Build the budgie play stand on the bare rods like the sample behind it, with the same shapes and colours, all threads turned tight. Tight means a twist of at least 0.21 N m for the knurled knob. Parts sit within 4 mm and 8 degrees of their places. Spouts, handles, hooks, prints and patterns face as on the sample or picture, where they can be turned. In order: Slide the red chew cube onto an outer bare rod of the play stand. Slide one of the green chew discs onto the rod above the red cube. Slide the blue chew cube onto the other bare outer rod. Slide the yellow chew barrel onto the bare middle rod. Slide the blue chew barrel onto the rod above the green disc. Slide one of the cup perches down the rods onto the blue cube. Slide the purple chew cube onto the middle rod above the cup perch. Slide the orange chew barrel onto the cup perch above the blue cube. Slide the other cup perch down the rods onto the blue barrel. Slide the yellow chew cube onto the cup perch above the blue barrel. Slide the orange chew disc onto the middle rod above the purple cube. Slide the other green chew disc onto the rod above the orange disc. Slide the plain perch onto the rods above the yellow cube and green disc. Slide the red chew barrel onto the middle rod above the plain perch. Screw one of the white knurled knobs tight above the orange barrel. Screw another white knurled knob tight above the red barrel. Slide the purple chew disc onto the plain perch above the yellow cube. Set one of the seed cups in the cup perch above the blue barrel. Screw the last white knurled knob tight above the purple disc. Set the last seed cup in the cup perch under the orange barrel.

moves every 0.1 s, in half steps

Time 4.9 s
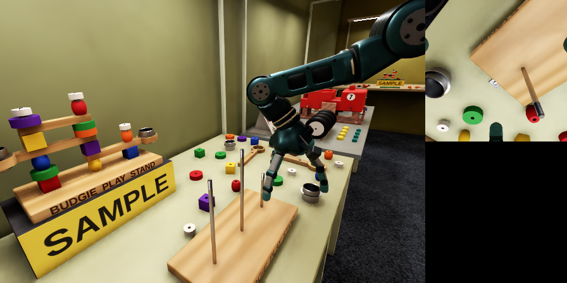C520 R543572366500600500407500537148t500416653i573542653m427542653e585489353

hold
R503502500500504500500t500506500i495497500m505497500
R506506498500510497500t500512500i490494500m510494500
R515512496501522494500t500511500i490494500m510494500
R522516495499538493500t500509500i491495500m509495500
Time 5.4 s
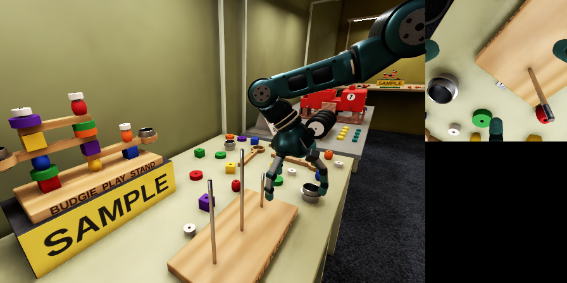C520 R545573365503600500412502548128t500428653i562536653m438536653e585489353

R529522495498548491500t500506500i491495500m509495500
R530524496497554490500t500505500i491495500m509495500
R533524496497556490500t500505500i491495500m509495500
R533522499497558490500t500507500i491495500m509495500
R531518503497558490500t500508500i491495500m509495500
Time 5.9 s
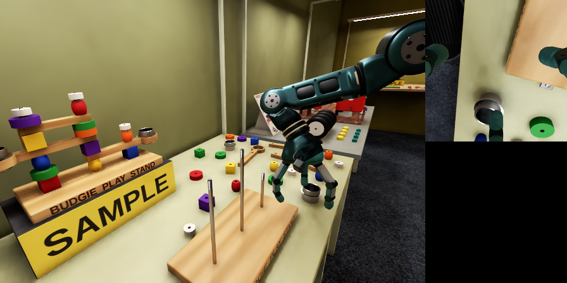C520 R554580364511599494449511585101t500437653i549529653m451529653e592496357

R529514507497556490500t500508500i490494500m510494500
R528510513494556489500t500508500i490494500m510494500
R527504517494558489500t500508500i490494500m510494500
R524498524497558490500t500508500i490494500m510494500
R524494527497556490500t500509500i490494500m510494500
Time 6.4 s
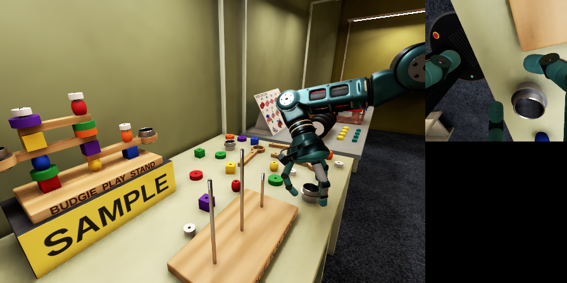C520 R561581368515598484497517598074t500449653i536521653m464521653e604505361

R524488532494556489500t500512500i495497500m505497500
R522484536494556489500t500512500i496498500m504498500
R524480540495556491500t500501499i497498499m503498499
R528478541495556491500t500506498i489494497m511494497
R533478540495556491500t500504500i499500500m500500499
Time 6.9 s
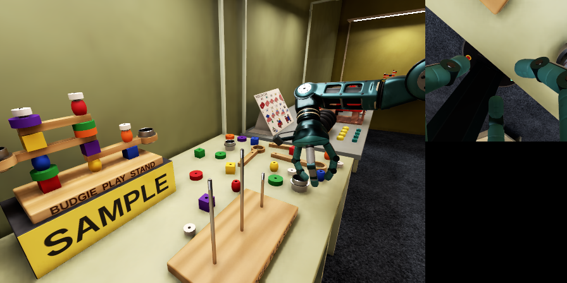C520 R568576378511595470554520582048t500461652i525515651m475515651e616511364

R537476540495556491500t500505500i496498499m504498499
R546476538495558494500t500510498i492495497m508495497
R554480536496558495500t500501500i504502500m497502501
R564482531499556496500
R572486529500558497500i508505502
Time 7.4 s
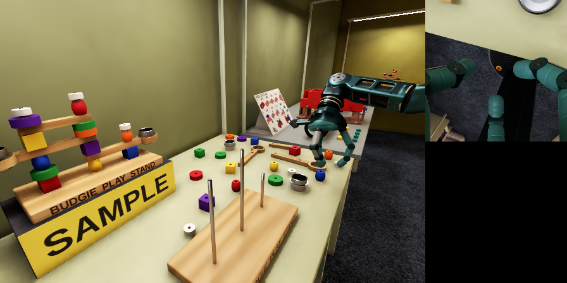C520 R582570388497593465590518540048t500466652i528516651m473516652e632519360

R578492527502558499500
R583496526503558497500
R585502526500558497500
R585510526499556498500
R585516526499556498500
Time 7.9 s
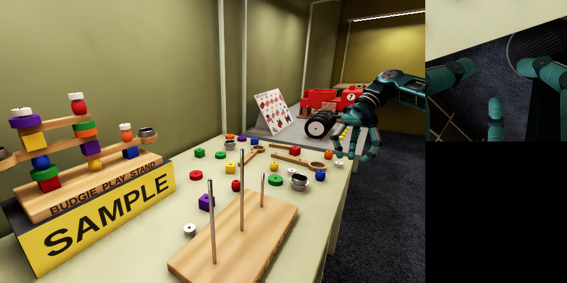C520 R605570396479593471597518486052t500465652i529517652m471517652e648525347

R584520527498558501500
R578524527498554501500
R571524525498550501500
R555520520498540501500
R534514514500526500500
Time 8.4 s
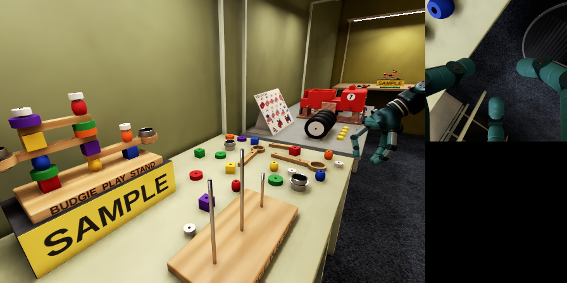C520 R623575402465592482581519444052t500465652i530517652m471517652e652526337

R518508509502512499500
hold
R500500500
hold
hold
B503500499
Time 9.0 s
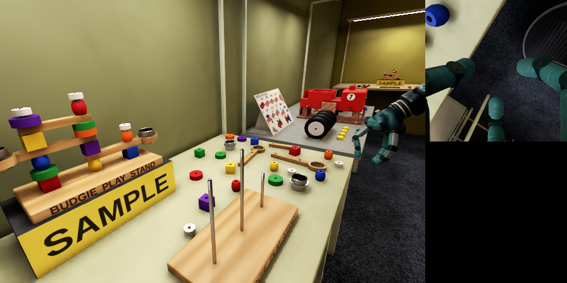C520 R625576403466592484579519442052t500465652i530517652m471517652e653526336

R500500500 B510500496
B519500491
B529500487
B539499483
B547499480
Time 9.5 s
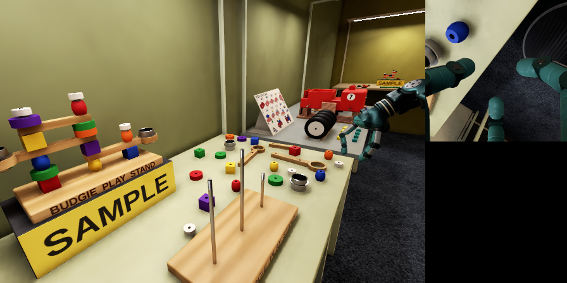C520 R615576411465592486576520438052t500465652i530517652m471517652e642526342

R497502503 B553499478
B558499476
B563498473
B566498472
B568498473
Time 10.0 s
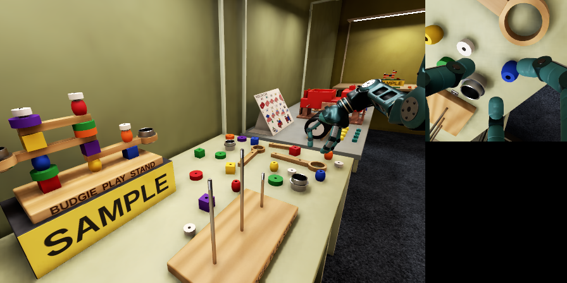C520 R596576428464592489571520432052t500465652i530517652m471517652e614526358

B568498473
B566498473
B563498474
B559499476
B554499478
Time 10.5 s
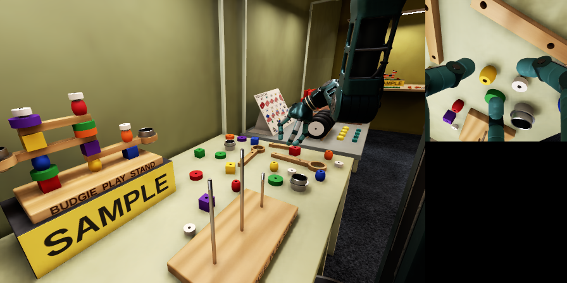C520 R574576450463593492563519425052t500465652i530517652m471517652e585526379

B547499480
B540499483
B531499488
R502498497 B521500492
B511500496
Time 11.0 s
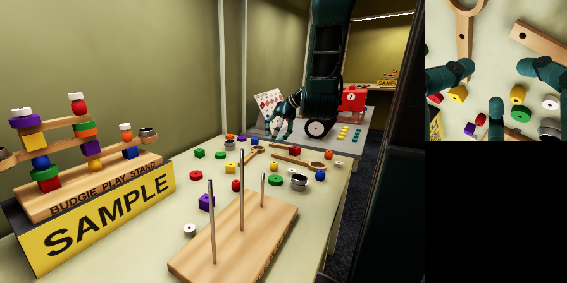C520 R562576464463593494559519422052t500465652i530517652m471517652e570526391

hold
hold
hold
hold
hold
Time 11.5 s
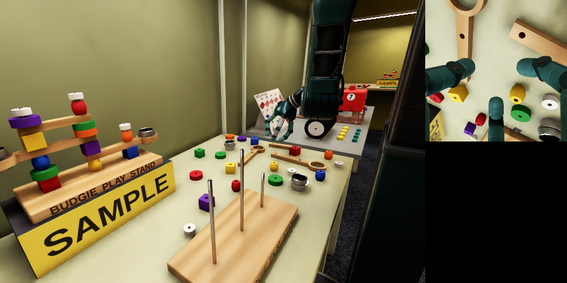C520 R563576464462592495559519421052t500465652i530517652m471517652e570526392

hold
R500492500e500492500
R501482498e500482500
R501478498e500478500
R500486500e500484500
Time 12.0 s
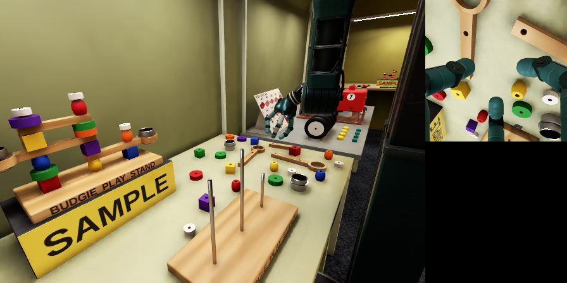C520 R563573464462593495559519421052t500465652i530517652m471517652e570523392

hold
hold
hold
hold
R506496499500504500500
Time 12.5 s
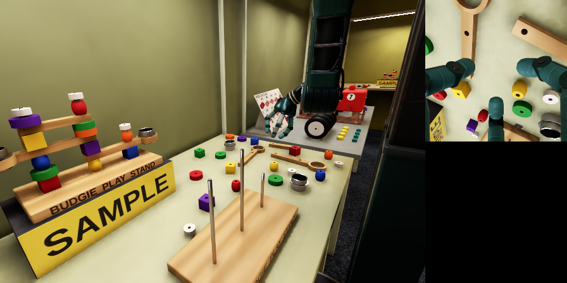C520 R563572464462593495558519421052t500465652i530517652m471517652e570523392

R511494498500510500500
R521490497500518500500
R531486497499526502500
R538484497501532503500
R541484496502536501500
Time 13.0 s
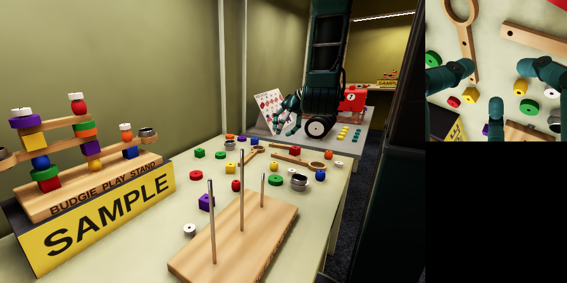C520 R571569463461592504539520410052t500465652i530517652m471517652e569523388

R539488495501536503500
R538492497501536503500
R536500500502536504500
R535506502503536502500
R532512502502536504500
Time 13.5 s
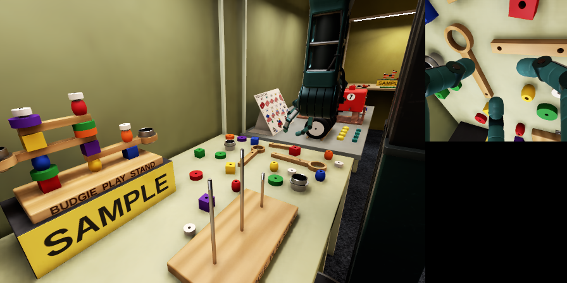C520 R581568464462590519505523403052t500465652i530517652m471517652e565523383

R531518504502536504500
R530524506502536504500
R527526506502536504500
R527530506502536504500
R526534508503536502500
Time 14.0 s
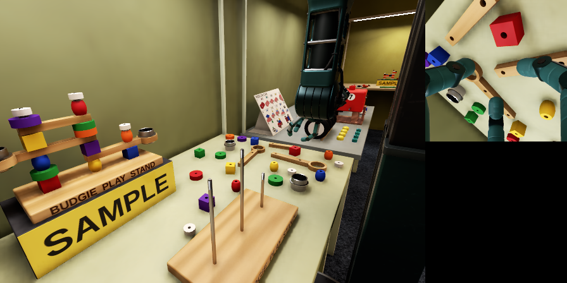C520 R588574465466588532474524406052t500465652i530517652m471517652e562522379

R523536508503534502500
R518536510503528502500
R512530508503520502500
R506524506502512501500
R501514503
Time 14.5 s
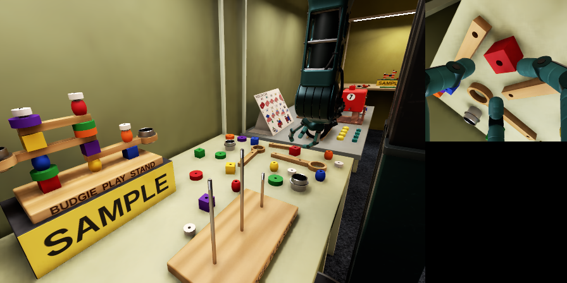C520 R593583468472587542452525416052t500465652i530517652m471517652e562522378

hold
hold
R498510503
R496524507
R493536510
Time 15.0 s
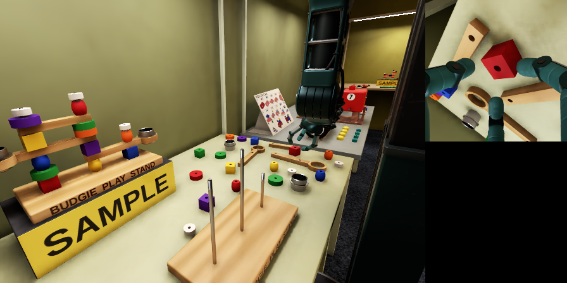C520 R592586469472587541453525416052t500465652i530517652m471517652e562522379

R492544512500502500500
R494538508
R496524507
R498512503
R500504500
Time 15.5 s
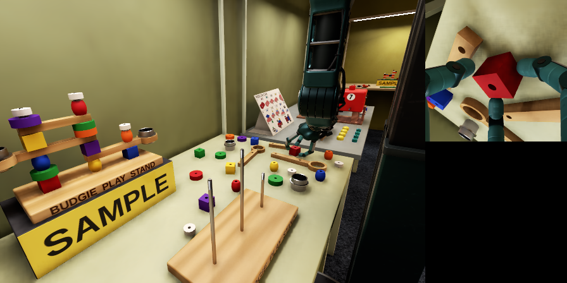C520 R591594471472587542452525416052t500465652i530517652m471517652e565523382

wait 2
Rt500502500i498499500m502499500
Rt500508500i494496500m507496500
Rt500501500i499499500m501499500
Rt500504499i494497498m506497498
Rt500500501i498499500m500500501
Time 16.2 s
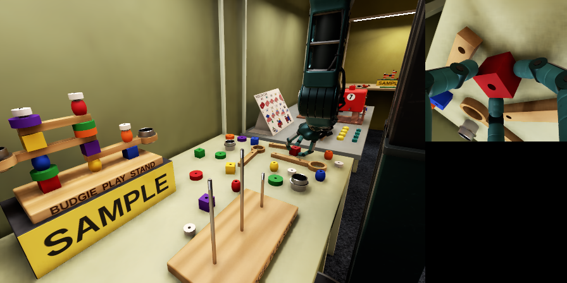C520 R591594471472587542452525416044t500469652i526515652m474515652e565523382

Rt500499501i497498501m499500501
Rt500499500i501501501m500500501
Rt500506498i496497499m507496498
Rt500510497i491495497m511494496
Rt500510497i489494496m512493495
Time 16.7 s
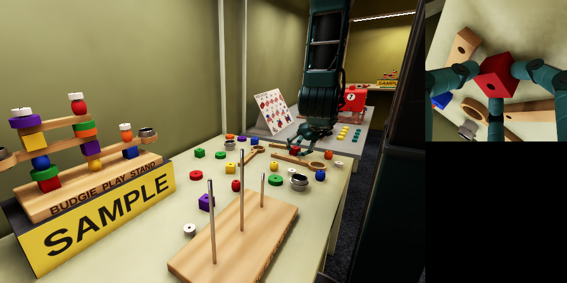C520 R591594471472587542452525416040t500471652i523513652m476514653e565523382

R500498500
R500488500i492495496
R498474499500498500500
R493452496500494500500t500509497i494497497
R487434491500488500500
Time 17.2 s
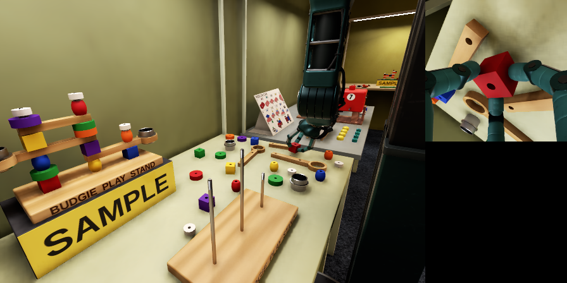C520 R590588470472587541454525415036t500472652i521512651m477513652e563522380

R472424477498474499500
R457420464498460499500
R445422456498450499500
R439428451498446499500
R435434449498442499500
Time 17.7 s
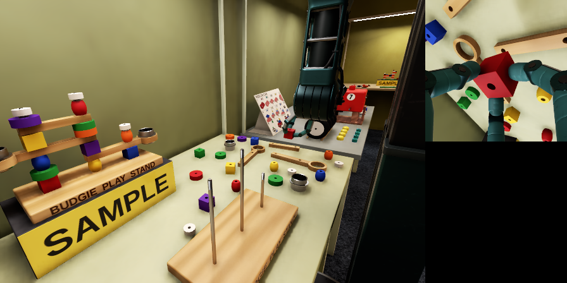C520 R578568460461588527488525404036t500472652i521512651m477513652e559522375

R434436448498440499500
R432440447498438499500
R432444444498438499500
R432448444501438498500i494497498m510492495
R432450444501438498500m510492495
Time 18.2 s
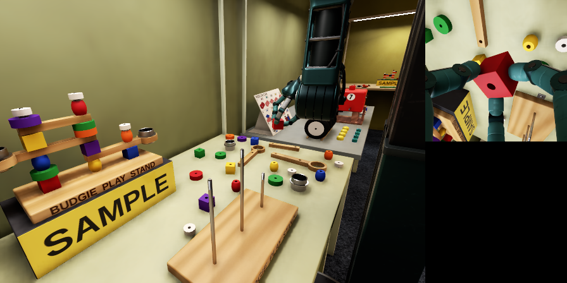C520 R560552444455590502542523412036t500472652i521512651m477513652e560521373

R433452442500438500500m510492496
R433456442502438501500m510492496
R434460441503440502500m510492496
R433462438503440502500m510492496
R433466435501438503500m510492496
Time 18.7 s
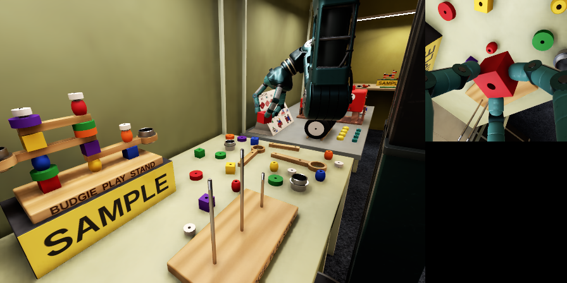C520 R542540427462590481583524449036t500472652i521512651m477513652e564522372

R434468434499438504500i494497498m510492495
R432468432498440506500m510492495
R429468430497440505500i494497498m510492495
R429466426495442504500i494497498m510492496
R434464422494446501500i494497498m509492496
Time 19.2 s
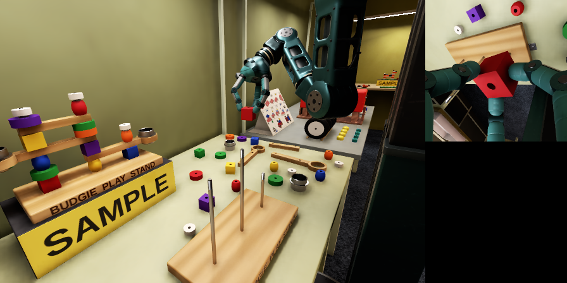C520 R524531407478590462597525501036t500472652i521512651m477513652e570522378

R441464416494448501500i494497498m509492496
R446468408497448501500i494497498m510491495
R452472403499448502500i494497498m510491495
R456476400499450502500i494497498m510491495
R457478399500450500500m510491496
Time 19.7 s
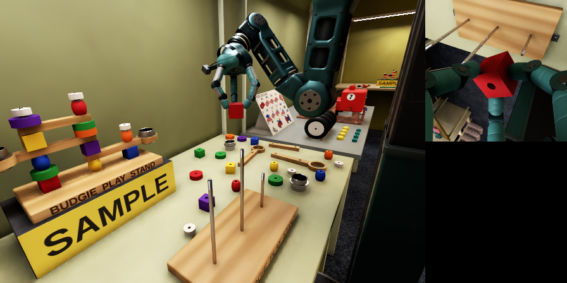C520 R512523383500590456586523546036t500472652i521512651m477513652e564523388

R460480398502450501500i495497498m510491496
R461484397501450503500m510491496
R462488395501450503500m510491495
R463492393501448503500m510491495
R465498392501448503500m510491495
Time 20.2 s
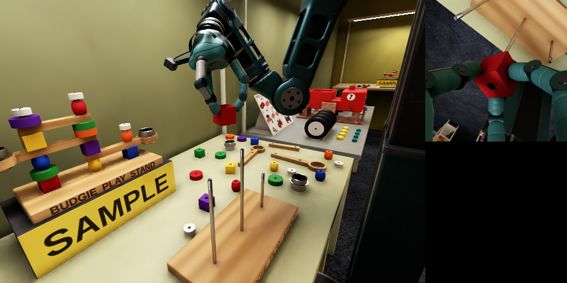C520 R502520355519591464555521581036t500472652i521512651m477513652e545520387

R465510392501450503500t500510497m510491495
R467524398501454503500m510491495
R473542414501462503500i495498498m509491495
R480554436501472503500m509491495
R490548464498484503500m509491495
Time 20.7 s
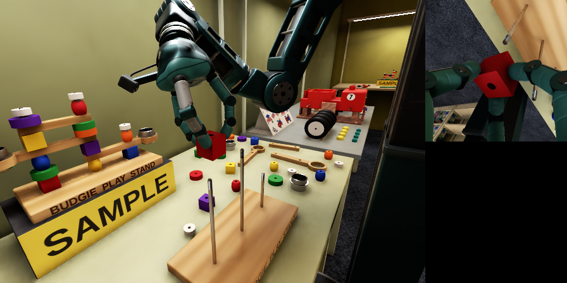C520 R496527333530592475522519596036t500472652i521512651m477513652e534516377

R496534485i495498498m509491495
R499518497i495498498m509491495
Ri495498498m509491495
Ri495498498m509491495
Rm509491496
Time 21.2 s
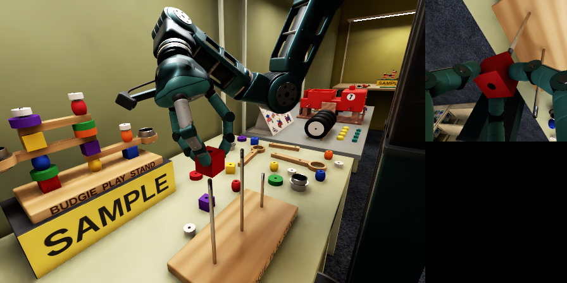C520 R495533330530592475518520596036t500472652i521512651m477513652e536516377

Rm509491496
Ri496498499m509491496
R499504502m510490495
R498516503496500499500m510490495
R498522503494502498500m509490495
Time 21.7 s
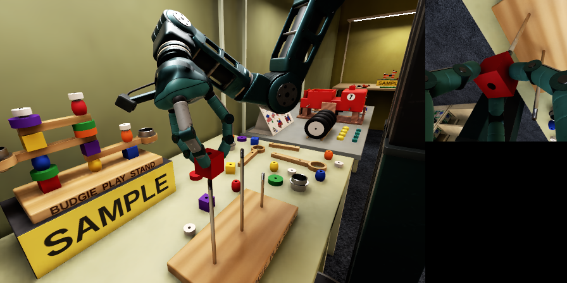C520 R494535330530592474518521596037t500472652i521512652m477513652e536517377

R499520502m509491495
R500516500m509491495
R498510499m509491496
R500506500m509491496
Ri495498498m509491496
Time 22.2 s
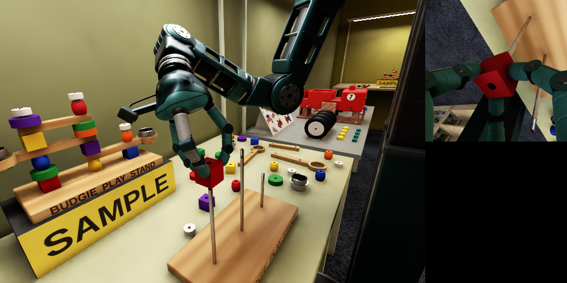C520 R494539330530591473519523596037t500472652i521512652m477514652e538517378

Ri495498498m509490495
R500500500i495498498m509490495
Ri496499498m509490495
R500506500i496499498m509490496
R500518500i496499498m508490496
R500532500m508490496
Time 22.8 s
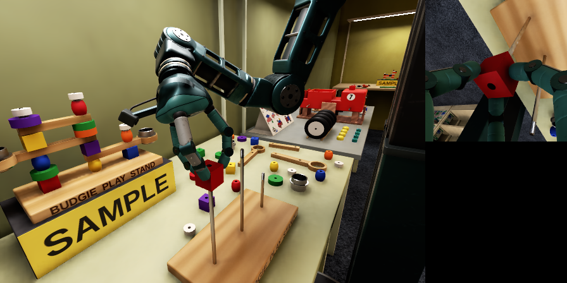C520 R494540330530591473519522596037t500472652i521512651m477513652e539518378

R500542500i496499499m509490496
R500552500498500499500i496499499m509490496
R500562500497500493500i496499499m509490496
R499570502497498491500i495499499m509490496
R499574502497498491500i495499499m509490496
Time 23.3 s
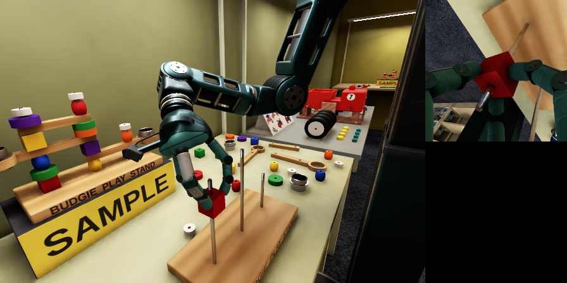C520 R494556330535589471519523595037t500472652i521512651m477513652e541518379

R500576500497500493500i495499499m509490496
R500576500i495499498m509490495
R500576500i495499498m509490495
R503574499i496499498m509490495
R503570499i496499499m508490496
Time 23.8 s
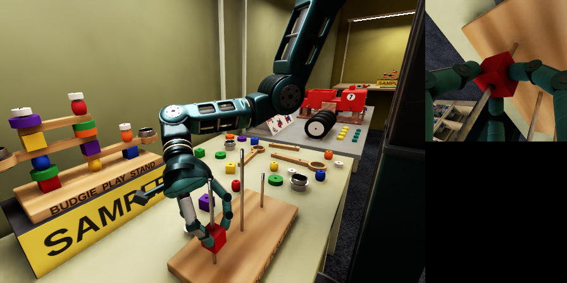C520 R494575330538588470520524595036t500472652i521512651m477513652e539518379

R500560500i496499499m508490496
R500546500i496499499m508490495
R500530500i496499499m508490495
R501514498i496499499m508490495
R501504498i496499499m508490496
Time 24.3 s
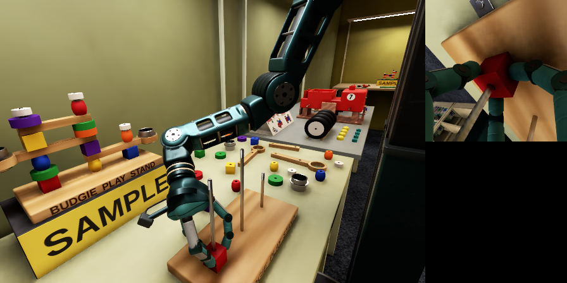C520 R494588330537588470520524595037t500472652i521512651m476514652e536516378

R502502501t500510496i496500500m509489496
Ri496500500m509489496
R500502500i496500499m509489495
Rt500505499i498500500m505494498
Rt500500501i500500499m500500499
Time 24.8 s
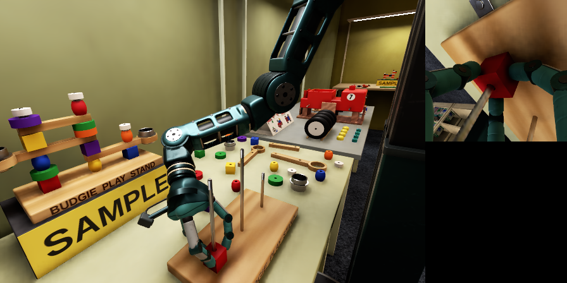C520 R494588330537588470520524595037t500472652i521512651m476514652e536516378

Rt500499500i501501500m499500500
Rt500499500i502501500m499501500
Rt500498499i503501500m499501500
Rt500497500i503502501m498501500
Rm497502500
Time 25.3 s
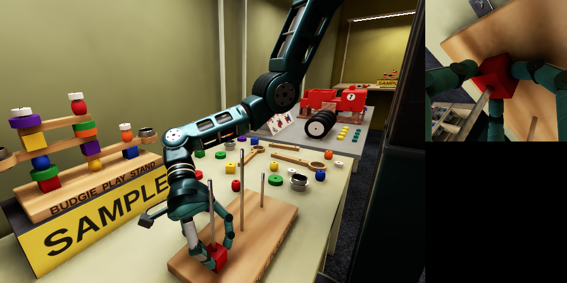C520 R494588330537588470520524595044t500468652i524514651m473515652e536516378

Ri503502501
Rt500499500i503502501
hold
R500494500i502501500
R500482500i502501500
R500462500
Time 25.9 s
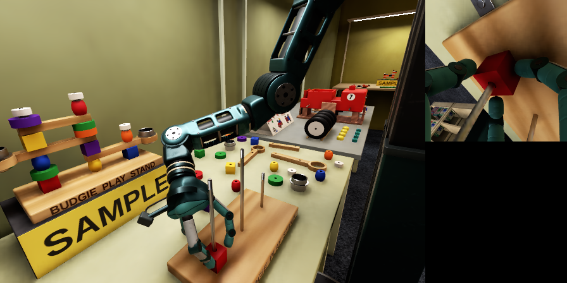C520 R494586330537588470520524595049t500467652i528516652m471517653e536517378

R500438500
R500416500
R500402500
R500394500
R500390500
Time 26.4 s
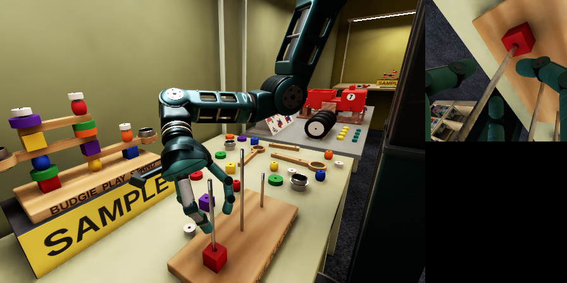C520 R494563330537588470520524595050t500467652i529517652m471517653e541518379

R500390500
R500390500
R499394509498502499500
R500402529500506500500
R502418554501512503500
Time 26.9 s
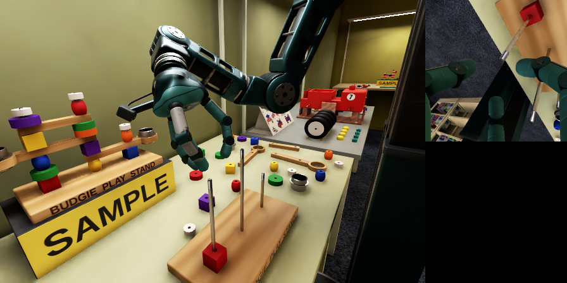C520 R494536332536588470521524595050t500467652i529517652m471517653e535516379

R503440582499518504500
R507464601501524506500
R509488608504530508500
R509508608507532507500
R508522607510532507500
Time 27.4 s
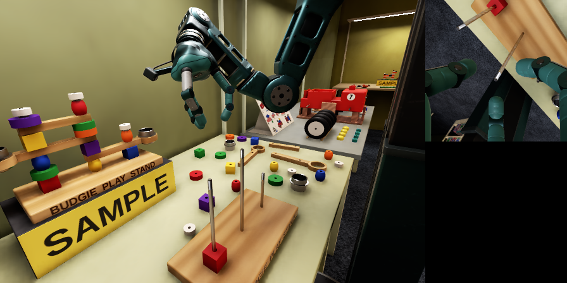C520 R495525359521591464543524587050t500467652i529517652m471517653e542519389

R507532604510532507500
R508538602511534505500
R508542602514534505500
R508546602514534505500
R507548601514534505500
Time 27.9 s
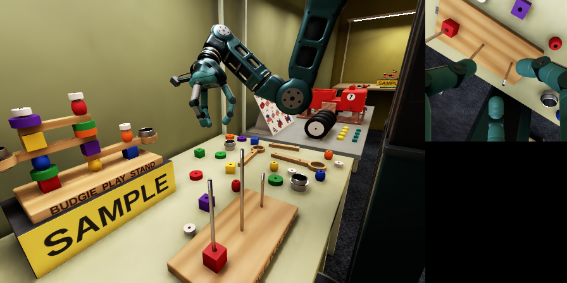C520 R497535387505595469567519572050t500467652i529517652m471517653e554521393

R508548599515534503500
R508548599516532501500
R507548601514532500500
R507548601516532498500
R506546603517532497500
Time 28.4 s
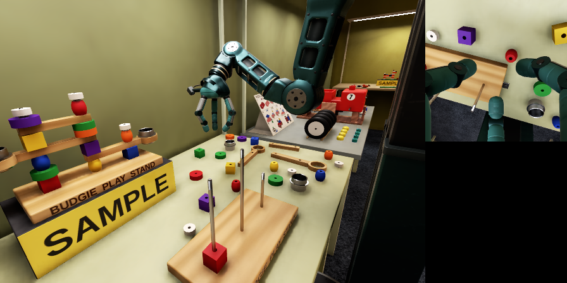C520 R499548415497598481586513549050t500467652i529517652m471517653e559522393

R506544603515528496500
R506546603512522496500
R504548602512518496500
R505550600512516496500
R506552598509516497500
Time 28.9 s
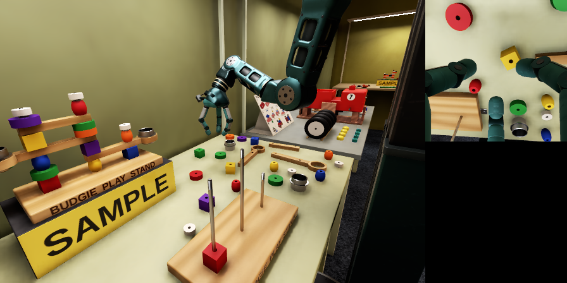C520 R501560443497600492595505531050t500467652i529517652m471517653e556521401

R507554597509516497500
R508558592509514497500
R507562589508512498500
R506566581507512497500
R506570567507510497500
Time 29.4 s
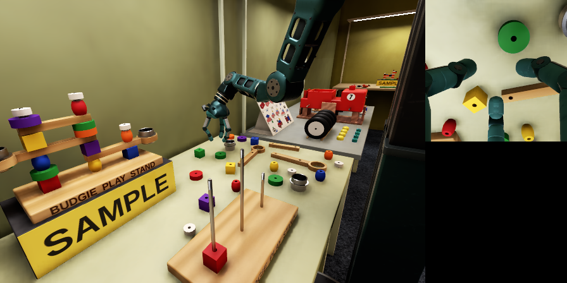C520 R503576467499600498598501518050t500467652i529517652m471517653e552516414

R505564547506506499500
R503546524
R500526507503502499500
R500510500
hold
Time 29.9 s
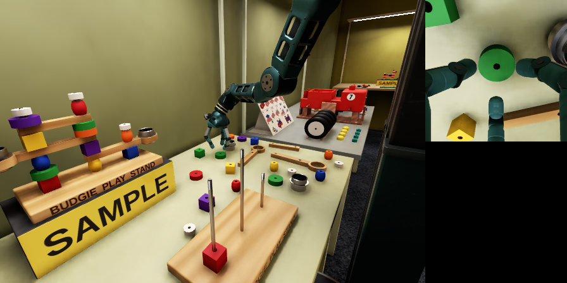C520 R503587474500600500599500515050t500467652i529517652m471517653e550514419

R500500500
hold
R500506500t500494500i505503500m495503500
R501518498
R501532498499500502500t500495500
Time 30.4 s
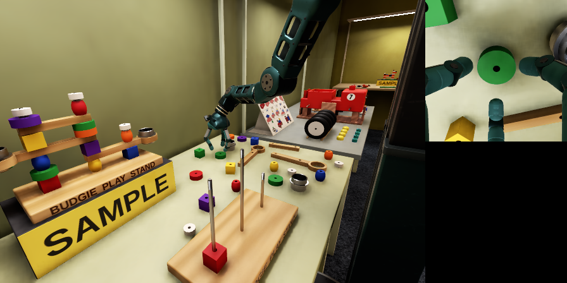C520 R504590474500600500599500515059t500462653i533519652m467519653e550514420

R503546499
R502546501t500499500
R500534500
R500518500
R501508498
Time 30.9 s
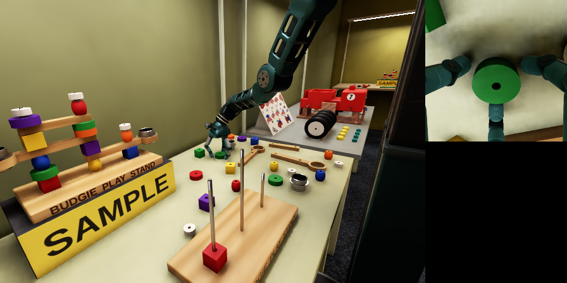C520 R504598474500600500599500515062t500461653i534519652m466519652e548511424

hold
hold
Rt500505500i496498500m504498500
hold
Rt500505500i496498500
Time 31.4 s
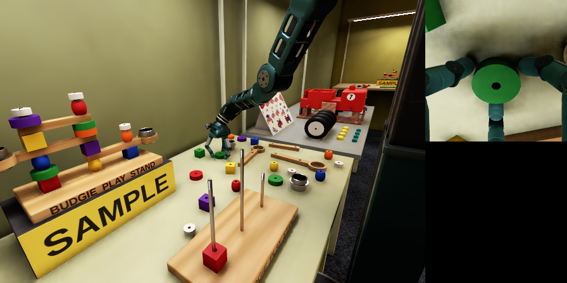C520 R504598474500600500599500515054t500465653i531518652m469518652e548511424

Rt500505500i496498500m504498500
Rt500504500i496498500m504498500
Rt500502500i498499500m502499500
Rt500505498i494497498m506496498
Rt500508497i490494496m510494496
R500494500t500509497i489494496m511494496
R500480500
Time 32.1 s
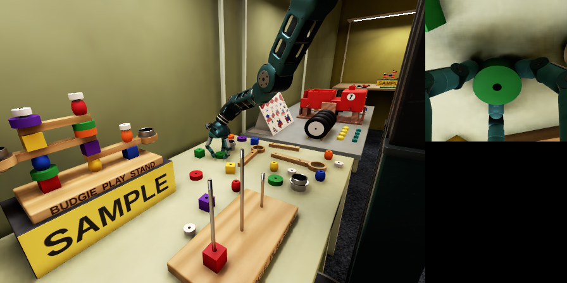C520 R504598474500600500599500515045t500470652i527515651m473516652e548512423

R499464494500498500500t500507498
R500446486
R498430467500496500500
R497424447499492502500
R495424429497490501500
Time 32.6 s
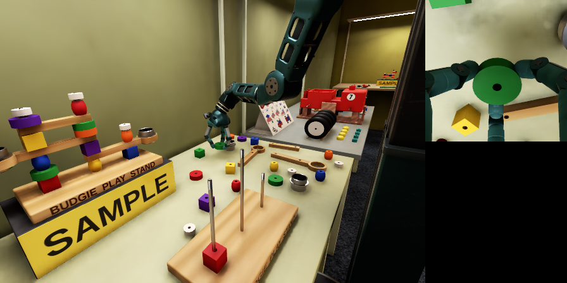C520 R503584469499600500598501517045t500470652i527515651m473516652e553517413

R494428419497488501500
R494432416499488502500
R495436415499488502500
R494440412497486501500
R493444411497484501500
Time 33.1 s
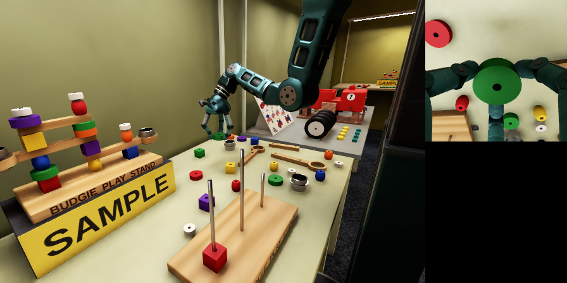C520 R502564444498600499596502530045t500471652i527515651m473516652e558521398

R493446411499482502500
R492448408499480502500
R492452405501478503500
R492454405499476504500
R493454403498474503500
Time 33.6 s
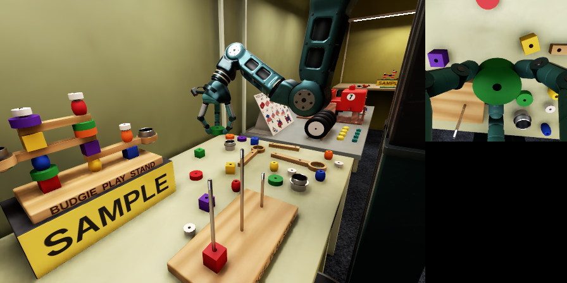C520 R500550419495600500588504548045t500471652i526515651m473516652e563523389

R494454405498472503500
R493452406499470502500
R495452407497470501500
R493452406496472502500
R493454406496474502500
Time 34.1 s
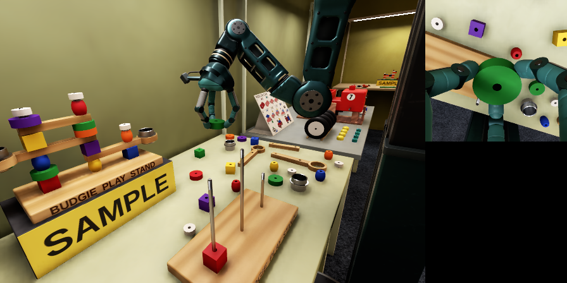C520 R499536393494600498572506569045t500471652i526515651m473516652e562523388

R494458402497474501500
R493462399498474499500
R492468398499474497500
R492476398499474497500
R491484395499476497500
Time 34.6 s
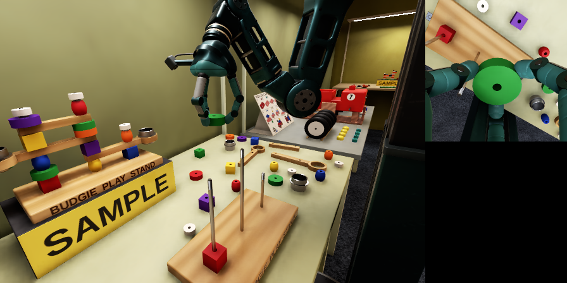C520 R498528368495600497555505583045t500471652i526515651m473516652e551521385

R491490392499478497500
R491500392499480497500
R492512393502480497500
R493526403502482497500
R493542421501486498500
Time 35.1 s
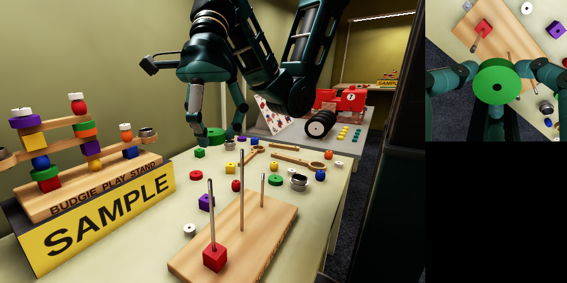C520 R496529337500600499536501593045t500471652i526515651m473516652e544519374

R494546448500492500500
R497540476500496500500
R497526493
hold
hold
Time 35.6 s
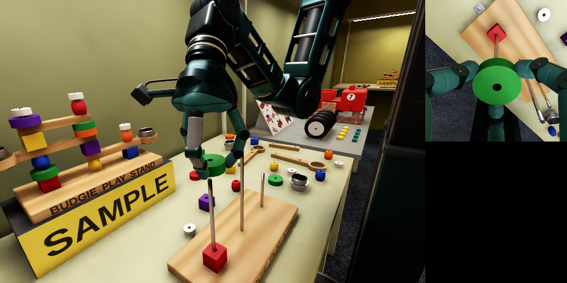C520 R495537329500600500532500595045t500471652i526515651m473516652e546519373

hold
R497512498
R494522498
R497522501
R500516500
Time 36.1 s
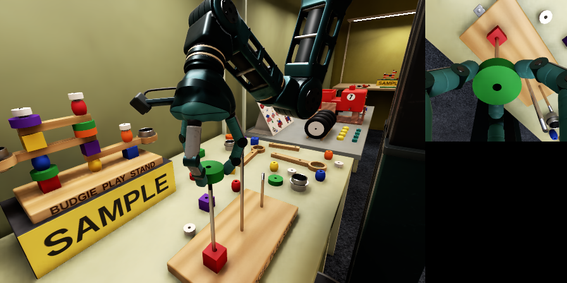C520 R494540329500600500532500595045t500471652i526515651m473516652e547520374

R500514500
R498510499
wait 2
R500500500i490496497
hold
R500502500t500505499i493497498m508495498
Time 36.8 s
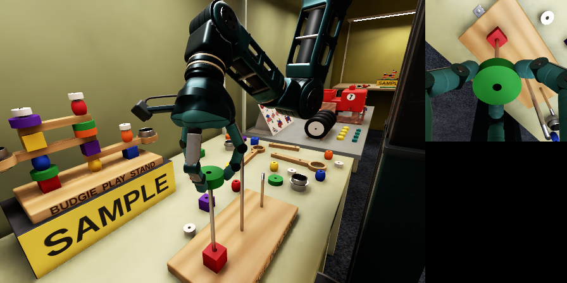C520 R494543329500600500532500595045t500471652i526515651m473516652e548520374

R500512500t500502499i497499499m503498499
R500524500t500500499i501500500m499500500
R499530502494500494500t500500499
R498532503486500488500t500501500i499500500m501500500
R497536505481500482500t500499501i500500501m501500500
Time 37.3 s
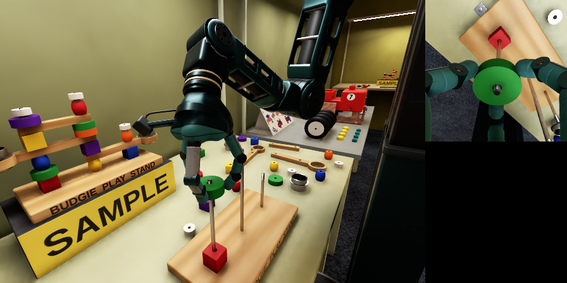C520 R494549329505600495532503595048t500469651i528516652m471517652e550520377

R497538505474500478500t500502500i496498499m505497499
R496538507472500477500i495497499
R496538507472500477500t500503499
R497540505472500477500t500502500i498499500m504498499
R497544505476500479500t500501500i499500500m503498499
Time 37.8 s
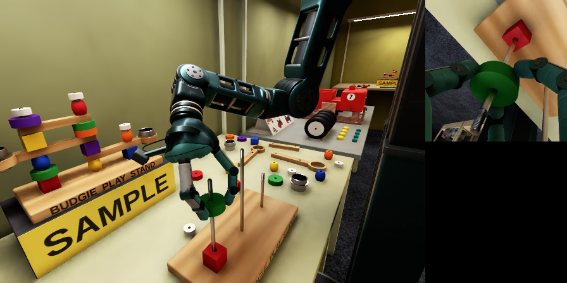C520 R494560330526592470534520592046t500469652i526515652m471517652e548520380

R498554503485500487500
R499564502t500501500i501500500m501499500
R499572502
R499572502500500500500t500500499m501499500
R500564500i501501501
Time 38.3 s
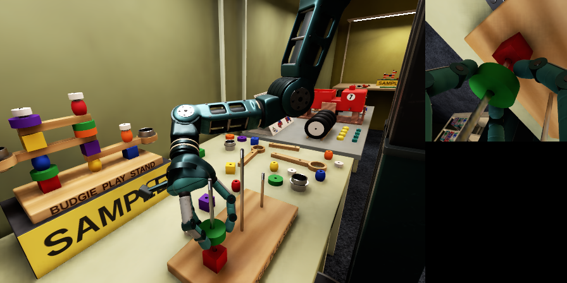C520 R494575330532588464535524590047t500469653i526515652m471517652e545520381

R500552500
R499534502t500501500i501500500
R499520502t500503500i498499499m503498499
R500510500i497498499m504497499
Rm504497499
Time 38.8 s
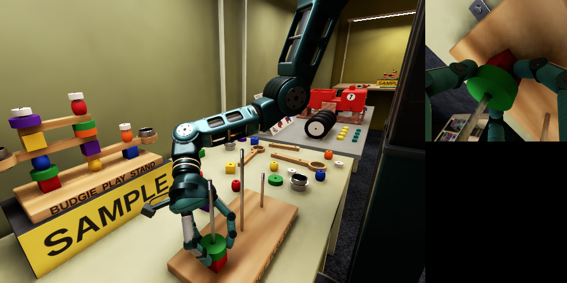C520 R494586330532588464536524590046t500469652i526515652m471516652e543519380

Rt500502500i499500500m503498499
Rt500501500i501501500m502498499
Rm501499500
Rt500501500i501500500m501500500
Rt500499500m499500500
hold
Rt500498500i501501500m498501500
Rt500497500i502501500m498501500
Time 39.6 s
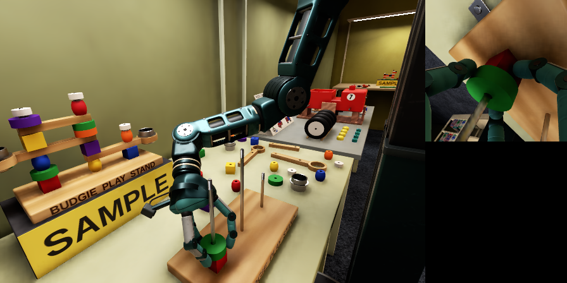C520 R494586330532588464536524590049t500467653i526515652m470517652e543519380

Rt500494500i507504500m495503500
Rt500493500i509505501m494503500
Rt500494500
hold
Ri502501500
hold
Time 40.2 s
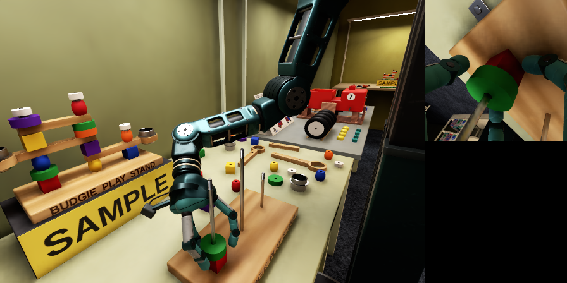C520 R494586330532588464536524590066t500459653i535520652m464521653e543519380

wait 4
R499498502
R499488502
R500474500
R500450500
R500426500
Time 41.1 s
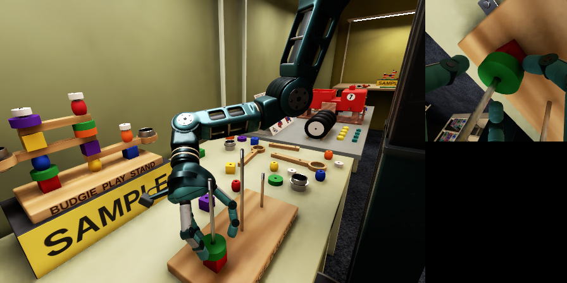C520 R494578330532588464536524590066t500459653i535520652m464521653e545520381

R500406500
R502396501
R502392501
R500392500
R498398499
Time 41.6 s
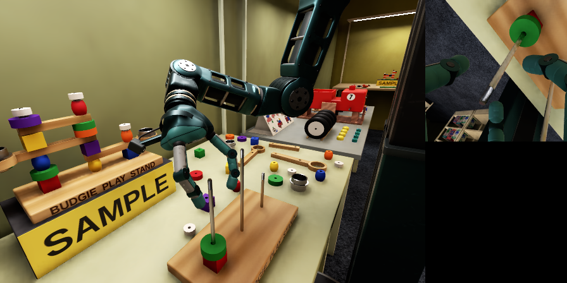C520 R494549330531588464536524590066t500459653i535520652m464521653e545520381

R498410499
R500434500
R500460500
R500480500
hold
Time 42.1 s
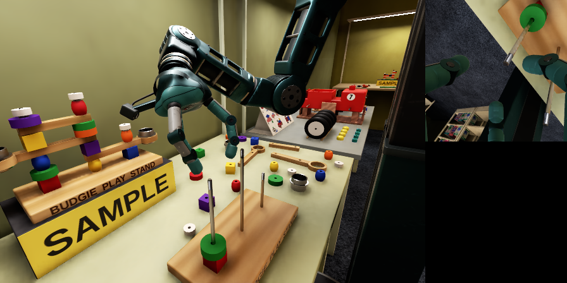C520 R494536330532588464536524590066t500459653i535520652m464521653e540518380

hold
hold
R502488501
R503472507500502500500
R508456527500510500500
R517446550499520502500
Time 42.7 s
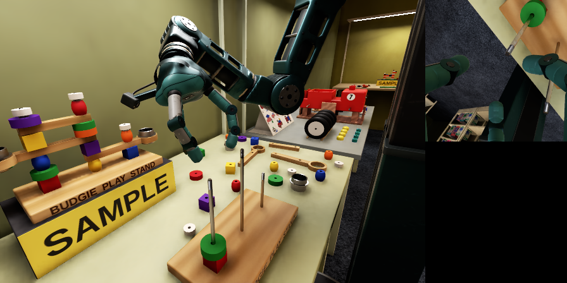C520 R495530333531588463539524589066t500459653i535520652m464521653e539518380

R528452572499530502500
R533466587498534499500
R534480593498536499500
R534492593500538500500
R533500590501538498500
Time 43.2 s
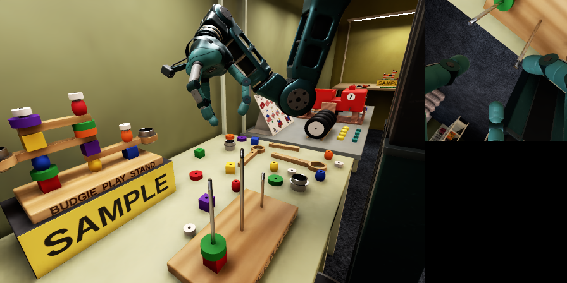C520 R502522353517587454562526574066t500459653i535520652m464521653e552521388

R534504588499536497500
R534506588500536500500
R533510590500536500500
R532514589501536498500
R533516587501538498500
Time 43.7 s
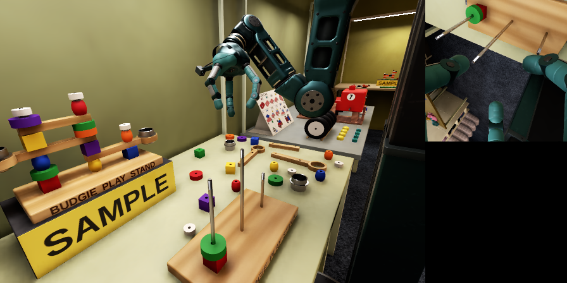C520 R510523377500587450584527547066t500459653i535520652m464521653e566523387

R532518585503538499500
R532522582503536499500
R530524581501536498500
R531526579501538498500
R531528579503538499500
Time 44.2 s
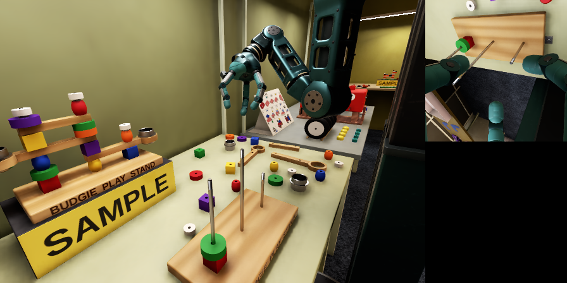C520 R519529402481587454596527511066t500459653i535520652m464521653e569523382

R531528576503536499500
R532530575501536498500
R530532573501538498500
R530532573501538498500
R530532573501538498500
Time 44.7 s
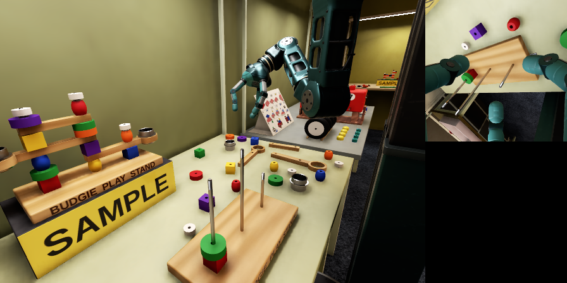C520 R527537422466587464594527477066t500459653i535520652m464521653e568523381

R530532573502538497500
R530530573501536498500
R530526573501536498500
R532526575501538498500
R532526575500538500500
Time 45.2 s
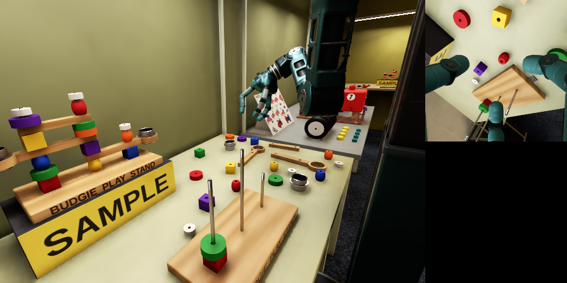C520 R536545443457587477580526446066t500459653i535520652m464521653e567523385

R532526577498536499500
R531528579499536497500
R532530582501538498500
R532532582500538500500
R532534585500538500500
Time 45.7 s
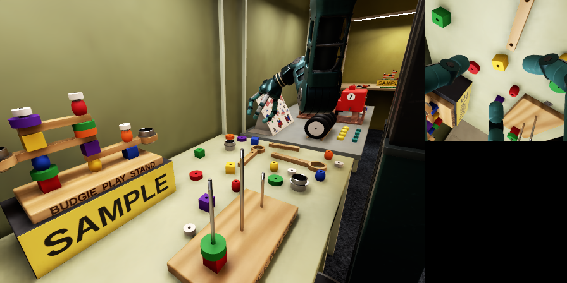C520 R543552463452587491559524423066t500459653i535520652m464521653e569522393

R531538586500538500500
R530542588500538500500
R530548588503536499500
R527552588503536499500
R522558585501536498500
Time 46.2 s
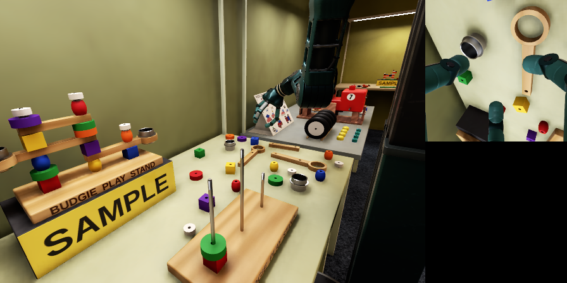C520 R553565490451587509526524406066t500459653i535520652m464521653e571521404

R518564580501534498500
R509570569503526499500
R500570553503520499500
R494554530501512498500
R492534512
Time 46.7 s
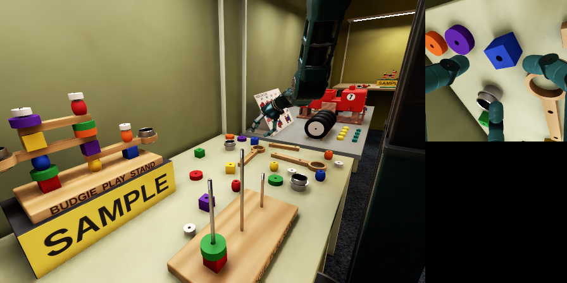C520 R555582507454587519505524403066t500459653i535520652m464521653e572517416

R495516504
hold
hold
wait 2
R498502499
hold
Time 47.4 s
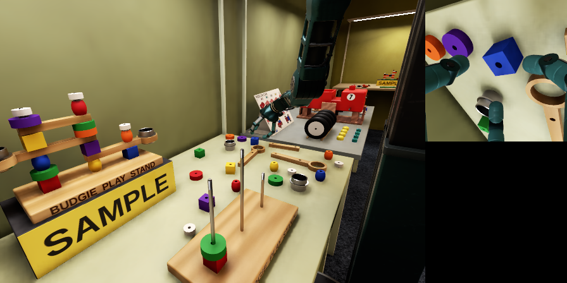C520 R555584507455587520504525403066t500459653i535520652m464521653e572517417

R498500499
hold
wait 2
R496510502t500505500i496497500m504497500
R495522504
R491534506502500501500t500505500m504497500
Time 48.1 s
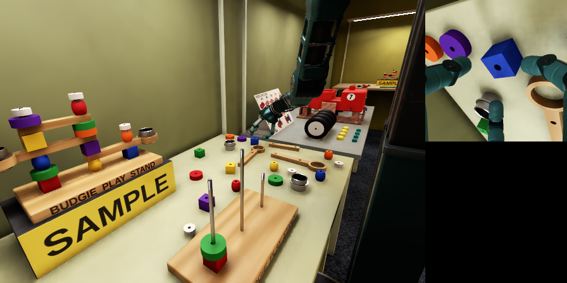C520 R554587508455587520505524403060t500462653i533519652m467519653e572516419

R490540508t500502500m501499500
R491534506t500506498i493496498m507496498
R495522504500500500500t500502500i498499500m502499500
R497512501t500504499i496497499m505497499
Rt500498501i502501501m499501501
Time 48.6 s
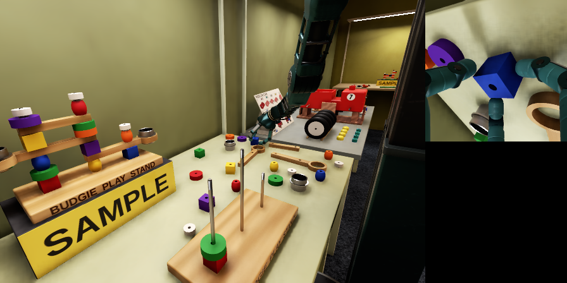C520 R552594509454586520505525403049t500467652i528516652m471516652e572513425

hold
hold
R500500500t500503500i498499500m502499500
Rt500509500i493496500m504498500
Rt500505500i491495500
Rt500505500i496498500m504498500
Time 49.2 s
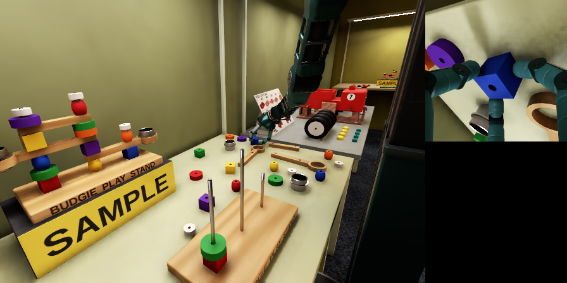C520 R552594509454586520505525403042t500472653i525514653m473515653e572513425

Rt500501500m502499500
Rt500505498i497498498m506497498
Rt500508497i492495496m509494496
Rt500508497
R500498500t500508497m510494496
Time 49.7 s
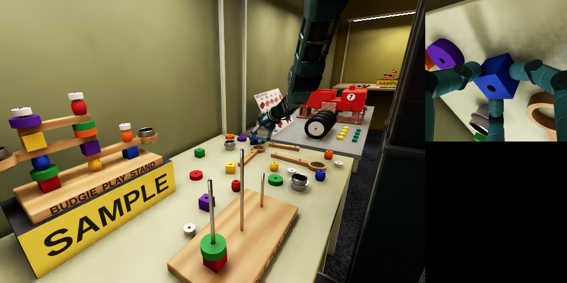C520 R552594509454586520505525403037t500473652i522512651m475514652e572513425

R500490500i494496498
R498478499t500508497m510494496
R494460491500498500500m510493496
R488448482498496499500
R475448459498492496500t500509497m510493496
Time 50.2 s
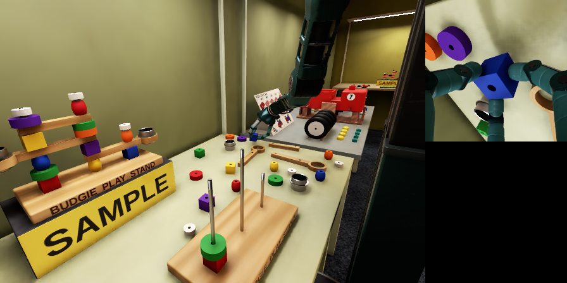C520 R551586507454587519506525403036t500474652i521512651m475514652e571516418

R462454438498486496500i494496498m511492496
R455472427498476499500m511492496
R453490427500470500500m511492496
R459502436500470500500m510492495
R467506449500474500500m510491495
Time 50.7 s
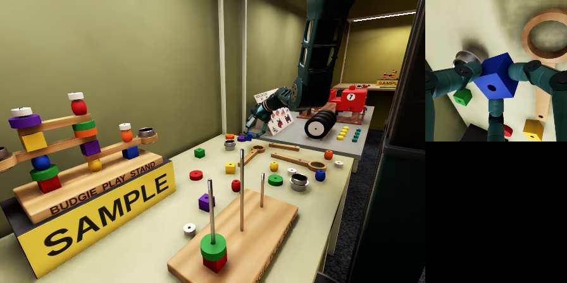C520 R540580489454588509527524407036t500474652i521512651m475514652e568521402

R477506465499482502500m510491495
R487504479499488502500m510491496
Rm510491496
R499500497m510491496
R500500500m510491496
Rm510490495
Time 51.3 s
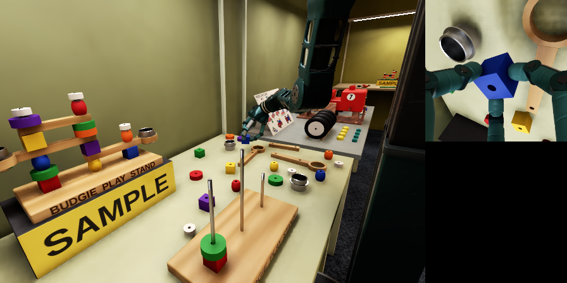C520 R536581483453588504536523410036t500474652i521512651m475514652e568522400

Rm510490495 B499500501
Ri495497498m510490495 B492500501
Rm510490495 B480500500
Rm510490495 B467500500
Rm510490495 B455500500
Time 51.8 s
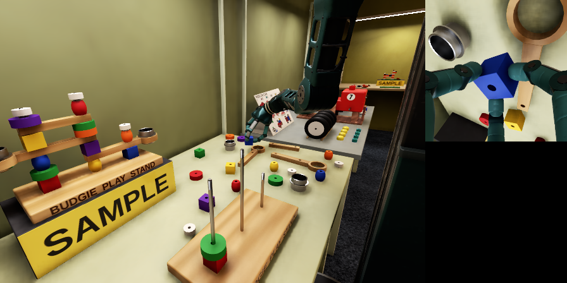C520 R540582480453588503536523410036t500474652i521512651m475514652e574521395

Rm510490495 B446500501
Rm509490495 B441500501
Rm509490495 B440500501
Ri496497498m509490495 B443500500
Rm509490496 B450500500
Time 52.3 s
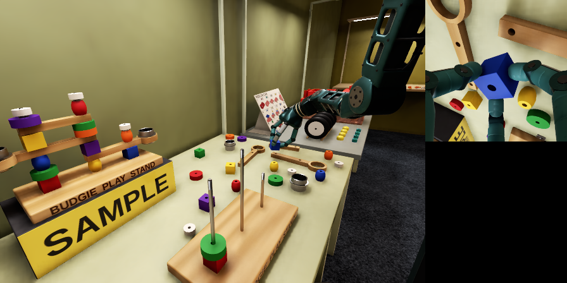C520 R567581458452588504536524410036t500474652i521512651m475514652e598521376

Rm509489496 B459500500
Rm509489496 B470500500
Rt499510497m510489495 B484500500
Ri496497499m510489495
Rt499509497i496497499m509489495
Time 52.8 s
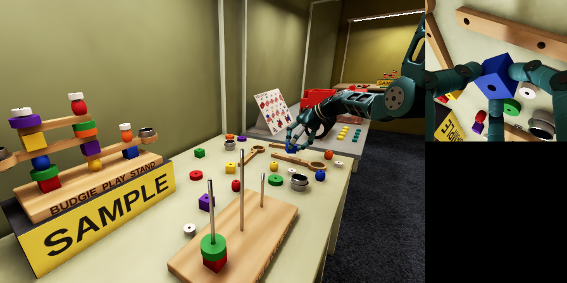C520 R578581449452588504536524410036t500474652i521512651m475514652e609521367

Ri496497499m509489496
Rm509489495
Ri496497498m509489495
Ri496497498m509489495
Ri496497498m509489495
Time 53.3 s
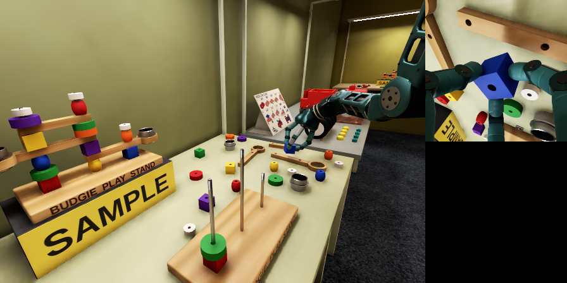C520 R577581450452588504536524410036t500474652i521512652m475514652e609521367

Rt499509497i497497499m509489496
Rt499509497m509489496
Rt499509497m509489496
R499496494500498500500t499509496m509489495
R495490489500494500500t499509496m509489495
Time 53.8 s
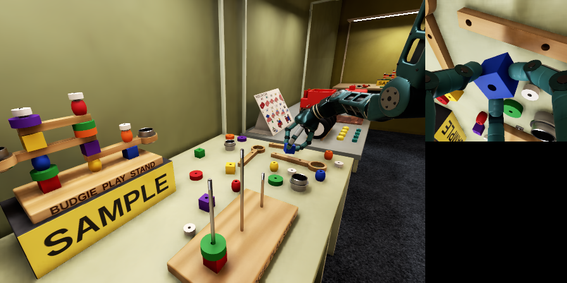C520 R577581450453588503537523410036t500474652i521512652m475514652e609522367

R489480478500486500500m509489495
R478468465501476498500t499509497m509489495
R471460454499470497500t499508498i498498499m507491497
R468454447498464499500t500507498i498498499m506492497
R467452442498462499500t500508497i497498498m508491496
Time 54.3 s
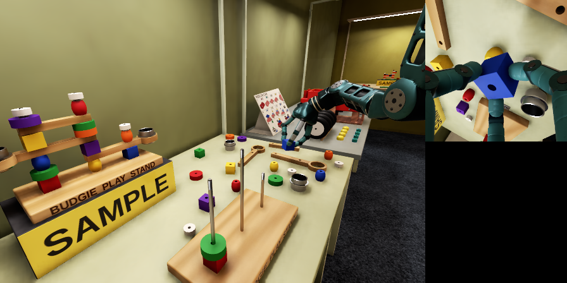C520 R571572439454589493557523421037t500474652i521512652m475514652e608522364

R465450440498462499500t499510496i496497498m510490495
R463452441498462496500i496497498m510489495
R458454440498464492500i496497498m510490495
R453458434501466491500t499509497m509490496
R448464424502466494500m509490496
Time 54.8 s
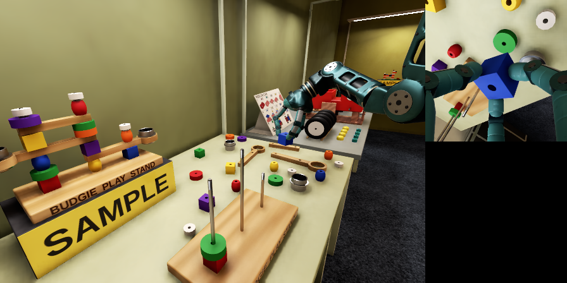C520 R562560424464591479580519443036t500474652i521512651m475514652e607522361

R443472413501470496500i496497499m509490496
R441478412501476498500i497497499m510489495
R442486410502478501500i497497499m510489495
R442490410502480501500m509489495
R442492410501482503500m509489495
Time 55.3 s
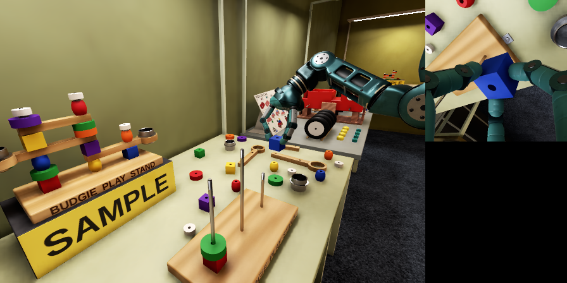C520 R545554397474593473593517467036t500474652i521512652m475514652e609523353

R441496412501484503500m509489496
R445500414499484502500m509489496
R448504419498486503500m509489496
R459508439499490504500t499509496m510489495
R475512462499494504500t499509496m509489495
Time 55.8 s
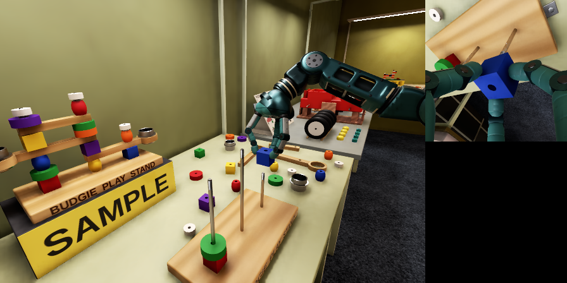C520 R531555375476592470596519480036t500474652i521512652m475514652e612523350

R488512482499496502500m509489495
R496506495t499509497m509489495
Rt499509497m509489496
R500500500t499509497m509489496
Rt500506498i500499500m506493497
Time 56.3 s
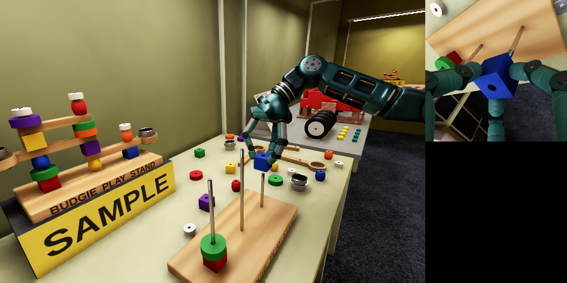C520 R529556373476592469596519482036t500474652i521512652m475514652e612523350

R502506501i500499500m507492497
R503514502501502503500t500508498i499499500m507492497
R502518504m507492496
R502518501m507492496
R500514500m507492496
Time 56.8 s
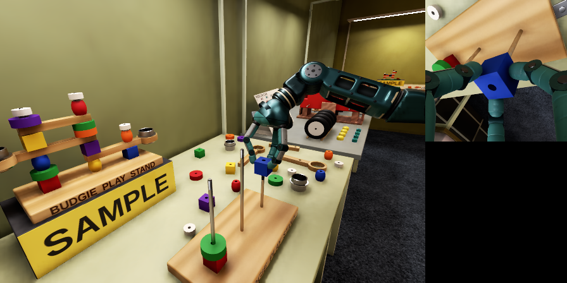C520 R530560373475592470596520481037t500474653i522512652m475514652e614523349

R500512500m507492497
R500508500m507492497
Rm507492497
Rm507492497
Rm507492497
Rm507492497
Rm507492497
Rm507492497
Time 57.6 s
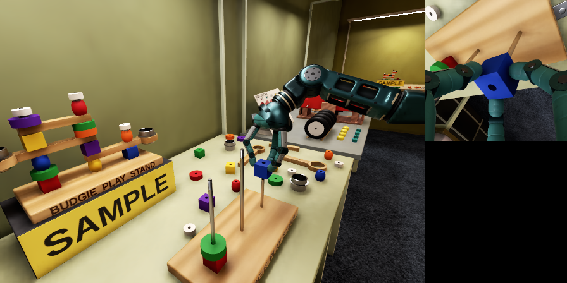C520 R530561373475592470596520481037t500474653i522512652m475515652e614522349

Rm507492497
R502498501m507492497
Rm507492497
Rm507492497
Rm507492497
R500502500m507492497
R500512500m507492497
R500522500m507492497
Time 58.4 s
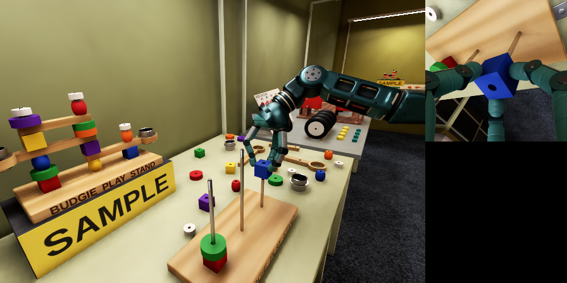C520 R530562373474592470596520481037t500474653i522512652m475515652e614522349

R500532500t500507497m507492497
R500540500m507492497
R500548500498500503500m507492497
R502554501494500506500m507492497
R502560501491500506500m507492497
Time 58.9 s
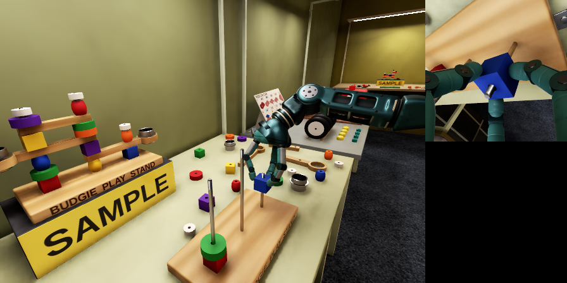C520 R530574373473591468596522481037t500474652i522512652m475515652e614522348

R502562501491500506500m507492497
R500554500492500504500m507492497
R500542500t500508497m508491497
R500530500499500502500t500509497i497498499m509491496
R499518497i496498498m510490495
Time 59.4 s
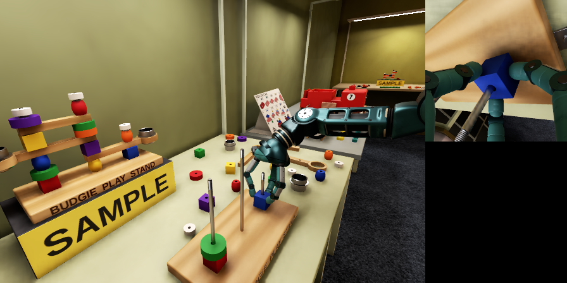C520 R530587374470588463595524479037t500474652i521512652m475515652e612523350

R499508497m510490495
Rm510490496
R500502500t499510496m510490495
Rm510490495
Rt500507497i497498499m508492496
Rt500502499i499499500m503497499
Rt500499500i501500500m499500500
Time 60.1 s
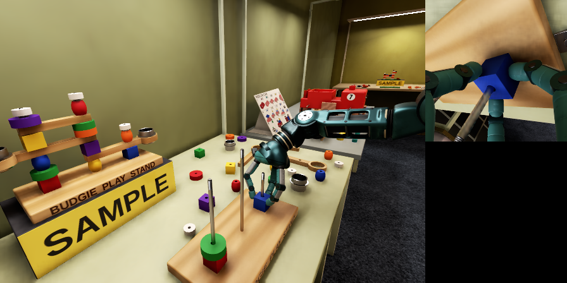C520 R530588373470588463595524480037t500473652i521512651m475515652e612523350

Rt500499500i501501500m499501500
Rt500498500i502501500m499501500
Rt500498500i503502500m498501500
Rt500496500i504502500m497502500
Rt500497500
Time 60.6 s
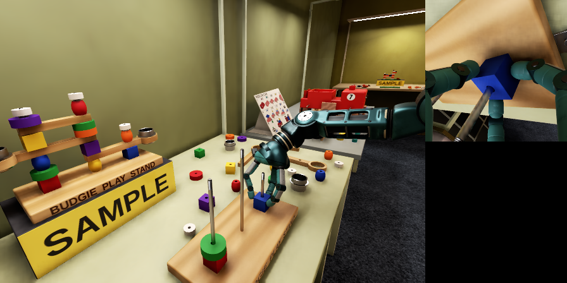C520 R530588373470588463595524480044t500470652i524514651m472516652e612523350

Rt500497500i503502501m499501500
Ri503502501m501500500
R500498500
R500490500
R500478500
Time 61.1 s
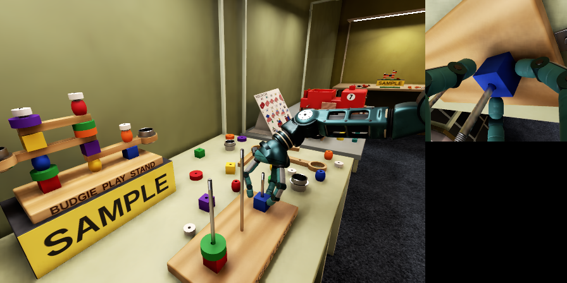C520 R530587373470588463595524479049t500467652i528516652m471517652e612523350

R500456500
R500434500
R500414500
R501404503
R507408514500502500500
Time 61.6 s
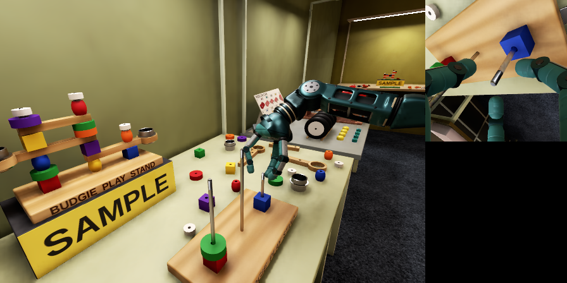C520 R530565374469588463595524479049t500467652i528516652m471516652e614522348

R515420532500506500500
R527446557499510502500
R537474581499514502500
R543490594499516502500
R544496595500516500500
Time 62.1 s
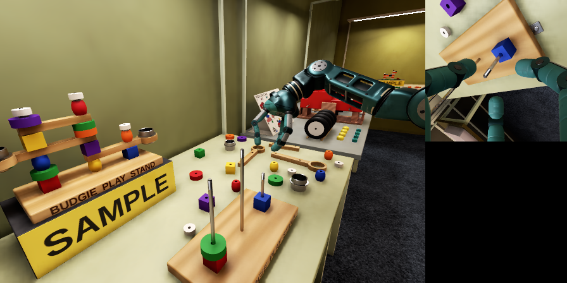C520 R539555393463587467591526468049t500467652i528516652m471516652e610523351

R544500595500518500500
R544506592500518500500
R546516589500518500500
R545526586499520502500
R543540582500522500500
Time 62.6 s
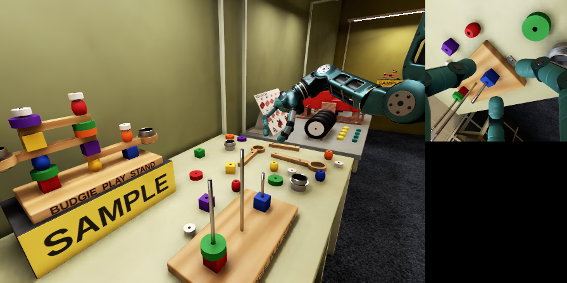C520 R551559418457586473583527451049t500467652i528516652m471516652e606522361

R540554576502520501500
R537566566503518499500
R532574560501516498500
R526574551499514497500
R519568540499510497500
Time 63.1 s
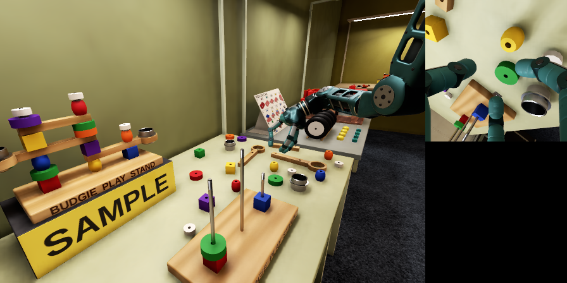C520 R560578435453586479575526439049t500467652i528516652m471516652e607521371

R509552523499506497500
R502534508
R500516500501502498500
hold
hold
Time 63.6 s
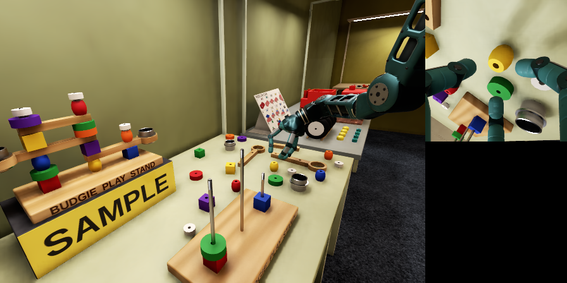C520 R561584437454586480574525438049t500467652i528516652m471516652e606520375

R498500499
R497502501t500503500i498499500m502499500
R496510499t500504499i495497499m505497499
R492520497t500502500i499499500m501499500
R486534495t500504499i495497499m505497499
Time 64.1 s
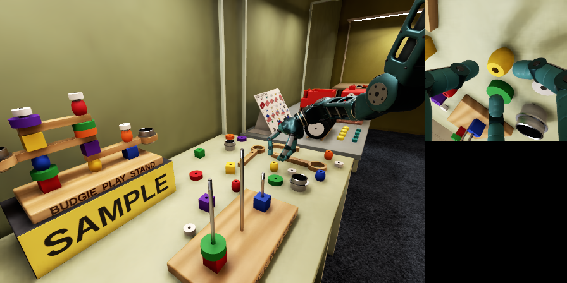C520 R559588437454586480574525437043t500470652i525515652m474515652e606520375

R485544494t500500501i501501501m499500501
R489536495
R492524497
R496512499t500499500
hold
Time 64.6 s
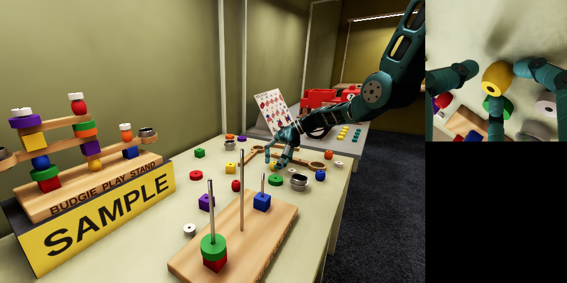C520 R557595436454586480574525438044t500470653i526515653m474515653e605519379

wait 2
Rt500505500i495497500m505497500
hold
Rt500505500i495497500m505497500
Rt500505500i495497500m505497500
Rt500505500i495497500m505497500
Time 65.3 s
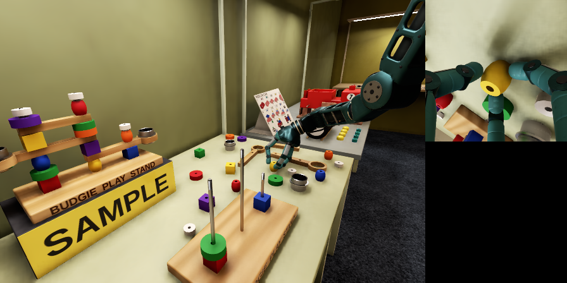C520 R557595436454586480574525438032t500476653i521512653m479512653e605519379

Rt500505500i499499500m501499500
Rt500503499i496497498m505497498
Rt500506497i491495495m509495495
Rt500509495i487493493m514492493
Ri488493494m513493494
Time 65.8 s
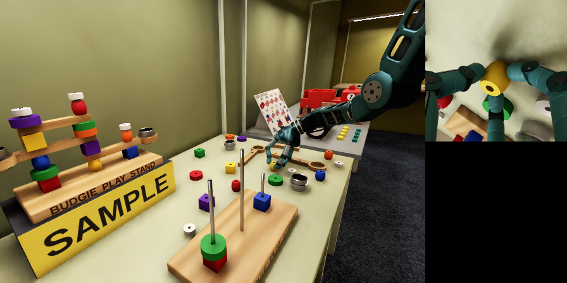C520 R557595436454586480574525438028t500478652i519511652m481511653e605519379

R500492500
R500480500t500508497
R498462496500498500500
R493442488500492500500
R485426475501482498500
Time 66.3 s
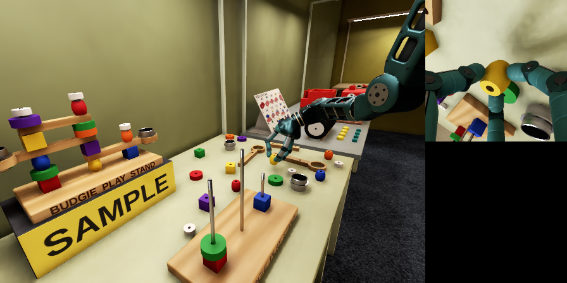C520 R556587435455587479576525440028t500477652i519511652m481511653e605520374

R478412465501474498500
R473406458498468499500
R469408453498464499500
R468410452501464498500
R467412453502462497500
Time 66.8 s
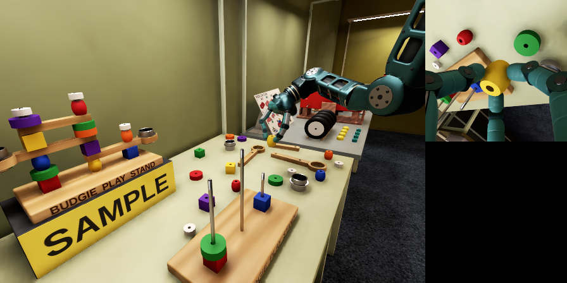C520 R549560422466588468592524468028t500477652i519511652m481511653e603521371

R465416452502462497500
R465418452504462498500
R464422446504462498500
R459430439503464499500
R456440426503464499500
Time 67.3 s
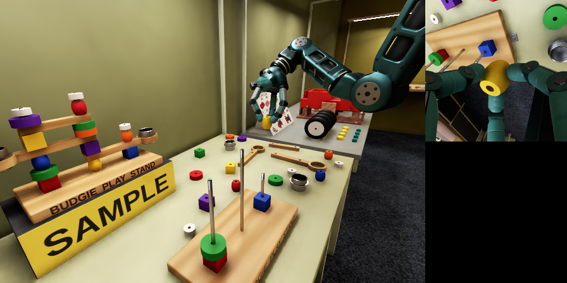C520 R539539406481591462598522503028t500477652i519511652m481511653e597519376

R452450417500466500500
R451460411500468500500
R451468409500468500500
R452476407500470500500
R450480406499474502500
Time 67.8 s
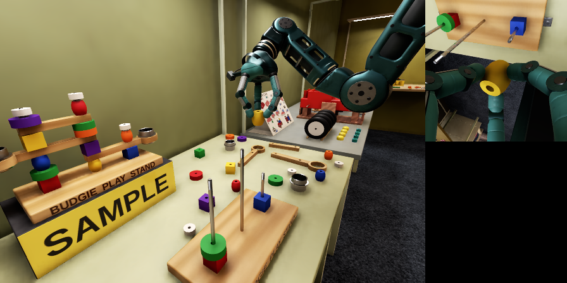C520 R527530384493591460593521530028t500477652i519511652m481511653e587517374

R451486404497474501500
R451490404498474499500
R454494408500476500500
R457500413499478502500
R467506432499484502500
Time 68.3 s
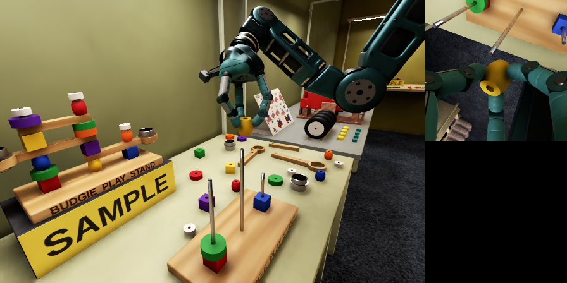C520 R514528356504591459583520552028t500477652i519511652m481511653e577516367

R480510458500490500500
R489510481
R496504495497498501500
hold
hold
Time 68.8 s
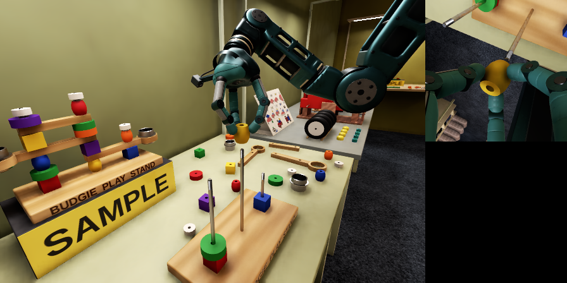C520 R512529352505591459581520555028t500477652i519511652m481511653e575515365

R500500500
R500504500
R502508501497500501500
R502514501494500501500
R502518501492502502500
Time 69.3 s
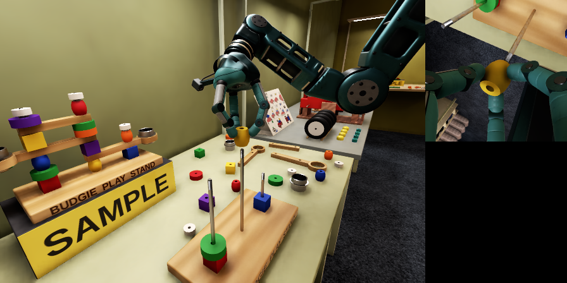C520 R512532352505590456581523554028t500477652i519511652m481511653e577516365

R502518501
R502514501497500501500
R500510500
R500508500
hold
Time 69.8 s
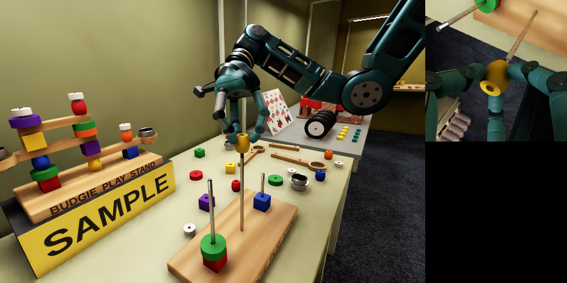C520 R512535352504589454581524554028t500477652i519511652m481511653e579516365

R500502500
hold
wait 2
R500512500
R500524500
R500534500
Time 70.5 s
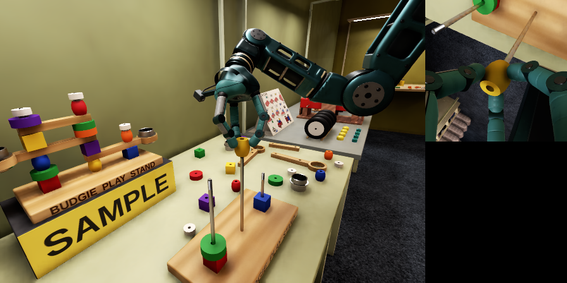C520 R512538352504589454581524554028t500477652i519511652m481511653e580517365

R502544501
R500552500
R500560500498500499500
R500566500
R500570500498500499500
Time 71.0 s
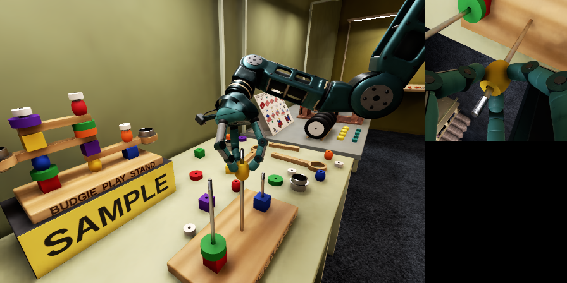C520 R512553352505588453581524554028t500477652i519511652m481511653e583518363

R500572500
R500572500
R500570500
R500570500
R500570500
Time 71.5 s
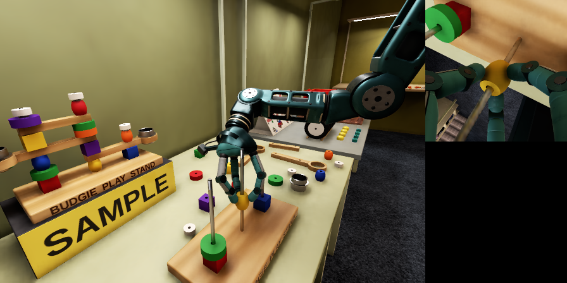C520 R512571352506588453581524553028t500477652i519511652m481511653e583518363

R500570500
R500560500
R500548500
R500532500
R500518500
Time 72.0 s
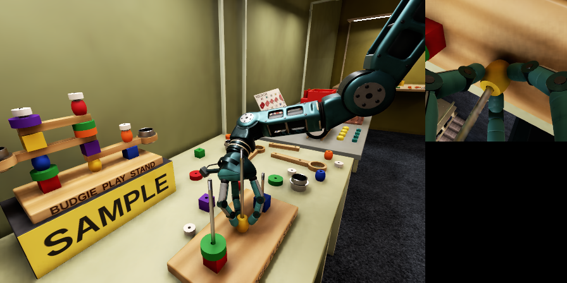C520 R512588352506588453581524553028t500477652i519511652m481511653e580517365

R500508500
hold
Ri490494495m511492494
hold
Rt500507497i492495497m509494496
Rt500502499i497498499m503498499
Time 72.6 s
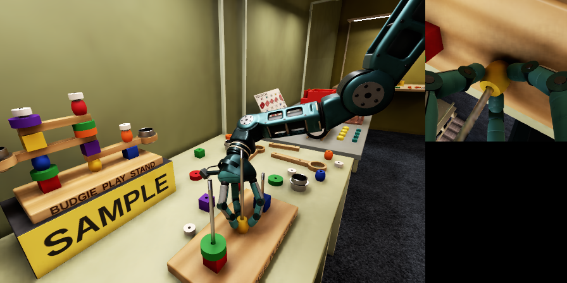C520 R512588352505588453581524553028t500477652i519511652m481511652e580517365

Rt500499500i501500500m499500500
Rt500499500i501501500m499501500
Rt500498500i502501500m499501500
Rt500498500i502501500m498501500
Rt500495500i505503500m495503500
Rt500496500i504502500m496502500
hold
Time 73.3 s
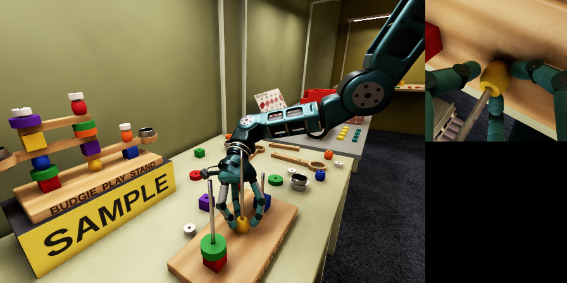C520 R512589352505588453581524553040t500471652i524514652m476514653e580517365

hold
R499498502
R499490502
R500476500
R501452498
R500428500
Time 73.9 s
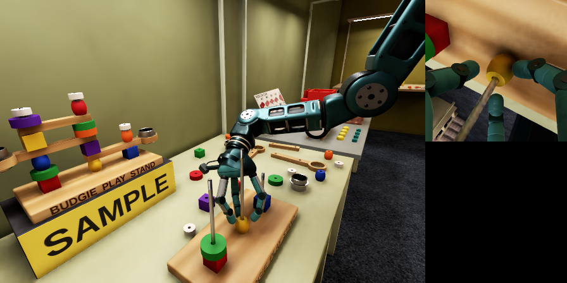C520 R512585352505588453581524553042t500471652i525514653m475515653e582518364

R503410499
R500398500
R500394500
R500392500
R500394500
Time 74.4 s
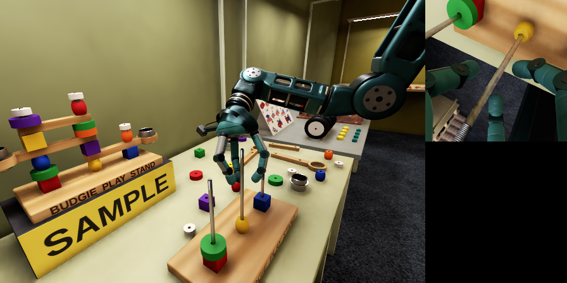C520 R512555352505588453581524553042t500471652i525514653m475515653e584518363

R502394501
R508398506498502499500
R519406515498504499500
R546432536497510501500
R570460557496516502500
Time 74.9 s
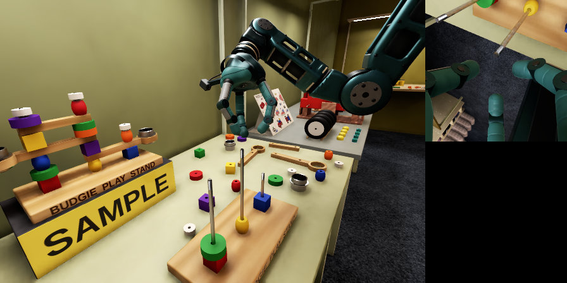C520 R517530356502588452583525550042t500471652i525514653m475515653e581517367

R583478566496522502500
R587484568496524502500
R587492568497524501500
R584500569499524502500
R582508568499526502500
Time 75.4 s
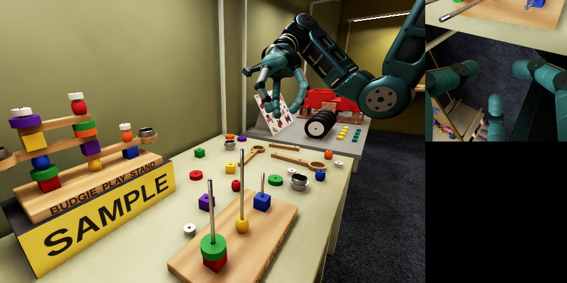C520 R540526375489587451591528529042t500471652i525514653m475515653e596521368

R582518568499528502500
R582528568499532502500
R578538567500534500500
R573552564500534500500
R571562560500536500500
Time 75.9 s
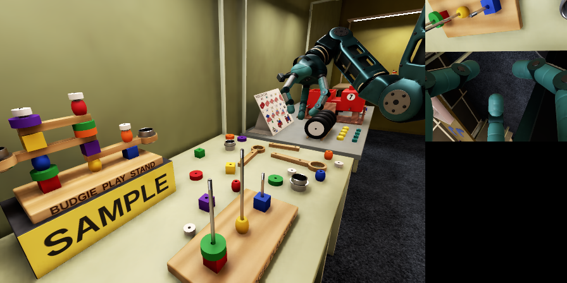C520 R561534393472585456595531500042t500471652i525514653m475515653e606522362

R566568557501536498500
R563572553501536498500
R566574552501534498500
R569574552501530498500
R568574549499522497500
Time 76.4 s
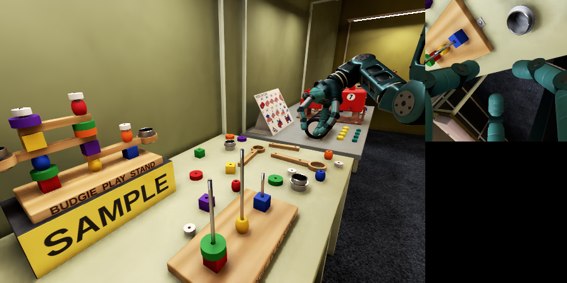C520 R579552408460585466590531469042t500471652i525514653m475515653e609523358

R567578543499516494500
R561586534499512494500
R553588529499508494500
R540588520499506494500
R528582512
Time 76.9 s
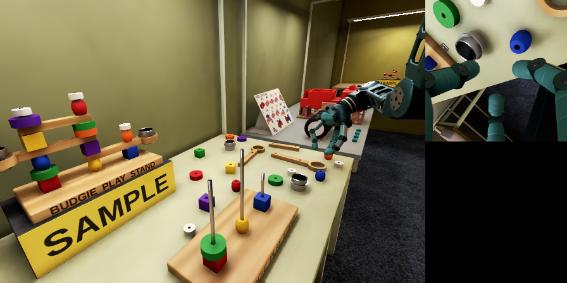C520 R594575417459586469587527459042t500471652i525514653m475515653e613522365

R514562505501502496500
R503536499
R498516499
hold
hold
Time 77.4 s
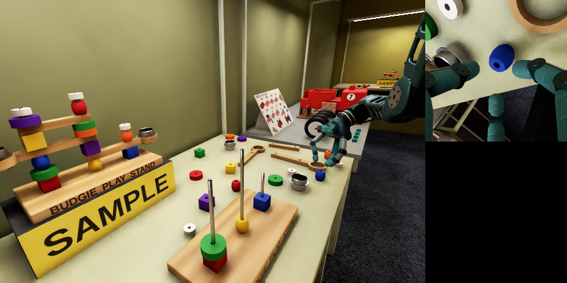C520 R596584417460586469587525459042t500471652i525514653m475515653e614521367

hold
R497510498
R493524496
R490536493
R488542492
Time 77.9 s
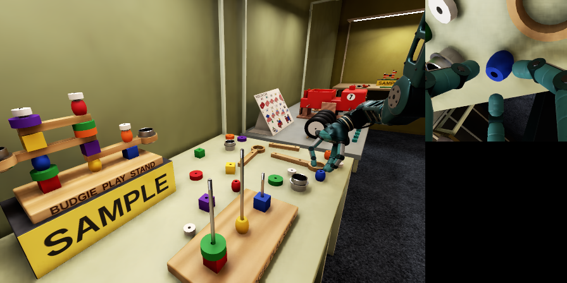C520 R594590416460586469587525459042t500471652i525514653m475515653e613521368

R490536493
R493524496
R497512498
hold
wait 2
Rt500505500i496497500m505497500
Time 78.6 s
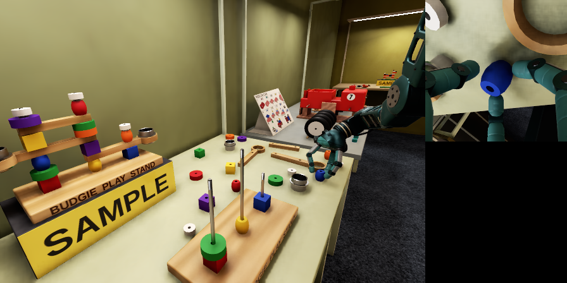C520 R593595415460587469587525459042t500471652i525514653m475515653e613521369

hold
Rt500505500i496497500m505497500
Rt500505500i495497500m505497500
Rt500505500i495497500m505497500
Rt500501499i498499499m503498498
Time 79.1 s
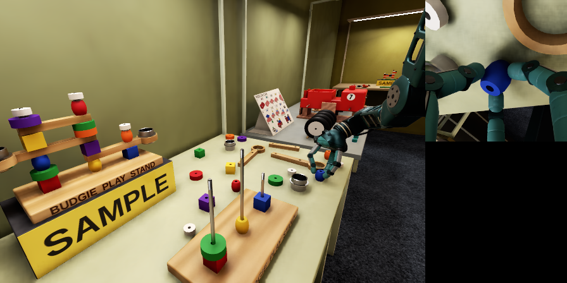C520 R593595415460587469587525459030t500477653i520512653m480512654e613521369

Rt500504498i494497497m507496496
Rt500507496i490494494m511494494
R500494500t500509496i489493494m512493494
R500482500
R494466494500498500500t500508497i490494495
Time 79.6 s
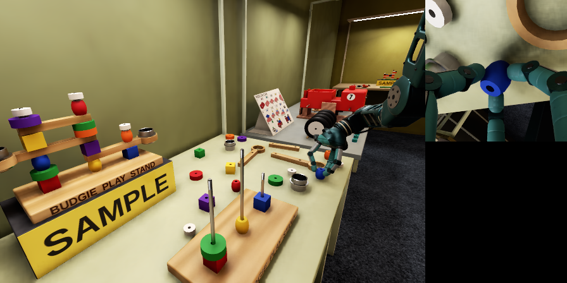C520 R593593415461587469587525459028t500477652i519511652m481511652e613521368

R481450485500494500500m511494495
R465438474499492497500
R451432462499488497500
R442430454498484499500
R436430452500484500500
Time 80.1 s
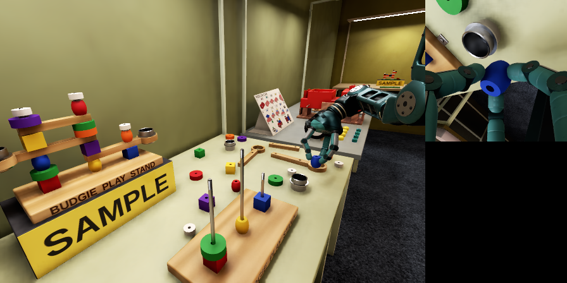C520 R581574406466588465592523469028t500477652i519511652m481511652e609523356

R436432452500484500500
R437434450498484499500
R435434449498482499500
R435434449498482499500
R435436449500482500500
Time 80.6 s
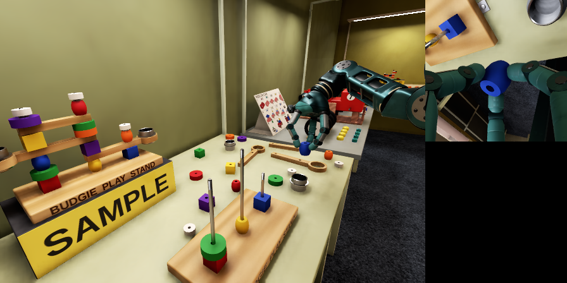C520 R564556391475588461597521485028t500477652i519511652m481511652e609523349

R435438446500480500500
R433440445500480500500
R431442446501478498500
R430444443501474498500
R431448438503472499500
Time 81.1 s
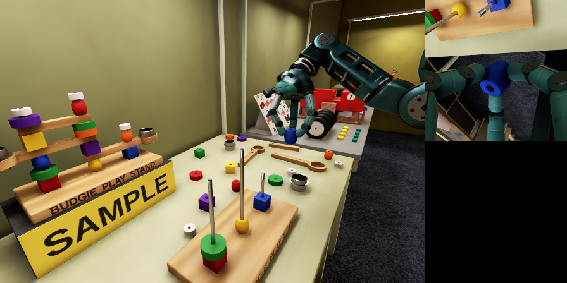C520 R546540375486590458598518507028t500477652i519511652m481511652e608523354

R429452437503472499500
R430454436502470501500
R430454436501472503500
R429454437499476502500
R426456438498478503500
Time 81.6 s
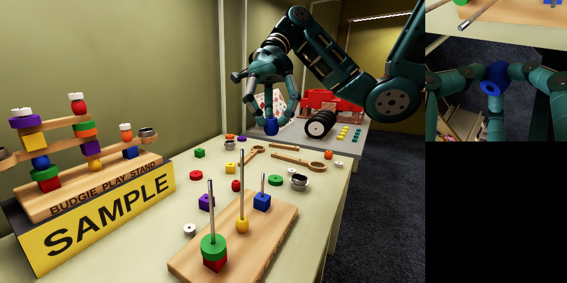C520 R529529359496590458594518530028t500477652i519511652m481511652e592521362

R424460437498480503500
R423468436498480503500
R420482436499482504500
R420498436501482503500
R420514436501484503500
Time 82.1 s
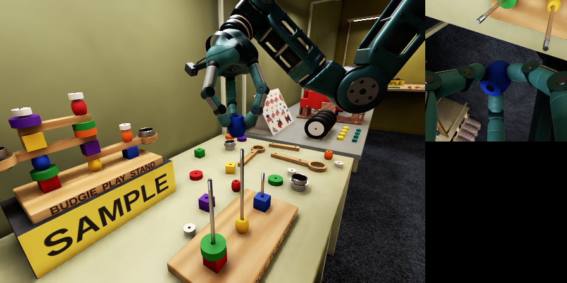C520 R506523339503590457585520549028t500477652i519511652m481511652e572514362

R427532443502486504500
R441550455502490504500
R461552471502494504500
R481542489
R494526501
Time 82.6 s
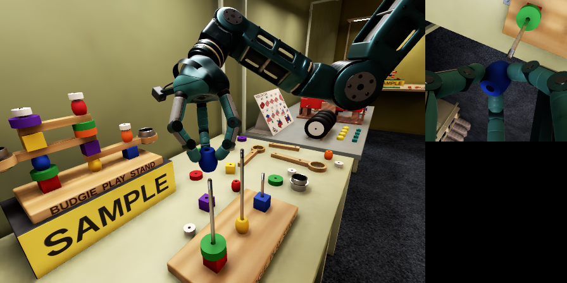C520 R494534330505591459581520555028t500477652i519511652m481511652e566511357

R501512503500500500500
hold
hold
R500504500498500503500i490493495m510493496
R502508501495500504500
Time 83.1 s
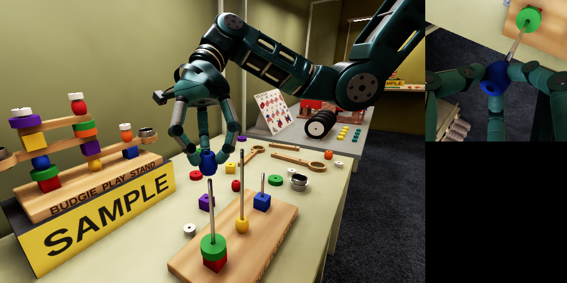C520 R494535330504591458581521555028t500477652i519511652m481511652e567512357

R502514504495500504500
R502516504495500504500
R502516501496500502500
R500512500
R498510499i490493495m510493495
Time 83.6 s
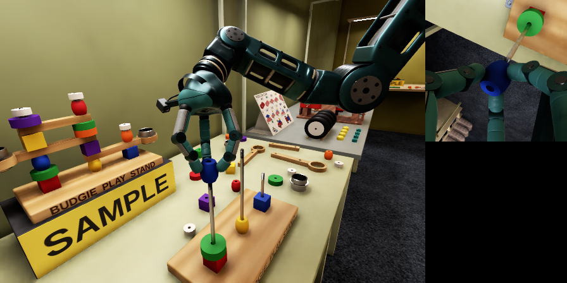C520 R495539331502589455580525554028t500477652i519511652m481511653e569513358

R500506500i490493495m510493495
R502504501i490493495m510493495
Ri490493495m510493495
R500500500i490493495m510493495
Ri490493495m510493495
R500502500i490493495m510493495
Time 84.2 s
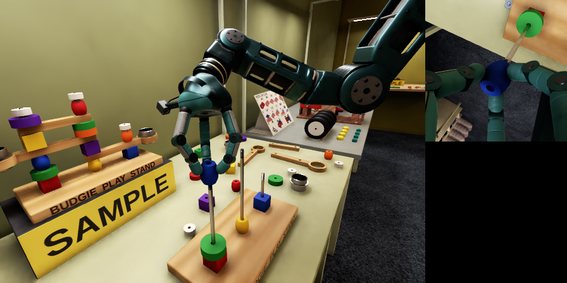C520 R495540331502589455580525554028t500477652i519511652m481511652e570513358

R500510500i490493495m510493495
R500522500i490493495m510493495
R500532500i490493495m510493495
R500540500i490492495m510493495
R500550500498500499500i490492495m510493495
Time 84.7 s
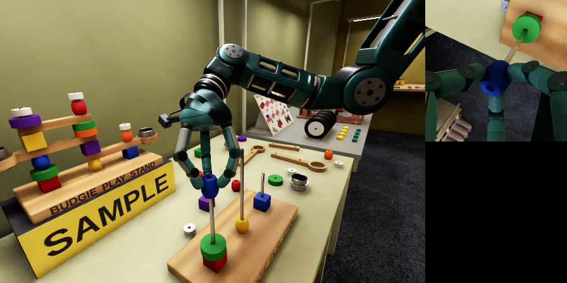C520 R495548330502589455580525554028t500477652i519511652m481511652e571514358

R500556500497500498500i490492495m510493495
R499562502498500496500i490492495m510493495
R499568502498498496500i490492495m510493495
R500568500i490492495m509493495
R500566500498500499500i490492495m510493495
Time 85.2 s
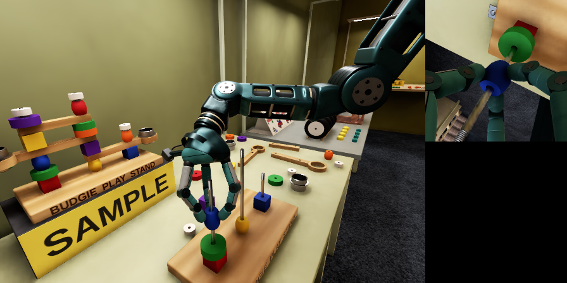C520 R495566330506588453580524554028t500477652i519511652m481511652e571514358

R500556500i490492495m509493496
R500544500i490492495m509493496
R500530500i490492495m509493496
R500518500i490492495m510493495
Ri490492495m510493495
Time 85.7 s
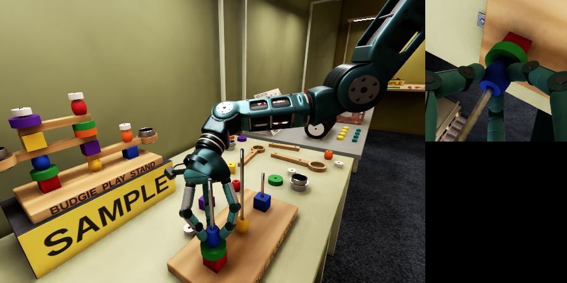C520 R495575330506588452581524554028t500477652i519511652m481511652e569513358

Ri490492495m510493495
Ri490492495m510493495
Ri490492495m509493496
Rt500506498i493494497m507494497
Rt500502499i498498499m503498499
Rt500499500i501500500m499500500
Rt500499500i501501500
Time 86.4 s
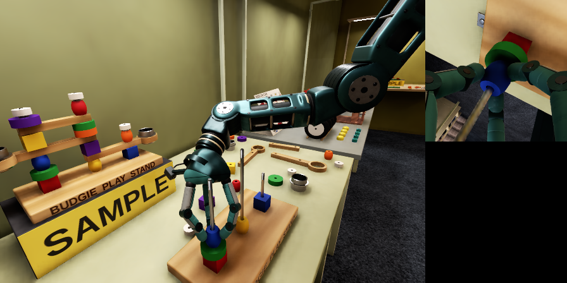C520 R495575331506588452581524554030t500476652i520512652m480511653e569513358

Rt500498500i501501500m499501500
Rt500498500i502501500m498501500
Rt500496500i504502500m496502500
Rt500497500
Rm497502500
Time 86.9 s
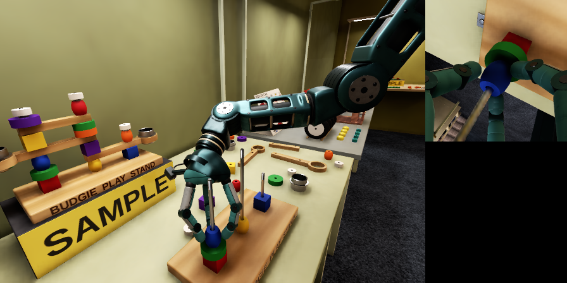C520 R495575331506588452581524554038t500472652i524514652m477514653e569513358

R500500500t500499500
R500498500
R500490500
R500476500
R500452500
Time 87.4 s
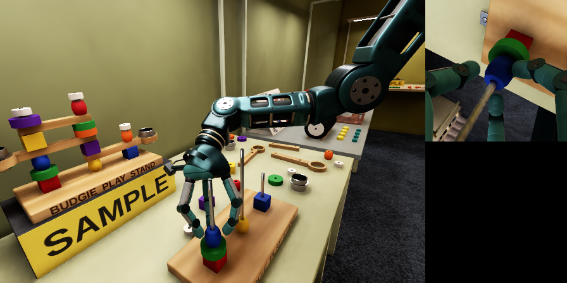C520 R495571331506588452581524554041t500471652i525514652m475514653e570513358

R500430500
R502412501
R500398500
R500394500
R500394500500498500500
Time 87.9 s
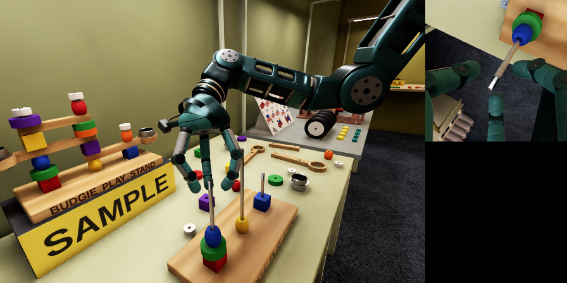C520 R495545331505588453580524554041t500471652i525514652m475515653e570513358

R497396505506492499500
R494404515513484499500
R490438529522470503500
R486476542533456505500
R486506546536450507500
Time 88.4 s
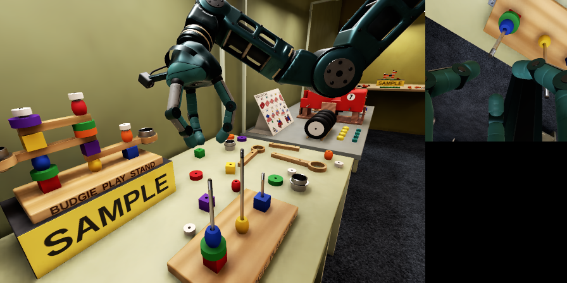C520 R493529339512596474562513577041t500471652i525514652m475515653e557505360

R488524550532450510500
R493538553530450513500
R498548557528450516500
R502558562525448517500
R504566568523446516500
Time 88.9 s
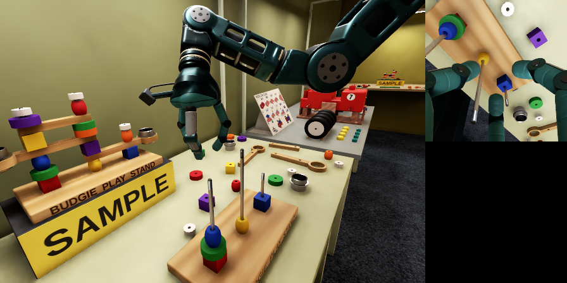C520 R491540353505600502523497597041t500471652i525514652m475515653e554503360

R509572572519446515500
R513574574513448513500
R516574573509450511500
R517572574508450510500
R522570578504450508500
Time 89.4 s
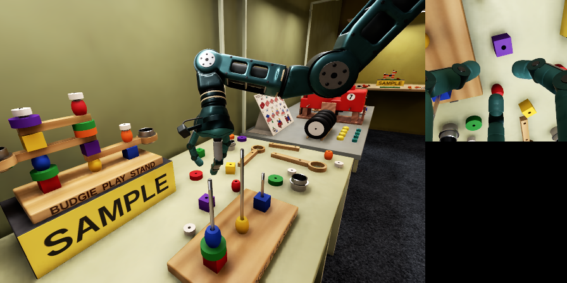C520 R495562376488598513471484594041t500471652i525514652m475515653e560506366

R524566582504450505500
R525558584501450503500
R525550587497448501500
R531536593494444498500
R537520595493440496500
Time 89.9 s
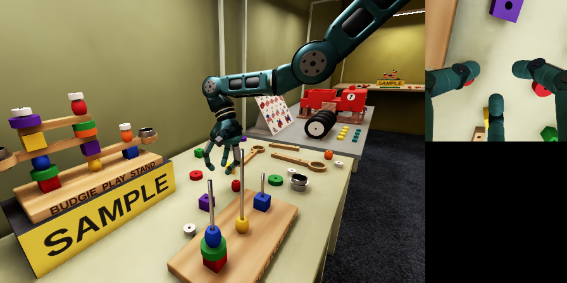C520 R503575400483599502429486569041t500471652i525514652m475515653e558501379

R546506592494440491500
R558498585495440489500
R568492578497442491500
R573490574498444492500
R579490568503444492500
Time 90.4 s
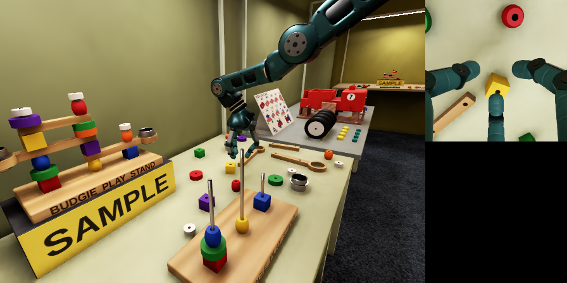C520 R521574423493599491403495522041t500471652i525514652m475515653e555490394

R583492563504446493500
R586496558506448494500
R587498557505448496500
R589502553507450497500
R591506552507450497500
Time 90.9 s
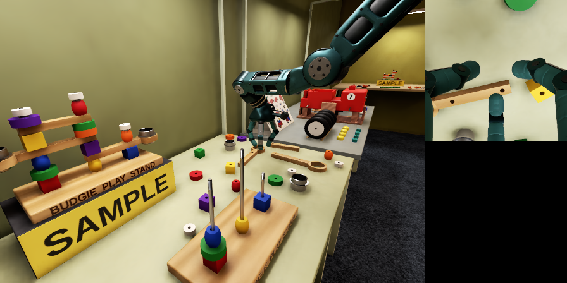C520 R546574439500600494404499474041t500471652i525514652m475515653e571504391

R592510550506450499500
R592516550506452502500
R590524549506454502500
R585534546506456502500
R569548537505462503500
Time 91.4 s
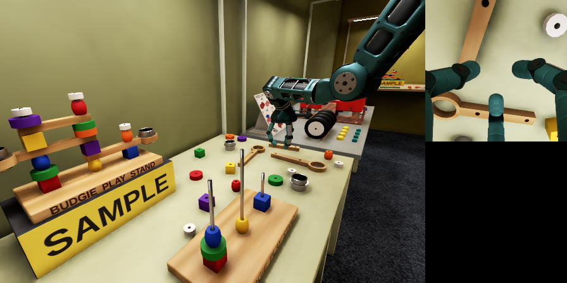C520 R570580453501600498424500435041t500471652i525514652m475515653e588513386

R551558528503472502500
R529550515503484502500
R509536504
R500518500
hold
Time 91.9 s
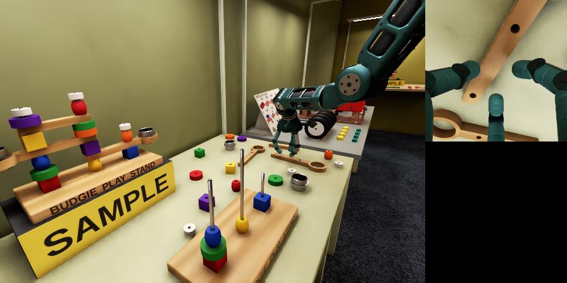C520 R576590456500600500431500428041t500471652i525514652m475515653e592514386

R498500499500500500500
hold
R500502500t500497500i503502500m498501499
R501508498t500495500i504502500m496502499
R502516497
R502528497m498501500
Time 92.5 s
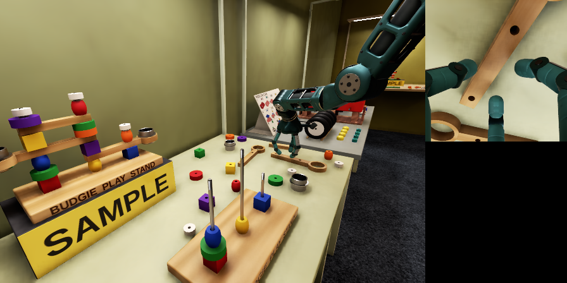C520 R576592455500600500431500428048t500467652i528516652m472516652e592514386

R503534499
R502530501501500498500
R499520502
R498510499
hold
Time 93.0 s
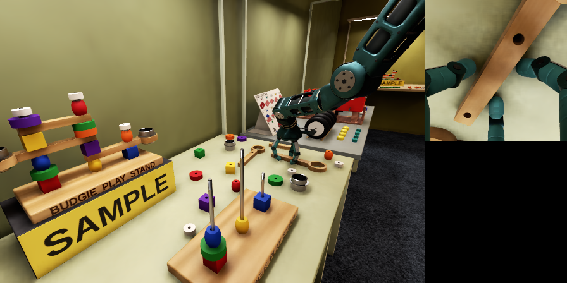C520 R576598455500600500431500428050t500466652i529516652m471516652e590513389

hold
Rt500504500i496498500m504498500
hold
Rt500504500i496498500
Rt500504500i496498500m504498500
Rt500504500i496498500
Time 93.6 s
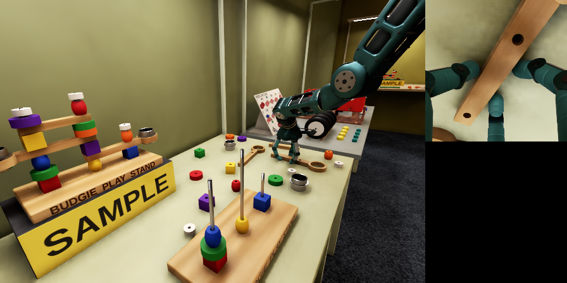C520 R576598455500600500431500428042t500471652i525514652m475514652e590513389

Rt500504500i496498500m503498500
Rt500504500i496498500m504498500
Rt500499500i496498500
Rt500499500i500500501m504498500
Ri501500500m504497500
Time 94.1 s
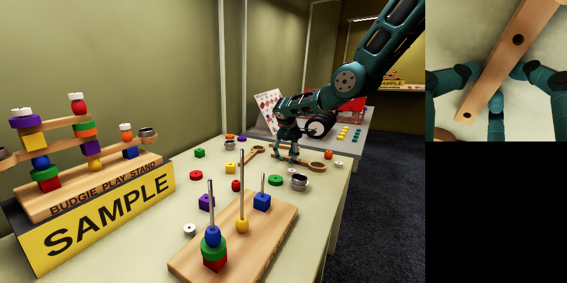C520 R576598455500600500431500428033t500472653i521512653m480512652e590513389

Rm504498500
Rt500503499i496497498m502499499
Rt500507498i491495497m506497497
Rt500510497i487493495m509494495
R500494500t500510496i491494496
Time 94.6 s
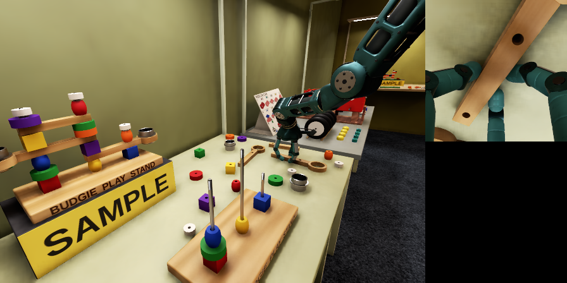C520 R576598455500600500431500428027t500473652i517510651m483510651e590513389

R500482500t500511496
R497462498500498500500t500510496i494496497m506496497
R495444489500494500500i495496498m505496498
R489428478500488500500i495496498m505495498
R480418462501482498500i495496498m505495498
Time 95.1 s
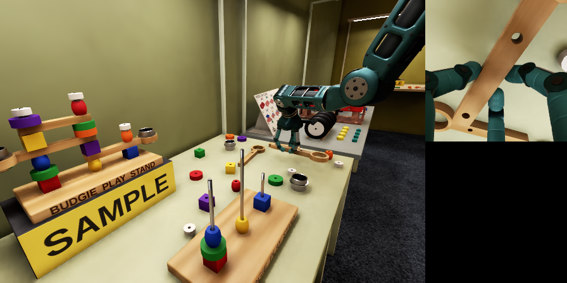C520 R575586453500600501434501425026t500473652i516509651m484509651e593516382

R472414449501476498500i495495497m504495497
R467416442499470497500i495495497m504495497
R465422438499466497500i495495497m504494497
R465432438499464497500i496495497m504494497
R468440440499464497500i496494497m503494498
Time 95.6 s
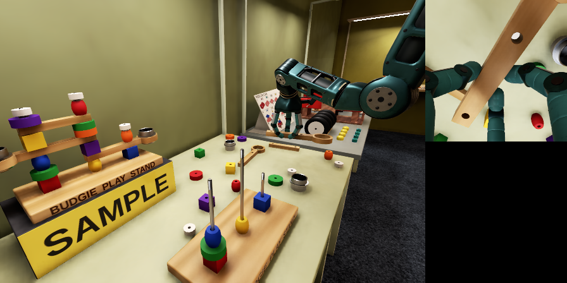C520 R565563436502600503461503408025t500473652i516509651m485509651e597520368

R470444441499464497500i496494497m503494498
R469448443499464497500t500511496i496494498m503493498
R470448444501462498500i497494498m503493498
R469448445501462498500i497494498m503493498
R469448445501464498500i497494498m502493498
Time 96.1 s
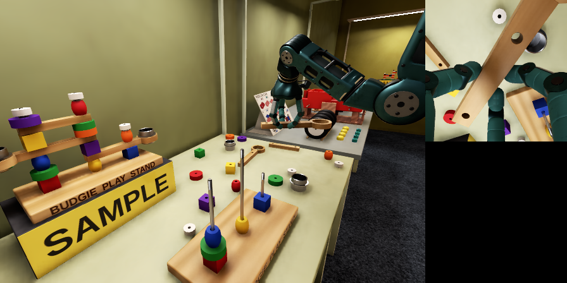C520 R558550421504600505492505400026t500473652i516509651m484509651e599522361

R469446445503464499500i497494498m502493498
R469446445502464501500i497494498m502493498
R468446444502464501500i497493498m502493498
R467446442503464499500i498493498m502493498
R464450439502464501500i498493498m502493498
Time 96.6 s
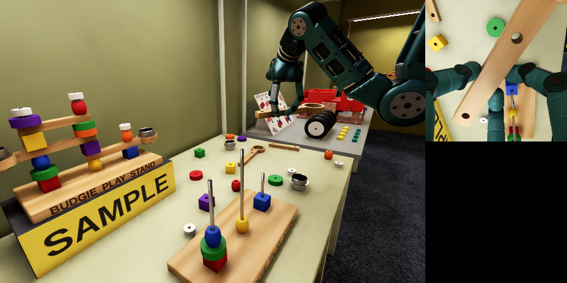C520 R548533404501600510530509405026t500473652i516509651m484509651e597522359

R463454436500464500500i498493498m502493498
R463456434500464500500i498493498m502493498
R459460429500464500500i498493498m502493498
R455470424499464502500i498493498m502493498
R451480416499466502500i498493498m502493498
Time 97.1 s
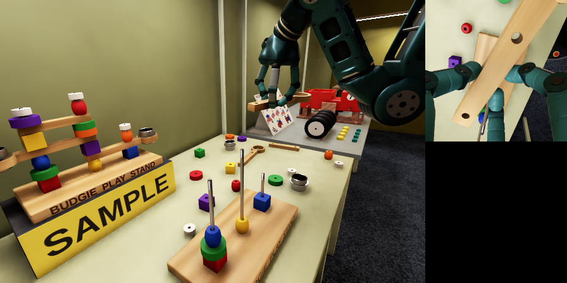C520 R537523384497599510560510421026t500473652i516509651m484509651e589520357

R449494412497468501500i498493498m502493498
R450510410496470499500i498493498m502493498
R454528418496474499500i498493498m502493498
R459542431496482499500i498493498m502493498
R472544452497488498500i498493498m502493498
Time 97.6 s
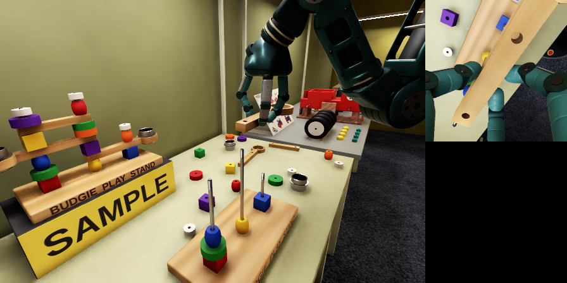C520 R524529363496600507577507437026t500473652i516509651m484509651e586520351

R487536477i498493498m502493498
R497524493i498493498m502493498
R500510500499500502500i498493497m502493498
Ri498493497m502493498
Ri498493498m502493498
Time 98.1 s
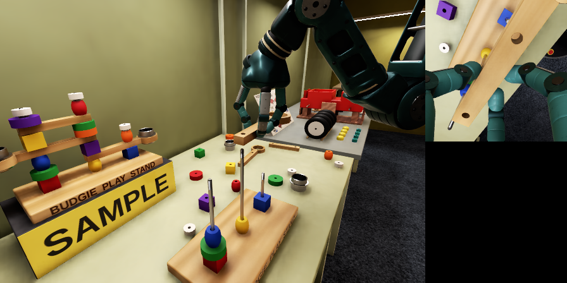C520 R523533361496600507578507438026t500473652i516509651m484509651e589520351

Ri499493498m502493498
R497504501498500499500i499493498m502493498
R497512501495500497500i498493498m502493498
R497518501495500497500i499493498m502493498
R499518502i499493498m502493498
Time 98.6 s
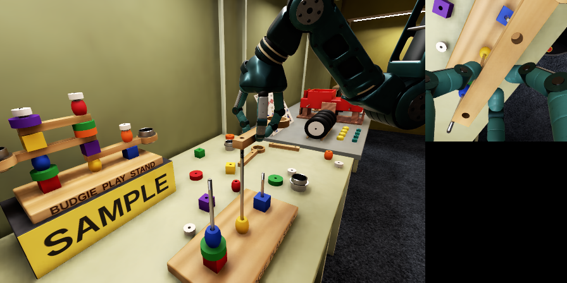C520 R523536361498600504578504438026t500473652i516509651m484509651e589520351

R499512502498500499500i499493498m502493498
R500506500i499493498m502493498
R500502500i499493498m502493498
R500502500i499493498m502493498
Ri499493498m502493498
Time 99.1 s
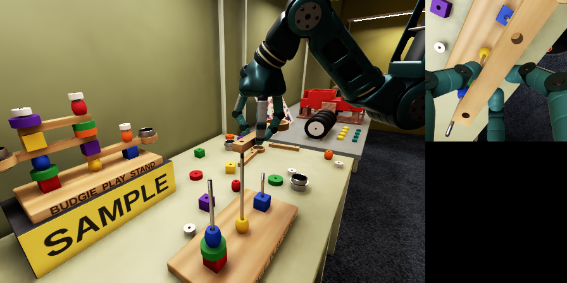C520 R523538361498600503578503438026t500473652i516509651m484509651e590521351

R500502500i499493498m502493498
Ri499493498m502493498
R501502498i499493498m502493498
R500502500i499493498m502493498
R500504500i499493498m502493498
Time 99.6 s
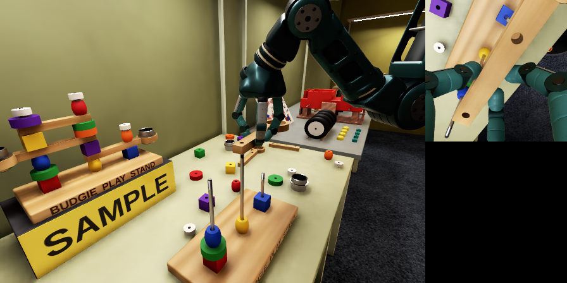C520 R523538361498600503578503438026t500473652i516509651m484509651e590521351

Ri499493498m502493498
Rt500512495i499493498m502493498
Ri499493499m502493498
Ri499493499m502493498
Ri498493499m502493498
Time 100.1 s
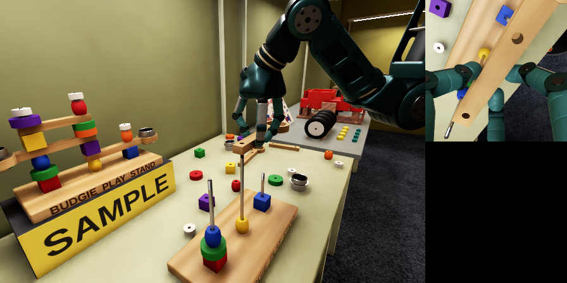C520 R523539361498600503578503438026t500473652i516509651m484509651e591521351

R500506500t500511496i498493498m502493498
R500518500i498493498m502493498
R500534500i498493498m502493498
R500552500i498493498m502493498
R500562500i498493498m502493498
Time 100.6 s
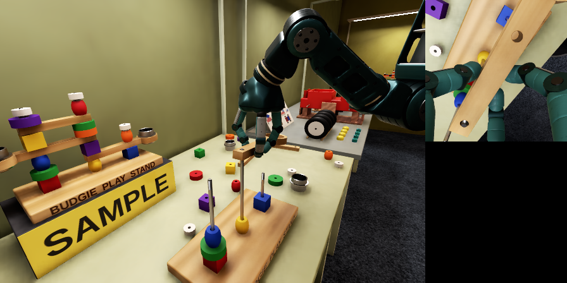C520 R522547361498600503578504438024t500473652i515509651m485509650e594522352

R501568498i499493498m501494499
R500568500t500507498i493496497m506497498
R499560502t500502500i494496497m505497498
R500548500i495497498m505497498
R503532499t500497503i504502504m497502504
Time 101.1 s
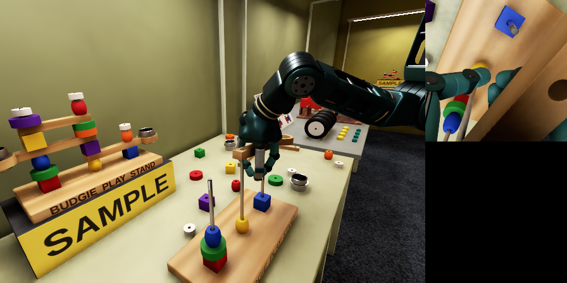C520 R523563361499600503578503438006t500484649i508504648m492504648e601522352

R502516501t500498504i504502505m497502505
Rt500499503m498501504
Rt500503501i498499501m502499501
R500500500t500505500i496498500m505497500
Rt500506500i496498500m505497500
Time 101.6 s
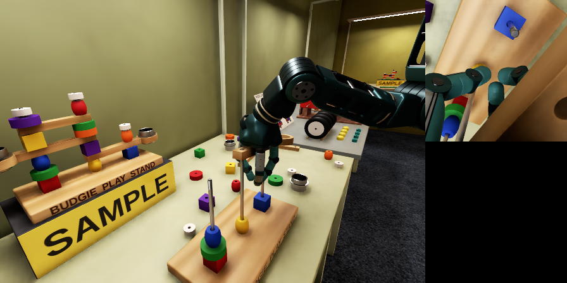C520 R523564361498600503578503438007t500486653i509505652m492505653e602522352

Rt500505500i496498500m505497500
Ri498499500m502499500
Rt500495500i507504500m492505499
Rt500488500i512507500m487508499
Rt500483500i516509500m483510500
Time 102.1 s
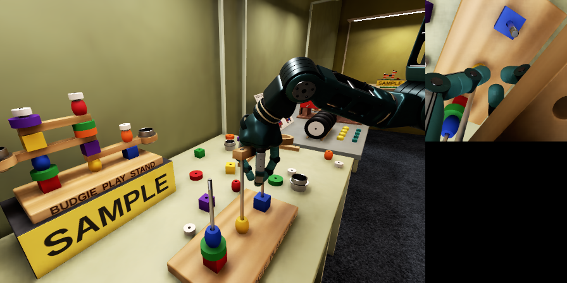C520 R523564361498600503578503438013t500484653i513507653m488507652e602522352

Rt500482500i517510500m482510500
hold
hold
hold
hold
R500494500
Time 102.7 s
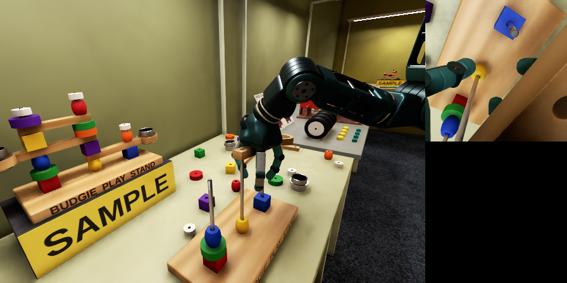C520 R523564361498600503578503438052t500466653i530517653m471517652e602522352

R500486500497502501500
R500478500496502502500
R500472500496504502500
R500470500494504501500
R500470500494504501500
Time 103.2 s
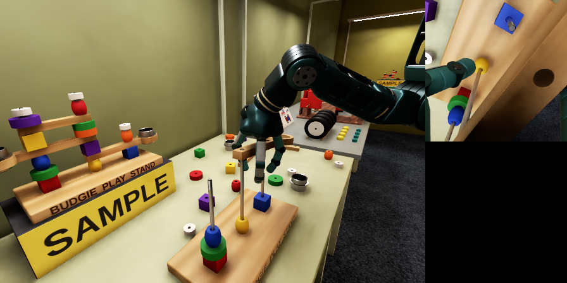C520 R523558361497600500577502436052t500466653i530517653m470517652e601522352

R501470498496502502500
R501470498496502502500
R502470501494504501500
R500470500494504501500
R500470500496504502500
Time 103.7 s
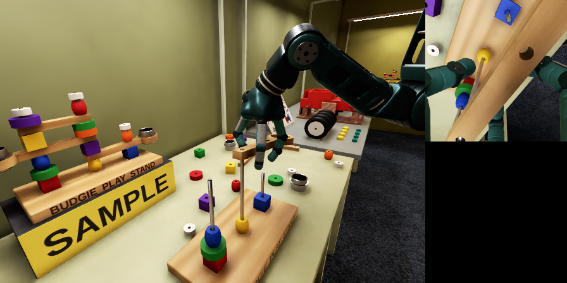C520 R523550360495600495575501433052t500466653i530517653m470517652e598522352

R500470500496504502500
R501474498496502502500
R501476498496502502500
R500484500
R500494500
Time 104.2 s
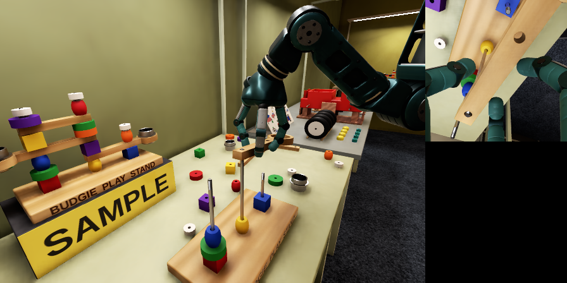C520 R523543360492599492573500432052t500466653i530517653m470517652e596522353

hold
hold
Rt500504500i497498500m502499500
Rt500506500i495497500m504498500
hold
Rt500506500i495497500m504498500
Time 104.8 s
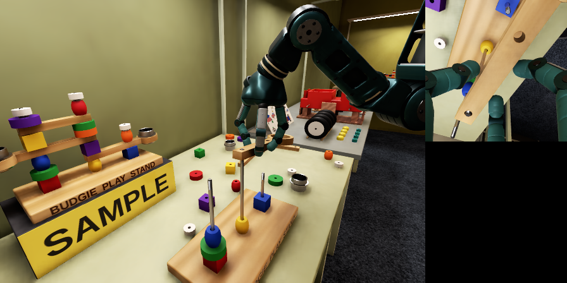C520 R523543360493599492573500432042t500472653i525515653m474515652e596522353

Rt500506500i495497500m504498500
Rt500506500i495497500m504498500
Rt500501500i495497500m504498500
R501500498i494497499m504498500
Ri494496499m499500500
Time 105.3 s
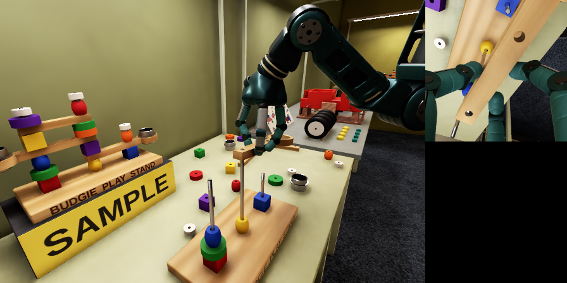C520 R523543360493599492573500432033t500474653i520512653m478513652e596522353

R500500500501498498500t500506498i496498498m502499499
R499498502505496496500t500511496i493496496m507496496
R496494502508494496500t500515494i489493494m512493494
R494494501509494494500i490493495m510494496
R496494502509492494500t500513495m508495497
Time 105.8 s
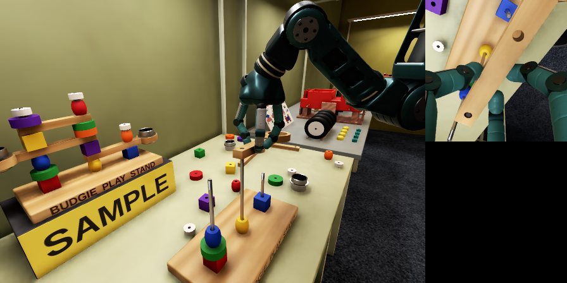C520 R522542360497600498576501435028t500475653i518510652m482511650e593521352

R496494502509492494500i492494496m506496498
R496498502508494496500i492494496m506495497
Ri492494496m506495497
R499504502501500498500i493493496m506495497
R500508500i493493496m506495497
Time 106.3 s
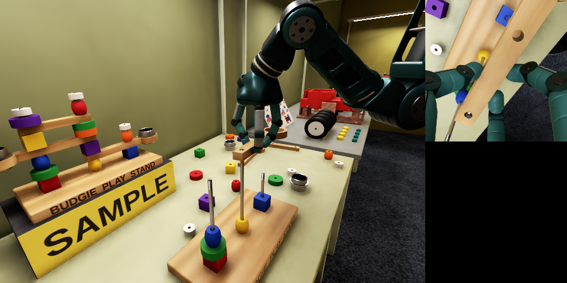C520 R522542361500600502578502438028t500475653i518510652m482511651e591521352

R500510500i493493496m505494497
R500510500i493493496m505494497
R500510500i493492496m505494498
R500508500i494492496m505494498
Ri494492496m505493498
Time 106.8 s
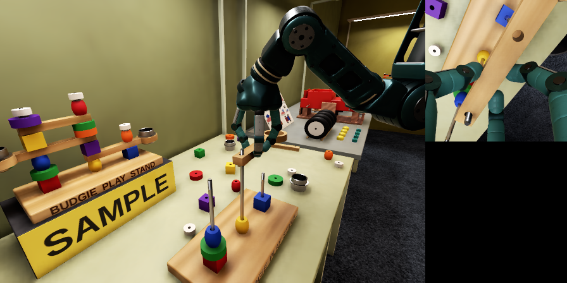C520 R522545361500600502578501438028t500475653i518510652m482511651e592521352

Ri494492496m505493497
Ri494492496m505493497
Ri495492497m504493497
R500500500502500501500i495492497m504493497
R500502500503500502500i495492497m504493497
R503508499505502503500i495491497m504493498
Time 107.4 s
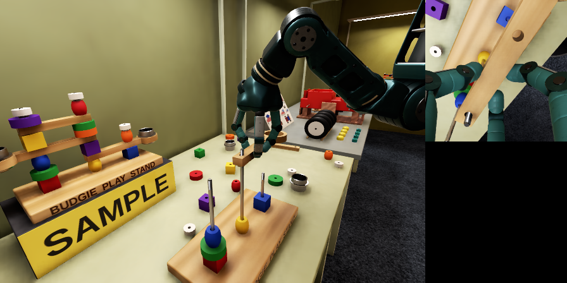C520 R522545361499600504578503438028t500475653i518510652m482511651e593521352

R503518499i495491497m504493498
R501528498i495491497m503493498
R501532498i496491496m503492497
R500534500i496491496m503492497
R500532500i496491497m503492498
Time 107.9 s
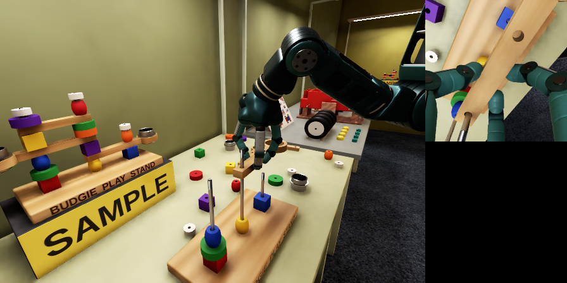C520 R522553361498600505578504437028t500475653i518510651m482511651e597522352

R500532500i496491497m503492498
R500532500i496491498m503492498
R500532500i496491497m503492497
R500530500i496491497m503492498
R500524500i496491497m503492498
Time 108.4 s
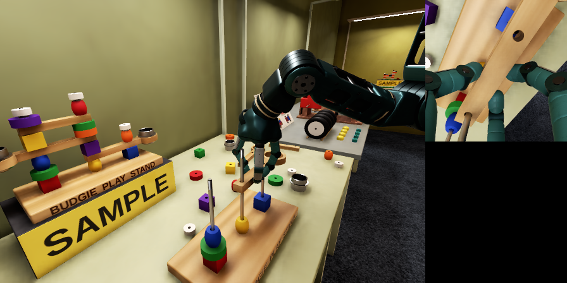C520 R522562361498600505578504437028t500475653i518510652m481511651e600522352

R500512500i496491497m502492498
Ri496491497m503492498
Ri496491497m503492498
Rt500514495i496491497m503492498
Rt500514494i496491496m503492497
R501500498503500499500i496491496m503492497
R501502498506500499500i496491497m503492497
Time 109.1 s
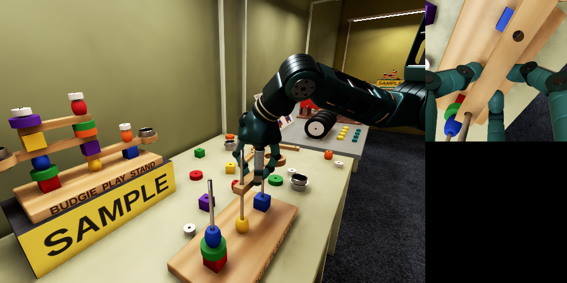C520 R522563361498600506578505437028t500475653i518510652m482511651e601522352

R500504500i496491497m502492497
R500506500i496491497m502492497
R500508500i496491497m502492498
R500508500i496491497m502492498
R500506500i496491497m502492498
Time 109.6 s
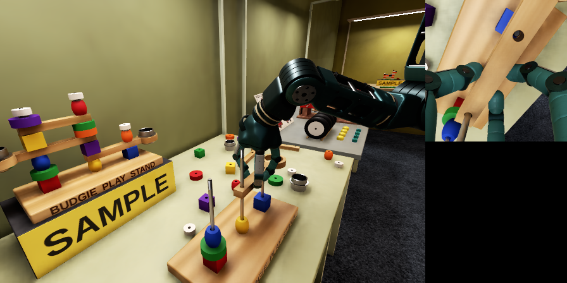C520 R522565361499600507578506437028t500475653i518510652m481511650e601522352

R500504500i496491497m503492498
R500502500i496491497m503492498
Ri496491497m503492498
R500500500i496491497m502492498
Ri496491497m502492498
R500500500i496491497m502492498
R500506500i496491497m502492498
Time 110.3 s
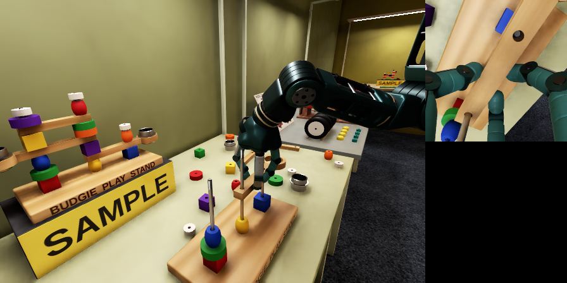C520 R522565361499600507578506437028t500475653i518510652m481511651e601522352

R500514500i496491497m502492498
R500518500i496491497m502492498
R500520500i496491497m502492498
R500524500i496491497m502492498
R500528500i496491497m502492498
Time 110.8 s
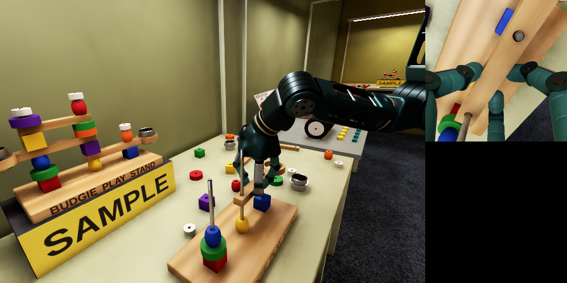C520 R522571361499600507578505437028t500475653i518510652m481511651e602522352

R500534500i496491497m502492498
R500538500i496491497m502492498
R500536500i496491497m502492498
R500532500i496491497m502492498
R503524499i496491497m502492498
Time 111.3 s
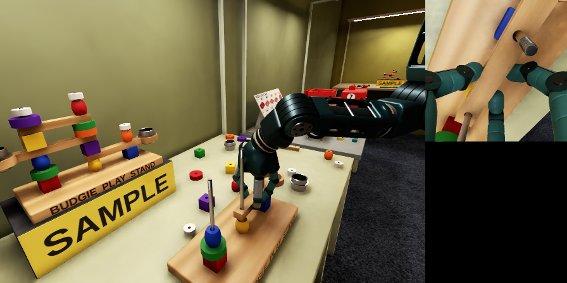C520 R522579361499600507578505437028t500475653i518510652m481511651e602523352

R500516500i496491497m502492498
R500508500i496491497m502492498
Ri496491497m502492498
Ri496491497m502492498
Ri496491497m502492498
Rt500511496i497494498m502495499
Rt500504499i499498500m501498500
Rt500499500i501500500m499500500
Rt500499500i501501500m499501500
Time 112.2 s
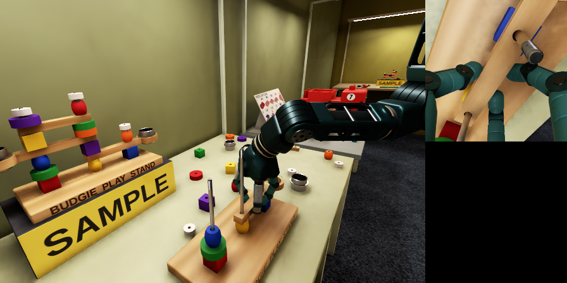C520 R522582360499600507578506437030t500473653i518511652m481511651e602523352

Rt500499500i502501500m498501500
Rt500499499i503501500m497502500
Rt500495499i507504500m494504500
Rt500491499i511506500m490506501
Rt500493499
Rt500497500m495503501
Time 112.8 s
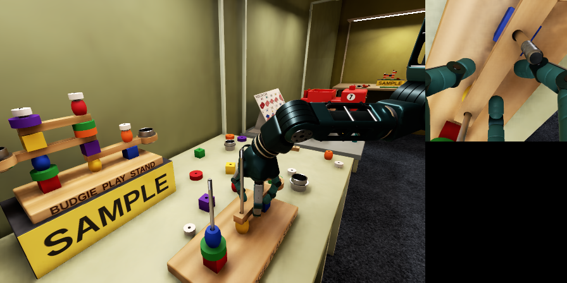C520 R522583361499600507578506437048t500466652i527515652m473516651e602523352

R500498500
R500490500
R500478500
R500456500
R500436500
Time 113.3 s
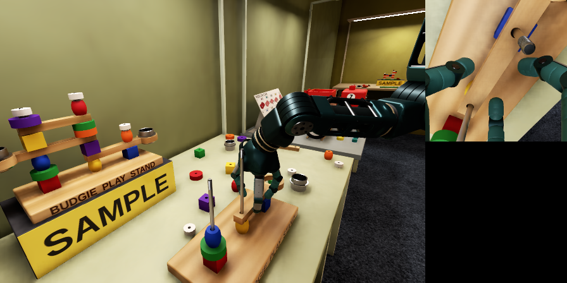C520 R522577361499600507578506437054t500465652i531518652m470517652e602523352

R500416500
R500404500
R499398502
R499398502
R500398500
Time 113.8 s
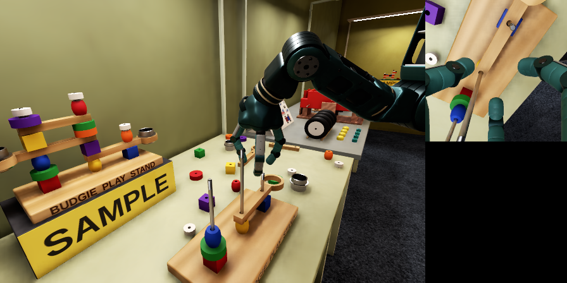C520 R522551361498600507578506437054t500465652i531518652m470517652e597522351

R495402504
R473420518
R449446536
R430478549498500499500
R419504556
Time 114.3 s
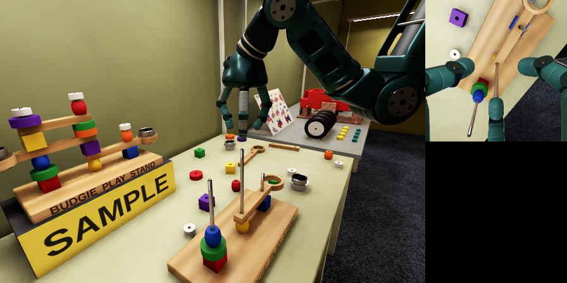C520 R513533367499600507578505437054t500465652i531518652m470517652e579517353

R420528554498498499500
R428548550497496501500
R441568540496496502500
R455584530496496502500
R467596521496496502500
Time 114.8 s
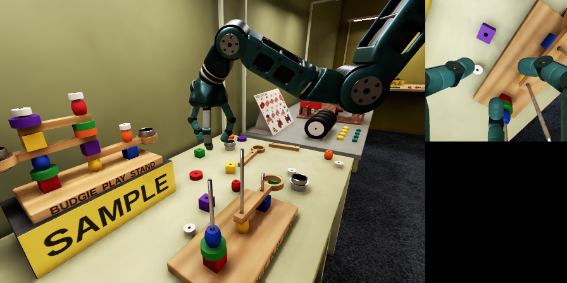C520 R495547380500600503580502440054t500465652i531518652m470517652e570513358

R477602513497496501500
R484604509497494501500
R487604505496494502500
R491598503
R493586503499498502500
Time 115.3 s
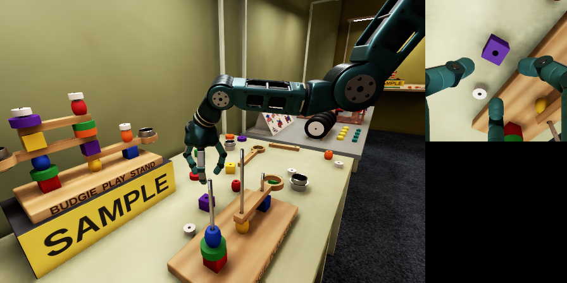C520 R490574382500600500582500443054t500465652i531518652m470517652e569513360

R496562502499498502500
R498536499499498502500
R501516498
hold
hold
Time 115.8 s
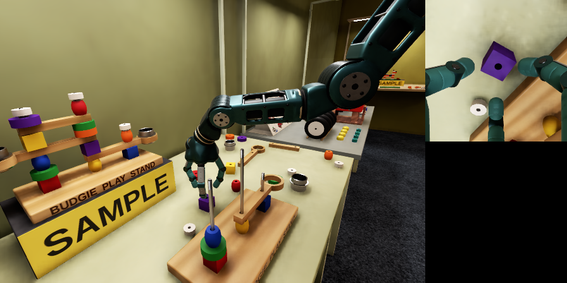C520 R489583383500600499583500444054t500465652i531518652m470517652e567512361

R500500500
R500504500
R500512500
R502524501
R502538501
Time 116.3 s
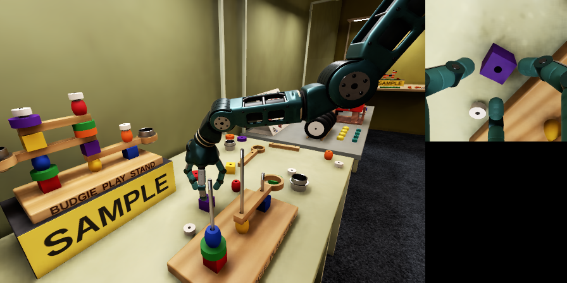C520 R489586383500600500583500444054t500465652i531518652m470517652e566511361

R499546502500502500500
R499540502
R500526500
R501512498
hold
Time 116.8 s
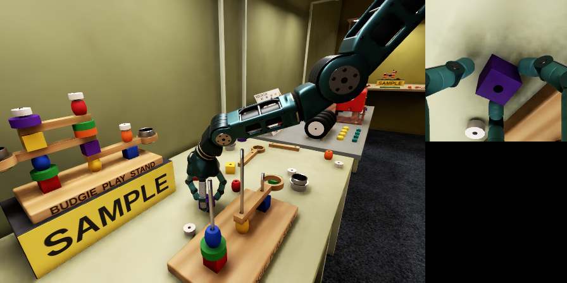C520 R489595383500600499582500443054t500465652i531518652m470517652e562508362

hold
R502500501
hold
hold
Rt500506500i496498500m504498500
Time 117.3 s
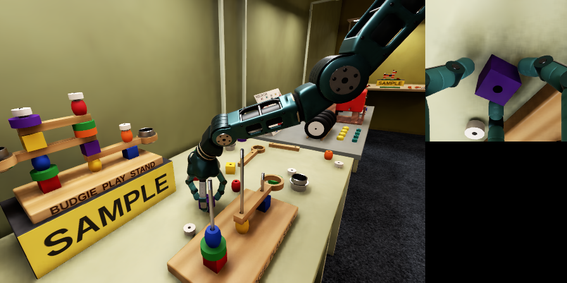C520 R489595383500600500582500443054t500465652i531518652m470517652e562509362

Rt500511500i491495500m509495500
Rt500508500i493496500m506496500
Rt500503499i495497499m505497499
Rt500504498i492496497m508496497
Rt500506497i490494496m510494496
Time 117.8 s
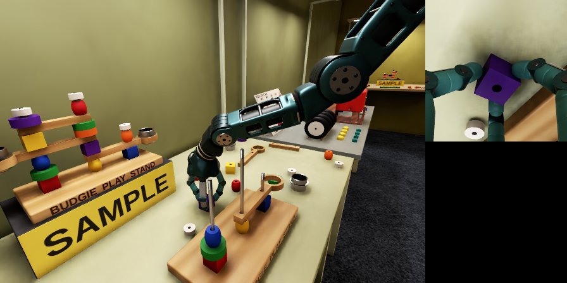C520 R489595383500600500582500443037t500475651i524514652m476514652e562509362

Rm510494496
hold
R500494500
R500484500
R500468500
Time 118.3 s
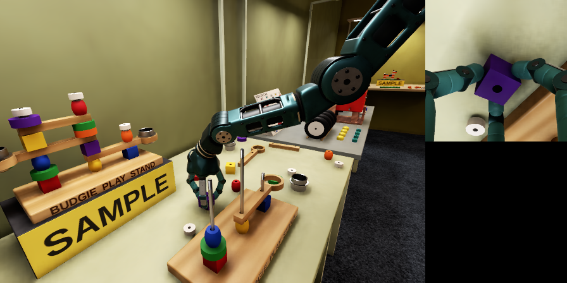C520 R489593383500600500582500443036t500477651i524514652m476514652e563509362

R499450497i490495496
R498430492
R501416484503502499500
R500406478m510495496
R501404474501502498500t500503499i490495496
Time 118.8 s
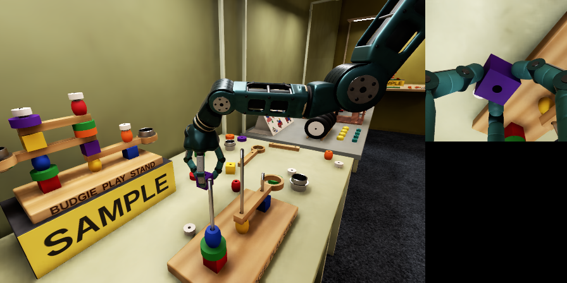C520 R489571379500600501582501442036t500477651i524514652m476514652e569513359

R499406473501504498500i490495496m510495496
R499408470503504499500i490495496m510495496
R499412470503504499500i490495496m510495496
R497420472501504498500i490495496m510495496
R499438477501504498500i490495496m510495496
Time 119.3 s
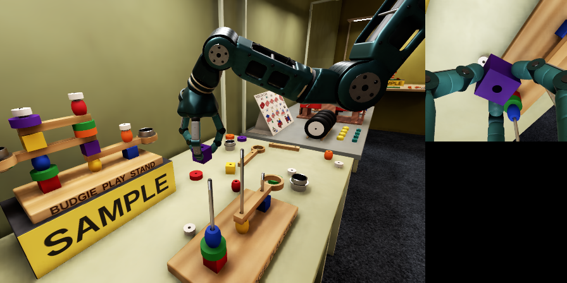C520 R489547371500600503580502439036t500476651i524514652m476514652e566512356

R500460486i490495496m510495496
R500478493i490495496m510495496
R499490497i490495496m510495496
Ri490495496m510495496
Ri490495496m510495496
Ri490495496m510495496
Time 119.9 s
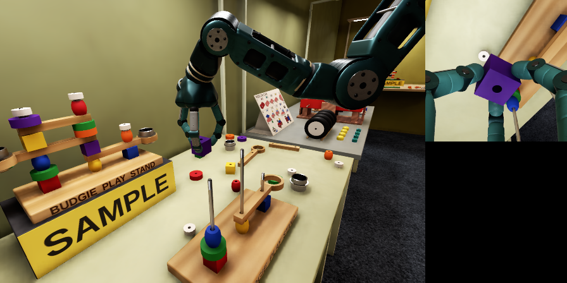C520 R489543370500600503579502439036t500476651i524514652m476514652e564510355

Ri490496496m510495496 B496500500
Ri490496496m510495496 B483500500
Ri490496496m510495496 B468500500
Ri490496496m510496496 B460500500
Ri490496496m511496496 B462500500
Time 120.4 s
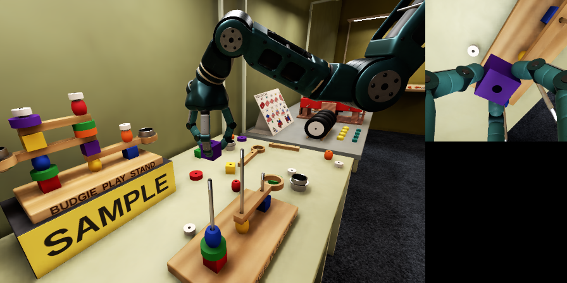C520 R497544363501600503579501439036t500476651i524514652m476514652e573510347

Ri490496496m511496496 B474500500
R495504504i490496496m511496496
Ri490496496m511496496
Ri490496496m511496496
Ri490496496m511496496
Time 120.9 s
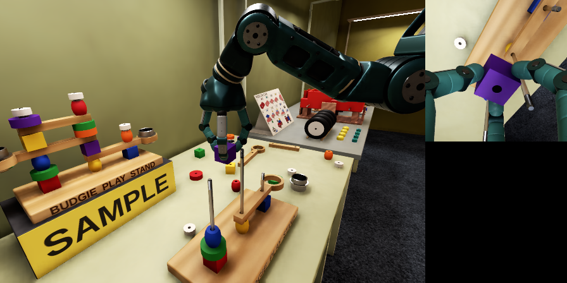C520 R502544359501600503579501439036t500476651i524514651m476514652e578510343

Ri490496496m511496496
Ri490496496m511496496
Ri490496496m511496496
Ri490496496m511496496
Ri490496497m511496496
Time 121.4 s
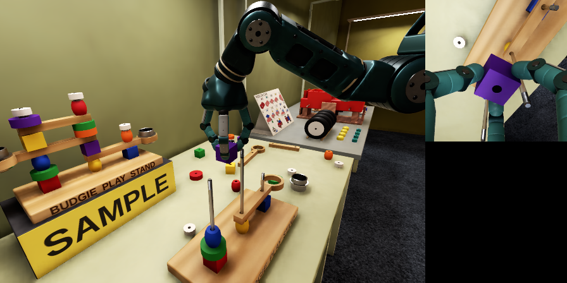C520 R504543358500600503579502439036t500476651i524514651m476514652e578510343

Ri490496497m511496496
R500496500i489496497m511496496
R499484502i489496496m511496496
R494468508i489496496m511496496
R488446514497502501500i489496496m511496496
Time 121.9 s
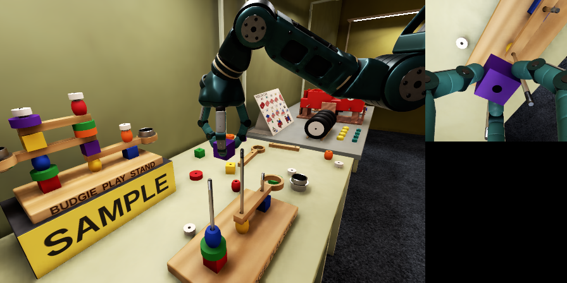C520 R503541359500600503579502439036t500476651i524514652m476514652e577509344

R490430510496502499500i489496496m511496496
R510422492496502499500i489496496m511496496
R533434469i489496496m511496496
R547476455i489496496m511496496
R547516455498500499500i489497496m511496496
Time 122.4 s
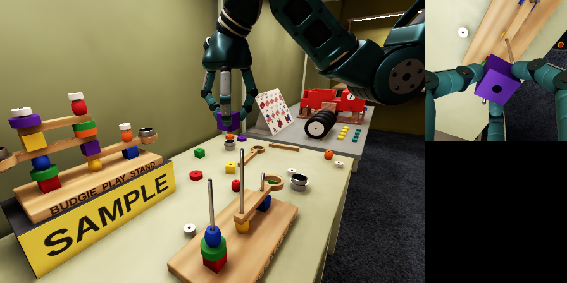C520 R507525355500600501578501438036t500476651i524514652m476514652e574507342

R529530471t500502499i489497496m511496496
R511526491i489497496m511497496
R500516500i489497496m511497496
Ri489497496m511497495
R500500500i489497496m511496495
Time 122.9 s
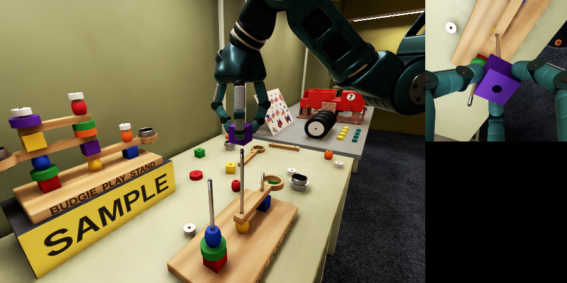C520 R511530351500600500578500438036t500476651i524514652m476514652e579510341

Ri489497496m511497496
Ri489497496m511497496
Ri489497496m511497496
R502508501i489497496m511497496
R503518499500502500500i489497496m511497496
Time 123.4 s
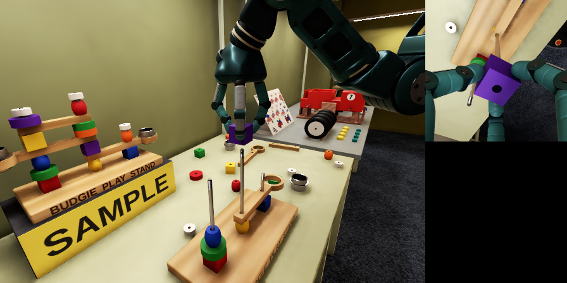C520 R511530351500600500578500438036t500476651i524514652m476514651e579511341

R504520498i489497496m511497496
R501516498i489497496m511497496
R500514500i489497496m511497496
R500512500i489497496m511497497
Ri489497496m511497497
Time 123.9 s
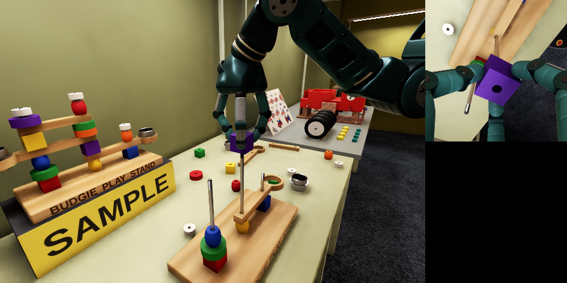C520 R512535351500600500578500437036t500476651i524514652m476514651e581512341

R500502500i489497496m511497496
Ri489497496m512497496
Ri489497496m512497496
Rt500501500i490497497m510497497
R500508500i491498497m509498497
R500522500t500499501i492498498m508499498
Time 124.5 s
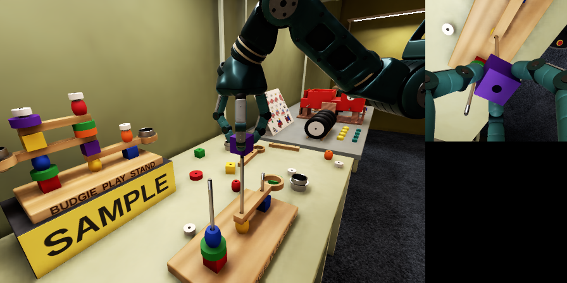C520 R512536351500600500578500437037t500476651i524514652m476514652e582512341

R500534500i493499498m507499498
R502544501t500499500i494499498m507499498
R502542501494500494500t500501500i496498499m504498499
R499534502486500485500
R495532504481500478500
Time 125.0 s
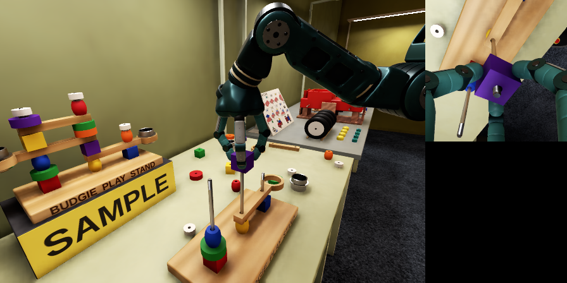C520 R512546351506600495577492437038t500475652i525514652m476514652e583513342

R495536504477500473500t500499500i497498499m503498499
R495538504476500472500i498499499m502499499
R495538504476500472500t500498500
R495540504479500474500t500499500
R496544502483500479500t500501500i496498499m504498499
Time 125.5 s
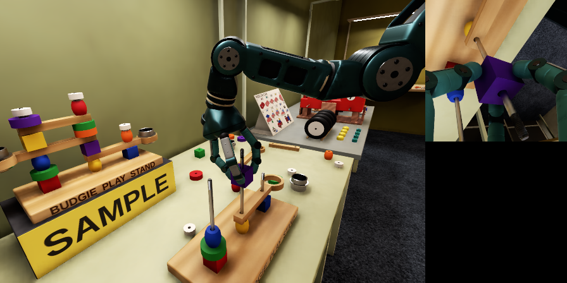C520 R511556351530592476572462442040t500474652i525515652m475514652e570505348

R499556502489500488500
R499568502
R502568501500500500500t500501499i496497498
R500560500m505497498
R500544500
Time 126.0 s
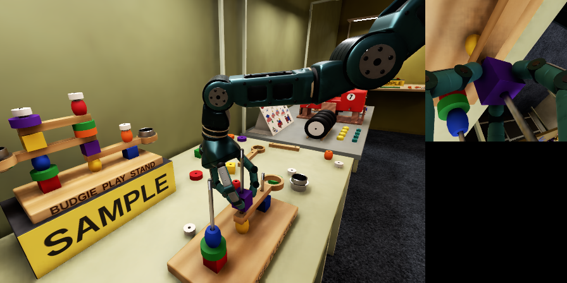C520 R511572352537588470568452445039t500474651i525514652m475514652e566500350

R500526500t500501500i496498499
R500512500m504498499
R500504500
hold
hold
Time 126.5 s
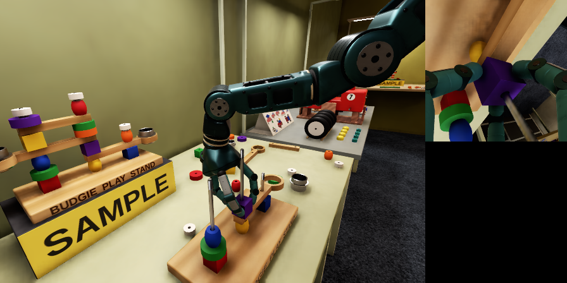C520 R511577352537588470568452445039t500474651i525514652m476514652e565500350

Ri497498499m503498499
Ri499500500m501500500
Rt500499500i501500500m499500500
Rt500498500i501501500m499501500
Rt500497500i502501500m498501500
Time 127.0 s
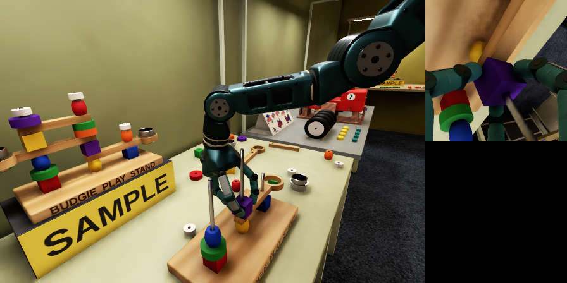C520 R511577351537588470568452445041t500473651i526515652m475515652e565500350

Rt500497500i502501500m498501500
Ri502501500m498501500
R500500500t500497501m498501500
Rt500497501
Rt500497501
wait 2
R500488500t500499500
R500474500
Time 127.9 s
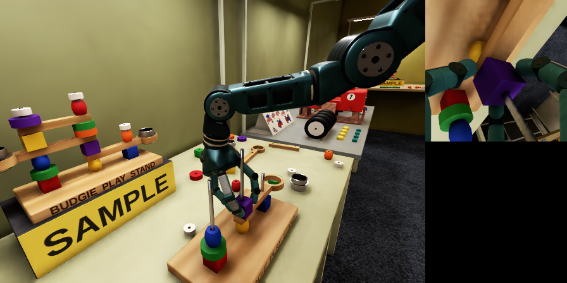C520 R511576351537588470568452445049t500467652i528516652m472516652e565500350

R500450500m499500500
R500428500
R500408500
R500396500
R500392500
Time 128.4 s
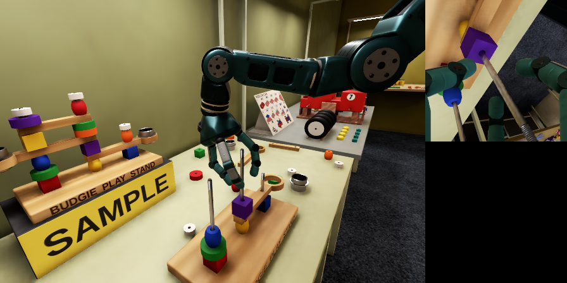C520 R511555352536588470569453445050t500467652i528516652m471517652e567502350

R502392501
R509398508500502500500
R519412522501506503500
R541444550500512510500
R563476574503516517500
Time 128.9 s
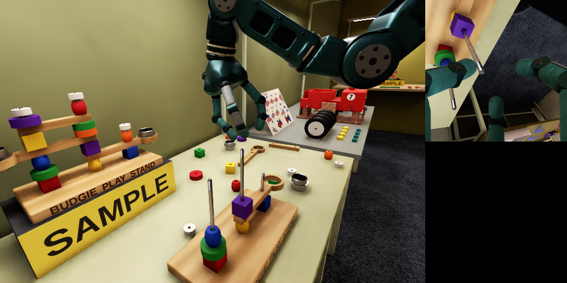C520 R515531357530590469568457441050t500467652i528516652m471517652e568502353

R576496583504520519500
R576500583505520521500
R574502584507520519500
R572504583508520520500
R573506581509520518500
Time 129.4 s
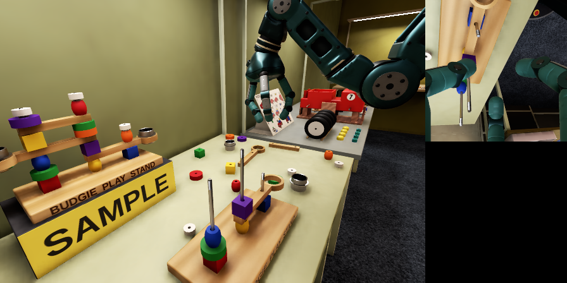C520 R535531380506595471562474426050t500467652i528516652m471517652e588513360

R574508579509520518500
R574508579509522518500
R574510579510522517500
R574512579510522517500
R575514578512522518500
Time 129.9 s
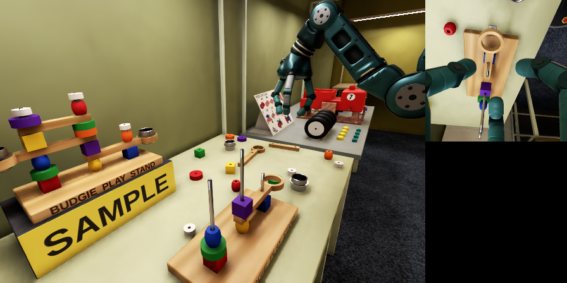C520 R555533402483597480548491413050t500467652i528516652m471517652e606519360

R575518575513524516500
R577522572514526515500
R579530565514526512500
R579538561513528509500
R581542555511528505500
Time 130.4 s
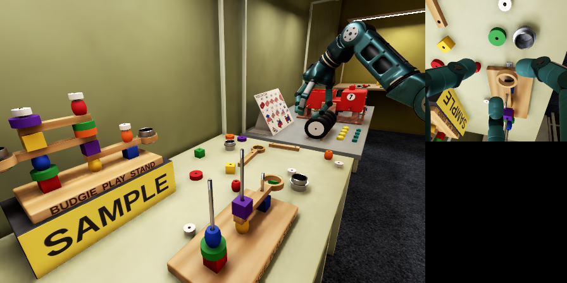C520 R576540422467595498526507404050t500467652i528516652m471517652e618522353

R583546552508528503500
R583548549507530500500
R583548549507532497500
R583550549503534495500
R581552548503534495500
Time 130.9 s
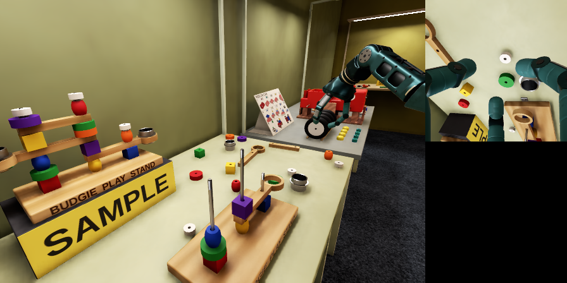C520 R600553436469594513497512401050t500467652i528516652m471517652e622522349

R578554548503534495500
R574560548502534494500
R568568546502532494500
R558576542502528494500
R541580535501522496500
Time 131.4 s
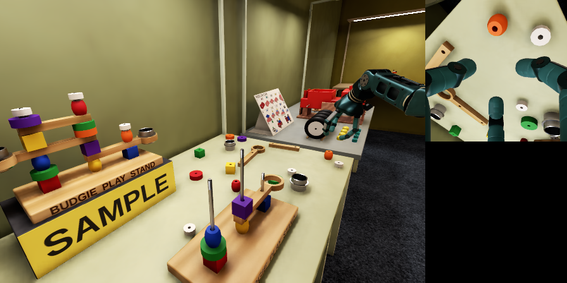C520 R620571449478595522468514406050t500467652i528516652m471517652e623522354

R524578528502516497500
R511560519
R500538510501502498500
R498518503
hold
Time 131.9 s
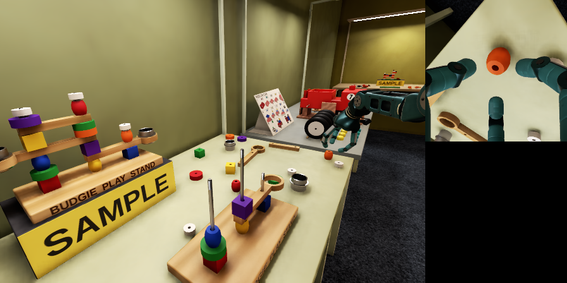C520 R623585454481595524462515409050t500467652i528516652m471517652e624521359

hold
hold
R498510503t500502500i498499500m502499500
R497522505t500503499i497498499m503498499
R496536507t500508498i491495497m509495497
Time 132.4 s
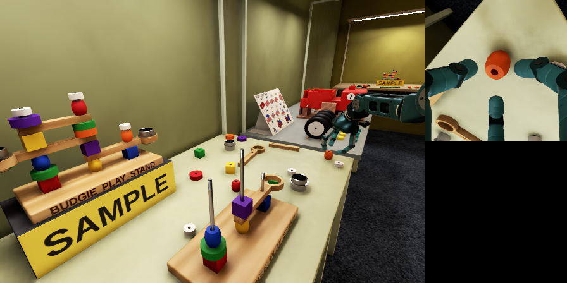C520 R623587454481595524462515409047t500468652i527516652m472516652e624521360

R493544507t500501500i499499500m501499500
R494536506t500505499i495497499m506497499
R497524505t500497501i504502502m497502502
hold
hold
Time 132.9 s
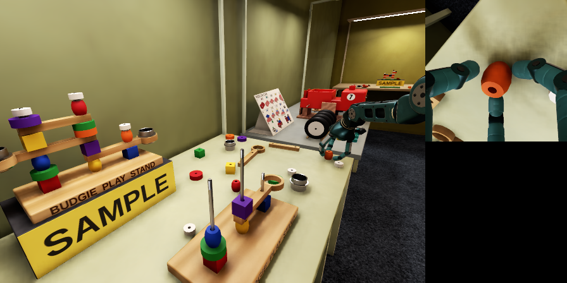C520 R622595456481595524462515409043t500470652i526515652m475515652e624520364

hold
hold
Rt500504500i496498500m504497500
R500502500
Rt500504500i496497500m505497500
Rt500504500i496497500m505497500
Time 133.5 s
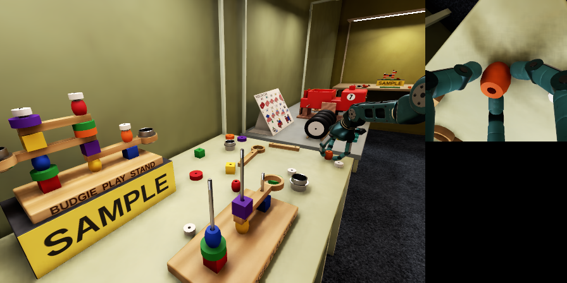C520 R622596455481595524462515409035t500474652i522513652m478512653e624520364

Rt500504500i496498500m504497500
Rt500504500i496497500m505497500
Rt500501500i499499499m501499499
Rt500503498i495497497m505497497
Rt500506497i491495495m509495495
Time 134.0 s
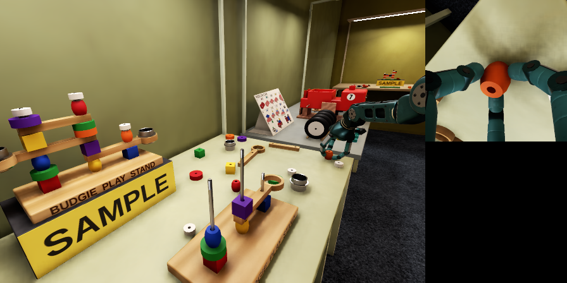C520 R622595456481595524462515409029t500476652i520512652m481511652e624520364

Rt500508497i489493495m511493495
R500492500
R500480500
R491464492
R477448480498498499500
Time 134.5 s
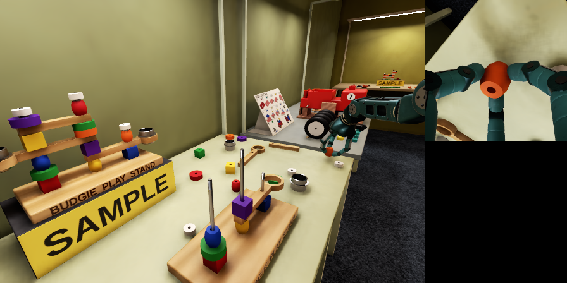C520 R620590454481595524462515409028t500477652i519511652m482511652e623520361

R462438467498496499500
R444434455498492499500
R433434445497492498500
R431436441496492499500
R431438441496492499500
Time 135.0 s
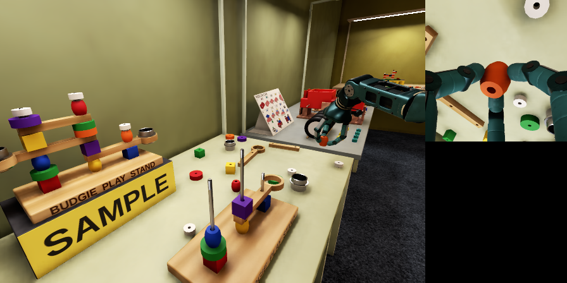C520 R606573442481596521468514406028t500477652i519511652m482511652e622522348

R431442441497492498500
R429444440496492499500
R426446438496492499500
R426448435497492501500
R427452433497492501500
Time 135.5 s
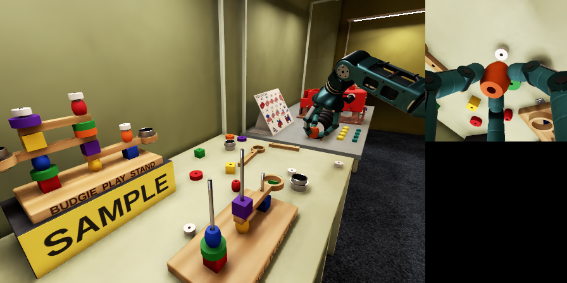C520 R585557423481597518475513404028t500477652i519511652m482511652e623523342

R426458431496494499500
R425464430496494499500
R423470428
R423474424496498502500
R422476423496498502500
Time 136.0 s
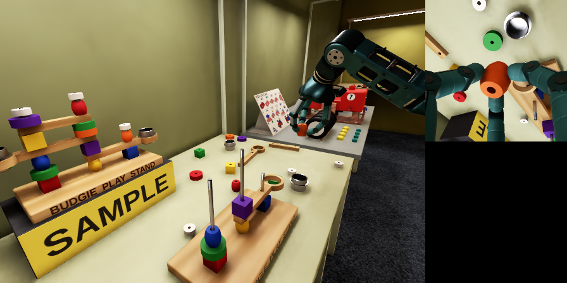C520 R567548405481597515478511403028t500477652i519511652m482511652e621523343

R420478426
R417486427500496500500
R414494427
R413504429500496500500
R415514430500494500500
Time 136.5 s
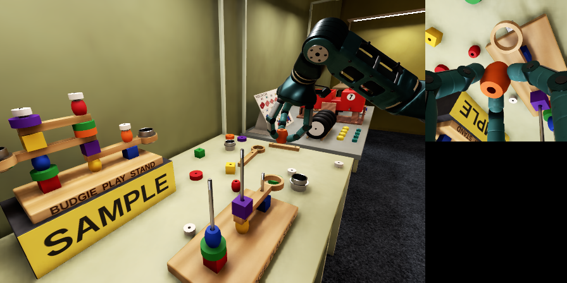C520 R542546383480597515481512402028t500477652i519511652m482511652e609522345

R424528437
R437544447500496500500
R454548464
R478538483
R493524496
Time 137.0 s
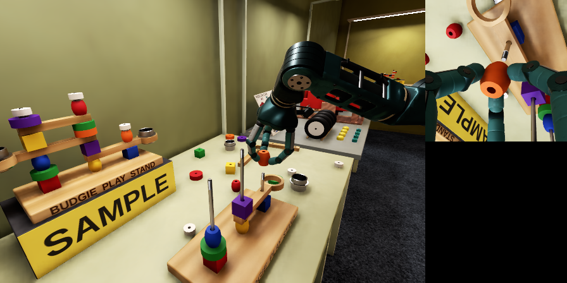C520 R529556372481597515483512402028t500477652i519511652m482511652e601520343

hold
hold
hold
Rt500508497i491493496m510494496
R501504498502500501500
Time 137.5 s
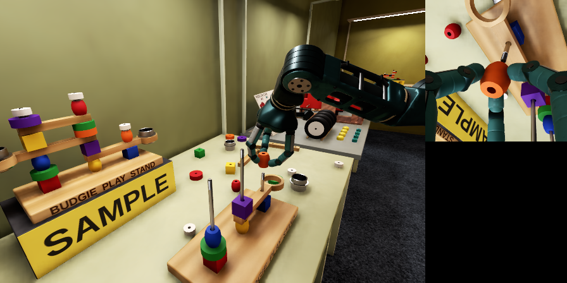C520 R529557372480597515483512402028t500477652i520511652m482511652e601520343

R501510498506500502500
R502516497506500502500
R502518497505500503500
R501518498503500502500
R500514500
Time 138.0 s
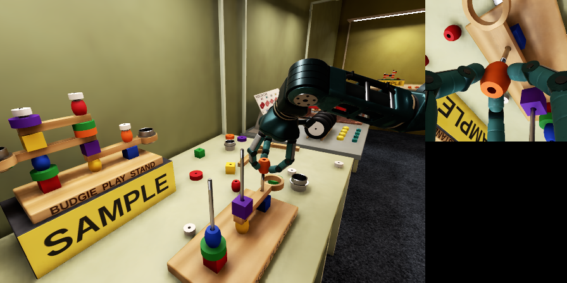C520 R530561372478596519483516403028t500477652i520511652m482511652e604521342

R500510500
R500508500
R500506500
hold
hold
hold
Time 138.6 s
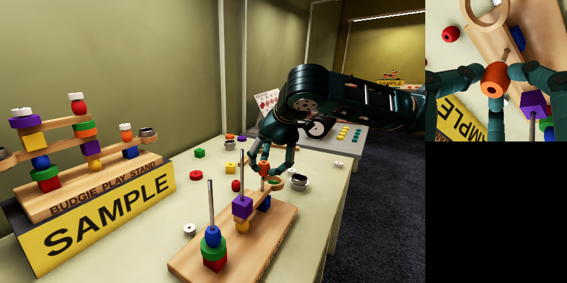C520 R530563372478596519483516403028t500477652i520511652m482511652e604521342

R500508500i491493496m510493495
R500520500i491493496m510493495
R500534500i491493496m510493495
R500544500i491493496m510493495
R500542500i491493496m510493495
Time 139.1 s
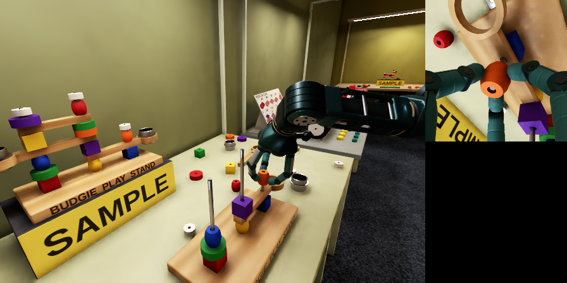C520 R530571372479596519483516403028t500477652i520511652m482511652e605521342

R500534500i491493496m510493496
R500524500i491493496m510493496
R500514500i491493495m510493495
R500506500i491493496m510493495
Ri491493496m510493495
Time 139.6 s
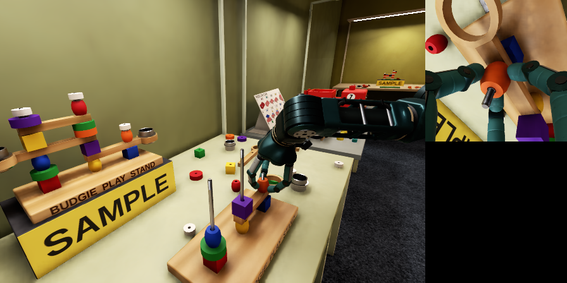C520 R529576372478596519483516403028t500477652i520511652m482510652e605521342

Ri491493496m509494495
Ri491493496m509494495
Rt500506498i493495497m507495497
Rt500502499i498498499m503498499
Rt500499500i501500500m500500501
Rt500499500i501501500m499501500
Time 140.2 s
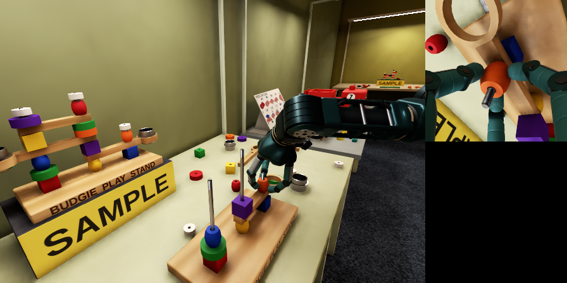C520 R529576372478596519483516403030t500476652i521512653m481511653e605521342

Rt500498500i502501500m498501500
Rt500498500i502501500
Rt500495500i504502500m495503500
Rt500497500
hold
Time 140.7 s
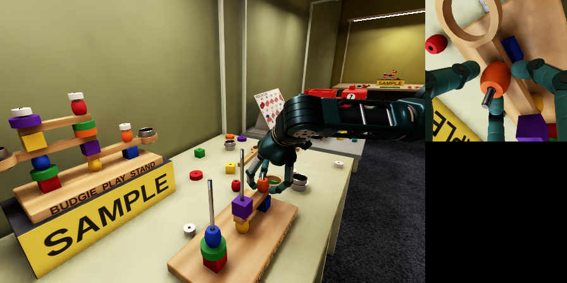C520 R529576372478596519483516403039t500471652i524514653m477513653e605521342

hold
R500498500
R500490500
R500478500
R500460500
R502440501
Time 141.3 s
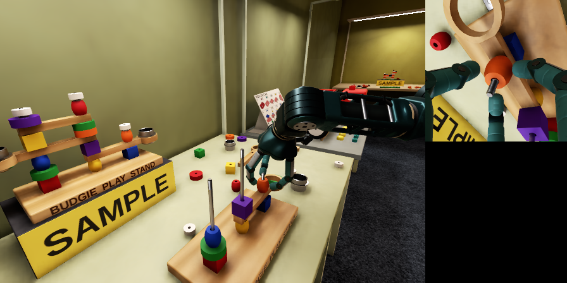C520 R529572372479596519483516403041t500471652i525514653m475514653e605521342

R507424512
R515424527
R528460551498498496500
R537504566496498495500
R532538560496498495500
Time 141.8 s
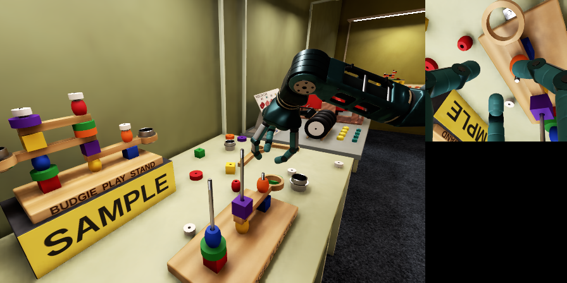C520 R535558382480596517484514402041t500471652i525514653m475514653e607521344

R522556542496498495500
R511548522498498496500
R506532509499500497500
R503516502
R502504501500500500500
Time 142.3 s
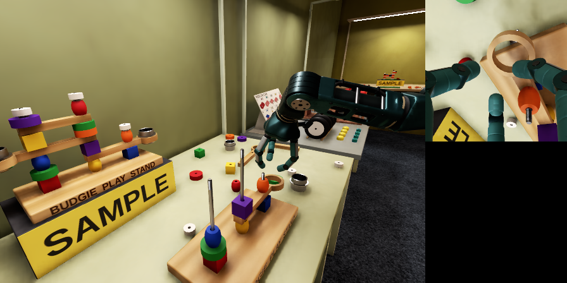C520 R539569388483597515486513402041t500471652i525514653m475514653e609522345

hold
hold
hold
B508500500
B522500500
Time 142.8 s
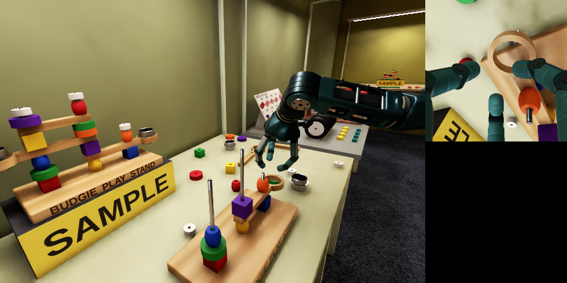C520 R538568388483597515486513402041t500471652i525514653m475514653e609522346

B537500500
B548500500
B554500500
B556500499
B554500499
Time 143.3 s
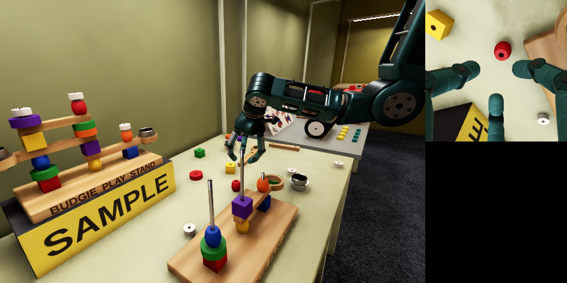C520 R517569405483597515486512402041t500471652i525514653m475514653e589522362

B546500500
B535500500
B520500500
hold
R506496494
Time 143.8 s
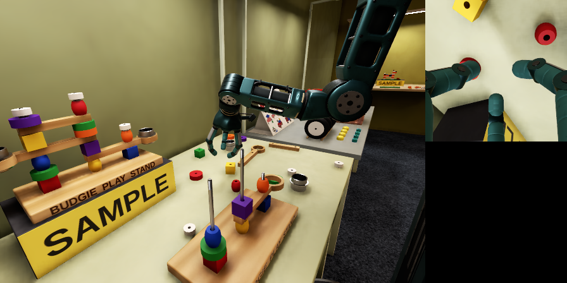C520 R504569416484598514486512402041t500471652i525514653m475514653e576522372

hold
hold
hold
hold
hold
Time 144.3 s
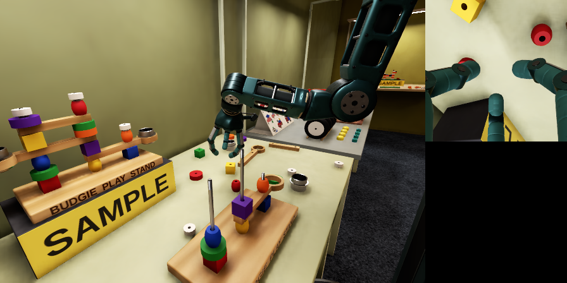C520 R506568414483597515486512402041t500471652i525514653m475514653e576522371

hold
hold
R509500508t500495501i504502500m496502500
R515502524497500498500
R528506548493498496500t500496500
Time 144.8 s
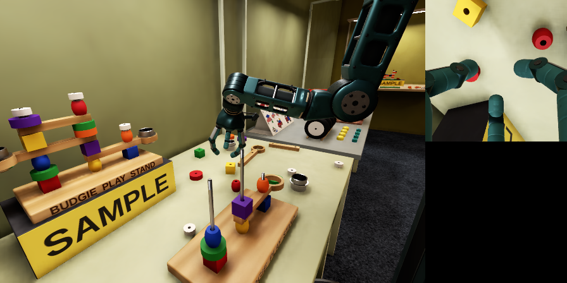C520 R507569417484598514486512402047t500468653i528516653m473516653e577522372

R541508568494496494500
R552512581494496491500
R554514587493496488500
R552520591493498488500
R547530592495498489500
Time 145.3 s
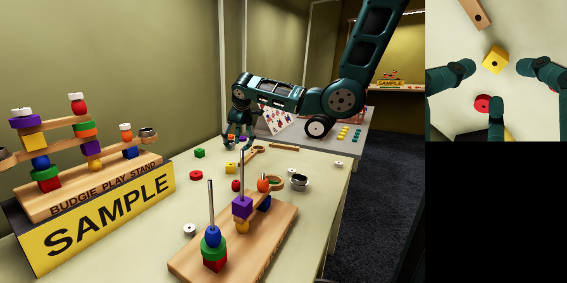C520 R521573438492599506490505401050t500466652i529517653m471517653e576521378

R542540588495498489500
R539546585494498491500
R536550575494498494500
R531550562498498496500
R520542538499498497500
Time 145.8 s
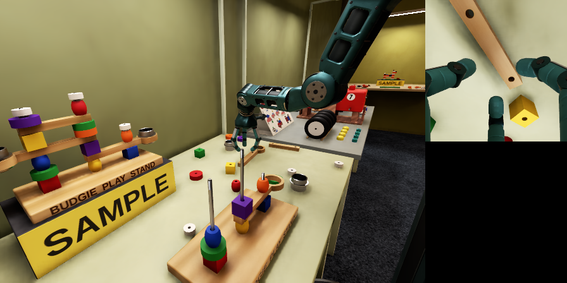C520 R531585460499600500492500400050t500466652i529517653m471517653e571518391

R509528518
R503514507
hold
hold
R498508499
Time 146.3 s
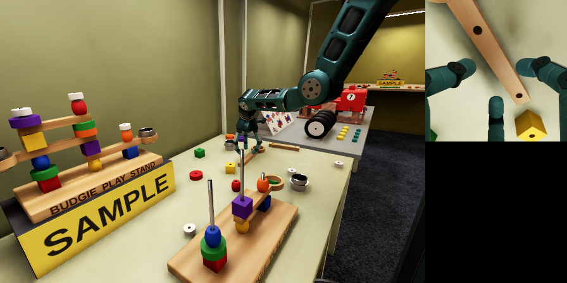C520 R533589463499600500493500400050t500466652i529517653m471517653e570517393

R497520501
R497530501498500499500
R500536500
R500530500
R500520500
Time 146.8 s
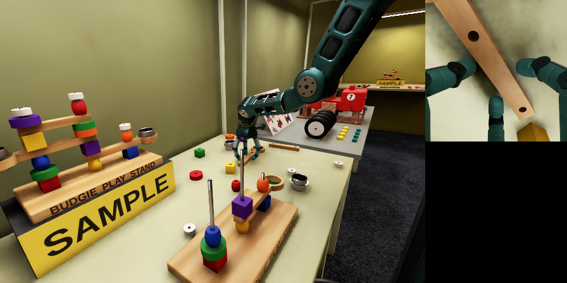C520 R532596463500600499493499400050t500466652i529517653m471517653e568515396

R500510500
hold
hold
Rt500503500i497498500m503498500
Rt500505500i495497500m505497500
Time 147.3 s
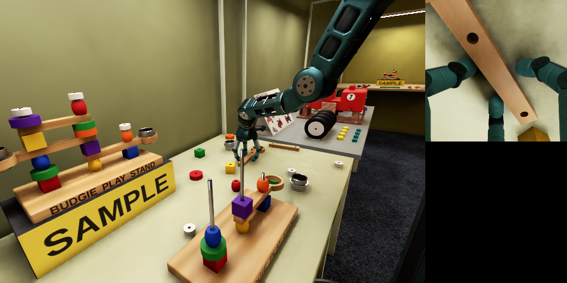C520 R532598463500600500493500400047t500468652i528516653m473516653e568515397

hold
Rt500505500i495497500m505497500
Rt500505500i495497500m505497500
Rt500505500i495497500m505497500
Rt500505500i499500500m505497500
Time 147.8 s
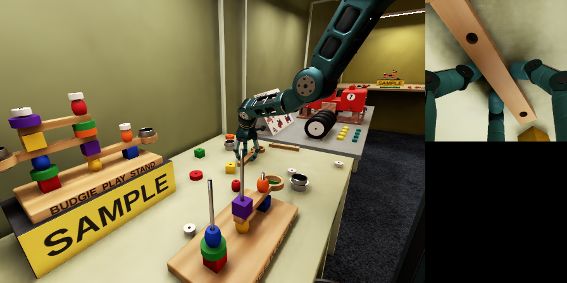C520 R532598463500600500493500400034t500475653i522513653m479512653e568515397

Rt500499500m506497499
Rt500501500i497498499m503498499
Rt500504498i492495497m506496497
Rt500508497i487493495m510494495
Rt500509496i486492494m511493494
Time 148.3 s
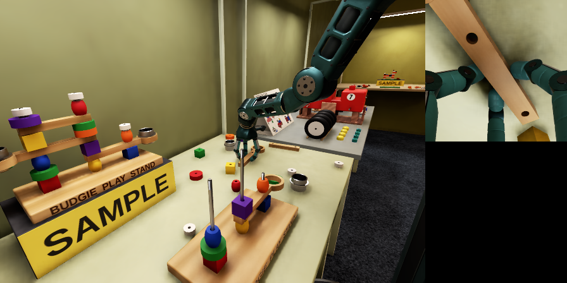C520 R532598463500600500493500400028t500479651i522513653m483510652e568515397

R500498500
R500486500t500506498
R498472499
R496452492501508498500
R490436483501516498500
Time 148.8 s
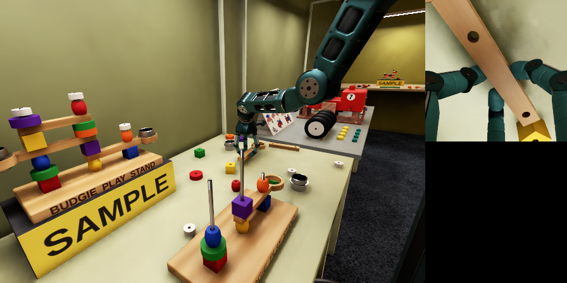C520 R532592462500600500490500400026t500481651i523513653m484509651e569516394

R482428473502526501500
R477432465502534501500
R474444463501536498500
R471454464499538497500
R470466465498538499500
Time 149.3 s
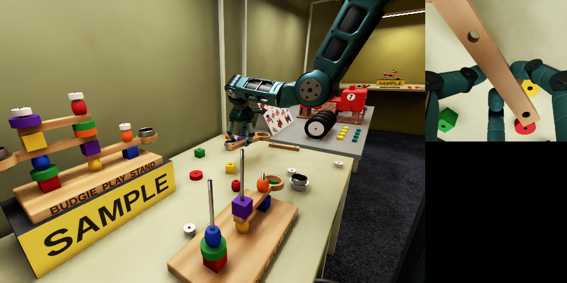C520 R525574452500600502458502409026t500481651i523513653m484509651e566517390

R472478467498538499500
R470488465498538499500
R470492465496536499500
R472494467496534499500
R474496470498530499500
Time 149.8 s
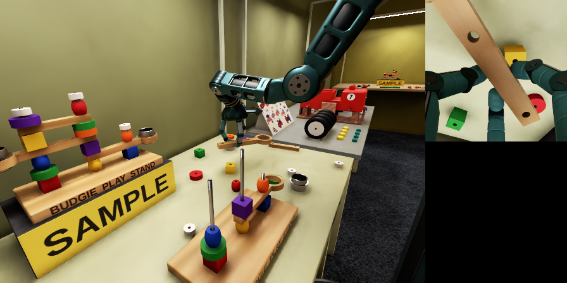C520 R517571443501600500430500429026t500481651i523513653m484509651e558513391

R479496478498522499500
R487498487497514501500
hold
R501500498500502500500
hold
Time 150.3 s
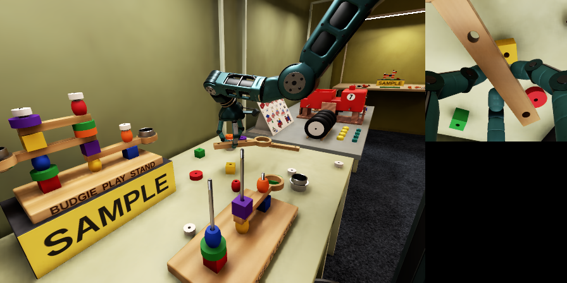C520 R515571440501600499423500436026t500481651i523513653m484509651e555512392

R500500500
B499500500
B493500500
B481500500
B467500500
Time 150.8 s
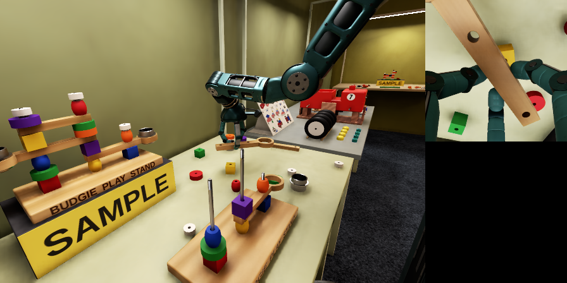C520 R518572438501600499423500436026t500481651i523513653m484509651e558512390

B455500500
B446500500
B441500499
B440500499
B441500500
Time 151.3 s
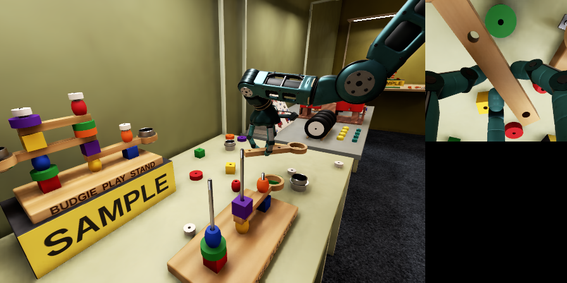C520 R543571418501600499423500436026t500481651i523513653m484509651e581512372

B446500500
B455500500
B467500500
B479500500
hold
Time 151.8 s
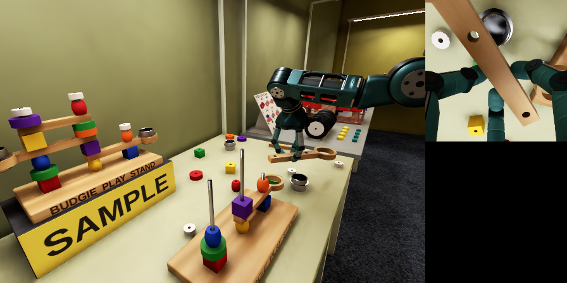C520 R559571405500600499423500436026t500481651i523513653m484509651e598512358

hold
hold
hold
hold
hold
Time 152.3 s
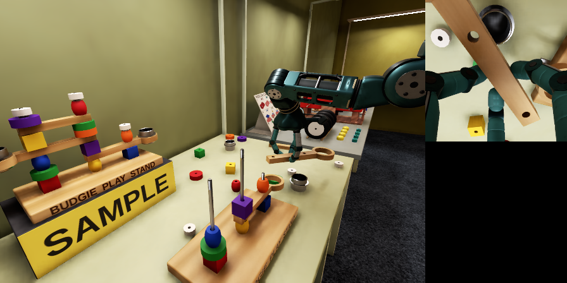C520 R558571406501600499423500436026t500481651i523513653m484509651e598512358

hold
hold
hold
hold
R491494503497508501500
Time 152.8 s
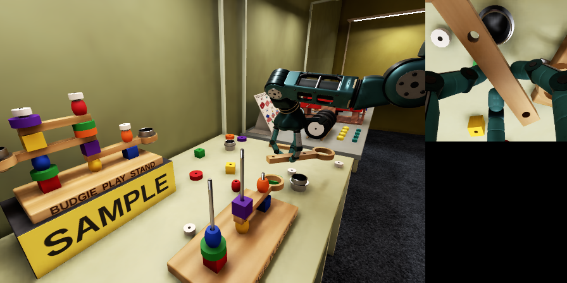C520 R558571406501600499423500437026t500481651i523513653m484509651e598512358

R476486508496516502500
R451476515494530506500
R431468521490544508500
R414460517488552511500
R407452510488556514500
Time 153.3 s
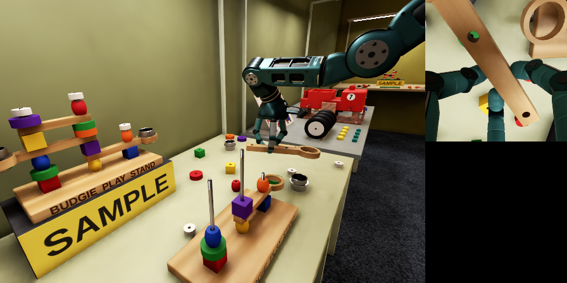C520 R540563410491599492405489469026t500481651i523513653m484509651e583498369

R407446498490554515500
R410444487494552516500
R409444477496550517500
R411446471496548517500
R413446465498548513500
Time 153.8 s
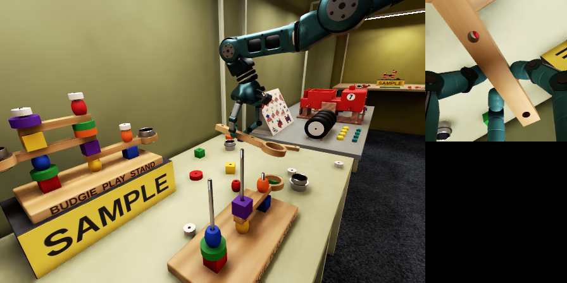C520 R517549406475597495404476513026t500481651i523513653m484509651e568475376

R414446459499550512500
R420446451499552512500
R427446441499552509500
R434446429497554505500
R440448424493556503500
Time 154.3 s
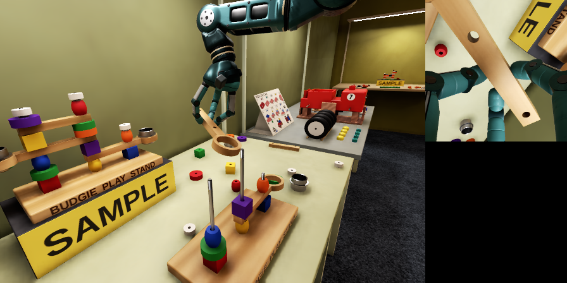C520 R493533389468594510427469561026t500481651i523513653m484509651e560466368

R453454415488558499500
R464458411487558498500
R479466406483558496500
R493470403481556497500
R511478401481556497500
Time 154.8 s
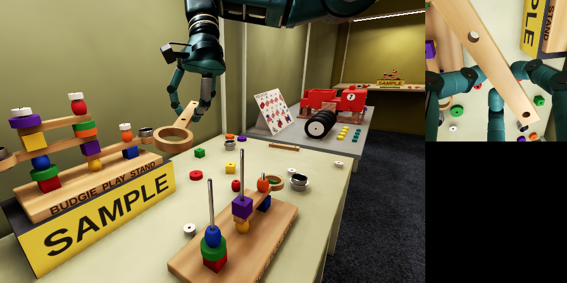C520 R487524366476596512464480591026t500481651i523513653m484509651e557472356

R527488403480556494500
R545504408481552489500
R560516418482548488500
R564534437487538487500
R557544454489526488500
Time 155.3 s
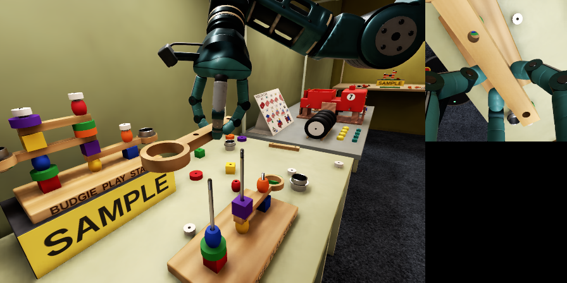C520 R501528341490599504510497599026t500481651i523513653m484509651e568492346

R538542475494514491500
R517532492498506496500
R504516498
R500506500
hold
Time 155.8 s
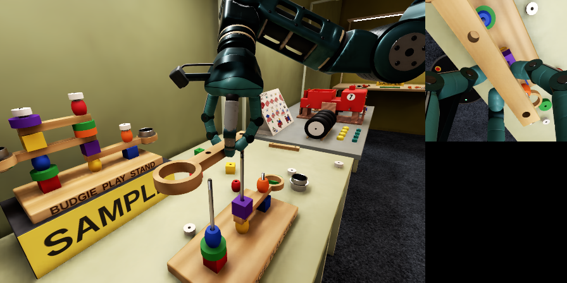C520 R505533338493600503515498599026t500481651i523513653m484509651e573498344

hold
R502508501498502499500
R501516503
R501518503500502500500
R500514500
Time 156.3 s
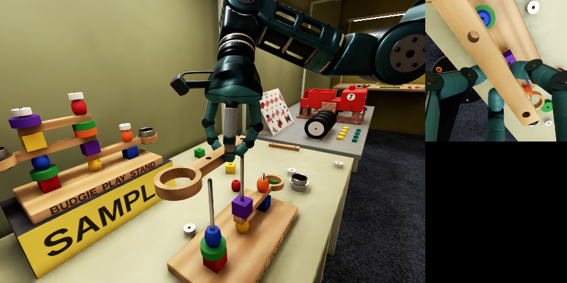C520 R505536339494600502516499599026t500481651i523513653m484509651e573498344

R501508498
hold
R500502500
R502502501
R502502501
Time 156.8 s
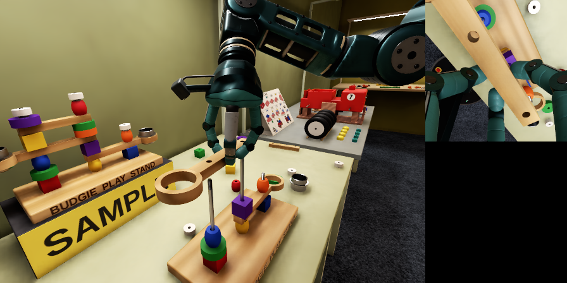C520 R505538339494600502516499599026t500481651i523513653m484509651e574499344

R499502502
hold
R500502500
hold
R501502498
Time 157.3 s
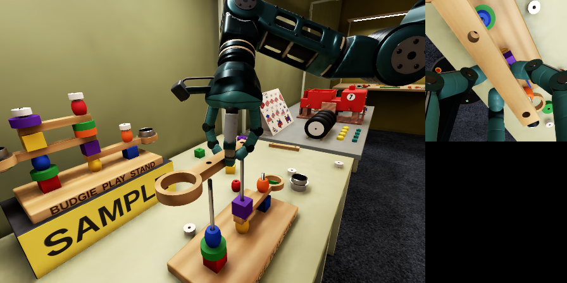C520 R505538339494600502516499599026t500481651i523513653m484509651e574499344

hold
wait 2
R500506500
R500512500
R502514501
R502512501
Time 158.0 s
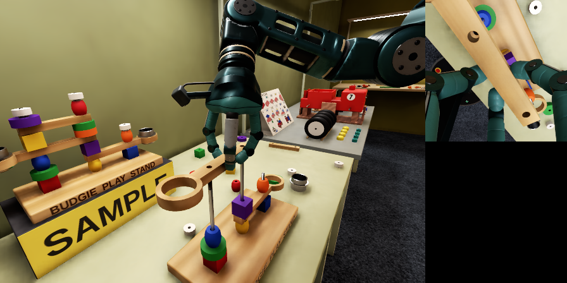C520 R505541338494600502516499599026t500481651i523513653m484509651e575500344

R500510500
hold
R500502500
R499502502500502500500
R500502500
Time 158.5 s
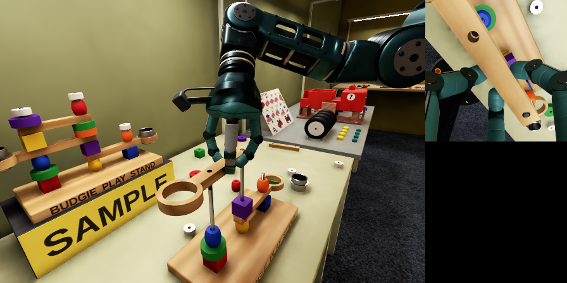C520 R505542338494600502516499599026t500481651i523513653m484509651e575500344

R500502500500500500500
R500504500
hold
hold
hold
R500506500
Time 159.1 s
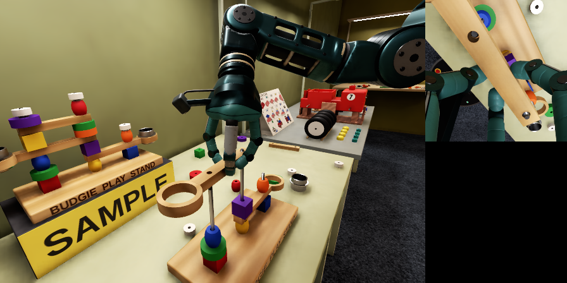C520 R505543339494600502517499599026t500481651i523513653m484509651e575500344

R500514500
R500518500
R500518500
R500522500
R501528498
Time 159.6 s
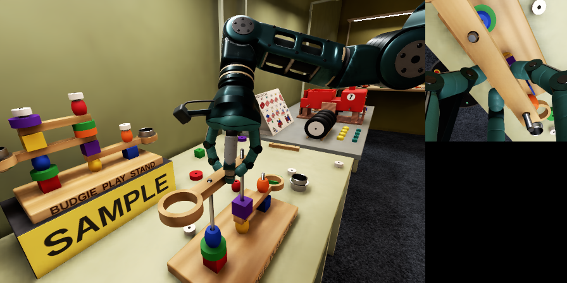C520 R505548339494600502517499599026t500481651i523513653m484509651e576500343

R503534499
R502538501
R500538500
R500538500
R500540500
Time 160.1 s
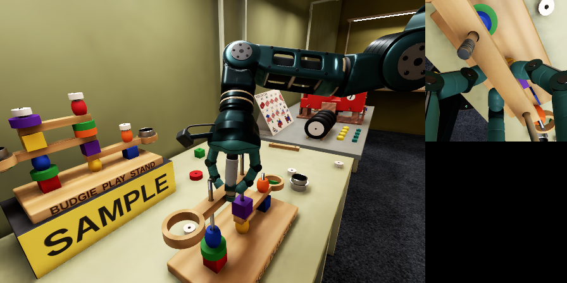C520 R505558338494600502517499599026t500481651i523513653m484509651e577501343

R500540500
R500538500
R500536500
R500528500
R500518500
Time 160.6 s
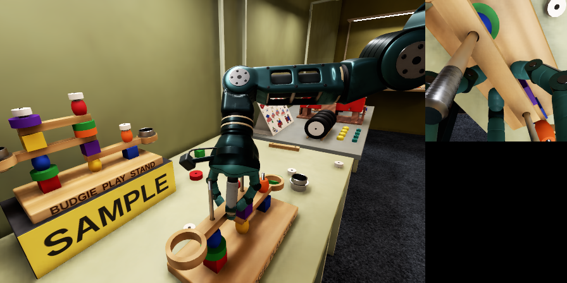C520 R505568338494600502517499599026t500481651i523513653m484509651e576501343

R500508500
hold
hold
Rt500504498
Rt500499499i491495496m502499498
Rt500491501i500500498m493504501
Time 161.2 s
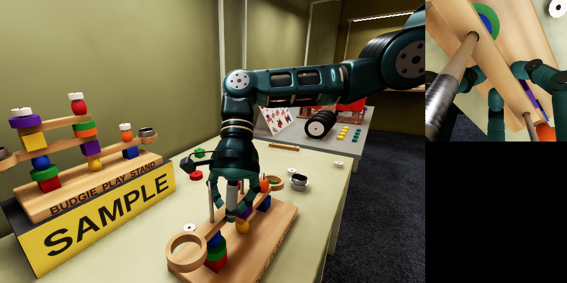C520 R505569338494600502517499599026t500480651i523513653m484509651e576501343

Rt500485502i507504499m486508502
Rt500485502i508505500m485509502
Rt500491501
Rt500497500i503502500m495503500
Rm499500500
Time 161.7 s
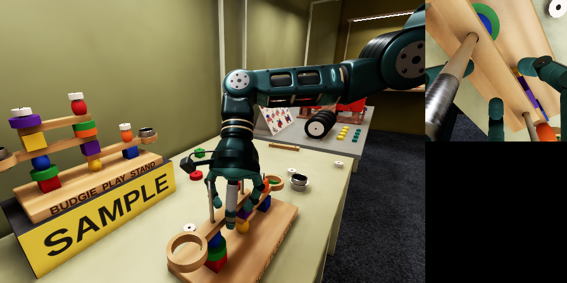C520 R505569338494600502517499599055t500464653i531518653m469518653e576501343

hold
R500490500
R500476500
R500452500
R502430501
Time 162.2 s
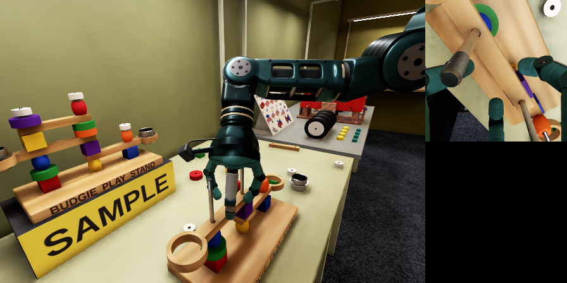C520 R505562338494600502517499599055t500464652i531518652m469518653e577501343

R500410500
R500398500
R498394499
R493398500501496498500
R466408504507480500500
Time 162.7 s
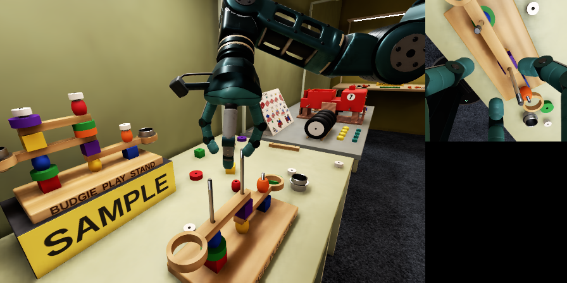C520 R504534339493600503513498599055t500464652i531518652m469518653e573498344

R441424509514464500500
R436448520516454501500
R442474533518446502500
R456498550516444506500
R475516563514444507500
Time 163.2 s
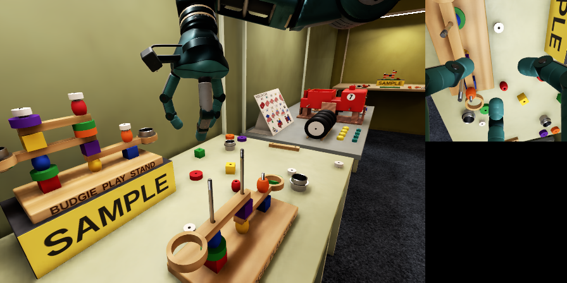C520 R489526348486598514467483593055t500464652i531518652m469518653e557475345

R490532573513442509500
R500540575510442509500
R509548576507440507500
R519554576506440506500
R531556572503440507500
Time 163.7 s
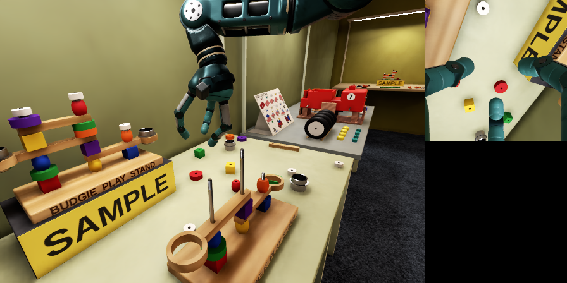C520 R491538369472596509425472560055t500464652i531518652m469518653e556470355

R541558568499440504500
R553556565496440502500
R563554557496440499500
R571556548495440497500
R576552541497440493500
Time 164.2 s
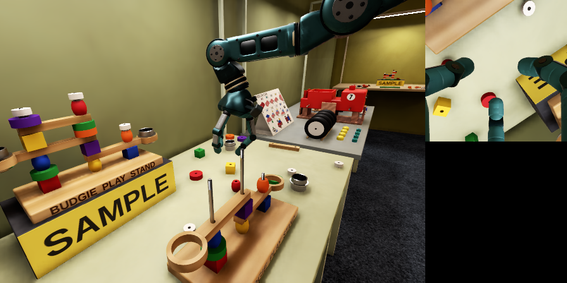C520 R508554384473596489404474511055t500464652i531518652m469518653e564477365

R583550534497440491500
R589548526498440489500
R591544515501442488500
R595540506503442488500
R595538492508444488500
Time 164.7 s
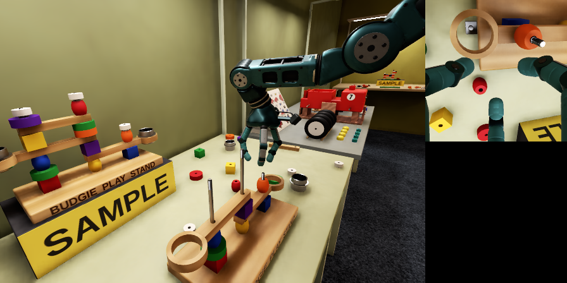C520 R533566389493597479411484458055t500464652i531518652m469518653e577495364

R597534478512446489500
R593526459514448493500
R587516446517452497500
R576508438519458501500
R561504438517466504500
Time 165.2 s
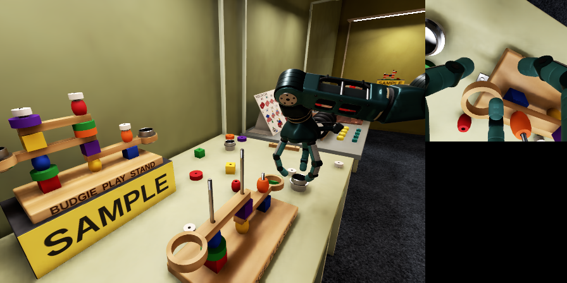C520 R555571378503600492435496424055t500464652i531518652m469518653e603517345

R541502453511476505500
R522500471508486503500
R509500487
hold
hold
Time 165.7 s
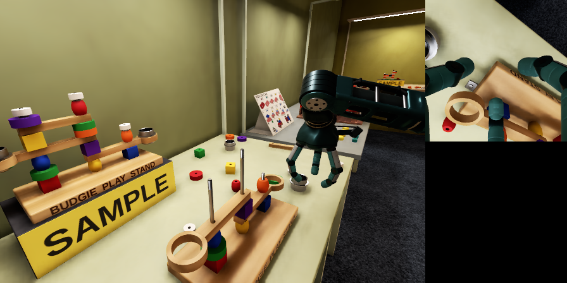C520 R562572371502600499445500417055t500464652i531518652m469518653e614521339

hold
hold
B505500500
B515500500
B527500500
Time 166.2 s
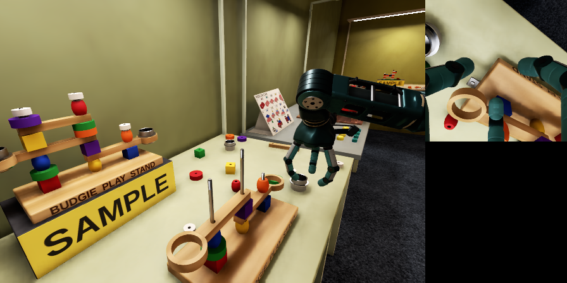C520 R559571373501600499444500417055t500464652i531518652m469518653e612521341

B537500500
B545500500
B553500500
B559500500
B563500500
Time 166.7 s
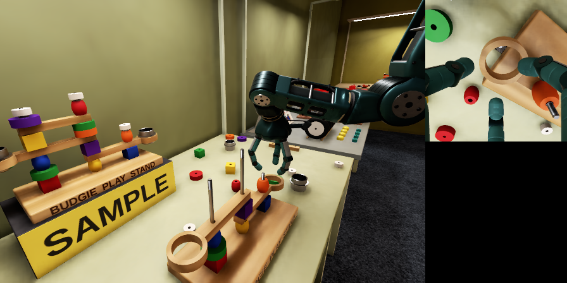C520 R539571389501600499444500417055t500464652i531518652m469518653e592521357

B565500499
B566500499
B565500500
B562500500
B556500500
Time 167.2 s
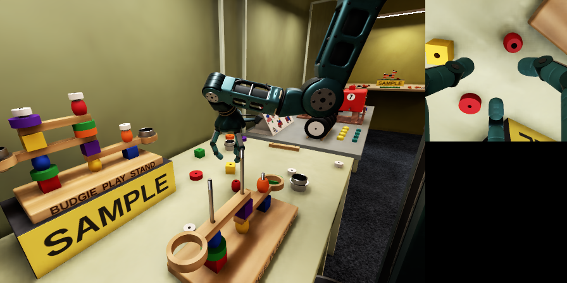C520 R509572414502600499444500417055t500464652i531518652m469518653e564521379

B550500500
B543500500
B534500500
B524500500
B513500500
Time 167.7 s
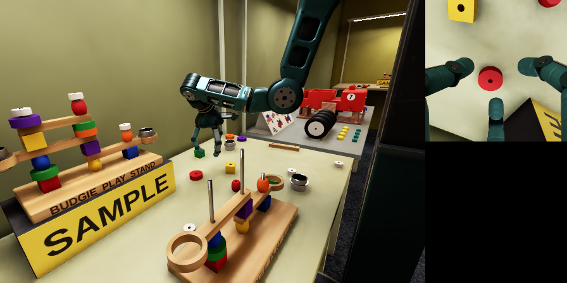C520 R494572426502600499444500417055t500464652i531518652m469518653e547521393

hold
hold
hold
hold
hold
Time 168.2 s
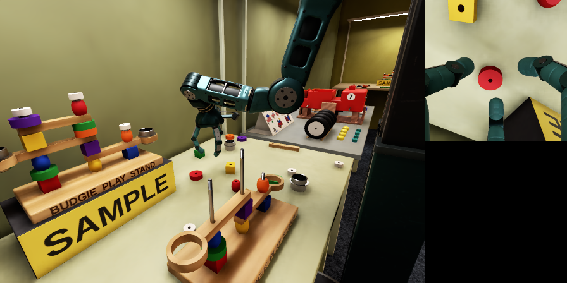C520 R494571425501600499444500417055t500464652i531518652m469518653e546521393

hold
hold
hold
hold
hold
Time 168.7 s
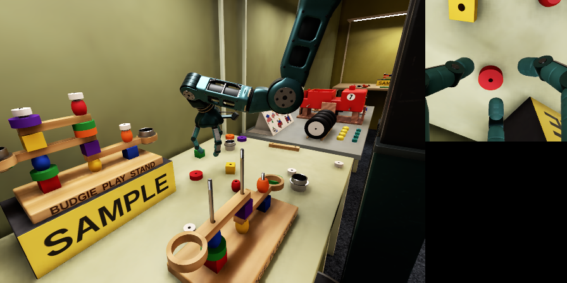C520 R494571425502600499444500417055t500464652i531518652m469518653e546521393

R503498502500496500500
R507496504500492500500
R514492507499484502500
R519486511499476502500
R525484512499470502500
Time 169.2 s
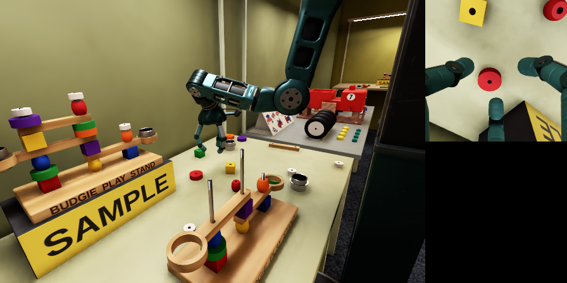C520 R498569427501600498457499410055t500464652i531518652m469518653e551521392

R529484515500468500500
R529488515500466500500
R526492515502466501500
R526496515502466501500
R524502514502466501500
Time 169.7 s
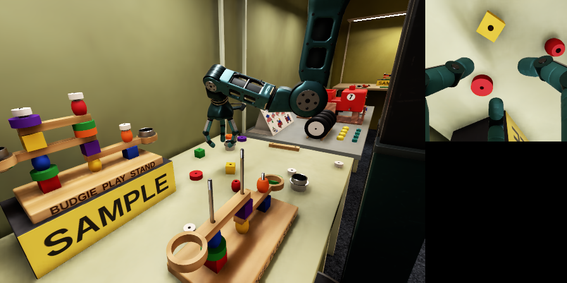C520 R505567431501600499488499401055t500464652i531518652m469518653e561523390

R523512513502466501500
R521522512500466500500
R521534512500466500500
R521542512501466503500
R519548511501470503500
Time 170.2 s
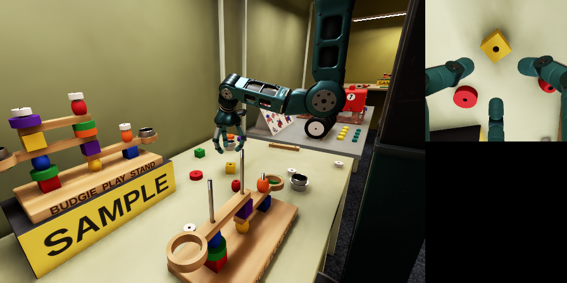C520 R511575435500600499521499402055t500464652i531518652m469518653e570523385

R516550508502474501500
R511542505502482501500
R505528503502492501500
R502514501
R500504500
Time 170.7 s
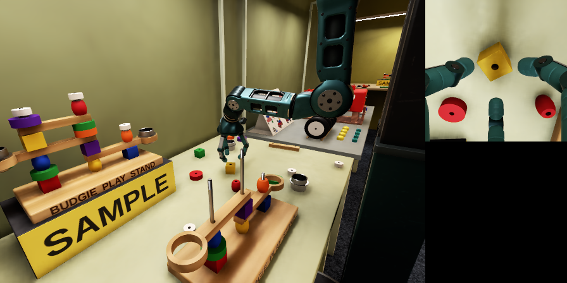C520 R513583436500600500532500405055t500464652i531518652m469518653e573522382

R500500500500500500500
R500500500
R500502500
R500512500
R500524500
R499538502
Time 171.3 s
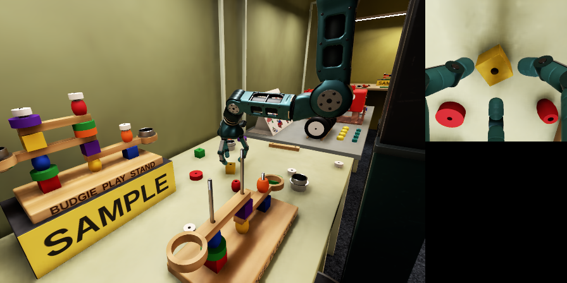C520 R513586436500600500532500405055t500464652i531518652m469518653e573522382

R499546502
R500540500
R500526500
R500512500
hold
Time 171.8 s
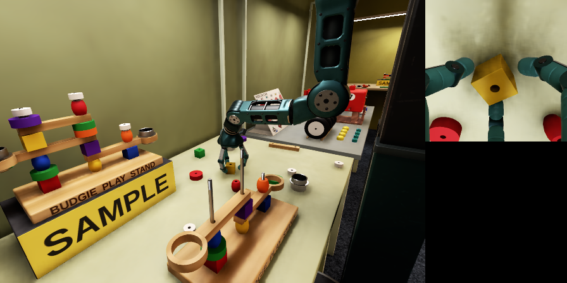C520 R513595436500600500532500405055t500464652i531518652m469518653e572522383

hold
Rt500503500i498499500m503498500
Rt500508500i493496500m507496500
Rt500504500i498499500m502499500
Rt500504499i494497498m506497498
Rt500502500i498499500m502499500
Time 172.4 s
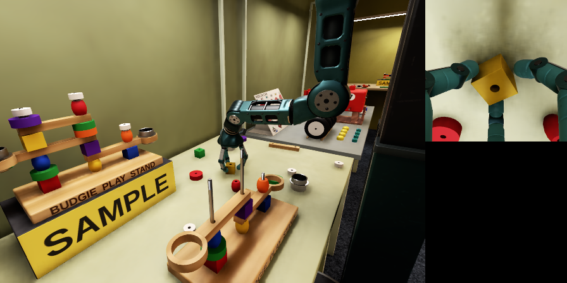C520 R513595436500600500532500405043t500470652i526515651m475515652e572522383

Rt500504500i497498500m504498500
Rt500499500i498499501m499501500
Ri497498501m499501500
Rt500501500i501500500m501499500
Rt500506499i497498498m506496498
Rt500509498i493496497m511494497
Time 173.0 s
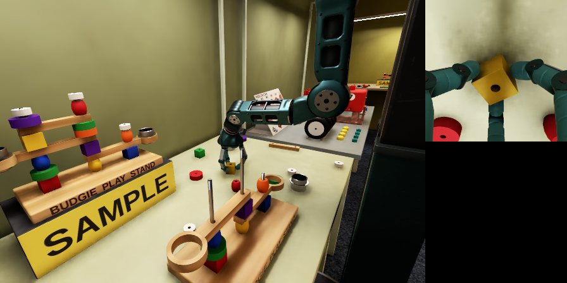C520 R513595436500600500532500405038t500472652i522513651m475514652e572522383

Rt500510497i490494496m512493495
R500498500i492496497
R500488500t500507497i495497498m510494496
R500472500t500506498i497498499m508495497
R499452494500498500500
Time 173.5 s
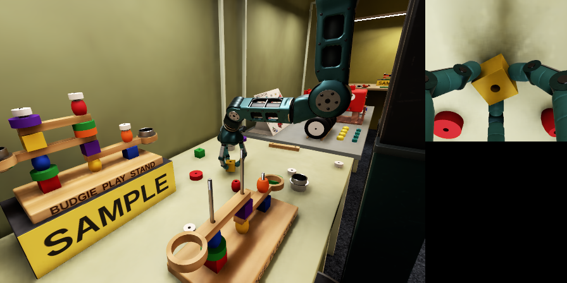C520 R513591436500600500532500405036t500472652i520512651m476514652e572522383

R496434485500494500500
R490420469498490499500
R485412454497486498500t500507498i496497498m509495497
R481414442497482498500t500508497i494497497m510494496
R480420433495478497500t500509497i493496497m511493496
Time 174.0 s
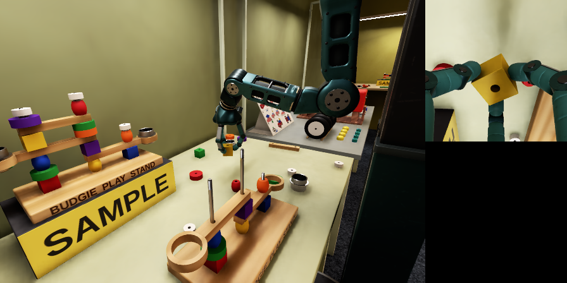C520 R510570426501600499542499409036t500472652i520512651m476514652e576522383

R477426427492472497500
R475430426491468499500m511493496
R479432431491466499500m511493496
R483432436493464500500
R487432436496464502500
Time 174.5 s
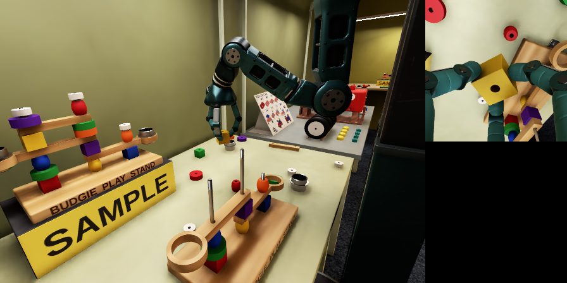C520 R504549405503600494569494428036t500473652i520512651m476514652e572522387

R490434433498464503500
R489440423498464503500
R488448410501464503500m511492496
R488458403501468503500i494497498m511492496
R487468397499472502500m511492496
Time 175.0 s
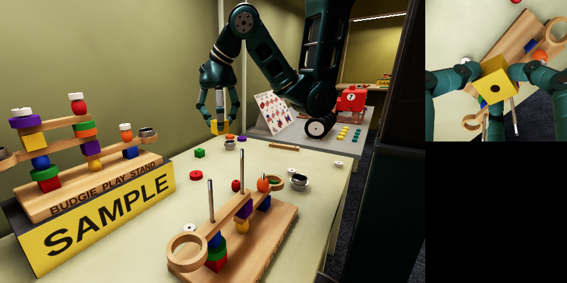C520 R502535382501600496589497454036t500473652i520512651m476514653e564523388

R486478395500476500500m511492495
R488484393502478501500m510492495
R488488393502478501500m510492495
R488492393502478501500m510492495
R488496393502480501500m510492495
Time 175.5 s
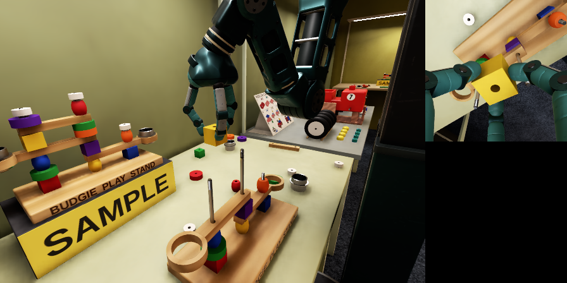C520 R498531353501600499596499473036t500473652i520512651m476514652e552521378

R488498393502482501500m510492496
R489502401499484502500m510492496
R490508414499486502500m510492496
R493512442500490500500m510492496
R497512469m510492496
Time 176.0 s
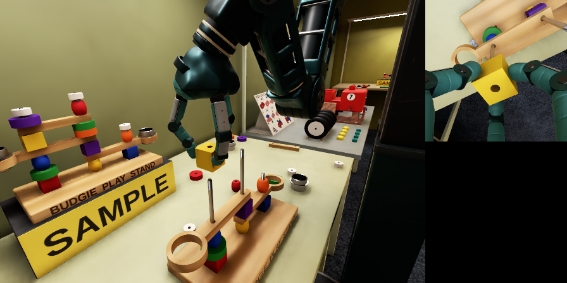C520 R496533331500600501599500486036t500473652i520512651m476514652e546518367

R499508487499498502500t500507497i496498498m508493496
Rt500506498i498499499m507494497
Rm507494497
Rm507494497
R500502500m507494497
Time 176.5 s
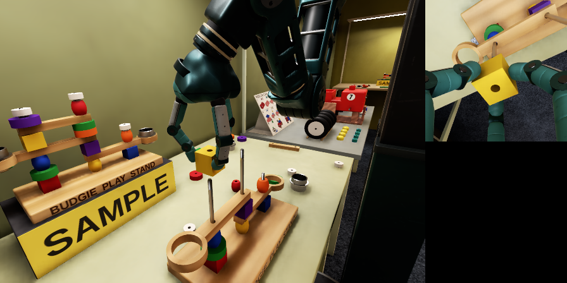C520 R496534330499600500599501486037t500472652i521512651m476514652e546518366

R498510499498500499500m507493497
R496520499m507493497
R496522499m507493497
R498520499m507493497
R498516499500502500500m507493497
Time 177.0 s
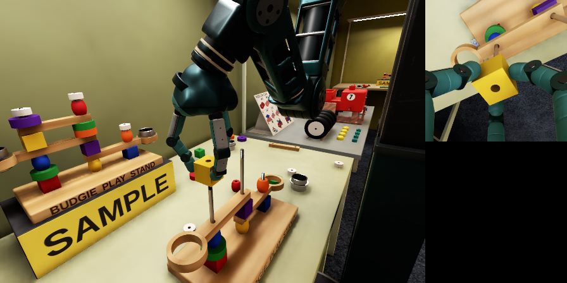C520 R495539329500600500599500486037t500472652i521512651m476514652e548519368

R500510500m507493497
Rm507493497
Rm507493497
Rm507493497
R500500500m507493497
R500502500m507493497
R500510500m507493497
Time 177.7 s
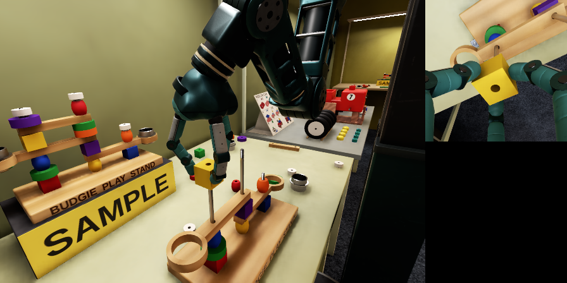C520 R495540329500600500599500485037t500472652i521512651m476514652e548519369

R500520500m507493497
R500538500m507493497
R500554500m507493497
R500562500m507493497
R500562500m507493497
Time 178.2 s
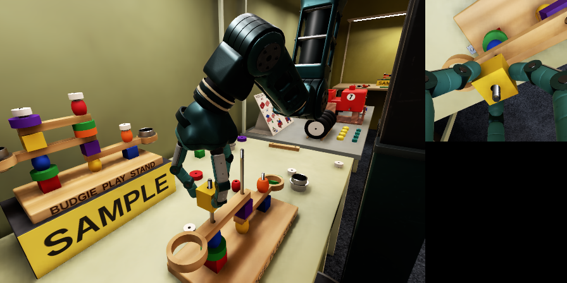C520 R495551329500600500599500485037t500472652i521512651m476514652e552520373

R500552500m507493497
R501540498m507493497
R501526498m507493497
R500516500m507493497
R500508500t500507498m507493497
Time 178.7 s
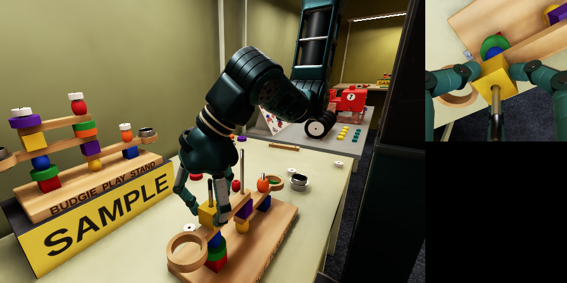C520 R495561329500600500599500485037t500472652i521512651m476514652e554521375

Rm507493497
Rm507493497
Rm507493497
Rt500505498i498499499m505495497
Rt500502499i499500500m502498499
Rt500499500i501500500m499500500
Rt500499500i501501500m499501500
Rt500498500i502501500m498501500
Rt500498500i503501500m498501500
Rt500494500i506503500m495503500
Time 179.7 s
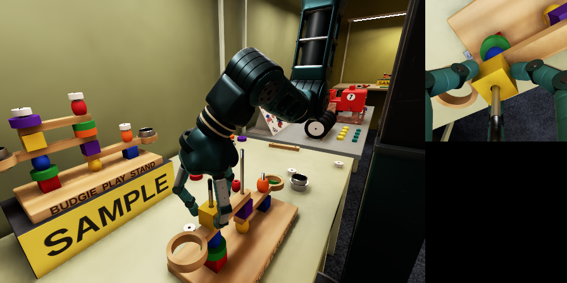C520 R495562329500600500599500485042t500470652i523513651m474515652e554521375

Rt500491500i510506501m492504500
Ri509505501
hold
Ri503502500
Ri502501500
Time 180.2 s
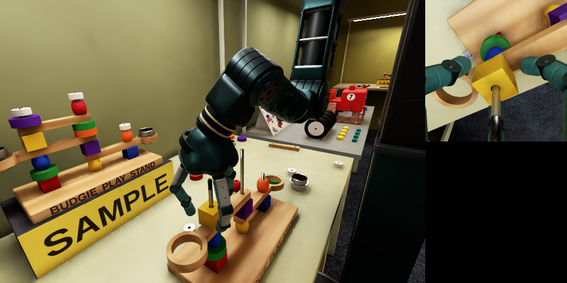C520 R495562329500600500599500485061t500461652i533519652m466520652e554521375

R500498500
R500488500
R500474500
R499450502
R499428502
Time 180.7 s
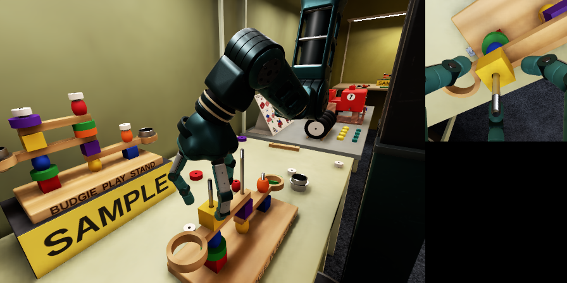C520 R495553329500600499599500485062t500461652i534519652m466520652e553521374

R501408503
R501400510
R496410538503504502500
R495428569505510503500
R494448592507514504500
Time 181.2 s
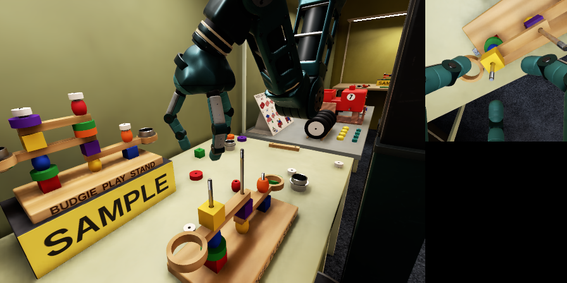C520 R494530340497600501598503480062t500461652i534520652m466520652e547519369

R493464604508516506500
R494478606508518506500
R494484606509520504500
R494488609509520504500
R495492608509520504500
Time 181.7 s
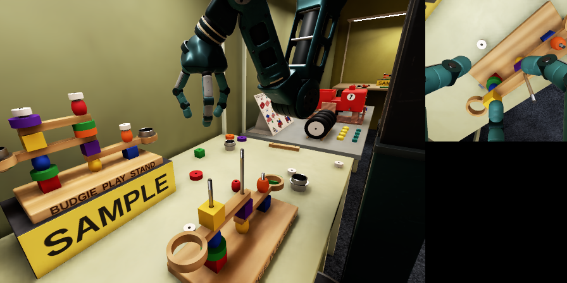C520 R492525367494600508594508466062t500461652i534520652m466520652e548520378

R497494609508522503500
R499494610509524501500
R501496609509526501500
R504496609507528500500
R506496610507532497500
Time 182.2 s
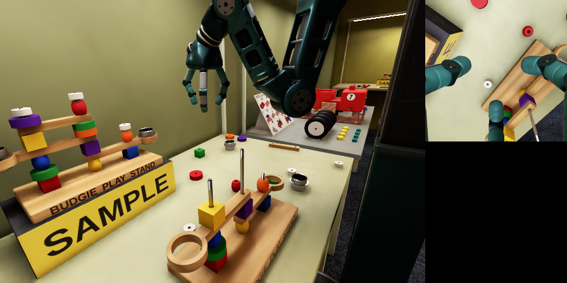C520 R493523397496599515583512446062t500461652i534520652m466520652e549521385

R507494608505536496500
R512496604503538495500
R513496603501538496500
R515496599499538494500
R516494598497538493500
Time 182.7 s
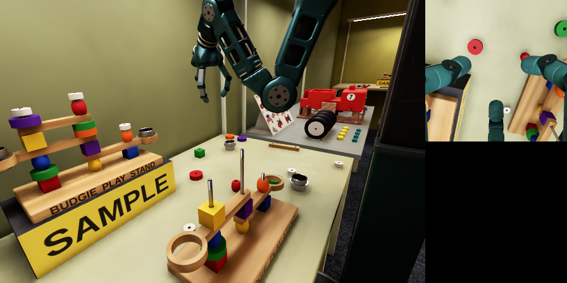C520 R497522428507599514557508418062t500461652i534520652m466520652e542520393

R517494600497538493500
R516496602497538493500
R515494607498536496500
R516494609497536498500
R517494610497536498500
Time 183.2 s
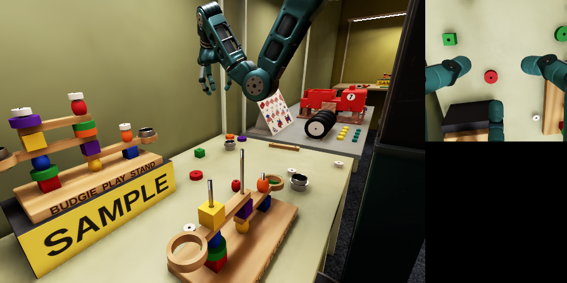C520 R502520456515599506525502403062t500461652i534520652m466520652e534514409

R518492609497534498500
R518492609496532499500
R518492609497532501500
R520490607499532502500
R520488607501532503500
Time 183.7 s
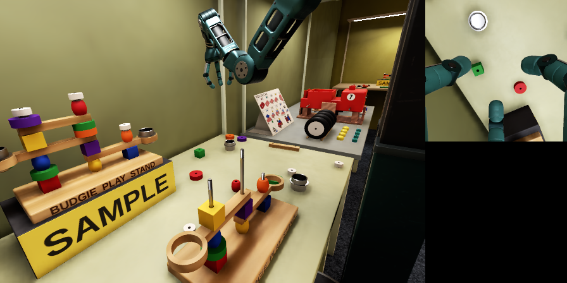C520 R508518486516599496494497400062t500461652i534520652m466520652e530504429

R520488607501530506500
R522488607503528507500
R525486606504528508500
R525484606504530508500
R523484605506528509500
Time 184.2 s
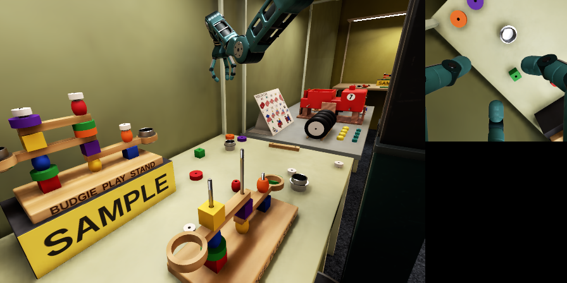C520 R514515512509599494469497405062t500461652i534520652m466520652e531488448

R525484603508526510500
R524484598508526510500
R521486587509524508500
R514490562508516506500
R506494538507508504500
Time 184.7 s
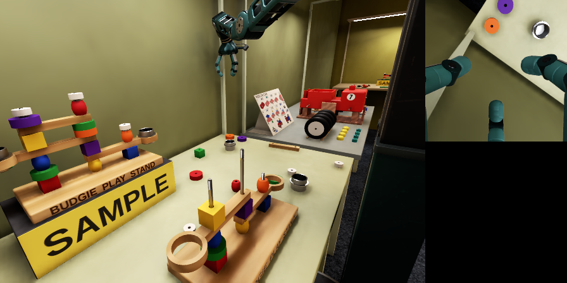C520 R521511537501600498449499414062t500461652i534520652m466520652e535467462

R499496516503504502500
R498498503
hold
hold
hold
R500504500
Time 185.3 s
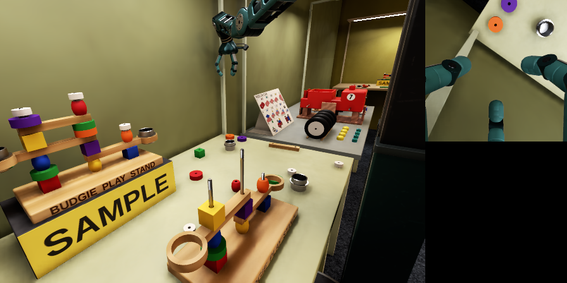C520 R521511539500600499448499415062t500461652i534520652m466520652e535465464

R500512500e500514500
R500522500e500524500
R498530499e500532500
R500536500e500536500
R500544500e500542500
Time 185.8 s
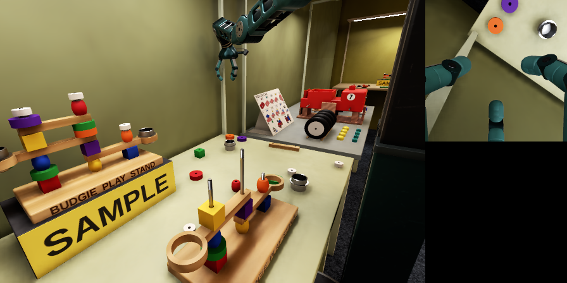C520 R521517539500600499448499415062t500461652i534520652m466520652e535472463

R500550500e500546500
R500554500e501548498
R500548500e500546500
R500544500e500544500
R500540500e500544500
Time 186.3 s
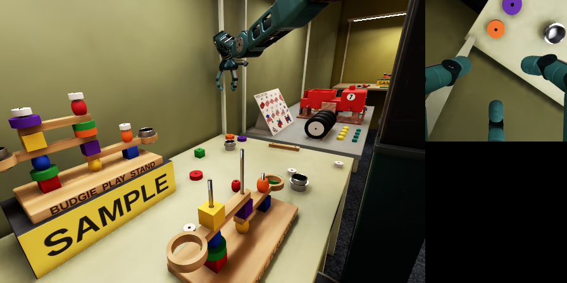C520 R521531539500600499448499415062t500461652i534520652m466520652e535484463

R500544500e500546500
R500546500e500546500
R500546500e500546500
R500544500e500546500
R500544500e500546500
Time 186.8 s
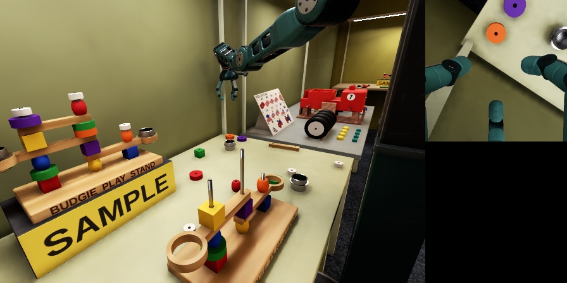C520 R521544539500600499448500415062t500461652i534520652m466520652e535497463

R498544499e500546500
R498544499e500546500
R500544500e500546500
R500544500e500544500
R500546500e500546500
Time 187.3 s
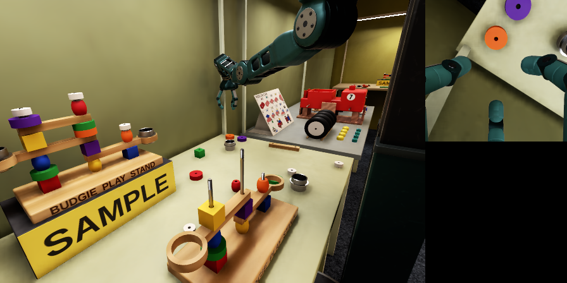C520 R521556539500600499448499415062t500461652i534520652m466520652e535509463

R500544500e500546500
R501544498e500546500
R500542500e500544500
R500542500e500544500
R500544500e500544500
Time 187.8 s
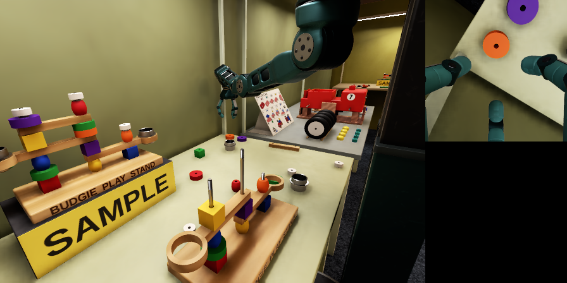C520 R521568539500600499448499415062t500461652i534520652m466520652e535521463

R500544500e500544500
R500544500e500544500
R500538500e500542500
R500530500e500538500
R500520500e500528500
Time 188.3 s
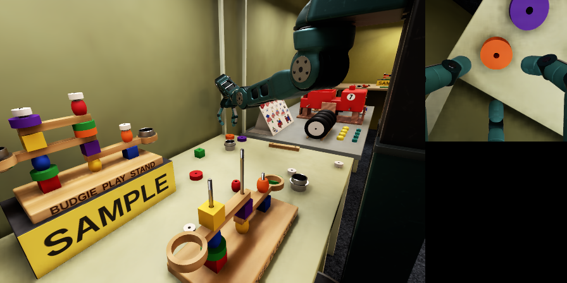C520 R521579539500600499448499415062t500461652i534520652m466520652e535533463

R500512500
hold
hold
hold
R499514497
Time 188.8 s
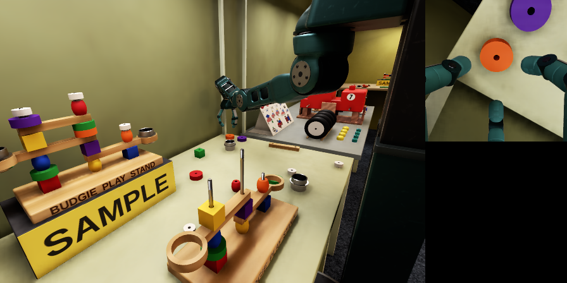C520 R521580539500600499448499415062t500461652i534520652m466520652e535534464

R499526497502500501500
R498532499
R498528499
R500516500
hold
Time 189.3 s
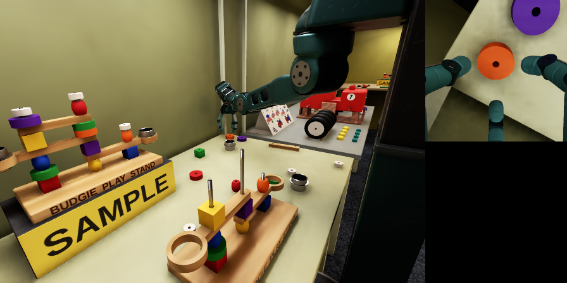C520 R520587538500600500448500415062t500461652i534520652m466520652e535538462

hold
R500500500
R500502500
R500512500
R500524500
R501540498501500498500
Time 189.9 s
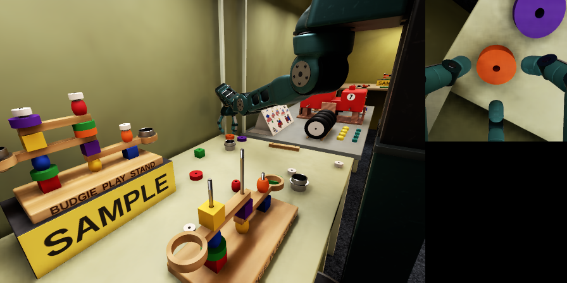C520 R520590538500600500448500415062t500461652i534520652m466520652e535538462

R501548498
R500540500
R499524502
R500512500
hold
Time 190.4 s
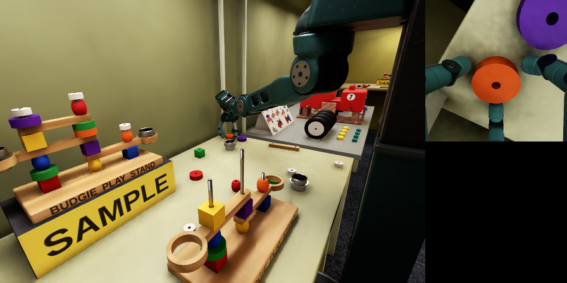C520 R521598538500600500448501415062t500461652i534520652m466520652e535540462

hold
Rt500503500i498499500m502499500
Rt500505500i496498500m504498500
hold
Rt500505500i496498500m504498500
Rt500505500i496498500m504498500
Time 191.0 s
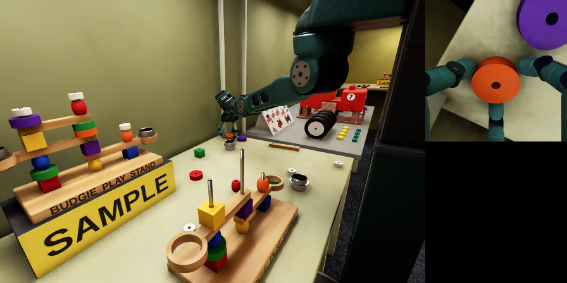C520 R521598538500600500448501415053t500466652i530517652m470518652e536540462

Rm504498500
hold
Rt500505498i494497498m506496498
Rt500508497i490494496m510494496
Rt500508497i489494496m511494496
R500498500
R500486500
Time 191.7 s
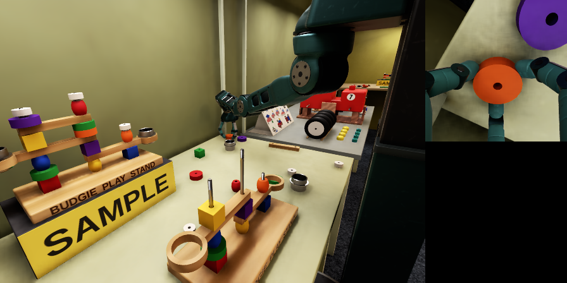C520 R521598538500600500448501415045t500471652i527516651m473516652e536540462

R497472498
R484458484500496500500
R469452464497494501500
R451450443497492501500
R441450429497490501500
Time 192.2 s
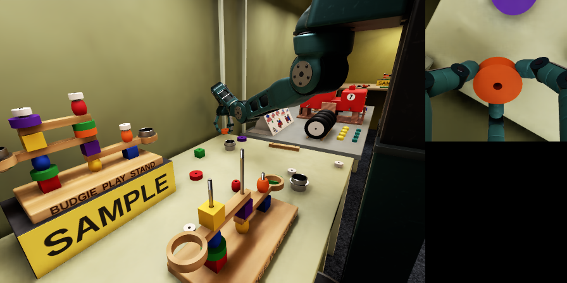C520 R512586529500600500452500412045t500471652i527516651m473516652e533545458

R436452423497488501500
R434456422497488501500
R434458422497488501500
R434458422497488501500
R433460421496488502500
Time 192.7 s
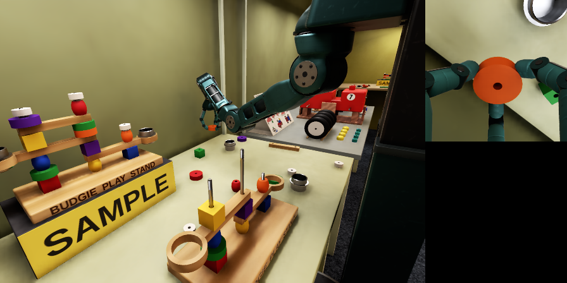C520 R495574508499600498462498407045t500471652i527516651m473516652e523551448

R433462421496488502500
R434466419499486502500
R434468419502482501500
R435474425503482499500
R440478435502482497500
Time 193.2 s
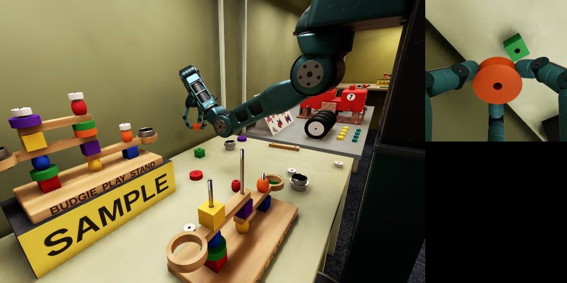C520 R476565486499600499477499403045t500471652i527516651m473516652e511552438

R455482455502486497500
R472488474501492498500
R487496487500496500500
hold
hold
hold
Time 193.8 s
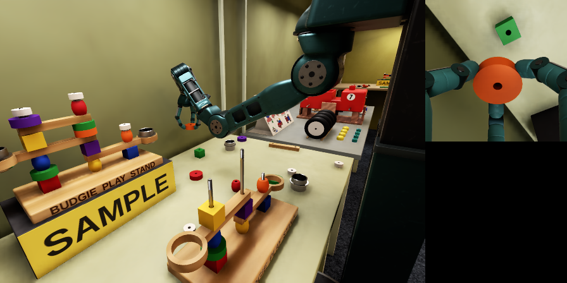C520 R471563481500600500482500402045t500471652i527516651m473516652e506550433

hold
hold
B496500500
B488500500
B478500500
B469500500
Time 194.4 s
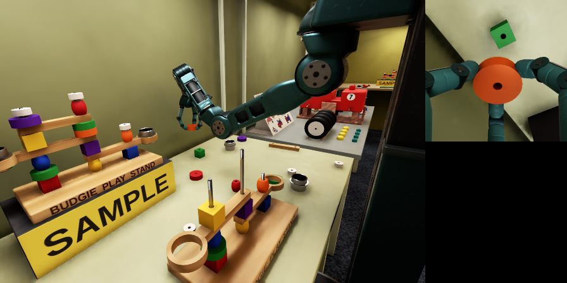C520 R474564478500600500482500402045t500471652i527516651m473516652e510550430

R505494496 B462500500
B455500500
B448500500
B443500500
B439500501
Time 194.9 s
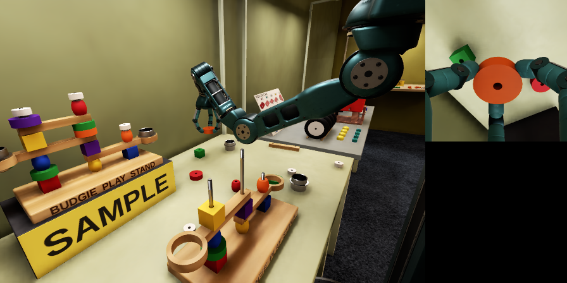C520 R495563462500600500482500402045t500471652i527516651m473516652e530550414

B435500501
B432500500
B431500500
B431500500
B432500501
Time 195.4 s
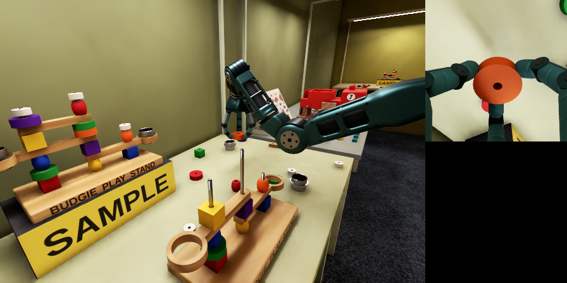C520 R524563438500600500483500402045t500471652i527516651m473516652e559550391

B434500500
B438500500
B443500500
B448500501
B454500501
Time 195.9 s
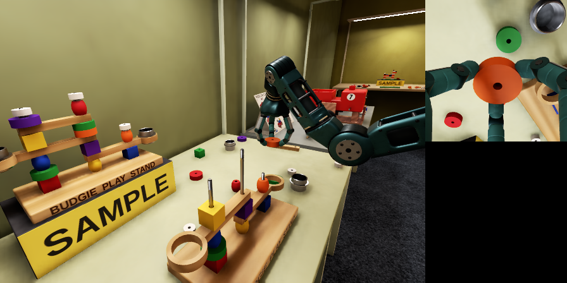C520 R550563417500600500483500402045t500471652i527516651m473516652e585550370

B461500500
B469500500
B477500500
B486500500
B494500500
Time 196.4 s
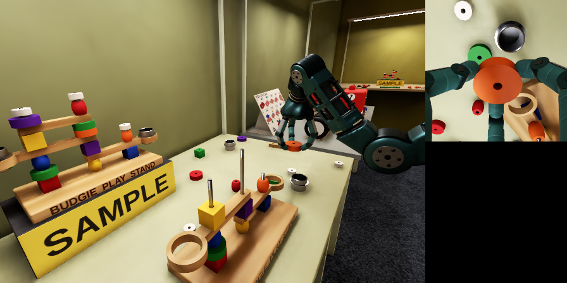C520 R562563407500600501483500402045t500471652i527516651m473516652e597550360

hold
hold
hold
hold
hold
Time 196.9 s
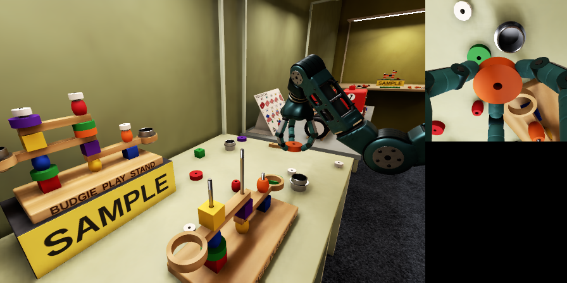C520 R562563407500600500483500401045t500471652i527516651m473516652e598550360

hold
hold
R491490496500498500500
R480478491501494498500
R464460483502488497500
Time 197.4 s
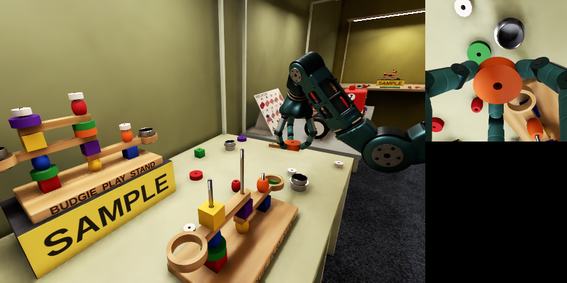C520 R560561407500600501485501401045t500471652i527516651m473516652e596548360

R446442473502484497500
R438432460505480496500
R435430449503476495500
R434430444501478496500
R436434442497482498500
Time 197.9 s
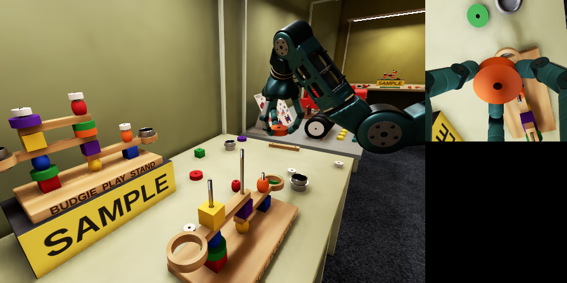C520 R545545397504600503502503400045t500471652i527516651m473516652e584532353

R437448433494486501500i491493497m510496497
R436462423493490503500i491493497m510496497
R436472416496492502500i491493497m510496497
R440478411499494504500i491493497m510496497
R441482409499494504500i491493497m510496497
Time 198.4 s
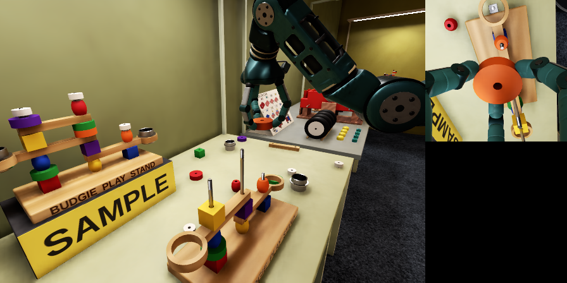C520 R526533374503600500514500401045t500471652i527516652m473516652e575518341

R442486410499492504500t500506498i491493496m510496496
R447494414499492504500i491493496m510496496
R453500423499494504500i491493496m510496496
R467506446501496503500i491493497m510496497
R481510470i491493497m510496497
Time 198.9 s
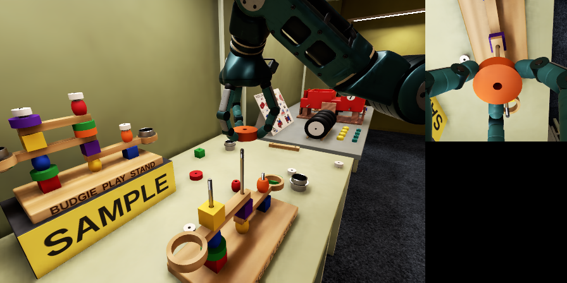C520 R513532352500600501520500402045t500471652i527516651m473515651e571510327

R493506488i491493496m510496497
R498502499i491493496m510496497
Ri491493496m510496497
Ri491493497m510496497
R502500501i491493497m510496497
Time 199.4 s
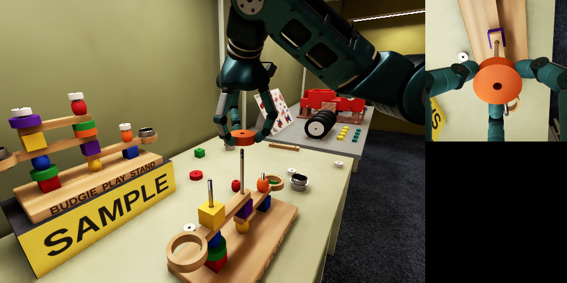C520 R512533351500600500520500402045t500471652i527516651m473516651e571510326

R501510503i491493497m510496497
R502518504i491493496m510496497
R501520503i490493496m510496497
R499518502i490493496m510496497
R500512500i491493496m510496497
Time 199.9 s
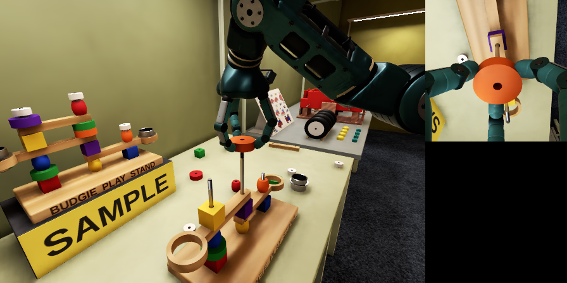C520 R512537351500600500520500402045t500471652i527516651m473516651e571514326

R500510500i491493496m510496497
Ri491493496m510496497
Ri491493497m510496497
Ri491493497m510496497
Ri491493497m510496497
R502500501t500505499i493494498m507497498
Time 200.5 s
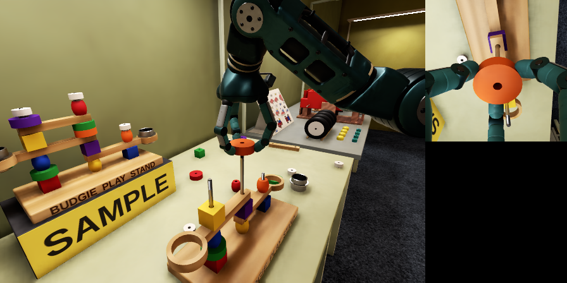C520 R512538351500600500520500402045t500471652i527516651m473516651e571515326

R502510501t500502499i497498499m503499499
R500520500499500502500t500501500i499500500m501500500
R501528498501500506500t500501500
R503532499504500512500t500501500
R504532498507500522500m501499500
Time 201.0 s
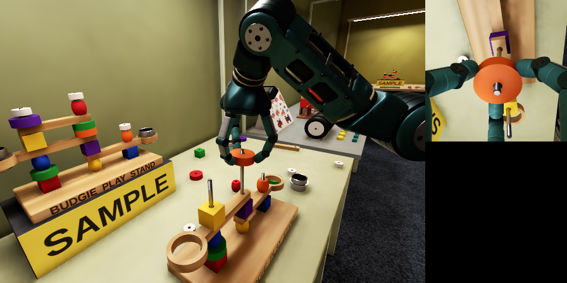C520 R512545351493600502520504402047t500470652i528516652m472516652e573524326

R505532496510500528500
R507536497511500529500
R507538497510500531500i498499499m502499499
R507536497510500531500t500502499
R508536496511500529500m503498499
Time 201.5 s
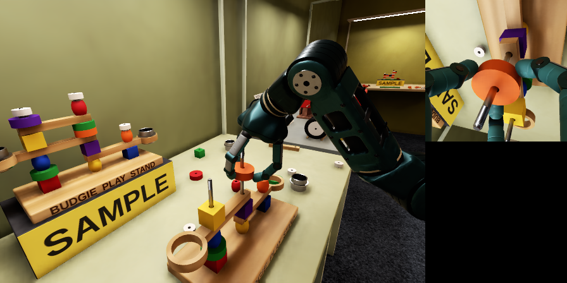C520 R513554351464593512516519403048t500469652i528516651m471517652e582549323

R507542497508500524500m504498499
R506548499503500517500t500503499
R504548498503500507500m505497498
R504542498502500501500t500504498
R503532499t500505498
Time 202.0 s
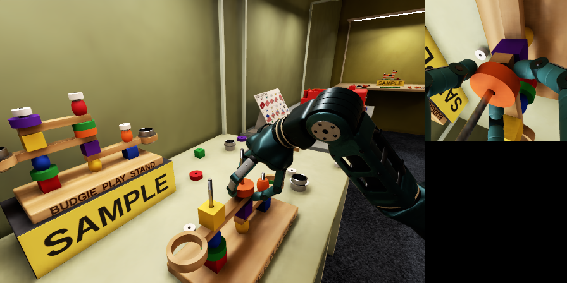C520 R513565351454587515514524404047t500468652i526515651m471517652e591562320

R503522499m506497498
Rt500502500m503498500
Rt500503500i498499501m505497499
hold
Rt500504499
Rt500503499m504497499
Rt500501500i501500500m501499500
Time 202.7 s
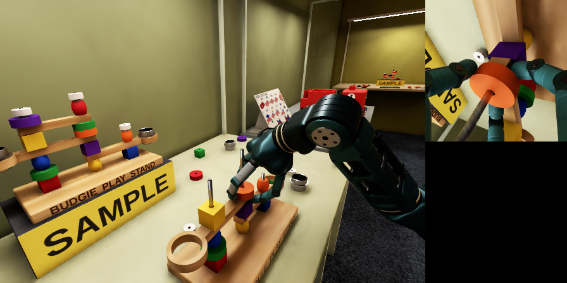C520 R513567351454587515514524404045t500468652i524514651m471517652e592564320

Rt500499500m499500500
Rt500498500i502501500m499501500
Rt500498500i503502500m498501500
Rt500498500i504502500m498501500
Rt500495500i509505501m495503500
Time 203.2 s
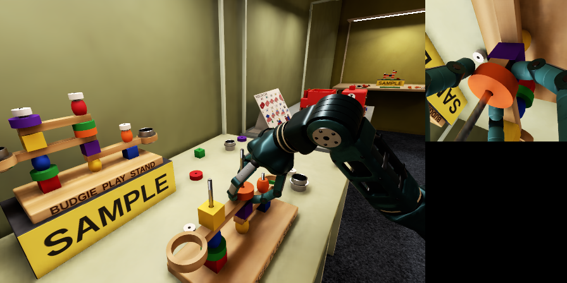C520 R513567351454587515514524404049t500465653i524514651m469518652e592564320

Rt500494500i513508502m492504501
Rt500495500i515509502m492504501
Ri507504501
Ri501501500
hold
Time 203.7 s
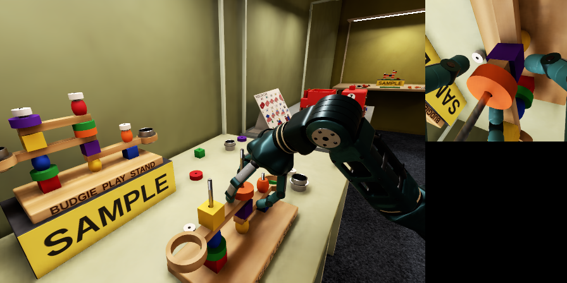C520 R513567351454588515514524404069t500459653i537521652m461522653e592564320

hold
Rm500500499
R500498500m501500500
R500490500m501499500
R500476500m503498500
R500454500
R500432500
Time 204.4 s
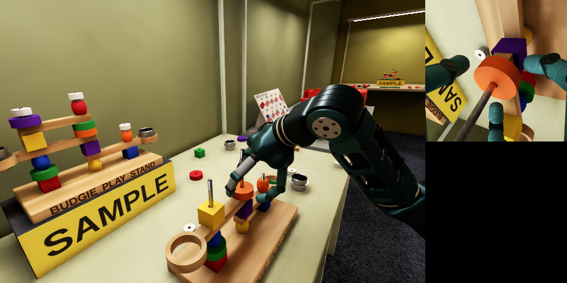C520 R513564351455588515514524404068t500459653i536521652m463521652e590561321

R500412500
R500398500
R500394500
R503400507
R513432535498510496500
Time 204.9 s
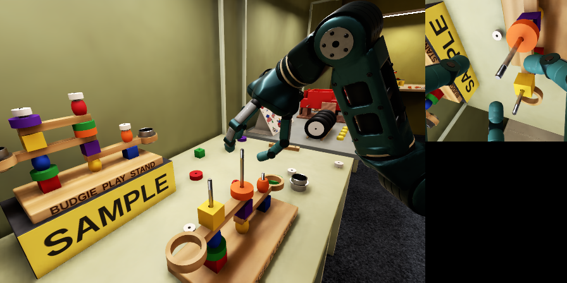C520 R513535351455588515514524404067t500459653i536521652m464521652e579544322

R522470568496520492500
R527502588495524489500
R530520598495526489500
R531530596495526489500
R534534593493528488500
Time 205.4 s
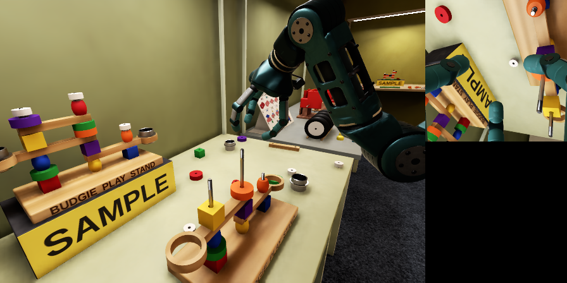C520 R520535372465592519497520402067t500459653i536521652m464521652e579538335

R535536591493528488500
R536540590492528487500
R537546585492530487500
R540552580489532488500
R542560570488532489500
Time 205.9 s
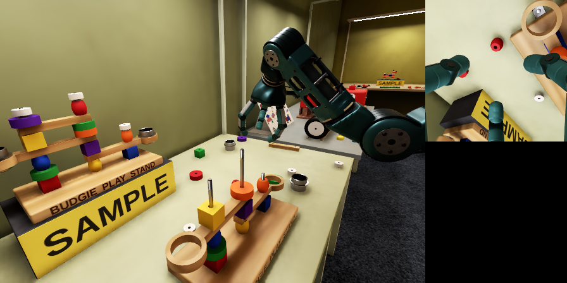C520 R532548398484597518469512406067t500459653i536521652m464521652e583535349

R545564559488532489500
R546570546486530488500
R546576536486530488500
R546582531484530492500
R546586529485526494500
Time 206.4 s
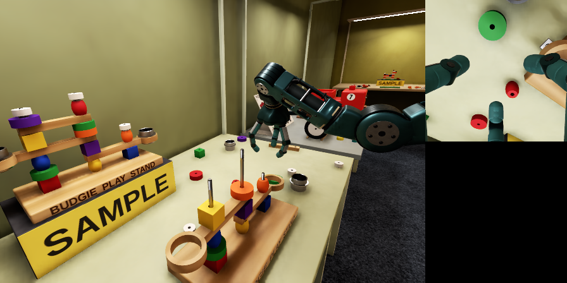C520 R545568410498600507444504418067t500459653i536521652m464521652e588535358

R538586523488520497500
R523578516491516499500
R512556508
R506536502
R502518501500500500500
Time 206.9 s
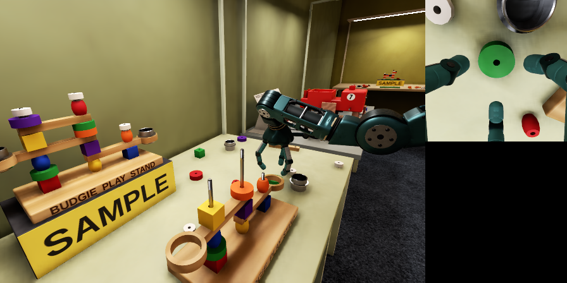C520 R551586414500600500434500425067t500459653i536521652m464521652e592539362

hold
hold
hold
R499510497t500502500i498499500m502499500
R499524497t500506499i493496499m507496499
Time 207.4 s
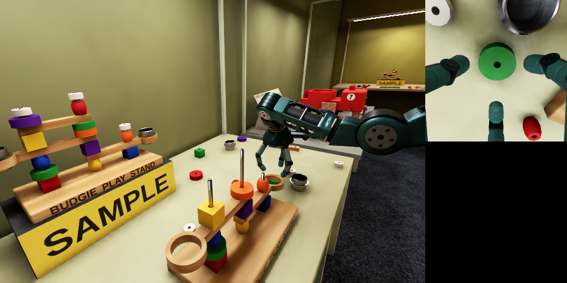C520 R551588414500600500434500425066t500459653i536521652m464521652e592539362

R501538498t500502500i498499500m502499500
R501546498
R501540498t500498500
R500526500
hold
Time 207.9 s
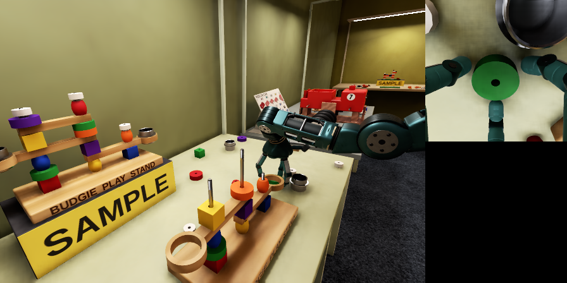C520 R551598413500600500434500425061t500461652i534520652m467519652e593541361

R500502500
hold
hold
Rt500504500i496498500m504498500
hold
Rt500504500i496498500m504498500
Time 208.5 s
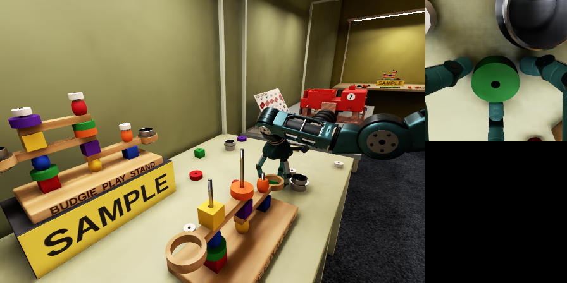C520 R551598413500600500434500425056t500464652i532518652m469518652e593541361

Rt500504500i496498500m504498500
Rt500504500i496498500m504498500
Rt500501500i499499500m501499500
Rt500504499i495497498m505497498
Rt500507498i491495497m509495497
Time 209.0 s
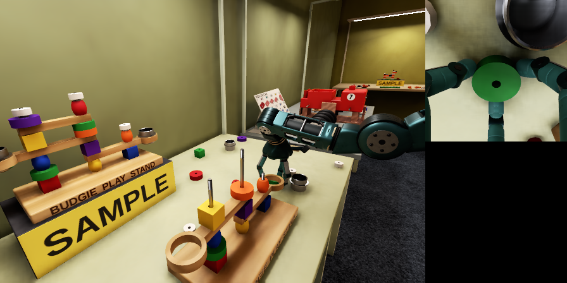C520 R551598413500600500434500425048t500467652i528516652m473516652e593541361

Rt500509497i489494496m511494496
hold
R500492500t500507498
R500482500
R498464499
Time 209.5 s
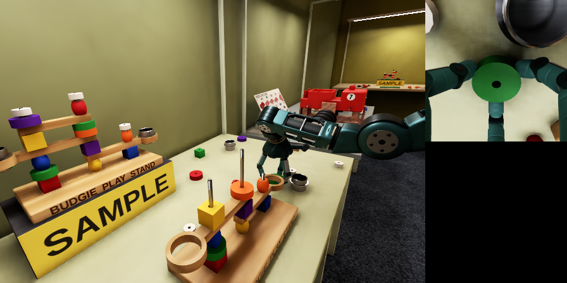C520 R551597413500600500434500425045t500469652i527515652m474515652e593541361

R494446494501496498500
R487428487503490499500
R479414478504486498500
R470408473504482498500
R466406468504478498500
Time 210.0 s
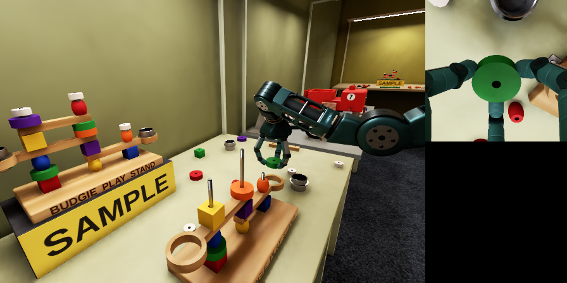C520 R546576409500600503442503418045t500469652i527515652m474515652e589537359

R466408468502476497500
R466408468502476497500
R466408468501476498500
R465408466498476499500
R463414458496474499500
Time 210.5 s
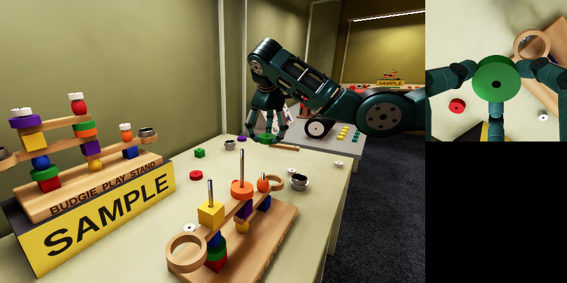C520 R537550400502600505462505407045t500469652i527515652m474515652e582523354

R459426443496472499500
R457440432496472499500
R456452422497472501500
R456462415497472501500
R457472410497472501500
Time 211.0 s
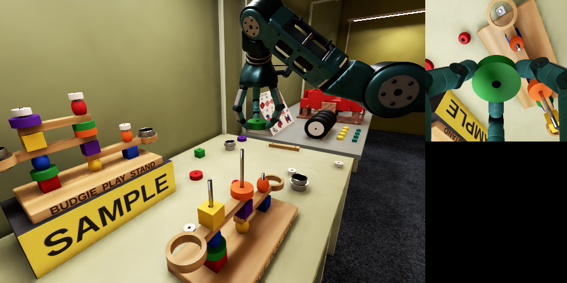C520 R525535381502600502488502401045t500469652i527515652m474515652e575512343

R458480409499472502500
R459486407499472502500
R461490411497474501500
R466498419497476501500
R473506436499480502500
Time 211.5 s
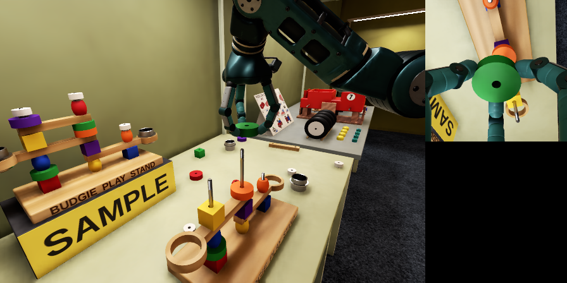C520 R515531358501600501512500401045t500469652i527515652m474515652e572509329

R483510462499488502500
R492510483
hold
R500500500
hold
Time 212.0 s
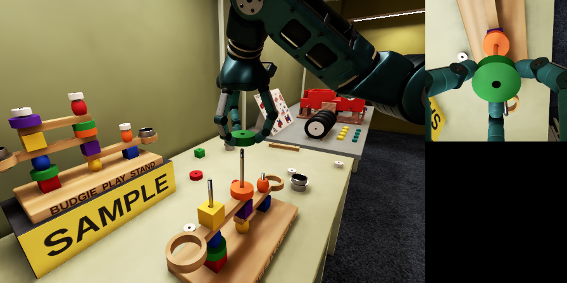C520 R512533351500600500519500402045t500469652i527515652m474515652e571510326

R500500500
R500506500
R499514502500498500500
R499518502
R501518503
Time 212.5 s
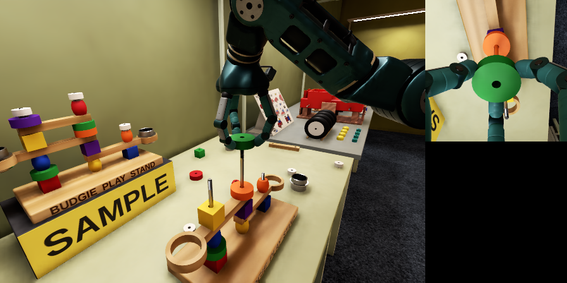C520 R512536351500600500520500402045t500469652i527515652m474515652e571512326

R502514501
R500510500
R500506500
R500504500
hold
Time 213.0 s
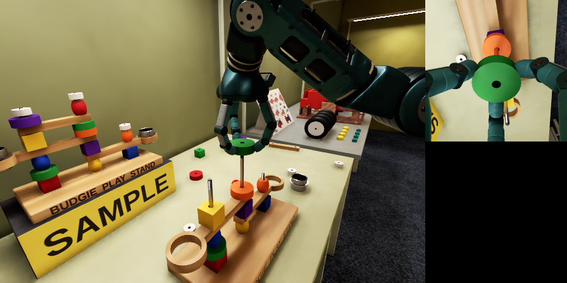C520 R512538351500600500520500402045t500469652i527515652m474515652e571514326

hold
hold
R500508500
R500522500
R500540500
R500554500
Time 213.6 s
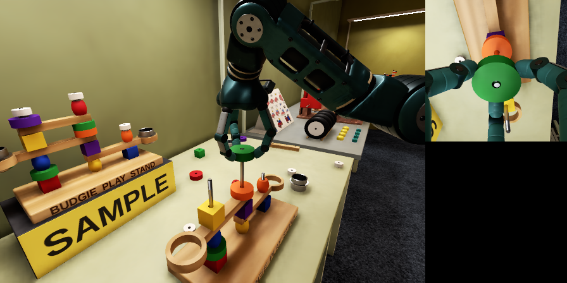C520 R512543351500600500520500402045t500469652i527515652m474515652e572518326

R500562500
R500562500
R500552500
R500540500
R500526500m510496497
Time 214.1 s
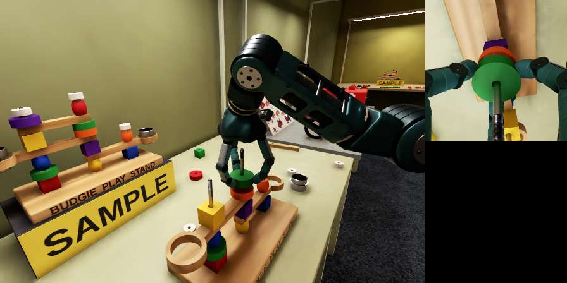C520 R512558351500600500520500402045t500469652i527515652m474515652e574529326

R500516500
hold
hold
R502500501
hold
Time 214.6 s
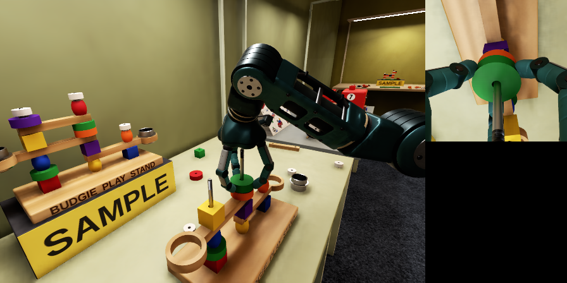C520 R512560351500600500520500402045t500469652i527515652m474515652e574531326

Rt500505498i493495498m507497498
Rt500502499i497498499m503499499
Rt500499500i501500500m499500500
Rt500499500i501501500
Rt500498500i502501500m499501500
Rt500497500i502501500m498501500
Rt500496500i503502500m496502500
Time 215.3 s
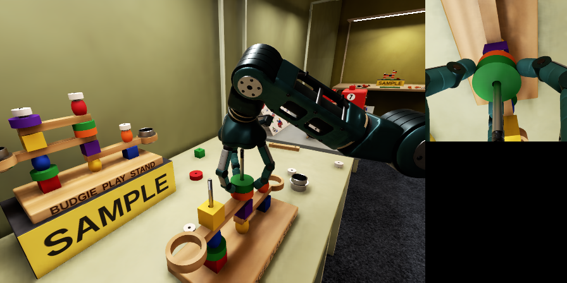C520 R512560351500600500520500402050t500466652i529517652m472516652e574531326

hold
Rt500498500i503501500m497502500
Rt500498500m498501500
R500498500m498501500
R500488500
R501474498t500500501
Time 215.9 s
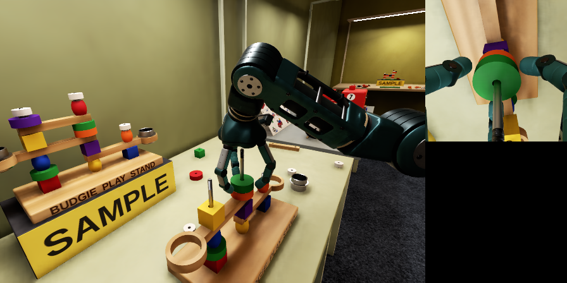C520 R512559351500600500520500402059t500462652i532519652m467519652e574530326

R501452498
R500428500
R500408500
R504398505
R515404527500502500500
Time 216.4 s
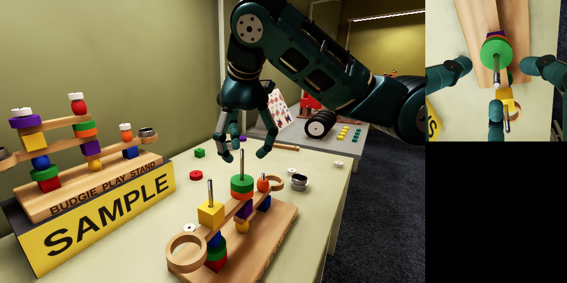C520 R512542351500600500520500402059t500462653i533519652m467519652e571515326

R531422555503502499500
R543446575504502498500
R552470588504504498500
R558496590504506498500
R560516586506506499500
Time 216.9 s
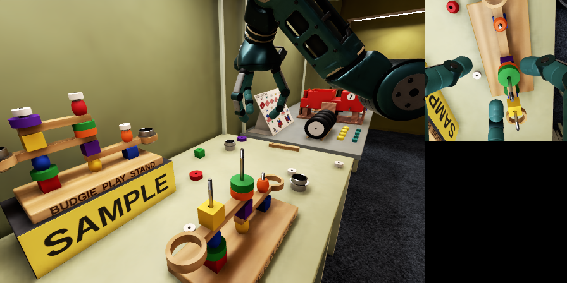C520 R524526371501600503517503401059t500462653i533519652m467519652e574513338

R560532582506508499500
R558544578503508499500
R559552574501508498500
R560554572503510499500
R561556570503512499500
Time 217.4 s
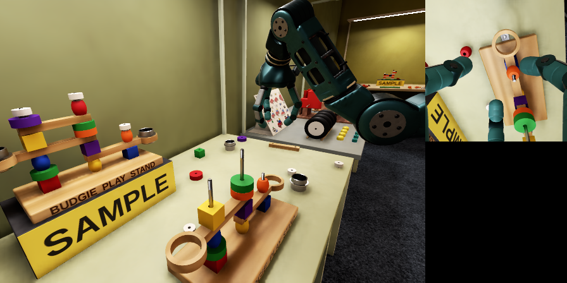C520 R541538393502600506509506401059t500462653i533519652m467519652e582529351

R562558569501512498500
R564558565501512498500
R566556564500514500500
R568556563499516502500
R571554563497518501500
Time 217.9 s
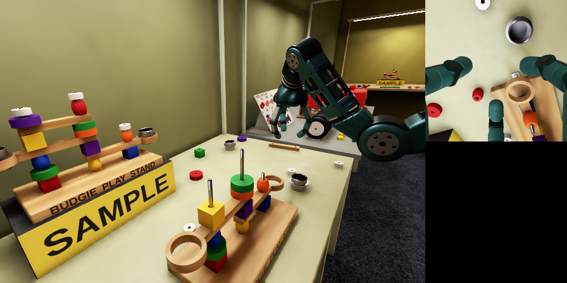C520 R559554411502600506496506400059t500462653i533519652m467519652e594543362

R572552561496520502500
R573552559496522502500
R573554559498522503500
R573554559498522503500
R568550556497520501500
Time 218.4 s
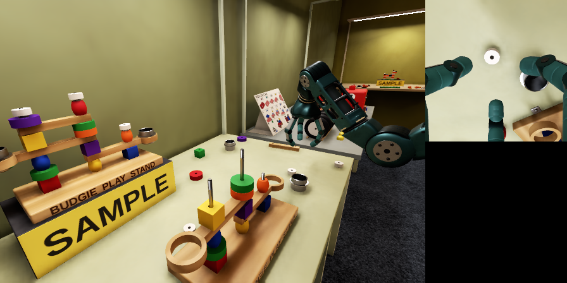C520 R579569427500600502475502403059t500462653i533519652m467519652e608552370

R558544549497518501500
R542532534499514502500
R525518520500510500500
R510508510
hold
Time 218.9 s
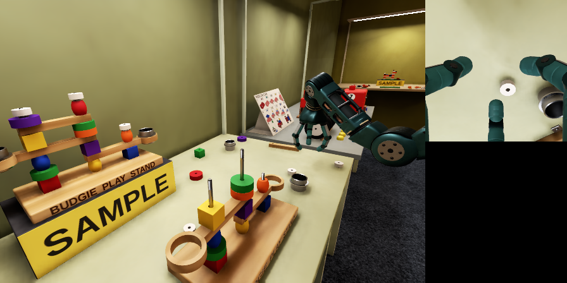C520 R589576436500600500465500406059t500462653i533519652m467519652e615554373

R500500500500500500500
hold
B501500500
B508500500
B522500500
B537500500
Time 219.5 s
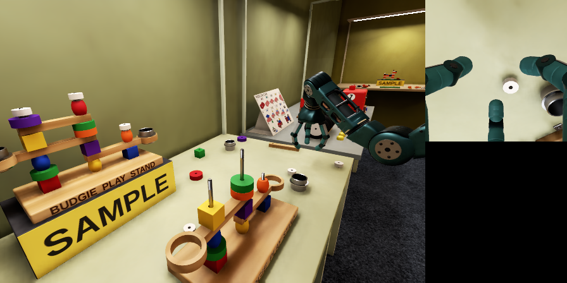C520 R587575438499600501465500406059t500462653i533519652m467519652e612554376

B548500500
B554500500
B556500500
B553500500
B544500500
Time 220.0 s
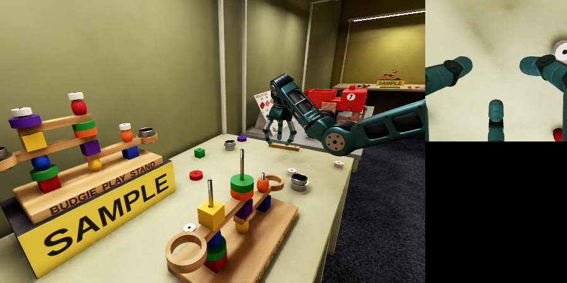C520 R563577456500600500465500406059t500462653i533519652m467519652e589554394

B532500500
B518500500
hold
hold
hold
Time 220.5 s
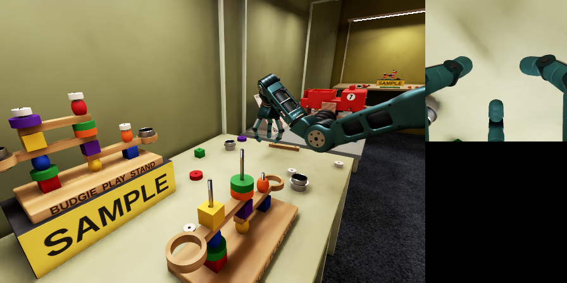C520 R556577462500600500465500406059t500462653i533519652m467519652e582554400

hold
hold
hold
hold
hold
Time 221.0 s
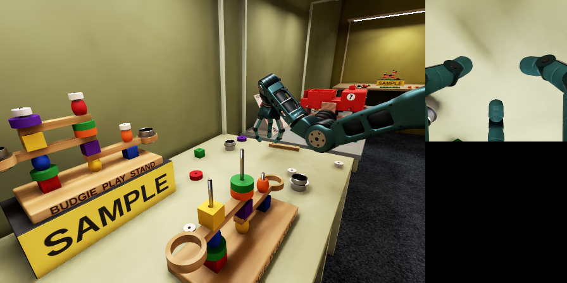C520 R556577462500600500465500406059t500462653i533519652m467519652e582554399

R507498507500502500500t500504500i496498501m504498501
R517498518500504500500
R534498532503510499500i497498500m504498500
R548498547503514499500t500506498i495497498m505497498
R559500559500516500500t500501500i499500500m501499500
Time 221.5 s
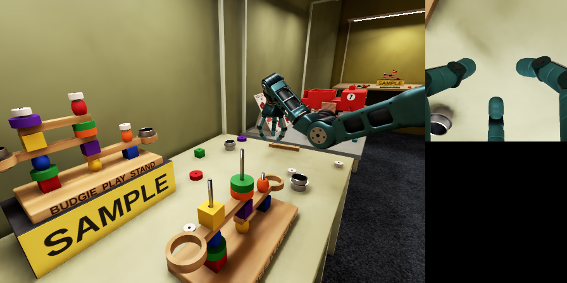C520 R562576467500600501460501409051t500466653i529517653m471517653e585552403

R566506566500516500500
R565520568500514500500
R561534563500510500500
R552546552500506500500
R539548539502504501500
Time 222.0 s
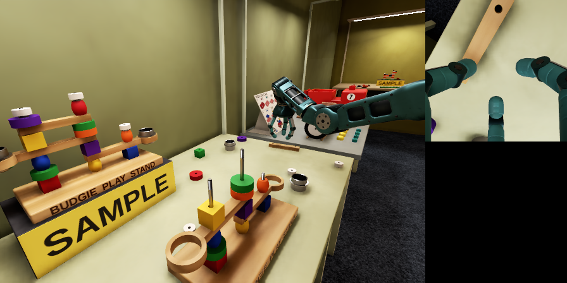C520 R580583486500600499448500414050t500467653i529517653m471517653e594544412

R521538522
R510526510
R503514502
R500504500500500500500
hold
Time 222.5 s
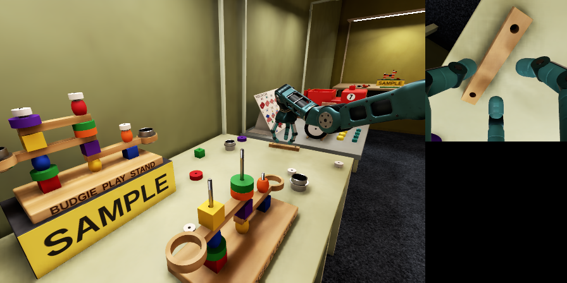C520 R583589489500600500448500415050t500467653i529517653m471517653e597544413

hold
R499508502
R499520502
R499530502
R499536502
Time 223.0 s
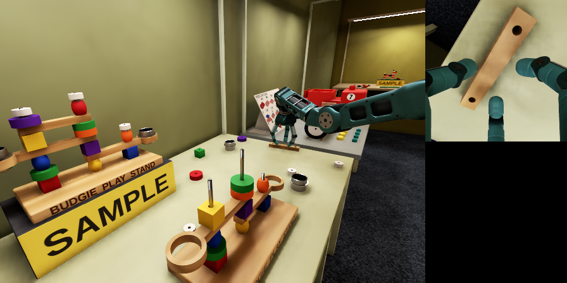C520 R583593489500600500448500415050t500467653i529517653m471517653e597545413

R500530500
R498520499
R500510500
hold
hold
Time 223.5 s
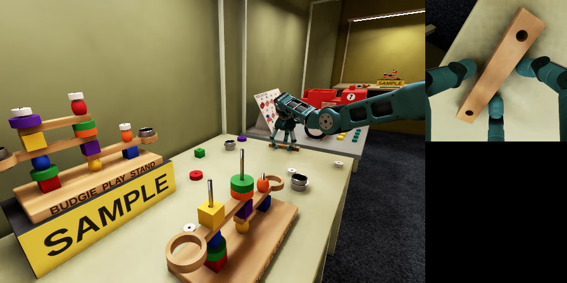C520 R583598489500600500448500415050t500467653i529517653m471517653e597545413

hold
Rt500506500i495497500m505497500
hold
Rt500506500i495497500m505497500
Rt500506500i495497500m505497500
Rt500506500i495497500m505497500
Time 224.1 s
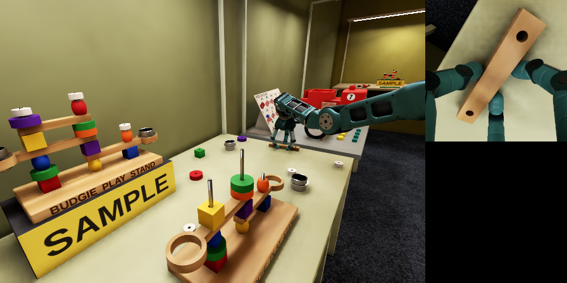C520 R583598489500600500448500415035t500475653i523513653m477513653e597545413

Rt500501500i495497500m505497500
Ri494497499m500500499
Ri496498499
Rt500508498i496498498m505497498
Rt500511497i494496497m509494497
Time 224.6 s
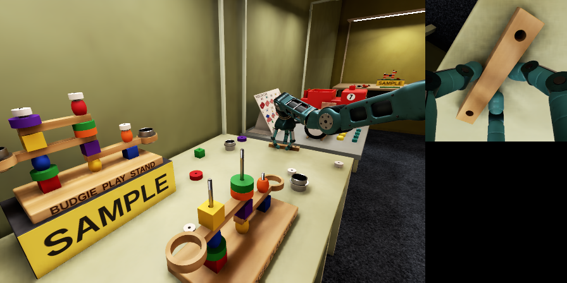C520 R583598489500600500448500415031t500475653i519511653m479512652e597545413

R498496499t500510497
R498488499t500508497i494496497m507495497
R500480500m505496498
R500478500m505496498
R500482500i495496498m504496498
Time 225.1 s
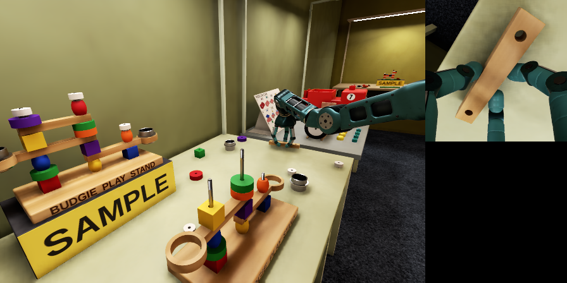C520 R583594489500600500447500415029t500475653i519511652m481511652e597545413

Ri496496498m504496498
Ri496496498m504496498
Rt500509496i496496498m504495498
Ri496496498m504495498
R500498500i496495498m504495498
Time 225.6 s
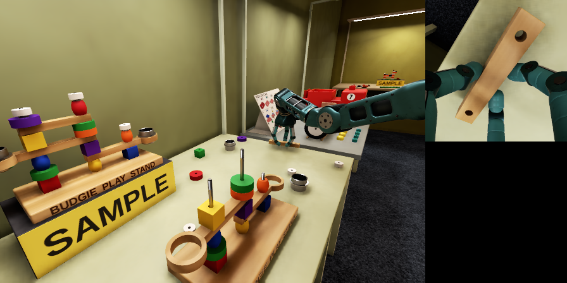C520 R583594489500600500448500415029t500475653i519511652m481511652e597545413

R500490500t500509497i496495498m503495498e500492500
R500480500i496495498m503495498e500480500
R500470500i497495498m503495498e500470500
R500464500i497495498m503495498e500464500
R500456500i497495498m503495498e500460500
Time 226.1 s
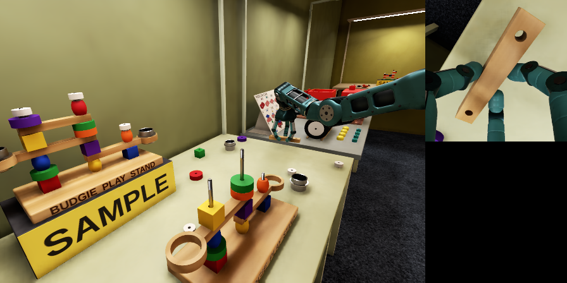C520 R583586489500600500448500415029t500475653i519511652m481511652e597539413

R501450498i497495498m503495498e500458500
R500452500i497495498m503495498e500456500
R500460500i497495498m503495498e500458500
R500460500i498495498m503495498e500460500
R500458500i498495499m503495499e500462500
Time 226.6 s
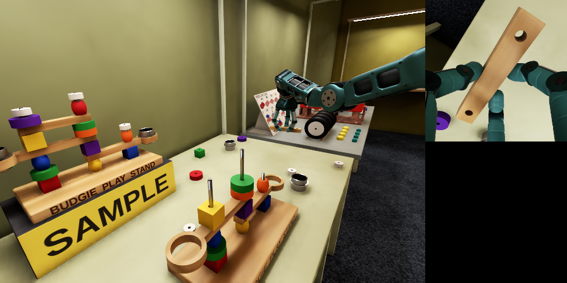C520 R583574489500600500448500415029t500475653i519511652m481511652e597527413

R500460500i498495499m503495499e500464500
R500466500i498495498m503495498e500466500
R500468500i497494498m503495498e498466499
R500466500i497494498m503495498e498464499
R499462497i498495498m503495498e498462499
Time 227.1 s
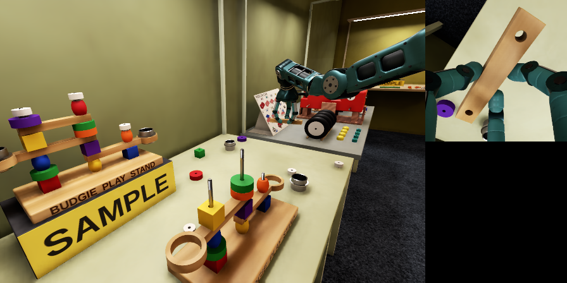C520 R583565489500600500448500415029t500475653i519511652m481511652e597517413

R499460497i498495498m503495498e498460499
R500458500t500510496i498495498m503495498e500458500
R500460500i498495498m503495498e500460500
R500460500i498495499m503495499e500460500
R500460500i497495499m503495499e500460500
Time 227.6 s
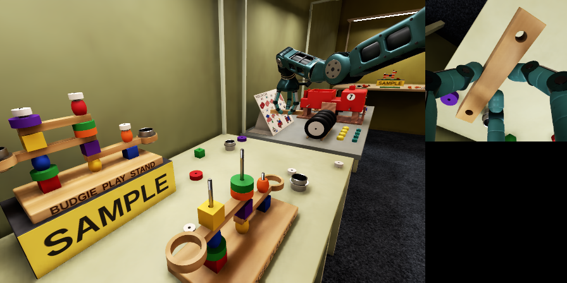C520 R583554489500600500448500415029t500475653i519511652m481511652e597506413

R500462500i497495499m503495498e500460500
R500460500i497495499m503494498e500460500
R500458500i497495498m503494498e500460500
R500460500i497495498m503495498e500462500
R500464500i497495498m503495498e500462500
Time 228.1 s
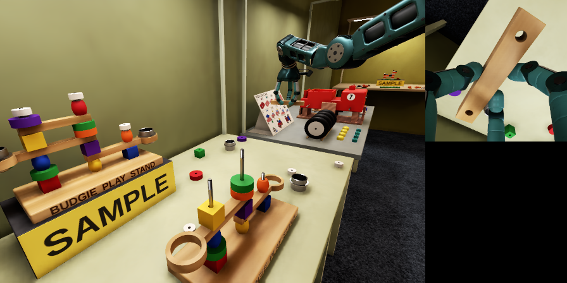C520 R583542489500600500448500415029t500475653i519511652m481511652e597495413

R500464500i498495498m503494498e500462500
R501464498i498495498m503494498e500462500
R501468498i497495498m503494498e499462497
R500478500i497495499m503494498e499470497
R500490500i497495499m503494498e500484500
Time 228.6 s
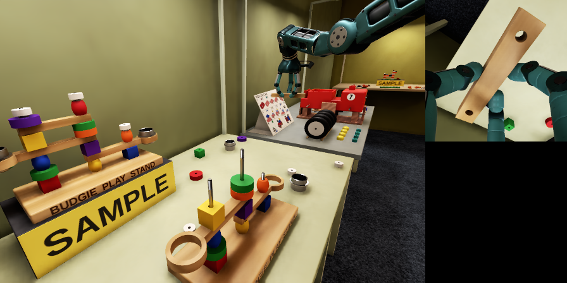C520 R583534489500600500447500415029t500475653i519511652m481511652e597485413

Ri497495498m503494498
Ri497495498m503494498
Ri497495498m503494498
Ri498495498m503494498
Ri498495498m503494498
R496496492500498500500i497495498m503494498
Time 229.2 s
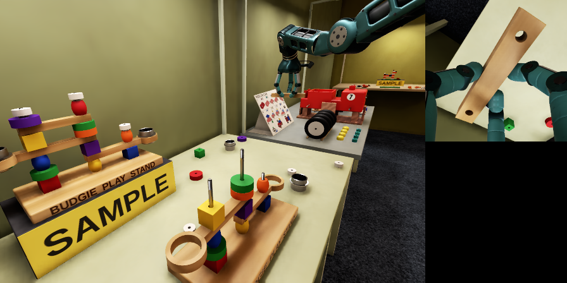C520 R583534489500600500448500415029t500475653i519511652m481511652e597485413

R490494483500494500500i497495499m503494498
R479494467499486497500i497495499m503494498
R468490444498478496500i497495498m503494498
R457486425498472496500i497495498m503494498
R450484413498466496500i497495498m503494498
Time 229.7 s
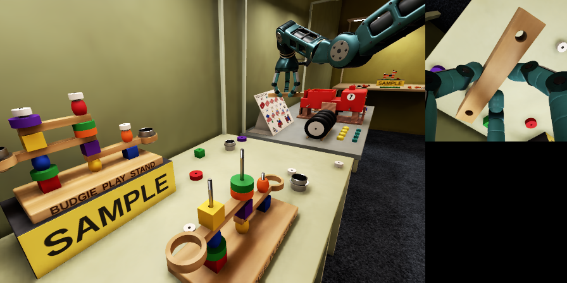C520 R576532478502600500462500408029t500475653i519511652m481511652e594496405

R446484408498464496500i498495498m503494498
R446484408498464496500i498495498m503494498
R449484408499464497500i497495498m503494498
R449486408499464497500i497495499m503494498
R449486408501464498500i497495499m503494498
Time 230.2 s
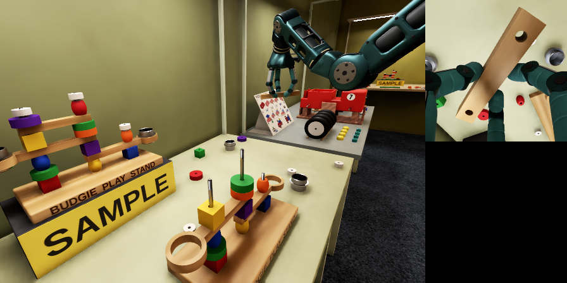C520 R563528455505600501492501400029t500475653i519511652m481511652e589508390

R450486406500466500500i497495498m503494498
R450486406499466502500i497495498m503494498
R452486407501466503500i497495498m503494498
R452486407501466503500i498495498m503494498
R452484407501466503500i498495498m503494498
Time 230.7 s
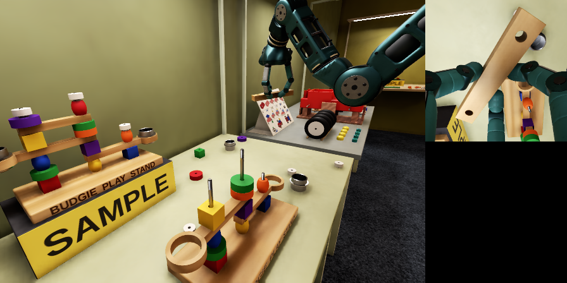C520 R548524427503600505528504404029t500475653i519511652m481511652e585515376

R452482407501466503500i497495498m503494498
R452482407501468503500i497495499m503494498
R452482407501470503500i497495499m503494498
R453484408499472504500i497495498m503494498
R453486408498476503500i497495498m503494498
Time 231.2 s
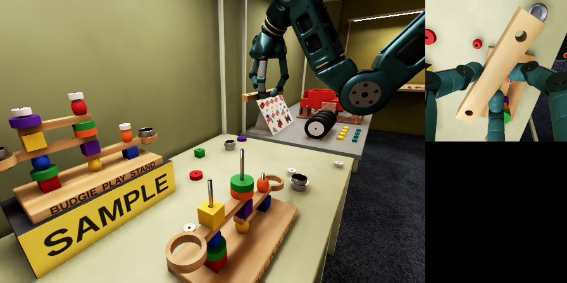C520 R535519401498600507555507417029t500475653i519511653m481511652e579517364

R452490407499478502500i497495498m503494498
R452492407499480502500i498495498m503494498
R453496405497484501500i498495498m503494498
R453500405497486501500i497495498m503494498
R453502405497488501500i497495499m503494498
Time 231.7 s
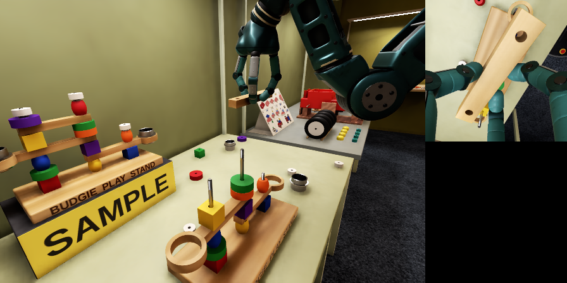C520 R522518375497600505569506428029t500475653i519511652m481511652e573515351

R455506406497488501500i497495499m503494498
R455510406497488501500i497495498m503494498
R455518406498490499500i497495498m503494498
R455526409498490499500i497495498m503494498
R460538420499492502500i498495498m503494498
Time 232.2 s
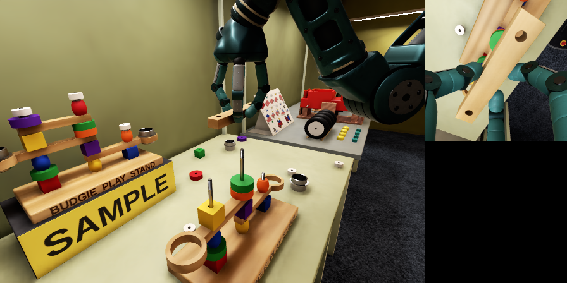C520 R511521351497600504575505434029t500475653i519511652m481511652e569513338

R469550435499494502500i498495498m503494498
R480550458i497495498m503494498
R492538480497498501500i497495499m503494498
R497524493i497495499m503494498
R500510500i497495498m503494498
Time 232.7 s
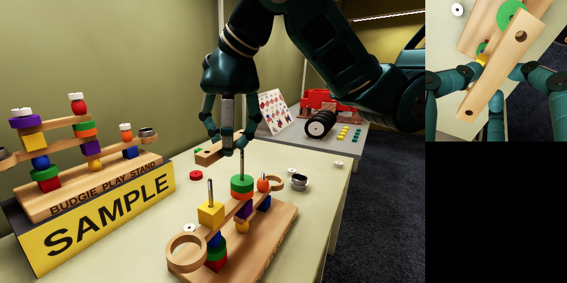C520 R504533338497600503578504438029t500475653i519511653m481511652e572515333

Ri497495498m503494498
Ri497495498m503494498
Ri498495498m503494498
R502504501i498495498m503494498
R503512502496500499500i497495498m503494498
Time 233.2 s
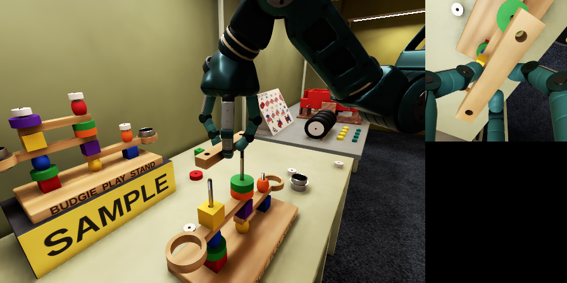C520 R504534339497600502578504438029t500475653i519511652m481511652e573516334

R503518502i497495498m503494498
R503516502496500499500i497495499m503494498
R501512503i497495499m503494498
R499506502i497495499m503494498
Ri497495498m503494498
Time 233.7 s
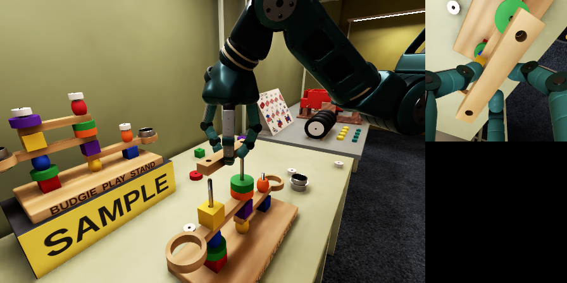C520 R505537339497600499578502437029t500475653i519511653m481511652e574517335

R498502499i497495498m503494498
Ri497495498m503494498
R501502498i497495498m503494498
Ri497495498m503494498
R502502501i497495498m503494498
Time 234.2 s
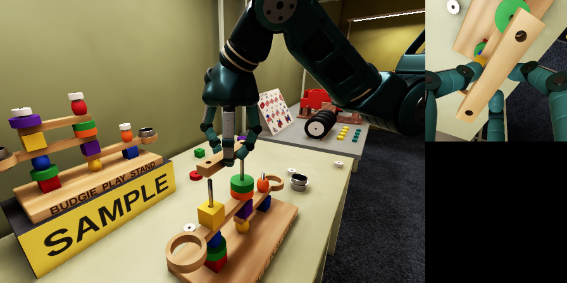C520 R505538339497600499578502437029t500475653i519511652m481511652e575517335

R502502501i498495498m503494498
R500504500i498495498m503494498
Ri497495498m503494498
Ri497495498m503494498
Ri497495498m503494498
Ri497495498m503494498
Ri497495498m503494498
R502502501i498495498m503494498
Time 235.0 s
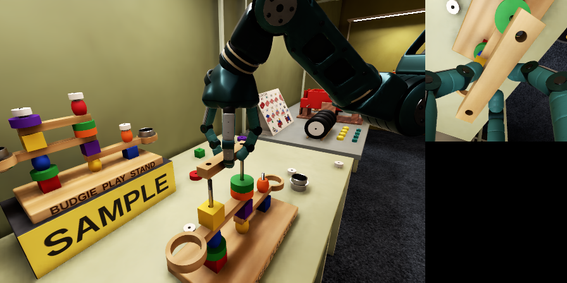C520 R505539339497600499578502437029t500475653i519511652m481511652e575517335

R502508501i498495499m503494498
R500512500i498495499m503494498
R500514500i497495499m503494498
R500512500i497494498m503494498
R500506500i497494498m503494498
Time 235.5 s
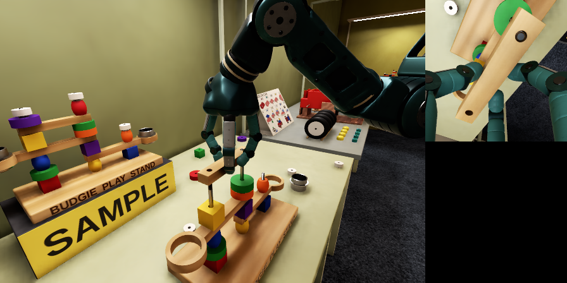C520 R505542339497600499578502437029t500475653i519511652m481511652e576518335

R500502500i497495498m503494498
R499502502i497495498m503494498
R499502502i497495498m503494498
R500502500i497495498m503494498
R500504500i498495498m503494498
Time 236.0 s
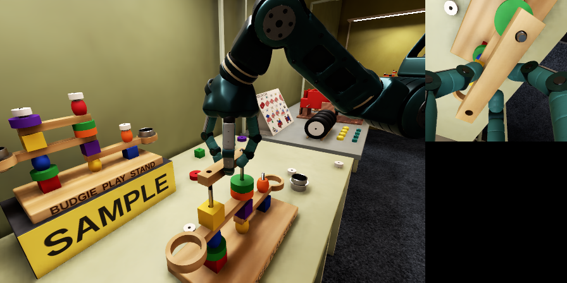C520 R505542339497600499578502437029t500475653i519511652m481511652e577519335

R500504500i498495498m503494498
Ri497495498m503494498
Ri497495498m503494498
Ri497495499m503494498
Ri497495499m503494498
Ri497495499m503494498
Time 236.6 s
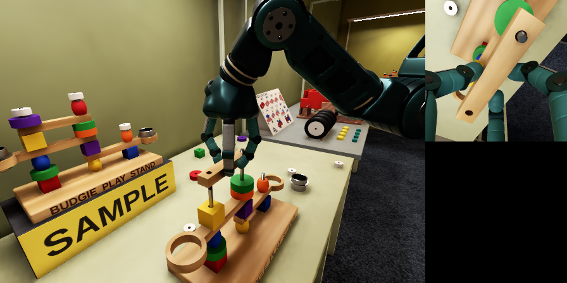C520 R505543339497600499578502437029t500475653i519511653m481511652e577519335

R500504500i497495498m503494498
R500510500i497495498m503494498
R500514500i497495498m503494498
R500516500i497495498m503494498
R500520500i497495498m503494498
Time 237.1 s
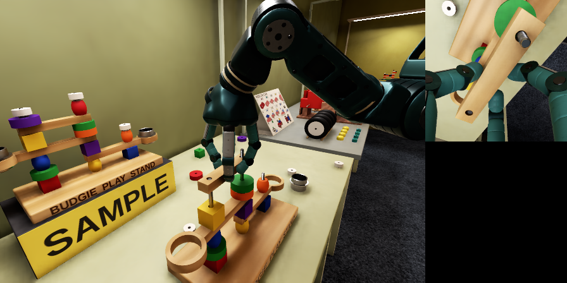C520 R505546339497600499578502437029t500475653i519511652m481511652e578519335

R502524501i497495498m503494498
R502528501i497495498m503495498
R500534500i498495498m503495498
R500532500i498495498m503495498
R500524500i497495498m503495498
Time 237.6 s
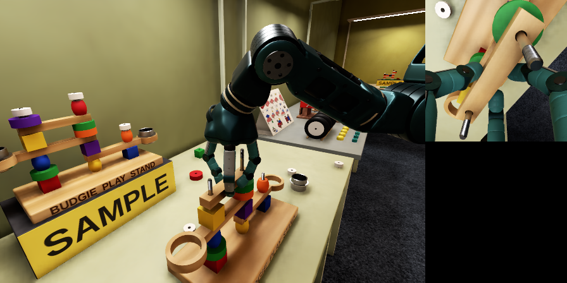C520 R505554339497600499578501437029t500475653i519511652m481511652e581521336

R500514500i497495498m503495498
Ri497495498m503495498
Ri497495498m503495498
R500500500i498495498m503494498
Ri498495498m503494498
Rt500505498i499497499m501497499
Rt500499500i500500501m500500501
Ri501500500m499501500
Rt500499500i502501500m498501500
Rt500499500i502501500m498501500
Rt500498500i503502500m497502500
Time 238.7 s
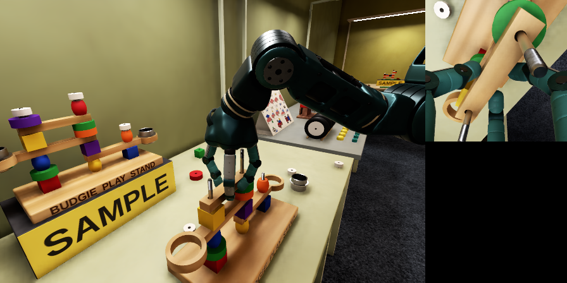C520 R505556339497600499578502437034t500472653i520512652m479512652e582522336

Rt500495499i507504500m493504500
Rt500497499
Ri504502500m496502500
hold
R500494500
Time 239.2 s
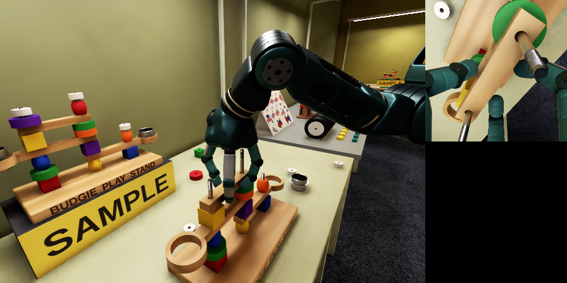C520 R505556339497600499578502437045t500469652i527515652m473515653e582522336

R500484500
R500466500
R500442500
R501422503
R503410509
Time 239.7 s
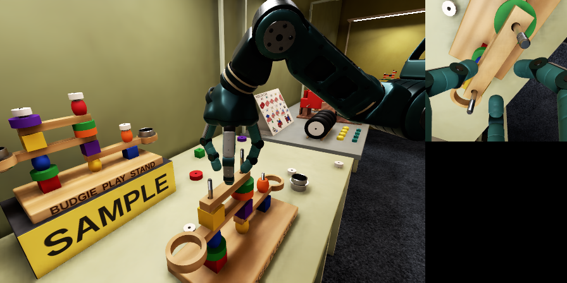C520 R505544339497600499578502437045t500469652i527515652m473515653e577519335

R511420534499502502500
R521448569496502502500
R528476594496504502500
R530492602495506504500
R530508602496506507500
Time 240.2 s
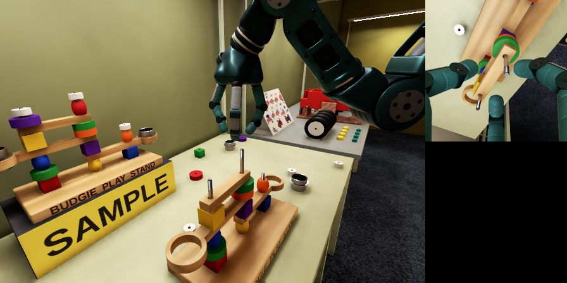C520 R510531358494600496576502435045t500469652i527515652m473515653e576518345

R526522600496506509500
R522540592496508509500
R519558583498508511500
R516572573499508512500
R511582566498510513500
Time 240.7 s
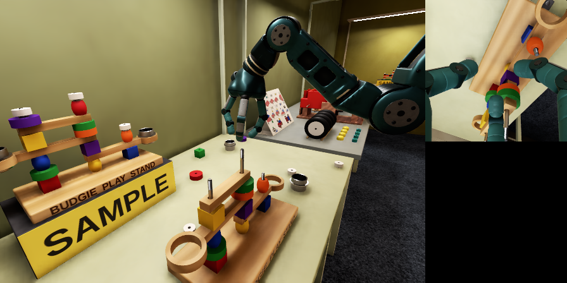C520 R516542380485599493572506430045t500469652i527515652m473515653e589524354

R509586562498510513500
R507588558499508512500
R505590554499508512500
R504592551500510510500
R503590546502508508500
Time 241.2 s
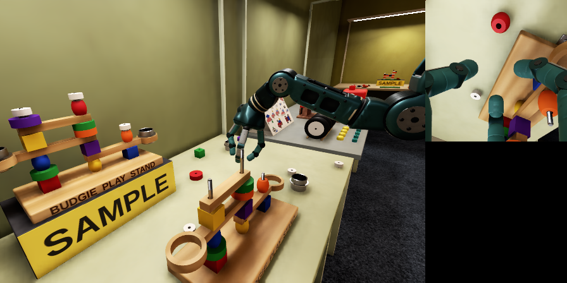C520 R518568398474596493564512424045t500469652i527515652m473515653e599528355

R499584538503506507500
R498570525504506505500
R497546515502504504500
R497524505
R497508501
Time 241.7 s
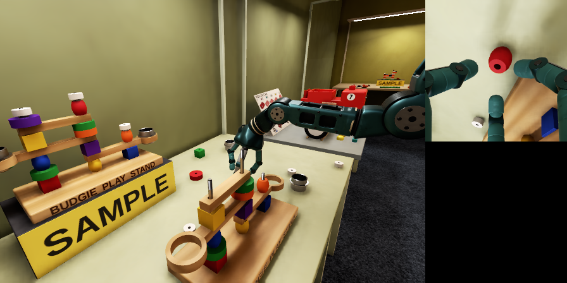C520 R517584404470595495560515421045t500469652i527515652m473515653e600528357

hold
R500500500
hold
R500506500
R498518499
R495532497
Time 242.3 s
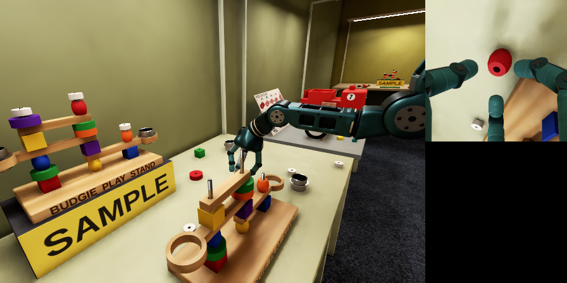C520 R517586404469595495560515421045t500469652i527515652m473515653e600528357

R492544497
R492544497
R494532498
R496518499
hold
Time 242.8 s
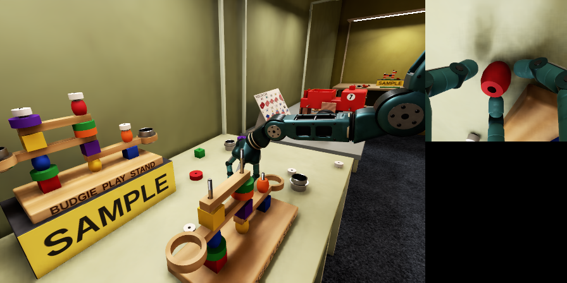C520 R515595404469595495560515421045t500469652i527515652m473515653e597527358

hold
hold
Rt500505500i496498500m504497500
hold
Ri496498500m504497500
Rt500505500i496498500m505497500
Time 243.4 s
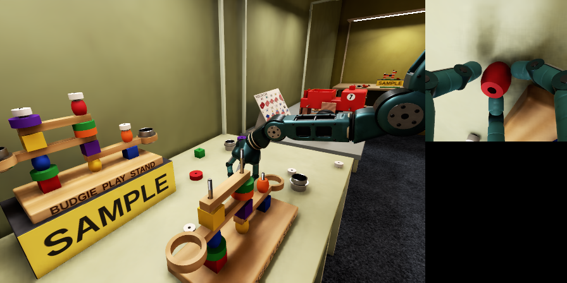C520 R515595404469595495560516421037t500473652i523513652m477513653e597527358

Ri496498500
Rt500504500i496498500m505497500
Rt500499500i496498500m501500500
Rt500503499i497498499m504498498
Rt500506498i493496497m508495496
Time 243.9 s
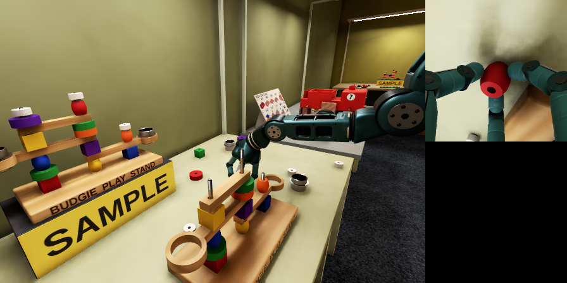C520 R515595404469595495560516421031t500476652i520512653m480512653e597527358

Rt500510496i490494495m512493494
R500494500i490494495
R500484500
R500466500
R500446500
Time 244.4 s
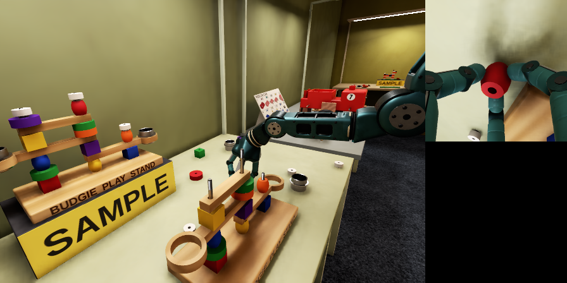C520 R515593404469595495560515421028t500478652i519511652m481511652e598527357

R498428496t500507497
R495414489499500497500
R494404484
R492400483499500497500
R492402480
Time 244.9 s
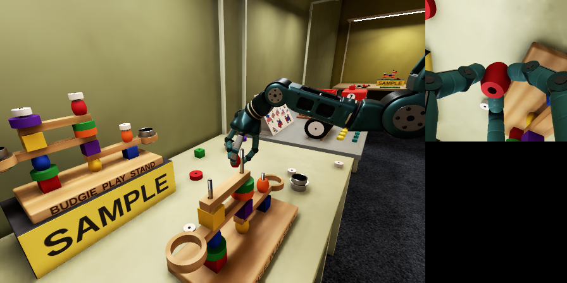C520 R514568401471595496560515421028t500478652i519511652m481511652e597527356

R493402478501500496500
R494404469
R495410458499500497500
R495418446
R495428432499502497500
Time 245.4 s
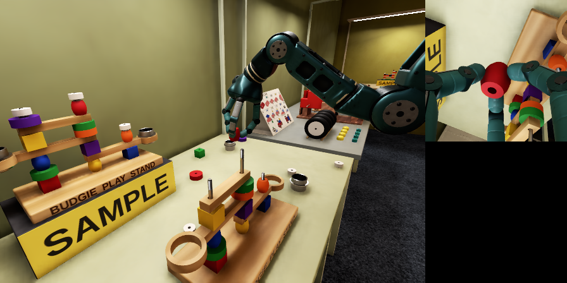C520 R513543391472596496560514421028t500478652i519511652m481511652e590525356

R497440418
R499452412499502497500
R500464408
R500472403499502497500
R501482406
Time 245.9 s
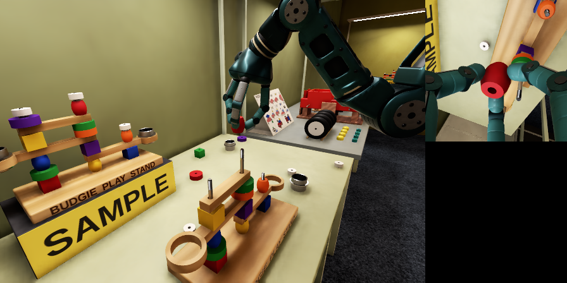C520 R513530367474597497558514420028t500478652i519511652m481511652e584523347

R501492413
R502500433
R501508460498502499500
R501510481i490494495m510493496
hold
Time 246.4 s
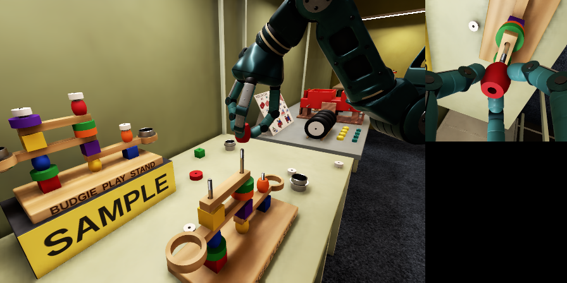C520 R513530351475597497557513419028t500478652i519511652m481511652e584523340

hold
hold
hold
R500508500501500503500
R500518500499500504500
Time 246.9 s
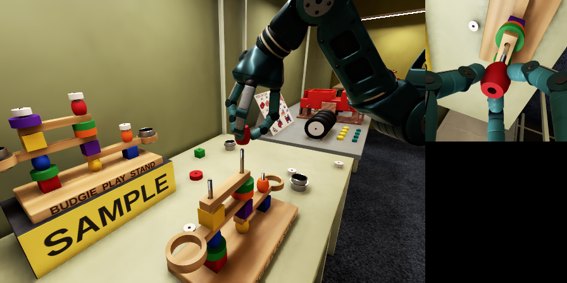C520 R513532351474596497557513419028t500478652i519511652m481511652e585524340

R500520500
R499516502m510493495
R500512500
R500510500
Rm510493495
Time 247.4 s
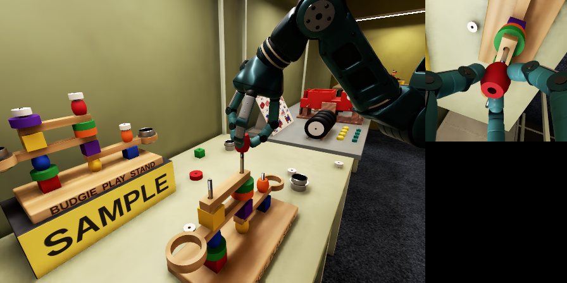C520 R513535351473596497557513419028t500478652i519511652m481511652e588525340

Ri490494495m510493495
Rm510493495
Rm510493495
R500502500m509493495
R500508500m509493495
R500518500m509493495
R500534500m509493495
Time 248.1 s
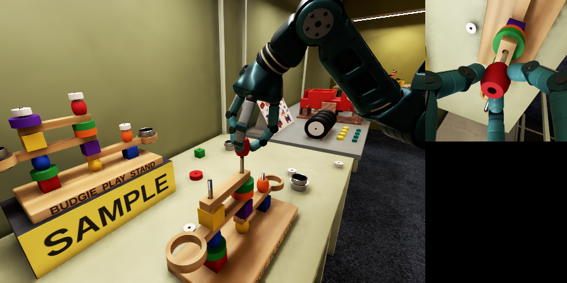C520 R513537351473596497557513419028t500478652i519511652m481511652e590526340

R500546500m509493495
R500544500m509493496
R500534500i490493495m509493496
R500522500i490493495m509493496
R500514500i490493495m509492495
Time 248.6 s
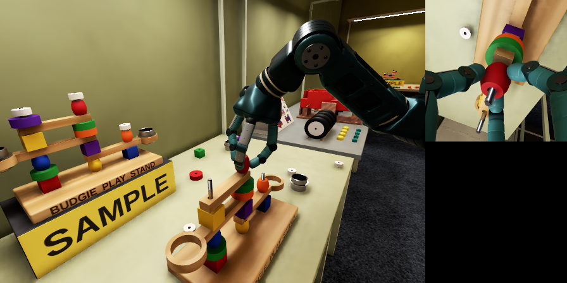C520 R513548351473596497557513419028t500478652i519511652m481511652e595528340

R500508500i490493495m509492495
Ri490493495m509492495
Ri490493495m509492496
Ri490493495m509492496
Rt500506498i493495496m507494497
Rt500502499i497498499m502498499
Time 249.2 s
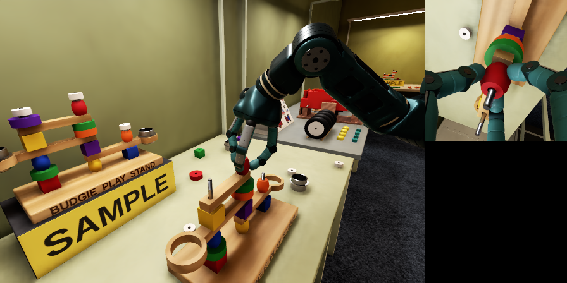C520 R513549351473596497557513419028t500478652i519511652m481511652e596528340

Rt500499500i501500500m500500499
Rt500499500m499501500
Rt500498500i502501500m499501500
Rt500498500i502501500m498501500
Rt500496500i503502500m497502500
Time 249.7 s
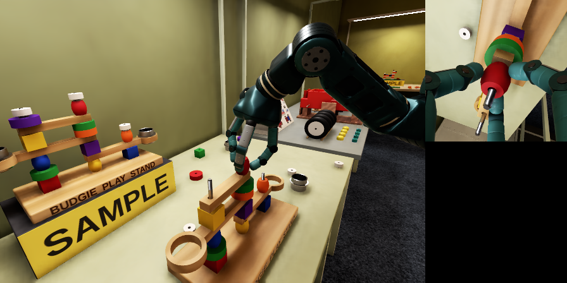C520 R513548351473596497557513419033t500475652i522512652m479512652e596528340

Ri503502500m496502500
hold
Rt500499500i502501500
R502498501t500499500
R500488500
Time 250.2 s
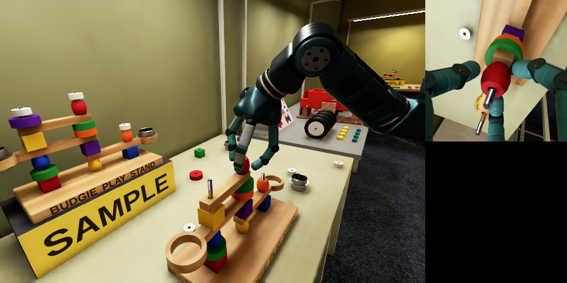C520 R513548351473596497557513419041t500471652i525514652m475514652e596528340

R500476500
R500454500
R503436502
R514426519
R529428539500502500500
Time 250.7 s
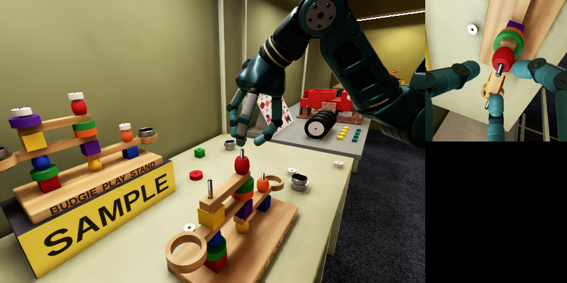C520 R515533354472596497557514419041t500471652i525515652m475514652e589526341

R545444559499504497500
R556462574501506496500
R562480580501508496500
R563496581500508493500
R562510583500510493500
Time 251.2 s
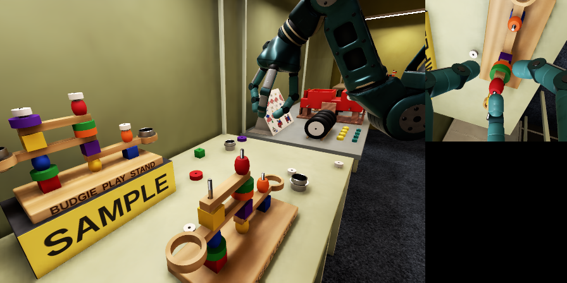C520 R529526372476597498553512416041t500471652i525515652m475514652e590525349

R559524581500512493500
R558540575501512491500
R553552572501512491500
R551560568500512490500
R547564566500512490500
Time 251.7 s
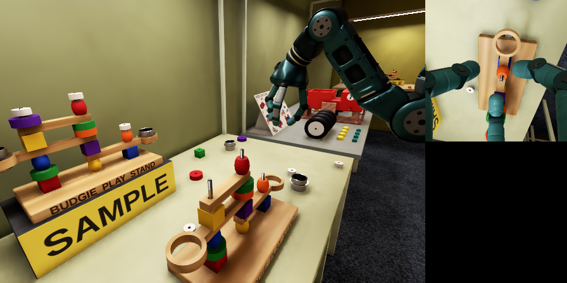C520 R546539395484599500543507410041t500471652i525515652m475514652e601529354

R544568564500512490500
R543572561500512490500
R545572559502514489500
R546570560502514489500
R545570562501512491500
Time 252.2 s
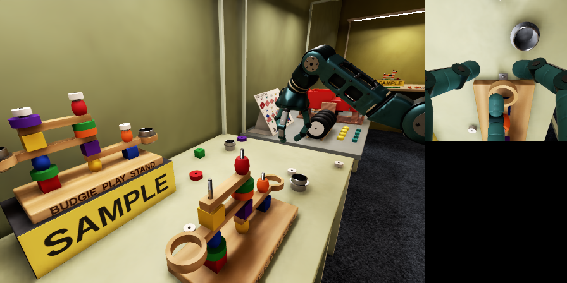C520 R559559412494600500532502405041t500471652i525515652m475514652e610531354

R545572559501512491500
R542576555503510492500
R538578550502508494500
R532578541501506496500
R525572531499504497500
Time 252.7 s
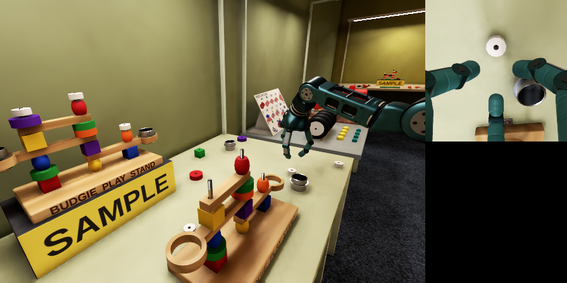C520 R569580425500600500525500403041t500471652i525515652m475514652e612531355

R514554519
R504532508
R502516501
hold
hold
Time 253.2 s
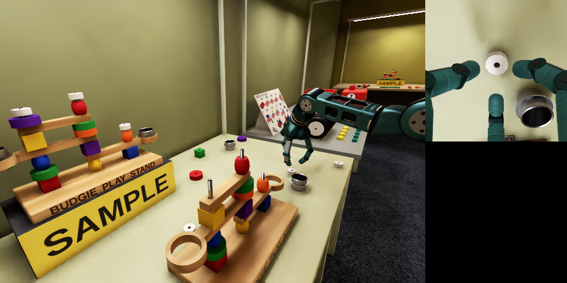C520 R571587427500600500524500403041t500471652i525515652m475514652e613531356

hold
R500510500
R500524500
R500538500
R498548499
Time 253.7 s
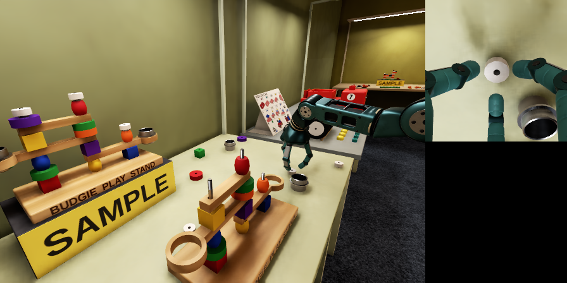C520 R571593427500600500524500403041t500471652i525515652m475514652e613531356

R498540499
R500526500
R500512500
hold
hold
R501500498t500502500i498499500m502499500
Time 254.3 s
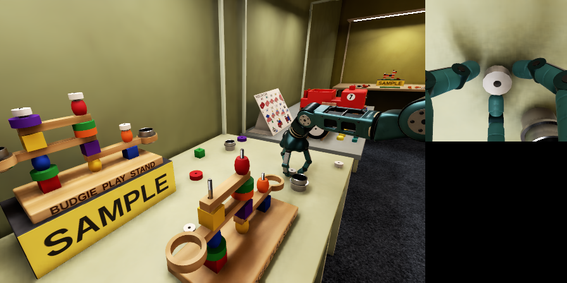C520 R571598427500600500524500403041t500471652i525515652m475514652e612531356

Rt500504500i496498500m504498500
Rt500504500
Rt500504500i496498500m504498500
Rt500504500i496498500m504498500
Rt500504500i496498500m504498500
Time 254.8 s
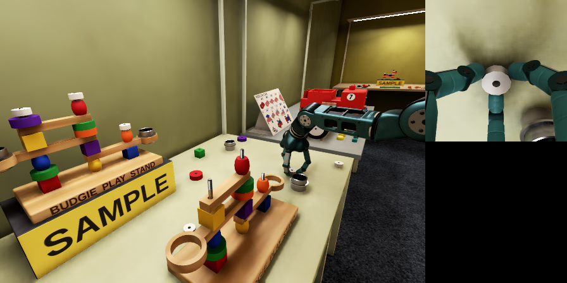C520 R571598427500600500524500403030t500477652i520512653m480511652e613531356

Rt500504500i496498500m504498500
Rt500502500i497498499m503498499
Rt500507497i490494495m510494495
Rt500513494i483490491m517490491
R500498500t500515493i481489489m519489489
R500490500t500514493
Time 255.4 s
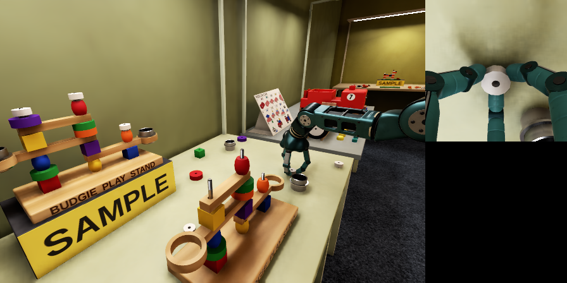C520 R571598427500600500524500403025t500479652i518510652m482510652e613531356

R500478500m517490490
R492462497
R483448493500498500500
R462438484502492501500
R444436476502488501500
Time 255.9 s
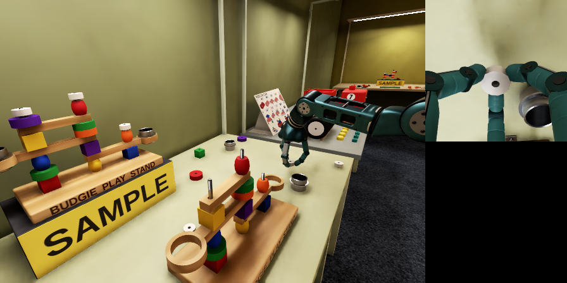C520 R566586425500600501527501404025t500479652i518510652m483510652e612531355

R433440471502488501500
R428446468499486502500
R423454467497482501500
R421464466497480501500
R426472467498482499500
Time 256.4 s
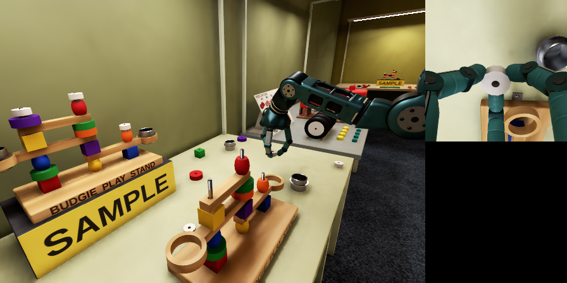C520 R546573416499600501541501409025t500479652i518510652m483510652e603529358

R434478472498484499500i483490491
R453486480498488499500
R472492488500494500500
R489496495
R498498499
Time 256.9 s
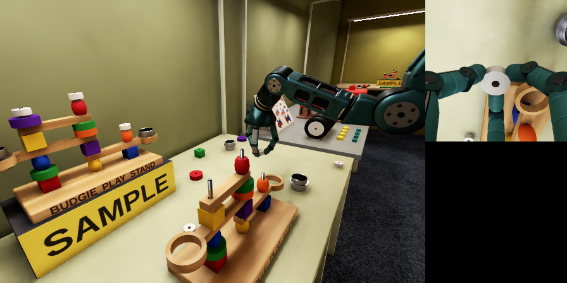C520 R535569411500600500549500413025t500479652i518510652m483510652e597526359

hold
hold
B499500500
R500500500500498500500 B491500500
B477500500
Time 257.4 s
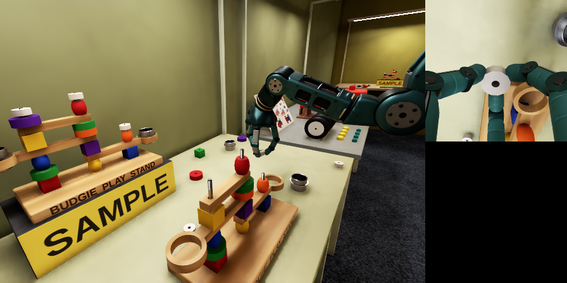C520 R536569410500600500550500413025t500479652i518510652m483510652e598526358

B462500500
Ri484489491m516489491 B451500500
Ri484489491m516489491 B446500500
Ri484489491m516489491 B447500501
Ri484489491m516489491 B452500501
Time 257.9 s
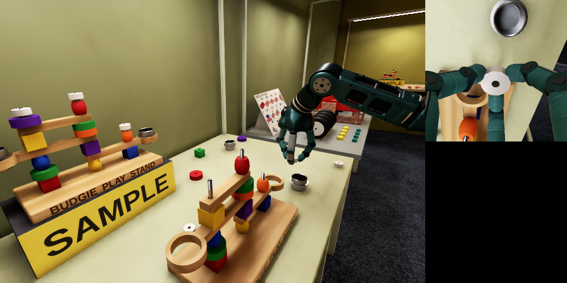C520 R559568392500600501550501413025t500479652i518510652m483510652e618526342

Ri484489491m516489491 B463500500
Ri484489491m516489491 B479500500
Ri484489491m516489491
Ri484489491m516489491
Ri484489491m516489491
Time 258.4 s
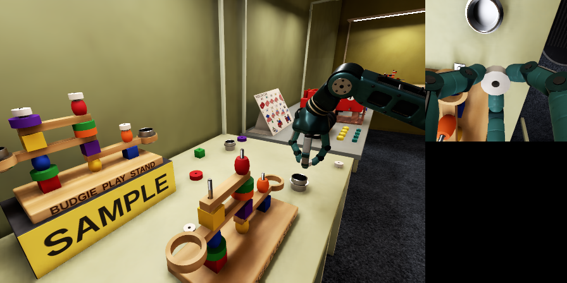C520 R564569388500600500550500413025t500479652i518510652m483510652e626526336

Ri484489491m516489491
Ri484489491m516489491
Ri484489491m516489491
Ri484488491m516489491
Ri484488491m516489491
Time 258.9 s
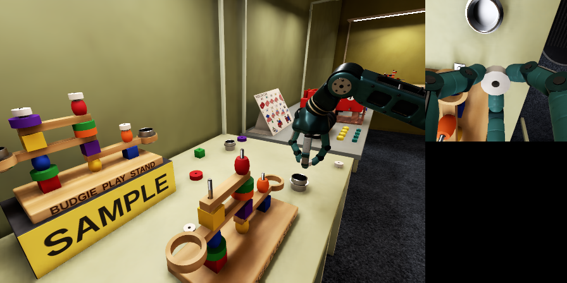C520 R565568388500600500550501413025t500479652i518510652m483510652e626526336

Ri484488491m516489491
Rt500515493i484488491m516489491
R498496499i484488491m516489491
R492488494500496500500i484488491m516489491
R478476490500492500500i484488491m516489491
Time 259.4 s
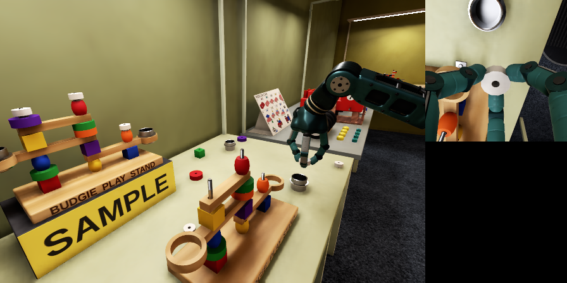C520 R563567387500600500552500414025t500479652i518510652m483510652e625526336

R459458482500488500500i484488491m515489491
R442444475500484500500i484488491m515488491
R431440470500480500500i484488491m515488491
R423448464498480499500i484488491m515488491
R413466460498482499500i484488491m515488491
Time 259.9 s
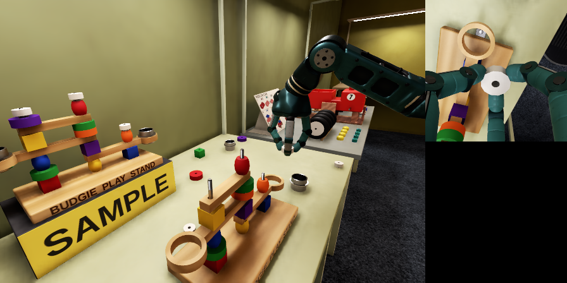C520 R547554381500600500564500423025t500479652i518510652m483510652e613520338

R412488462498484499500i484488491m515488491
R422516466500488500500i484488491m515488491
R439534473501492503500i485488491m515488491
R467534485501496503500i485488491m515488491
R489524495i485488491m515488491
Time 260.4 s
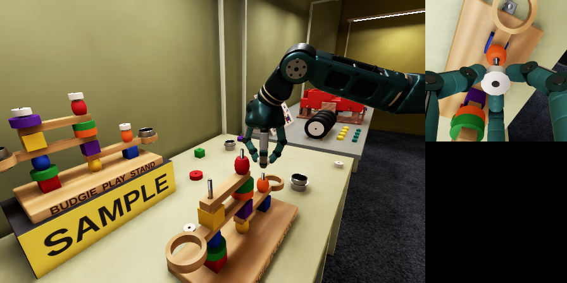C520 R529559372501600500571499430025t500479652i518510652m483510652e602513337

Ri485488491m515488491
R500504500i485488491m515488491
Ri485488491m515488491
R500500500i485488491m515488491
R500502500i485488491m515488491
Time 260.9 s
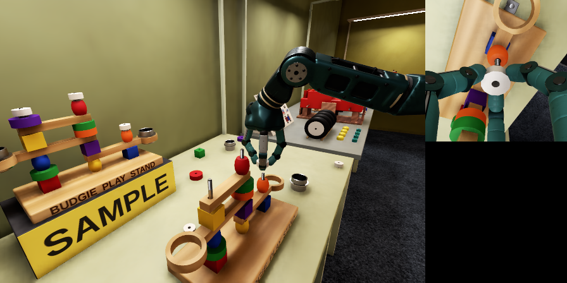C520 R529560372500600500571500430025t500479652i518510652m483510652e602513337

R502512501i485488491m515488491
R504520501i485487491m515488491
R503520499i485487491m515488491
R500516500i485487491m515488491
R500512500i485487491m515488491
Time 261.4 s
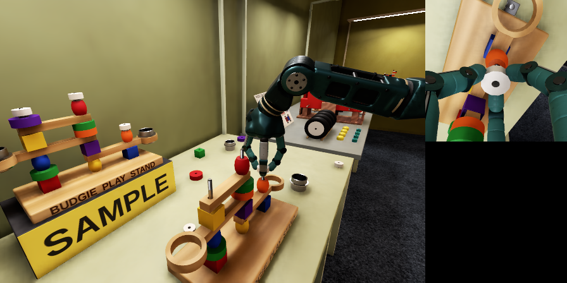C520 R529564372500600500571500430025t500479652i518510652m483510652e603514337

R500508500i485487491m515488491
Ri485487491m515488491
Ri485487491m515488491
Ri485487491m515488491
Ri485487491m515488491
R500502500i485487491m515488491
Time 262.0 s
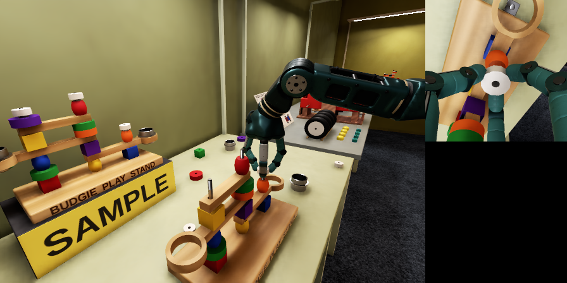C520 R529565372500600500571500430025t500479652i518510652m482510652e603514336

R500508500i485487491m515488491
R500512500i485487491m515488491
R500514500i485487491m515488491
R500512500i485487491m515487491
Ri485487491m514487491
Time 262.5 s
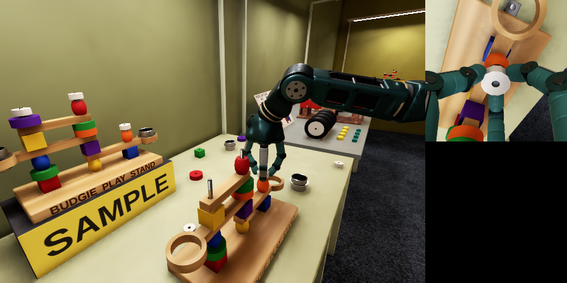C520 R529568372500600500571500430025t500479652i518510652m483510652e603514336

Ri485487491m515487491
Ri485487491m515487491
Ri485487491m515487491
R499500502500506500500i485487491m515487491
R499500502500520500500i485487491m514487491
R499500502497542498500i485487491m515487491
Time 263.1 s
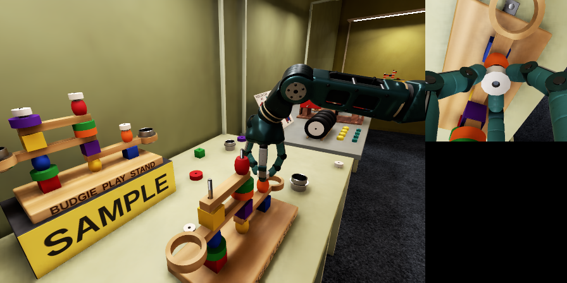C520 R529568372500600500566500425025t500479652i518510652m482510652e603514336

R499500502492576497500i485487491m515487491
R499500502489604495500i485487491m515487491
R499500502486612495500i485487491m515487491
R499500502486614500500i485487491m515487491
R502500501488614504500i485487491m515487491
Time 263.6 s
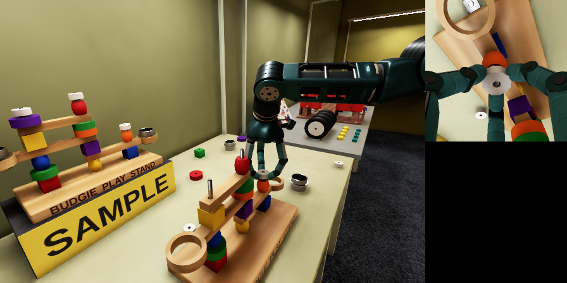C520 R529568373498599490481489402025t500480651i518511652m482510652e589500340

R502500501488612507500i485486490m515487490
R501500498488612511500i485486490m515487490
R501500498489614512500i484486490m516487490
R501500498489614512500i484486490m516487490
R499500497489612509500i484486490m516487490
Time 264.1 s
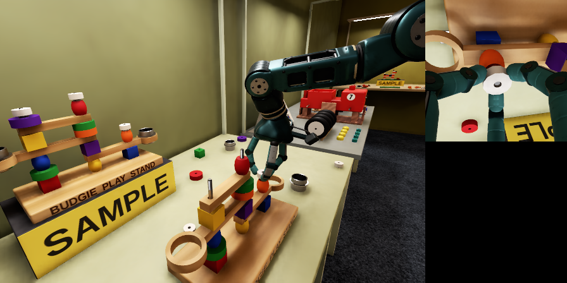C520 R529568373478597494407477470025t500480651i519511653m482511652e584490346

R498500496490612508500t500513494i484486490m516487490
R497500498489612505500i483486489m516487489
R496500499486610503500i483486489m516487489
R496500499484610502500i483486489m516487490
R494500501482612502500i483486489m516487490
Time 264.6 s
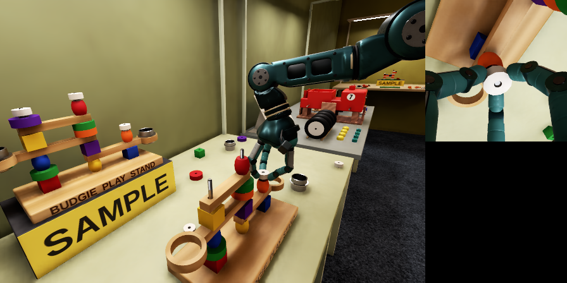C520 R530568372479597509430478568025t500480650i519511653m482510652e586490351

R494500501483612503500t500513495i483486489m516487490
R496500502485612504500i483486489m516487491
R496500502488612504500i483486489m515487491
R496500502490612500500i484486489m515488491
R496500499494612501500i484486489m515488491
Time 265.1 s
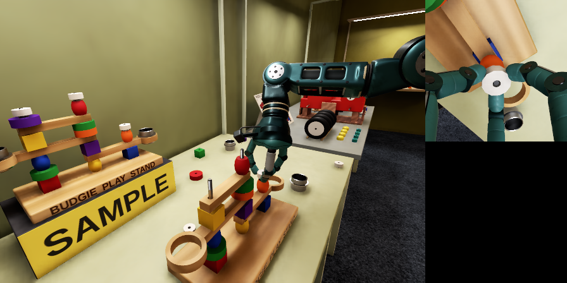C520 R529568372489599513516489598025t500479651i518510653m483510652e596503350

R496500499499612502500i484486489m515488491
R497500501501614503500i484486489m515488491
R497500501501614503500i484486489m515488491
R497500501502612501500i484486489m515488491
R497500501503612499500i484486489m515488491
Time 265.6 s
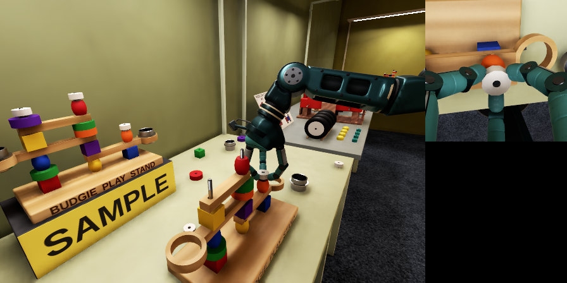C520 R529568372505599513594491533025t500479651i518510653m483510651e602512341

R496500502502596501500i484486489m515488491
R497498501503552502500i484486489m515488491
R499498502i484486489m515487491
Ri484486489m515488491
Ri484486489m515488492
Rt500508497i490491494m509492496
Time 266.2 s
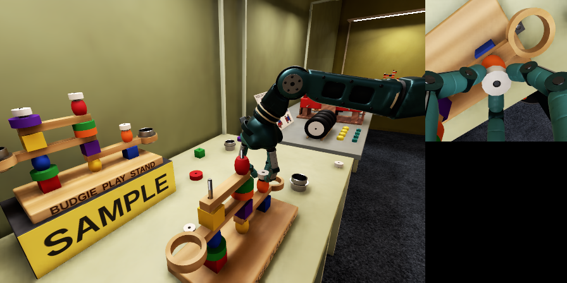C520 R529568372510599510597492479025t500479651i518511653m482510651e601513338

R499498502500498500500t500501499i498498499m502499499
R499500502500490500500t500499500i501500500m499500500
R499500502499478497500t500498500i501501500m499501500
R499500502499458497500t500498500m499501500
R502502501498426499500t500497500i501501499m499501499
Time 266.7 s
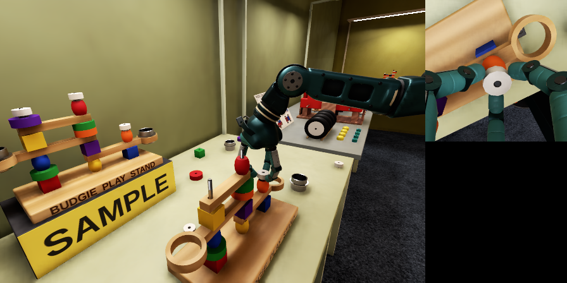C520 R529568372509599512600491496031t500477651i521512653m479512652e602512339

R504502501497402498500i502501499m498501499
R506502499497392498500t500499500
R503500499497390501500
R501500498497390501500t500499500i502501500
R501500498502392501500t500498501i502501500m499501501
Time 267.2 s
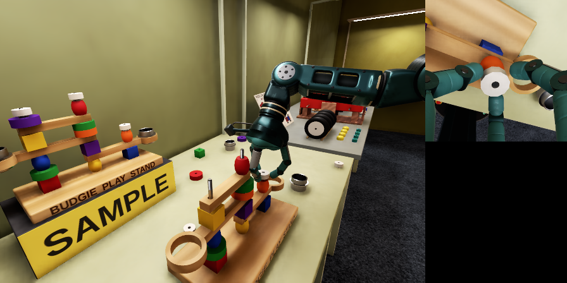C520 R529568372497599514559491580035t500475651i523513652m478513651e599507347

R503500499508392503500
R503500499512392503500t500498501
R502498501513392502500
R500498500513392499500
R500500500517394497500
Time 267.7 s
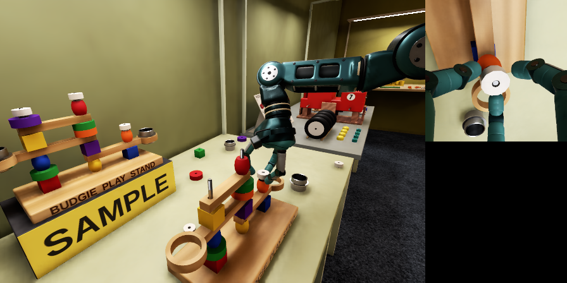C520 R529568373481597512462481591038t500473653i524514652m476514652e591496351

R500500500517394497500
R501500498517394497500
R500498500513394499500
R500500500508392498500
R499498504506392499500m499500500
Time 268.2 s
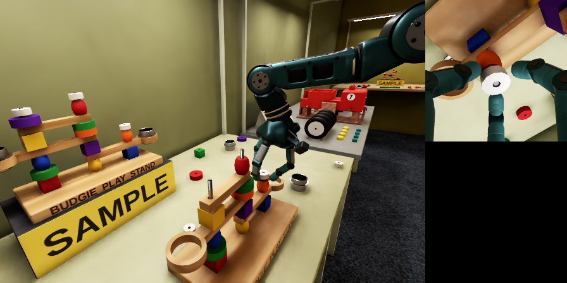C520 R529568373474597501404474513039t500473653i524514652m476514652e585490348

R498500503504392498500
R499500502505392496500
R497498501506392495500
R498500499507392493500
R496500499508392496500
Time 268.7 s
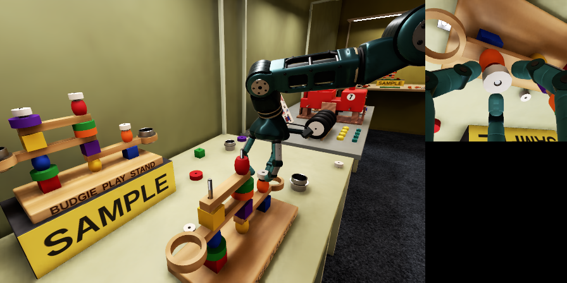C520 R529568373487598484439479424039t500473653i524514652m476514652e585492345

R498502499507394497500
R498500499503392499500
R498500499502392501500
R500500500502392501500
R500500500502410501500
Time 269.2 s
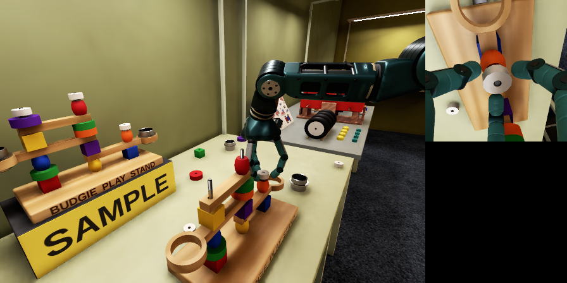C520 R529568372506598484534482408039t500473653i524514652m476514652e592503341

R499500502500452500500
R501500503500486500500
hold
hold
R501500498t500505500i496498500m504498500
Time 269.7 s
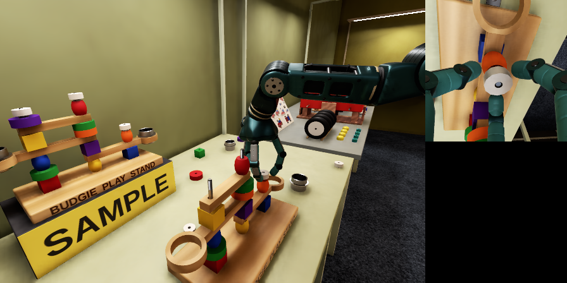C520 R529568373509599486553483417039t500473653i524514652m476514652e594505342

R502502497500502500500
R502502497500504500500t500505500i496498500m504498500
R501500498500508500500t500504500i496498500m504498500
R500500500498524499500t500502499i497498499m503499499
R502500501498544499500t500509496i489494495m511494495
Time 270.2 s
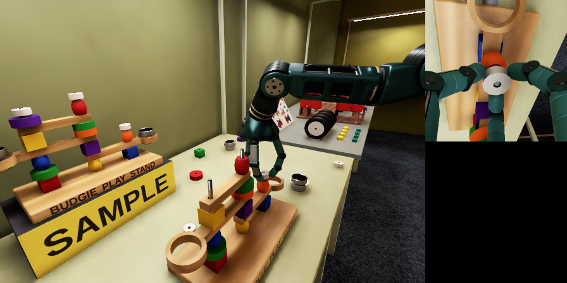C520 R529568373508598484545483412029t500478653i520511653m480512653e593504341

R503500499500570500500t500515492i482489489m518489489
R503500499500594500500t500516492i481489489m519489489
R503498499498604499500
R503498499498606499500t500517492i480488489m520489489
R504498498496608502500i479488488m521488488
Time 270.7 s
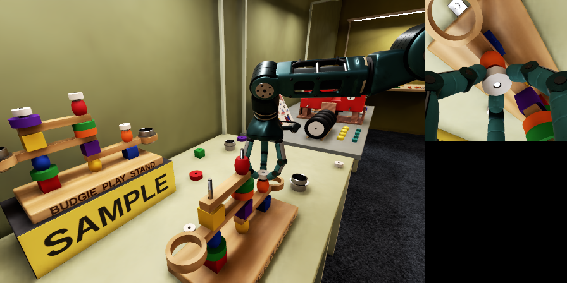C520 R529568373493598483464482409025t500479651i518510651m482511651e587496343

R504498498492608504500
R504498498491606506500
R502498497494606505500
R501498496497606505500
R501498496495606504500
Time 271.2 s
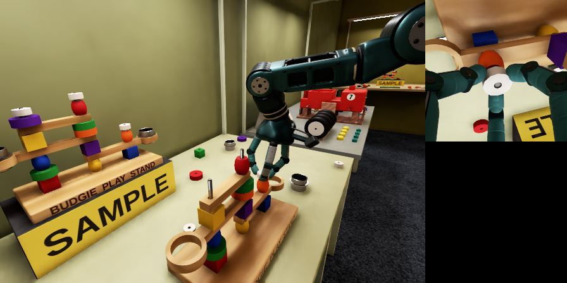C520 R529568373476597495405475483025t500480651i518511652m482511651e585491347

R501498496493606503500
R498498496492606502500
R498498496489606502500
R497498498485604504500
R496498499482604505500
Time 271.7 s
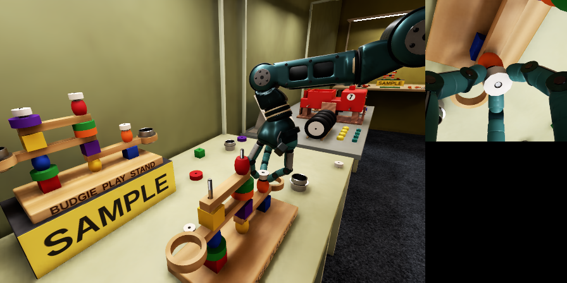C520 R530568372478597511429477566025t500480651i519511652m482510651e588493350

R496498499482606505500t500516493m519488489
R496498499485606504500t500513494i482489489m516490491
R496498499486606503500t500511496i486491492m512493494
R496498499488606499500t500512495i485491491m513492494
R496498499489606498500t500514494i483489490m515491493
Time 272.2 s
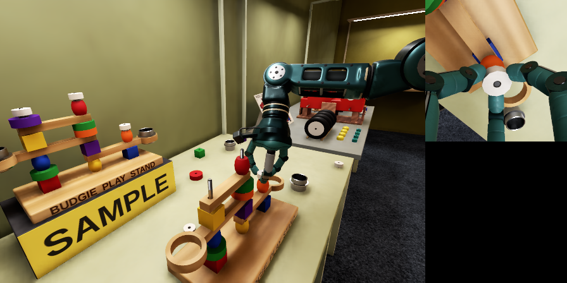C520 R529568372492599514528489595026t500479652i518511652m482510651e596504349

R496498499494606501500t500512495i486491492m512493495
R497498501499606502500i486491492m513492494
R497498501501606503500t500513494i484490491m515491493
R497500501502608501500t500512494i487491492m512493494
R497500501502608501500t500510495i488492493m510493495
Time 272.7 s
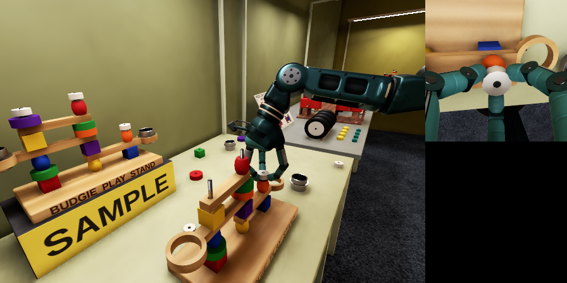C520 R529568372506599512596491527025t500479652i518511652m482510651e602512342

R497498501502600501500i488492494m510494496
R499498502501562503500i488492493m510493496
R499498502502522501500t500511495i487491492m511493495
Rt500511495i486490492m512492495
Rt500513494i484489490m515491493
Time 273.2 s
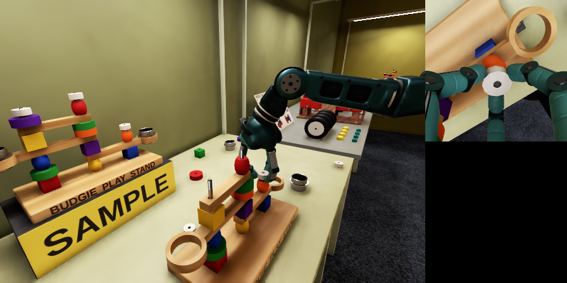C520 R529568372511599508597491479026t500479652i518511652m482511651e601512339

Rt500511495i487491492m512493494
R500498500500496500500t500504499i495497498m504497499
R500498500500492500500t500499500i501500500m499500500
R500498500500484500500t500499500i501501500m499501500
R500500500500468500500t500498500i501501500m498501500
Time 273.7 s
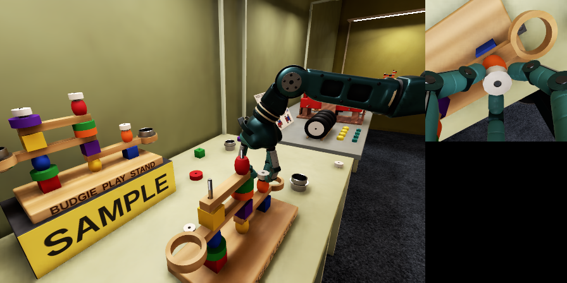C520 R529568372510599509599491488030t500478652i521512652m480512651e601512339

R503502499500436500500t500497500i501501500
R506502499500406500500t500497500i502501500m498501500
R504502498500394500500i502501499
R503502499500392500500t500498500i502501500
R502500501500392500500t500498500m499501501
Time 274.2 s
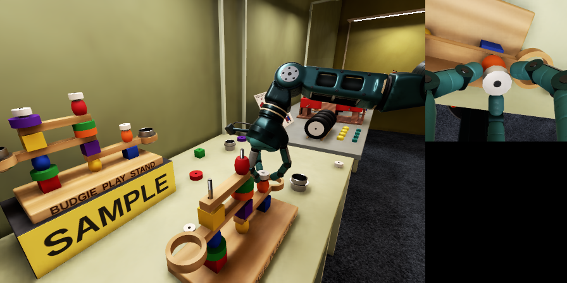C520 R529568372499599514571491570035t500474652i523513652m478513651e601510344

R501500503500392500500t500498500m499501501
R502500501506392502500
R502500501511392505500t500499500m499501500
R503500499512392503500i501500500
R501498498513394499500
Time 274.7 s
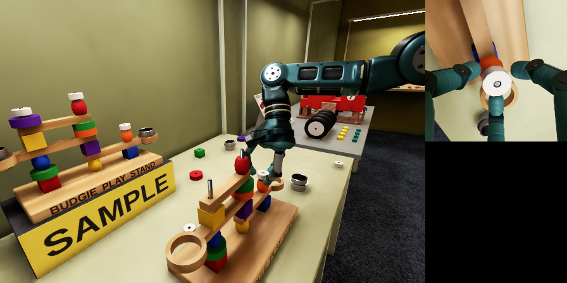C520 R530569372483598513478484596038t500472652i524514652m476514652e594500350

R500498500517396497500
R500498500518394498500
R500500500517394497500
R500500500514394497500
R499498502510394500500
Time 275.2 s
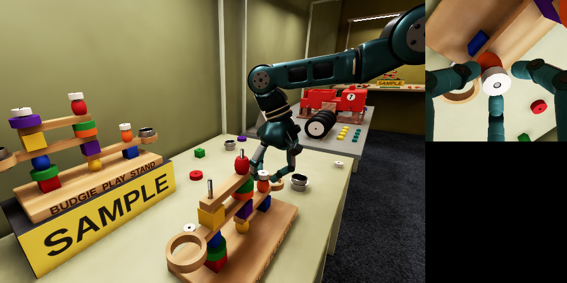C520 R529568372475597505408474531039t500472652i524514652m476514652e586491349

R501500503506394499500
R499500502504392498500
R497498501505392496500
R497500501506392495500
R497500501506394495500
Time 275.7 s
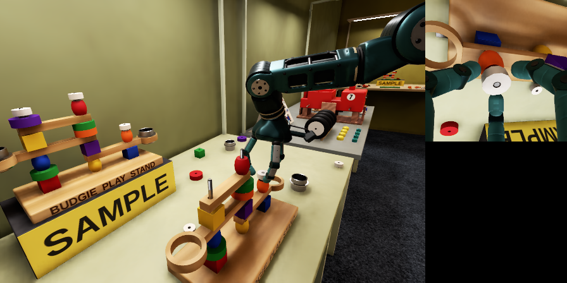C520 R529568373483598485426478437039t500472652i524514652m476514652e585491346

R497500501508394496500
R497500501507392497500
R498500499504392498500
R498500499503394499500
R500500500502394501500
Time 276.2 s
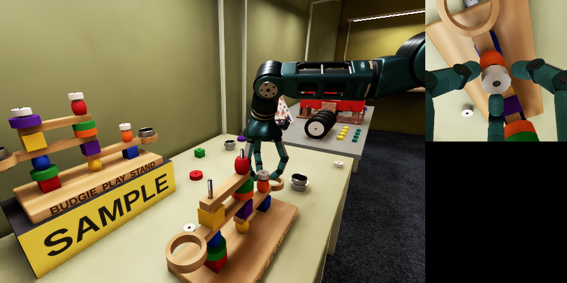C520 R529568372503598482515482403039t500472652i524514652m476514652e590501342

R500500500500400500500
R500500500500438500500
R501500503502478501500
hold
R500500500
Rt500502500i498499500m502499500
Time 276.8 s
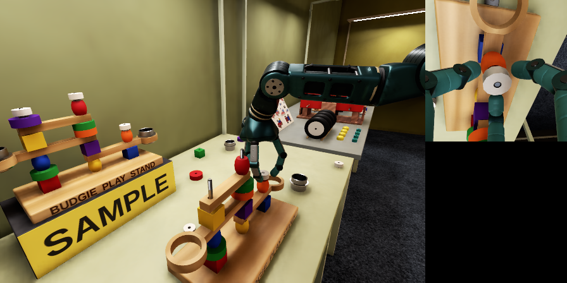C520 R529568373509599486551483415039t500472652i524514652m476514652e594505341

Rt500505500i496498500m504498500
R501500498498502499500
R500500500498504499500t500505500i496498500m504498500
R500500500500510500500t500504500i496498500m504498500
R502500501500524500500t500502499i497498499m502499499
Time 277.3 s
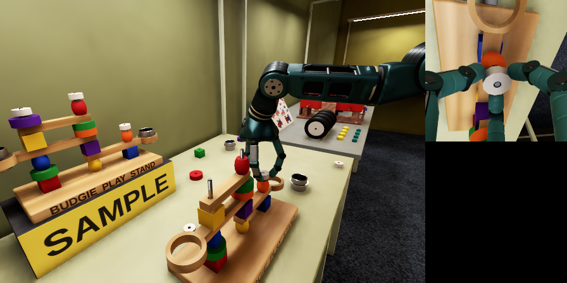C520 R529568373509598485548482414030t500477653i520512653m480512652e593504341

R503500499500542500500t500507496i490494495m510495495
R503500499500570500500t500513493i483490490m516491491
R503500499500594500500t500514494m517490491
R503500499498604499500t500517492i480488488m520488488
R504498498497606501500t500519491i477487486m522487487
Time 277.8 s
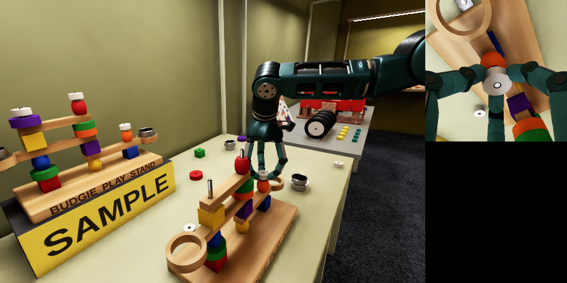C520 R529569373498598482490482402025t500479651i518510651m482510651e589498342

R504498498493606503500
R504498498492606504500
R502498497494606505500t500518491
R503498495494606505500
R501498496495606504500
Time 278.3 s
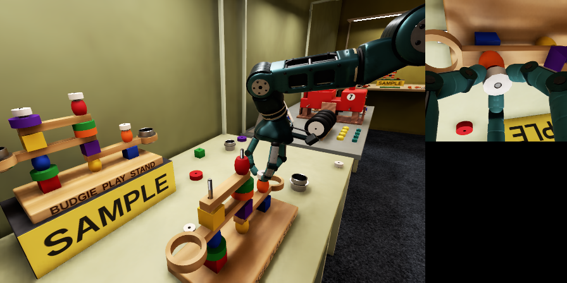C520 R529569373479597490413476457025t500480651i518510651m482510651e585492346

R501498496495606504500
R499498494493606503500
R498498496491604503500
R497498498487604501500
R497498498484604502500
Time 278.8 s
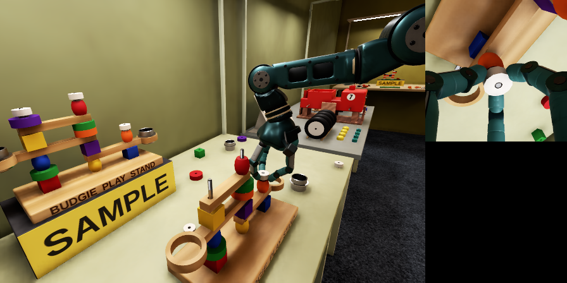C520 R530569372477597509423476559025t500480651i518511652m482510651e586491350

R497498498482604505500
R496498499483604508500
R496498499485606504500
R496498499486606500500
R496498499487606498500t500517492i476486485
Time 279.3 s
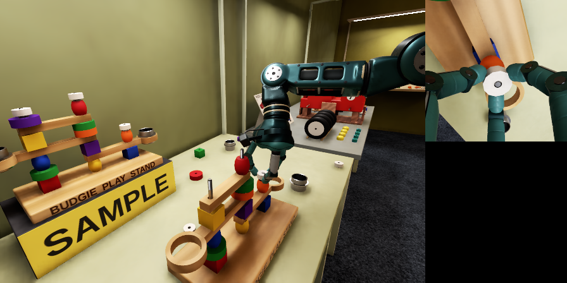C520 R530569372487598514500486599025t500480651i518511652m483510650e595501350

R496498499491606499500
R496498499496606499500m520489489
R497498501499606502500
R497498501501606503500i478486486m519489489
R497498501502606501500
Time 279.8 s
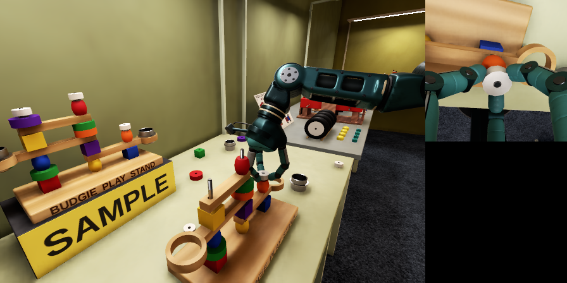C520 R529569372504599513589491545025t500479652i518511652m483510650e602511343

R499498502502606501500t500516492i478487486m518490490
R499498502501598503500
R499498502501562503500i479487487
hold
R500498500
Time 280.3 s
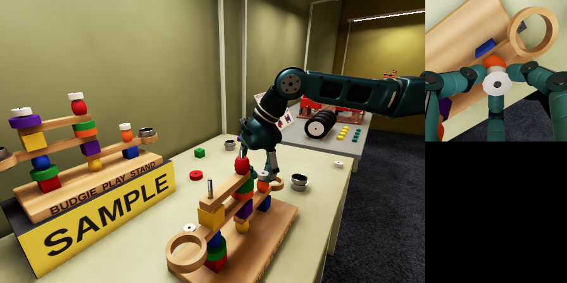C520 R529569372511599507597491479025t500479652i518511652m483510650e601512339

hold
Rt500512495i484490491m514492494
Rt500504498i494496497m505497498
R500498500500496500500t500499500i501500500m499500500
R500498500500484500500t500499500
R502500501502468501500t500498500i501501500m499501500
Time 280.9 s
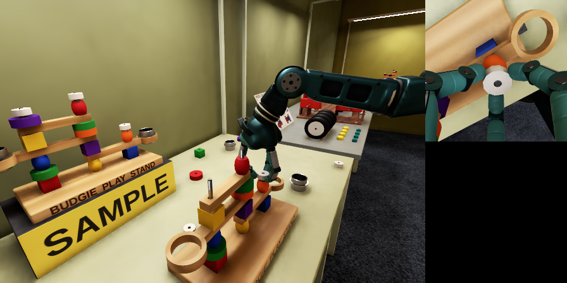C520 R529568372510599508598491485029t500478652i520512652m481511651e601512339

R503502499502436501500t500498500i501501500m499501500
R504502501500408500500t500497500i502501500m498501500
R503502499498396499500i502501499
R502500501500394500500
R502500501500392500500t500499500
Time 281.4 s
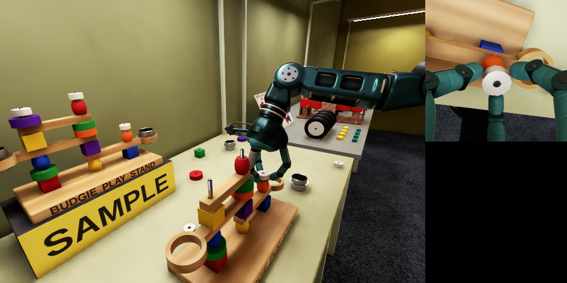C520 R529569372499599514572491569034t500475652i522513652m479512651e601510344

R502500501502392501500t500498500i501501500m499501500
R500500500505394503500i501501501m498501501
R503500499511394505500
R503500499512394503500m498501501
R500500500513396499500
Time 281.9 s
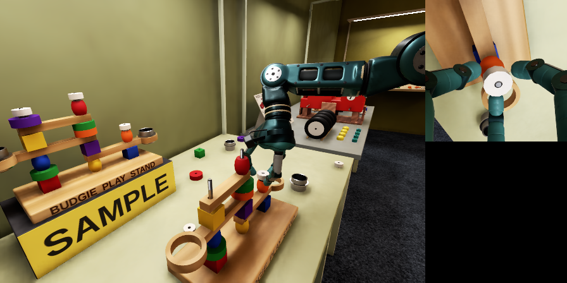C520 R530569372483598513481484597038t500473652i524514653m477513652e594500350

R499498502516396498500
R500498500517396497500
R501500498517396497500
R500498500516394498500
R502498501510394500500
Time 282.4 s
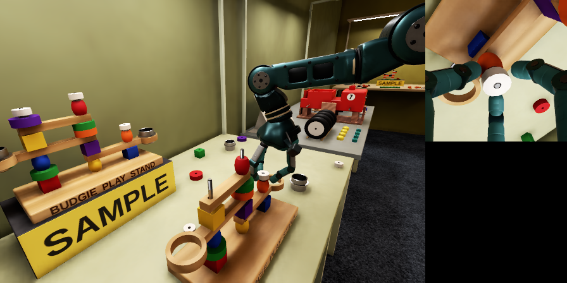C520 R529569372475597505409474533038t500473652i524514653m476514652e586491349

R501498503507396500500
R499500502506394499500
R499500502505394496500
R497500501505394496500
R497500501506394495500
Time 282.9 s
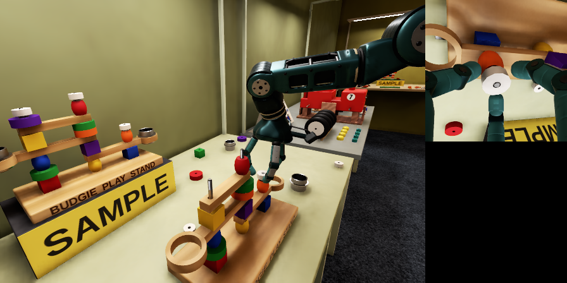C520 R529569373482597486423477440038t500473652i524514653m476514652e585492346

R497500501507394493500
R497500501508394496500
R497500501506394499500
R498502499503394499500
R498500499500394500500
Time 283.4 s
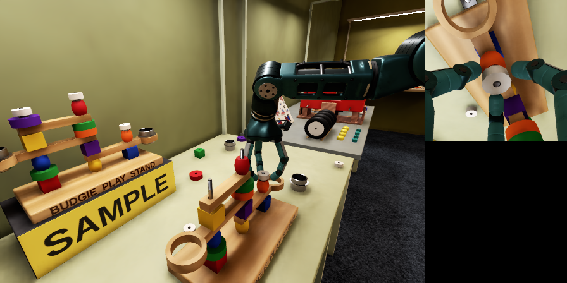C520 R529569372502598482510482402038t500473652i524514653m476514652e590500342

R500500500500402500500
R500500500502438501500
hold
hold
hold
R502500501t500504500i495497500m504498500
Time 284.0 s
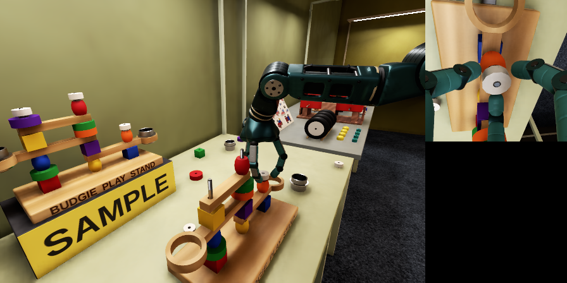C520 R529569372508599485545483413038t500473652i524514653m476514652e594504341

R502500501498502499500
R502500501498504499500
R500500500500510500500i496498500m504498501
R500500500500524500500t500503499i494497498m505497498
R500500500500542500500t500513495i483490491m516491492
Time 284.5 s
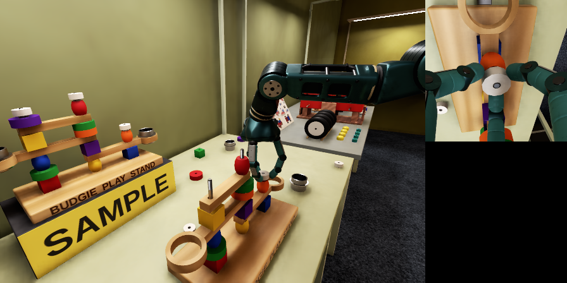C520 R529569373507598483537482409029t500476652i519511653m481511653e593504342

R503500499500574500500t500519491i476486485m523487485
R503500499500600500500t500517492i478487486m521488487
R500498500497610501500t500517492i478487486m522487486
R501498498496614502500
R503498499493616503500
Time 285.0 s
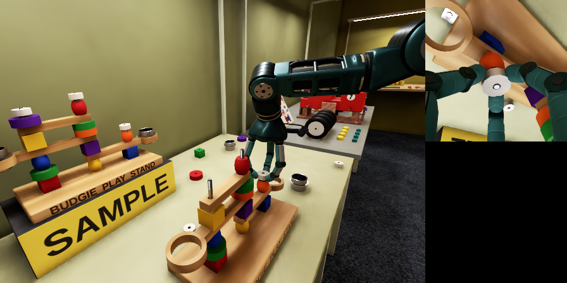C520 R530569372488598484443480421025t500479651i517510652m482511652e587496343

R503498499491614506500t500516493i479488487m521488487
R501498498491614506500
R501498498494614505500
R501498498495614504500
R498498499494614501500
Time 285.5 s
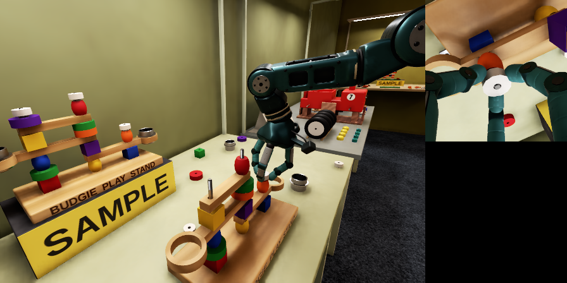C520 R530569372474597502404474513025t500479651i517510652m482511652e586492347

R498498499490612500500
R500498500486612503500
R499498502482614505500
R499498502479612505500t500514494m521488488
R499498502482612505500
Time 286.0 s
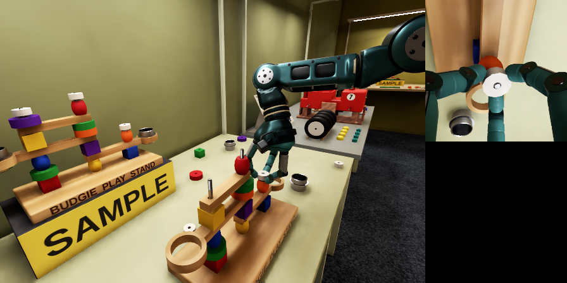C520 R529569372482598512457481588025t500479651i517510652m482510651e590495351

R499498502483614503500
R499498502487614501500t500515493m519489489
R500498500488614499500
R500498500493616500500i479489487m518490490
R500498500496616502500
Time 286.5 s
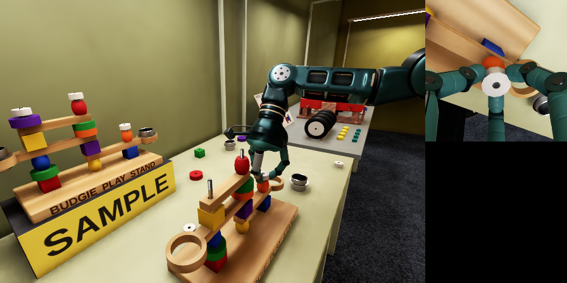C520 R529569372498599513557490581025t500478652i517510652m482510651e598506347

R500498500501616503500
R500498500501614503500
R500498500502614504500
R500498500503608502500
R498498499503568502500
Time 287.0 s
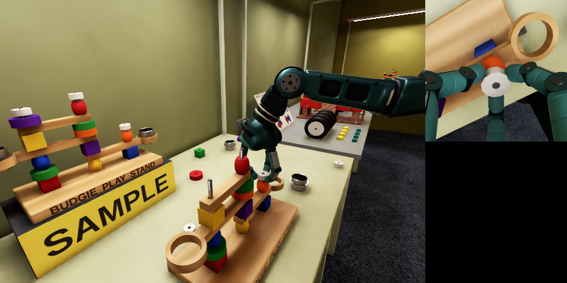C520 R529569372511599508599490489025t500478652i517510652m482510651e601512340

hold
hold
hold
R500498500502498501500t500508496i489494494m510494495
R500498500502494501500t500499500i499500500m501500500
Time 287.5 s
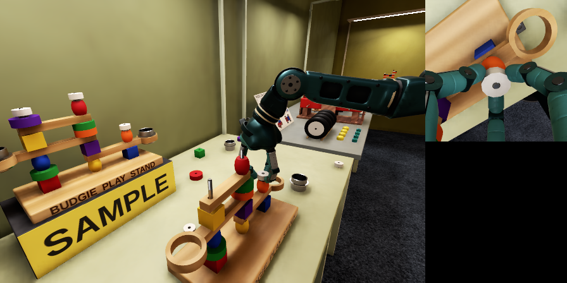C520 R529569373511599508598491480025t500478652i517510652m482510651e601512339

R501498498500484500500i501500500m499500500
R501498498500468500500t500499500i501501500m499501500
R501500498500438500500t500499500i501501499m498501500
R503500499500410500500t500498500i501501499m498501500
R502500501499396502500t500497500i501501499m498501500
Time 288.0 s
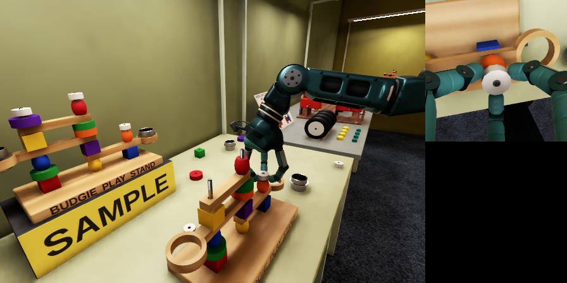C520 R529569372507599512596490525031t500476652i520512652m480512651e602512341

R501500503499394502500t500499500m499500500
R501500503501394503500
R502500501502394501500i502501500m499500500
R502498501506394502500t500499500i503502501m498501501
R502498501511394505500t500498500
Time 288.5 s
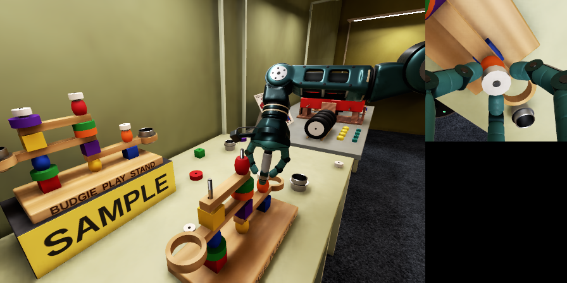C520 R529569372492599513530490595035t500474652i522513652m478513651e597504349

R503500499511394505500m498501501
R501500498512396501500
R500500500516396498500
R500500500517396497500
R500498500517396497500
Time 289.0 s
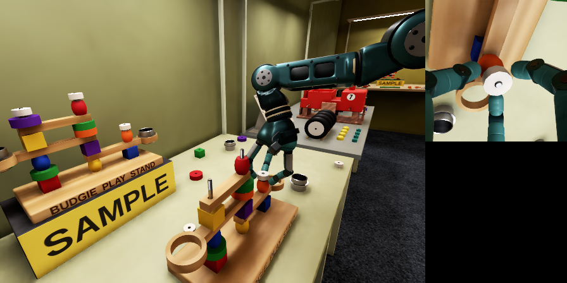C520 R530569372477597510431477568038t500472652i524514652m477513652e588493351

R500498500516396498500
R500500500512396501500
R499498502507396500500
R501500503506396499500
R498500503505394496500
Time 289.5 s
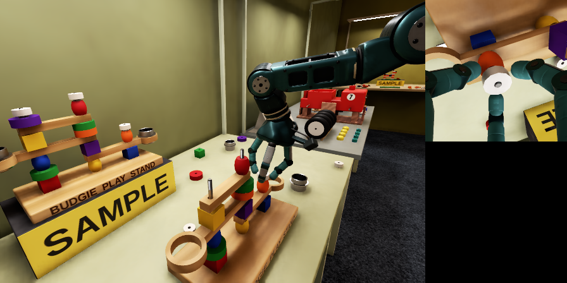C520 R530569373475597493406474478038t500472652i524514652m477513652e585491347

R497500501505394496500
R497498501506394495500
R500502500507394493500
R496500499508394496500
R498500499506396499500
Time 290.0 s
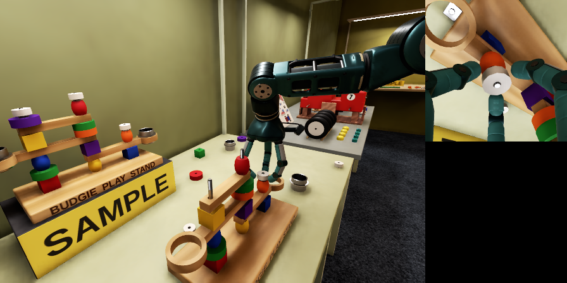C520 R529569373494598482468481407038t500472652i524514652m477514652e586495343

R498500499502396501500
R498500499500394500500
R499500502502402501500
R501500503502440501500
R502500501500478500500
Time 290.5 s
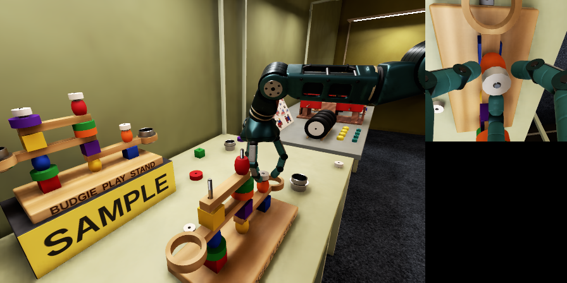C520 R529569373507598484541482410038t500472652i524514652m477514652e593504341

R500500500
hold
Rt500502500i498499500m502499500
R500500500500502500500t500507500i496498500m506496500
Rt500509500m504498500
R498500499500504500500t500504500i496497500m504498500
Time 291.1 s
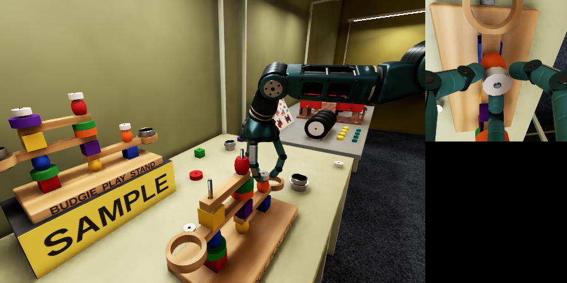C520 R529569373508598484542482411030t500478652i521512652m480512652e593504342

R501500498500510500500t500499500i496497500m499500500
R501500498500524500500t500504499i495497498m505497498
R501502498500542500500t500515494i484491491m517490491
R501500498500572500500t500520491i479487487m523487487
R501500498500600500500t500520489i477486485m524486485
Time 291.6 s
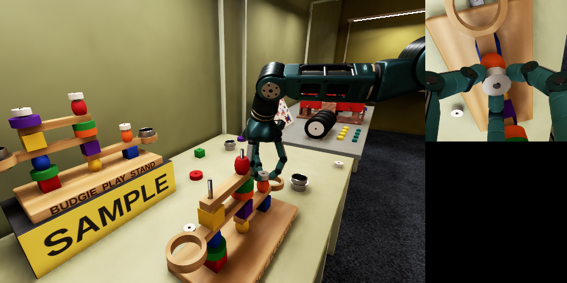C520 R529569373501598482509482402025t500480652i518511652m482511652e591502342

R501500498497612501500t500522489i475486485m525485484
R501500498494614501500t500523488i473484482m527484482
R501498498492614504500m528483482
R501498498491614506500m528483482
R499498497491614506500m528483481
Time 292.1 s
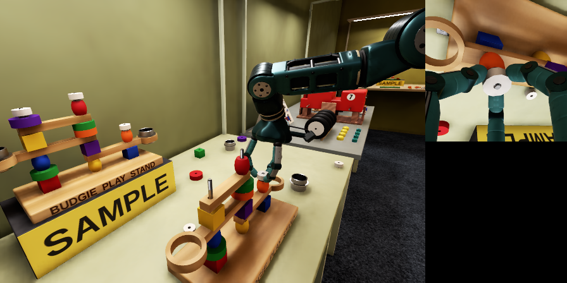C520 R530569373481597487420477445025t500480652i518510652m482511652e585492346

R499498497492614504500
R499498497495614504500
R497498498493612503500
R497498498489612502500
R497498501484612502500
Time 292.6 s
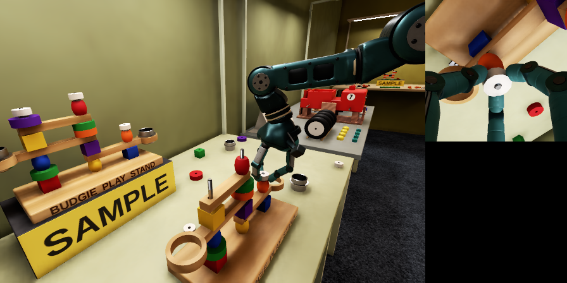C520 R530569372476597508414475545025t500481651i518510652m481511652e586491349

R497498501481612504500
R497498501481612506500
R499498502484612506500m527483482
R499498502483612503500
R497498501486612500500m526484483
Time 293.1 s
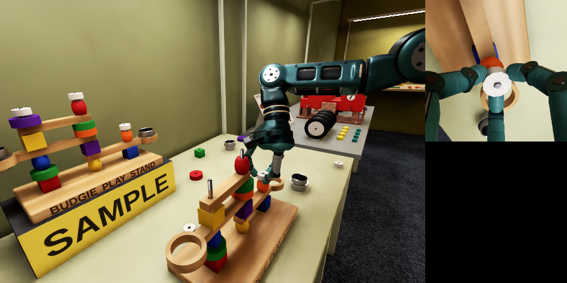C520 R529569372487598513499486599025t500480652i518511652m482510651e594500350

R497498501489614498500
R497500501493614500500m525484484
R500500500496614502500i474484482m525484484
R500500500499614502500t500523488m525484484
R498500499502614501500m524484485
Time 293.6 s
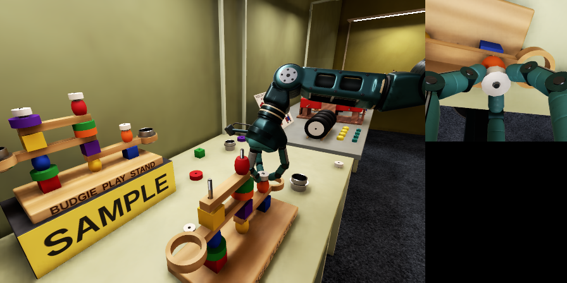C520 R529569372503599513587491549024t500479652i518510652m483510651e601511344

R497500501502614501500i475485483m524484485
R497498501502606501500i475485483m524484485
R497498501502568501500t500523488i475485483m523484485
Ri476485483m523484485
R497498501502508501500i476484484m523484486
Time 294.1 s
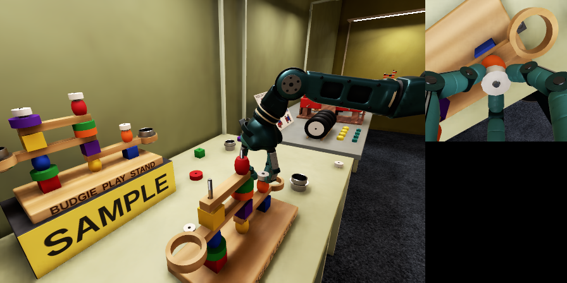C520 R529569372511599508598491481024t500479652i518510652m483510651e601512339

Ri476484484m522484486
Ri476484484m522484486
Rt500518491i481488489m517488490
Rt500506497i493496497m506496497
Rt500499500i501500500m499500500
Rt500499500
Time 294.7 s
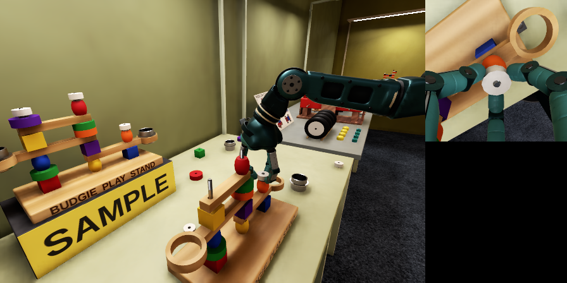C520 R529569372510599508598492480028t500478652i519511652m481511651e601512339

R499500502t500498500i501501500m499500500
Rt500497500m499500500
Rt500494500i504502500m496502500
Ri505503500m495503500
Ri504502500m495503500
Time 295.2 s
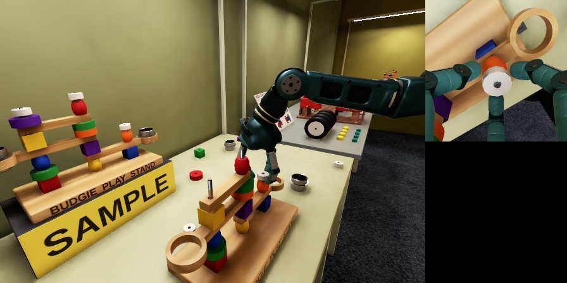C520 R529569372510599508597492479039t500472653i524514652m476514652e601512339

Rm498501501
R501498498
R501488498
R503474502
R518458512
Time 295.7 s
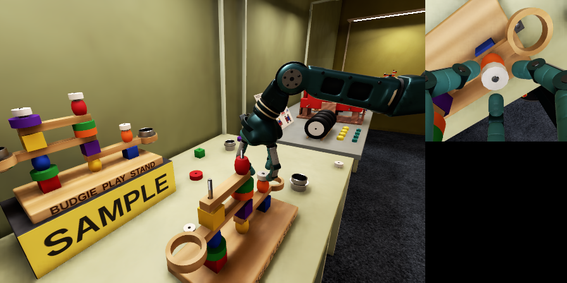C520 R529566372510599508597492479041t500471653i525514652m475514653e601512339

R538448523499502502500
R561452539499506502500
R581460552499508502500
R590470556498508503500
R592476557498508503500
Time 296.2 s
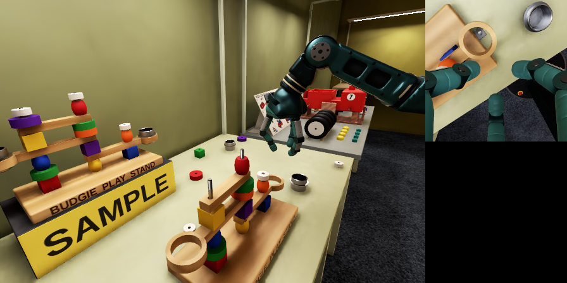C520 R549554385507600506596495473041t500471653i525514652m475514653e612518342

R590482559497510501500
R590486559497510501500
R588492560498510503500
R588500562498510503500
R588510562498512503500
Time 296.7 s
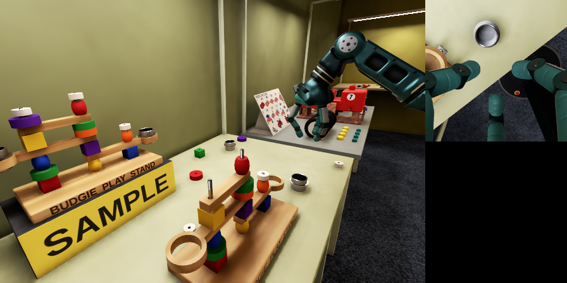C520 R574552401504600503593497464041t500471653i525514652m475514653e625522348

R587520564499512504500
R584528565499512504500
R580534564499512504500
R577536564499510504500
R577540564499508504500
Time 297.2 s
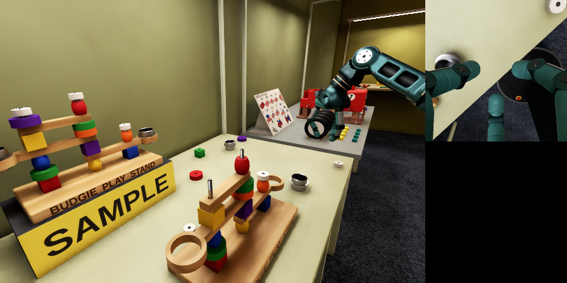C520 R596560419500600502589501455041t500471653i525514652m475514653e636524352

R575548561499508502500
R572558554500506500500
R570566550500506500500
R568570546498506499500
R560568540498504499500
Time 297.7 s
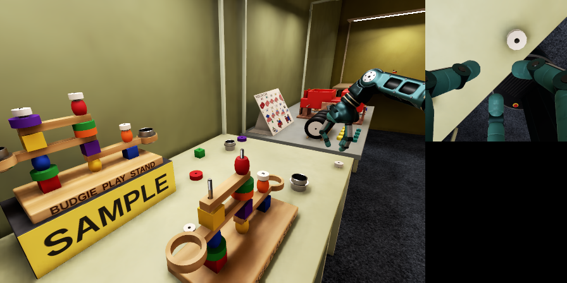C520 R616578433499600500586500450041t500471653i525514652m475514653e644521359

R550564534500504500500
R531550521501504498500
R515532510
R505514503
R503504499
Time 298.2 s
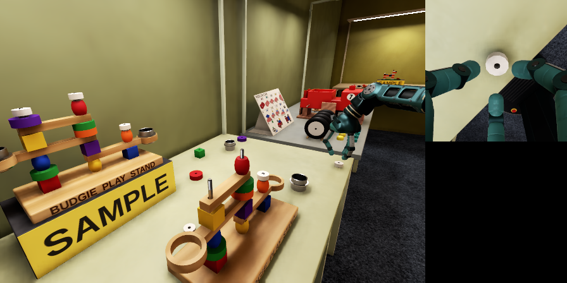C520 R622587438500600500585500448041t500471653i525514652m475514653e646519364

R501500498500500500500
hold
R500502500t500498500i502501500m499501500
R500510500
R498522499
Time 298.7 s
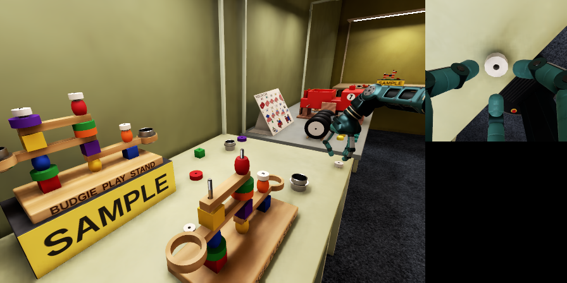C520 R622589437500600499585500448043t500470653i526515652m474515653e646519364

R498536499
R500544500
R500536500
R500524500
R500512500
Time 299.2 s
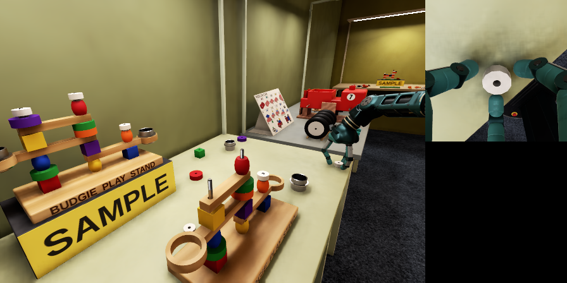C520 R622598437500600499585500448044t500469653i526515652m474515653e646517367

hold
hold
Rt500503500i498499500m503498500
Rt500505500i496498500m505497500
Rt500505500
Rt500505500i496498500m505497500
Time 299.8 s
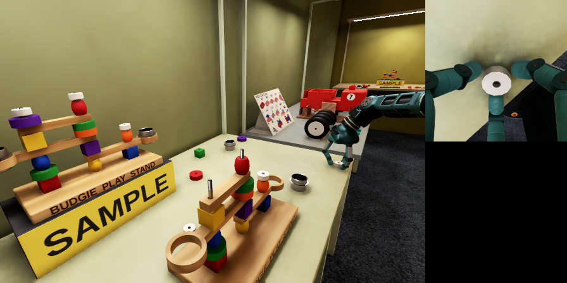C520 R622598437500600500585500448036t500474653i524514652m478513653e646516367

Rt500505500i496498500m505497500
Rt500505500i496498500m505497500
Rt500505500i496498500m505497500
Rt500501499i499499499m502499499
Rt500506497i492495496m509495495
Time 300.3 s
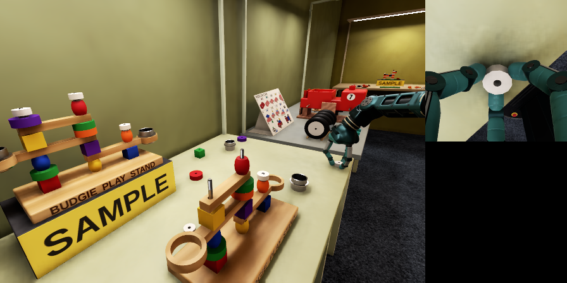C520 R622598437500600500585500448028t500478653i521512653m482510653e646516367

Rt500512494i485491492m515491491
R500498500t500516493i481489490m519489489
R500490500t500515493
R500482500i481489490
R500480500
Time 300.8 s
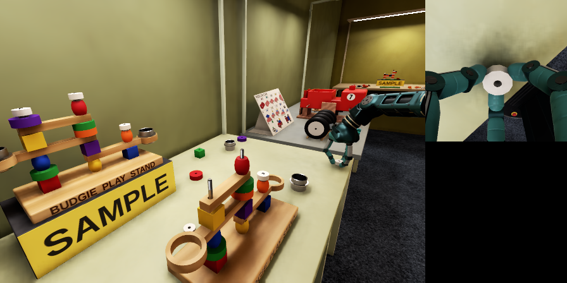C520 R622596437500600500585500448024t500480652i520511652m484509652e646517366

R500482500
R500488500
hold
hold
hold
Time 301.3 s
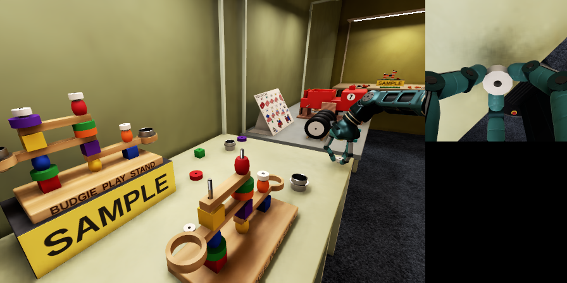C520 R622593437500600500585500448024t500480652i520511652m484509652e646518365

R500490500e500490500
R500472500e500474500
R500460500e500462500
R500458500e500458500
R498466499e500462500
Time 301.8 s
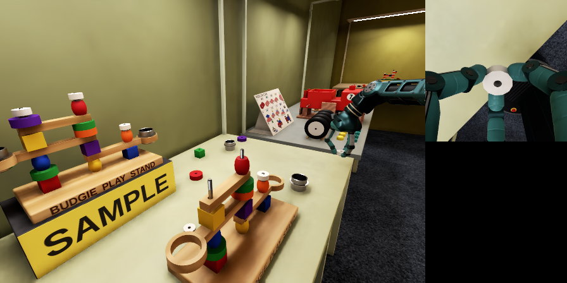C520 R622585437500600500585500448024t500480652i520511652m484509652e646511365

R498482499e500476500
hold
R500500500
hold
hold
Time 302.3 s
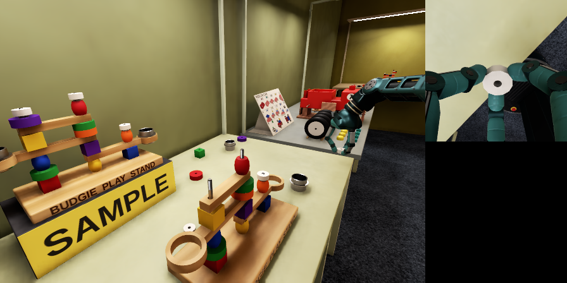C520 R622583437500600500585500448024t500480652i520511652m484509652e646508365

R495496497500494500500
R487490494500484500500
R473482489500470500500
R464474485503456499500m518491491
R457470481503448499500m518491491
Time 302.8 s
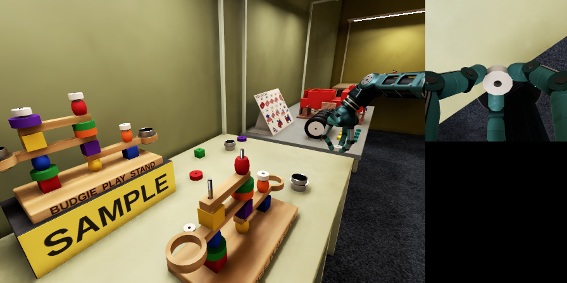C520 R617580435500600501595500468024t500480652i520511652m484509652e644507365

R452470477500444500500m518491491
R451472479500440500500m518491490
R453474480501440498500m518491490
R454478479501442498500m518491490
R454480479501442498500m518491490
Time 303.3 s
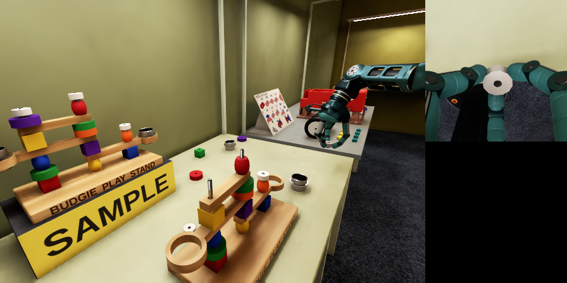C520 R602572429501600503596499528024t500480652i520511652m484509652e638504369

R454482479503440499500m518491490
R456484480503440499500m518491490
R459488479504442498500m518491490
R459490479504442498500m518491490
R460492477503442499500i481488490m518491490
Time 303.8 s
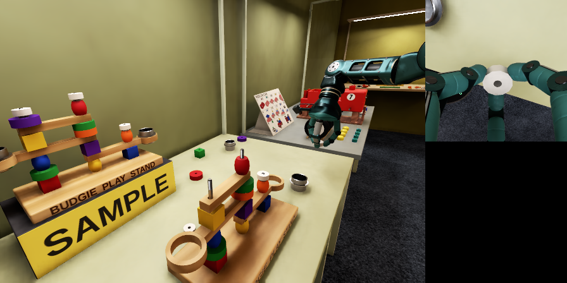C520 R590569423499600507566495575024t500480652i520511652m484509652e629499372

R460494477504442501500m518492490
R460494480504442501500m518492490
R460492480504442501500m518492490
R461490479504442501500m518492490
R462490477504440501500m518492490
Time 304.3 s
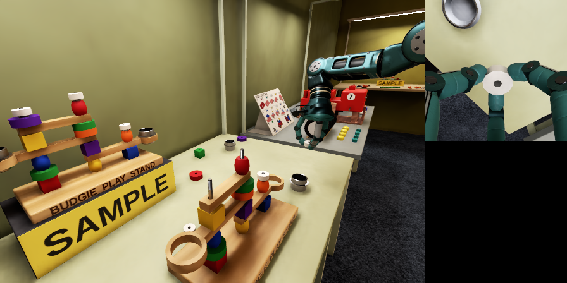C520 R580567417494599510516491598024t500480652i520511652m484509652e620492374

R461490476503440502500m518492490
R460488477503442502500m518492491
R461486479503442502500m518492491
R462484477502440504500m518492490
R461482476502442504500m519492490
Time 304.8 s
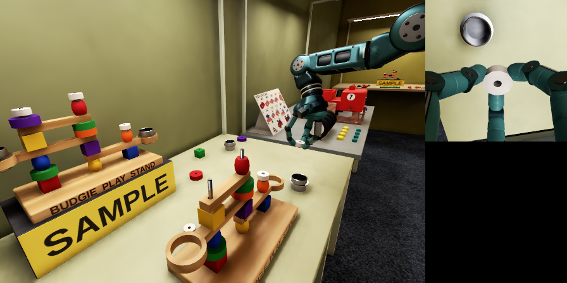C520 R570563411487599507465488593024t500480652i519511652m484509652e610486373

R461480476501442503500m519492490
R461476476501440503500m519492490
R461474476501442503500m519492490
R464474475500446500500m519492490
R469474479500452500500m519492490
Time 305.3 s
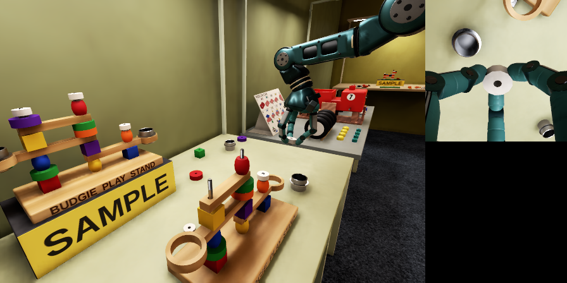C520 R558556404483598499419487558024t500480652i519511652m484509652e600478371

R477480484499466502500m519492490
R485486490500480500500m519492490
R493492496500490500500i481488489m519492490
Ri481488489m519492490
Rm519492490
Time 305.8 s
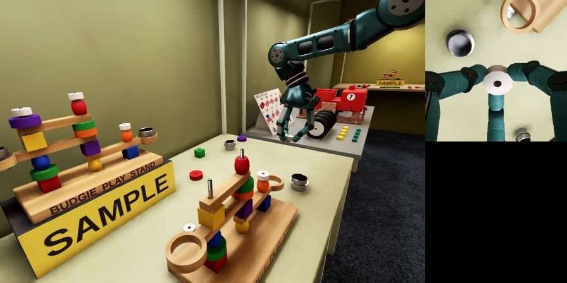C520 R555554402483598496412486546024t500480652i519511652m484509652e596475370

Ri481488490m519492490
R500500500502498501500i481488490m519492490
R495496497502494501500i481488490m519492490
R490492490500486500500i481488490m519493490
R480480487500472500500i481488490m519493490
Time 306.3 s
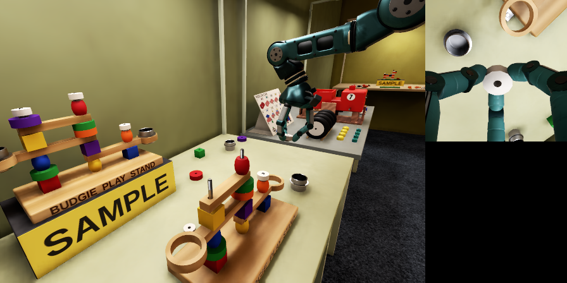C520 R554553401482598495410486541024t500480652i519511652m484509652e596476368

R472470481500458500500t501513494i481488490m519493490
R465464474500448500500i481488489m519493490
R460458470499444497500i481488489m519493490
R460456470499442497500t501514494i481488490m519493490
R461454469501442498500t501514494i481488490m519493490
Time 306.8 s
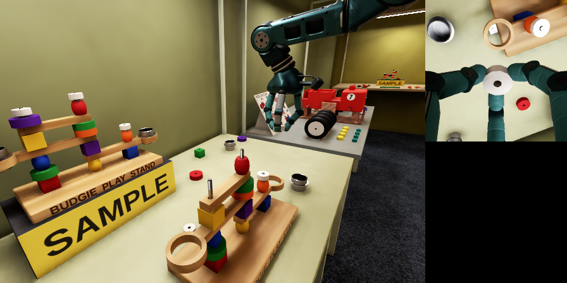C520 R544542393489598487401487489024t500480652i519511652m484509652e587467364

R462456467501442498500t501514494i481488490m519493490
R464454468501442498500i481488489m519493490
R463454470503442499500i481488489m519493490
R462456467503442499500i481488489m519493490
R463456465503442499500i481488489m519493490
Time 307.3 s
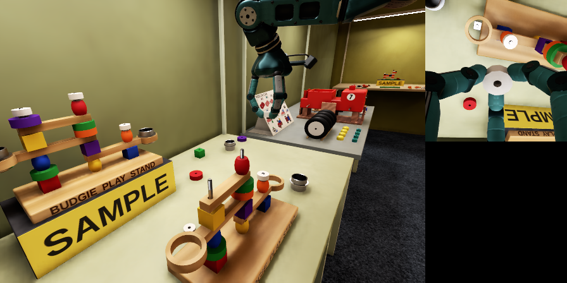C520 R534529384498599485422489438024t500480652i519511652m484509652e581467354

R465458466503442499500i481488489m519493490
R466462465503442499500i481488489m519493490
R469464464503442499500i481488489m519493490
R469466464504442501500i481488489m519493490
R471468464504442501500i481488489m519493490
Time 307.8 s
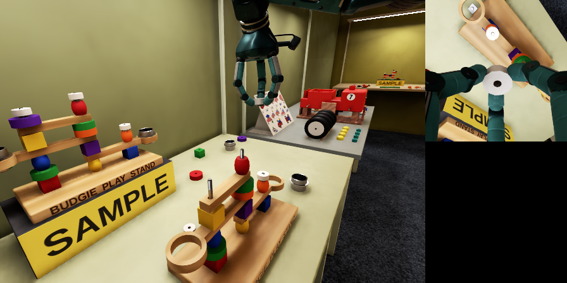C520 R525519375505599490467492406024t500480652i519511652m484509652e578469344

R471474464503442502500i481488489m519493490
R474480463503442502500i481488489m519493490
R476484464503442502500t501514493i481488489m519493490
R479488464502442504500t501514493i481488489m519493490
R480494462502442504500i481488489m519493490
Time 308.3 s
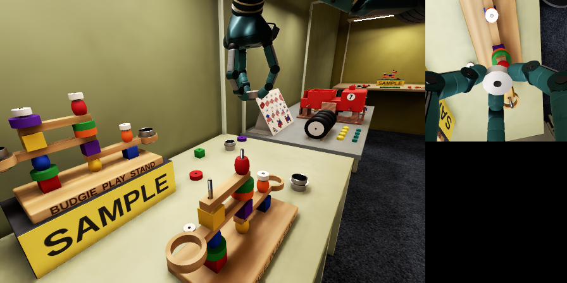C520 R519514366507600496516495401024t500480652i519511652m484509652e578476336

R481500463502442504500t501513494i481488490m519493491
R481508463501442506500t501513494i481488490m519493491
R483516464500442507500t501513494i481488490m519493491
R486530464500442507500t501513494i481487489m519493490
R488544465500444507500t501513494i481487489m519493490
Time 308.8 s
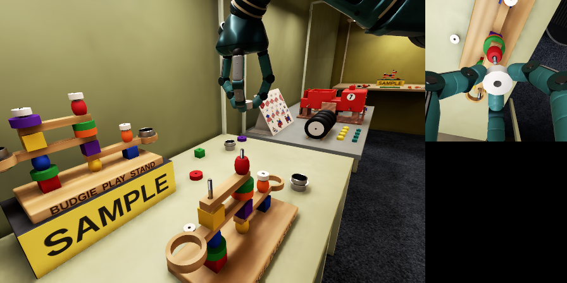C520 R513519355502600500570499429024t500480652i519511652m484509652e583485331

R491560470499454504500t501513494i481487489m519493490
R493568478498466503500t501513494i481488489m519493490
R496556488498480503500i481488489m519493490
R501536496499492502500i481487489m519493490
R502516501t501513494i481487490m519493491
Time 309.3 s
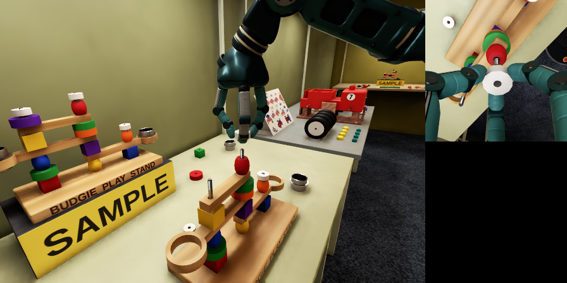C520 R512533351500600500585500447024t500480652i519511652m484509652e589493329

R502506501t501513494i481488490m519494491
Rt501513494i481488490m519494491
Rt501513494i481487489m519494491
R500500500t501513494i481487489m519494491
R498508499t501513494i481487489m519494491
R498518499t501513494i481487489m519494490
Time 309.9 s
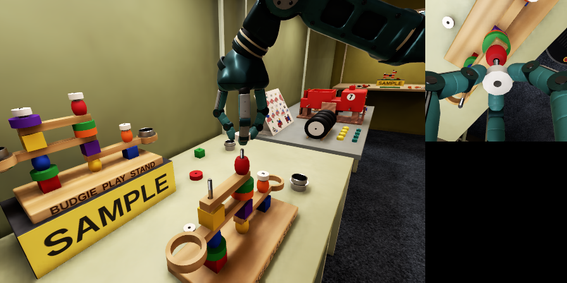C520 R512534351500600500584500446024t500480652i519511652m484509652e589493329

R498520499t501513494i481487489m519494490
R500516500t501513494i481487489m519494491
R499512502t501513494i481487489m519494491
R499510502t501513494i481487489m518494491
Rt501513494i481487489m519494491
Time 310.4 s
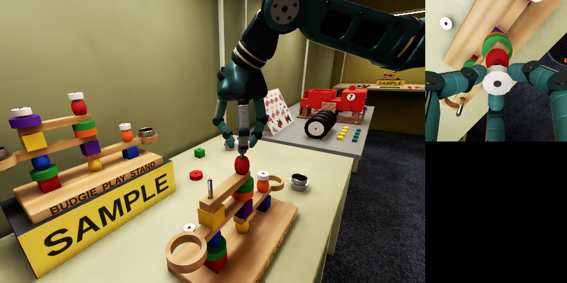C520 R512538351500600500584500446024t500480652i519511652m484509652e590494329

Rt501513494i481487489m519494491
Rt501513494i481487489m519494491
Rt501513494i481487489m519494491
R500500500t501513494i481487489m519494491
R500506500t501513494i481487489m519494491
R500512500t501513494i481487489m519494491
R500514500t501513494i481487489m519494491
R500512500t501513494i481487489m519494491
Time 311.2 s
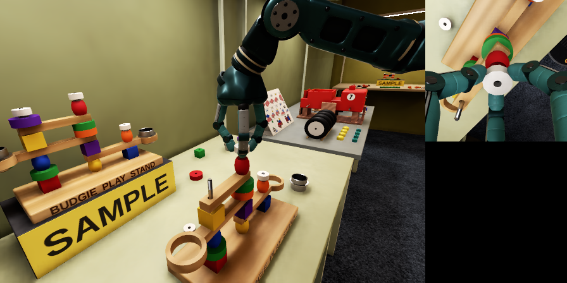C520 R511540351500600500584500446024t500480652i519511652m484509652e590494329

Rt501513494i481487489m519494491
R500502500t501513494i481487489m519494491
Rt501513494i481487489m519494491
Rt501513494i481487489m519494491
R499500502499502502500t501513494i481487489m519494491
R499498502500516500500t501513494i481487489m519494491
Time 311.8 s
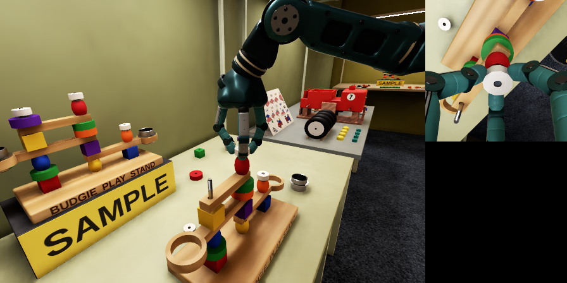C520 R512541350500600499583500444024t500480652i519511652m484509652e590495329

R499498502498534496500t501513494i482488490m519494491
R499498502493568493500t501513494i480487488m519494490
R498498503490598493500t501513494i480487489m519494491
R499498504487610494500t501513494i480487488m519494490
R502498504485614497500t501513494i482488489m519494490
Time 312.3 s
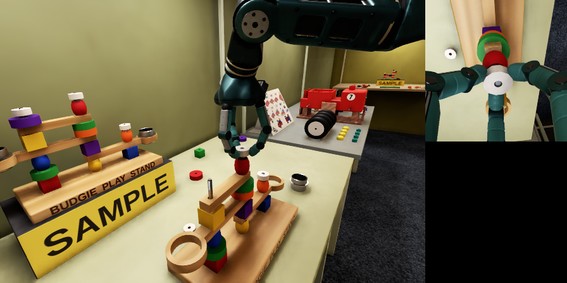C520 R511541351501599489519489402024t500480652i520511652m484509652e581483329

R503498502485614504500t501513494i480487488m519494490
R506498502488614511500t501513494i480487488m519494490
R506498499489614512500t501512495i481487489m519494490
R506498499489614512500t501510496i484489491m516496492
R504498498488612511500t501510496i482488490m517495492
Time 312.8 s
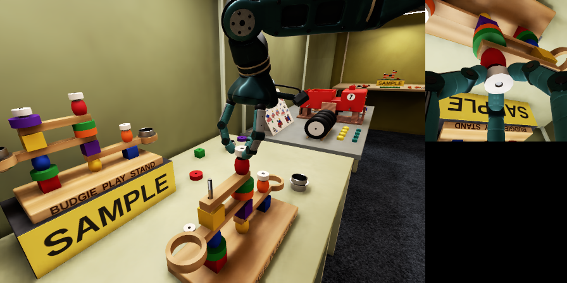C520 R512541352480597489432478430024t500481651i520511652m483510653e576472333

R502498497484610509500t501512495i479486487m520494490
R501498496487612508500t501511496i478486487m520494490
R501498496491612506500t501511496i478486487m520494490
R499498494492612504500t501511496i479487488m520494490
R497498493492612504500t501511496i479487487m520494490
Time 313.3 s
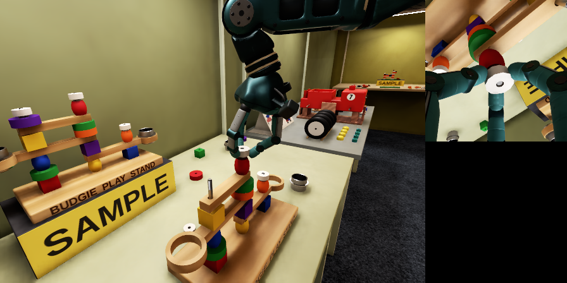C520 R513541351474596511411471536024t500481651i520512653m483510653e576471336

R496498495492612504500t501511496i478486487m520495490
R495498497491612503500t501511496i478486486m520495490
R494498498487612501500t501510496i478487487m520495490
R494498498486614500500t501510496i479487487m520495490
R493498500487614498500t501510496i478487486m520495490
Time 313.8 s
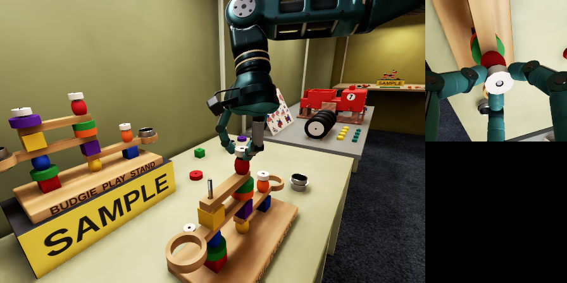C520 R513541350494598520490479597024t500481651i520512653m484509652e577473338

R493498500488612499500t501510496i478486486m519495490
R494498501493612500500t501511496i478486486m519495490
R494498501496614499500t501511496i478487486m519495490
R494498501499614502500t501511496m519496491
R496498502502614501500t501511496i479487487m519495491
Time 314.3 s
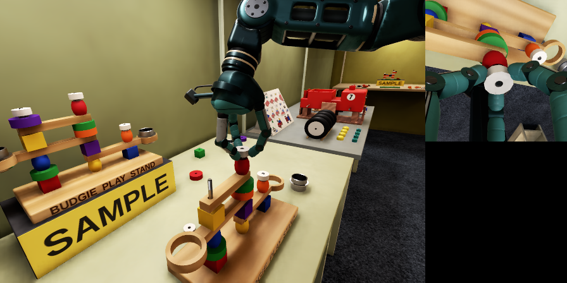C520 R512541350512599510581484556024t500481652i520511652m484509652e582482337

R496498502502612501500t501511496i480488488m520495491
R496498502500604500500t501511496i479487487m519496491
R499498502500566500500t501511495i479487487m520496490
R499498502502524501500t501511495i479487487m520496490
Rt501510495i480487487m520496490
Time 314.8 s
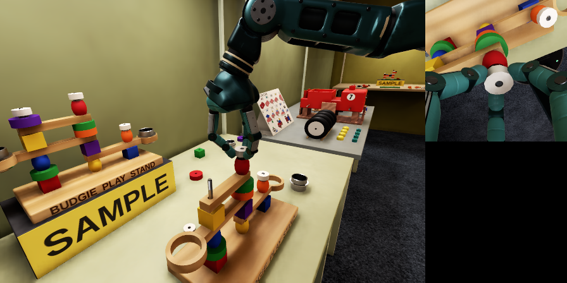C520 R511541350515599501599485499024t500481652i520511653m484510652e584486334

Rt501510496m520496491
Rt501508497i484490491m514495493
R501498503501496498500t500503499i494497497m505499498
R501498503501492498500t500499500i501500500m499500500
R501498503499482497500t500499500
R502498504499468497500t500498500i501501500m499501500
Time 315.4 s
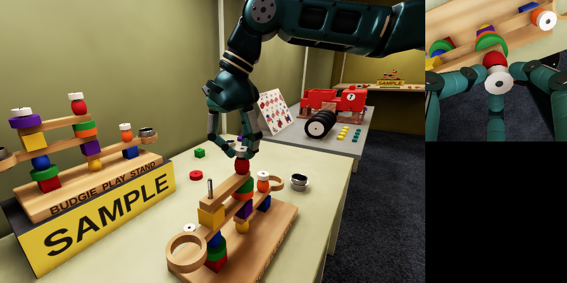C520 R511541350515599502599485505028t500479652i521512653m481511653e584486334

R503500502499436497500t500498500i502501500m499501500
R504500501502406497500t500495500i504502500m495503499
R506500499502392497500t500495500i503502500
R504502498499390497500t500496500i501501499
R502502497501390498500
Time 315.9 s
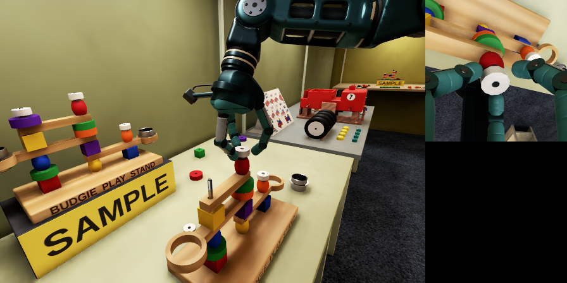C520 R512541351511598514571482568038t500474652i525514653m477514652e581480338

R502500497504392501500t500499501
R502500497507392500500
R504500498510392500500t500499500
R504498498511392502500
R506498499509392504500
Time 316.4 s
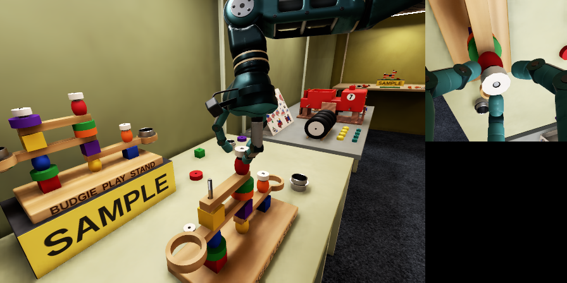C520 R512541351488597523469475592039t500472652i524514652m476514652e577471337

R504500501508392503500
R503500502507394500500
R501500503506394499500
R501500503506392499500
R501498503506392499500
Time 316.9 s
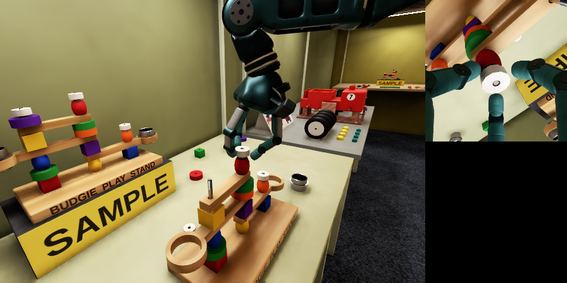C520 R512541351471595508409470530040t500472652i524514652m476514652e576471336

R502500501506394499500
R499500502507392497500
R499500502508392496500
R497498501509392494500
R497500501510392492500
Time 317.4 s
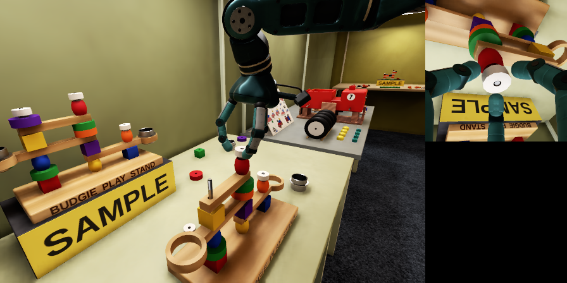C520 R512541351480597484434475429040t500472652i524514652m476514652e576472334

R496500499510392492500
R497500498509392494500
R498500499507392497500
R498500499503394499500
R498500499502394501500
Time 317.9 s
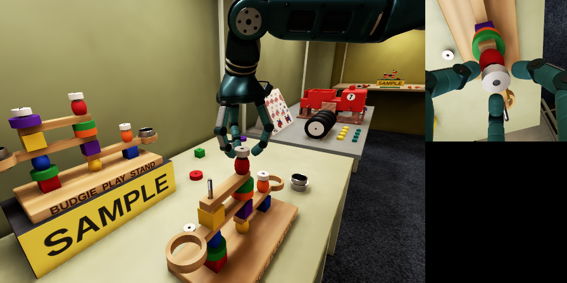C520 R512541351501598482517482403040t500472652i524514652m476514652e580480332

R499500502502400501500
R499500502502436501500
R500500500500478500500
hold
hold
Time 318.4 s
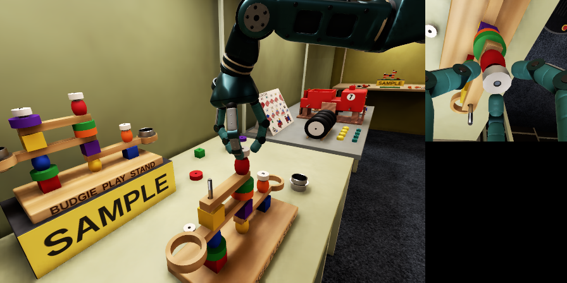C520 R512541351510598486568483428040t500472652i524514652m475514652e582483333

R502500501t500502500i499499500m502499500
R502502501500502500500t500504500i497498500m504498500
R502502501500504500500t500504500
R500500500500510500500t500504500i497498500m504498500
R500500500500524500500t500504500i497498500m504498500
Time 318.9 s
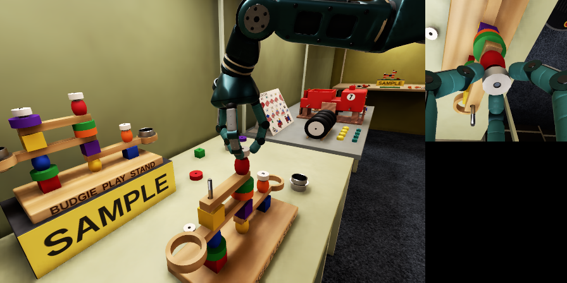C520 R512541351509598485563483424031t500477652i521512652m480512652e582484333

R500500500500542500500t500504500i497498500m504498500
R503500499498570499500t500499500i497498500
R504500498498594499500t500507496i490494495m510494495
R503500499497604501500t500516493i481489490m519489489
R503500499496608502500t500519491i479488487m522487486
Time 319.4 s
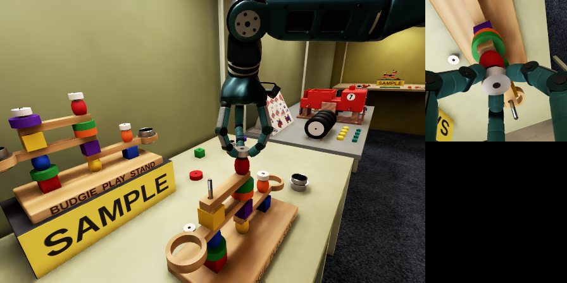C520 R512541351495598481492481402025t500479652i518511651m482510652e578478332

R503498499493608503500
R503498499491608506500
R503498499490606508500t500516493i481489489
R501498498490606508500
R499498497491608506500
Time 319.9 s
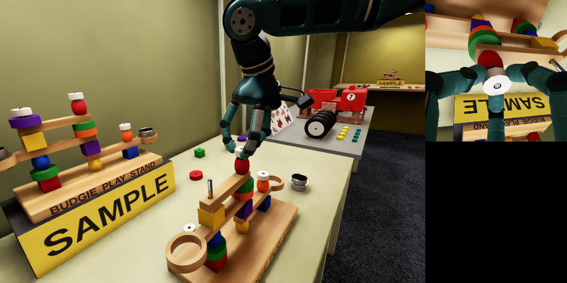C520 R513541351474596490414472457025t500480651i518510651m482511652e576472334

R499498497495608504500
R499498497493606503500
R498498496493606503500t500513494i483490490m519489489
R497498498493606503500t500510496i487492493m515491492
R497498498495606504500
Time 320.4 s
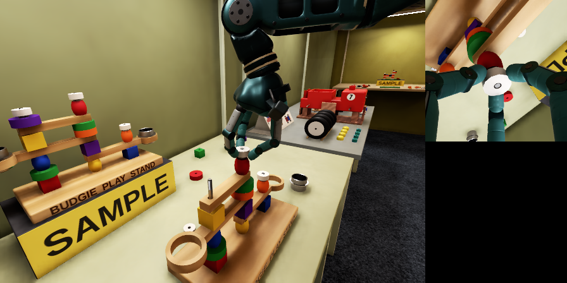C520 R512541351475596514419471550026t500479651i518511652m482511652e576470336

R496498499494606501500
R496498499493606500500t500511496i485492492m517490491
R494498501491608499500t500510496i486492492m515491491
R496498502488608499500t500512495i484491491m517490490
R498498503488606499500t500513494i482490490m519489489
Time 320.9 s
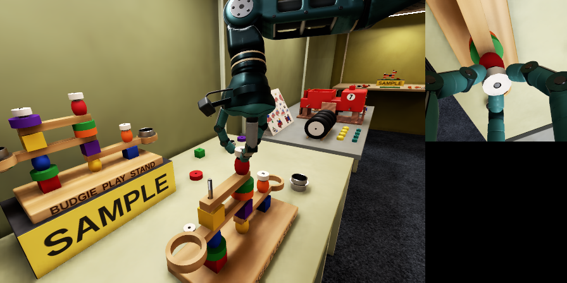C520 R512541351497598521500479598025t500479651i518511652m482510652e577471338

R498498503490606500500t500515493i480489488m520488488
R498498503494608501500t500513494i482490490m518489490
R499498502497608501500t500515493i481489489m520488488
R499498502500606500500i481490489
R499498502500606500500
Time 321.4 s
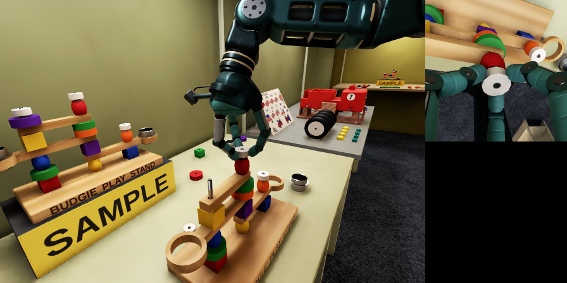C520 R512541351513598512578482560025t500479651i518510651m482510652e582481337

R501498503500608500500
R500498500502600501500
R500498500502562501500
Rt500512495i484491492m517490491
Rt500510496i486493493m515491492
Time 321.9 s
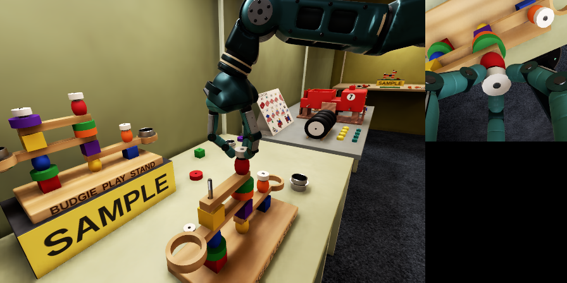C520 R512541351517599501599483498025t500479652i518510652m482511652e583485334

R498498499500500500500t500509496i487493493m514491492
Ri487493493m514491493
Rt500507497i490495495m510493495
R500498500500498500500t500502499i497498498m504498498
R501498498500494500500t500499500i501500500m499500500
R501498498500484500500t500499500
R501500498500468500500t500498500i501501500m499501500
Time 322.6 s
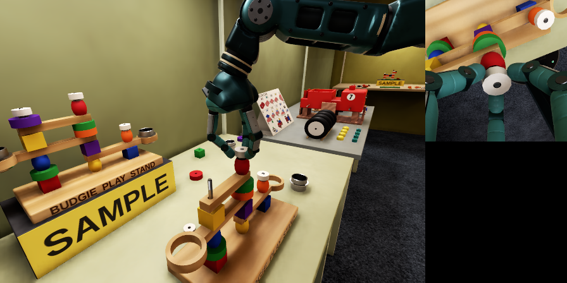C520 R512541351517599502599483503029t500477652i520511652m480511652e584485335

R501500498501436498500t500498500i502501500m498501500
R504500498501406498500t500497500i503502500m497502500
R503500499500394500500i502501500m498501500
R500500500500392500500t500498500i502501500m498501500
R501500498502390501500t500498500
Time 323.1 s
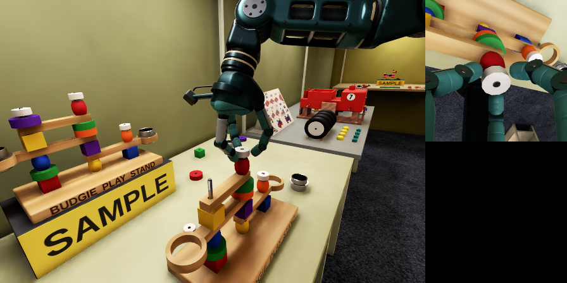C520 R512541351510598515564482575035t500474652i522513652m478513652e581480337

R503500499504390501500i501501500m499501500
R503500499507390500500
R504498498512390501500
R504498498512392503500
R503500499511392502500
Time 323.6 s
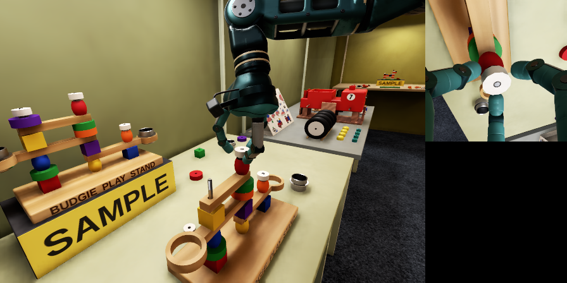C520 R512541351488597523469475592038t500473652i524514652m476514652e577473337

R503500502509392501500
R503500502506392502500
R503500502506392499500
R501500503507392497500
R499498502506392499500
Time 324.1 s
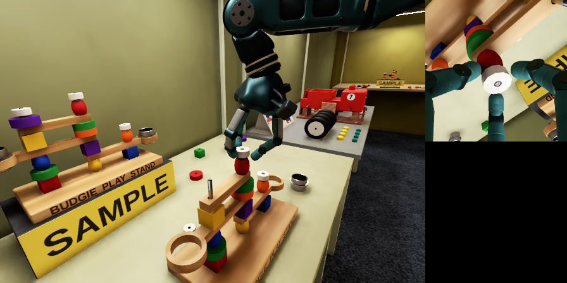C520 R512541351471595509409470529038t500473652i524514652m476514652e576471336

R499498502504390498500
R499500502505390496500
R499498502507392497500
R499500502509392494500
R497500501510392492500
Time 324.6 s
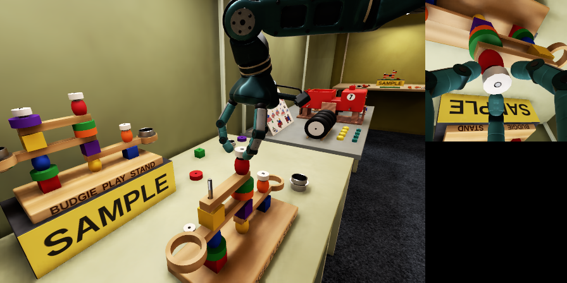C520 R512541351480597484435475428038t500473652i524514652m476514652e576472334

R496500499510390492500
R497502498509390494500
R497500498507392497500
R498500499503392499500
R500500500502390501500
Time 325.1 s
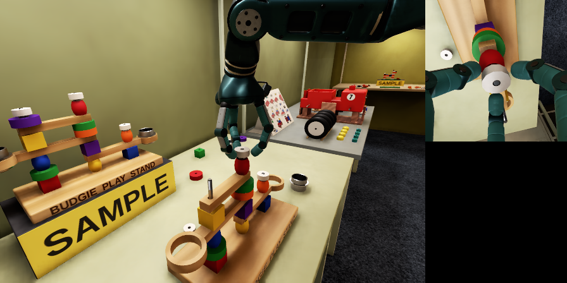C520 R512541351504598482529482406038t500473652i524514652m476514652e580479332

R499500502501398503500
R499500502500438500500
R500500500500478500500
R500500500
hold
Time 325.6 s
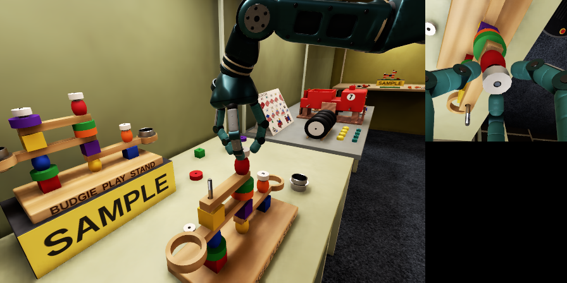C520 R512541351511598486571483431038t500473652i524514652m476514652e582484333

Rt500502500i498499500m502499500
R502500501500502500500t500504500i497498500m504498500
hold
R500500500500504500500t500504500i497498500m504498500
R500500500500510500500t500504500i497498500m504498500
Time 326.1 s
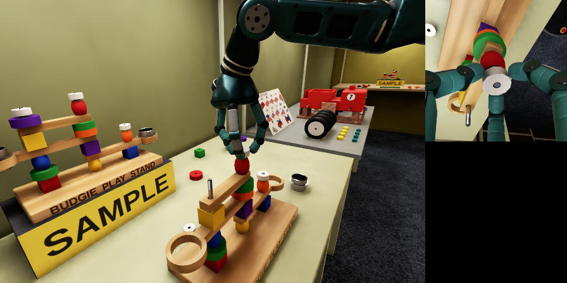C520 R512541351511598486569483430031t500477652i521512652m480512652e582484333

R500500500500524500500t500501500i499499500m501500500
R502500501500542500500t500507497i490494495m511494495
R503500499500570500500t500515493i480488489m521488488
R503500499498596499500t500518491i476486486m525486485
R503498499497606501500i478488487m523487486
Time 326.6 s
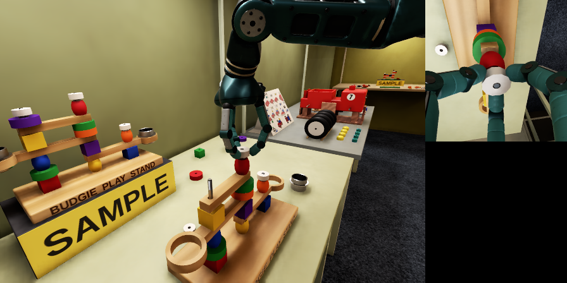C520 R512541351502598482524482405025t500480651i518510651m482511652e580480332

R503498499496608502500t500516492i479488488
R503498499493608503500i480489488
R503498499489608505500t500515493
R503498499490608508500m522487486
R501498498491608506500
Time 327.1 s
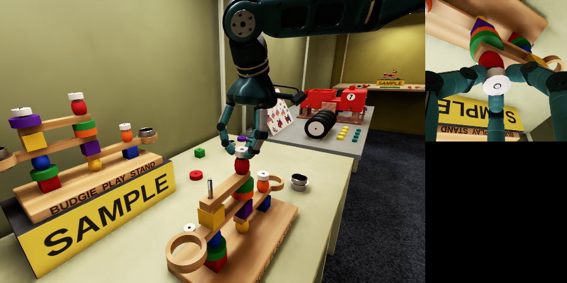C520 R513542351480597485433475430025t500480651i518510651m482511652e576473334

R501498498491608506500
R499498497494608505500
R498498499493608503500i479488487m523486485
R498498499493608503500
R498498499493608503500
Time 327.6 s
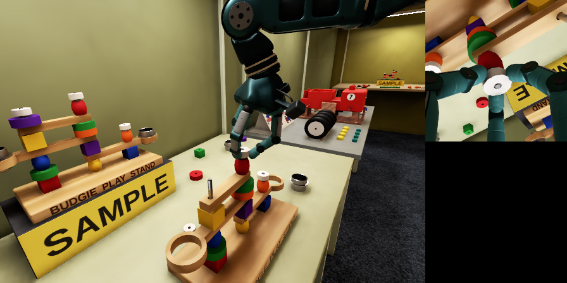C520 R513542351472596505405471512025t500480651i518510651m481511652e576470335

R496498499495608504500
R497498501493608503500
R497498501491608503500
R496498502489608502500
R496498502488608499500
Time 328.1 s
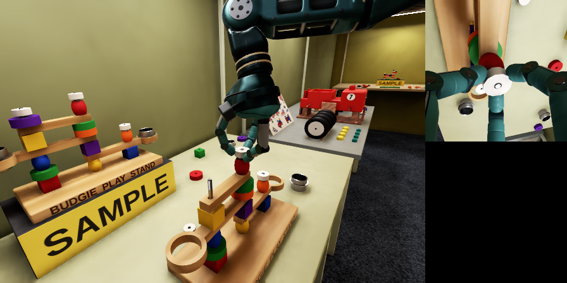C520 R512542350487597522460474588025t500480651i518511652m482511652e576471337

R497498505488608499500
R497498505489610502500i478488487
R499498504493610503500
R499498504496608502500
R499498504499608502500i478489487m522488487
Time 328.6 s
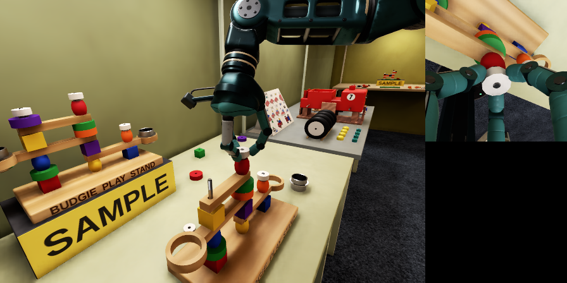C520 R512542351511598514563482576025t500479651i518510651m482510651e581479338

R501498503502610501500
R501498503502610501500i479489488
R501498503501602503500i479489488
R502498501502562504500i479489488
R500498500503522502500i479489488
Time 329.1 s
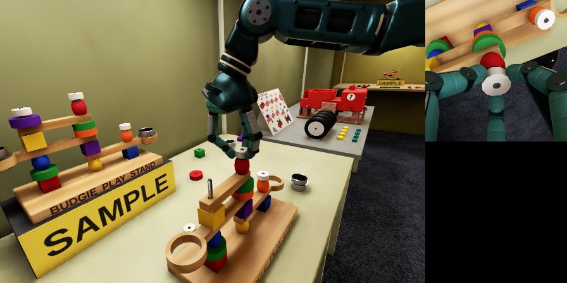C520 R512542351517599501599483499025t500480651i518510651m482510651e584485335

Ri479489488
Rt500515493i479489488
Rt500511495i484492491m517490491
R500498500500498500500t500504499i494497498m506497498
R500498500500494500500t500499500i501500500m499500500
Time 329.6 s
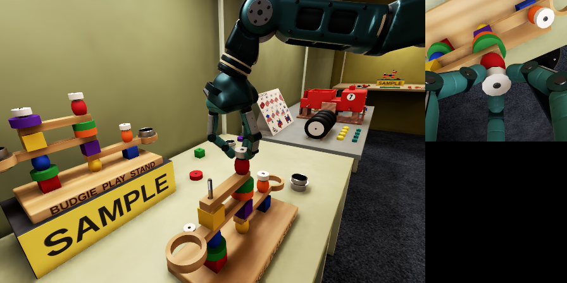C520 R512542351517599501599483498026t500479652i519511652m481511652e583485334

R500498500500484500500t500499500
R501500498500468500500t500498500i501501500m499501500
R501500498500436500500t500498500i502501500m499501500
R504500498500408500500t500497499m498501499
R503500499500394500500t500498499
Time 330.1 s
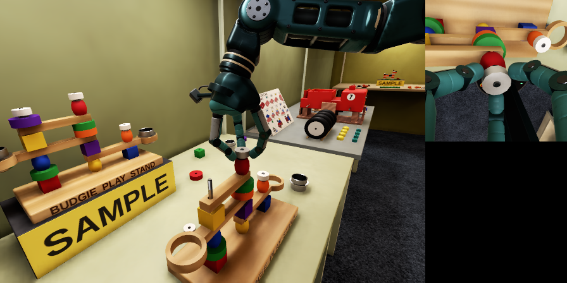C520 R512542351514598511584483551032t500475651i521512652m479512652e583483336

R502498501500392500500t500499500i502501500m498501500
R501498498502392501500t500499501i502501500m498501501
R501500498504392501500t500498501i502501500m498501501
R503500499509392501500
R503498499512390501500i501501500
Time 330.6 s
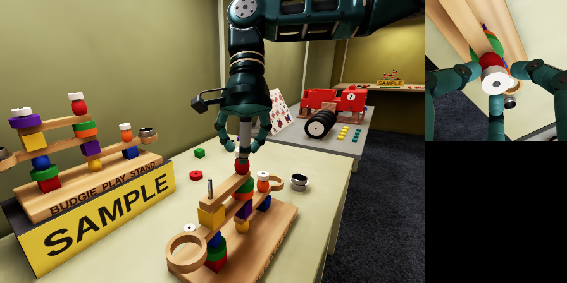C520 R512542351496598522500478598037t500473652i523513652m477513652e578474338

R503500499512392501500
R503498499511392502500
R504500501508392503500
R503500502506392502500
R502498504506394499500
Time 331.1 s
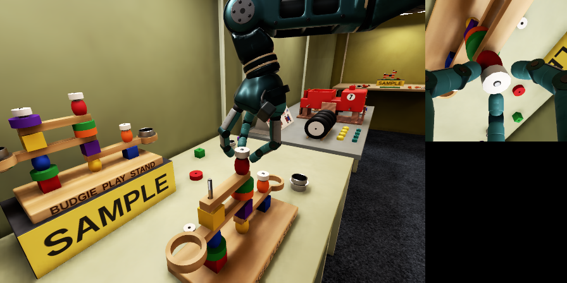C520 R512541351474595513418470549038t500473652i524514652m477514652e577472336

R502500501506394499500
R500500500506392499500
R500500500506392499500
R499498502507392497500
R499500502506392495500
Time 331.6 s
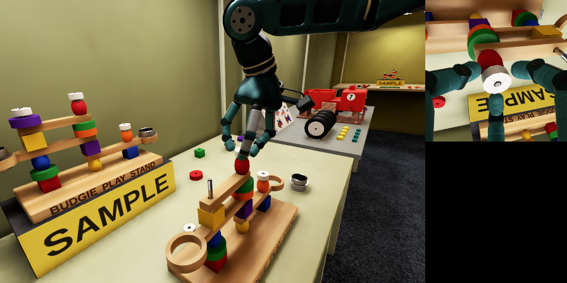C520 R512541351474596489416472454038t500473652i524514652m477514652e576472335

R496500502507392493500
R496500502509392494500
R497500501510392492500
R497500498511394495500
R497500498507392497500
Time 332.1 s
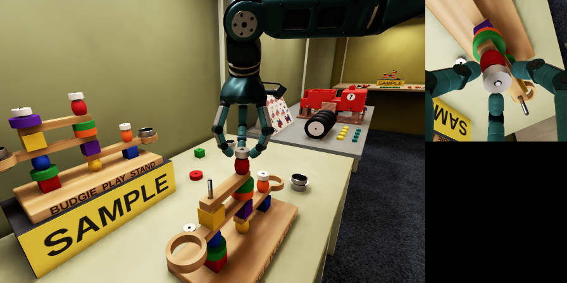C520 R512541351497598482495481402038t500473652i524514652m477514652e577475332

R501502498504392498500
R500500500502392501500
R499500502500400500500
R499500502500438500500
R500500500
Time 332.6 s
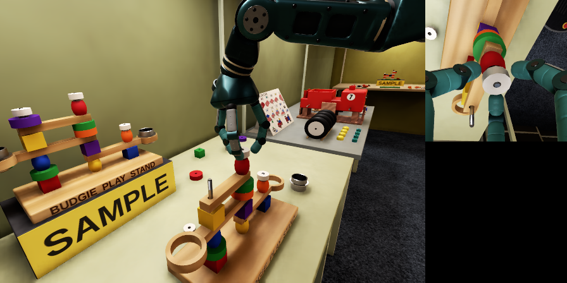C520 R512541351511598486566482427038t500473652i524514652m477514652e582483333

hold
R500500500500500500500
hold
Rt500502500i498499500m502499500
Rt500504500i496498500m504498500
R500500500500502500500
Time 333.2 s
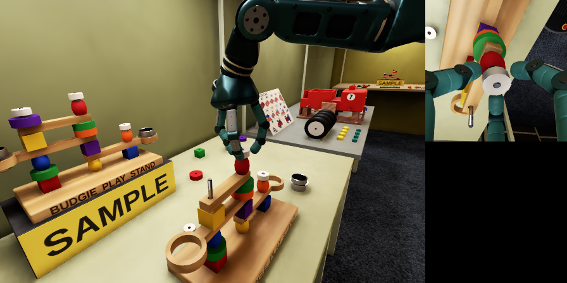C520 R512541351511598486567482428035t500474652i522513652m478513652e582483333

R500500500500504500500t500504500i496498500m504498500
R500500500500510500500t500504500i496498500m504498500
R500500500500524500500t500502500i497498499m504498499
R502500501500542500500t500509496i487492493m514492493
R503500499500570500500t500516491i478487486m522487486
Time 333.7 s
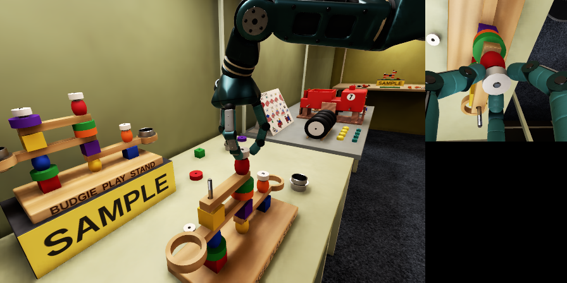C520 R512541351508598484556482419028t500478652i520511652m481511653e581482332

R503500499500594500500i479488488
R502498501497604501500t500514493i481489489m520488488
R502498501496608502500t500516492i478487487m523487486
R503498499492608504500t500518491i476486485m524486484
R503498499490608508500m525486484
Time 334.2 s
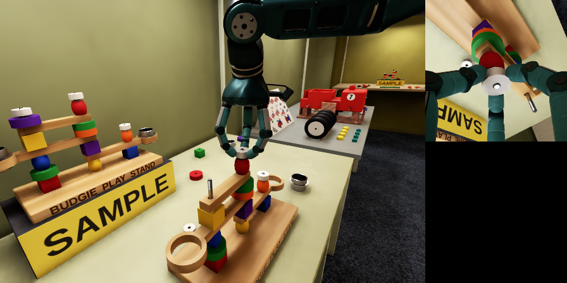C520 R512542351491598482471480406025t500480651i518510651m482510651e576473333

R503498499490608508500
R503498499491606506500
R501498498492606504500m526485483
R499498497494606505500
R498498499492606504500i475486484
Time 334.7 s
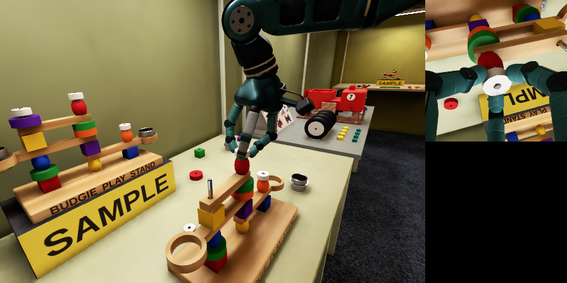C520 R513542351472596496407472476025t500480650i518510651m482511652e576471335

R498498499493606503500
R498498499493608503500
R496498499495608504500
R497498501493606503500
R497498501492606502500
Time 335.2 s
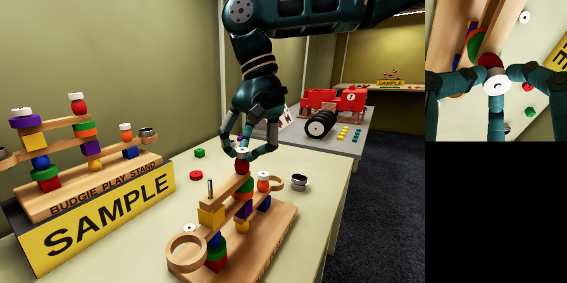C520 R512542350480596520437472573025t500480650i518511652m482511652e576471336

R496498502490608500500
R496498502488608499500
R498498503488608499500
R498498503490608500500
R498498503493608503500
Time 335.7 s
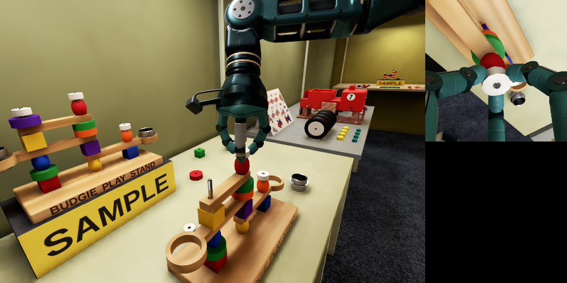C520 R512542351502598520520480596025t500480651i518511651m482510651e578474339

R498498503498608503500
R499498502501608503500
R499498502501606503500
R501498503502606501500m524486484
R501498503502600501500i476487485
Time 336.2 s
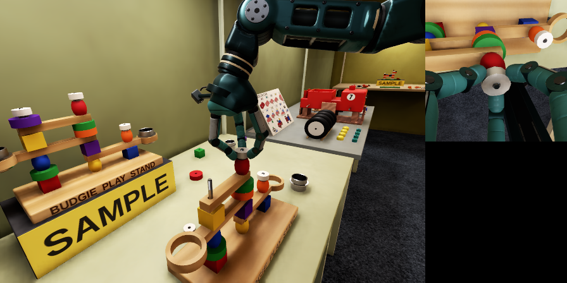C520 R512542351517598505595482525025t500479651i518510651m482510651e583483336

R499498502502564501500
hold
hold
R500498500502500501500
hold
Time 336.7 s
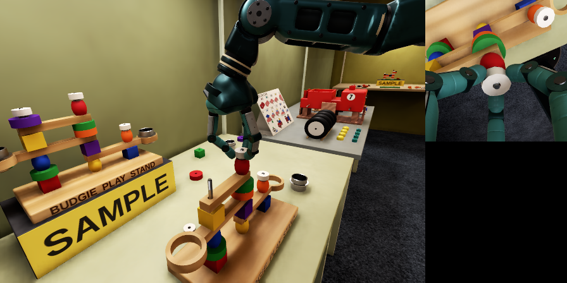C520 R512542351518598501598482497025t500480651i518510651m482510651e583484334

hold
R500498500502498501500t500513494i481490489m519489489
R500498500500494500500t500505498i493496497m507496497
R500498500500484500500t500499500i501500500m499500500
R500498500500468500500t500499500
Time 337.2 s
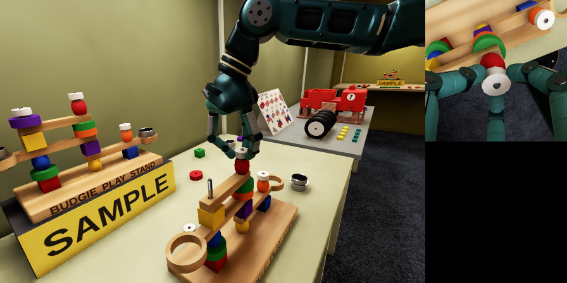C520 R512542351517599501599483501026t500479651i519511652m481511652e583485335

R501498498500438500500t500498500i501501500m499501500
R502500497500410500500t500498500i501501500m499501500
R501500498500396500500
R503500499500394500500
R503500499502394501500i502501500m499501500
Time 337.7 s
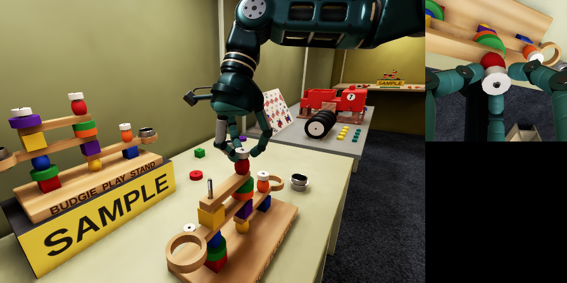C520 R512542351510598514566483573032t500476651i521512652m479512652e581480338

R503500499504394501500t500499500m498501500
R503498499507396500500
R503498499512396501500
R503500499512394503500t500499500i501501500
R504500498511394502500t500498501m499501500
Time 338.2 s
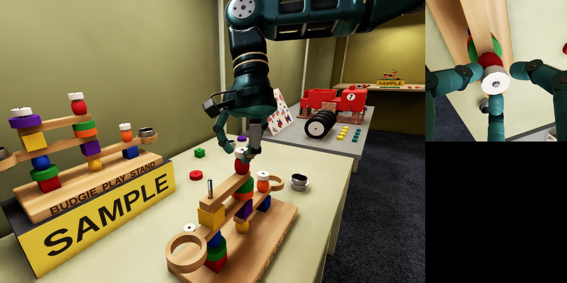C520 R512542351492597523484476596035t500475651i522513652m477513652e577472337

R504500501509396501500
R503500502507396500500
R502500504506394499500
R501498503506394499500t500499500i501500500
R499498502506396499500
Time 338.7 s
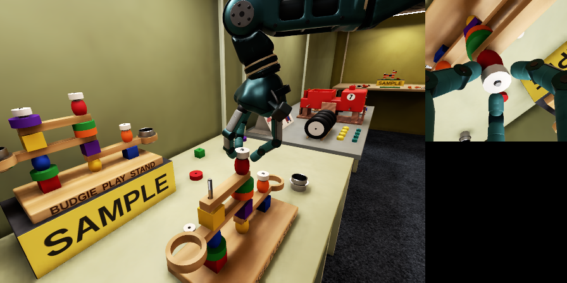C520 R512542351471595508409470528038t500473652i523513652m476514652e576471336

R500500500504396498500
R499500502504396498500
R499500502507394497500
R499500502508394496500
R497500501507396493500
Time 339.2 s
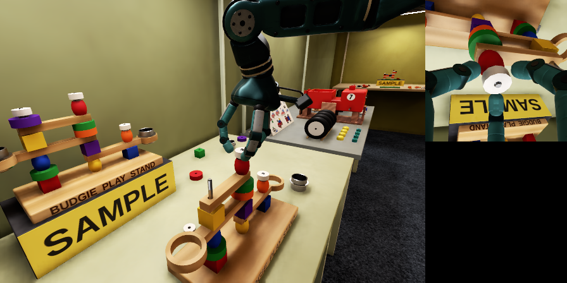C520 R512542351478596485427474437039t500472652i524514652m476514652e576472334

R496498499510396492500
R496498499512394493500
R498502499508394496500
R498500499504396498500
R498500499503396499500
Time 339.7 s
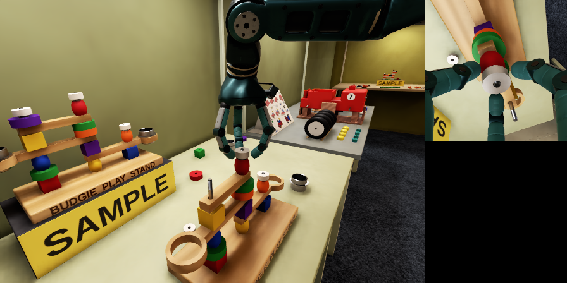C520 R512542351501598482513482403039t500472652i524514652m476514652e579478332

R499500502502402501500
R501500503502438501500
hold
hold
hold
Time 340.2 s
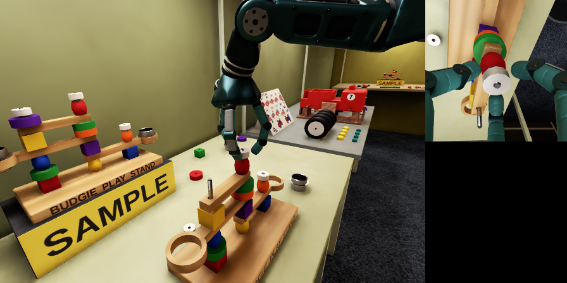C520 R512542351508599485556483419039t500472652i524514652m476514652e582483332

R499502497t500502500i498499500m501499500
Rt500508500i494496500m506496500
R500500500500504500500t500502499i498499499m502499499
R500500500500510500500t500510496i487493494m513493494
R500500500498524499500t500503500i498499500m499500500
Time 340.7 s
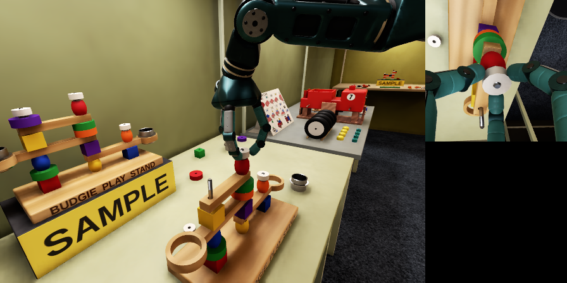C520 R512542351508599485553483417029t500478651i519511651m480511651e582483332

R502498501498542499500t500498501i502501501
R503498499500572500500t500506498i490494496m510494496
R504502498497600501500t500516491i477487486m523487487
R503502499494612501500t500523487i472484481m528484481
R504500501492612504500t500520490i476486485m523487486
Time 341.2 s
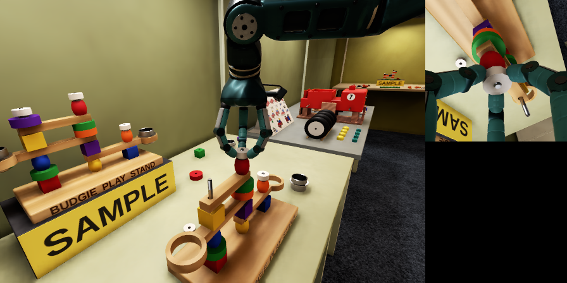C520 R512542351492598481474479406025t500479650i518511651m483510650e577474332

R506498499491612506500t500521489i473484482m525485483
R505498496490614508500
R503498495491612506500
R502498494492612504500
R501498496492612504500
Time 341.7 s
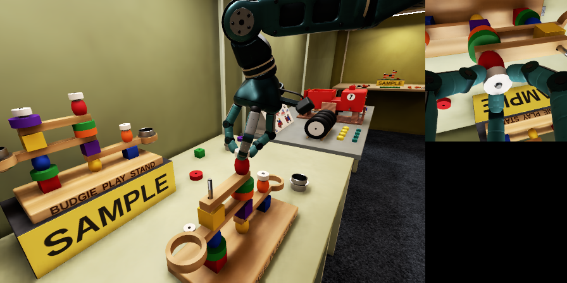C520 R512542351472596496407472478025t500480650i518511651m483510650e576471335

R499498494493612503500
R497498493493612503500
R496498495495612504500
R495498497493612503500
R494498498493612503500t500519491i472483481
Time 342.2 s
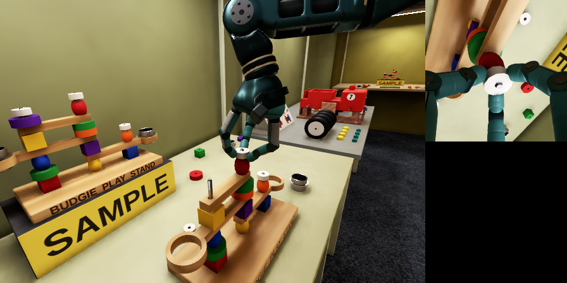C520 R513542351480596519436472572024t500480650i519511651m483510650e576471336

R494498498493612500500
R493498500489612498500
R492498502487612498500
R493498503487612501500
R493498503492614502500
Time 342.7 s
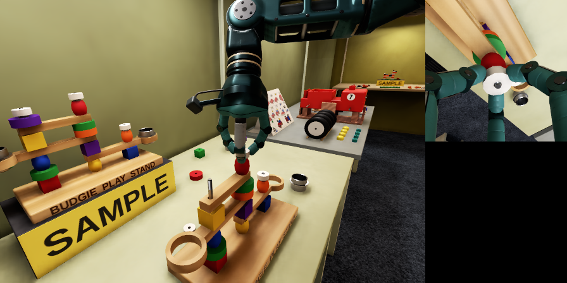C520 R512542351504598517533482593024t500479651i518510651m483510650e578473339

R495498504497614501500
R496498502500614500500
R498500503502614501500
R498500503502612501500
R498498503502606501500
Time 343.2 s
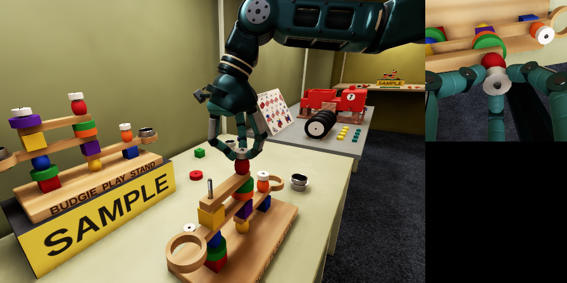C520 R512542351517598504597482517025t500479651i518510651m482510650e583483336

R499498502500568500500
hold
Ri475484482m528484482
R499500497502502501500
hold
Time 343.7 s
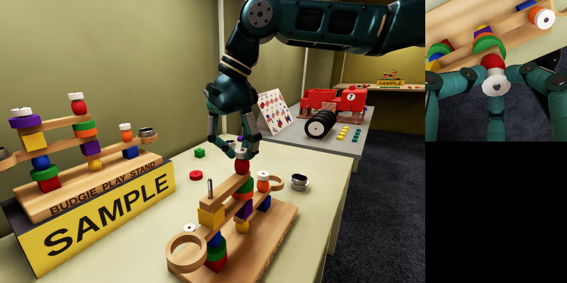C520 R512542351516599501599484498024t500480651i516510651m481511651e583485335

hold
hold
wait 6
R499500497499500497500t500513494i481489488m521488488
R499500497499496497500t500504498i494497497m507496497
R499500497500486500500t500499500i501500500m499500500
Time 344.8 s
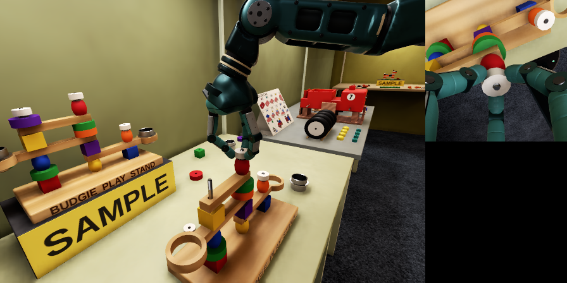C520 R512542351517599502599483501026t500479651i517510651m480511651e583484335

R501500496500472500500t500499500i501501500
R502500494501448498500t500498500i501501500m499500500
R503500495499430497500t500498500i501501500m499501500
R502502497498422499500
R501500498500420500500i500500499
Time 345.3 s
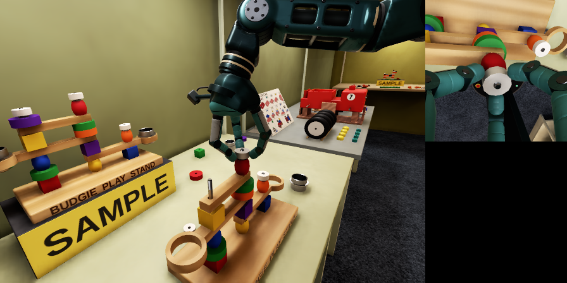C520 R512542351513598511582483555032t500476651i520512652m478513652e582482336

R503500499500420500500
R501500498500426500500
R501500498498454499500
hold
hold
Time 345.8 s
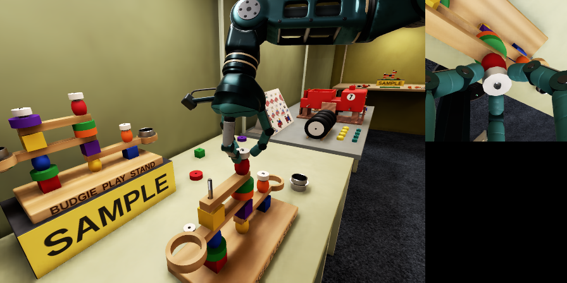C520 R512542351508599515551483584032t500476651i520512651m478513652e580477338

hold
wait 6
Rt500498501i503502502m499501501
Rt500502502i499499502m503498501
R500500500500502500500
R500500500500504500500t500504500i496498500m504498500
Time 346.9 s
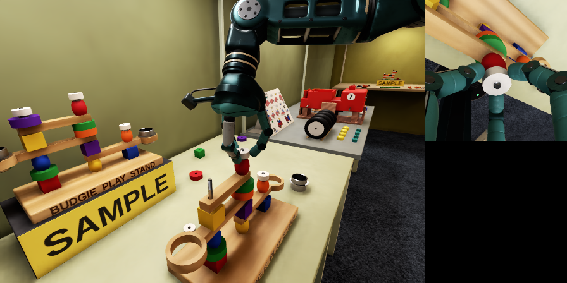C520 R512542351508599515553483583030t500477653i520511653m480512653e580477338

R500500500500508500500t500500499i495497500m505497500
R500500500500524500500t500506498i493496497m507496497
R499500502500544500500t500515493i483490490m517490490
R499500502500572500500t500518492i479488487m521488487
R500500500500596500500t500518491i479488487m522487486
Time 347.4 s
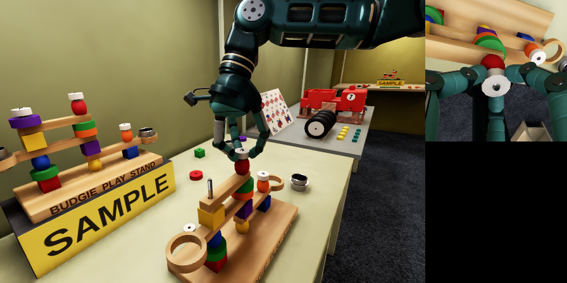C520 R511542351513598512577483561025t500480651i517510652m481511653e582481337

R503498499500610500500t500518491i478487486m526485483
R501498498502606501500t500521490i475486484m530483480
R501498496502568501500i475486483
R501498496i475486483m529483480
Rm529483481
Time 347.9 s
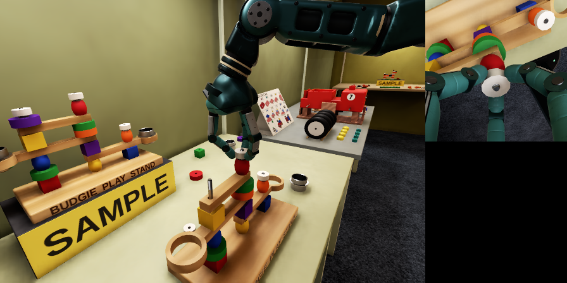C520 R512542352517599501599483500024t500481651i516509651m480511653e583485335

hold
Rt500520490i475487484m528483481
hold
Rt500519491i476487485m528484482
hold
Ri476488485
Ri476488485
Ri476488486m527484482
Rt500518491i476488486m527484482
Ri476489486m527484482
Ri476489486m527484482
Ri476489486m527484482
Ri476489486m527484482
Ri476489486m527484482
Ri476489486m527484482
Rt499518491i476489486m527484482
Rt499518491i476490486m527484482
Rt499518491i476490486m527484482
Rt499518491i476490486m527484482
Rt499518491i476490486m527483482
Rt499518491i475490486
Rt499518491i475490486
Rt499518491i475490486m528483481
Rt499518491i475491486m528483481
Rt499518491i475491486m528483481
Rt499518491i476491486m528483481
Rt499518491i476491486m528483481
Rt499518491i476491486m528483481
Rt499518491i475491486m528483481
Rt499511495i485494493m518489490
Rt500502499i497499499m503498499
Rt500499500i501500500m499500500
Rt500499500i501501500m499501500
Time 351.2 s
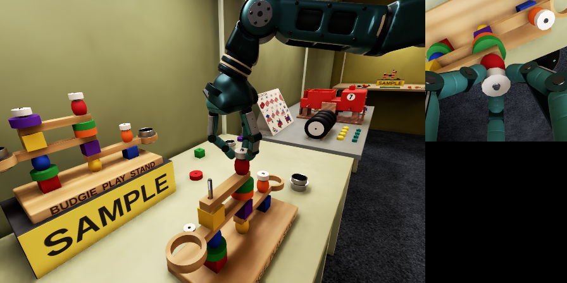C520 R512542351517599501599483499027t500479652i518510652m480512653e583485334

Rt500498500m498501500
Rt500498500i501500499m498501500
Rt500494500i504502499m496502500
Ri505503499
Ri505503500
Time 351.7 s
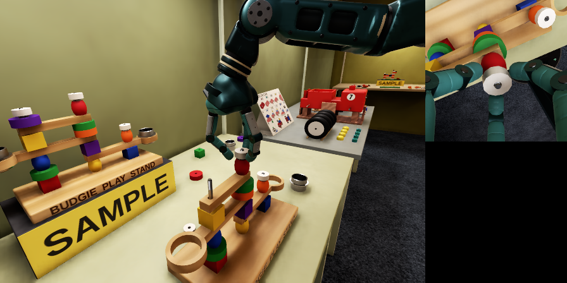C520 R512542351517599501599483498037t500473652i523513652m476514653e583485334

Ri502501501
R500496500t500499501
R500486500
R502472501
R507452504500502500500
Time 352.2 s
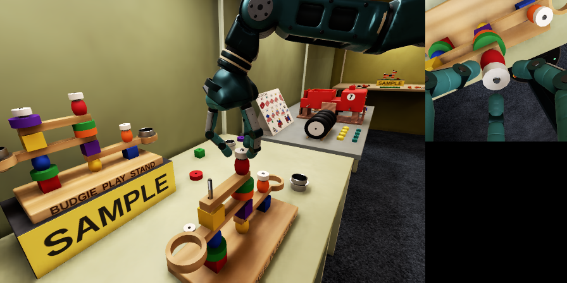C520 R512539351517599501599483498041t500471653i525514653m475514653e583485334

R519440515
R540444534500504500500
R559462552500506500500
R568488563499508502500
R569514566499512502500
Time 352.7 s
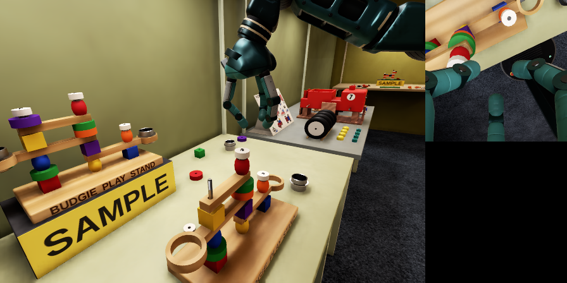C520 R521527359516599501599484494041t500471653i525514653m475514653e590491339

R565534561499516502500
R558546557502516501500
R550548548502516501500
R537542537501514503500
R525528524499510502500
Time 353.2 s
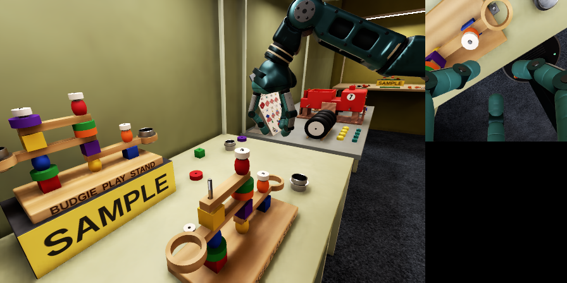C520 R538539375513599498597487479041t500471653i525514653m475514653e603502344

R514516515500506500500
R505508506
hold
hold
hold
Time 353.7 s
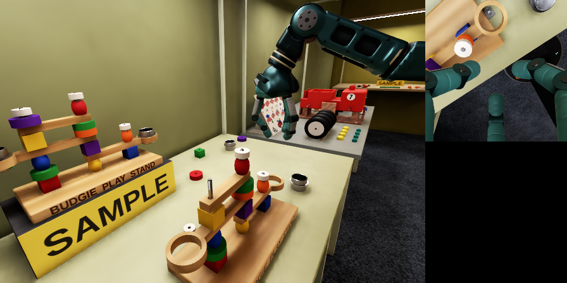C520 R540541377513599498596487476041t500471653i525514653m475514653e604503344

B503500500
B511500500
B521500500
B529500500
B537500500
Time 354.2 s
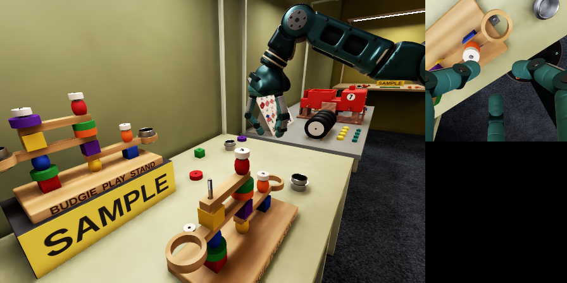C520 R536540380512599498596488476041t500471653i525514653m475514653e598503349

B545500500
B552500500
B557500500
B562500500
B566500500
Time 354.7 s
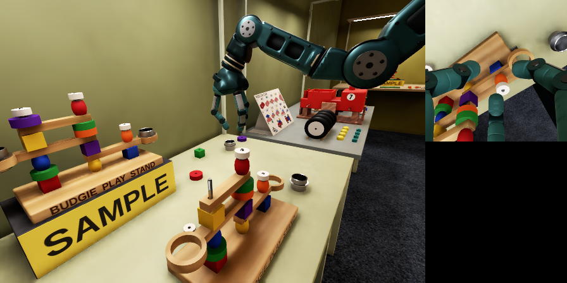C520 R511541400513599498596487476041t500471653i525514653m475514653e575503367

B568500501
B568500501
B568500500
B567500500
B564500500
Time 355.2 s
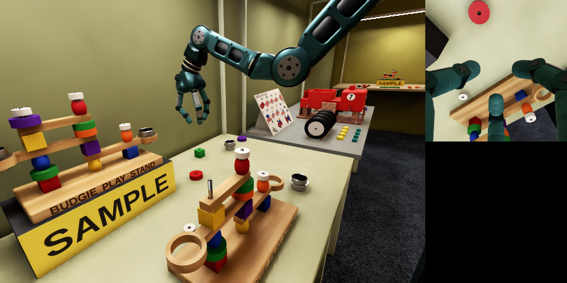C520 R481541424513599498596487476041t500471653i525514653m475514653e546503390

B560500500
B556500500
B550500500
B542500500
B534500500
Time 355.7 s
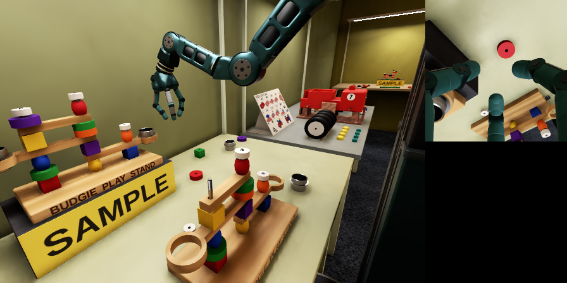C520 R458541442513599498596487476041t500471653i525514653m475514653e523503409

B526500501
B517500501
B508500500
hold
hold
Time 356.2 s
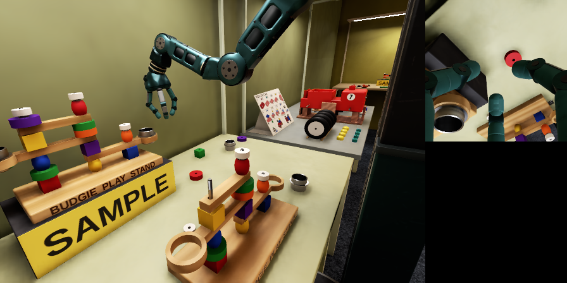C520 R452541447513599498596487476041t500471653i525514653m475514653e516503414

hold
hold
hold
hold
hold
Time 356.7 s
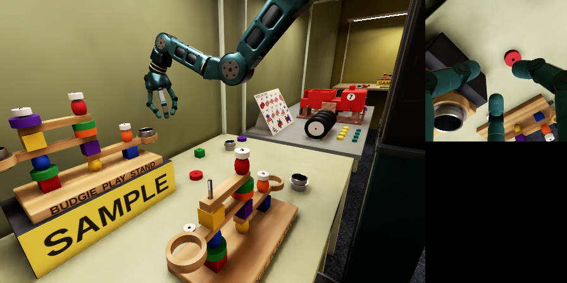C520 R452541447513599498596487476041t500471653i525514653m475514653e517503414

hold
hold
R500504500
R500516500e500516500
R500532500e500534500
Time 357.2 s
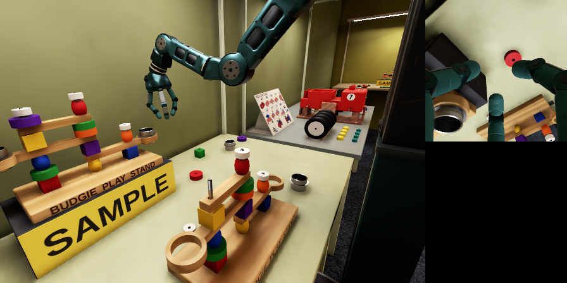C520 R452542447513599498596487476041t500471653i525514653m475514653e517504414

R500544500e500544500
R500552500e501544498
R500550500e503542499
R500542500e500540500
R500538500e500540500
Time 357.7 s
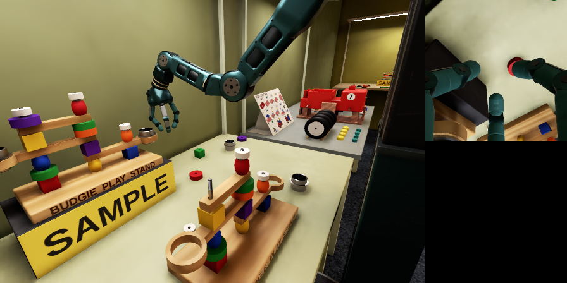C520 R452555447513599498596487476041t500471653i525514653m475514653e517516413

R500538500e500540500
R500538500e500540500
R500538500e500540500
R500538500e500540500
R500538500e500540500
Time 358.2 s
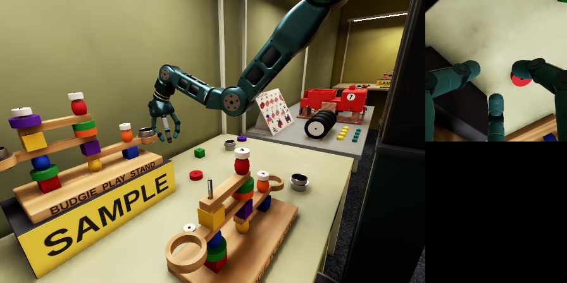C520 R452566447513599498596487476041t500471653i525514653m475514653e517527413

R500532500e497538501
R500518500e496530502
R500506500
hold
hold
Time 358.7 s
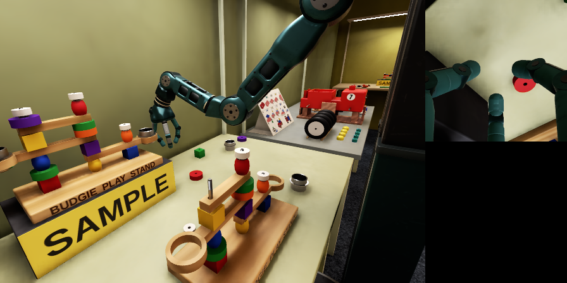C520 R452571447513599498596487476041t500471653i525514653m475514653e516533414

hold
hold
R510500510500504500500t500496500i504502500m497502500
R521498522499508502500t500490500i508505500m492505500
R541494540499516504500t500490500i509505500m491505500
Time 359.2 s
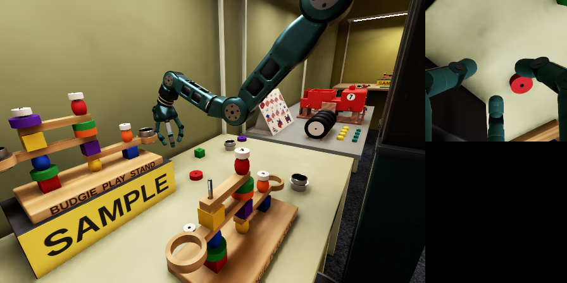C520 R455570450512599497595488472052t500465653i529517653m470517653e518533414

R559492555498524506500
R573492567499528504500
R579492573501530503500
R580492574502530504500
R580492574503526502500
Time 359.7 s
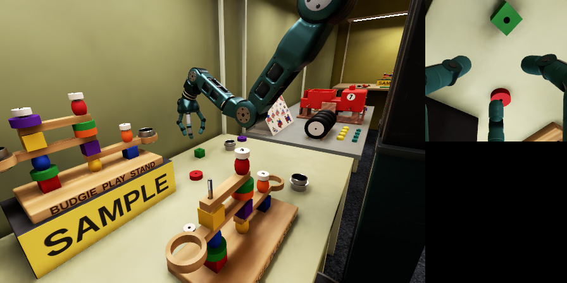C520 R476568469505600495585493448062t500461653i534520653m466520653e529538420

R580490574504524501500
R579488573504522501500
R579490573504520501500
R579494576504520501500
R577500575503516502500
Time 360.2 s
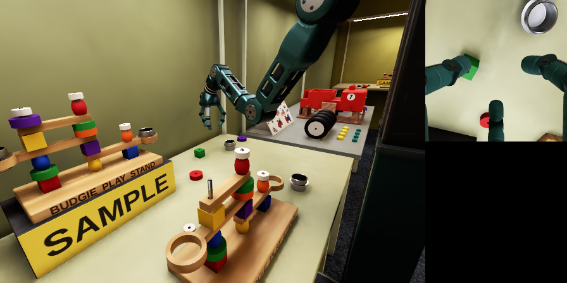C520 R498566489503600498573496431062t500461653i534520653m466520653e538538428

R577506575503514502500
R579514573504512501500
R577520572504510501500
R574526572502508501500
R574532572502506501500
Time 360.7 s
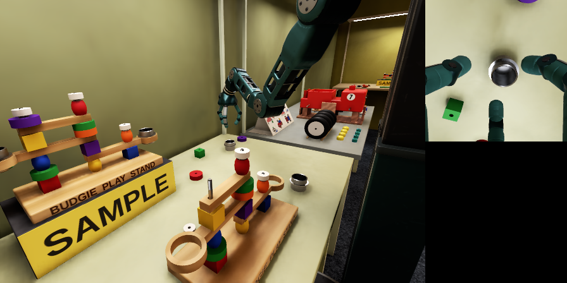C520 R517570508502600499566498425062t500461653i534520653m466520653e548535436

R575538571502506501500
R570544567502506501500
R562548559502504501500
R551550549502504501500
R532544531
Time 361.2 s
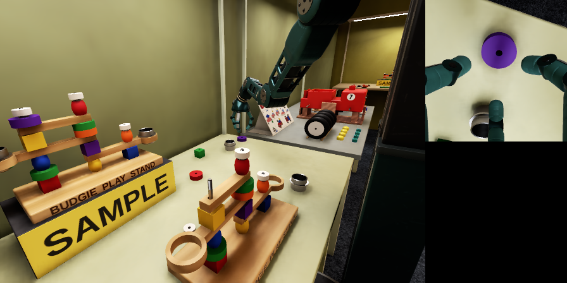C520 R536584526500600499562499422062t500461653i534520653m466520653e556528446

R514532515
R504516505
R500504500
hold
hold
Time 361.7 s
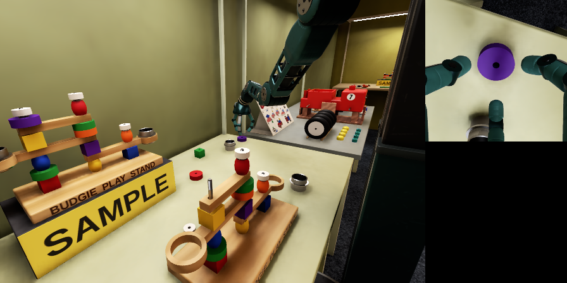C520 R537587527500600500562500422062t500461653i534520653m466520653e557527448

R498512499
R498524499
R498538499
R500548500
R501540498
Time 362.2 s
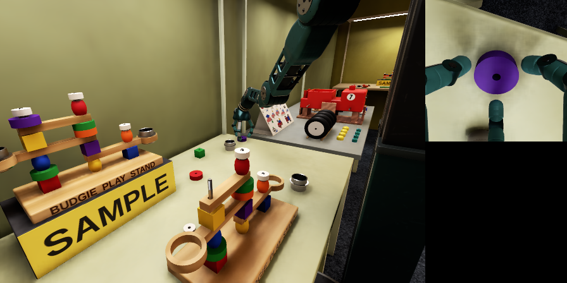C520 R537596527500600499562499422062t500461653i534520653m466520653e556526449

R500526500502500501500
R500512500
hold
hold
Rt500504500i497498500m503498500
Rt500506500i495497500m505497500
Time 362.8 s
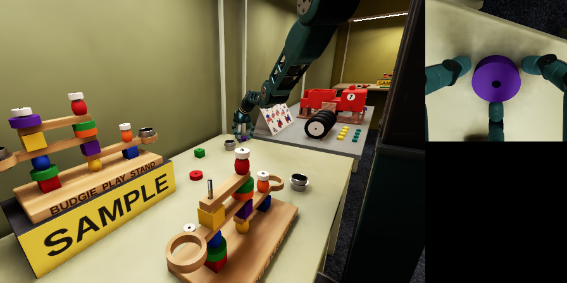C520 R537598527500600500562500422062t500461653i534520653m466520653e556526449

Rt500506500m505497500
R500500500t500506500i495497500m505497500
Rt500503499i497498499m503498499
Rt500506498i493496498m508496498
R500498500t500509497i489493496m512493496
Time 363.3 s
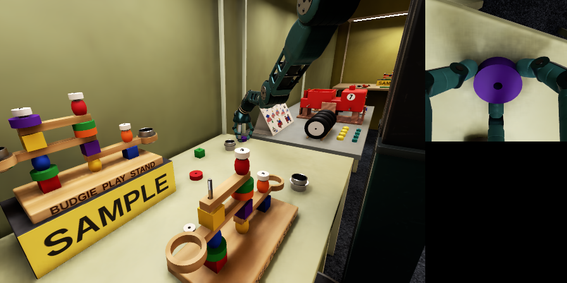C520 R537598527500600500562500422047t500469652i528516652m472516653e556526449

R500490500t500509497
R500484500
R500480500t500507498m509495497
R500480500i491495497m508495497
R500488500t500506498i492495497
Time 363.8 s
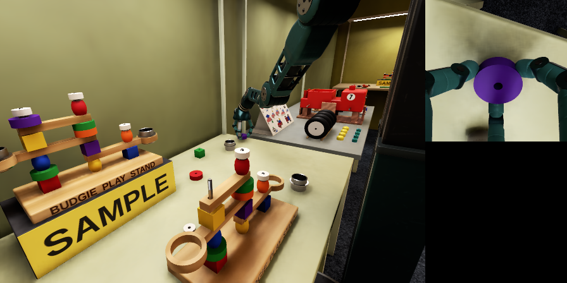C520 R537595527500600500562500422045t500470652i527516652m473515652e557527448

Rm507496497
Ri492495498
Rt500505499i493496498
R500498500t500506498i492495497m508495497
R500490500e500490500
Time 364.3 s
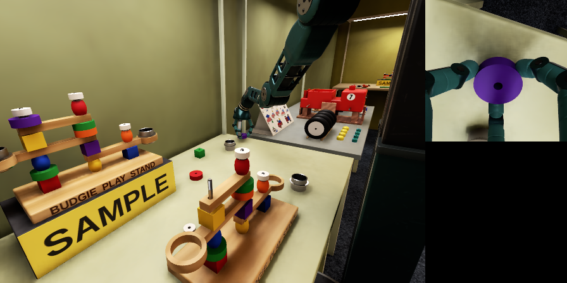C520 R537594527500600500562500422045t500470652i527516652m473515652e557527448

R500478500e500478500
R500466500e500466500
R498454499e500462500
R498450499t500507498i491494497e498460499
R501454498m509495497e500460500
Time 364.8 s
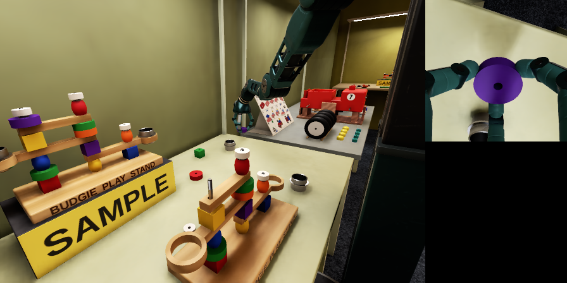C520 R536585527500600500562500422045t500470652i527516652m473515652e556518448

R501460498e500458500
R500458500e500458500
R500458500e500458500
R500460500e500458500
R500460500e500458500
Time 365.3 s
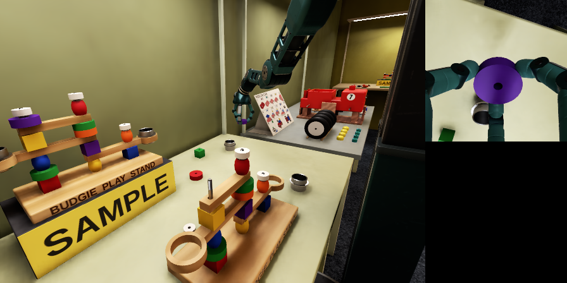C520 R537573527500600500562500422045t500470652i527516652m473515652e557507448

R500458500e500458500
R500462500e499458502
R500472500e499458502
Re499474502
Rt500506498i491494497m508496498
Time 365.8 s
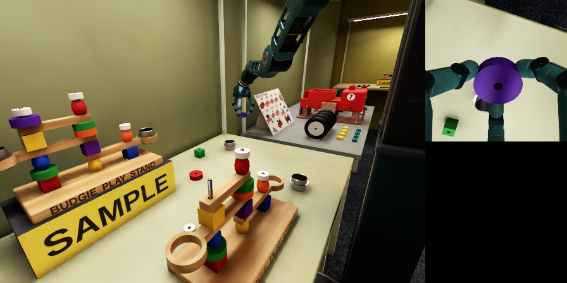C520 R537564527500600500562500422045t500470652i527516652m473515652e557496448

hold
hold
hold
R496494488500496500500
R492490473500490500500i492495497
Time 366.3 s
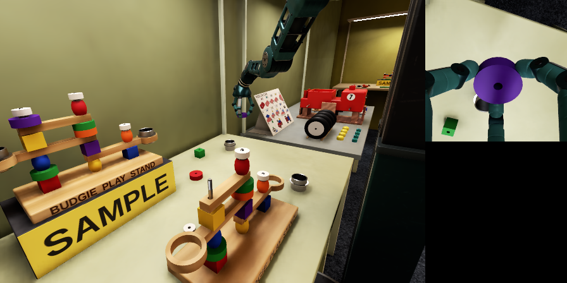C520 R536563526500600500563500422045t500470652i527516652m473516652e557498447

R484488448499482502500
R479482425499474502500
R474478410499468502500
R473476402496466502500
R472476399496466502500
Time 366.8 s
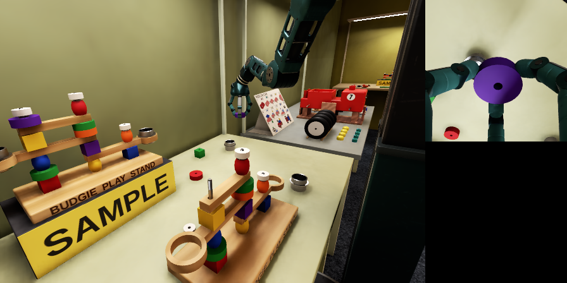C520 R530558505498600499580501440045t500470652i527516652m473516652e557510431

R472478399499466502500
R474478400499464502500
R472478399498464503500
R472480399498466503500
R472480399498466503500
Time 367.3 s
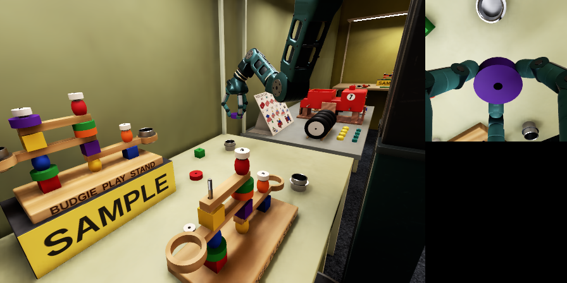C520 R524553480497600499594503466045t500470652i527516652m473516652e558518413

R474480400498466503500
R475480398498466503500
R473478397499466504500
R472478399498464506500
R473478402497464505500
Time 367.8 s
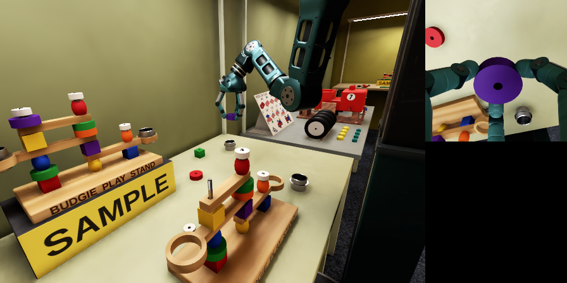C520 R517547452494600498600506498045t500470652i527516652m473516652e560522398

R473476402497464505500
R472474403497464505500
R474474407497464505500
R474474407495462504500
R474474407493462503500
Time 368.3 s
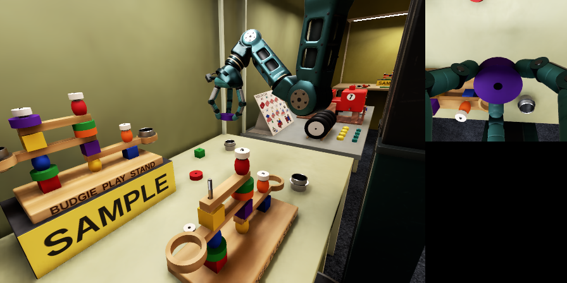C520 R509539423491599494593510535045t500470652i527516652m473516652e562523390

R474472407495464504500
R474472403495464504500
R477472399494464501500
R477474399497466501500
R478474398498468499500
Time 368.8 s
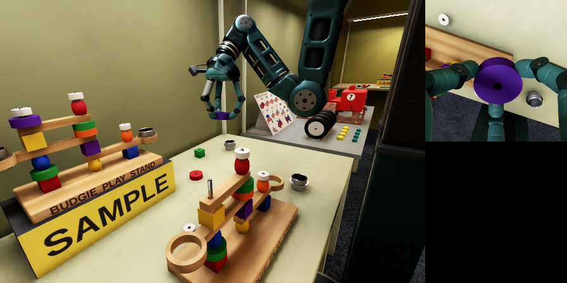C520 R503532396493599489576512564045t500470652i527516652m473516652e561523389

R479476396498470499500
R480478394501472498500
R483480394503472499500
R484482392503474499500
R484486392503476499500
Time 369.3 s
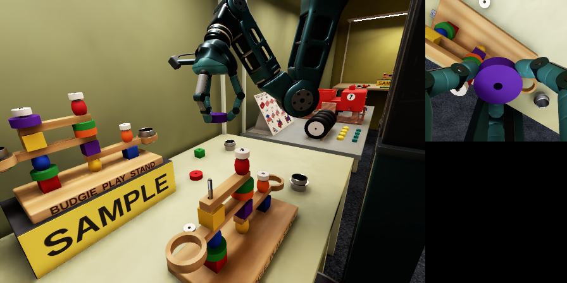C520 R499526368498600491556509583045t500470652i527516652m473516652e552522387

R485490391506478499500
R486496389506478499500
R488506390506478499500
R489518396506480499500
R490536411504484501500
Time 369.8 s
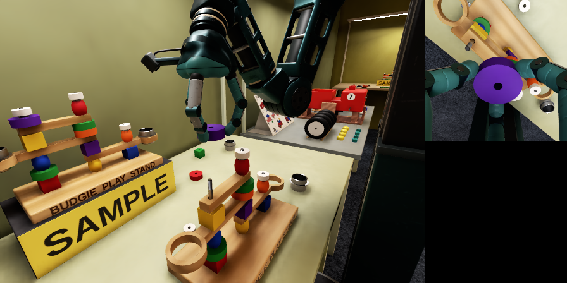C520 R496527339500600498537502593045t500470652i527516652m473516652e542519376

R493548432503488502500
R497544462502494501500
R497534486
R497518498
hold
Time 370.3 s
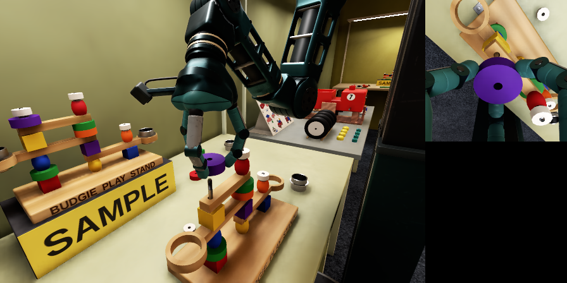C520 R495537329500600500532500595045t500470652i527516652m473516652e545519374

R498500499499498502500
hold
hold
R500510500
R498522499
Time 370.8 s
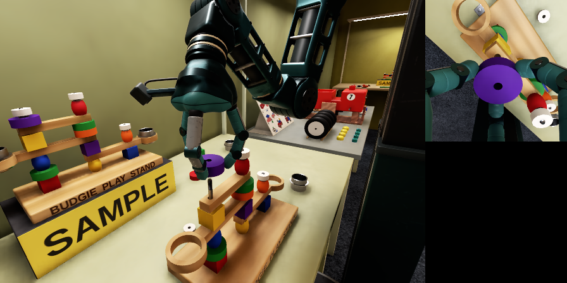C520 R495538329499600500531500595045t500470652i527516652m473516652e545519375

R498522499499500497500
R501518498
R500514500
R500510500
hold
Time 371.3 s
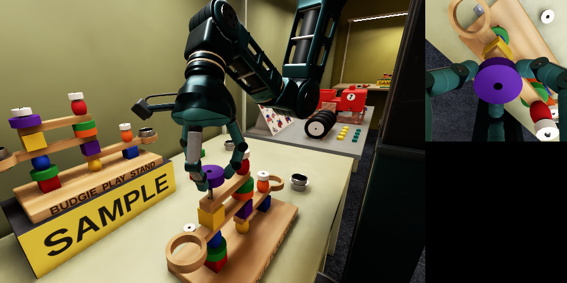C520 R495542329501600500531500595045t500470652i527516652m473516652e547520376

hold
R500500500
hold
R500502500
R500510500
R500520500
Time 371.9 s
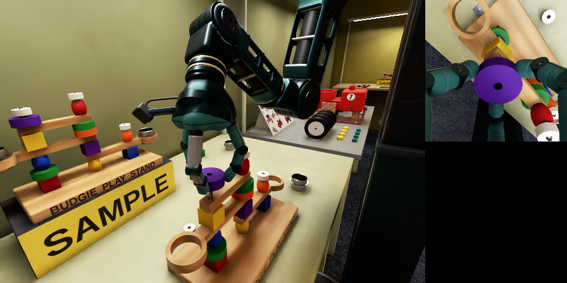C520 R495544329501600500531500595045t500470652i527516652m473516652e548520376

R500530500
R502534501
R502528501t500505499i492494497m508496497
R500518500
hold
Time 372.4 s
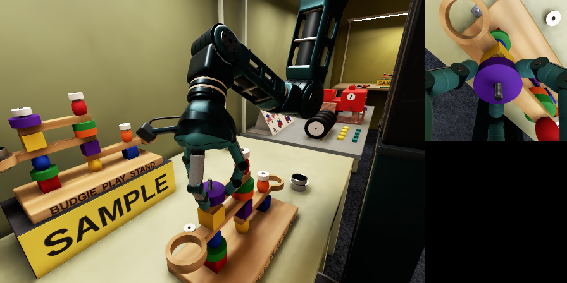C520 R495551329501600500531500595045t500470652i527516652m473515652e551521378

Ri493494498m508496498
Ri493495498m507497498
Rt500505499i494495498m506497498
Rt500503499i495496498m505498498
Rt500501500i498499500m502499500
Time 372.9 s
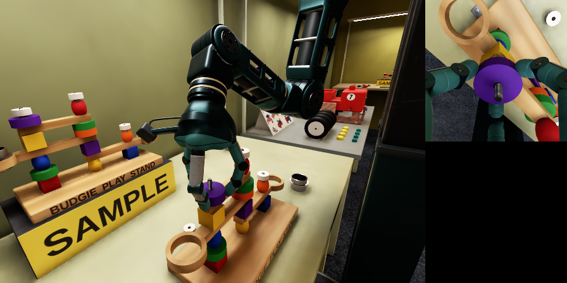C520 R495551329501600499531500595046t500470653i527516652m473516652e551521378

Rt500499500i501500500m499500500
Rt500499500i501501500
Rt500498500i502501500m498501500
Rt500497500i502501500m498501500
Rt500494500i505503500m495503500
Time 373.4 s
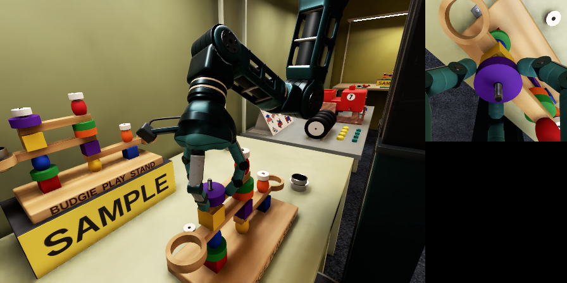C520 R495551329501600499531500595052t500466653i530517653m470517653e551521378

Rt500494500
Rm496502500
hold
R500498500
R500490500
R500476500
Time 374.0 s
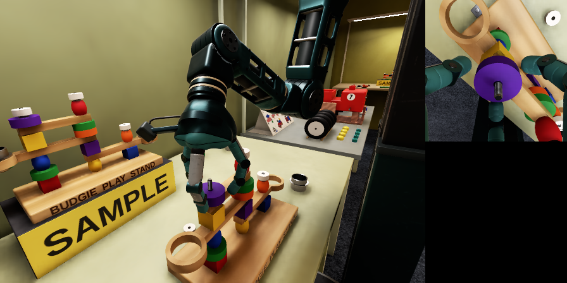C520 R495550329501600500531500595062t500461653i534520653m466520653e550521378

R500454500
R499434504500502500500
R501424527500506500500
R504426554500512500500
R509446579499516502500
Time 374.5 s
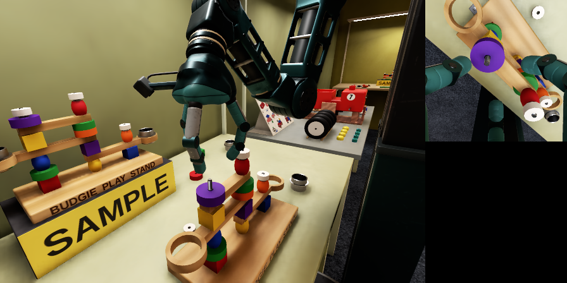C520 R495533335500600499536501593062t500461653i534520653m466520653e545520376

R511466597497520501500
R513484606498522499500
R512496607500522500500
R510504606499522502500
R510510606499522502500
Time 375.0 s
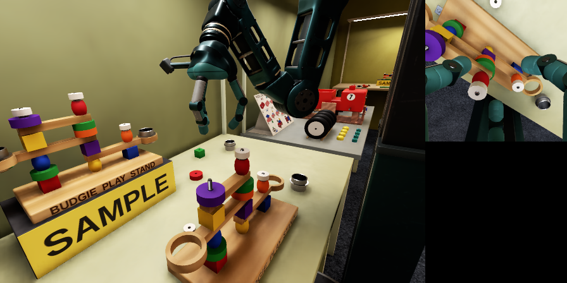C520 R498529362498600496554504584062t500461653i534520653m466520653e552522385

R513514606500524500500
R513516606500526500500
R513518606500526500500
R513522606502526501500
R514526604502528501500
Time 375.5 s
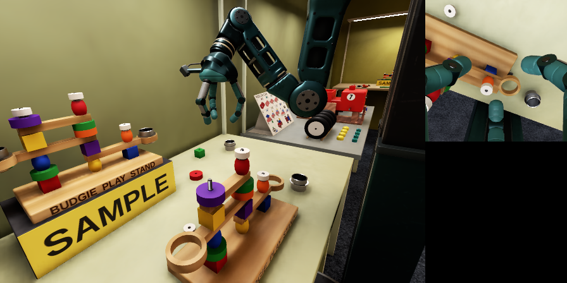C520 R501532388496600495570506571062t500461653i534520653m466520653e560523389

R513528601501530498500
R514532599501532498500
R516534601503534499500
R518536602504534498500
R516534601504536498500
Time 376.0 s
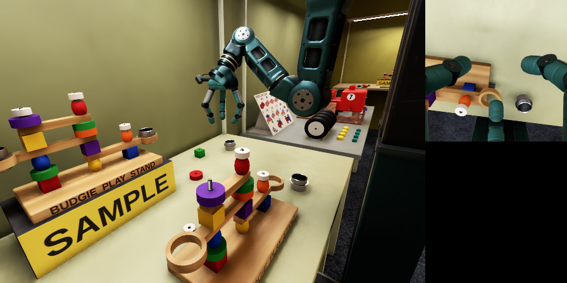C520 R506541419496600497589505544062t500461653i534520653m466520653e562523390

R515532602504534498500
R515532602502532497500
R515534602502530497500
R515534602504528498500
R515536602504526498500
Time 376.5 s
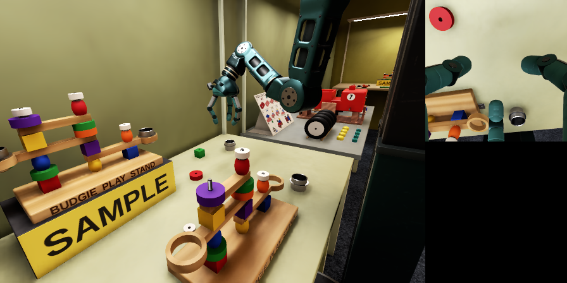C520 R510549443497600499598503519062t500461653i534520653m466520653e558522398

R514538599501524498500
R516540598501522498500
R514544597501520498500
R512546596501520498500
R513550594501520498500
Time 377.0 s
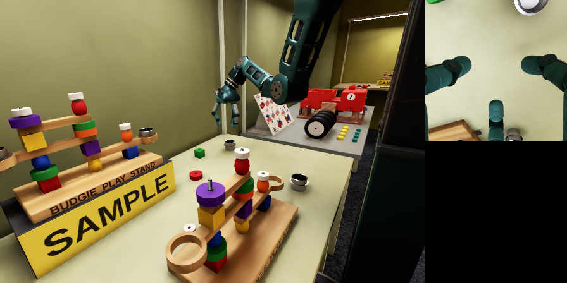C520 R514560470499600499600501498062t500461653i534520653m466520653e555518413

R514556589503518499500
R514560582503518499500
R511566568501514498500
R507566553501510498500
R503552531503506499500
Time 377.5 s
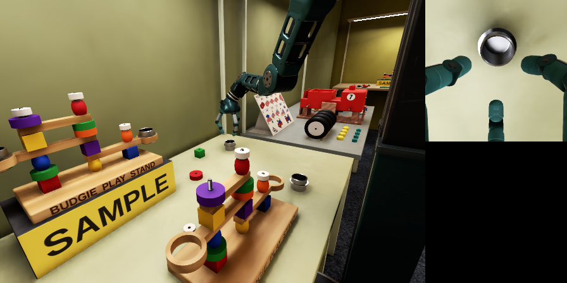C520 R518578494500600499598499481062t500461653i534520653m466520653e553511428

R502534511
R502518501
hold
R498500499
hold
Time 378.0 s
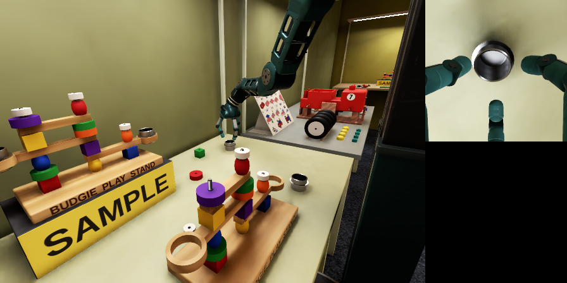C520 R518582495500600500598500480062t500461653i534520653m466520653e553510430

R498500499500502500500
R500500500
R499504502500500500500
R496512502
R494522501
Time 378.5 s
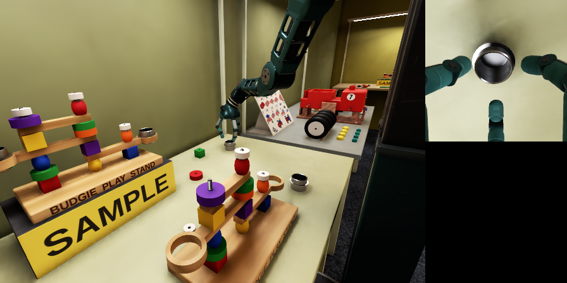C520 R518584495500600500598500479062t500461653i534520653m466520653e552510430

R494532501
R497532501
R500524500
R500514500
hold
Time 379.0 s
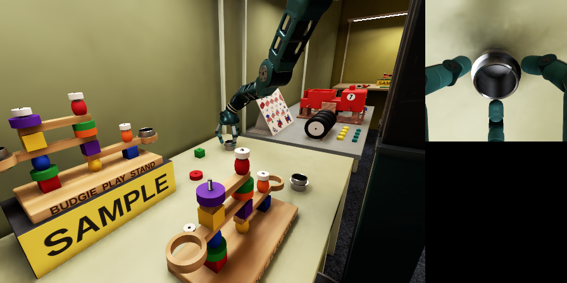C520 R517591495500600500598500480062t500461653i534520653m466520653e551508433

hold
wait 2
Rt500506500i495497500m505497500
hold
Rt500506500
Rt500506500i495497500m505497500
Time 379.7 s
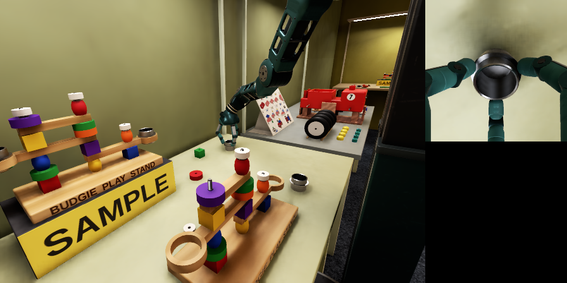C520 R517591495500600500598500480051t500467653i530517653m470517653e551508433

Rt500506500i495497500m505497500
Rt500506500i495497500
Rt500503499i497498499m503498499
Rt500506497i492496497m508495497
Rt500510496i488493495m512493495
hold
R500494500
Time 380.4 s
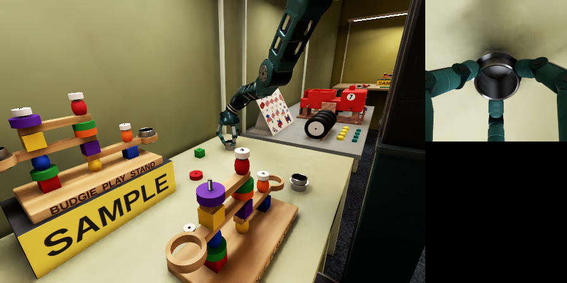C520 R517591495500600500598500480045t500471653i527516653m473516652e551508433

R500480500
R497462498
R496440492497498501500
R490428476494494498500
R478422454491490496500
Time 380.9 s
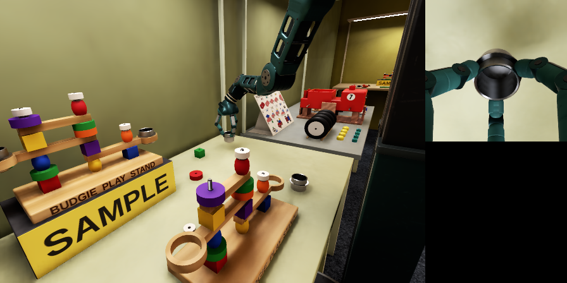C520 R516578493500600498598499482045t500471653i527516653m473516652e552511429

R471428432487486494500
R468438420486484493500
R466450411486482493500
R468460405486478493500
R470466402488476492500
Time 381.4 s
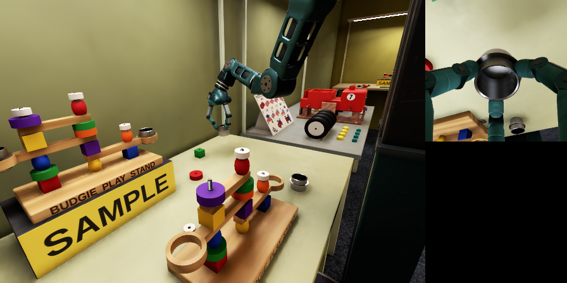C520 R507561468509599487600491501044t500471653i527516653m473516652e549515419

R472472399493474493500
R474476395496474492500
R477478395496474495500
R477480395499474497500
R476482397500476500500
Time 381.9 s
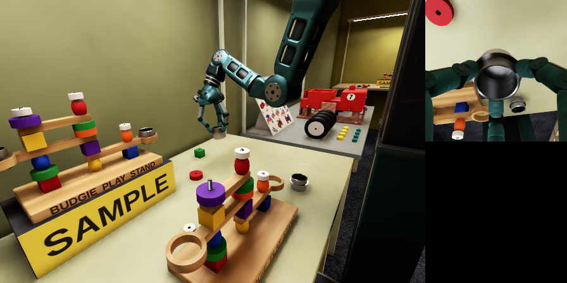C520 R500555440517598489596486525044t500471653i527516653m473516652e549519406

R476482397500478500500
R476480397501478503500
R474480395501478506500
R473480397501480506500
R472478399500482507500
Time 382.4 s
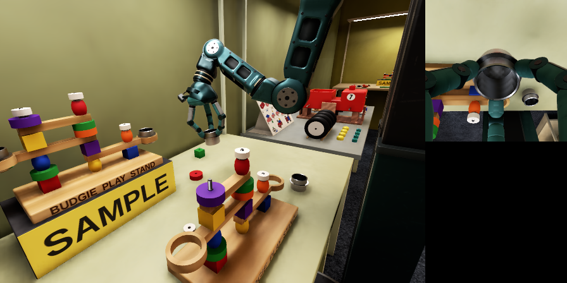C520 R494549411516599495589488544044t500471653i527516653m473516652e552521395

R471478398500484510500
R469478399500484510500
R471476400500484510500
R469476399499484512500
R469476399497486512500
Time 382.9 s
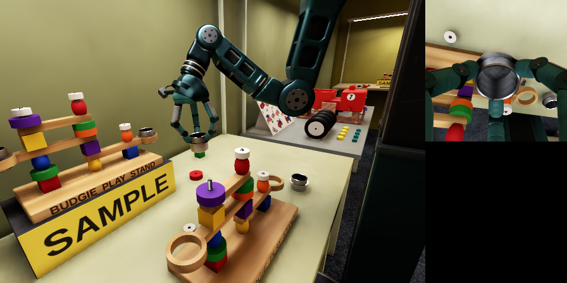C520 R486544386507600498583495556044t500471653i527516653m473516652e551522389

R471478400497486512500
R472478399499484512500
R472480399499484512500
R475482398498484511500
R476482397498484511500
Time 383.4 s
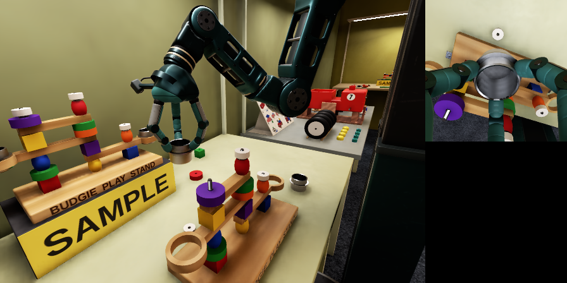C520 R478538358497600498574503567044t500471653i527516653m473516652e545520383

R479486396496484509500
R487492394497482508500
R494500395498480506500
R507514398499478502500
R524532405502476497500
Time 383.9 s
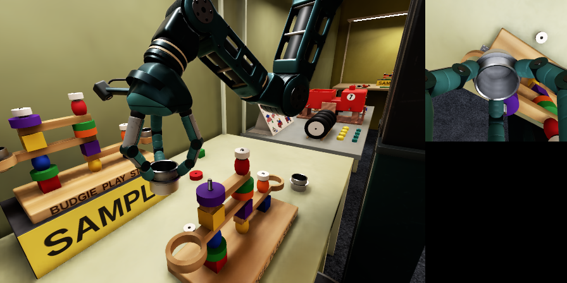C520 R476537329492600496560508580044t500471653i527516653m473516652e539517372

R533548423505478493500
R539560447505482489500
R532558471504486491500
R518544488
R507524497500498500500
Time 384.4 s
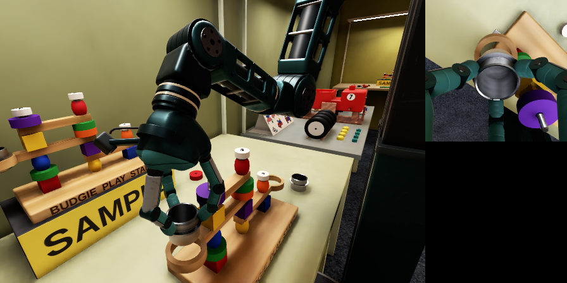C520 R484552316500600500548500588044t500471653i527516653m473516652e541517369

R502510501
hold
hold
hold
R498508499499500497500
R498516499
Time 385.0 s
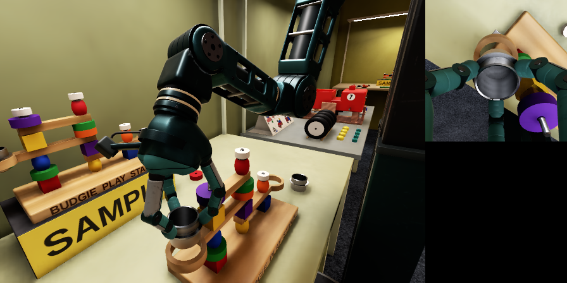C520 R484553315500600500548500588044t500471653i527516653m473516652e542518369

R498518499
R500518500
R500516500
R500512500
R500508500
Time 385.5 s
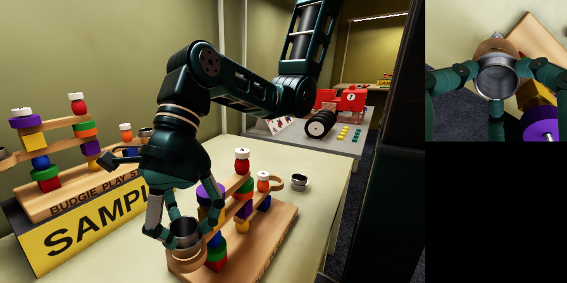C520 R484558315501600500548500588044t500471653i527516653m473516652e542518370

R500506500
hold
hold
hold
R500510500
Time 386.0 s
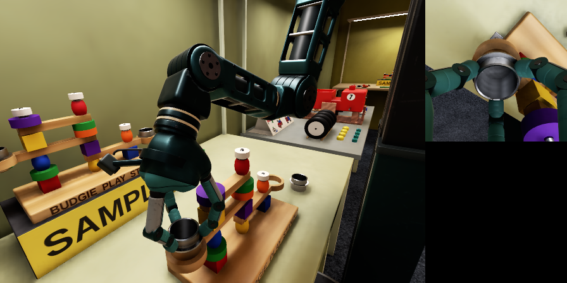C520 R484559315501600500548500588044t500471653i527516653m473516652e543518370

R500520500
R502522501
R500518500
R500510500
hold
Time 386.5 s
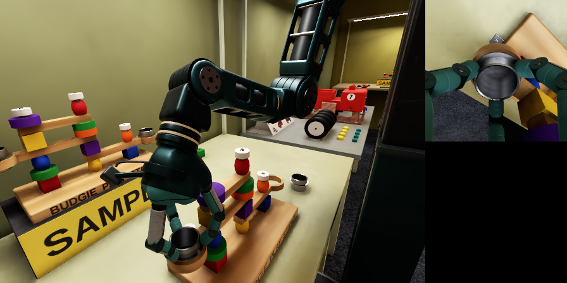C520 R484563315501600500548500588045t500471653i527516653m473516652e543518370

hold
Rt500507498i491495497m509496497
Rt500502499i497498499m503499499
Rt500499500i501500500m499500500
Rt500499500i501501500m499501500
Rt500498500i502501500m499501500
Rt500498500i502501500m498501500
Rt500494500i504503500m496503500
Ri503502500
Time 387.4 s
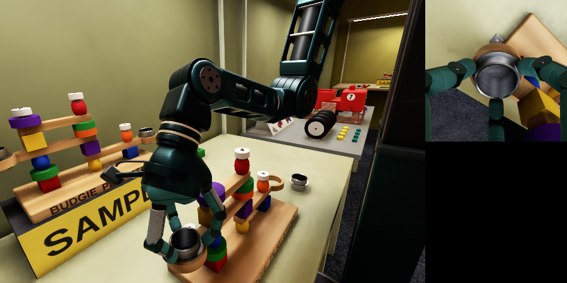C520 R484563315501600500548500588055t500465653i531518653m469518653e543518371

Rm498501500
hold
hold
R500492500
R499478502
R490460508
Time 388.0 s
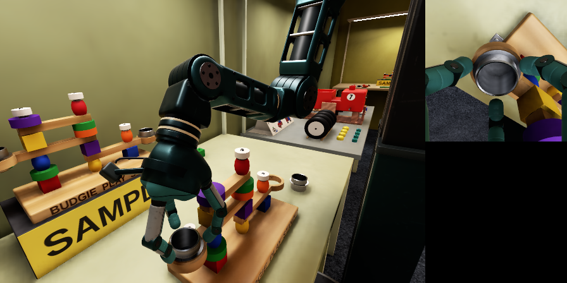C520 R484561315500600500548500588058t500463653i532519653m468519653e543518370

R478448514
R457448531501496498500
R442456553501492498500
R449482572500490500500
R464510584502488501500
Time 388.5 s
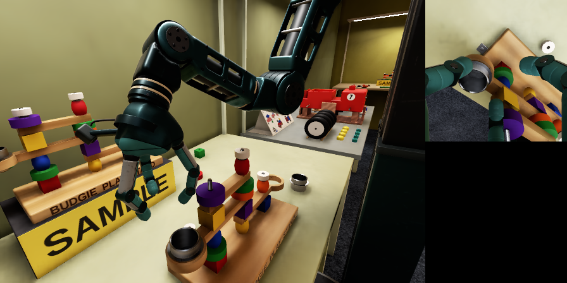C520 R473550326501600500543500590058t500463653i532519653m468519653e535516371

R485534589502484501500
R500550585500482500500
R513566574500484500500
R519574564500484500500
R526580554500484500500
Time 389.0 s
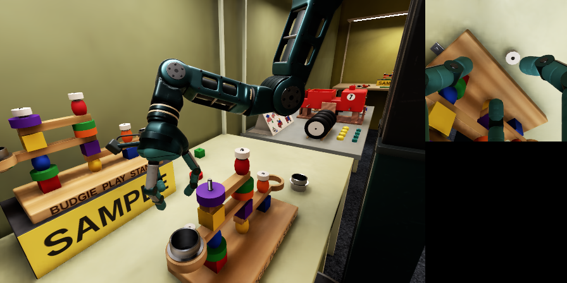C520 R472563347500600500530500595058t500463653i532519653m468519653e541519381

R527582545500484500500
R524580536500488500500
R520572528500492500500
R511552515
R505532506500498500500
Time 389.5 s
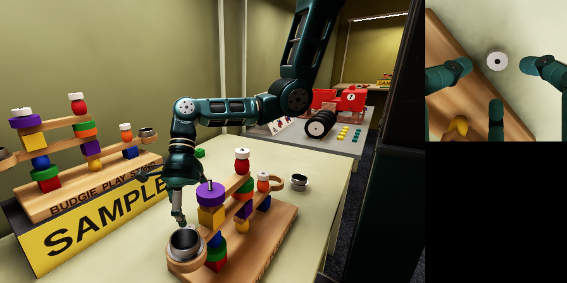C520 R479585357501600499519500598058t500463653i532519653m468519653e547521384

R501514503
R500504500
hold
hold
R500510500502500501500t500504500i497498500m503498500
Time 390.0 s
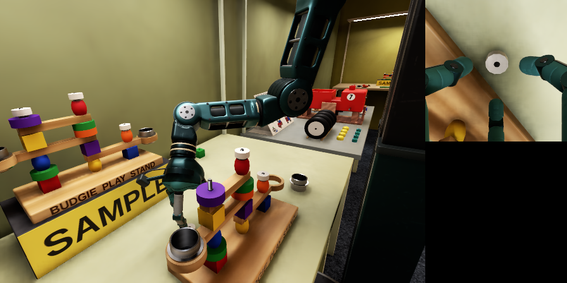C520 R479587357501600499519500598058t500463653i532519653m468519653e547521384

R499524502t500506500i495497500m505497500
R499538502t500506500
R500546500t500503499i496498499m503498499
R500540500t500509497i489494496m510494496
R500526500t500501500i499499500m502499500
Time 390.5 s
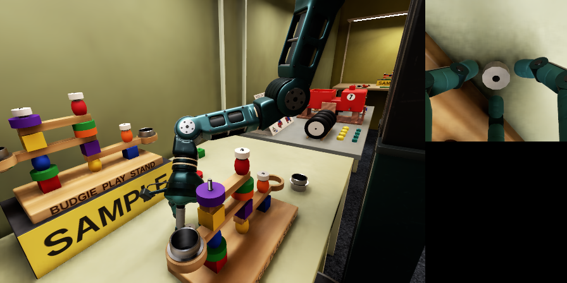C520 R479596357501600500519500598042t500471652i525515652m474515651e545520384

hold
R500502500
hold
R500500500
Rt500503500i497498500m502499500
Rt500505500i495497500m504498500
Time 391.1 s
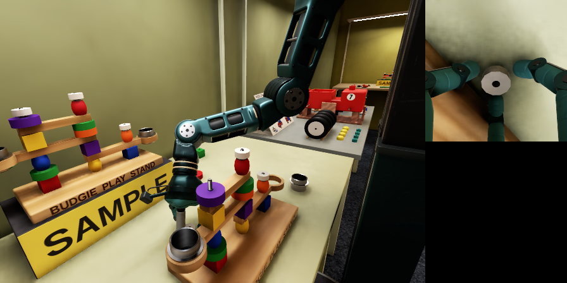C520 R479598357500600500519500598041t500472653i525514653m475514652e544520384

Rt500505500
Rt500505500i495497500m504498500
Rt500505500i495497500m504498500
Rt500505500i495497500m504498500
Rt500505500i495497500m504498500
Rt500503498i495497497m504498498
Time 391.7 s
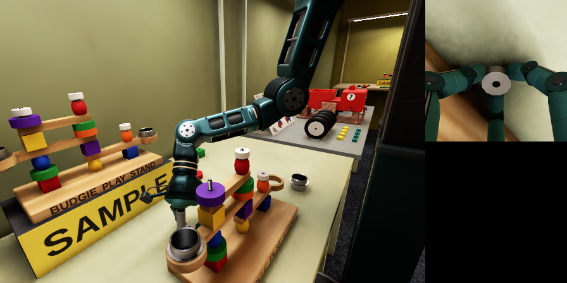C520 R479598357500600500519500598028t500478653i519511653m480512653e544520384

Rt500509495i488493493m511494494
Rt500514493i482489489m518490490
R500498500t500515493i481489489m519489490
R500488500
R500476500502498501500m518490491
R493456500505494503500
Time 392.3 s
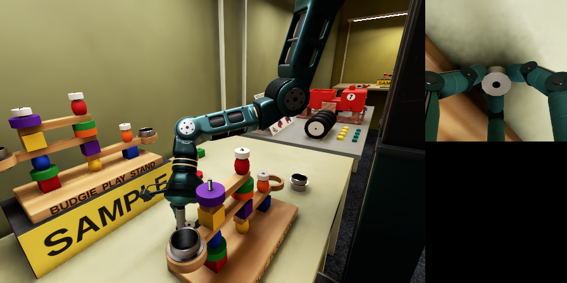C520 R479595357500600501518499598025t500480652i518510652m482511652e545520384

R487440501508490506500
R480432501513482509500
R473430501517476511500
R467432502517474514500
R469434503519474515500
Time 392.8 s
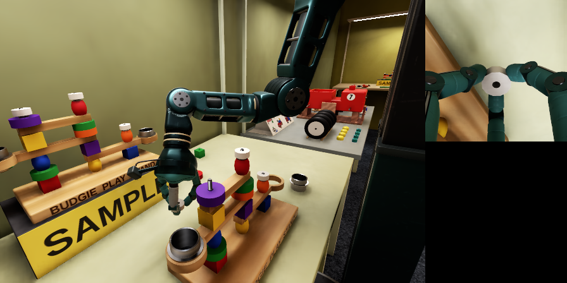C520 R472577358489599512501488599025t500480652i518510652m482511652e543520383

R472436502519474515500
R469436503516472516500
R467436502515472517500
R467438502514474519500
R466440504512474518500
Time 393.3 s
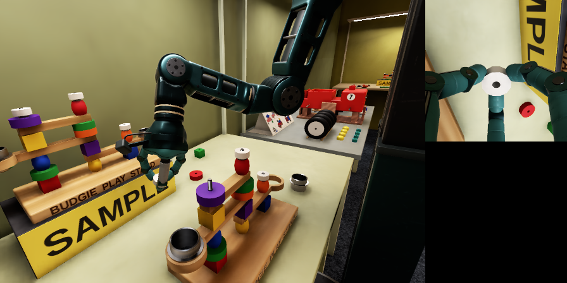C520 R463559359469593521480472594025t500480652i518510652m482511652e539518380

R463442504512472518500
R463444504512472518500
R461444505509472518500
R458444505507472522500
R455446506504472522500
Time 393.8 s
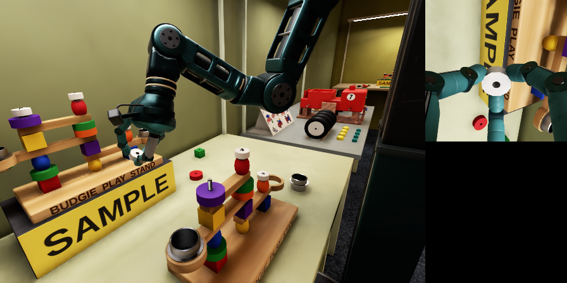C520 R452543360447583518462458582025t500480652i518510652m482511652e534516379

R454448507503472521500
R453448509503472521500
R456452508501474520500
R459460506500478517500
R471472504499484512500
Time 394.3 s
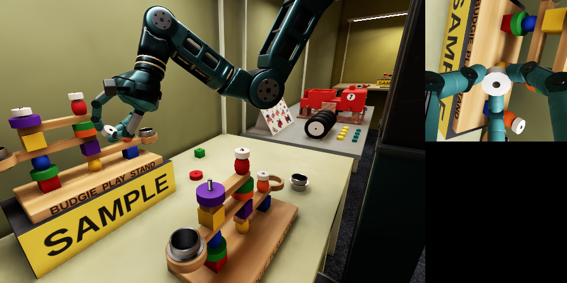C520 R439530362429571503452449571025t500480652i518510652m482511652e527514381

R482482502499490509500
hold
R500498500
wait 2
R500500500
hold
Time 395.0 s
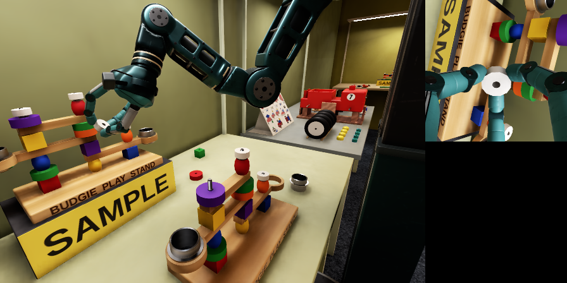C520 R437527362427568500451447569025t500480652i518510652m482511652e526513382

B497500500
B490500500
B480500500
B469500500
B458500500
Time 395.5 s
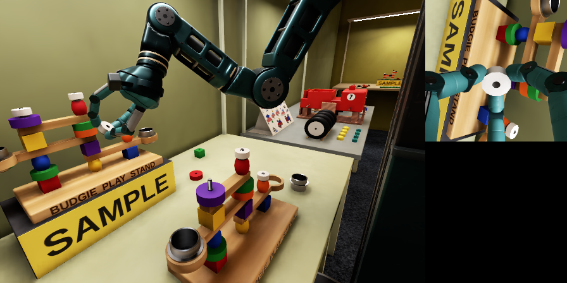C520 R442528357427568499450447569025t500480652i518510652m482511652e532513377

B450500500
B444500500
B439500500
B436500500
B434500500
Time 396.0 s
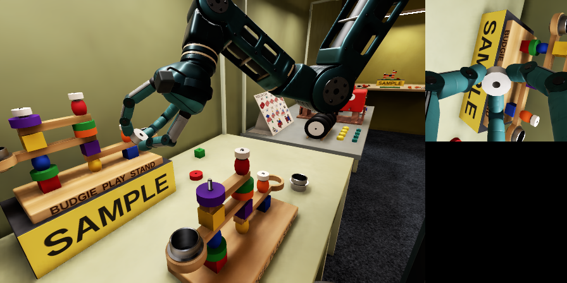C520 R467527337427568500450447569025t500480652i518510652m482511652e557513357

B435500500
B437500500
B442500500
B448500500
B455500500
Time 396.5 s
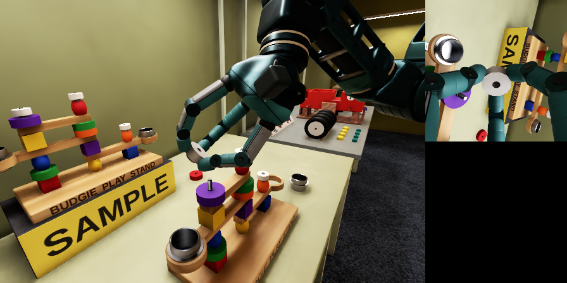C520 R492527318427568500451447569025t500480652i518510652m482511652e583513337

B464500500
B474500500
Ri482488490 B485500500
Ri482488490
Ri482488490
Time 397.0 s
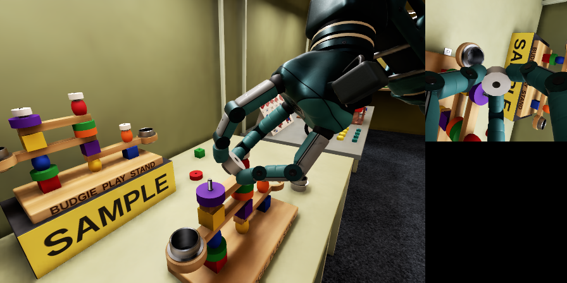C520 R504527308426568500451447569025t500480652i518510652m482511652e593513329

Ri482488489
Ri482488489
Ri482488490
Ri482488490
Ri482488490
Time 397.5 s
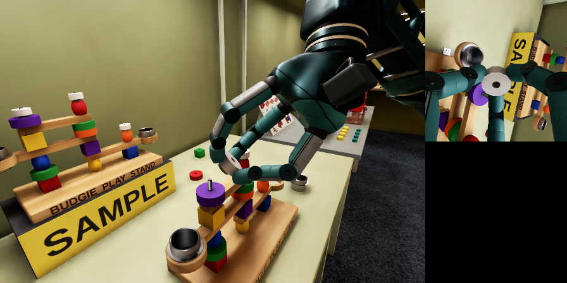C520 R503527309427568500451447569025t500480652i518510652m482511652e592513329

Ri482488490
Ri482488490
Ri482488490
Ri482488490 B498500500
Ri482488490 B492500500
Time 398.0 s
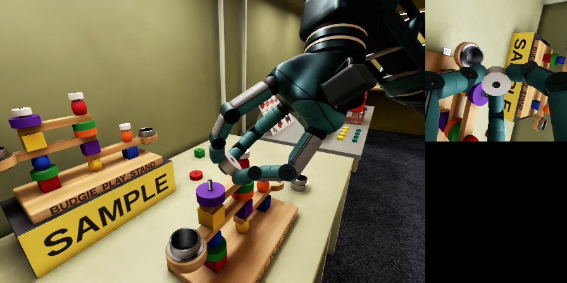C520 R503527309427568500450447569025t500480652i518510652m482511652e593513329

Ri482488490 B485500500
Ri482488490 B485500500
Ri482488490
Ri482488490
Ri482488490
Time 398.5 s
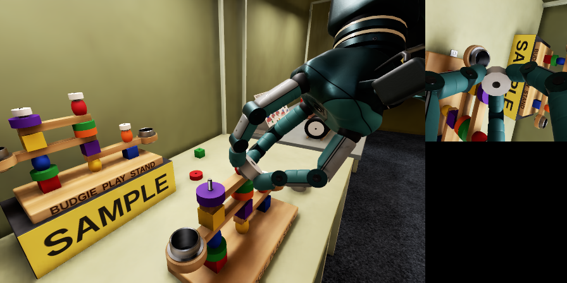C520 R508527305426568500451447569025t500480652i518510652m482511652e597513326

Ri482488490
Ri482488490
Ri482488490
Ri482488490
Ri482488490
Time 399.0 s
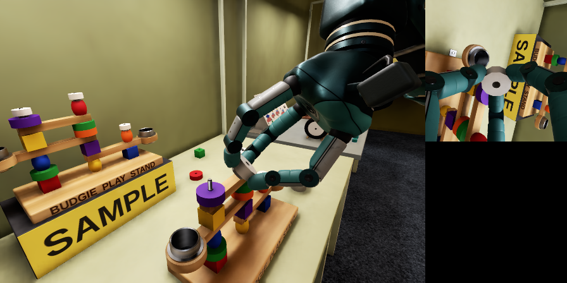C520 R507527306427568500451447569025t500480652i518510652m482511652e596513326

Ri482487490
Ri482487490
R496502502500498500500i482487490
R493504500503492499500i482487489
R484506501503482499500i482487489
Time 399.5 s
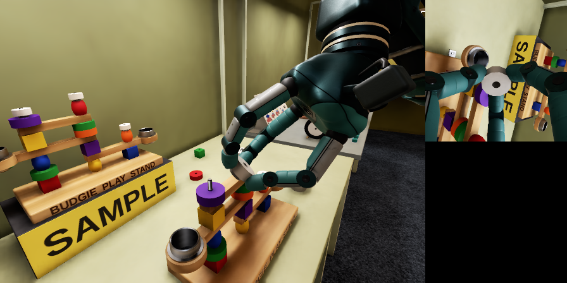C520 R507528306427568499449447568025t500480652i518510652m482511652e596513326

R469514503506468499500i482487489
R457520507508456498500i482487489
R451522508509450497500i482487489
R453520509511446498500i482487489
R458518508511444498500i482487489
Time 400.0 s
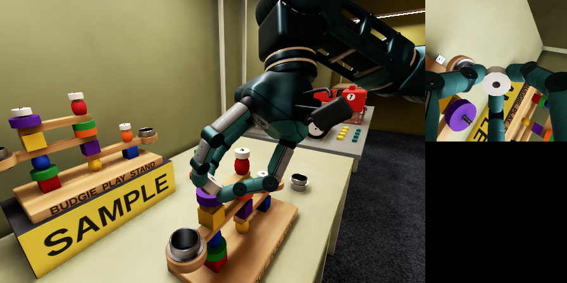C520 R495533307434570474426444537025t500480652i518510652m482511652e583505330

R466514508511444498500i482487489
R474510509514444497500i482487489
R479506513514444497500i482487489
R487502513514444497500i482487489
R494498513515444496500i482487489
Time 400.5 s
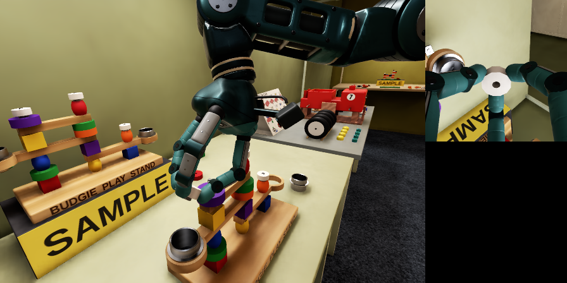C520 R489535309455576453418444487025t500480652i518510652m482511652e566487333

R501494513517444497500i482487489
R507490512518444498500i482487489
R509488511518444498500i482487489
R510486514517444500500i482487489
R511484515519446501500i482487489
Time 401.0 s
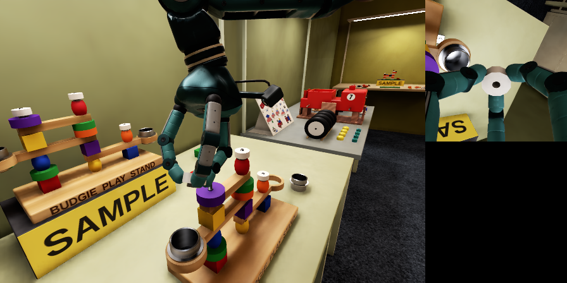C520 R491533313484585449438451439025t500480652i518510652m482511652e555466331

R511482515521446502500i482487489
R511480515519444504500i482487489
R511478515517442504500i482487489
R509478516517442504500i482487489
R505476518515444506500i482487489
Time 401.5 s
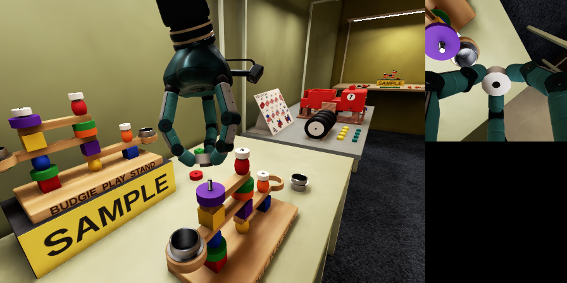C520 R494528317503592460476462411025t500480652i518510652m482511652e554463327

R502476518515444506500i482487489
R499478519517442507500i482487489
R498482518514442507500i482487489
R496486517513442509500i482487489
R497490515512440511500i482487489
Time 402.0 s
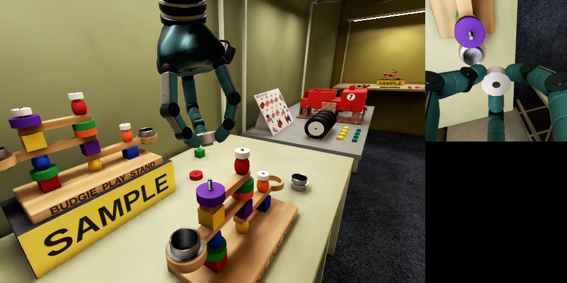C520 R494523323514597479529476408025t500480652i518510652m482511652e557471324

R500498514512442511500i482487489
R501504516511442512500i482487489
R501510516508442513500i482487489
R503520514506442516500i483487489
R503536514504444515500i483487489
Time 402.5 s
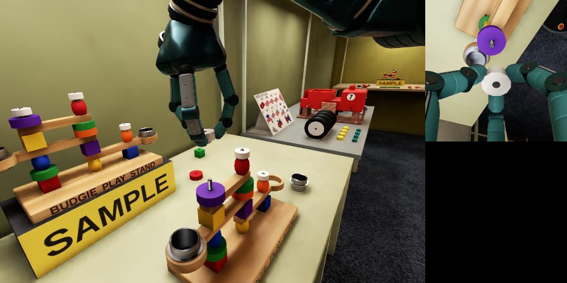C520 R494524327507600497580492441025t500480652i518510652m482511652e566487325

R504554512503452514500i483487490
R503560509500464510500i483487490
R502550504501480506500i483487490
R502532501i483487490
R500514500i483487490
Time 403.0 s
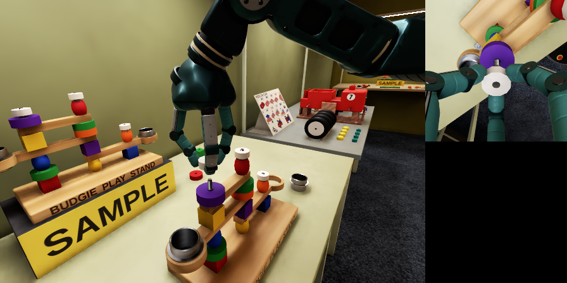C520 R494537329500600500594500465025t500480652i518510652m482511652e574497327

Ri483487490
Ri483487490
Ri483487490
R502502501i483487490
R503512499i483486490
R503518499i483486490
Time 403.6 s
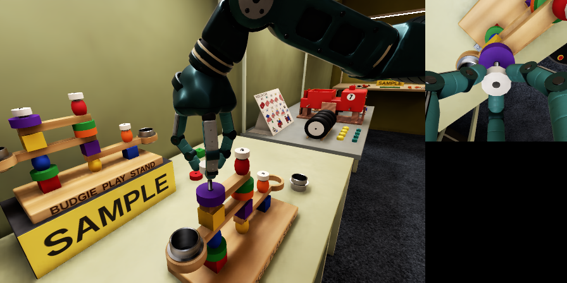C520 R495539330500600500594500465025t500480652i518510652m482511652e575497327

R503518499i483486490
R502516501499500502500i483486489
R500512500i483486489
R500506500i483486489
Ri483486490
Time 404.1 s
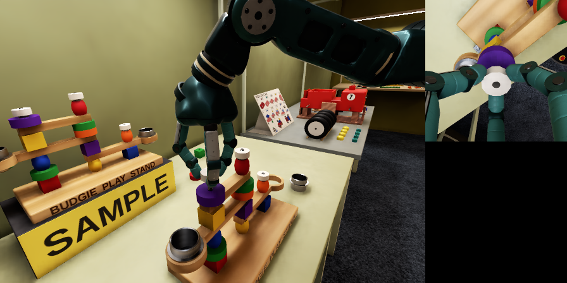C520 R495542330500600499594500465025t500480652i518510652m482511652e576499328

Ri483486490
Ri483486489
Ri483486489
R500502500i483486489
R500508500i483486490
R500514500i483486490
R500514500i483486489
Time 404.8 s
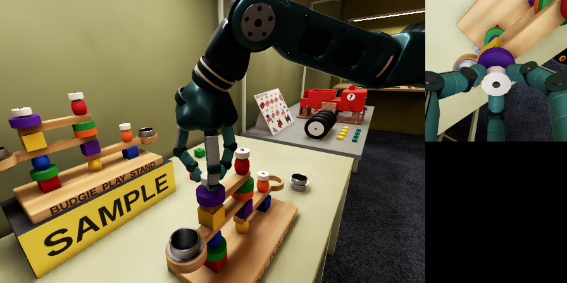C520 R495544329500600499594500465025t500480652i518510652m482511652e576499328

R500510500i483486489
R502506501i483486489
Ri483486489
Ri483486490
Ri483486490
R502500501500506500500i483486489
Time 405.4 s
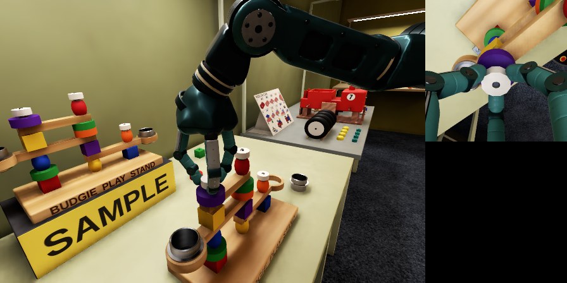C520 R495545329500600499593500464025t500480652i518510652m481511652e577499328

R500500500501520498500i483486490
R500500500498542496500i483486490
R502500501495576494500i483486490m518489490
R501500503492602490500i483486490
R501500503490612490500i484486490
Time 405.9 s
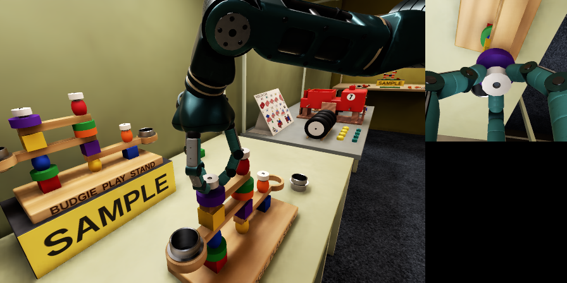C520 R495545329503600495562494422025t500480652i518510652m481511652e570492325

R502500501487614494500i483486489
R503498502485614497500i483486489
R504498501486614500500i483486489
R506498499487612505500i483486489
R506496499488612507500i482486489
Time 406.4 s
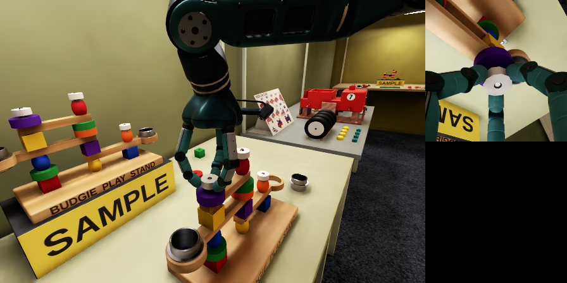C520 R495546330489598484452480415025t500481651i518511652m481511652e559475327

R504496498490612508500t501512495i482486489
R503496495494612505500i482485488m519489489
R502496494495612504500t501512495i481485488
R499496494494612501500i481485488
R498496496494612501500i481485488
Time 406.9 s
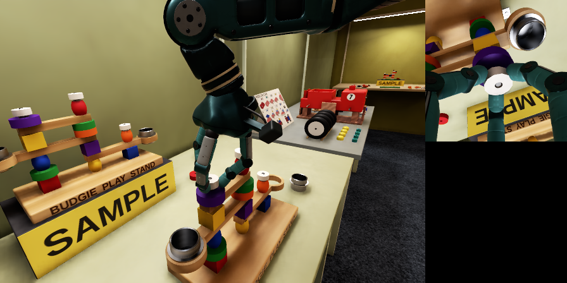C520 R496545330476597498403476491025t500481651i519511653m481511652e557471330

R496496495493612503500i481485487
R495496497494614501500i480485487m519490489
R494496498496614499500t501511496i480485487m519490489
R494498498493612495500t501511496i480485487m519490489
R493498500492612494500i480485487m519490489
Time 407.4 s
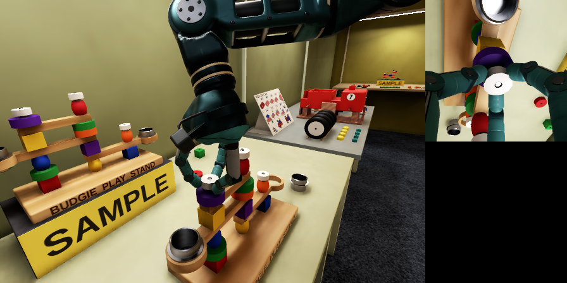C520 R495545329490598516454481587025t500481651i519511653m482511652e558473333

R493498503492614497500t501512495i480485487m519490489
R493500503494614498500t501512495i481485487m519491489
R495500504498612499500t501512495i481485487m519491489
R498500503500612500500t501512495i481485487m519491489
R498500503502612501500t501512495i481486487m519491489
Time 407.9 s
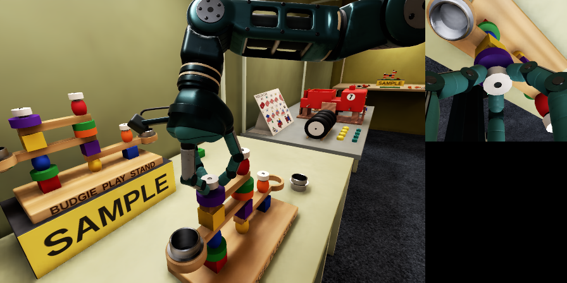C520 R495545329508599513545485588025t500480651i518511653m482511652e564485334

R499498504503612499500t501512495i481486487m519491489
R499498504503614499500t501512495i481486487m519491489
R499498504500596500500t501512495i481486487m519491489
R501498503500552500500t501512495i481486487m519491489
Rt501512495i480486487m519491489
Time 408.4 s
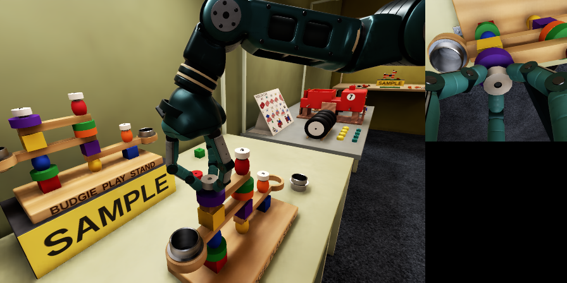C520 R494546329515599502596485522025t500481651i518511653m482511652e569491332

Rt501512495i480486487m519491489
Rt501512495i480486487m519491489
Rt500507497i488491493m512495494
R502498501501496498500t500501499i498498499m502499499
R503498502501490498500t500499500i501500500m499500500
R503498502501480498500t500498500i501501500m499501500
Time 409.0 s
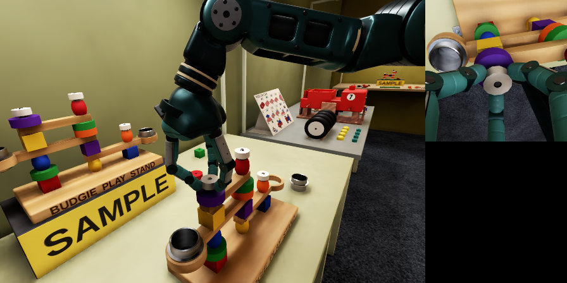C520 R494545329515599504595485526029t500479652i520511653m480512652e569491331

R502500501500460500500t500498500i501501500m499501500
R503500499498426499500t500498500i502501500m499501500
R504500498499400497500t500496500i504502499m497502499
R504500498500392500500t500495501m497502500
R503502499500392500500t500495501
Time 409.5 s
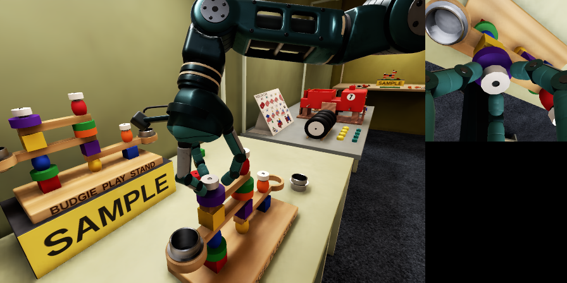C520 R495545330508599514548484587037t500473652i523513652m476514652e566487334

R501500498500390500500t500498500
R501498498499390502500
R503498499502392504500t500501500
R503498499505392506500
R503498499510392507500
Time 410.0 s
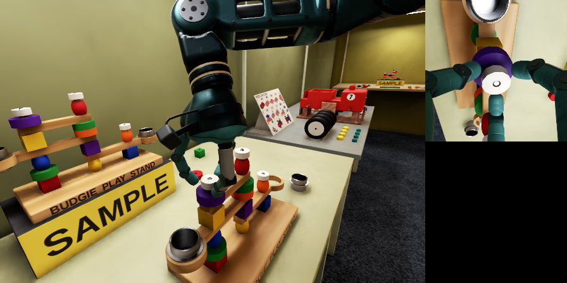C520 R495545329488598516451481585039t500472652i524514652m476514652e559475334

R504496501510392507500
R503498502504390505500
R502500501503390502500
R501498503504392501500
R501500503506392499500
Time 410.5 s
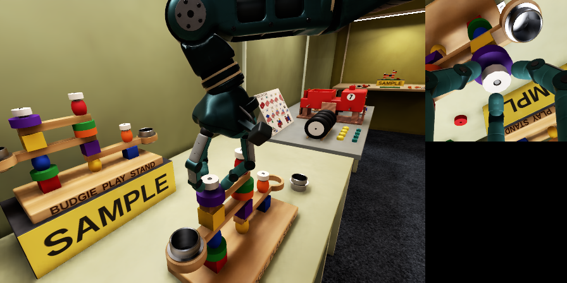C520 R495545330475597500403475501039t500473652i524514652m476514652e557472331

R499498502504392501500
R500498500503392499500
R500502500504392498500
R497502501505392496500
R497502501509392494500
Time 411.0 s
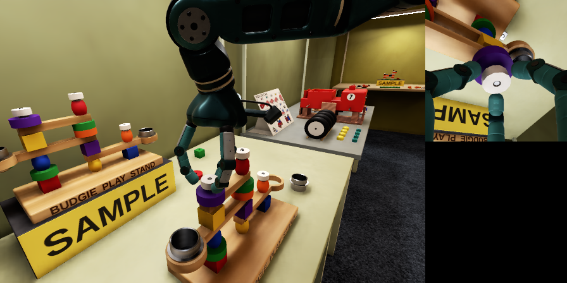C520 R495545330485597483441478422039t500473652i524514652m476514652e558474328

R496500499511392495500
R497502498508392496500
R498502499504392498500
R500500500502392501500
R500500500500390500500
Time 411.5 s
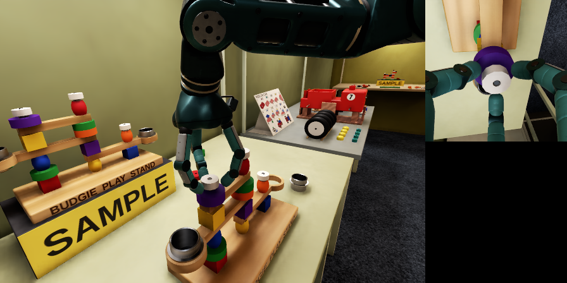C520 R495545329506599485537484408039t500473652i524514652m476514652e564484326

R500500500500390500500
R500500500499410502500
R500502500501452503500
R500500500
hold
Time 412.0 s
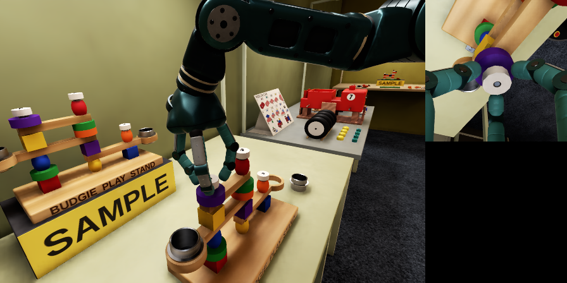C520 R495545330513599491584485448039t500473652i524514652m476514652e568490328

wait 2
Rt500502500i499500500m501499500
R500502500t500505500i496498500m504498500
R500502500500504500500
R500500500500510500500t500505500i496498500m504498500
R502498501498524499500t500504500i496498500m504498500
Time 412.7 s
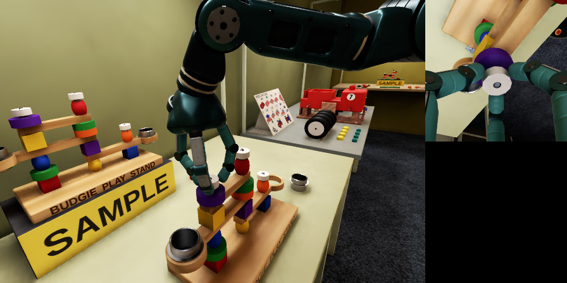C520 R495546330512599491582485445031t500477653i521512652m479512653e568490328

R502500501498542499500t500501500i499500500m501499500
R503500502501570498500t500507496i492495496m509495495
R504500501501594498500t500513494i485491492m515491492
R504500501501606498500i486492493
R504498501498608499500t500514494i485491492m516491492
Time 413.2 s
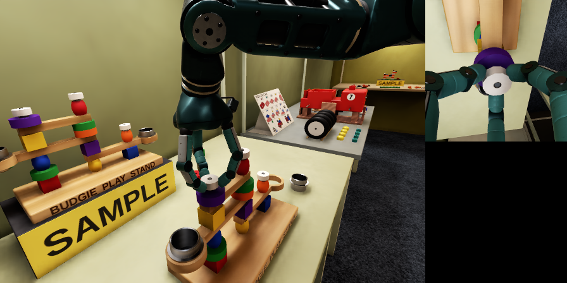C520 R495546330504599484526484405026t500479652i518511651m482510652e563483326

R504498501497608501500t500516493i482489490m518489490
R506496499495608504500t500516492i481489489m519489489
R506496499492606504500t500511496i487492494m512493494
R504494498491606506500t500511495i487492493m513492493
R502494497494608505500t500510496i488492494m512493494
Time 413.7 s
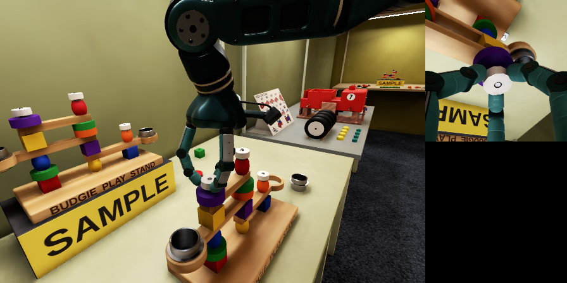C520 R495546330484598485434478429026t500479652i519511652m482510652e558474328

R502494497497608505500t500511495i487492493m513492493
R501494496496606502500i487492493
R499496497494606501500t500512495i485491492m515491492
R498494496494606501500t500514494i483490491m517490491
R498494496494606501500i482489490m518490490
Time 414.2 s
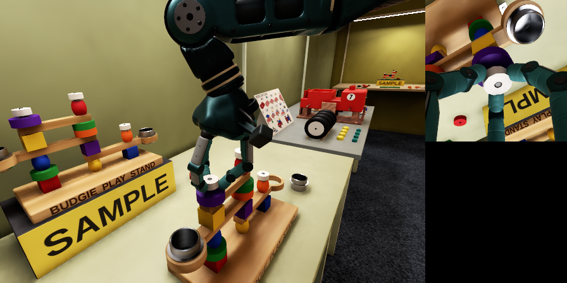C520 R495546329476597502403476509026t500479652i519511652m482510652e557472331

R497496498496608499500i482489490
R497496498495608497500i483489490m517490491
R496496499495608494500m516491491
R494498501492608494500
R494498501492608497500t500513494i484490490
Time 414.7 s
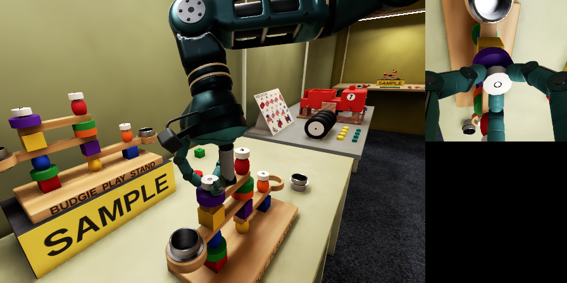C520 R495546329493598516466482592025t500479652i518511652m482510652e558474334

R496498502494606498500
R496498502498606499500
R498498503500608500500
R498498503500608500500
R499498504500606500500t500514494i484489491
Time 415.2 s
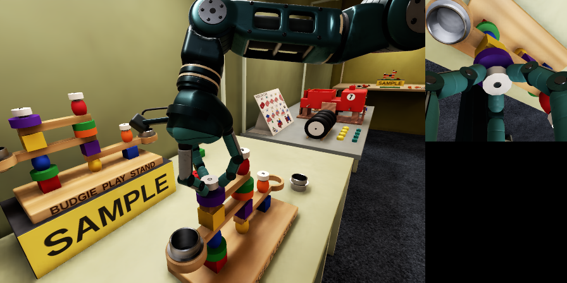C520 R495546329509599513553485584025t500479652i518511651m482510652e566487334

R499498504502606501500
R499498504502600501500
R501498503500562500500
R501498503500522500500
hold
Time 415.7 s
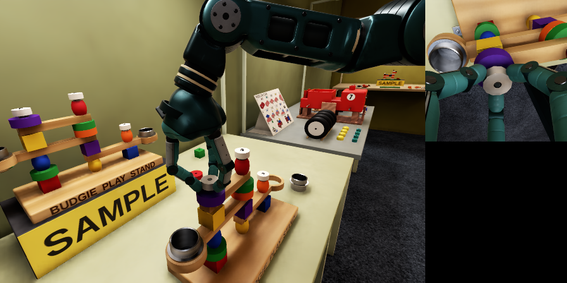C520 R494546329515599502596485522025t500479652i518511651m482510652e569491332

Rt500512494i486490492m514491492
Rt500509496i489492494m512493494
R502498501501498498500t500503499i496497498m504498498
R502498501501494498500t500499500i501500500m499500500
R502498501500482500500t500499500
R502498501500466500500t500498500i501501500m499501500
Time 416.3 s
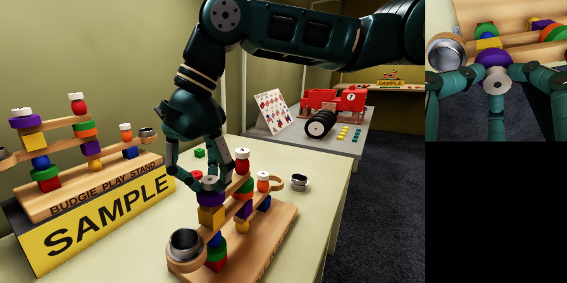C520 R494546329515599504595485527029t500478652i520511652m480512652e569491332

R504500501501436498500t500498500i502501500m499501500
R503500499500408500500t500497500i503502500m498501500
R501500498498394499500i502501500
R503500499498392499500t500498500m498501500
R503500499499392502500
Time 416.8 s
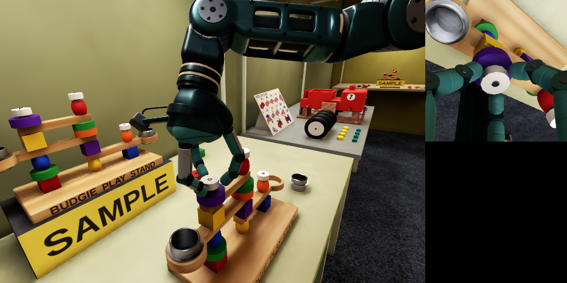C520 R495545330509599513553484583035t500474652i522513652m478513652e564485334

R501500498499392502500t500499500i501500500
R501498498503392502500t500499500m499501500
R503498499507390505500t500499500i502501501
R504498501508390506500
R504496501507392507500
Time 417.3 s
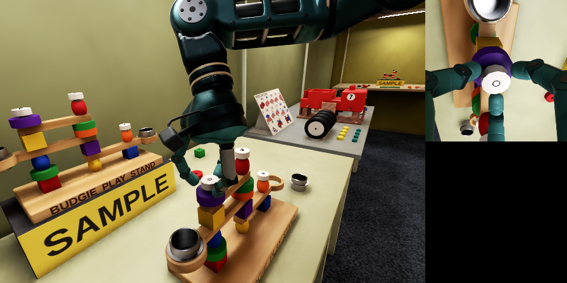C520 R495545330488598516447480583038t500473652i524514652m476514652e558474333

R502496501505392506500
R502500501503392502500
R502498501504392501500
R502500501504394501500
R501500503504394501500
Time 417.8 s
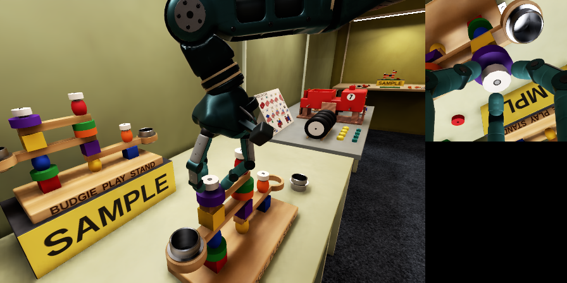C520 R495545330476597499403476498039t500473652i524514653m476514652e557471330

R499498502503392499500
R500500500504392498500
R497500501505392496500
R497502501506392495500
R497502501509392494500
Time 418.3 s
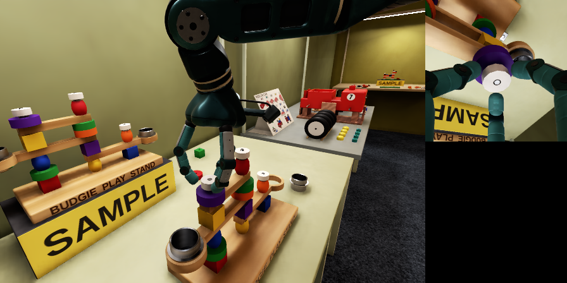C520 R495545330489598482451479415039t500473652i524514653m476514652e558473328

R498504499508392496500
R497502498506392499500
R498500499503392499500
R500500500500392500500
R500500500500392500500
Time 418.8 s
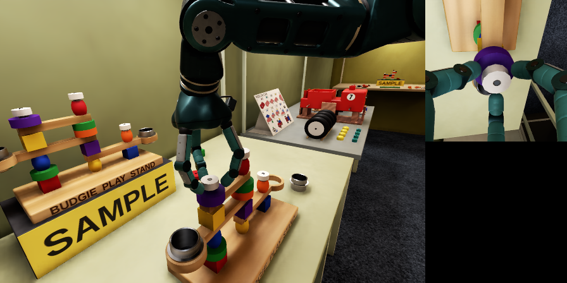C520 R495545329507599485539483409039t500473652i524514653m476514652e564485327

R500500500502400501500
R500500500501438503500
R500500500499478502500
hold
hold
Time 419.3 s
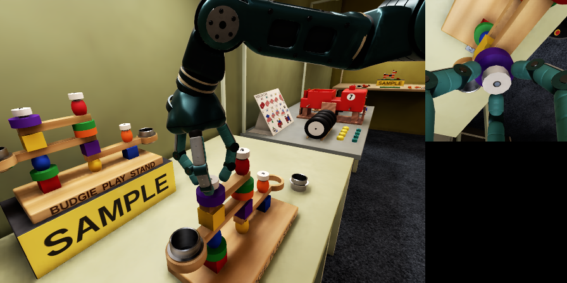C520 R495545330513599491583484446039t500473652i524514653m476514652e568489328

Rt500503500i497498500m502499500
R502502501500502500500t500505500i495497500m504497500
R502502501500506500500t500505500
R500500500500510500500t500505500i495497500m504497500
R500498500500524500500t500504499i495497498m505497498
R503500499501542498500t500510495i487493493m513493493
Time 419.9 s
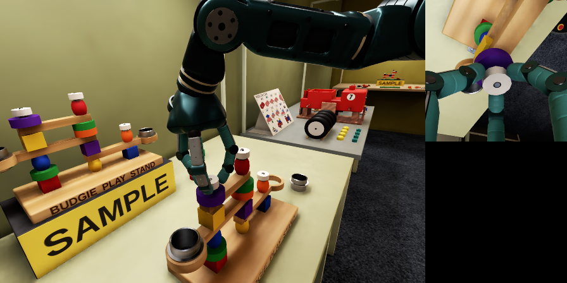C520 R495546330512599490577484438028t500478653i519511653m480511653e567489328

R503500499499570497500t500515492i481489488m519489489
R503498499500594500500t500513493i484491491m516491491
R503498499500604500500t500514493i482490490m518490490
R503496499500606500500t500516493i481489489m520488489
R503496499497608501500t500517492i479488487m521488487
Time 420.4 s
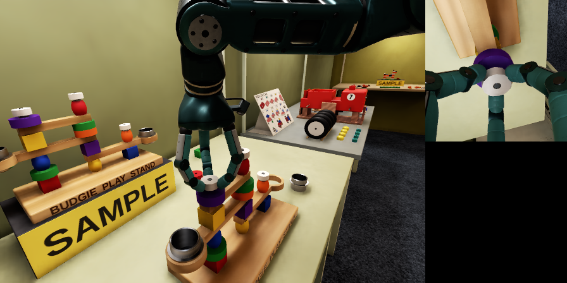C520 R495546330502599483515483403025t500479651i517510651m482511651e561480326

R503496499493608503500m522487487
R503494499491608506500
R503494499491608506500
R501494498494606505500
R501492498498606503500
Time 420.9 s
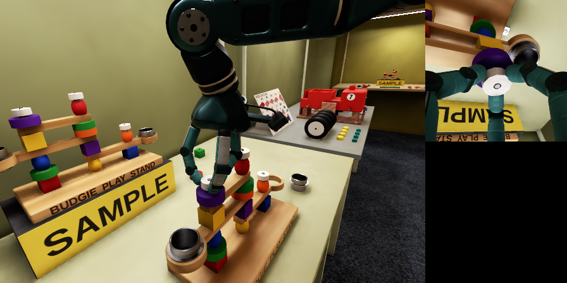C520 R495546329480597488420477445025t500479651i517510651m481511652e558473329

R499492497496606502500
R498494499493608500500
R498494499494608501500
R498494499497606501500
R497494501496606499500
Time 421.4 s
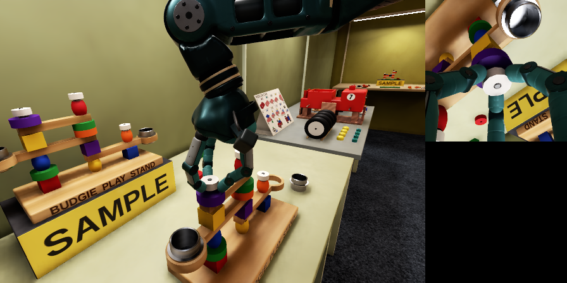C520 R495546329478597508411477539025t500479651i517510652m481511652e557471331

R497494501495608497500
R497494501493608495500
R498496503493606495500
R498496503493606495500
R498496503496608499500t500516493i480488488m521488487
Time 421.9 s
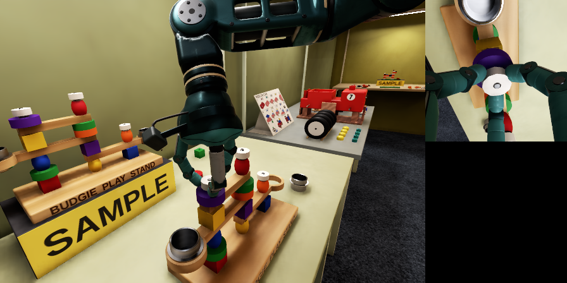C520 R495546329498599516485484598025t500479651i517510651m482511652e559475334

R499496504499608502500
R501496503500608500500
R501496503502608501500t500516492m520488488
R501496503502608501500t500515493i481489489m519489489
R502496504502608501500
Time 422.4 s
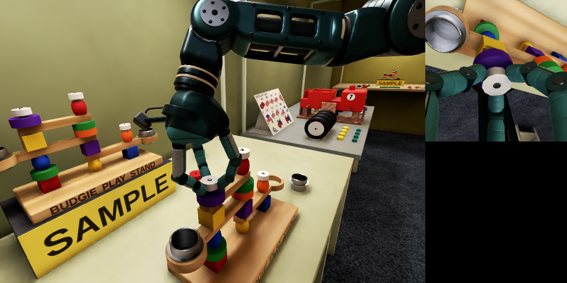C520 R494546329513599509575484564025t500479652i517510651m482511652e567488333

R502496504503600502500
R502496501503562502500
Rt500514493i482490490
R502496501502504501500
hold
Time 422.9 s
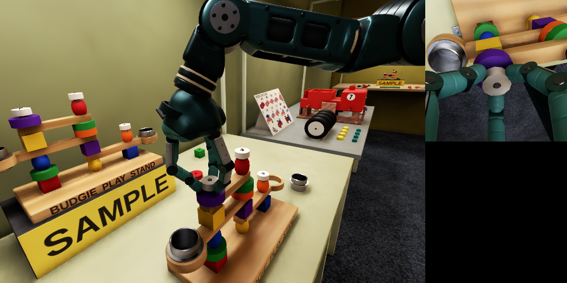C520 R494546330515599502596484522025t500479652i517510651m482511652e569491332

hold
hold
hold
R503494499
R504492501
hold
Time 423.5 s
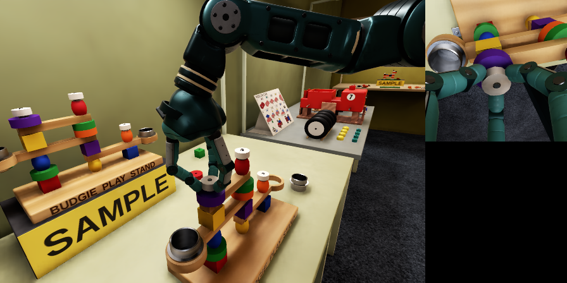C520 R495546330515599503596485522025t500479652i517510651m482511652e569491331

hold
R504492501500498500500t500508497i489494495m511493495
R504492501500494500500t500501500i499499500m501499500
R503494499500484500500t500499500i501500500m499500500
R503494499500468500500t500499499i501501499m499501499
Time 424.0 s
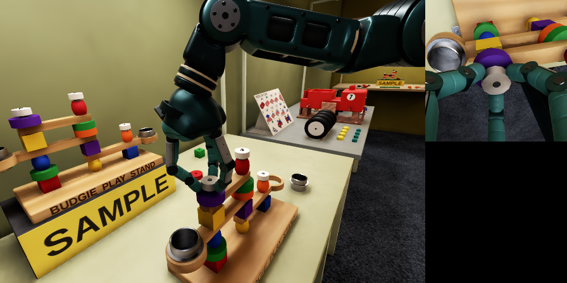C520 R495546329515599504595484527028t500477652i519511652m480511653e569491332

R506496499500436500500t500499499i501501499m499501499
R506500499500408500500t500498499i502501499m498501499
R503502499500396500500t500498500i502501500
R500500500500392500500t500498500m498501500
R500500500500392500500
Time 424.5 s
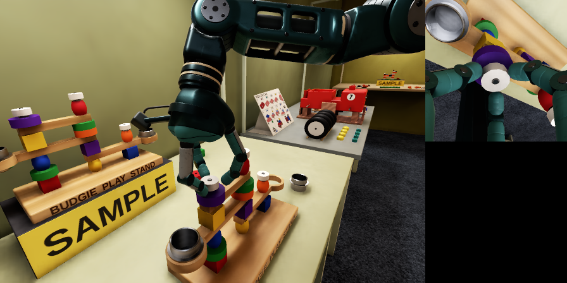C520 R495545329507599514544484588034t500474652i521512652m478513651e565486334

R502500501500392500500i501501500
R503498499503392502500i502501501m499501501
R503496499504392505500i502501501
R503498499505392506500t500499501i502501501m498501501
R503498499507394507500
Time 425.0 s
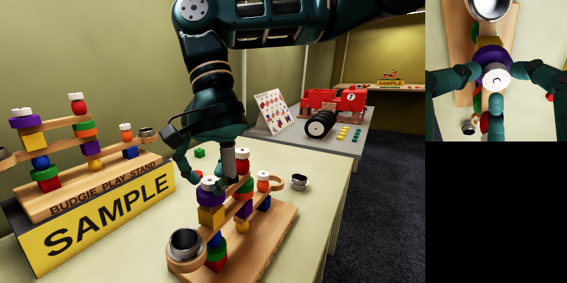C520 R495545330488598515448480583037t500473652i523513652m477513652e558475333

R503498502505394506500
R503498502505392503500
R502498501504392501500
R499500502504394501500
R499498502504394501500
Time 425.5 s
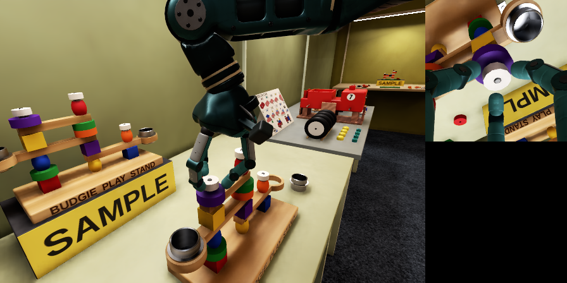C520 R495545330476597500403476500039t500472653i524514653m476514653e557472331

R502500501504392501500
R500500500504392498500
R499500502505394496500
R497500501506392495500
R497504501509392494500
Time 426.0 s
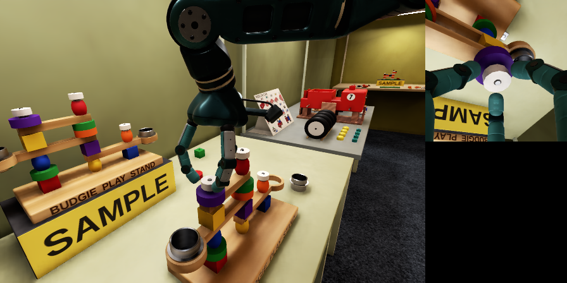C520 R495545330486598484441478422039t500472653i524514653m476514653e559475328

R497502498508394496500
R497502498505392496500
R498500499503392499500
R500500500502394501500
R500500500500394500500
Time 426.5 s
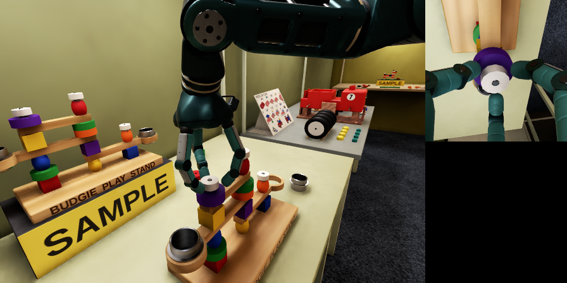C520 R495545330507599486545484412039t500472653i524514653m476514653e565485327

R500500500500400500500
R499500502501438503500
R500500500499478502500
hold
R502500501
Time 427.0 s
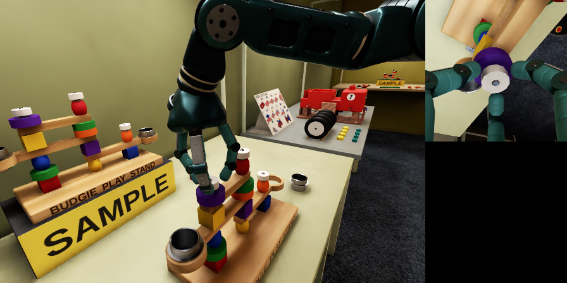C520 R495545330513599490581484443039t500472653i524514653m476514653e568489328

Rt500503500i497498500m502499500
R500502500t500506500i495497500m504497500
R500504500501502498500
R500502500500504500500t500505500i496498500m505497500
R500500500500510500500t500502499i498499499m502499499
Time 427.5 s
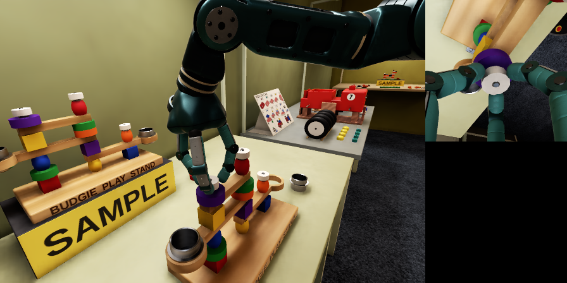C520 R495545330513599490580484442030t500477653i519511653m479512653e567489328

R500500500500524500500t500508497i491495496m509495496
R503500499500542500500t500513494i484491492m515491492
R503500499500570500500t500513494i484491491m516491491
R503498499501594498500i486492492m515491492
R503498499501604498500t500511495
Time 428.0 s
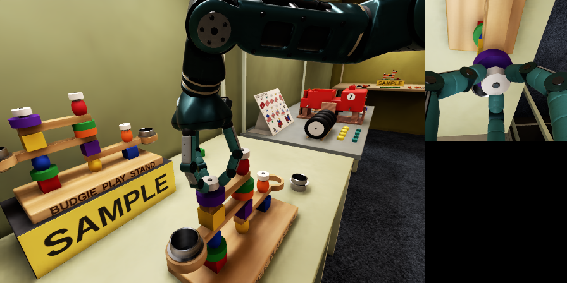C520 R495546330507599485540484410025t500479652i517510652m481511652e564485327

R502498501500606500500t500512495i486492492
R502498501496606502500i485491492m516491492
R502496501494606505500
R502496501491608506500
R502494501491608506500
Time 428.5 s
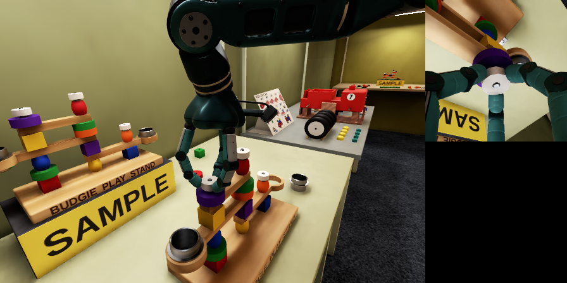C520 R495546329487598484446479419025t500480652i517510652m481511652e558474328

R500494500494606505500
R500494500498606503500
R500494500496606502500
R500494500494606501500
R499494502494606501500
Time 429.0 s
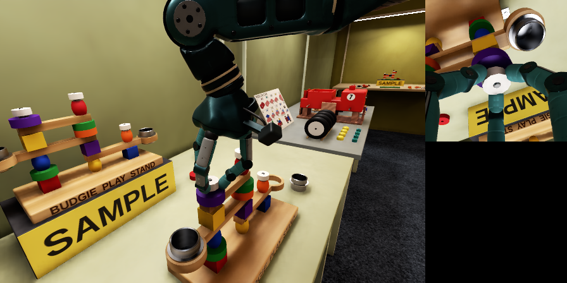C520 R495546329476597501403476502025t500480652i517510652m481511652e557471330

R499494502494606501500t500510496i485492492m515491492
R499494502496608499500i485492492
R499496502496608499500i485492492
R498496503493608495500i486492492m514492492
R498498503491608496500t500510496m514492493
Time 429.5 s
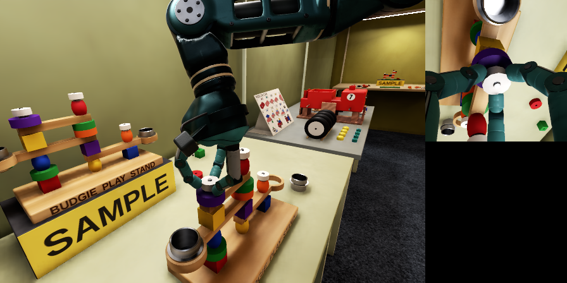C520 R495546329489598517449480584025t500479652i518510652m481511652e558473333

R499498504492608497500
R499498504496606499500
R501498503497606501500i487493493m513493493
R502498504499608502500
R502498504501608503500
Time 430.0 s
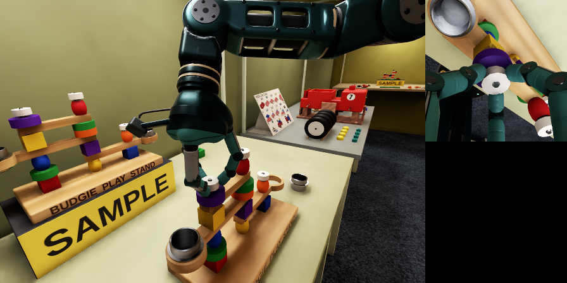C520 R495546329507599515535484592025t500479652i518510652m481511652e564484334

R502498504502608501500
R503498502502608501500
R503498502501600503500
R502496501501562503500
hold
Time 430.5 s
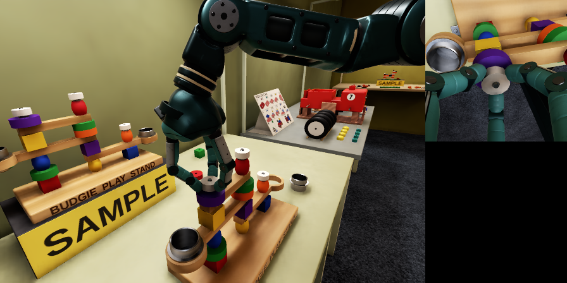C520 R495546330516599503595484526025t500479652i517510652m481511652e569491332

hold
hold
Rt500505498i493496497m507496497
R503496499502494501500t500499500i499500500m501500500
R503498499502482501500i501500500m499500500
R503498499500466500500t500499500i501501500m499501500
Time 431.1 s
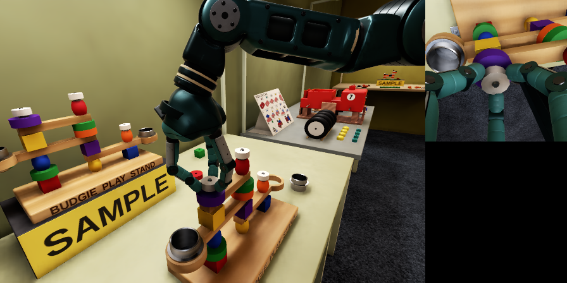C520 R495546330516599504595484525028t500477653i518510652m480511652e569491332

R503498499500434500500t500499500i502501500m498501500
R502500497499402502500t500498500i502501500m497501500
R502500497499388502500t500497499i503502500
R503500499500386500500
R500498500500386500500i502501500
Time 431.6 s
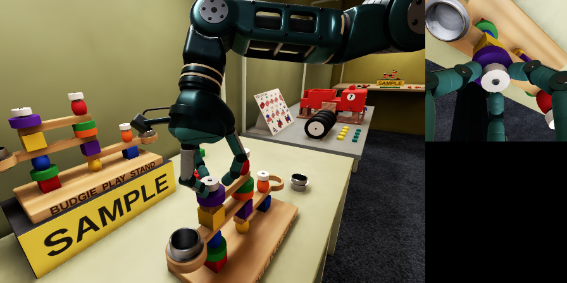C520 R495546329508599514550484585035t500473652i521512652m478513652e565485334

R500498500499386502500i502501500m499501500
R500498500502386504500i502501500
R502498501507386505500
R503496499508386506500
R503496499507386507500
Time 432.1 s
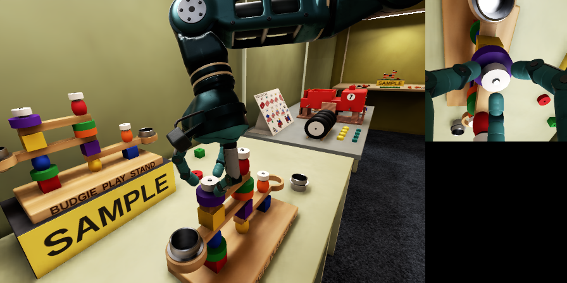C520 R495545330486598515440479577038t500472652i524514652m476514652e558473333

R503498502505386506500
R503500502503386502500
R501500503503386499500
R499500502506388499500
R499498502504388501500
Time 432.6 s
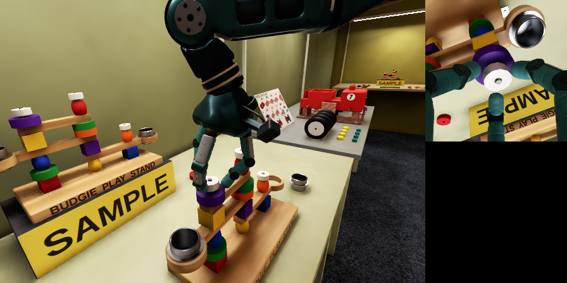C520 R495545330476597496404476484038t500472652i524514652m476514652e557471330

R500500500503386499500
R500502500505386496500
R497502501509386494500
R496500499509386494500
R497502498509386494500
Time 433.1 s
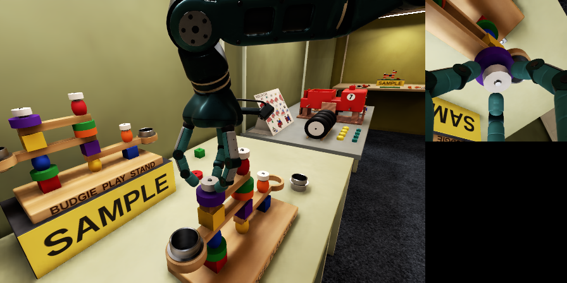C520 R495545330493598483469481407038t500472652i524514652m476514652e559475327

R498502499505386496500
R498500499503386499500
R500500500500386500500
R500500500500394500500
R501500503501436503500
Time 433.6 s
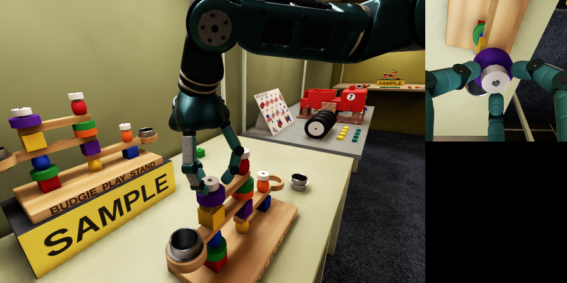C520 R495545330511599488567484427038t500472652i524514652m476514652e566487327

R501500503501478503500
hold
hold
hold
hold
R501502498
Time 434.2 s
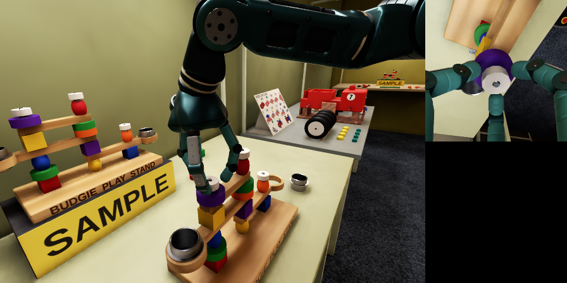C520 R495545330511599490573485434038t500472652i524514652m476514652e567489328

R499504497
hold
R500500500
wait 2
Rt500504500i496498500m504498500
R500500500498502499500t500510500
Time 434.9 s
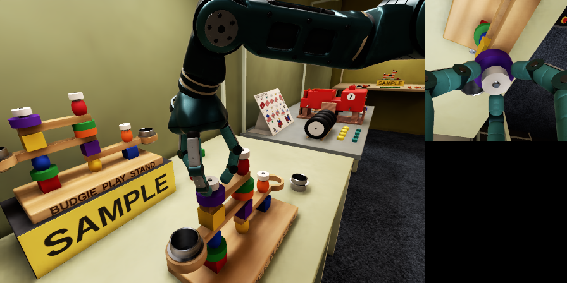C520 R495546330511599490573485434038t500472652i524514652m476514652e567489328

R500500500498504499500i496498500m504498500
R500498500500508500500t500499500i496498500m504497500
R501500498501524498500i496498500m501500500
R503500499501544498500i496498500
R503500499500572500500t500512496i490494494m512493494
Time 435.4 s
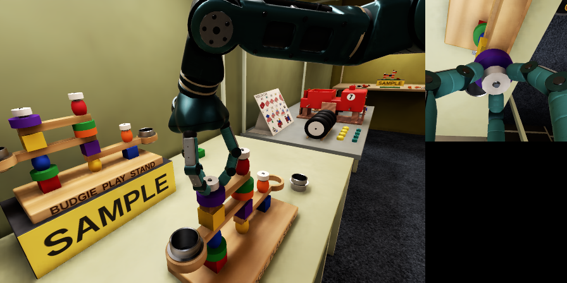C520 R495546330510599487559484421030t500475652i518511653m480512653e566486327

R502500501500598500500t500521492i480488488m522487488
R500498500500610500500t500527487i471483479m531482479
R500498500499612502500m531482478
R500496500494614505500m531483479
R502494501491614506500t500523488i473485481m529483480
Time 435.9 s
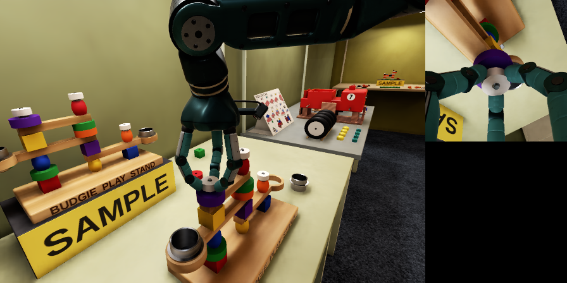C520 R495546330492598483466482408024t500480652i516509651m481511652e559475327

R500494500491612506500t500522489i474485482m529484481
R500494500494614505500
R500494500495614504500
R498494499493612503500t500521489i474486482
R497494501493612503500t500520490i474486483m530484481
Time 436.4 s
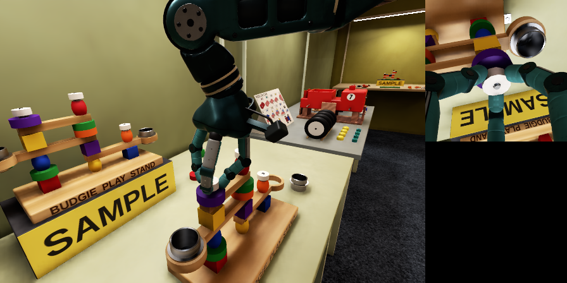C520 R496546329477597496406477475024t500481651i517510652m481511653e556470329

R497494501493614503500i474487483m529484481
R497494501494614501500i474487483m529485481
R497494501496614499500i474487483m529485481
R498496503493614495500i474487483m529485481
R498496503491614496500t500519490i474487483m529486481
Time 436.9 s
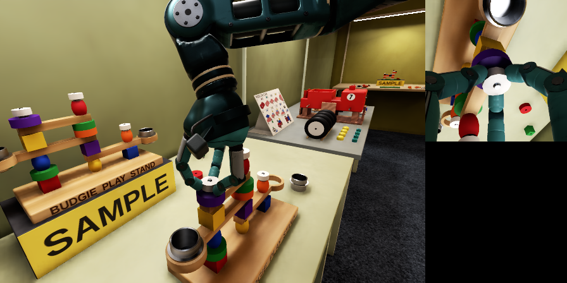C520 R495546329485598515432478570024t500481651i517510652m481511653e557471333

R498498503492614497500t500519491i474488484m528486482
R499498504494614498500i475488484m528486482
R499498504496614499500i475488484m528487482
R501498503499614502500i475488484m528487482
R502498504502614501500i475489485m528487483
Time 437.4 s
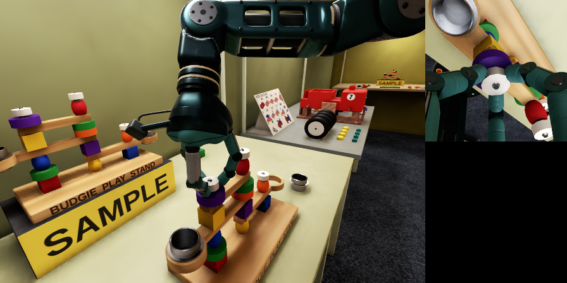C520 R494546329507599514539484591024t500480652i517510652m481511652e563483334

R503498502502614501500i476489485m528487483
R503498502502614501500i476489485m527487483
R503498502501606503500i476489485m527488483
R503498499501566503500i476490485m528488483
R501498498502524501500i476490485m528488483
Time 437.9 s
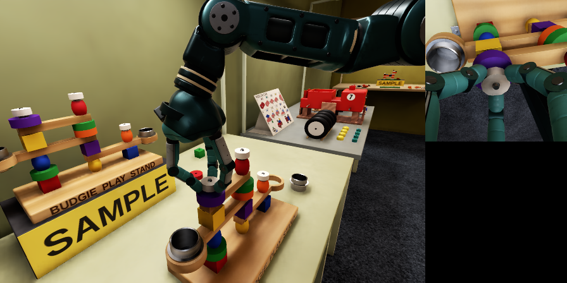C520 R495546330515599503596484524024t500480652i517510652m481511652e569491332

Ri476490486m528488483
Ri476490486m528488483
Rt500515493i481492490m522491488
Rt500505498i493497497m508497497
R501498498500496500500t500499500i501500500m499500500
R502498497500484500500t500499500
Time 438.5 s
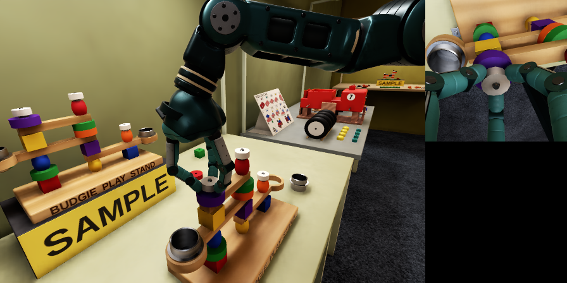C520 R495546330515599503596484523026t500479652i517510652m481511653e569491332

R502498497500470500500t500498500i501501500m499501500
R502498497500448500500t500498500i501501500m498501500
R502500497500428500500t500496500i504502500m496502500
R501500498500422500500t500495500i505503500
R500500500500420500500t500495500
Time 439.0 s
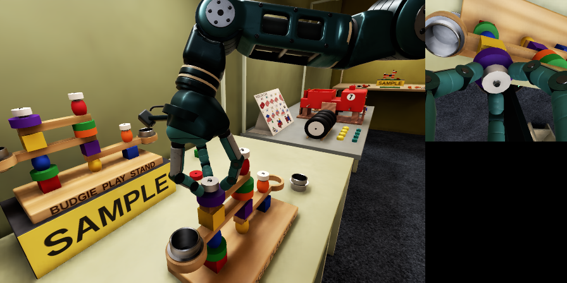C520 R495546329512599511571484568036t500474652i522513652m477513653e567488333

R502500501500420500500
R500498500498426499500t500500501
R500498500498454499500t500501500
hold
hold
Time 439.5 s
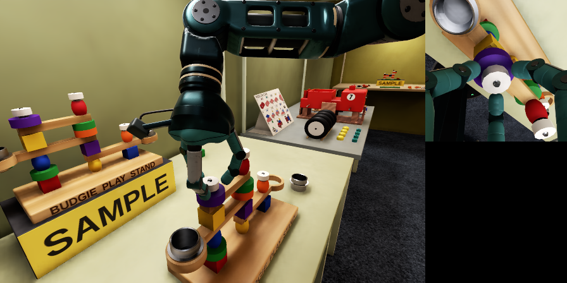C520 R495546329505599515529484594040t500472653i524514652m476514653e563483334

R500500500
hold
Rt500502500i498499500m503498499
Rt500508500i493496500m505497499
R500500500500502500500t500510500i491495500m505497500
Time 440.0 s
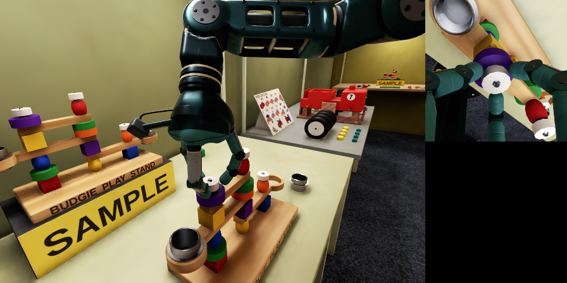C520 R495546329505599515529484594035t500475652i522513652m478513652e563482334

R500500500500504500500t500505500i496497500m504498500
R500500500500510500500t500498500i500500499m504498500
R502500501500524500500t500506498i493496497m506497498
R499500502500542500500t500515494i483490491m515491492
R499500502502572501500t500522490i475486486m521488487
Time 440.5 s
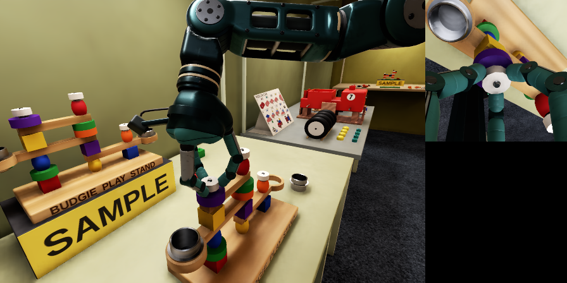C520 R494546329509599513552484584025t500479653i518510652m481511653e564485334

R501500503502598501500t500522489i474485484m524486484
R502500501500610500500m525486484
R502498501500604500500t500519490i477486485m524486485
R503498499502566501500t500518491i477487486m523487486
R501498498502526501500
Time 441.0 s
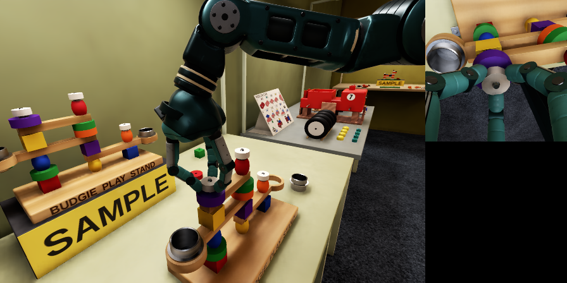C520 R495546330515599504596484524025t500480652i517510652m481511652e569491332

Ri478487487
Rt500518491
Rt500514494i483490491m518490490
Rt500505498i494496497m506496497
Rt500499500i501500500m499500500
Rt500499500
Rt500499500i501501500m499501500
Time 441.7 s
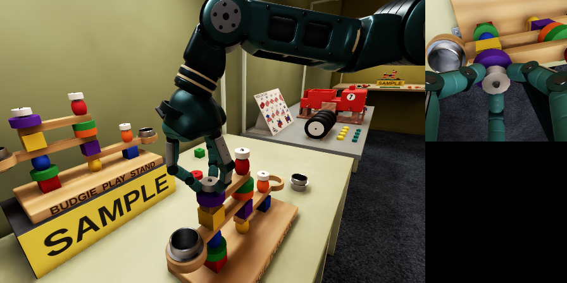C520 R495546330515599503596485523029t500478653i519511653m480512653e569491331

Rt500498500i501501500m498501500
Rt500494500i504502500m495503500
Rt500494500i505503500
Rm497502500
hold
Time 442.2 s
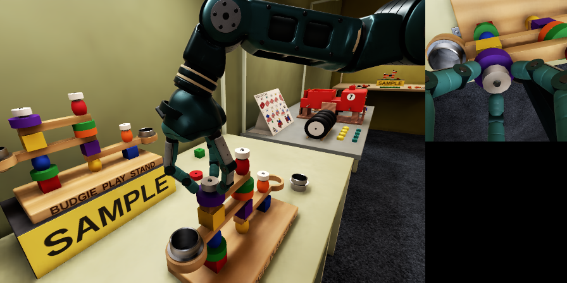C520 R495546329515599504596484522040t500472653i524514653m475514653e569491331

hold
R500488500
R503474502
R513454513
R527440528
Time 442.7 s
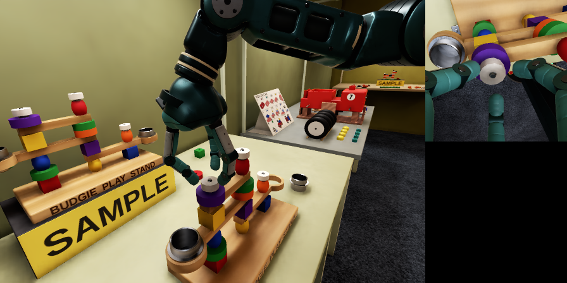C520 R496540330515599504596485522042t500471653i525515653m475515653e569491332

R548444547499500502500
R565454564
R573468574502502501500
R575482575501502503500
R576500576
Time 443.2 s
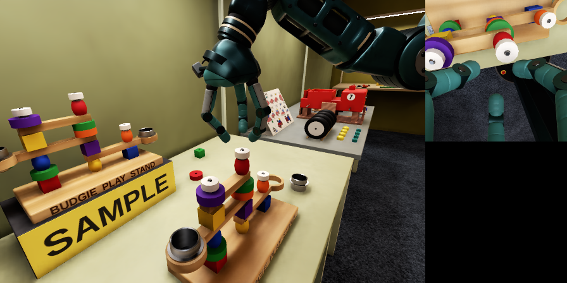C520 R512529347512599503597488521042t500471653i525515653m475515653e580502340

R575514578499500502500
R572528576501502503500
R569540573501502503500
R566548570499502504500
R565554568499502504500
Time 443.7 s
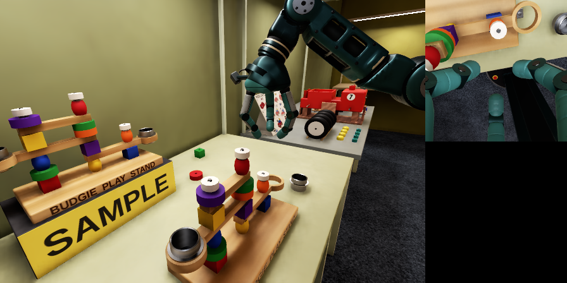C520 R532537367508600503598492520042t500471653i525515653m475515653e597512347

R565556568501504506500
R563556567501504506500
R564556566499502504500
R563558564498502503500
R560564561498502503500
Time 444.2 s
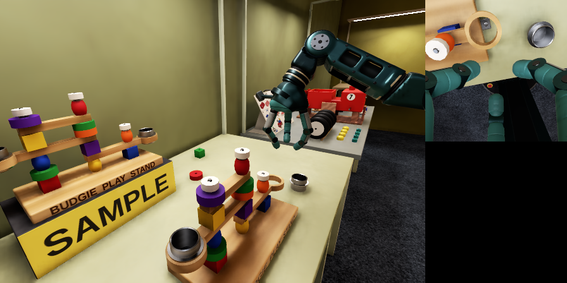C520 R549553386503600501598497517042t500471653i525515653m475515653e613518349

R559570555499502504500
R557576551501502503500
R552578548499502502500
R547578542499502502500
R538572533
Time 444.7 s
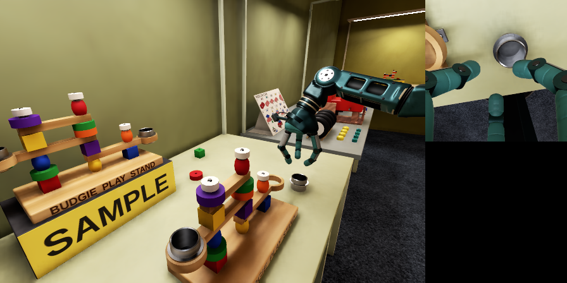C520 R564574400500600500599500516042t500471653i525515653m475515653e621519350

R524552521
R511532512
R504516505
R502504501500502500500
hold
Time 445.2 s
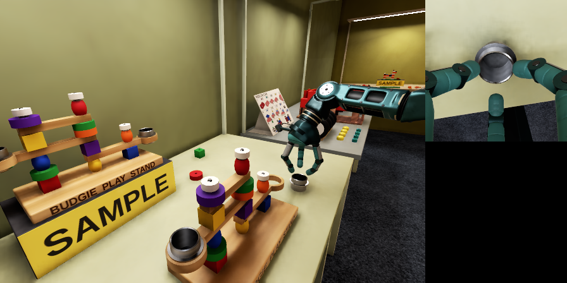C520 R568582403500600500599500515042t500471653i525515653m475515653e622519351

hold
R499508497t500498500i501501500m498501500
R499518497t500492500i506504500m493504500
R499530497t500490500i508505500m491505500
R500534500
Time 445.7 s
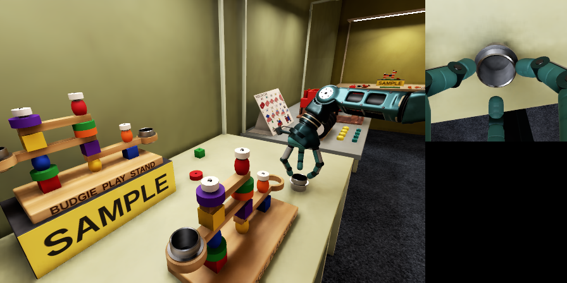C520 R568586403500600500599500515054t500465653i530517653m470518653e622519351

R500530500
R500520500
R500510500
hold
R500500500
hold
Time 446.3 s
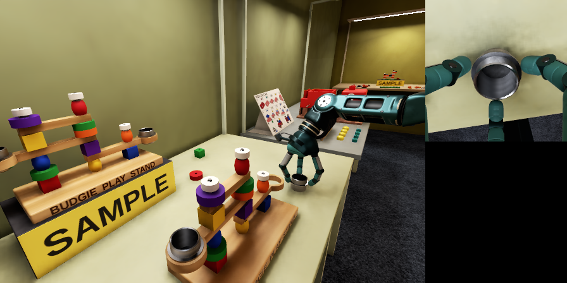C520 R568591403500600500599500515062t500461653i534519653m466520653e621519352

hold
hold
hold
R498500499
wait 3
Rt500505500i495497500m505497500
hold
Rt500505500i495497500m505497500
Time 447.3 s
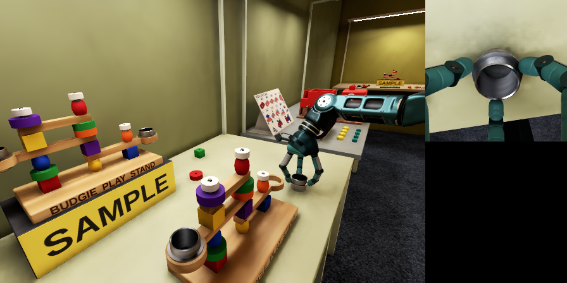C520 R567591402500600500599500515055t500465653i531518653m469518653e621519352

Rt500505500i495497500m505497500
Rt500505500i495497500m505497500
Rt500505500i495497500m505497500
Rt500502500i497498499m503498499
Rt500505498i493496497m508496497
Rt500508497i488493495m512493495
Rt500509496i487493495m512493495
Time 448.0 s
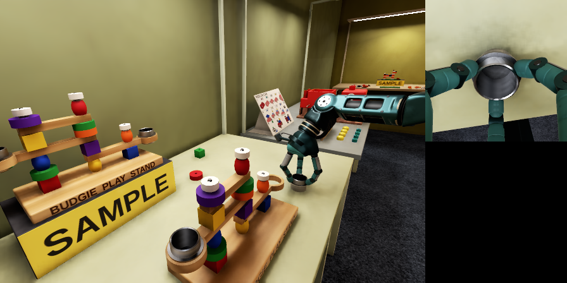C520 R567591402500600500599500515045t500470653i526515653m473515653e621519352

R500494500
R500482500
R498464499
R497446498
R488430492500498500500
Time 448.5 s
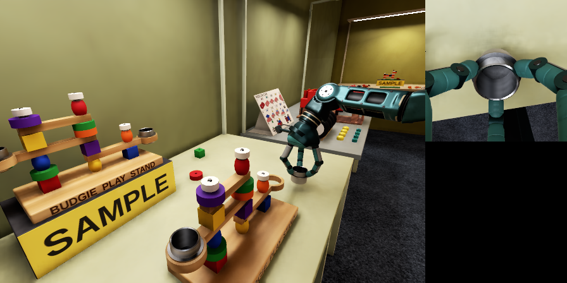C520 R567581402500600500599500515044t500470652i526515653m473515653e622519351

R477416484
R463412477500496500500
R450418471499496497500
R437438462499496497500
R424462455500496500500
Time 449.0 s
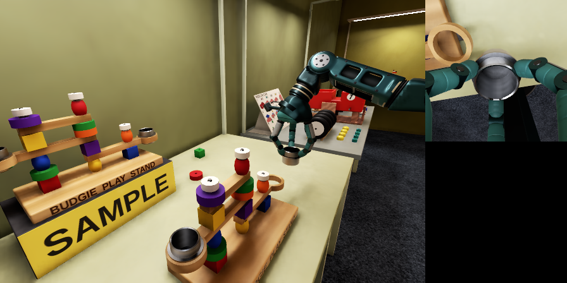C520 R556562395501600500598499518044t500470652i526515653m473515653e617518351

R422492454499496502500
R431518460
R451532472499498502500
R474530485
R492520494
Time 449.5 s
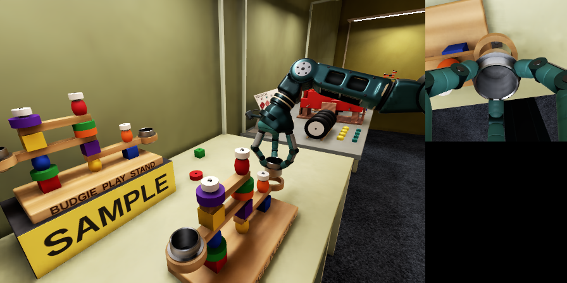C520 R540566386501600500598499520044t500470652i526515653m473515653e610516350

hold
hold
R500500500
hold
R500504500
R500512500
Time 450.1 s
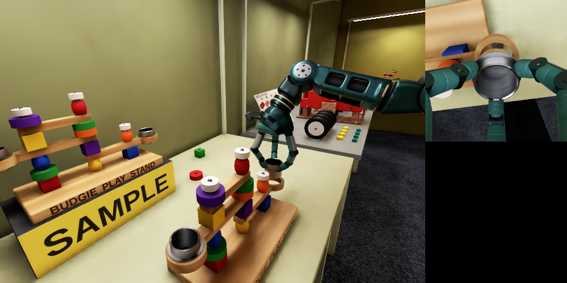C520 R540567386500600500598500520044t500470652i526515653m473515653e610516350

R502518501
R502520501
R499516502
R500512500
R500508500
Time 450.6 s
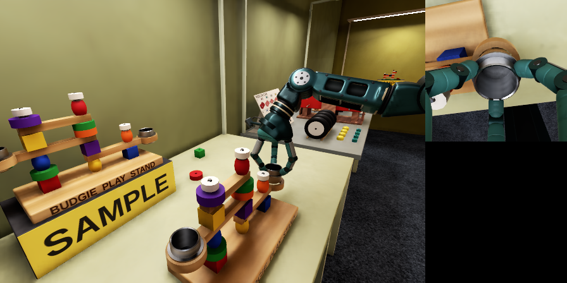C520 R540571386500600500598500520044t500470652i526515653m473515653e610517350

R500510500
hold
hold
hold
R500510500
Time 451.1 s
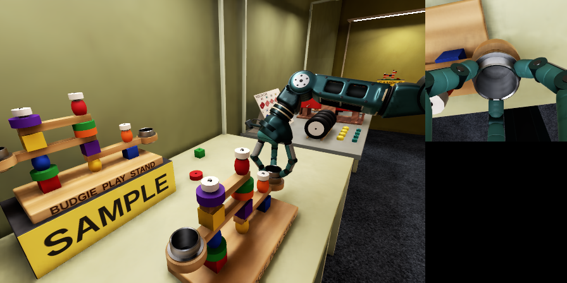C520 R540573386500600500598500520044t500470652i526515653m473515653e610517350

R500522500
R501522498
R500516500
R500510500
hold
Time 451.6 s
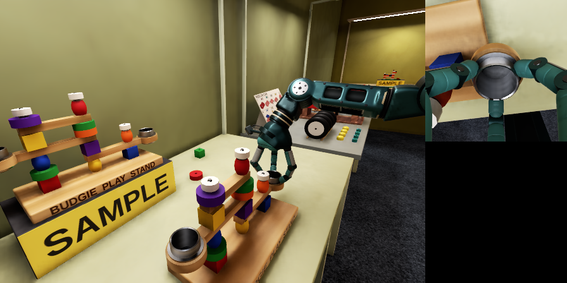C520 R540577386500600500598500520044t500470652i526515653m473515653e610517350

hold
hold
hold
hold
hold
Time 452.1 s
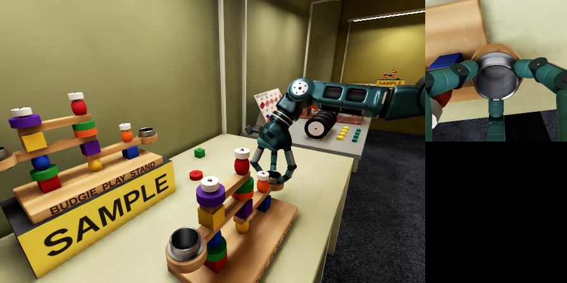C520 R540577386500600500598500520044t500470652i526515653m473515653e610517350

hold
hold
hold
Rt500505499i492495497m508496498
Rt500501500i498499500m502499500
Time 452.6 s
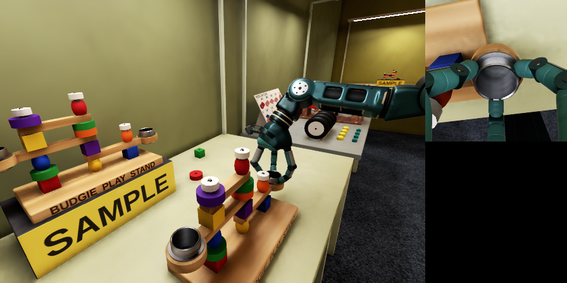C520 R540577386500600500598500520045t500470652i526515653m473515653e610517350

Rt500499500i501500500m499500500
Rt500499500i501501500m499501500
Rt500498500i502501500m498501500
Rt500498500i502501500
Rt500495500i505503500m496502500
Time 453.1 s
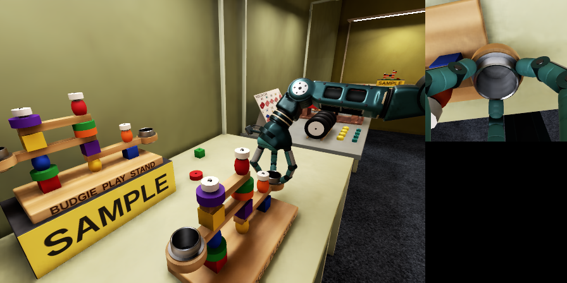C520 R540577386500600500598500520051t500466652i529517653m471517653e610517350

Rt500496500
Ri503501499m497502499
hold
R500498500
R500488500
R503472499
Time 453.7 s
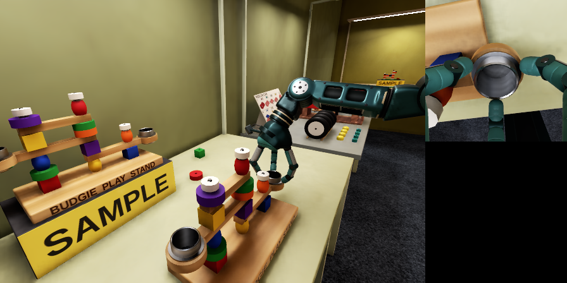C520 R540576386500600500598500520058t500463653i533519652m467519652e610517350

R512450501
R524434504498502499500
R542424509494504498500
R560424512491506499500
R569434513491508499500
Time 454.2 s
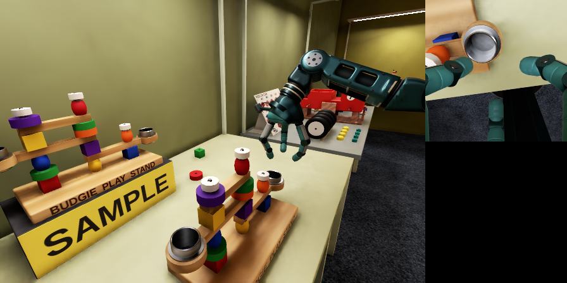C520 R547561387500600497598501518059t500463653i533519652m467519652e614518350

R563448514492508497500
R545466509492506497500
R525482505
R511492502
hold
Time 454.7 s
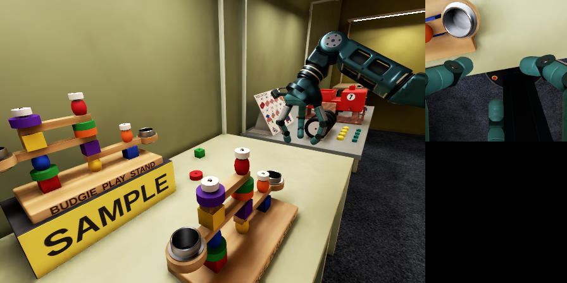C520 R559550390500600492599501513059t500463653i533519652m467519652e617518351

hold
hold
hold
hold
hold
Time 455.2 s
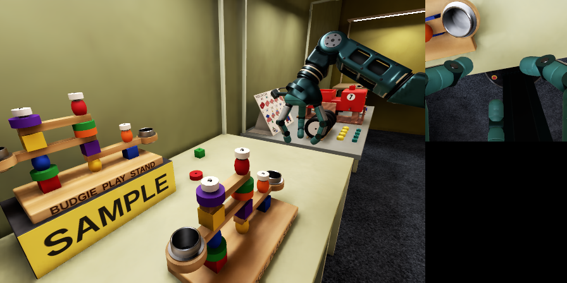C520 R559550390501600492599500513059t500463653i533519652m467519652e617518351

hold
hold
hold
hold
hold
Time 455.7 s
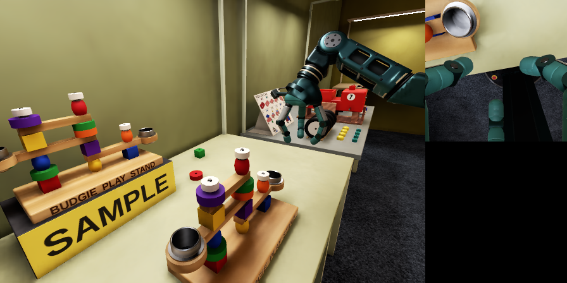C520 R559550390501600492599500513059t500463653i533519652m467519652e617518352

done
